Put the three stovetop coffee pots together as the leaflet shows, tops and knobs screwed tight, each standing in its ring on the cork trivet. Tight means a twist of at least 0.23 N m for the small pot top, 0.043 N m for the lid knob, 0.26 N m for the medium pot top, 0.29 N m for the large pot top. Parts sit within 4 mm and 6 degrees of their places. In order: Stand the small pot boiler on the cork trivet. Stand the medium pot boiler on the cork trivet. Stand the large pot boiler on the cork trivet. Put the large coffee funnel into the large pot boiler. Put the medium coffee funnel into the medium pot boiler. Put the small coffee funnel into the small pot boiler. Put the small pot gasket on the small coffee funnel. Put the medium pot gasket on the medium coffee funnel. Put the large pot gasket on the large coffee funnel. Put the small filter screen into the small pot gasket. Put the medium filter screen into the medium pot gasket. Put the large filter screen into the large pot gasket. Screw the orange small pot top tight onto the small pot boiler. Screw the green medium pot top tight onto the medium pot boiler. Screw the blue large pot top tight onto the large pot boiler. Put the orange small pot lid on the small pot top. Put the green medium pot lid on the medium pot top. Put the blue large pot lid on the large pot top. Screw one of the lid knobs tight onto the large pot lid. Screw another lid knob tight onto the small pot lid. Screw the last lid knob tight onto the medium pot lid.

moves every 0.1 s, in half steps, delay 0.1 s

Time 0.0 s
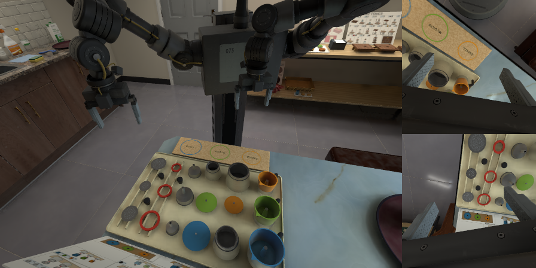C541 R432581366500600500599500510110e415500426 L547597408500600500599500510110e605507397

hold
R500498500 L500498500
R500490500e500492500 L500492500e500492500
R500482500e500482500 L500482500e500482500
R500472500e500472500 L501472502e500472500
R501464502e500464500 L501464502e500464500
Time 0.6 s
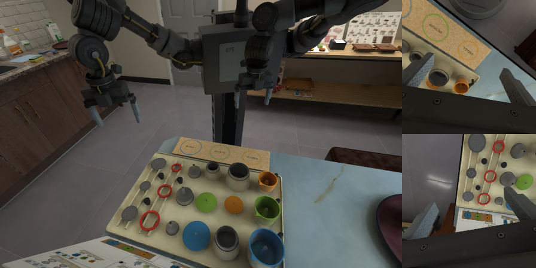C541 R432579366500600500599500510110e415498426 L547595408500600500599500510110e605506397

R501456502e500458500 L500458500e500458500
R501450502e501452502 L500450500e501452502
R500446500e504450502 L500446500e503450503
R500448500e503452500 L500448500e503452503
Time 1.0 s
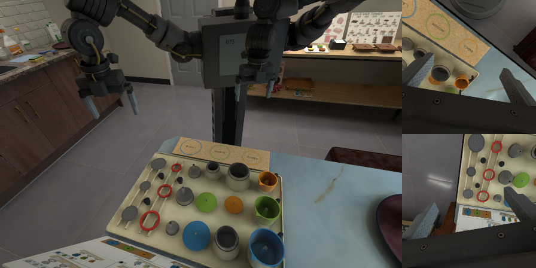C541 R432570366500600500599500510110e415490426 L547587408500600500599500510110e605497398

R500452500e500456500 L501454502e500456500
R500456500e500456500 L501456502e500456500
R500458500e500456500 L500456500e500456500
R501458502e500458500 L500458500e500458500
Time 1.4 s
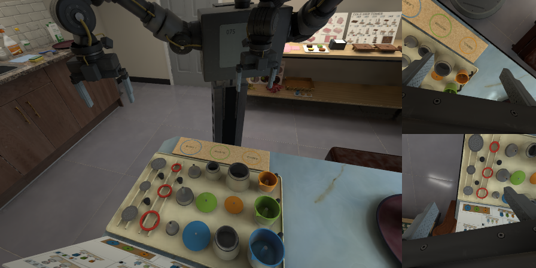C541 R432560366500600500599500510110e415480426 L547577408500600500599500510110e605487398

R501460502e499460498 L500460500e499460498
R500458500e500458500 L501458502e500458500
R500458500e500456500 L500458500e500458500
R500454500e500456500 L500456500e500456500
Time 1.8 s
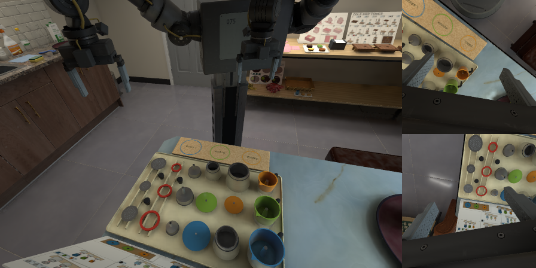C541 R432552366500600500599500510110e415472426 L547568408500600500599500510110e605479398

R501456502e500456500 L500456500e500456500
R502458499e500458500 L501458502e500458500
R500460500e500458500 L501460502e500458500
R500456500e500458500 L500456500e500456500
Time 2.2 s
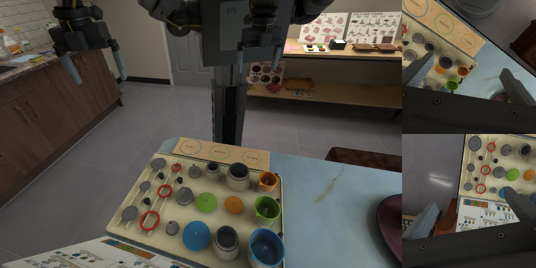C541 R432543366500600500599500510110e415463426 L547559408500600500599500510110e605470398

R500456500e500456500 L500456500e500456500
R501456502e500456500 L500456500e500458500
R501458502e500458500 L501460502e499458498
R500458500e500458500 L500458500e500458500
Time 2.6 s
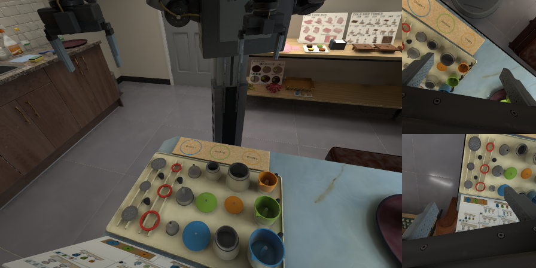C541 R432533366500600500599500510110e415452426 L547549408500600500599500510110e605459398

R500458500e500458500 L500458500e500458500
R500458500e500458500 L500458500e500458500
R500456500e500458500 L501458502e500458500
R500456500e500458500 L501456502e500458500
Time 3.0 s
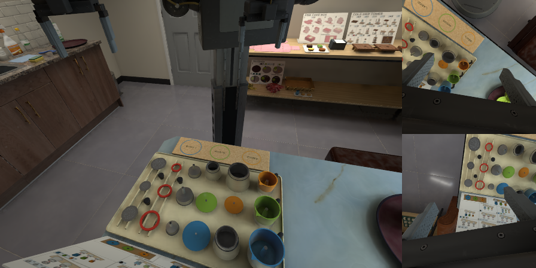C541 R432524366500600500599500510110e415443426 L547541408500600500599500510110e605450398

R501458502e500458500 L500458500e500458500
R503460500e500458500 L500460500e500458500
R500458500e500458500 L500458500e500458500
R500460500e499460498 L500460500e499460498
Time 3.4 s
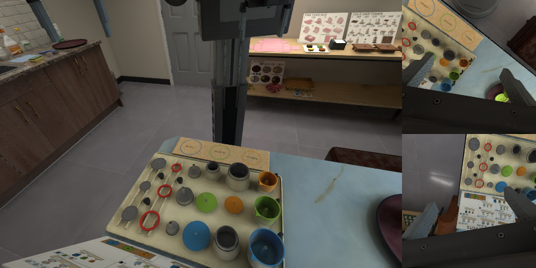C541 R432517366500600500599500510110e415437426 L547533408500600500599500510110e605444398

R500466500e496462498 L500466500e499464496
R501476502e495470497 L501478502e498472494
R500486500 L500486500
hold
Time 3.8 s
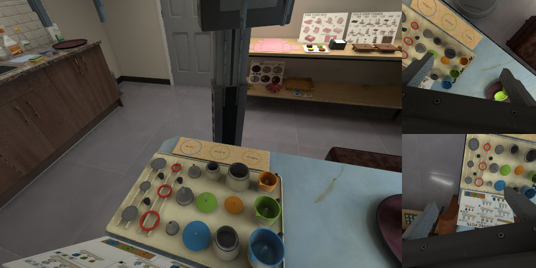C541 R432510366500600500599500510110e415429426 L547526408500600500599500510110e605436397

R500498500
hold
hold
hold
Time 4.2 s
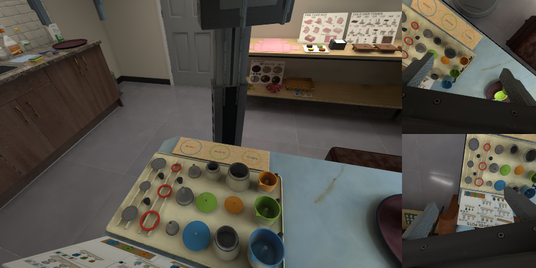C541 R432509366500600500599500510110e415428426 L546526408500600500599500510110e605436397

hold
R496500501
R488504505
R479508510499498498500
R469512516499496496500
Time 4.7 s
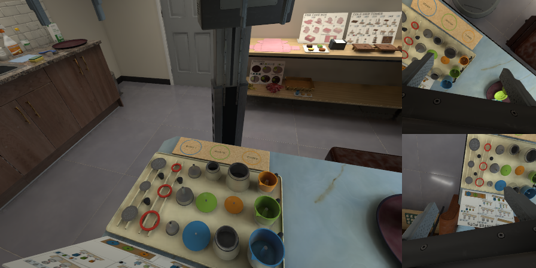C541 R430510367500600500599500511110e413429427 L547526408500600500599500510110e605436397

R459518522498496494500
R451526526498494494500
R448536532499492493500
R446544536499490493500
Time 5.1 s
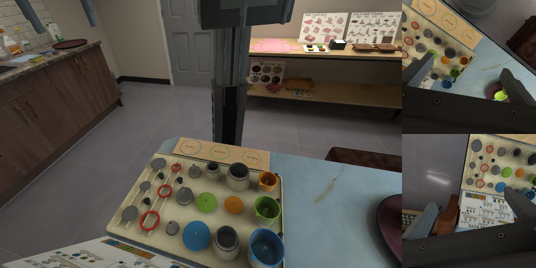C541 R422514371504600498599496514110e407434432 L546526408500600500599500510110e605436397

R449556542499488490500
R454570545500484487500e442578542
R461584547500484487500
R469602547500486487500
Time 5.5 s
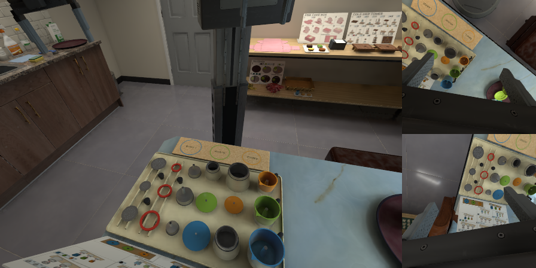C541 R412527380513599499596488524110e396446440 L547526408500600500599500510110e605436397

R484612543500490484500
R500618537500492484500
R519620528501492486500
R541624520501490486500e486602499
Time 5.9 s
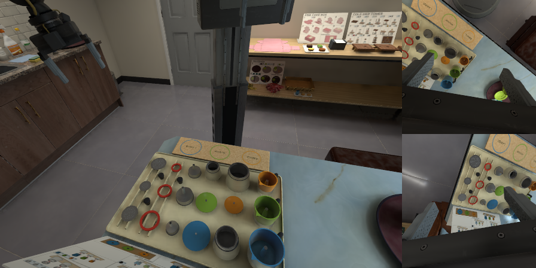C541 R410553389525597500592476532110e385473448 L546526408500600500599500510110e605436397

R560624514501486486500e490612488
R579622506501480486500e500616476
R594614499500476487500e511606464
R608606494498472489500e519596449
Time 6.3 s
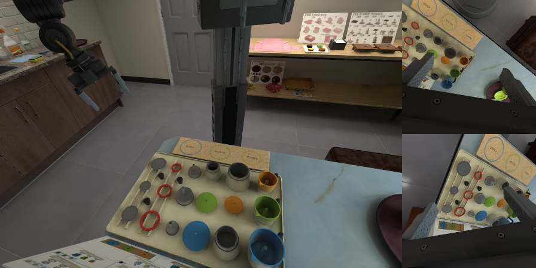C541 R422576391533594504585468541110e385490445 L546525408500600500599500510110e605436397

R618594490497466490500e529590438 L503500500
R623580487495462494500e538578425
R626570487493460495500e546566418
R622558485492458499500e552552413
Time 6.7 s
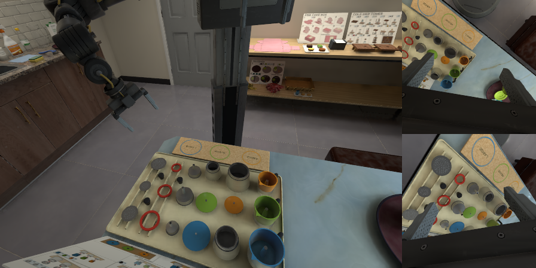C541 R450596388538592511568464564110e393513428 L547525408500600500599500510110e605435397

R612546486490456501500e558542411
R602536486488454505500e561524408
R590528486487452509500e565512407
R578522483485454510500e566500411
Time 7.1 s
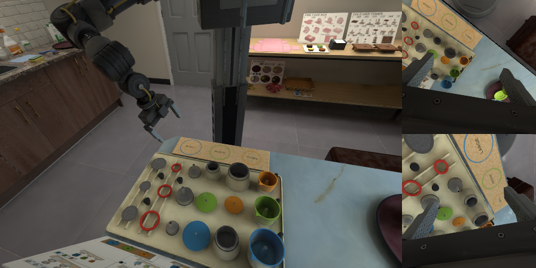C541 R471605385530594515544472585110e406519410 L547526408500600500599500510110e605436397

R564516482485456513500e564490418
R550510481485460513500e562480425
R537506479485462513500e560472432
R526502478485464516500e557470440
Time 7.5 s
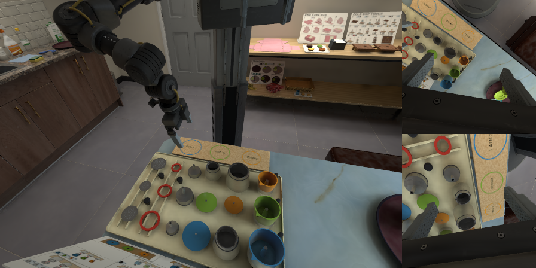C541 R482607381518598512518485597110e418515394 L547525408500600500599500510110e605436397

R516500476485468516500e555470447
R512498477486472515500e549470455
R507496478488476513500e542472463
R503494479489480512500e533474471
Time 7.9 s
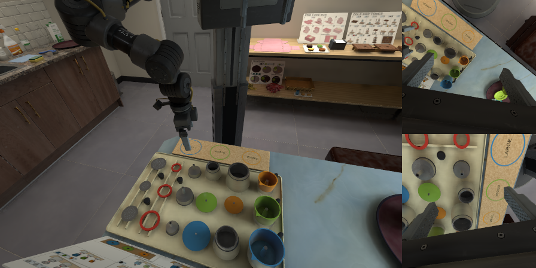C541 R485607377507600506501494600110e426511386 L547526408500600500599500510110e605436397

R498494483492484509500e529478478
R498496489495488507500e521484485
R499498493495494504500e513490491
R499498496497498503500
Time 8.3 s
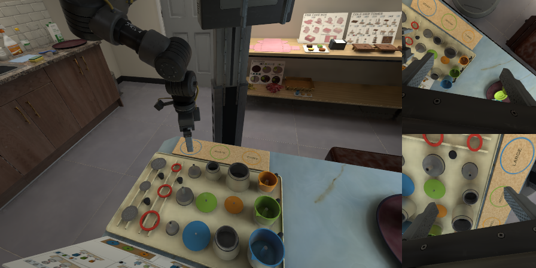C541 R485606373501600501490499600110e432506382 L547525408500600500599500510110e605436397

hold
R500500500
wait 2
B501500498
B503500489
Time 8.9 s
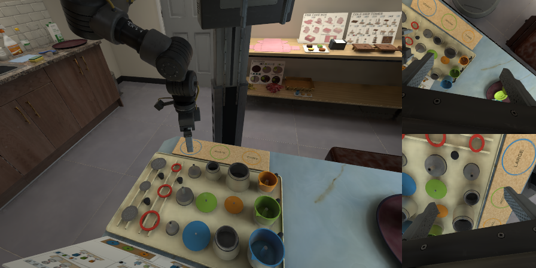C541 R484606373500600500490500599110e433505381 L547526408500600500599500510110e604436397

B507500473
B512500456
R494502500 B515499444
L492500497 B517499436
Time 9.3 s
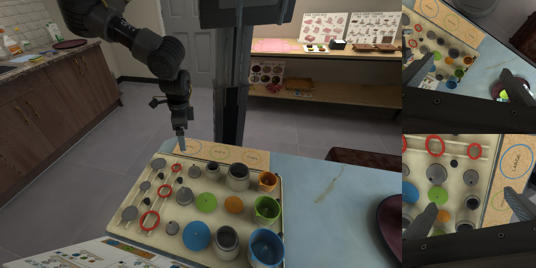C541 R477606375499600500497500600110e426506386 L542525405500600500600500503110e598435390

B518499433
B518499434
L503500503 B517499440
B514499450
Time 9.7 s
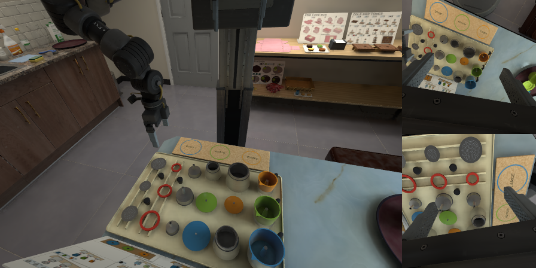C541 R453606383500600500520500598110e405506408 L522525398500600500598500481110e572435370

L503500500 B510500464
B505500480
R503498500 B502500490
R506498500 L507498502 B502500485
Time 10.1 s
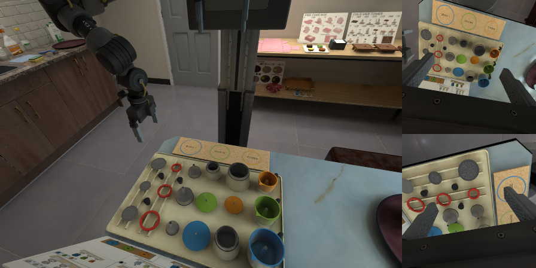C541 R444607388500600500528500596110e399506415 L514526396500600500596500472110e564436365

B503500469
R498500501 B504500453
B506500441
R491502502 B507499434
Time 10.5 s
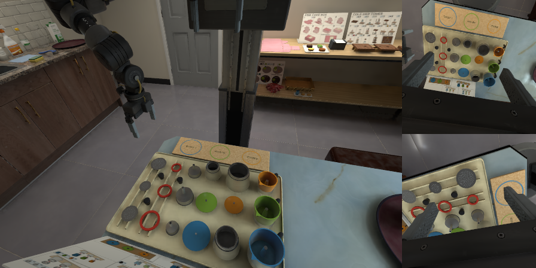C541 R436606397499600500539500592110e393506432 L507525398500600500592500462110e549435361

L495500504 B507499431
B506499435
B505499443
B505500454
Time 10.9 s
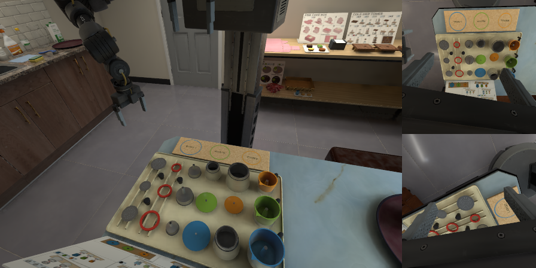C541 R421606417500600500556500583110e387505459 L491526404500600500583500444110e526435358

L503500497 B503500469
B502500485
R502500496 L502500496
hold
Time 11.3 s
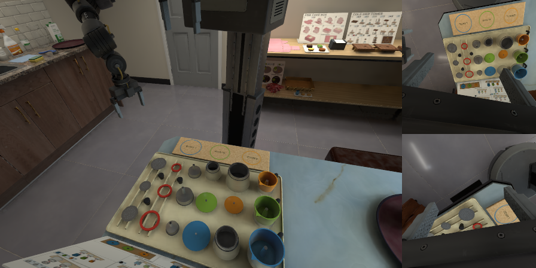C541 R416606426500600500563500578110e386506468 L485526407500600500578500437110e519436359

hold
hold
hold
hold
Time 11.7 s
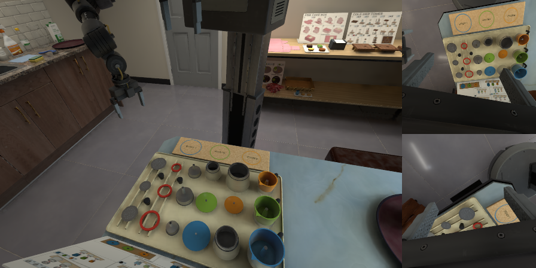C541 R417606425500600500563500578110e386506467 L486525406500600500578500438110e519435358

R500500500
hold
hold
L503500500
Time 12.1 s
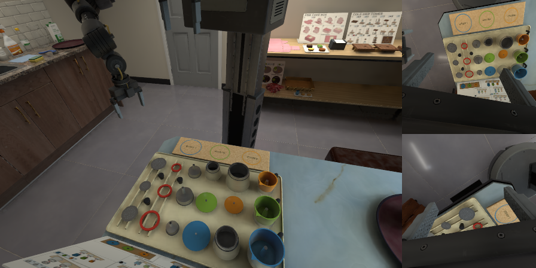C541 R417606425500600500563500578110e386506467 L485525406500600500578500438110e520435358

L500500500500500500462
R500492500 L500510497500492500500
R500482500 L503526492500478500500
R500476500 L511554482500454500500
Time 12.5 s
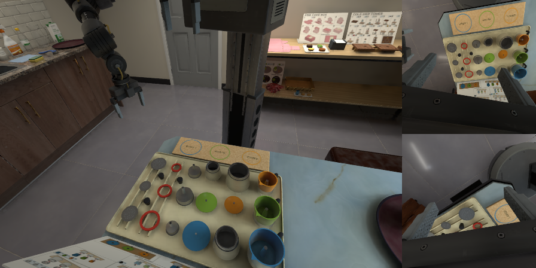C541 R417606425500600500563500578110e386505467 L486526406500600500579500439096e519436358

R503476500 L516578473500428500500
R502484499 L518594469500408500500
L519600467500398500500
L518598469500392500500e488578468
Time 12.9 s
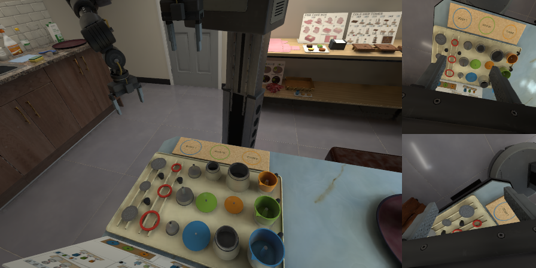C541 R417601425500600500563500578110e385502467 L489543401500600500599500490072e515452350

L518596469498390501500e492576470
L518590472498390501500e495576473
L519588473498390501500e498580473
L516588473500390500500e503580473
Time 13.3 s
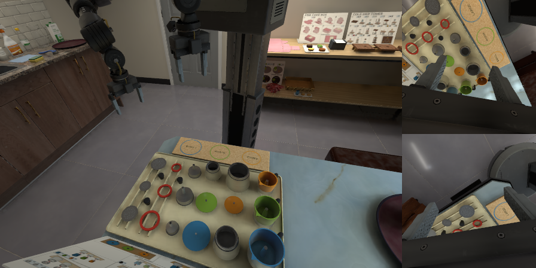C541 R417601425500600500563500578110e385502467 L492563395500600500578500562072e514468344

L515588471500390500500
L515586471500390500500
L516584473498390501500
L519586473498390501500
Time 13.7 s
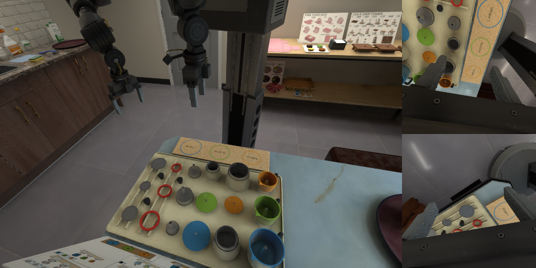C541 R417601425500600500563500578110e385502467 L495581389501600500511500599072e517485339

L518584474498390501500e527578479
L516586473500390500500e533580483
L515588471500390500500e537580484
L516590470500390500500e542582488
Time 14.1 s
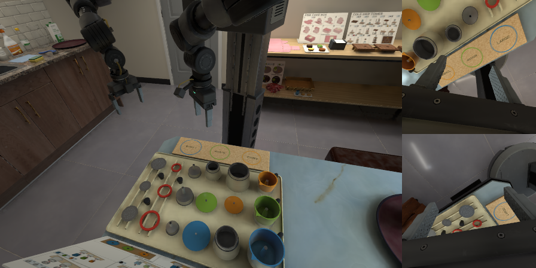C541 R417601425500600500563500578110e385503467 L499599383500600500438500578072e523502335

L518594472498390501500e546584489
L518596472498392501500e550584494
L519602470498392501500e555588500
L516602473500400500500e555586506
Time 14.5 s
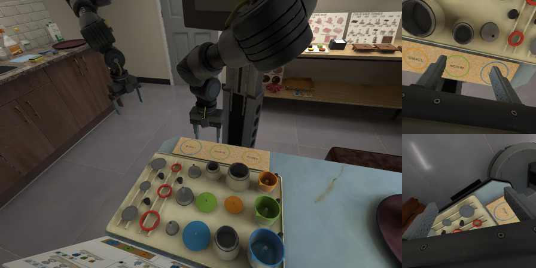C541 R417601425500600500563500578110e385502467 L502618377500600500401500512072e533520334

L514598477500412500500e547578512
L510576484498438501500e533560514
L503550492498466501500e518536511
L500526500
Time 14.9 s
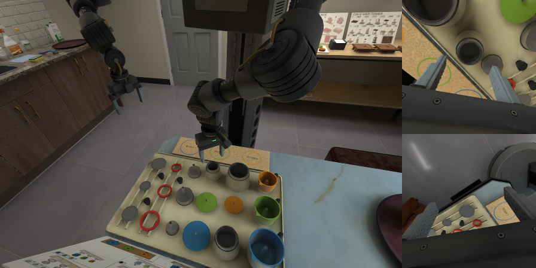C541 R417601425500600500563500578110e385502467 L505636373500600500409500458072e540532337

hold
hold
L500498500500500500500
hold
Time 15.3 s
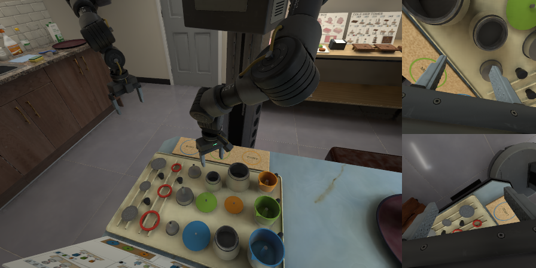C541 R417601425500600500563500578110e385502467 L505639373500600500410500456072e540533337

hold
L501496489500496500500
L499492474500492500500
L499486453500484500500
L499482440501478502500
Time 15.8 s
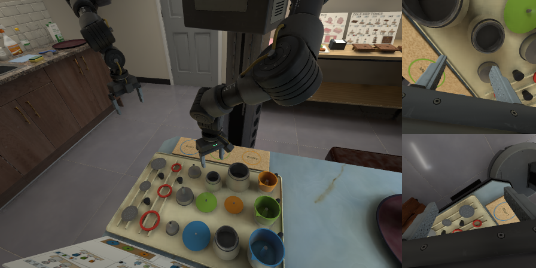C541 R417601425500600500563500578110e385502467 L505638371500600500412500453072e541532336

L499488443501480502500
L500500457500486500500
L499514477500492500500
L499520493
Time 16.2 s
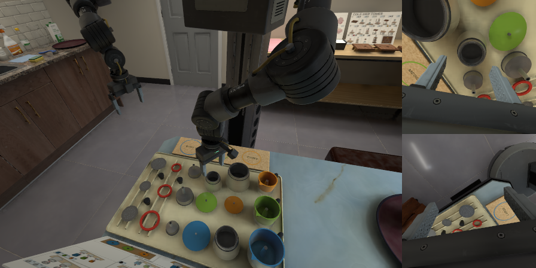C541 R417601425500600500563500578110e385502467 L505636360500600500418500442072e546529333

L500514500
hold
hold
hold
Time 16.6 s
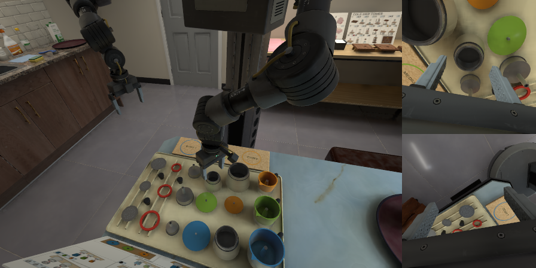C541 R417601425500600500563500578110e385502467 L504638359500600501419500441072e546531334

L500508500500500500494
L500516500
L498528501
L498534501
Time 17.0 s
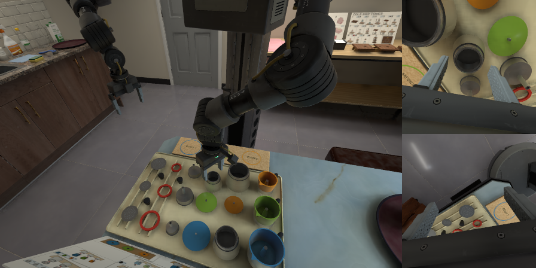C541 R417601425500600500563500578110e385502467 L504642359500600501419500441066e546533335

L500532500
L502522499
L501512502
hold
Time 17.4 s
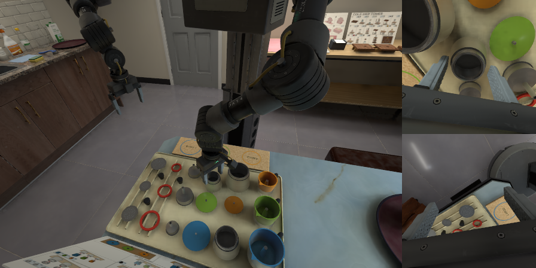C541 R417601425500600500563500578110e385502467 L504647359500600501419500441066e546536337

hold
L500500500498500501460
L500500500498500501460
L502500499500500500460
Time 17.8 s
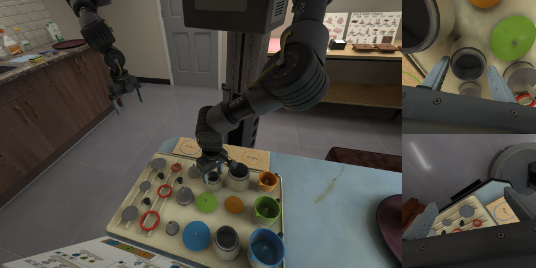C541 R417601425500600500563500578110e385502467 L504647359499600500419500441055e546536337

L500500500500500500490
L500500500499500498490e493496501
L500500500500500500490e492496499
hold
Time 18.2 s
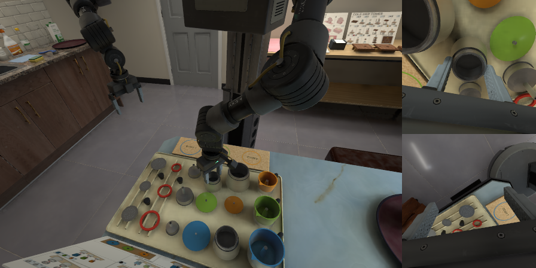C541 R417601425500600500563500578110e385503467 L504647359500600500419500441053e545536337

hold
hold
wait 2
L500484500
L501464502
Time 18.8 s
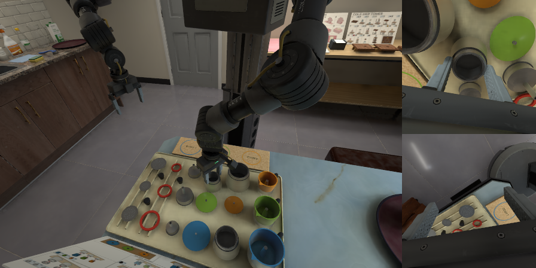C541 R417601425500600500563500578110e385503467 L504646359500600500419500441053e545535336

L503432500
L505408503
L512394508
L519390516e507430468
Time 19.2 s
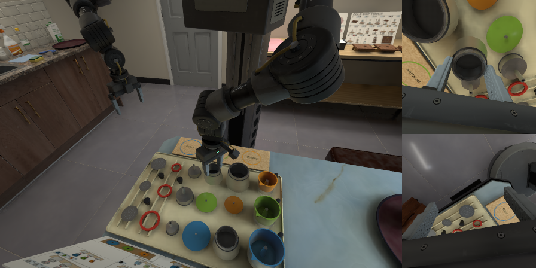C541 R417601425500600500563500578110e385503467 L505629360499600500419499441053e548526330

L534400524
L547420533
L566454546
L579486556
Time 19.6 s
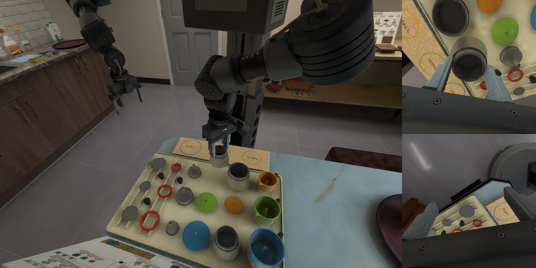C541 R417601425500600500563500578110e385502467 L514613366499600500419499441053e551516326

L588518562
L588538562
L585552562e531564521
L582560559e535566525
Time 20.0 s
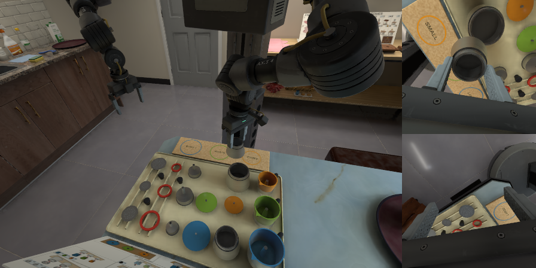C541 R417601425500600500563500578110e385502467 L530618377499600500419499441053e556523327

L581568557
L575570554
L565570545
L551566535
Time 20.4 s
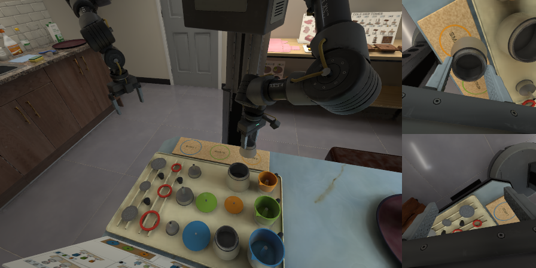C541 R417601425500600500563500578110e385502467 L545632389500600500419500441053e566538332

L528552521500500500500
R500500500 L509538508
L498518501
L499506498
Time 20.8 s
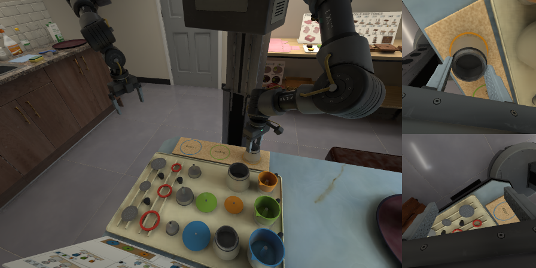C541 R417601425500600500563500578110e385502467 L551642392500600500419500441053e576546337

hold
hold
hold
L500504503
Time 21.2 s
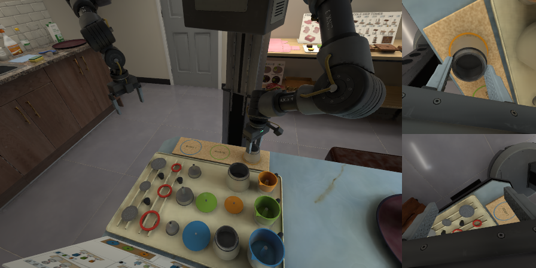C541 R417601425500600500563500578110e385502467 L551642392500600500419500441053e576546337

L500512503
L500514503e494506505
L500514500
hold
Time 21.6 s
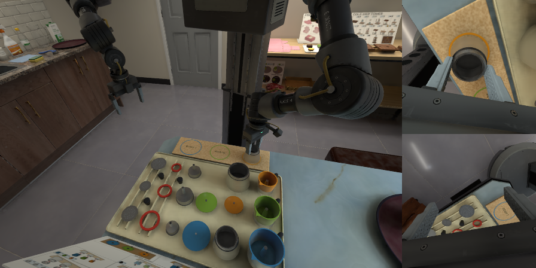C541 R417601425500600500563500578110e385503467 L551645393500600500419500441053e576547338

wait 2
L500502500500500500513
hold
L500500500
hold
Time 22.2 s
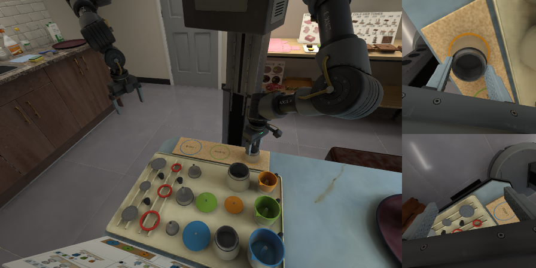C541 R417601425500600500563500578110e385503467 L551645393500600500419500441053e576547338

L500500500
hold
L500492500
L500478500
L495462488500498500518
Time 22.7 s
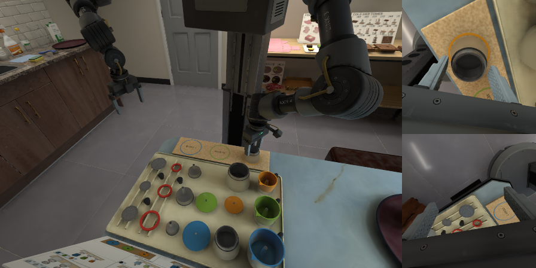C541 R417601425500600500563500578110e385503467 L551645393500600500419500441066e576547338

L488452471500494500500
L476450444500490500500
L465460417499486498500e496438461
L457470397499484498500e500434460
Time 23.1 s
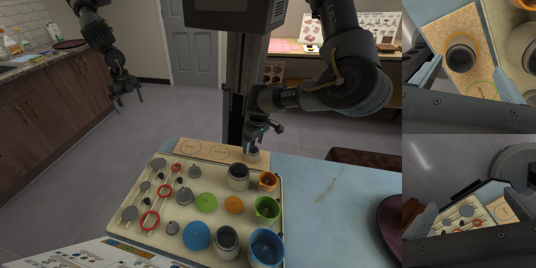C541 R417601425500600500563500578110e385503467 L548636387499600500422499438084e575541333

L454478392500482500500e505438466
L454484392500482500500
L453486390500480500500
L453490393500480500500
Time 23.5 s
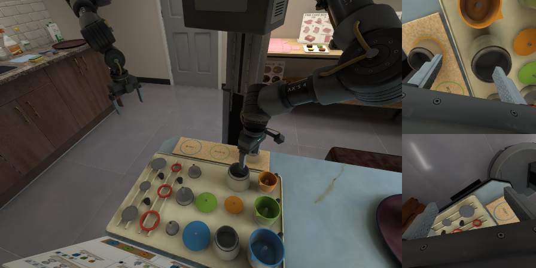C541 R417601425500600500563500578110e385503467 L539631365500600500430499429084e576528326

L453492390500480500500
L453494390500480500500
L453496390500480500500e475478492
L452496389500480500500e462484496
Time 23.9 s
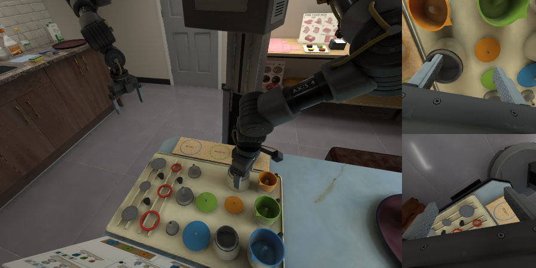C541 R417601425500600500563500578110e385502467 L530629343500600500441500420084e575522324

L452498389498482501500e459488498
L451502391498482501500e450496503
L453506393498484501500
L458510402500486500500
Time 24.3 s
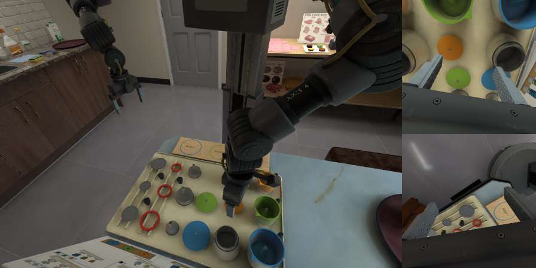C541 R417601425500600500563500578110e385502467 L518629317500600500453500412084e563520324

L466516418499488498500
L478522447497492500500
L489526475
L499524493
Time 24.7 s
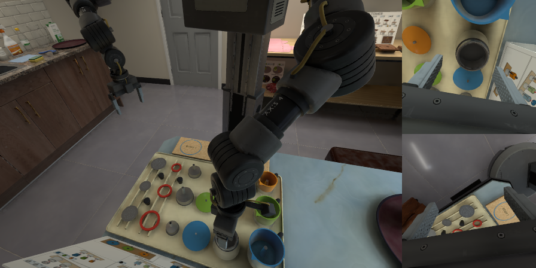C541 R417601425500600500563500578110e385502467 L512632303500600501460500409084e553523328

hold
hold
hold
hold
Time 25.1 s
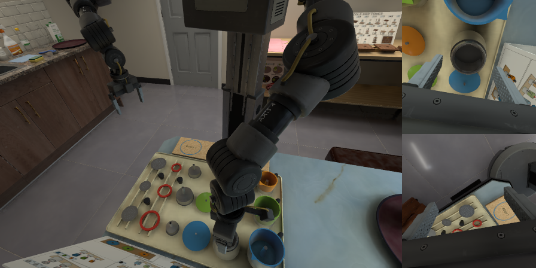C541 R417601425500600500563500578110e385502467 L512635302500600500460500408084e551526329

L498508501500500500494
L498518501
L498528501
L498534501
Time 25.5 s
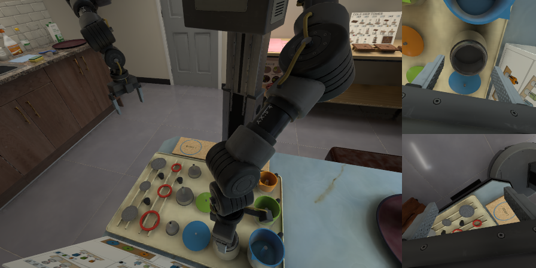C541 R417601425500600500563500578110e385502467 L512639303500600500460500408078e549528331

L498532501
L498524501
hold
L501504502
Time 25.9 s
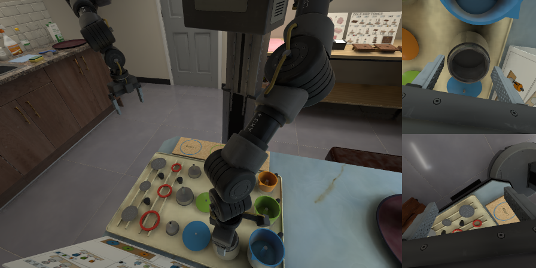C541 R417601425500600500563500578110e385502467 L511643303500600500460500408078e546533335

hold
L502500499500500500460
L500500500500500500460
L500500500500500500460
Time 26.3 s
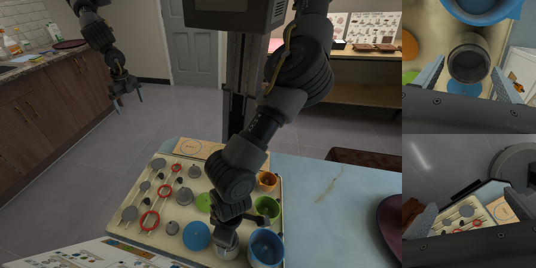C541 R417601425500600500563500578110e385502467 L512644303500600500460500408076e546533335

L500500500500500500460
L500500500500500500460
L500500500500500500490
L500500500500500500490
L500500500500500500490
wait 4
L501484502
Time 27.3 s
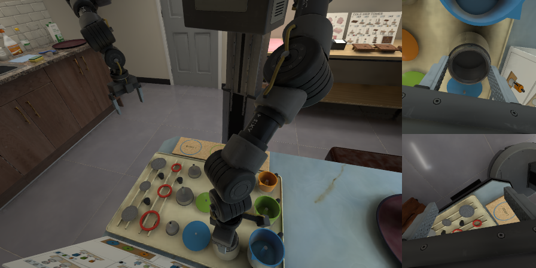C541 R417601425500600500563500578110e385502467 L512644303500600500460500408065e546533335

L501468507
L500448531
L502436561e560446456
L503434587
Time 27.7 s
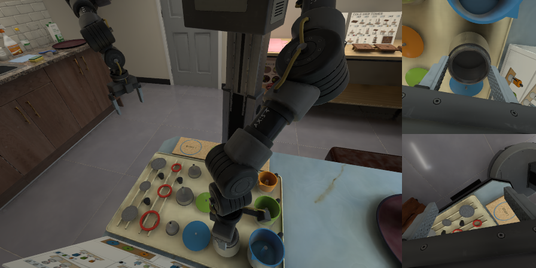C541 R417601425500600500563500578110e385503467 L512638305500600499460500408065e551528330

L504442602
L501450612
L503456614
L503462614e503494497
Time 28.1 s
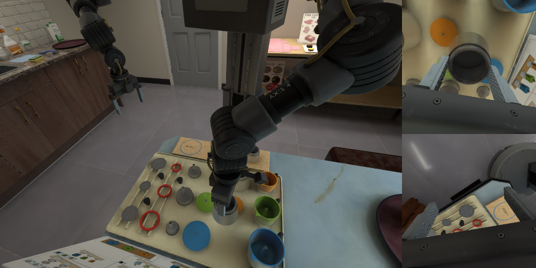C541 R417601425500600500563500578110e385502467 L512625327499600499460499408065e563520324

L505464617e490496501
L504468618e477500504
L502470619
L504474618
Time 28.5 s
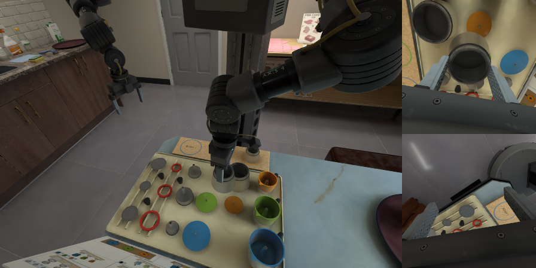C541 R417601425500600500563500578110e385503467 L513618351499600499460499408065e559520325

L503478616
L502486619e418508528
L502494622e394496536
L504506618e391504549
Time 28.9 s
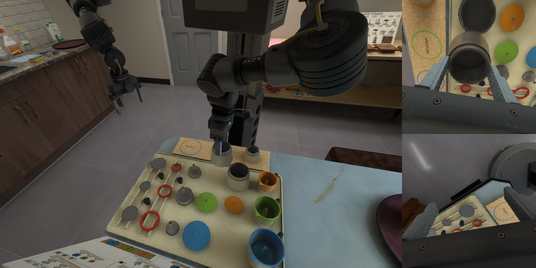C541 R417601425500600500563500578110e385502467 L514615372499600500460499408065e549523329

L504520615e406532562
L504546602e435560569
L504568584e464574565
L503584556e500580552
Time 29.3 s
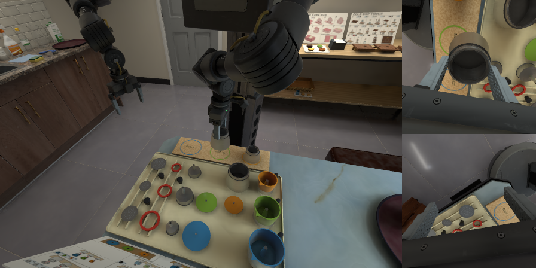C541 R417601425500600500563500578110e385502467 L514619395500600500460500408065e530529340

L502590533e527578537
L502572511
L503548503
L502522499
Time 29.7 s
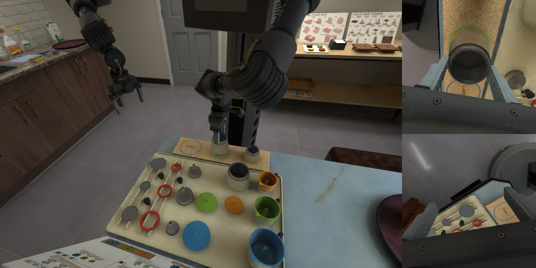C541 R417601425500600500563500578110e385502467 L515637403500600500460500408065e533544350

L500508500
hold
hold
hold
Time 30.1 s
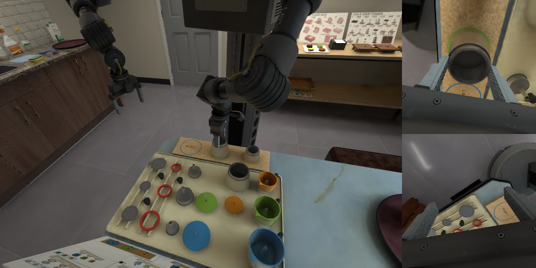C541 R417601425500600500563500578110e385503467 L515639403500600500460500408065e534545350

L500504500
L500510500
L501514502
L500512500
L500508500
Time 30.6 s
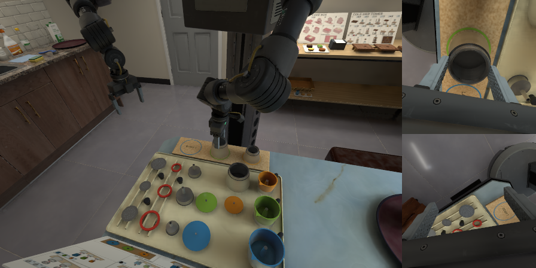C541 R417601425500600500563500578110e385503467 L515642404500600500460500408065e535547350

hold
hold
L500498500
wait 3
L500500500500500500513
hold
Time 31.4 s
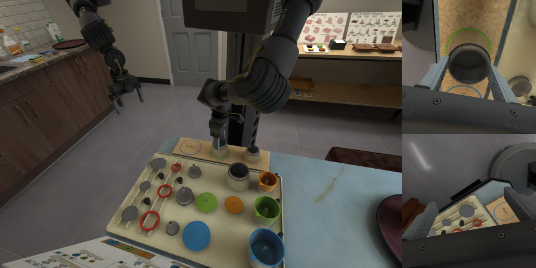C541 R417601425500600500563500578110e385503467 L514642403500600500460500408065e535547350

L501500502
hold
hold
L500490500
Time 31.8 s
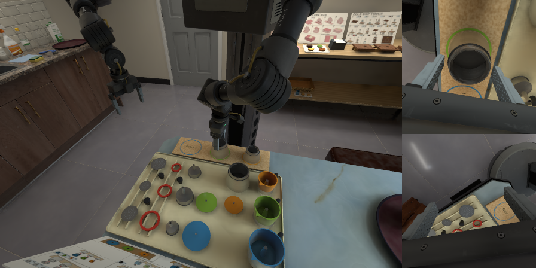C541 R417601425500600500563500578110e385503467 L514642404500600500460500408078e535547350

L502476499500500500518
L505464485
L512460468
L523462438
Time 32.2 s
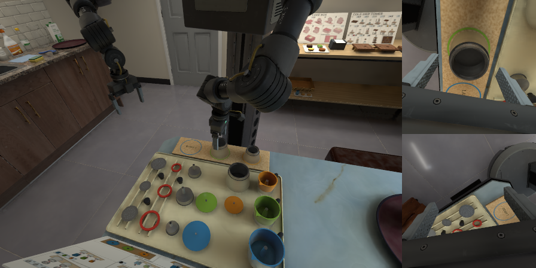C541 R417601425500600500563500578110e385503467 L515637402500600500460500408096e536543347

L531468413
L536474398e576446429
L539480392e584444433
L538486394e588448443
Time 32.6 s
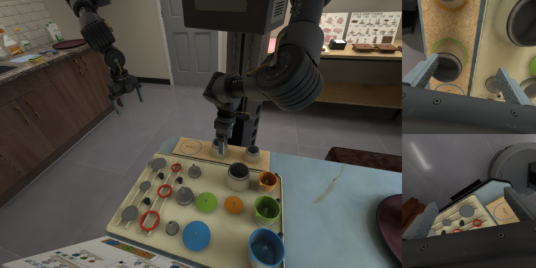C541 R417601425500600500563500578110e385502467 L521631384500600500460500408096e550532333

L538490396e588456456
L531496410e575464467
L525506434
L513514460
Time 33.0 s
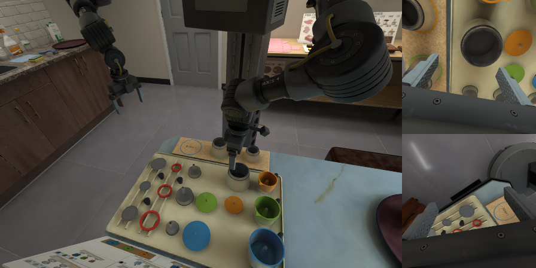C541 R417601425500600500563500578110e385503467 L528629366500600500460500408096e563526327

L505520485
L500516497
hold
L500500500
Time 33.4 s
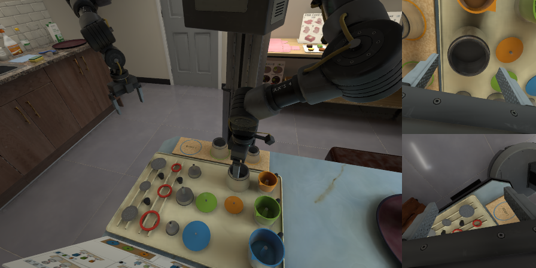C541 R417601425500600500563500578110e385503467 L530632361500600500460500408096e567526326

hold
hold
L500508500500500500494
L500516500
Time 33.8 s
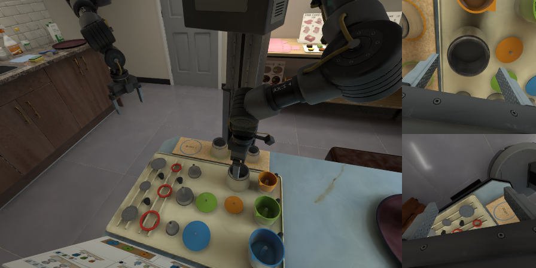C541 R417601425500600500563500578110e385503467 L530632361500600500460500408096e567526326

L500526503
L501532502
L501530502
L500522500
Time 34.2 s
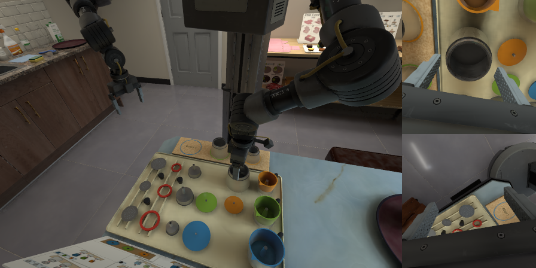C541 R417601425500600500563500578110e385503467 L530638361500600500460500408090e567531328

L498512501
L500504500
hold
L500498500500500500460
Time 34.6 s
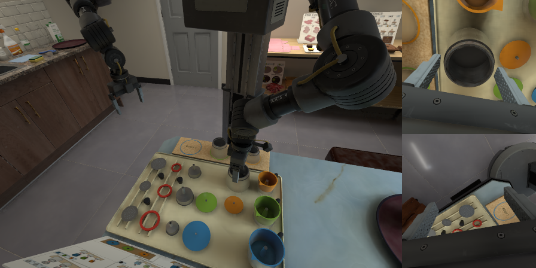C541 R417601425500600500563500578110e385503467 L530640361500600500460500408090e567532329

L500500500500500500460
L500502500500500500460
L500502500500500500460
L500502500500500500490
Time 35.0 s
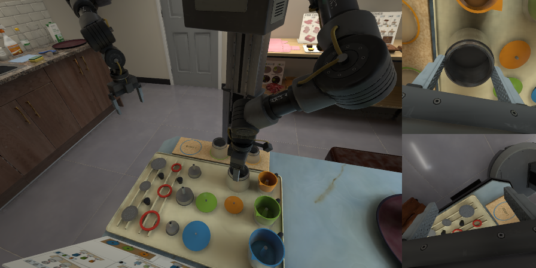C541 R417601425500600500563500578110e385503467 L530640361500600500460500408077e567532329

L500502500500500500490
L500502500500500500490
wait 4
L500486500
L500468503
L491438511e487462485
L480414520e470452484
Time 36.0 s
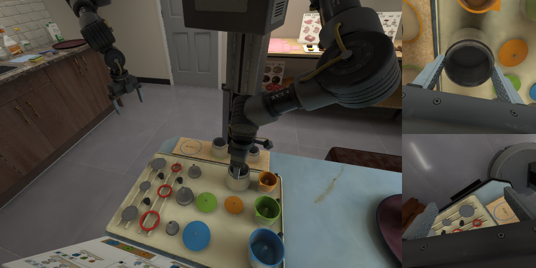C541 R417601425500600500563500578110e385503467 L530636361500600500460500408077e567530328

L460410540e442458491
L445424558e415472505
L432446571e390486523
L424462581e381494536
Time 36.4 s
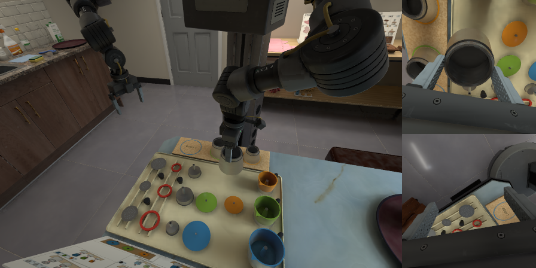C541 R417601425500600500563500578110e385503467 L521620370500600500460500408077e557522326

L421478583e383504551
L421488586e388510560
L421496586e397514567
L420502585e405516574
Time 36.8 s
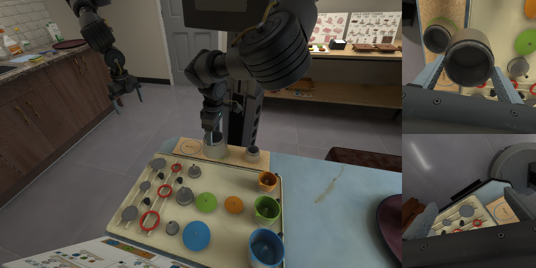C541 R417601425500600500563500578110e385502467 L505616387500600500460500408077e533523336

L420510585e415520579
L421518583e417512582
L427530578e427512584
L432542571
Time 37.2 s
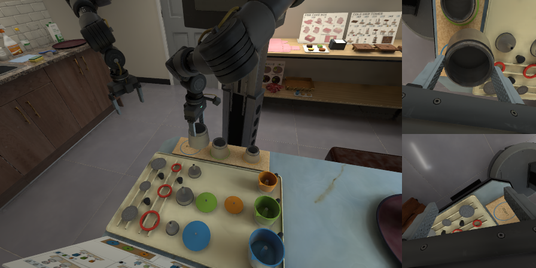C541 R417601425500600500563500578110e385503467 L489619404500600500460500408077e515526352

L449558554
L468566536
L486558515
L495540504
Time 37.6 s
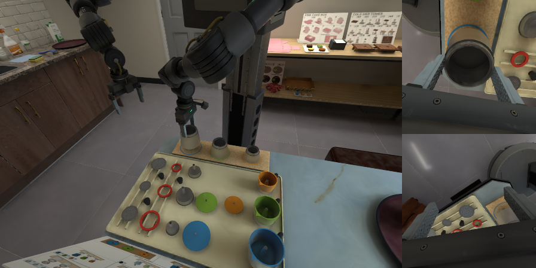C541 R417601425500600500563500578110e385502467 L479632414500600500460500408077e507533367

L502522499
hold
hold
hold
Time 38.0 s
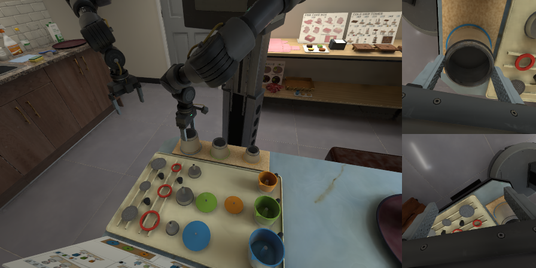C541 R417601425500600500563500578110e385502467 L479636414500600500460500408077e508537369

hold
L500504500
L500510500
L501512502e511520504
L501512502e514522504
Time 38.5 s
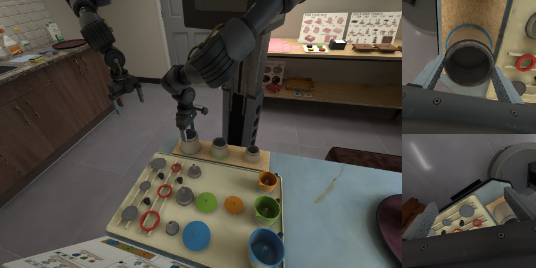C541 R417601425500600500563500578110e385503467 L479638414500600500460500409077e508538370

hold
L502502499
hold
hold
L502502499500500500513
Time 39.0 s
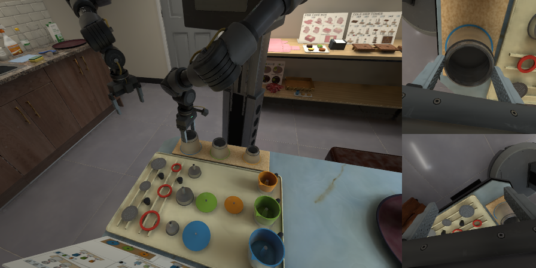C541 R417601425500600500563500578110e385502467 L479639415500600500460500409077e510540370

hold
L500500500
hold
L500492500
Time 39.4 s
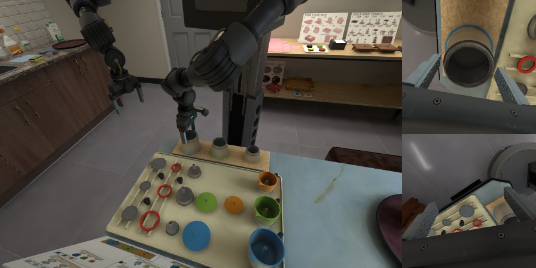C541 R417601425500600500563500578110e385503467 L479639414500600500460500409090e510540370

L500478500
L499464490500500500460
L499452474500504500460
L500452448500506500460
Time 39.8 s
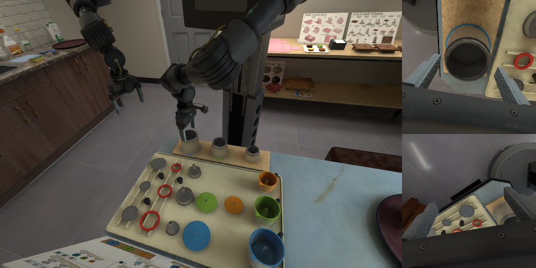C541 R417601425500600500563500578110e385503467 L479632412500600500459500409085e509536366

L496462419500508500460
L497476395500510500463
L496486388500512500500
L496494385500514500500e531462441
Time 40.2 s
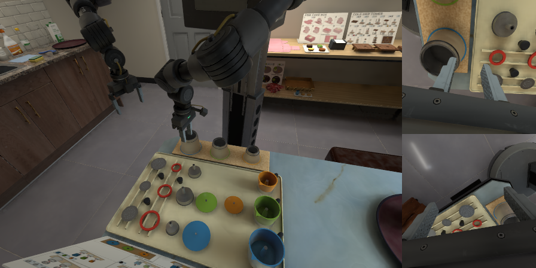C541 R417601425500600500563500578110e385503467 L478627393500600500453500412034e515529353

L495498383500514500500
L494502386500512500500
L496506388500512500500
L496510388500512500500
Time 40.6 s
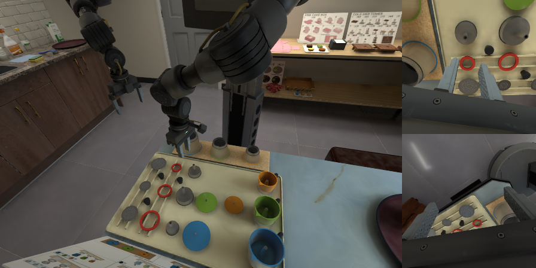C541 R417601425500600500563500578110e385503467 L477627372500600500445500416034e519524346

L496512388500512500500
L496518398500510500500
L498524418498508501500
L498530446
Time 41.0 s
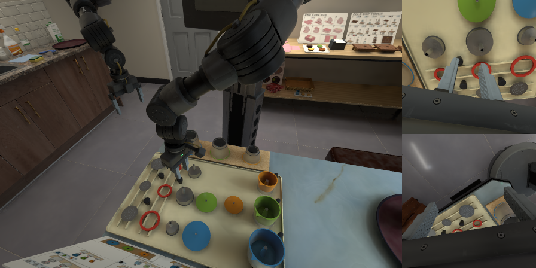C541 R417601425500600500563500578110e385503467 L476630351500600500439500421034e523522342

L498530476498502501500
L500524494
L500512500
hold
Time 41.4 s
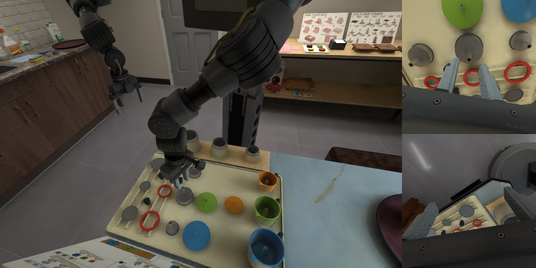C541 R417601425500600500563500578110e385503467 L476635346500600500438500422034e523526344

L500500500500500500500
hold
L500500500500500500488
L500508500
L500520500
L498532501
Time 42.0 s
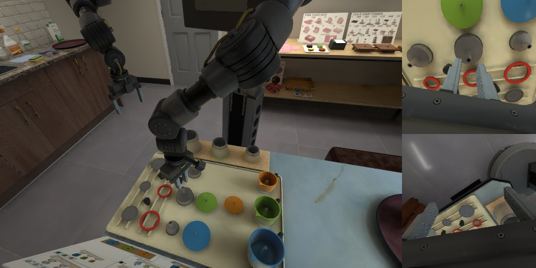C541 R417601425500600500563500578110e385503467 L476637345500600500438500422022e523527345

L498538501
L498536501
L500528500
hold
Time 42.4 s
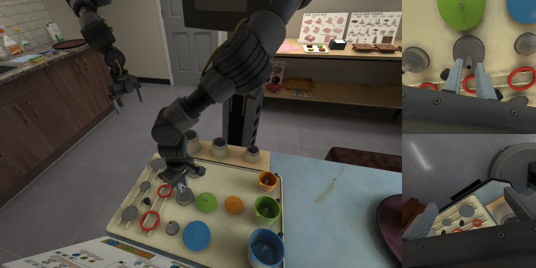C541 R417601425500600500563500578110e385503467 L476643346500600500438500422022e521532349

L500504500
hold
L502500499500500500478
hold
L500500500
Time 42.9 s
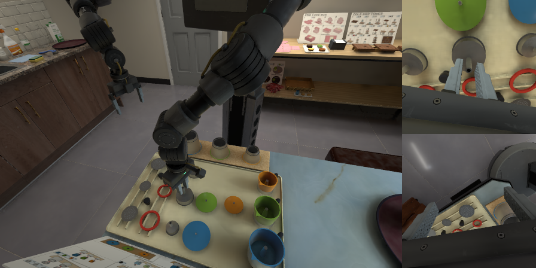C541 R417601425500600500563500578110e385503467 L476645346500600500438500422022e521533350

L500502500
hold
hold
hold
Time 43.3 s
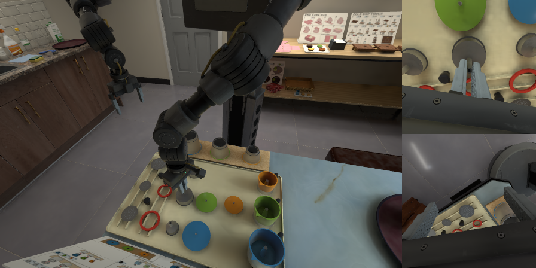C541 R417601425500600500563500578110e385503467 L476645346500600500438500422009e521533351

R500500500
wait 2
R511502491495500494460 L498488501503500503500e505486485
R524504479488500486460 L498476504508500509500e523474465
R544506465479500473460 L500460513518500521500
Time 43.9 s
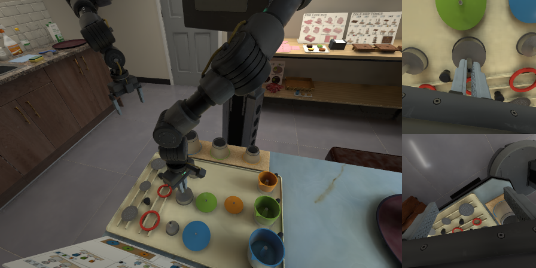C541 R418602424503600498563500578102e385503468 L475644346498600501438500422009e521532350

R560506453472500464460 L501450526530500535500
R568504447466500458460 L502444533535500544500
R568502447464500455465 L501444538539500548500
R563500448460500453500 L503448540540500550500
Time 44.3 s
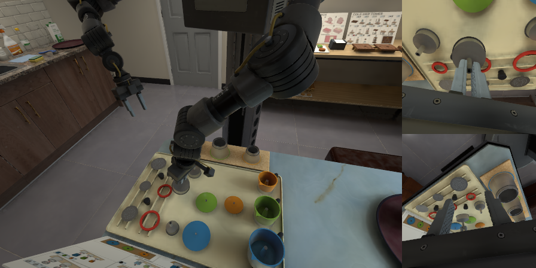C541 R430603414527594479562499578044e384509476 L476634351475595520438500422009e537527336

R560500451460500453500 L503450540539500548500
R557498453460500453500e514556538 L503448540539500548500
R557496453461500452500e519558526 L503448537539500548500
R557496453461502452500e526566518 L507448536540500550500
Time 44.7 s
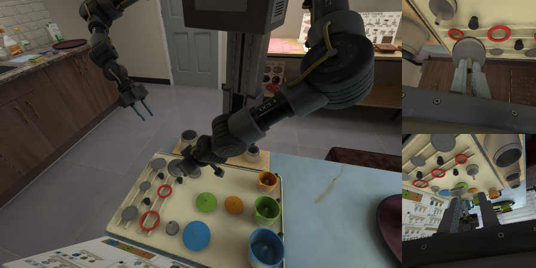C541 R444603403558568455562500578031e387523486 L476622360444569545438500422009e564533330

R559496452461502452500 L509448538539500551500
R559496452460500453500 L511446538539500551500
R557494453461500455500 L511444538539500548500
R560496453462500453500 L513444539538500547500
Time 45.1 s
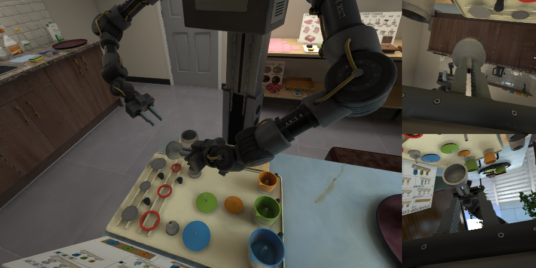C541 R454602395573536442562500578031e392534486 L478612367427537558438500422009e575540333

R557496456466502458500 L513446536535500544500
R545498467475502468500 L512456529526500533500
R532498475482502479500 L510468521517500523500e511524519
R515498487491500489500 L505484512510500512500e502510509
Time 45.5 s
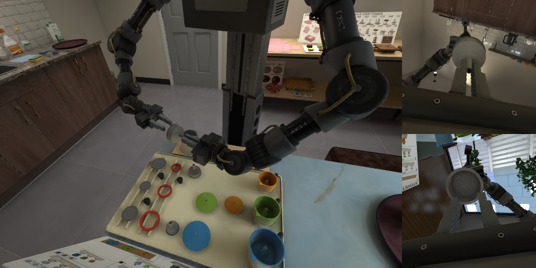C541 R465601387578504438562500578031e405551481 L480602373422505562438500422009e582549340

Le498506504
L498500501501500502500
hold
hold
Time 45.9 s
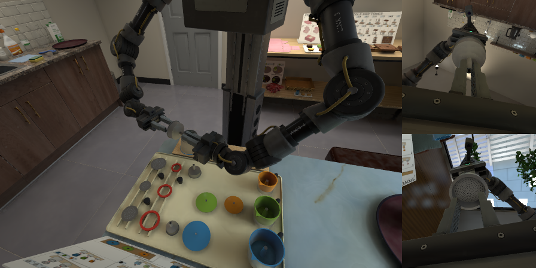C541 R466601386578500438562500578031e408554480 L480601374422500562438500422009e582551341

R512502492
R521502485
R529502478
R530502477
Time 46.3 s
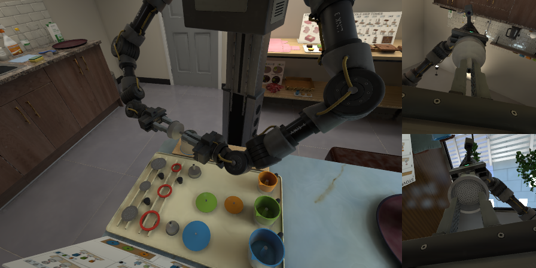C541 R469601383578500438562500578031e410555478 L480601374422500562438500422009e582551341

R530500477
R524500482500500500511 L500498500
R514500488
R506500495
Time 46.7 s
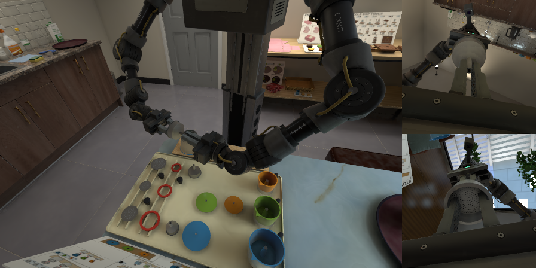C541 R474601379578500438562500578037e412556475 L481601374422500562438500422009e582551341

hold
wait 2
L498500501500500500516
hold
hold
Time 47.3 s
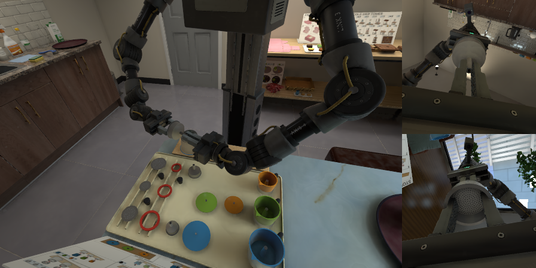C541 R474602379578500438562500578039e412557474 L481601374422500563437500422010e582551341

L500500500
hold
hold
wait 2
R494500505 L506500498
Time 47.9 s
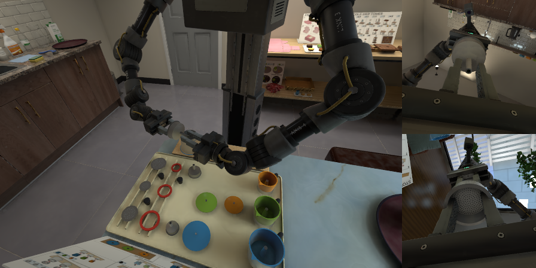C541 R474601379578500438562500578038e412557474 L481601374422500563437500422025e582551341

R485500513503500503500 L512500492
R482506526510500512500 L527500479
R486514539521500527500e450454525 L545498464
R495522549530500538500e443442523 L562498449
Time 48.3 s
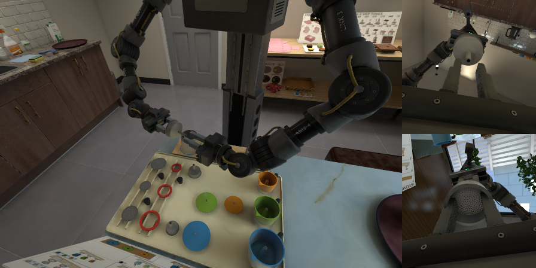C541 R472602382578508438562500578038e409555476 L484601371422500563437500422025e584550341

R503526550535500544500e449442515 L572498443
R512528551536500545500e460450503 L574500442
R515526548538500547500 L571500444
R514526546538500547500 L556500455
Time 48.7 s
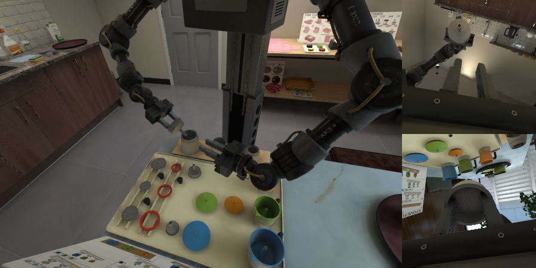C541 R473608394568550446563500578038e398542479 L500601358422500562438500422025e595545338

R512526545538500547500 L538500470
R512526545536498545500 L521500485
R514526544538498544500
R514526544539500545500e527474390
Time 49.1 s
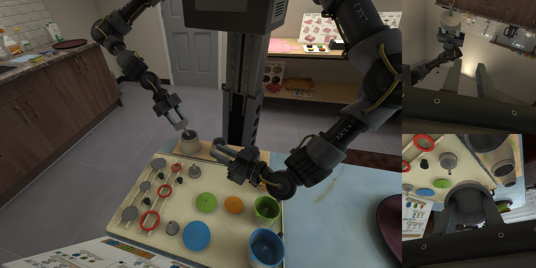C541 R475613402550577460562500578038e397537471 L506601354422500562438500422025e597543338

R515528545538500547500e545474369
R514532544538500547500
R512538542536500545500
R508540530530500538500
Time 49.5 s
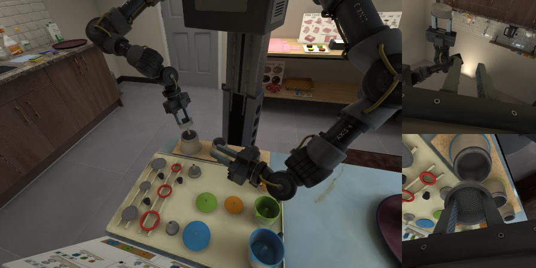C541 R478619412521596483562500578039e405533448 L506601354422500563437500422025e597543338

R504544517521500527500
R504548507513500515500
R503550503
R502546499
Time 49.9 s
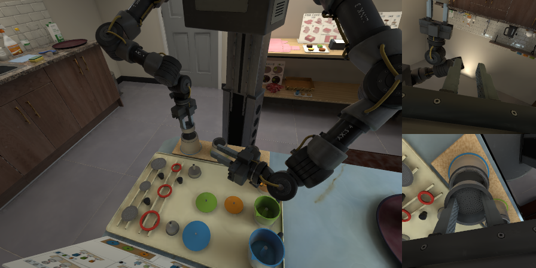C541 R479628414505600496562500578038e419536433 L506601354422500563437500422025e597543338

R504540499
R503526497
hold
R500502500
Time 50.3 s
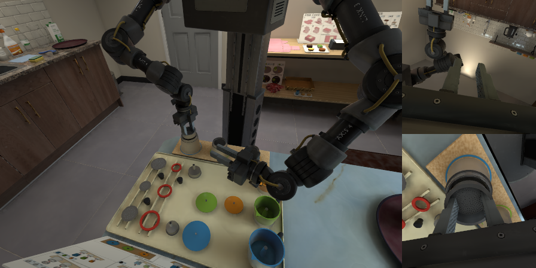C541 R479636414505600496562500578038e422541435 L506601354422500563437500422025e597543338

hold
hold
hold
R500502500
R501506502
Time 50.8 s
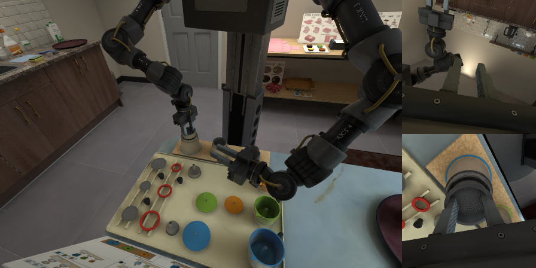C541 R479636414505600496562500578038e422541435 L506601354422500563437500422025e597543338

R501508502
R500510503
R498508501
R497506503501500502500
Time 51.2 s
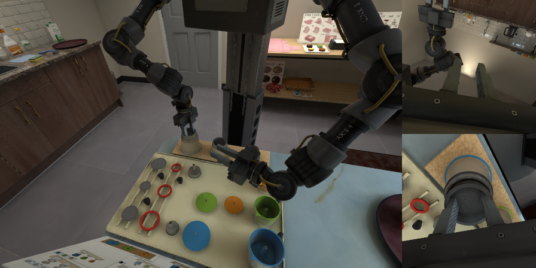C541 R479638415505600496562500578038e422542436 L506601354422500563437500422025e597543338

R497504503504500505500
R500504503505500506500
R500506500505500506500
R502508499504500505500
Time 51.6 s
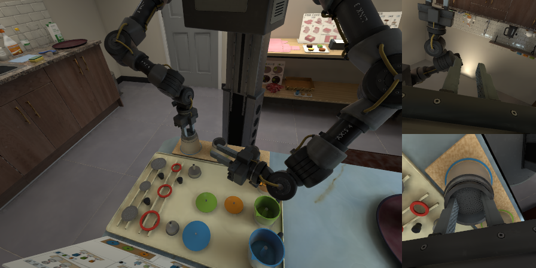C541 R479639415502600498562500578038e424542435 L506601354422500563437500422025e597543338

R502510499503500503500
R500510500
R498510501e506500495
R500510500
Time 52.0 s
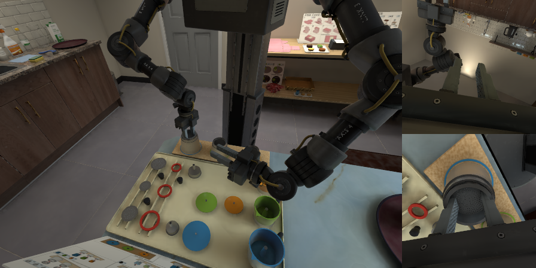C541 R479641415500600500562500578038e427543433 L506601354422500563437500422025e597543338

R500510500
R501510502
R500508500
hold
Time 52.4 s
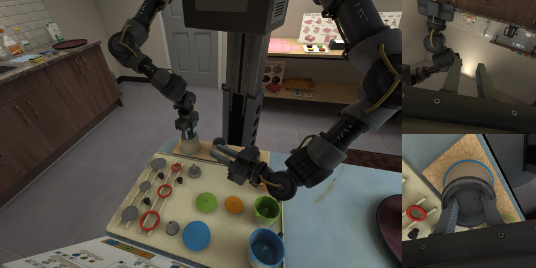C541 R479643415500600500562500578038e427544433 L506601354422500563437500422025e597543338

hold
R500500500500500500490 L500500497495500494500
R500500500500500500490 L503500495488500486500
R500500500500500500490 L508500491479500476500
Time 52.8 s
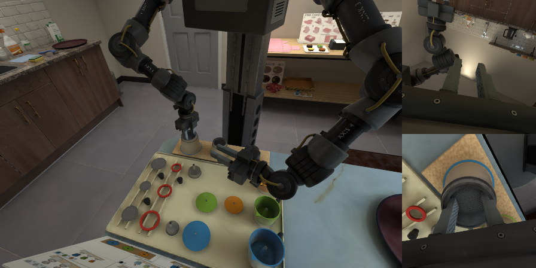C541 R479643415500600500562500578035e428544433 L506601353422504562438500422025e598543337

R500498500500500500503 L513504491473500465500
R500484500 L518504487466500458500
R500470500 L519504486462500453500
R500456497 L519504486462500453500
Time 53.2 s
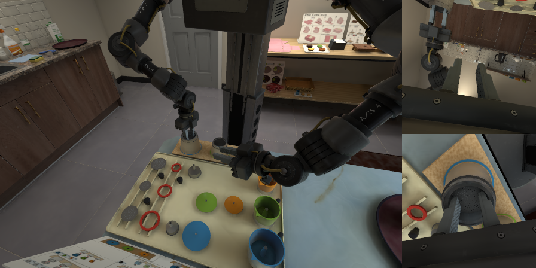C541 R479641415500600500562500578032e427543433 L509602351426535558438500422025e601529330

R501450489 L519504486462502453500e491426471
R506454464 L521504485462502453500
R511466433500500500503 L520502483462500453500
R514480406 L520502483464500452500
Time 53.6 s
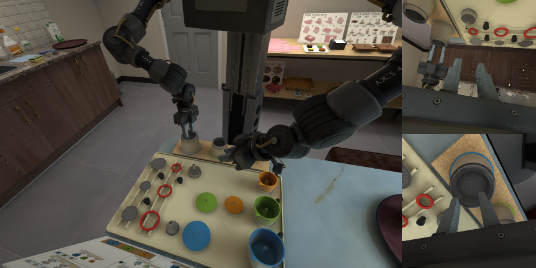C541 R480631407500600500562500578032e428537427 L514603348447574542438499422025e600511323

R515492392 L521500482464500452500
R517502385 L523498480463500450500
R517510388 L523496480461500452500e409458480
R514520406 L521494482464500455500e398462485
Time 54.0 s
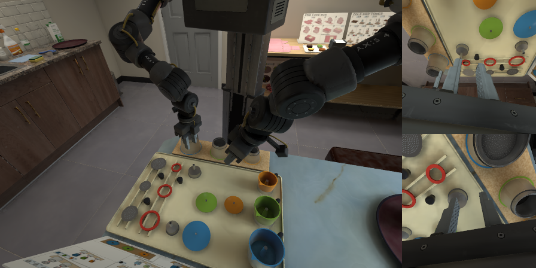C541 R484631385500600501562499578035e441534418 L519603344475595519438500422025e587503319

R510528426 L520492483466500458500e393468492
R503534461 L517494486477500467500
R501532483 L509496492483500477500
R502522499 L506500498
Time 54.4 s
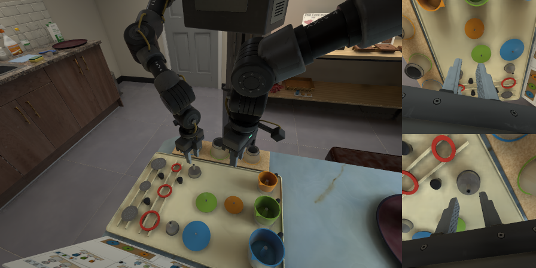C541 R485637375501600501563499578035e451534414 L522601340496600502438500422025e573499318

R500508500498500501500
hold
hold
hold
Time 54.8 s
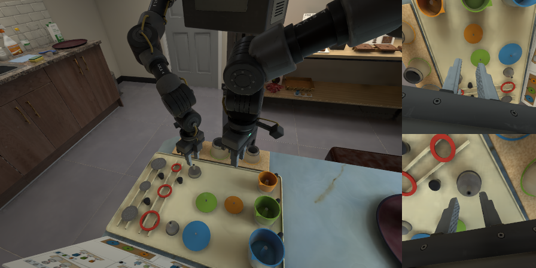C541 R485638375500600500562500578035e453536415 L523601340499600500438500422025e569498319

hold
L497498503
hold
hold
hold
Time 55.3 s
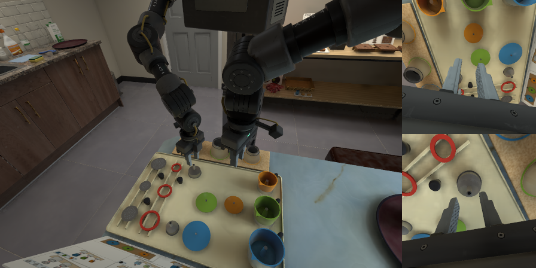C541 R485639375500600500563500578035e453536415 L522601341499600500438500422025e569498319

R500508500500500500487 L500500500499500498500
R500520500
R501532502
R500538503
R501536502
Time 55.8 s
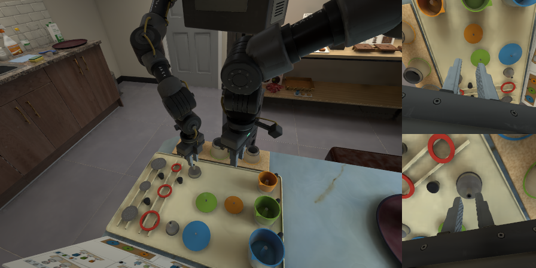C541 R485643375500600500563500578022e457539416 L522601341500600500438500422025e568498319

R500528500
R500514500
R500504500
hold
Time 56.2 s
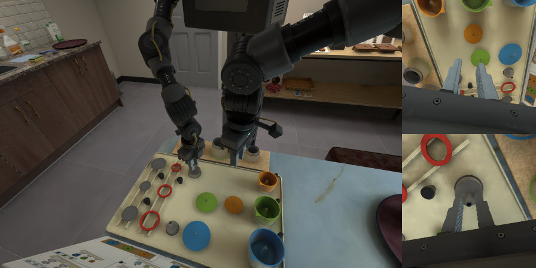C541 R485648375500600500563500578022e460541417 L522601340500600500438500422025e568498319

R500500500500500500478
R500500500
hold
hold
hold
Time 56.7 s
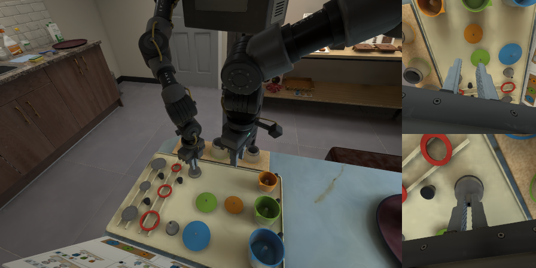C541 R485648375500600500562500578009e460541417 L522601340500600500438500422025e568498319

hold
R498488501496500495500 L489502509505500506493
R497476503492500491500 L476504521512500514500
R488460508483500477500 L458506537521500524500
R481450514473500465500 L441506548528500536500
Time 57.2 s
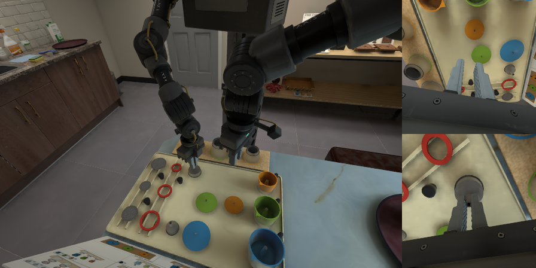C541 R485645375504600496562500578009e447540419 L519602343494600505438500422018e572501319

R470444518465500456500 L434506552534500542500
R470444518463500450500 L432504553536500545500e558546509
R472444516461500449500 L435500553537500550500e553548512
R476444515460500450500 L440498549537500550500
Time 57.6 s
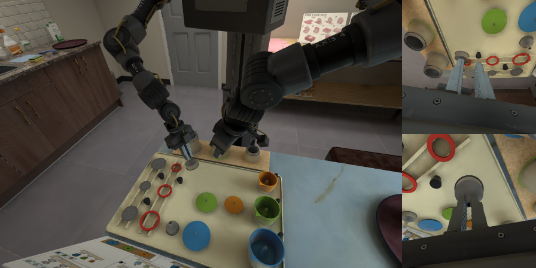C541 R480635378529593477563500578009e423540434 L507603352470592525438501422018e580507320

R476446515461500452500 L441498545537500550500
R475446517461500452500 L443498544537500550500
R470444518460500450500 L443496544539498548500
R467444520460500450500 L444496545539498548500
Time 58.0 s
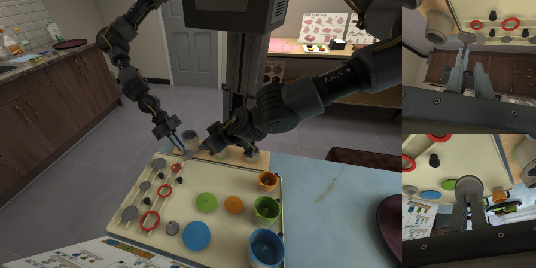C541 R475624381557569455563500578009e407543457 L495603362443568546437500422018e587519324

R466442522460500450500 L443496547537500550500
R466440522460500453500 L441496548537500550500
R463438524462500453500 L441496548538498547500
R461440525465500456500 L444496545534498542500
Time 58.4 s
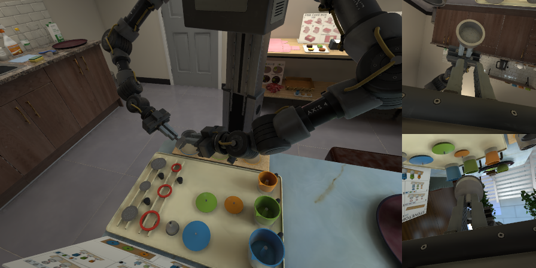C541 R469612385574532441562500578009e404548475 L483602371426531560437500422018e585537331

R469452522473500465500 L456498538525498532500
R477468517480500477500 L470498526517500523500
R489484509490500488500 L486500512
hold
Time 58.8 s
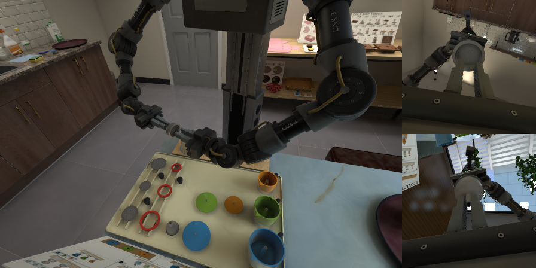C541 R462602389578502438562500578009e406552482 L474601379422502563437500422018e578551342

L500500500
hold
hold
L491498508
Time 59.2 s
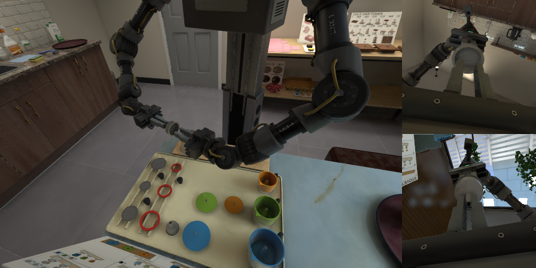C541 R462601390578500438562500578009e406552483 L474601379422500563437500422018e577553343

L483498517
L474500525
L471502525
L473500523
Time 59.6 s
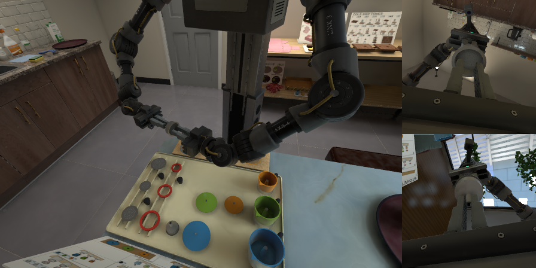C541 R462601390578500438562500578009e406552483 L471601382422500563437500422018e575554344

L477500520500500500511e478504505
L485500513e484502503
Le493500501
hold
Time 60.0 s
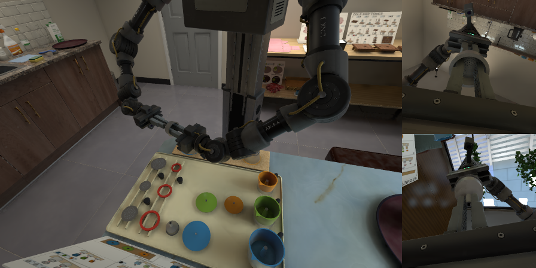C541 R461602390578500437563500578009e406552483 L466602386422500563437500422026e571555345

hold
hold
R502500499500500500516
hold
hold
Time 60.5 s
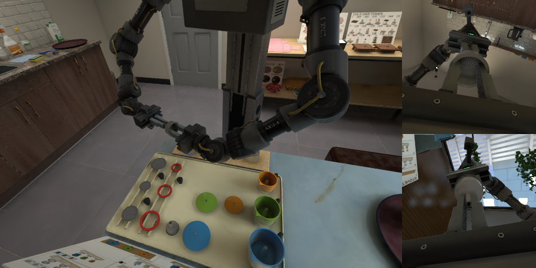C541 R461602390578500438562500578009e406552483 L466601386422500563437500422026e571555345

hold
hold
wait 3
R494498505 L505500496
R483500514 L515500490499500498500
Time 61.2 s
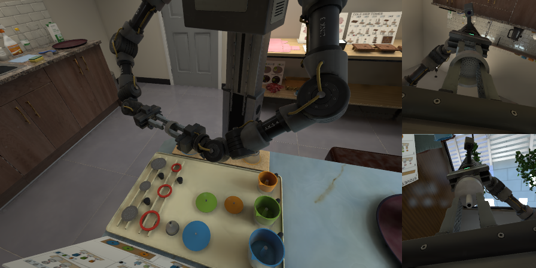C541 R461602390578500438562500578025e406552483 L466601386422500563437500422026e571555345

R468500525509500511500 L534504484492500488500
R456504535521500527500 L555512484482500476500
R449504542531500539500 L570518493473500465500
R447506546538500547500 L574526510468500459500e546432450
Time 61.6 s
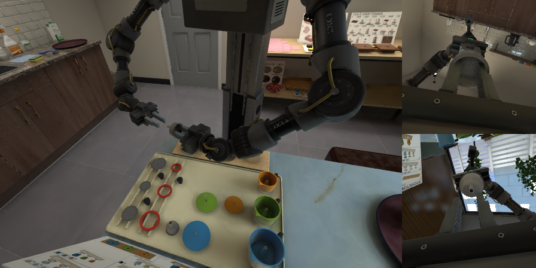C541 R456602394578510438563500578025e401547487 L472603384422510562438500422026e576550341

R448504544539500548500e441402514 L572526522465500456500
R449504542539498548500e453410504 L567528529464500455500
R450504540539498548500e465422493 L563528533464502455500
R450502540539500548500e471426485 L560528533465502456500
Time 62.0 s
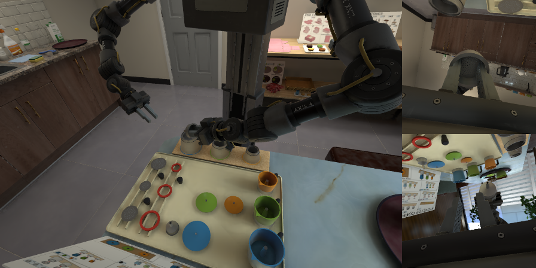C541 R445603403567550445563500578025e389528491 L487608387431547555438500421026e584538332

R450502540539500548500e478434471 L560528533465500456500
R449502542540500547500 L558528534465500456500
R447500543542498549500 L557530535464502455500
R444498543542498549500 L557532535465500453500
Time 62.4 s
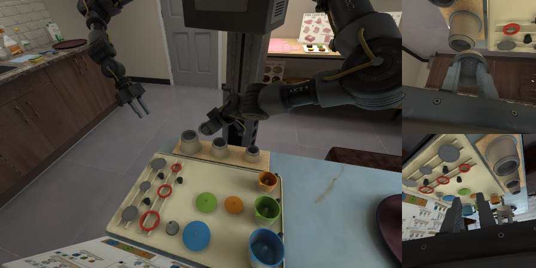C541 R435603411544582464563500578025e384515487 L499614394450577539438500422026e578534329

R443496544539498548500 L557540535465500453500
R441494545538500547500 L554548532465500456500e336508546
R446492541532500541500 L543556526466500461500
R461492531523500527500 L524558516473500468500
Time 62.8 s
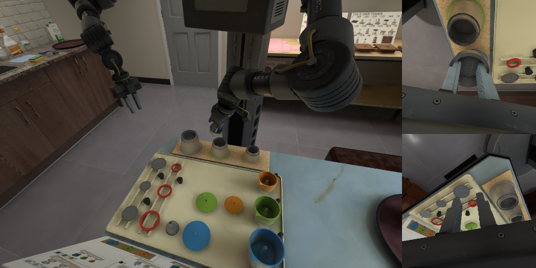C541 R421602422510599491562501578025e384504471 L512623402481597515438500422026e545535337

R479496518514500517500 L512556511483500477500
R494498508 L504554507
L500548503
L501538502
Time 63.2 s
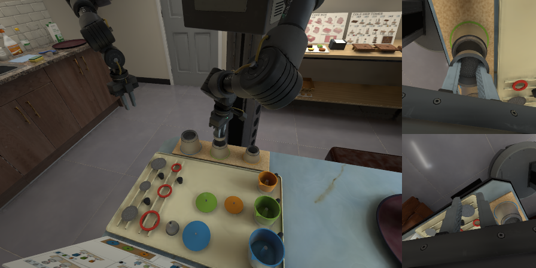C541 R417601425500600499562501578025e385503468 L514633403493600505438500422026e537540344

R502500499 L498524501
L498512501
hold
hold
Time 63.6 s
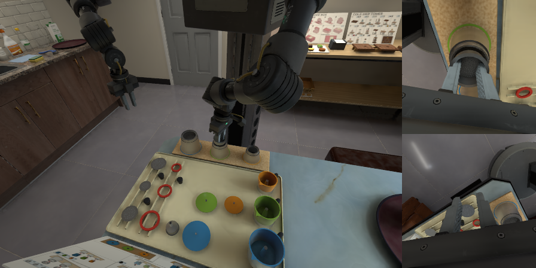C541 R417601425500600500562501578025e385502468 L514639403494600505438500422026e538543345

hold
hold
hold
hold
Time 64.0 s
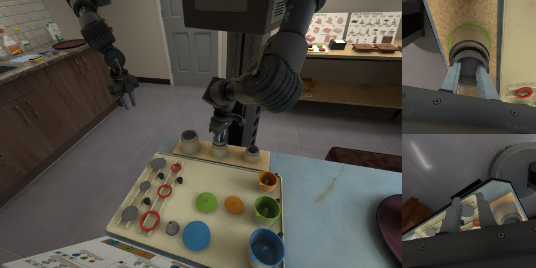C541 R417601425500600500562501578025e385503468 L514639403493600505438500422026e538543345

L501498502
hold
hold
hold
L500502500
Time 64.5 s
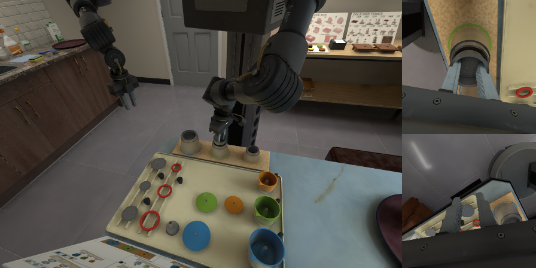C541 R417601425500600500562501578025e385503468 L514639404493600505438500422026e539543345

L500508500
L500510500
L500510500
L502508499499500498500
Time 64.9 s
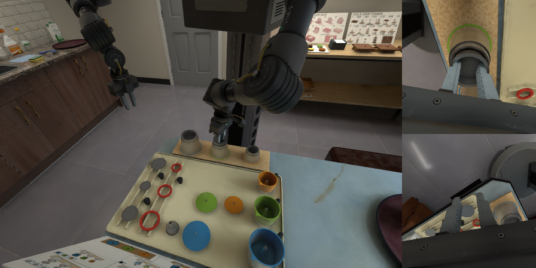C541 R417601425500600500562501578025e385503468 L514640404493600505438500422026e539544346

L503508497497500497500
L503506497495500494500
L501506502493500492500
L500506503493500492500
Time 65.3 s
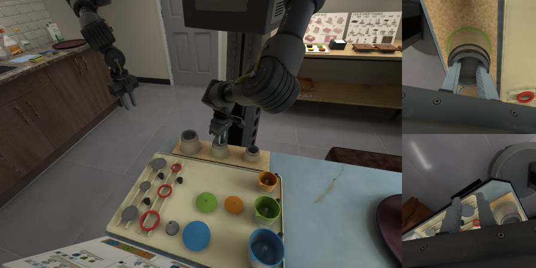C541 R417601425500600500562501578025e385503468 L515642403496600503438500422026e538545347

L500508500495500494500
L501510502
L501510502e492502507
L501510502
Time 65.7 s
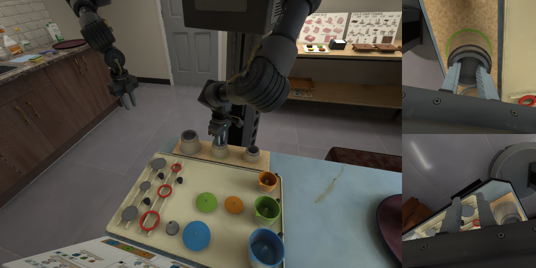C541 R417601425500600500562501578025e385503468 L515644403500600500438500422026e534546350

L501510502
L503510500
hold
hold
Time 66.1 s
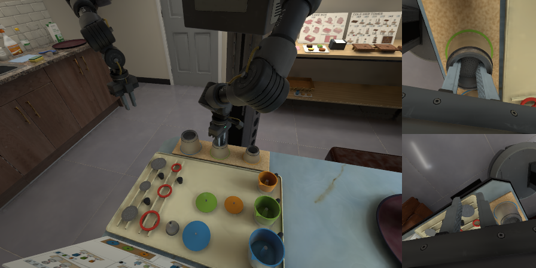C541 R417601425500600500562501578025e385503468 L515645404500600500438500422026e534547351

hold
L500500500500500500490
L500500500500500500490
L500500500500500500490
hold
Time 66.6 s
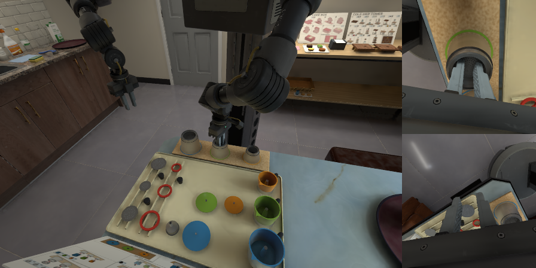C541 R417601425500600500562501578025e385503468 L515645404500600500438500422016e534547351

L500498500
L500486500
L500470500501500502500
L497444497508500509503
L495422494517500520500
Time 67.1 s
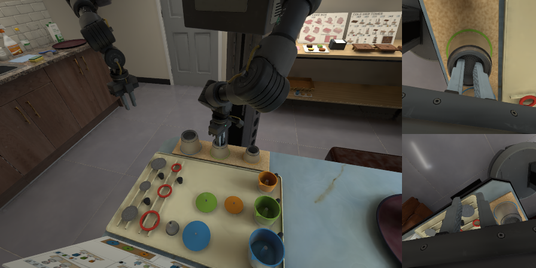C541 R417601425500600500562501578025e385503468 L515643404499600500438500422016e534545350

L492418481526500530500
L490424467534500539500e657452407
L487436451536500545500e690456424
L484444442536500548500
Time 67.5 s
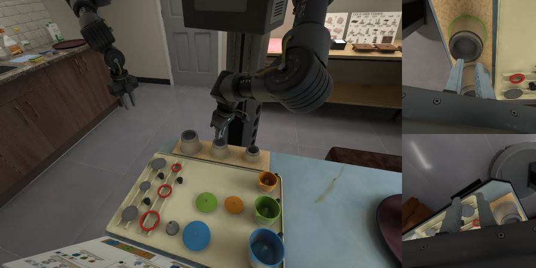C541 R417601425500600499562500578025e385503468 L513627400481597516438501422019e553537335

L483452438536498548500
L483458438536498548500
L484462435536500548500
L485466434536500548500
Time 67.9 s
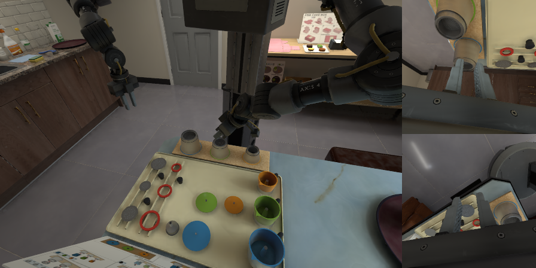C541 R417601425500600500562501578025e385502468 L510616387449576541438501422019e592529328

L488466431536500548500
L490468430538498547500
L491466426536498545500
L492466423535500547500
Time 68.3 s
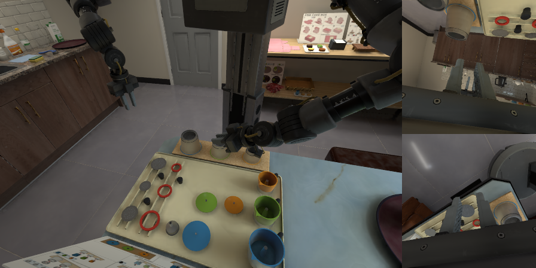C541 R417601425500600500562501578025e385502468 L508610375432548555438501422019e600530331

L492466420533500545500
L494470423532500541500
L498478439525500532500
L500486460514500519500
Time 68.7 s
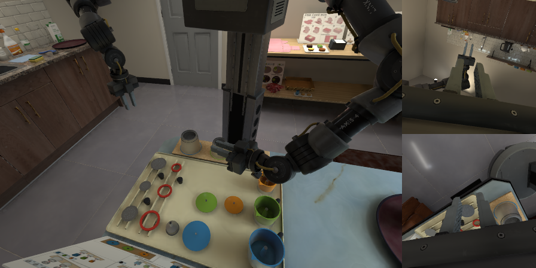C541 R417601425500600500562501578025e385502468 L506603358422508563437500422019e598541336

L499492480508498509500
hold
hold
hold
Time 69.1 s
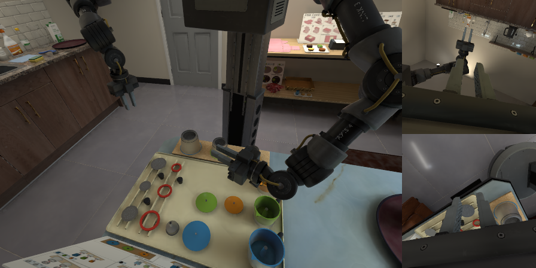C541 R417601425500600500562501578025e385502468 L506601354422500562438500422019e597543338

hold
hold
B500500502
B500500509
B500500518
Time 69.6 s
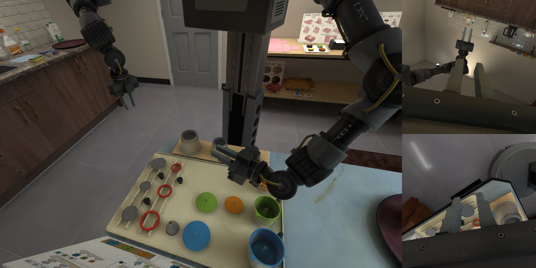C541 R417601425500600500562500578025e385502467 L506601354422500562438500422019e598543338

B500500528
R503500497 B500500538
L503500497 B500500547
L504500499 B500500554
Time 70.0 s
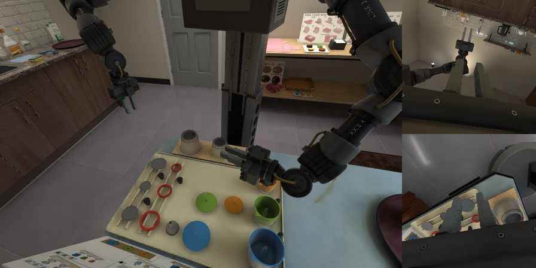C541 R421601416500600499556501583025e386503455 L515601352417500556444500417019e607543343

B500500560
R500498500 B500500567
B500500572
R502500499 B500500576
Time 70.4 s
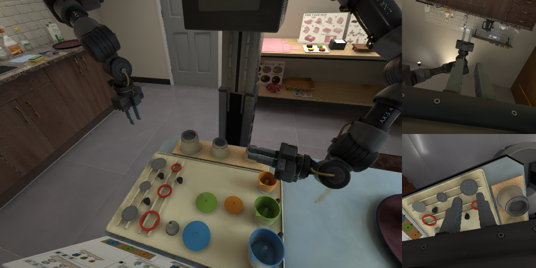C541 R432601395500600500540500592025e390503428 L536601350408500540460500408019e629543358

B500500579
B500500581
L501500502 B500500581
B500500581
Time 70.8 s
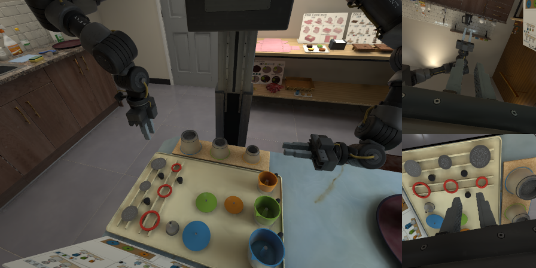C541 R452601372500600500517500598025e403503395 L564601353401500517483500401019e652543382

B500500578
B500500575
B500500571
B500500566
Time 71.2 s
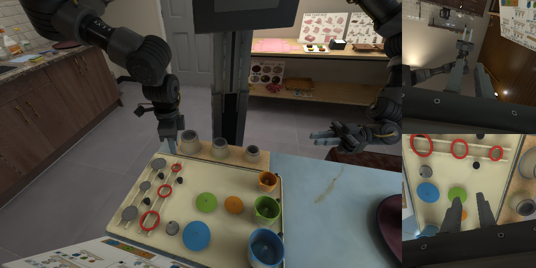C541 R477601355500600500494500600025e424503365 L590601362400500493507500400019e668543412

B500500559
B500500552
B500500543
B499500536
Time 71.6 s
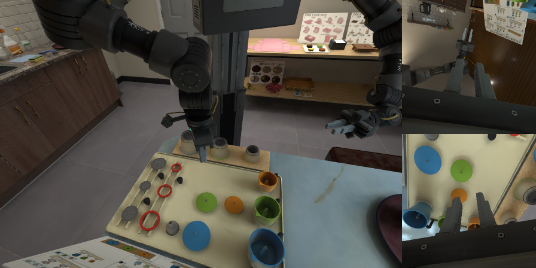C541 R498601346500600500476500597025e445503346 L609601374403500475525500403019e676543437

R497500500 L497500497 B499500527
B500500517
R496498501 L496498498 B501500507
hold
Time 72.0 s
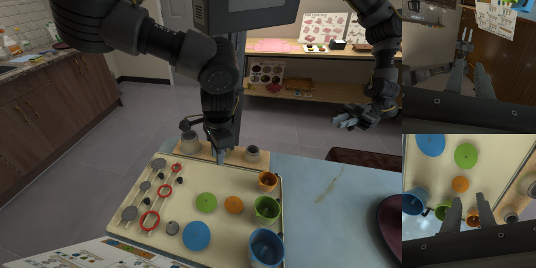C541 R508601343500600499467501595025e455503339 L616601380406500467533500406019e678543449

hold
hold
L501500502
R501500502
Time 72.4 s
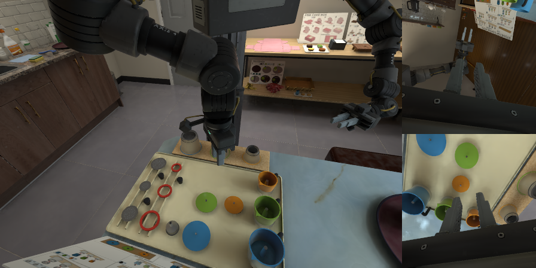C541 R508601343500600500467500594025e455502339 L616601380406500467533500406019e678543449

hold
hold
hold
R489508494500500500509 L503500500502500493500
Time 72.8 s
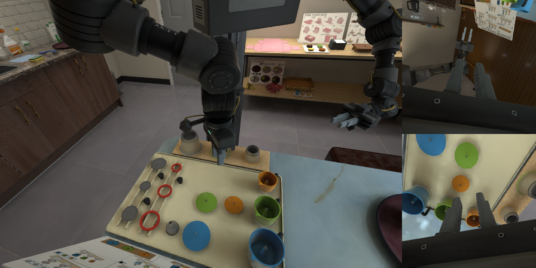C541 R508601343500600500467501594025e455503339 L616601380406500467533500406019e678543449

R474518485 L507500502505500485500
R451536471 L511500504511500470500
R435550458 L514502507516500457500
R420562450 L519502507518500447500
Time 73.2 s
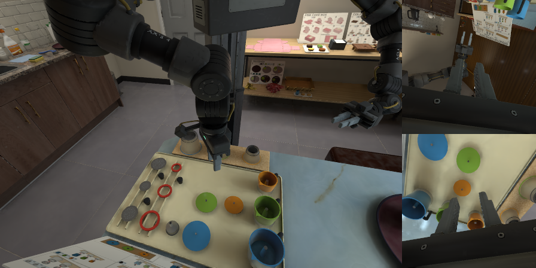C541 R502606339500600500467500594034e449506342 L618602381407516467533500406019e685532448

R417564450 L519504507518502445500
R416566448e463520521 L522504507520502443500
R417566447e479524515 L525504510521502442500
R420568447e486528515 L526504509520500443500
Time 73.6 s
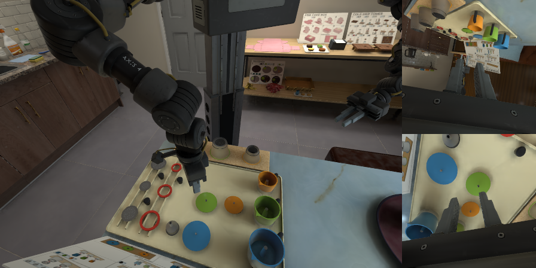C541 R485620328500600500467500594034e442511346 L622602382421554472533500406019e691516446

R424570452e495534512 L526502509520500443500
R429572458 L525502508520500443500
R443570465 L525500508520502443500e486452435
R466556479 L525498508521502445500e475452419
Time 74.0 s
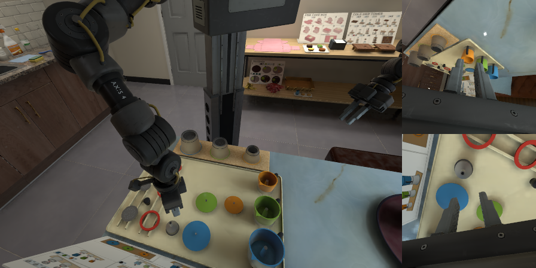C541 R471633320500600500467500594034e442516347 L627603384445581480534500406019e692508441

R487542490 L529496509521500442500
R499522498 L529496509520500446500
L526494509518500450500
L521494509514500461500
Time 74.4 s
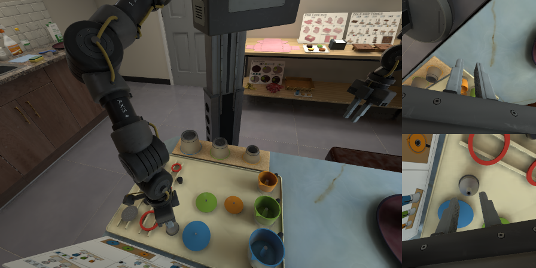C541 R467642317500600500467500594034e445523348 L633602386484599494533500406019e683498420

L512494505509500474500
L505498503505500488500
R502498499
L500502500
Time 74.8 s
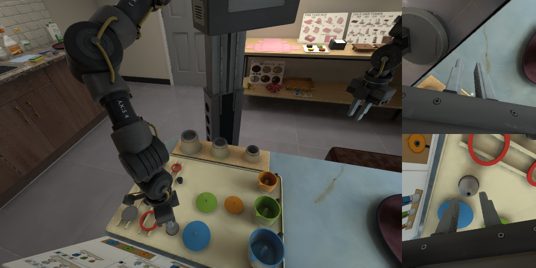C541 R467642317500600500467500594034e445523348 L636601387500600500533500406019e679497414

hold
hold
hold
R498510501500500500488
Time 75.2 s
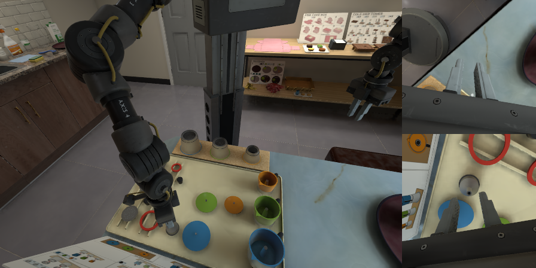C541 R467642317500600500467500594034e445523348 L636601387500600500533500406019e679497414

R500520500
R500532500
R500538500
R498536501
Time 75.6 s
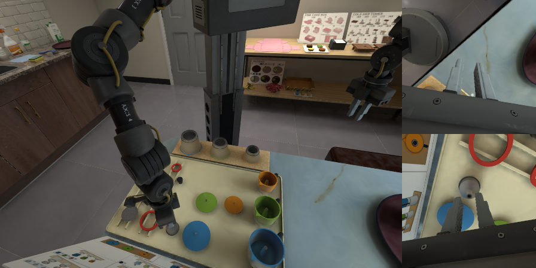C541 R467647317500600500467500594022e448528349 L636601387500600500533500406019e679497414

R500528500
R500514500
hold
hold
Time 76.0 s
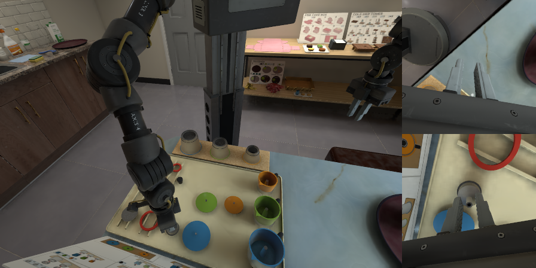C541 R467651317500600500467500594022e451531350 L636601387500600500533500406019e679497414

R500500500500500500478
hold
R500502500
hold
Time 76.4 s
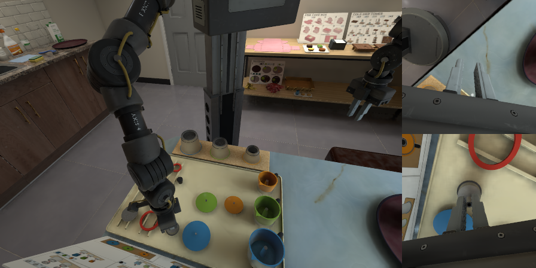C541 R467651317500600500467500594010e451531350 L636601387500600500533500406019e679497414

hold
hold
R501486502500500497500 L488502495498500507488
R507468505502500493500 L470504489495500515500
R526448512505500485500 L446506483489500530500
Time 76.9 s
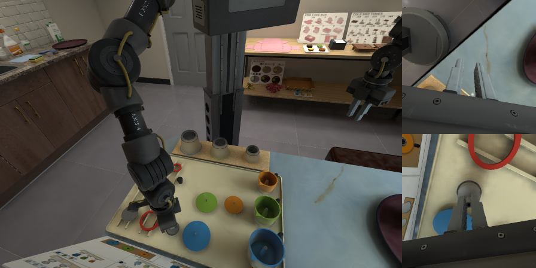C541 R467651317501600500467500594009e450530350 L635601387498600500533500406015e679497414

R552438524510500475500 L428506478484500543500
R579436537513500465500 L423506474482500553500e527536550
R600442546514500459500 L423504474480500557500e523544551
R610450551516500454500 L424502473479500558500
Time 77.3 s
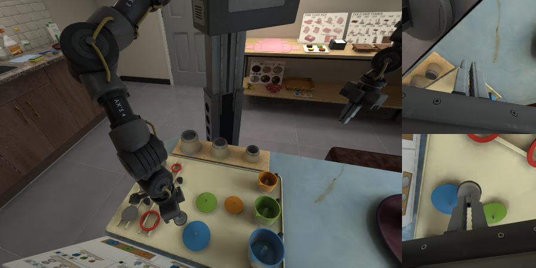C541 R476639321516599505467501594009e442523350 L622603382472596491533501406004e683503421

R611454552516500452500e481500508 L427500473480500557500
R612454554518500450500 L430498473479498558500
R614454553518500447500 L430496473479498558500
R611454552518500447500 L431496475479500558500
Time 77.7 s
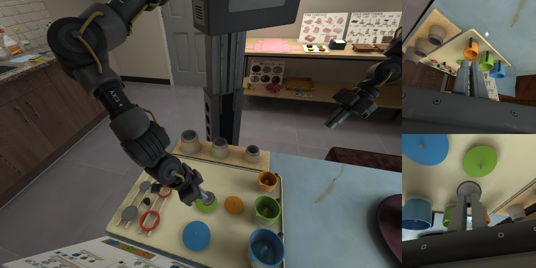C541 R499629332547587516467500595009e437522352 L607603377437575479533501405004e685515430

R612454554520500446500 L431494475479500558500
R612454554520500446500 L429496476479498558500
R610454551518500447500 L429496476480498557500
R610454551518500447500 L427496476479500555500
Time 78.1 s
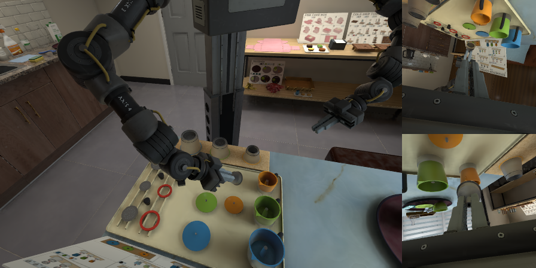C541 R522620342574562526467500595009e437529356 L593602372414541470533500406004e680531434

R608452552517500449500 L429496476481500551500
R605454552516500452500e541562523 L446498483486498539500
R605454552516500454500e549562524 L462498490491498526500
R600458549514500459500e552560524 L482498494
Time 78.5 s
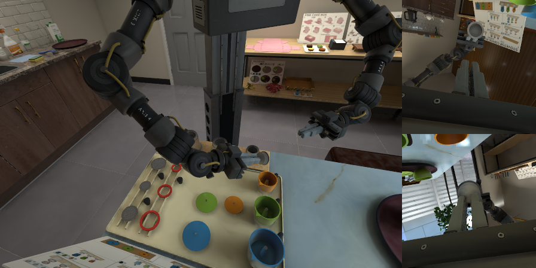C541 R544610353590530532467500594009e443541360 L579601367406506468532500405004e667549434

R594460545511502464500 L493500498500500506500
R570470532508502475500
R544480520505500485500
R521490509503500492500 L500500500
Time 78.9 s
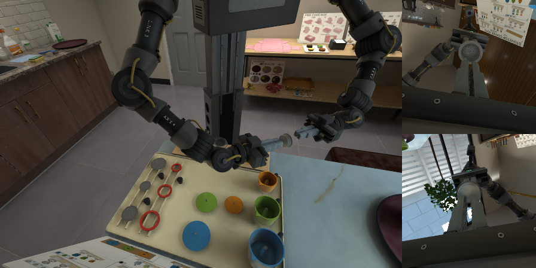C541 R563602362594503533467500595009e454553365 L577601367406500467533500406004e663552434

R507498505
hold
hold
hold
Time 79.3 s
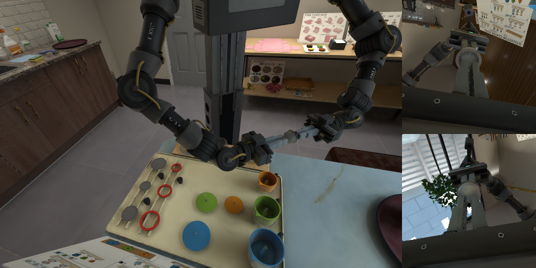C541 R565601363595500533467500595009e455554366 L577601367406500467533500406004e663552434

L492500497
L481500493
L471500491
L468500491
L471500491
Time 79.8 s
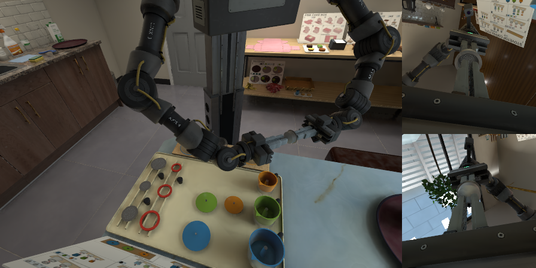C541 R565601363595500533467500595009e455554366 L573601365406500467533500406004e660554432

L478500493500500500511
L486500496
hold
L497500500
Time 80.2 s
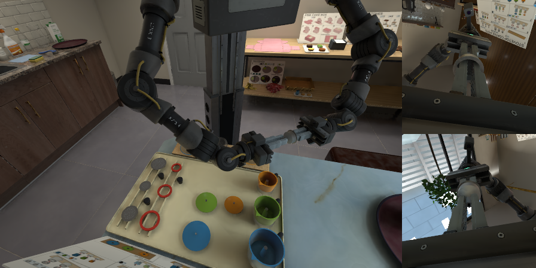C541 R565601363595500533467500595009e455554366 L569601364405500467533500405013e659554431

hold
hold
R501498502500500500516
hold
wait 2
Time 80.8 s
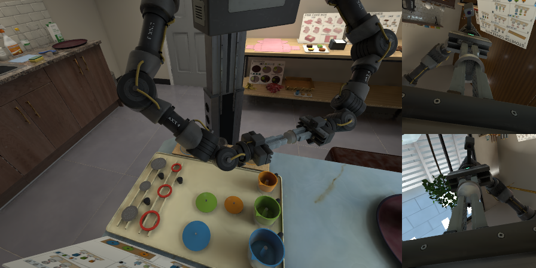C541 R565601363595500533467500595016e455554366 L569601364405500467533500405012e659555431

R500500500
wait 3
R490500498 L507500502500500497500
R478500493 L519500507e517486501
R461502486496500511500 L522508516504500489500
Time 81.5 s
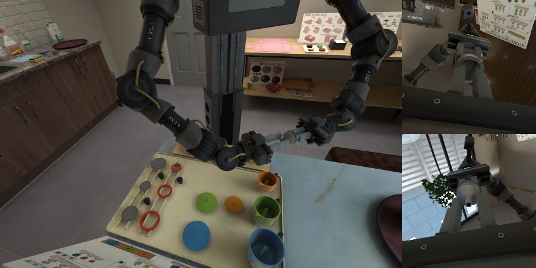C541 R564601362595500533467500595025e453553366 L569601364406501467533500406012e660553431

R446504480489500530500 L511518528507500478500
R434504478484500548500 L492530536513500465500
R429504476480500557500 L474540543516500454500
R431504478480498559500 L464546544520500446500
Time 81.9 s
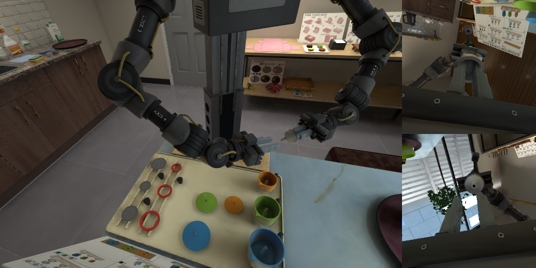C541 R553602358592525531468500595025e442540360 L570606370407520468533500406013e666547430

R432504476480498559500 L461548544521502442500
R435504477480500559500 L464544541520502441500e483472443
R438504477480500559500e497428466 L467542539520500441500e465474432
R436502478480498559500e513432463 L470542536519500442500e446480422
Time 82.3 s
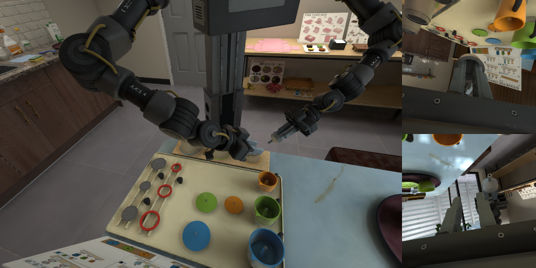C541 R539603354573564525468500595025e437524353 L563615379423559474533500406013e663542420

R435500477480498559500e524436461 L469542537521500442500
R432500476481500558500 L470542536521500442500
R430498473480500559500 L468542536520500441500
R428496475481500558500 L472546535519500442500
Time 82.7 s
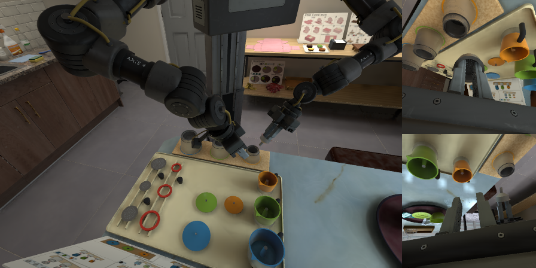C541 R525603349541590514468500595025e442513346 L556624386453587484533501406013e644540403

R425494475481500558500 L471550533520500443500
R435492477484500548500 L477550525518500453500
R450492482489500536500 L485550516512500468500e391512483
R471496491494500521500 L494548508505500485500
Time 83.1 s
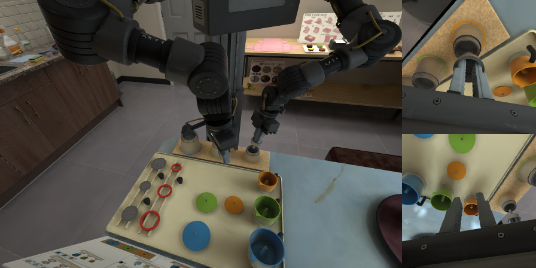C541 R512602344510599503468501595025e450507341 L552633392483598494533500405013e621541394

R490498498498500510500 L497542503502500493500
L498530501
R503500500 L497514500
hold
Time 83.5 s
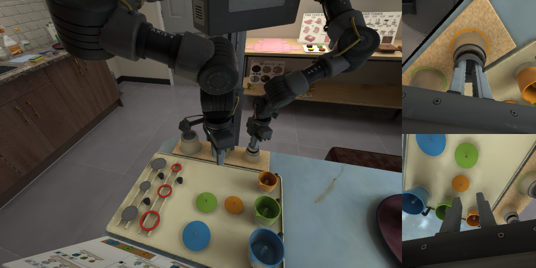C541 R508601343501600500467500595025e453506340 L551642393491600497533500406012e612544396

hold
hold
hold
hold
R501500502 L501500502
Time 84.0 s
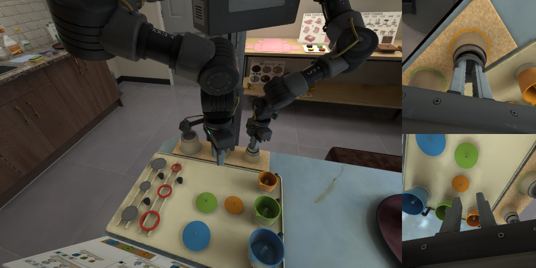C541 R508601343500600500468500595025e454506340 L550642392491600497533500405012e612544395

R501500502
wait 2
L502502499
L502506499
L500508500
L500510500
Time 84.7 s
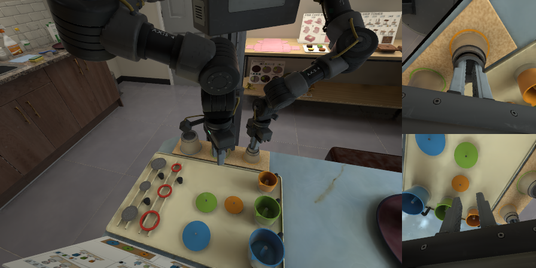C541 R509601343500600500468500595025e454506340 L551643392491600497533500405012e612545396

L500508500
L503506503500500497500
L504506502502500493500
L500506500505500488500
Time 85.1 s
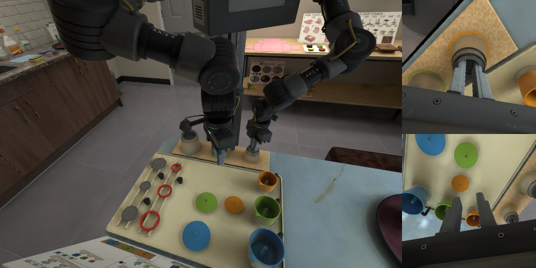C541 R509601343500600500468500595025e454506340 L551644393492600497533500406013e612545396

L499506498505500488500
L497506500502500490500
L500508500500500494500
L501508502
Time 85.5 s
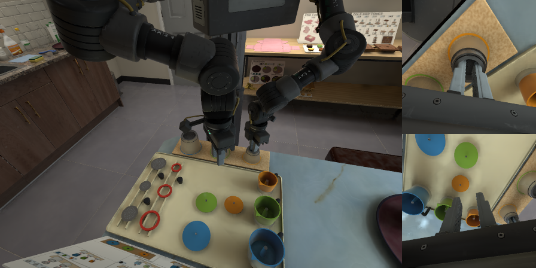C541 R508601343501600500468500595025e454506340 L551646392500600500533500405013e605546396

L501508502
L500508500
L500506500
hold
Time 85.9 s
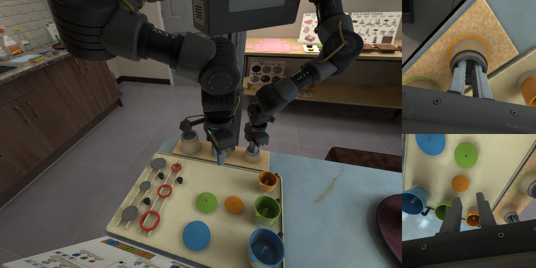C541 R509601343500600500468500595025e454506340 L551647392500600500533500405012e604546397

hold
hold
R491508508500502500475 L500502500500500500494
R477518520500506500500
R456534538500512500500e466518516
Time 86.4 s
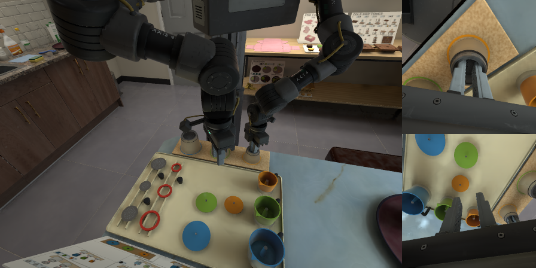C541 R508602343500600500468500595021e453506340 L551647392500600500533500405013e604547397

R438546553500520500500 L498500501
R427556563500526500500 L498484501500500500505
R424558565500528500500 L503466500
R425560567500530500500 L513446500e521468479
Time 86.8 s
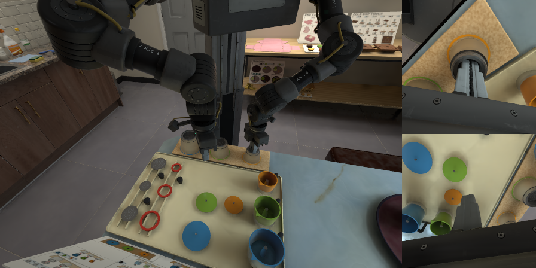C541 R497611353500600500480500598000e444512345 L551646393500600500533500406005e604546396

R424562568500532500500 L527434498
R426564564500532500500 L557430496
R427566563500530500500 L585432495
R430568563500530500500 L604438495
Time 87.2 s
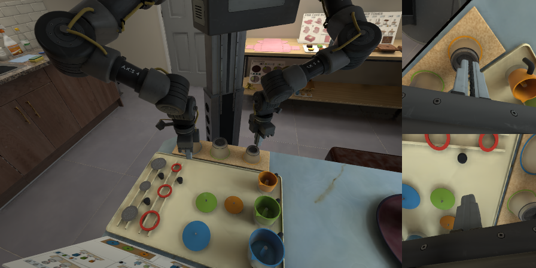C541 R481624366500600500502500600000e430520356 L556634392500600499533499405006e612539392

R433572560500530500500e453528553 L608446494
R441580551499526498500e470530545 L611452494e607450505
R452582539499522498500e484536537 L614454492e608446515
R473566523500514500500 L613456493e609448525
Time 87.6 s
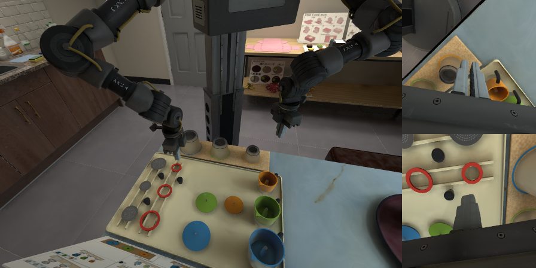C541 R468639378500600500523500597000e421526366 L578622391500600499533499405006e634530392

R492546509 L613458493e605450533
R501522502500502500500 L614460494e602450542
L615460493e597448548
L614460494e592448555
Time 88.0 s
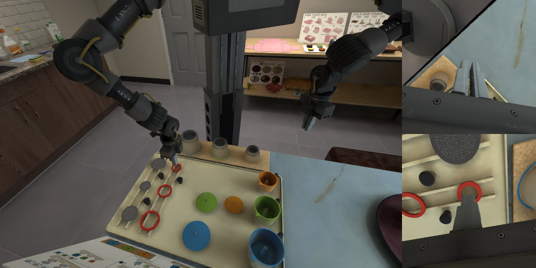C541 R464649381500600500529500596000e422532369 L601613389500600500533500406006e656519398

R500500500 L613462493e585450559
L608462494
L600466493
L580474495
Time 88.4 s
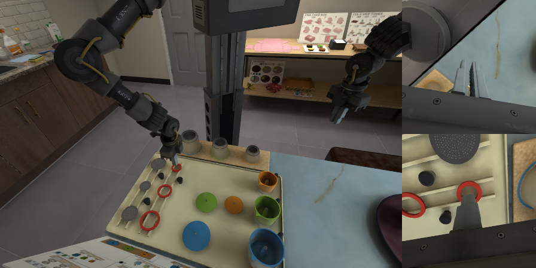C541 R464649381500600500529500596000e422532369 L627604388500600500533500405006e677507413

L553484497
L523492499
L507496499
hold
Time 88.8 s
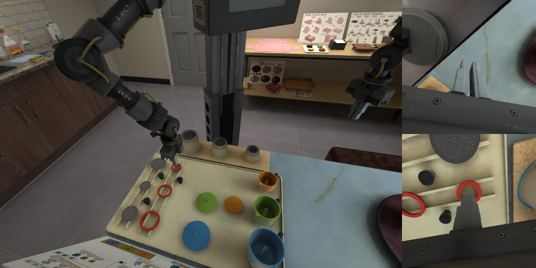C541 R464649381500600500529500596000e422532369 L636601387500600500533500405006e681504418

hold
hold
R501506502
R501516502
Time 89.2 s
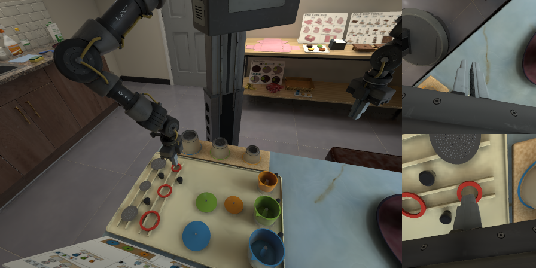C541 R464649381500600500529500596000e422532369 L636601387500600500533500405006e681504418

R500528500
R500534500
R500530500
R500522500499500498510
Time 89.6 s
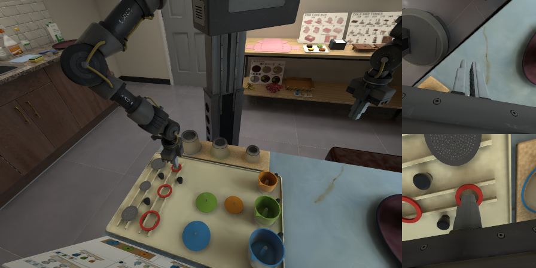C541 R464654381500600500529500596000e424535370 L636601387500600500533500405006e680504418

R500512500499500498509
R500504500500500500500
hold
R500500500
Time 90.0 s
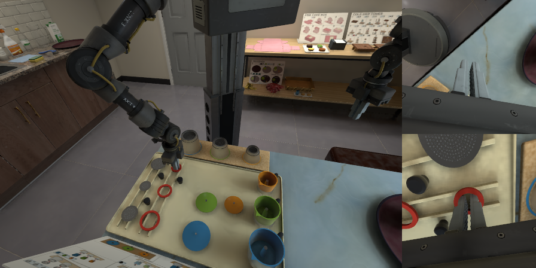C541 R464657381500600500529500596007e425537370 L636601387500600500533500405006e680504418

hold
hold
R503486500
R510468502
R535450504499500498500
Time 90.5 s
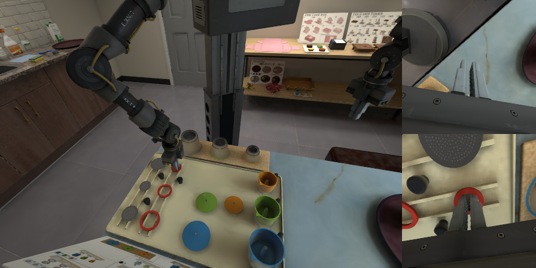C541 R464656381500600500529500596007e425537370 L636601387500600500533500405006e680504418

R563442509
R591446514499500496500e538504470
R607454514499500496500e560516462
R614462516499500496500e578526459
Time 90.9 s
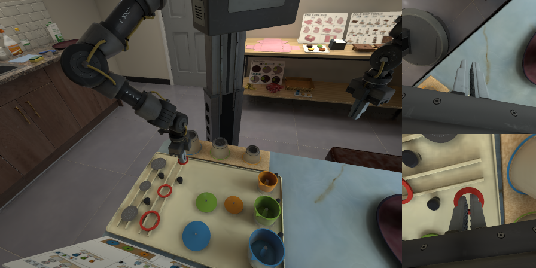C541 R476646383502600499529500596006e427535367 L636601387500600500533500405006e680504418

R617466516499500496500e591532461
R617470516499500496500e603532464
R617474516499500496500e612530467
R618478515499500496500e620528471
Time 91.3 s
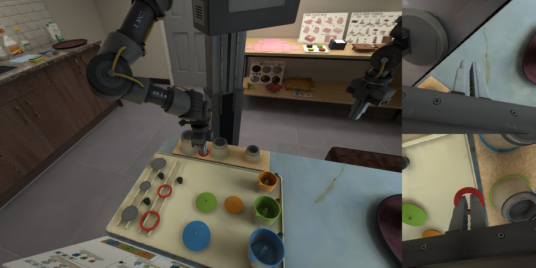C541 R502638386506600498529500596006e450542357 L636601387500600500533500405006e680504418

R619480516499500496500e626526478
R617482516499500496500e624522488
R618486515499500496500e624518497
R618494517499500496500e620516505
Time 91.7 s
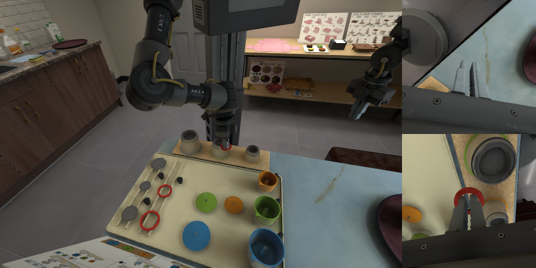C541 R523634389509600497529500596006e469546355 L636601387500600500533500405006e680504418

R614502516499500496500
R594516511
R572530507499500498500
R541536504
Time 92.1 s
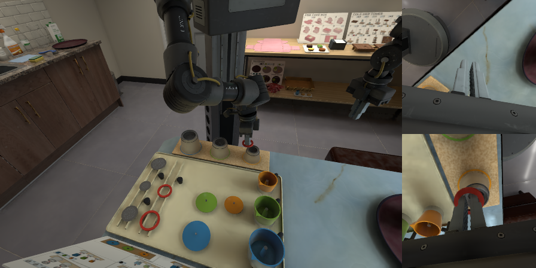C541 R548636392511599496530500596006e493550358 L636601387500600500533500405006e680504418

R517532501
R502520499
hold
hold
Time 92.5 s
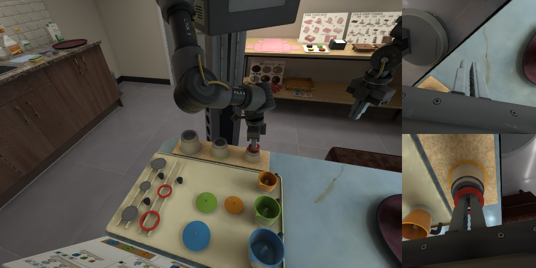C541 R551641393512599496529500596006e494552360 L636601387500600500533500405006e680504418

R500500500
hold
R500504500
R500510500
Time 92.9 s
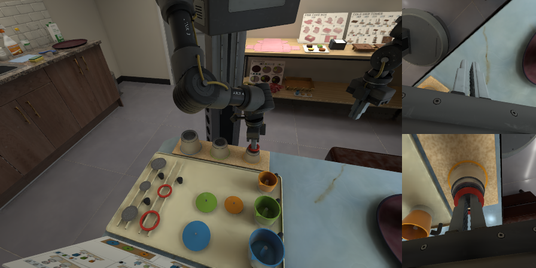C541 R552641392512599496529500596006e494552360 L636601387500600500533500405006e680504418

R500514500
R500510500
R497506500
R496502501
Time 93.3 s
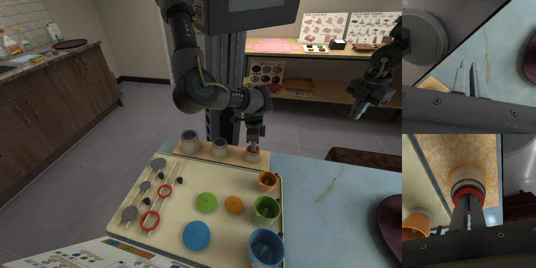C541 R551643392512599496529500596006e494553361 L636601387500600500533500405006e680504418

R496502501
R497502503501500502500
R498502501504500507500
R500504500503500513500
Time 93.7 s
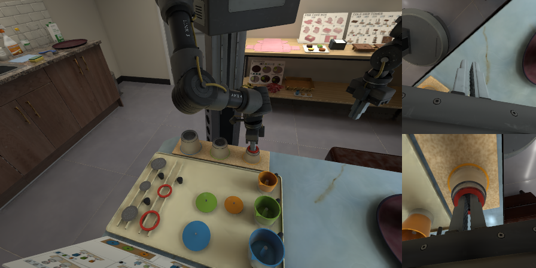C541 R551644393511599497529500596006e495553361 L636601387500600500533500405006e680504418

R502504499505500515500
R502502499503500513500
R500502500503500510500
R500502500
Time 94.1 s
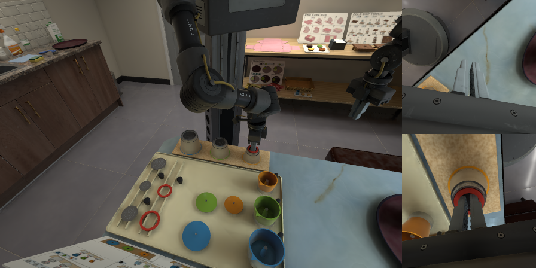C541 R551645393501600500529500596006e501553363 L636601387500600500533500405006e680504418

R500504500
hold
hold
R500504500500500500495
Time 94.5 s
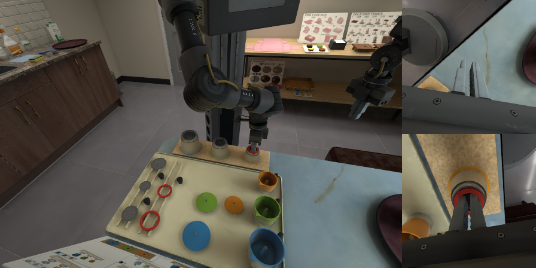C541 R551645393500600500529500596006e501553363 L636601387500600500533500405006e680504418

hold
hold
hold
hold
hold
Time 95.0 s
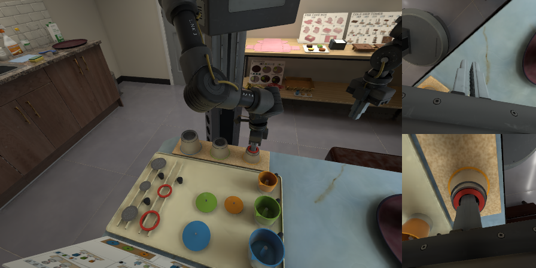C541 R551645393500600500529500596000e501553363 L636601387500600500533500405006e680504418

hold
hold
R499498498
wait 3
R497486500
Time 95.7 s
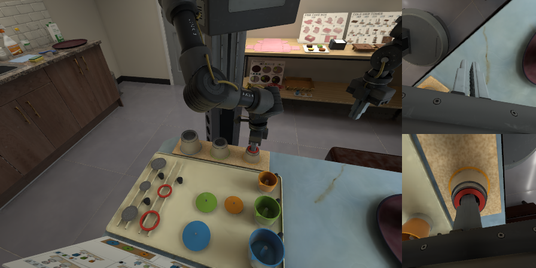C541 R551645392500600500529500596000e501553363 L636601387500600500533500405006e680504418

R496474498500500500512e502486487
R486468493e494482481
R471470488e478482477
R441478477
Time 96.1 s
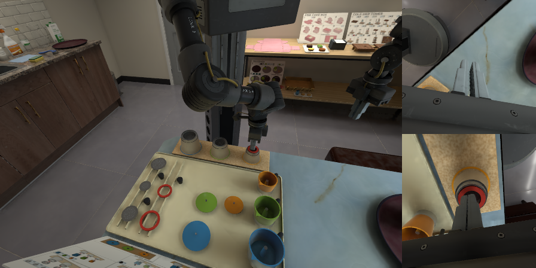C541 R548639391500600500529500596012e499550359 L636601387500600500533500405006e680504418

R415486465
R398494458
R393496455
R393500455e383470484
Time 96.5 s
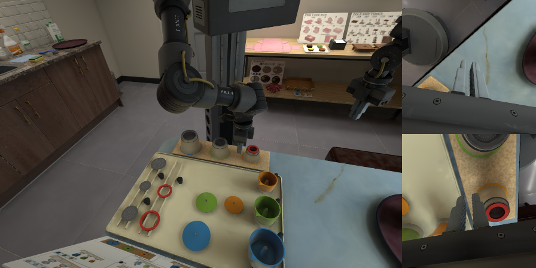C541 R529637383500600500529500596012e479546354 L636601387500600500533500405006e680504418

R394502457e386466490
R394504457e385466498
R394506457e386466508
R393506455e391462515
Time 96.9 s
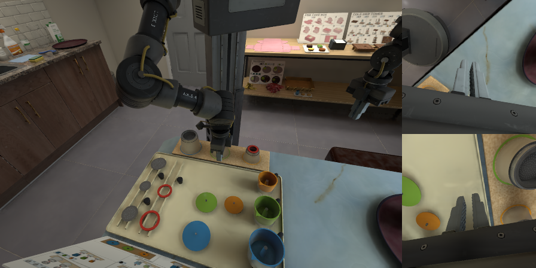C541 R510638375500600500529500596012e461541353 L636601387500600500533500405006e680504418

R391508456e396460521
R393508455e405462524
R394508457e413462527
R394510457e421464528
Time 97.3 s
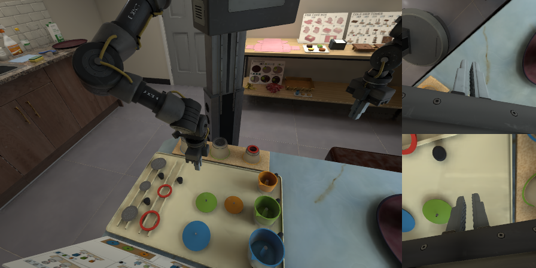C541 R488640366500600500529500596012e440533357 L636601387500600500533500405006e680504418

R394512457e433466529
R396516455e443470528
R400518457e456478525
R416522464e469488519
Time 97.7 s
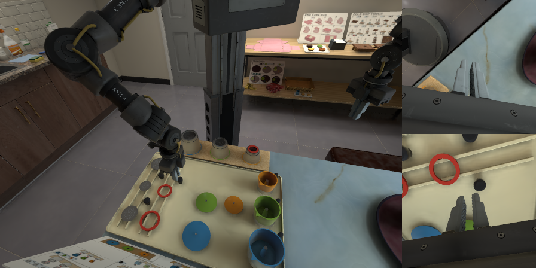C541 R464643356500600500529500596012e424526364 L636601387500600500533500405006e680504418

R437524473e485498513
R463528484e498508507
R485526495e507514502
R497516500
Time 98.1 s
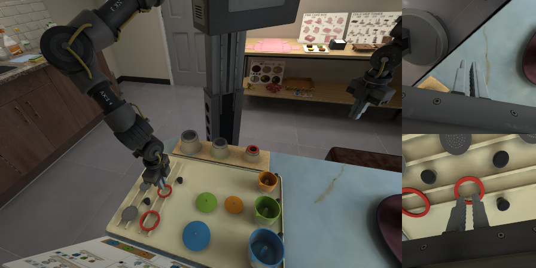C541 R455649352500600500529500596012e422527365 L636601387500600500533500405006e680504418

hold
R501500502
hold
hold
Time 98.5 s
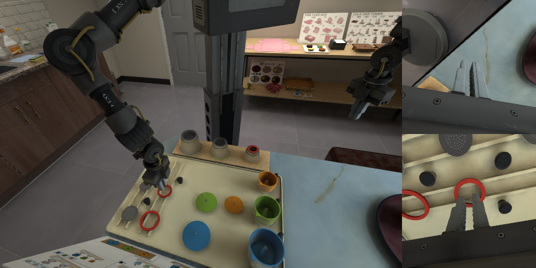C541 R455649352500600500529500596012e423527365 L636601387500600500533500405006e680504418

hold
R500508500
R501518502
R503528500
R503534500
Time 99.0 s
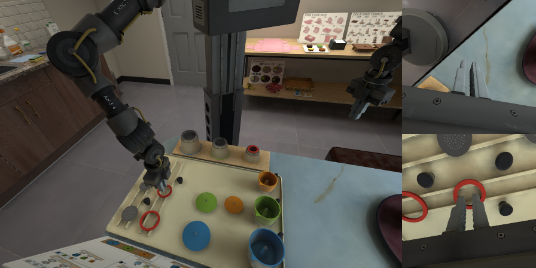C541 R455652352500600500529500596012e424530365 L636601387500600500533500405006e680504418

R500530500
R500522500500500500510
R500512500
hold
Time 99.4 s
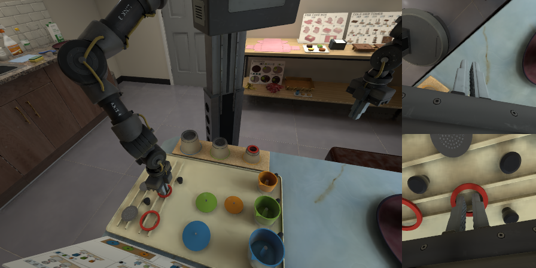C541 R455657352500600500529500596012e427533365 L636601387500600500533500405006e680504418

hold
R500500500
hold
hold
hold
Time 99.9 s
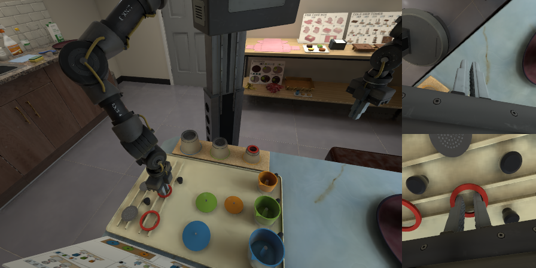C541 R455657352500600500529500596021e427533365 L636601387500600500533500405006e680504418

hold
hold
R501486502
R504470505
R521454519499500498500
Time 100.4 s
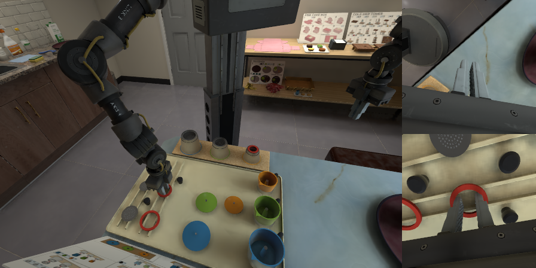C541 R455656352500600500529500596021e426533365 L636601387500600500533500405006e680504418

R541444536
R563446554499500496500e489480496
R573452564
R580462568499500496500
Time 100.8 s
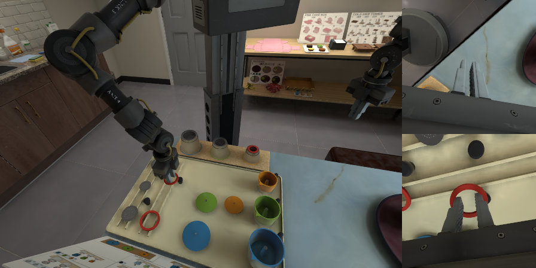C541 R465645361502600499529500596021e422528366 L636601387500600500533500405006e680504418

R583468569
R583474571499500496500
R584476573499500496500e541530486
R584478573499500496500e552536484
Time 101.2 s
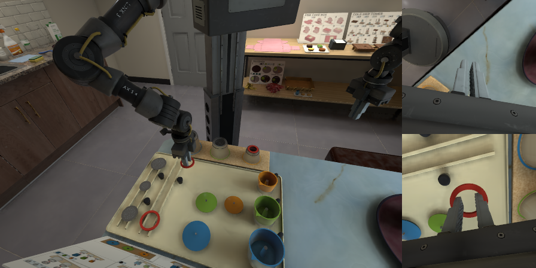C541 R483638377505600498529500596021e428532364 L636601387500600500533500405006e680504418

R584478573499500496500e564542482
R584482573
R584484573500500497500
R584490570499500496500
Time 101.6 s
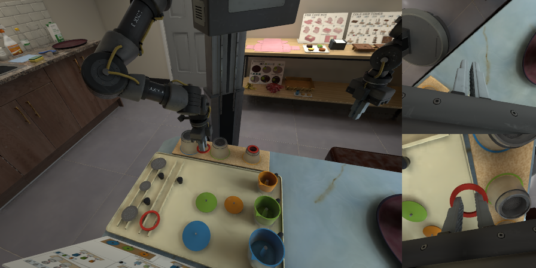C541 R501634392508600497530500596021e444542360 L636601387500600500533500406006e680504418

R580496568
R564504556500500497500
R545514537e565530508
R524522519
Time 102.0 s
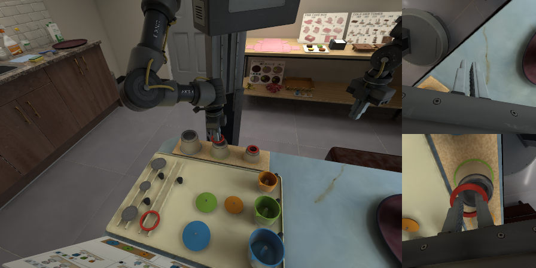C541 R514635403510599497530500595021e461552361 L636601387500600500533500405006e680504418

R511526506
R500518500
hold
hold
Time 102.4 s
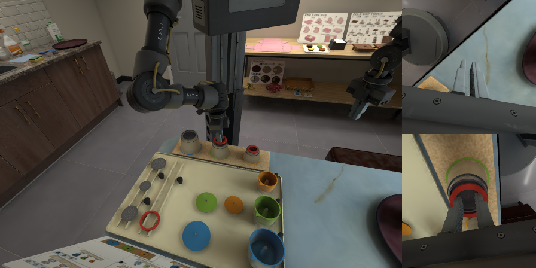C541 R515638404510599497530500595021e462553363 L636601387500600500533500405006e680504418

hold
R502506499
R500512497
R497512497
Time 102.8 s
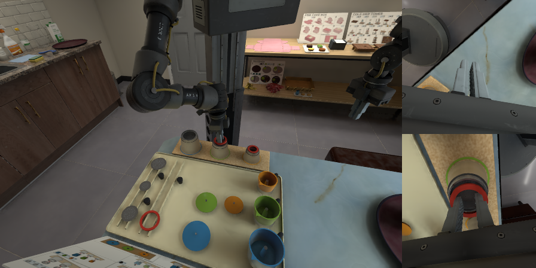C541 R516639403510599497530500596021e461553363 L636601387500600500533500405006e680504418

R497508500
R497504503
R495502504
R496502501500500503500
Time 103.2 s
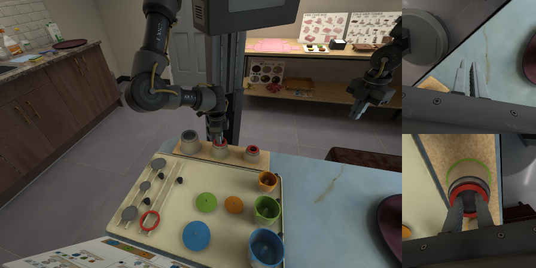C541 R515641403510599497530500595021e460554364 L636601387500600500533500405006e680504418

R498502501501500504500
R500504500502500509500
R500504500503500510500
R500502500503500510500
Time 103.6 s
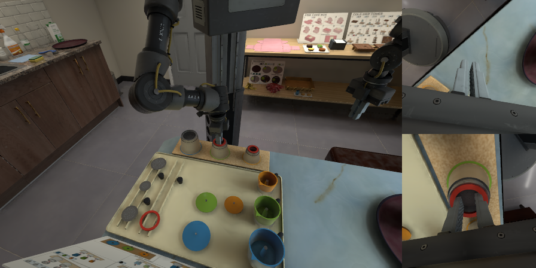C541 R514641404505600498530500596021e463554363 L636601387500600500533500405006e680504418

R502502499502500509500
R502504499501500507500
R500504500
hold
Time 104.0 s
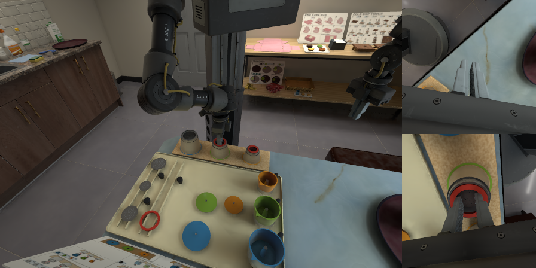C541 R515642403500600500530500596021e469555363 L636601387500600500533500405006e680504418

hold
R500502500500500500490
R500502500500500500490
R500502500500500500490
hold
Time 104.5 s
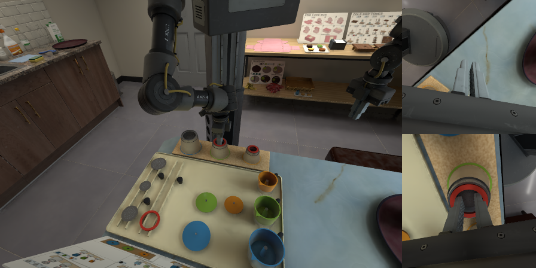C541 R515642403500600500530500595011e469555363 L636601387500600500533500405006e680504418

hold
hold
R500486500
R499474498500500500515
R491468489
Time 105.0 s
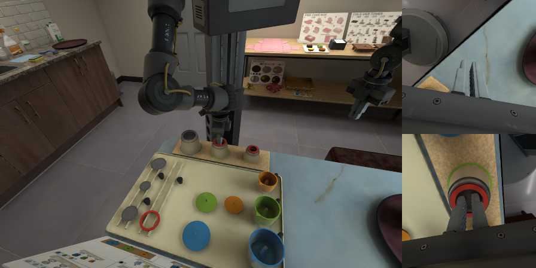C541 R515640403500600500530500595017e469555363 L636601387500600500533500405006e680504418

R478472474
R457480450
R439488429
R427494415
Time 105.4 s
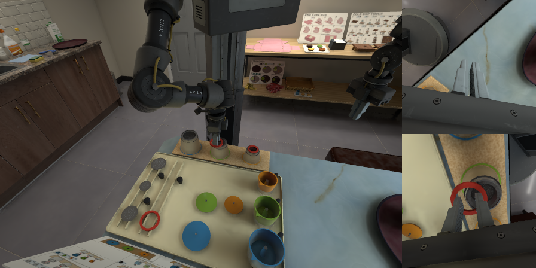C541 R507635394500600500530500595021e459547358 L636601387500600500533500405006e680504418

R423500411e393436495
R423504411
R425504409
R426506411
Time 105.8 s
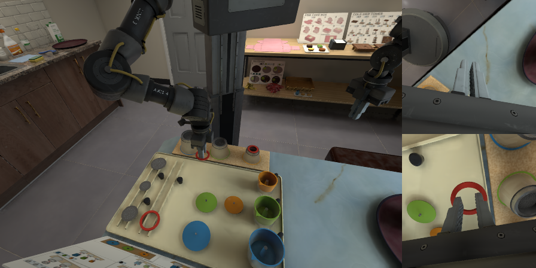C541 R493636378500600500530500596021e443538358 L636601387500600500533500405006e680504418

R423508411
R423508411
R423510411e461462507
R426510411e473468502
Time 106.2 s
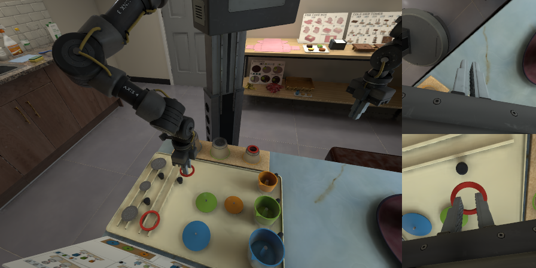C541 R476638357500600500530500595022e428527361 L636601387500600500533500405006e680504418

R427510412e480476501
R424512412e487484500
R426514411e497490497
R424518412
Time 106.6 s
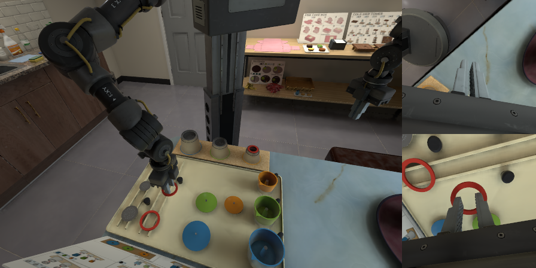C541 R460640339500600500530500596022e426524361 L636601387500600500533500406006e680504418

R427522415
R439524429
R454528447
R474528470
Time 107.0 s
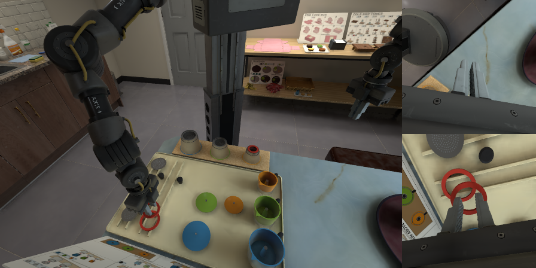C541 R449644325500600500530500596022e429525359 L636601387500600500533500405006e680504418

R490526488
R499516498
hold
hold
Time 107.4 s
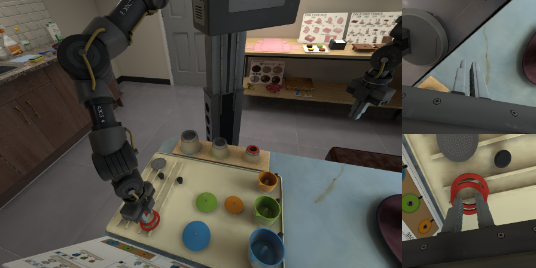C541 R446649323500600500530500595022e433530358 L636601387500600500533500405006e680504418

hold
hold
R500508500
R501518502
R501528502
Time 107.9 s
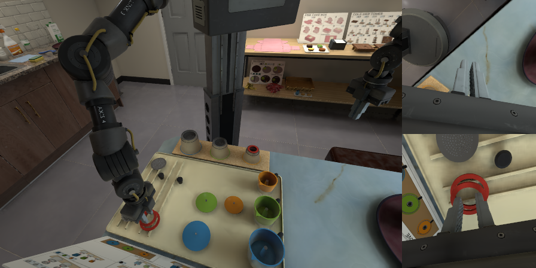C541 R446650323500600500530500595022e433530358 L636601387500600500533500405006e680504418

R500534500
R498532501
R501524502500500500514
R501522502
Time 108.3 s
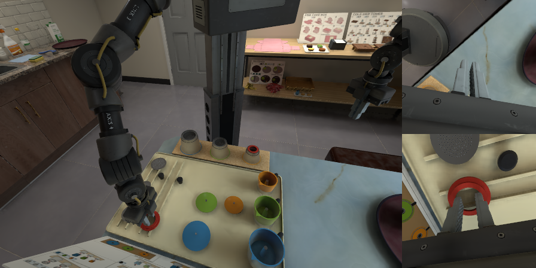C541 R446655323500600500530500595021e437535359 L636601388500600500533500405006e680504418

hold
hold
hold
hold
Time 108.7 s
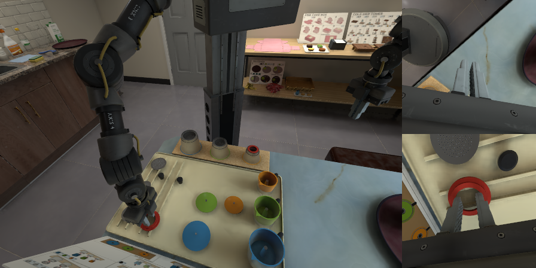C541 R446655323500600500530500595023e438535359 L636601388500600500533500405006e680504418

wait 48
R500522503
hold
hold
hold
hold
hold
hold
hold
hold
hold
hold
hold
hold
hold
hold
hold
hold
hold
hold
hold
hold
hold
hold
hold
hold
hold
hold
hold
hold
hold
hold
hold
hold
hold
hold
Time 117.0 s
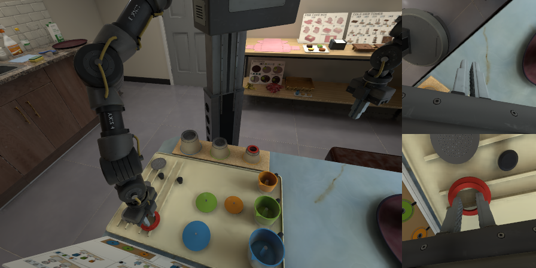C541 R446655323500600500530500595024e438535359 L636601388500600500533500405006e680504418

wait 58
R500516503
R500512503500498500490
R500512503500498500490
R500512503500498500490
hold
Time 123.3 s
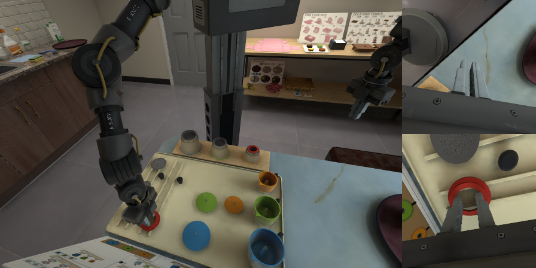C541 R446655323500600500529500596014e438535359 L636601387500600500533500405006e680504418

R500506500500500500503
hold
hold
hold
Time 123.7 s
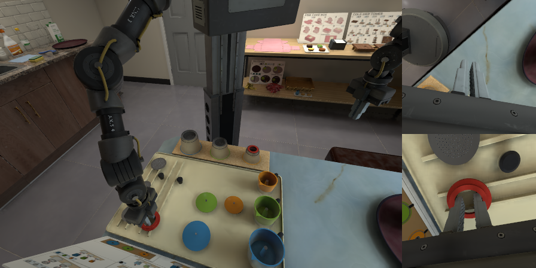C541 R446656323500600500529500596017e438536359 L636601387500600500533500405006e681504418

R500500500500500500505
hold
hold
hold
hold
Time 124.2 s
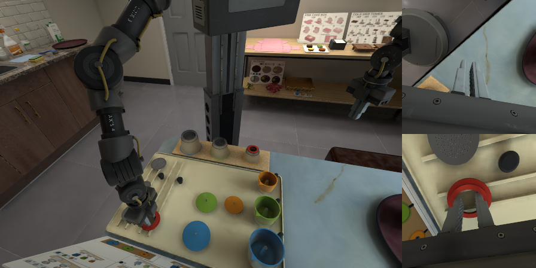C541 R446656323500600500529500596021e438536359 L636601387500600500533500405006e680504418

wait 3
R501488502
R504472505
R517456520
R535448541499500498500e451452505
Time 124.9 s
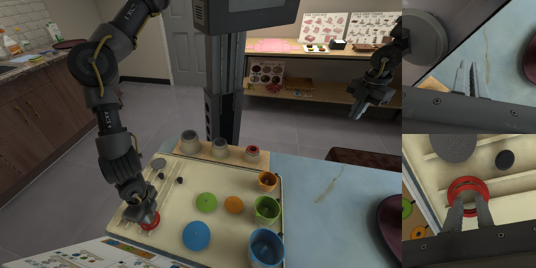C541 R448651325500600500529500596021e433532359 L636601387500600500533500405006e680504418

R552452563500500497500
R564458577499500496500
R572468586
R573472588500500497500
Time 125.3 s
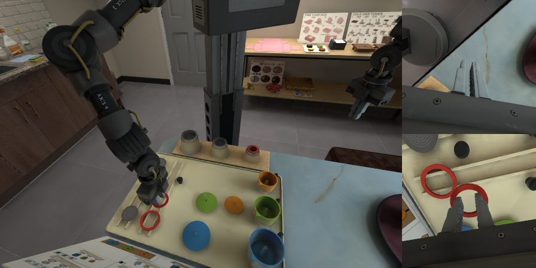C541 R458643337502600498529501596021e426526361 L636601387500600500533500405006e680504418

R573478588502500496500
R572480586500500494500e501506502
R574482589
R574484589500500497500
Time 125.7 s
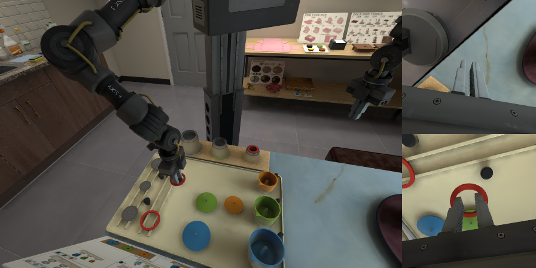C541 R475638357504600498529500596021e425526363 L636601387500600500533500405006e680504418

R573486588500498497500
R574486589499498496500
R574486586499500496500
R574488589e557544490
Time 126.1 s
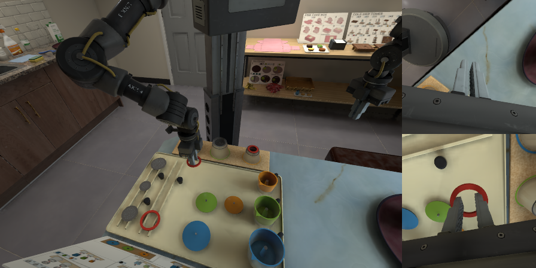C541 R488635373506600498529500596021e429531363 L636601387500600500533500405006e680504418

R574490586500500497500e569548488
R574494586500500497500e580554492
R574498586500500497500e590560497
R569500583500498497500e598560503
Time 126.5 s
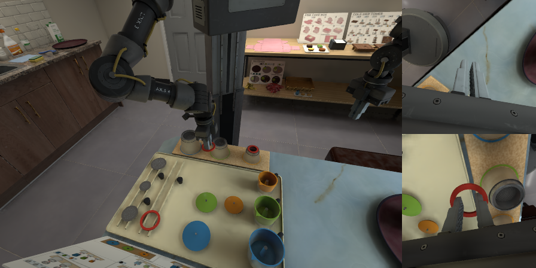C541 R505633393509600497529500596021e447545361 L636601387500600500533500405006e680504418

R559506568e584552509
R543514547499500498500e561540513
R523524527
R508526509
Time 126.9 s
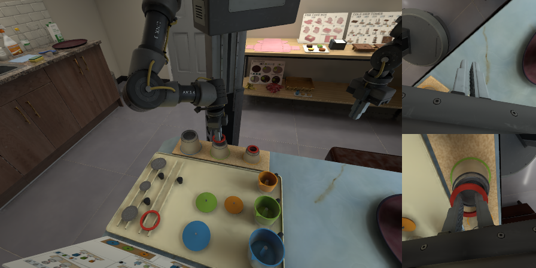C541 R515636404510599497529500596021e460553363 L636601387500600500533500405006e680504418

R503518500
hold
R500500500
hold
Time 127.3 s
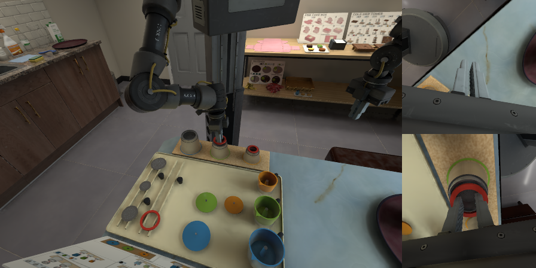C541 R515638404510599497529500596021e459554364 L636601387500600500533500405006e680504418

hold
hold
R500506497
R502512496
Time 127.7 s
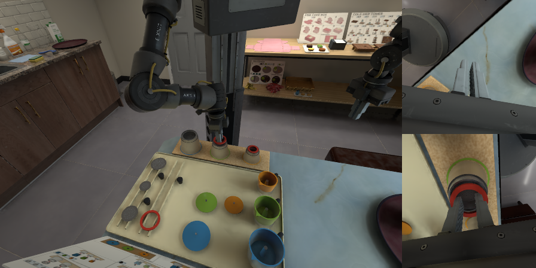C541 R515638404510599497529500596021e459554364 L636601387500600500533500405006e680504418

R500514497
R500510500
R497504503
R494502502
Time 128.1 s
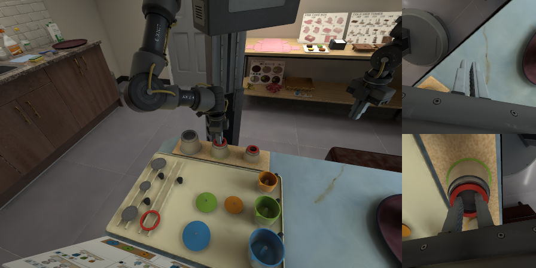C541 R515641403510599497529500596021e458555365 L636601387500600500533500405006e680504418

R496502501501500502500
R498502501502500506500
R500502500502500509500
R500504500503500510500
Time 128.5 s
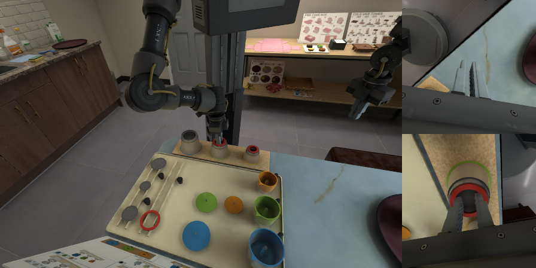C541 R514641404507600498529500596021e461555365 L636601387500600500533500405006e680504418

R500504500505500512500
R502502499503500510500
R502504499
hold
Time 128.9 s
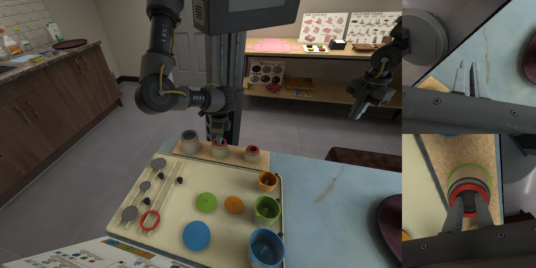C541 R515642403501600500529500596021e466556364 L636601387500600500533500405006e680504418

R498504501
hold
R498504501500500500490
R498504501500500500490
hold
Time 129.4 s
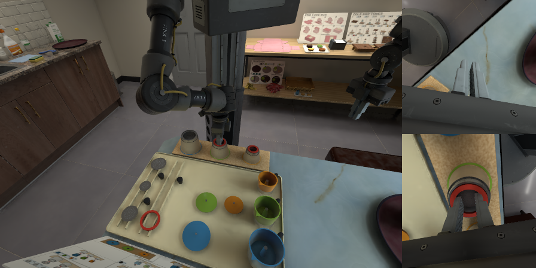C541 R515642403501600500529500596018e467556364 L636601387500600500533500405006e680504418

R500500500
hold
hold
hold
R500486500
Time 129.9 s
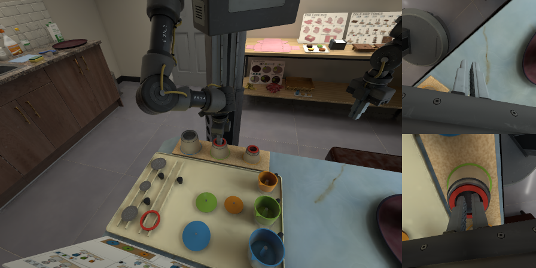C541 R515642404501600500529500596011e467556364 L636601387500600500533500405006e680504418

R497472497
R491468489
R479472476500500500515e489468472
R458480451e455452470
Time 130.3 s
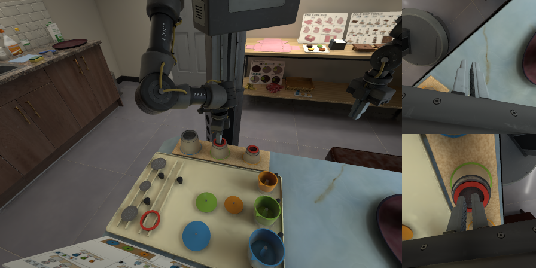C541 R513636401501600500529500596011e466553361 L636601387500600500533500405006e680504418

R440488427
R427496415501500502500
R423500411
R423504411
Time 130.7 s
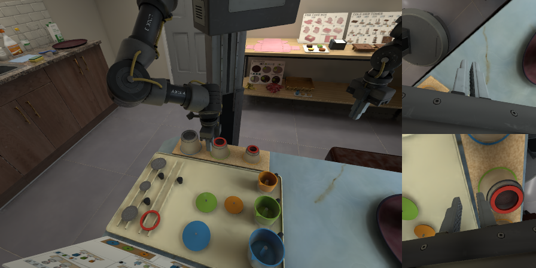C541 R499635385500600500529500596026e447541358 L636601387500600500533500405006e680504418

R425506409
R427506412
R427508412e441454508
R424510412e453458506
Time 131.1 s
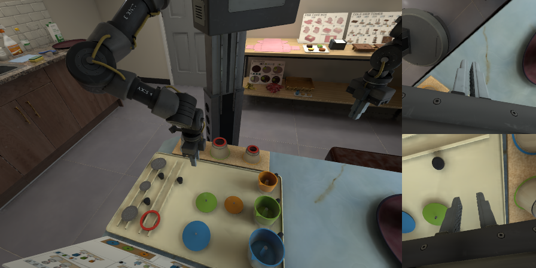C541 R486636369500600501529499596026e435534360 L636601387500600500533500405006e680504418

R425510409e461464507
R424510412e470470508
R426512411e480478504
R423514411e490486501
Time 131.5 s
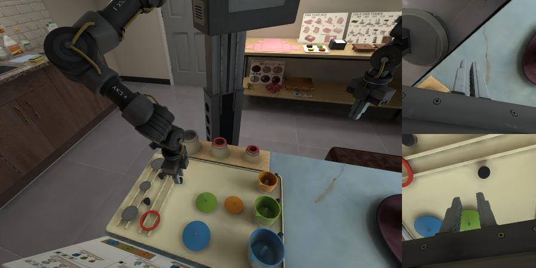C541 R470639351500600501529499596026e427526361 L636601387500600500533500405006e681504418

R427516412e499490496
R427518412
R430522415
R440524430
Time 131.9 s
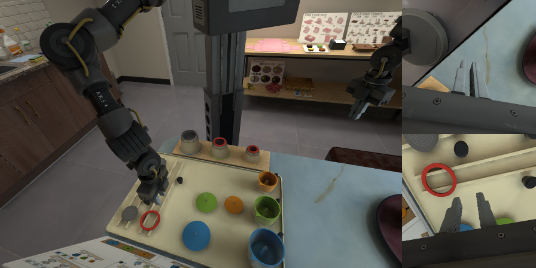C541 R455642333500600501529499596026e427524360 L636601387500600500533500405006e680504418

R454526447
R475528471
R490528488
R499518498
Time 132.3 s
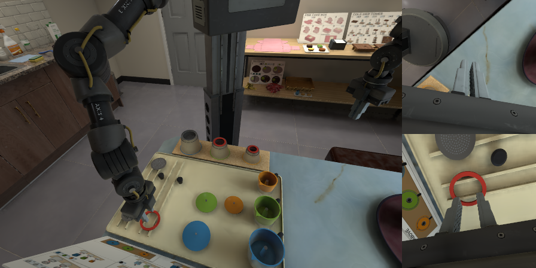C541 R447648323500600501529499596026e433530358 L636601387500600500533500405006e680504418

hold
hold
hold
R500508500
R498516501
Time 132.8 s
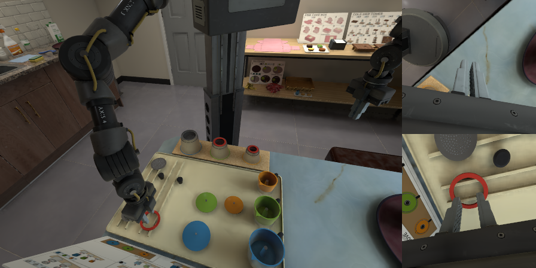C541 R447649323500600500529500596026e434531358 L636601387500600500533500405006e680504418

R498526501
R497532500
R498530501
R498522501500500500510
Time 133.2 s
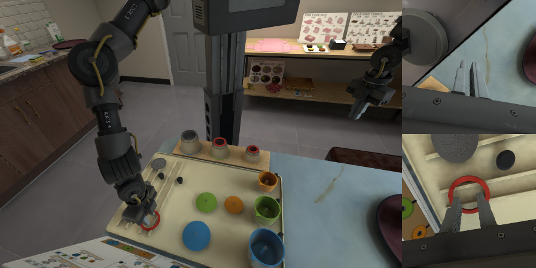C541 R447654323500600500529499596026e437534359 L636601387500600500533500405006e680504418

R500512500
R500506500
hold
hold
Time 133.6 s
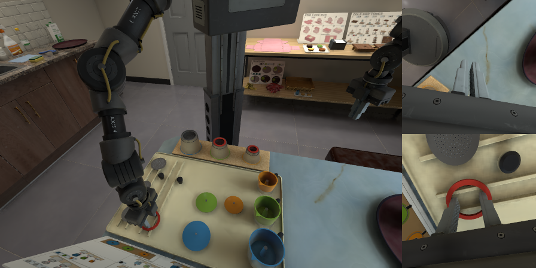C541 R447657323500600501529499596033e439537359 L636601387500600500533500405006e680504418

hold
R500488503
R503470510
R512452532499500498500
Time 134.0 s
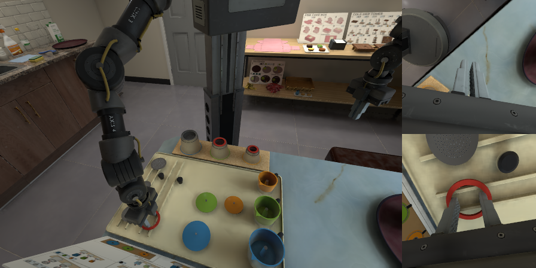C541 R447655324500600501529499596033e436535359 L636601387500600500533500405006e680504418

R522446563e428446520
R529448586499500498500e430450526
R535456602500500497500e440460528
R537466608499500496500
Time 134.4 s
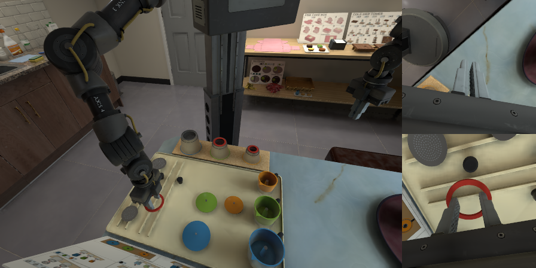C541 R451645337501600499529500596033e426527362 L636601387500600500533500405006e680504418

R540472608
R540476611500500497500
R540476611502500496500
R538478612500500494500
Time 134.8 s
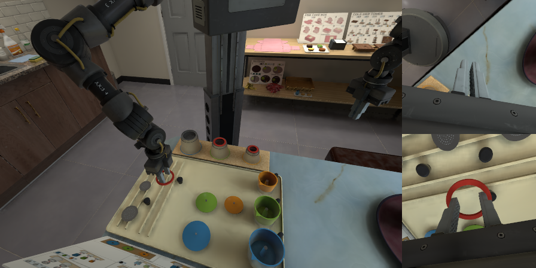C541 R460639362503600499529500596033e415523370 L636601387500600500533500405006e680504418

R540480611
R540482611500500497500e493514516
R541482609500498497500e499520514
R540484608499500496500e501528520
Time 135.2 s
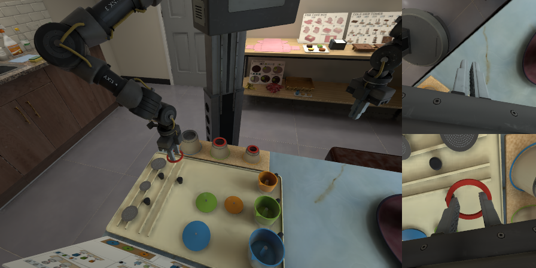C541 R468635385506600498529500596033e413526374 L636601387500600500533500405006e680504418

R540486611e501536523
R538488612500500497500e505544527
R537490605e506550534
R529494586500500497500e503544537
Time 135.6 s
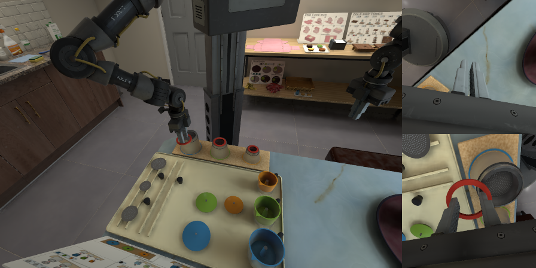C541 R476632407507600498529500596033e415535380 L636601387500600500533500405006e680504418

R522502560
R512514529
R508520509
R503514500
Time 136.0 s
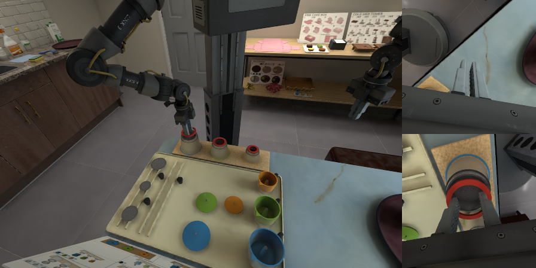C541 R479634415508600498529500596033e416540384 L636601387500600500533500405006e680504418

R502506499
hold
R500500500
hold
R499502498
R500508497
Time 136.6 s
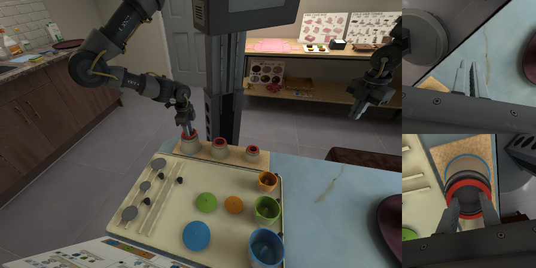C541 R479635415508600498529500596033e416541385 L636601387500600500533500405006e680504418

R502512499
R502512499
R498506501
R496502501
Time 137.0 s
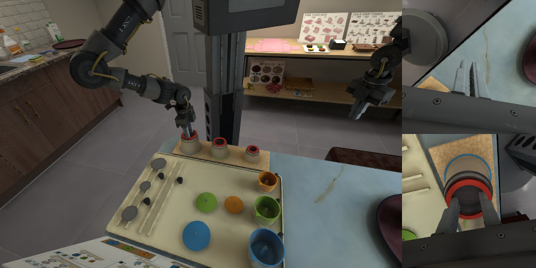C541 R479637414508600498529500596033e416542385 L636601387500600500533500405006e680504418

R494502502
R496502501500498503500
R500502503502498506500
R501504502502500509500
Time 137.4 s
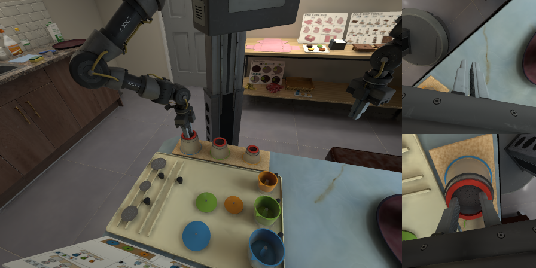C541 R479638415507600498528500596033e417542384 L636601387500600500533500405006e680504418

R502504499503500510500
R502504499502500509500
R502504499501500507500
R500504500
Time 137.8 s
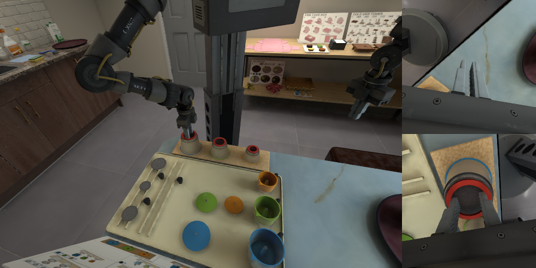C541 R479638415501600500528500596033e422545380 L636601387500600500533500405006e680504418

hold
R500504500
hold
R500504500500500500490
R500504500500500500490
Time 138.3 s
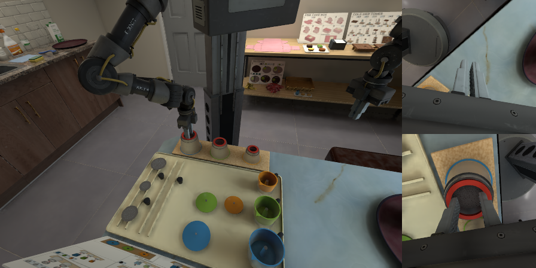C541 R479638415500600500528500596033e423545380 L636601387500600500533500405006e680504418

R500504500500500500490
hold
hold
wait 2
R500500500500500500503
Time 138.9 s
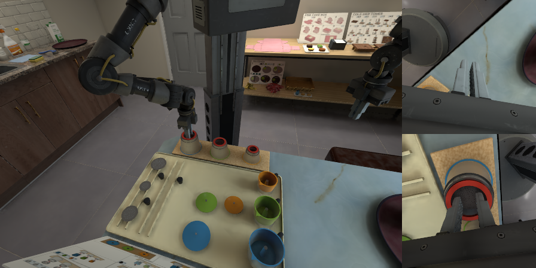C541 R479639415500600500528500596023e423545380 L636601387500600500533500405006e680504418

hold
hold
R500486500
R497472497
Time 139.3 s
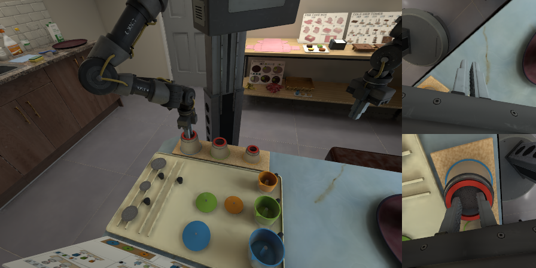C541 R479639415500600500528500596026e423545380 L636601387500600500533500405006e680504418

R490466485
R478472471500502500536
R457484447
R438498424500500500500
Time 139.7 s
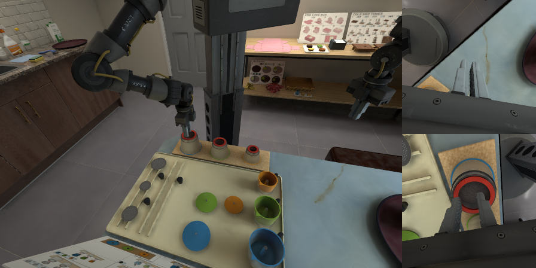C541 R477633412500600500529500596026e421541378 L636601387500600500533500405006e680504418

R427508412e450424501
R426512408
R428516407
R428518407
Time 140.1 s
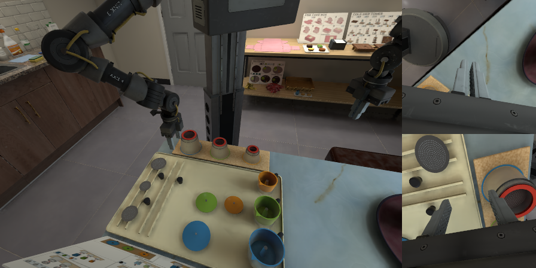C541 R463634395500600500528500596062e411526378 L636601387500600500533500405006e680504418

R427520409
R426522408
R426528408
R430532410
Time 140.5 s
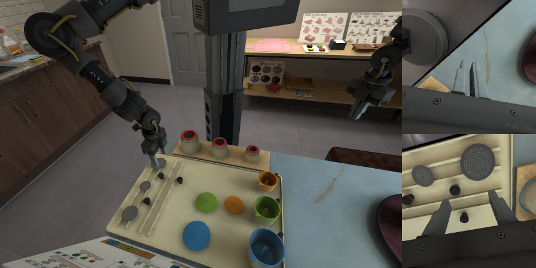C541 R446639374500600500528499596062e407519379 L636601387500600500533500405006e680504418

R439536423
R453536440
R472536464e519520486
R487532485e518520487
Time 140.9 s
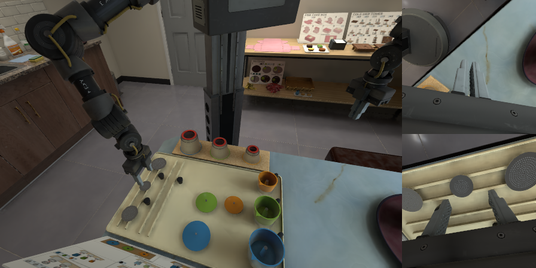C541 R436645360501600501528499596062e409521377 L636601387500600500533500405006e680504418

R497518497
R501506502
R500500503
hold
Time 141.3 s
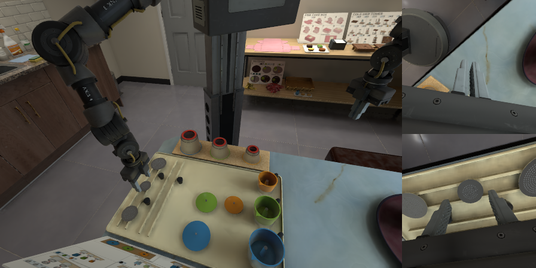C541 R434650358500600500529500596062e411524375 L636601387500600500533500405006e680504418

hold
R500500500
R500502500500502500497
R500512503
R500524503
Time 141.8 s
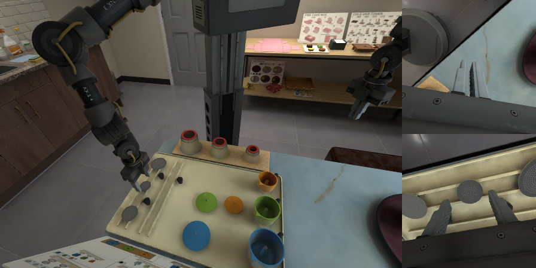C541 R434651358500600500529500596059e412525375 L636601387500600500533500405006e680504418

R500532503
R500532500
R500520500
hold
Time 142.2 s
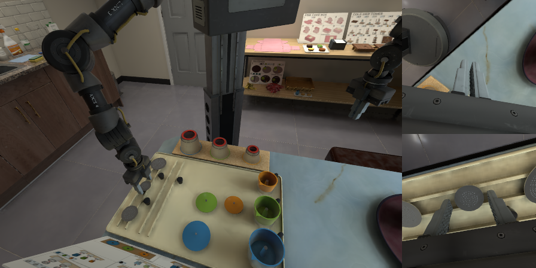C541 R434656359500600500529500596059e414529375 L636601387500600500533500405006e680504418

hold
R501500502498498501483
hold
R500502500500500500500
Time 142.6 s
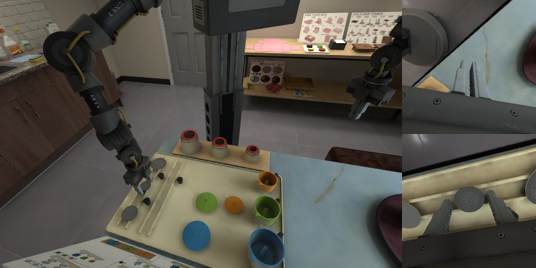C541 R434656359500600500529500596059e414529375 L636601387500600500533500405006e680504418

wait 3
R500500500500500500494
hold
hold
R501486502
R508470503
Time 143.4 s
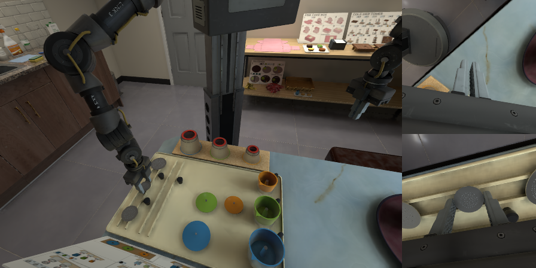C541 R434657359500600500529500596047e415529375 L636601387500600500533500405006e680504418

R535458510
R564452519
R590456525
R604464529e519502479
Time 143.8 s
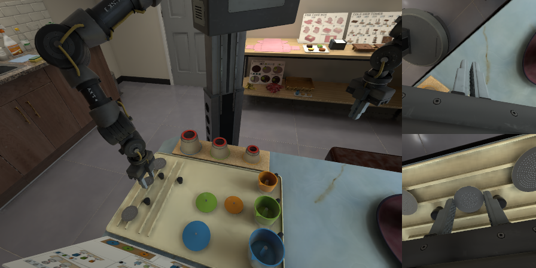C541 R443648361500600500529500596047e412525375 L636601387500600500533500405006e680504418

R611472531
R611476531
R612480533
R612482533
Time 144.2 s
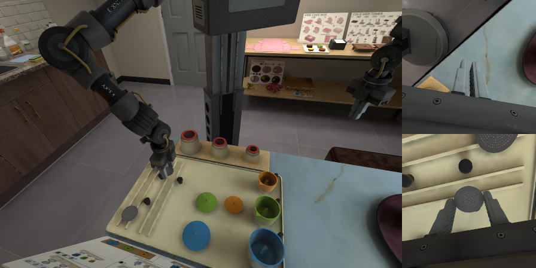C541 R462642367500600500529500596047e417528371 L636601387500600500533500405006e680504418

R614484534e575542462
R614486534e587542460
R612486533e596542462
R612486533e605544465
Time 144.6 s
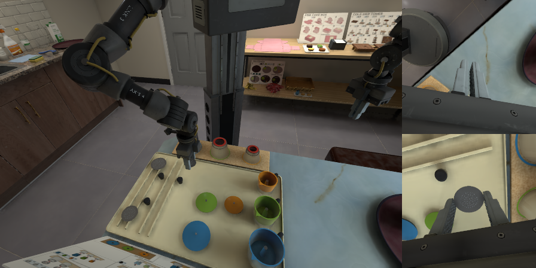C541 R485639374500600500529500596047e432536364 L636601387500600500533500405006e680504418

R612488533e614542470
R612490533e621540475
R612490533e628534483
R614490534e631528487
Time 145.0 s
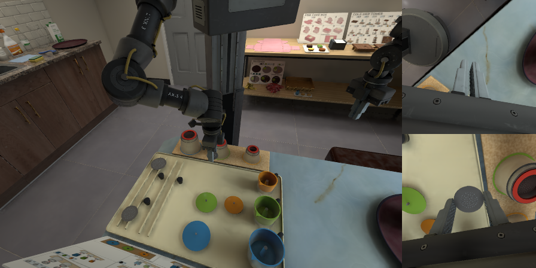C541 R511636381501600500529500596047e461546357 L636601387500600500533500405006e680504418

R615492533e644508484
R614494534e653490482
R611498531e642490497
R605502531e625492511
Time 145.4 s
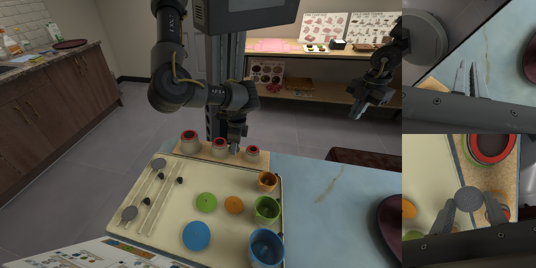C541 R535635388500600500529500596047e490546354 L636601387500600500533500405006e680504418

R583508526e600490515
R561514519e570496514
R532522509
R511524504
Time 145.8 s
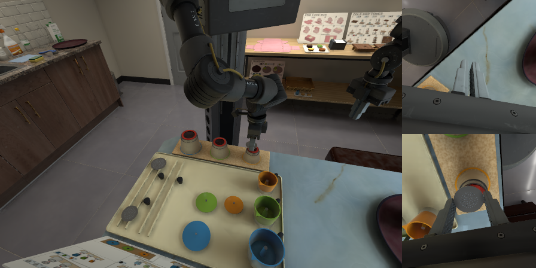C541 R550637392500600500529500596047e506546358 L636601387500600500533500405006e680504418

R500516500
hold
hold
hold
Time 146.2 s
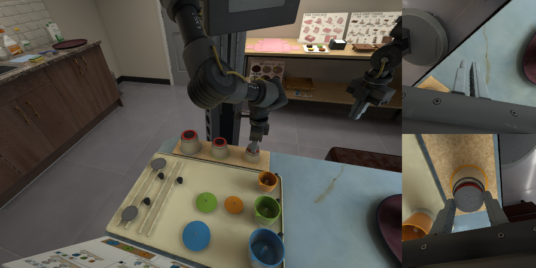C541 R551640393500600500529500596047e505547358 L636601387500600500533500405006e680504418

hold
R499500498
R499504498
R500510500
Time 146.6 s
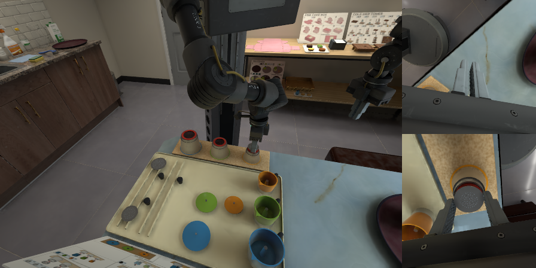C541 R551640392500600500529500596047e505547358 L636601387500600500533500405006e680504418

R501514502
R501514502
R500510500500500500511
hold
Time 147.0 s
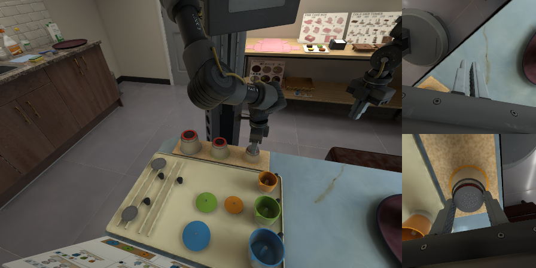C541 R551643392500600500529500596047e505548359 L636601387500600500533500405006e680504418

R498502501
hold
hold
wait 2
R500490500
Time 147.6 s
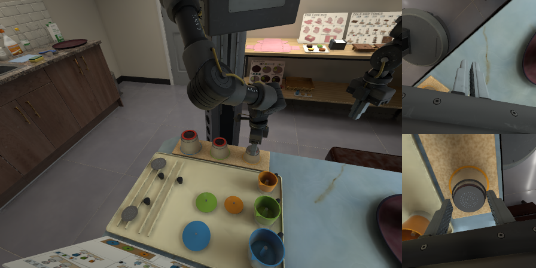C541 R551643393500600500529500596058e505549360 L636601387500600500533500405006e680504418

R496478498
R477474488
R454476477500500500516
R429480463e430476465
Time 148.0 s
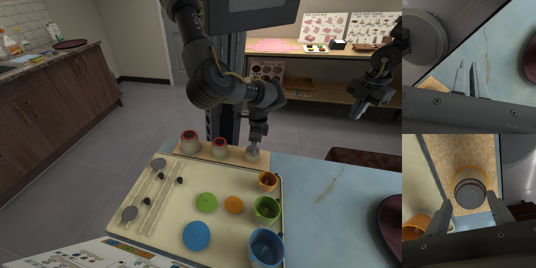C541 R548639391500600500529500596058e500546356 L636601387500600500533500405006e680504418

R411486455e411472463
R399492450e393470468
R398494448
R398496448
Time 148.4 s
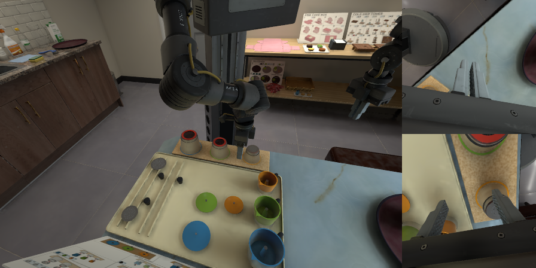C541 R532637383500600500529500596074e486542351 L636601387500600500533500405006e680504418

R399496450
R399498450e390464497
R400500449e395460503
R400500449e398462511
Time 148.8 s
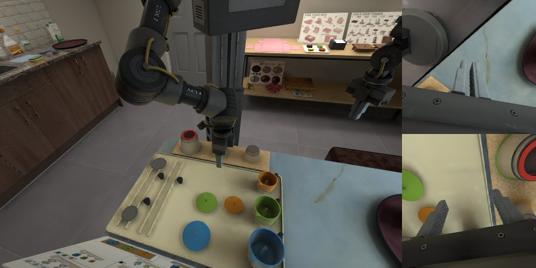C541 R511636373500600500529500596074e462535349 L636601387500600500533500405006e680504418

R398500448e401462517
R399502450e408462521
R399502450e416462525
R399502450e424464526
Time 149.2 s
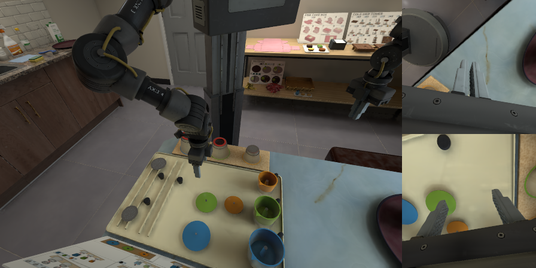C541 R488636361500600500529500596074e438526353 L636601387500600500533500405006e680504418

R399502450e433466526
R399504450e441470527
R399504447e450476527
R400506449e457476524
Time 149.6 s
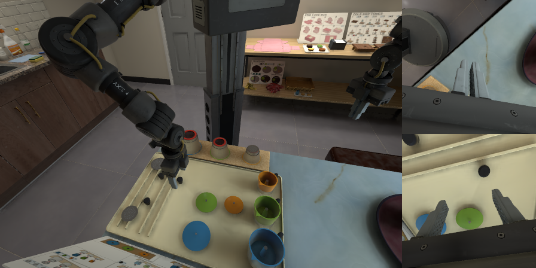C541 R470637352500600500529500596074e428520357 L636601387500600500533500405006e680504418

R399508450
R398510448
R400514451
R402518450
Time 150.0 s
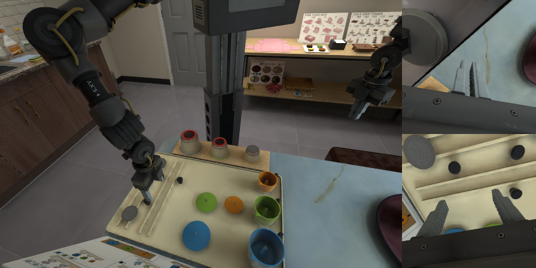C541 R449638341500600500529500596074e421517362 L636601387500600500533500405006e680504418

R406524452
R421530460
R443536470
R467536483
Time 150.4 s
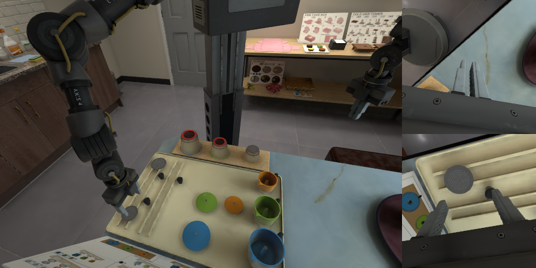C541 R429644331501600500529499596074e422522363 L636601387500600500533500405006e680504418

R488530495
R497518500
hold
R500500500
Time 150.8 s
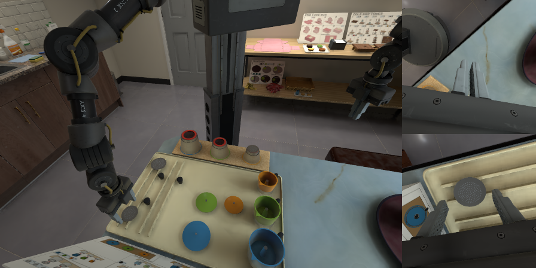C541 R426649329500600500529500596074e425526363 L636601387500600500533500405006e680504418

R500500500
hold
R500508500500500500497e509502495
R501520502500500500497
R501528502
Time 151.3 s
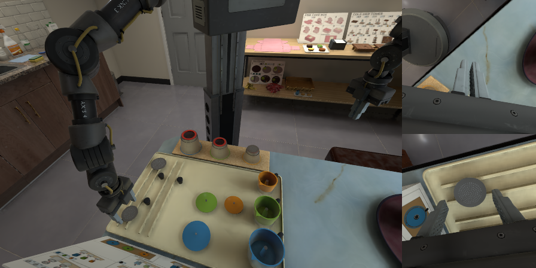C541 R426650329500600500529500596074e426526362 L636601387500600500533500405006e680504418

R501532504
R501526502
hold
R500502500
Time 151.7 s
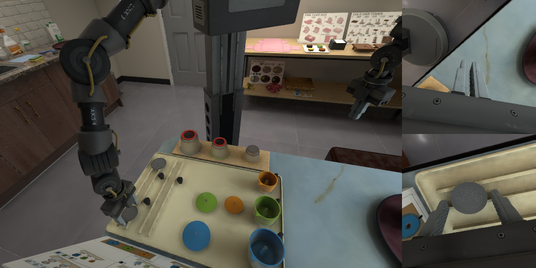C541 R426656330500600500529500596071e430532362 L636601387500600500533500405006e680504418

hold
R500500500500500500483
hold
hold
hold
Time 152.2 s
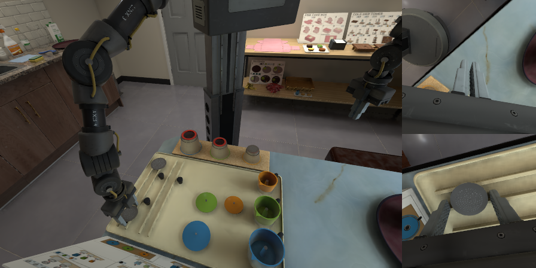C541 R426656330500600500529500596060e430532362 L636601387500600500533500405006e680504418

hold
R500500500500500500494
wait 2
R500486500
R504468505
R520448517
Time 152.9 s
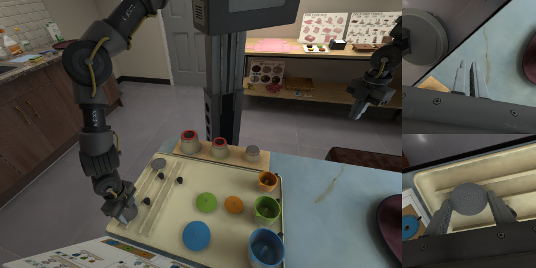C541 R426655329500600500529500596059e428529362 L636601387500600500533500405006e680504418

R537436534
R559438550
R573448564
R581462570e481472506
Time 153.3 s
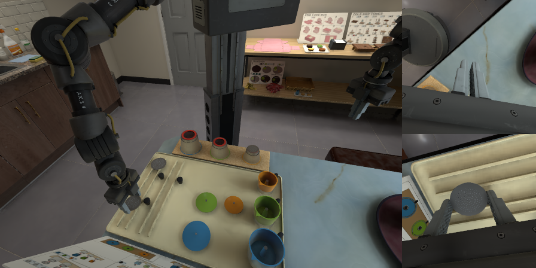C541 R435643337500600500529500596059e418518364 L636601387500600500533500405006e680504418

R587470570e493484501
R588476572e502496496
R585480572e509504492
R587484573
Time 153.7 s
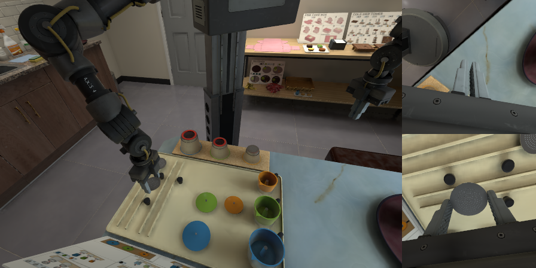C541 R453637352500600500529500596059e418516364 L636601387500600500533500405006e680504418

R588486575
R588488575
R588488572
R590490573e562540471
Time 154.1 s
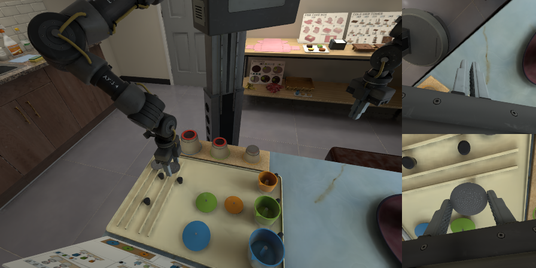C541 R468634365500600500529500596059e422520362 L636601387500600500533500405006e680504418

R588492572e573542469
R587492573e587548470
R588494575e600554472
R589496576e617558476
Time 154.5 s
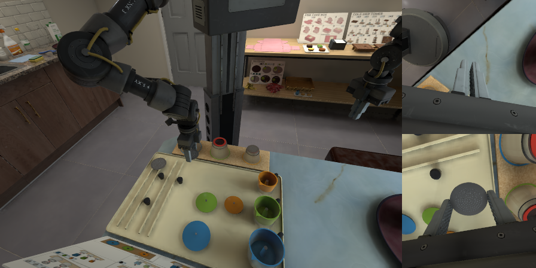C541 R488632382500600500529500596059e442532354 L636601387500600500533500405006e680504418

R588498575
R587500573
R581506567
R567512556
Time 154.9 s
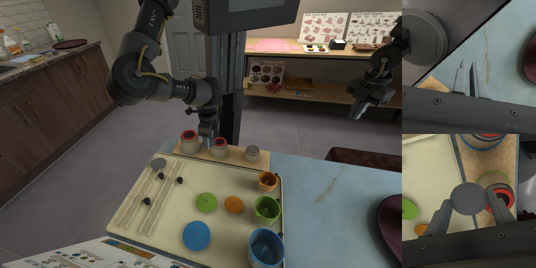C541 R506632397501600500529500596059e468544353 L636601387500600500533500405006e680504418

R545518537
R524522522
R507524508e508512509
R498518501
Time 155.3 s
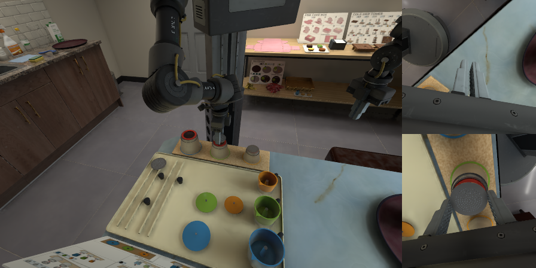C541 R515636404500600500529500596059e477549356 L636601387500600500533500405006e680504418

hold
R500500500
hold
hold
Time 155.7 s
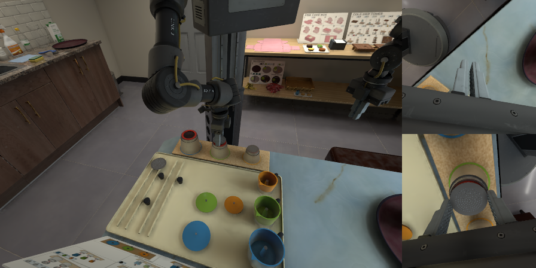C541 R514637404500600500529500596059e476549356 L636601387500600500533500405006e680504418

R500500500
hold
R500506500
R502510499
R500514500
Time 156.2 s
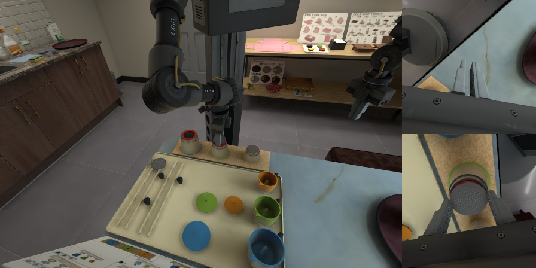C541 R515638404500600500529500596059e476550357 L636601387500600500533500405006e680504418

R500512500500500500511
R500508500
hold
hold
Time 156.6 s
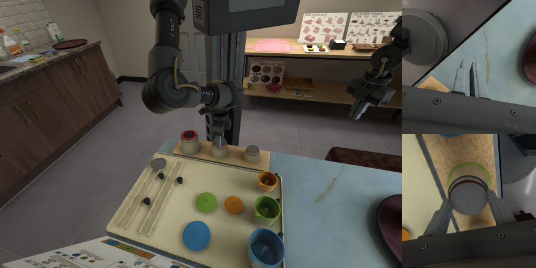C541 R515640404500600500529500596070e476550357 L636601387500600500533500405006e680504418

hold
hold
hold
hold
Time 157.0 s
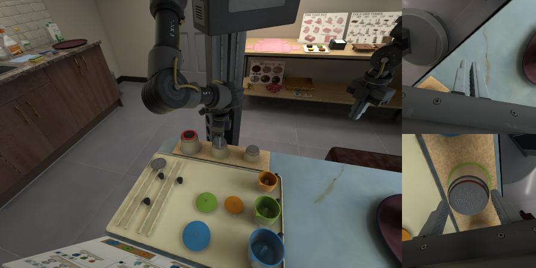C541 R515640403500600500529500596070e475550357 L636601387500600500533500405006e680504418

hold
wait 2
R498498501
hold
hold
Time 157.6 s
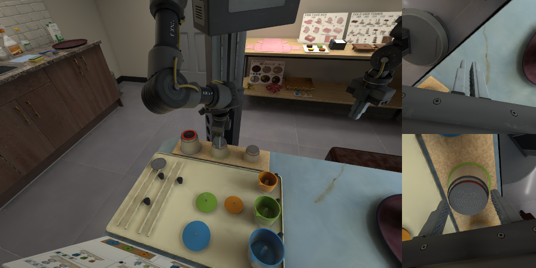C541 R515640404500600500529500596070e475550357 L636601387500600500533500405006e680504418

hold
R500494500
R499486498
R499482498
R498484501500500500460
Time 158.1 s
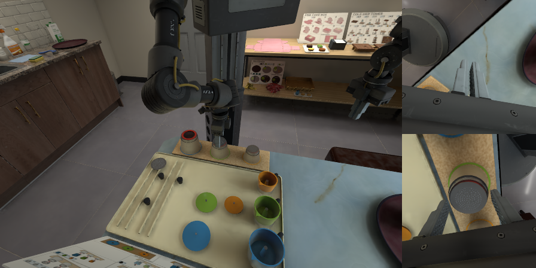C541 R514638404500600500529500596070e476549357 L636601387500600500533500405006e680504418

R499490508500500500460
R497496515498500501460
R497500524
R498500525500500500460
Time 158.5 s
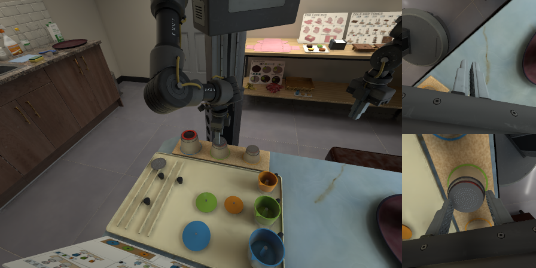C541 R514636406500600500529500596040e478551357 L636601387500600500533500405006e680504418

R497500524500500500467
R497500521
hold
R500502503
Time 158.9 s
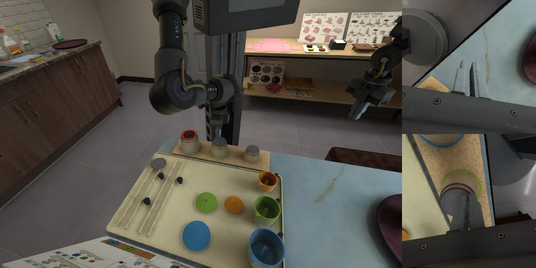C541 R513636410500600500529500596004e480553359 L636601387500600500533500405006e680504418

R500506500
R500510500
R500510500
R500508500
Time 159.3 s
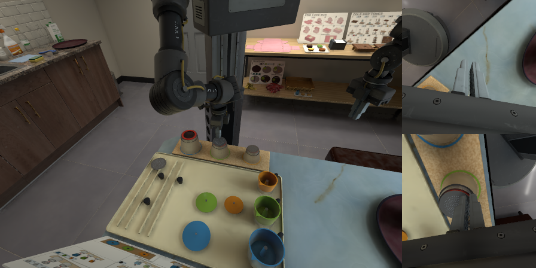C541 R514638410500600500529500596004e479553360 L636601387500600500533500405006e680504418

hold
R500502500
R499502498
R499504498
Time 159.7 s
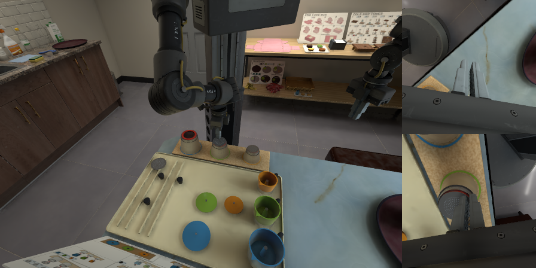C541 R514638410500600500529500596004e478553360 L636601387500600500533500405006e680504418

hold
R499506498
hold
hold
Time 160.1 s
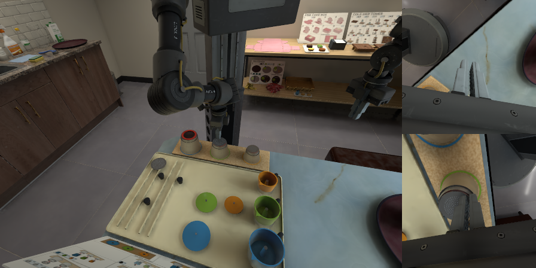C541 R513639410500600500529500596004e478553360 L636601387500600500533500405006e680504418

R500494500
R501490502
hold
R500498500
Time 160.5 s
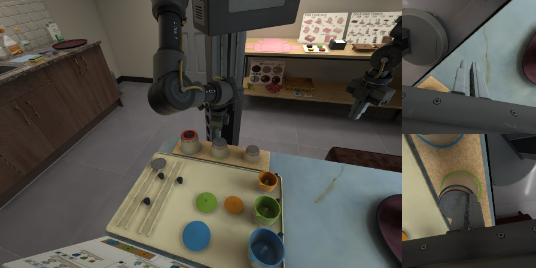C541 R514638410500600500529500596004e479553360 L636601387500600500533500405006e680504418

hold
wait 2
R502498493
R501496486
R503494479
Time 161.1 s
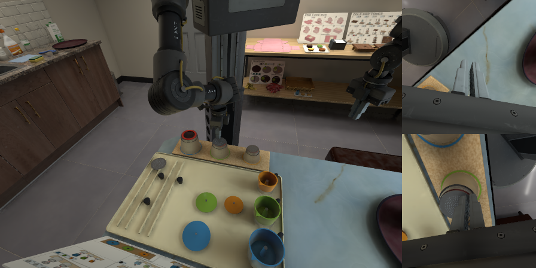C541 R514638410500600500529500596004e478553360 L636601387500600500533500405006e680504418

R502492475e494480484
R502492477e494482484
R500494482e494486487
R501498489
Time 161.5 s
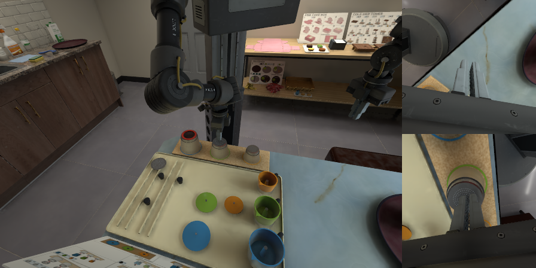C541 R514636405500600500529500596004e477550357 L636601387500600500533500405006e680504418

hold
hold
R501500502500500500540
R501500502500500500540
R498500501500500500540
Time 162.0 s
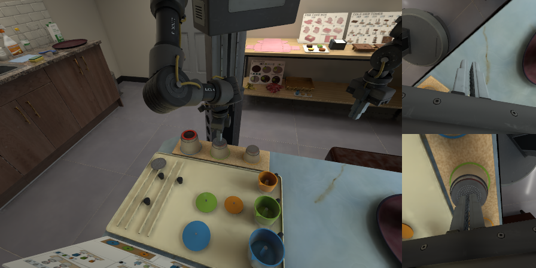C541 R514636404500600500529500596004e477549356 L636601387500600500533500405006e680504418

R498500501500500500540
R500500500500500500540
R500500500500500500540
hold
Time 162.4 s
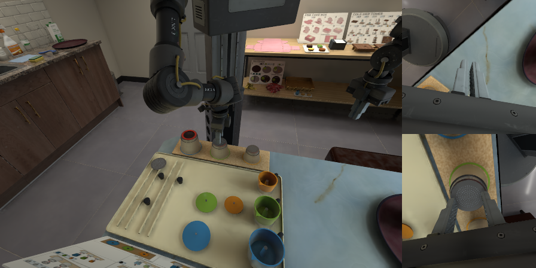C541 R514636404500600500529500596056e477549356 L636601387500600500533500405006e680504418

hold
hold
hold
R494492500
R483486496
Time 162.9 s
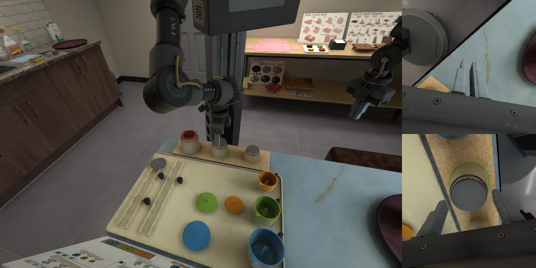C541 R514636404500600500529500596074e477549356 L636601387500600500533500405006e680504418

R457482490
R428484483500500500512
R404488480e369464502
R391492478e346454514
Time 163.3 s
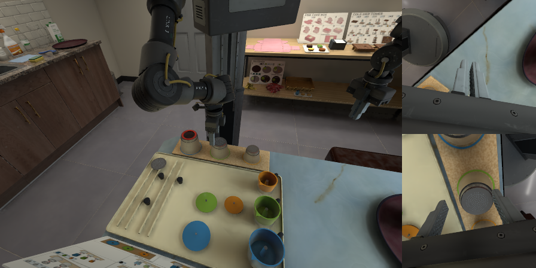C541 R506633402500600500529500596074e467546355 L636601387500600500533500405006e680504418

R387494476e335446532
R388496475e338440547
R388498475e350432558
R388502475e368430564
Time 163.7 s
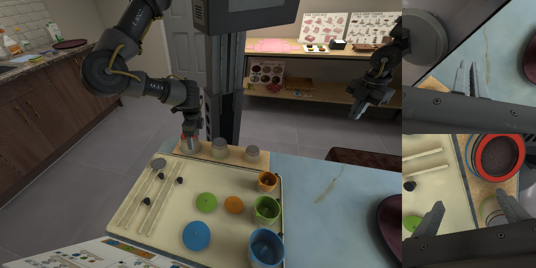C541 R483632397500600500529500596086e436535360 L636601387500600500533500405006e680504418

R390508476e389434564
R390514476e412442560
R391524475e434452552
R398536477e456468541
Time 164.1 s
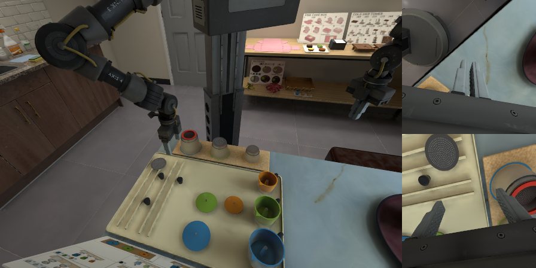C541 R458634391500600500529500596086e410520375 L636601387500600500533500405006e680504418

R422554483e483498523
R448564489e505522506
R475558492
R492540497
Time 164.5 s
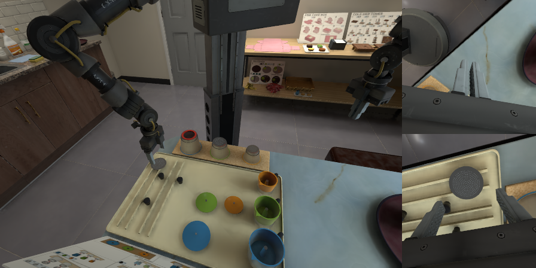C541 R444644388500600500529500596086e408521378 L636601387500600500533500405006e680504418

R500522500
hold
hold
hold
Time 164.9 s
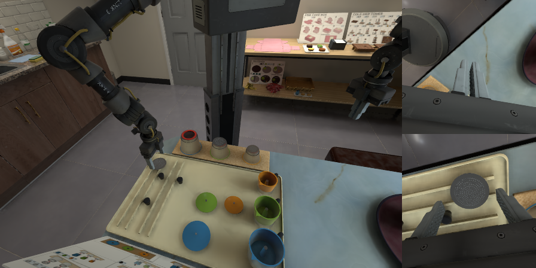C541 R443649387500600500529500596086e410525377 L636601387500600500533500405006e680504418

hold
R500512503500500500497
R500526503500500500497
R500534503
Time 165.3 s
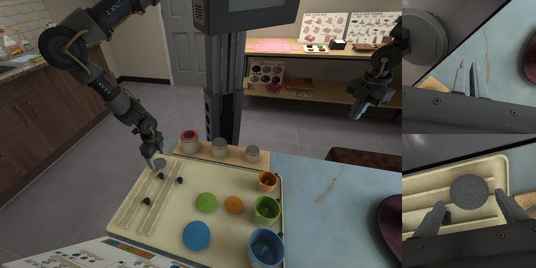C541 R443652388500600500529500596083e411527377 L636601387500600500533500405006e680504418

R500530500
R500518500
hold
hold
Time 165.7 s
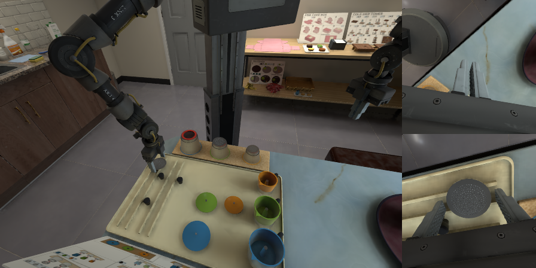C541 R443656388500600500529500596083e413530377 L636601387500600500533500405006e680504418

R500500500500500500483
hold
R500502500
hold
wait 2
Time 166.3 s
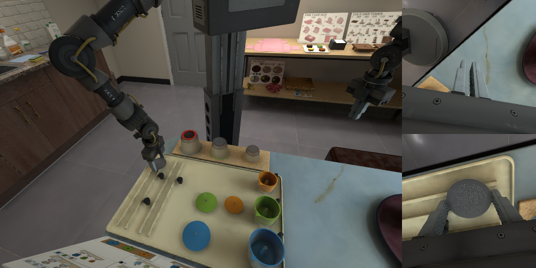C541 R443656388500600500529500596071e414530377 L636601387500600500533500405006e680504418

R500500500500500500494
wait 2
R500488500
R501472502
R509448508
R520430517
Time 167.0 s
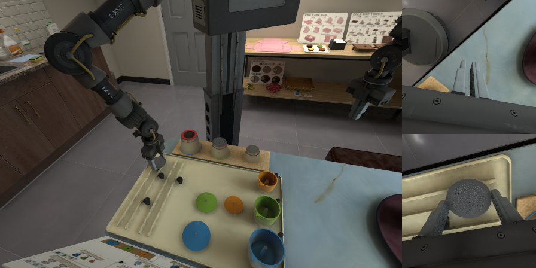C541 R443651388500600500529500596071e411526378 L636601387500600500533500405006e680504418

R539426530e480464501
R555432542e493480495
R570444553
R578456557
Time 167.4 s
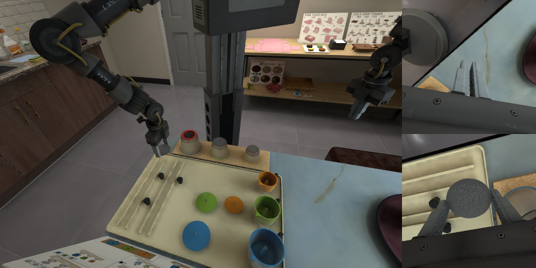C541 R454637396500600500529500596071e409522378 L636601387500600500533500405006e680504418

R582468561
R582474561
R581482560e565564471
R574488555e578566468
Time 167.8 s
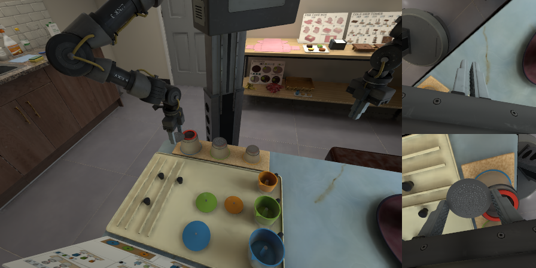C541 R470631408500600500529500596071e418532374 L636601387500600500533500405006e680504418

R556498541e570556474
R538506528e554542483
R516516515e527524495
R504520507
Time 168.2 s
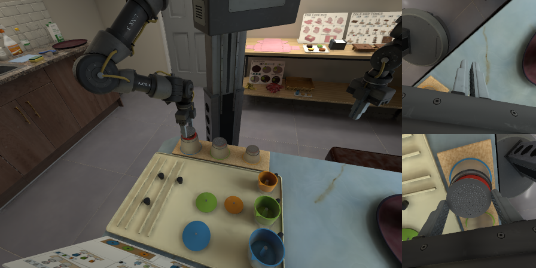C541 R479632415500600500529500596071e429541370 L636601387500600500533500405006e680504418

R498514501
R500506500
hold
hold
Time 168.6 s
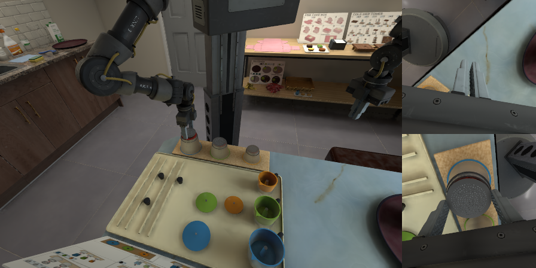C541 R478634415500600500529500596071e429542371 L636601387500600500533500405006e680504418

hold
R502504499
R502510499
R502514499
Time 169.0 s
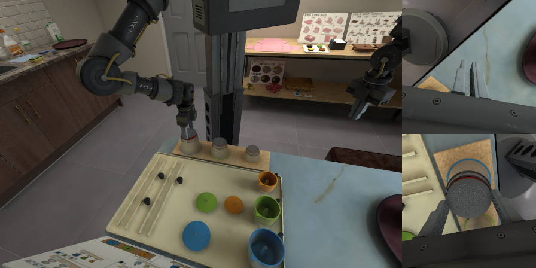C541 R479634415500600500529500596071e429542371 L636601387500600500533500405006e680504418

R502512499500500500511
R500508500
hold
hold
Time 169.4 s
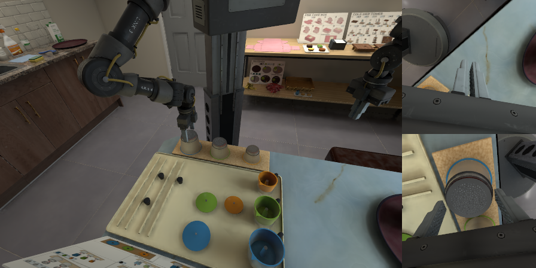C541 R479637415500600500529500596082e429543372 L636601387500600500533500405006e680504418

hold
hold
R502486499500496500500
R505472496500488500500
R521460485500466500500
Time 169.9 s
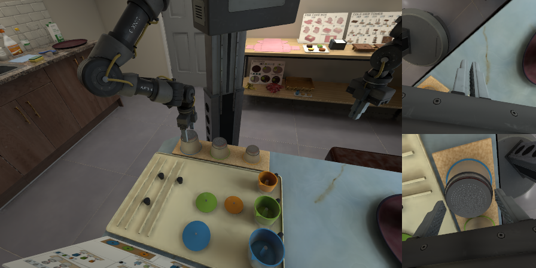C541 R479635415500600500527500596082e430542370 L636601387500600500533500405006e680504418

R541456470500442500504e601496424
R560462451500418500500e628498419
R573472437498400501500e632492426
R577482433500392503500e619482439
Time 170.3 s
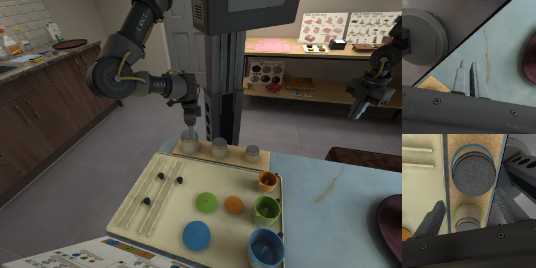C541 R486627409501600500492500600084e444541360 L636601387500600500533500405006e680504418

R576488435500390503500e602472449
R573492440498390501500e582470461
R570494443498390501500e569470467
R571496444500392500500e562470473
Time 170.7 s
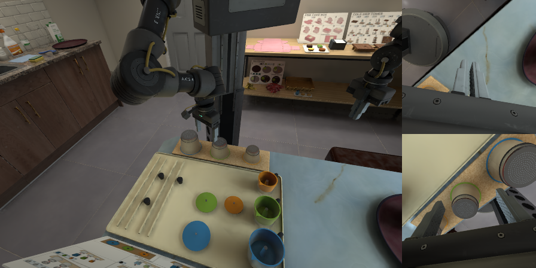C541 R502624396500600500424500565086e464537349 L636601387500600500533500405006e680504418

R571498444500392500500e556470476
R569498446499392498500e551470480
R567498445499392498500e551468483
R568500444500390500500
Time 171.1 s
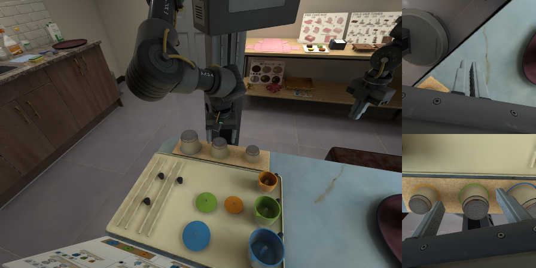C541 R516624385500600500400500495086e476531344 L636601387500600500533500405006e680504418

R567500445500392500500
R571502444500390500500
R571504444499390498500
R572506443500390500500e564468495
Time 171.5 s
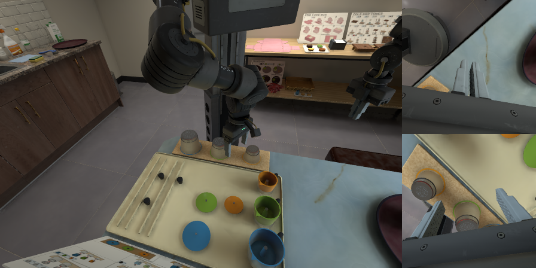C541 R532624372500600500440500420086e490523341 L636601387500600500533500405006e680504418

R574508439500390500500e572466498
R576514438500392500500e578470504
R577522439499394498500e570490514
R568532447499408498500e557510520
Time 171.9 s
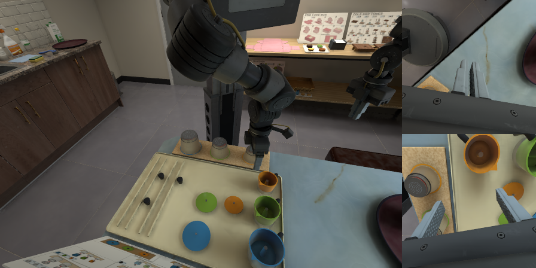C541 R547627360500600500513500401086e506518342 L636601387500600500533500405006e680504418

R550538460499428498500e541528523
R527540477500454500500e521538521
R508532491500478500500
R500522500499492498500
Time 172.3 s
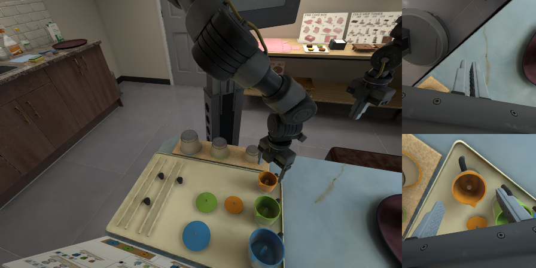C541 R556633353500600500553500415086e511522346 L636601387500600500533500405006e680504418

hold
hold
R498500501500500500500
hold
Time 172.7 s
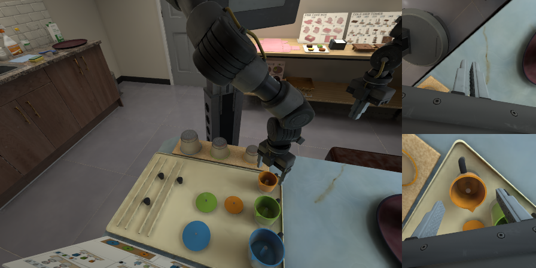C541 R556636353500600500556499417086e512525347 L636601387500600500533500405006e680504418

R498506501500500500496
R498516501
R498530501
R500542500e499540520
R498544501e495546522
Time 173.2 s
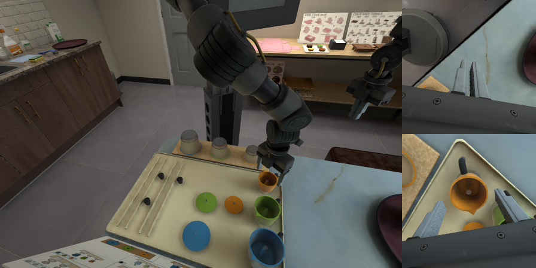C541 R556641353500600500556500417082e512529349 L636601387500600500533500405006e680504418

R498538501
R500524500
hold
R500502500
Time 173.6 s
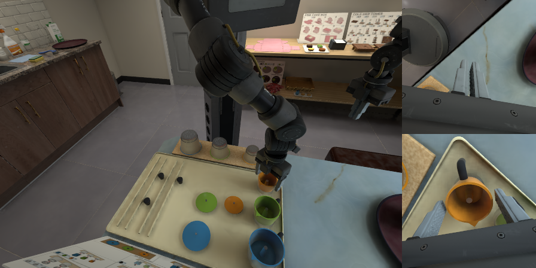C541 R556647353500600500556500417082e512534352 L636601387500600500533500405006e680504418

hold
R500500500500500500460
R500500500500500500460
R500502500500500500460
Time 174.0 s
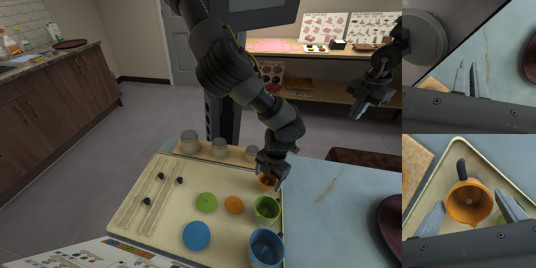C541 R556648353500600500556500417082e512534352 L636601387500600500533500405006e680504418

R500502500500500500460
R500502500500500500490
R500502500500500500490
R500502500500500500490
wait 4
R500488503500498500500
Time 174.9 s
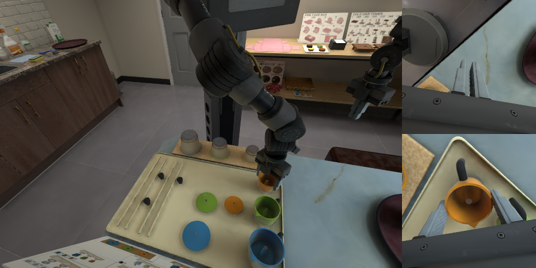C541 R556648353500600500556500417070e512534352 L636601387500600500533500405006e680504418

R500472506500492500500
R497448518500476500500
R494432536500460500500
R491432566500444500500
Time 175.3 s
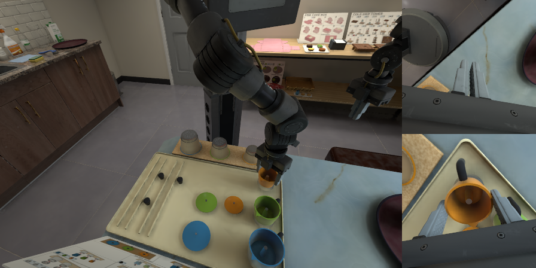C541 R556638357501600499568499427070e511527348 L636601387500600500533500405006e680504418

R488442587501432502500
R485454600501426502500
R487462601501426502500
R487470601501432502500
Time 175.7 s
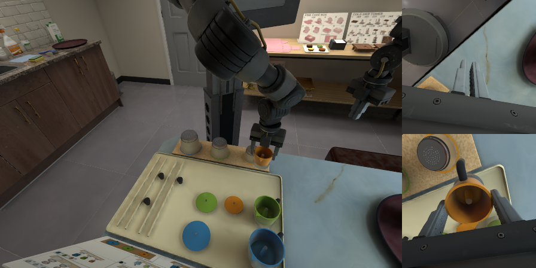C541 R553629373501600500593499463070e513521346 L636601387500600500533500405006e680504418

R489476594500440500500
R490488574500456500500
R493500551501472502500
R497514527501486502500
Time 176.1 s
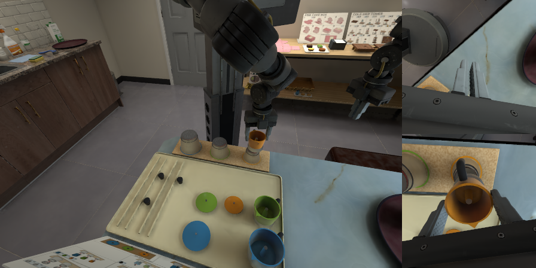C541 R551625391500600500600500500070e521520349 L636601387500600500533500405006e680504418

R499520508
R498516501
hold
hold
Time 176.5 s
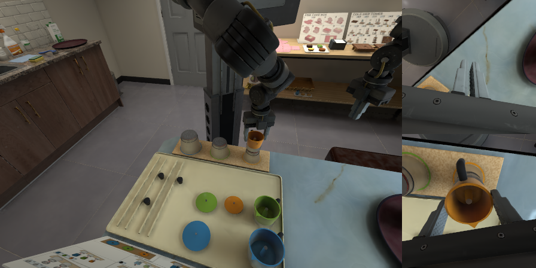C541 R551629393500600500600500504070e523523351 L636601387500600500533500405006e680504418

R500498500
hold
R500502500
R500508500
R500512500
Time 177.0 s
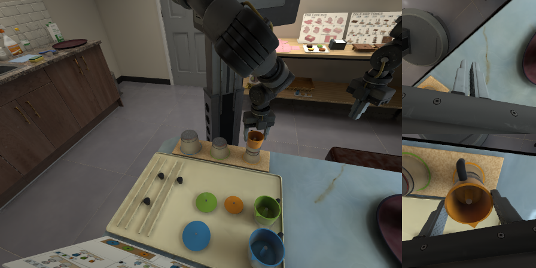C541 R551629393500600500600500504070e523523351 L636601387500600500533500405006e680504418

R500514500
R498516501
R498516501
R500510500
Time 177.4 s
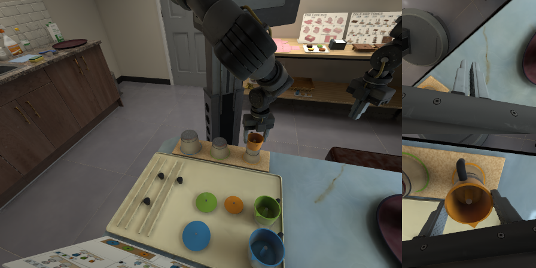C541 R551632393500600500600500504070e522525352 L636601387500600500533500405006e680504418

hold
hold
hold
R501506502500546500500e471534504
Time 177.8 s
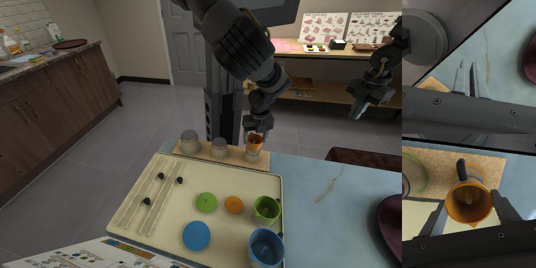C541 R551633393500600500600500504070e522526352 L636601387500600500533500405006e680504418

R500506500500592500500
R500506500500614500500
R500506500500616500500
R500506500500616500500
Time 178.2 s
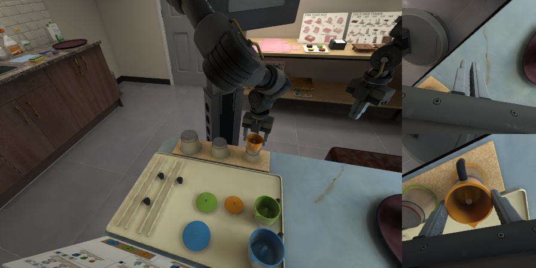C541 R551633393500600500584500446070e516532352 L636601387500600500533500405006e680504418

R500506500500616500500
R500506500500616500500
R500506500502616499500e477528510
R500506500502618499500
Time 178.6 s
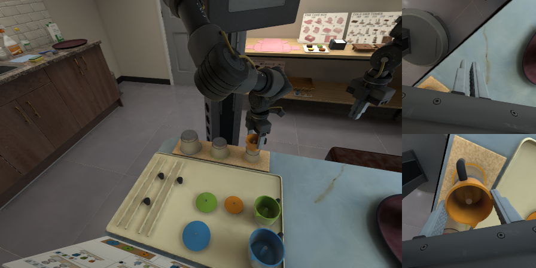C541 R551633393500600500509500400070e510539354 L636601387500600500533500405006e680504418

R500506500500616500500
R500506500500618500500e485522510
R500506500502616499500e496502501
R500506500502616499500
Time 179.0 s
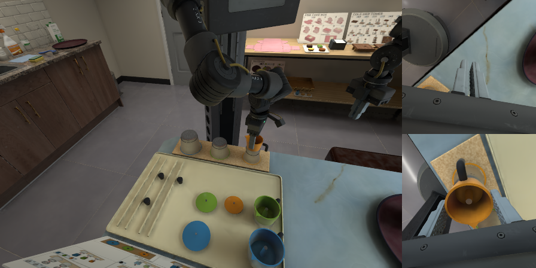C541 R551633393500600500433500425070e507543356 L636601387500600500533500405006e680504418

R500506500500616500500e500502500
R500506500500616500500e497506503
R500506500502618499500e500500500
R500506500502618499500e496502501
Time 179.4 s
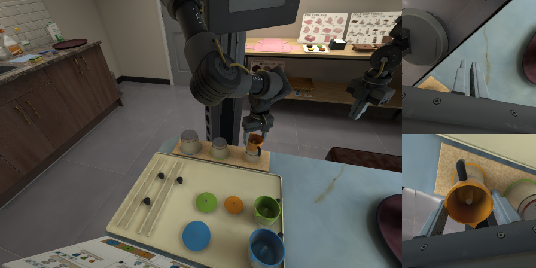C541 R551633393500600500400500498070e507543356 L636601387500600500533500405006e680504418

R500506500500616500500e500500500
R500506500500616500500e497506503
R500506500500618500500e498502501
R500506500500618500500e495506504
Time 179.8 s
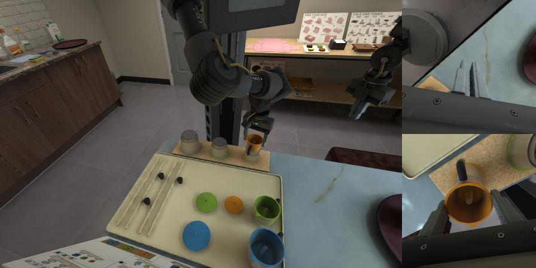C541 R551633393500600500430500571070e507543356 L636601387500600500533500405006e680504418

R500506500500618500500e498502501
R500506500499618498500e497506503
R500506500500616500500e498504501
R500506500500616500500e500500500
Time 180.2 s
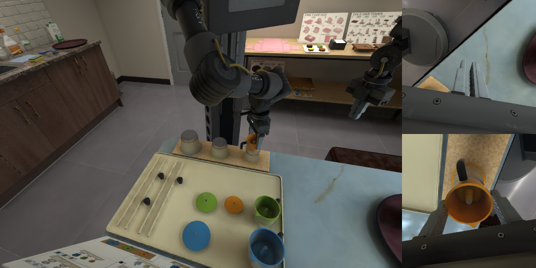C541 R551633393500600500494500600070e507543356 L636601387500600500533500405006e680504418

R500506500500608500500e500500500
R500506500500572500500
hold
hold
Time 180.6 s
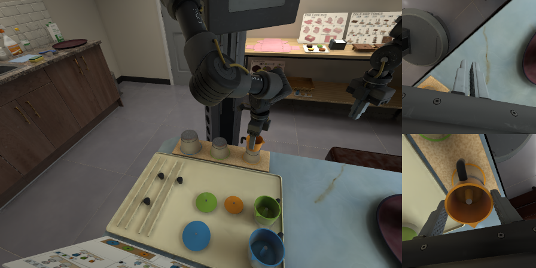C541 R551633393500600500553500585070e507543356 L636601387500600500533500405006e680504418

hold
R500500500
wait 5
R500498500
hold
R500500500500500500512
hold
hold
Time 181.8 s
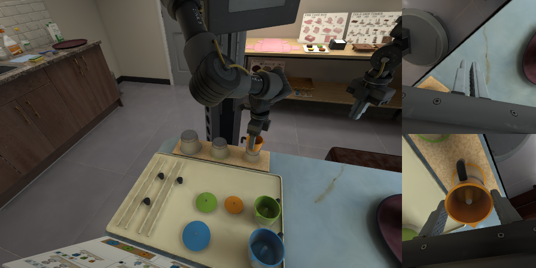C541 R551633393500600500553500585070e507543356 L636601387500600500533500405006e680504418

hold
hold
hold
R500494500
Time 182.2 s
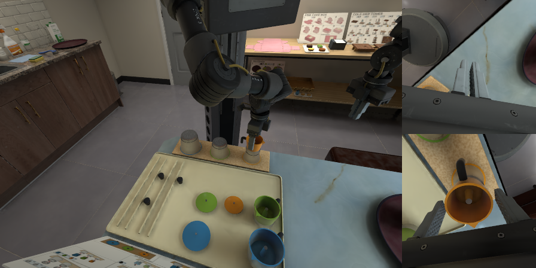C541 R551633393500600500553500585082e507543356 L636601387500600500533500405006e680504418

R500472500e517468483
R500454500500496500500e524454476
R500464500500476500500e521462482
R500486503500450500500e513480491
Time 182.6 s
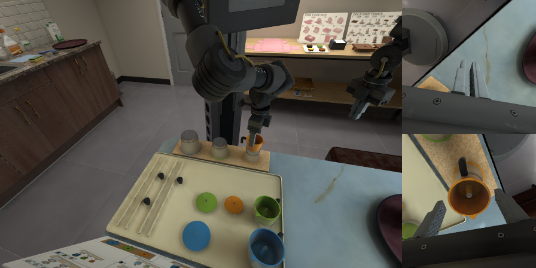C541 R551627393500600500551500586082e509538353 L636601387500600500533500405006e680504418

R500498500500420500500e515480493
R499500498500396500500
R499500498500386500500
R501500502500384500500
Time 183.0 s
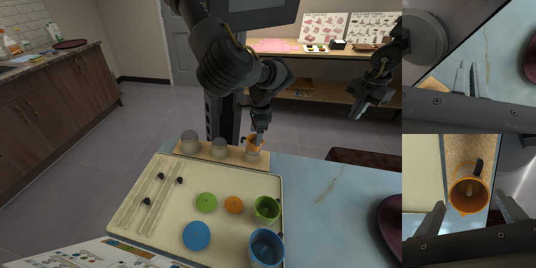C541 R551626393500600500493500600082e512534352 L636601387500600500533500405006e680504418

R501500502500386500500
R500500500500384500500
R500500500500384500500
R500500500500384500500
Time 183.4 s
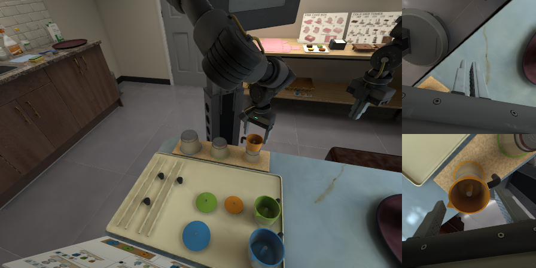C541 R551626393500600500422500563082e516529351 L636601387500600500533500405006e680504418

R497500500500384500500
R498498501500384500500
R500498500500384500500e506494500
R500500500500384500500
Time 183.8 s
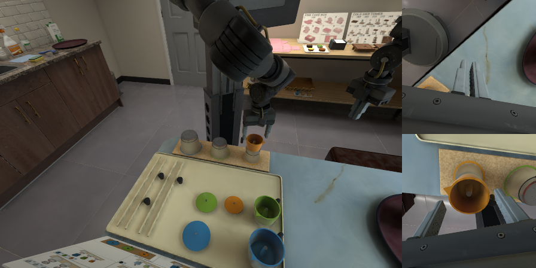C541 R551626393500600500401500485082e520525350 L636601387500600500533500405006e680504418

R500502500500384500500e494506500
R500500500499386498500
R500500500500386500500e494504500
R500498500500390500500e496500498
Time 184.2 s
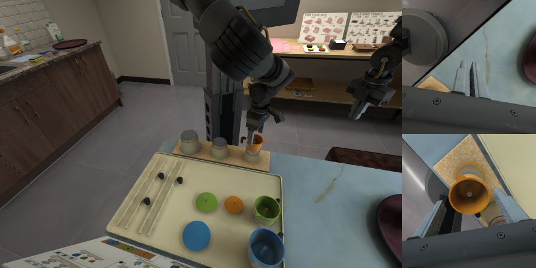C541 R551626393500600500452500412082e520525351 L636601387500600500533500405006e680504418

R498500501500410500500
R499504498500434500500e497504500
R500520500500464500500e487526506
R500532500e481536508
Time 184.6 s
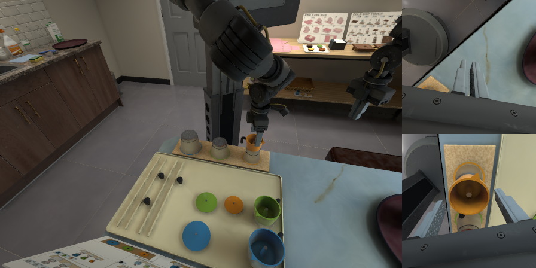C541 R551627393500600500498500400082e520525351 L636601387500600500533500405006e680504418

R499524498e490522506
R500510500
hold
R500500503500500500460
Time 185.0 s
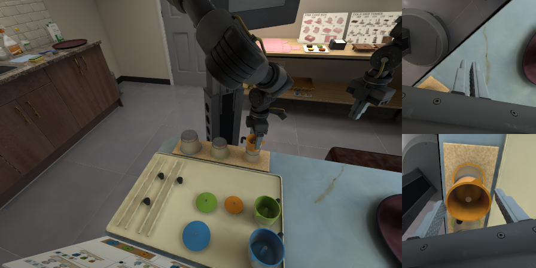C541 R551631393500600500500500400082e518530352 L636601387500600500533500405006e680504418

R500500500500500500460
R499500498500500500460
R499500498500500500460
R498500501500500500490
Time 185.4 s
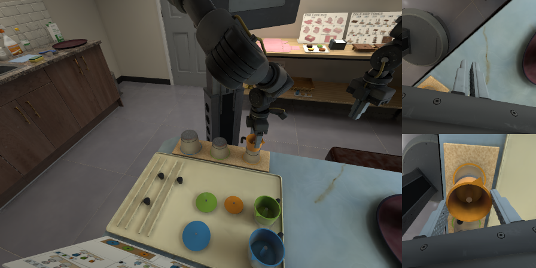C541 R551631393500600500500500400068e518530352 L636601387500600500533500405006e680504418

R500500500500500500490
R500500500500500500490
R500502500
R500504500500510500500
R500504500500548500500
R500504500500586500500
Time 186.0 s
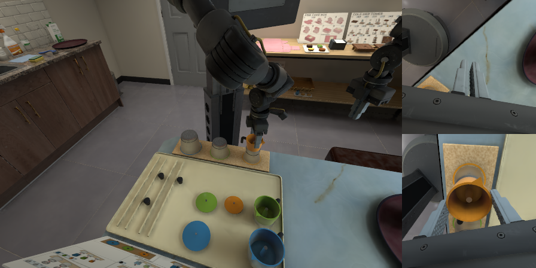C541 R551631393500600500487500401068e517531352 L636601387500600500533500405006e680504418

R500504500502606499500
R498504501502610499500
R498504501500610500500
R498504501500610500500
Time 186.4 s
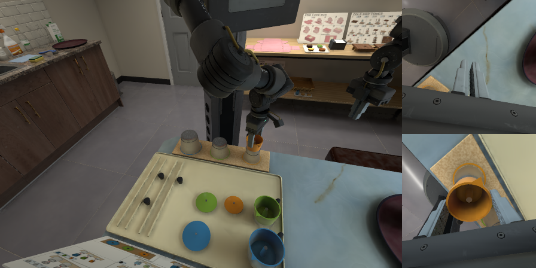C541 R551631393500600500429500429068e513535353 L636601387500600500533500405006e680504418

R500504500502612499500e477526510
R501504502502610499500
R501504502499610498500e493510504
R501504502499610498500e497506503
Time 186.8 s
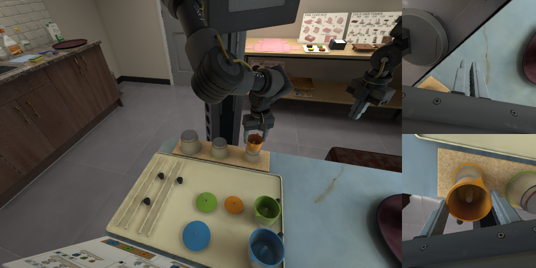C541 R551631393500600500400500499068e508541355 L636601387500600500533500405006e680504418

R501506502500612500500e502498499
R501506502502610499500e496504501
R501506502499610498500e500500500
R501506502499610498500
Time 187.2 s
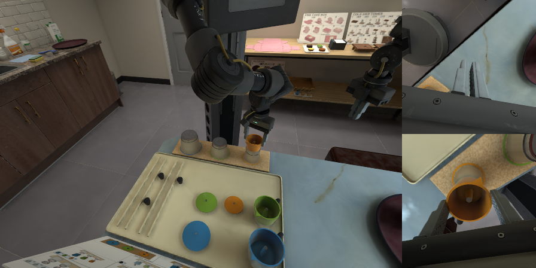C541 R551631393500600500428500570068e508541355 L636601387500600500533500405006e680504418

R503506500500610500500e497506503
R503506500499612498500e496506501
R503506500499610498500e502498499
R502506499499610498500e498504501
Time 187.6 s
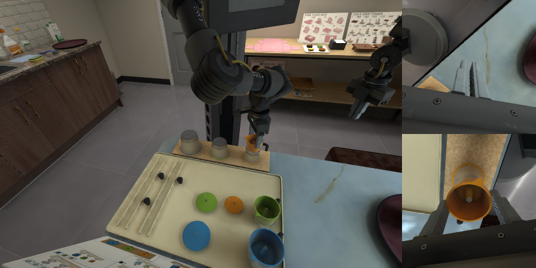C541 R551632393500600500498500600068e508541355 L636601387500600500533500405006e680504418

R502506499499610498500
R502506499499602498500
R502506499500564500500
hold
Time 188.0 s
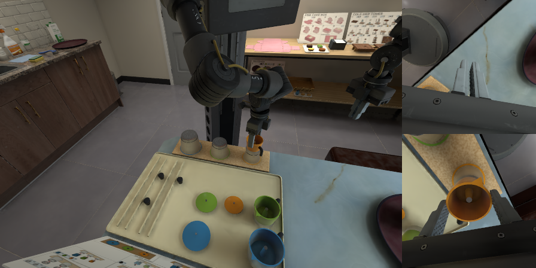C541 R551632393500600500566500575068e506544356 L636601387500600500533500406006e681504418

hold
R502500499
hold
hold
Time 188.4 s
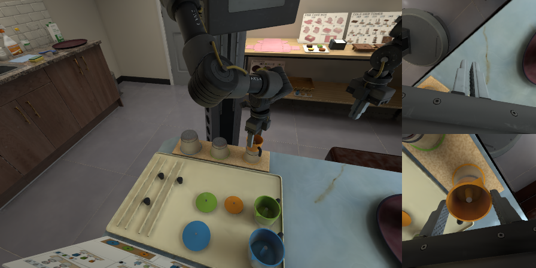C541 R551632393500600500567500574068e506544356 L636601387500600500533500406006e681504418

hold
hold
R500500500500500500500
hold
hold
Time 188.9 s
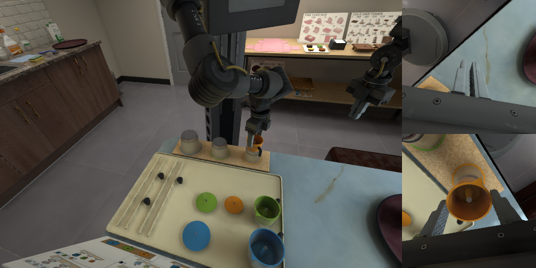C541 R551632393500600500567500574068e506544356 L636601387500600500533500405006e681504418

hold
R500500500500500500514
hold
hold
hold
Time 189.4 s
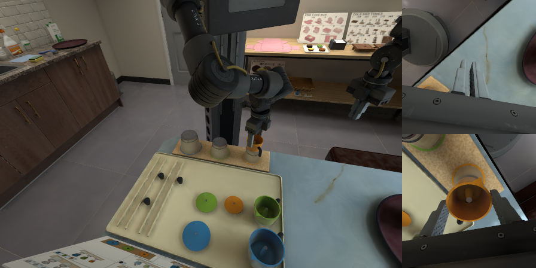C541 R551632393500600500567500574075e506544356 L636601387500600500533500405006e680504418

hold
hold
R500494500
R500478500499500498500e512476487
R502466499499494498500e524456476
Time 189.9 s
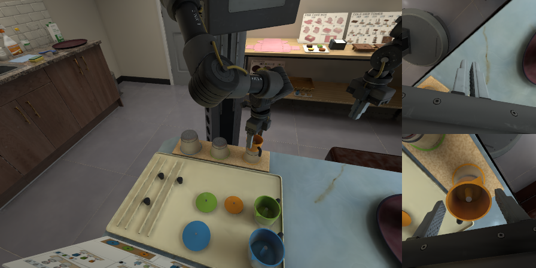C541 R551631393499600500567500574082e506544356 L636601387500600500533500405006e680504418

R500476500500474500500e532448475
R500492500500450500500e528458484
R500498500500420500500e523468490
R500498500500400500500
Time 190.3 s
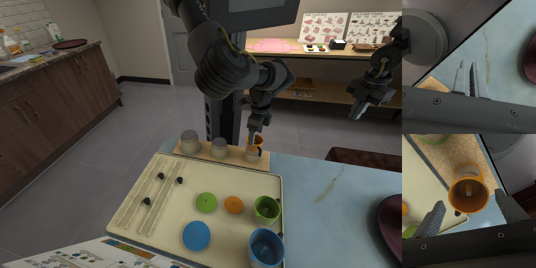C541 R551627393500600500553500585082e511535352 L636601387500600500533500405006e680504418

R498500501501392502500
R498500501500390500500
R500500500500388500500
R500500500500388500500
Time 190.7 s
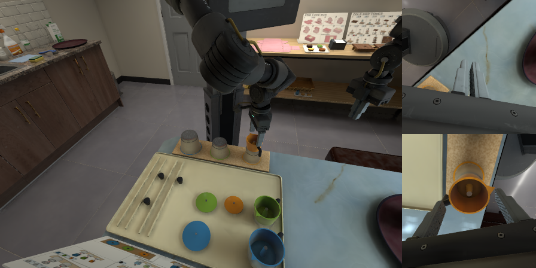C541 R551627393500600500473500596082e516530351 L636601387500600500533500405006e680504418

R500500500500388500500
R498500501500388500500
R500498500500390500500
R500500500500390500500e508492501
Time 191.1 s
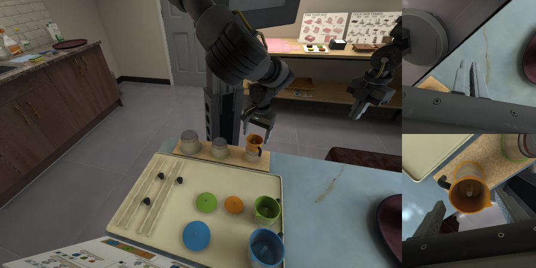C541 R551627393500600500412500548082e520525350 L636601387500600500533500405006e680504418

R499500498500388500500
R500500500500390500500e503496500
R500498500500388500500e496506501
R498500501500390500500
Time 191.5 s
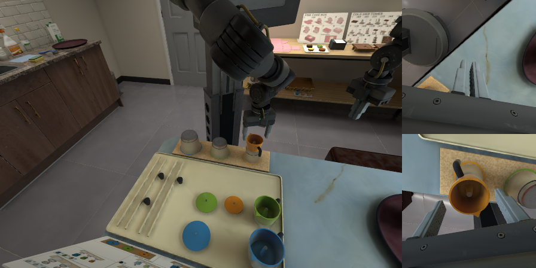C541 R551627393500600500404500472082e520525350 L636601387500600500533500405006e680504418

R500500500500390500500e494506500
R502500499499390498500
R500500500500390500500e497502500
R500500500500390500500
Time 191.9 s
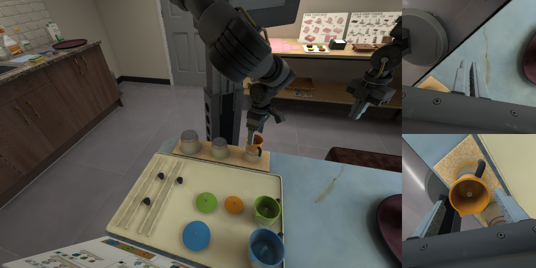C541 R551627393500600500444500417082e520525350 L636601387500600500533500405006e680504418

R498500501500390500500e497504500
R500500500500388500500
R498500501500388500500e494506500
R500498500500390500500e497500500
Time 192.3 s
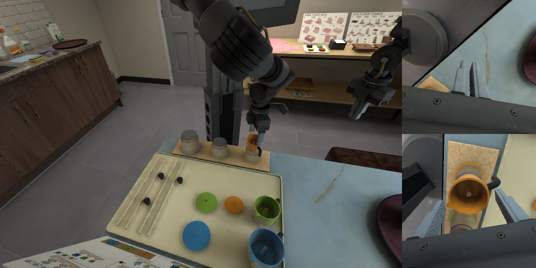C541 R551627393500600500519500402082e520525350 L636601387500600500533500405006e681505418

R498500501500390500500e497502500
R502500499500388500500e502498499
R500500500500390500500e499500498
R500500500500394500500e497502500
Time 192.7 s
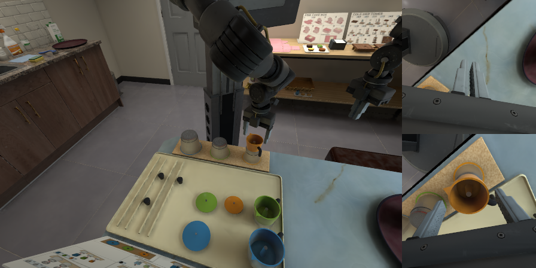C541 R551627393500600500583500444082e520525350 L636601387500600500533500405006e680504418

R500500500500414500500
R500506500500440500500
R500522500500470500500
R498532501
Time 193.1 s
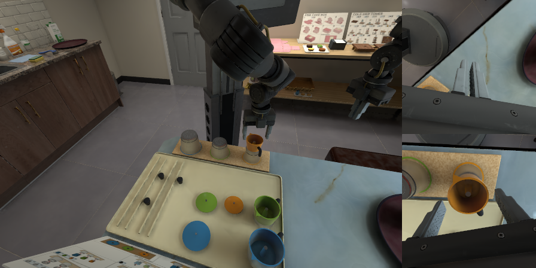C541 R551628393500600500600500504082e521525351 L636601387500600500533500405006e681504418

R498522501
R499508498500500500500
hold
R500500500500500500460
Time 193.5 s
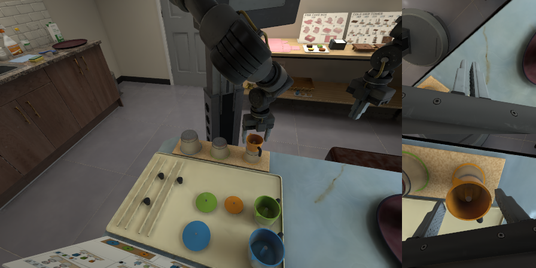C541 R551631393500600500600500506082e520527352 L636601387500600500533500405006e681504418

R501500502500500500460
R500500500500500500460
R500500500500500500460
R500500500500500500490
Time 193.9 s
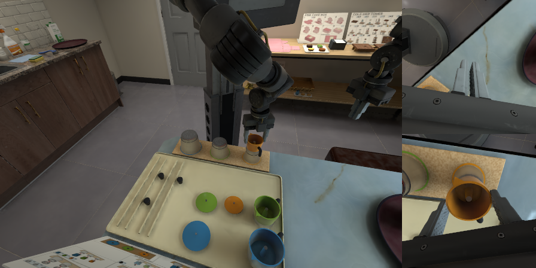C541 R551631393500600500600500506068e520527352 L636601387500600500533500405006e680504418

R500500500500500500490
R500500500500500500490
R500502500
R500504500
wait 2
R500504500500544500500
R500504500500588500500
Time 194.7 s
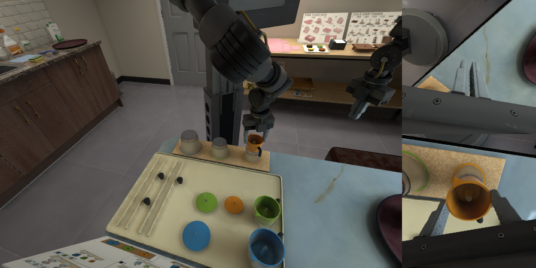C541 R551632393500600500600500496068e519528352 L636601387500600500533500405006e680504418

R500504500500610500500
R500504500500612500500
R500504500500612500500
R500506500502612499500
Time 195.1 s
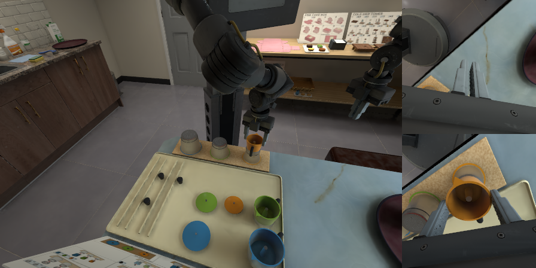C541 R551632393500600500575500434068e516533352 L636601387500600500533500405006e681504418

R500506500502610499500
R500504500500612500500
R500504500500612500500
R502504499502612499500e484518506
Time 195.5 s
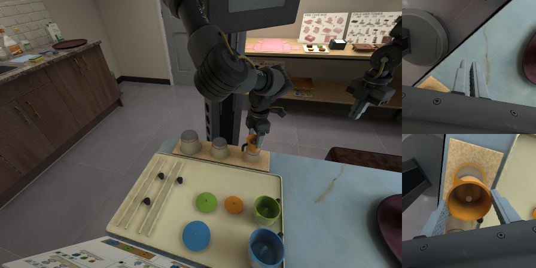C541 R551632393500600499507499400068e510539354 L636601387500600500533500405006e681504418

R502506499502612499500e491508502
R502506499500614500500e493508504
R500506500500614500500e494506502
R499506498500612497500e493506501
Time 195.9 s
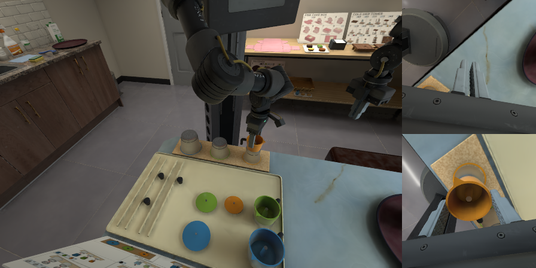C541 R551632393499600500427500432068e508541355 L636601387500600500533500405006e681504418

R499506498499612498500e497502500
R499506498500612500500e496504501
R499506498500612500500e497500500
R499506498499612498500e496504501
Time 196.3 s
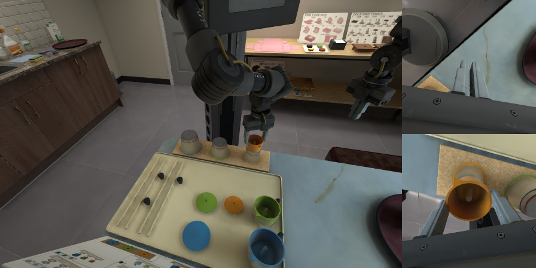C541 R551632393500600500400500493068e508541355 L636601387500600500533500405006e681504418

R499506498499610498500e497502500
R499506498499612498500e496504501
R499506498500612500500e497500500
R499506498500612500500e496504501
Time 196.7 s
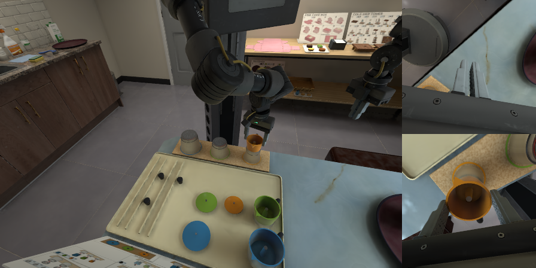C541 R551632393500600500425500566068e508541355 L636601387500600500533500405006e681504418

R499506498499612498500e498502501
R497506500499612498500e496506501
R497506500500612500500e498502501
R497506500500612500500
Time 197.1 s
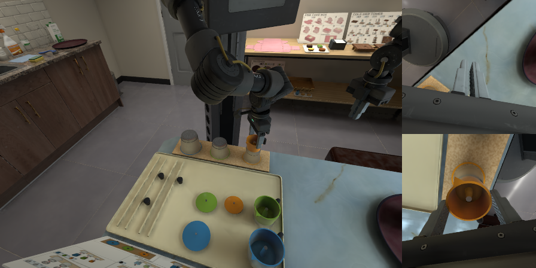C541 R551632393500600500503500600068e508541355 L636601387500600500533500405006e680504418

R497506500500610500500e488520510
R497506500500604500500e495508504
R497506500500570500500
hold
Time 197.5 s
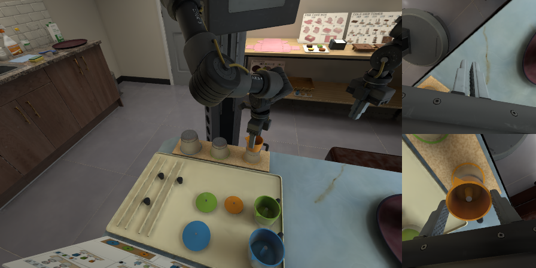C541 R551632393500600500565499576068e507543356 L636601387500600500533500405006e681504418

R498506501498506501500
hold
hold
R497506500
R500500500500500500500
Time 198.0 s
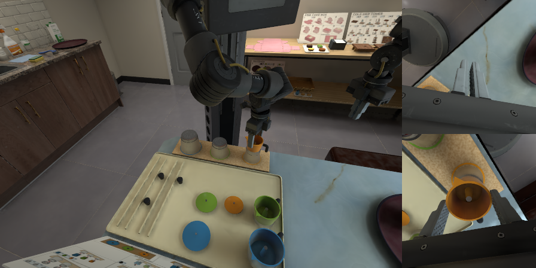C541 R551632393500600500566500575068e507543356 L636601387500600500533500405006e680504418

hold
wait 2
R500500500500500500514
hold
hold
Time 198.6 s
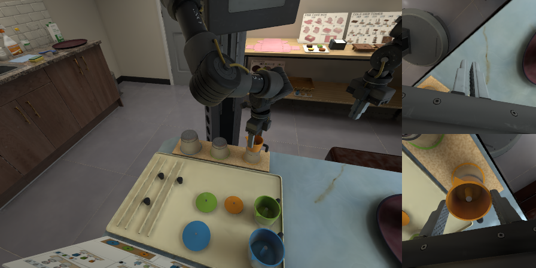C541 R551632393500600500566500575068e507543356 L636601387500600500533500405006e680504418

hold
hold
hold
R500492500
R498476501e515474487
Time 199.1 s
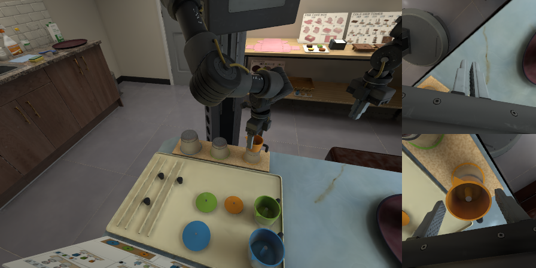C541 R551632393500600500566500575082e507543356 L636601387500600500533500405006e681504418

R498468501500492500500e523460480
R500478500500472500500e521466485
R500492500500448500500
R500498500500420500500
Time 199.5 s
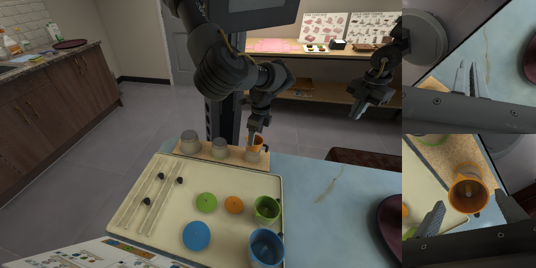C541 R551627393500600500556500583082e510537353 L636601387500600500533500405006e681504418

R500500500500400500500
R500500500500394500500
R500500500500392500500
R500500500500392500500
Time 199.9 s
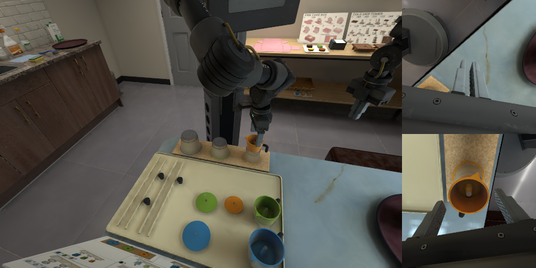C541 R551627393500600500490500600082e513534352 L636601387500600500533500405006e681504418

R500500500500392500500
R498500501500394500500
R499500498499394498500e524472498
R500500500500392500500
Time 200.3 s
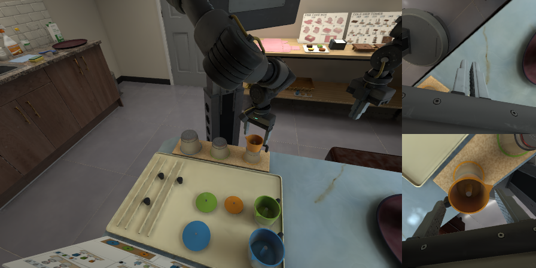C541 R551627393500600500419500558082e518528351 L636601387500600500533500405006e681504418

R500500500500390500500e518480500
R500500500500394500500e503496500
R500498500500394500500e497502500
R500500500500392500500
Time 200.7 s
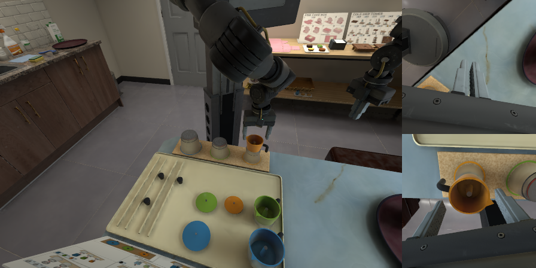C541 R551627393500600500400500495082e520525351 L636601387500600500533500405006e680504418

R500500500500398500500e497504500
R500500500500418500500
R498506501500446500500
R499524498499472498500
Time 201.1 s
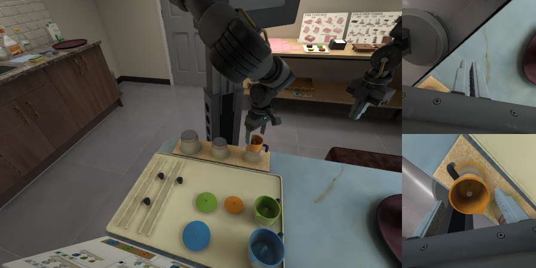C541 R551627393500600500423500436082e520526351 L636601387500600500533500405006e680504418

R500532500e487530509
R499522498e485526507
hold
R500500500
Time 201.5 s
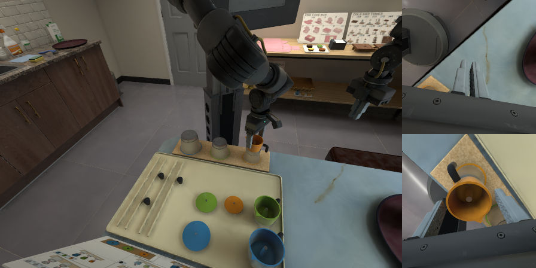C541 R551632393500600500429500430082e518530352 L636601387500600500533500405006e681504418

R500500503500500500460
R500500503500500500460
R500500500500500500460
R500500500500500500490
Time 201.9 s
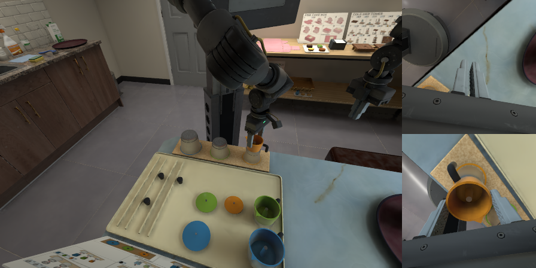C541 R551632393500600500429500430069e518530352 L636601387500600500533500405006e680504418

R500500500500500500490
R500502500500500500490
R500504500500516500500
R500504500500556500500
R500504500500590500500
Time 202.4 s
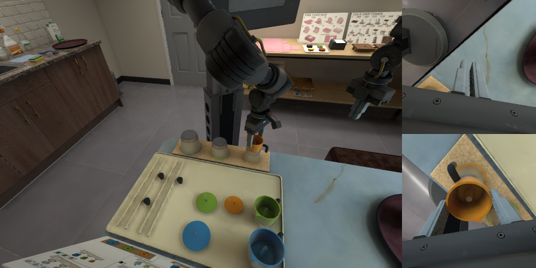C541 R551632393500600500423500436069e518530352 L636601387500600500533500405006e680504418

R500506500500606500500
R500506500502610499500e474530507
R500506500502610499500
R500506500502610499500
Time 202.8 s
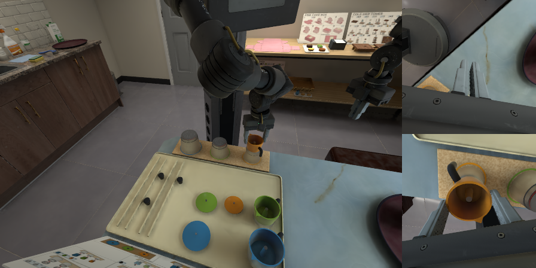C541 R551632393500600500400500504069e513536353 L636601387500600500533500405006e680504418

R500506500500610500500
R500506500500610500500
R500506500500610500500e491512505
R500506500500608500500e496504501
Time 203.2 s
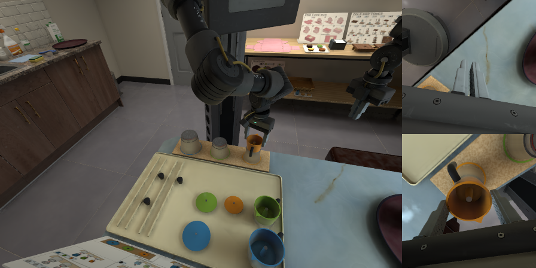C541 R551632393500600500431500572069e508542355 L636601387500600500533500405006e681504418

R500506500500608500500e498502501
R500506500500610500500e496506501
R500506500500610500500e498502501
R500506500500610500500e498504501
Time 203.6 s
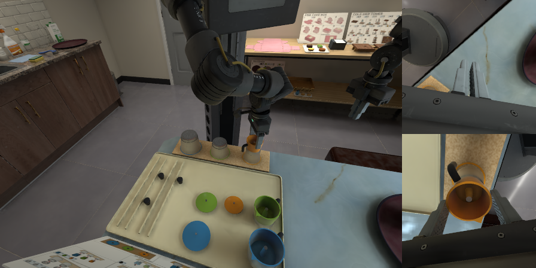C541 R551632393500600500500500600069e508542355 L636601387500600500533500405006e680504418

R500506500500608500500
R500506500500594500500
R500506500500554500500
hold
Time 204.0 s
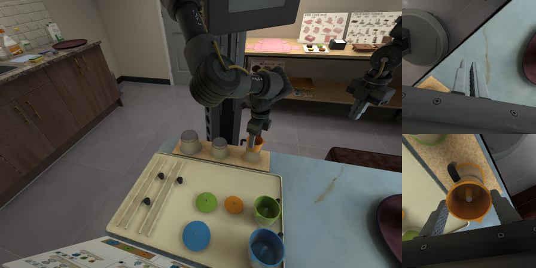C541 R551632393500600500563500577069e507544356 L636601387500600500533500405006e681504418

hold
R500500500
hold
hold
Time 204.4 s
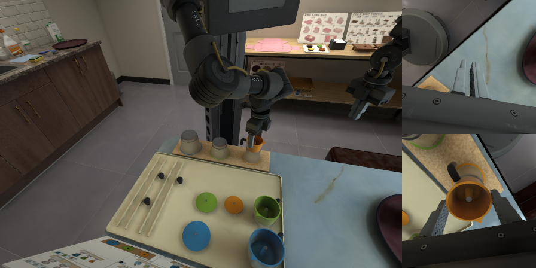C541 R551632393500600500566500575069e506545357 L636601387500600500533500405006e681505418

hold
R500500500500500500513
hold
hold
hold
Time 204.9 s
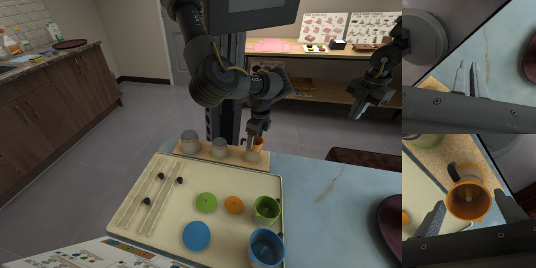C541 R551632393500600500566500575082e506545357 L636601387500600500533500405006e681504418

hold
R500488500e505488493
R500470500e516468481
R500468500499488498500e526452475
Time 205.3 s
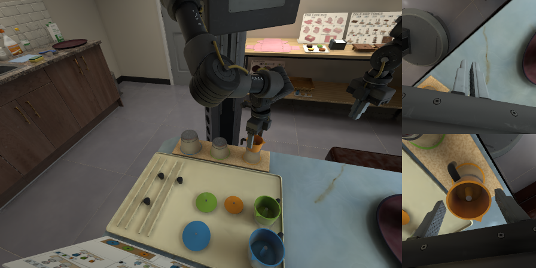C541 R551630393500600500566500575082e508542355 L636601387500600500533500405006e681504418

R500484500500466500500e529452478
R500496500500438500500e525464486
R498500501500412500500
R498500501500398500500
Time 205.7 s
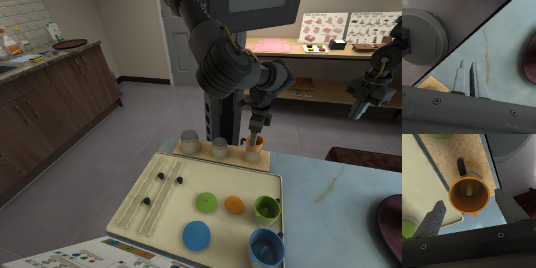C541 R551628393500600499531500595082e513534352 L636601387500600500533500405006e681505418

R500500500501394502500
R500500500501392502500
R500500500500392500500
R500498500500390500500
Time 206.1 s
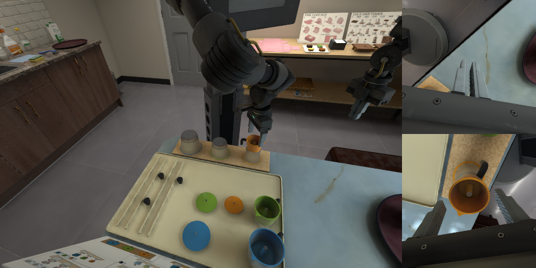C541 R551628393500600500466500594082e515531351 L636601387500600500533500405006e681504418

R500498500500390500500
R500500500500392500500e524472498
R500500500500392500500e510488499
R500500500500392500500
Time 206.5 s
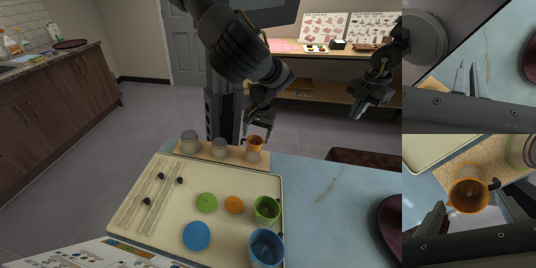C541 R551627393500600500410500544082e519527351 L636601387500600500533500405006e681504418

R497500500500392500500e504494499
R499500498500406500500
R500500500500426500500e494506500
R500528500500454500500e481534508
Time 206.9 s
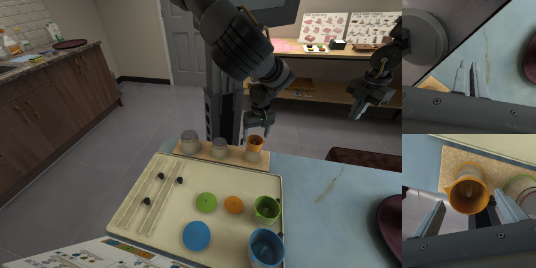C541 R551627393500600500403500475082e521525351 L636601387500600500533500405006e681505418

R500572500500478500500e466574524
R500600500e466586534
R498602501e472580538
R500576500e476560531
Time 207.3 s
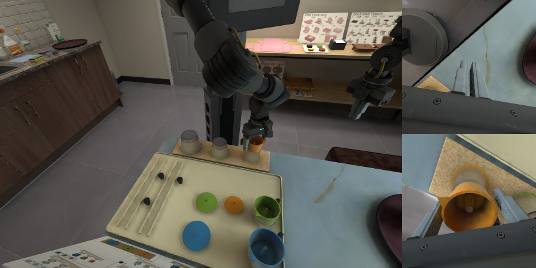C541 R551642393499600500408500461082e516536355 L636601387500600500533500405006e681504418

R500546500499502498460e479540521
R500518500499502498460e485520510
R498506501499500498460
R498502501500500500460
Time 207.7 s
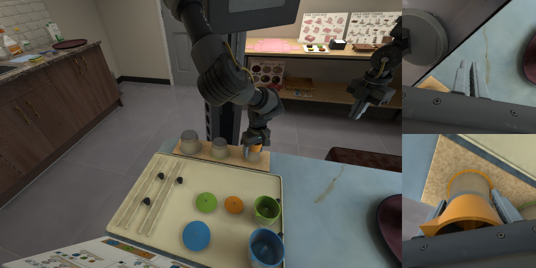C541 R551651393500600500408500461069e512546360 L636601387500600500533500405006e681504418

R500500500500500500490
R497500500500500500490
R496500498500500500490
R496502498
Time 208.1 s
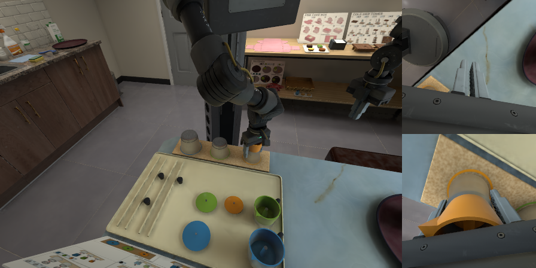C541 R551651393500600500408500461069e512546360 L636601387500600500533500405006e681504418

R499504498
R499508498500524500500
R499512498500558500500
R497512500500582500500
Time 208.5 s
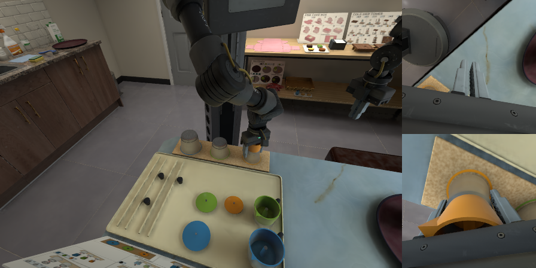C541 R551651393500600500404500471069e511546360 L636601387500600500533500405006e681504418

R497512500500592500500
R499514498500592500500
R499514498500592500500e473532521
R499514498500582500500e477526520
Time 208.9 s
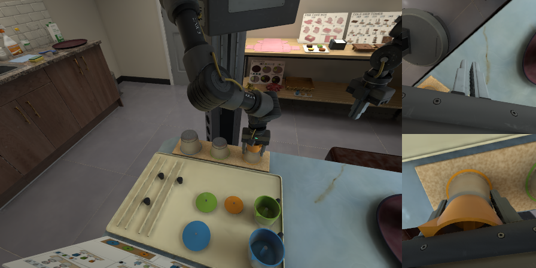C541 R551651393500600500405500533068e504552363 L636601387500600500533500405006e681504418

R499516498500564500500e480522517
R499516498500548500500
R499516498500542500500
R499516498500544500500
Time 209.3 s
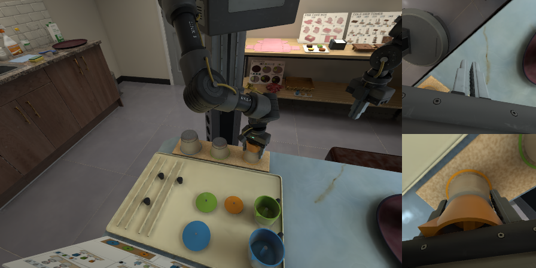C541 R551651393500600500427500569068e501556365 L636601388500600500533500405006e680504418

R499516498500544500500
R499516498500534500500
hold
R497516500500508500500
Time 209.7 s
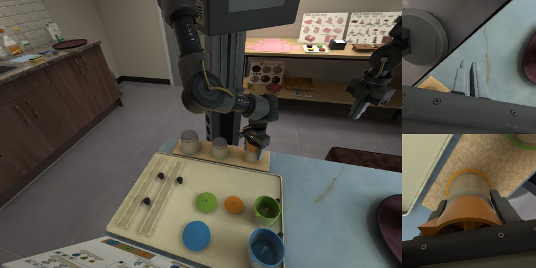C541 R551651393500600500446500584068e498559368 L636601387500600500533500405006e681504418

hold
hold
R500500497500500500500
hold
hold
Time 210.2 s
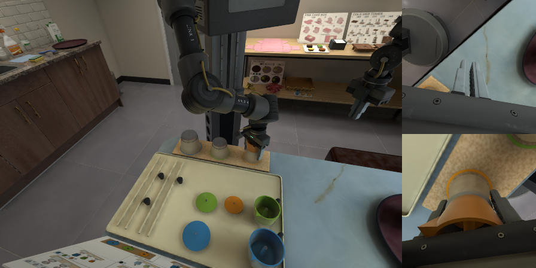C541 R551651392500600500446500584068e498559367 L636601387500600500533500406006e681505418

hold
hold
R500502503500500500514
R500506503
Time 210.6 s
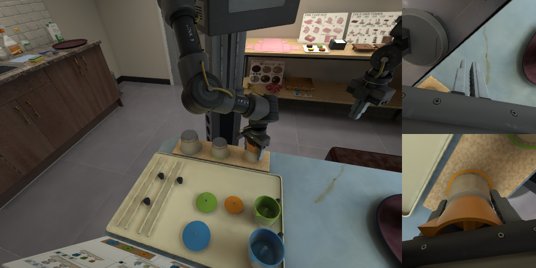C541 R551651392500600500446500584068e498559367 L636601387500600500533500405006e681504418

R497512503500502500500
R497514503500504500500
hold
R497504503
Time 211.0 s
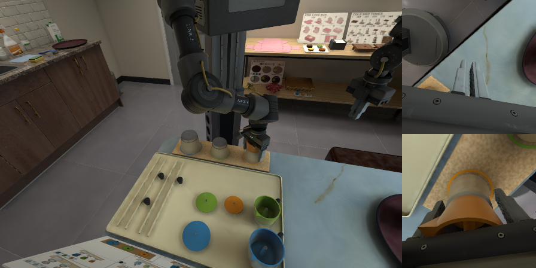C541 R551651392500600500447500585082e498559368 L636601387500600500533500405006e680504418

R497488503
R497454503
R501416502e516460463
R501396502e537430442
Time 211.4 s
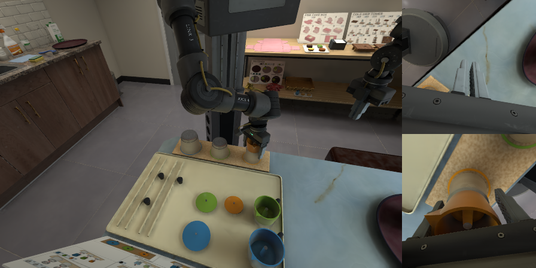C541 R551642393500600500448500585082e499556365 L636601387500600500533500405006e681504418

R502386499e552406432
R492390488e547390428
R478398474e532378427
R458412454501498502500e504370428
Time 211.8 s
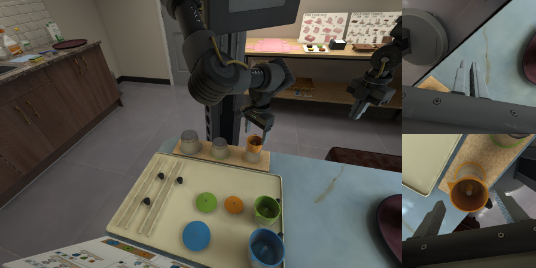C541 R549620390501600499448501585082e507535350 L636601387500600500533500405006e680504418

R441430437e474370433
R431444422e438390443
R425458416
R424468415
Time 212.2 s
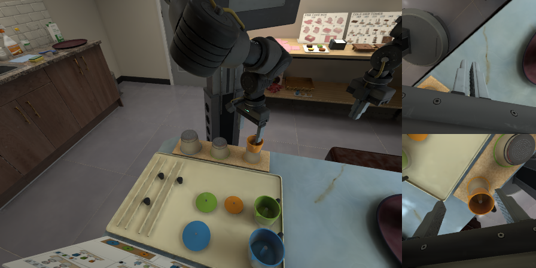C541 R538609378501600500447501585082e501517341 L636601387500600500533500405006e681504418

R424476412500498500500
R424478412
R426480414
R427484415
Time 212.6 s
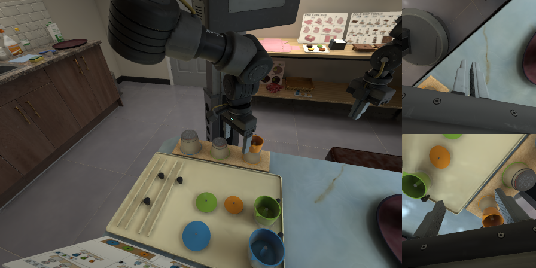C541 R523604360501600500446500584082e477507336 L636601387500600500533500405006e681504418

R428486417
R444488435
R462492456
R480496477
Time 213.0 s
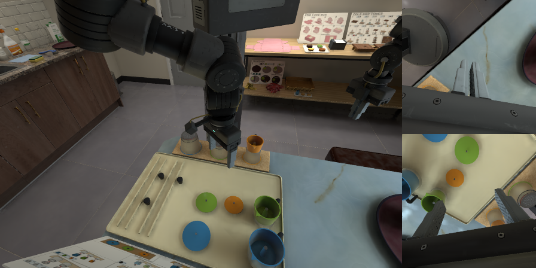C541 R509601344501600500446500584082e457501338 L636601387500600500533500405006e681504418

R493498492
hold
hold
hold
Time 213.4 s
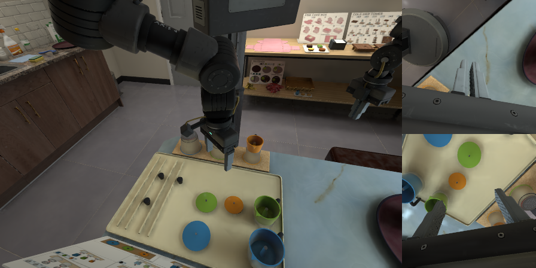C541 R508601343501600500447500585082e456501338 L636601387500600500533500405006e681504418

R497500500500498500500 B500500499
B500500495
R500500500 B500500487
B500500477
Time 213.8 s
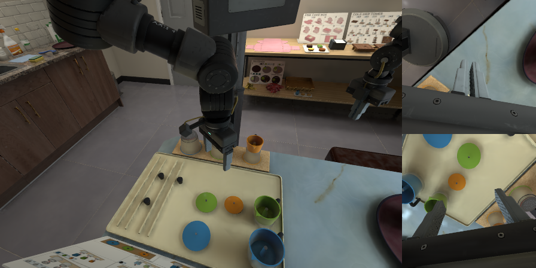C541 R506601344500600500447500585082e454501340 L635601386500600500531500405006e680504415

B500500468
R496502501 L496500498 B500500462
B500500454
B500500447
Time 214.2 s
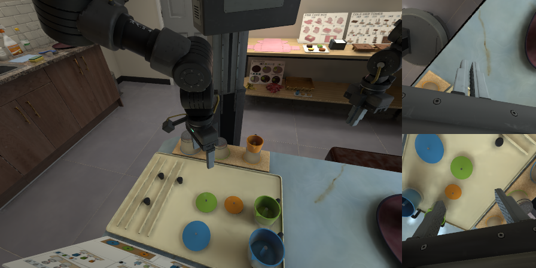C541 R495601347500600500455500590082e444501346 L626601377500600500522500402006e675504404

R498498501 B500500440
R498498501500502500500 B500500436
L497498500 B500500431
R498500501 B500500426
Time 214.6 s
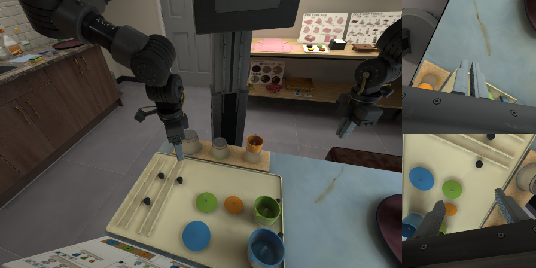C541 R473601357500600500474500596082e424501365 L608601362500600500504500400006e662505381

B500500422
B500500420
R498500501 B500500418
B500500417
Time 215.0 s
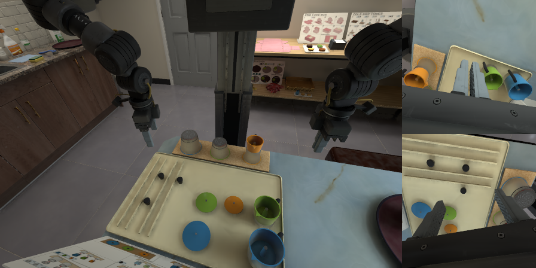C541 R449601375500600500497500600082e404501393 L581601347500600500480500402006e639504354

B500500419
B500500420
B500500420
B500500422
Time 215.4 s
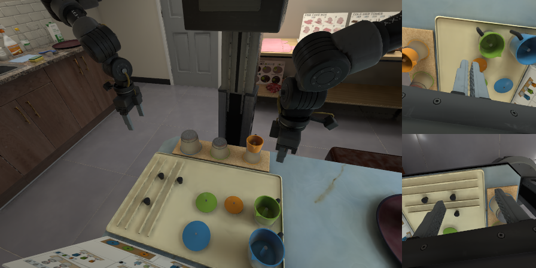C541 R429601400500600500522500598082e390501429 L550601340500600500456500410006e608504332

B499500428
B499500432
L503500500 B500500436
B500500442
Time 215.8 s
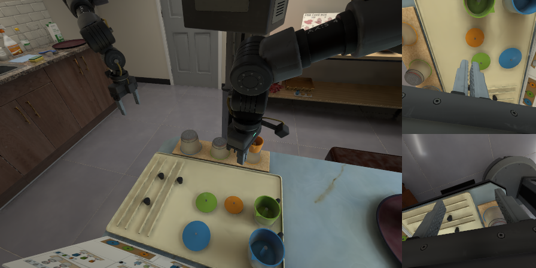C541 R417601425500600500542500591082e385501463 L523601341500600500438500422006e576504320

B500500449
R500500497 L502500499 B500500457
B500500465
B500500473
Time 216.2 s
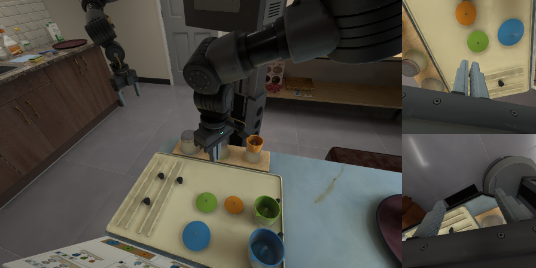C541 R412601443500600499555500583082e386501487 L504601344500600500427500432006e552504316

B500500480
B500500488
R503500497 L504500499
hold
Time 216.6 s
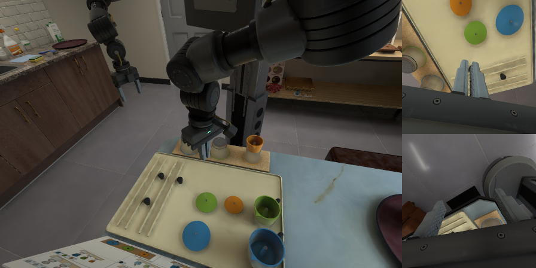C541 R411601449500600499560500580082e388501496 L498601346500600500424500436006e543504315

L502500499
hold
R498500501500498500500
hold
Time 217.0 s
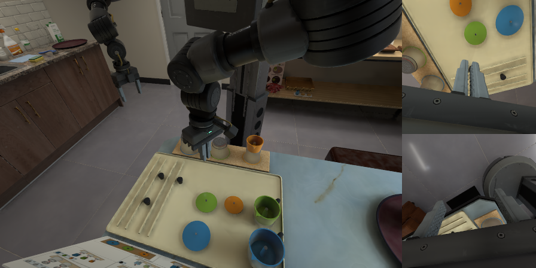C541 R412601449500600500559500580082e388501496 L499601345500600500424500435006e543504315

hold
hold
L513506494500506500540
L531514487500512500540
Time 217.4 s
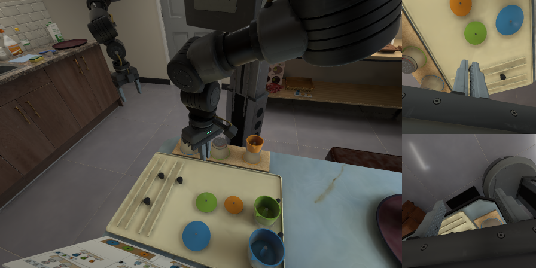C541 R411601449500600500559500581082e388501496 L499601346500600500423500436006e543504315

L557528475500524500540
L578538465500538500540
L593546457500548500540
L597548456500554500540
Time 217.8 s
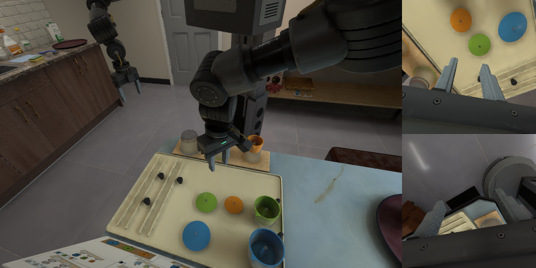C541 R411601449500600500559500581082e388501496 L513609339500600500410500457053e558507313

L600550456500558500540e595506500
L598552458500558500531e592502503
L595554458500558500500e583506508
L593556457500556500500e573510511
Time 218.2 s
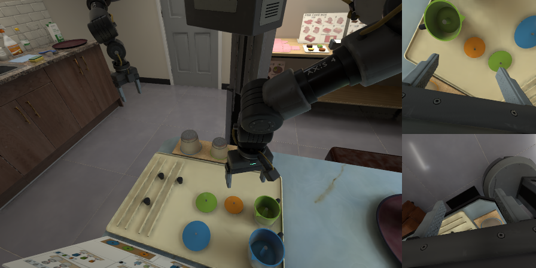C541 R411601449500600500559500581082e388501496 L531618331500600500400500491098e572508313

L582558464498548501500e554510511
L566558470498538501500
L540550482500524500500
L518538493500512500500
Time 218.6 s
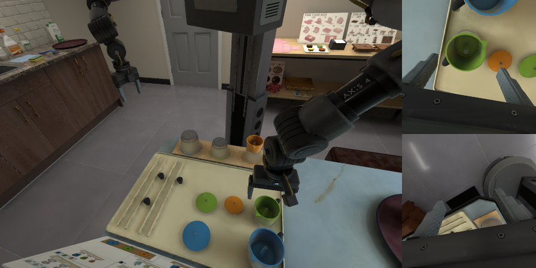C541 R412601449500600500559500581082e388501496 L547631324500600500403500523098e584512316

L503520500
hold
hold
hold
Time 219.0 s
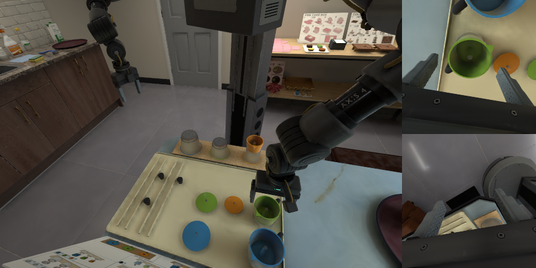C541 R411601449500600500559500581082e388501496 L548634324500600500403500525098e583513316

hold
hold
hold
L497500500
hold
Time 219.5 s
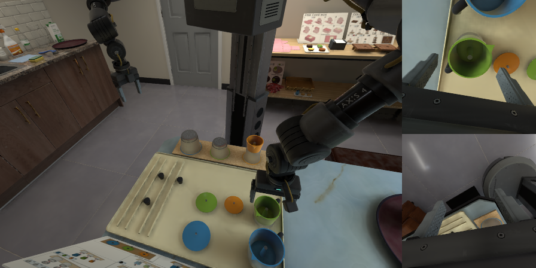C541 R411601449500600500559500581082e388501496 L548634324500600500403500525098e583513316

L498500501
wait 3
L500510500500500500496
L500524503
L500538503
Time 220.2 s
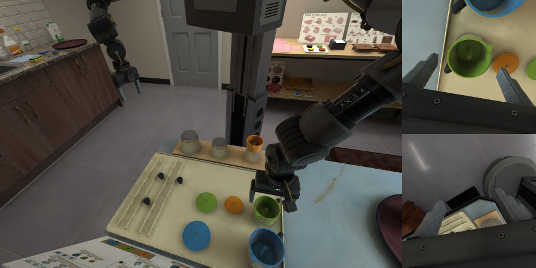C541 R411601449500600500559500581082e388501496 L547634324500600500403500525096e583514316

L500544500
L498540501
L500530500
L500516500
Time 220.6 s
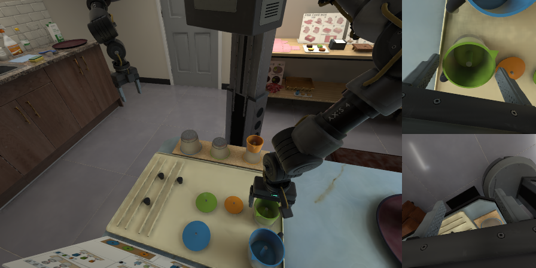C541 R411601449500600500559500581082e388501496 L547643324500600500403500525094e579521318

hold
L500500500
L500500500500500500460
L500500500500500500460
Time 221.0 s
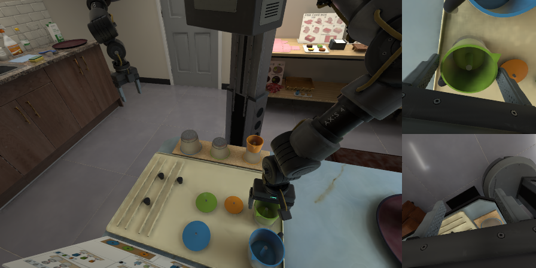C541 R411601449500600500559500581082e388501496 L547645324500600500403500525094e579521318

L500500500500500500460
L500500500500500500460
L500500500500500500490
L500500500500500500490
L500500500500500500490
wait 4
L498488501
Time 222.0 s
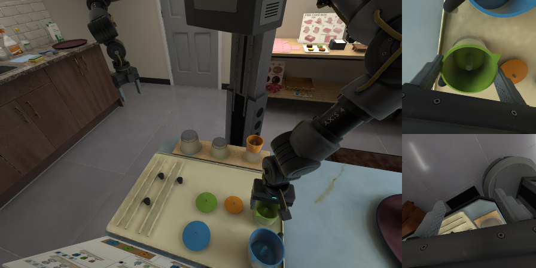C541 R411601449500600500559500581082e388501496 L547645324500600500403500525082e579521318

L497474508500496500500
L488460532500488500500
L476454561500480500500
L464454587500472500500e483496496
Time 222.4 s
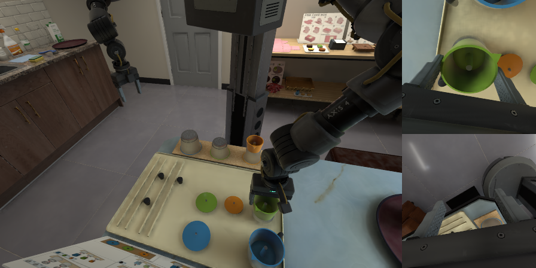C541 R411601449500600500559500581082e388501496 L546639328500600500402500520082e580519317

L460460601500466500500e466506497
L457466606500462500500e452516499
L455468607503458500500
L455470610503456500500
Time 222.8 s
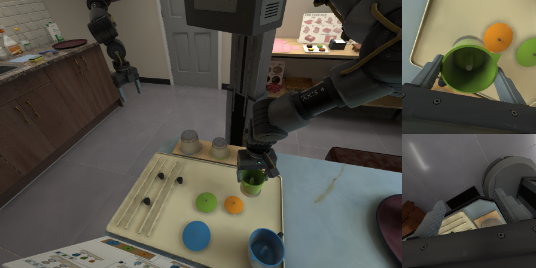C541 R411601449500600500559500581082e388501496 L536631351500600499400500491082e572521317

L456470609502456499500
L456472609500456500500e390538523
L455472610500456500500e373538533
L455474610500456500500e360538546
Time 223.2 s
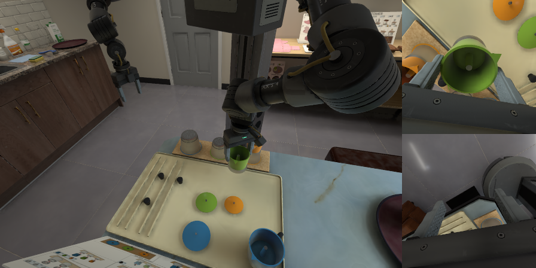C541 R412601449500600500559500581082e388501496 L527625373499600500408499461082e551529321

L454474609502458499500e353534563
L455476610502462499500e339520580
L460480603499466498500e337504590
L467488584499474498500e367494585
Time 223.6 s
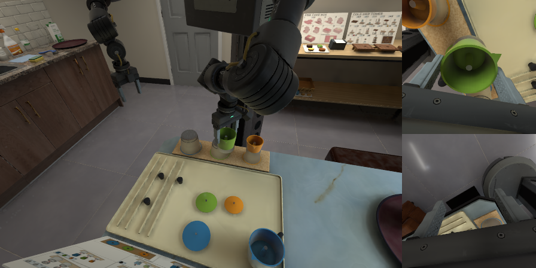C541 R411601449500600500559500581082e388501496 L519621393500600500420500440082e528534331

L476498561500482500500e410490564
L488510532500490500500e458498534
L498518510e494508511
L503516500e510512497
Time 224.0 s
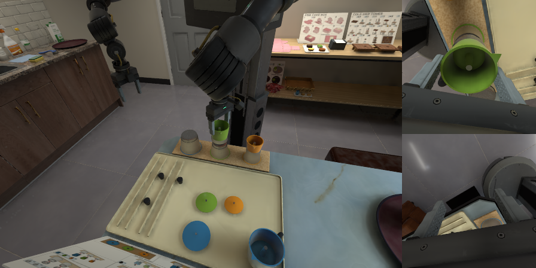C541 R411601449500600499559500581082e388501496 L514622403500600499427500432082e508533346

Le506506498
hold
L498498501500498500500
hold
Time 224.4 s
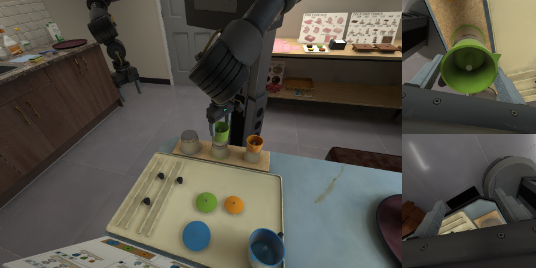C541 R411601449500600500559500581082e388501496 L515623403500600499427500432082e509534345

hold
L500504500
L500510500
L498514501
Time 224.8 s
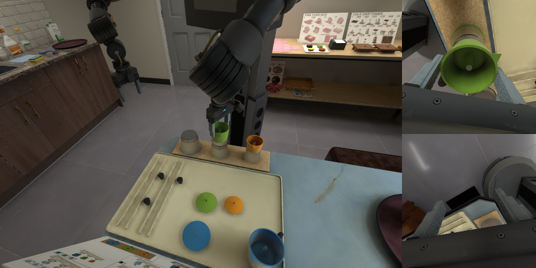C541 R411601449500600500559500581082e388501496 L514624403500600499428500431082e509535345

L498514501
L500514500
L500512500
L500508500
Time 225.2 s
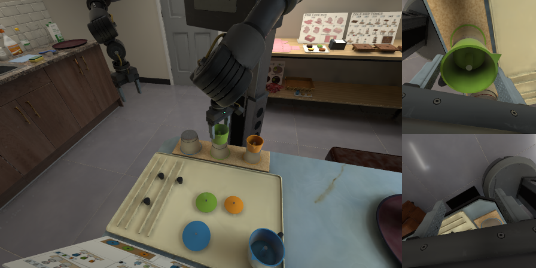C541 R411601449500600500559500581082e388501496 L514627403500600499428500431082e511537345

hold
hold
L500504500500544500500
L500504500500588500500e489490502
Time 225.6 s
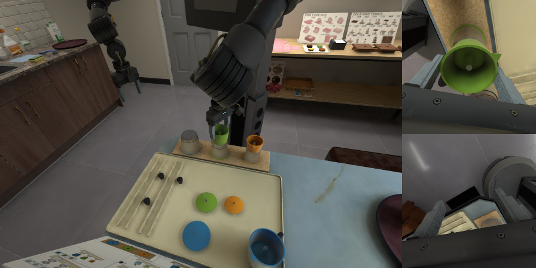C541 R411601449500600500559500581082e388501496 L514627403500600500426500433082e511537345

L500506500500610500500
L500506500500610500500e504504499
L500506500500610500500
L500506500500612500500
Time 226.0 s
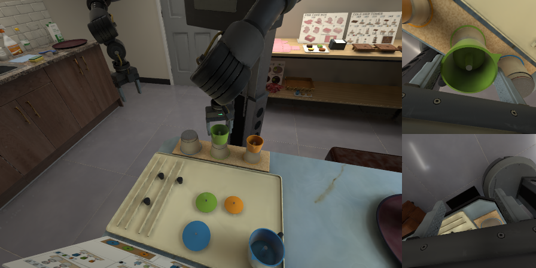C541 R411601449500600500559500581082e388501496 L514627403500600500401500511082e510536345

L500506500500612500500e507508499
L499506498500610500500
L499506498500612500500
L499506498500612500500e497500503
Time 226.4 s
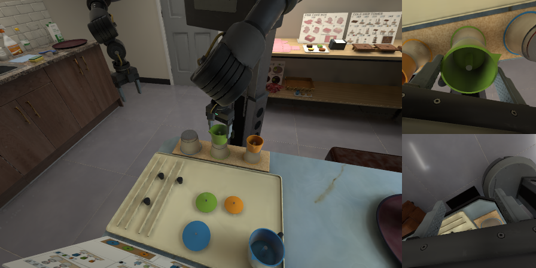C541 R411601449500600500559500581082e388501496 L514627403500600500437500578082e510535345

L500506500500612500500e510512499
L499506498500612500500
L499506498500610500500
L499506498500610500500e501502502
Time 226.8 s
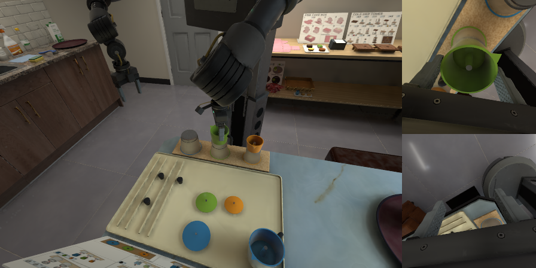C541 R411601449500600500559500581082e388501496 L514627403500600500501500600082e510536345

L500506500500612500500e510510499
L500506500501612502500
L499506498501612502500
L500506500500610500500e503504500
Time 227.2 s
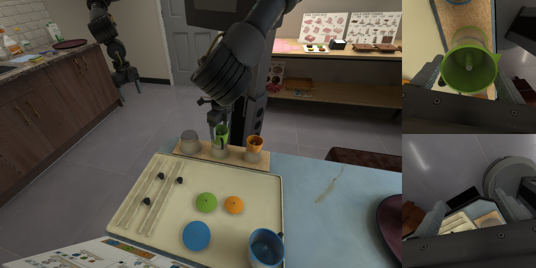C541 R411601449500600500559500581082e388501496 L514627403500600500572500570082e511536345

L500506500500610500500
L500506500500612500500
L498506501500612500500e504506502
L500506500500612500500e513514500
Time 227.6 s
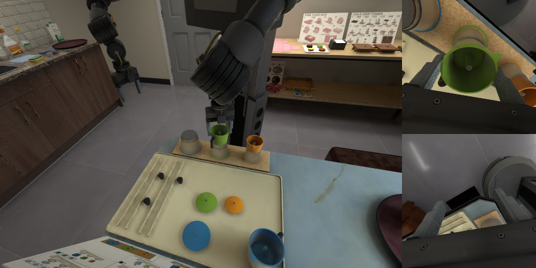C541 R411601449500600500559500581082e388501496 L514627403500600500599500489082e510535345

L500506500500612500500
L500506500500604500500
L500506500500568500500
hold
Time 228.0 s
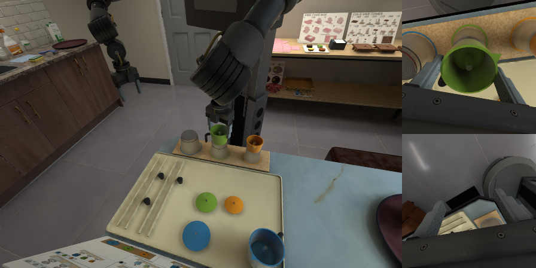C541 R411601449500600500559500581082e388501496 L514627403500600500574500433082e510536345

hold
hold
L500498500
hold
hold
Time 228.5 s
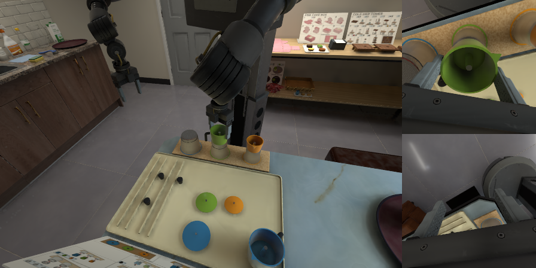C541 R411601449500600500559500581082e388501496 L514627403500600500570500429082e509535345

hold
L500500500500500500512
hold
hold
hold
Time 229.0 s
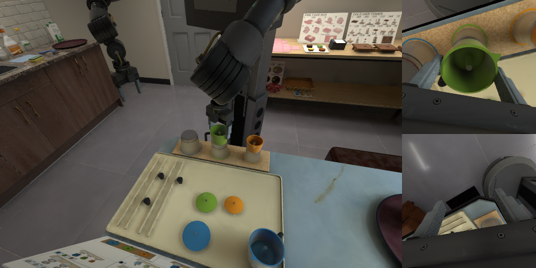C541 R411601449500600500559500581082e388501496 L514627403500600500570500429091e509535345

L500490500
L502466499
L501454502500492500500
L501468502500472500500
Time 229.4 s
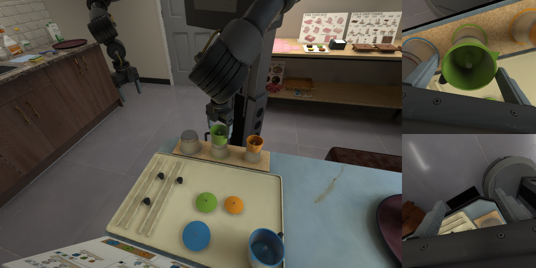C541 R411601449500600500559500581082e388501496 L514623403500600500570500429094e507532345

L500490500500444500500
L499500498500414500500
L500500500500392500500
L500500500500384500500
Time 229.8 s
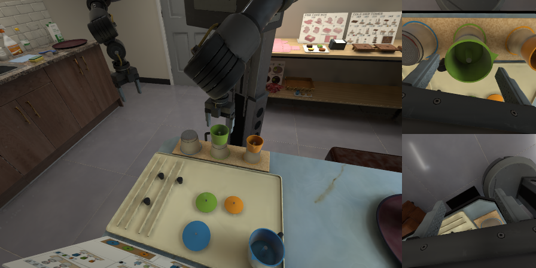C541 R411601449500600500559500581082e388501496 L514620403500600500595500468094e507532345

L500500500500384500500e503504503
L500500500500382500500
L500500500500384500500
L501500502500384500500e501504502
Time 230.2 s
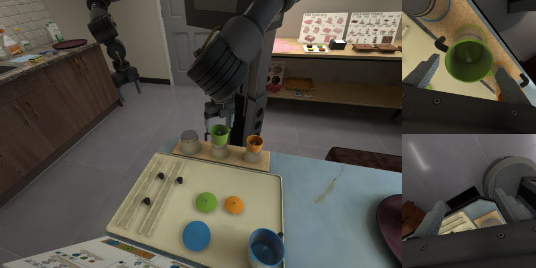C541 R411601449500600500559500581082e388501496 L514620403500600500592500538094e508533345

L502500499499384498500e485488507
L500500500499384498500
L498500501500382500500e497498503
L501500502500382500500
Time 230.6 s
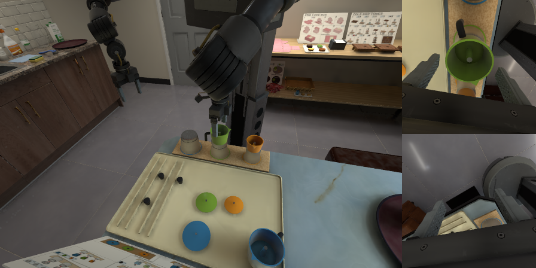C541 R411601449500600500559500581082e388501496 L514620403500600500525500597094e507532345

L500500500500384500500
L500500500500384500500
L502500499500382500500e501500502
L502500499500384500500e485484505
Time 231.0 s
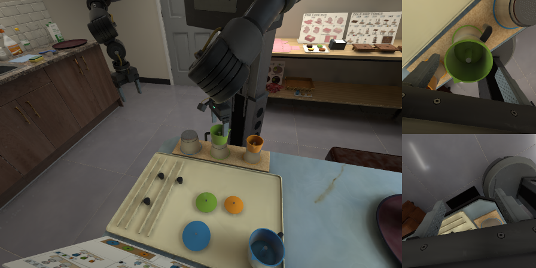C541 R411601449500600500559500581082e388501496 L514620403500600500445500584094e509534345

L500500500499384498500
L498500501499384498500
L500500500500384500500
L500500500500384500500e506506498
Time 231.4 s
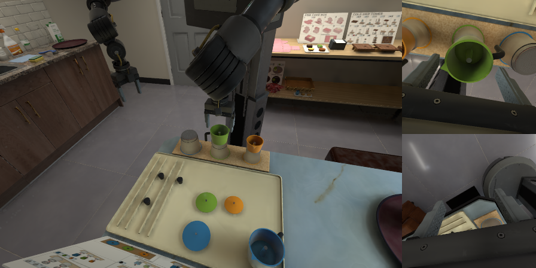C541 R411601449500600500559500581082e388501496 L514620403500600500403500526094e507532345

L502500499500384500500
L500500500500384500500e498500501
L500500500500382500500e487486503
L500500500500382500500
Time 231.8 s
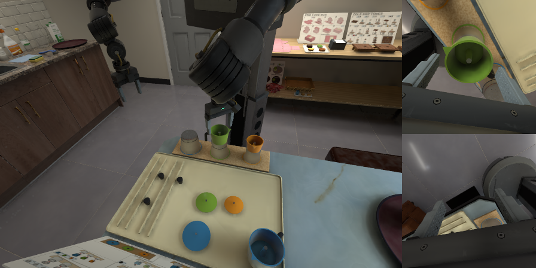C541 R411601449500600500559500581082e388501496 L514620403500600500421500439094e508533345

L500500500500392500500
L501500502500414500500
L500506500500440500500e503504500
L500524500500470500500
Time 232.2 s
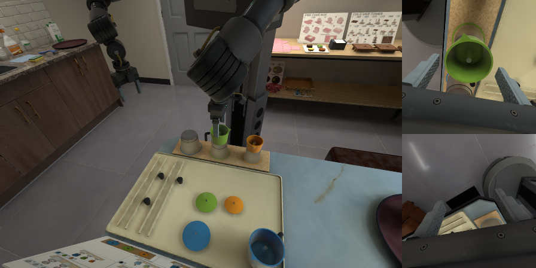C541 R411601449500600500559500581082e388501496 L514620403500600500473500404094e508533345

L500532500
L503520500
L502506499
hold
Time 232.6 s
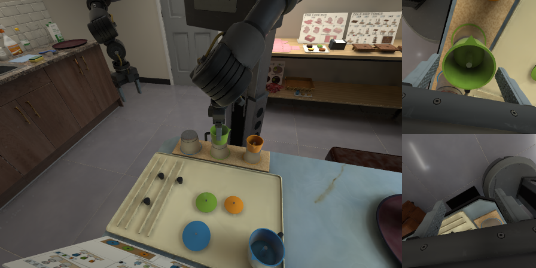C541 R411601449500600500559500581082e388501496 L514625403500600500486500401094e511536345

L500500500500500500460
L498500501500500500460
L498500501500500500460
L500500500500500500490
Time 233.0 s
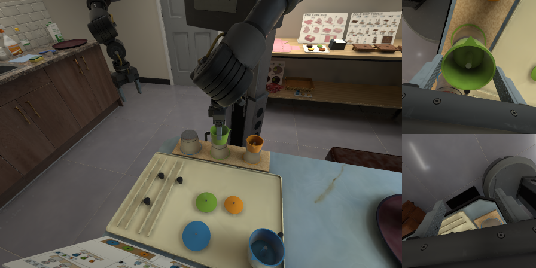C541 R411601449500600500559500581082e388501496 L514625403500600500486500401081e511536345

L500500500500500500490
L500502500500500500490
L500504500
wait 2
L500504500500546500500
L500504500500592500500
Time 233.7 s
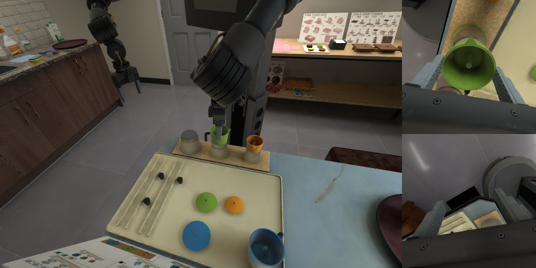C541 R411601449500600500559500581082e388501496 L514625403500600500476500403081e511536345

L500504500500616500500e487488503
L500504500500616500500
L500504500500616500500e497498503
L500504500500616500500e507508502
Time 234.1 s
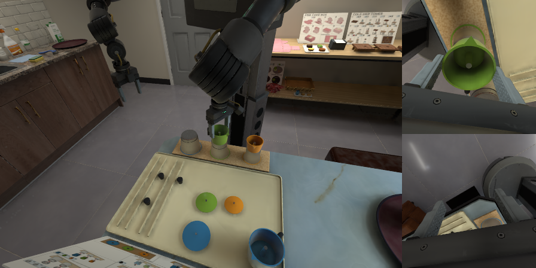C541 R411601449500600500559500581082e388501496 L514625403500600500413500450081e509534345

L500504500500618500500
L500504500500618500500
L501504502500618500500e498502504
L501504502500618500500e504506502
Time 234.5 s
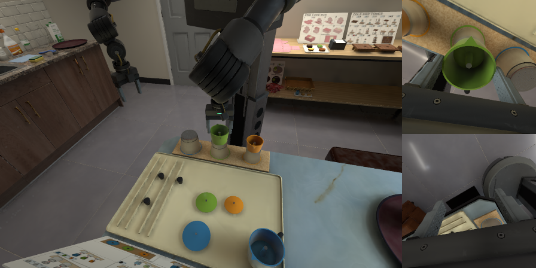C541 R411601449500600500559500581082e388501496 L514625403500600500405500530081e509534345

L501504502500618500500
L501506502500618500500
L501506502500618500500e506508500
L503506500500618500500
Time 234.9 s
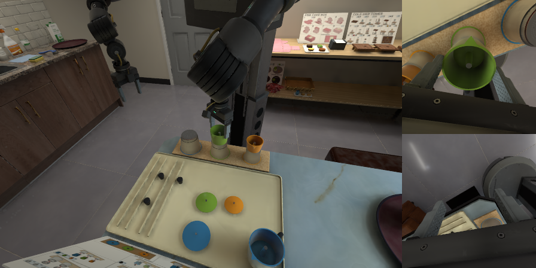C541 R411601449500600500559500581082e388501496 L514625403500600500458500591081e508534345

L503506500500618500500
L502506499500618500500e498500501
L502506499500618500500e513512497
L502506499500618500500
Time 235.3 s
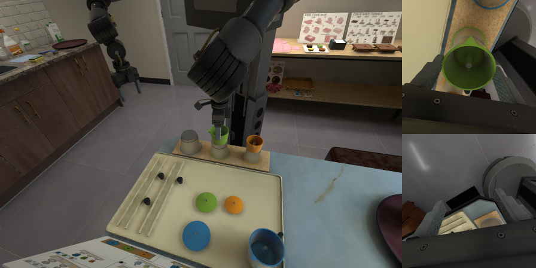C541 R411601449500600500559500581082e388501496 L514626403500600500528500596081e508534345

L502506499500618500500
L502506499500618500500e497498503
L502506499500618500500e510510499
L502506499500618500500
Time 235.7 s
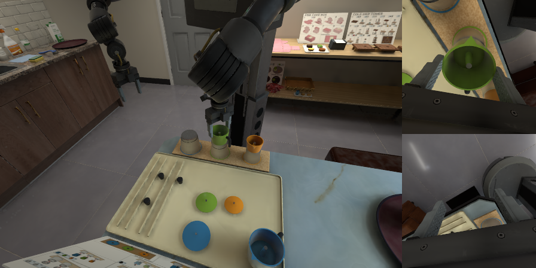C541 R411601449500600500559500581082e388501496 L514626403500600500590500544081e508534345

L502506499500616500500
L502506499500616500500e503504500
L502506499498618501500e511512498
L502506499498610501500
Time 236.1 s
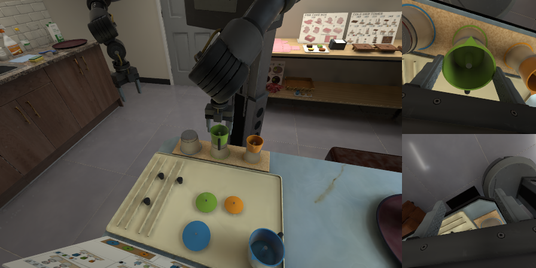C541 R411601449500600500559500581082e388501496 L514626403500600500589500454081e509535345

L500506500500572500500
L500506500500530500500
hold
hold
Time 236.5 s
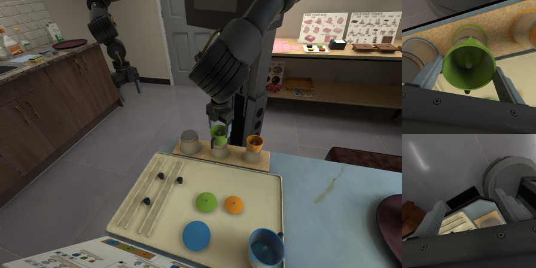C541 R411601449500600500559500581082e388501496 L514626403500600500570500429081e509534346

L500500500
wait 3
L500500500500500500514
hold
hold
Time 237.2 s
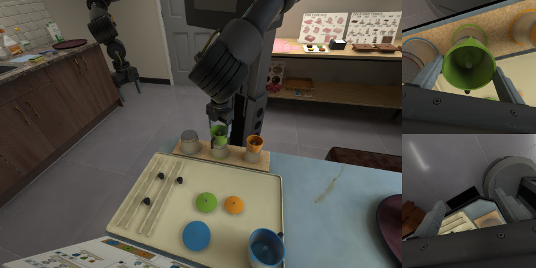C541 R411601449500600500559500581082e388501496 L514626403500600500570500429081e508534346

hold
hold
hold
L500492500
L500476500
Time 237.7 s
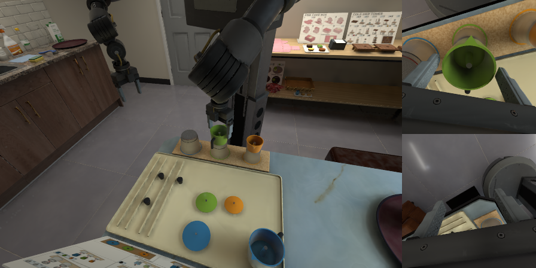C541 R411601449500600500559500581082e388501496 L514625403500600500570500429095e508534346

L499466498500492500500
L499478498500472500500
L500492500500444500500
L502500499500414500500
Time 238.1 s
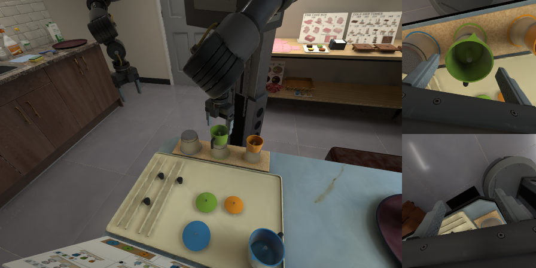C541 R411601449500600500559500581082e388501496 L514621403500600500583500444095e506531345

L502500499500394500500
L501500502500388500500
L501500502500384500500
L500500500500384500500e504504499
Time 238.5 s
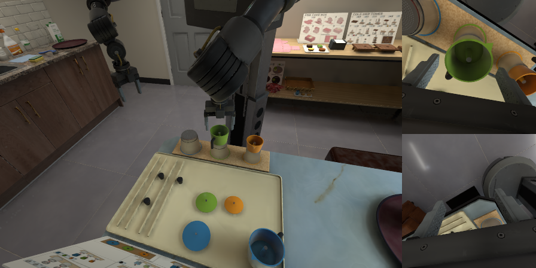C541 R411601449500600500559500581082e388501496 L514621403500600500600500507095e508533345

L500500500500384500500
L500500500500384500500e500500500
L500500500500386500500e488490505
L500500500500384500500
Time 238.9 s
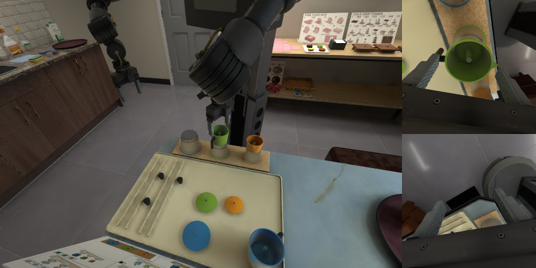C541 R411601449500600500559500581082e388501496 L514621403500600500554500584095e508533345

L500500500500384500500
L500500500500384500500e503504500
L500500500500384500500
L500500500500386500500
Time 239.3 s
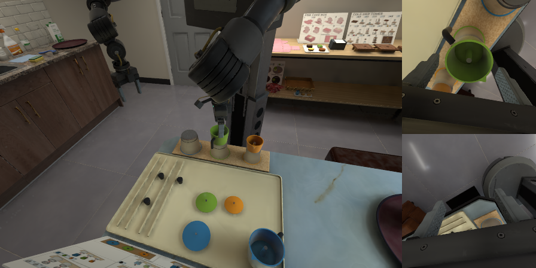C541 R411601449500600500559500581082e388501496 L514621403500600500485500599095e509533345

L500500500500386500500e497496503
L502500499499384498500e485486505
L500500500499386498500
L500500500500386500500
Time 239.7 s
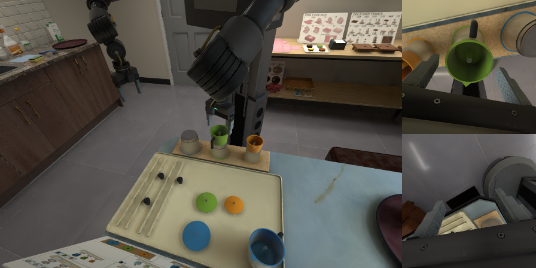C541 R411601449500600500559500581082e388501496 L514621403500600500418500557095e508533345

L501500502500394500500e506506498
L500500500500414500500
L500506500500442500500
L502524499500470500500
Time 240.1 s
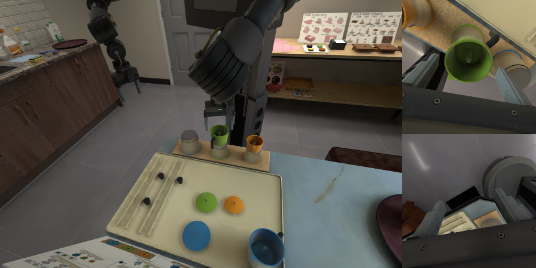C541 R411601449500600500559500581082e388501496 L514621403500600500400500493095e509533345

L502532499
L502522499
hold
hold
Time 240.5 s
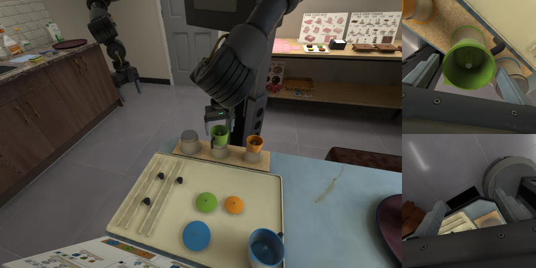C541 R411601449500600500559500581082e388501496 L514625403500600500401500485095e512537344

L498500501500500500460
L498500501500500500460
L500500500500500500460
L501500502500500500460
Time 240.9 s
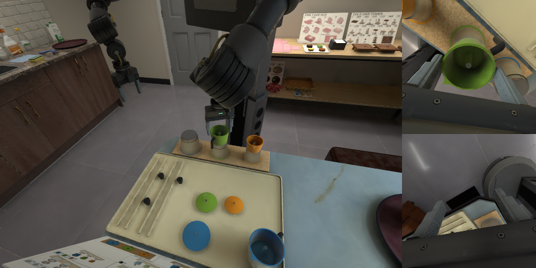C541 R411601449500600500559500581082e388501496 L514625403500600500401500485082e512537345

L500500500500500500490
L500500500500500500490
L500500500500500500490
L500502500
L500504500500518500500
L500504500500560500500e491494502
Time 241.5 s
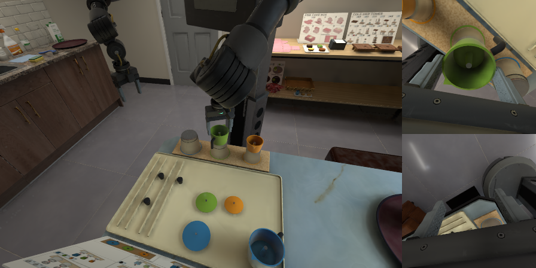C541 R411601449500600500559500581082e388501496 L514626403500600500401500486082e512537345

L500504500500598500500
L500504500500614500500
L500504500500616500500e484488506
L500504500500618500500
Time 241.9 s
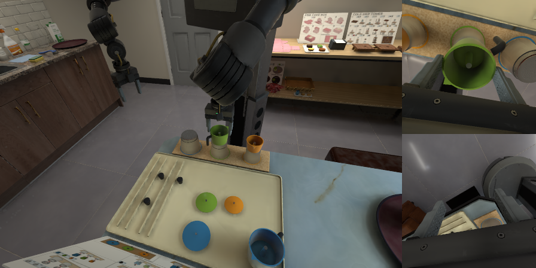C541 R411601449500600500559500581082e388501496 L514626403500600500413500549082e509535345

L500504500500618500500e506506500
L500504500500618500500
L502506499500616500500
L502506499500618500500e500502503
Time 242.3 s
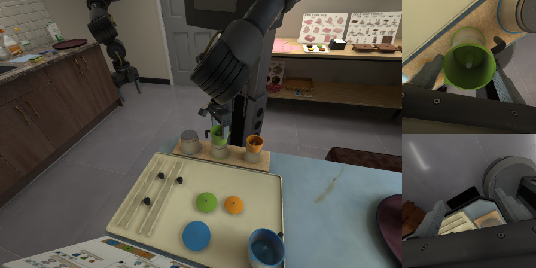C541 R411601449500600500559500581082e388501496 L514626403500600500467500595082e510535345

L502504499500618500500e509508498
L502506499500618500500
L502506499500618500500
L502506499500618500500e506506500
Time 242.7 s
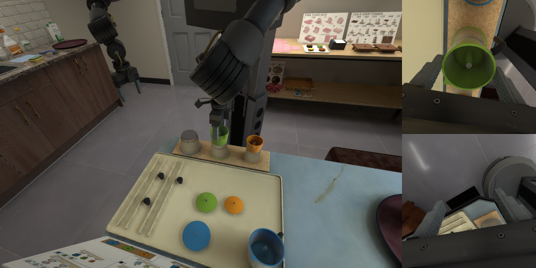C541 R411601449500600500559500581082e388501496 L514626403500600500547500588082e509535345

L502506499500618500500
L502506499500616500500
L502506499500618500500e497500503
L500506497500618500500e511512498
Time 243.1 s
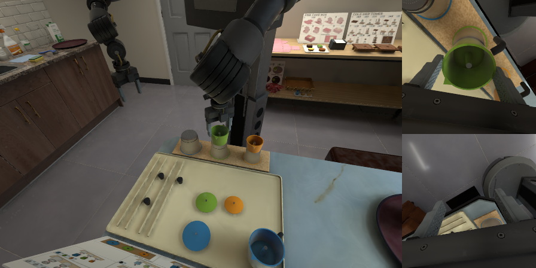C541 R411601449500600500559500581082e388501496 L514626403500600500597500526082e509534345

L500506497498618501500
L500506497498618501500
L499506498500600500500
L499506498500558500500
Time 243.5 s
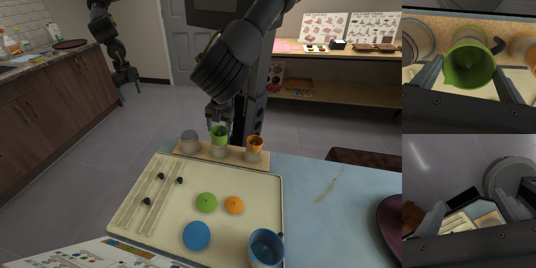C541 R412601449500600500559500581082e388501496 L514626403500600500579500439082e508534346

L499504498500520500500
hold
hold
L500500500
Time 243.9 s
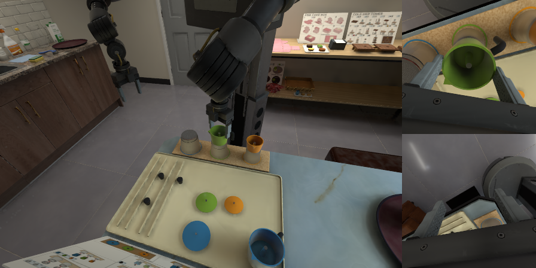C541 R411601449500600500559500581082e388501496 L514626403500600500568500427082e508534346

hold
hold
hold
L500500500500500500512
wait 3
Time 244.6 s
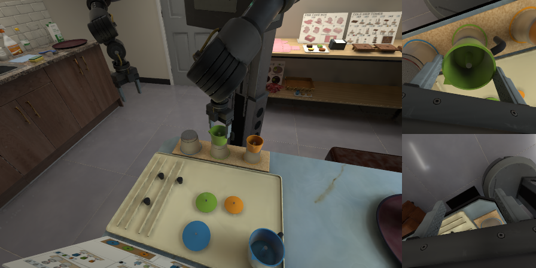C541 R411601449500600500559500581082e388501496 L514626403500600500568500427094e508534346

L500496500
L500480497
L500468497500496500500
L500474500500476500500
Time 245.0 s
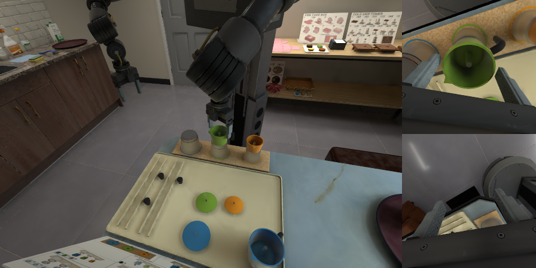C541 R411601449500600500559500581082e388501496 L514624403500600500568500427094e507533346

L498490501500450500500
L500500500500420500500
L502502499500396500500
L502500499500388500500
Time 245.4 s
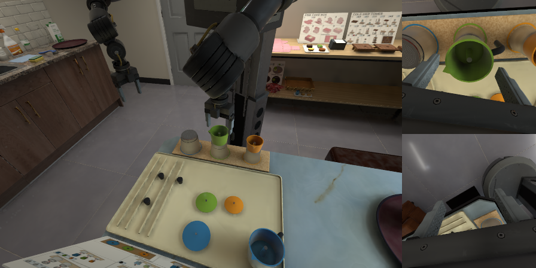C541 R411601449500600500559500581082e388501496 L514621403500600500588500453094e506531345

L500500500500384500500e506506500
L501500502500386500500
L498500501500384500500
L500500500500384500500
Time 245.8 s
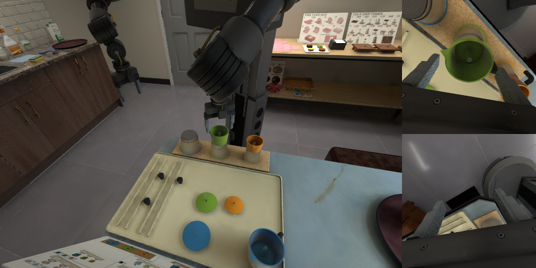C541 R411601449500600500559500581082e388501496 L514621403500600500592500540094e509533344

L500500500500384500500
L503500500500384500500e495498504
L500500500500384500500e483484504
L500500500499384498500
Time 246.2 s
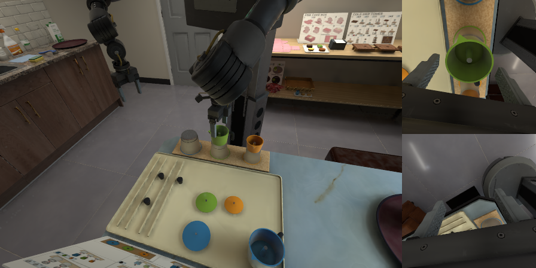C541 R411601449500600500559500581082e388501496 L514621403500600501542500591094e510534344

L500500500499384498500
L500500500500386500500
L500500500500386500500e506506498
L502500499500384500500
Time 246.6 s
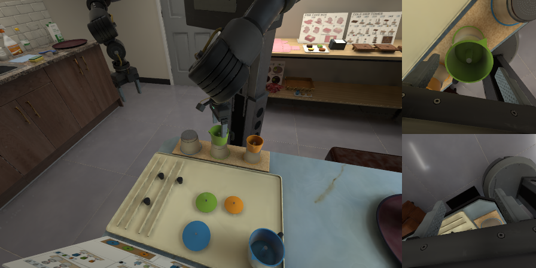C541 R411601449500600500559500581082e388501496 L514621403500600500463500593094e509534344

L500500500500386500500e485486505
L500500500500386500500
L498498501500386500500
L501500502500384500500e504506502
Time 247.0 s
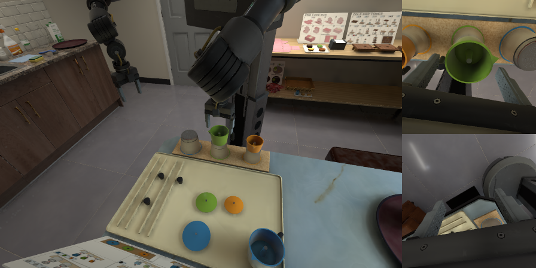C541 R411601449500600500559500581082e388501496 L514621403500600500404500526094e509533344

L502500499500384500500
L502500499500384500500
L500500500500384500500e493496504
L501500502502384499500e485486505
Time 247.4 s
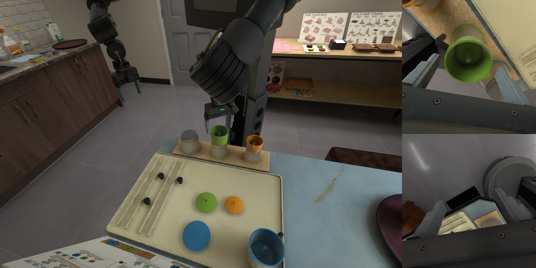C541 R411601449500600500559500581082e388501496 L514621403499600500410499456094e510534344

L500500500502390499500
L500500500500410500500
L500510500500436500500
L500548500500464500500
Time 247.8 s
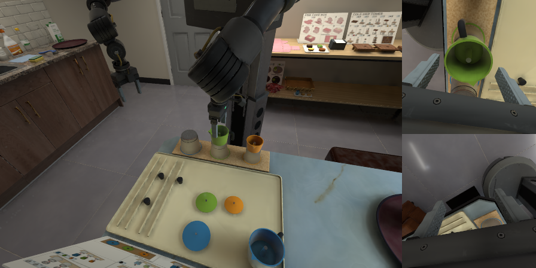C541 R411601449500600500559500581082e388501496 L514621403500600500464500407094e509533345

L500588500
L502602499
L502592499
L502560499
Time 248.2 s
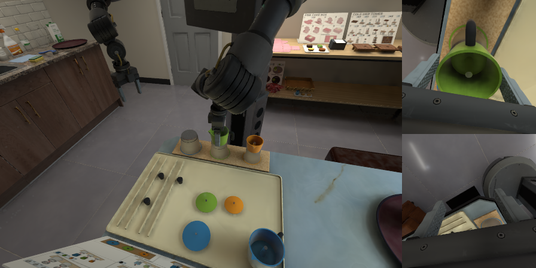C541 R411601449500600500559500581082e388501496 L514636403500600500480500402094e518543345

L500532500
hold
hold
L500500500
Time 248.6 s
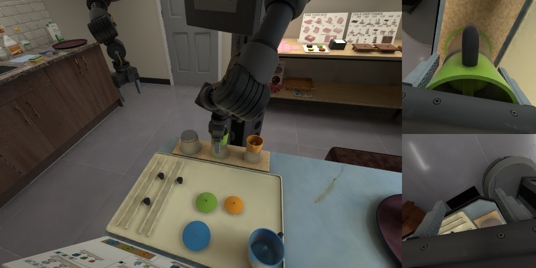C541 R411601449500600500559500581082e388501496 L514644403500600500479500402094e522548346

L500500500500500500460
L502500499500500500460
L500500500500500500460
L500500500500500500460
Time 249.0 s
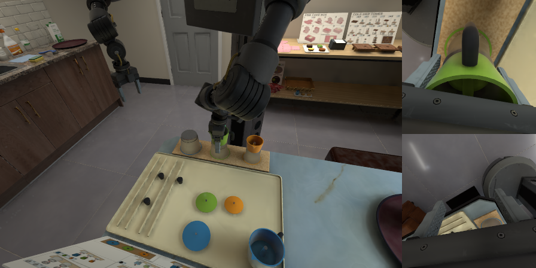C541 R411601449500600500559500581082e388501496 L514644403500600500479500402083e522548346

L500500500500500500460
L500500500500500500490
L501500502500500500490
L504500502500500500490
L507502502
L507504502
hold
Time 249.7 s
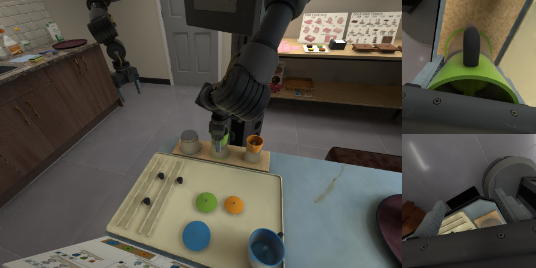C541 R411601449500600500559500581082e388501496 L514644403500600500479500402080e522548346

L504506502
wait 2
L504506502500546500500e500502500
L504506502500592500500e498500501
L504506502500616500500e501502502
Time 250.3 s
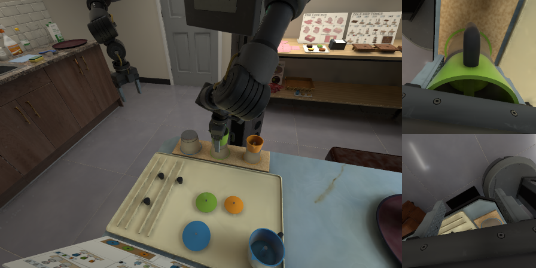C541 R411601449500600500559500581082e388501496 L514644403500600500451500413080e522548346

L504506502500618500500e504504502
L504506502500620500500e503504500
L504506502500618500500e503504500
L506506500500616500500e503504500
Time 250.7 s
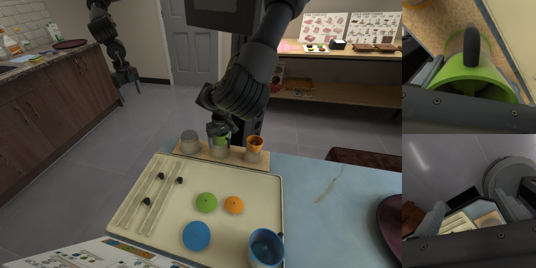C541 R411601449500600500559500581082e388501496 L514644403500600500405500467080e522548346

L506506500500618500500e501502502
L506506500500618500500e504504502
L506506500500620500500e510508502
L506506500500618500500e504504502
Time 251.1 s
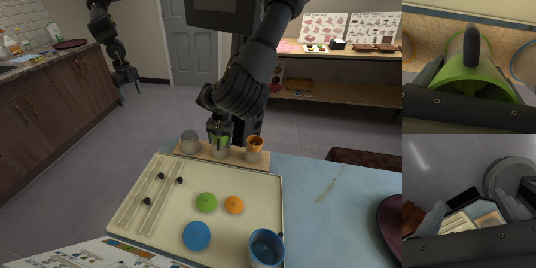C541 R411601449500600500559500581082e388501496 L514644403500600500412500547080e522548346

L504506499500618500500e501502502
L504508499500618500500e507506502
L504508499500616500500e503504503
L504508499500618500500e501502502
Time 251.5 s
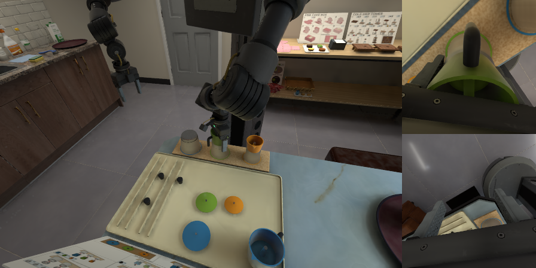C541 R411601449500600500559500581082e388501496 L515645403500600500485500599080e522548346

L504510499500620500500e505506503
L504510499500620500500e511508501
L504510499500616500500e504504502
L504512499500618500500e503504503
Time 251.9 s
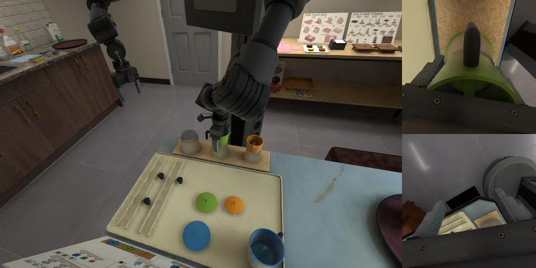C541 R411601449500600500559500581082e388501496 L515645403500600500563500578080e522548346

L504512499500618500500e506506500
L504512499500618500500e507508502
L504514499500614500500e507508502
L504514499500588500500e501504504
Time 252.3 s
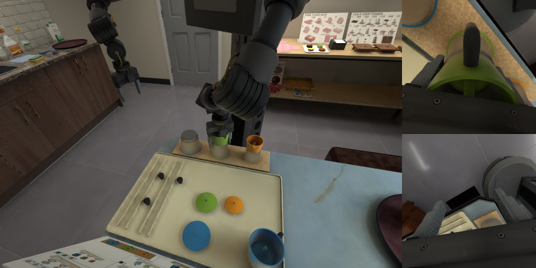C541 R411601449500600499559500581082e388501496 L515645403500600500600500507080e522548346

L504514499500562500500
L504514499500546500500
L504514499500542500500
L504514499500542500500
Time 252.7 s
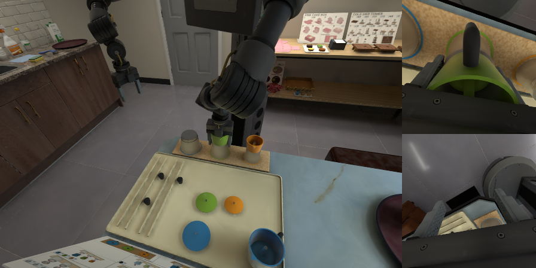C541 R411601449500600499559500581082e388501496 L515645403500600500595500470080e519546346

L504514499500540500500
L504514499500528500500
hold
hold
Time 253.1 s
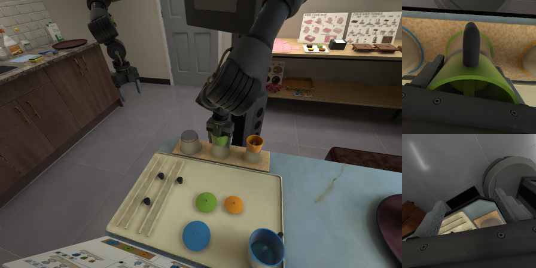C541 R411601449500600499559500581082e388501496 L515645404500600500589500454080e517545347

hold
L499500498500500500500
hold
hold
hold
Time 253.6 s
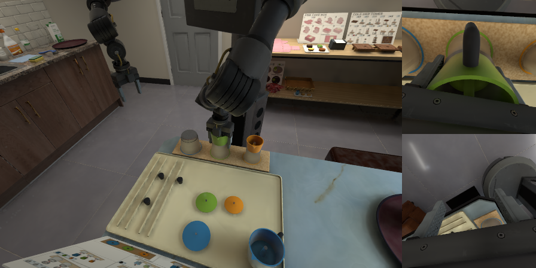C541 R411601449500600500559500581082e388501496 L515645404500600500589500454080e517545347

L500500500
hold
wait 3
L500504500500500500515
L502510499500502500500
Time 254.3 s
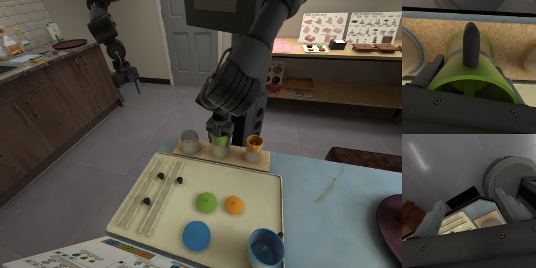C541 R411601449500600500559500581082e388501496 L515645404500600500589500454080e517545347

L502514499
hold
L503506497500502500500
L503492497
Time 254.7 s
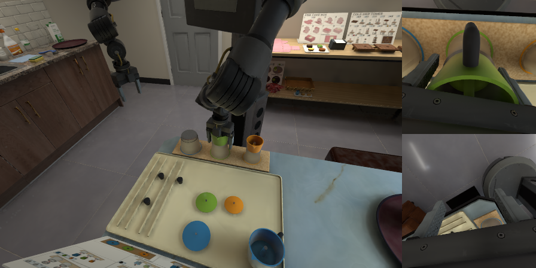C541 R411601449500600499559500581082e388501496 L515645404500600500588500453095e517545347

L502464499
L500428500
L498408501
L501402502
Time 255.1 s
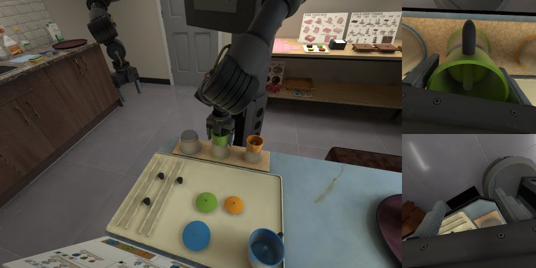C541 R411601449500600500559500581082e388501496 L515635403500600500588500453095e513538345

L502412496499496498500
L503430485499484498500
L507450462500468500516
L517466430500450500500
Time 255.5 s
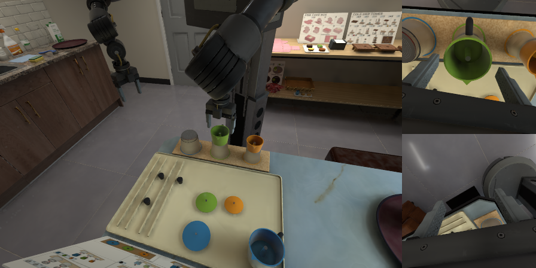C541 R411601449500600500559500581082e388501496 L515620402500600500590500457095e507530344

L521478405500434500500e586452407
L524490393500422500500
L523498388500416500500
L523502388500410500500
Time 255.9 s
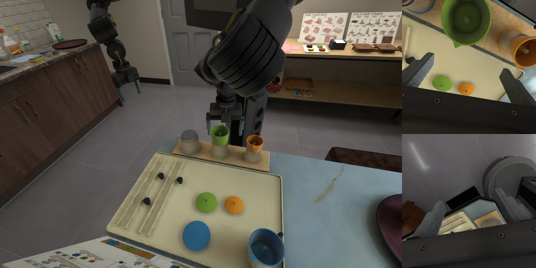C541 R411601449500600500559500581082e388501496 L519615385500600500600500499110e522521328

L524504390500406500500
L524506390500404500500
L524510390500404500500e613468472
L523512388500400500500e602470481
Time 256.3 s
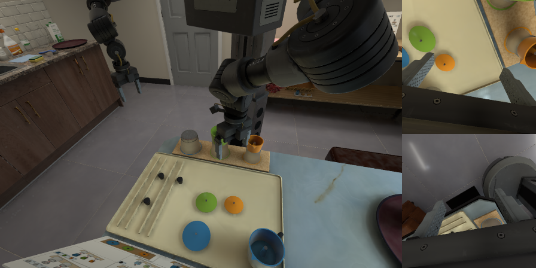C541 R411601449500600500559500581082e388501496 L524616360500600500574500567110e556513315

L524512390500402500500e589476490
L524512390500402500500e575482496
L522514391498402501500
L521514390498404501500
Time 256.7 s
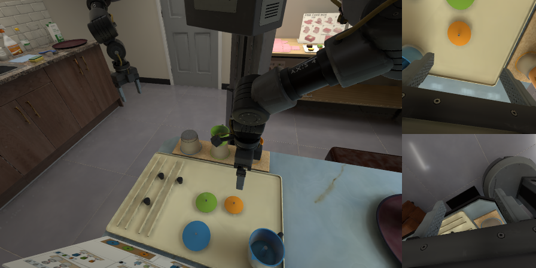C541 R411601449500600500559500581082e388501496 L529618337500600501512499599110e572509313

L524516390500406500500
L524516390500410500500
L524520390499414498500
L521522392499420498500
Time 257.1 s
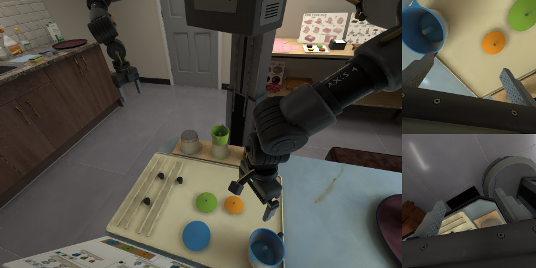C541 R411601449500600500559500581082e388501496 L534622314500600501448499586110e578509314

L520526406497432500500
L514528424498446501500
L511530451498466501500
L506528476499482498500
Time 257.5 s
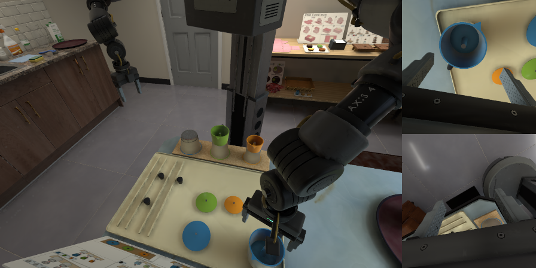C541 R411601449500600500559500581082e388501496 L537627297500600501418500557110e577513315

L500522494499494498500
hold
hold
hold
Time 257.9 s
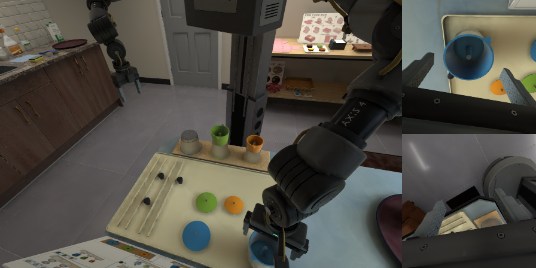C541 R411601449500600500559500581082e388501496 L538631294500600500413500550110e574516315

hold
L501512502500500500496
L501524502e487510503
L501538502
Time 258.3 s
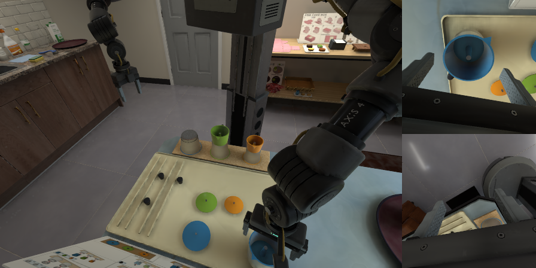C541 R411601449500600500559500581082e388501496 L538632295500600500413500550109e574517315

L500542500
L501542502
L501532502
L501518502
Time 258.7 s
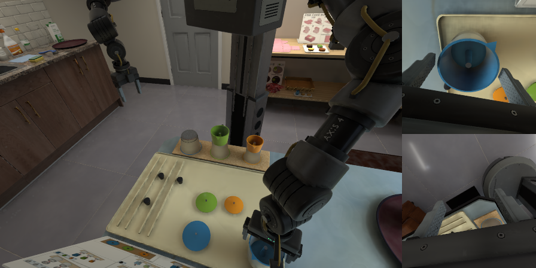C541 R411601449500600500559500581082e388501496 L538641295500600500413500550106e570522317

hold
hold
L500498500500500500460
L500500500500500500460
L500502500500500500460
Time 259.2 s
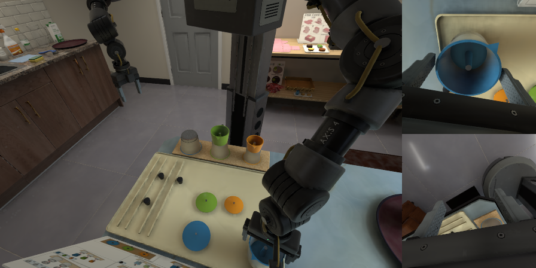C541 R411601449500600500559500581082e388501496 L538642295500600500413500550098e569523318

L500502500500500500460
L500502500500500500490
L500502500500500500490
L500502500500500500490
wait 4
L498488501
L497472508500496500500
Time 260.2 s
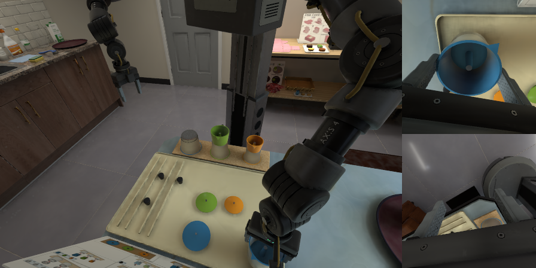C541 R411601449500600500559500581082e388501496 L538642295500600500413500550094e569523318

L485454529498492501500
L472446556500486500500
L461448584500482500500
L452456597501480502500
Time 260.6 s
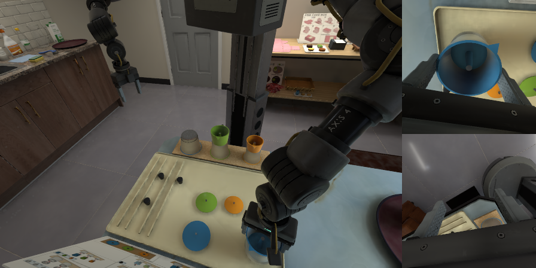C541 R411601449500600500559500581082e388501496 L535635300500600500411500545094e573518316

L450466604501478502500e485496497
L448472602502476499500
L448474605502474499500
L448476605502474499500
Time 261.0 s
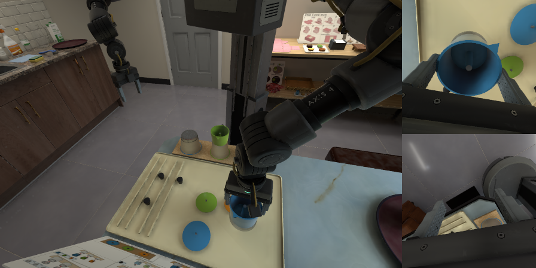C541 R411601449500600500559500581082e388501496 L524626323500600499404500528094e569518316

L448478605501474502500
L449480607501472502500
L448480608500472500500e420522514
L448482608502472499500e406522520
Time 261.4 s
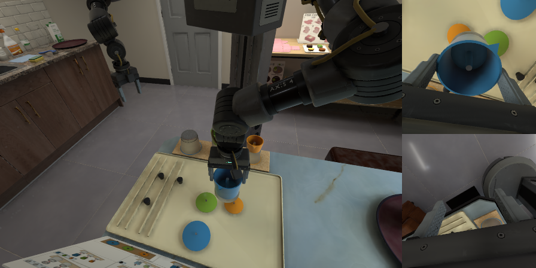C541 R411601449500600500559500581082e388501496 L513622345499600500400499509094e557522318

L447482607502470499500e402524527
L448482605500470500500e398522535
L447482607500472500500e382508541
L448482608500474500500e370492548
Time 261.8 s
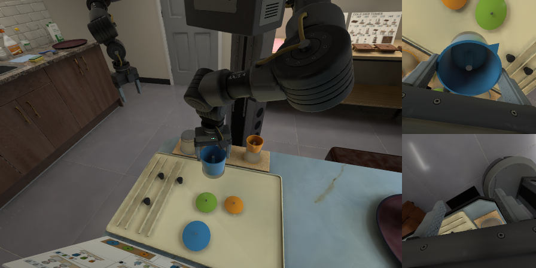C541 R411601449500600500559500581082e388501496 L504619364500600500400500491094e541526322

L448482605500474500500e368484558
L449482607500474500500e371478568
L449486607502474499500e376476580
L449486607502474499500e386478588
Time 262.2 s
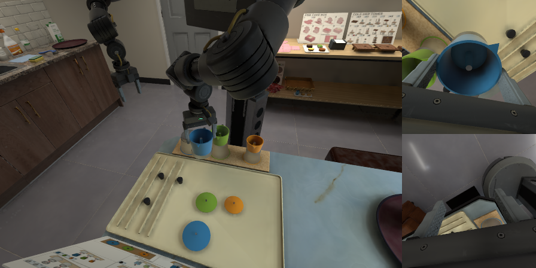C541 R411601449500600500559500581082e388501496 L492616389500600499404499470094e508523339

L450486604500478500500e404486591
L453488599500480500500e414480593
L461494581501484502500e436484579
L473502558501490502500e462496557
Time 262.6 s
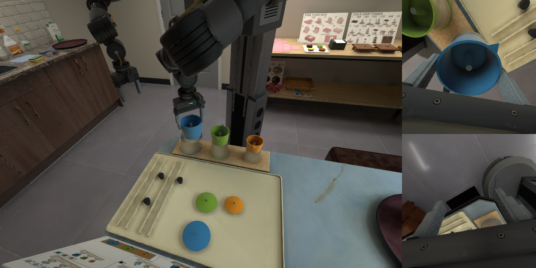C541 R411601449500600500559500581082e388501496 L482614409500600499410500456094e490519357

L486512530
L495518510500498500500
L500514500
hold
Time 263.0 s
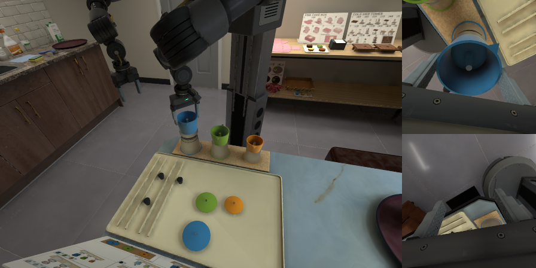C541 R411601449500600500559500581082e388501496 L479616415500600500412500453094e489522361

hold
hold
L500504500
L502510499
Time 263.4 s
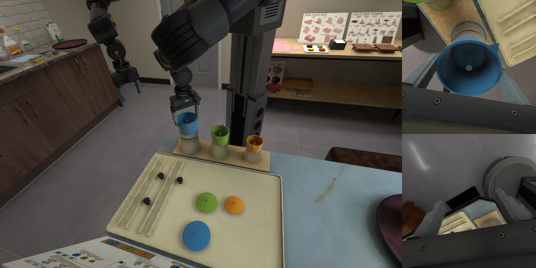C541 R411601449500600500559500581082e388501496 L479617415500600500412500453094e489522361

L502514499
L500514500
L500514500
L500512500
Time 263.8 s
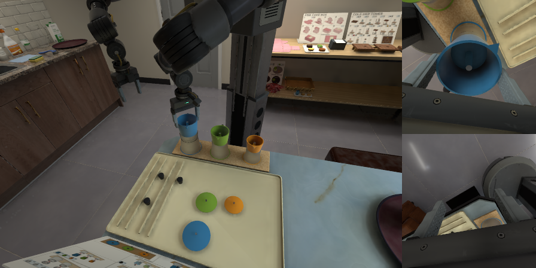C541 R411601449500600500559500581082e388501496 L479619415500600500412500453094e489524361

L500508500
hold
hold
hold
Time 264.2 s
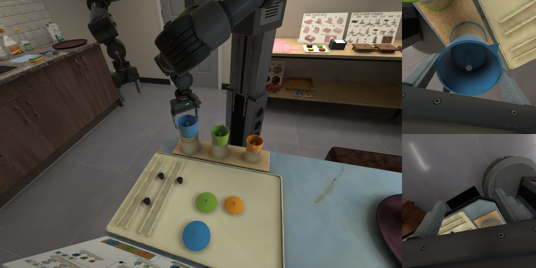C541 R412601449500600500559500581082e388501496 L479621415500600500412500453094e490524362

L500504500500544500500
L500504500500588500500
L500504500500610500500e482474510
L500504500500614500500
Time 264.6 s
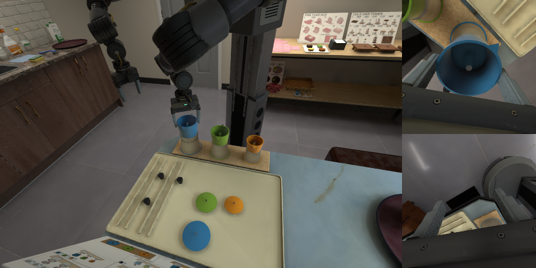C541 R411601449500600500559500581082e388501496 L479621415500600500401500490094e489523362

L500506500500612500500e494494505
L500506500500612500500
L500506500500612500500e504508499
L500506500500614500500
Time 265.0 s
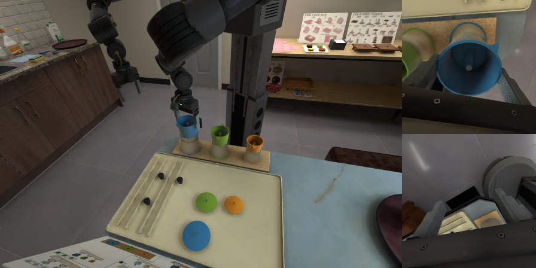C541 R411601449500600500559500581082e388501496 L479621415500600500429500571094e487519363

L500506500500614500500e506510498
L500506500500614500500e503508500
L502506499500614500500e506512498
L502506499500614500500
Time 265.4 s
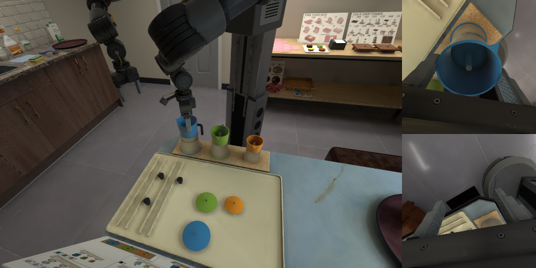C541 R411601449500600500559500581082e388501496 L479621415500600500492500600094e487520363

L500506500500612500500e503506500
L500506500500612500500
L502506499500612500500e503508500
L500506500500614500500
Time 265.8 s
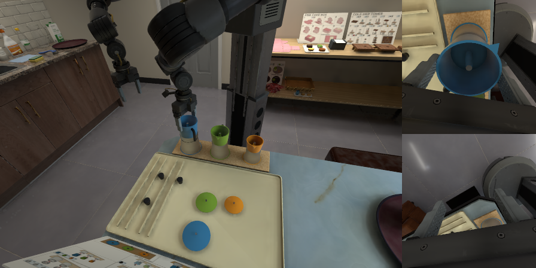C541 R411601449500600500559500581082e388501496 L479621415500600500565500576094e487519363

L500506500500614500500e504510499
L500506500500614500500
L500506500500612500500e506510498
L500506500500614500500
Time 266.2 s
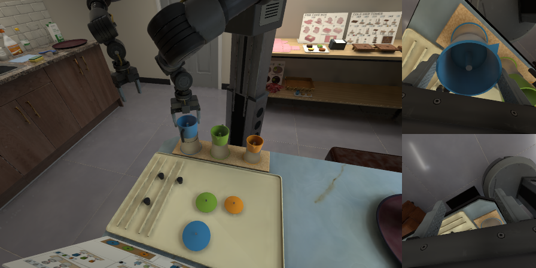C541 R411601449500600500559500581082e388501496 L479621415500600500600500506094e487519363

L500506500500612500500
L500506500500606500500
L500506500500568500500
L500506500500530500500
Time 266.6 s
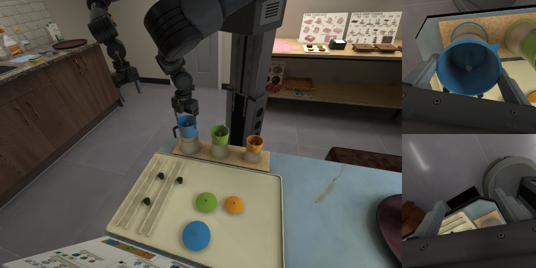C541 R411601449500600500559500581082e388501496 L479621415500600500577500437094e485517365

hold
hold
L500498500
hold
hold
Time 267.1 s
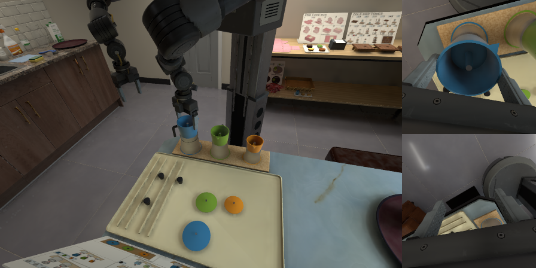C541 R411601449500600500559500581082e388501496 L479621415500600500573500432094e484516365

hold
L500500500500500500513
hold
hold
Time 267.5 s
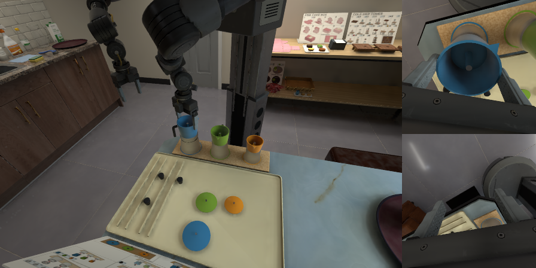C541 R411601449500600500559500581082e388501496 L479621415500600500573500432105e484516365

hold
hold
L500480500
L502454499500498500500
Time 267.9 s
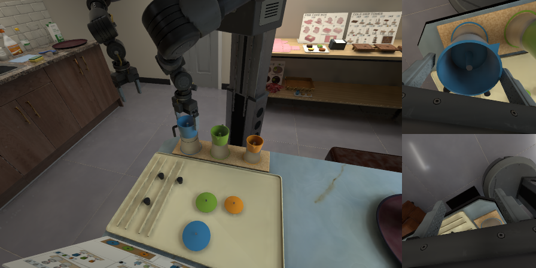C541 R411601449500600500559500581082e388501496 L479621415500600500573500432107e484516365

L502458499500482500500
L502480499500460500500
L501496502500432500500
L500500500500408500500
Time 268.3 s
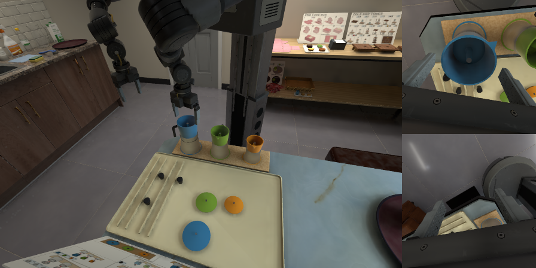C541 R411601449500600500559500581082e388501496 L479614415500600500585500447107e484511363

L500502500500394500500
L500502500500392500500
L501500502500390500500
L500500500498390501500
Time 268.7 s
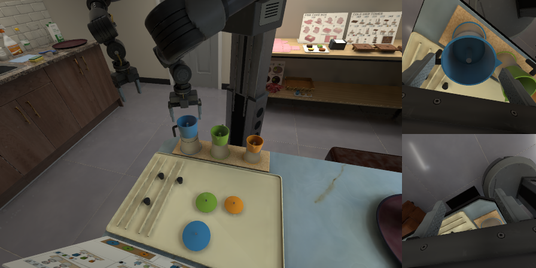C541 R411601449500600500559500581082e388501496 L479614415500600500596500527107e487518361

L500500500500390500500
L500500500500390500500e509516495
L500500500500390500500e498498501
L500500500500390500500
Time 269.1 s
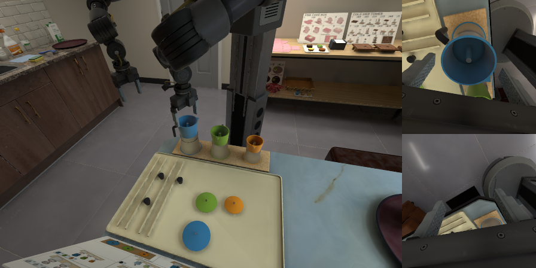C541 R411601449500600500559500581082e388501496 L479614415500600500557500582107e489521360

L500500500500390500500e498498501
L503500500500392500500e495494504
L500498500500392500500
L500500500500390500500e503506500
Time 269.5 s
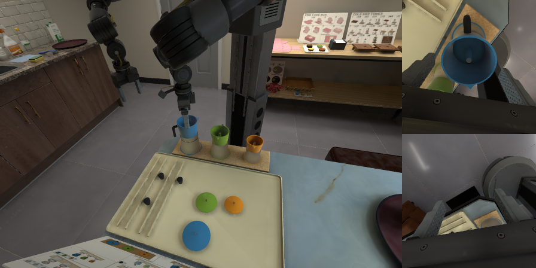C541 R411601449500600500559500581082e388501496 L479614415500600500484500599107e489520360

L500502500500390500500e497498503
L500500500500390500500
L500500500500392500500e498498501
L502500499500390500500e498496501
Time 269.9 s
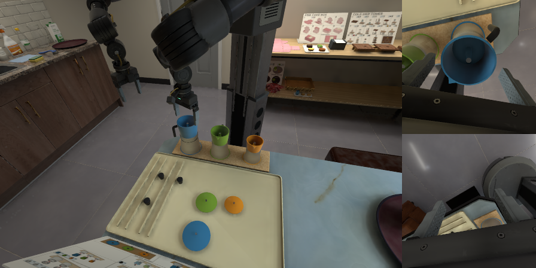C541 R411601449500600500559500581082e388501496 L479614415500600500419499558107e489521360

L500498500500390500500
L501500502502390499500e498498501
L500500500500390500500e497496503
L499500498500392500500e498498501
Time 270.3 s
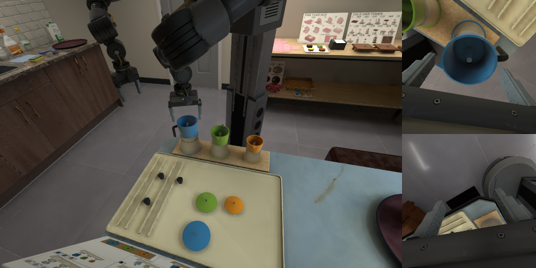C541 R411601449500600500559500581082e388501496 L479614415500600500401500485107e489521360

L501500502500390500500e497496500
L502500499500390500500
L500498500500390500500e502502499
L500500500502392499500e498496501
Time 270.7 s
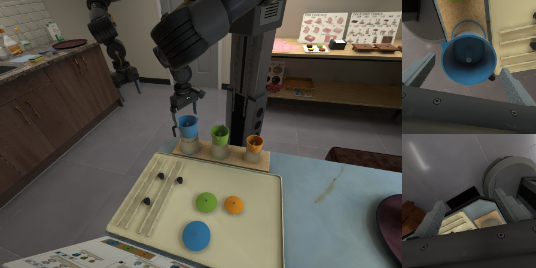C541 R411601449500600500559500581082e388501496 L479614415499600500440499420107e489521360

L500500500500408500500
L500502500500430500500
L503514500500458500500
L502530499
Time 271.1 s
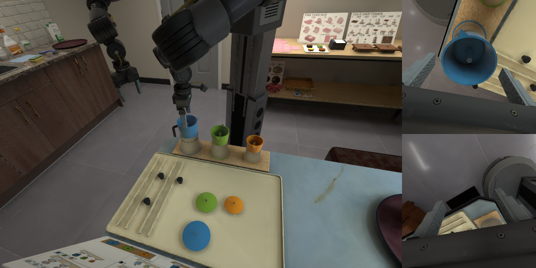C541 R411601449500600500559500581082e388501496 L479615415500600500495500400107e489522360

L503530500
hold
L500502500
L500500500500500500460
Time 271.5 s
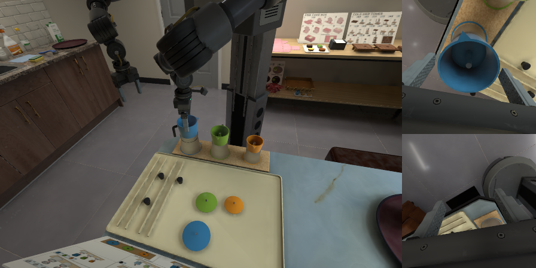C541 R411601449500600500559500581082e388501496 L479619415500600500499500400107e491526361

L500500500500500500460
L500500500500500500460
L500500500500500500460
L500500500500500500490
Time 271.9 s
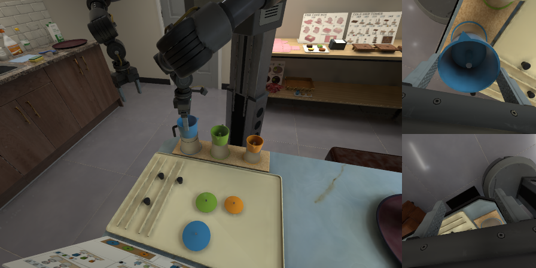C541 R411601449500600500559500581082e388501496 L479619415500600500499500400094e491526361

L500502500500500500490
L500504500500500500490
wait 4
L500504500500544500500e491486502
L500504500500588500500
L500504500500610500500
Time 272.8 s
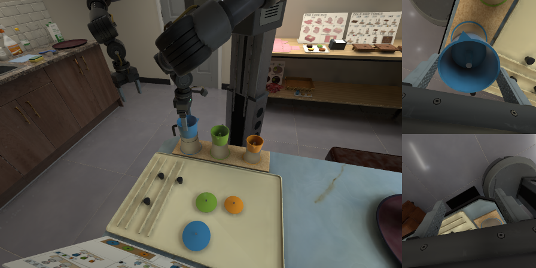C541 R411601449500600500559500581082e388501496 L479619415500600500480500402094e490525361

L500504500500610500500e484474509
L500504500500612500500
L500504500500614500500e492490507
L500504500500612500500
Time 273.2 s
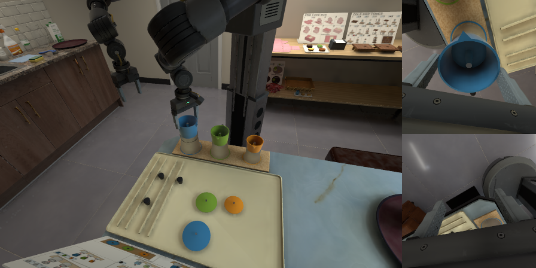C541 R411601449500600500559500581082e388501496 L479619415500600500412500453094e487519363

L500504500500612500500e500502503
L500504500500612500500e500504503
L500504500500612500500e503508500
L500504500498612501500e501506502
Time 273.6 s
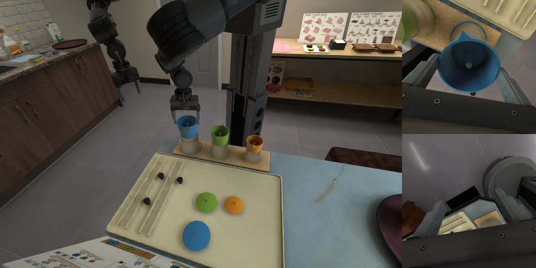C541 R411601449500600500559500581082e388501496 L479619415500600500402500520094e487518363

L500504500498612501500
L500504500500612500500e501504502
L500504500500614500500
L500506500500612500500e504510499
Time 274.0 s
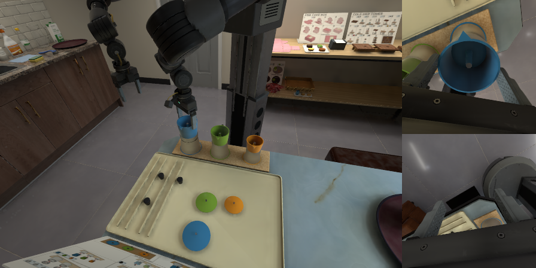C541 R411601449500600500559500581082e388501496 L479619415500600500445500584094e486518363

L500506500500612500500
L500506500500610500500e503508500
L500506500500612500500
L502506499498612501500e504510499
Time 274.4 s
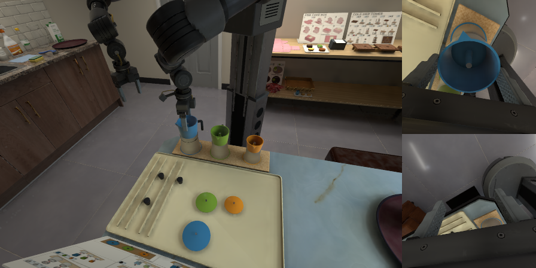C541 R411601449500600500559500581082e388501496 L479620415500600500520500598094e486518363

L502506499498612501500
L500506500500614500500e503508500
L500506500500612500500e501506502
L502506499498612501500e504510499
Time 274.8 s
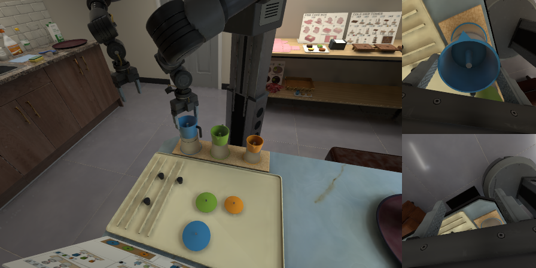C541 R411601449500600500559500581082e388501496 L479620415500600500589500546094e487519363

L502506499498614501500e501504502
L500506500500612500500e498500504
L500506500500614500500e501504502
L500506500500612500500
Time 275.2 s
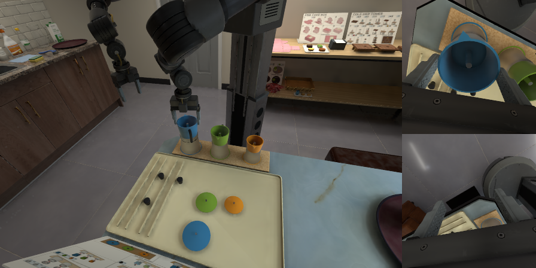C541 R411601449500600500559500581082e388501496 L479620415500600500595500469094e486518363

L500506500501604502500
L500506500501568502500
hold
L500506500500506500500
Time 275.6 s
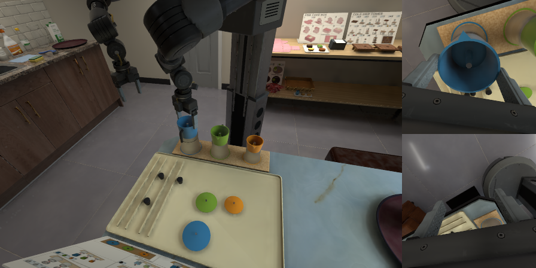C541 R411601449500600500559500581082e388501496 L479620415500600500570500428094e485516364

hold
hold
L500500500500500500500
hold
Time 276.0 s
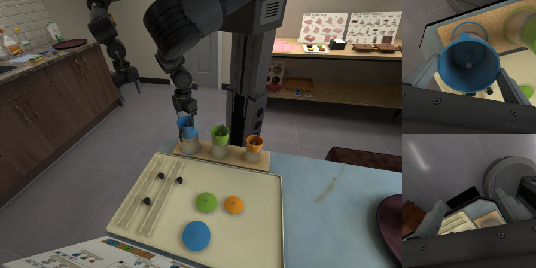C541 R412601449500600500559500581082e388501496 L479620415500600500569500428094e485516364

hold
hold
L500500500500500500512
hold
hold
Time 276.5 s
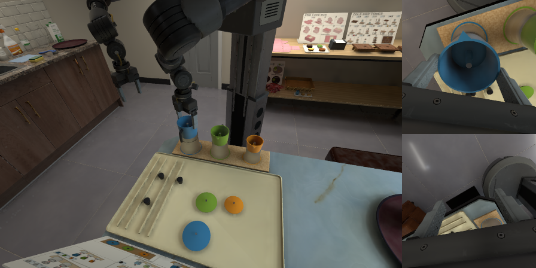C541 R411601449500600500559500581082e388501496 L479620415500600500569500428094e485516364

hold
L500492500
L500474500
L500466500501492502500
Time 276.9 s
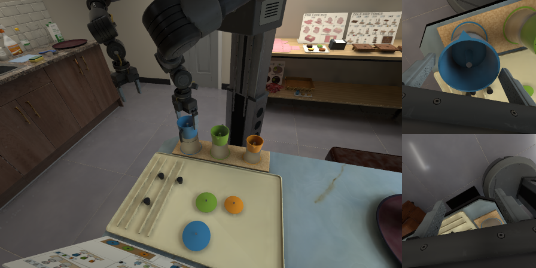C541 R411601449500600500559500581082e388501496 L479619415500600500569500428106e485515364

L502476499500474500500
L502492499500448500500
L500500500500420500500
L502502499500400500500
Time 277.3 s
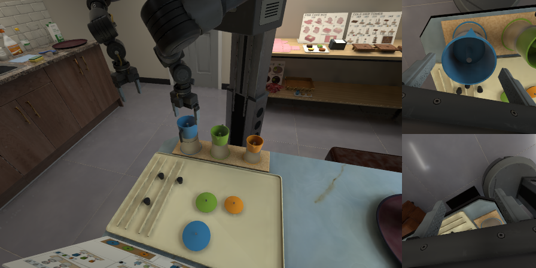C541 R411601449500600500559500581082e388501496 L479615415500600500585500448106e485513363

L500500500500392500500
L500500500500392500500
L500500500500392500500
L501500502500392500500
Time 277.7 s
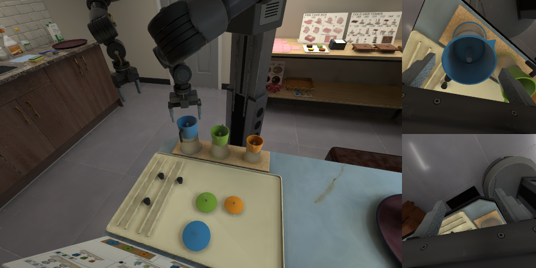C541 R411601449500600500559500581082e388501496 L479615415500600500596500529106e489520360

L501500502500390500500e507516499
L500502500500392500500e497496503
L499500498500392500500
L500500500500392500500e498498501
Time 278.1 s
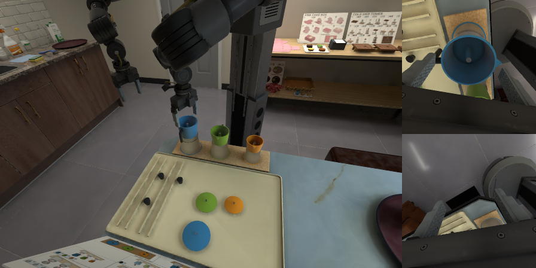C541 R411601449500600500559500581082e388501496 L479615415500600500548500588106e489521360

L503500500500392500500e497498503
L500500500500394500500
L500500500500394500500e497496503
L500500500500392500500
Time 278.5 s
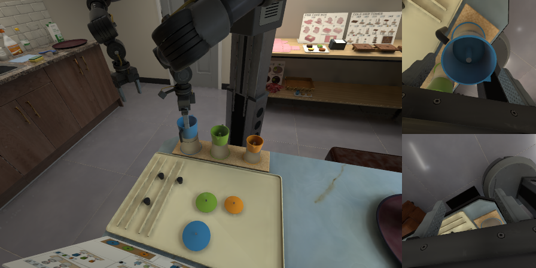C541 R411601449500600500559500581082e388501496 L479615415499600500484500599106e489521360

L500498500500390500500e500500500
L502500499500392500500e497494503
L502500499500392500500
L500500500502392499500e503506500
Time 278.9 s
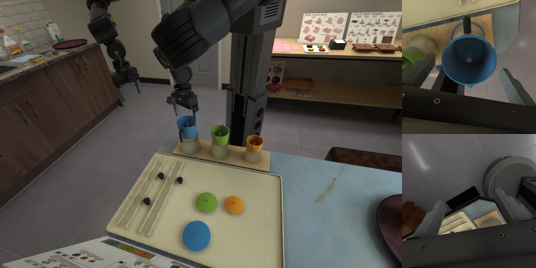C541 R411601449500600500559500581082e388501496 L479615415499600500419500559106e489521360

L500500500502392499500e497498503
L500500500500400500500
L500500500500420500500
L500506500500446500500
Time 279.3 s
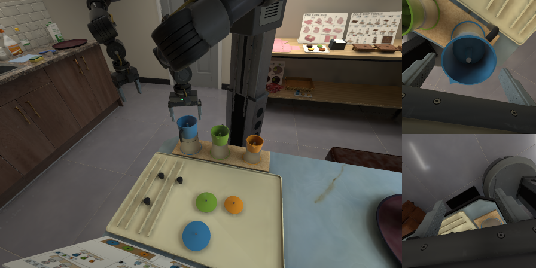C541 R411601449500600500559500581082e388501496 L479615415499600500401499485106e490522360

L500524500500474500500e505516503
L503532500500492500500
L502522499
L500506500500500500500
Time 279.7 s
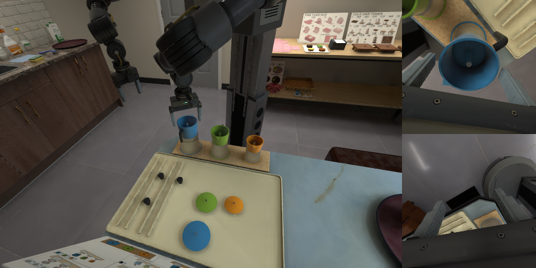C541 R411601449500600500559500581082e388501496 L479619415500600500404500473106e491525360

hold
L501500502500500500460
L500500500500500500460
L500500500500500500460
L500500500500500500460
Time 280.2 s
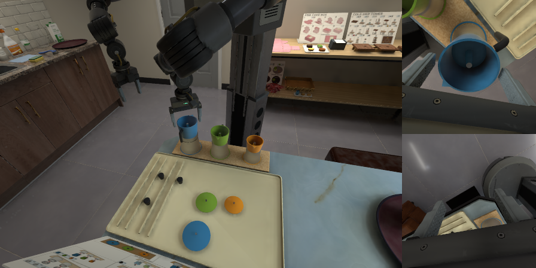C541 R411601449500600500559500581082e388501496 L479619415500600500404500473095e491526361

L500500500500500500490
L500500500500500500490
L500500500500500500490
L500502500
L500504500500516500500
L500504500500556500500
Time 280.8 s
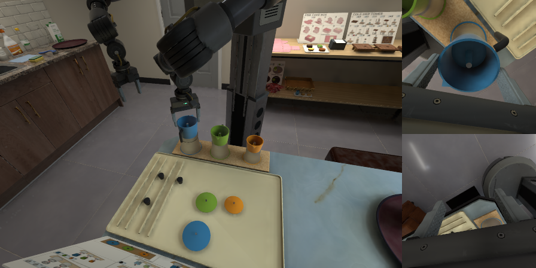C541 R411601449500600500559500581082e388501496 L479619415500600500403500474094e491526361

L500504500500590500500
L500506500500606500500
L500506500500610500500e481470511
L500506500500610500500
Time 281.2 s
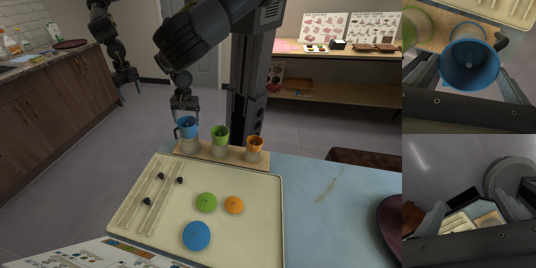C541 R411601449500600500559500581082e388501496 L479620415500600500406500534094e489523361

L500506500500608500500e491488508
L500506500498608501500e498502504
L502506499498610501500e501506502
L502506499500612500500e501506502
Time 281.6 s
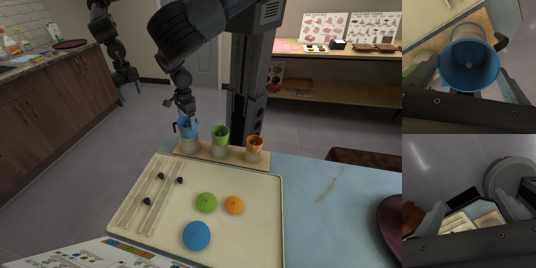C541 R411601449500600500559500581082e388501496 L479620415500600500456500590094e487519363

L502506499500610500500
L502506499500610500500e501504502
L502506499500610500500
L502506499500610500500e504510502
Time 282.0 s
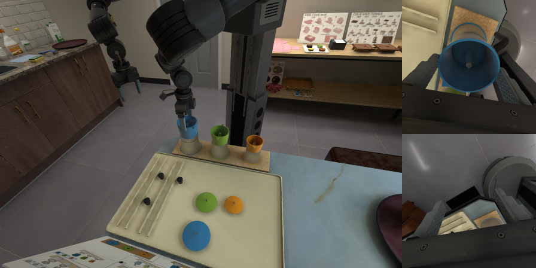C541 R411601449500600499559500581082e388501496 L479620415500600500531500595094e486518363

L502506499500610500500
L502506499500608500500e506512498
L502506499498608501500
L502506499498608501500e503508500
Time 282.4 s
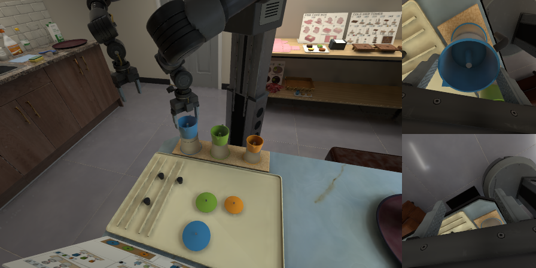C541 R411601449500600500559500581082e388501496 L479620415500600500588500547094e487518363

L502506499498610501500e501506502
L502506499498610501500e504510499
L499506498498610501500e501506502
L500506500500608500500
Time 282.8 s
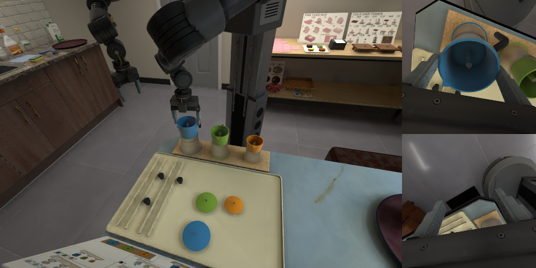C541 R411601449500600500559500581082e388501496 L479620415500600500593500464094e487519363

L500506500500594500500
L500506500500556500500
hold
hold
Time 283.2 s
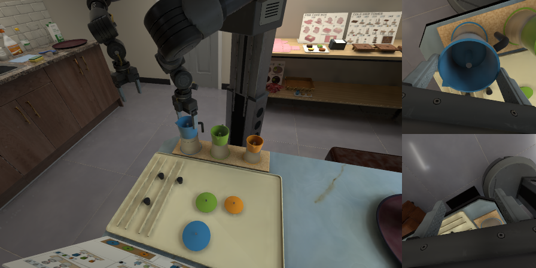C541 R411601449500600500559500581082e388501496 L479620415500600500569500428094e485516364

hold
L500500500
hold
hold
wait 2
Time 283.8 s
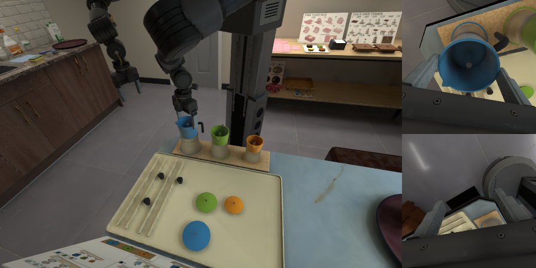C541 R411601449500600500559500581082e388501496 L479620415500600500569500428094e485516364

hold
hold
hold
L500500500500500500513
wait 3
L500498500
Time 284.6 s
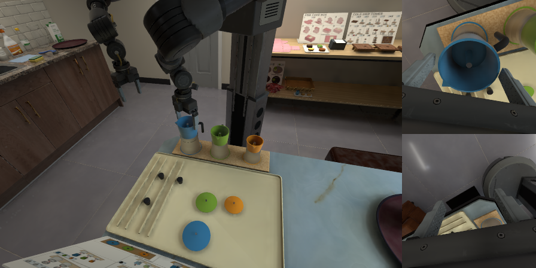C541 R411601449500600500559500581082e388501496 L479620415500600500569500428107e485516364

L500482500
L502468499500498500500
L502472499500480500500
L502488499500456500500
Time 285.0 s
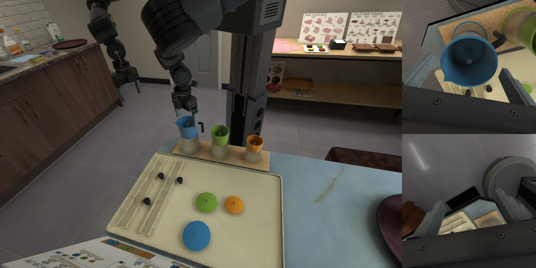C541 R411601449500600500559500581082e388501496 L479616415500600500570500429107e485514364

L500498500500426500500
L499500498500404500500
L500500500500390500500
L500500500498386501500
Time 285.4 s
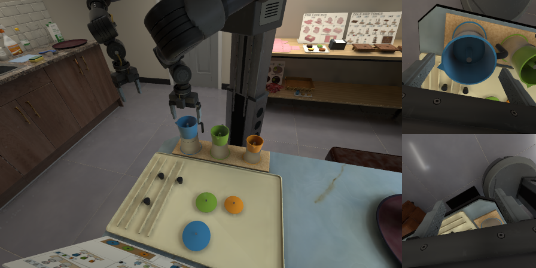C541 R411601449500600500559500581082e388501496 L479615415500600500597500477107e486516362

L500502500498386501500
L500500500500388500500
L501500502500386500500e506510495
L502500499500388500500e498498501
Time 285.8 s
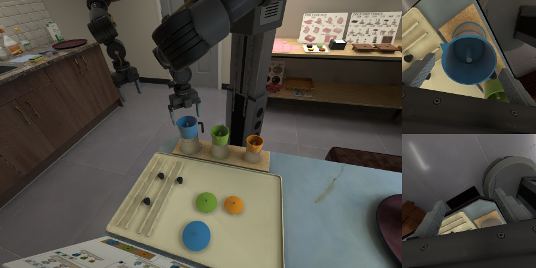C541 R411601449500600500559500581082e388501496 L479615415500600500578500563107e490522360

L500500500500388500500e500500500
L500500500500388500500e497494500
L500500500500386500500
L500500500500388500500e498498501
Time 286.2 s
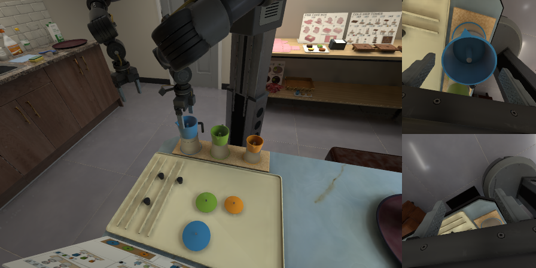C541 R411601449500600500559500581082e388501496 L479615415500600500509500600107e489521360

L500500500500388500500e497496503
L500500500500388500500
L501500502500388500500e498498501
L503500500500386500500e498498501
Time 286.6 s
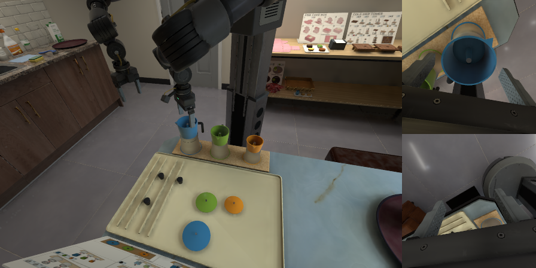C541 R411601449500600500559500581082e388501496 L479615415500600500443500582107e489522360

L500498500500386500500e502502499
L500500500500388500500e498498501
L500500500500386500500
L500500500500386500500e498500501
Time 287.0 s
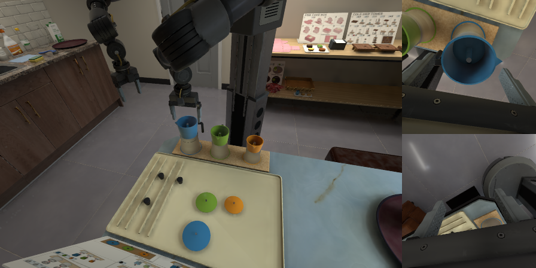C541 R411601449500600500559500581082e388501496 L479615415499600500400499506107e489522360

L502500499500386500500e497496500
L500500500500388500500
L500500500502388499500e498496501
L502500499502390499500e498496501
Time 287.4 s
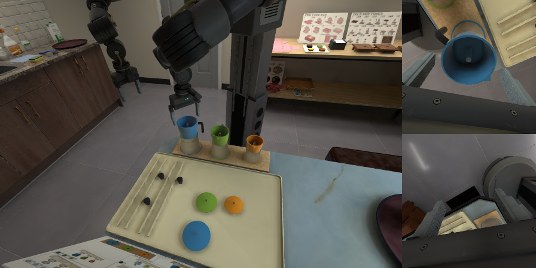C541 R411601449500600500559500581082e388501496 L479615415500600500426500432107e489522360

L500500500500408500500
L501506502500430500500
L500540500500460500500
L502582499
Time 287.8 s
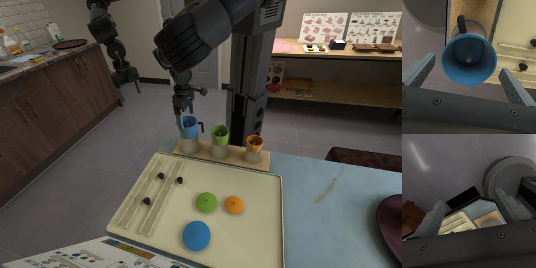C541 R411601449500600500559500581082e388501496 L479616415500600500468500405107e490523360

L502602499500498500500
L500596500
L500568500
L500536500
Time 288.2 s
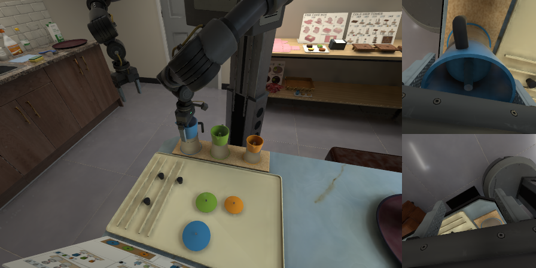C541 R411601449500600500559500581082e388501496 L479635415500600500471500404107e495536363

hold
L500504500
hold
L500500500500500500460
L500500500500500500460
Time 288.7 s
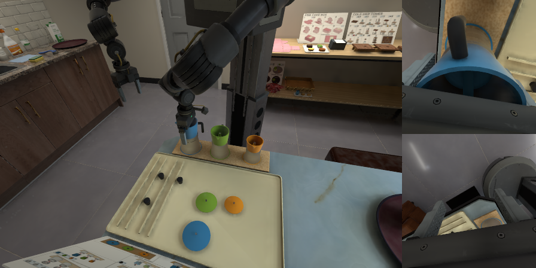C541 R411601449500600500559500581082e388501496 L479638414500600500470500405107e497539364

L501500502500500500460
L501500502500500500460
L502500499500500500490
L502500499500500500490
L502500499500500500490
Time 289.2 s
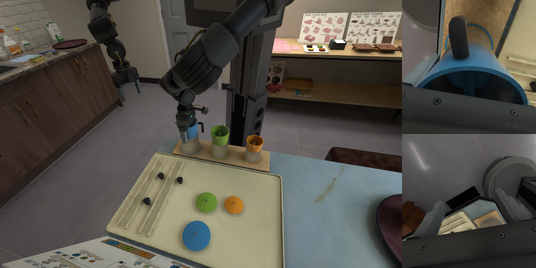C541 R411601449500600500559500581082e388501496 L479638415500600500470500405093e497539364

hold
L504500499
L504502499
L504504499
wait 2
L504504499500542500500
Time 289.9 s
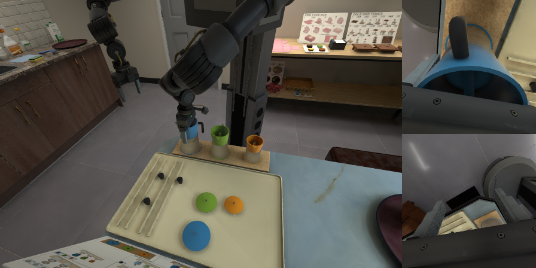C541 R411601449500600500559500581082e388501496 L479638415500600500470500405093e497539364

L504504499500586500500
L503504497500608500500
L503506497500610500500e490488503
L503504497500608500500e500500500
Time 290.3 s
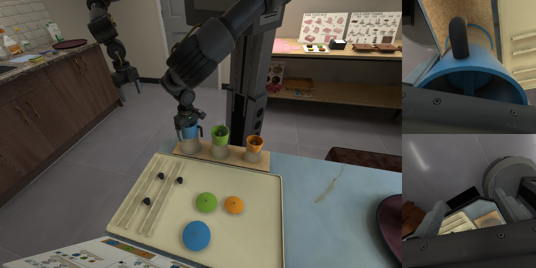C541 R411601449500600499559500581082e388501496 L479638415500600500418500443093e493535365

L503504497500608500500e504506499
L503504497500608500500e503504500
L503504497500610500500e502502499
L500506497500610500500e506506498
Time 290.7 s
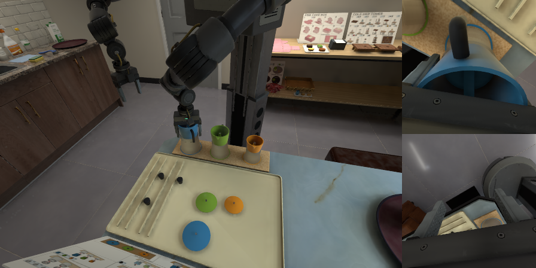C541 R411601449500600500559500581082e388501496 L479638415500600500401500516093e494535365

L500506497500608500500e502502499
L500504497500610500500e500500500
L500506497500610500500e504504499
L500506497500610500500e502502499
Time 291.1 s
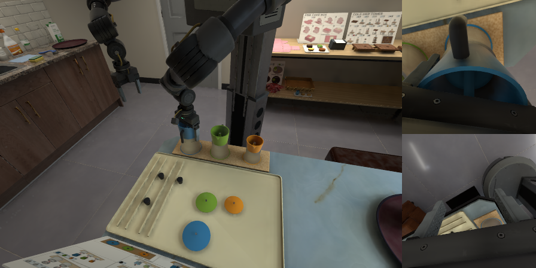C541 R411601449500600500559500581082e388501496 L479639415500600500433500574093e494535365

L500506497500608500500e500500500
L500506497500610500500e503504500
L500506497500608500500e507508499
L500508497500610500500e501504502
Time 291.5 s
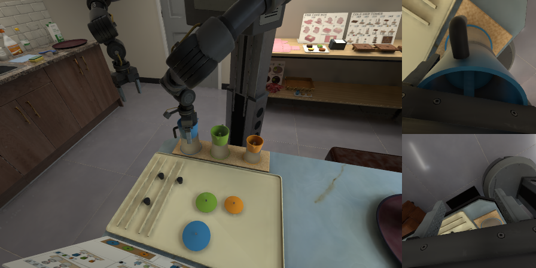C541 R411601449500600499559500581082e388501496 L479639415500600500503500600093e494535365

L500508497500608500500e501504502
L502508499500610500500e503506500
L502510499500608500500e504508502
L502510499500610500500e504508502
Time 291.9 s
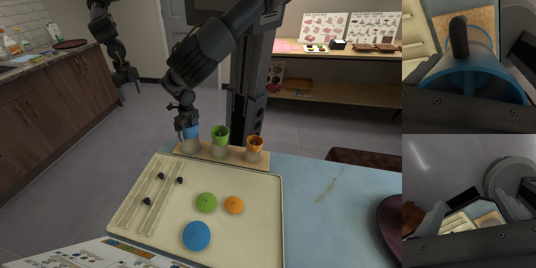C541 R411601449500600500559500581082e388501496 L479639415500600500572500569093e494535365

L502510499500608500500e503506503
L502512499500608500500e501504502
L502512499500604500500e503506503
L502512499500582500500e500504503
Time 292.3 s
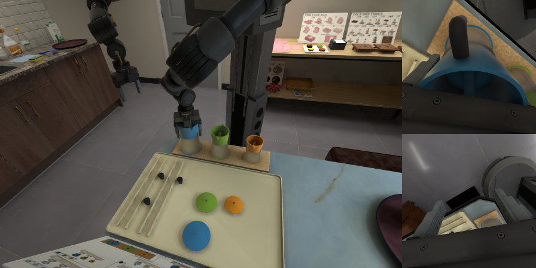C541 R411601449500600499559500581082e388501496 L479639415500600500600500500093e494535365

L502514499500558500500
L502514499500546500500
L502514499500544500500
L502514499500544500500
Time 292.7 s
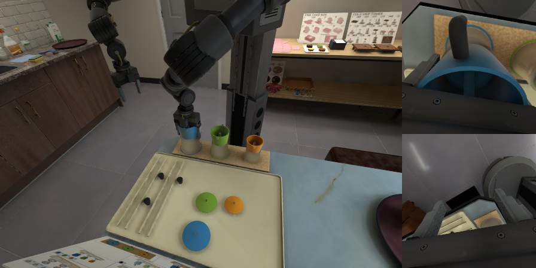C541 R412601449500600499559500581082e388501496 L479639415500600500590500457093e492533366

L502514499500542500500
L502514499500528500500
hold
hold
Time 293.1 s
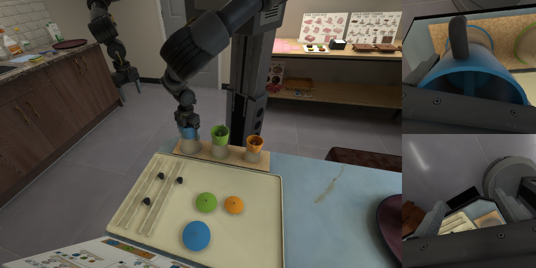C541 R412601449500600499559500581082e388501496 L479639415500600500581500441093e490531367

L499500498500500500500
hold
hold
hold
L500500500
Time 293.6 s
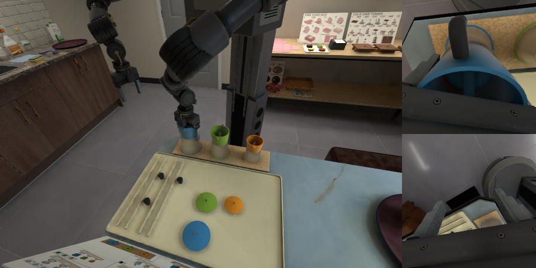C541 R411601449500600500559500581082e388501496 L479639415500600500581500441093e490531367

hold
hold
hold
L500500500500500500513
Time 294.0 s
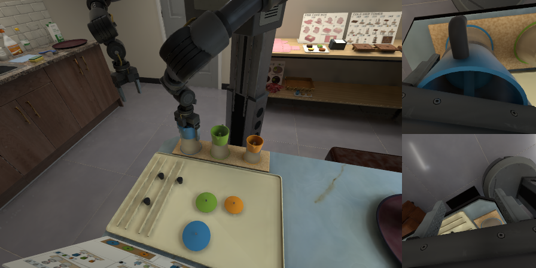C541 R411601449500600500559500581082e388501496 L479639415500600500581500441093e490531367

L502504499
L502510499500502500500
L503512497
hold
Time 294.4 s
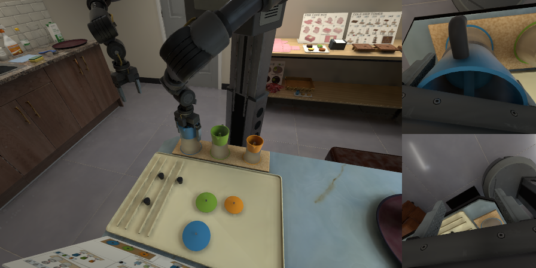C541 R411601449500600500559500581082e388501496 L479639415500600500581500441106e490531367

L503502497500502500500
L503488497
L502458499
L500422500
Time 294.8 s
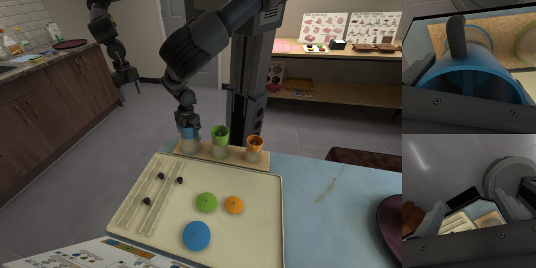C541 R411601449500600500559500581082e388501496 L479638414500600500580500441106e490531367

L500400500
L500392500
L505402493500482500500
L511418482500456500460
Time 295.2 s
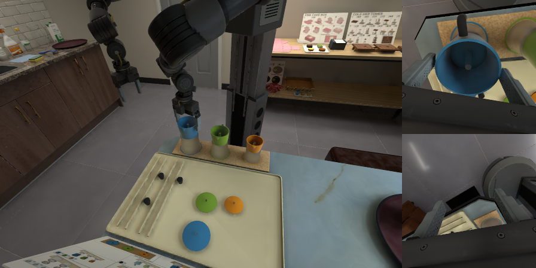C541 R411601449500600500559500581082e388501496 L479617414499600500581501441106e486515362

L523444459500428497460
L535466436500408497460
L543486421500396500460
L546500418500392500460
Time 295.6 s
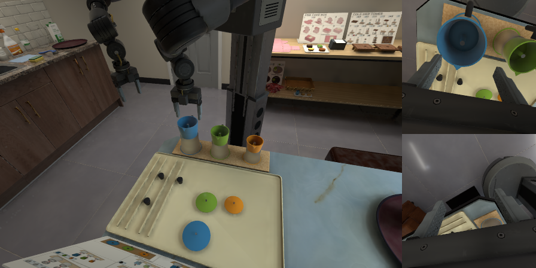C541 R411601449500600499559500581082e388501496 L483607407500600500598500481079e490510353

L546510421500390500463e570510424
L542516427500390500500e572512433
L539520429500390500500e576514438
L538522431500390500500e580516442
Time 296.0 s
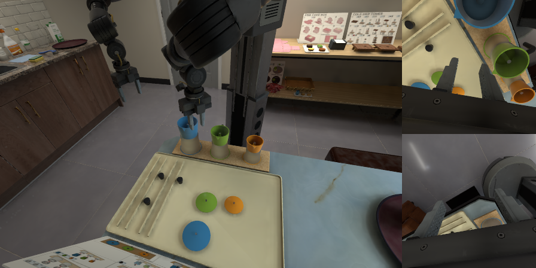C541 R411601449500600500559500581082e388501496 L492608391499600500583500556029e504512338

L539522432500390500500e582516448
L538522433500388500500e583514452
L536524435500390500500e585516458
L536528435500388500500e586516463
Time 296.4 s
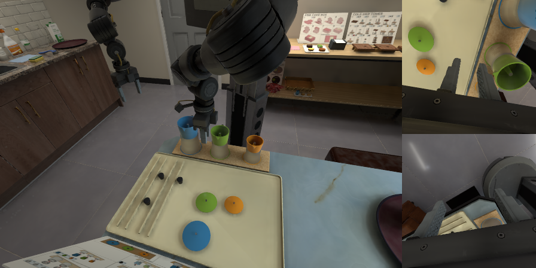C541 R411601449500600500559500581082e388501496 L500613377500600500519500598029e521515327

L536528435500390500500e586514468
L536528435500390500500e586514474
L536530435500390500500e584512478
L536534435500390500500e579512485
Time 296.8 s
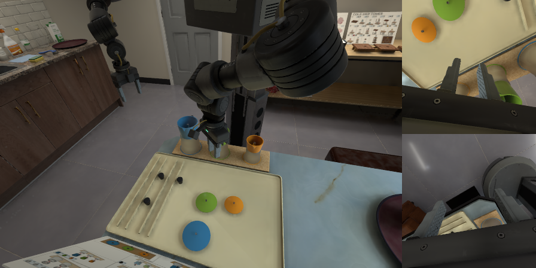C541 R411601449500600500559500581082e388501496 L507618363500600500443500582029e539519320

L538538433500388500500e577514489
L538540433500390500500
L536546435498390501500
L536554435498390501500
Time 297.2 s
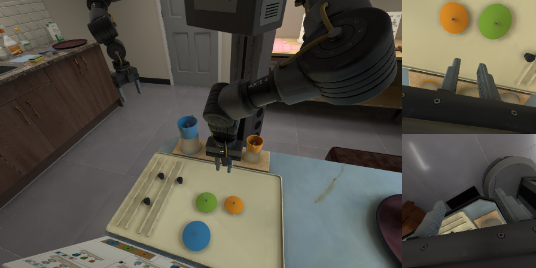C541 R411601449500600500559500581082e388501496 L515626350500600500402500518029e554521317

L533566440500394500500
L526576451500400500500e528540518
L518570469500424500500e513538518
L507554486498454501500e503532516
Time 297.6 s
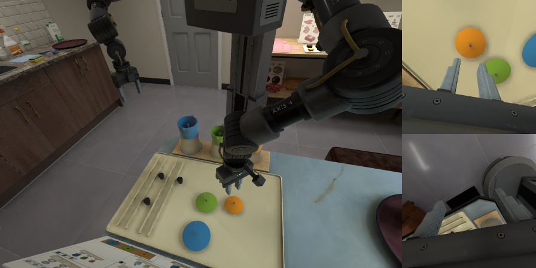C541 R412601449500600500559500581082e388501496 L521639338500600500416500446029e564528320

L500530497498480501500
hold
hold
hold
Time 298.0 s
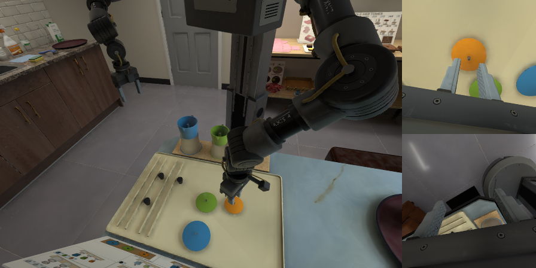C541 R411601449500600500559500581082e388501496 L522647336500600500430500429029e565533322

hold
L500508500500500500488
L500516500
L500528500
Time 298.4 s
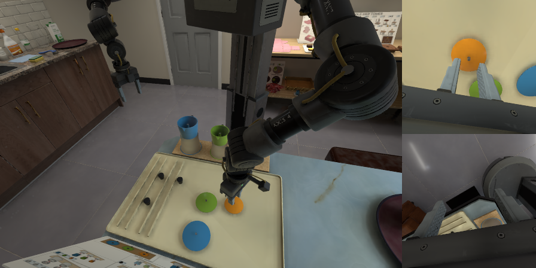C541 R411601449500600500559500581082e388501496 L522648336500600500430500429017e564534323

L500532500
L500530500
L500522500
L500512500
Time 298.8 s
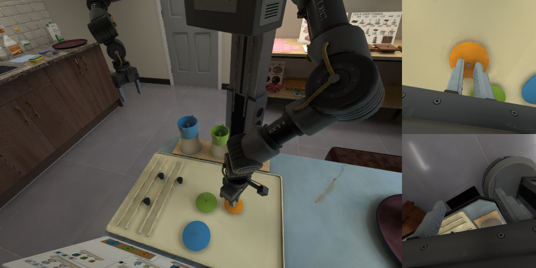C541 R411601449500600500559500581082e388501496 L522654336500600500430500429017e562538325

hold
hold
L500500500500502500483
L500500500
L500500500500500500500
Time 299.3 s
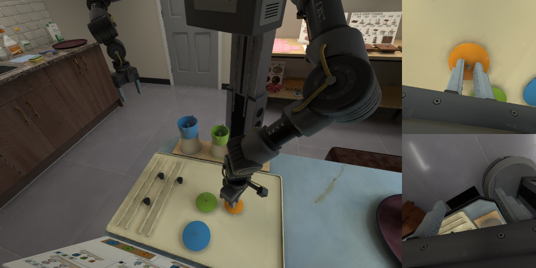C541 R411601449500600500559500581082e388501496 L522655336500600500429500429010e562538325

hold
hold
hold
L500484500
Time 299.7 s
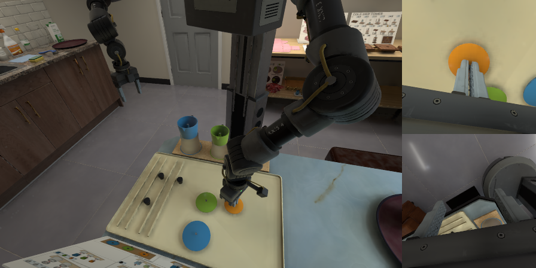C541 R411601449500600500559500581082e388501496 L522655336500600500430500429004e562538325

L500466503
L505436512
L514414522e529450472
L524406543e533448474
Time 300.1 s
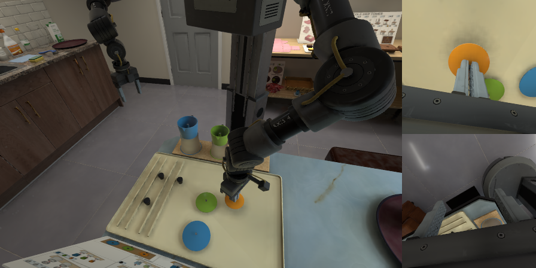C541 R411601449500600500559500581082e388501496 L523646337500600500430499429004e565534323

L534414564
L543428584
L547444591
L552456600
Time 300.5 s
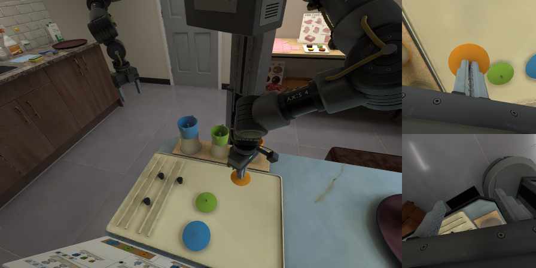C541 R411601449500600500559500581082e388501496 L531628353499600499430499429004e573526319

L553466602
L555472603e481526511
L554478606502502499500e463538516
L553482605
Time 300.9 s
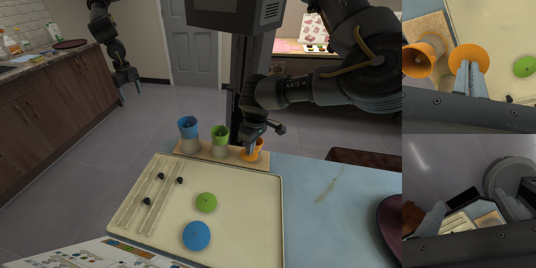C541 R411601449500600500559500581082e388501496 L541622371499600500430499429004e572529320

L551488599
L539494580e406552538
L528504557e407538533
L515516529e457522521
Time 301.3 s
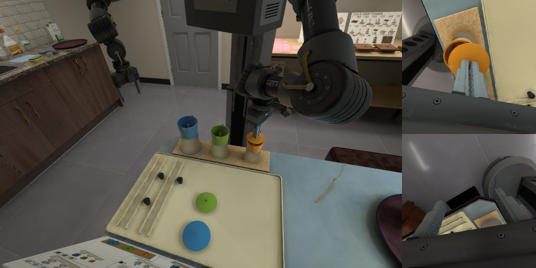C541 R411601449500600500559500581082e388501496 L551620391499600500429500430004e554542328

L508522512
L503516500
hold
hold
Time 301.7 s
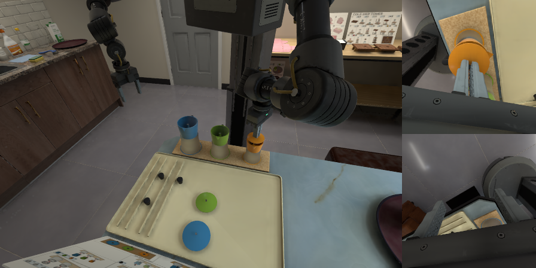C541 R412601449500600500559500581082e388501496 L552624392500600500429500430004e556543329

hold
hold
L498506501
L497514500
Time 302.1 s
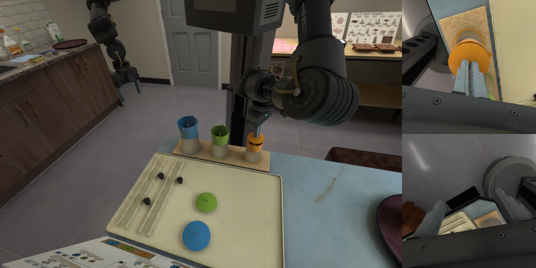C541 R411601449500600500559500581082e388501496 L551624392500600500429500430004e557544329

L499518498
L500514500500500500511
L500508500
hold
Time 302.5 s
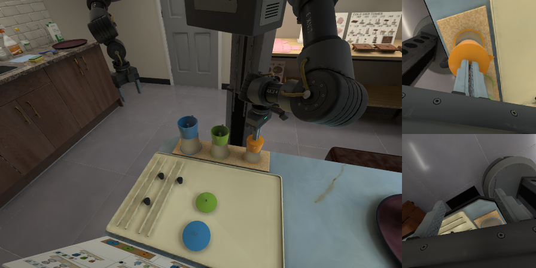C541 R412601449500600500559500581082e388501496 L551627392500600500429500430005e561544329

hold
hold
hold
hold
L501490502
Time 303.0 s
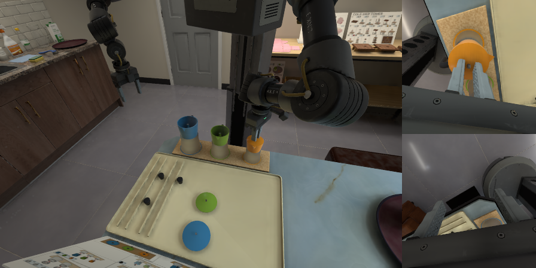C541 R411601449500600500559500581082e388501496 L551627392500600500429500430015e561544329

L497478500
L489478491
L478486477
L458498457
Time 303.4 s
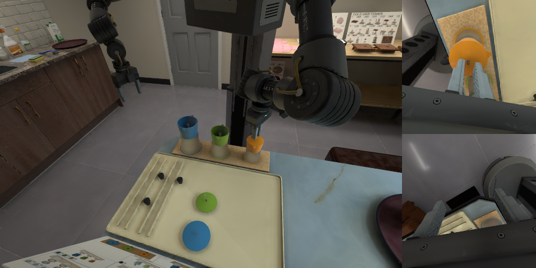C541 R411601449500600500559500581082e388501496 L550624392500600500429500430015e556543329

L438506440
L426512426
L421514423501500502514
L418516423
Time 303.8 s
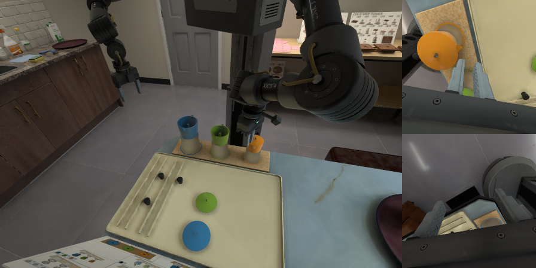C541 R412601449500600500559500581082e388501496 L537625378500600500429500430015e559534323

L419518424e484472487
L421518423
L422520425
L421524423500498500500
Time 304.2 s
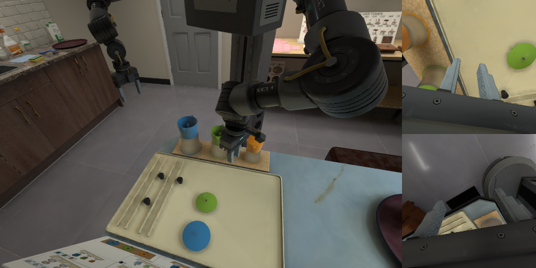C541 R411601449500600500559500581082e388501496 L521629363500600501429500430029e555529321

L422528425
L425534428
L427540431e449506515
L439548442
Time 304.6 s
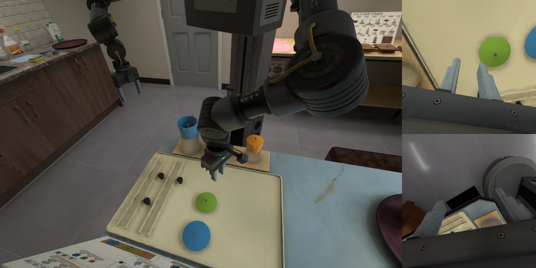C541 R411601449500600500559500581082e388501496 L505635347500600501430501429029e547530323

L454552455
L476550476
L492538491
L502520499
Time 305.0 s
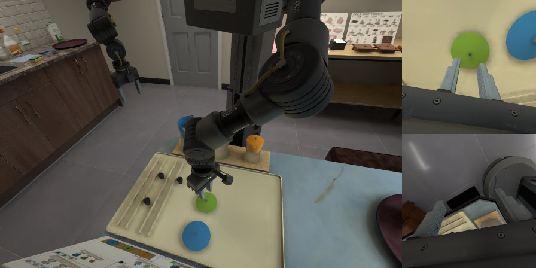C541 R411601449500600500559500581082e388501496 L496644340500600501429501429029e541533326

hold
L501500502
hold
hold
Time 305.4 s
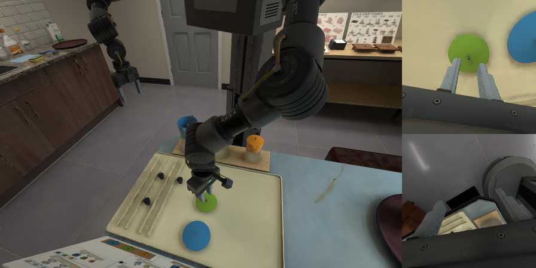C541 R411601449500600500559500581082e388501496 L496647339500600500430500429029e540535327

hold
hold
L503500500
hold
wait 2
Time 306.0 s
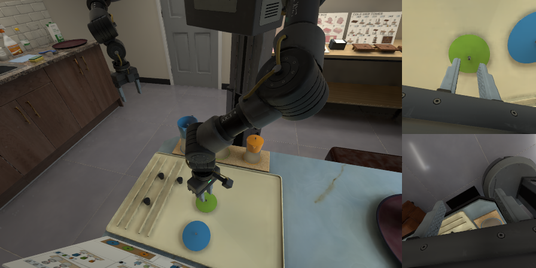C541 R411601449500600500559500581082e388501496 L497647339500600500430500429029e540535327

L501508502500500500488
L501516502
L500526500
L499532498
L500530500
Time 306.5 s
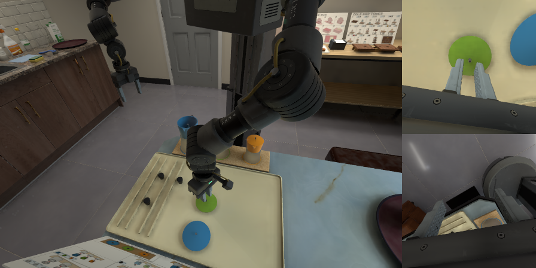C541 R411601449500600500559500581082e388501496 L497650339500600501430501429017e540537329

L501522502
L500510500
hold
hold
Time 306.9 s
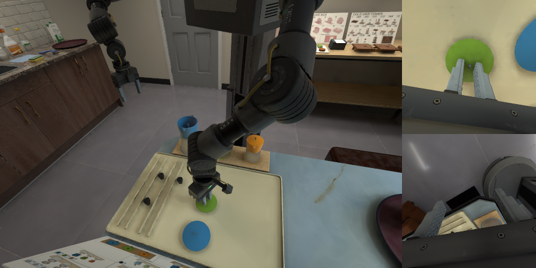C541 R411601449500600500559500581082e388501496 L497655339500600500430500429017e539540331

L500500500500500500483
hold
L500502500
hold
hold
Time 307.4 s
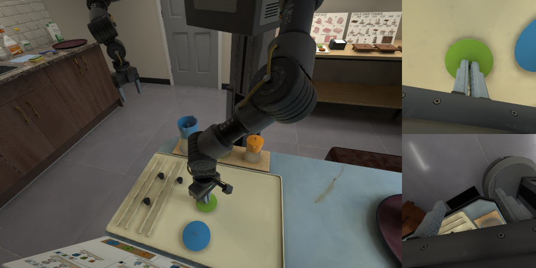C541 R411601449500600500559500581082e388501496 L497655339500600500430500429005e539540331

hold
L501488502
L501470502
L502440509
L506416519e517450464
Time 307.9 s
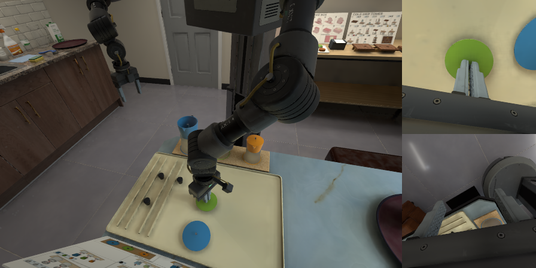C541 R411601449500600500559500581082e388501496 L497651340500600500430500429004e541537328

L510406539e515448466
L514410556e512458474
L520422575e505474485
L523432585e493482492
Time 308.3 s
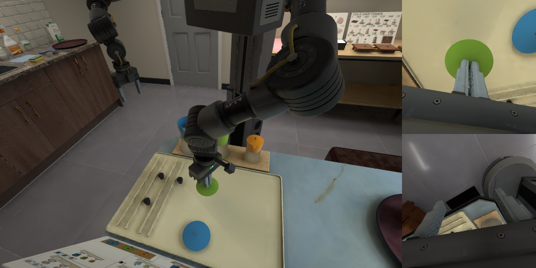C541 R411601449500600500559500581082e388501496 L499633349499600500430500429004e544528322

L527442596
L527450598
L528458603e450504519
L528462603e423492524
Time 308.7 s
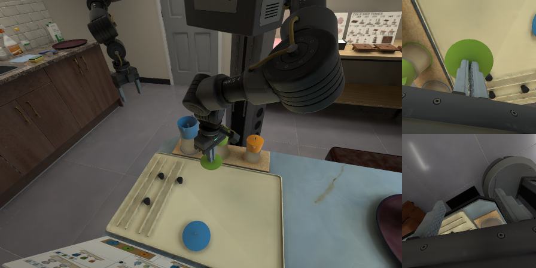C541 R411601449500600500559500581082e388501496 L505621368499600500430500429004e538528324

L529466604e395480535
L528470606e378478552
L529476604e376488570
L527482598e380498587
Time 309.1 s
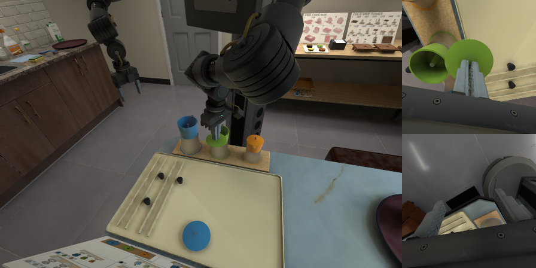C541 R411601449500600500559500581082e388501496 L510614389499600500430500429004e515524334

L522496578e403502583
L514508554e440508562
L509520529
L505526512
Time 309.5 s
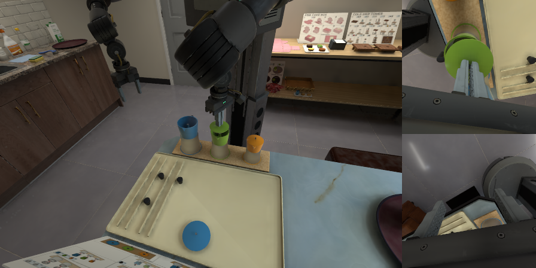C541 R411601449500600499559500581082e388501496 L514614402500600500430500429004e502525345

L503518500
hold
L500500500
hold
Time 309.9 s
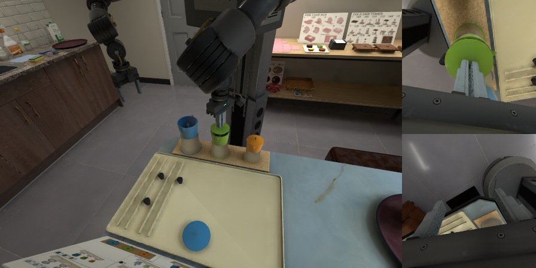C541 R411601449500600500559500581082e388501496 L515617404500600501430500429004e503528346

L500500500
L502504499
L500510497
L499516498
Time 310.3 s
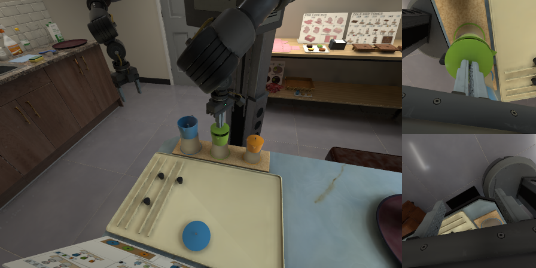C541 R411601449500600500559500581082e388501496 L515618404500600500430500429004e504529346

L498516501
L501514502500500500511
hold
hold
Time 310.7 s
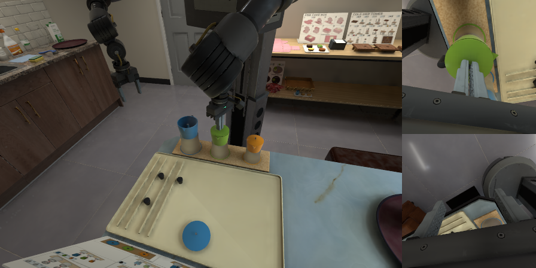C541 R411601449500600500559500581082e388501496 L515621404500600501430501429010e505531346

hold
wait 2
L500488500
L499476498
L494472487
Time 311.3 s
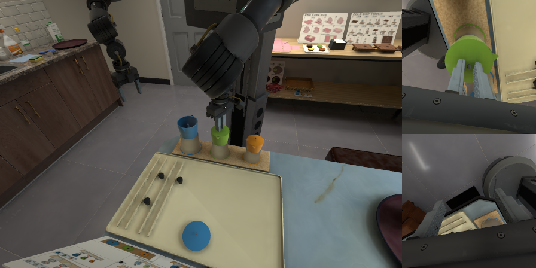C541 R411601449500600500559500581082e388501496 L515620404500600500430500429015e504529346

L491478468
L483490438500498500500
L477502415500496500500
L474510399500494500500
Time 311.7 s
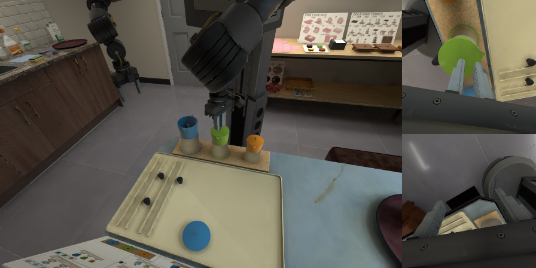C541 R411601449500600499559500581082e388501496 L513616397500600500430500429015e508525339

L470516394500494500500e583468431
L470518394500494500500e574468445
L468520395500494500514e566474457
L469522397e556482467
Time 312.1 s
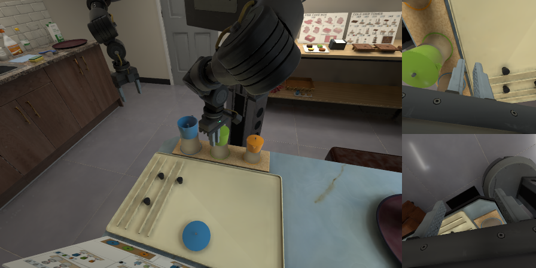C541 R412601449500600500559500581082e388501496 L507619376501600500433501426015e524518326

L470524394500494503500e543482476
L471526396500494503500e535490483
L471526396498494501500e525494489
L471528399500494500500e515502495
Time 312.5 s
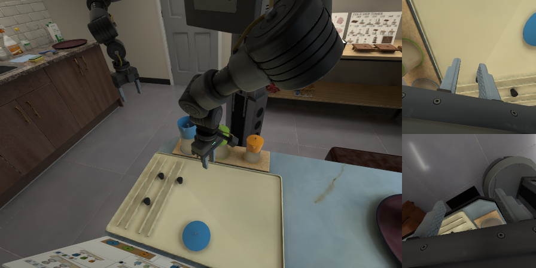C541 R411601449500600500559500581082e388501496 L500625352500600500436500423029e535515320

L471528399500494500500e503504500
L471532399500494500500e494510505
L471534399498494501500e485516510
L472540400498494501500
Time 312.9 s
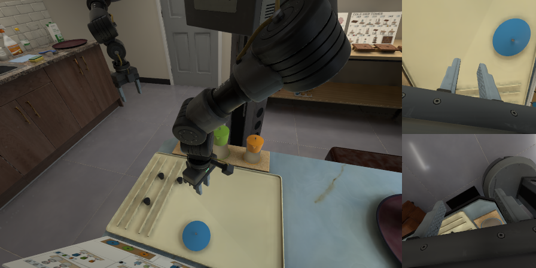C541 R411601449500600500559500581082e388501496 L494630334500600501439501421029e535516320

L472544403498494501500
L478550422
L480554440498496501500
L490548467
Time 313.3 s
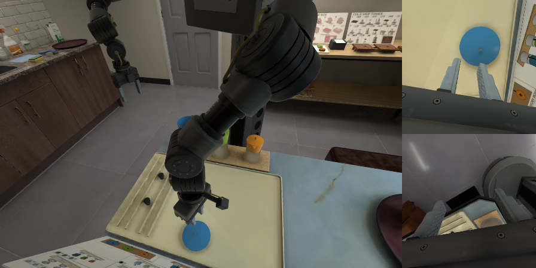C541 R411601449500600500559500581082e388501496 L489641313500600501442501419029e527526328

L497538487
L502520499
L501508502
hold
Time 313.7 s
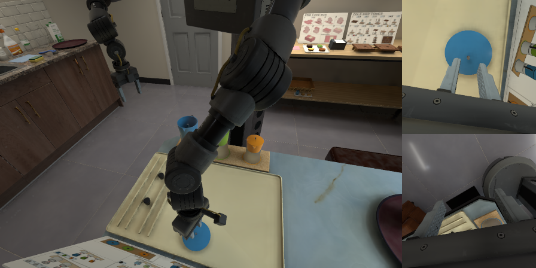C541 R411601449500600500559500581082e388501496 L488647310500600500443500418029e524531332

hold
hold
hold
L500506500500500500488
L500516500
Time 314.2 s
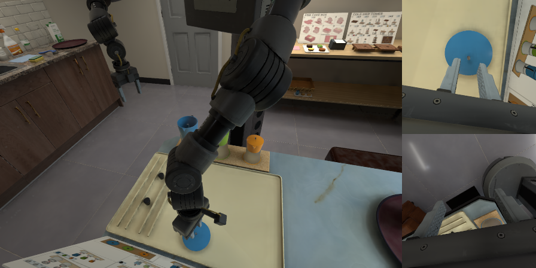C541 R411601449500600500559500581082e388501496 L488647310500600500443500418029e524531332

L501528502
L501534502
L501530502
L500522500
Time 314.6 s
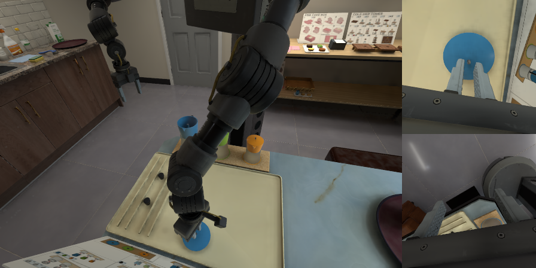C541 R411601449500600500559500581082e388501496 L488653310500600500443500418017e521538338

hold
hold
L500500500
L500500500500500500483
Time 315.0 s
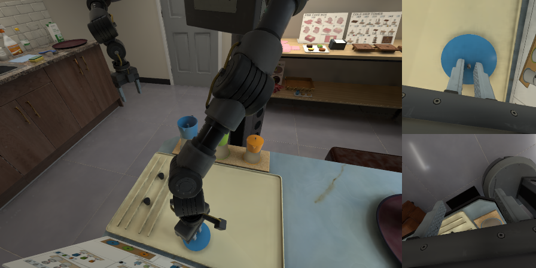C541 R411601449500600500559500581082e388501496 L488655310500600500443500418017e521540340

L500502500
hold
hold
hold
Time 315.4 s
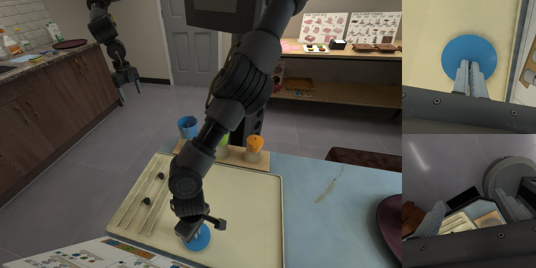C541 R411601449500600500559500581082e388501496 L488655310500600500443500418005e521540340

hold
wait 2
L500488503
L499472508
L498450525
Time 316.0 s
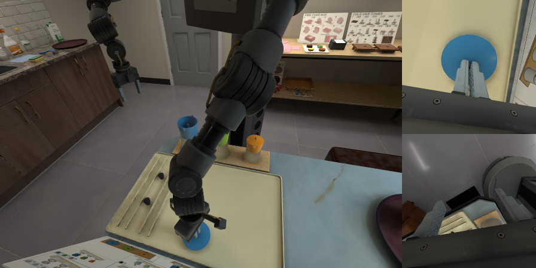C541 R411601449500600500559500581082e388501496 L487653311500600500443500418005e521539339

L496436554
L494430576
L493434590
L493440596
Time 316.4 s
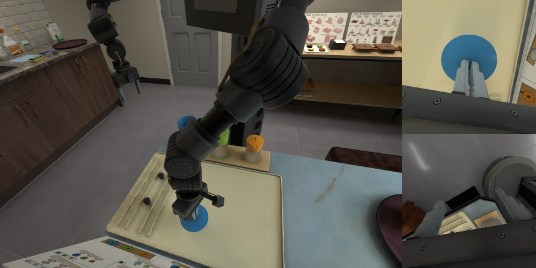C541 R411601449500600500559500581082e388501496 L486639324499600500443499418005e529525326

L493444599
L493450599
L493452599
L491452603
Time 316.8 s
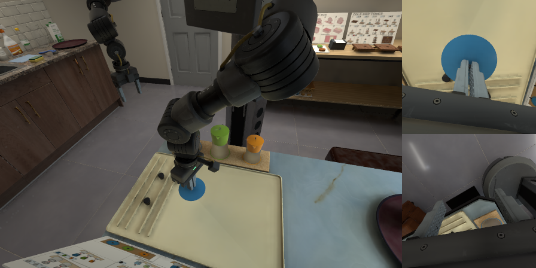C541 R411601449500600500559500581082e388501496 L485630342499600500443500418005e530521324

L491454603
L491456606e452488520
L492458604e444490527
L492458604
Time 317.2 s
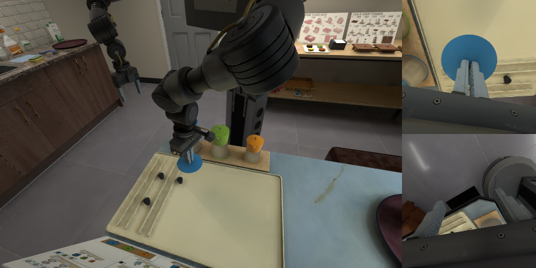C541 R411601449500600500559500581082e388501496 L483620363499600500443500418005e523519327

L492458604
L491460603
L491462606e420482558
L492464607e411470568
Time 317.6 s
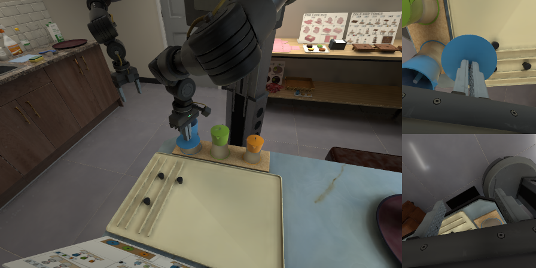C541 R411601449500600500559500581082e388501496 L481611387499600500443500418005e506517337

L492466607e409462578
L492474604e417470585
L493484599e433488584
L497502576e457508566
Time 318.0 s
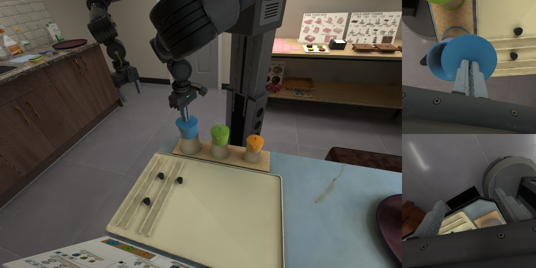C541 R411601449500600500559500581082e388501496 L479606408500600500443500418005e490512354

L498516549
L498526523
L499528508
L501520502
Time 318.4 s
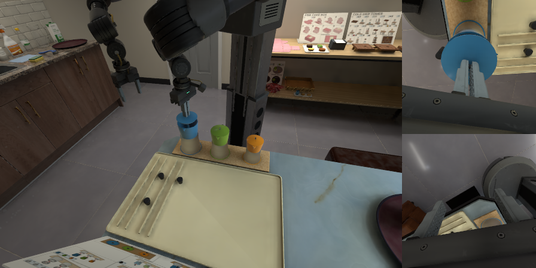C541 R411601449500600500559500581082e388501496 L479610415500600500443500418005e487515360

hold
hold
hold
L500506500
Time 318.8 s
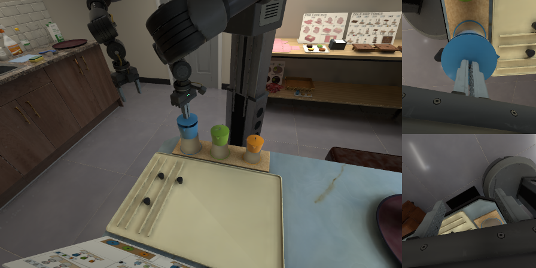C541 R411601449500600500559500581082e388501496 L479611415500600500443500418005e487517360

L500514500
L502518499
L502516499500500500511
hold
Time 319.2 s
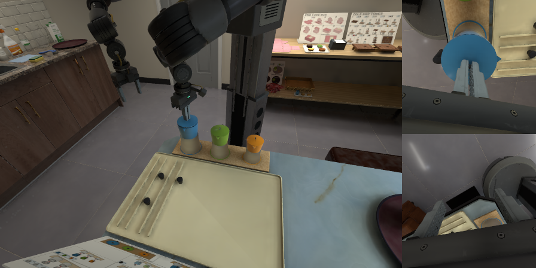C541 R411601449500600500559500581082e388501496 L479614415500600500443500418005e488519361

L500502500
hold
hold
L500500500
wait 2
L500488500
L500476497
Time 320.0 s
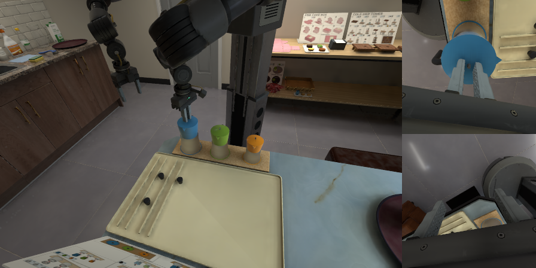C541 R411601449500600500559500581082e388501496 L479615415500600500443500418016e488520361

L497470487
L495474470500498500528
L490488440500496500500
L487504414500494500500
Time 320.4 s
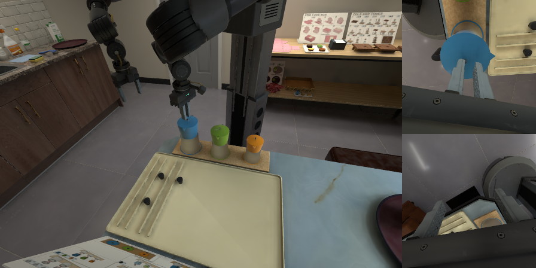C541 R411601449500600499559500581082e388501496 L478610412500600500443500418016e488515358

L484518398500492500491
L482526397500492500505e548494440
L481532395500492500500e547494447
L482538399500492500500
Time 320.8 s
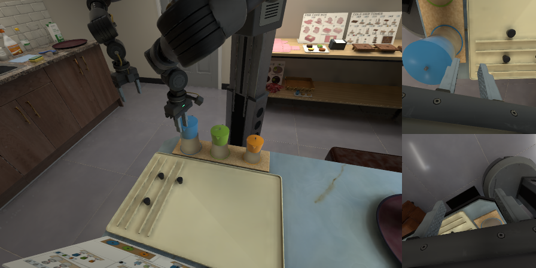C541 R411601449500600500559500581082e388501496 L475612393500600500447500415024e498514345

L483550404500490500500
L486562410500490500500
L489574425500492500500
L489586438498492501500
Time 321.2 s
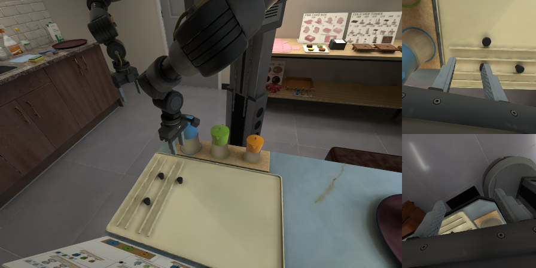C541 R411601449500600500559500581082e388501496 L472622373501600501453501412043e506517338

L493592461498494501500
L496588477498494501500e500556531
L499568493e496542530
L499544498
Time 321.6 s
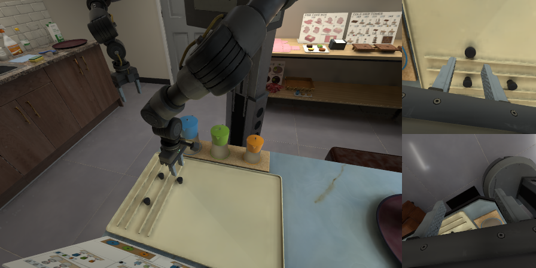C541 R411601449500600500559500581082e388501496 L470642363501600500458501409043e508530343

L500522503
hold
hold
hold
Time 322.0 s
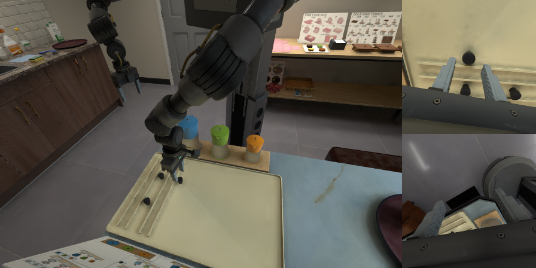C541 R411601449500600500559500581082e388501496 L470646363500600500458500409043e508532344

L500508500500500500494
L500520500
L500532503
L498536501e510538521
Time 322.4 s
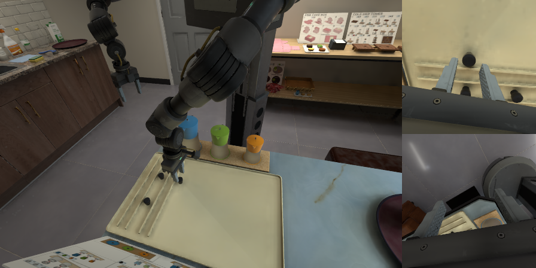C541 R411601449500600500559500581082e388501496 L470650364500600500458500409037e508535347

L501534502e510534518
L502526499
L500512500
L500504500
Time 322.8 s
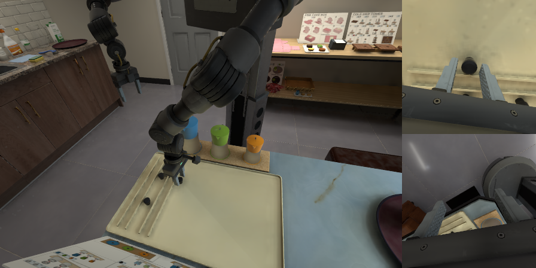C541 R411601449500600500559500581082e388501496 L470655364500600500458500409037e509540350

hold
L500500500500500500463
hold
L500502500
hold
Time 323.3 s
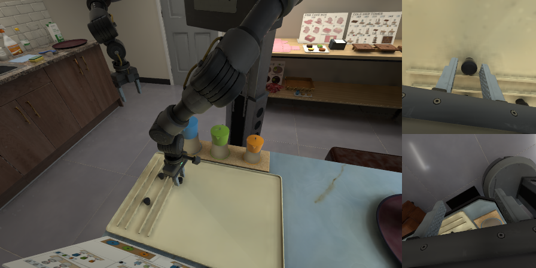C541 R411601449500600500559500581082e388501496 L470655364500600500458500409026e509540350

hold
hold
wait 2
L501486502
L501466502500498500500
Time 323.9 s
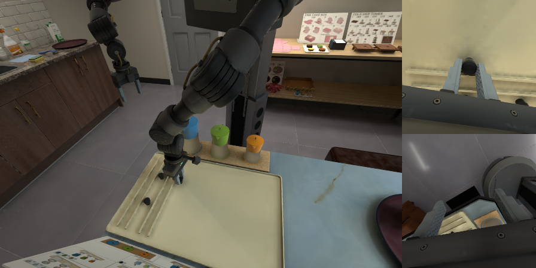C541 R411601449500600500559500581082e388501496 L470655364500600500458500409024e508540350

L501434507
L503410519500496500500
L507396536e499438459
L510398552502496499500e492442472
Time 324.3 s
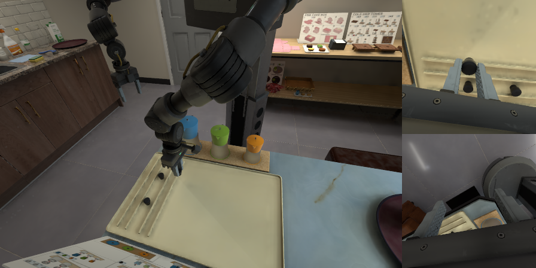C541 R411601449500600500559500581082e388501496 L470641366500600500459500409024e510533343

L512404566502496499500e484452487
L514414578502496499500e476466502
L516422589500496497500e465470514
L517428593499496498500
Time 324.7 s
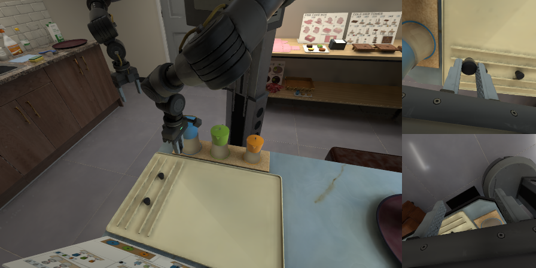C541 R411601449500600500559500581082e388501496 L473622380499600500462500408024e508523339

L518434598499496498500
L518438601502496499500e437462552
L518446603502496499500e424444565
L518456595e428448573
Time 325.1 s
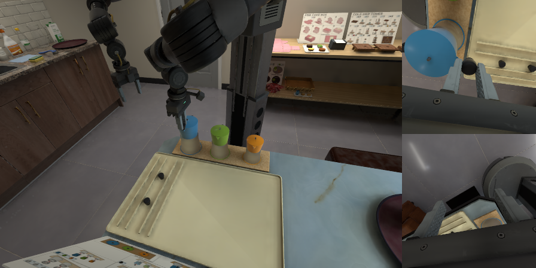C541 R411601449500600500559500581082e388501496 L476609400499600500465500406024e497517346

L516476576499498498500e448476563
L511496556e469500547
L506514529502498499500e490514525
L503524510
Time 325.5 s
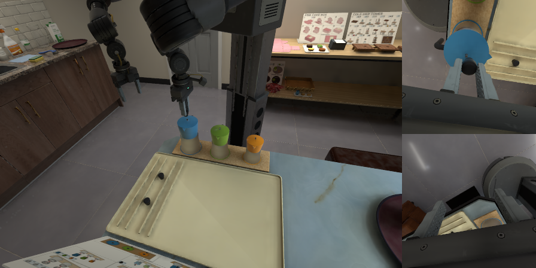C541 R411601449500600499559500581082e388501496 L479606415500600500466500406024e486512360

L502518499
hold
L500500500
L500500503
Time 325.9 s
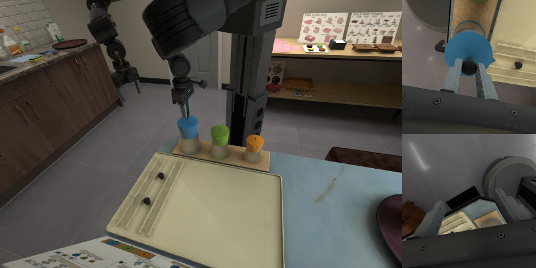C541 R411601449500600500559500581082e388501496 L479608415500600500466501406024e486513360

hold
L500502500
L502508499
L500512500
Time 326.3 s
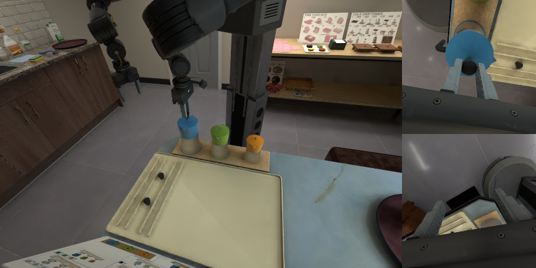C541 R411601449500600500559500581082e388501496 L479609415500600500466500406024e486514360

L501512502
L501512502
L501512502
L500510500
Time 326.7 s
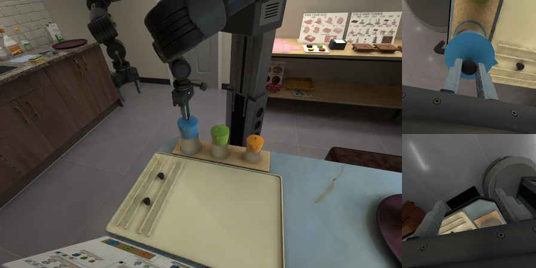C541 R411601449500600500559500581082e388501496 L479611415500600500466500406024e487516361

hold
hold
L500504500500544500500
L500506500500588500500
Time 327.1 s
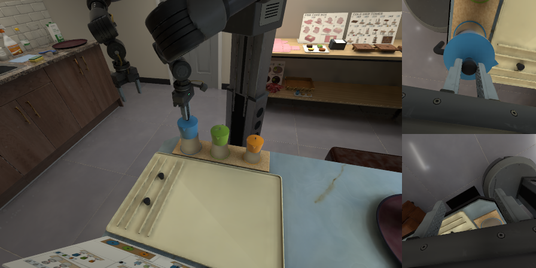C541 R411601449500600500559500581082e388501496 L479611415500600500464500407024e487516361

L500506500500612500500e488478508
L500506500501614502500
L500506500501616502500
L500506500500614500500e497498503
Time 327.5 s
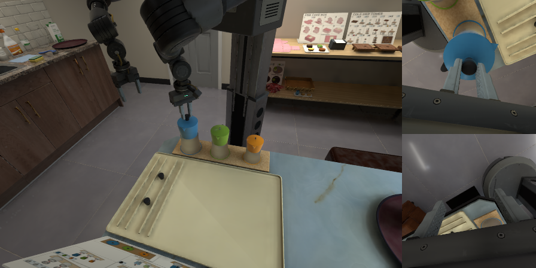C541 R411601449500600500559500581082e388501496 L479611415500600500406500467024e484511363

L500506500500614500500
L500506500500614500500e499498498
L500506500501614502500e503506497
L500506500501614502500
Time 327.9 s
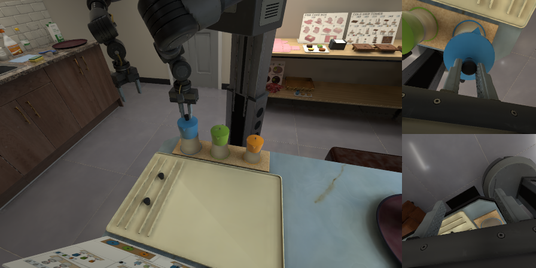C541 R411601449500600500559500581082e388501496 L479611415500600500411500545024e484511363

L500506500500614500500e502506499
L500506500500616500500e503508500
L500506500501614502500
L500506500501614502500e503506497
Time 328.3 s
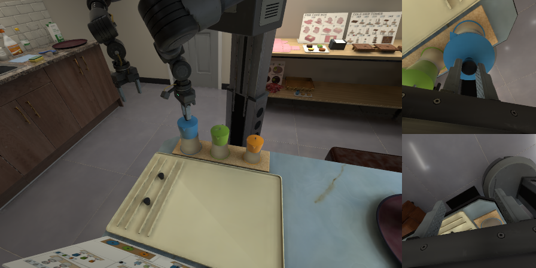C541 R411601449500600500559500581082e388501496 L479611415500600500461500592024e484511363

L500506500500614500500
L500506500500614500500e500502500
L500506500502614499500e505508496
L500506500502616499500
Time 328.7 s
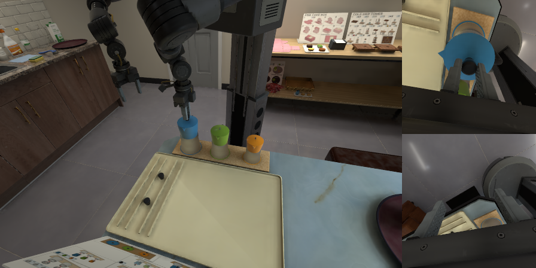C541 R411601449500600500559500581082e388501496 L479611415500600500548500588024e484511363

L500506500501616502500e506512495
L500506500501616502500
L500506500500616500500e502504499
L500506500500616500500e503508500
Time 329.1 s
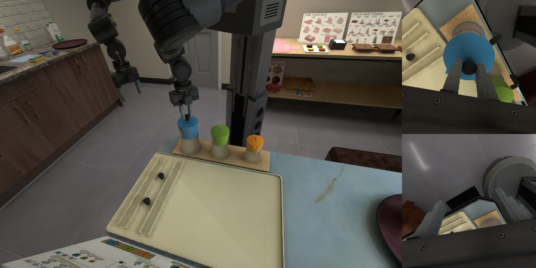C541 R411601449500600500559500581082e388501496 L479611415500600500594500535024e484511363

L500506500500614500500
L500506500502614499500e502504499
L500506500502616499500e503508497
L500506500500606500500
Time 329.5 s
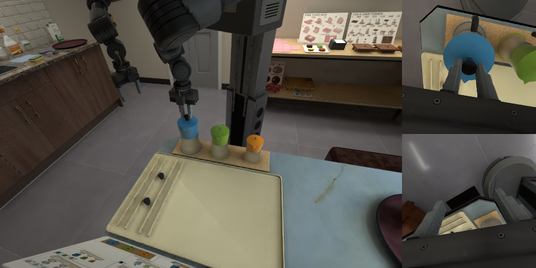C541 R411601449500600500559500581082e388501496 L479612415500600500590500457024e484510363

L500506500500570500500
L500506500500530500500
hold
hold
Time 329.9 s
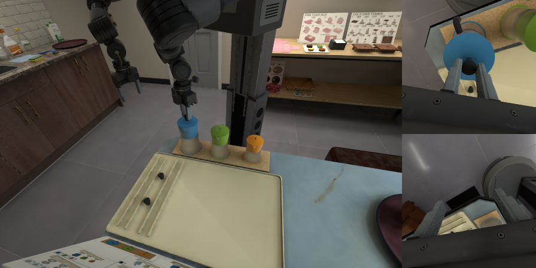C541 R411601449500600500559500581082e388501496 L479612415500600500566500425024e483510363

L500500500
hold
hold
L500500500
L500500500500500500510
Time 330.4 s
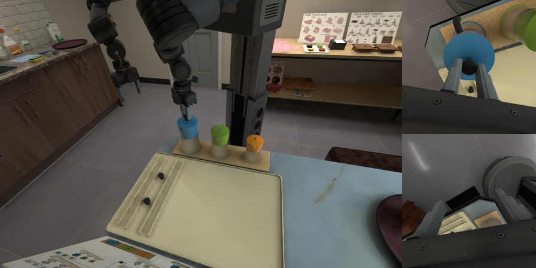C541 R411601449500600500559500581082e388501496 L479612415500600500566500424024e483510363

L500500500500500500509
hold
hold
L502500499500498500500
L503502500500464500500
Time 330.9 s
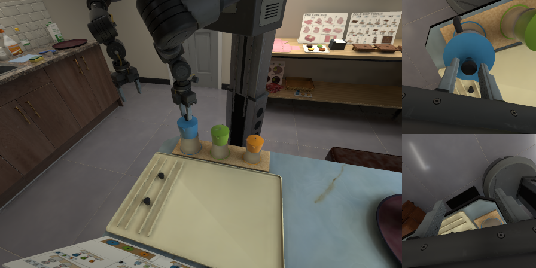C541 R411601449500600500559500581082e388501496 L479612415500600500566500424033e483510363

L501504502500420500500
L500504500500394500500
L499502498500388500500
L500502500500386500500
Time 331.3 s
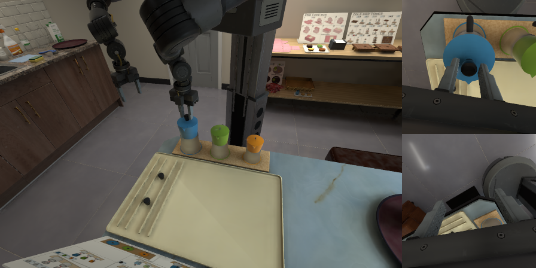C541 R411601449500600500559500581082e388501496 L479612415500600500595500470033e486514361

L500500500500386500500
L500500500500388500500
L500500500500386500500e506510498
L501500502500386500500e497496503
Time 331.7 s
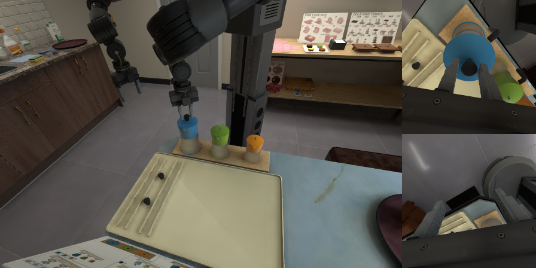C541 R411601449500600500559500581082e388501496 L479612415500600501587500548033e488519360

L500498500500388500500
L500498500499388498500e497496503
L502500499499384498500e497496503
L500500500500384500500
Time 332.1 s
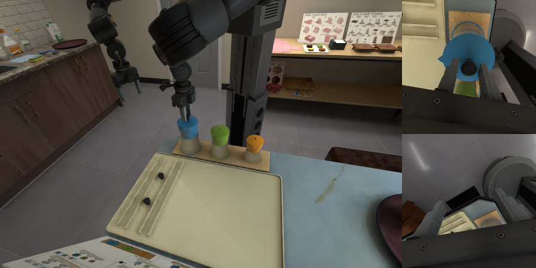C541 R411601449500600500559500581082e388501496 L479612415500600500536499593033e488518360

L501500502500386500500e500500500
L500498500500388500500e495494504
L500498500499388498500
L501500502500386500500e497496503
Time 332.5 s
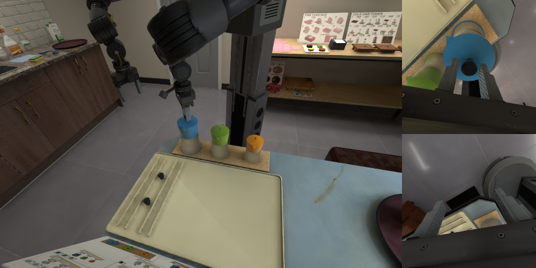C541 R411601449500600500559500581082e388501496 L479612415500600500448500586033e488519360

L500500500500386500500
L499500498500388500500e503504500
L502500499499386498500e497496503
L502498499499386498500e497496503
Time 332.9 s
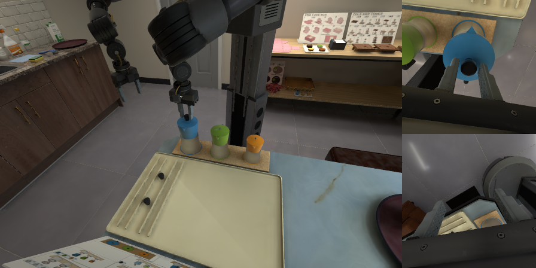C541 R411601449500600500559500581082e388501496 L479612415500600500402500522033e488518360

L500500500500386500500e498498501
L501502502500386500500e497496503
L500500500500390500500
L500498500500424500500
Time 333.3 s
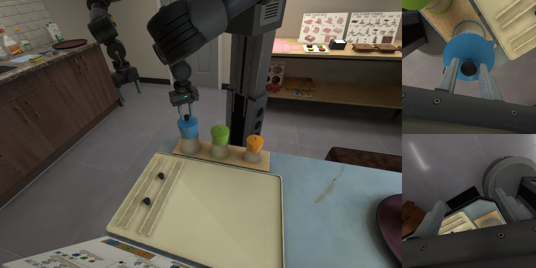C541 R411601449500600500559500581082e388501496 L479612415500600500412500453033e487518361

L502500499500464500500
hold
L500500500500500500467
hold
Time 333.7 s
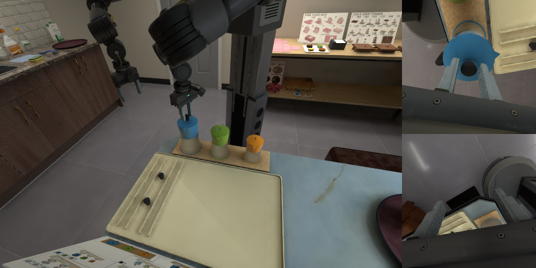C541 R411601449500600500559500581082e388501496 L479612415500600500433500426033e488519360

hold
hold
L500500500500504500500
L500500500500536500500
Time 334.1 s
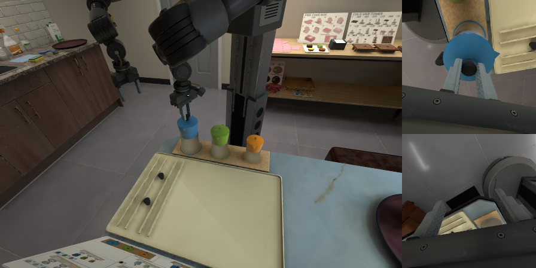C541 R411601449500600500559500581082e388501496 L479612415500600500433500426024e488519360

L500500500500580500500e490480506
L500502500500606500500
L501502502500614500500
L501504502500616500500e487476509
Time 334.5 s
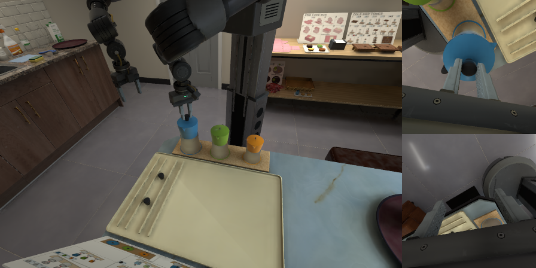C541 R411601449500600500559500581082e388501496 L479612415500600500404500473024e486515361

L501504502500614500500
L501504502500614500500
L501504502500616500500e498500501
L501504502502614499500
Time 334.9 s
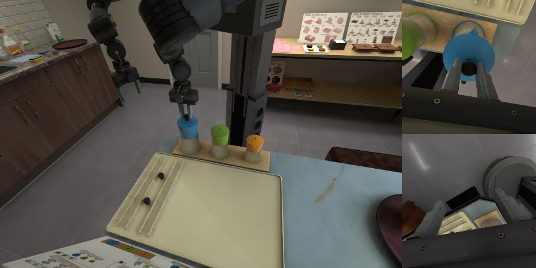C541 R411601449500600500559500581082e388501496 L479612415500600500410500543024e484511363

L503504500502614499500e505510496
L503504500500616500500
L503504500500614500500e500500500
L503504500500614500500e505508496
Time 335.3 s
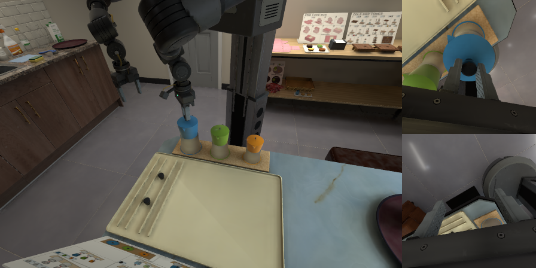C541 R411601449500600500559500581082e388501496 L479612415500600500479500598024e484511363

L503504500500614500500
L502504499502614499500e500500500
L502504499502614499500e503506497
L502504499500614500500
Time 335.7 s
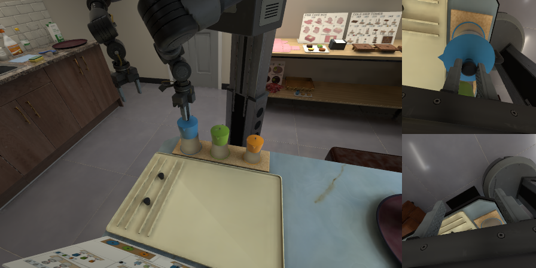C541 R411601449500600500559500581082e388501496 L479612415500600500547500588024e484511363

L503504500500616500500e505510496
L502504499500616500500
L502504499500614500500e502504499
L502504499500614500500e503506497
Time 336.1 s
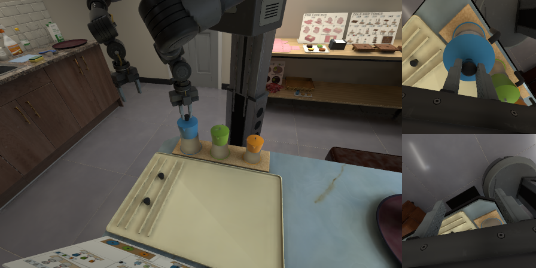C541 R411601449500600500559500581082e388501496 L479612415500600500599500516024e484511363

L502504499500614500500
L502504499500614500500
L502504499500610500500
L502504499500578500500
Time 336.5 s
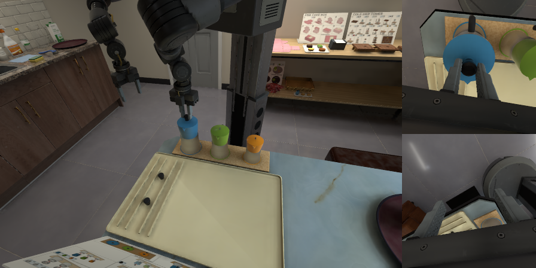C541 R411601449500600500559500581082e388501496 L479612415500600500586500448024e483510364

L500504500500534500500
hold
hold
L500500500500500500500
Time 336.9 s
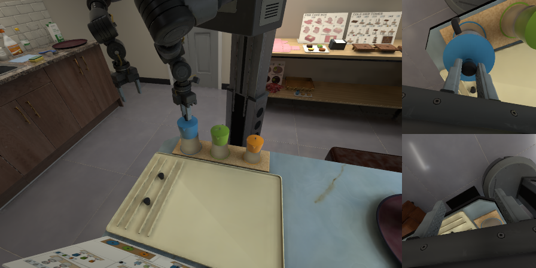C541 R411601449500600500559500581082e388501496 L479612415500600500562500422024e482508365

hold
hold
hold
L500500500500500500510
L500500500500500500509
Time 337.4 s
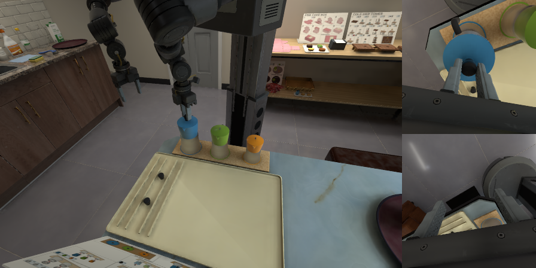C541 R411601449500600500559500581082e388501496 L479612415500600500562500421024e482508365

hold
hold
hold
L502502499500470500500
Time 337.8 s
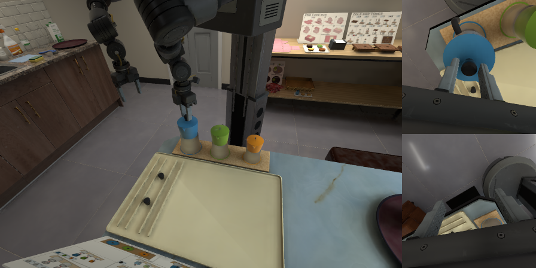C541 R411601449500600500559500581082e388501496 L479612415500600500562500422033e482508365

L502504499500428500500
L502502499500398500500
L502500499500388500500
L500500500500388500500
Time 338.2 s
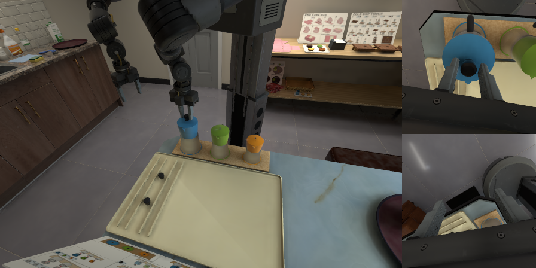C541 R411601449500600500559500581082e388501496 L479612415500600500593500463033e484511363

L500500500500386500500
L500500500500388500500
L500500500500386500500
L500500500500386500500
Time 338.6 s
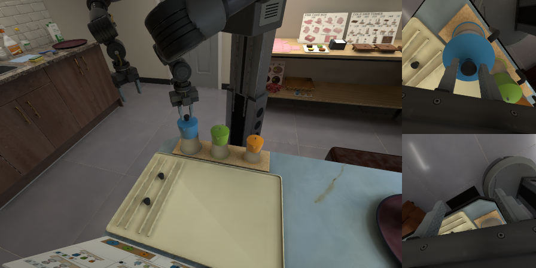C541 R411601449500600500559500581082e388501496 L479612415500600500591500541033e487516361

L500500500500386500500e503506500
L500500500500386500500e495492504
L500498500500386500500
L501498502499388498500e498500501
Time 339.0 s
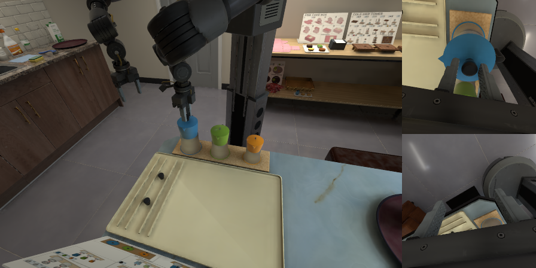C541 R411601449500600500559500581082e388501496 L479612415500600501524500597033e488518360

L501500502499386498500e495496504
L500500500500386500500
L500500500500386500500e498496501
L502498499500388500500
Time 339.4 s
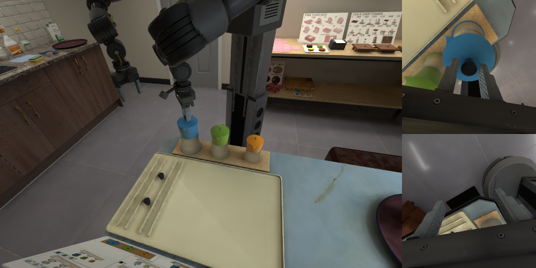C541 R411601449500600500559500581082e388501496 L479612415500600501447500585033e488519360

L500498500500386500500e501504502
L501500502500386500500e497496503
L500498500499386498500
L500498500499386498500e500502500
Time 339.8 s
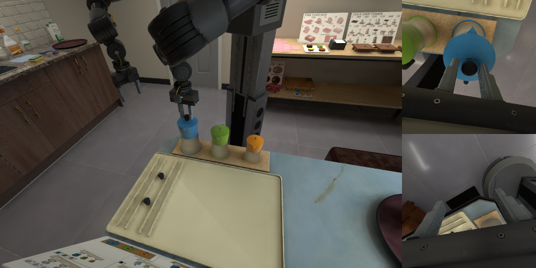C541 R411601449500600500559500581082e388501496 L479612415500600500402500520033e488518360

L500500500500386500500e496494501
L500500500500388500500
L500500500500388500500e503504497
L502500499500416500500e500498500
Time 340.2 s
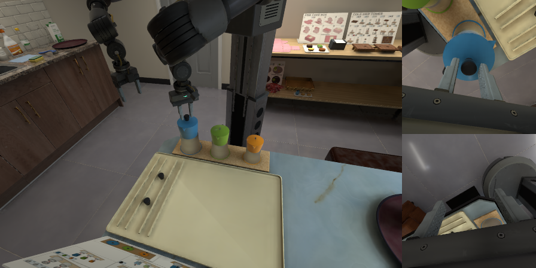C541 R411601449500600500559500581082e388501496 L479612415500600500417500444033e488519360

L502500499500456500500
hold
L501500502500500500467
hold
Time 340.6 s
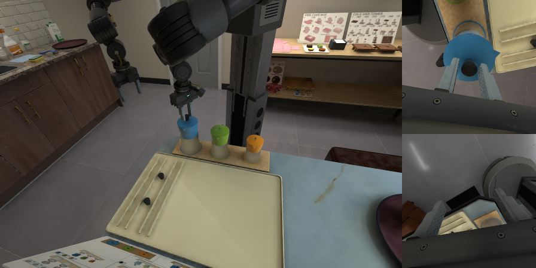C541 R411601449500600500559500581082e388501496 L479612415500600500430500429033e488518360

hold
hold
L500500500
L500500500500528500500
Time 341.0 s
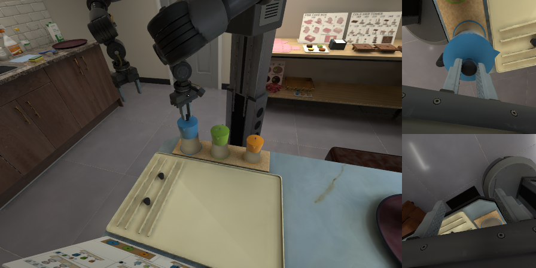C541 R411601449500600500559500581082e388501496 L479612415500600500429500429024e488518360

L500502500500572500500
L500502500500602500500
L500502500500612500500e487476509
L500504500500612500500
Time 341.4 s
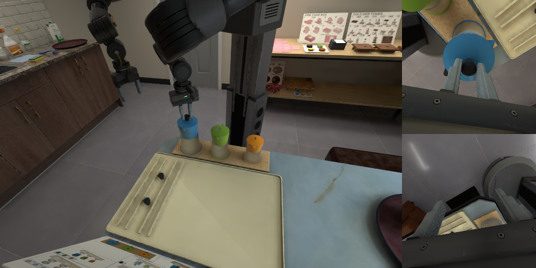C541 R411601449500600500559500581082e388501496 L479612415500600500401500484024e486515361

L500504500500614500500
L500504500500616500500
L500504500500614500500e498498501
L500504500500612500500
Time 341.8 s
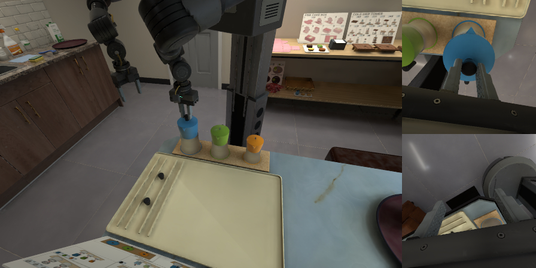C541 R411601449500600500559500581082e388501496 L479612415500600500414500551024e484511363

L502504499500614500500e503508500
L502504499500614500500
L502504499500614500500e502504499
L502506499500614500500e503508497
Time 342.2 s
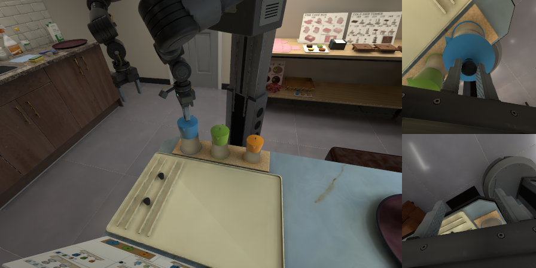C541 R411601449500600500559500581082e388501496 L479612415500600500478500598024e484511363

L502506499500612500500
L502506499500614500500e501506502
L502506499500614500500e503508500
L502506499500614500500
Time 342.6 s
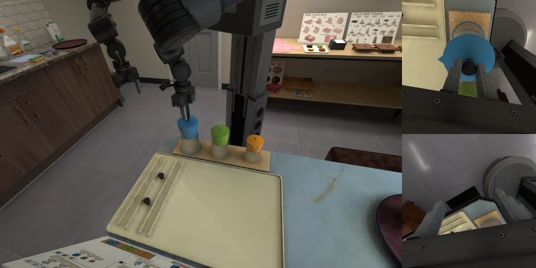C541 R411601449500600500559500581082e388501496 L479612415500600500555500584024e484511363

L502506499500614500500e501506502
L502506499500616500500
L502506499500614500500e505510496
L502506499500614500500e505510496
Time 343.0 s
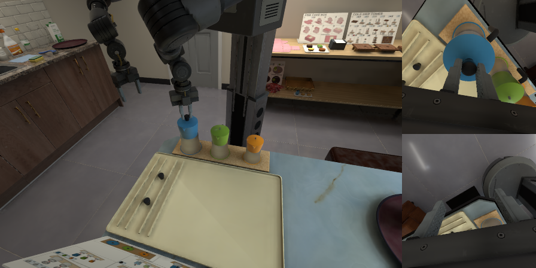C541 R411601449500600500559500581082e388501496 L479612415500600500600500508024e484511363

L502506499500612500500
L502506499500614500500
L500506500500614500500
L500506500500586500500
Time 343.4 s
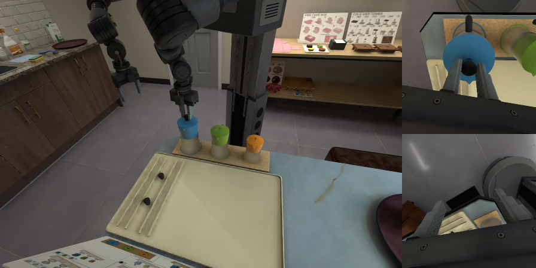C541 R411601449500600500559500581082e388501496 L479612415500600500575500433024e483509365

L499506498500540500500
hold
hold
L500500500500500500500
hold
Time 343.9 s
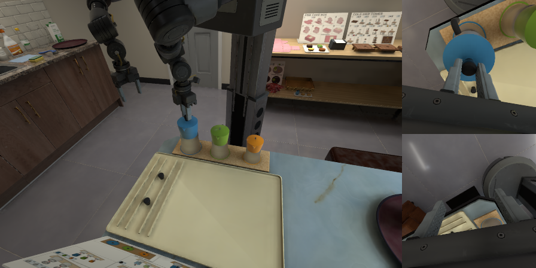C541 R412601449500600500559500581082e388501496 L479612415500600500561500421024e482507365

hold
hold
L500500500500500500510
L500500500500500500509
hold
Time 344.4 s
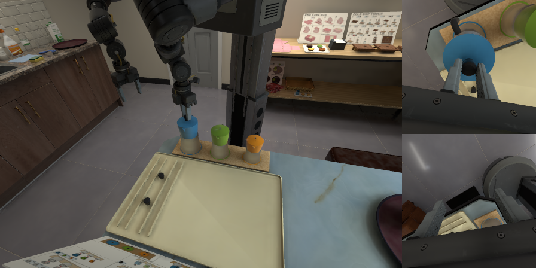C541 R411601449500600500559500581082e388501496 L479612415500600500561500421025e482507365

hold
L500500500500494500500
L502502499500460500500
L502504499500418500500
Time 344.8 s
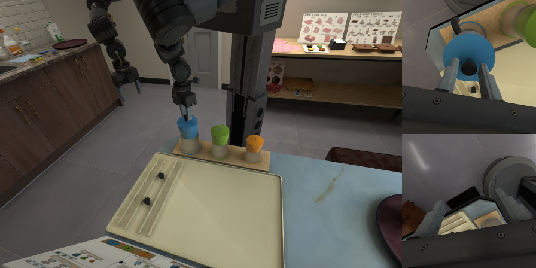C541 R411601449500600500559500581082e388501496 L479612415500600500562500422033e482507365

L502504499500392500500
L502502499500388500500
L500500500500386500500
L500500500500388500500
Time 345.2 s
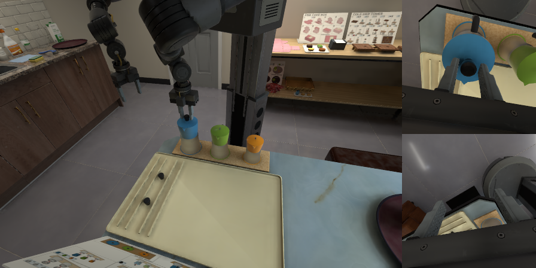C541 R411601449500600500559500581082e388501496 L479613415500600500599500487033e485514362

L500498500500386500500
L501500502500388500500
L500500500498386501500
L500500500498386501500e501506502
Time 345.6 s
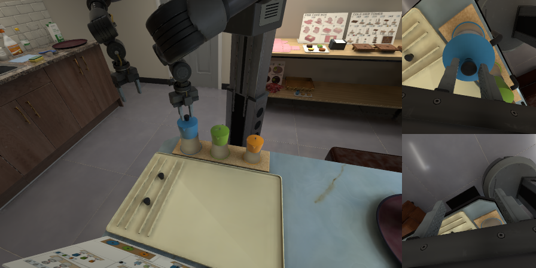C541 R411601449500600500559500581082e388501496 L479613415500600500578499562033e488519360

L500498500500386500500e496492501
L500498500500388500500
L500500500500386500500e502502499
L500500500500388500500e497496503
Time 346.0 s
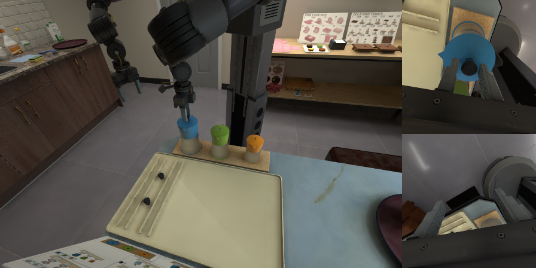C541 R411601449500600500559500581082e388501496 L479612415500600500509500600033e488519360

L500498500500388500500
L501498502500388500500e497496503
L501500502500386500500e497494503
L500500500500386500500
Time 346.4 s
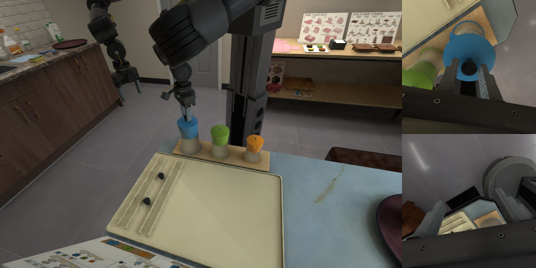C541 R411601449500600500559500581082e388501496 L479612415500600500435500576033e488518360

L500500500502386499500e498496501
L502498499500386500500
L502498499499388498500e500502500
L501500502502388499500e498496501
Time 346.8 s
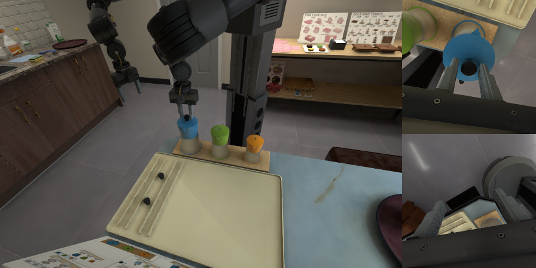C541 R411601449500600500559500581082e388501496 L479612415499600500401499516033e488518360

L499500498500388500500
L500500500500392500500e500500500
L501500502500426500500
hold
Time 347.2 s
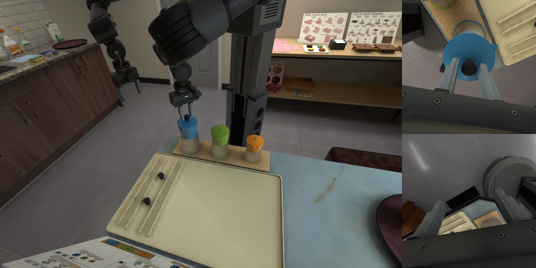C541 R411601449500600500559500581082e388501496 L479612415500600500424500435033e488518360

L500500500
L502500499500500500467
hold
L500500500
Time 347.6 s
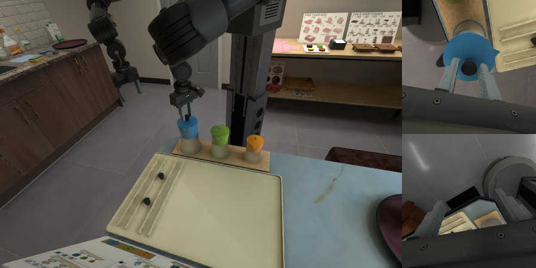C541 R411601449500600500559500581082e388501496 L479612415500600500428500430025e488519360

hold
L500500500500506500500
L500500500500540500500
L500502500500582500500e488480508
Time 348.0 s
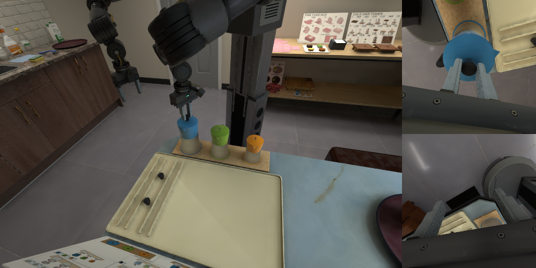C541 R411601449500600500559500581082e388501496 L479612415500600500428500431024e488519360

L500502500500606500500
L500504500500610500500
L500504500500610500500
L501504502500612500500e486476512
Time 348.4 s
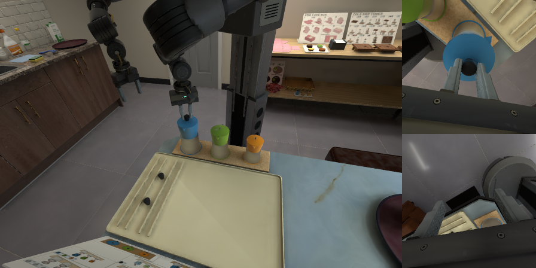C541 R411601449500600500559500581082e388501496 L479612415500600500401500490024e486514361

L501506502500614500500e494490505
L501506502500612500500e500502503
L501506502500612500500
L503508500500612500500e503510500
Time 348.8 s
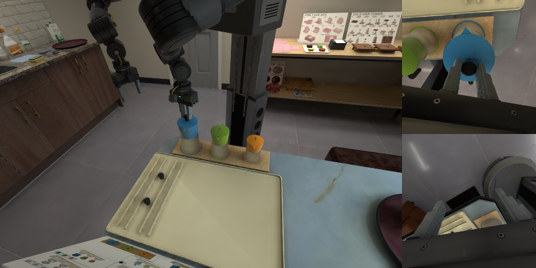C541 R411601449500600500559500581082e388501496 L479612415500600500430500571024e484511363

L502508499500612500500e503508497
L502508499500610500500e503508497
L502508499500610500500e501506502
L502508499500612500500e500504503
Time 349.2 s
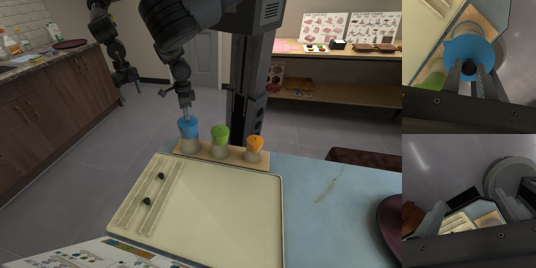C541 R411601449500600500559500581082e388501496 L479612415500600500501500600024e484511363

L502508499500614500500e504512499
L502508499500612500500e503510500
L502508499500612500500e502506499
L502508499500610500500e503508497
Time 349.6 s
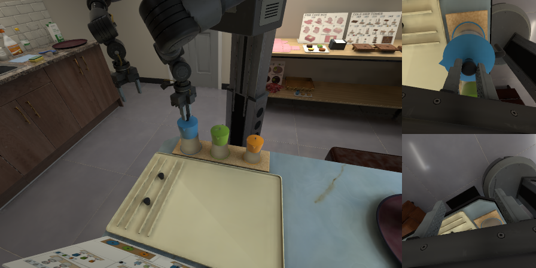C541 R411601449500600500559500581082e388501496 L479612415500600500566500575024e484512363

L502508499500612500500
L502508499500610500500e503508497
L502508499500586500500e506512495
L502508499500560500500
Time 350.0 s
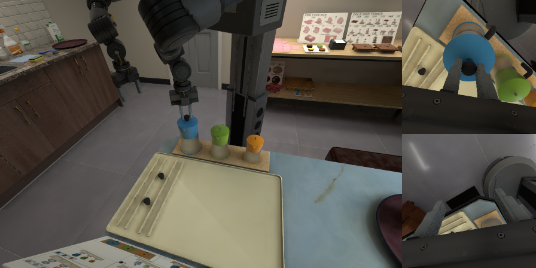C541 R411601449500600499559500581082e388501496 L479612415500600500600500499024e484512363

L502508499500546500500
L500508497500542500500
L500508497500528500500
hold
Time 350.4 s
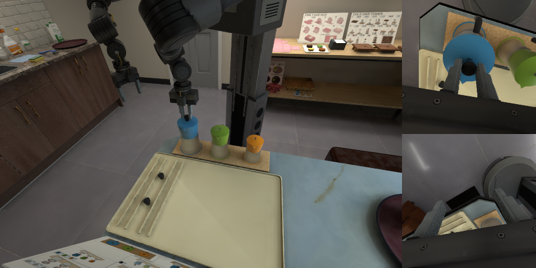C541 R411601449500600500559500581082e388501496 L479612415500600500595500468024e484511363

L502508499
hold
hold
L500500500
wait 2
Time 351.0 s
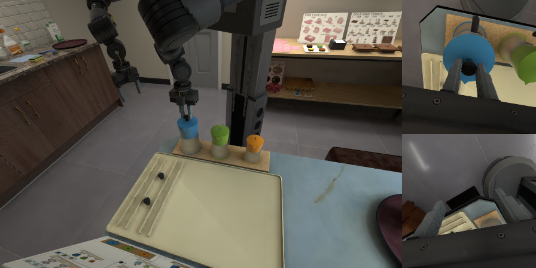C541 R411601449500600500559500581082e388501496 L479612415500600500594500466024e484511363

hold
L500502500500498500510
L500504500500500500509
L502506499
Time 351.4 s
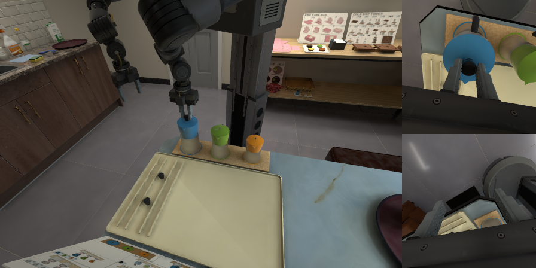C541 R411601449500600500559500581082e388501496 L479612415500600500594500466031e484511364

hold
L500498500
L500484500
L500472497
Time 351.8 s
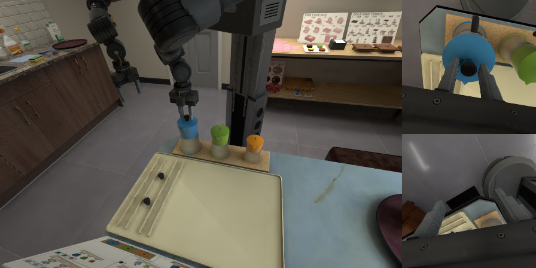C541 R411601449500600500559500581082e388501496 L479613415500600500594500465033e484511363

L505466488500496500500
L509466471502492499500
L517470440502488499500
L523478414500482500500
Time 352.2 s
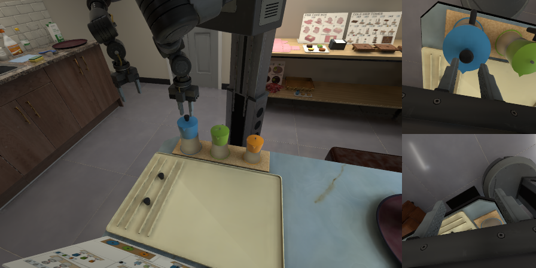C541 R411601449500600499559500581082e388501496 L480606411500600500595500469033e484506360

L529484399500478500500
L531490395500476500500
L531492392500474500500
L531494392500472500500
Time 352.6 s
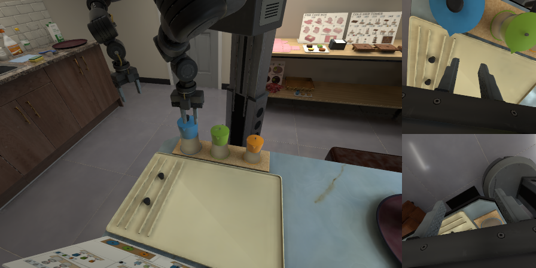C541 R411601449500600500559500581082e388501496 L486603391500600500599500484033e496501342

L532496393500472500500e589478423
L531498395500472500500
L531498392500472500500
L529498393500474500500
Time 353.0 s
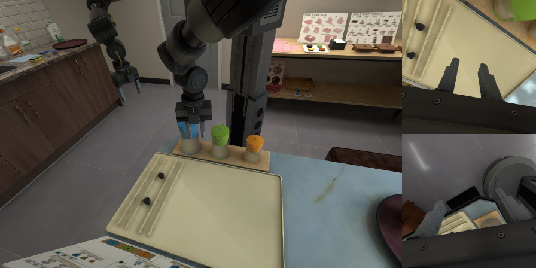C541 R411601449500600500559500581082e388501496 L492602369500600500600500504033e514497326

L529498399500478500500
L525498410499482498500e585502464
L520498435499488498500
L513500460
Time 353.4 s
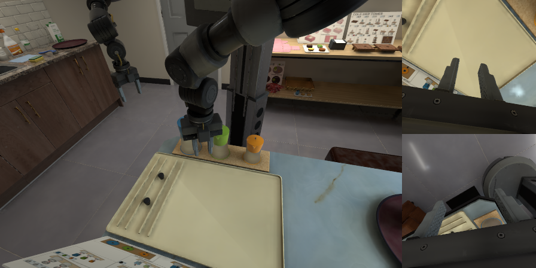C541 R411601449500600500559500581082e388501496 L498601349500600500598500519033e533495317

L503500482498498501500
L499500496500498500500
hold
hold
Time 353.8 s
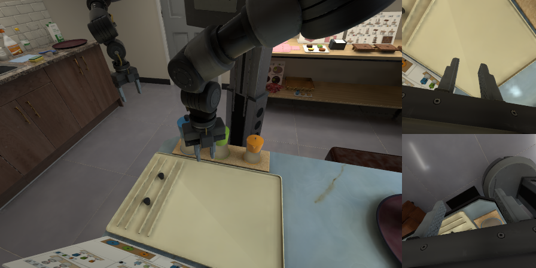C541 R411601449500600500559500581082e388501496 L499601345500600500598500521033e538496315

hold
B500500503
B500500511
B500500521
L502500499 B500500531
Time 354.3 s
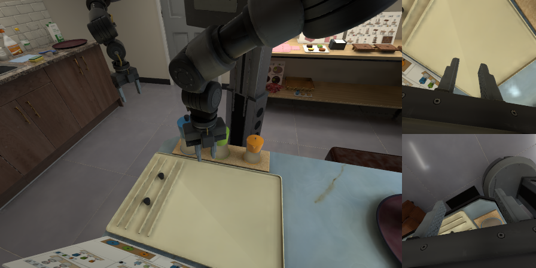C541 R412601446500600499557500582082e387501491 L501601345500600500597500523033e543496315

L503500497 B500500540
R502500496 B500500549
L504500499 B500500556
B500500562
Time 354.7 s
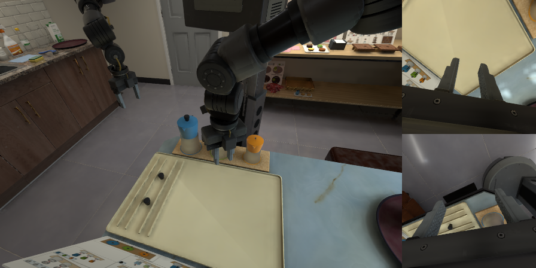C541 R415601430500600500546500589082e385501470 L517601341500600500594500535033e564496318

R503498500 B500500568
B500500573
B500500577
B500500580
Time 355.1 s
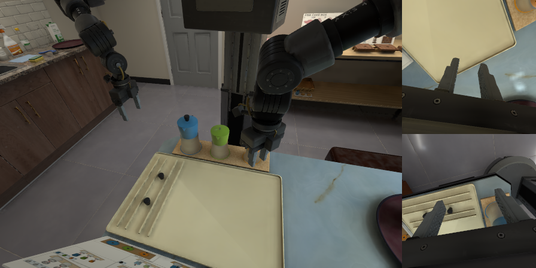C541 R426601405500600500526500596082e388501437 L544601340500600500584500554033e596496327

B500500581
B500500580
R500500500 B500500579
B500500577
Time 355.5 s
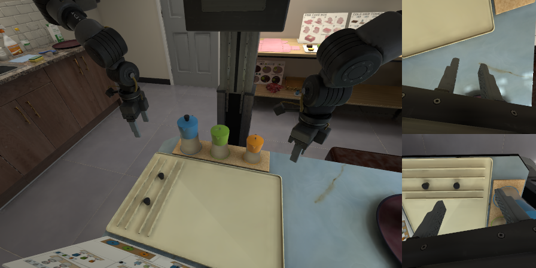C541 R442601383500600500505500600082e396501410 L571601344500600501571500571033e621496340

B500500572
B500500568
B500500561
B500500555
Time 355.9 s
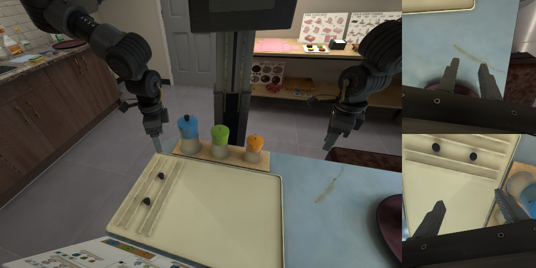C541 R465601362500600500481500598082e417501374 L600601356500600500551500586033e651496367

R497500503 B500500546
B500500537
B500500529
L497500500 B500500519
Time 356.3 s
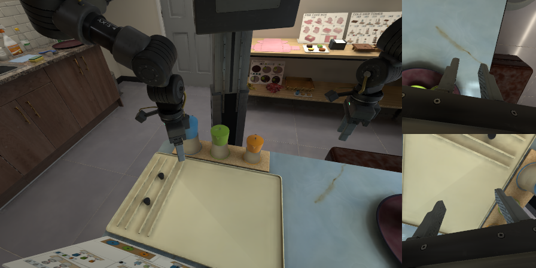C541 R478601354500600500469500595082e426501363 L613601365500600500540500592033e661496379

B500500510
R496500501 L496498498
hold
hold
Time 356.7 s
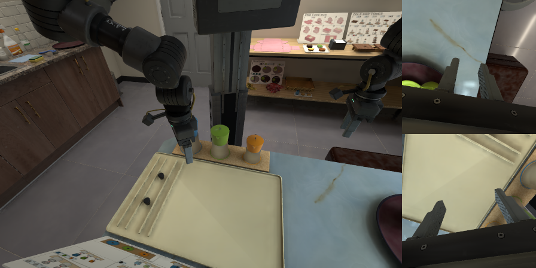C541 R482601352500600500465500594082e430501359 L617601368500600500537500593033e663496383

hold
hold
R494508505500486500461
R482520510500466500500
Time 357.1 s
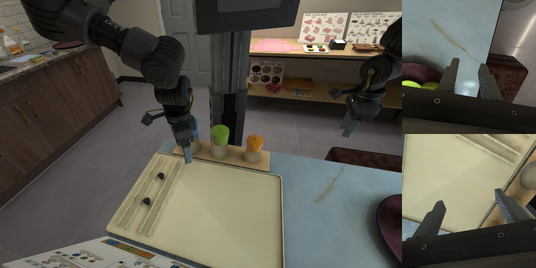C541 R482601352500600500465500593082e429501359 L616601367500600500537500593033e663496383

R466536519500438500500
R456548522500414500500
R451552526500398500500e473518521
R454552526500390500500e474514519
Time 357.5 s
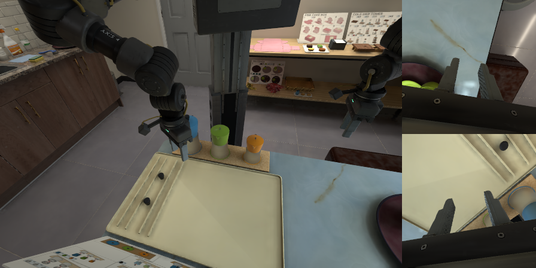C541 R475609356500600500425500566043e424505363 L616601367500600500537500593033e663496383

R457548524499388498500e474518522
R459548522499388498500e468530530
R457548524498388501500
R457548524498386501500e471534533
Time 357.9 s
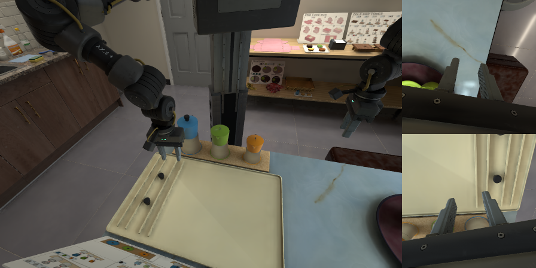C541 R467618360500600500400500503043e420509367 L616601367500600500537500593033e663496383

R459548522500388500500
R459550522500388500500e472532535
R459552522499388498500e476532534
R457556524499386498500e477534535
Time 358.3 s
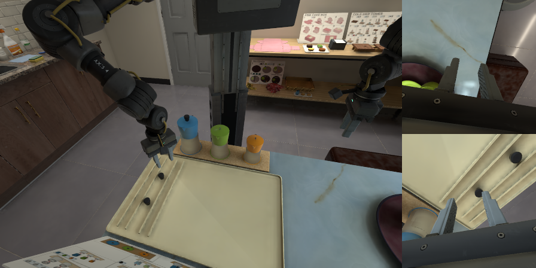C541 R457630366500600500434500425043e414517375 L616601367500600500537500593033e663496383

R459562522500390500500e487532527
R466562519500402500500e495540525
R478554511500430500500
R491540505500464500500
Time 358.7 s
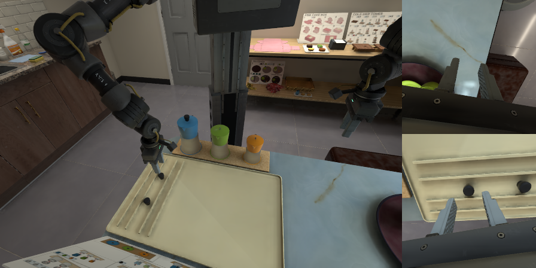C541 R449642370500600500501500400043e412524379 L616601367500600500537500593033e663496383

R498522501500486500500
hold
hold
hold
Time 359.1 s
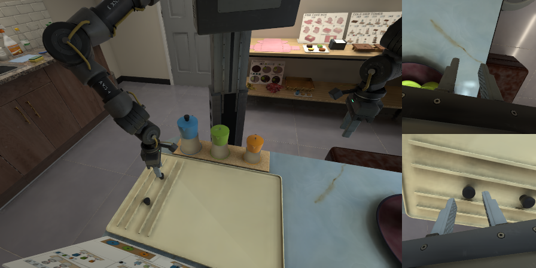C541 R449647370500600500512500401043e414526379 L616601367500600500537500593033e663496383

hold
R500508500500500500494
R500518500
R501530502
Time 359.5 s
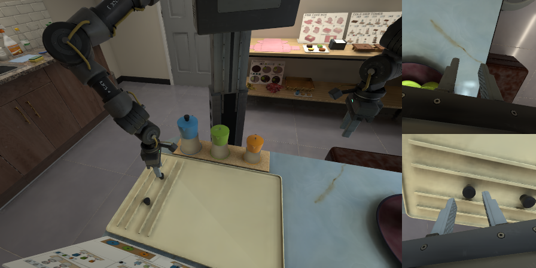C541 R449647370500600500512500401040e414526379 L616601367500600500537500593033e663496383

R501536502
R500534500
R500526500
R500514500
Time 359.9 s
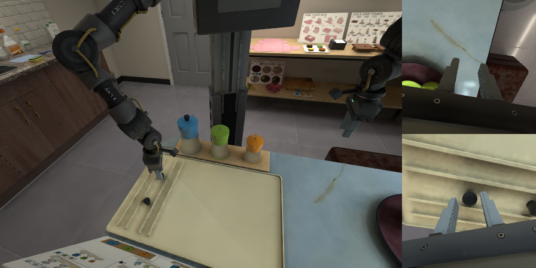C541 R449654370500600500512501401037e417531379 L616601367500600500537500593033e663496383

hold
hold
R500498500500500500463
hold
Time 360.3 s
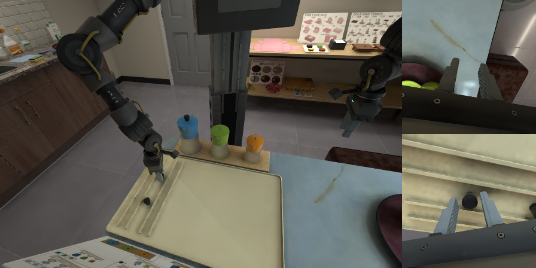C541 R449656370500600500512500401037e418532379 L616601367500600500537500593033e663496383

R500500500
R500502500
hold
hold
hold
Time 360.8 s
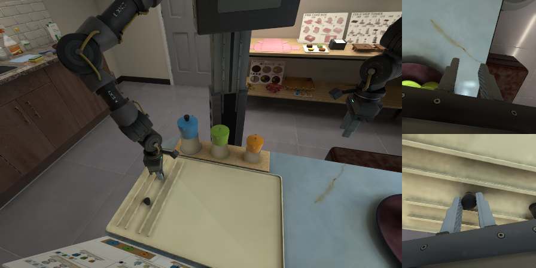C541 R449655370500600500512500401024e418532379 L616601367500600500537500593033e663496383

hold
R503490500500498500500
R510476502500496500500
R535462507500488500500
R564454513500478500500
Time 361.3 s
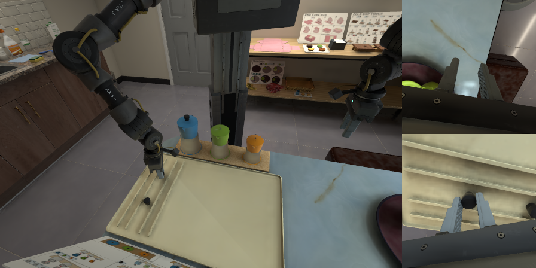C541 R451651371500600500515500401024e417529378 L616601367500600500537500593033e663496383

R591452520500470500500
R602454523500466500500
R605458523500462500500
R606458522500460500500
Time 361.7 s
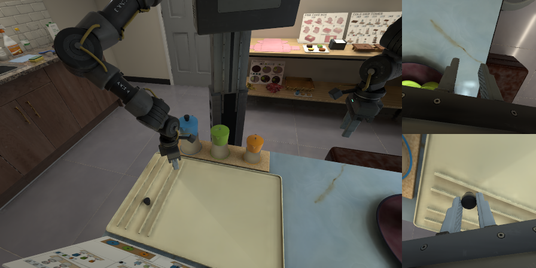C541 R471642375500600500538500408024e425528371 L616601367500600500537500593033e663496383

R607460524500458500500
R607462524500458500500e603500448
R607464524501458502500
R609464522501456502500
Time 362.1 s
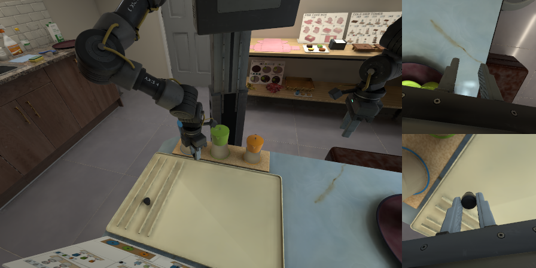C541 R490635379500600499561499421024e439529363 L616601367500600500537500593033e663496383

R612464525500456500500
R609464525500456500500
R609464525500456500500
R610464524500458500500
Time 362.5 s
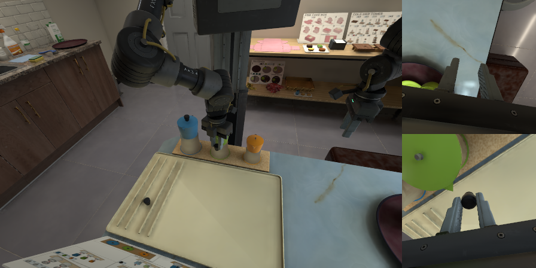C541 R513627384500600500583500444024e463528356 L616601367500600500537500593033e663496383

R609466522500460500500
R610468524500460500500
R607470524500464500500
R602474523500470500500
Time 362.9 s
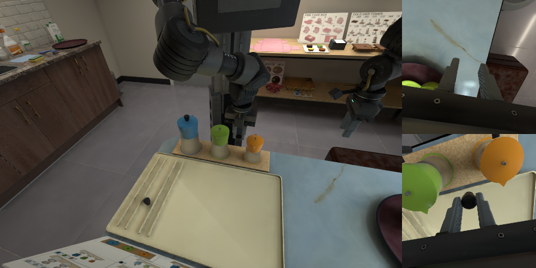C541 R535620389500600500595500469024e489525355 L616601367500600500537500593033e663496383

R582482519500476500500
R557492514500484500500
R529508506500492500500
R510518502
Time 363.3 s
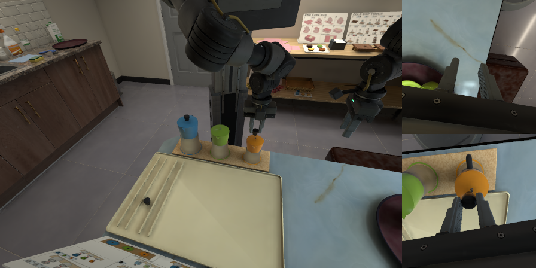C541 R551618393500600500599500484024e507522360 L617601368500600500537500593033e663496383

R499516498
hold
hold
hold
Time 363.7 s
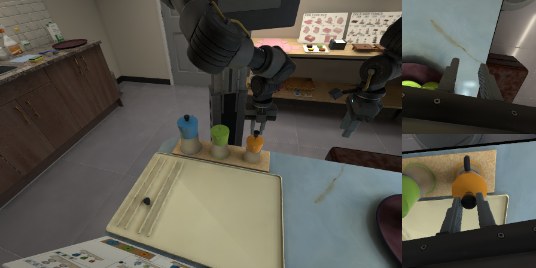C541 R551620392500600500599500485024e507524360 L616601367500600500537500593033e663496383

hold
R500504500
R500508500
R500512500
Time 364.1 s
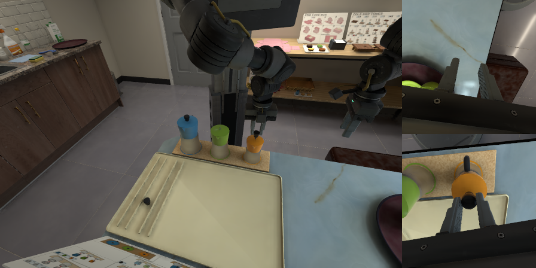C541 R551621392500600500599500485024e507524360 L616601367500600500537500593033e663496383

R500512500
R500512500
R500510500
R500506500
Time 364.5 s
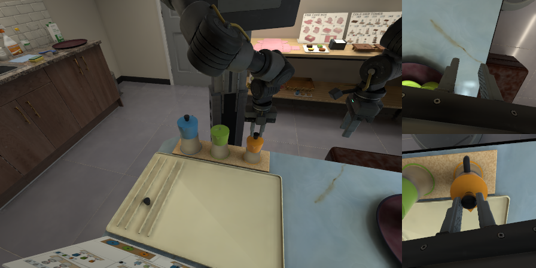C541 R551623392500600500599500485024e507525361 L616601367500600500537500593033e663496383

hold
hold
R500504500500544500500
R500504500500590500500
R500504500499614498500
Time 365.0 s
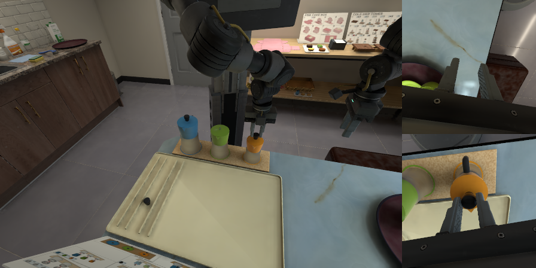C541 R551623392500600500597500475024e507526361 L616601368500600500537500593033e663496383

R500504500499616498500
R500504500500616500500e493512504
R500504500500614500500
R500504500500614500500e500498500
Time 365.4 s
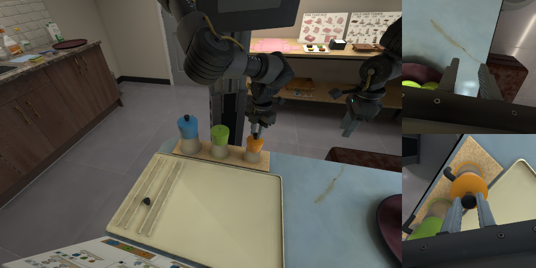C541 R551623392500600500540500408024e504532363 L616601368500600500537500593033e663496383

R500504500499616498500
R499504498499616498500e502498499
R499504498500616500500e500502500
R499504498500618500500e504496499
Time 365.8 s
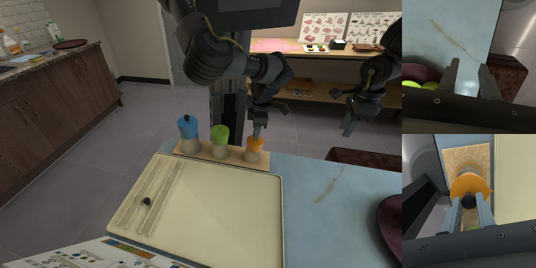C541 R551623392500600500461500408024e504531362 L616601368500600500537500593033e663496383

R500504500500616500500
R500504500500616500500e501500502
R499504498500616500500e500504503
R499504498500616500500e503498500
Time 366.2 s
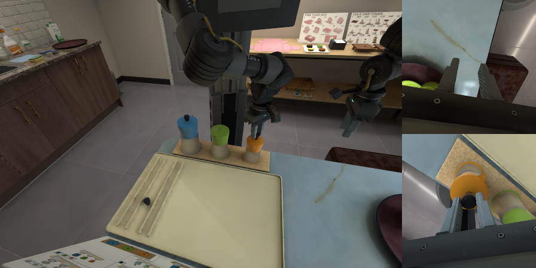C541 R551623392500600500410500456024e503532363 L616601368500600500537500593033e663496383

R500504500500616500500e498506501
R500504500500616500500e503498500
R499504498500616500500e498504501
R499504498500616500500e500500500
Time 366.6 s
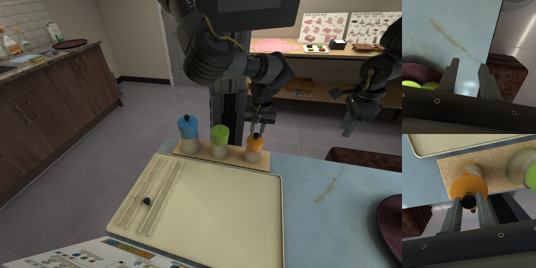C541 R551623392500600500406500534024e503532363 L616601368500600500537500593033e663496383

R500504500500618500500e500502500
R500504500500616500500e503498500
R500504500500616500500e498502501
R500504500500616500500e500500500
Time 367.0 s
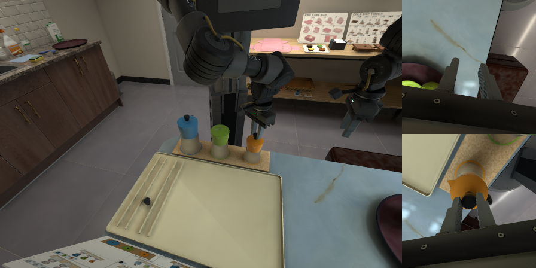C541 R551623392500600500461500592024e504531363 L616601368500600500537500593033e663496383

R498504501500618500500e497504500
R498504501500616500500e497502500
R500504500500608500500
R499504498500572500500e493510504
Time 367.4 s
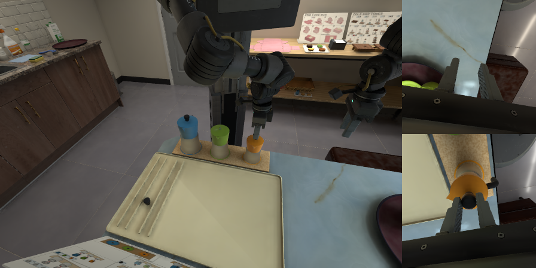C541 R551623392500600500548500588024e504532363 L616601367500600500537500593033e663496383

hold
hold
hold
R500500500
hold
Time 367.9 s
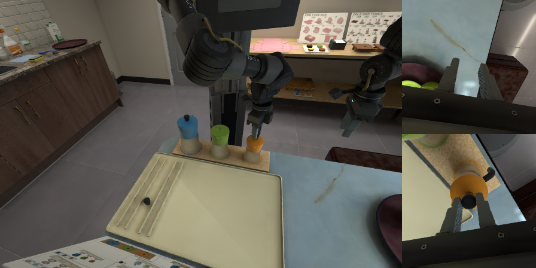C541 R551623392500600500566500575024e503533363 L616601368500600500537500593033e663496383

hold
hold
R500500500500500500510
R500500500500500500509
hold
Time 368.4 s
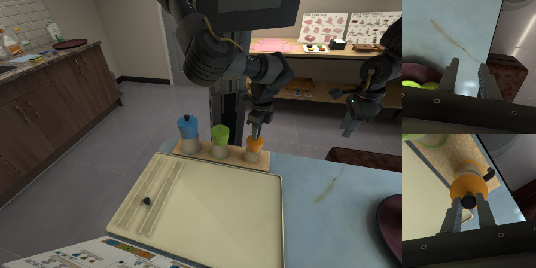C541 R551623392500600500566500575024e503533363 L616601367500600500537500593033e663496383

hold
R500500500500484500500
R498502501500444500500
R498504501500406500500
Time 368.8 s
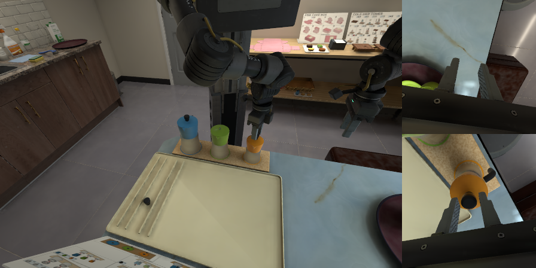C541 R551624392500600500553500585033e504532363 L616601367500600500537500593033e663496383

R500502500500390500500e516470491
R500500500500386500500
R500500500500386500500
R498500501500388500500e507488496
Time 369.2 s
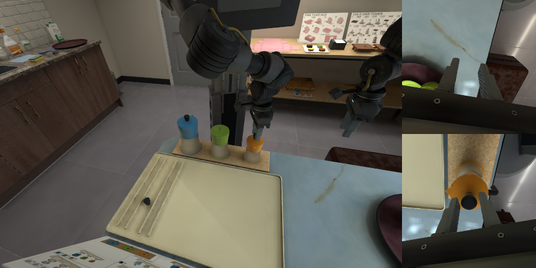C541 R551624392500600500486500599033e506527362 L616601367500600500537500593033e663496383

R499498498500388500500e499500498
R500500500500388500500e499500498
R500500500500386500500e500500500
R500500500500388500500e503498500
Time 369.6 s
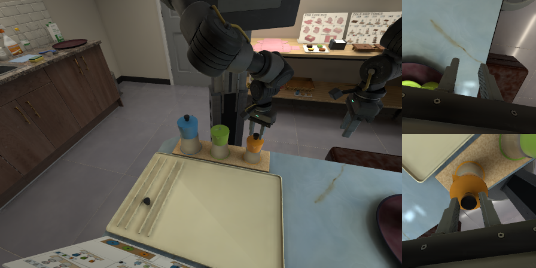C541 R551624392500600500414500551033e507526361 L616601367500600500537500593033e663496383

R500500500500386500500e500500500
R500500500500388500500e500498500
R500500500500386500500e496506501
R498500501500388500500
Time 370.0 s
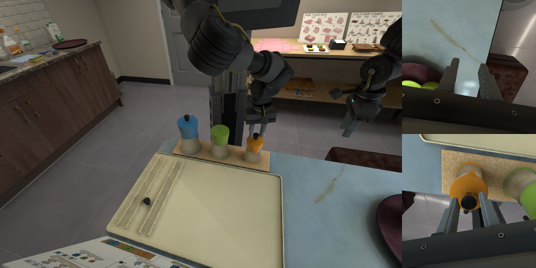C541 R551624392500600500401500484033e507525361 L616601367500600500537500593033e663496383

R498500501500388500500e500502500
R500498500500386500500e500500500
R500500500500388500500e496506501
R500500500500388500500e500498500
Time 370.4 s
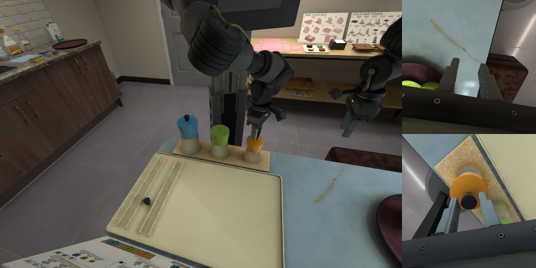C541 R551624392500600500452500412033e507526361 L616601367500600500537500593033e663496383

R500500500500388500500e500500500
R500498500500386500500e502496499
R498500501500386500500e497502500
R500500500500388500500e496504501
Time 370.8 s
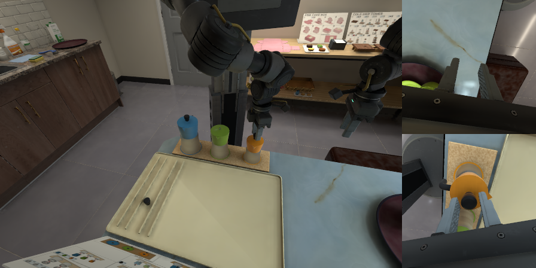C541 R551624392500600500520500402033e508526361 L616601367500600500537500593033e663496383

R500500500500388500500e497502500
R500500500500404500500
R500500500500444500500
hold
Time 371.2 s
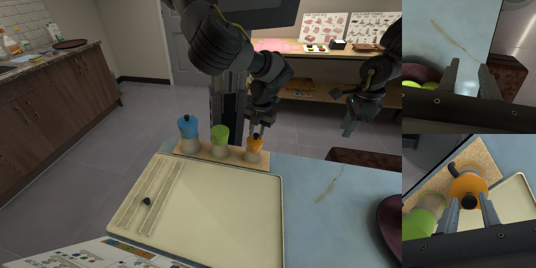C541 R551624392500600500580500440033e508525361 L616601367500600500537500593033e663496383

hold
R498500501500500500467
hold
hold
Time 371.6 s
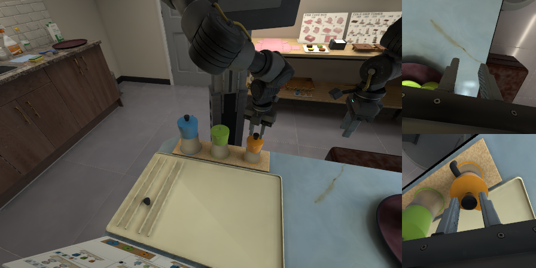C541 R551624392500600500581500442028e508525361 L616601367500600500537500593033e663496383

hold
R500500500500518500500
R500500500500560500500
R500502500500596500500
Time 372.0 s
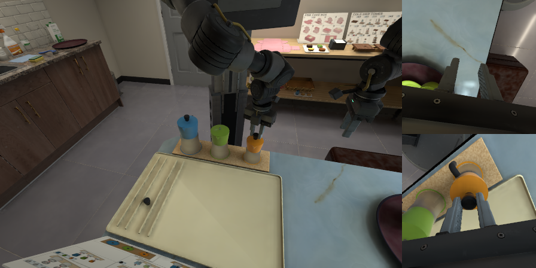C541 R551624392500600500569500428024e507526361 L617601367500600500537500593033e663496383

R499502498500610500500
R499502498500614500500
R500504500500614500500e488520505
R498504501500614500500e495510504
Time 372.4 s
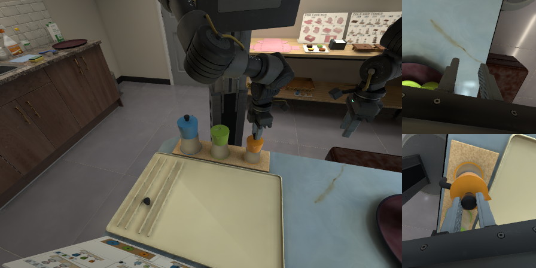C541 R551624392500600500497500400024e504532363 L616601367500600500537500593033e663496383

R498504501500614500500e498502501
R498504501500614500500e497504503
R500504500500614500500e501502502
R498504501500614500500e498504501
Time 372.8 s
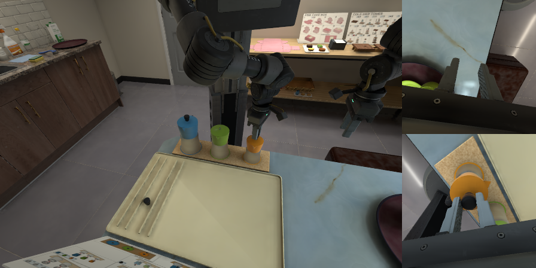C541 R551624392500600500426500433024e503532363 L616601367500600500537500593033e663496383

R498504501500614500500e500502500
R498504501500614500500e498506501
R500504500500614500500e501502502
R500504500500616500500e500504503
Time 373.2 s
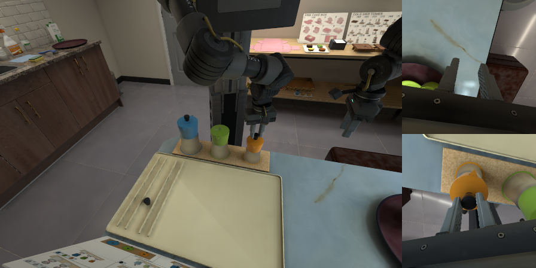C541 R551624392500600500400500507024e503532363 L616601367500600500537500593033e663496383

R500504500500614500500e501502502
R498504501500614500500e500504503
R500504500500614500500e501502502
R500504500500614500500e500504503
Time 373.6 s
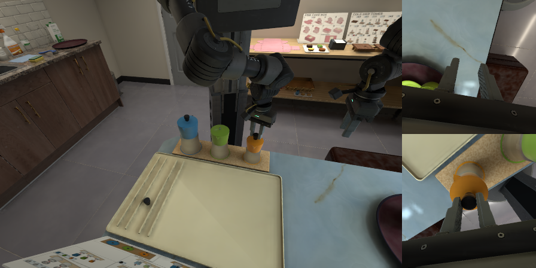C541 R551624392500600500437500577024e503532363 L616601367500600500537500593033e663496383

R501504502500614500500e504496499
R500504500500614500500e501502502
R500504500500614500500e503500500
R500504500500616500500e497506503
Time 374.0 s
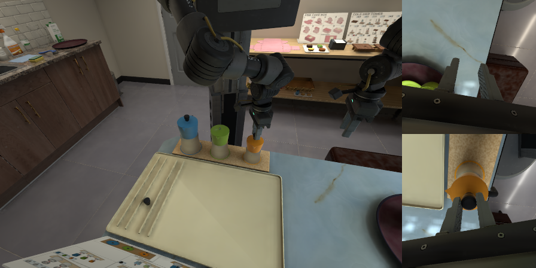C541 R551624392500600500513500599024e503532363 L616601368500600500537500593033e663496383

R500504500500614500500
R500504500500598500500e492514507
R500504500500558500500
hold
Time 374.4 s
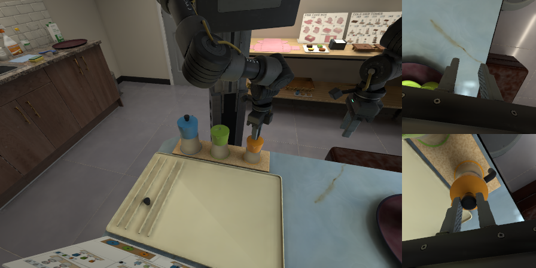C541 R551624392500600500568500573024e502534364 L616601368500600500537500593033e663496383

hold
hold
R500500500500500500500
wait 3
R500500500500500500510
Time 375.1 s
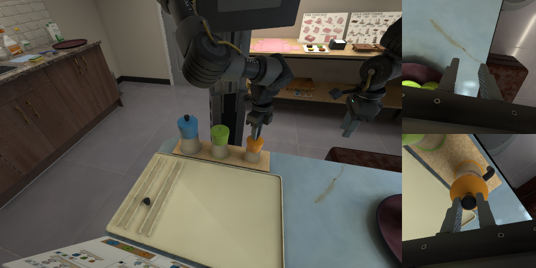C541 R551624392500600500571500570024e502534364 L616601367500600500537500593033e663496383

R500500500500500500509
hold
hold
R500500500500488500500
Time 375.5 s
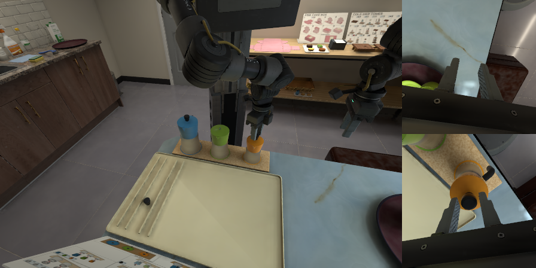C541 R551624392500600500571500570033e502534364 L616601367500600500537500593033e663496383

R500502500500450500500
R500504500500410500500
R500502500500390500500e518470490
R500500503500386500500
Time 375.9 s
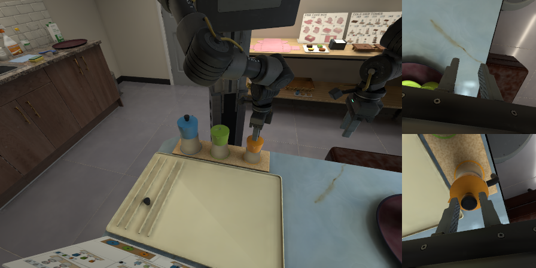C541 R551625392500600500527500596033e504531363 L616601367500600500537500593033e663496383

R498498501500388500500
R500498500500388500500e509482495
R500498500500388500500
R500500500500386500500e502496499
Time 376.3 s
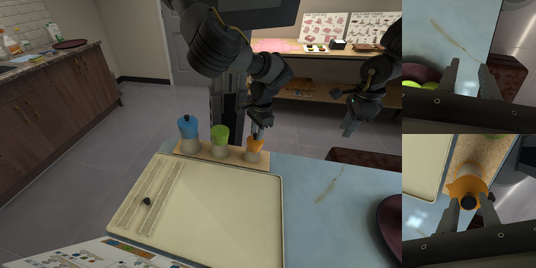C541 R551624392500600500449500586033e507526361 L616601367500600500537500593033e663496383

R500500500500388500500e499500498
R498500501500388500500e493508501
R500498500500386500500
R500500500500386500500e500500500
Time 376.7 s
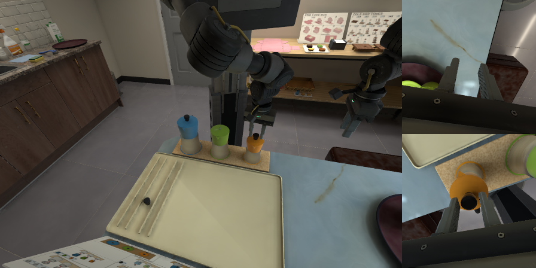C541 R551624392500600500403500524033e507526361 L616601367500600500537500593033e663496383

R500498500500388500500
R498500501500390500500e497504500
R500498500500388500500e497502500
R498500501500386500500e496506501
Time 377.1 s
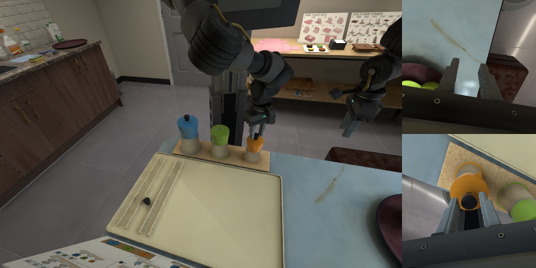C541 R551624392500600500415500447033e507526361 L616601367500600500537500593033e663496383

R500498500500386500500e500498500
R500500500500388500500e500500500
R500500500500388500500e502496499
R500500500500388500500e500500500
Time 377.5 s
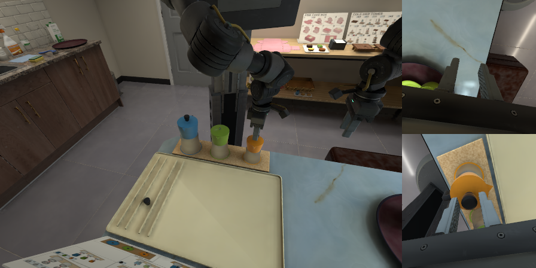C541 R551624392500600500479500402033e508526361 L616601367500600500537500593033e663496383

R500498500500388500500e496504501
R500500500500388500500
R497500500500386500500e499500498
R500500500500398500500e497502500
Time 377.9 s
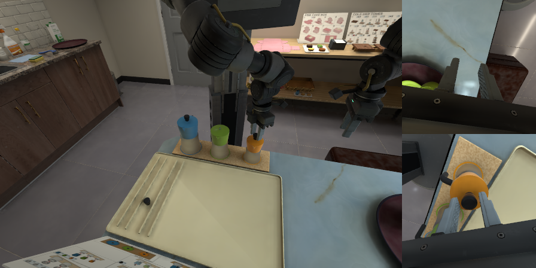C541 R551624392500600500556500417033e508525361 L616601367500600500537500593033e663496383

R501500502500438500500
R500500500500476500500
hold
R500500500500500500467
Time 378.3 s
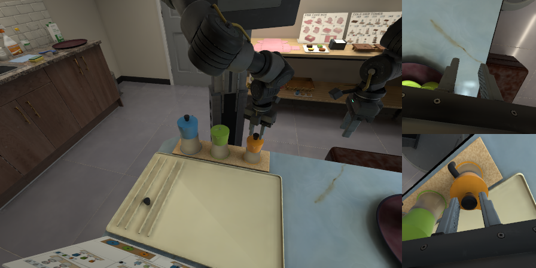C541 R551624392500600500577500436033e508525361 L616601367500600500537500593033e663496383

hold
hold
hold
hold
hold
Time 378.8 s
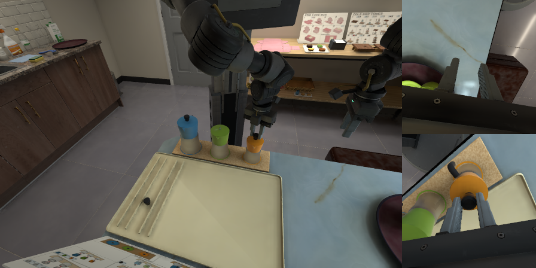C541 R551624392500600500577500436024e508525361 L616601367500600500537500593033e663496383

R498498501500510500500
R498500501500550500500
R500502500500588500500
R499502498500608500500
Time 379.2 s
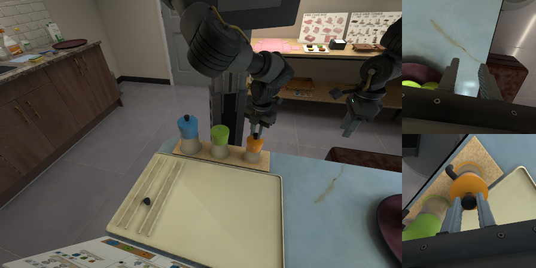C541 R551624392500600500560500420024e507526362 L616601367500600500537500593033e663496383

R499502498500612500500
R500502500500614500500e488518505
R498504501500614500500e494510502
R498504501500612500500e500502500
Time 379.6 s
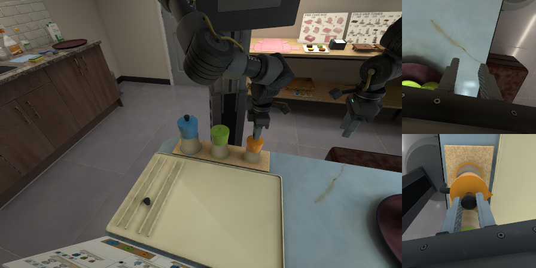C541 R551624392500600500485500401024e504532363 L616601367500600500537500593033e663496383

R498504501500612500500e498506501
R500504500500614500500e500502500
R500504500500614500500e497504503
R498504501500614500500e501500502
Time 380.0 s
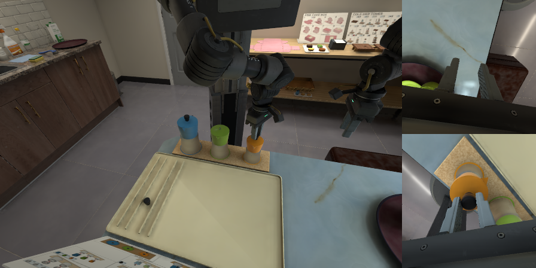C541 R551624392500600500419500442024e503532363 L616601367500600500537500593033e663496383

R498504501500614500500e498504501
R500504500500614500500e500500500
R500504500500614500500e498504501
R498504501500612500500e501502502
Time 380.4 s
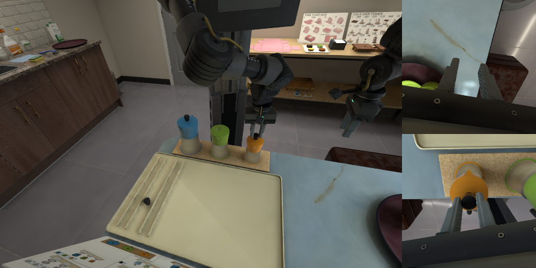C541 R551624392500600500404500528024e503532363 L616601367500600500537500593033e663496383

R498504501500612500500e498504501
R500504500500612500500e501500502
R500504500500612500500e500504503
R500504500500612500500e504496499
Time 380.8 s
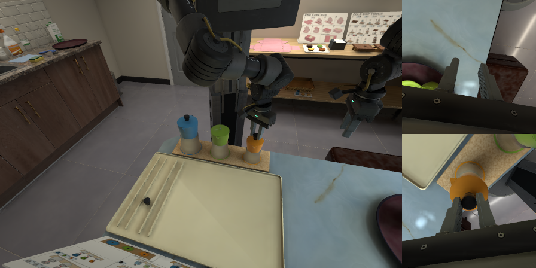C541 R551624392500600500453500588024e503532363 L616601367500600500537500593033e663496383

R500504500500614500500e501504502
R500504500500612500500e503500500
R500504500500614500500
R500504500500614500500e494510505
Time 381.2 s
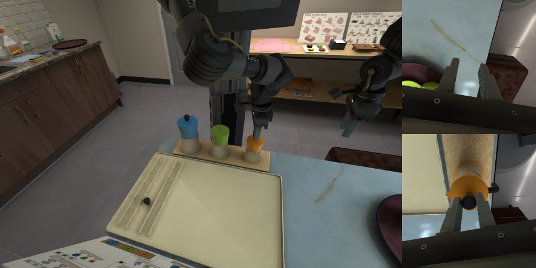C541 R551624392500600500530500595024e503533363 L616601368500600500537500593033e663496383

R500504500500604500500e498502501
R500504500500564500500
hold
R500504500500504500500
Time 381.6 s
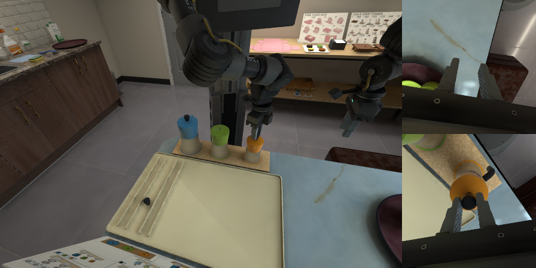C541 R551624392500600500572500570024e503533363 L616601368500600500537500593033e663496383

hold
R500500500500500500500
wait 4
R500500500500500500510
R500500500500500500509
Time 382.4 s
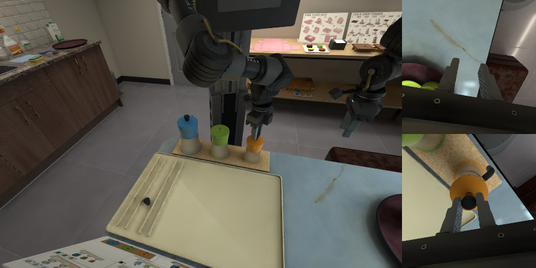C541 R551624392500600500572500569024e503533364 L616601367500600500537500593033e663496383

hold
hold
hold
hold
R500500500500478500500
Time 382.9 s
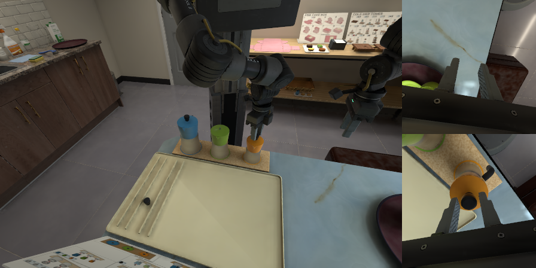C541 R551624392500600500572500569033e503533364 L616601367500600500537500593033e663496383

R498502501500436500500
R498504501500402500500
R500502500500390500500e519470492
R500500500500388500500
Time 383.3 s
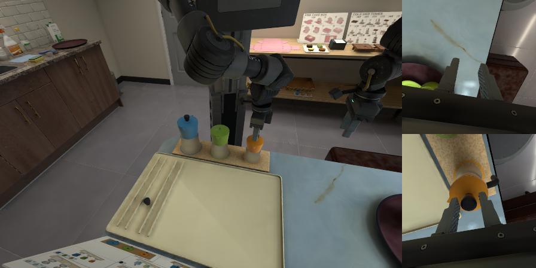C541 R551625392500600500523500597033e505530362 L616601367500600500537500593033e663496383

R500498500500388500500e513478494
R498498501500388500500
R498498501500388500500e502496499
R500498500500388500500e500498500
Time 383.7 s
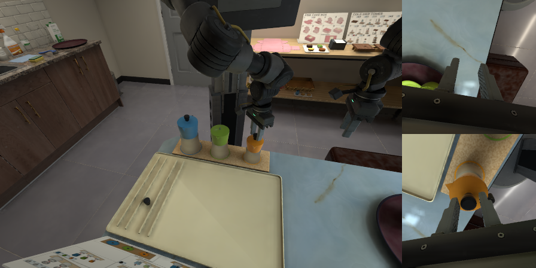C541 R551624392500600500446500584033e507526361 L616601367500600500537500593033e663496383

R500500500500386500500e498504501
R499500498500388500500e502498499
R500500500500388500500e497504500
R500498500500386500500
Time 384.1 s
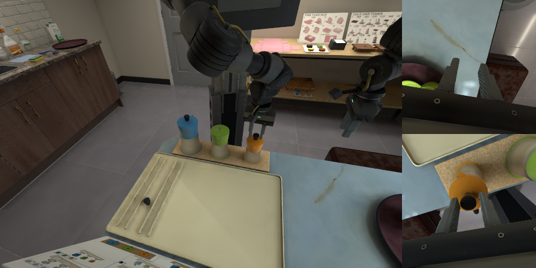C541 R551624392500600500402500520033e507526361 L616601367500600500537500593033e663496383

R500498500500388500500e498502501
R500498500500388500500e498502501
R500500503500388500500e496506501
R500500500500386500500e502498499
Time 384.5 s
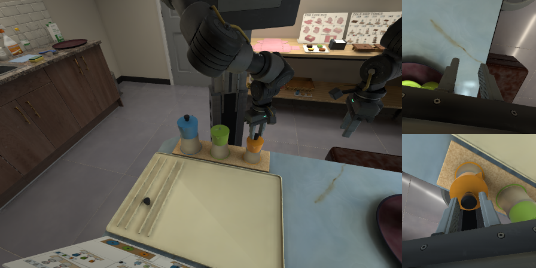C541 R551624392500600500412500452033e507526361 L616601367500600500537500593033e663496383

R500500500500386500500e500500500
R500500500500388500500e502496499
R498500501500388500500e500498500
R500498500500386500500e497502500
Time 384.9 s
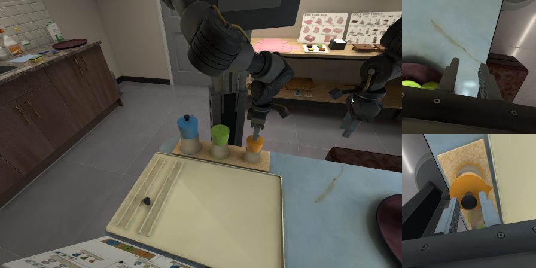C541 R551624392500600500473500404033e507526361 L616601367500600500537500593033e663496383

R500498500500388500500e499500498
R500500500500388500500e499500498
R500500500500388500500e500498500
R500500500500408500500e497500500
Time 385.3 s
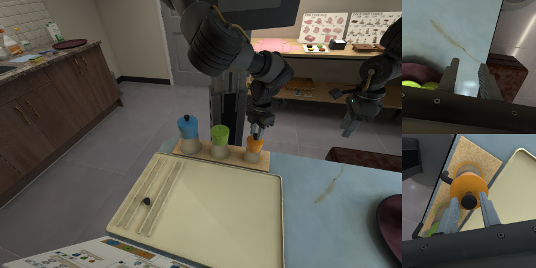C541 R551624392500600500559500419033e508526361 L616601367500600500537500593033e663496383

R500500500500450500500
hold
hold
R498500501500500500467
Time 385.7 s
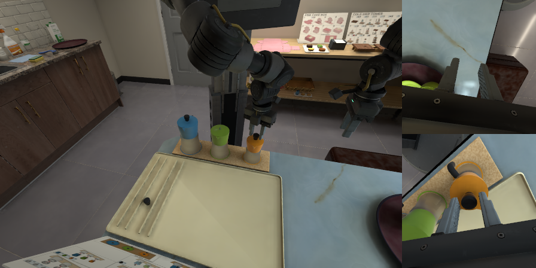C541 R551624392500600500575500434033e508526361 L616601367500600500537500593033e663496383

hold
hold
R500500500
R500500500500520500500
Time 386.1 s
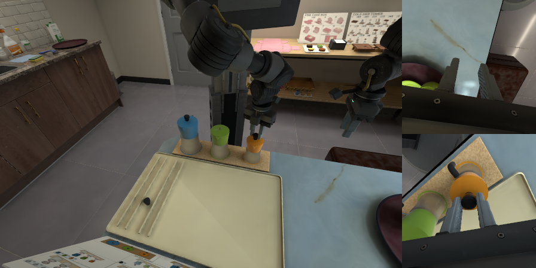C541 R551624392500600500575500434024e508526361 L616601367500600500537500593033e663496383

R500502500500562500500
R500502500500596500500
R499502498500608500500
R497504500500612500500
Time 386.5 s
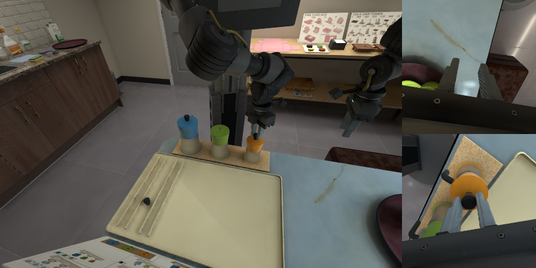C541 R551624392500600500538500407024e506529362 L616601367500600500537500593033e663496383

R498504501500612500500e491516505
R500504500500612500500
R500506500500612500500e500500500
R500506500500610500500
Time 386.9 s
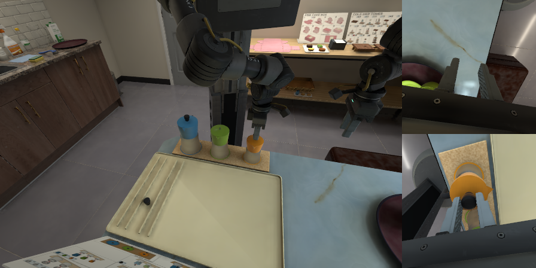C541 R551624392500600500452500412024e503533363 L616601368500600500537500593033e663496383

R498506501500612500500e502498499
R498508501500612500500
R500508500500612500500e502498499
R500508500500612500500e498504501
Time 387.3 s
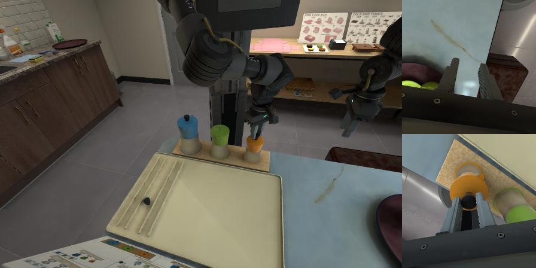C541 R551624392500600500407500463024e503533363 L616601368500600500537500593033e663496383

R498508501500612500500e501500502
R498508501500612500500e495508504
R500508500500610500500e501502502
R500508500500612500500e497508503
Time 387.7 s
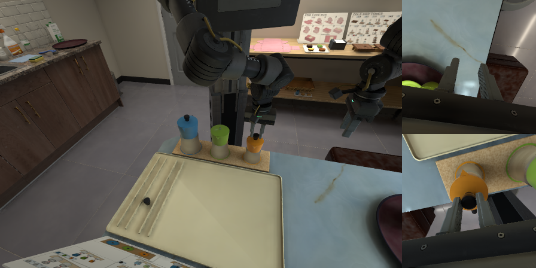C541 R551624392500600500412500548024e503533363 L616601368500600500537500593033e663496383

R498508501500612500500e500502500
R498508501500612500500e497508503
R500508500500612500500e501502502
R500508500500600500500e497506503
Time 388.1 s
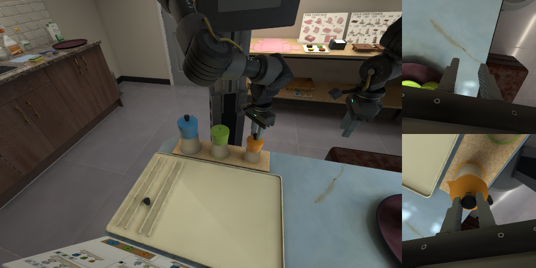C541 R551624392500600500462500593024e503533363 L616601368500600500537500593033e663496383

R500508500500574500500e497506503
R498508501500554500500e502498499
R498508501500544500500e504494499
R500508500500534500500
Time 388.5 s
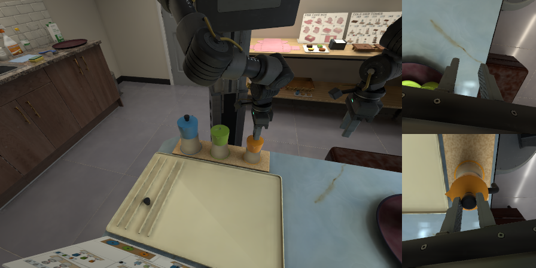C541 R551624392500600500516500599024e504532363 L616601368500600500537500593033e663496383

R499508498500518500500
hold
hold
R500508500500508500500
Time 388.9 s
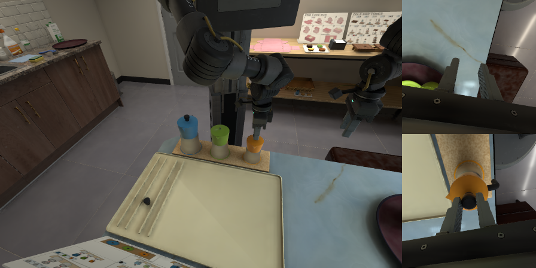C541 R551624392500600500524500597024e503532363 L616601368500600500537500593033e663496383

R500508500500514500500
R498508501500516500500
R498508501500516500500
R498508501500518500500
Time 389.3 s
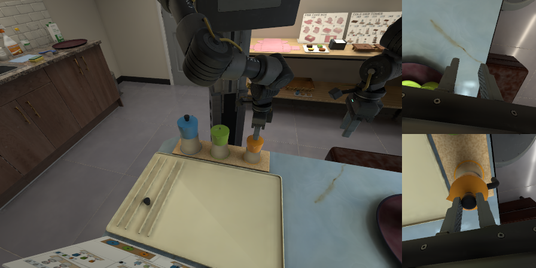C541 R551624392500600500533500595024e503533363 L616601368500600500537500593033e663496383

R499508498500518500500
R499508498500522500500
R500508500500528500500e504496499
R498508501500536500500e507490496
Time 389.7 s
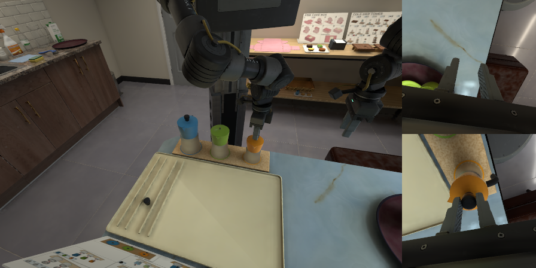C541 R551624392500600500546500589024e502534364 L616601368500600500537500593033e663496383

R500508500500538500500e504496499
R499508498500530500500
R497508500500520500500
R498508501500516500500
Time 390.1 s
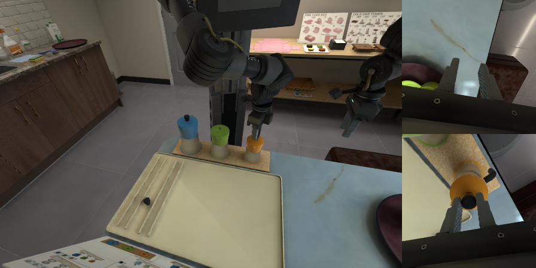C541 R551624392500600500566500575024e503533363 L616601368500600500537500593033e663496383

R500508500500514500500
R500508500500514500500
R500500500500496500500
hold
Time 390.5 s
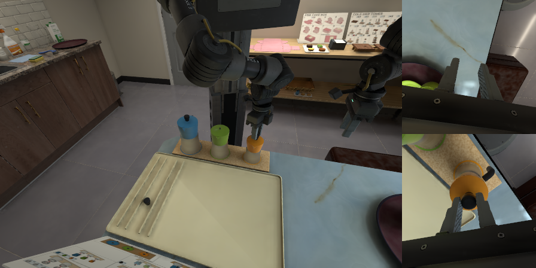C541 R551624392500600500570500571024e503533364 L616601368500600500537500593033e663496383

hold
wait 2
R500500500500500500510
R500500500500500500509
hold
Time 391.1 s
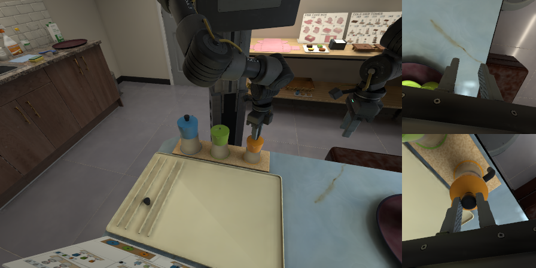C541 R551624392500600500568500573024e503533364 L616601367500600500537500593033e663496383

hold
R499494498
R500482500
R496472498500498500500
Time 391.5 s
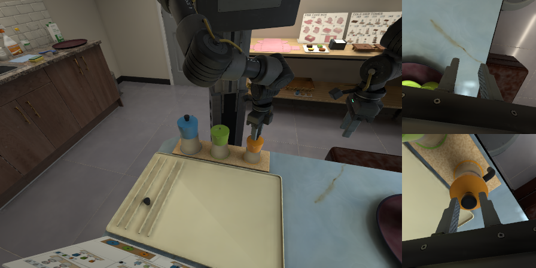C541 R551623392500600500568500573033e503532363 L616601367500600500537500593033e663496383

R489472496500492500500e501462480
R470476486500480500500e489452472
R441486474500462500500e456458467
R416496461500448500510e423470466
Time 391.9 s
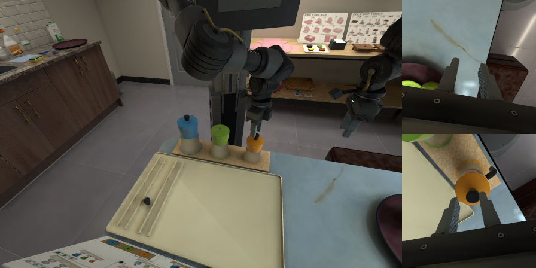C541 R547618390500600499560500580033e499525358 L617601368500600500537500593033e663496383

R401504456500436500500
R396508452500428500500
R394512454501422502500
R396514452501416502490e398470485
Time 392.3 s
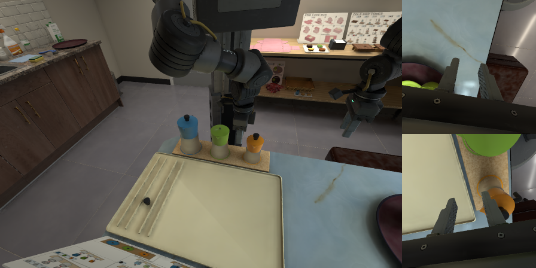C541 R528619381500600499519501598043e479520353 L616601367500600500537500593033e663496383

R397514454500414500500e394474493
R399514453500412500500e386488506
R397518454500410500509e384496515
R396518452500408500500e386498524
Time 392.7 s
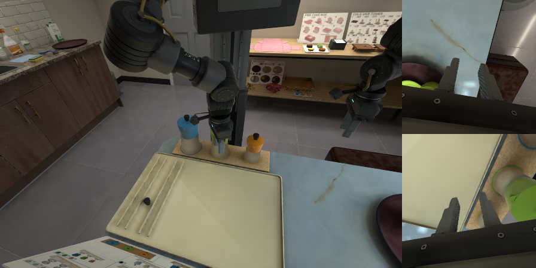C541 R509621373500600500466500594033e463517352 L617601367500600500537500593033e663496383

R397518454500410500500e391500530
R397520454500408500500e398498535
R397522454498408501500e405500540
R397522454497408500500e421494537
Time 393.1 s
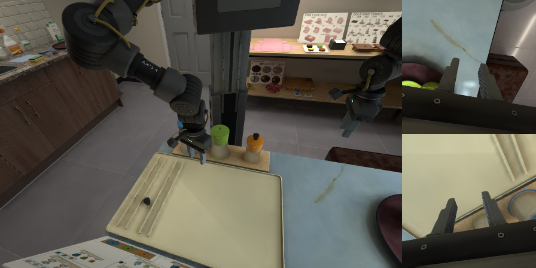C541 R488625363500600501416500555043e440516358 L616601367500600500537500593033e663496383

R399522453499410498500e431496536
R400524454500414500500e441494532
R400526454500418500500e451502532
R400530454500418500500e461510531
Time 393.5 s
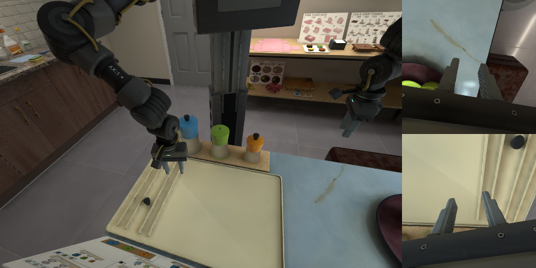C541 R467630354500600500400500495043e426515365 L616601367500600500537500593033e663496383

R401534456500422500500e471516528
R409540459497430500500e486518517
R423546466497442500500e498528513
R448546476498456501500e511534506
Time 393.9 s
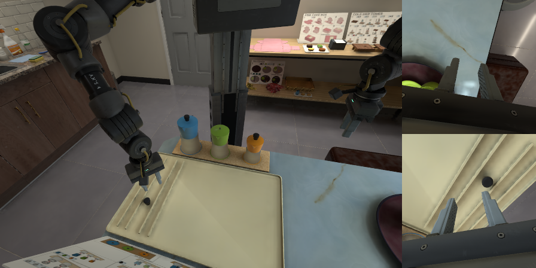C541 R447637344500600500417500444043e420518370 L616601367500600500537500593033e663496383

R474542488500474500500
R490530495500488500500
R497516500
R502504499
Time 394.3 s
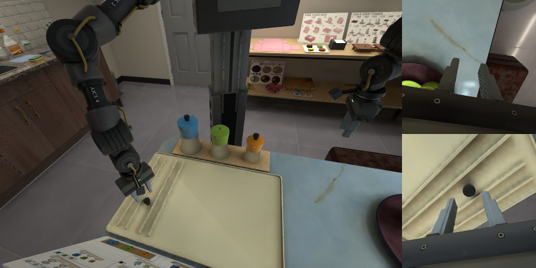C541 R440646341500600501431501428043e423525371 L616601367500600500537500593033e663496383

hold
hold
R500508500500500500494
R502518499
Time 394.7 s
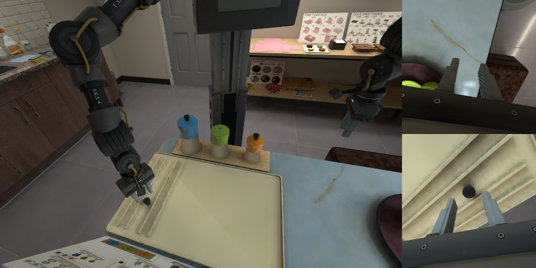C541 R440647341500600500431500428043e423525371 L616601367500600500537500593033e663496383

R503530500
R503536500
R500534500
R500524500
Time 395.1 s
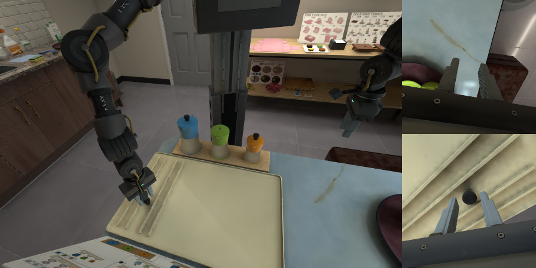C541 R440653341500600501431501428037e427529371 L616601367500600500537500593033e663496383

R500514500
hold
hold
R500498500498500501463
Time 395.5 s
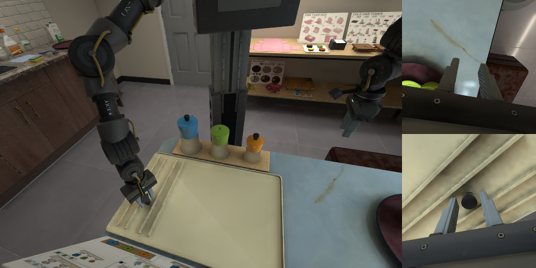C541 R440656341500600500431500428037e429532371 L616601367500600500537500593033e663496383

R500500500
hold
hold
hold
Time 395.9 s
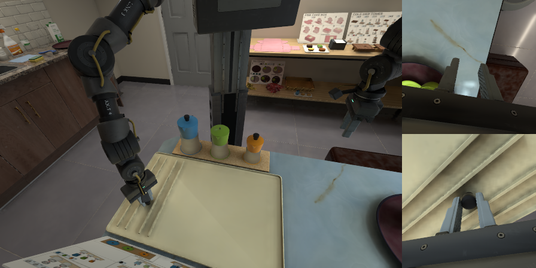C541 R440656341500600500431500428024e429532371 L616601367500600500537500593033e663496383

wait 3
R501488502500496500500
R508474506500490500500
R524460522500476500500e469468500
R545452540502462499500e466464503
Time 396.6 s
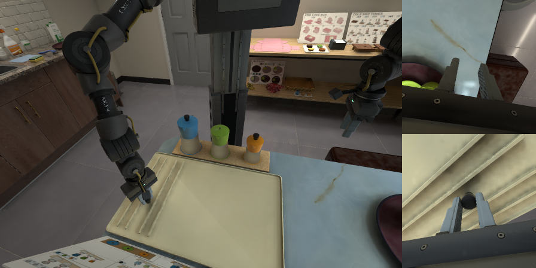C541 R441652342500600500435499424024e427530371 L616601367500600500537500593033e663496383

R561448553502446499500
R572448562500436500500
R579452567500428500500e492476494
R579452567503424500500e503486492
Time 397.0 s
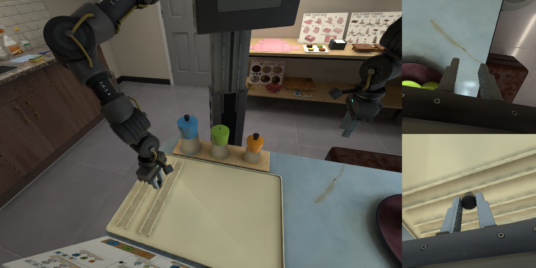C541 R454642353500600499469499405024e422522371 L616601368500600500537500593033e663496383

R579454567503420500500
R579456567500420500500e523496483
R581458570500416500500e530502480
R581458567500416500500
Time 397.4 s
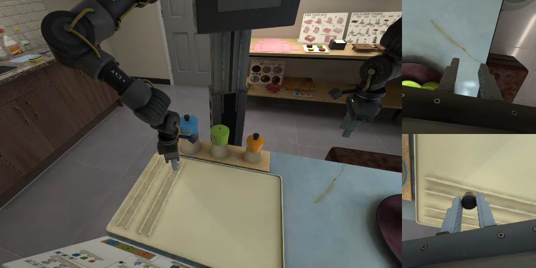C541 R472631369500600499533499405024e425520367 L616601367500600500537500593033e663496383

R581458567501416502500
R581458567501416502500
R580458568501418502500
R580460568501420502500
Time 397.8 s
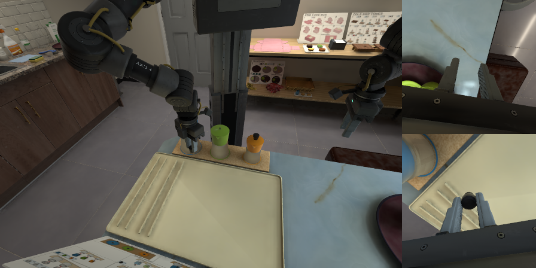C541 R489622382500600499580500441024e441520359 L616601367500600500537500593033e663496383

R581460570501424502500
R580462568500428500500e643500470
R580464568500434500500
R576468564500440500500
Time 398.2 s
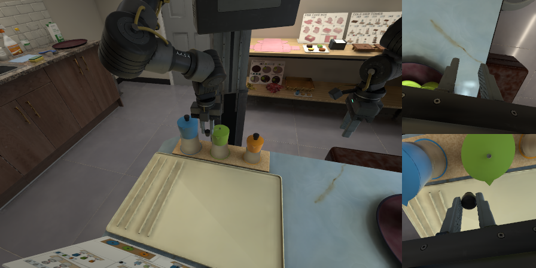C541 R505615396500600499599500488024e469521353 L616601367500600500537500593033e663496383

R560478551501456502500
R540492534501472502500
R518508518500486500500
R505518506
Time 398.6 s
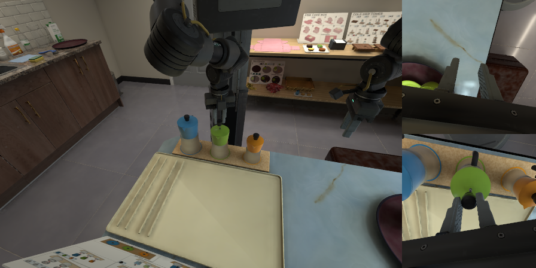C541 R515612404500600500599500511024e485521354 L617601368500600500537500593033e663496383

R497514500
R499506498
hold
R501500502
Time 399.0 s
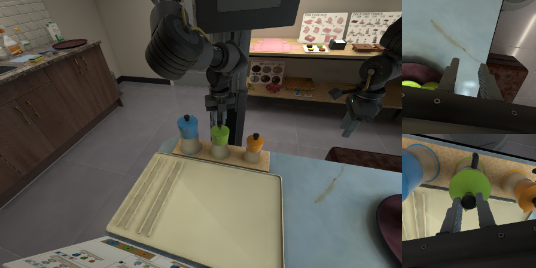C541 R514614404500600500599500512024e486523355 L616601367500600500537500593033e663496383

hold
R500502500
R502506499
R502510499
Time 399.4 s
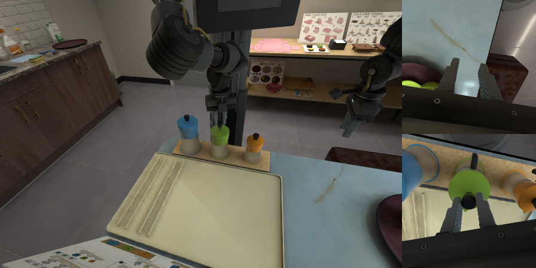C541 R515615404500600500599500512024e486524355 L616601367500600500537500593033e663496383

R502512499
R500512500
R500512500
R500510500
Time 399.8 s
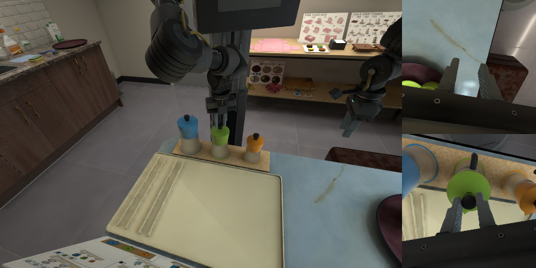C541 R515617404500600500599500512024e484526355 L616601367500600500537500593033e663496383

hold
hold
hold
R501504502500546500500
R500504500500590500500
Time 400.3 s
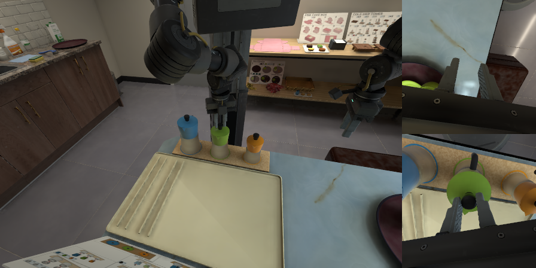C541 R515617404500600500600500509024e484526356 L616601368500600500537500593033e663496383

R500504500500614500500
R500504500500616500500e494508502
R500504500500618500500
R500504500500616500500
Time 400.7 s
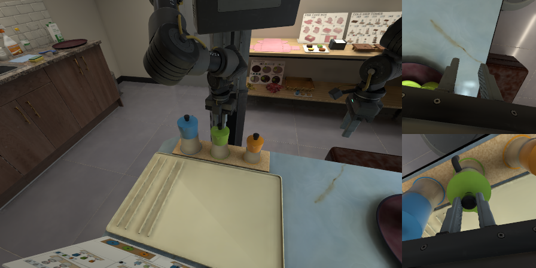C541 R515617404500600499577500437024e483528356 L616601368500600500537500593033e663496383

R500504500500618500500
R500506500502618499500
R500506500502618499500
R501506502500618500500e505496496
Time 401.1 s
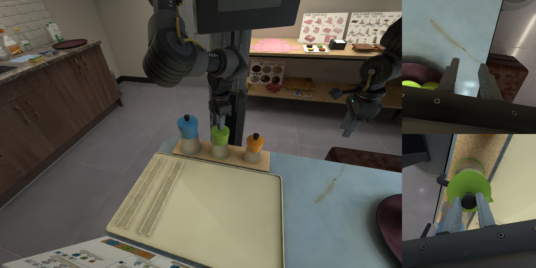C541 R515617404500600500517500401024e481529357 L616601368500600500537500593033e663496383

R500506500500618500500e516486494
R500506500500616500500
R500506500500618500500
R500506500499616498500
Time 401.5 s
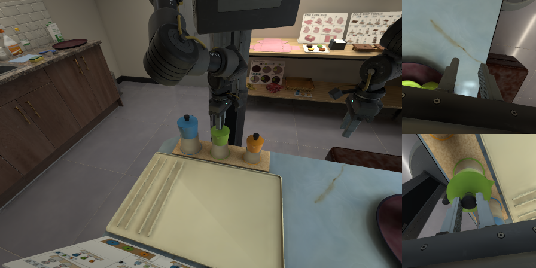C541 R515617404499600500432499427024e482528356 L617601368500600500537500593033e663496383

R500506500499618498500
R500506500499616498500e493510504
R501506502500618500500e508490493
R501506502500616500500e512490495
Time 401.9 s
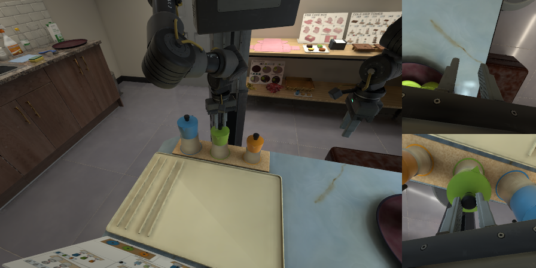C541 R515617404500600500400500490024e481530357 L616601368500600500537500593033e663496383

R501506502500616500500
R500506500500618497500
R500506500500618497500e488510505
R501506502499618498500
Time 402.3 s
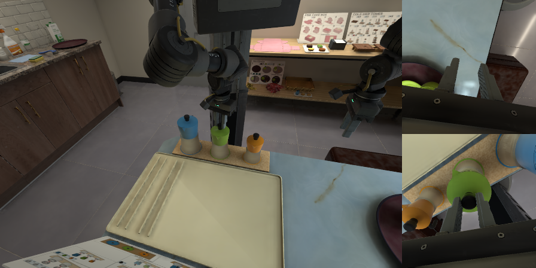C541 R515617404500600500425500566024e481529357 L617601368500600500537500593033e663496383

R501506502500618500500e500506503
R501506502500618500500e506494498
R501506502499616498500
R501506502499608498500e498504501
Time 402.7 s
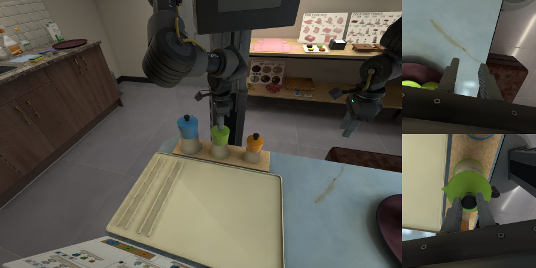C541 R515617404500600500497500600024e482529356 L616601367500600500537500593033e663496383

R500506500500572500500
hold
hold
hold
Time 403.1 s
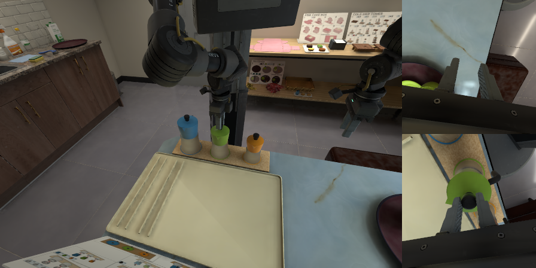C541 R515618404500600500547500588024e482529357 L616601368500600500537500593033e663496383

R500500500
hold
hold
hold
R500500500500500500510
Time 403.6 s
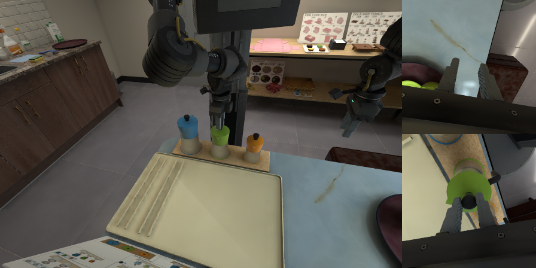C541 R515617404500600500547500588024e482529357 L616601367500600500537500593033e663496383

R500500500500500500509
hold
hold
R500500500500484500500
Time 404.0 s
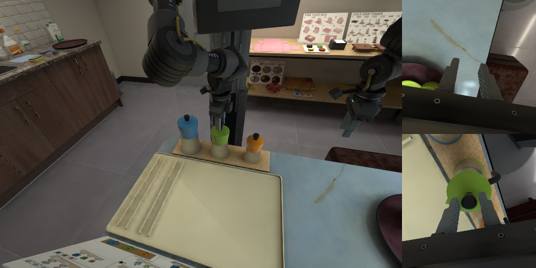C541 R515618404500600500547500588033e482529357 L616601367500600500537500593033e663496383

R501504502500444500500
R501504502500406500500
R501502502500390500500
R500500500500388500500e509488495
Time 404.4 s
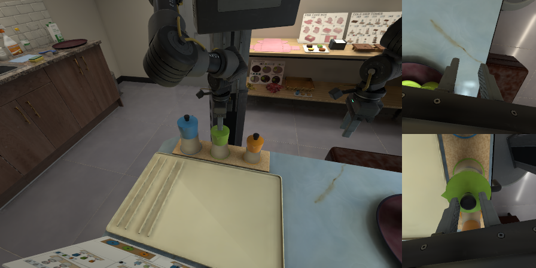C541 R515618404500600500494500600033e483528356 L616601367500600500537500593033e663496383

R497500500500386500500
R499500498500386500500
R500500500500386500500
R498498501500388500500e512488495
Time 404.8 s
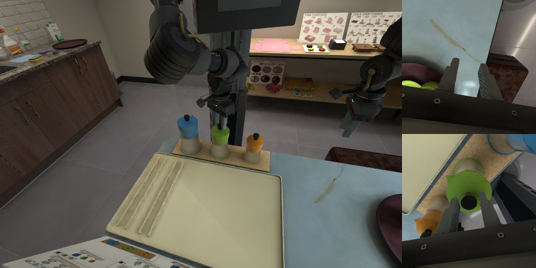C541 R515618404500600500431500572033e484527356 L616601367500600500537500593033e663496383

R498498501500388500500
R500498500500386500500
R500500500500386500500
R500500500500386500500e494506502
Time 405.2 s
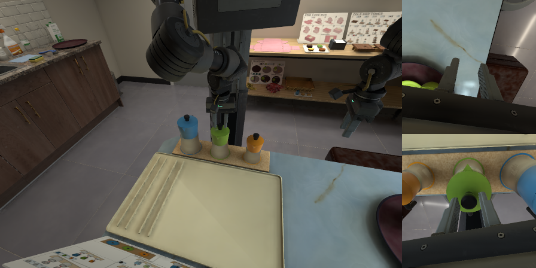C541 R515618404500600500400500490033e486524355 L616601367500600500537500593033e663496383

R500500500500388500500
R500500500500388500500
R500498500500388500500
R500498500500388500500
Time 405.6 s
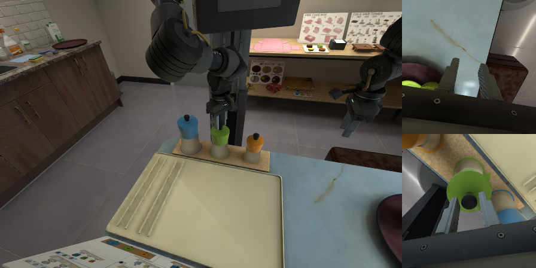C541 R515618404500600500430500428033e485525355 L616601367500600500537500593033e663496383

R500500500500388500500
R500500500500388500500
R500500500500388500500e490510503
R500498500500386500500
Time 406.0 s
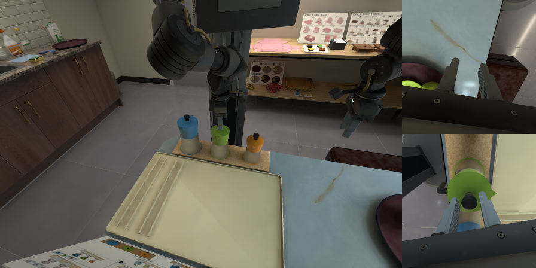C541 R515617404500600500513500401033e486524355 L616601367500600500537500593033e663496383

R498500501500388500500
R500500500500386500500
R500500500500388500500
R500500500500404500500
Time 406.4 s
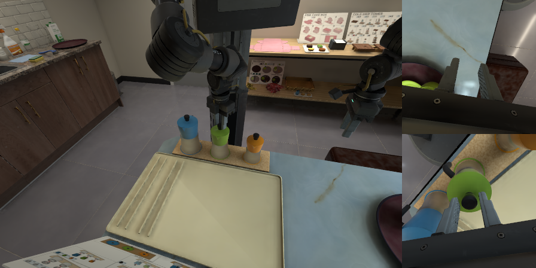C541 R515618404500600500574500433033e486525355 L616601367500600500537500593033e663496383

R498500501500446500500
R500500500500482500500
hold
R500500500500500500467
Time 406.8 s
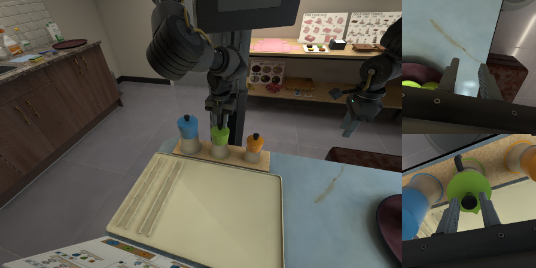C541 R515618404500600500592500461033e486524355 L616601367500600500537500593033e663496383

hold
hold
hold
R500500500500516500500
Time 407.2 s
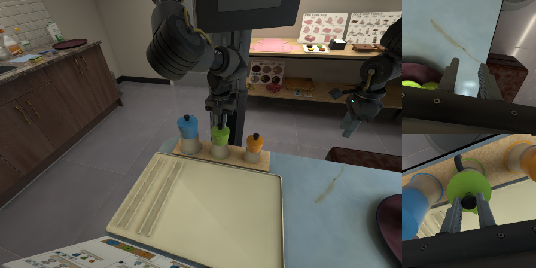C541 R515618404500600500592500461024e486524355 L616601367500600500537500593033e663496383

R500500500500558500500
R500502500500594500500
R498502501500610500500e494508502
R498502501500612500500
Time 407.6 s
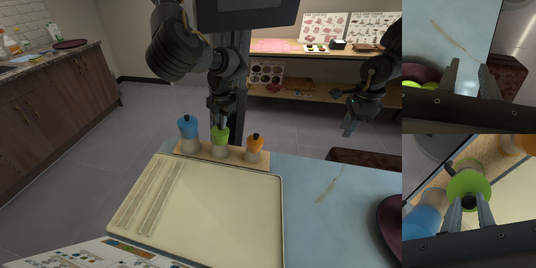C541 R515618404500600500565500424024e485525355 L616601367500600500537500593033e663496383

R498504501500612500500
R498504501500614500500
R498504501500614500500
R498504501500612500500e493510504
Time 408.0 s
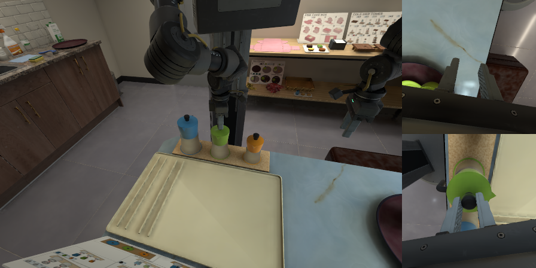C541 R515618404500600500492500400024e484527356 L616601367500600500537500593033e663496383

R498504501500614500500
R498504501500614500500
R500504503500614500500
R500504503500612500500e493510504
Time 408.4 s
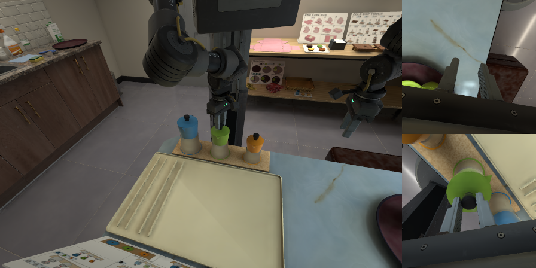C541 R515618404500600500416500445024e481529357 L616601367500600500537500593033e663496383

R500504503500612500500
R500504503500614500500
R500504503500612500500e506494495
R501504502500614500500e510490494
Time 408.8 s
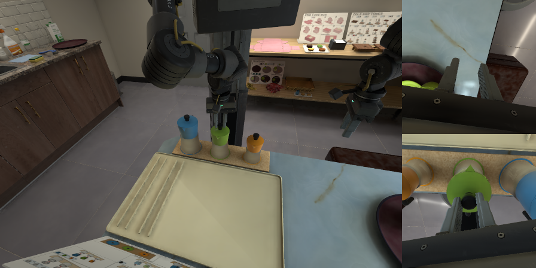C541 R515618404500600500401500513024e481530357 L616601367500600500537500593033e663496383

R501504502500612500500
R501504502499612498500e495508504
R500504503499614498500
R501506502500614500500
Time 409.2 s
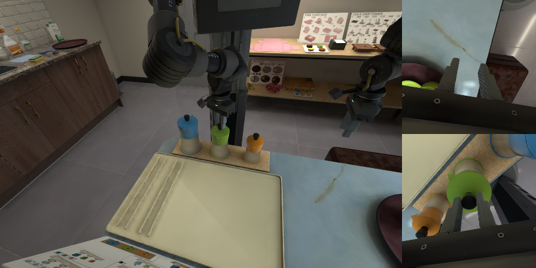C541 R515618404500600500448500585024e481529357 L616601367500600500537500593033e663496383

R501504502500614500500e502500499
R501504502500614500500e510488494
R501504502499612498500
R501504502499598498500e498504501
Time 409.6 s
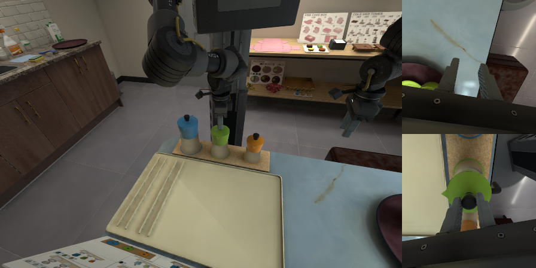C541 R515618404500600500516500599024e482529357 L616601367500600500537500593033e663496383

R500504500500554500500
R500504500500518500500
hold
hold
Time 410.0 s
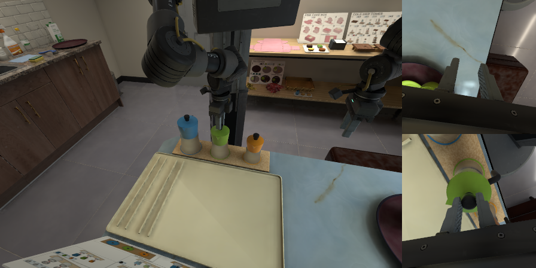C541 R515618404500600500549500587024e481529357 L616601368500600500537500593033e663496383

R500500500500500500500
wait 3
R500500500500500500510
R500500500500500500509
hold
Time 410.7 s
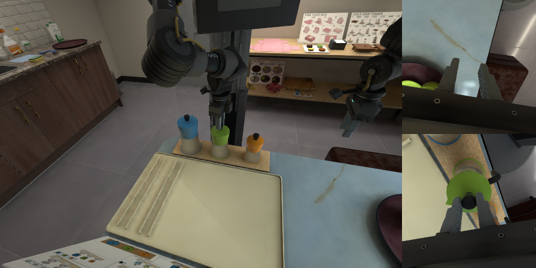C541 R515618404500600500549500587028e481529357 L616601367500600500537500593033e663496383

hold
R500500500500488500500
R501502502500450500500
R501504502500412500500
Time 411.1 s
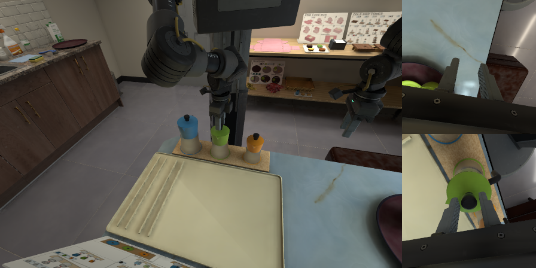C541 R515618404500600500536500593033e481529357 L616601367500600500537500593033e663496383

R500502500500392500500
R500500500500386500500e512488495
R498500501500386500500
R500500500500388500500
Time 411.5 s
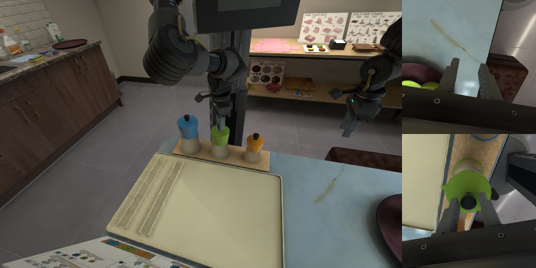C541 R515618404500600500459500591033e483527356 L616601367500600500537500593033e663496383

R500500500500388500500
R500500500500388500500e512488495
R498500501500388500500
R500498500500386500500
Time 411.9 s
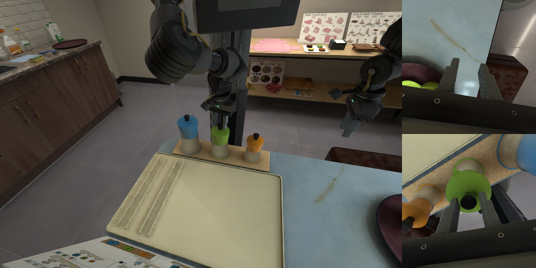C541 R515618404500600500411500545033e485526356 L616601367500600500537500593033e663496383

R500498500500388500500
R500500500500388500500e489510502
R500500500500388500500
R497500500500386500500
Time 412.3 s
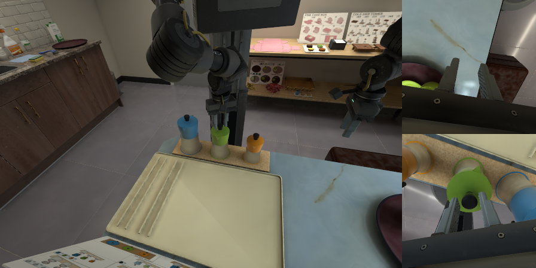C541 R515618404500600500410500457033e485526356 L616601367500600500537500593033e663496383

R499498498500388500500
R500500500500388500500
R501500502500386500500
R500500500500386500500e490508501
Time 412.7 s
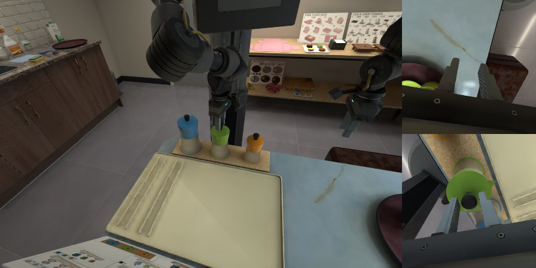C541 R515618404500600500458499409033e486525355 L616601367500600500537500593033e663496383

R500498500500386500500
R498500501500388500500
R500500500500388500500
R500500500501386502500
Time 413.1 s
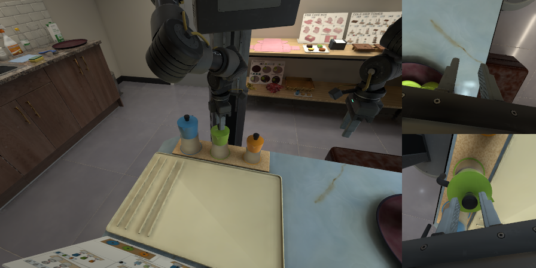C541 R515618404500600499536499407033e485526356 L616601367500600500537500593033e663496383

R500500500501386502500
R500500500500398500500e489508502
R500500500500436500500
hold
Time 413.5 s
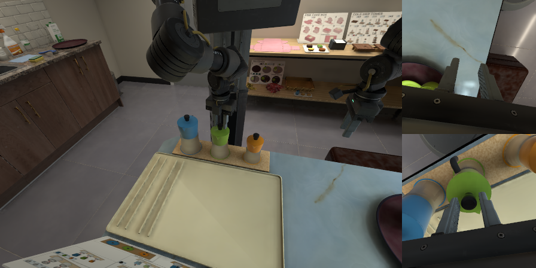C541 R515618404500600500590500456033e485525355 L617601367500600500537500593033e663496383

hold
R500498500500500500467
hold
R500500500
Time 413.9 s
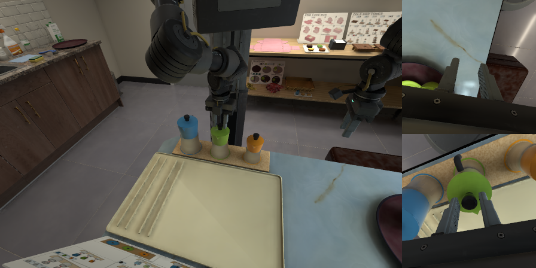C541 R515618404500600500592500460029e485526356 L616601367500600500537500593033e663496383

hold
hold
hold
R500502500500510500500
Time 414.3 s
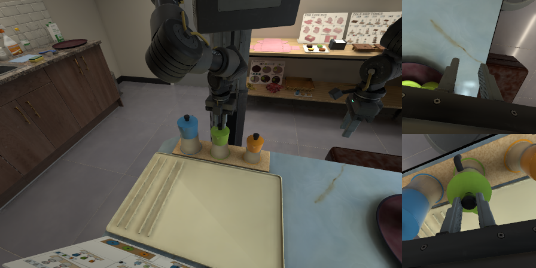C541 R515618404500600500592500460024e485526356 L616601367500600500537500593033e663496383

R500502500500550500500
R500502500500590500500
R500504500499610498500
R498504501499612498500
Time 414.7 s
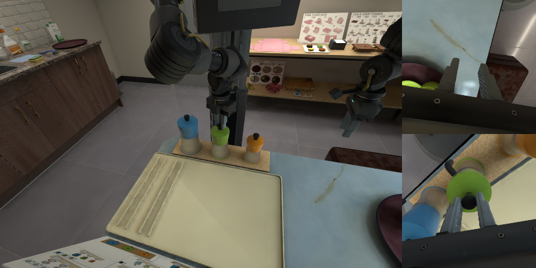C541 R515618404500600500560500420024e483527356 L616601367500600500537500593033e663496383

R498504501499614498500
R500506500500614500500
R500506500500616500500
R498506501499614498500
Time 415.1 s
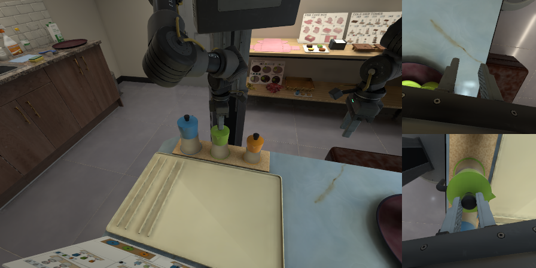C541 R515618404499600500494500400024e482529357 L616601367500600500537500593033e663496383

R498506501499614498500e494510505
R498506501500614500500e510492497
R498506501500614500500
R498506501500614500500e501502502
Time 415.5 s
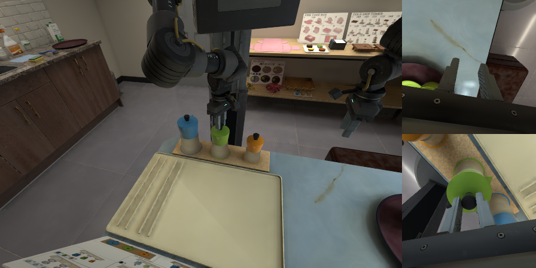C541 R515618404500600500418500442024e481529357 L616601367500600500537500593033e663496383

R500506503500614500500
R500506503500616500500
R500506503500616500500
R500506503500614500500e504498499
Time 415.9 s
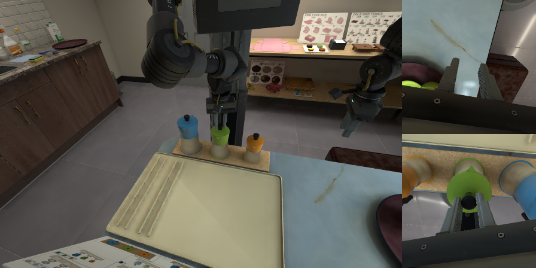C541 R515618404500600500400500509024e481530357 L616601367500600500537500593033e663496383

R500506503500614500500e512488495
R500506503500614500500
R501506502500616500500
R501506502500614500500e493514504
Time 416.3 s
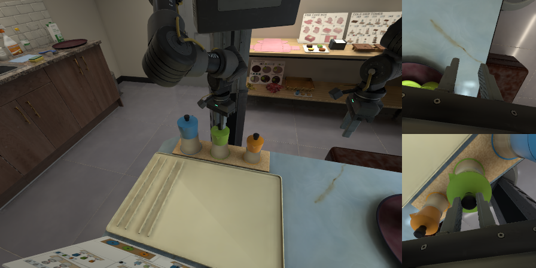C541 R515618404500600499445500584024e481529357 L617601368500600500537500593033e663496383

R501506502502614499500
R501506502500614500500e497504500
R501506502500616500500e509492498
R501506502500606500500
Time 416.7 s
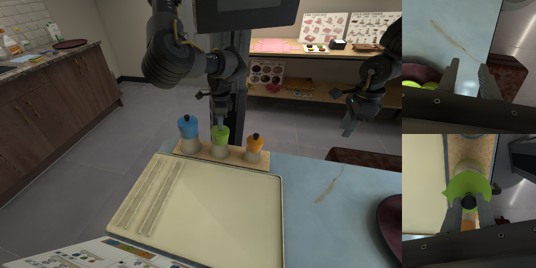C541 R515618404500600500512500599024e481530357 L616601367500600500537500593033e663496383

R501506502500566500500e500500497
R500506500500526500500
hold
hold
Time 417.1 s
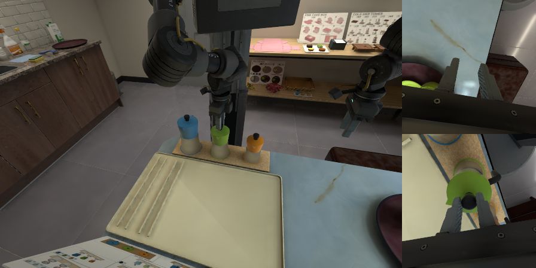C541 R515618404500600500549500587024e482529357 L616601368500600500537500593033e663496383

R500500500
hold
hold
hold
R500500500500500500510
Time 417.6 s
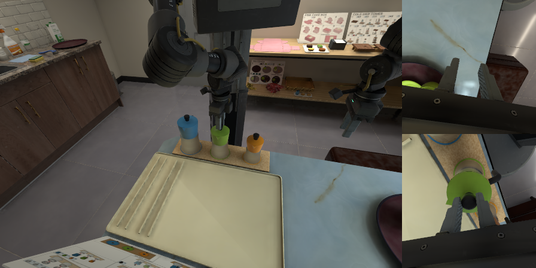C541 R515618404500600500549500587024e482529357 L616601367500600500537500593033e663496383

R500500500500500500509
hold
hold
R500500500500496500500
R501502502500460500500
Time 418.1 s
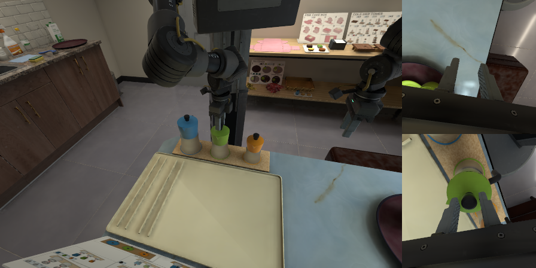C541 R515618404500600500549500587033e482529357 L616601367500600500537500593033e663496383

R500504503500418500500
R498504501500394500500
R500502500500388500500e507490496
R500500500500386500500
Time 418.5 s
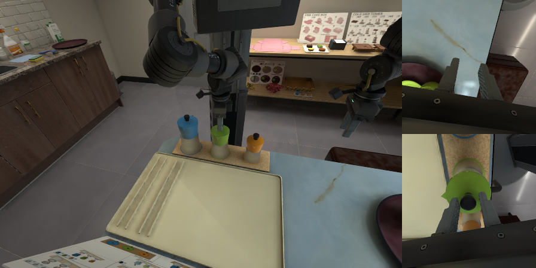C541 R515619404500600500494500600033e483528356 L616601367500600500537500593033e663496383

R500500500500386500500
R500500500500386500500e509488495
R500498500500388500500
R500498500500388500500
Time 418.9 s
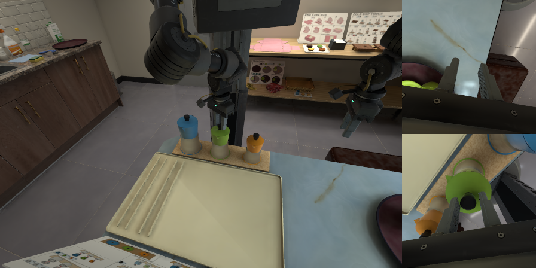C541 R515619404500600500431500572033e484526356 L616601367500600500537500593033e663495383

R500500500500386500500
R500500500500388500500e496506501
R499498498500388500500
R498498501500388500500
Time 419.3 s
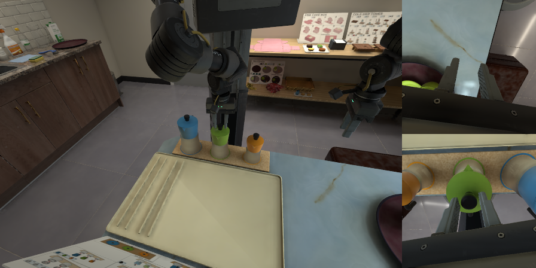C541 R515618404500600500400500491033e485526356 L616601367500600500537500593033e663496383

R500500500500386500500
R500500500500386500500
R500500500500388500500
R500498500500388500500e493508504
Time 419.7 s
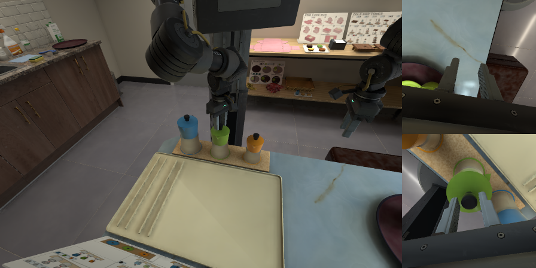C541 R515618404500600500430500429033e486525355 L616601367500600500537500593033e663496383

R500498500500386500500
R498500501500386500500
R500500500500386500500
R500500500500388500500
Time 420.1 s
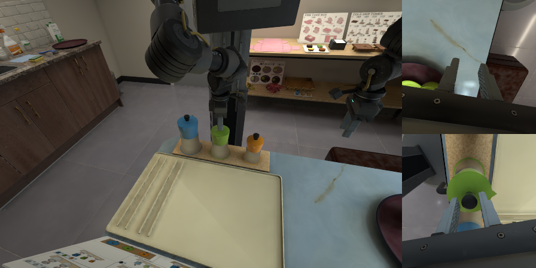C541 R515618404500600500503500400033e485525355 L616601367500600500537500593033e663496383

R500500500500388500500
R500500500500388500500e496502501
R500500500500392500500e487512503
R498500501500428500500
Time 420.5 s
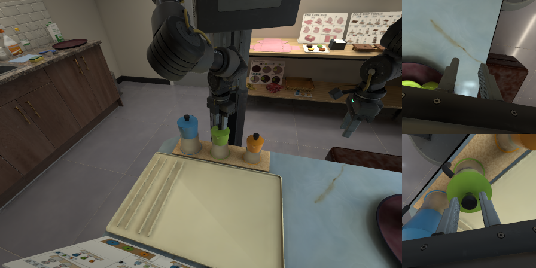C541 R515618404500600500580500440033e485525355 L617601367500600500537500593033e663496383

R498500501500470500500
hold
R500500500500500500467
hold
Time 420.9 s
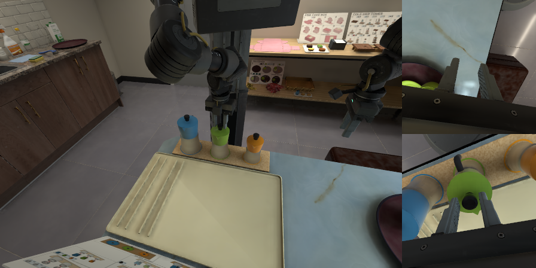C541 R515618404500600500591500460033e485526356 L616601367500600500537500593033e663496383

hold
hold
R500500500500506500500
R500500500500540500500
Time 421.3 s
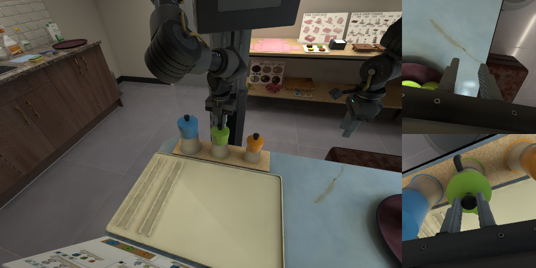C541 R515618404500600500591500459024e484526356 L616601367500600500537500593033e663496383

R500500500500580500500
R500502500500606500500
R500502500500610500500
R498502501500612500500
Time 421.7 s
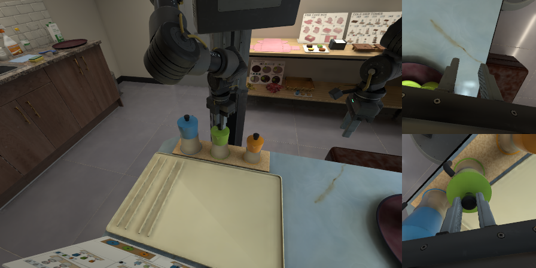C541 R515618404500600500555500417024e483528356 L616601367500600500537500593033e663496383

R498504501500612500500
R498504501500612500500
R500506503500612500500e493510504
R500506503500612500500
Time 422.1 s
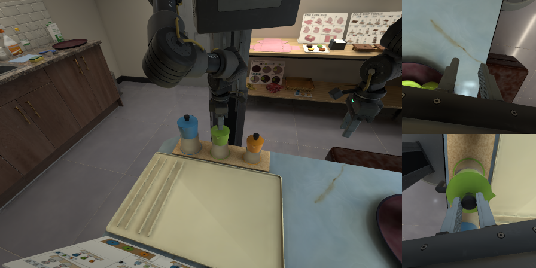C541 R515618404500600500489500401024e481529357 L616601367500600500537500593033e663496383

R500506503500610500500
R500506503502610499500e502498499
R500506503502610499500e505492496
R500506503500610500500
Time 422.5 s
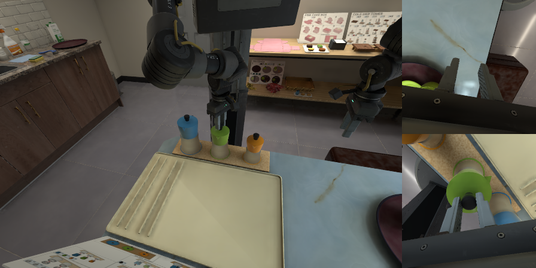C541 R515618404500600500416500446024e481529357 L616601367500600500537500593033e663496383

R500506503500612500500
R500506503500612500500
R500506503500612500500e491512505
R500506503499612498500e502500499
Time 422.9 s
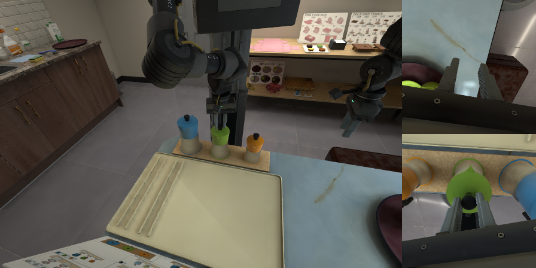C541 R515618404500600500401500511024e480530357 L616601367500600500537500593033e663496383

R501508502500612500500e509490495
R501508502500612500500e503498497
R501506502500608500500e495508504
R501506502499586498500
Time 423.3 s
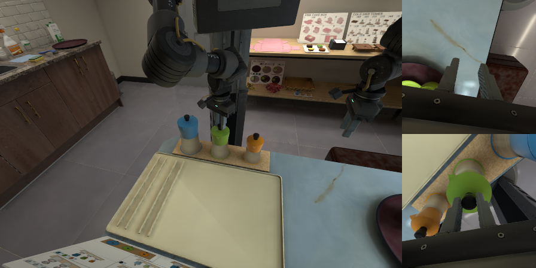C541 R515618404500600500438500579024e481529357 L616601368500600500537500593033e663496383

R501508502500560500500
R501508502500546500500
R501506502500540500500
R501506502500526500500
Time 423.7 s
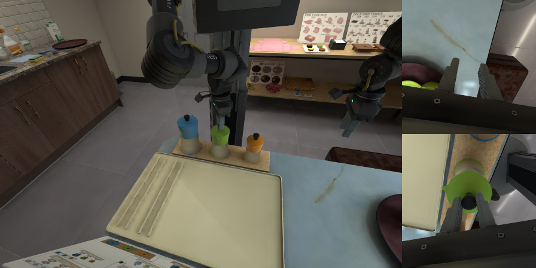C541 R515618404500600500483500599024e480530358 L616601367500600500537500593033e663496383

R501506502500512500500
hold
hold
R500506500500506500500
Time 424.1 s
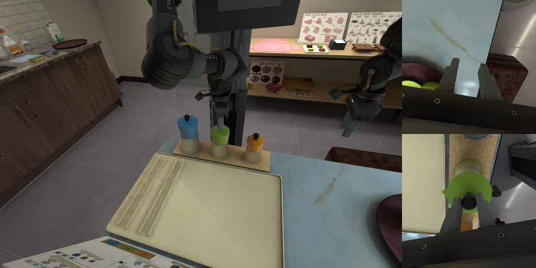C541 R515618404500600500495500600024e480531358 L616601368500600500537500593033e663496383

R500506500500514500500
R500506500500516500500
R501506502500516500500e503502500
R501506502500518500500
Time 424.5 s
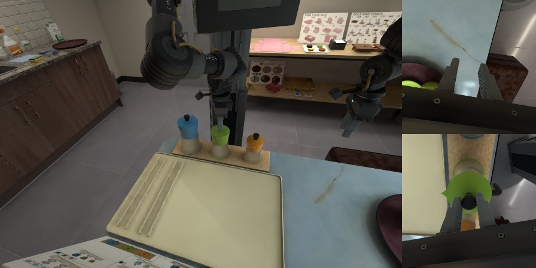C541 R515618404500600500504500600024e479531358 L616601368500600500537500593033e663496383

R501506502500518500500
R500506500500522500500
R500500500500498500500
R500500500500490500500
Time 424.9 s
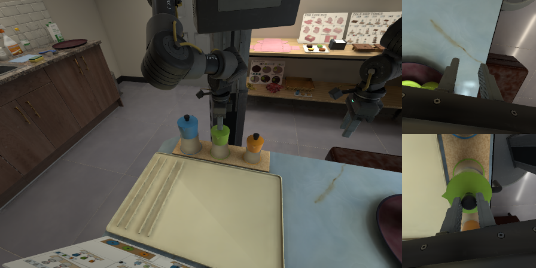C541 R515618404500600500516500599024e480531358 L616601368500600500537500593033e663496383

hold
hold
hold
R500500500500500500510
R500500500500500500509
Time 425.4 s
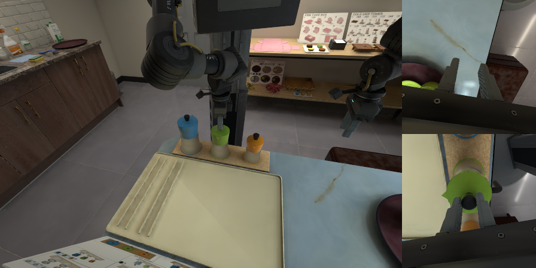C541 R515618404500600500512500599024e480531358 L616601367500600500537500593033e663496383

Re509488495
hold
R500498500
R500488500e513482491
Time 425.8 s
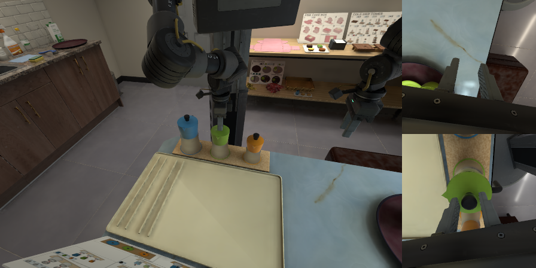C541 R515618404500600500512500599033e481530357 L616601367500600500537500593033e663495383

R500476500e521470487
R496466493e513462484
R487460482
R472462458
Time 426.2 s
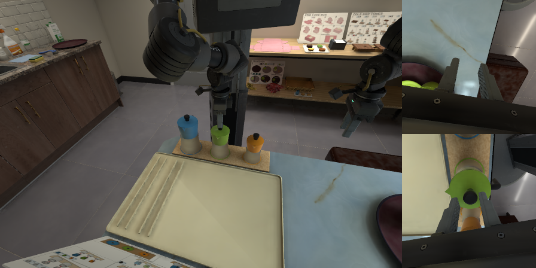C541 R514612402500600500512500599033e483522354 L617601367500600500537500593033e663496383

R457466432
R445474415
R439478407
R439482405e372460510
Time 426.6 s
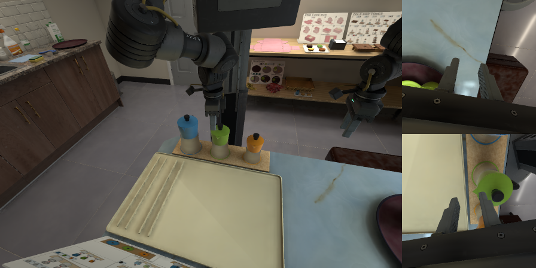C541 R504606386500600500512500599033e461512351 L616601367500600500537500593033e663496383

R442484405e385462517
R442486408
R442488408
R442490408
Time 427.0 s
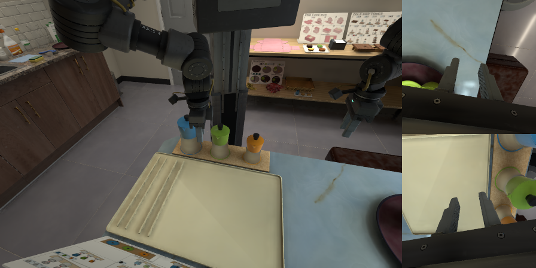C541 R492603367500600500512500599033e440504355 L616601368500600500537500593033e663496383

R447490414
R458490433
R472494455
R486496478
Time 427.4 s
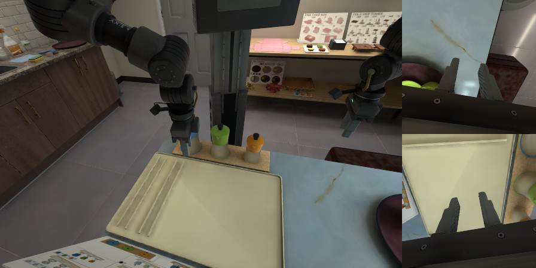C541 R483601353500600500512500599033e432500358 L616601367500600500537500593033e663496383

hold
hold
hold
hold
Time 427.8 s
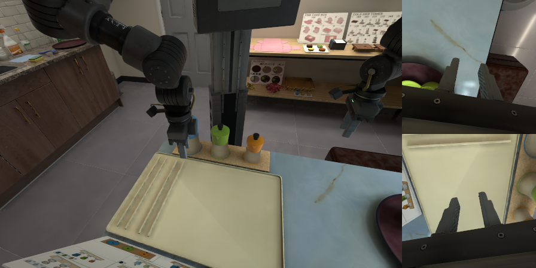C541 R482601352500600500512500599033e431500358 L616601367500600500537500593033e663496383

hold
hold
hold
hold
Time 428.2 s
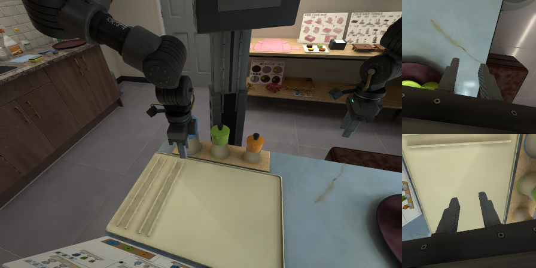C541 R482601352500600500512500599033e431500358 L616601367500600500537500593033e663496383

hold
hold
hold
hold
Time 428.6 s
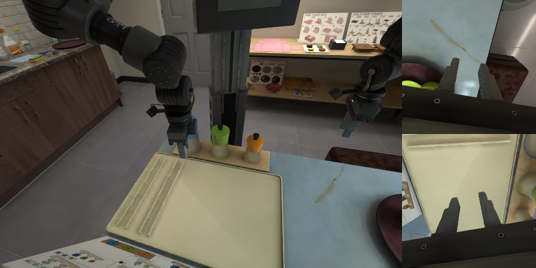C541 R482601352500600500512500599033e431500358 L616601367500600500537500593033e663496383

done
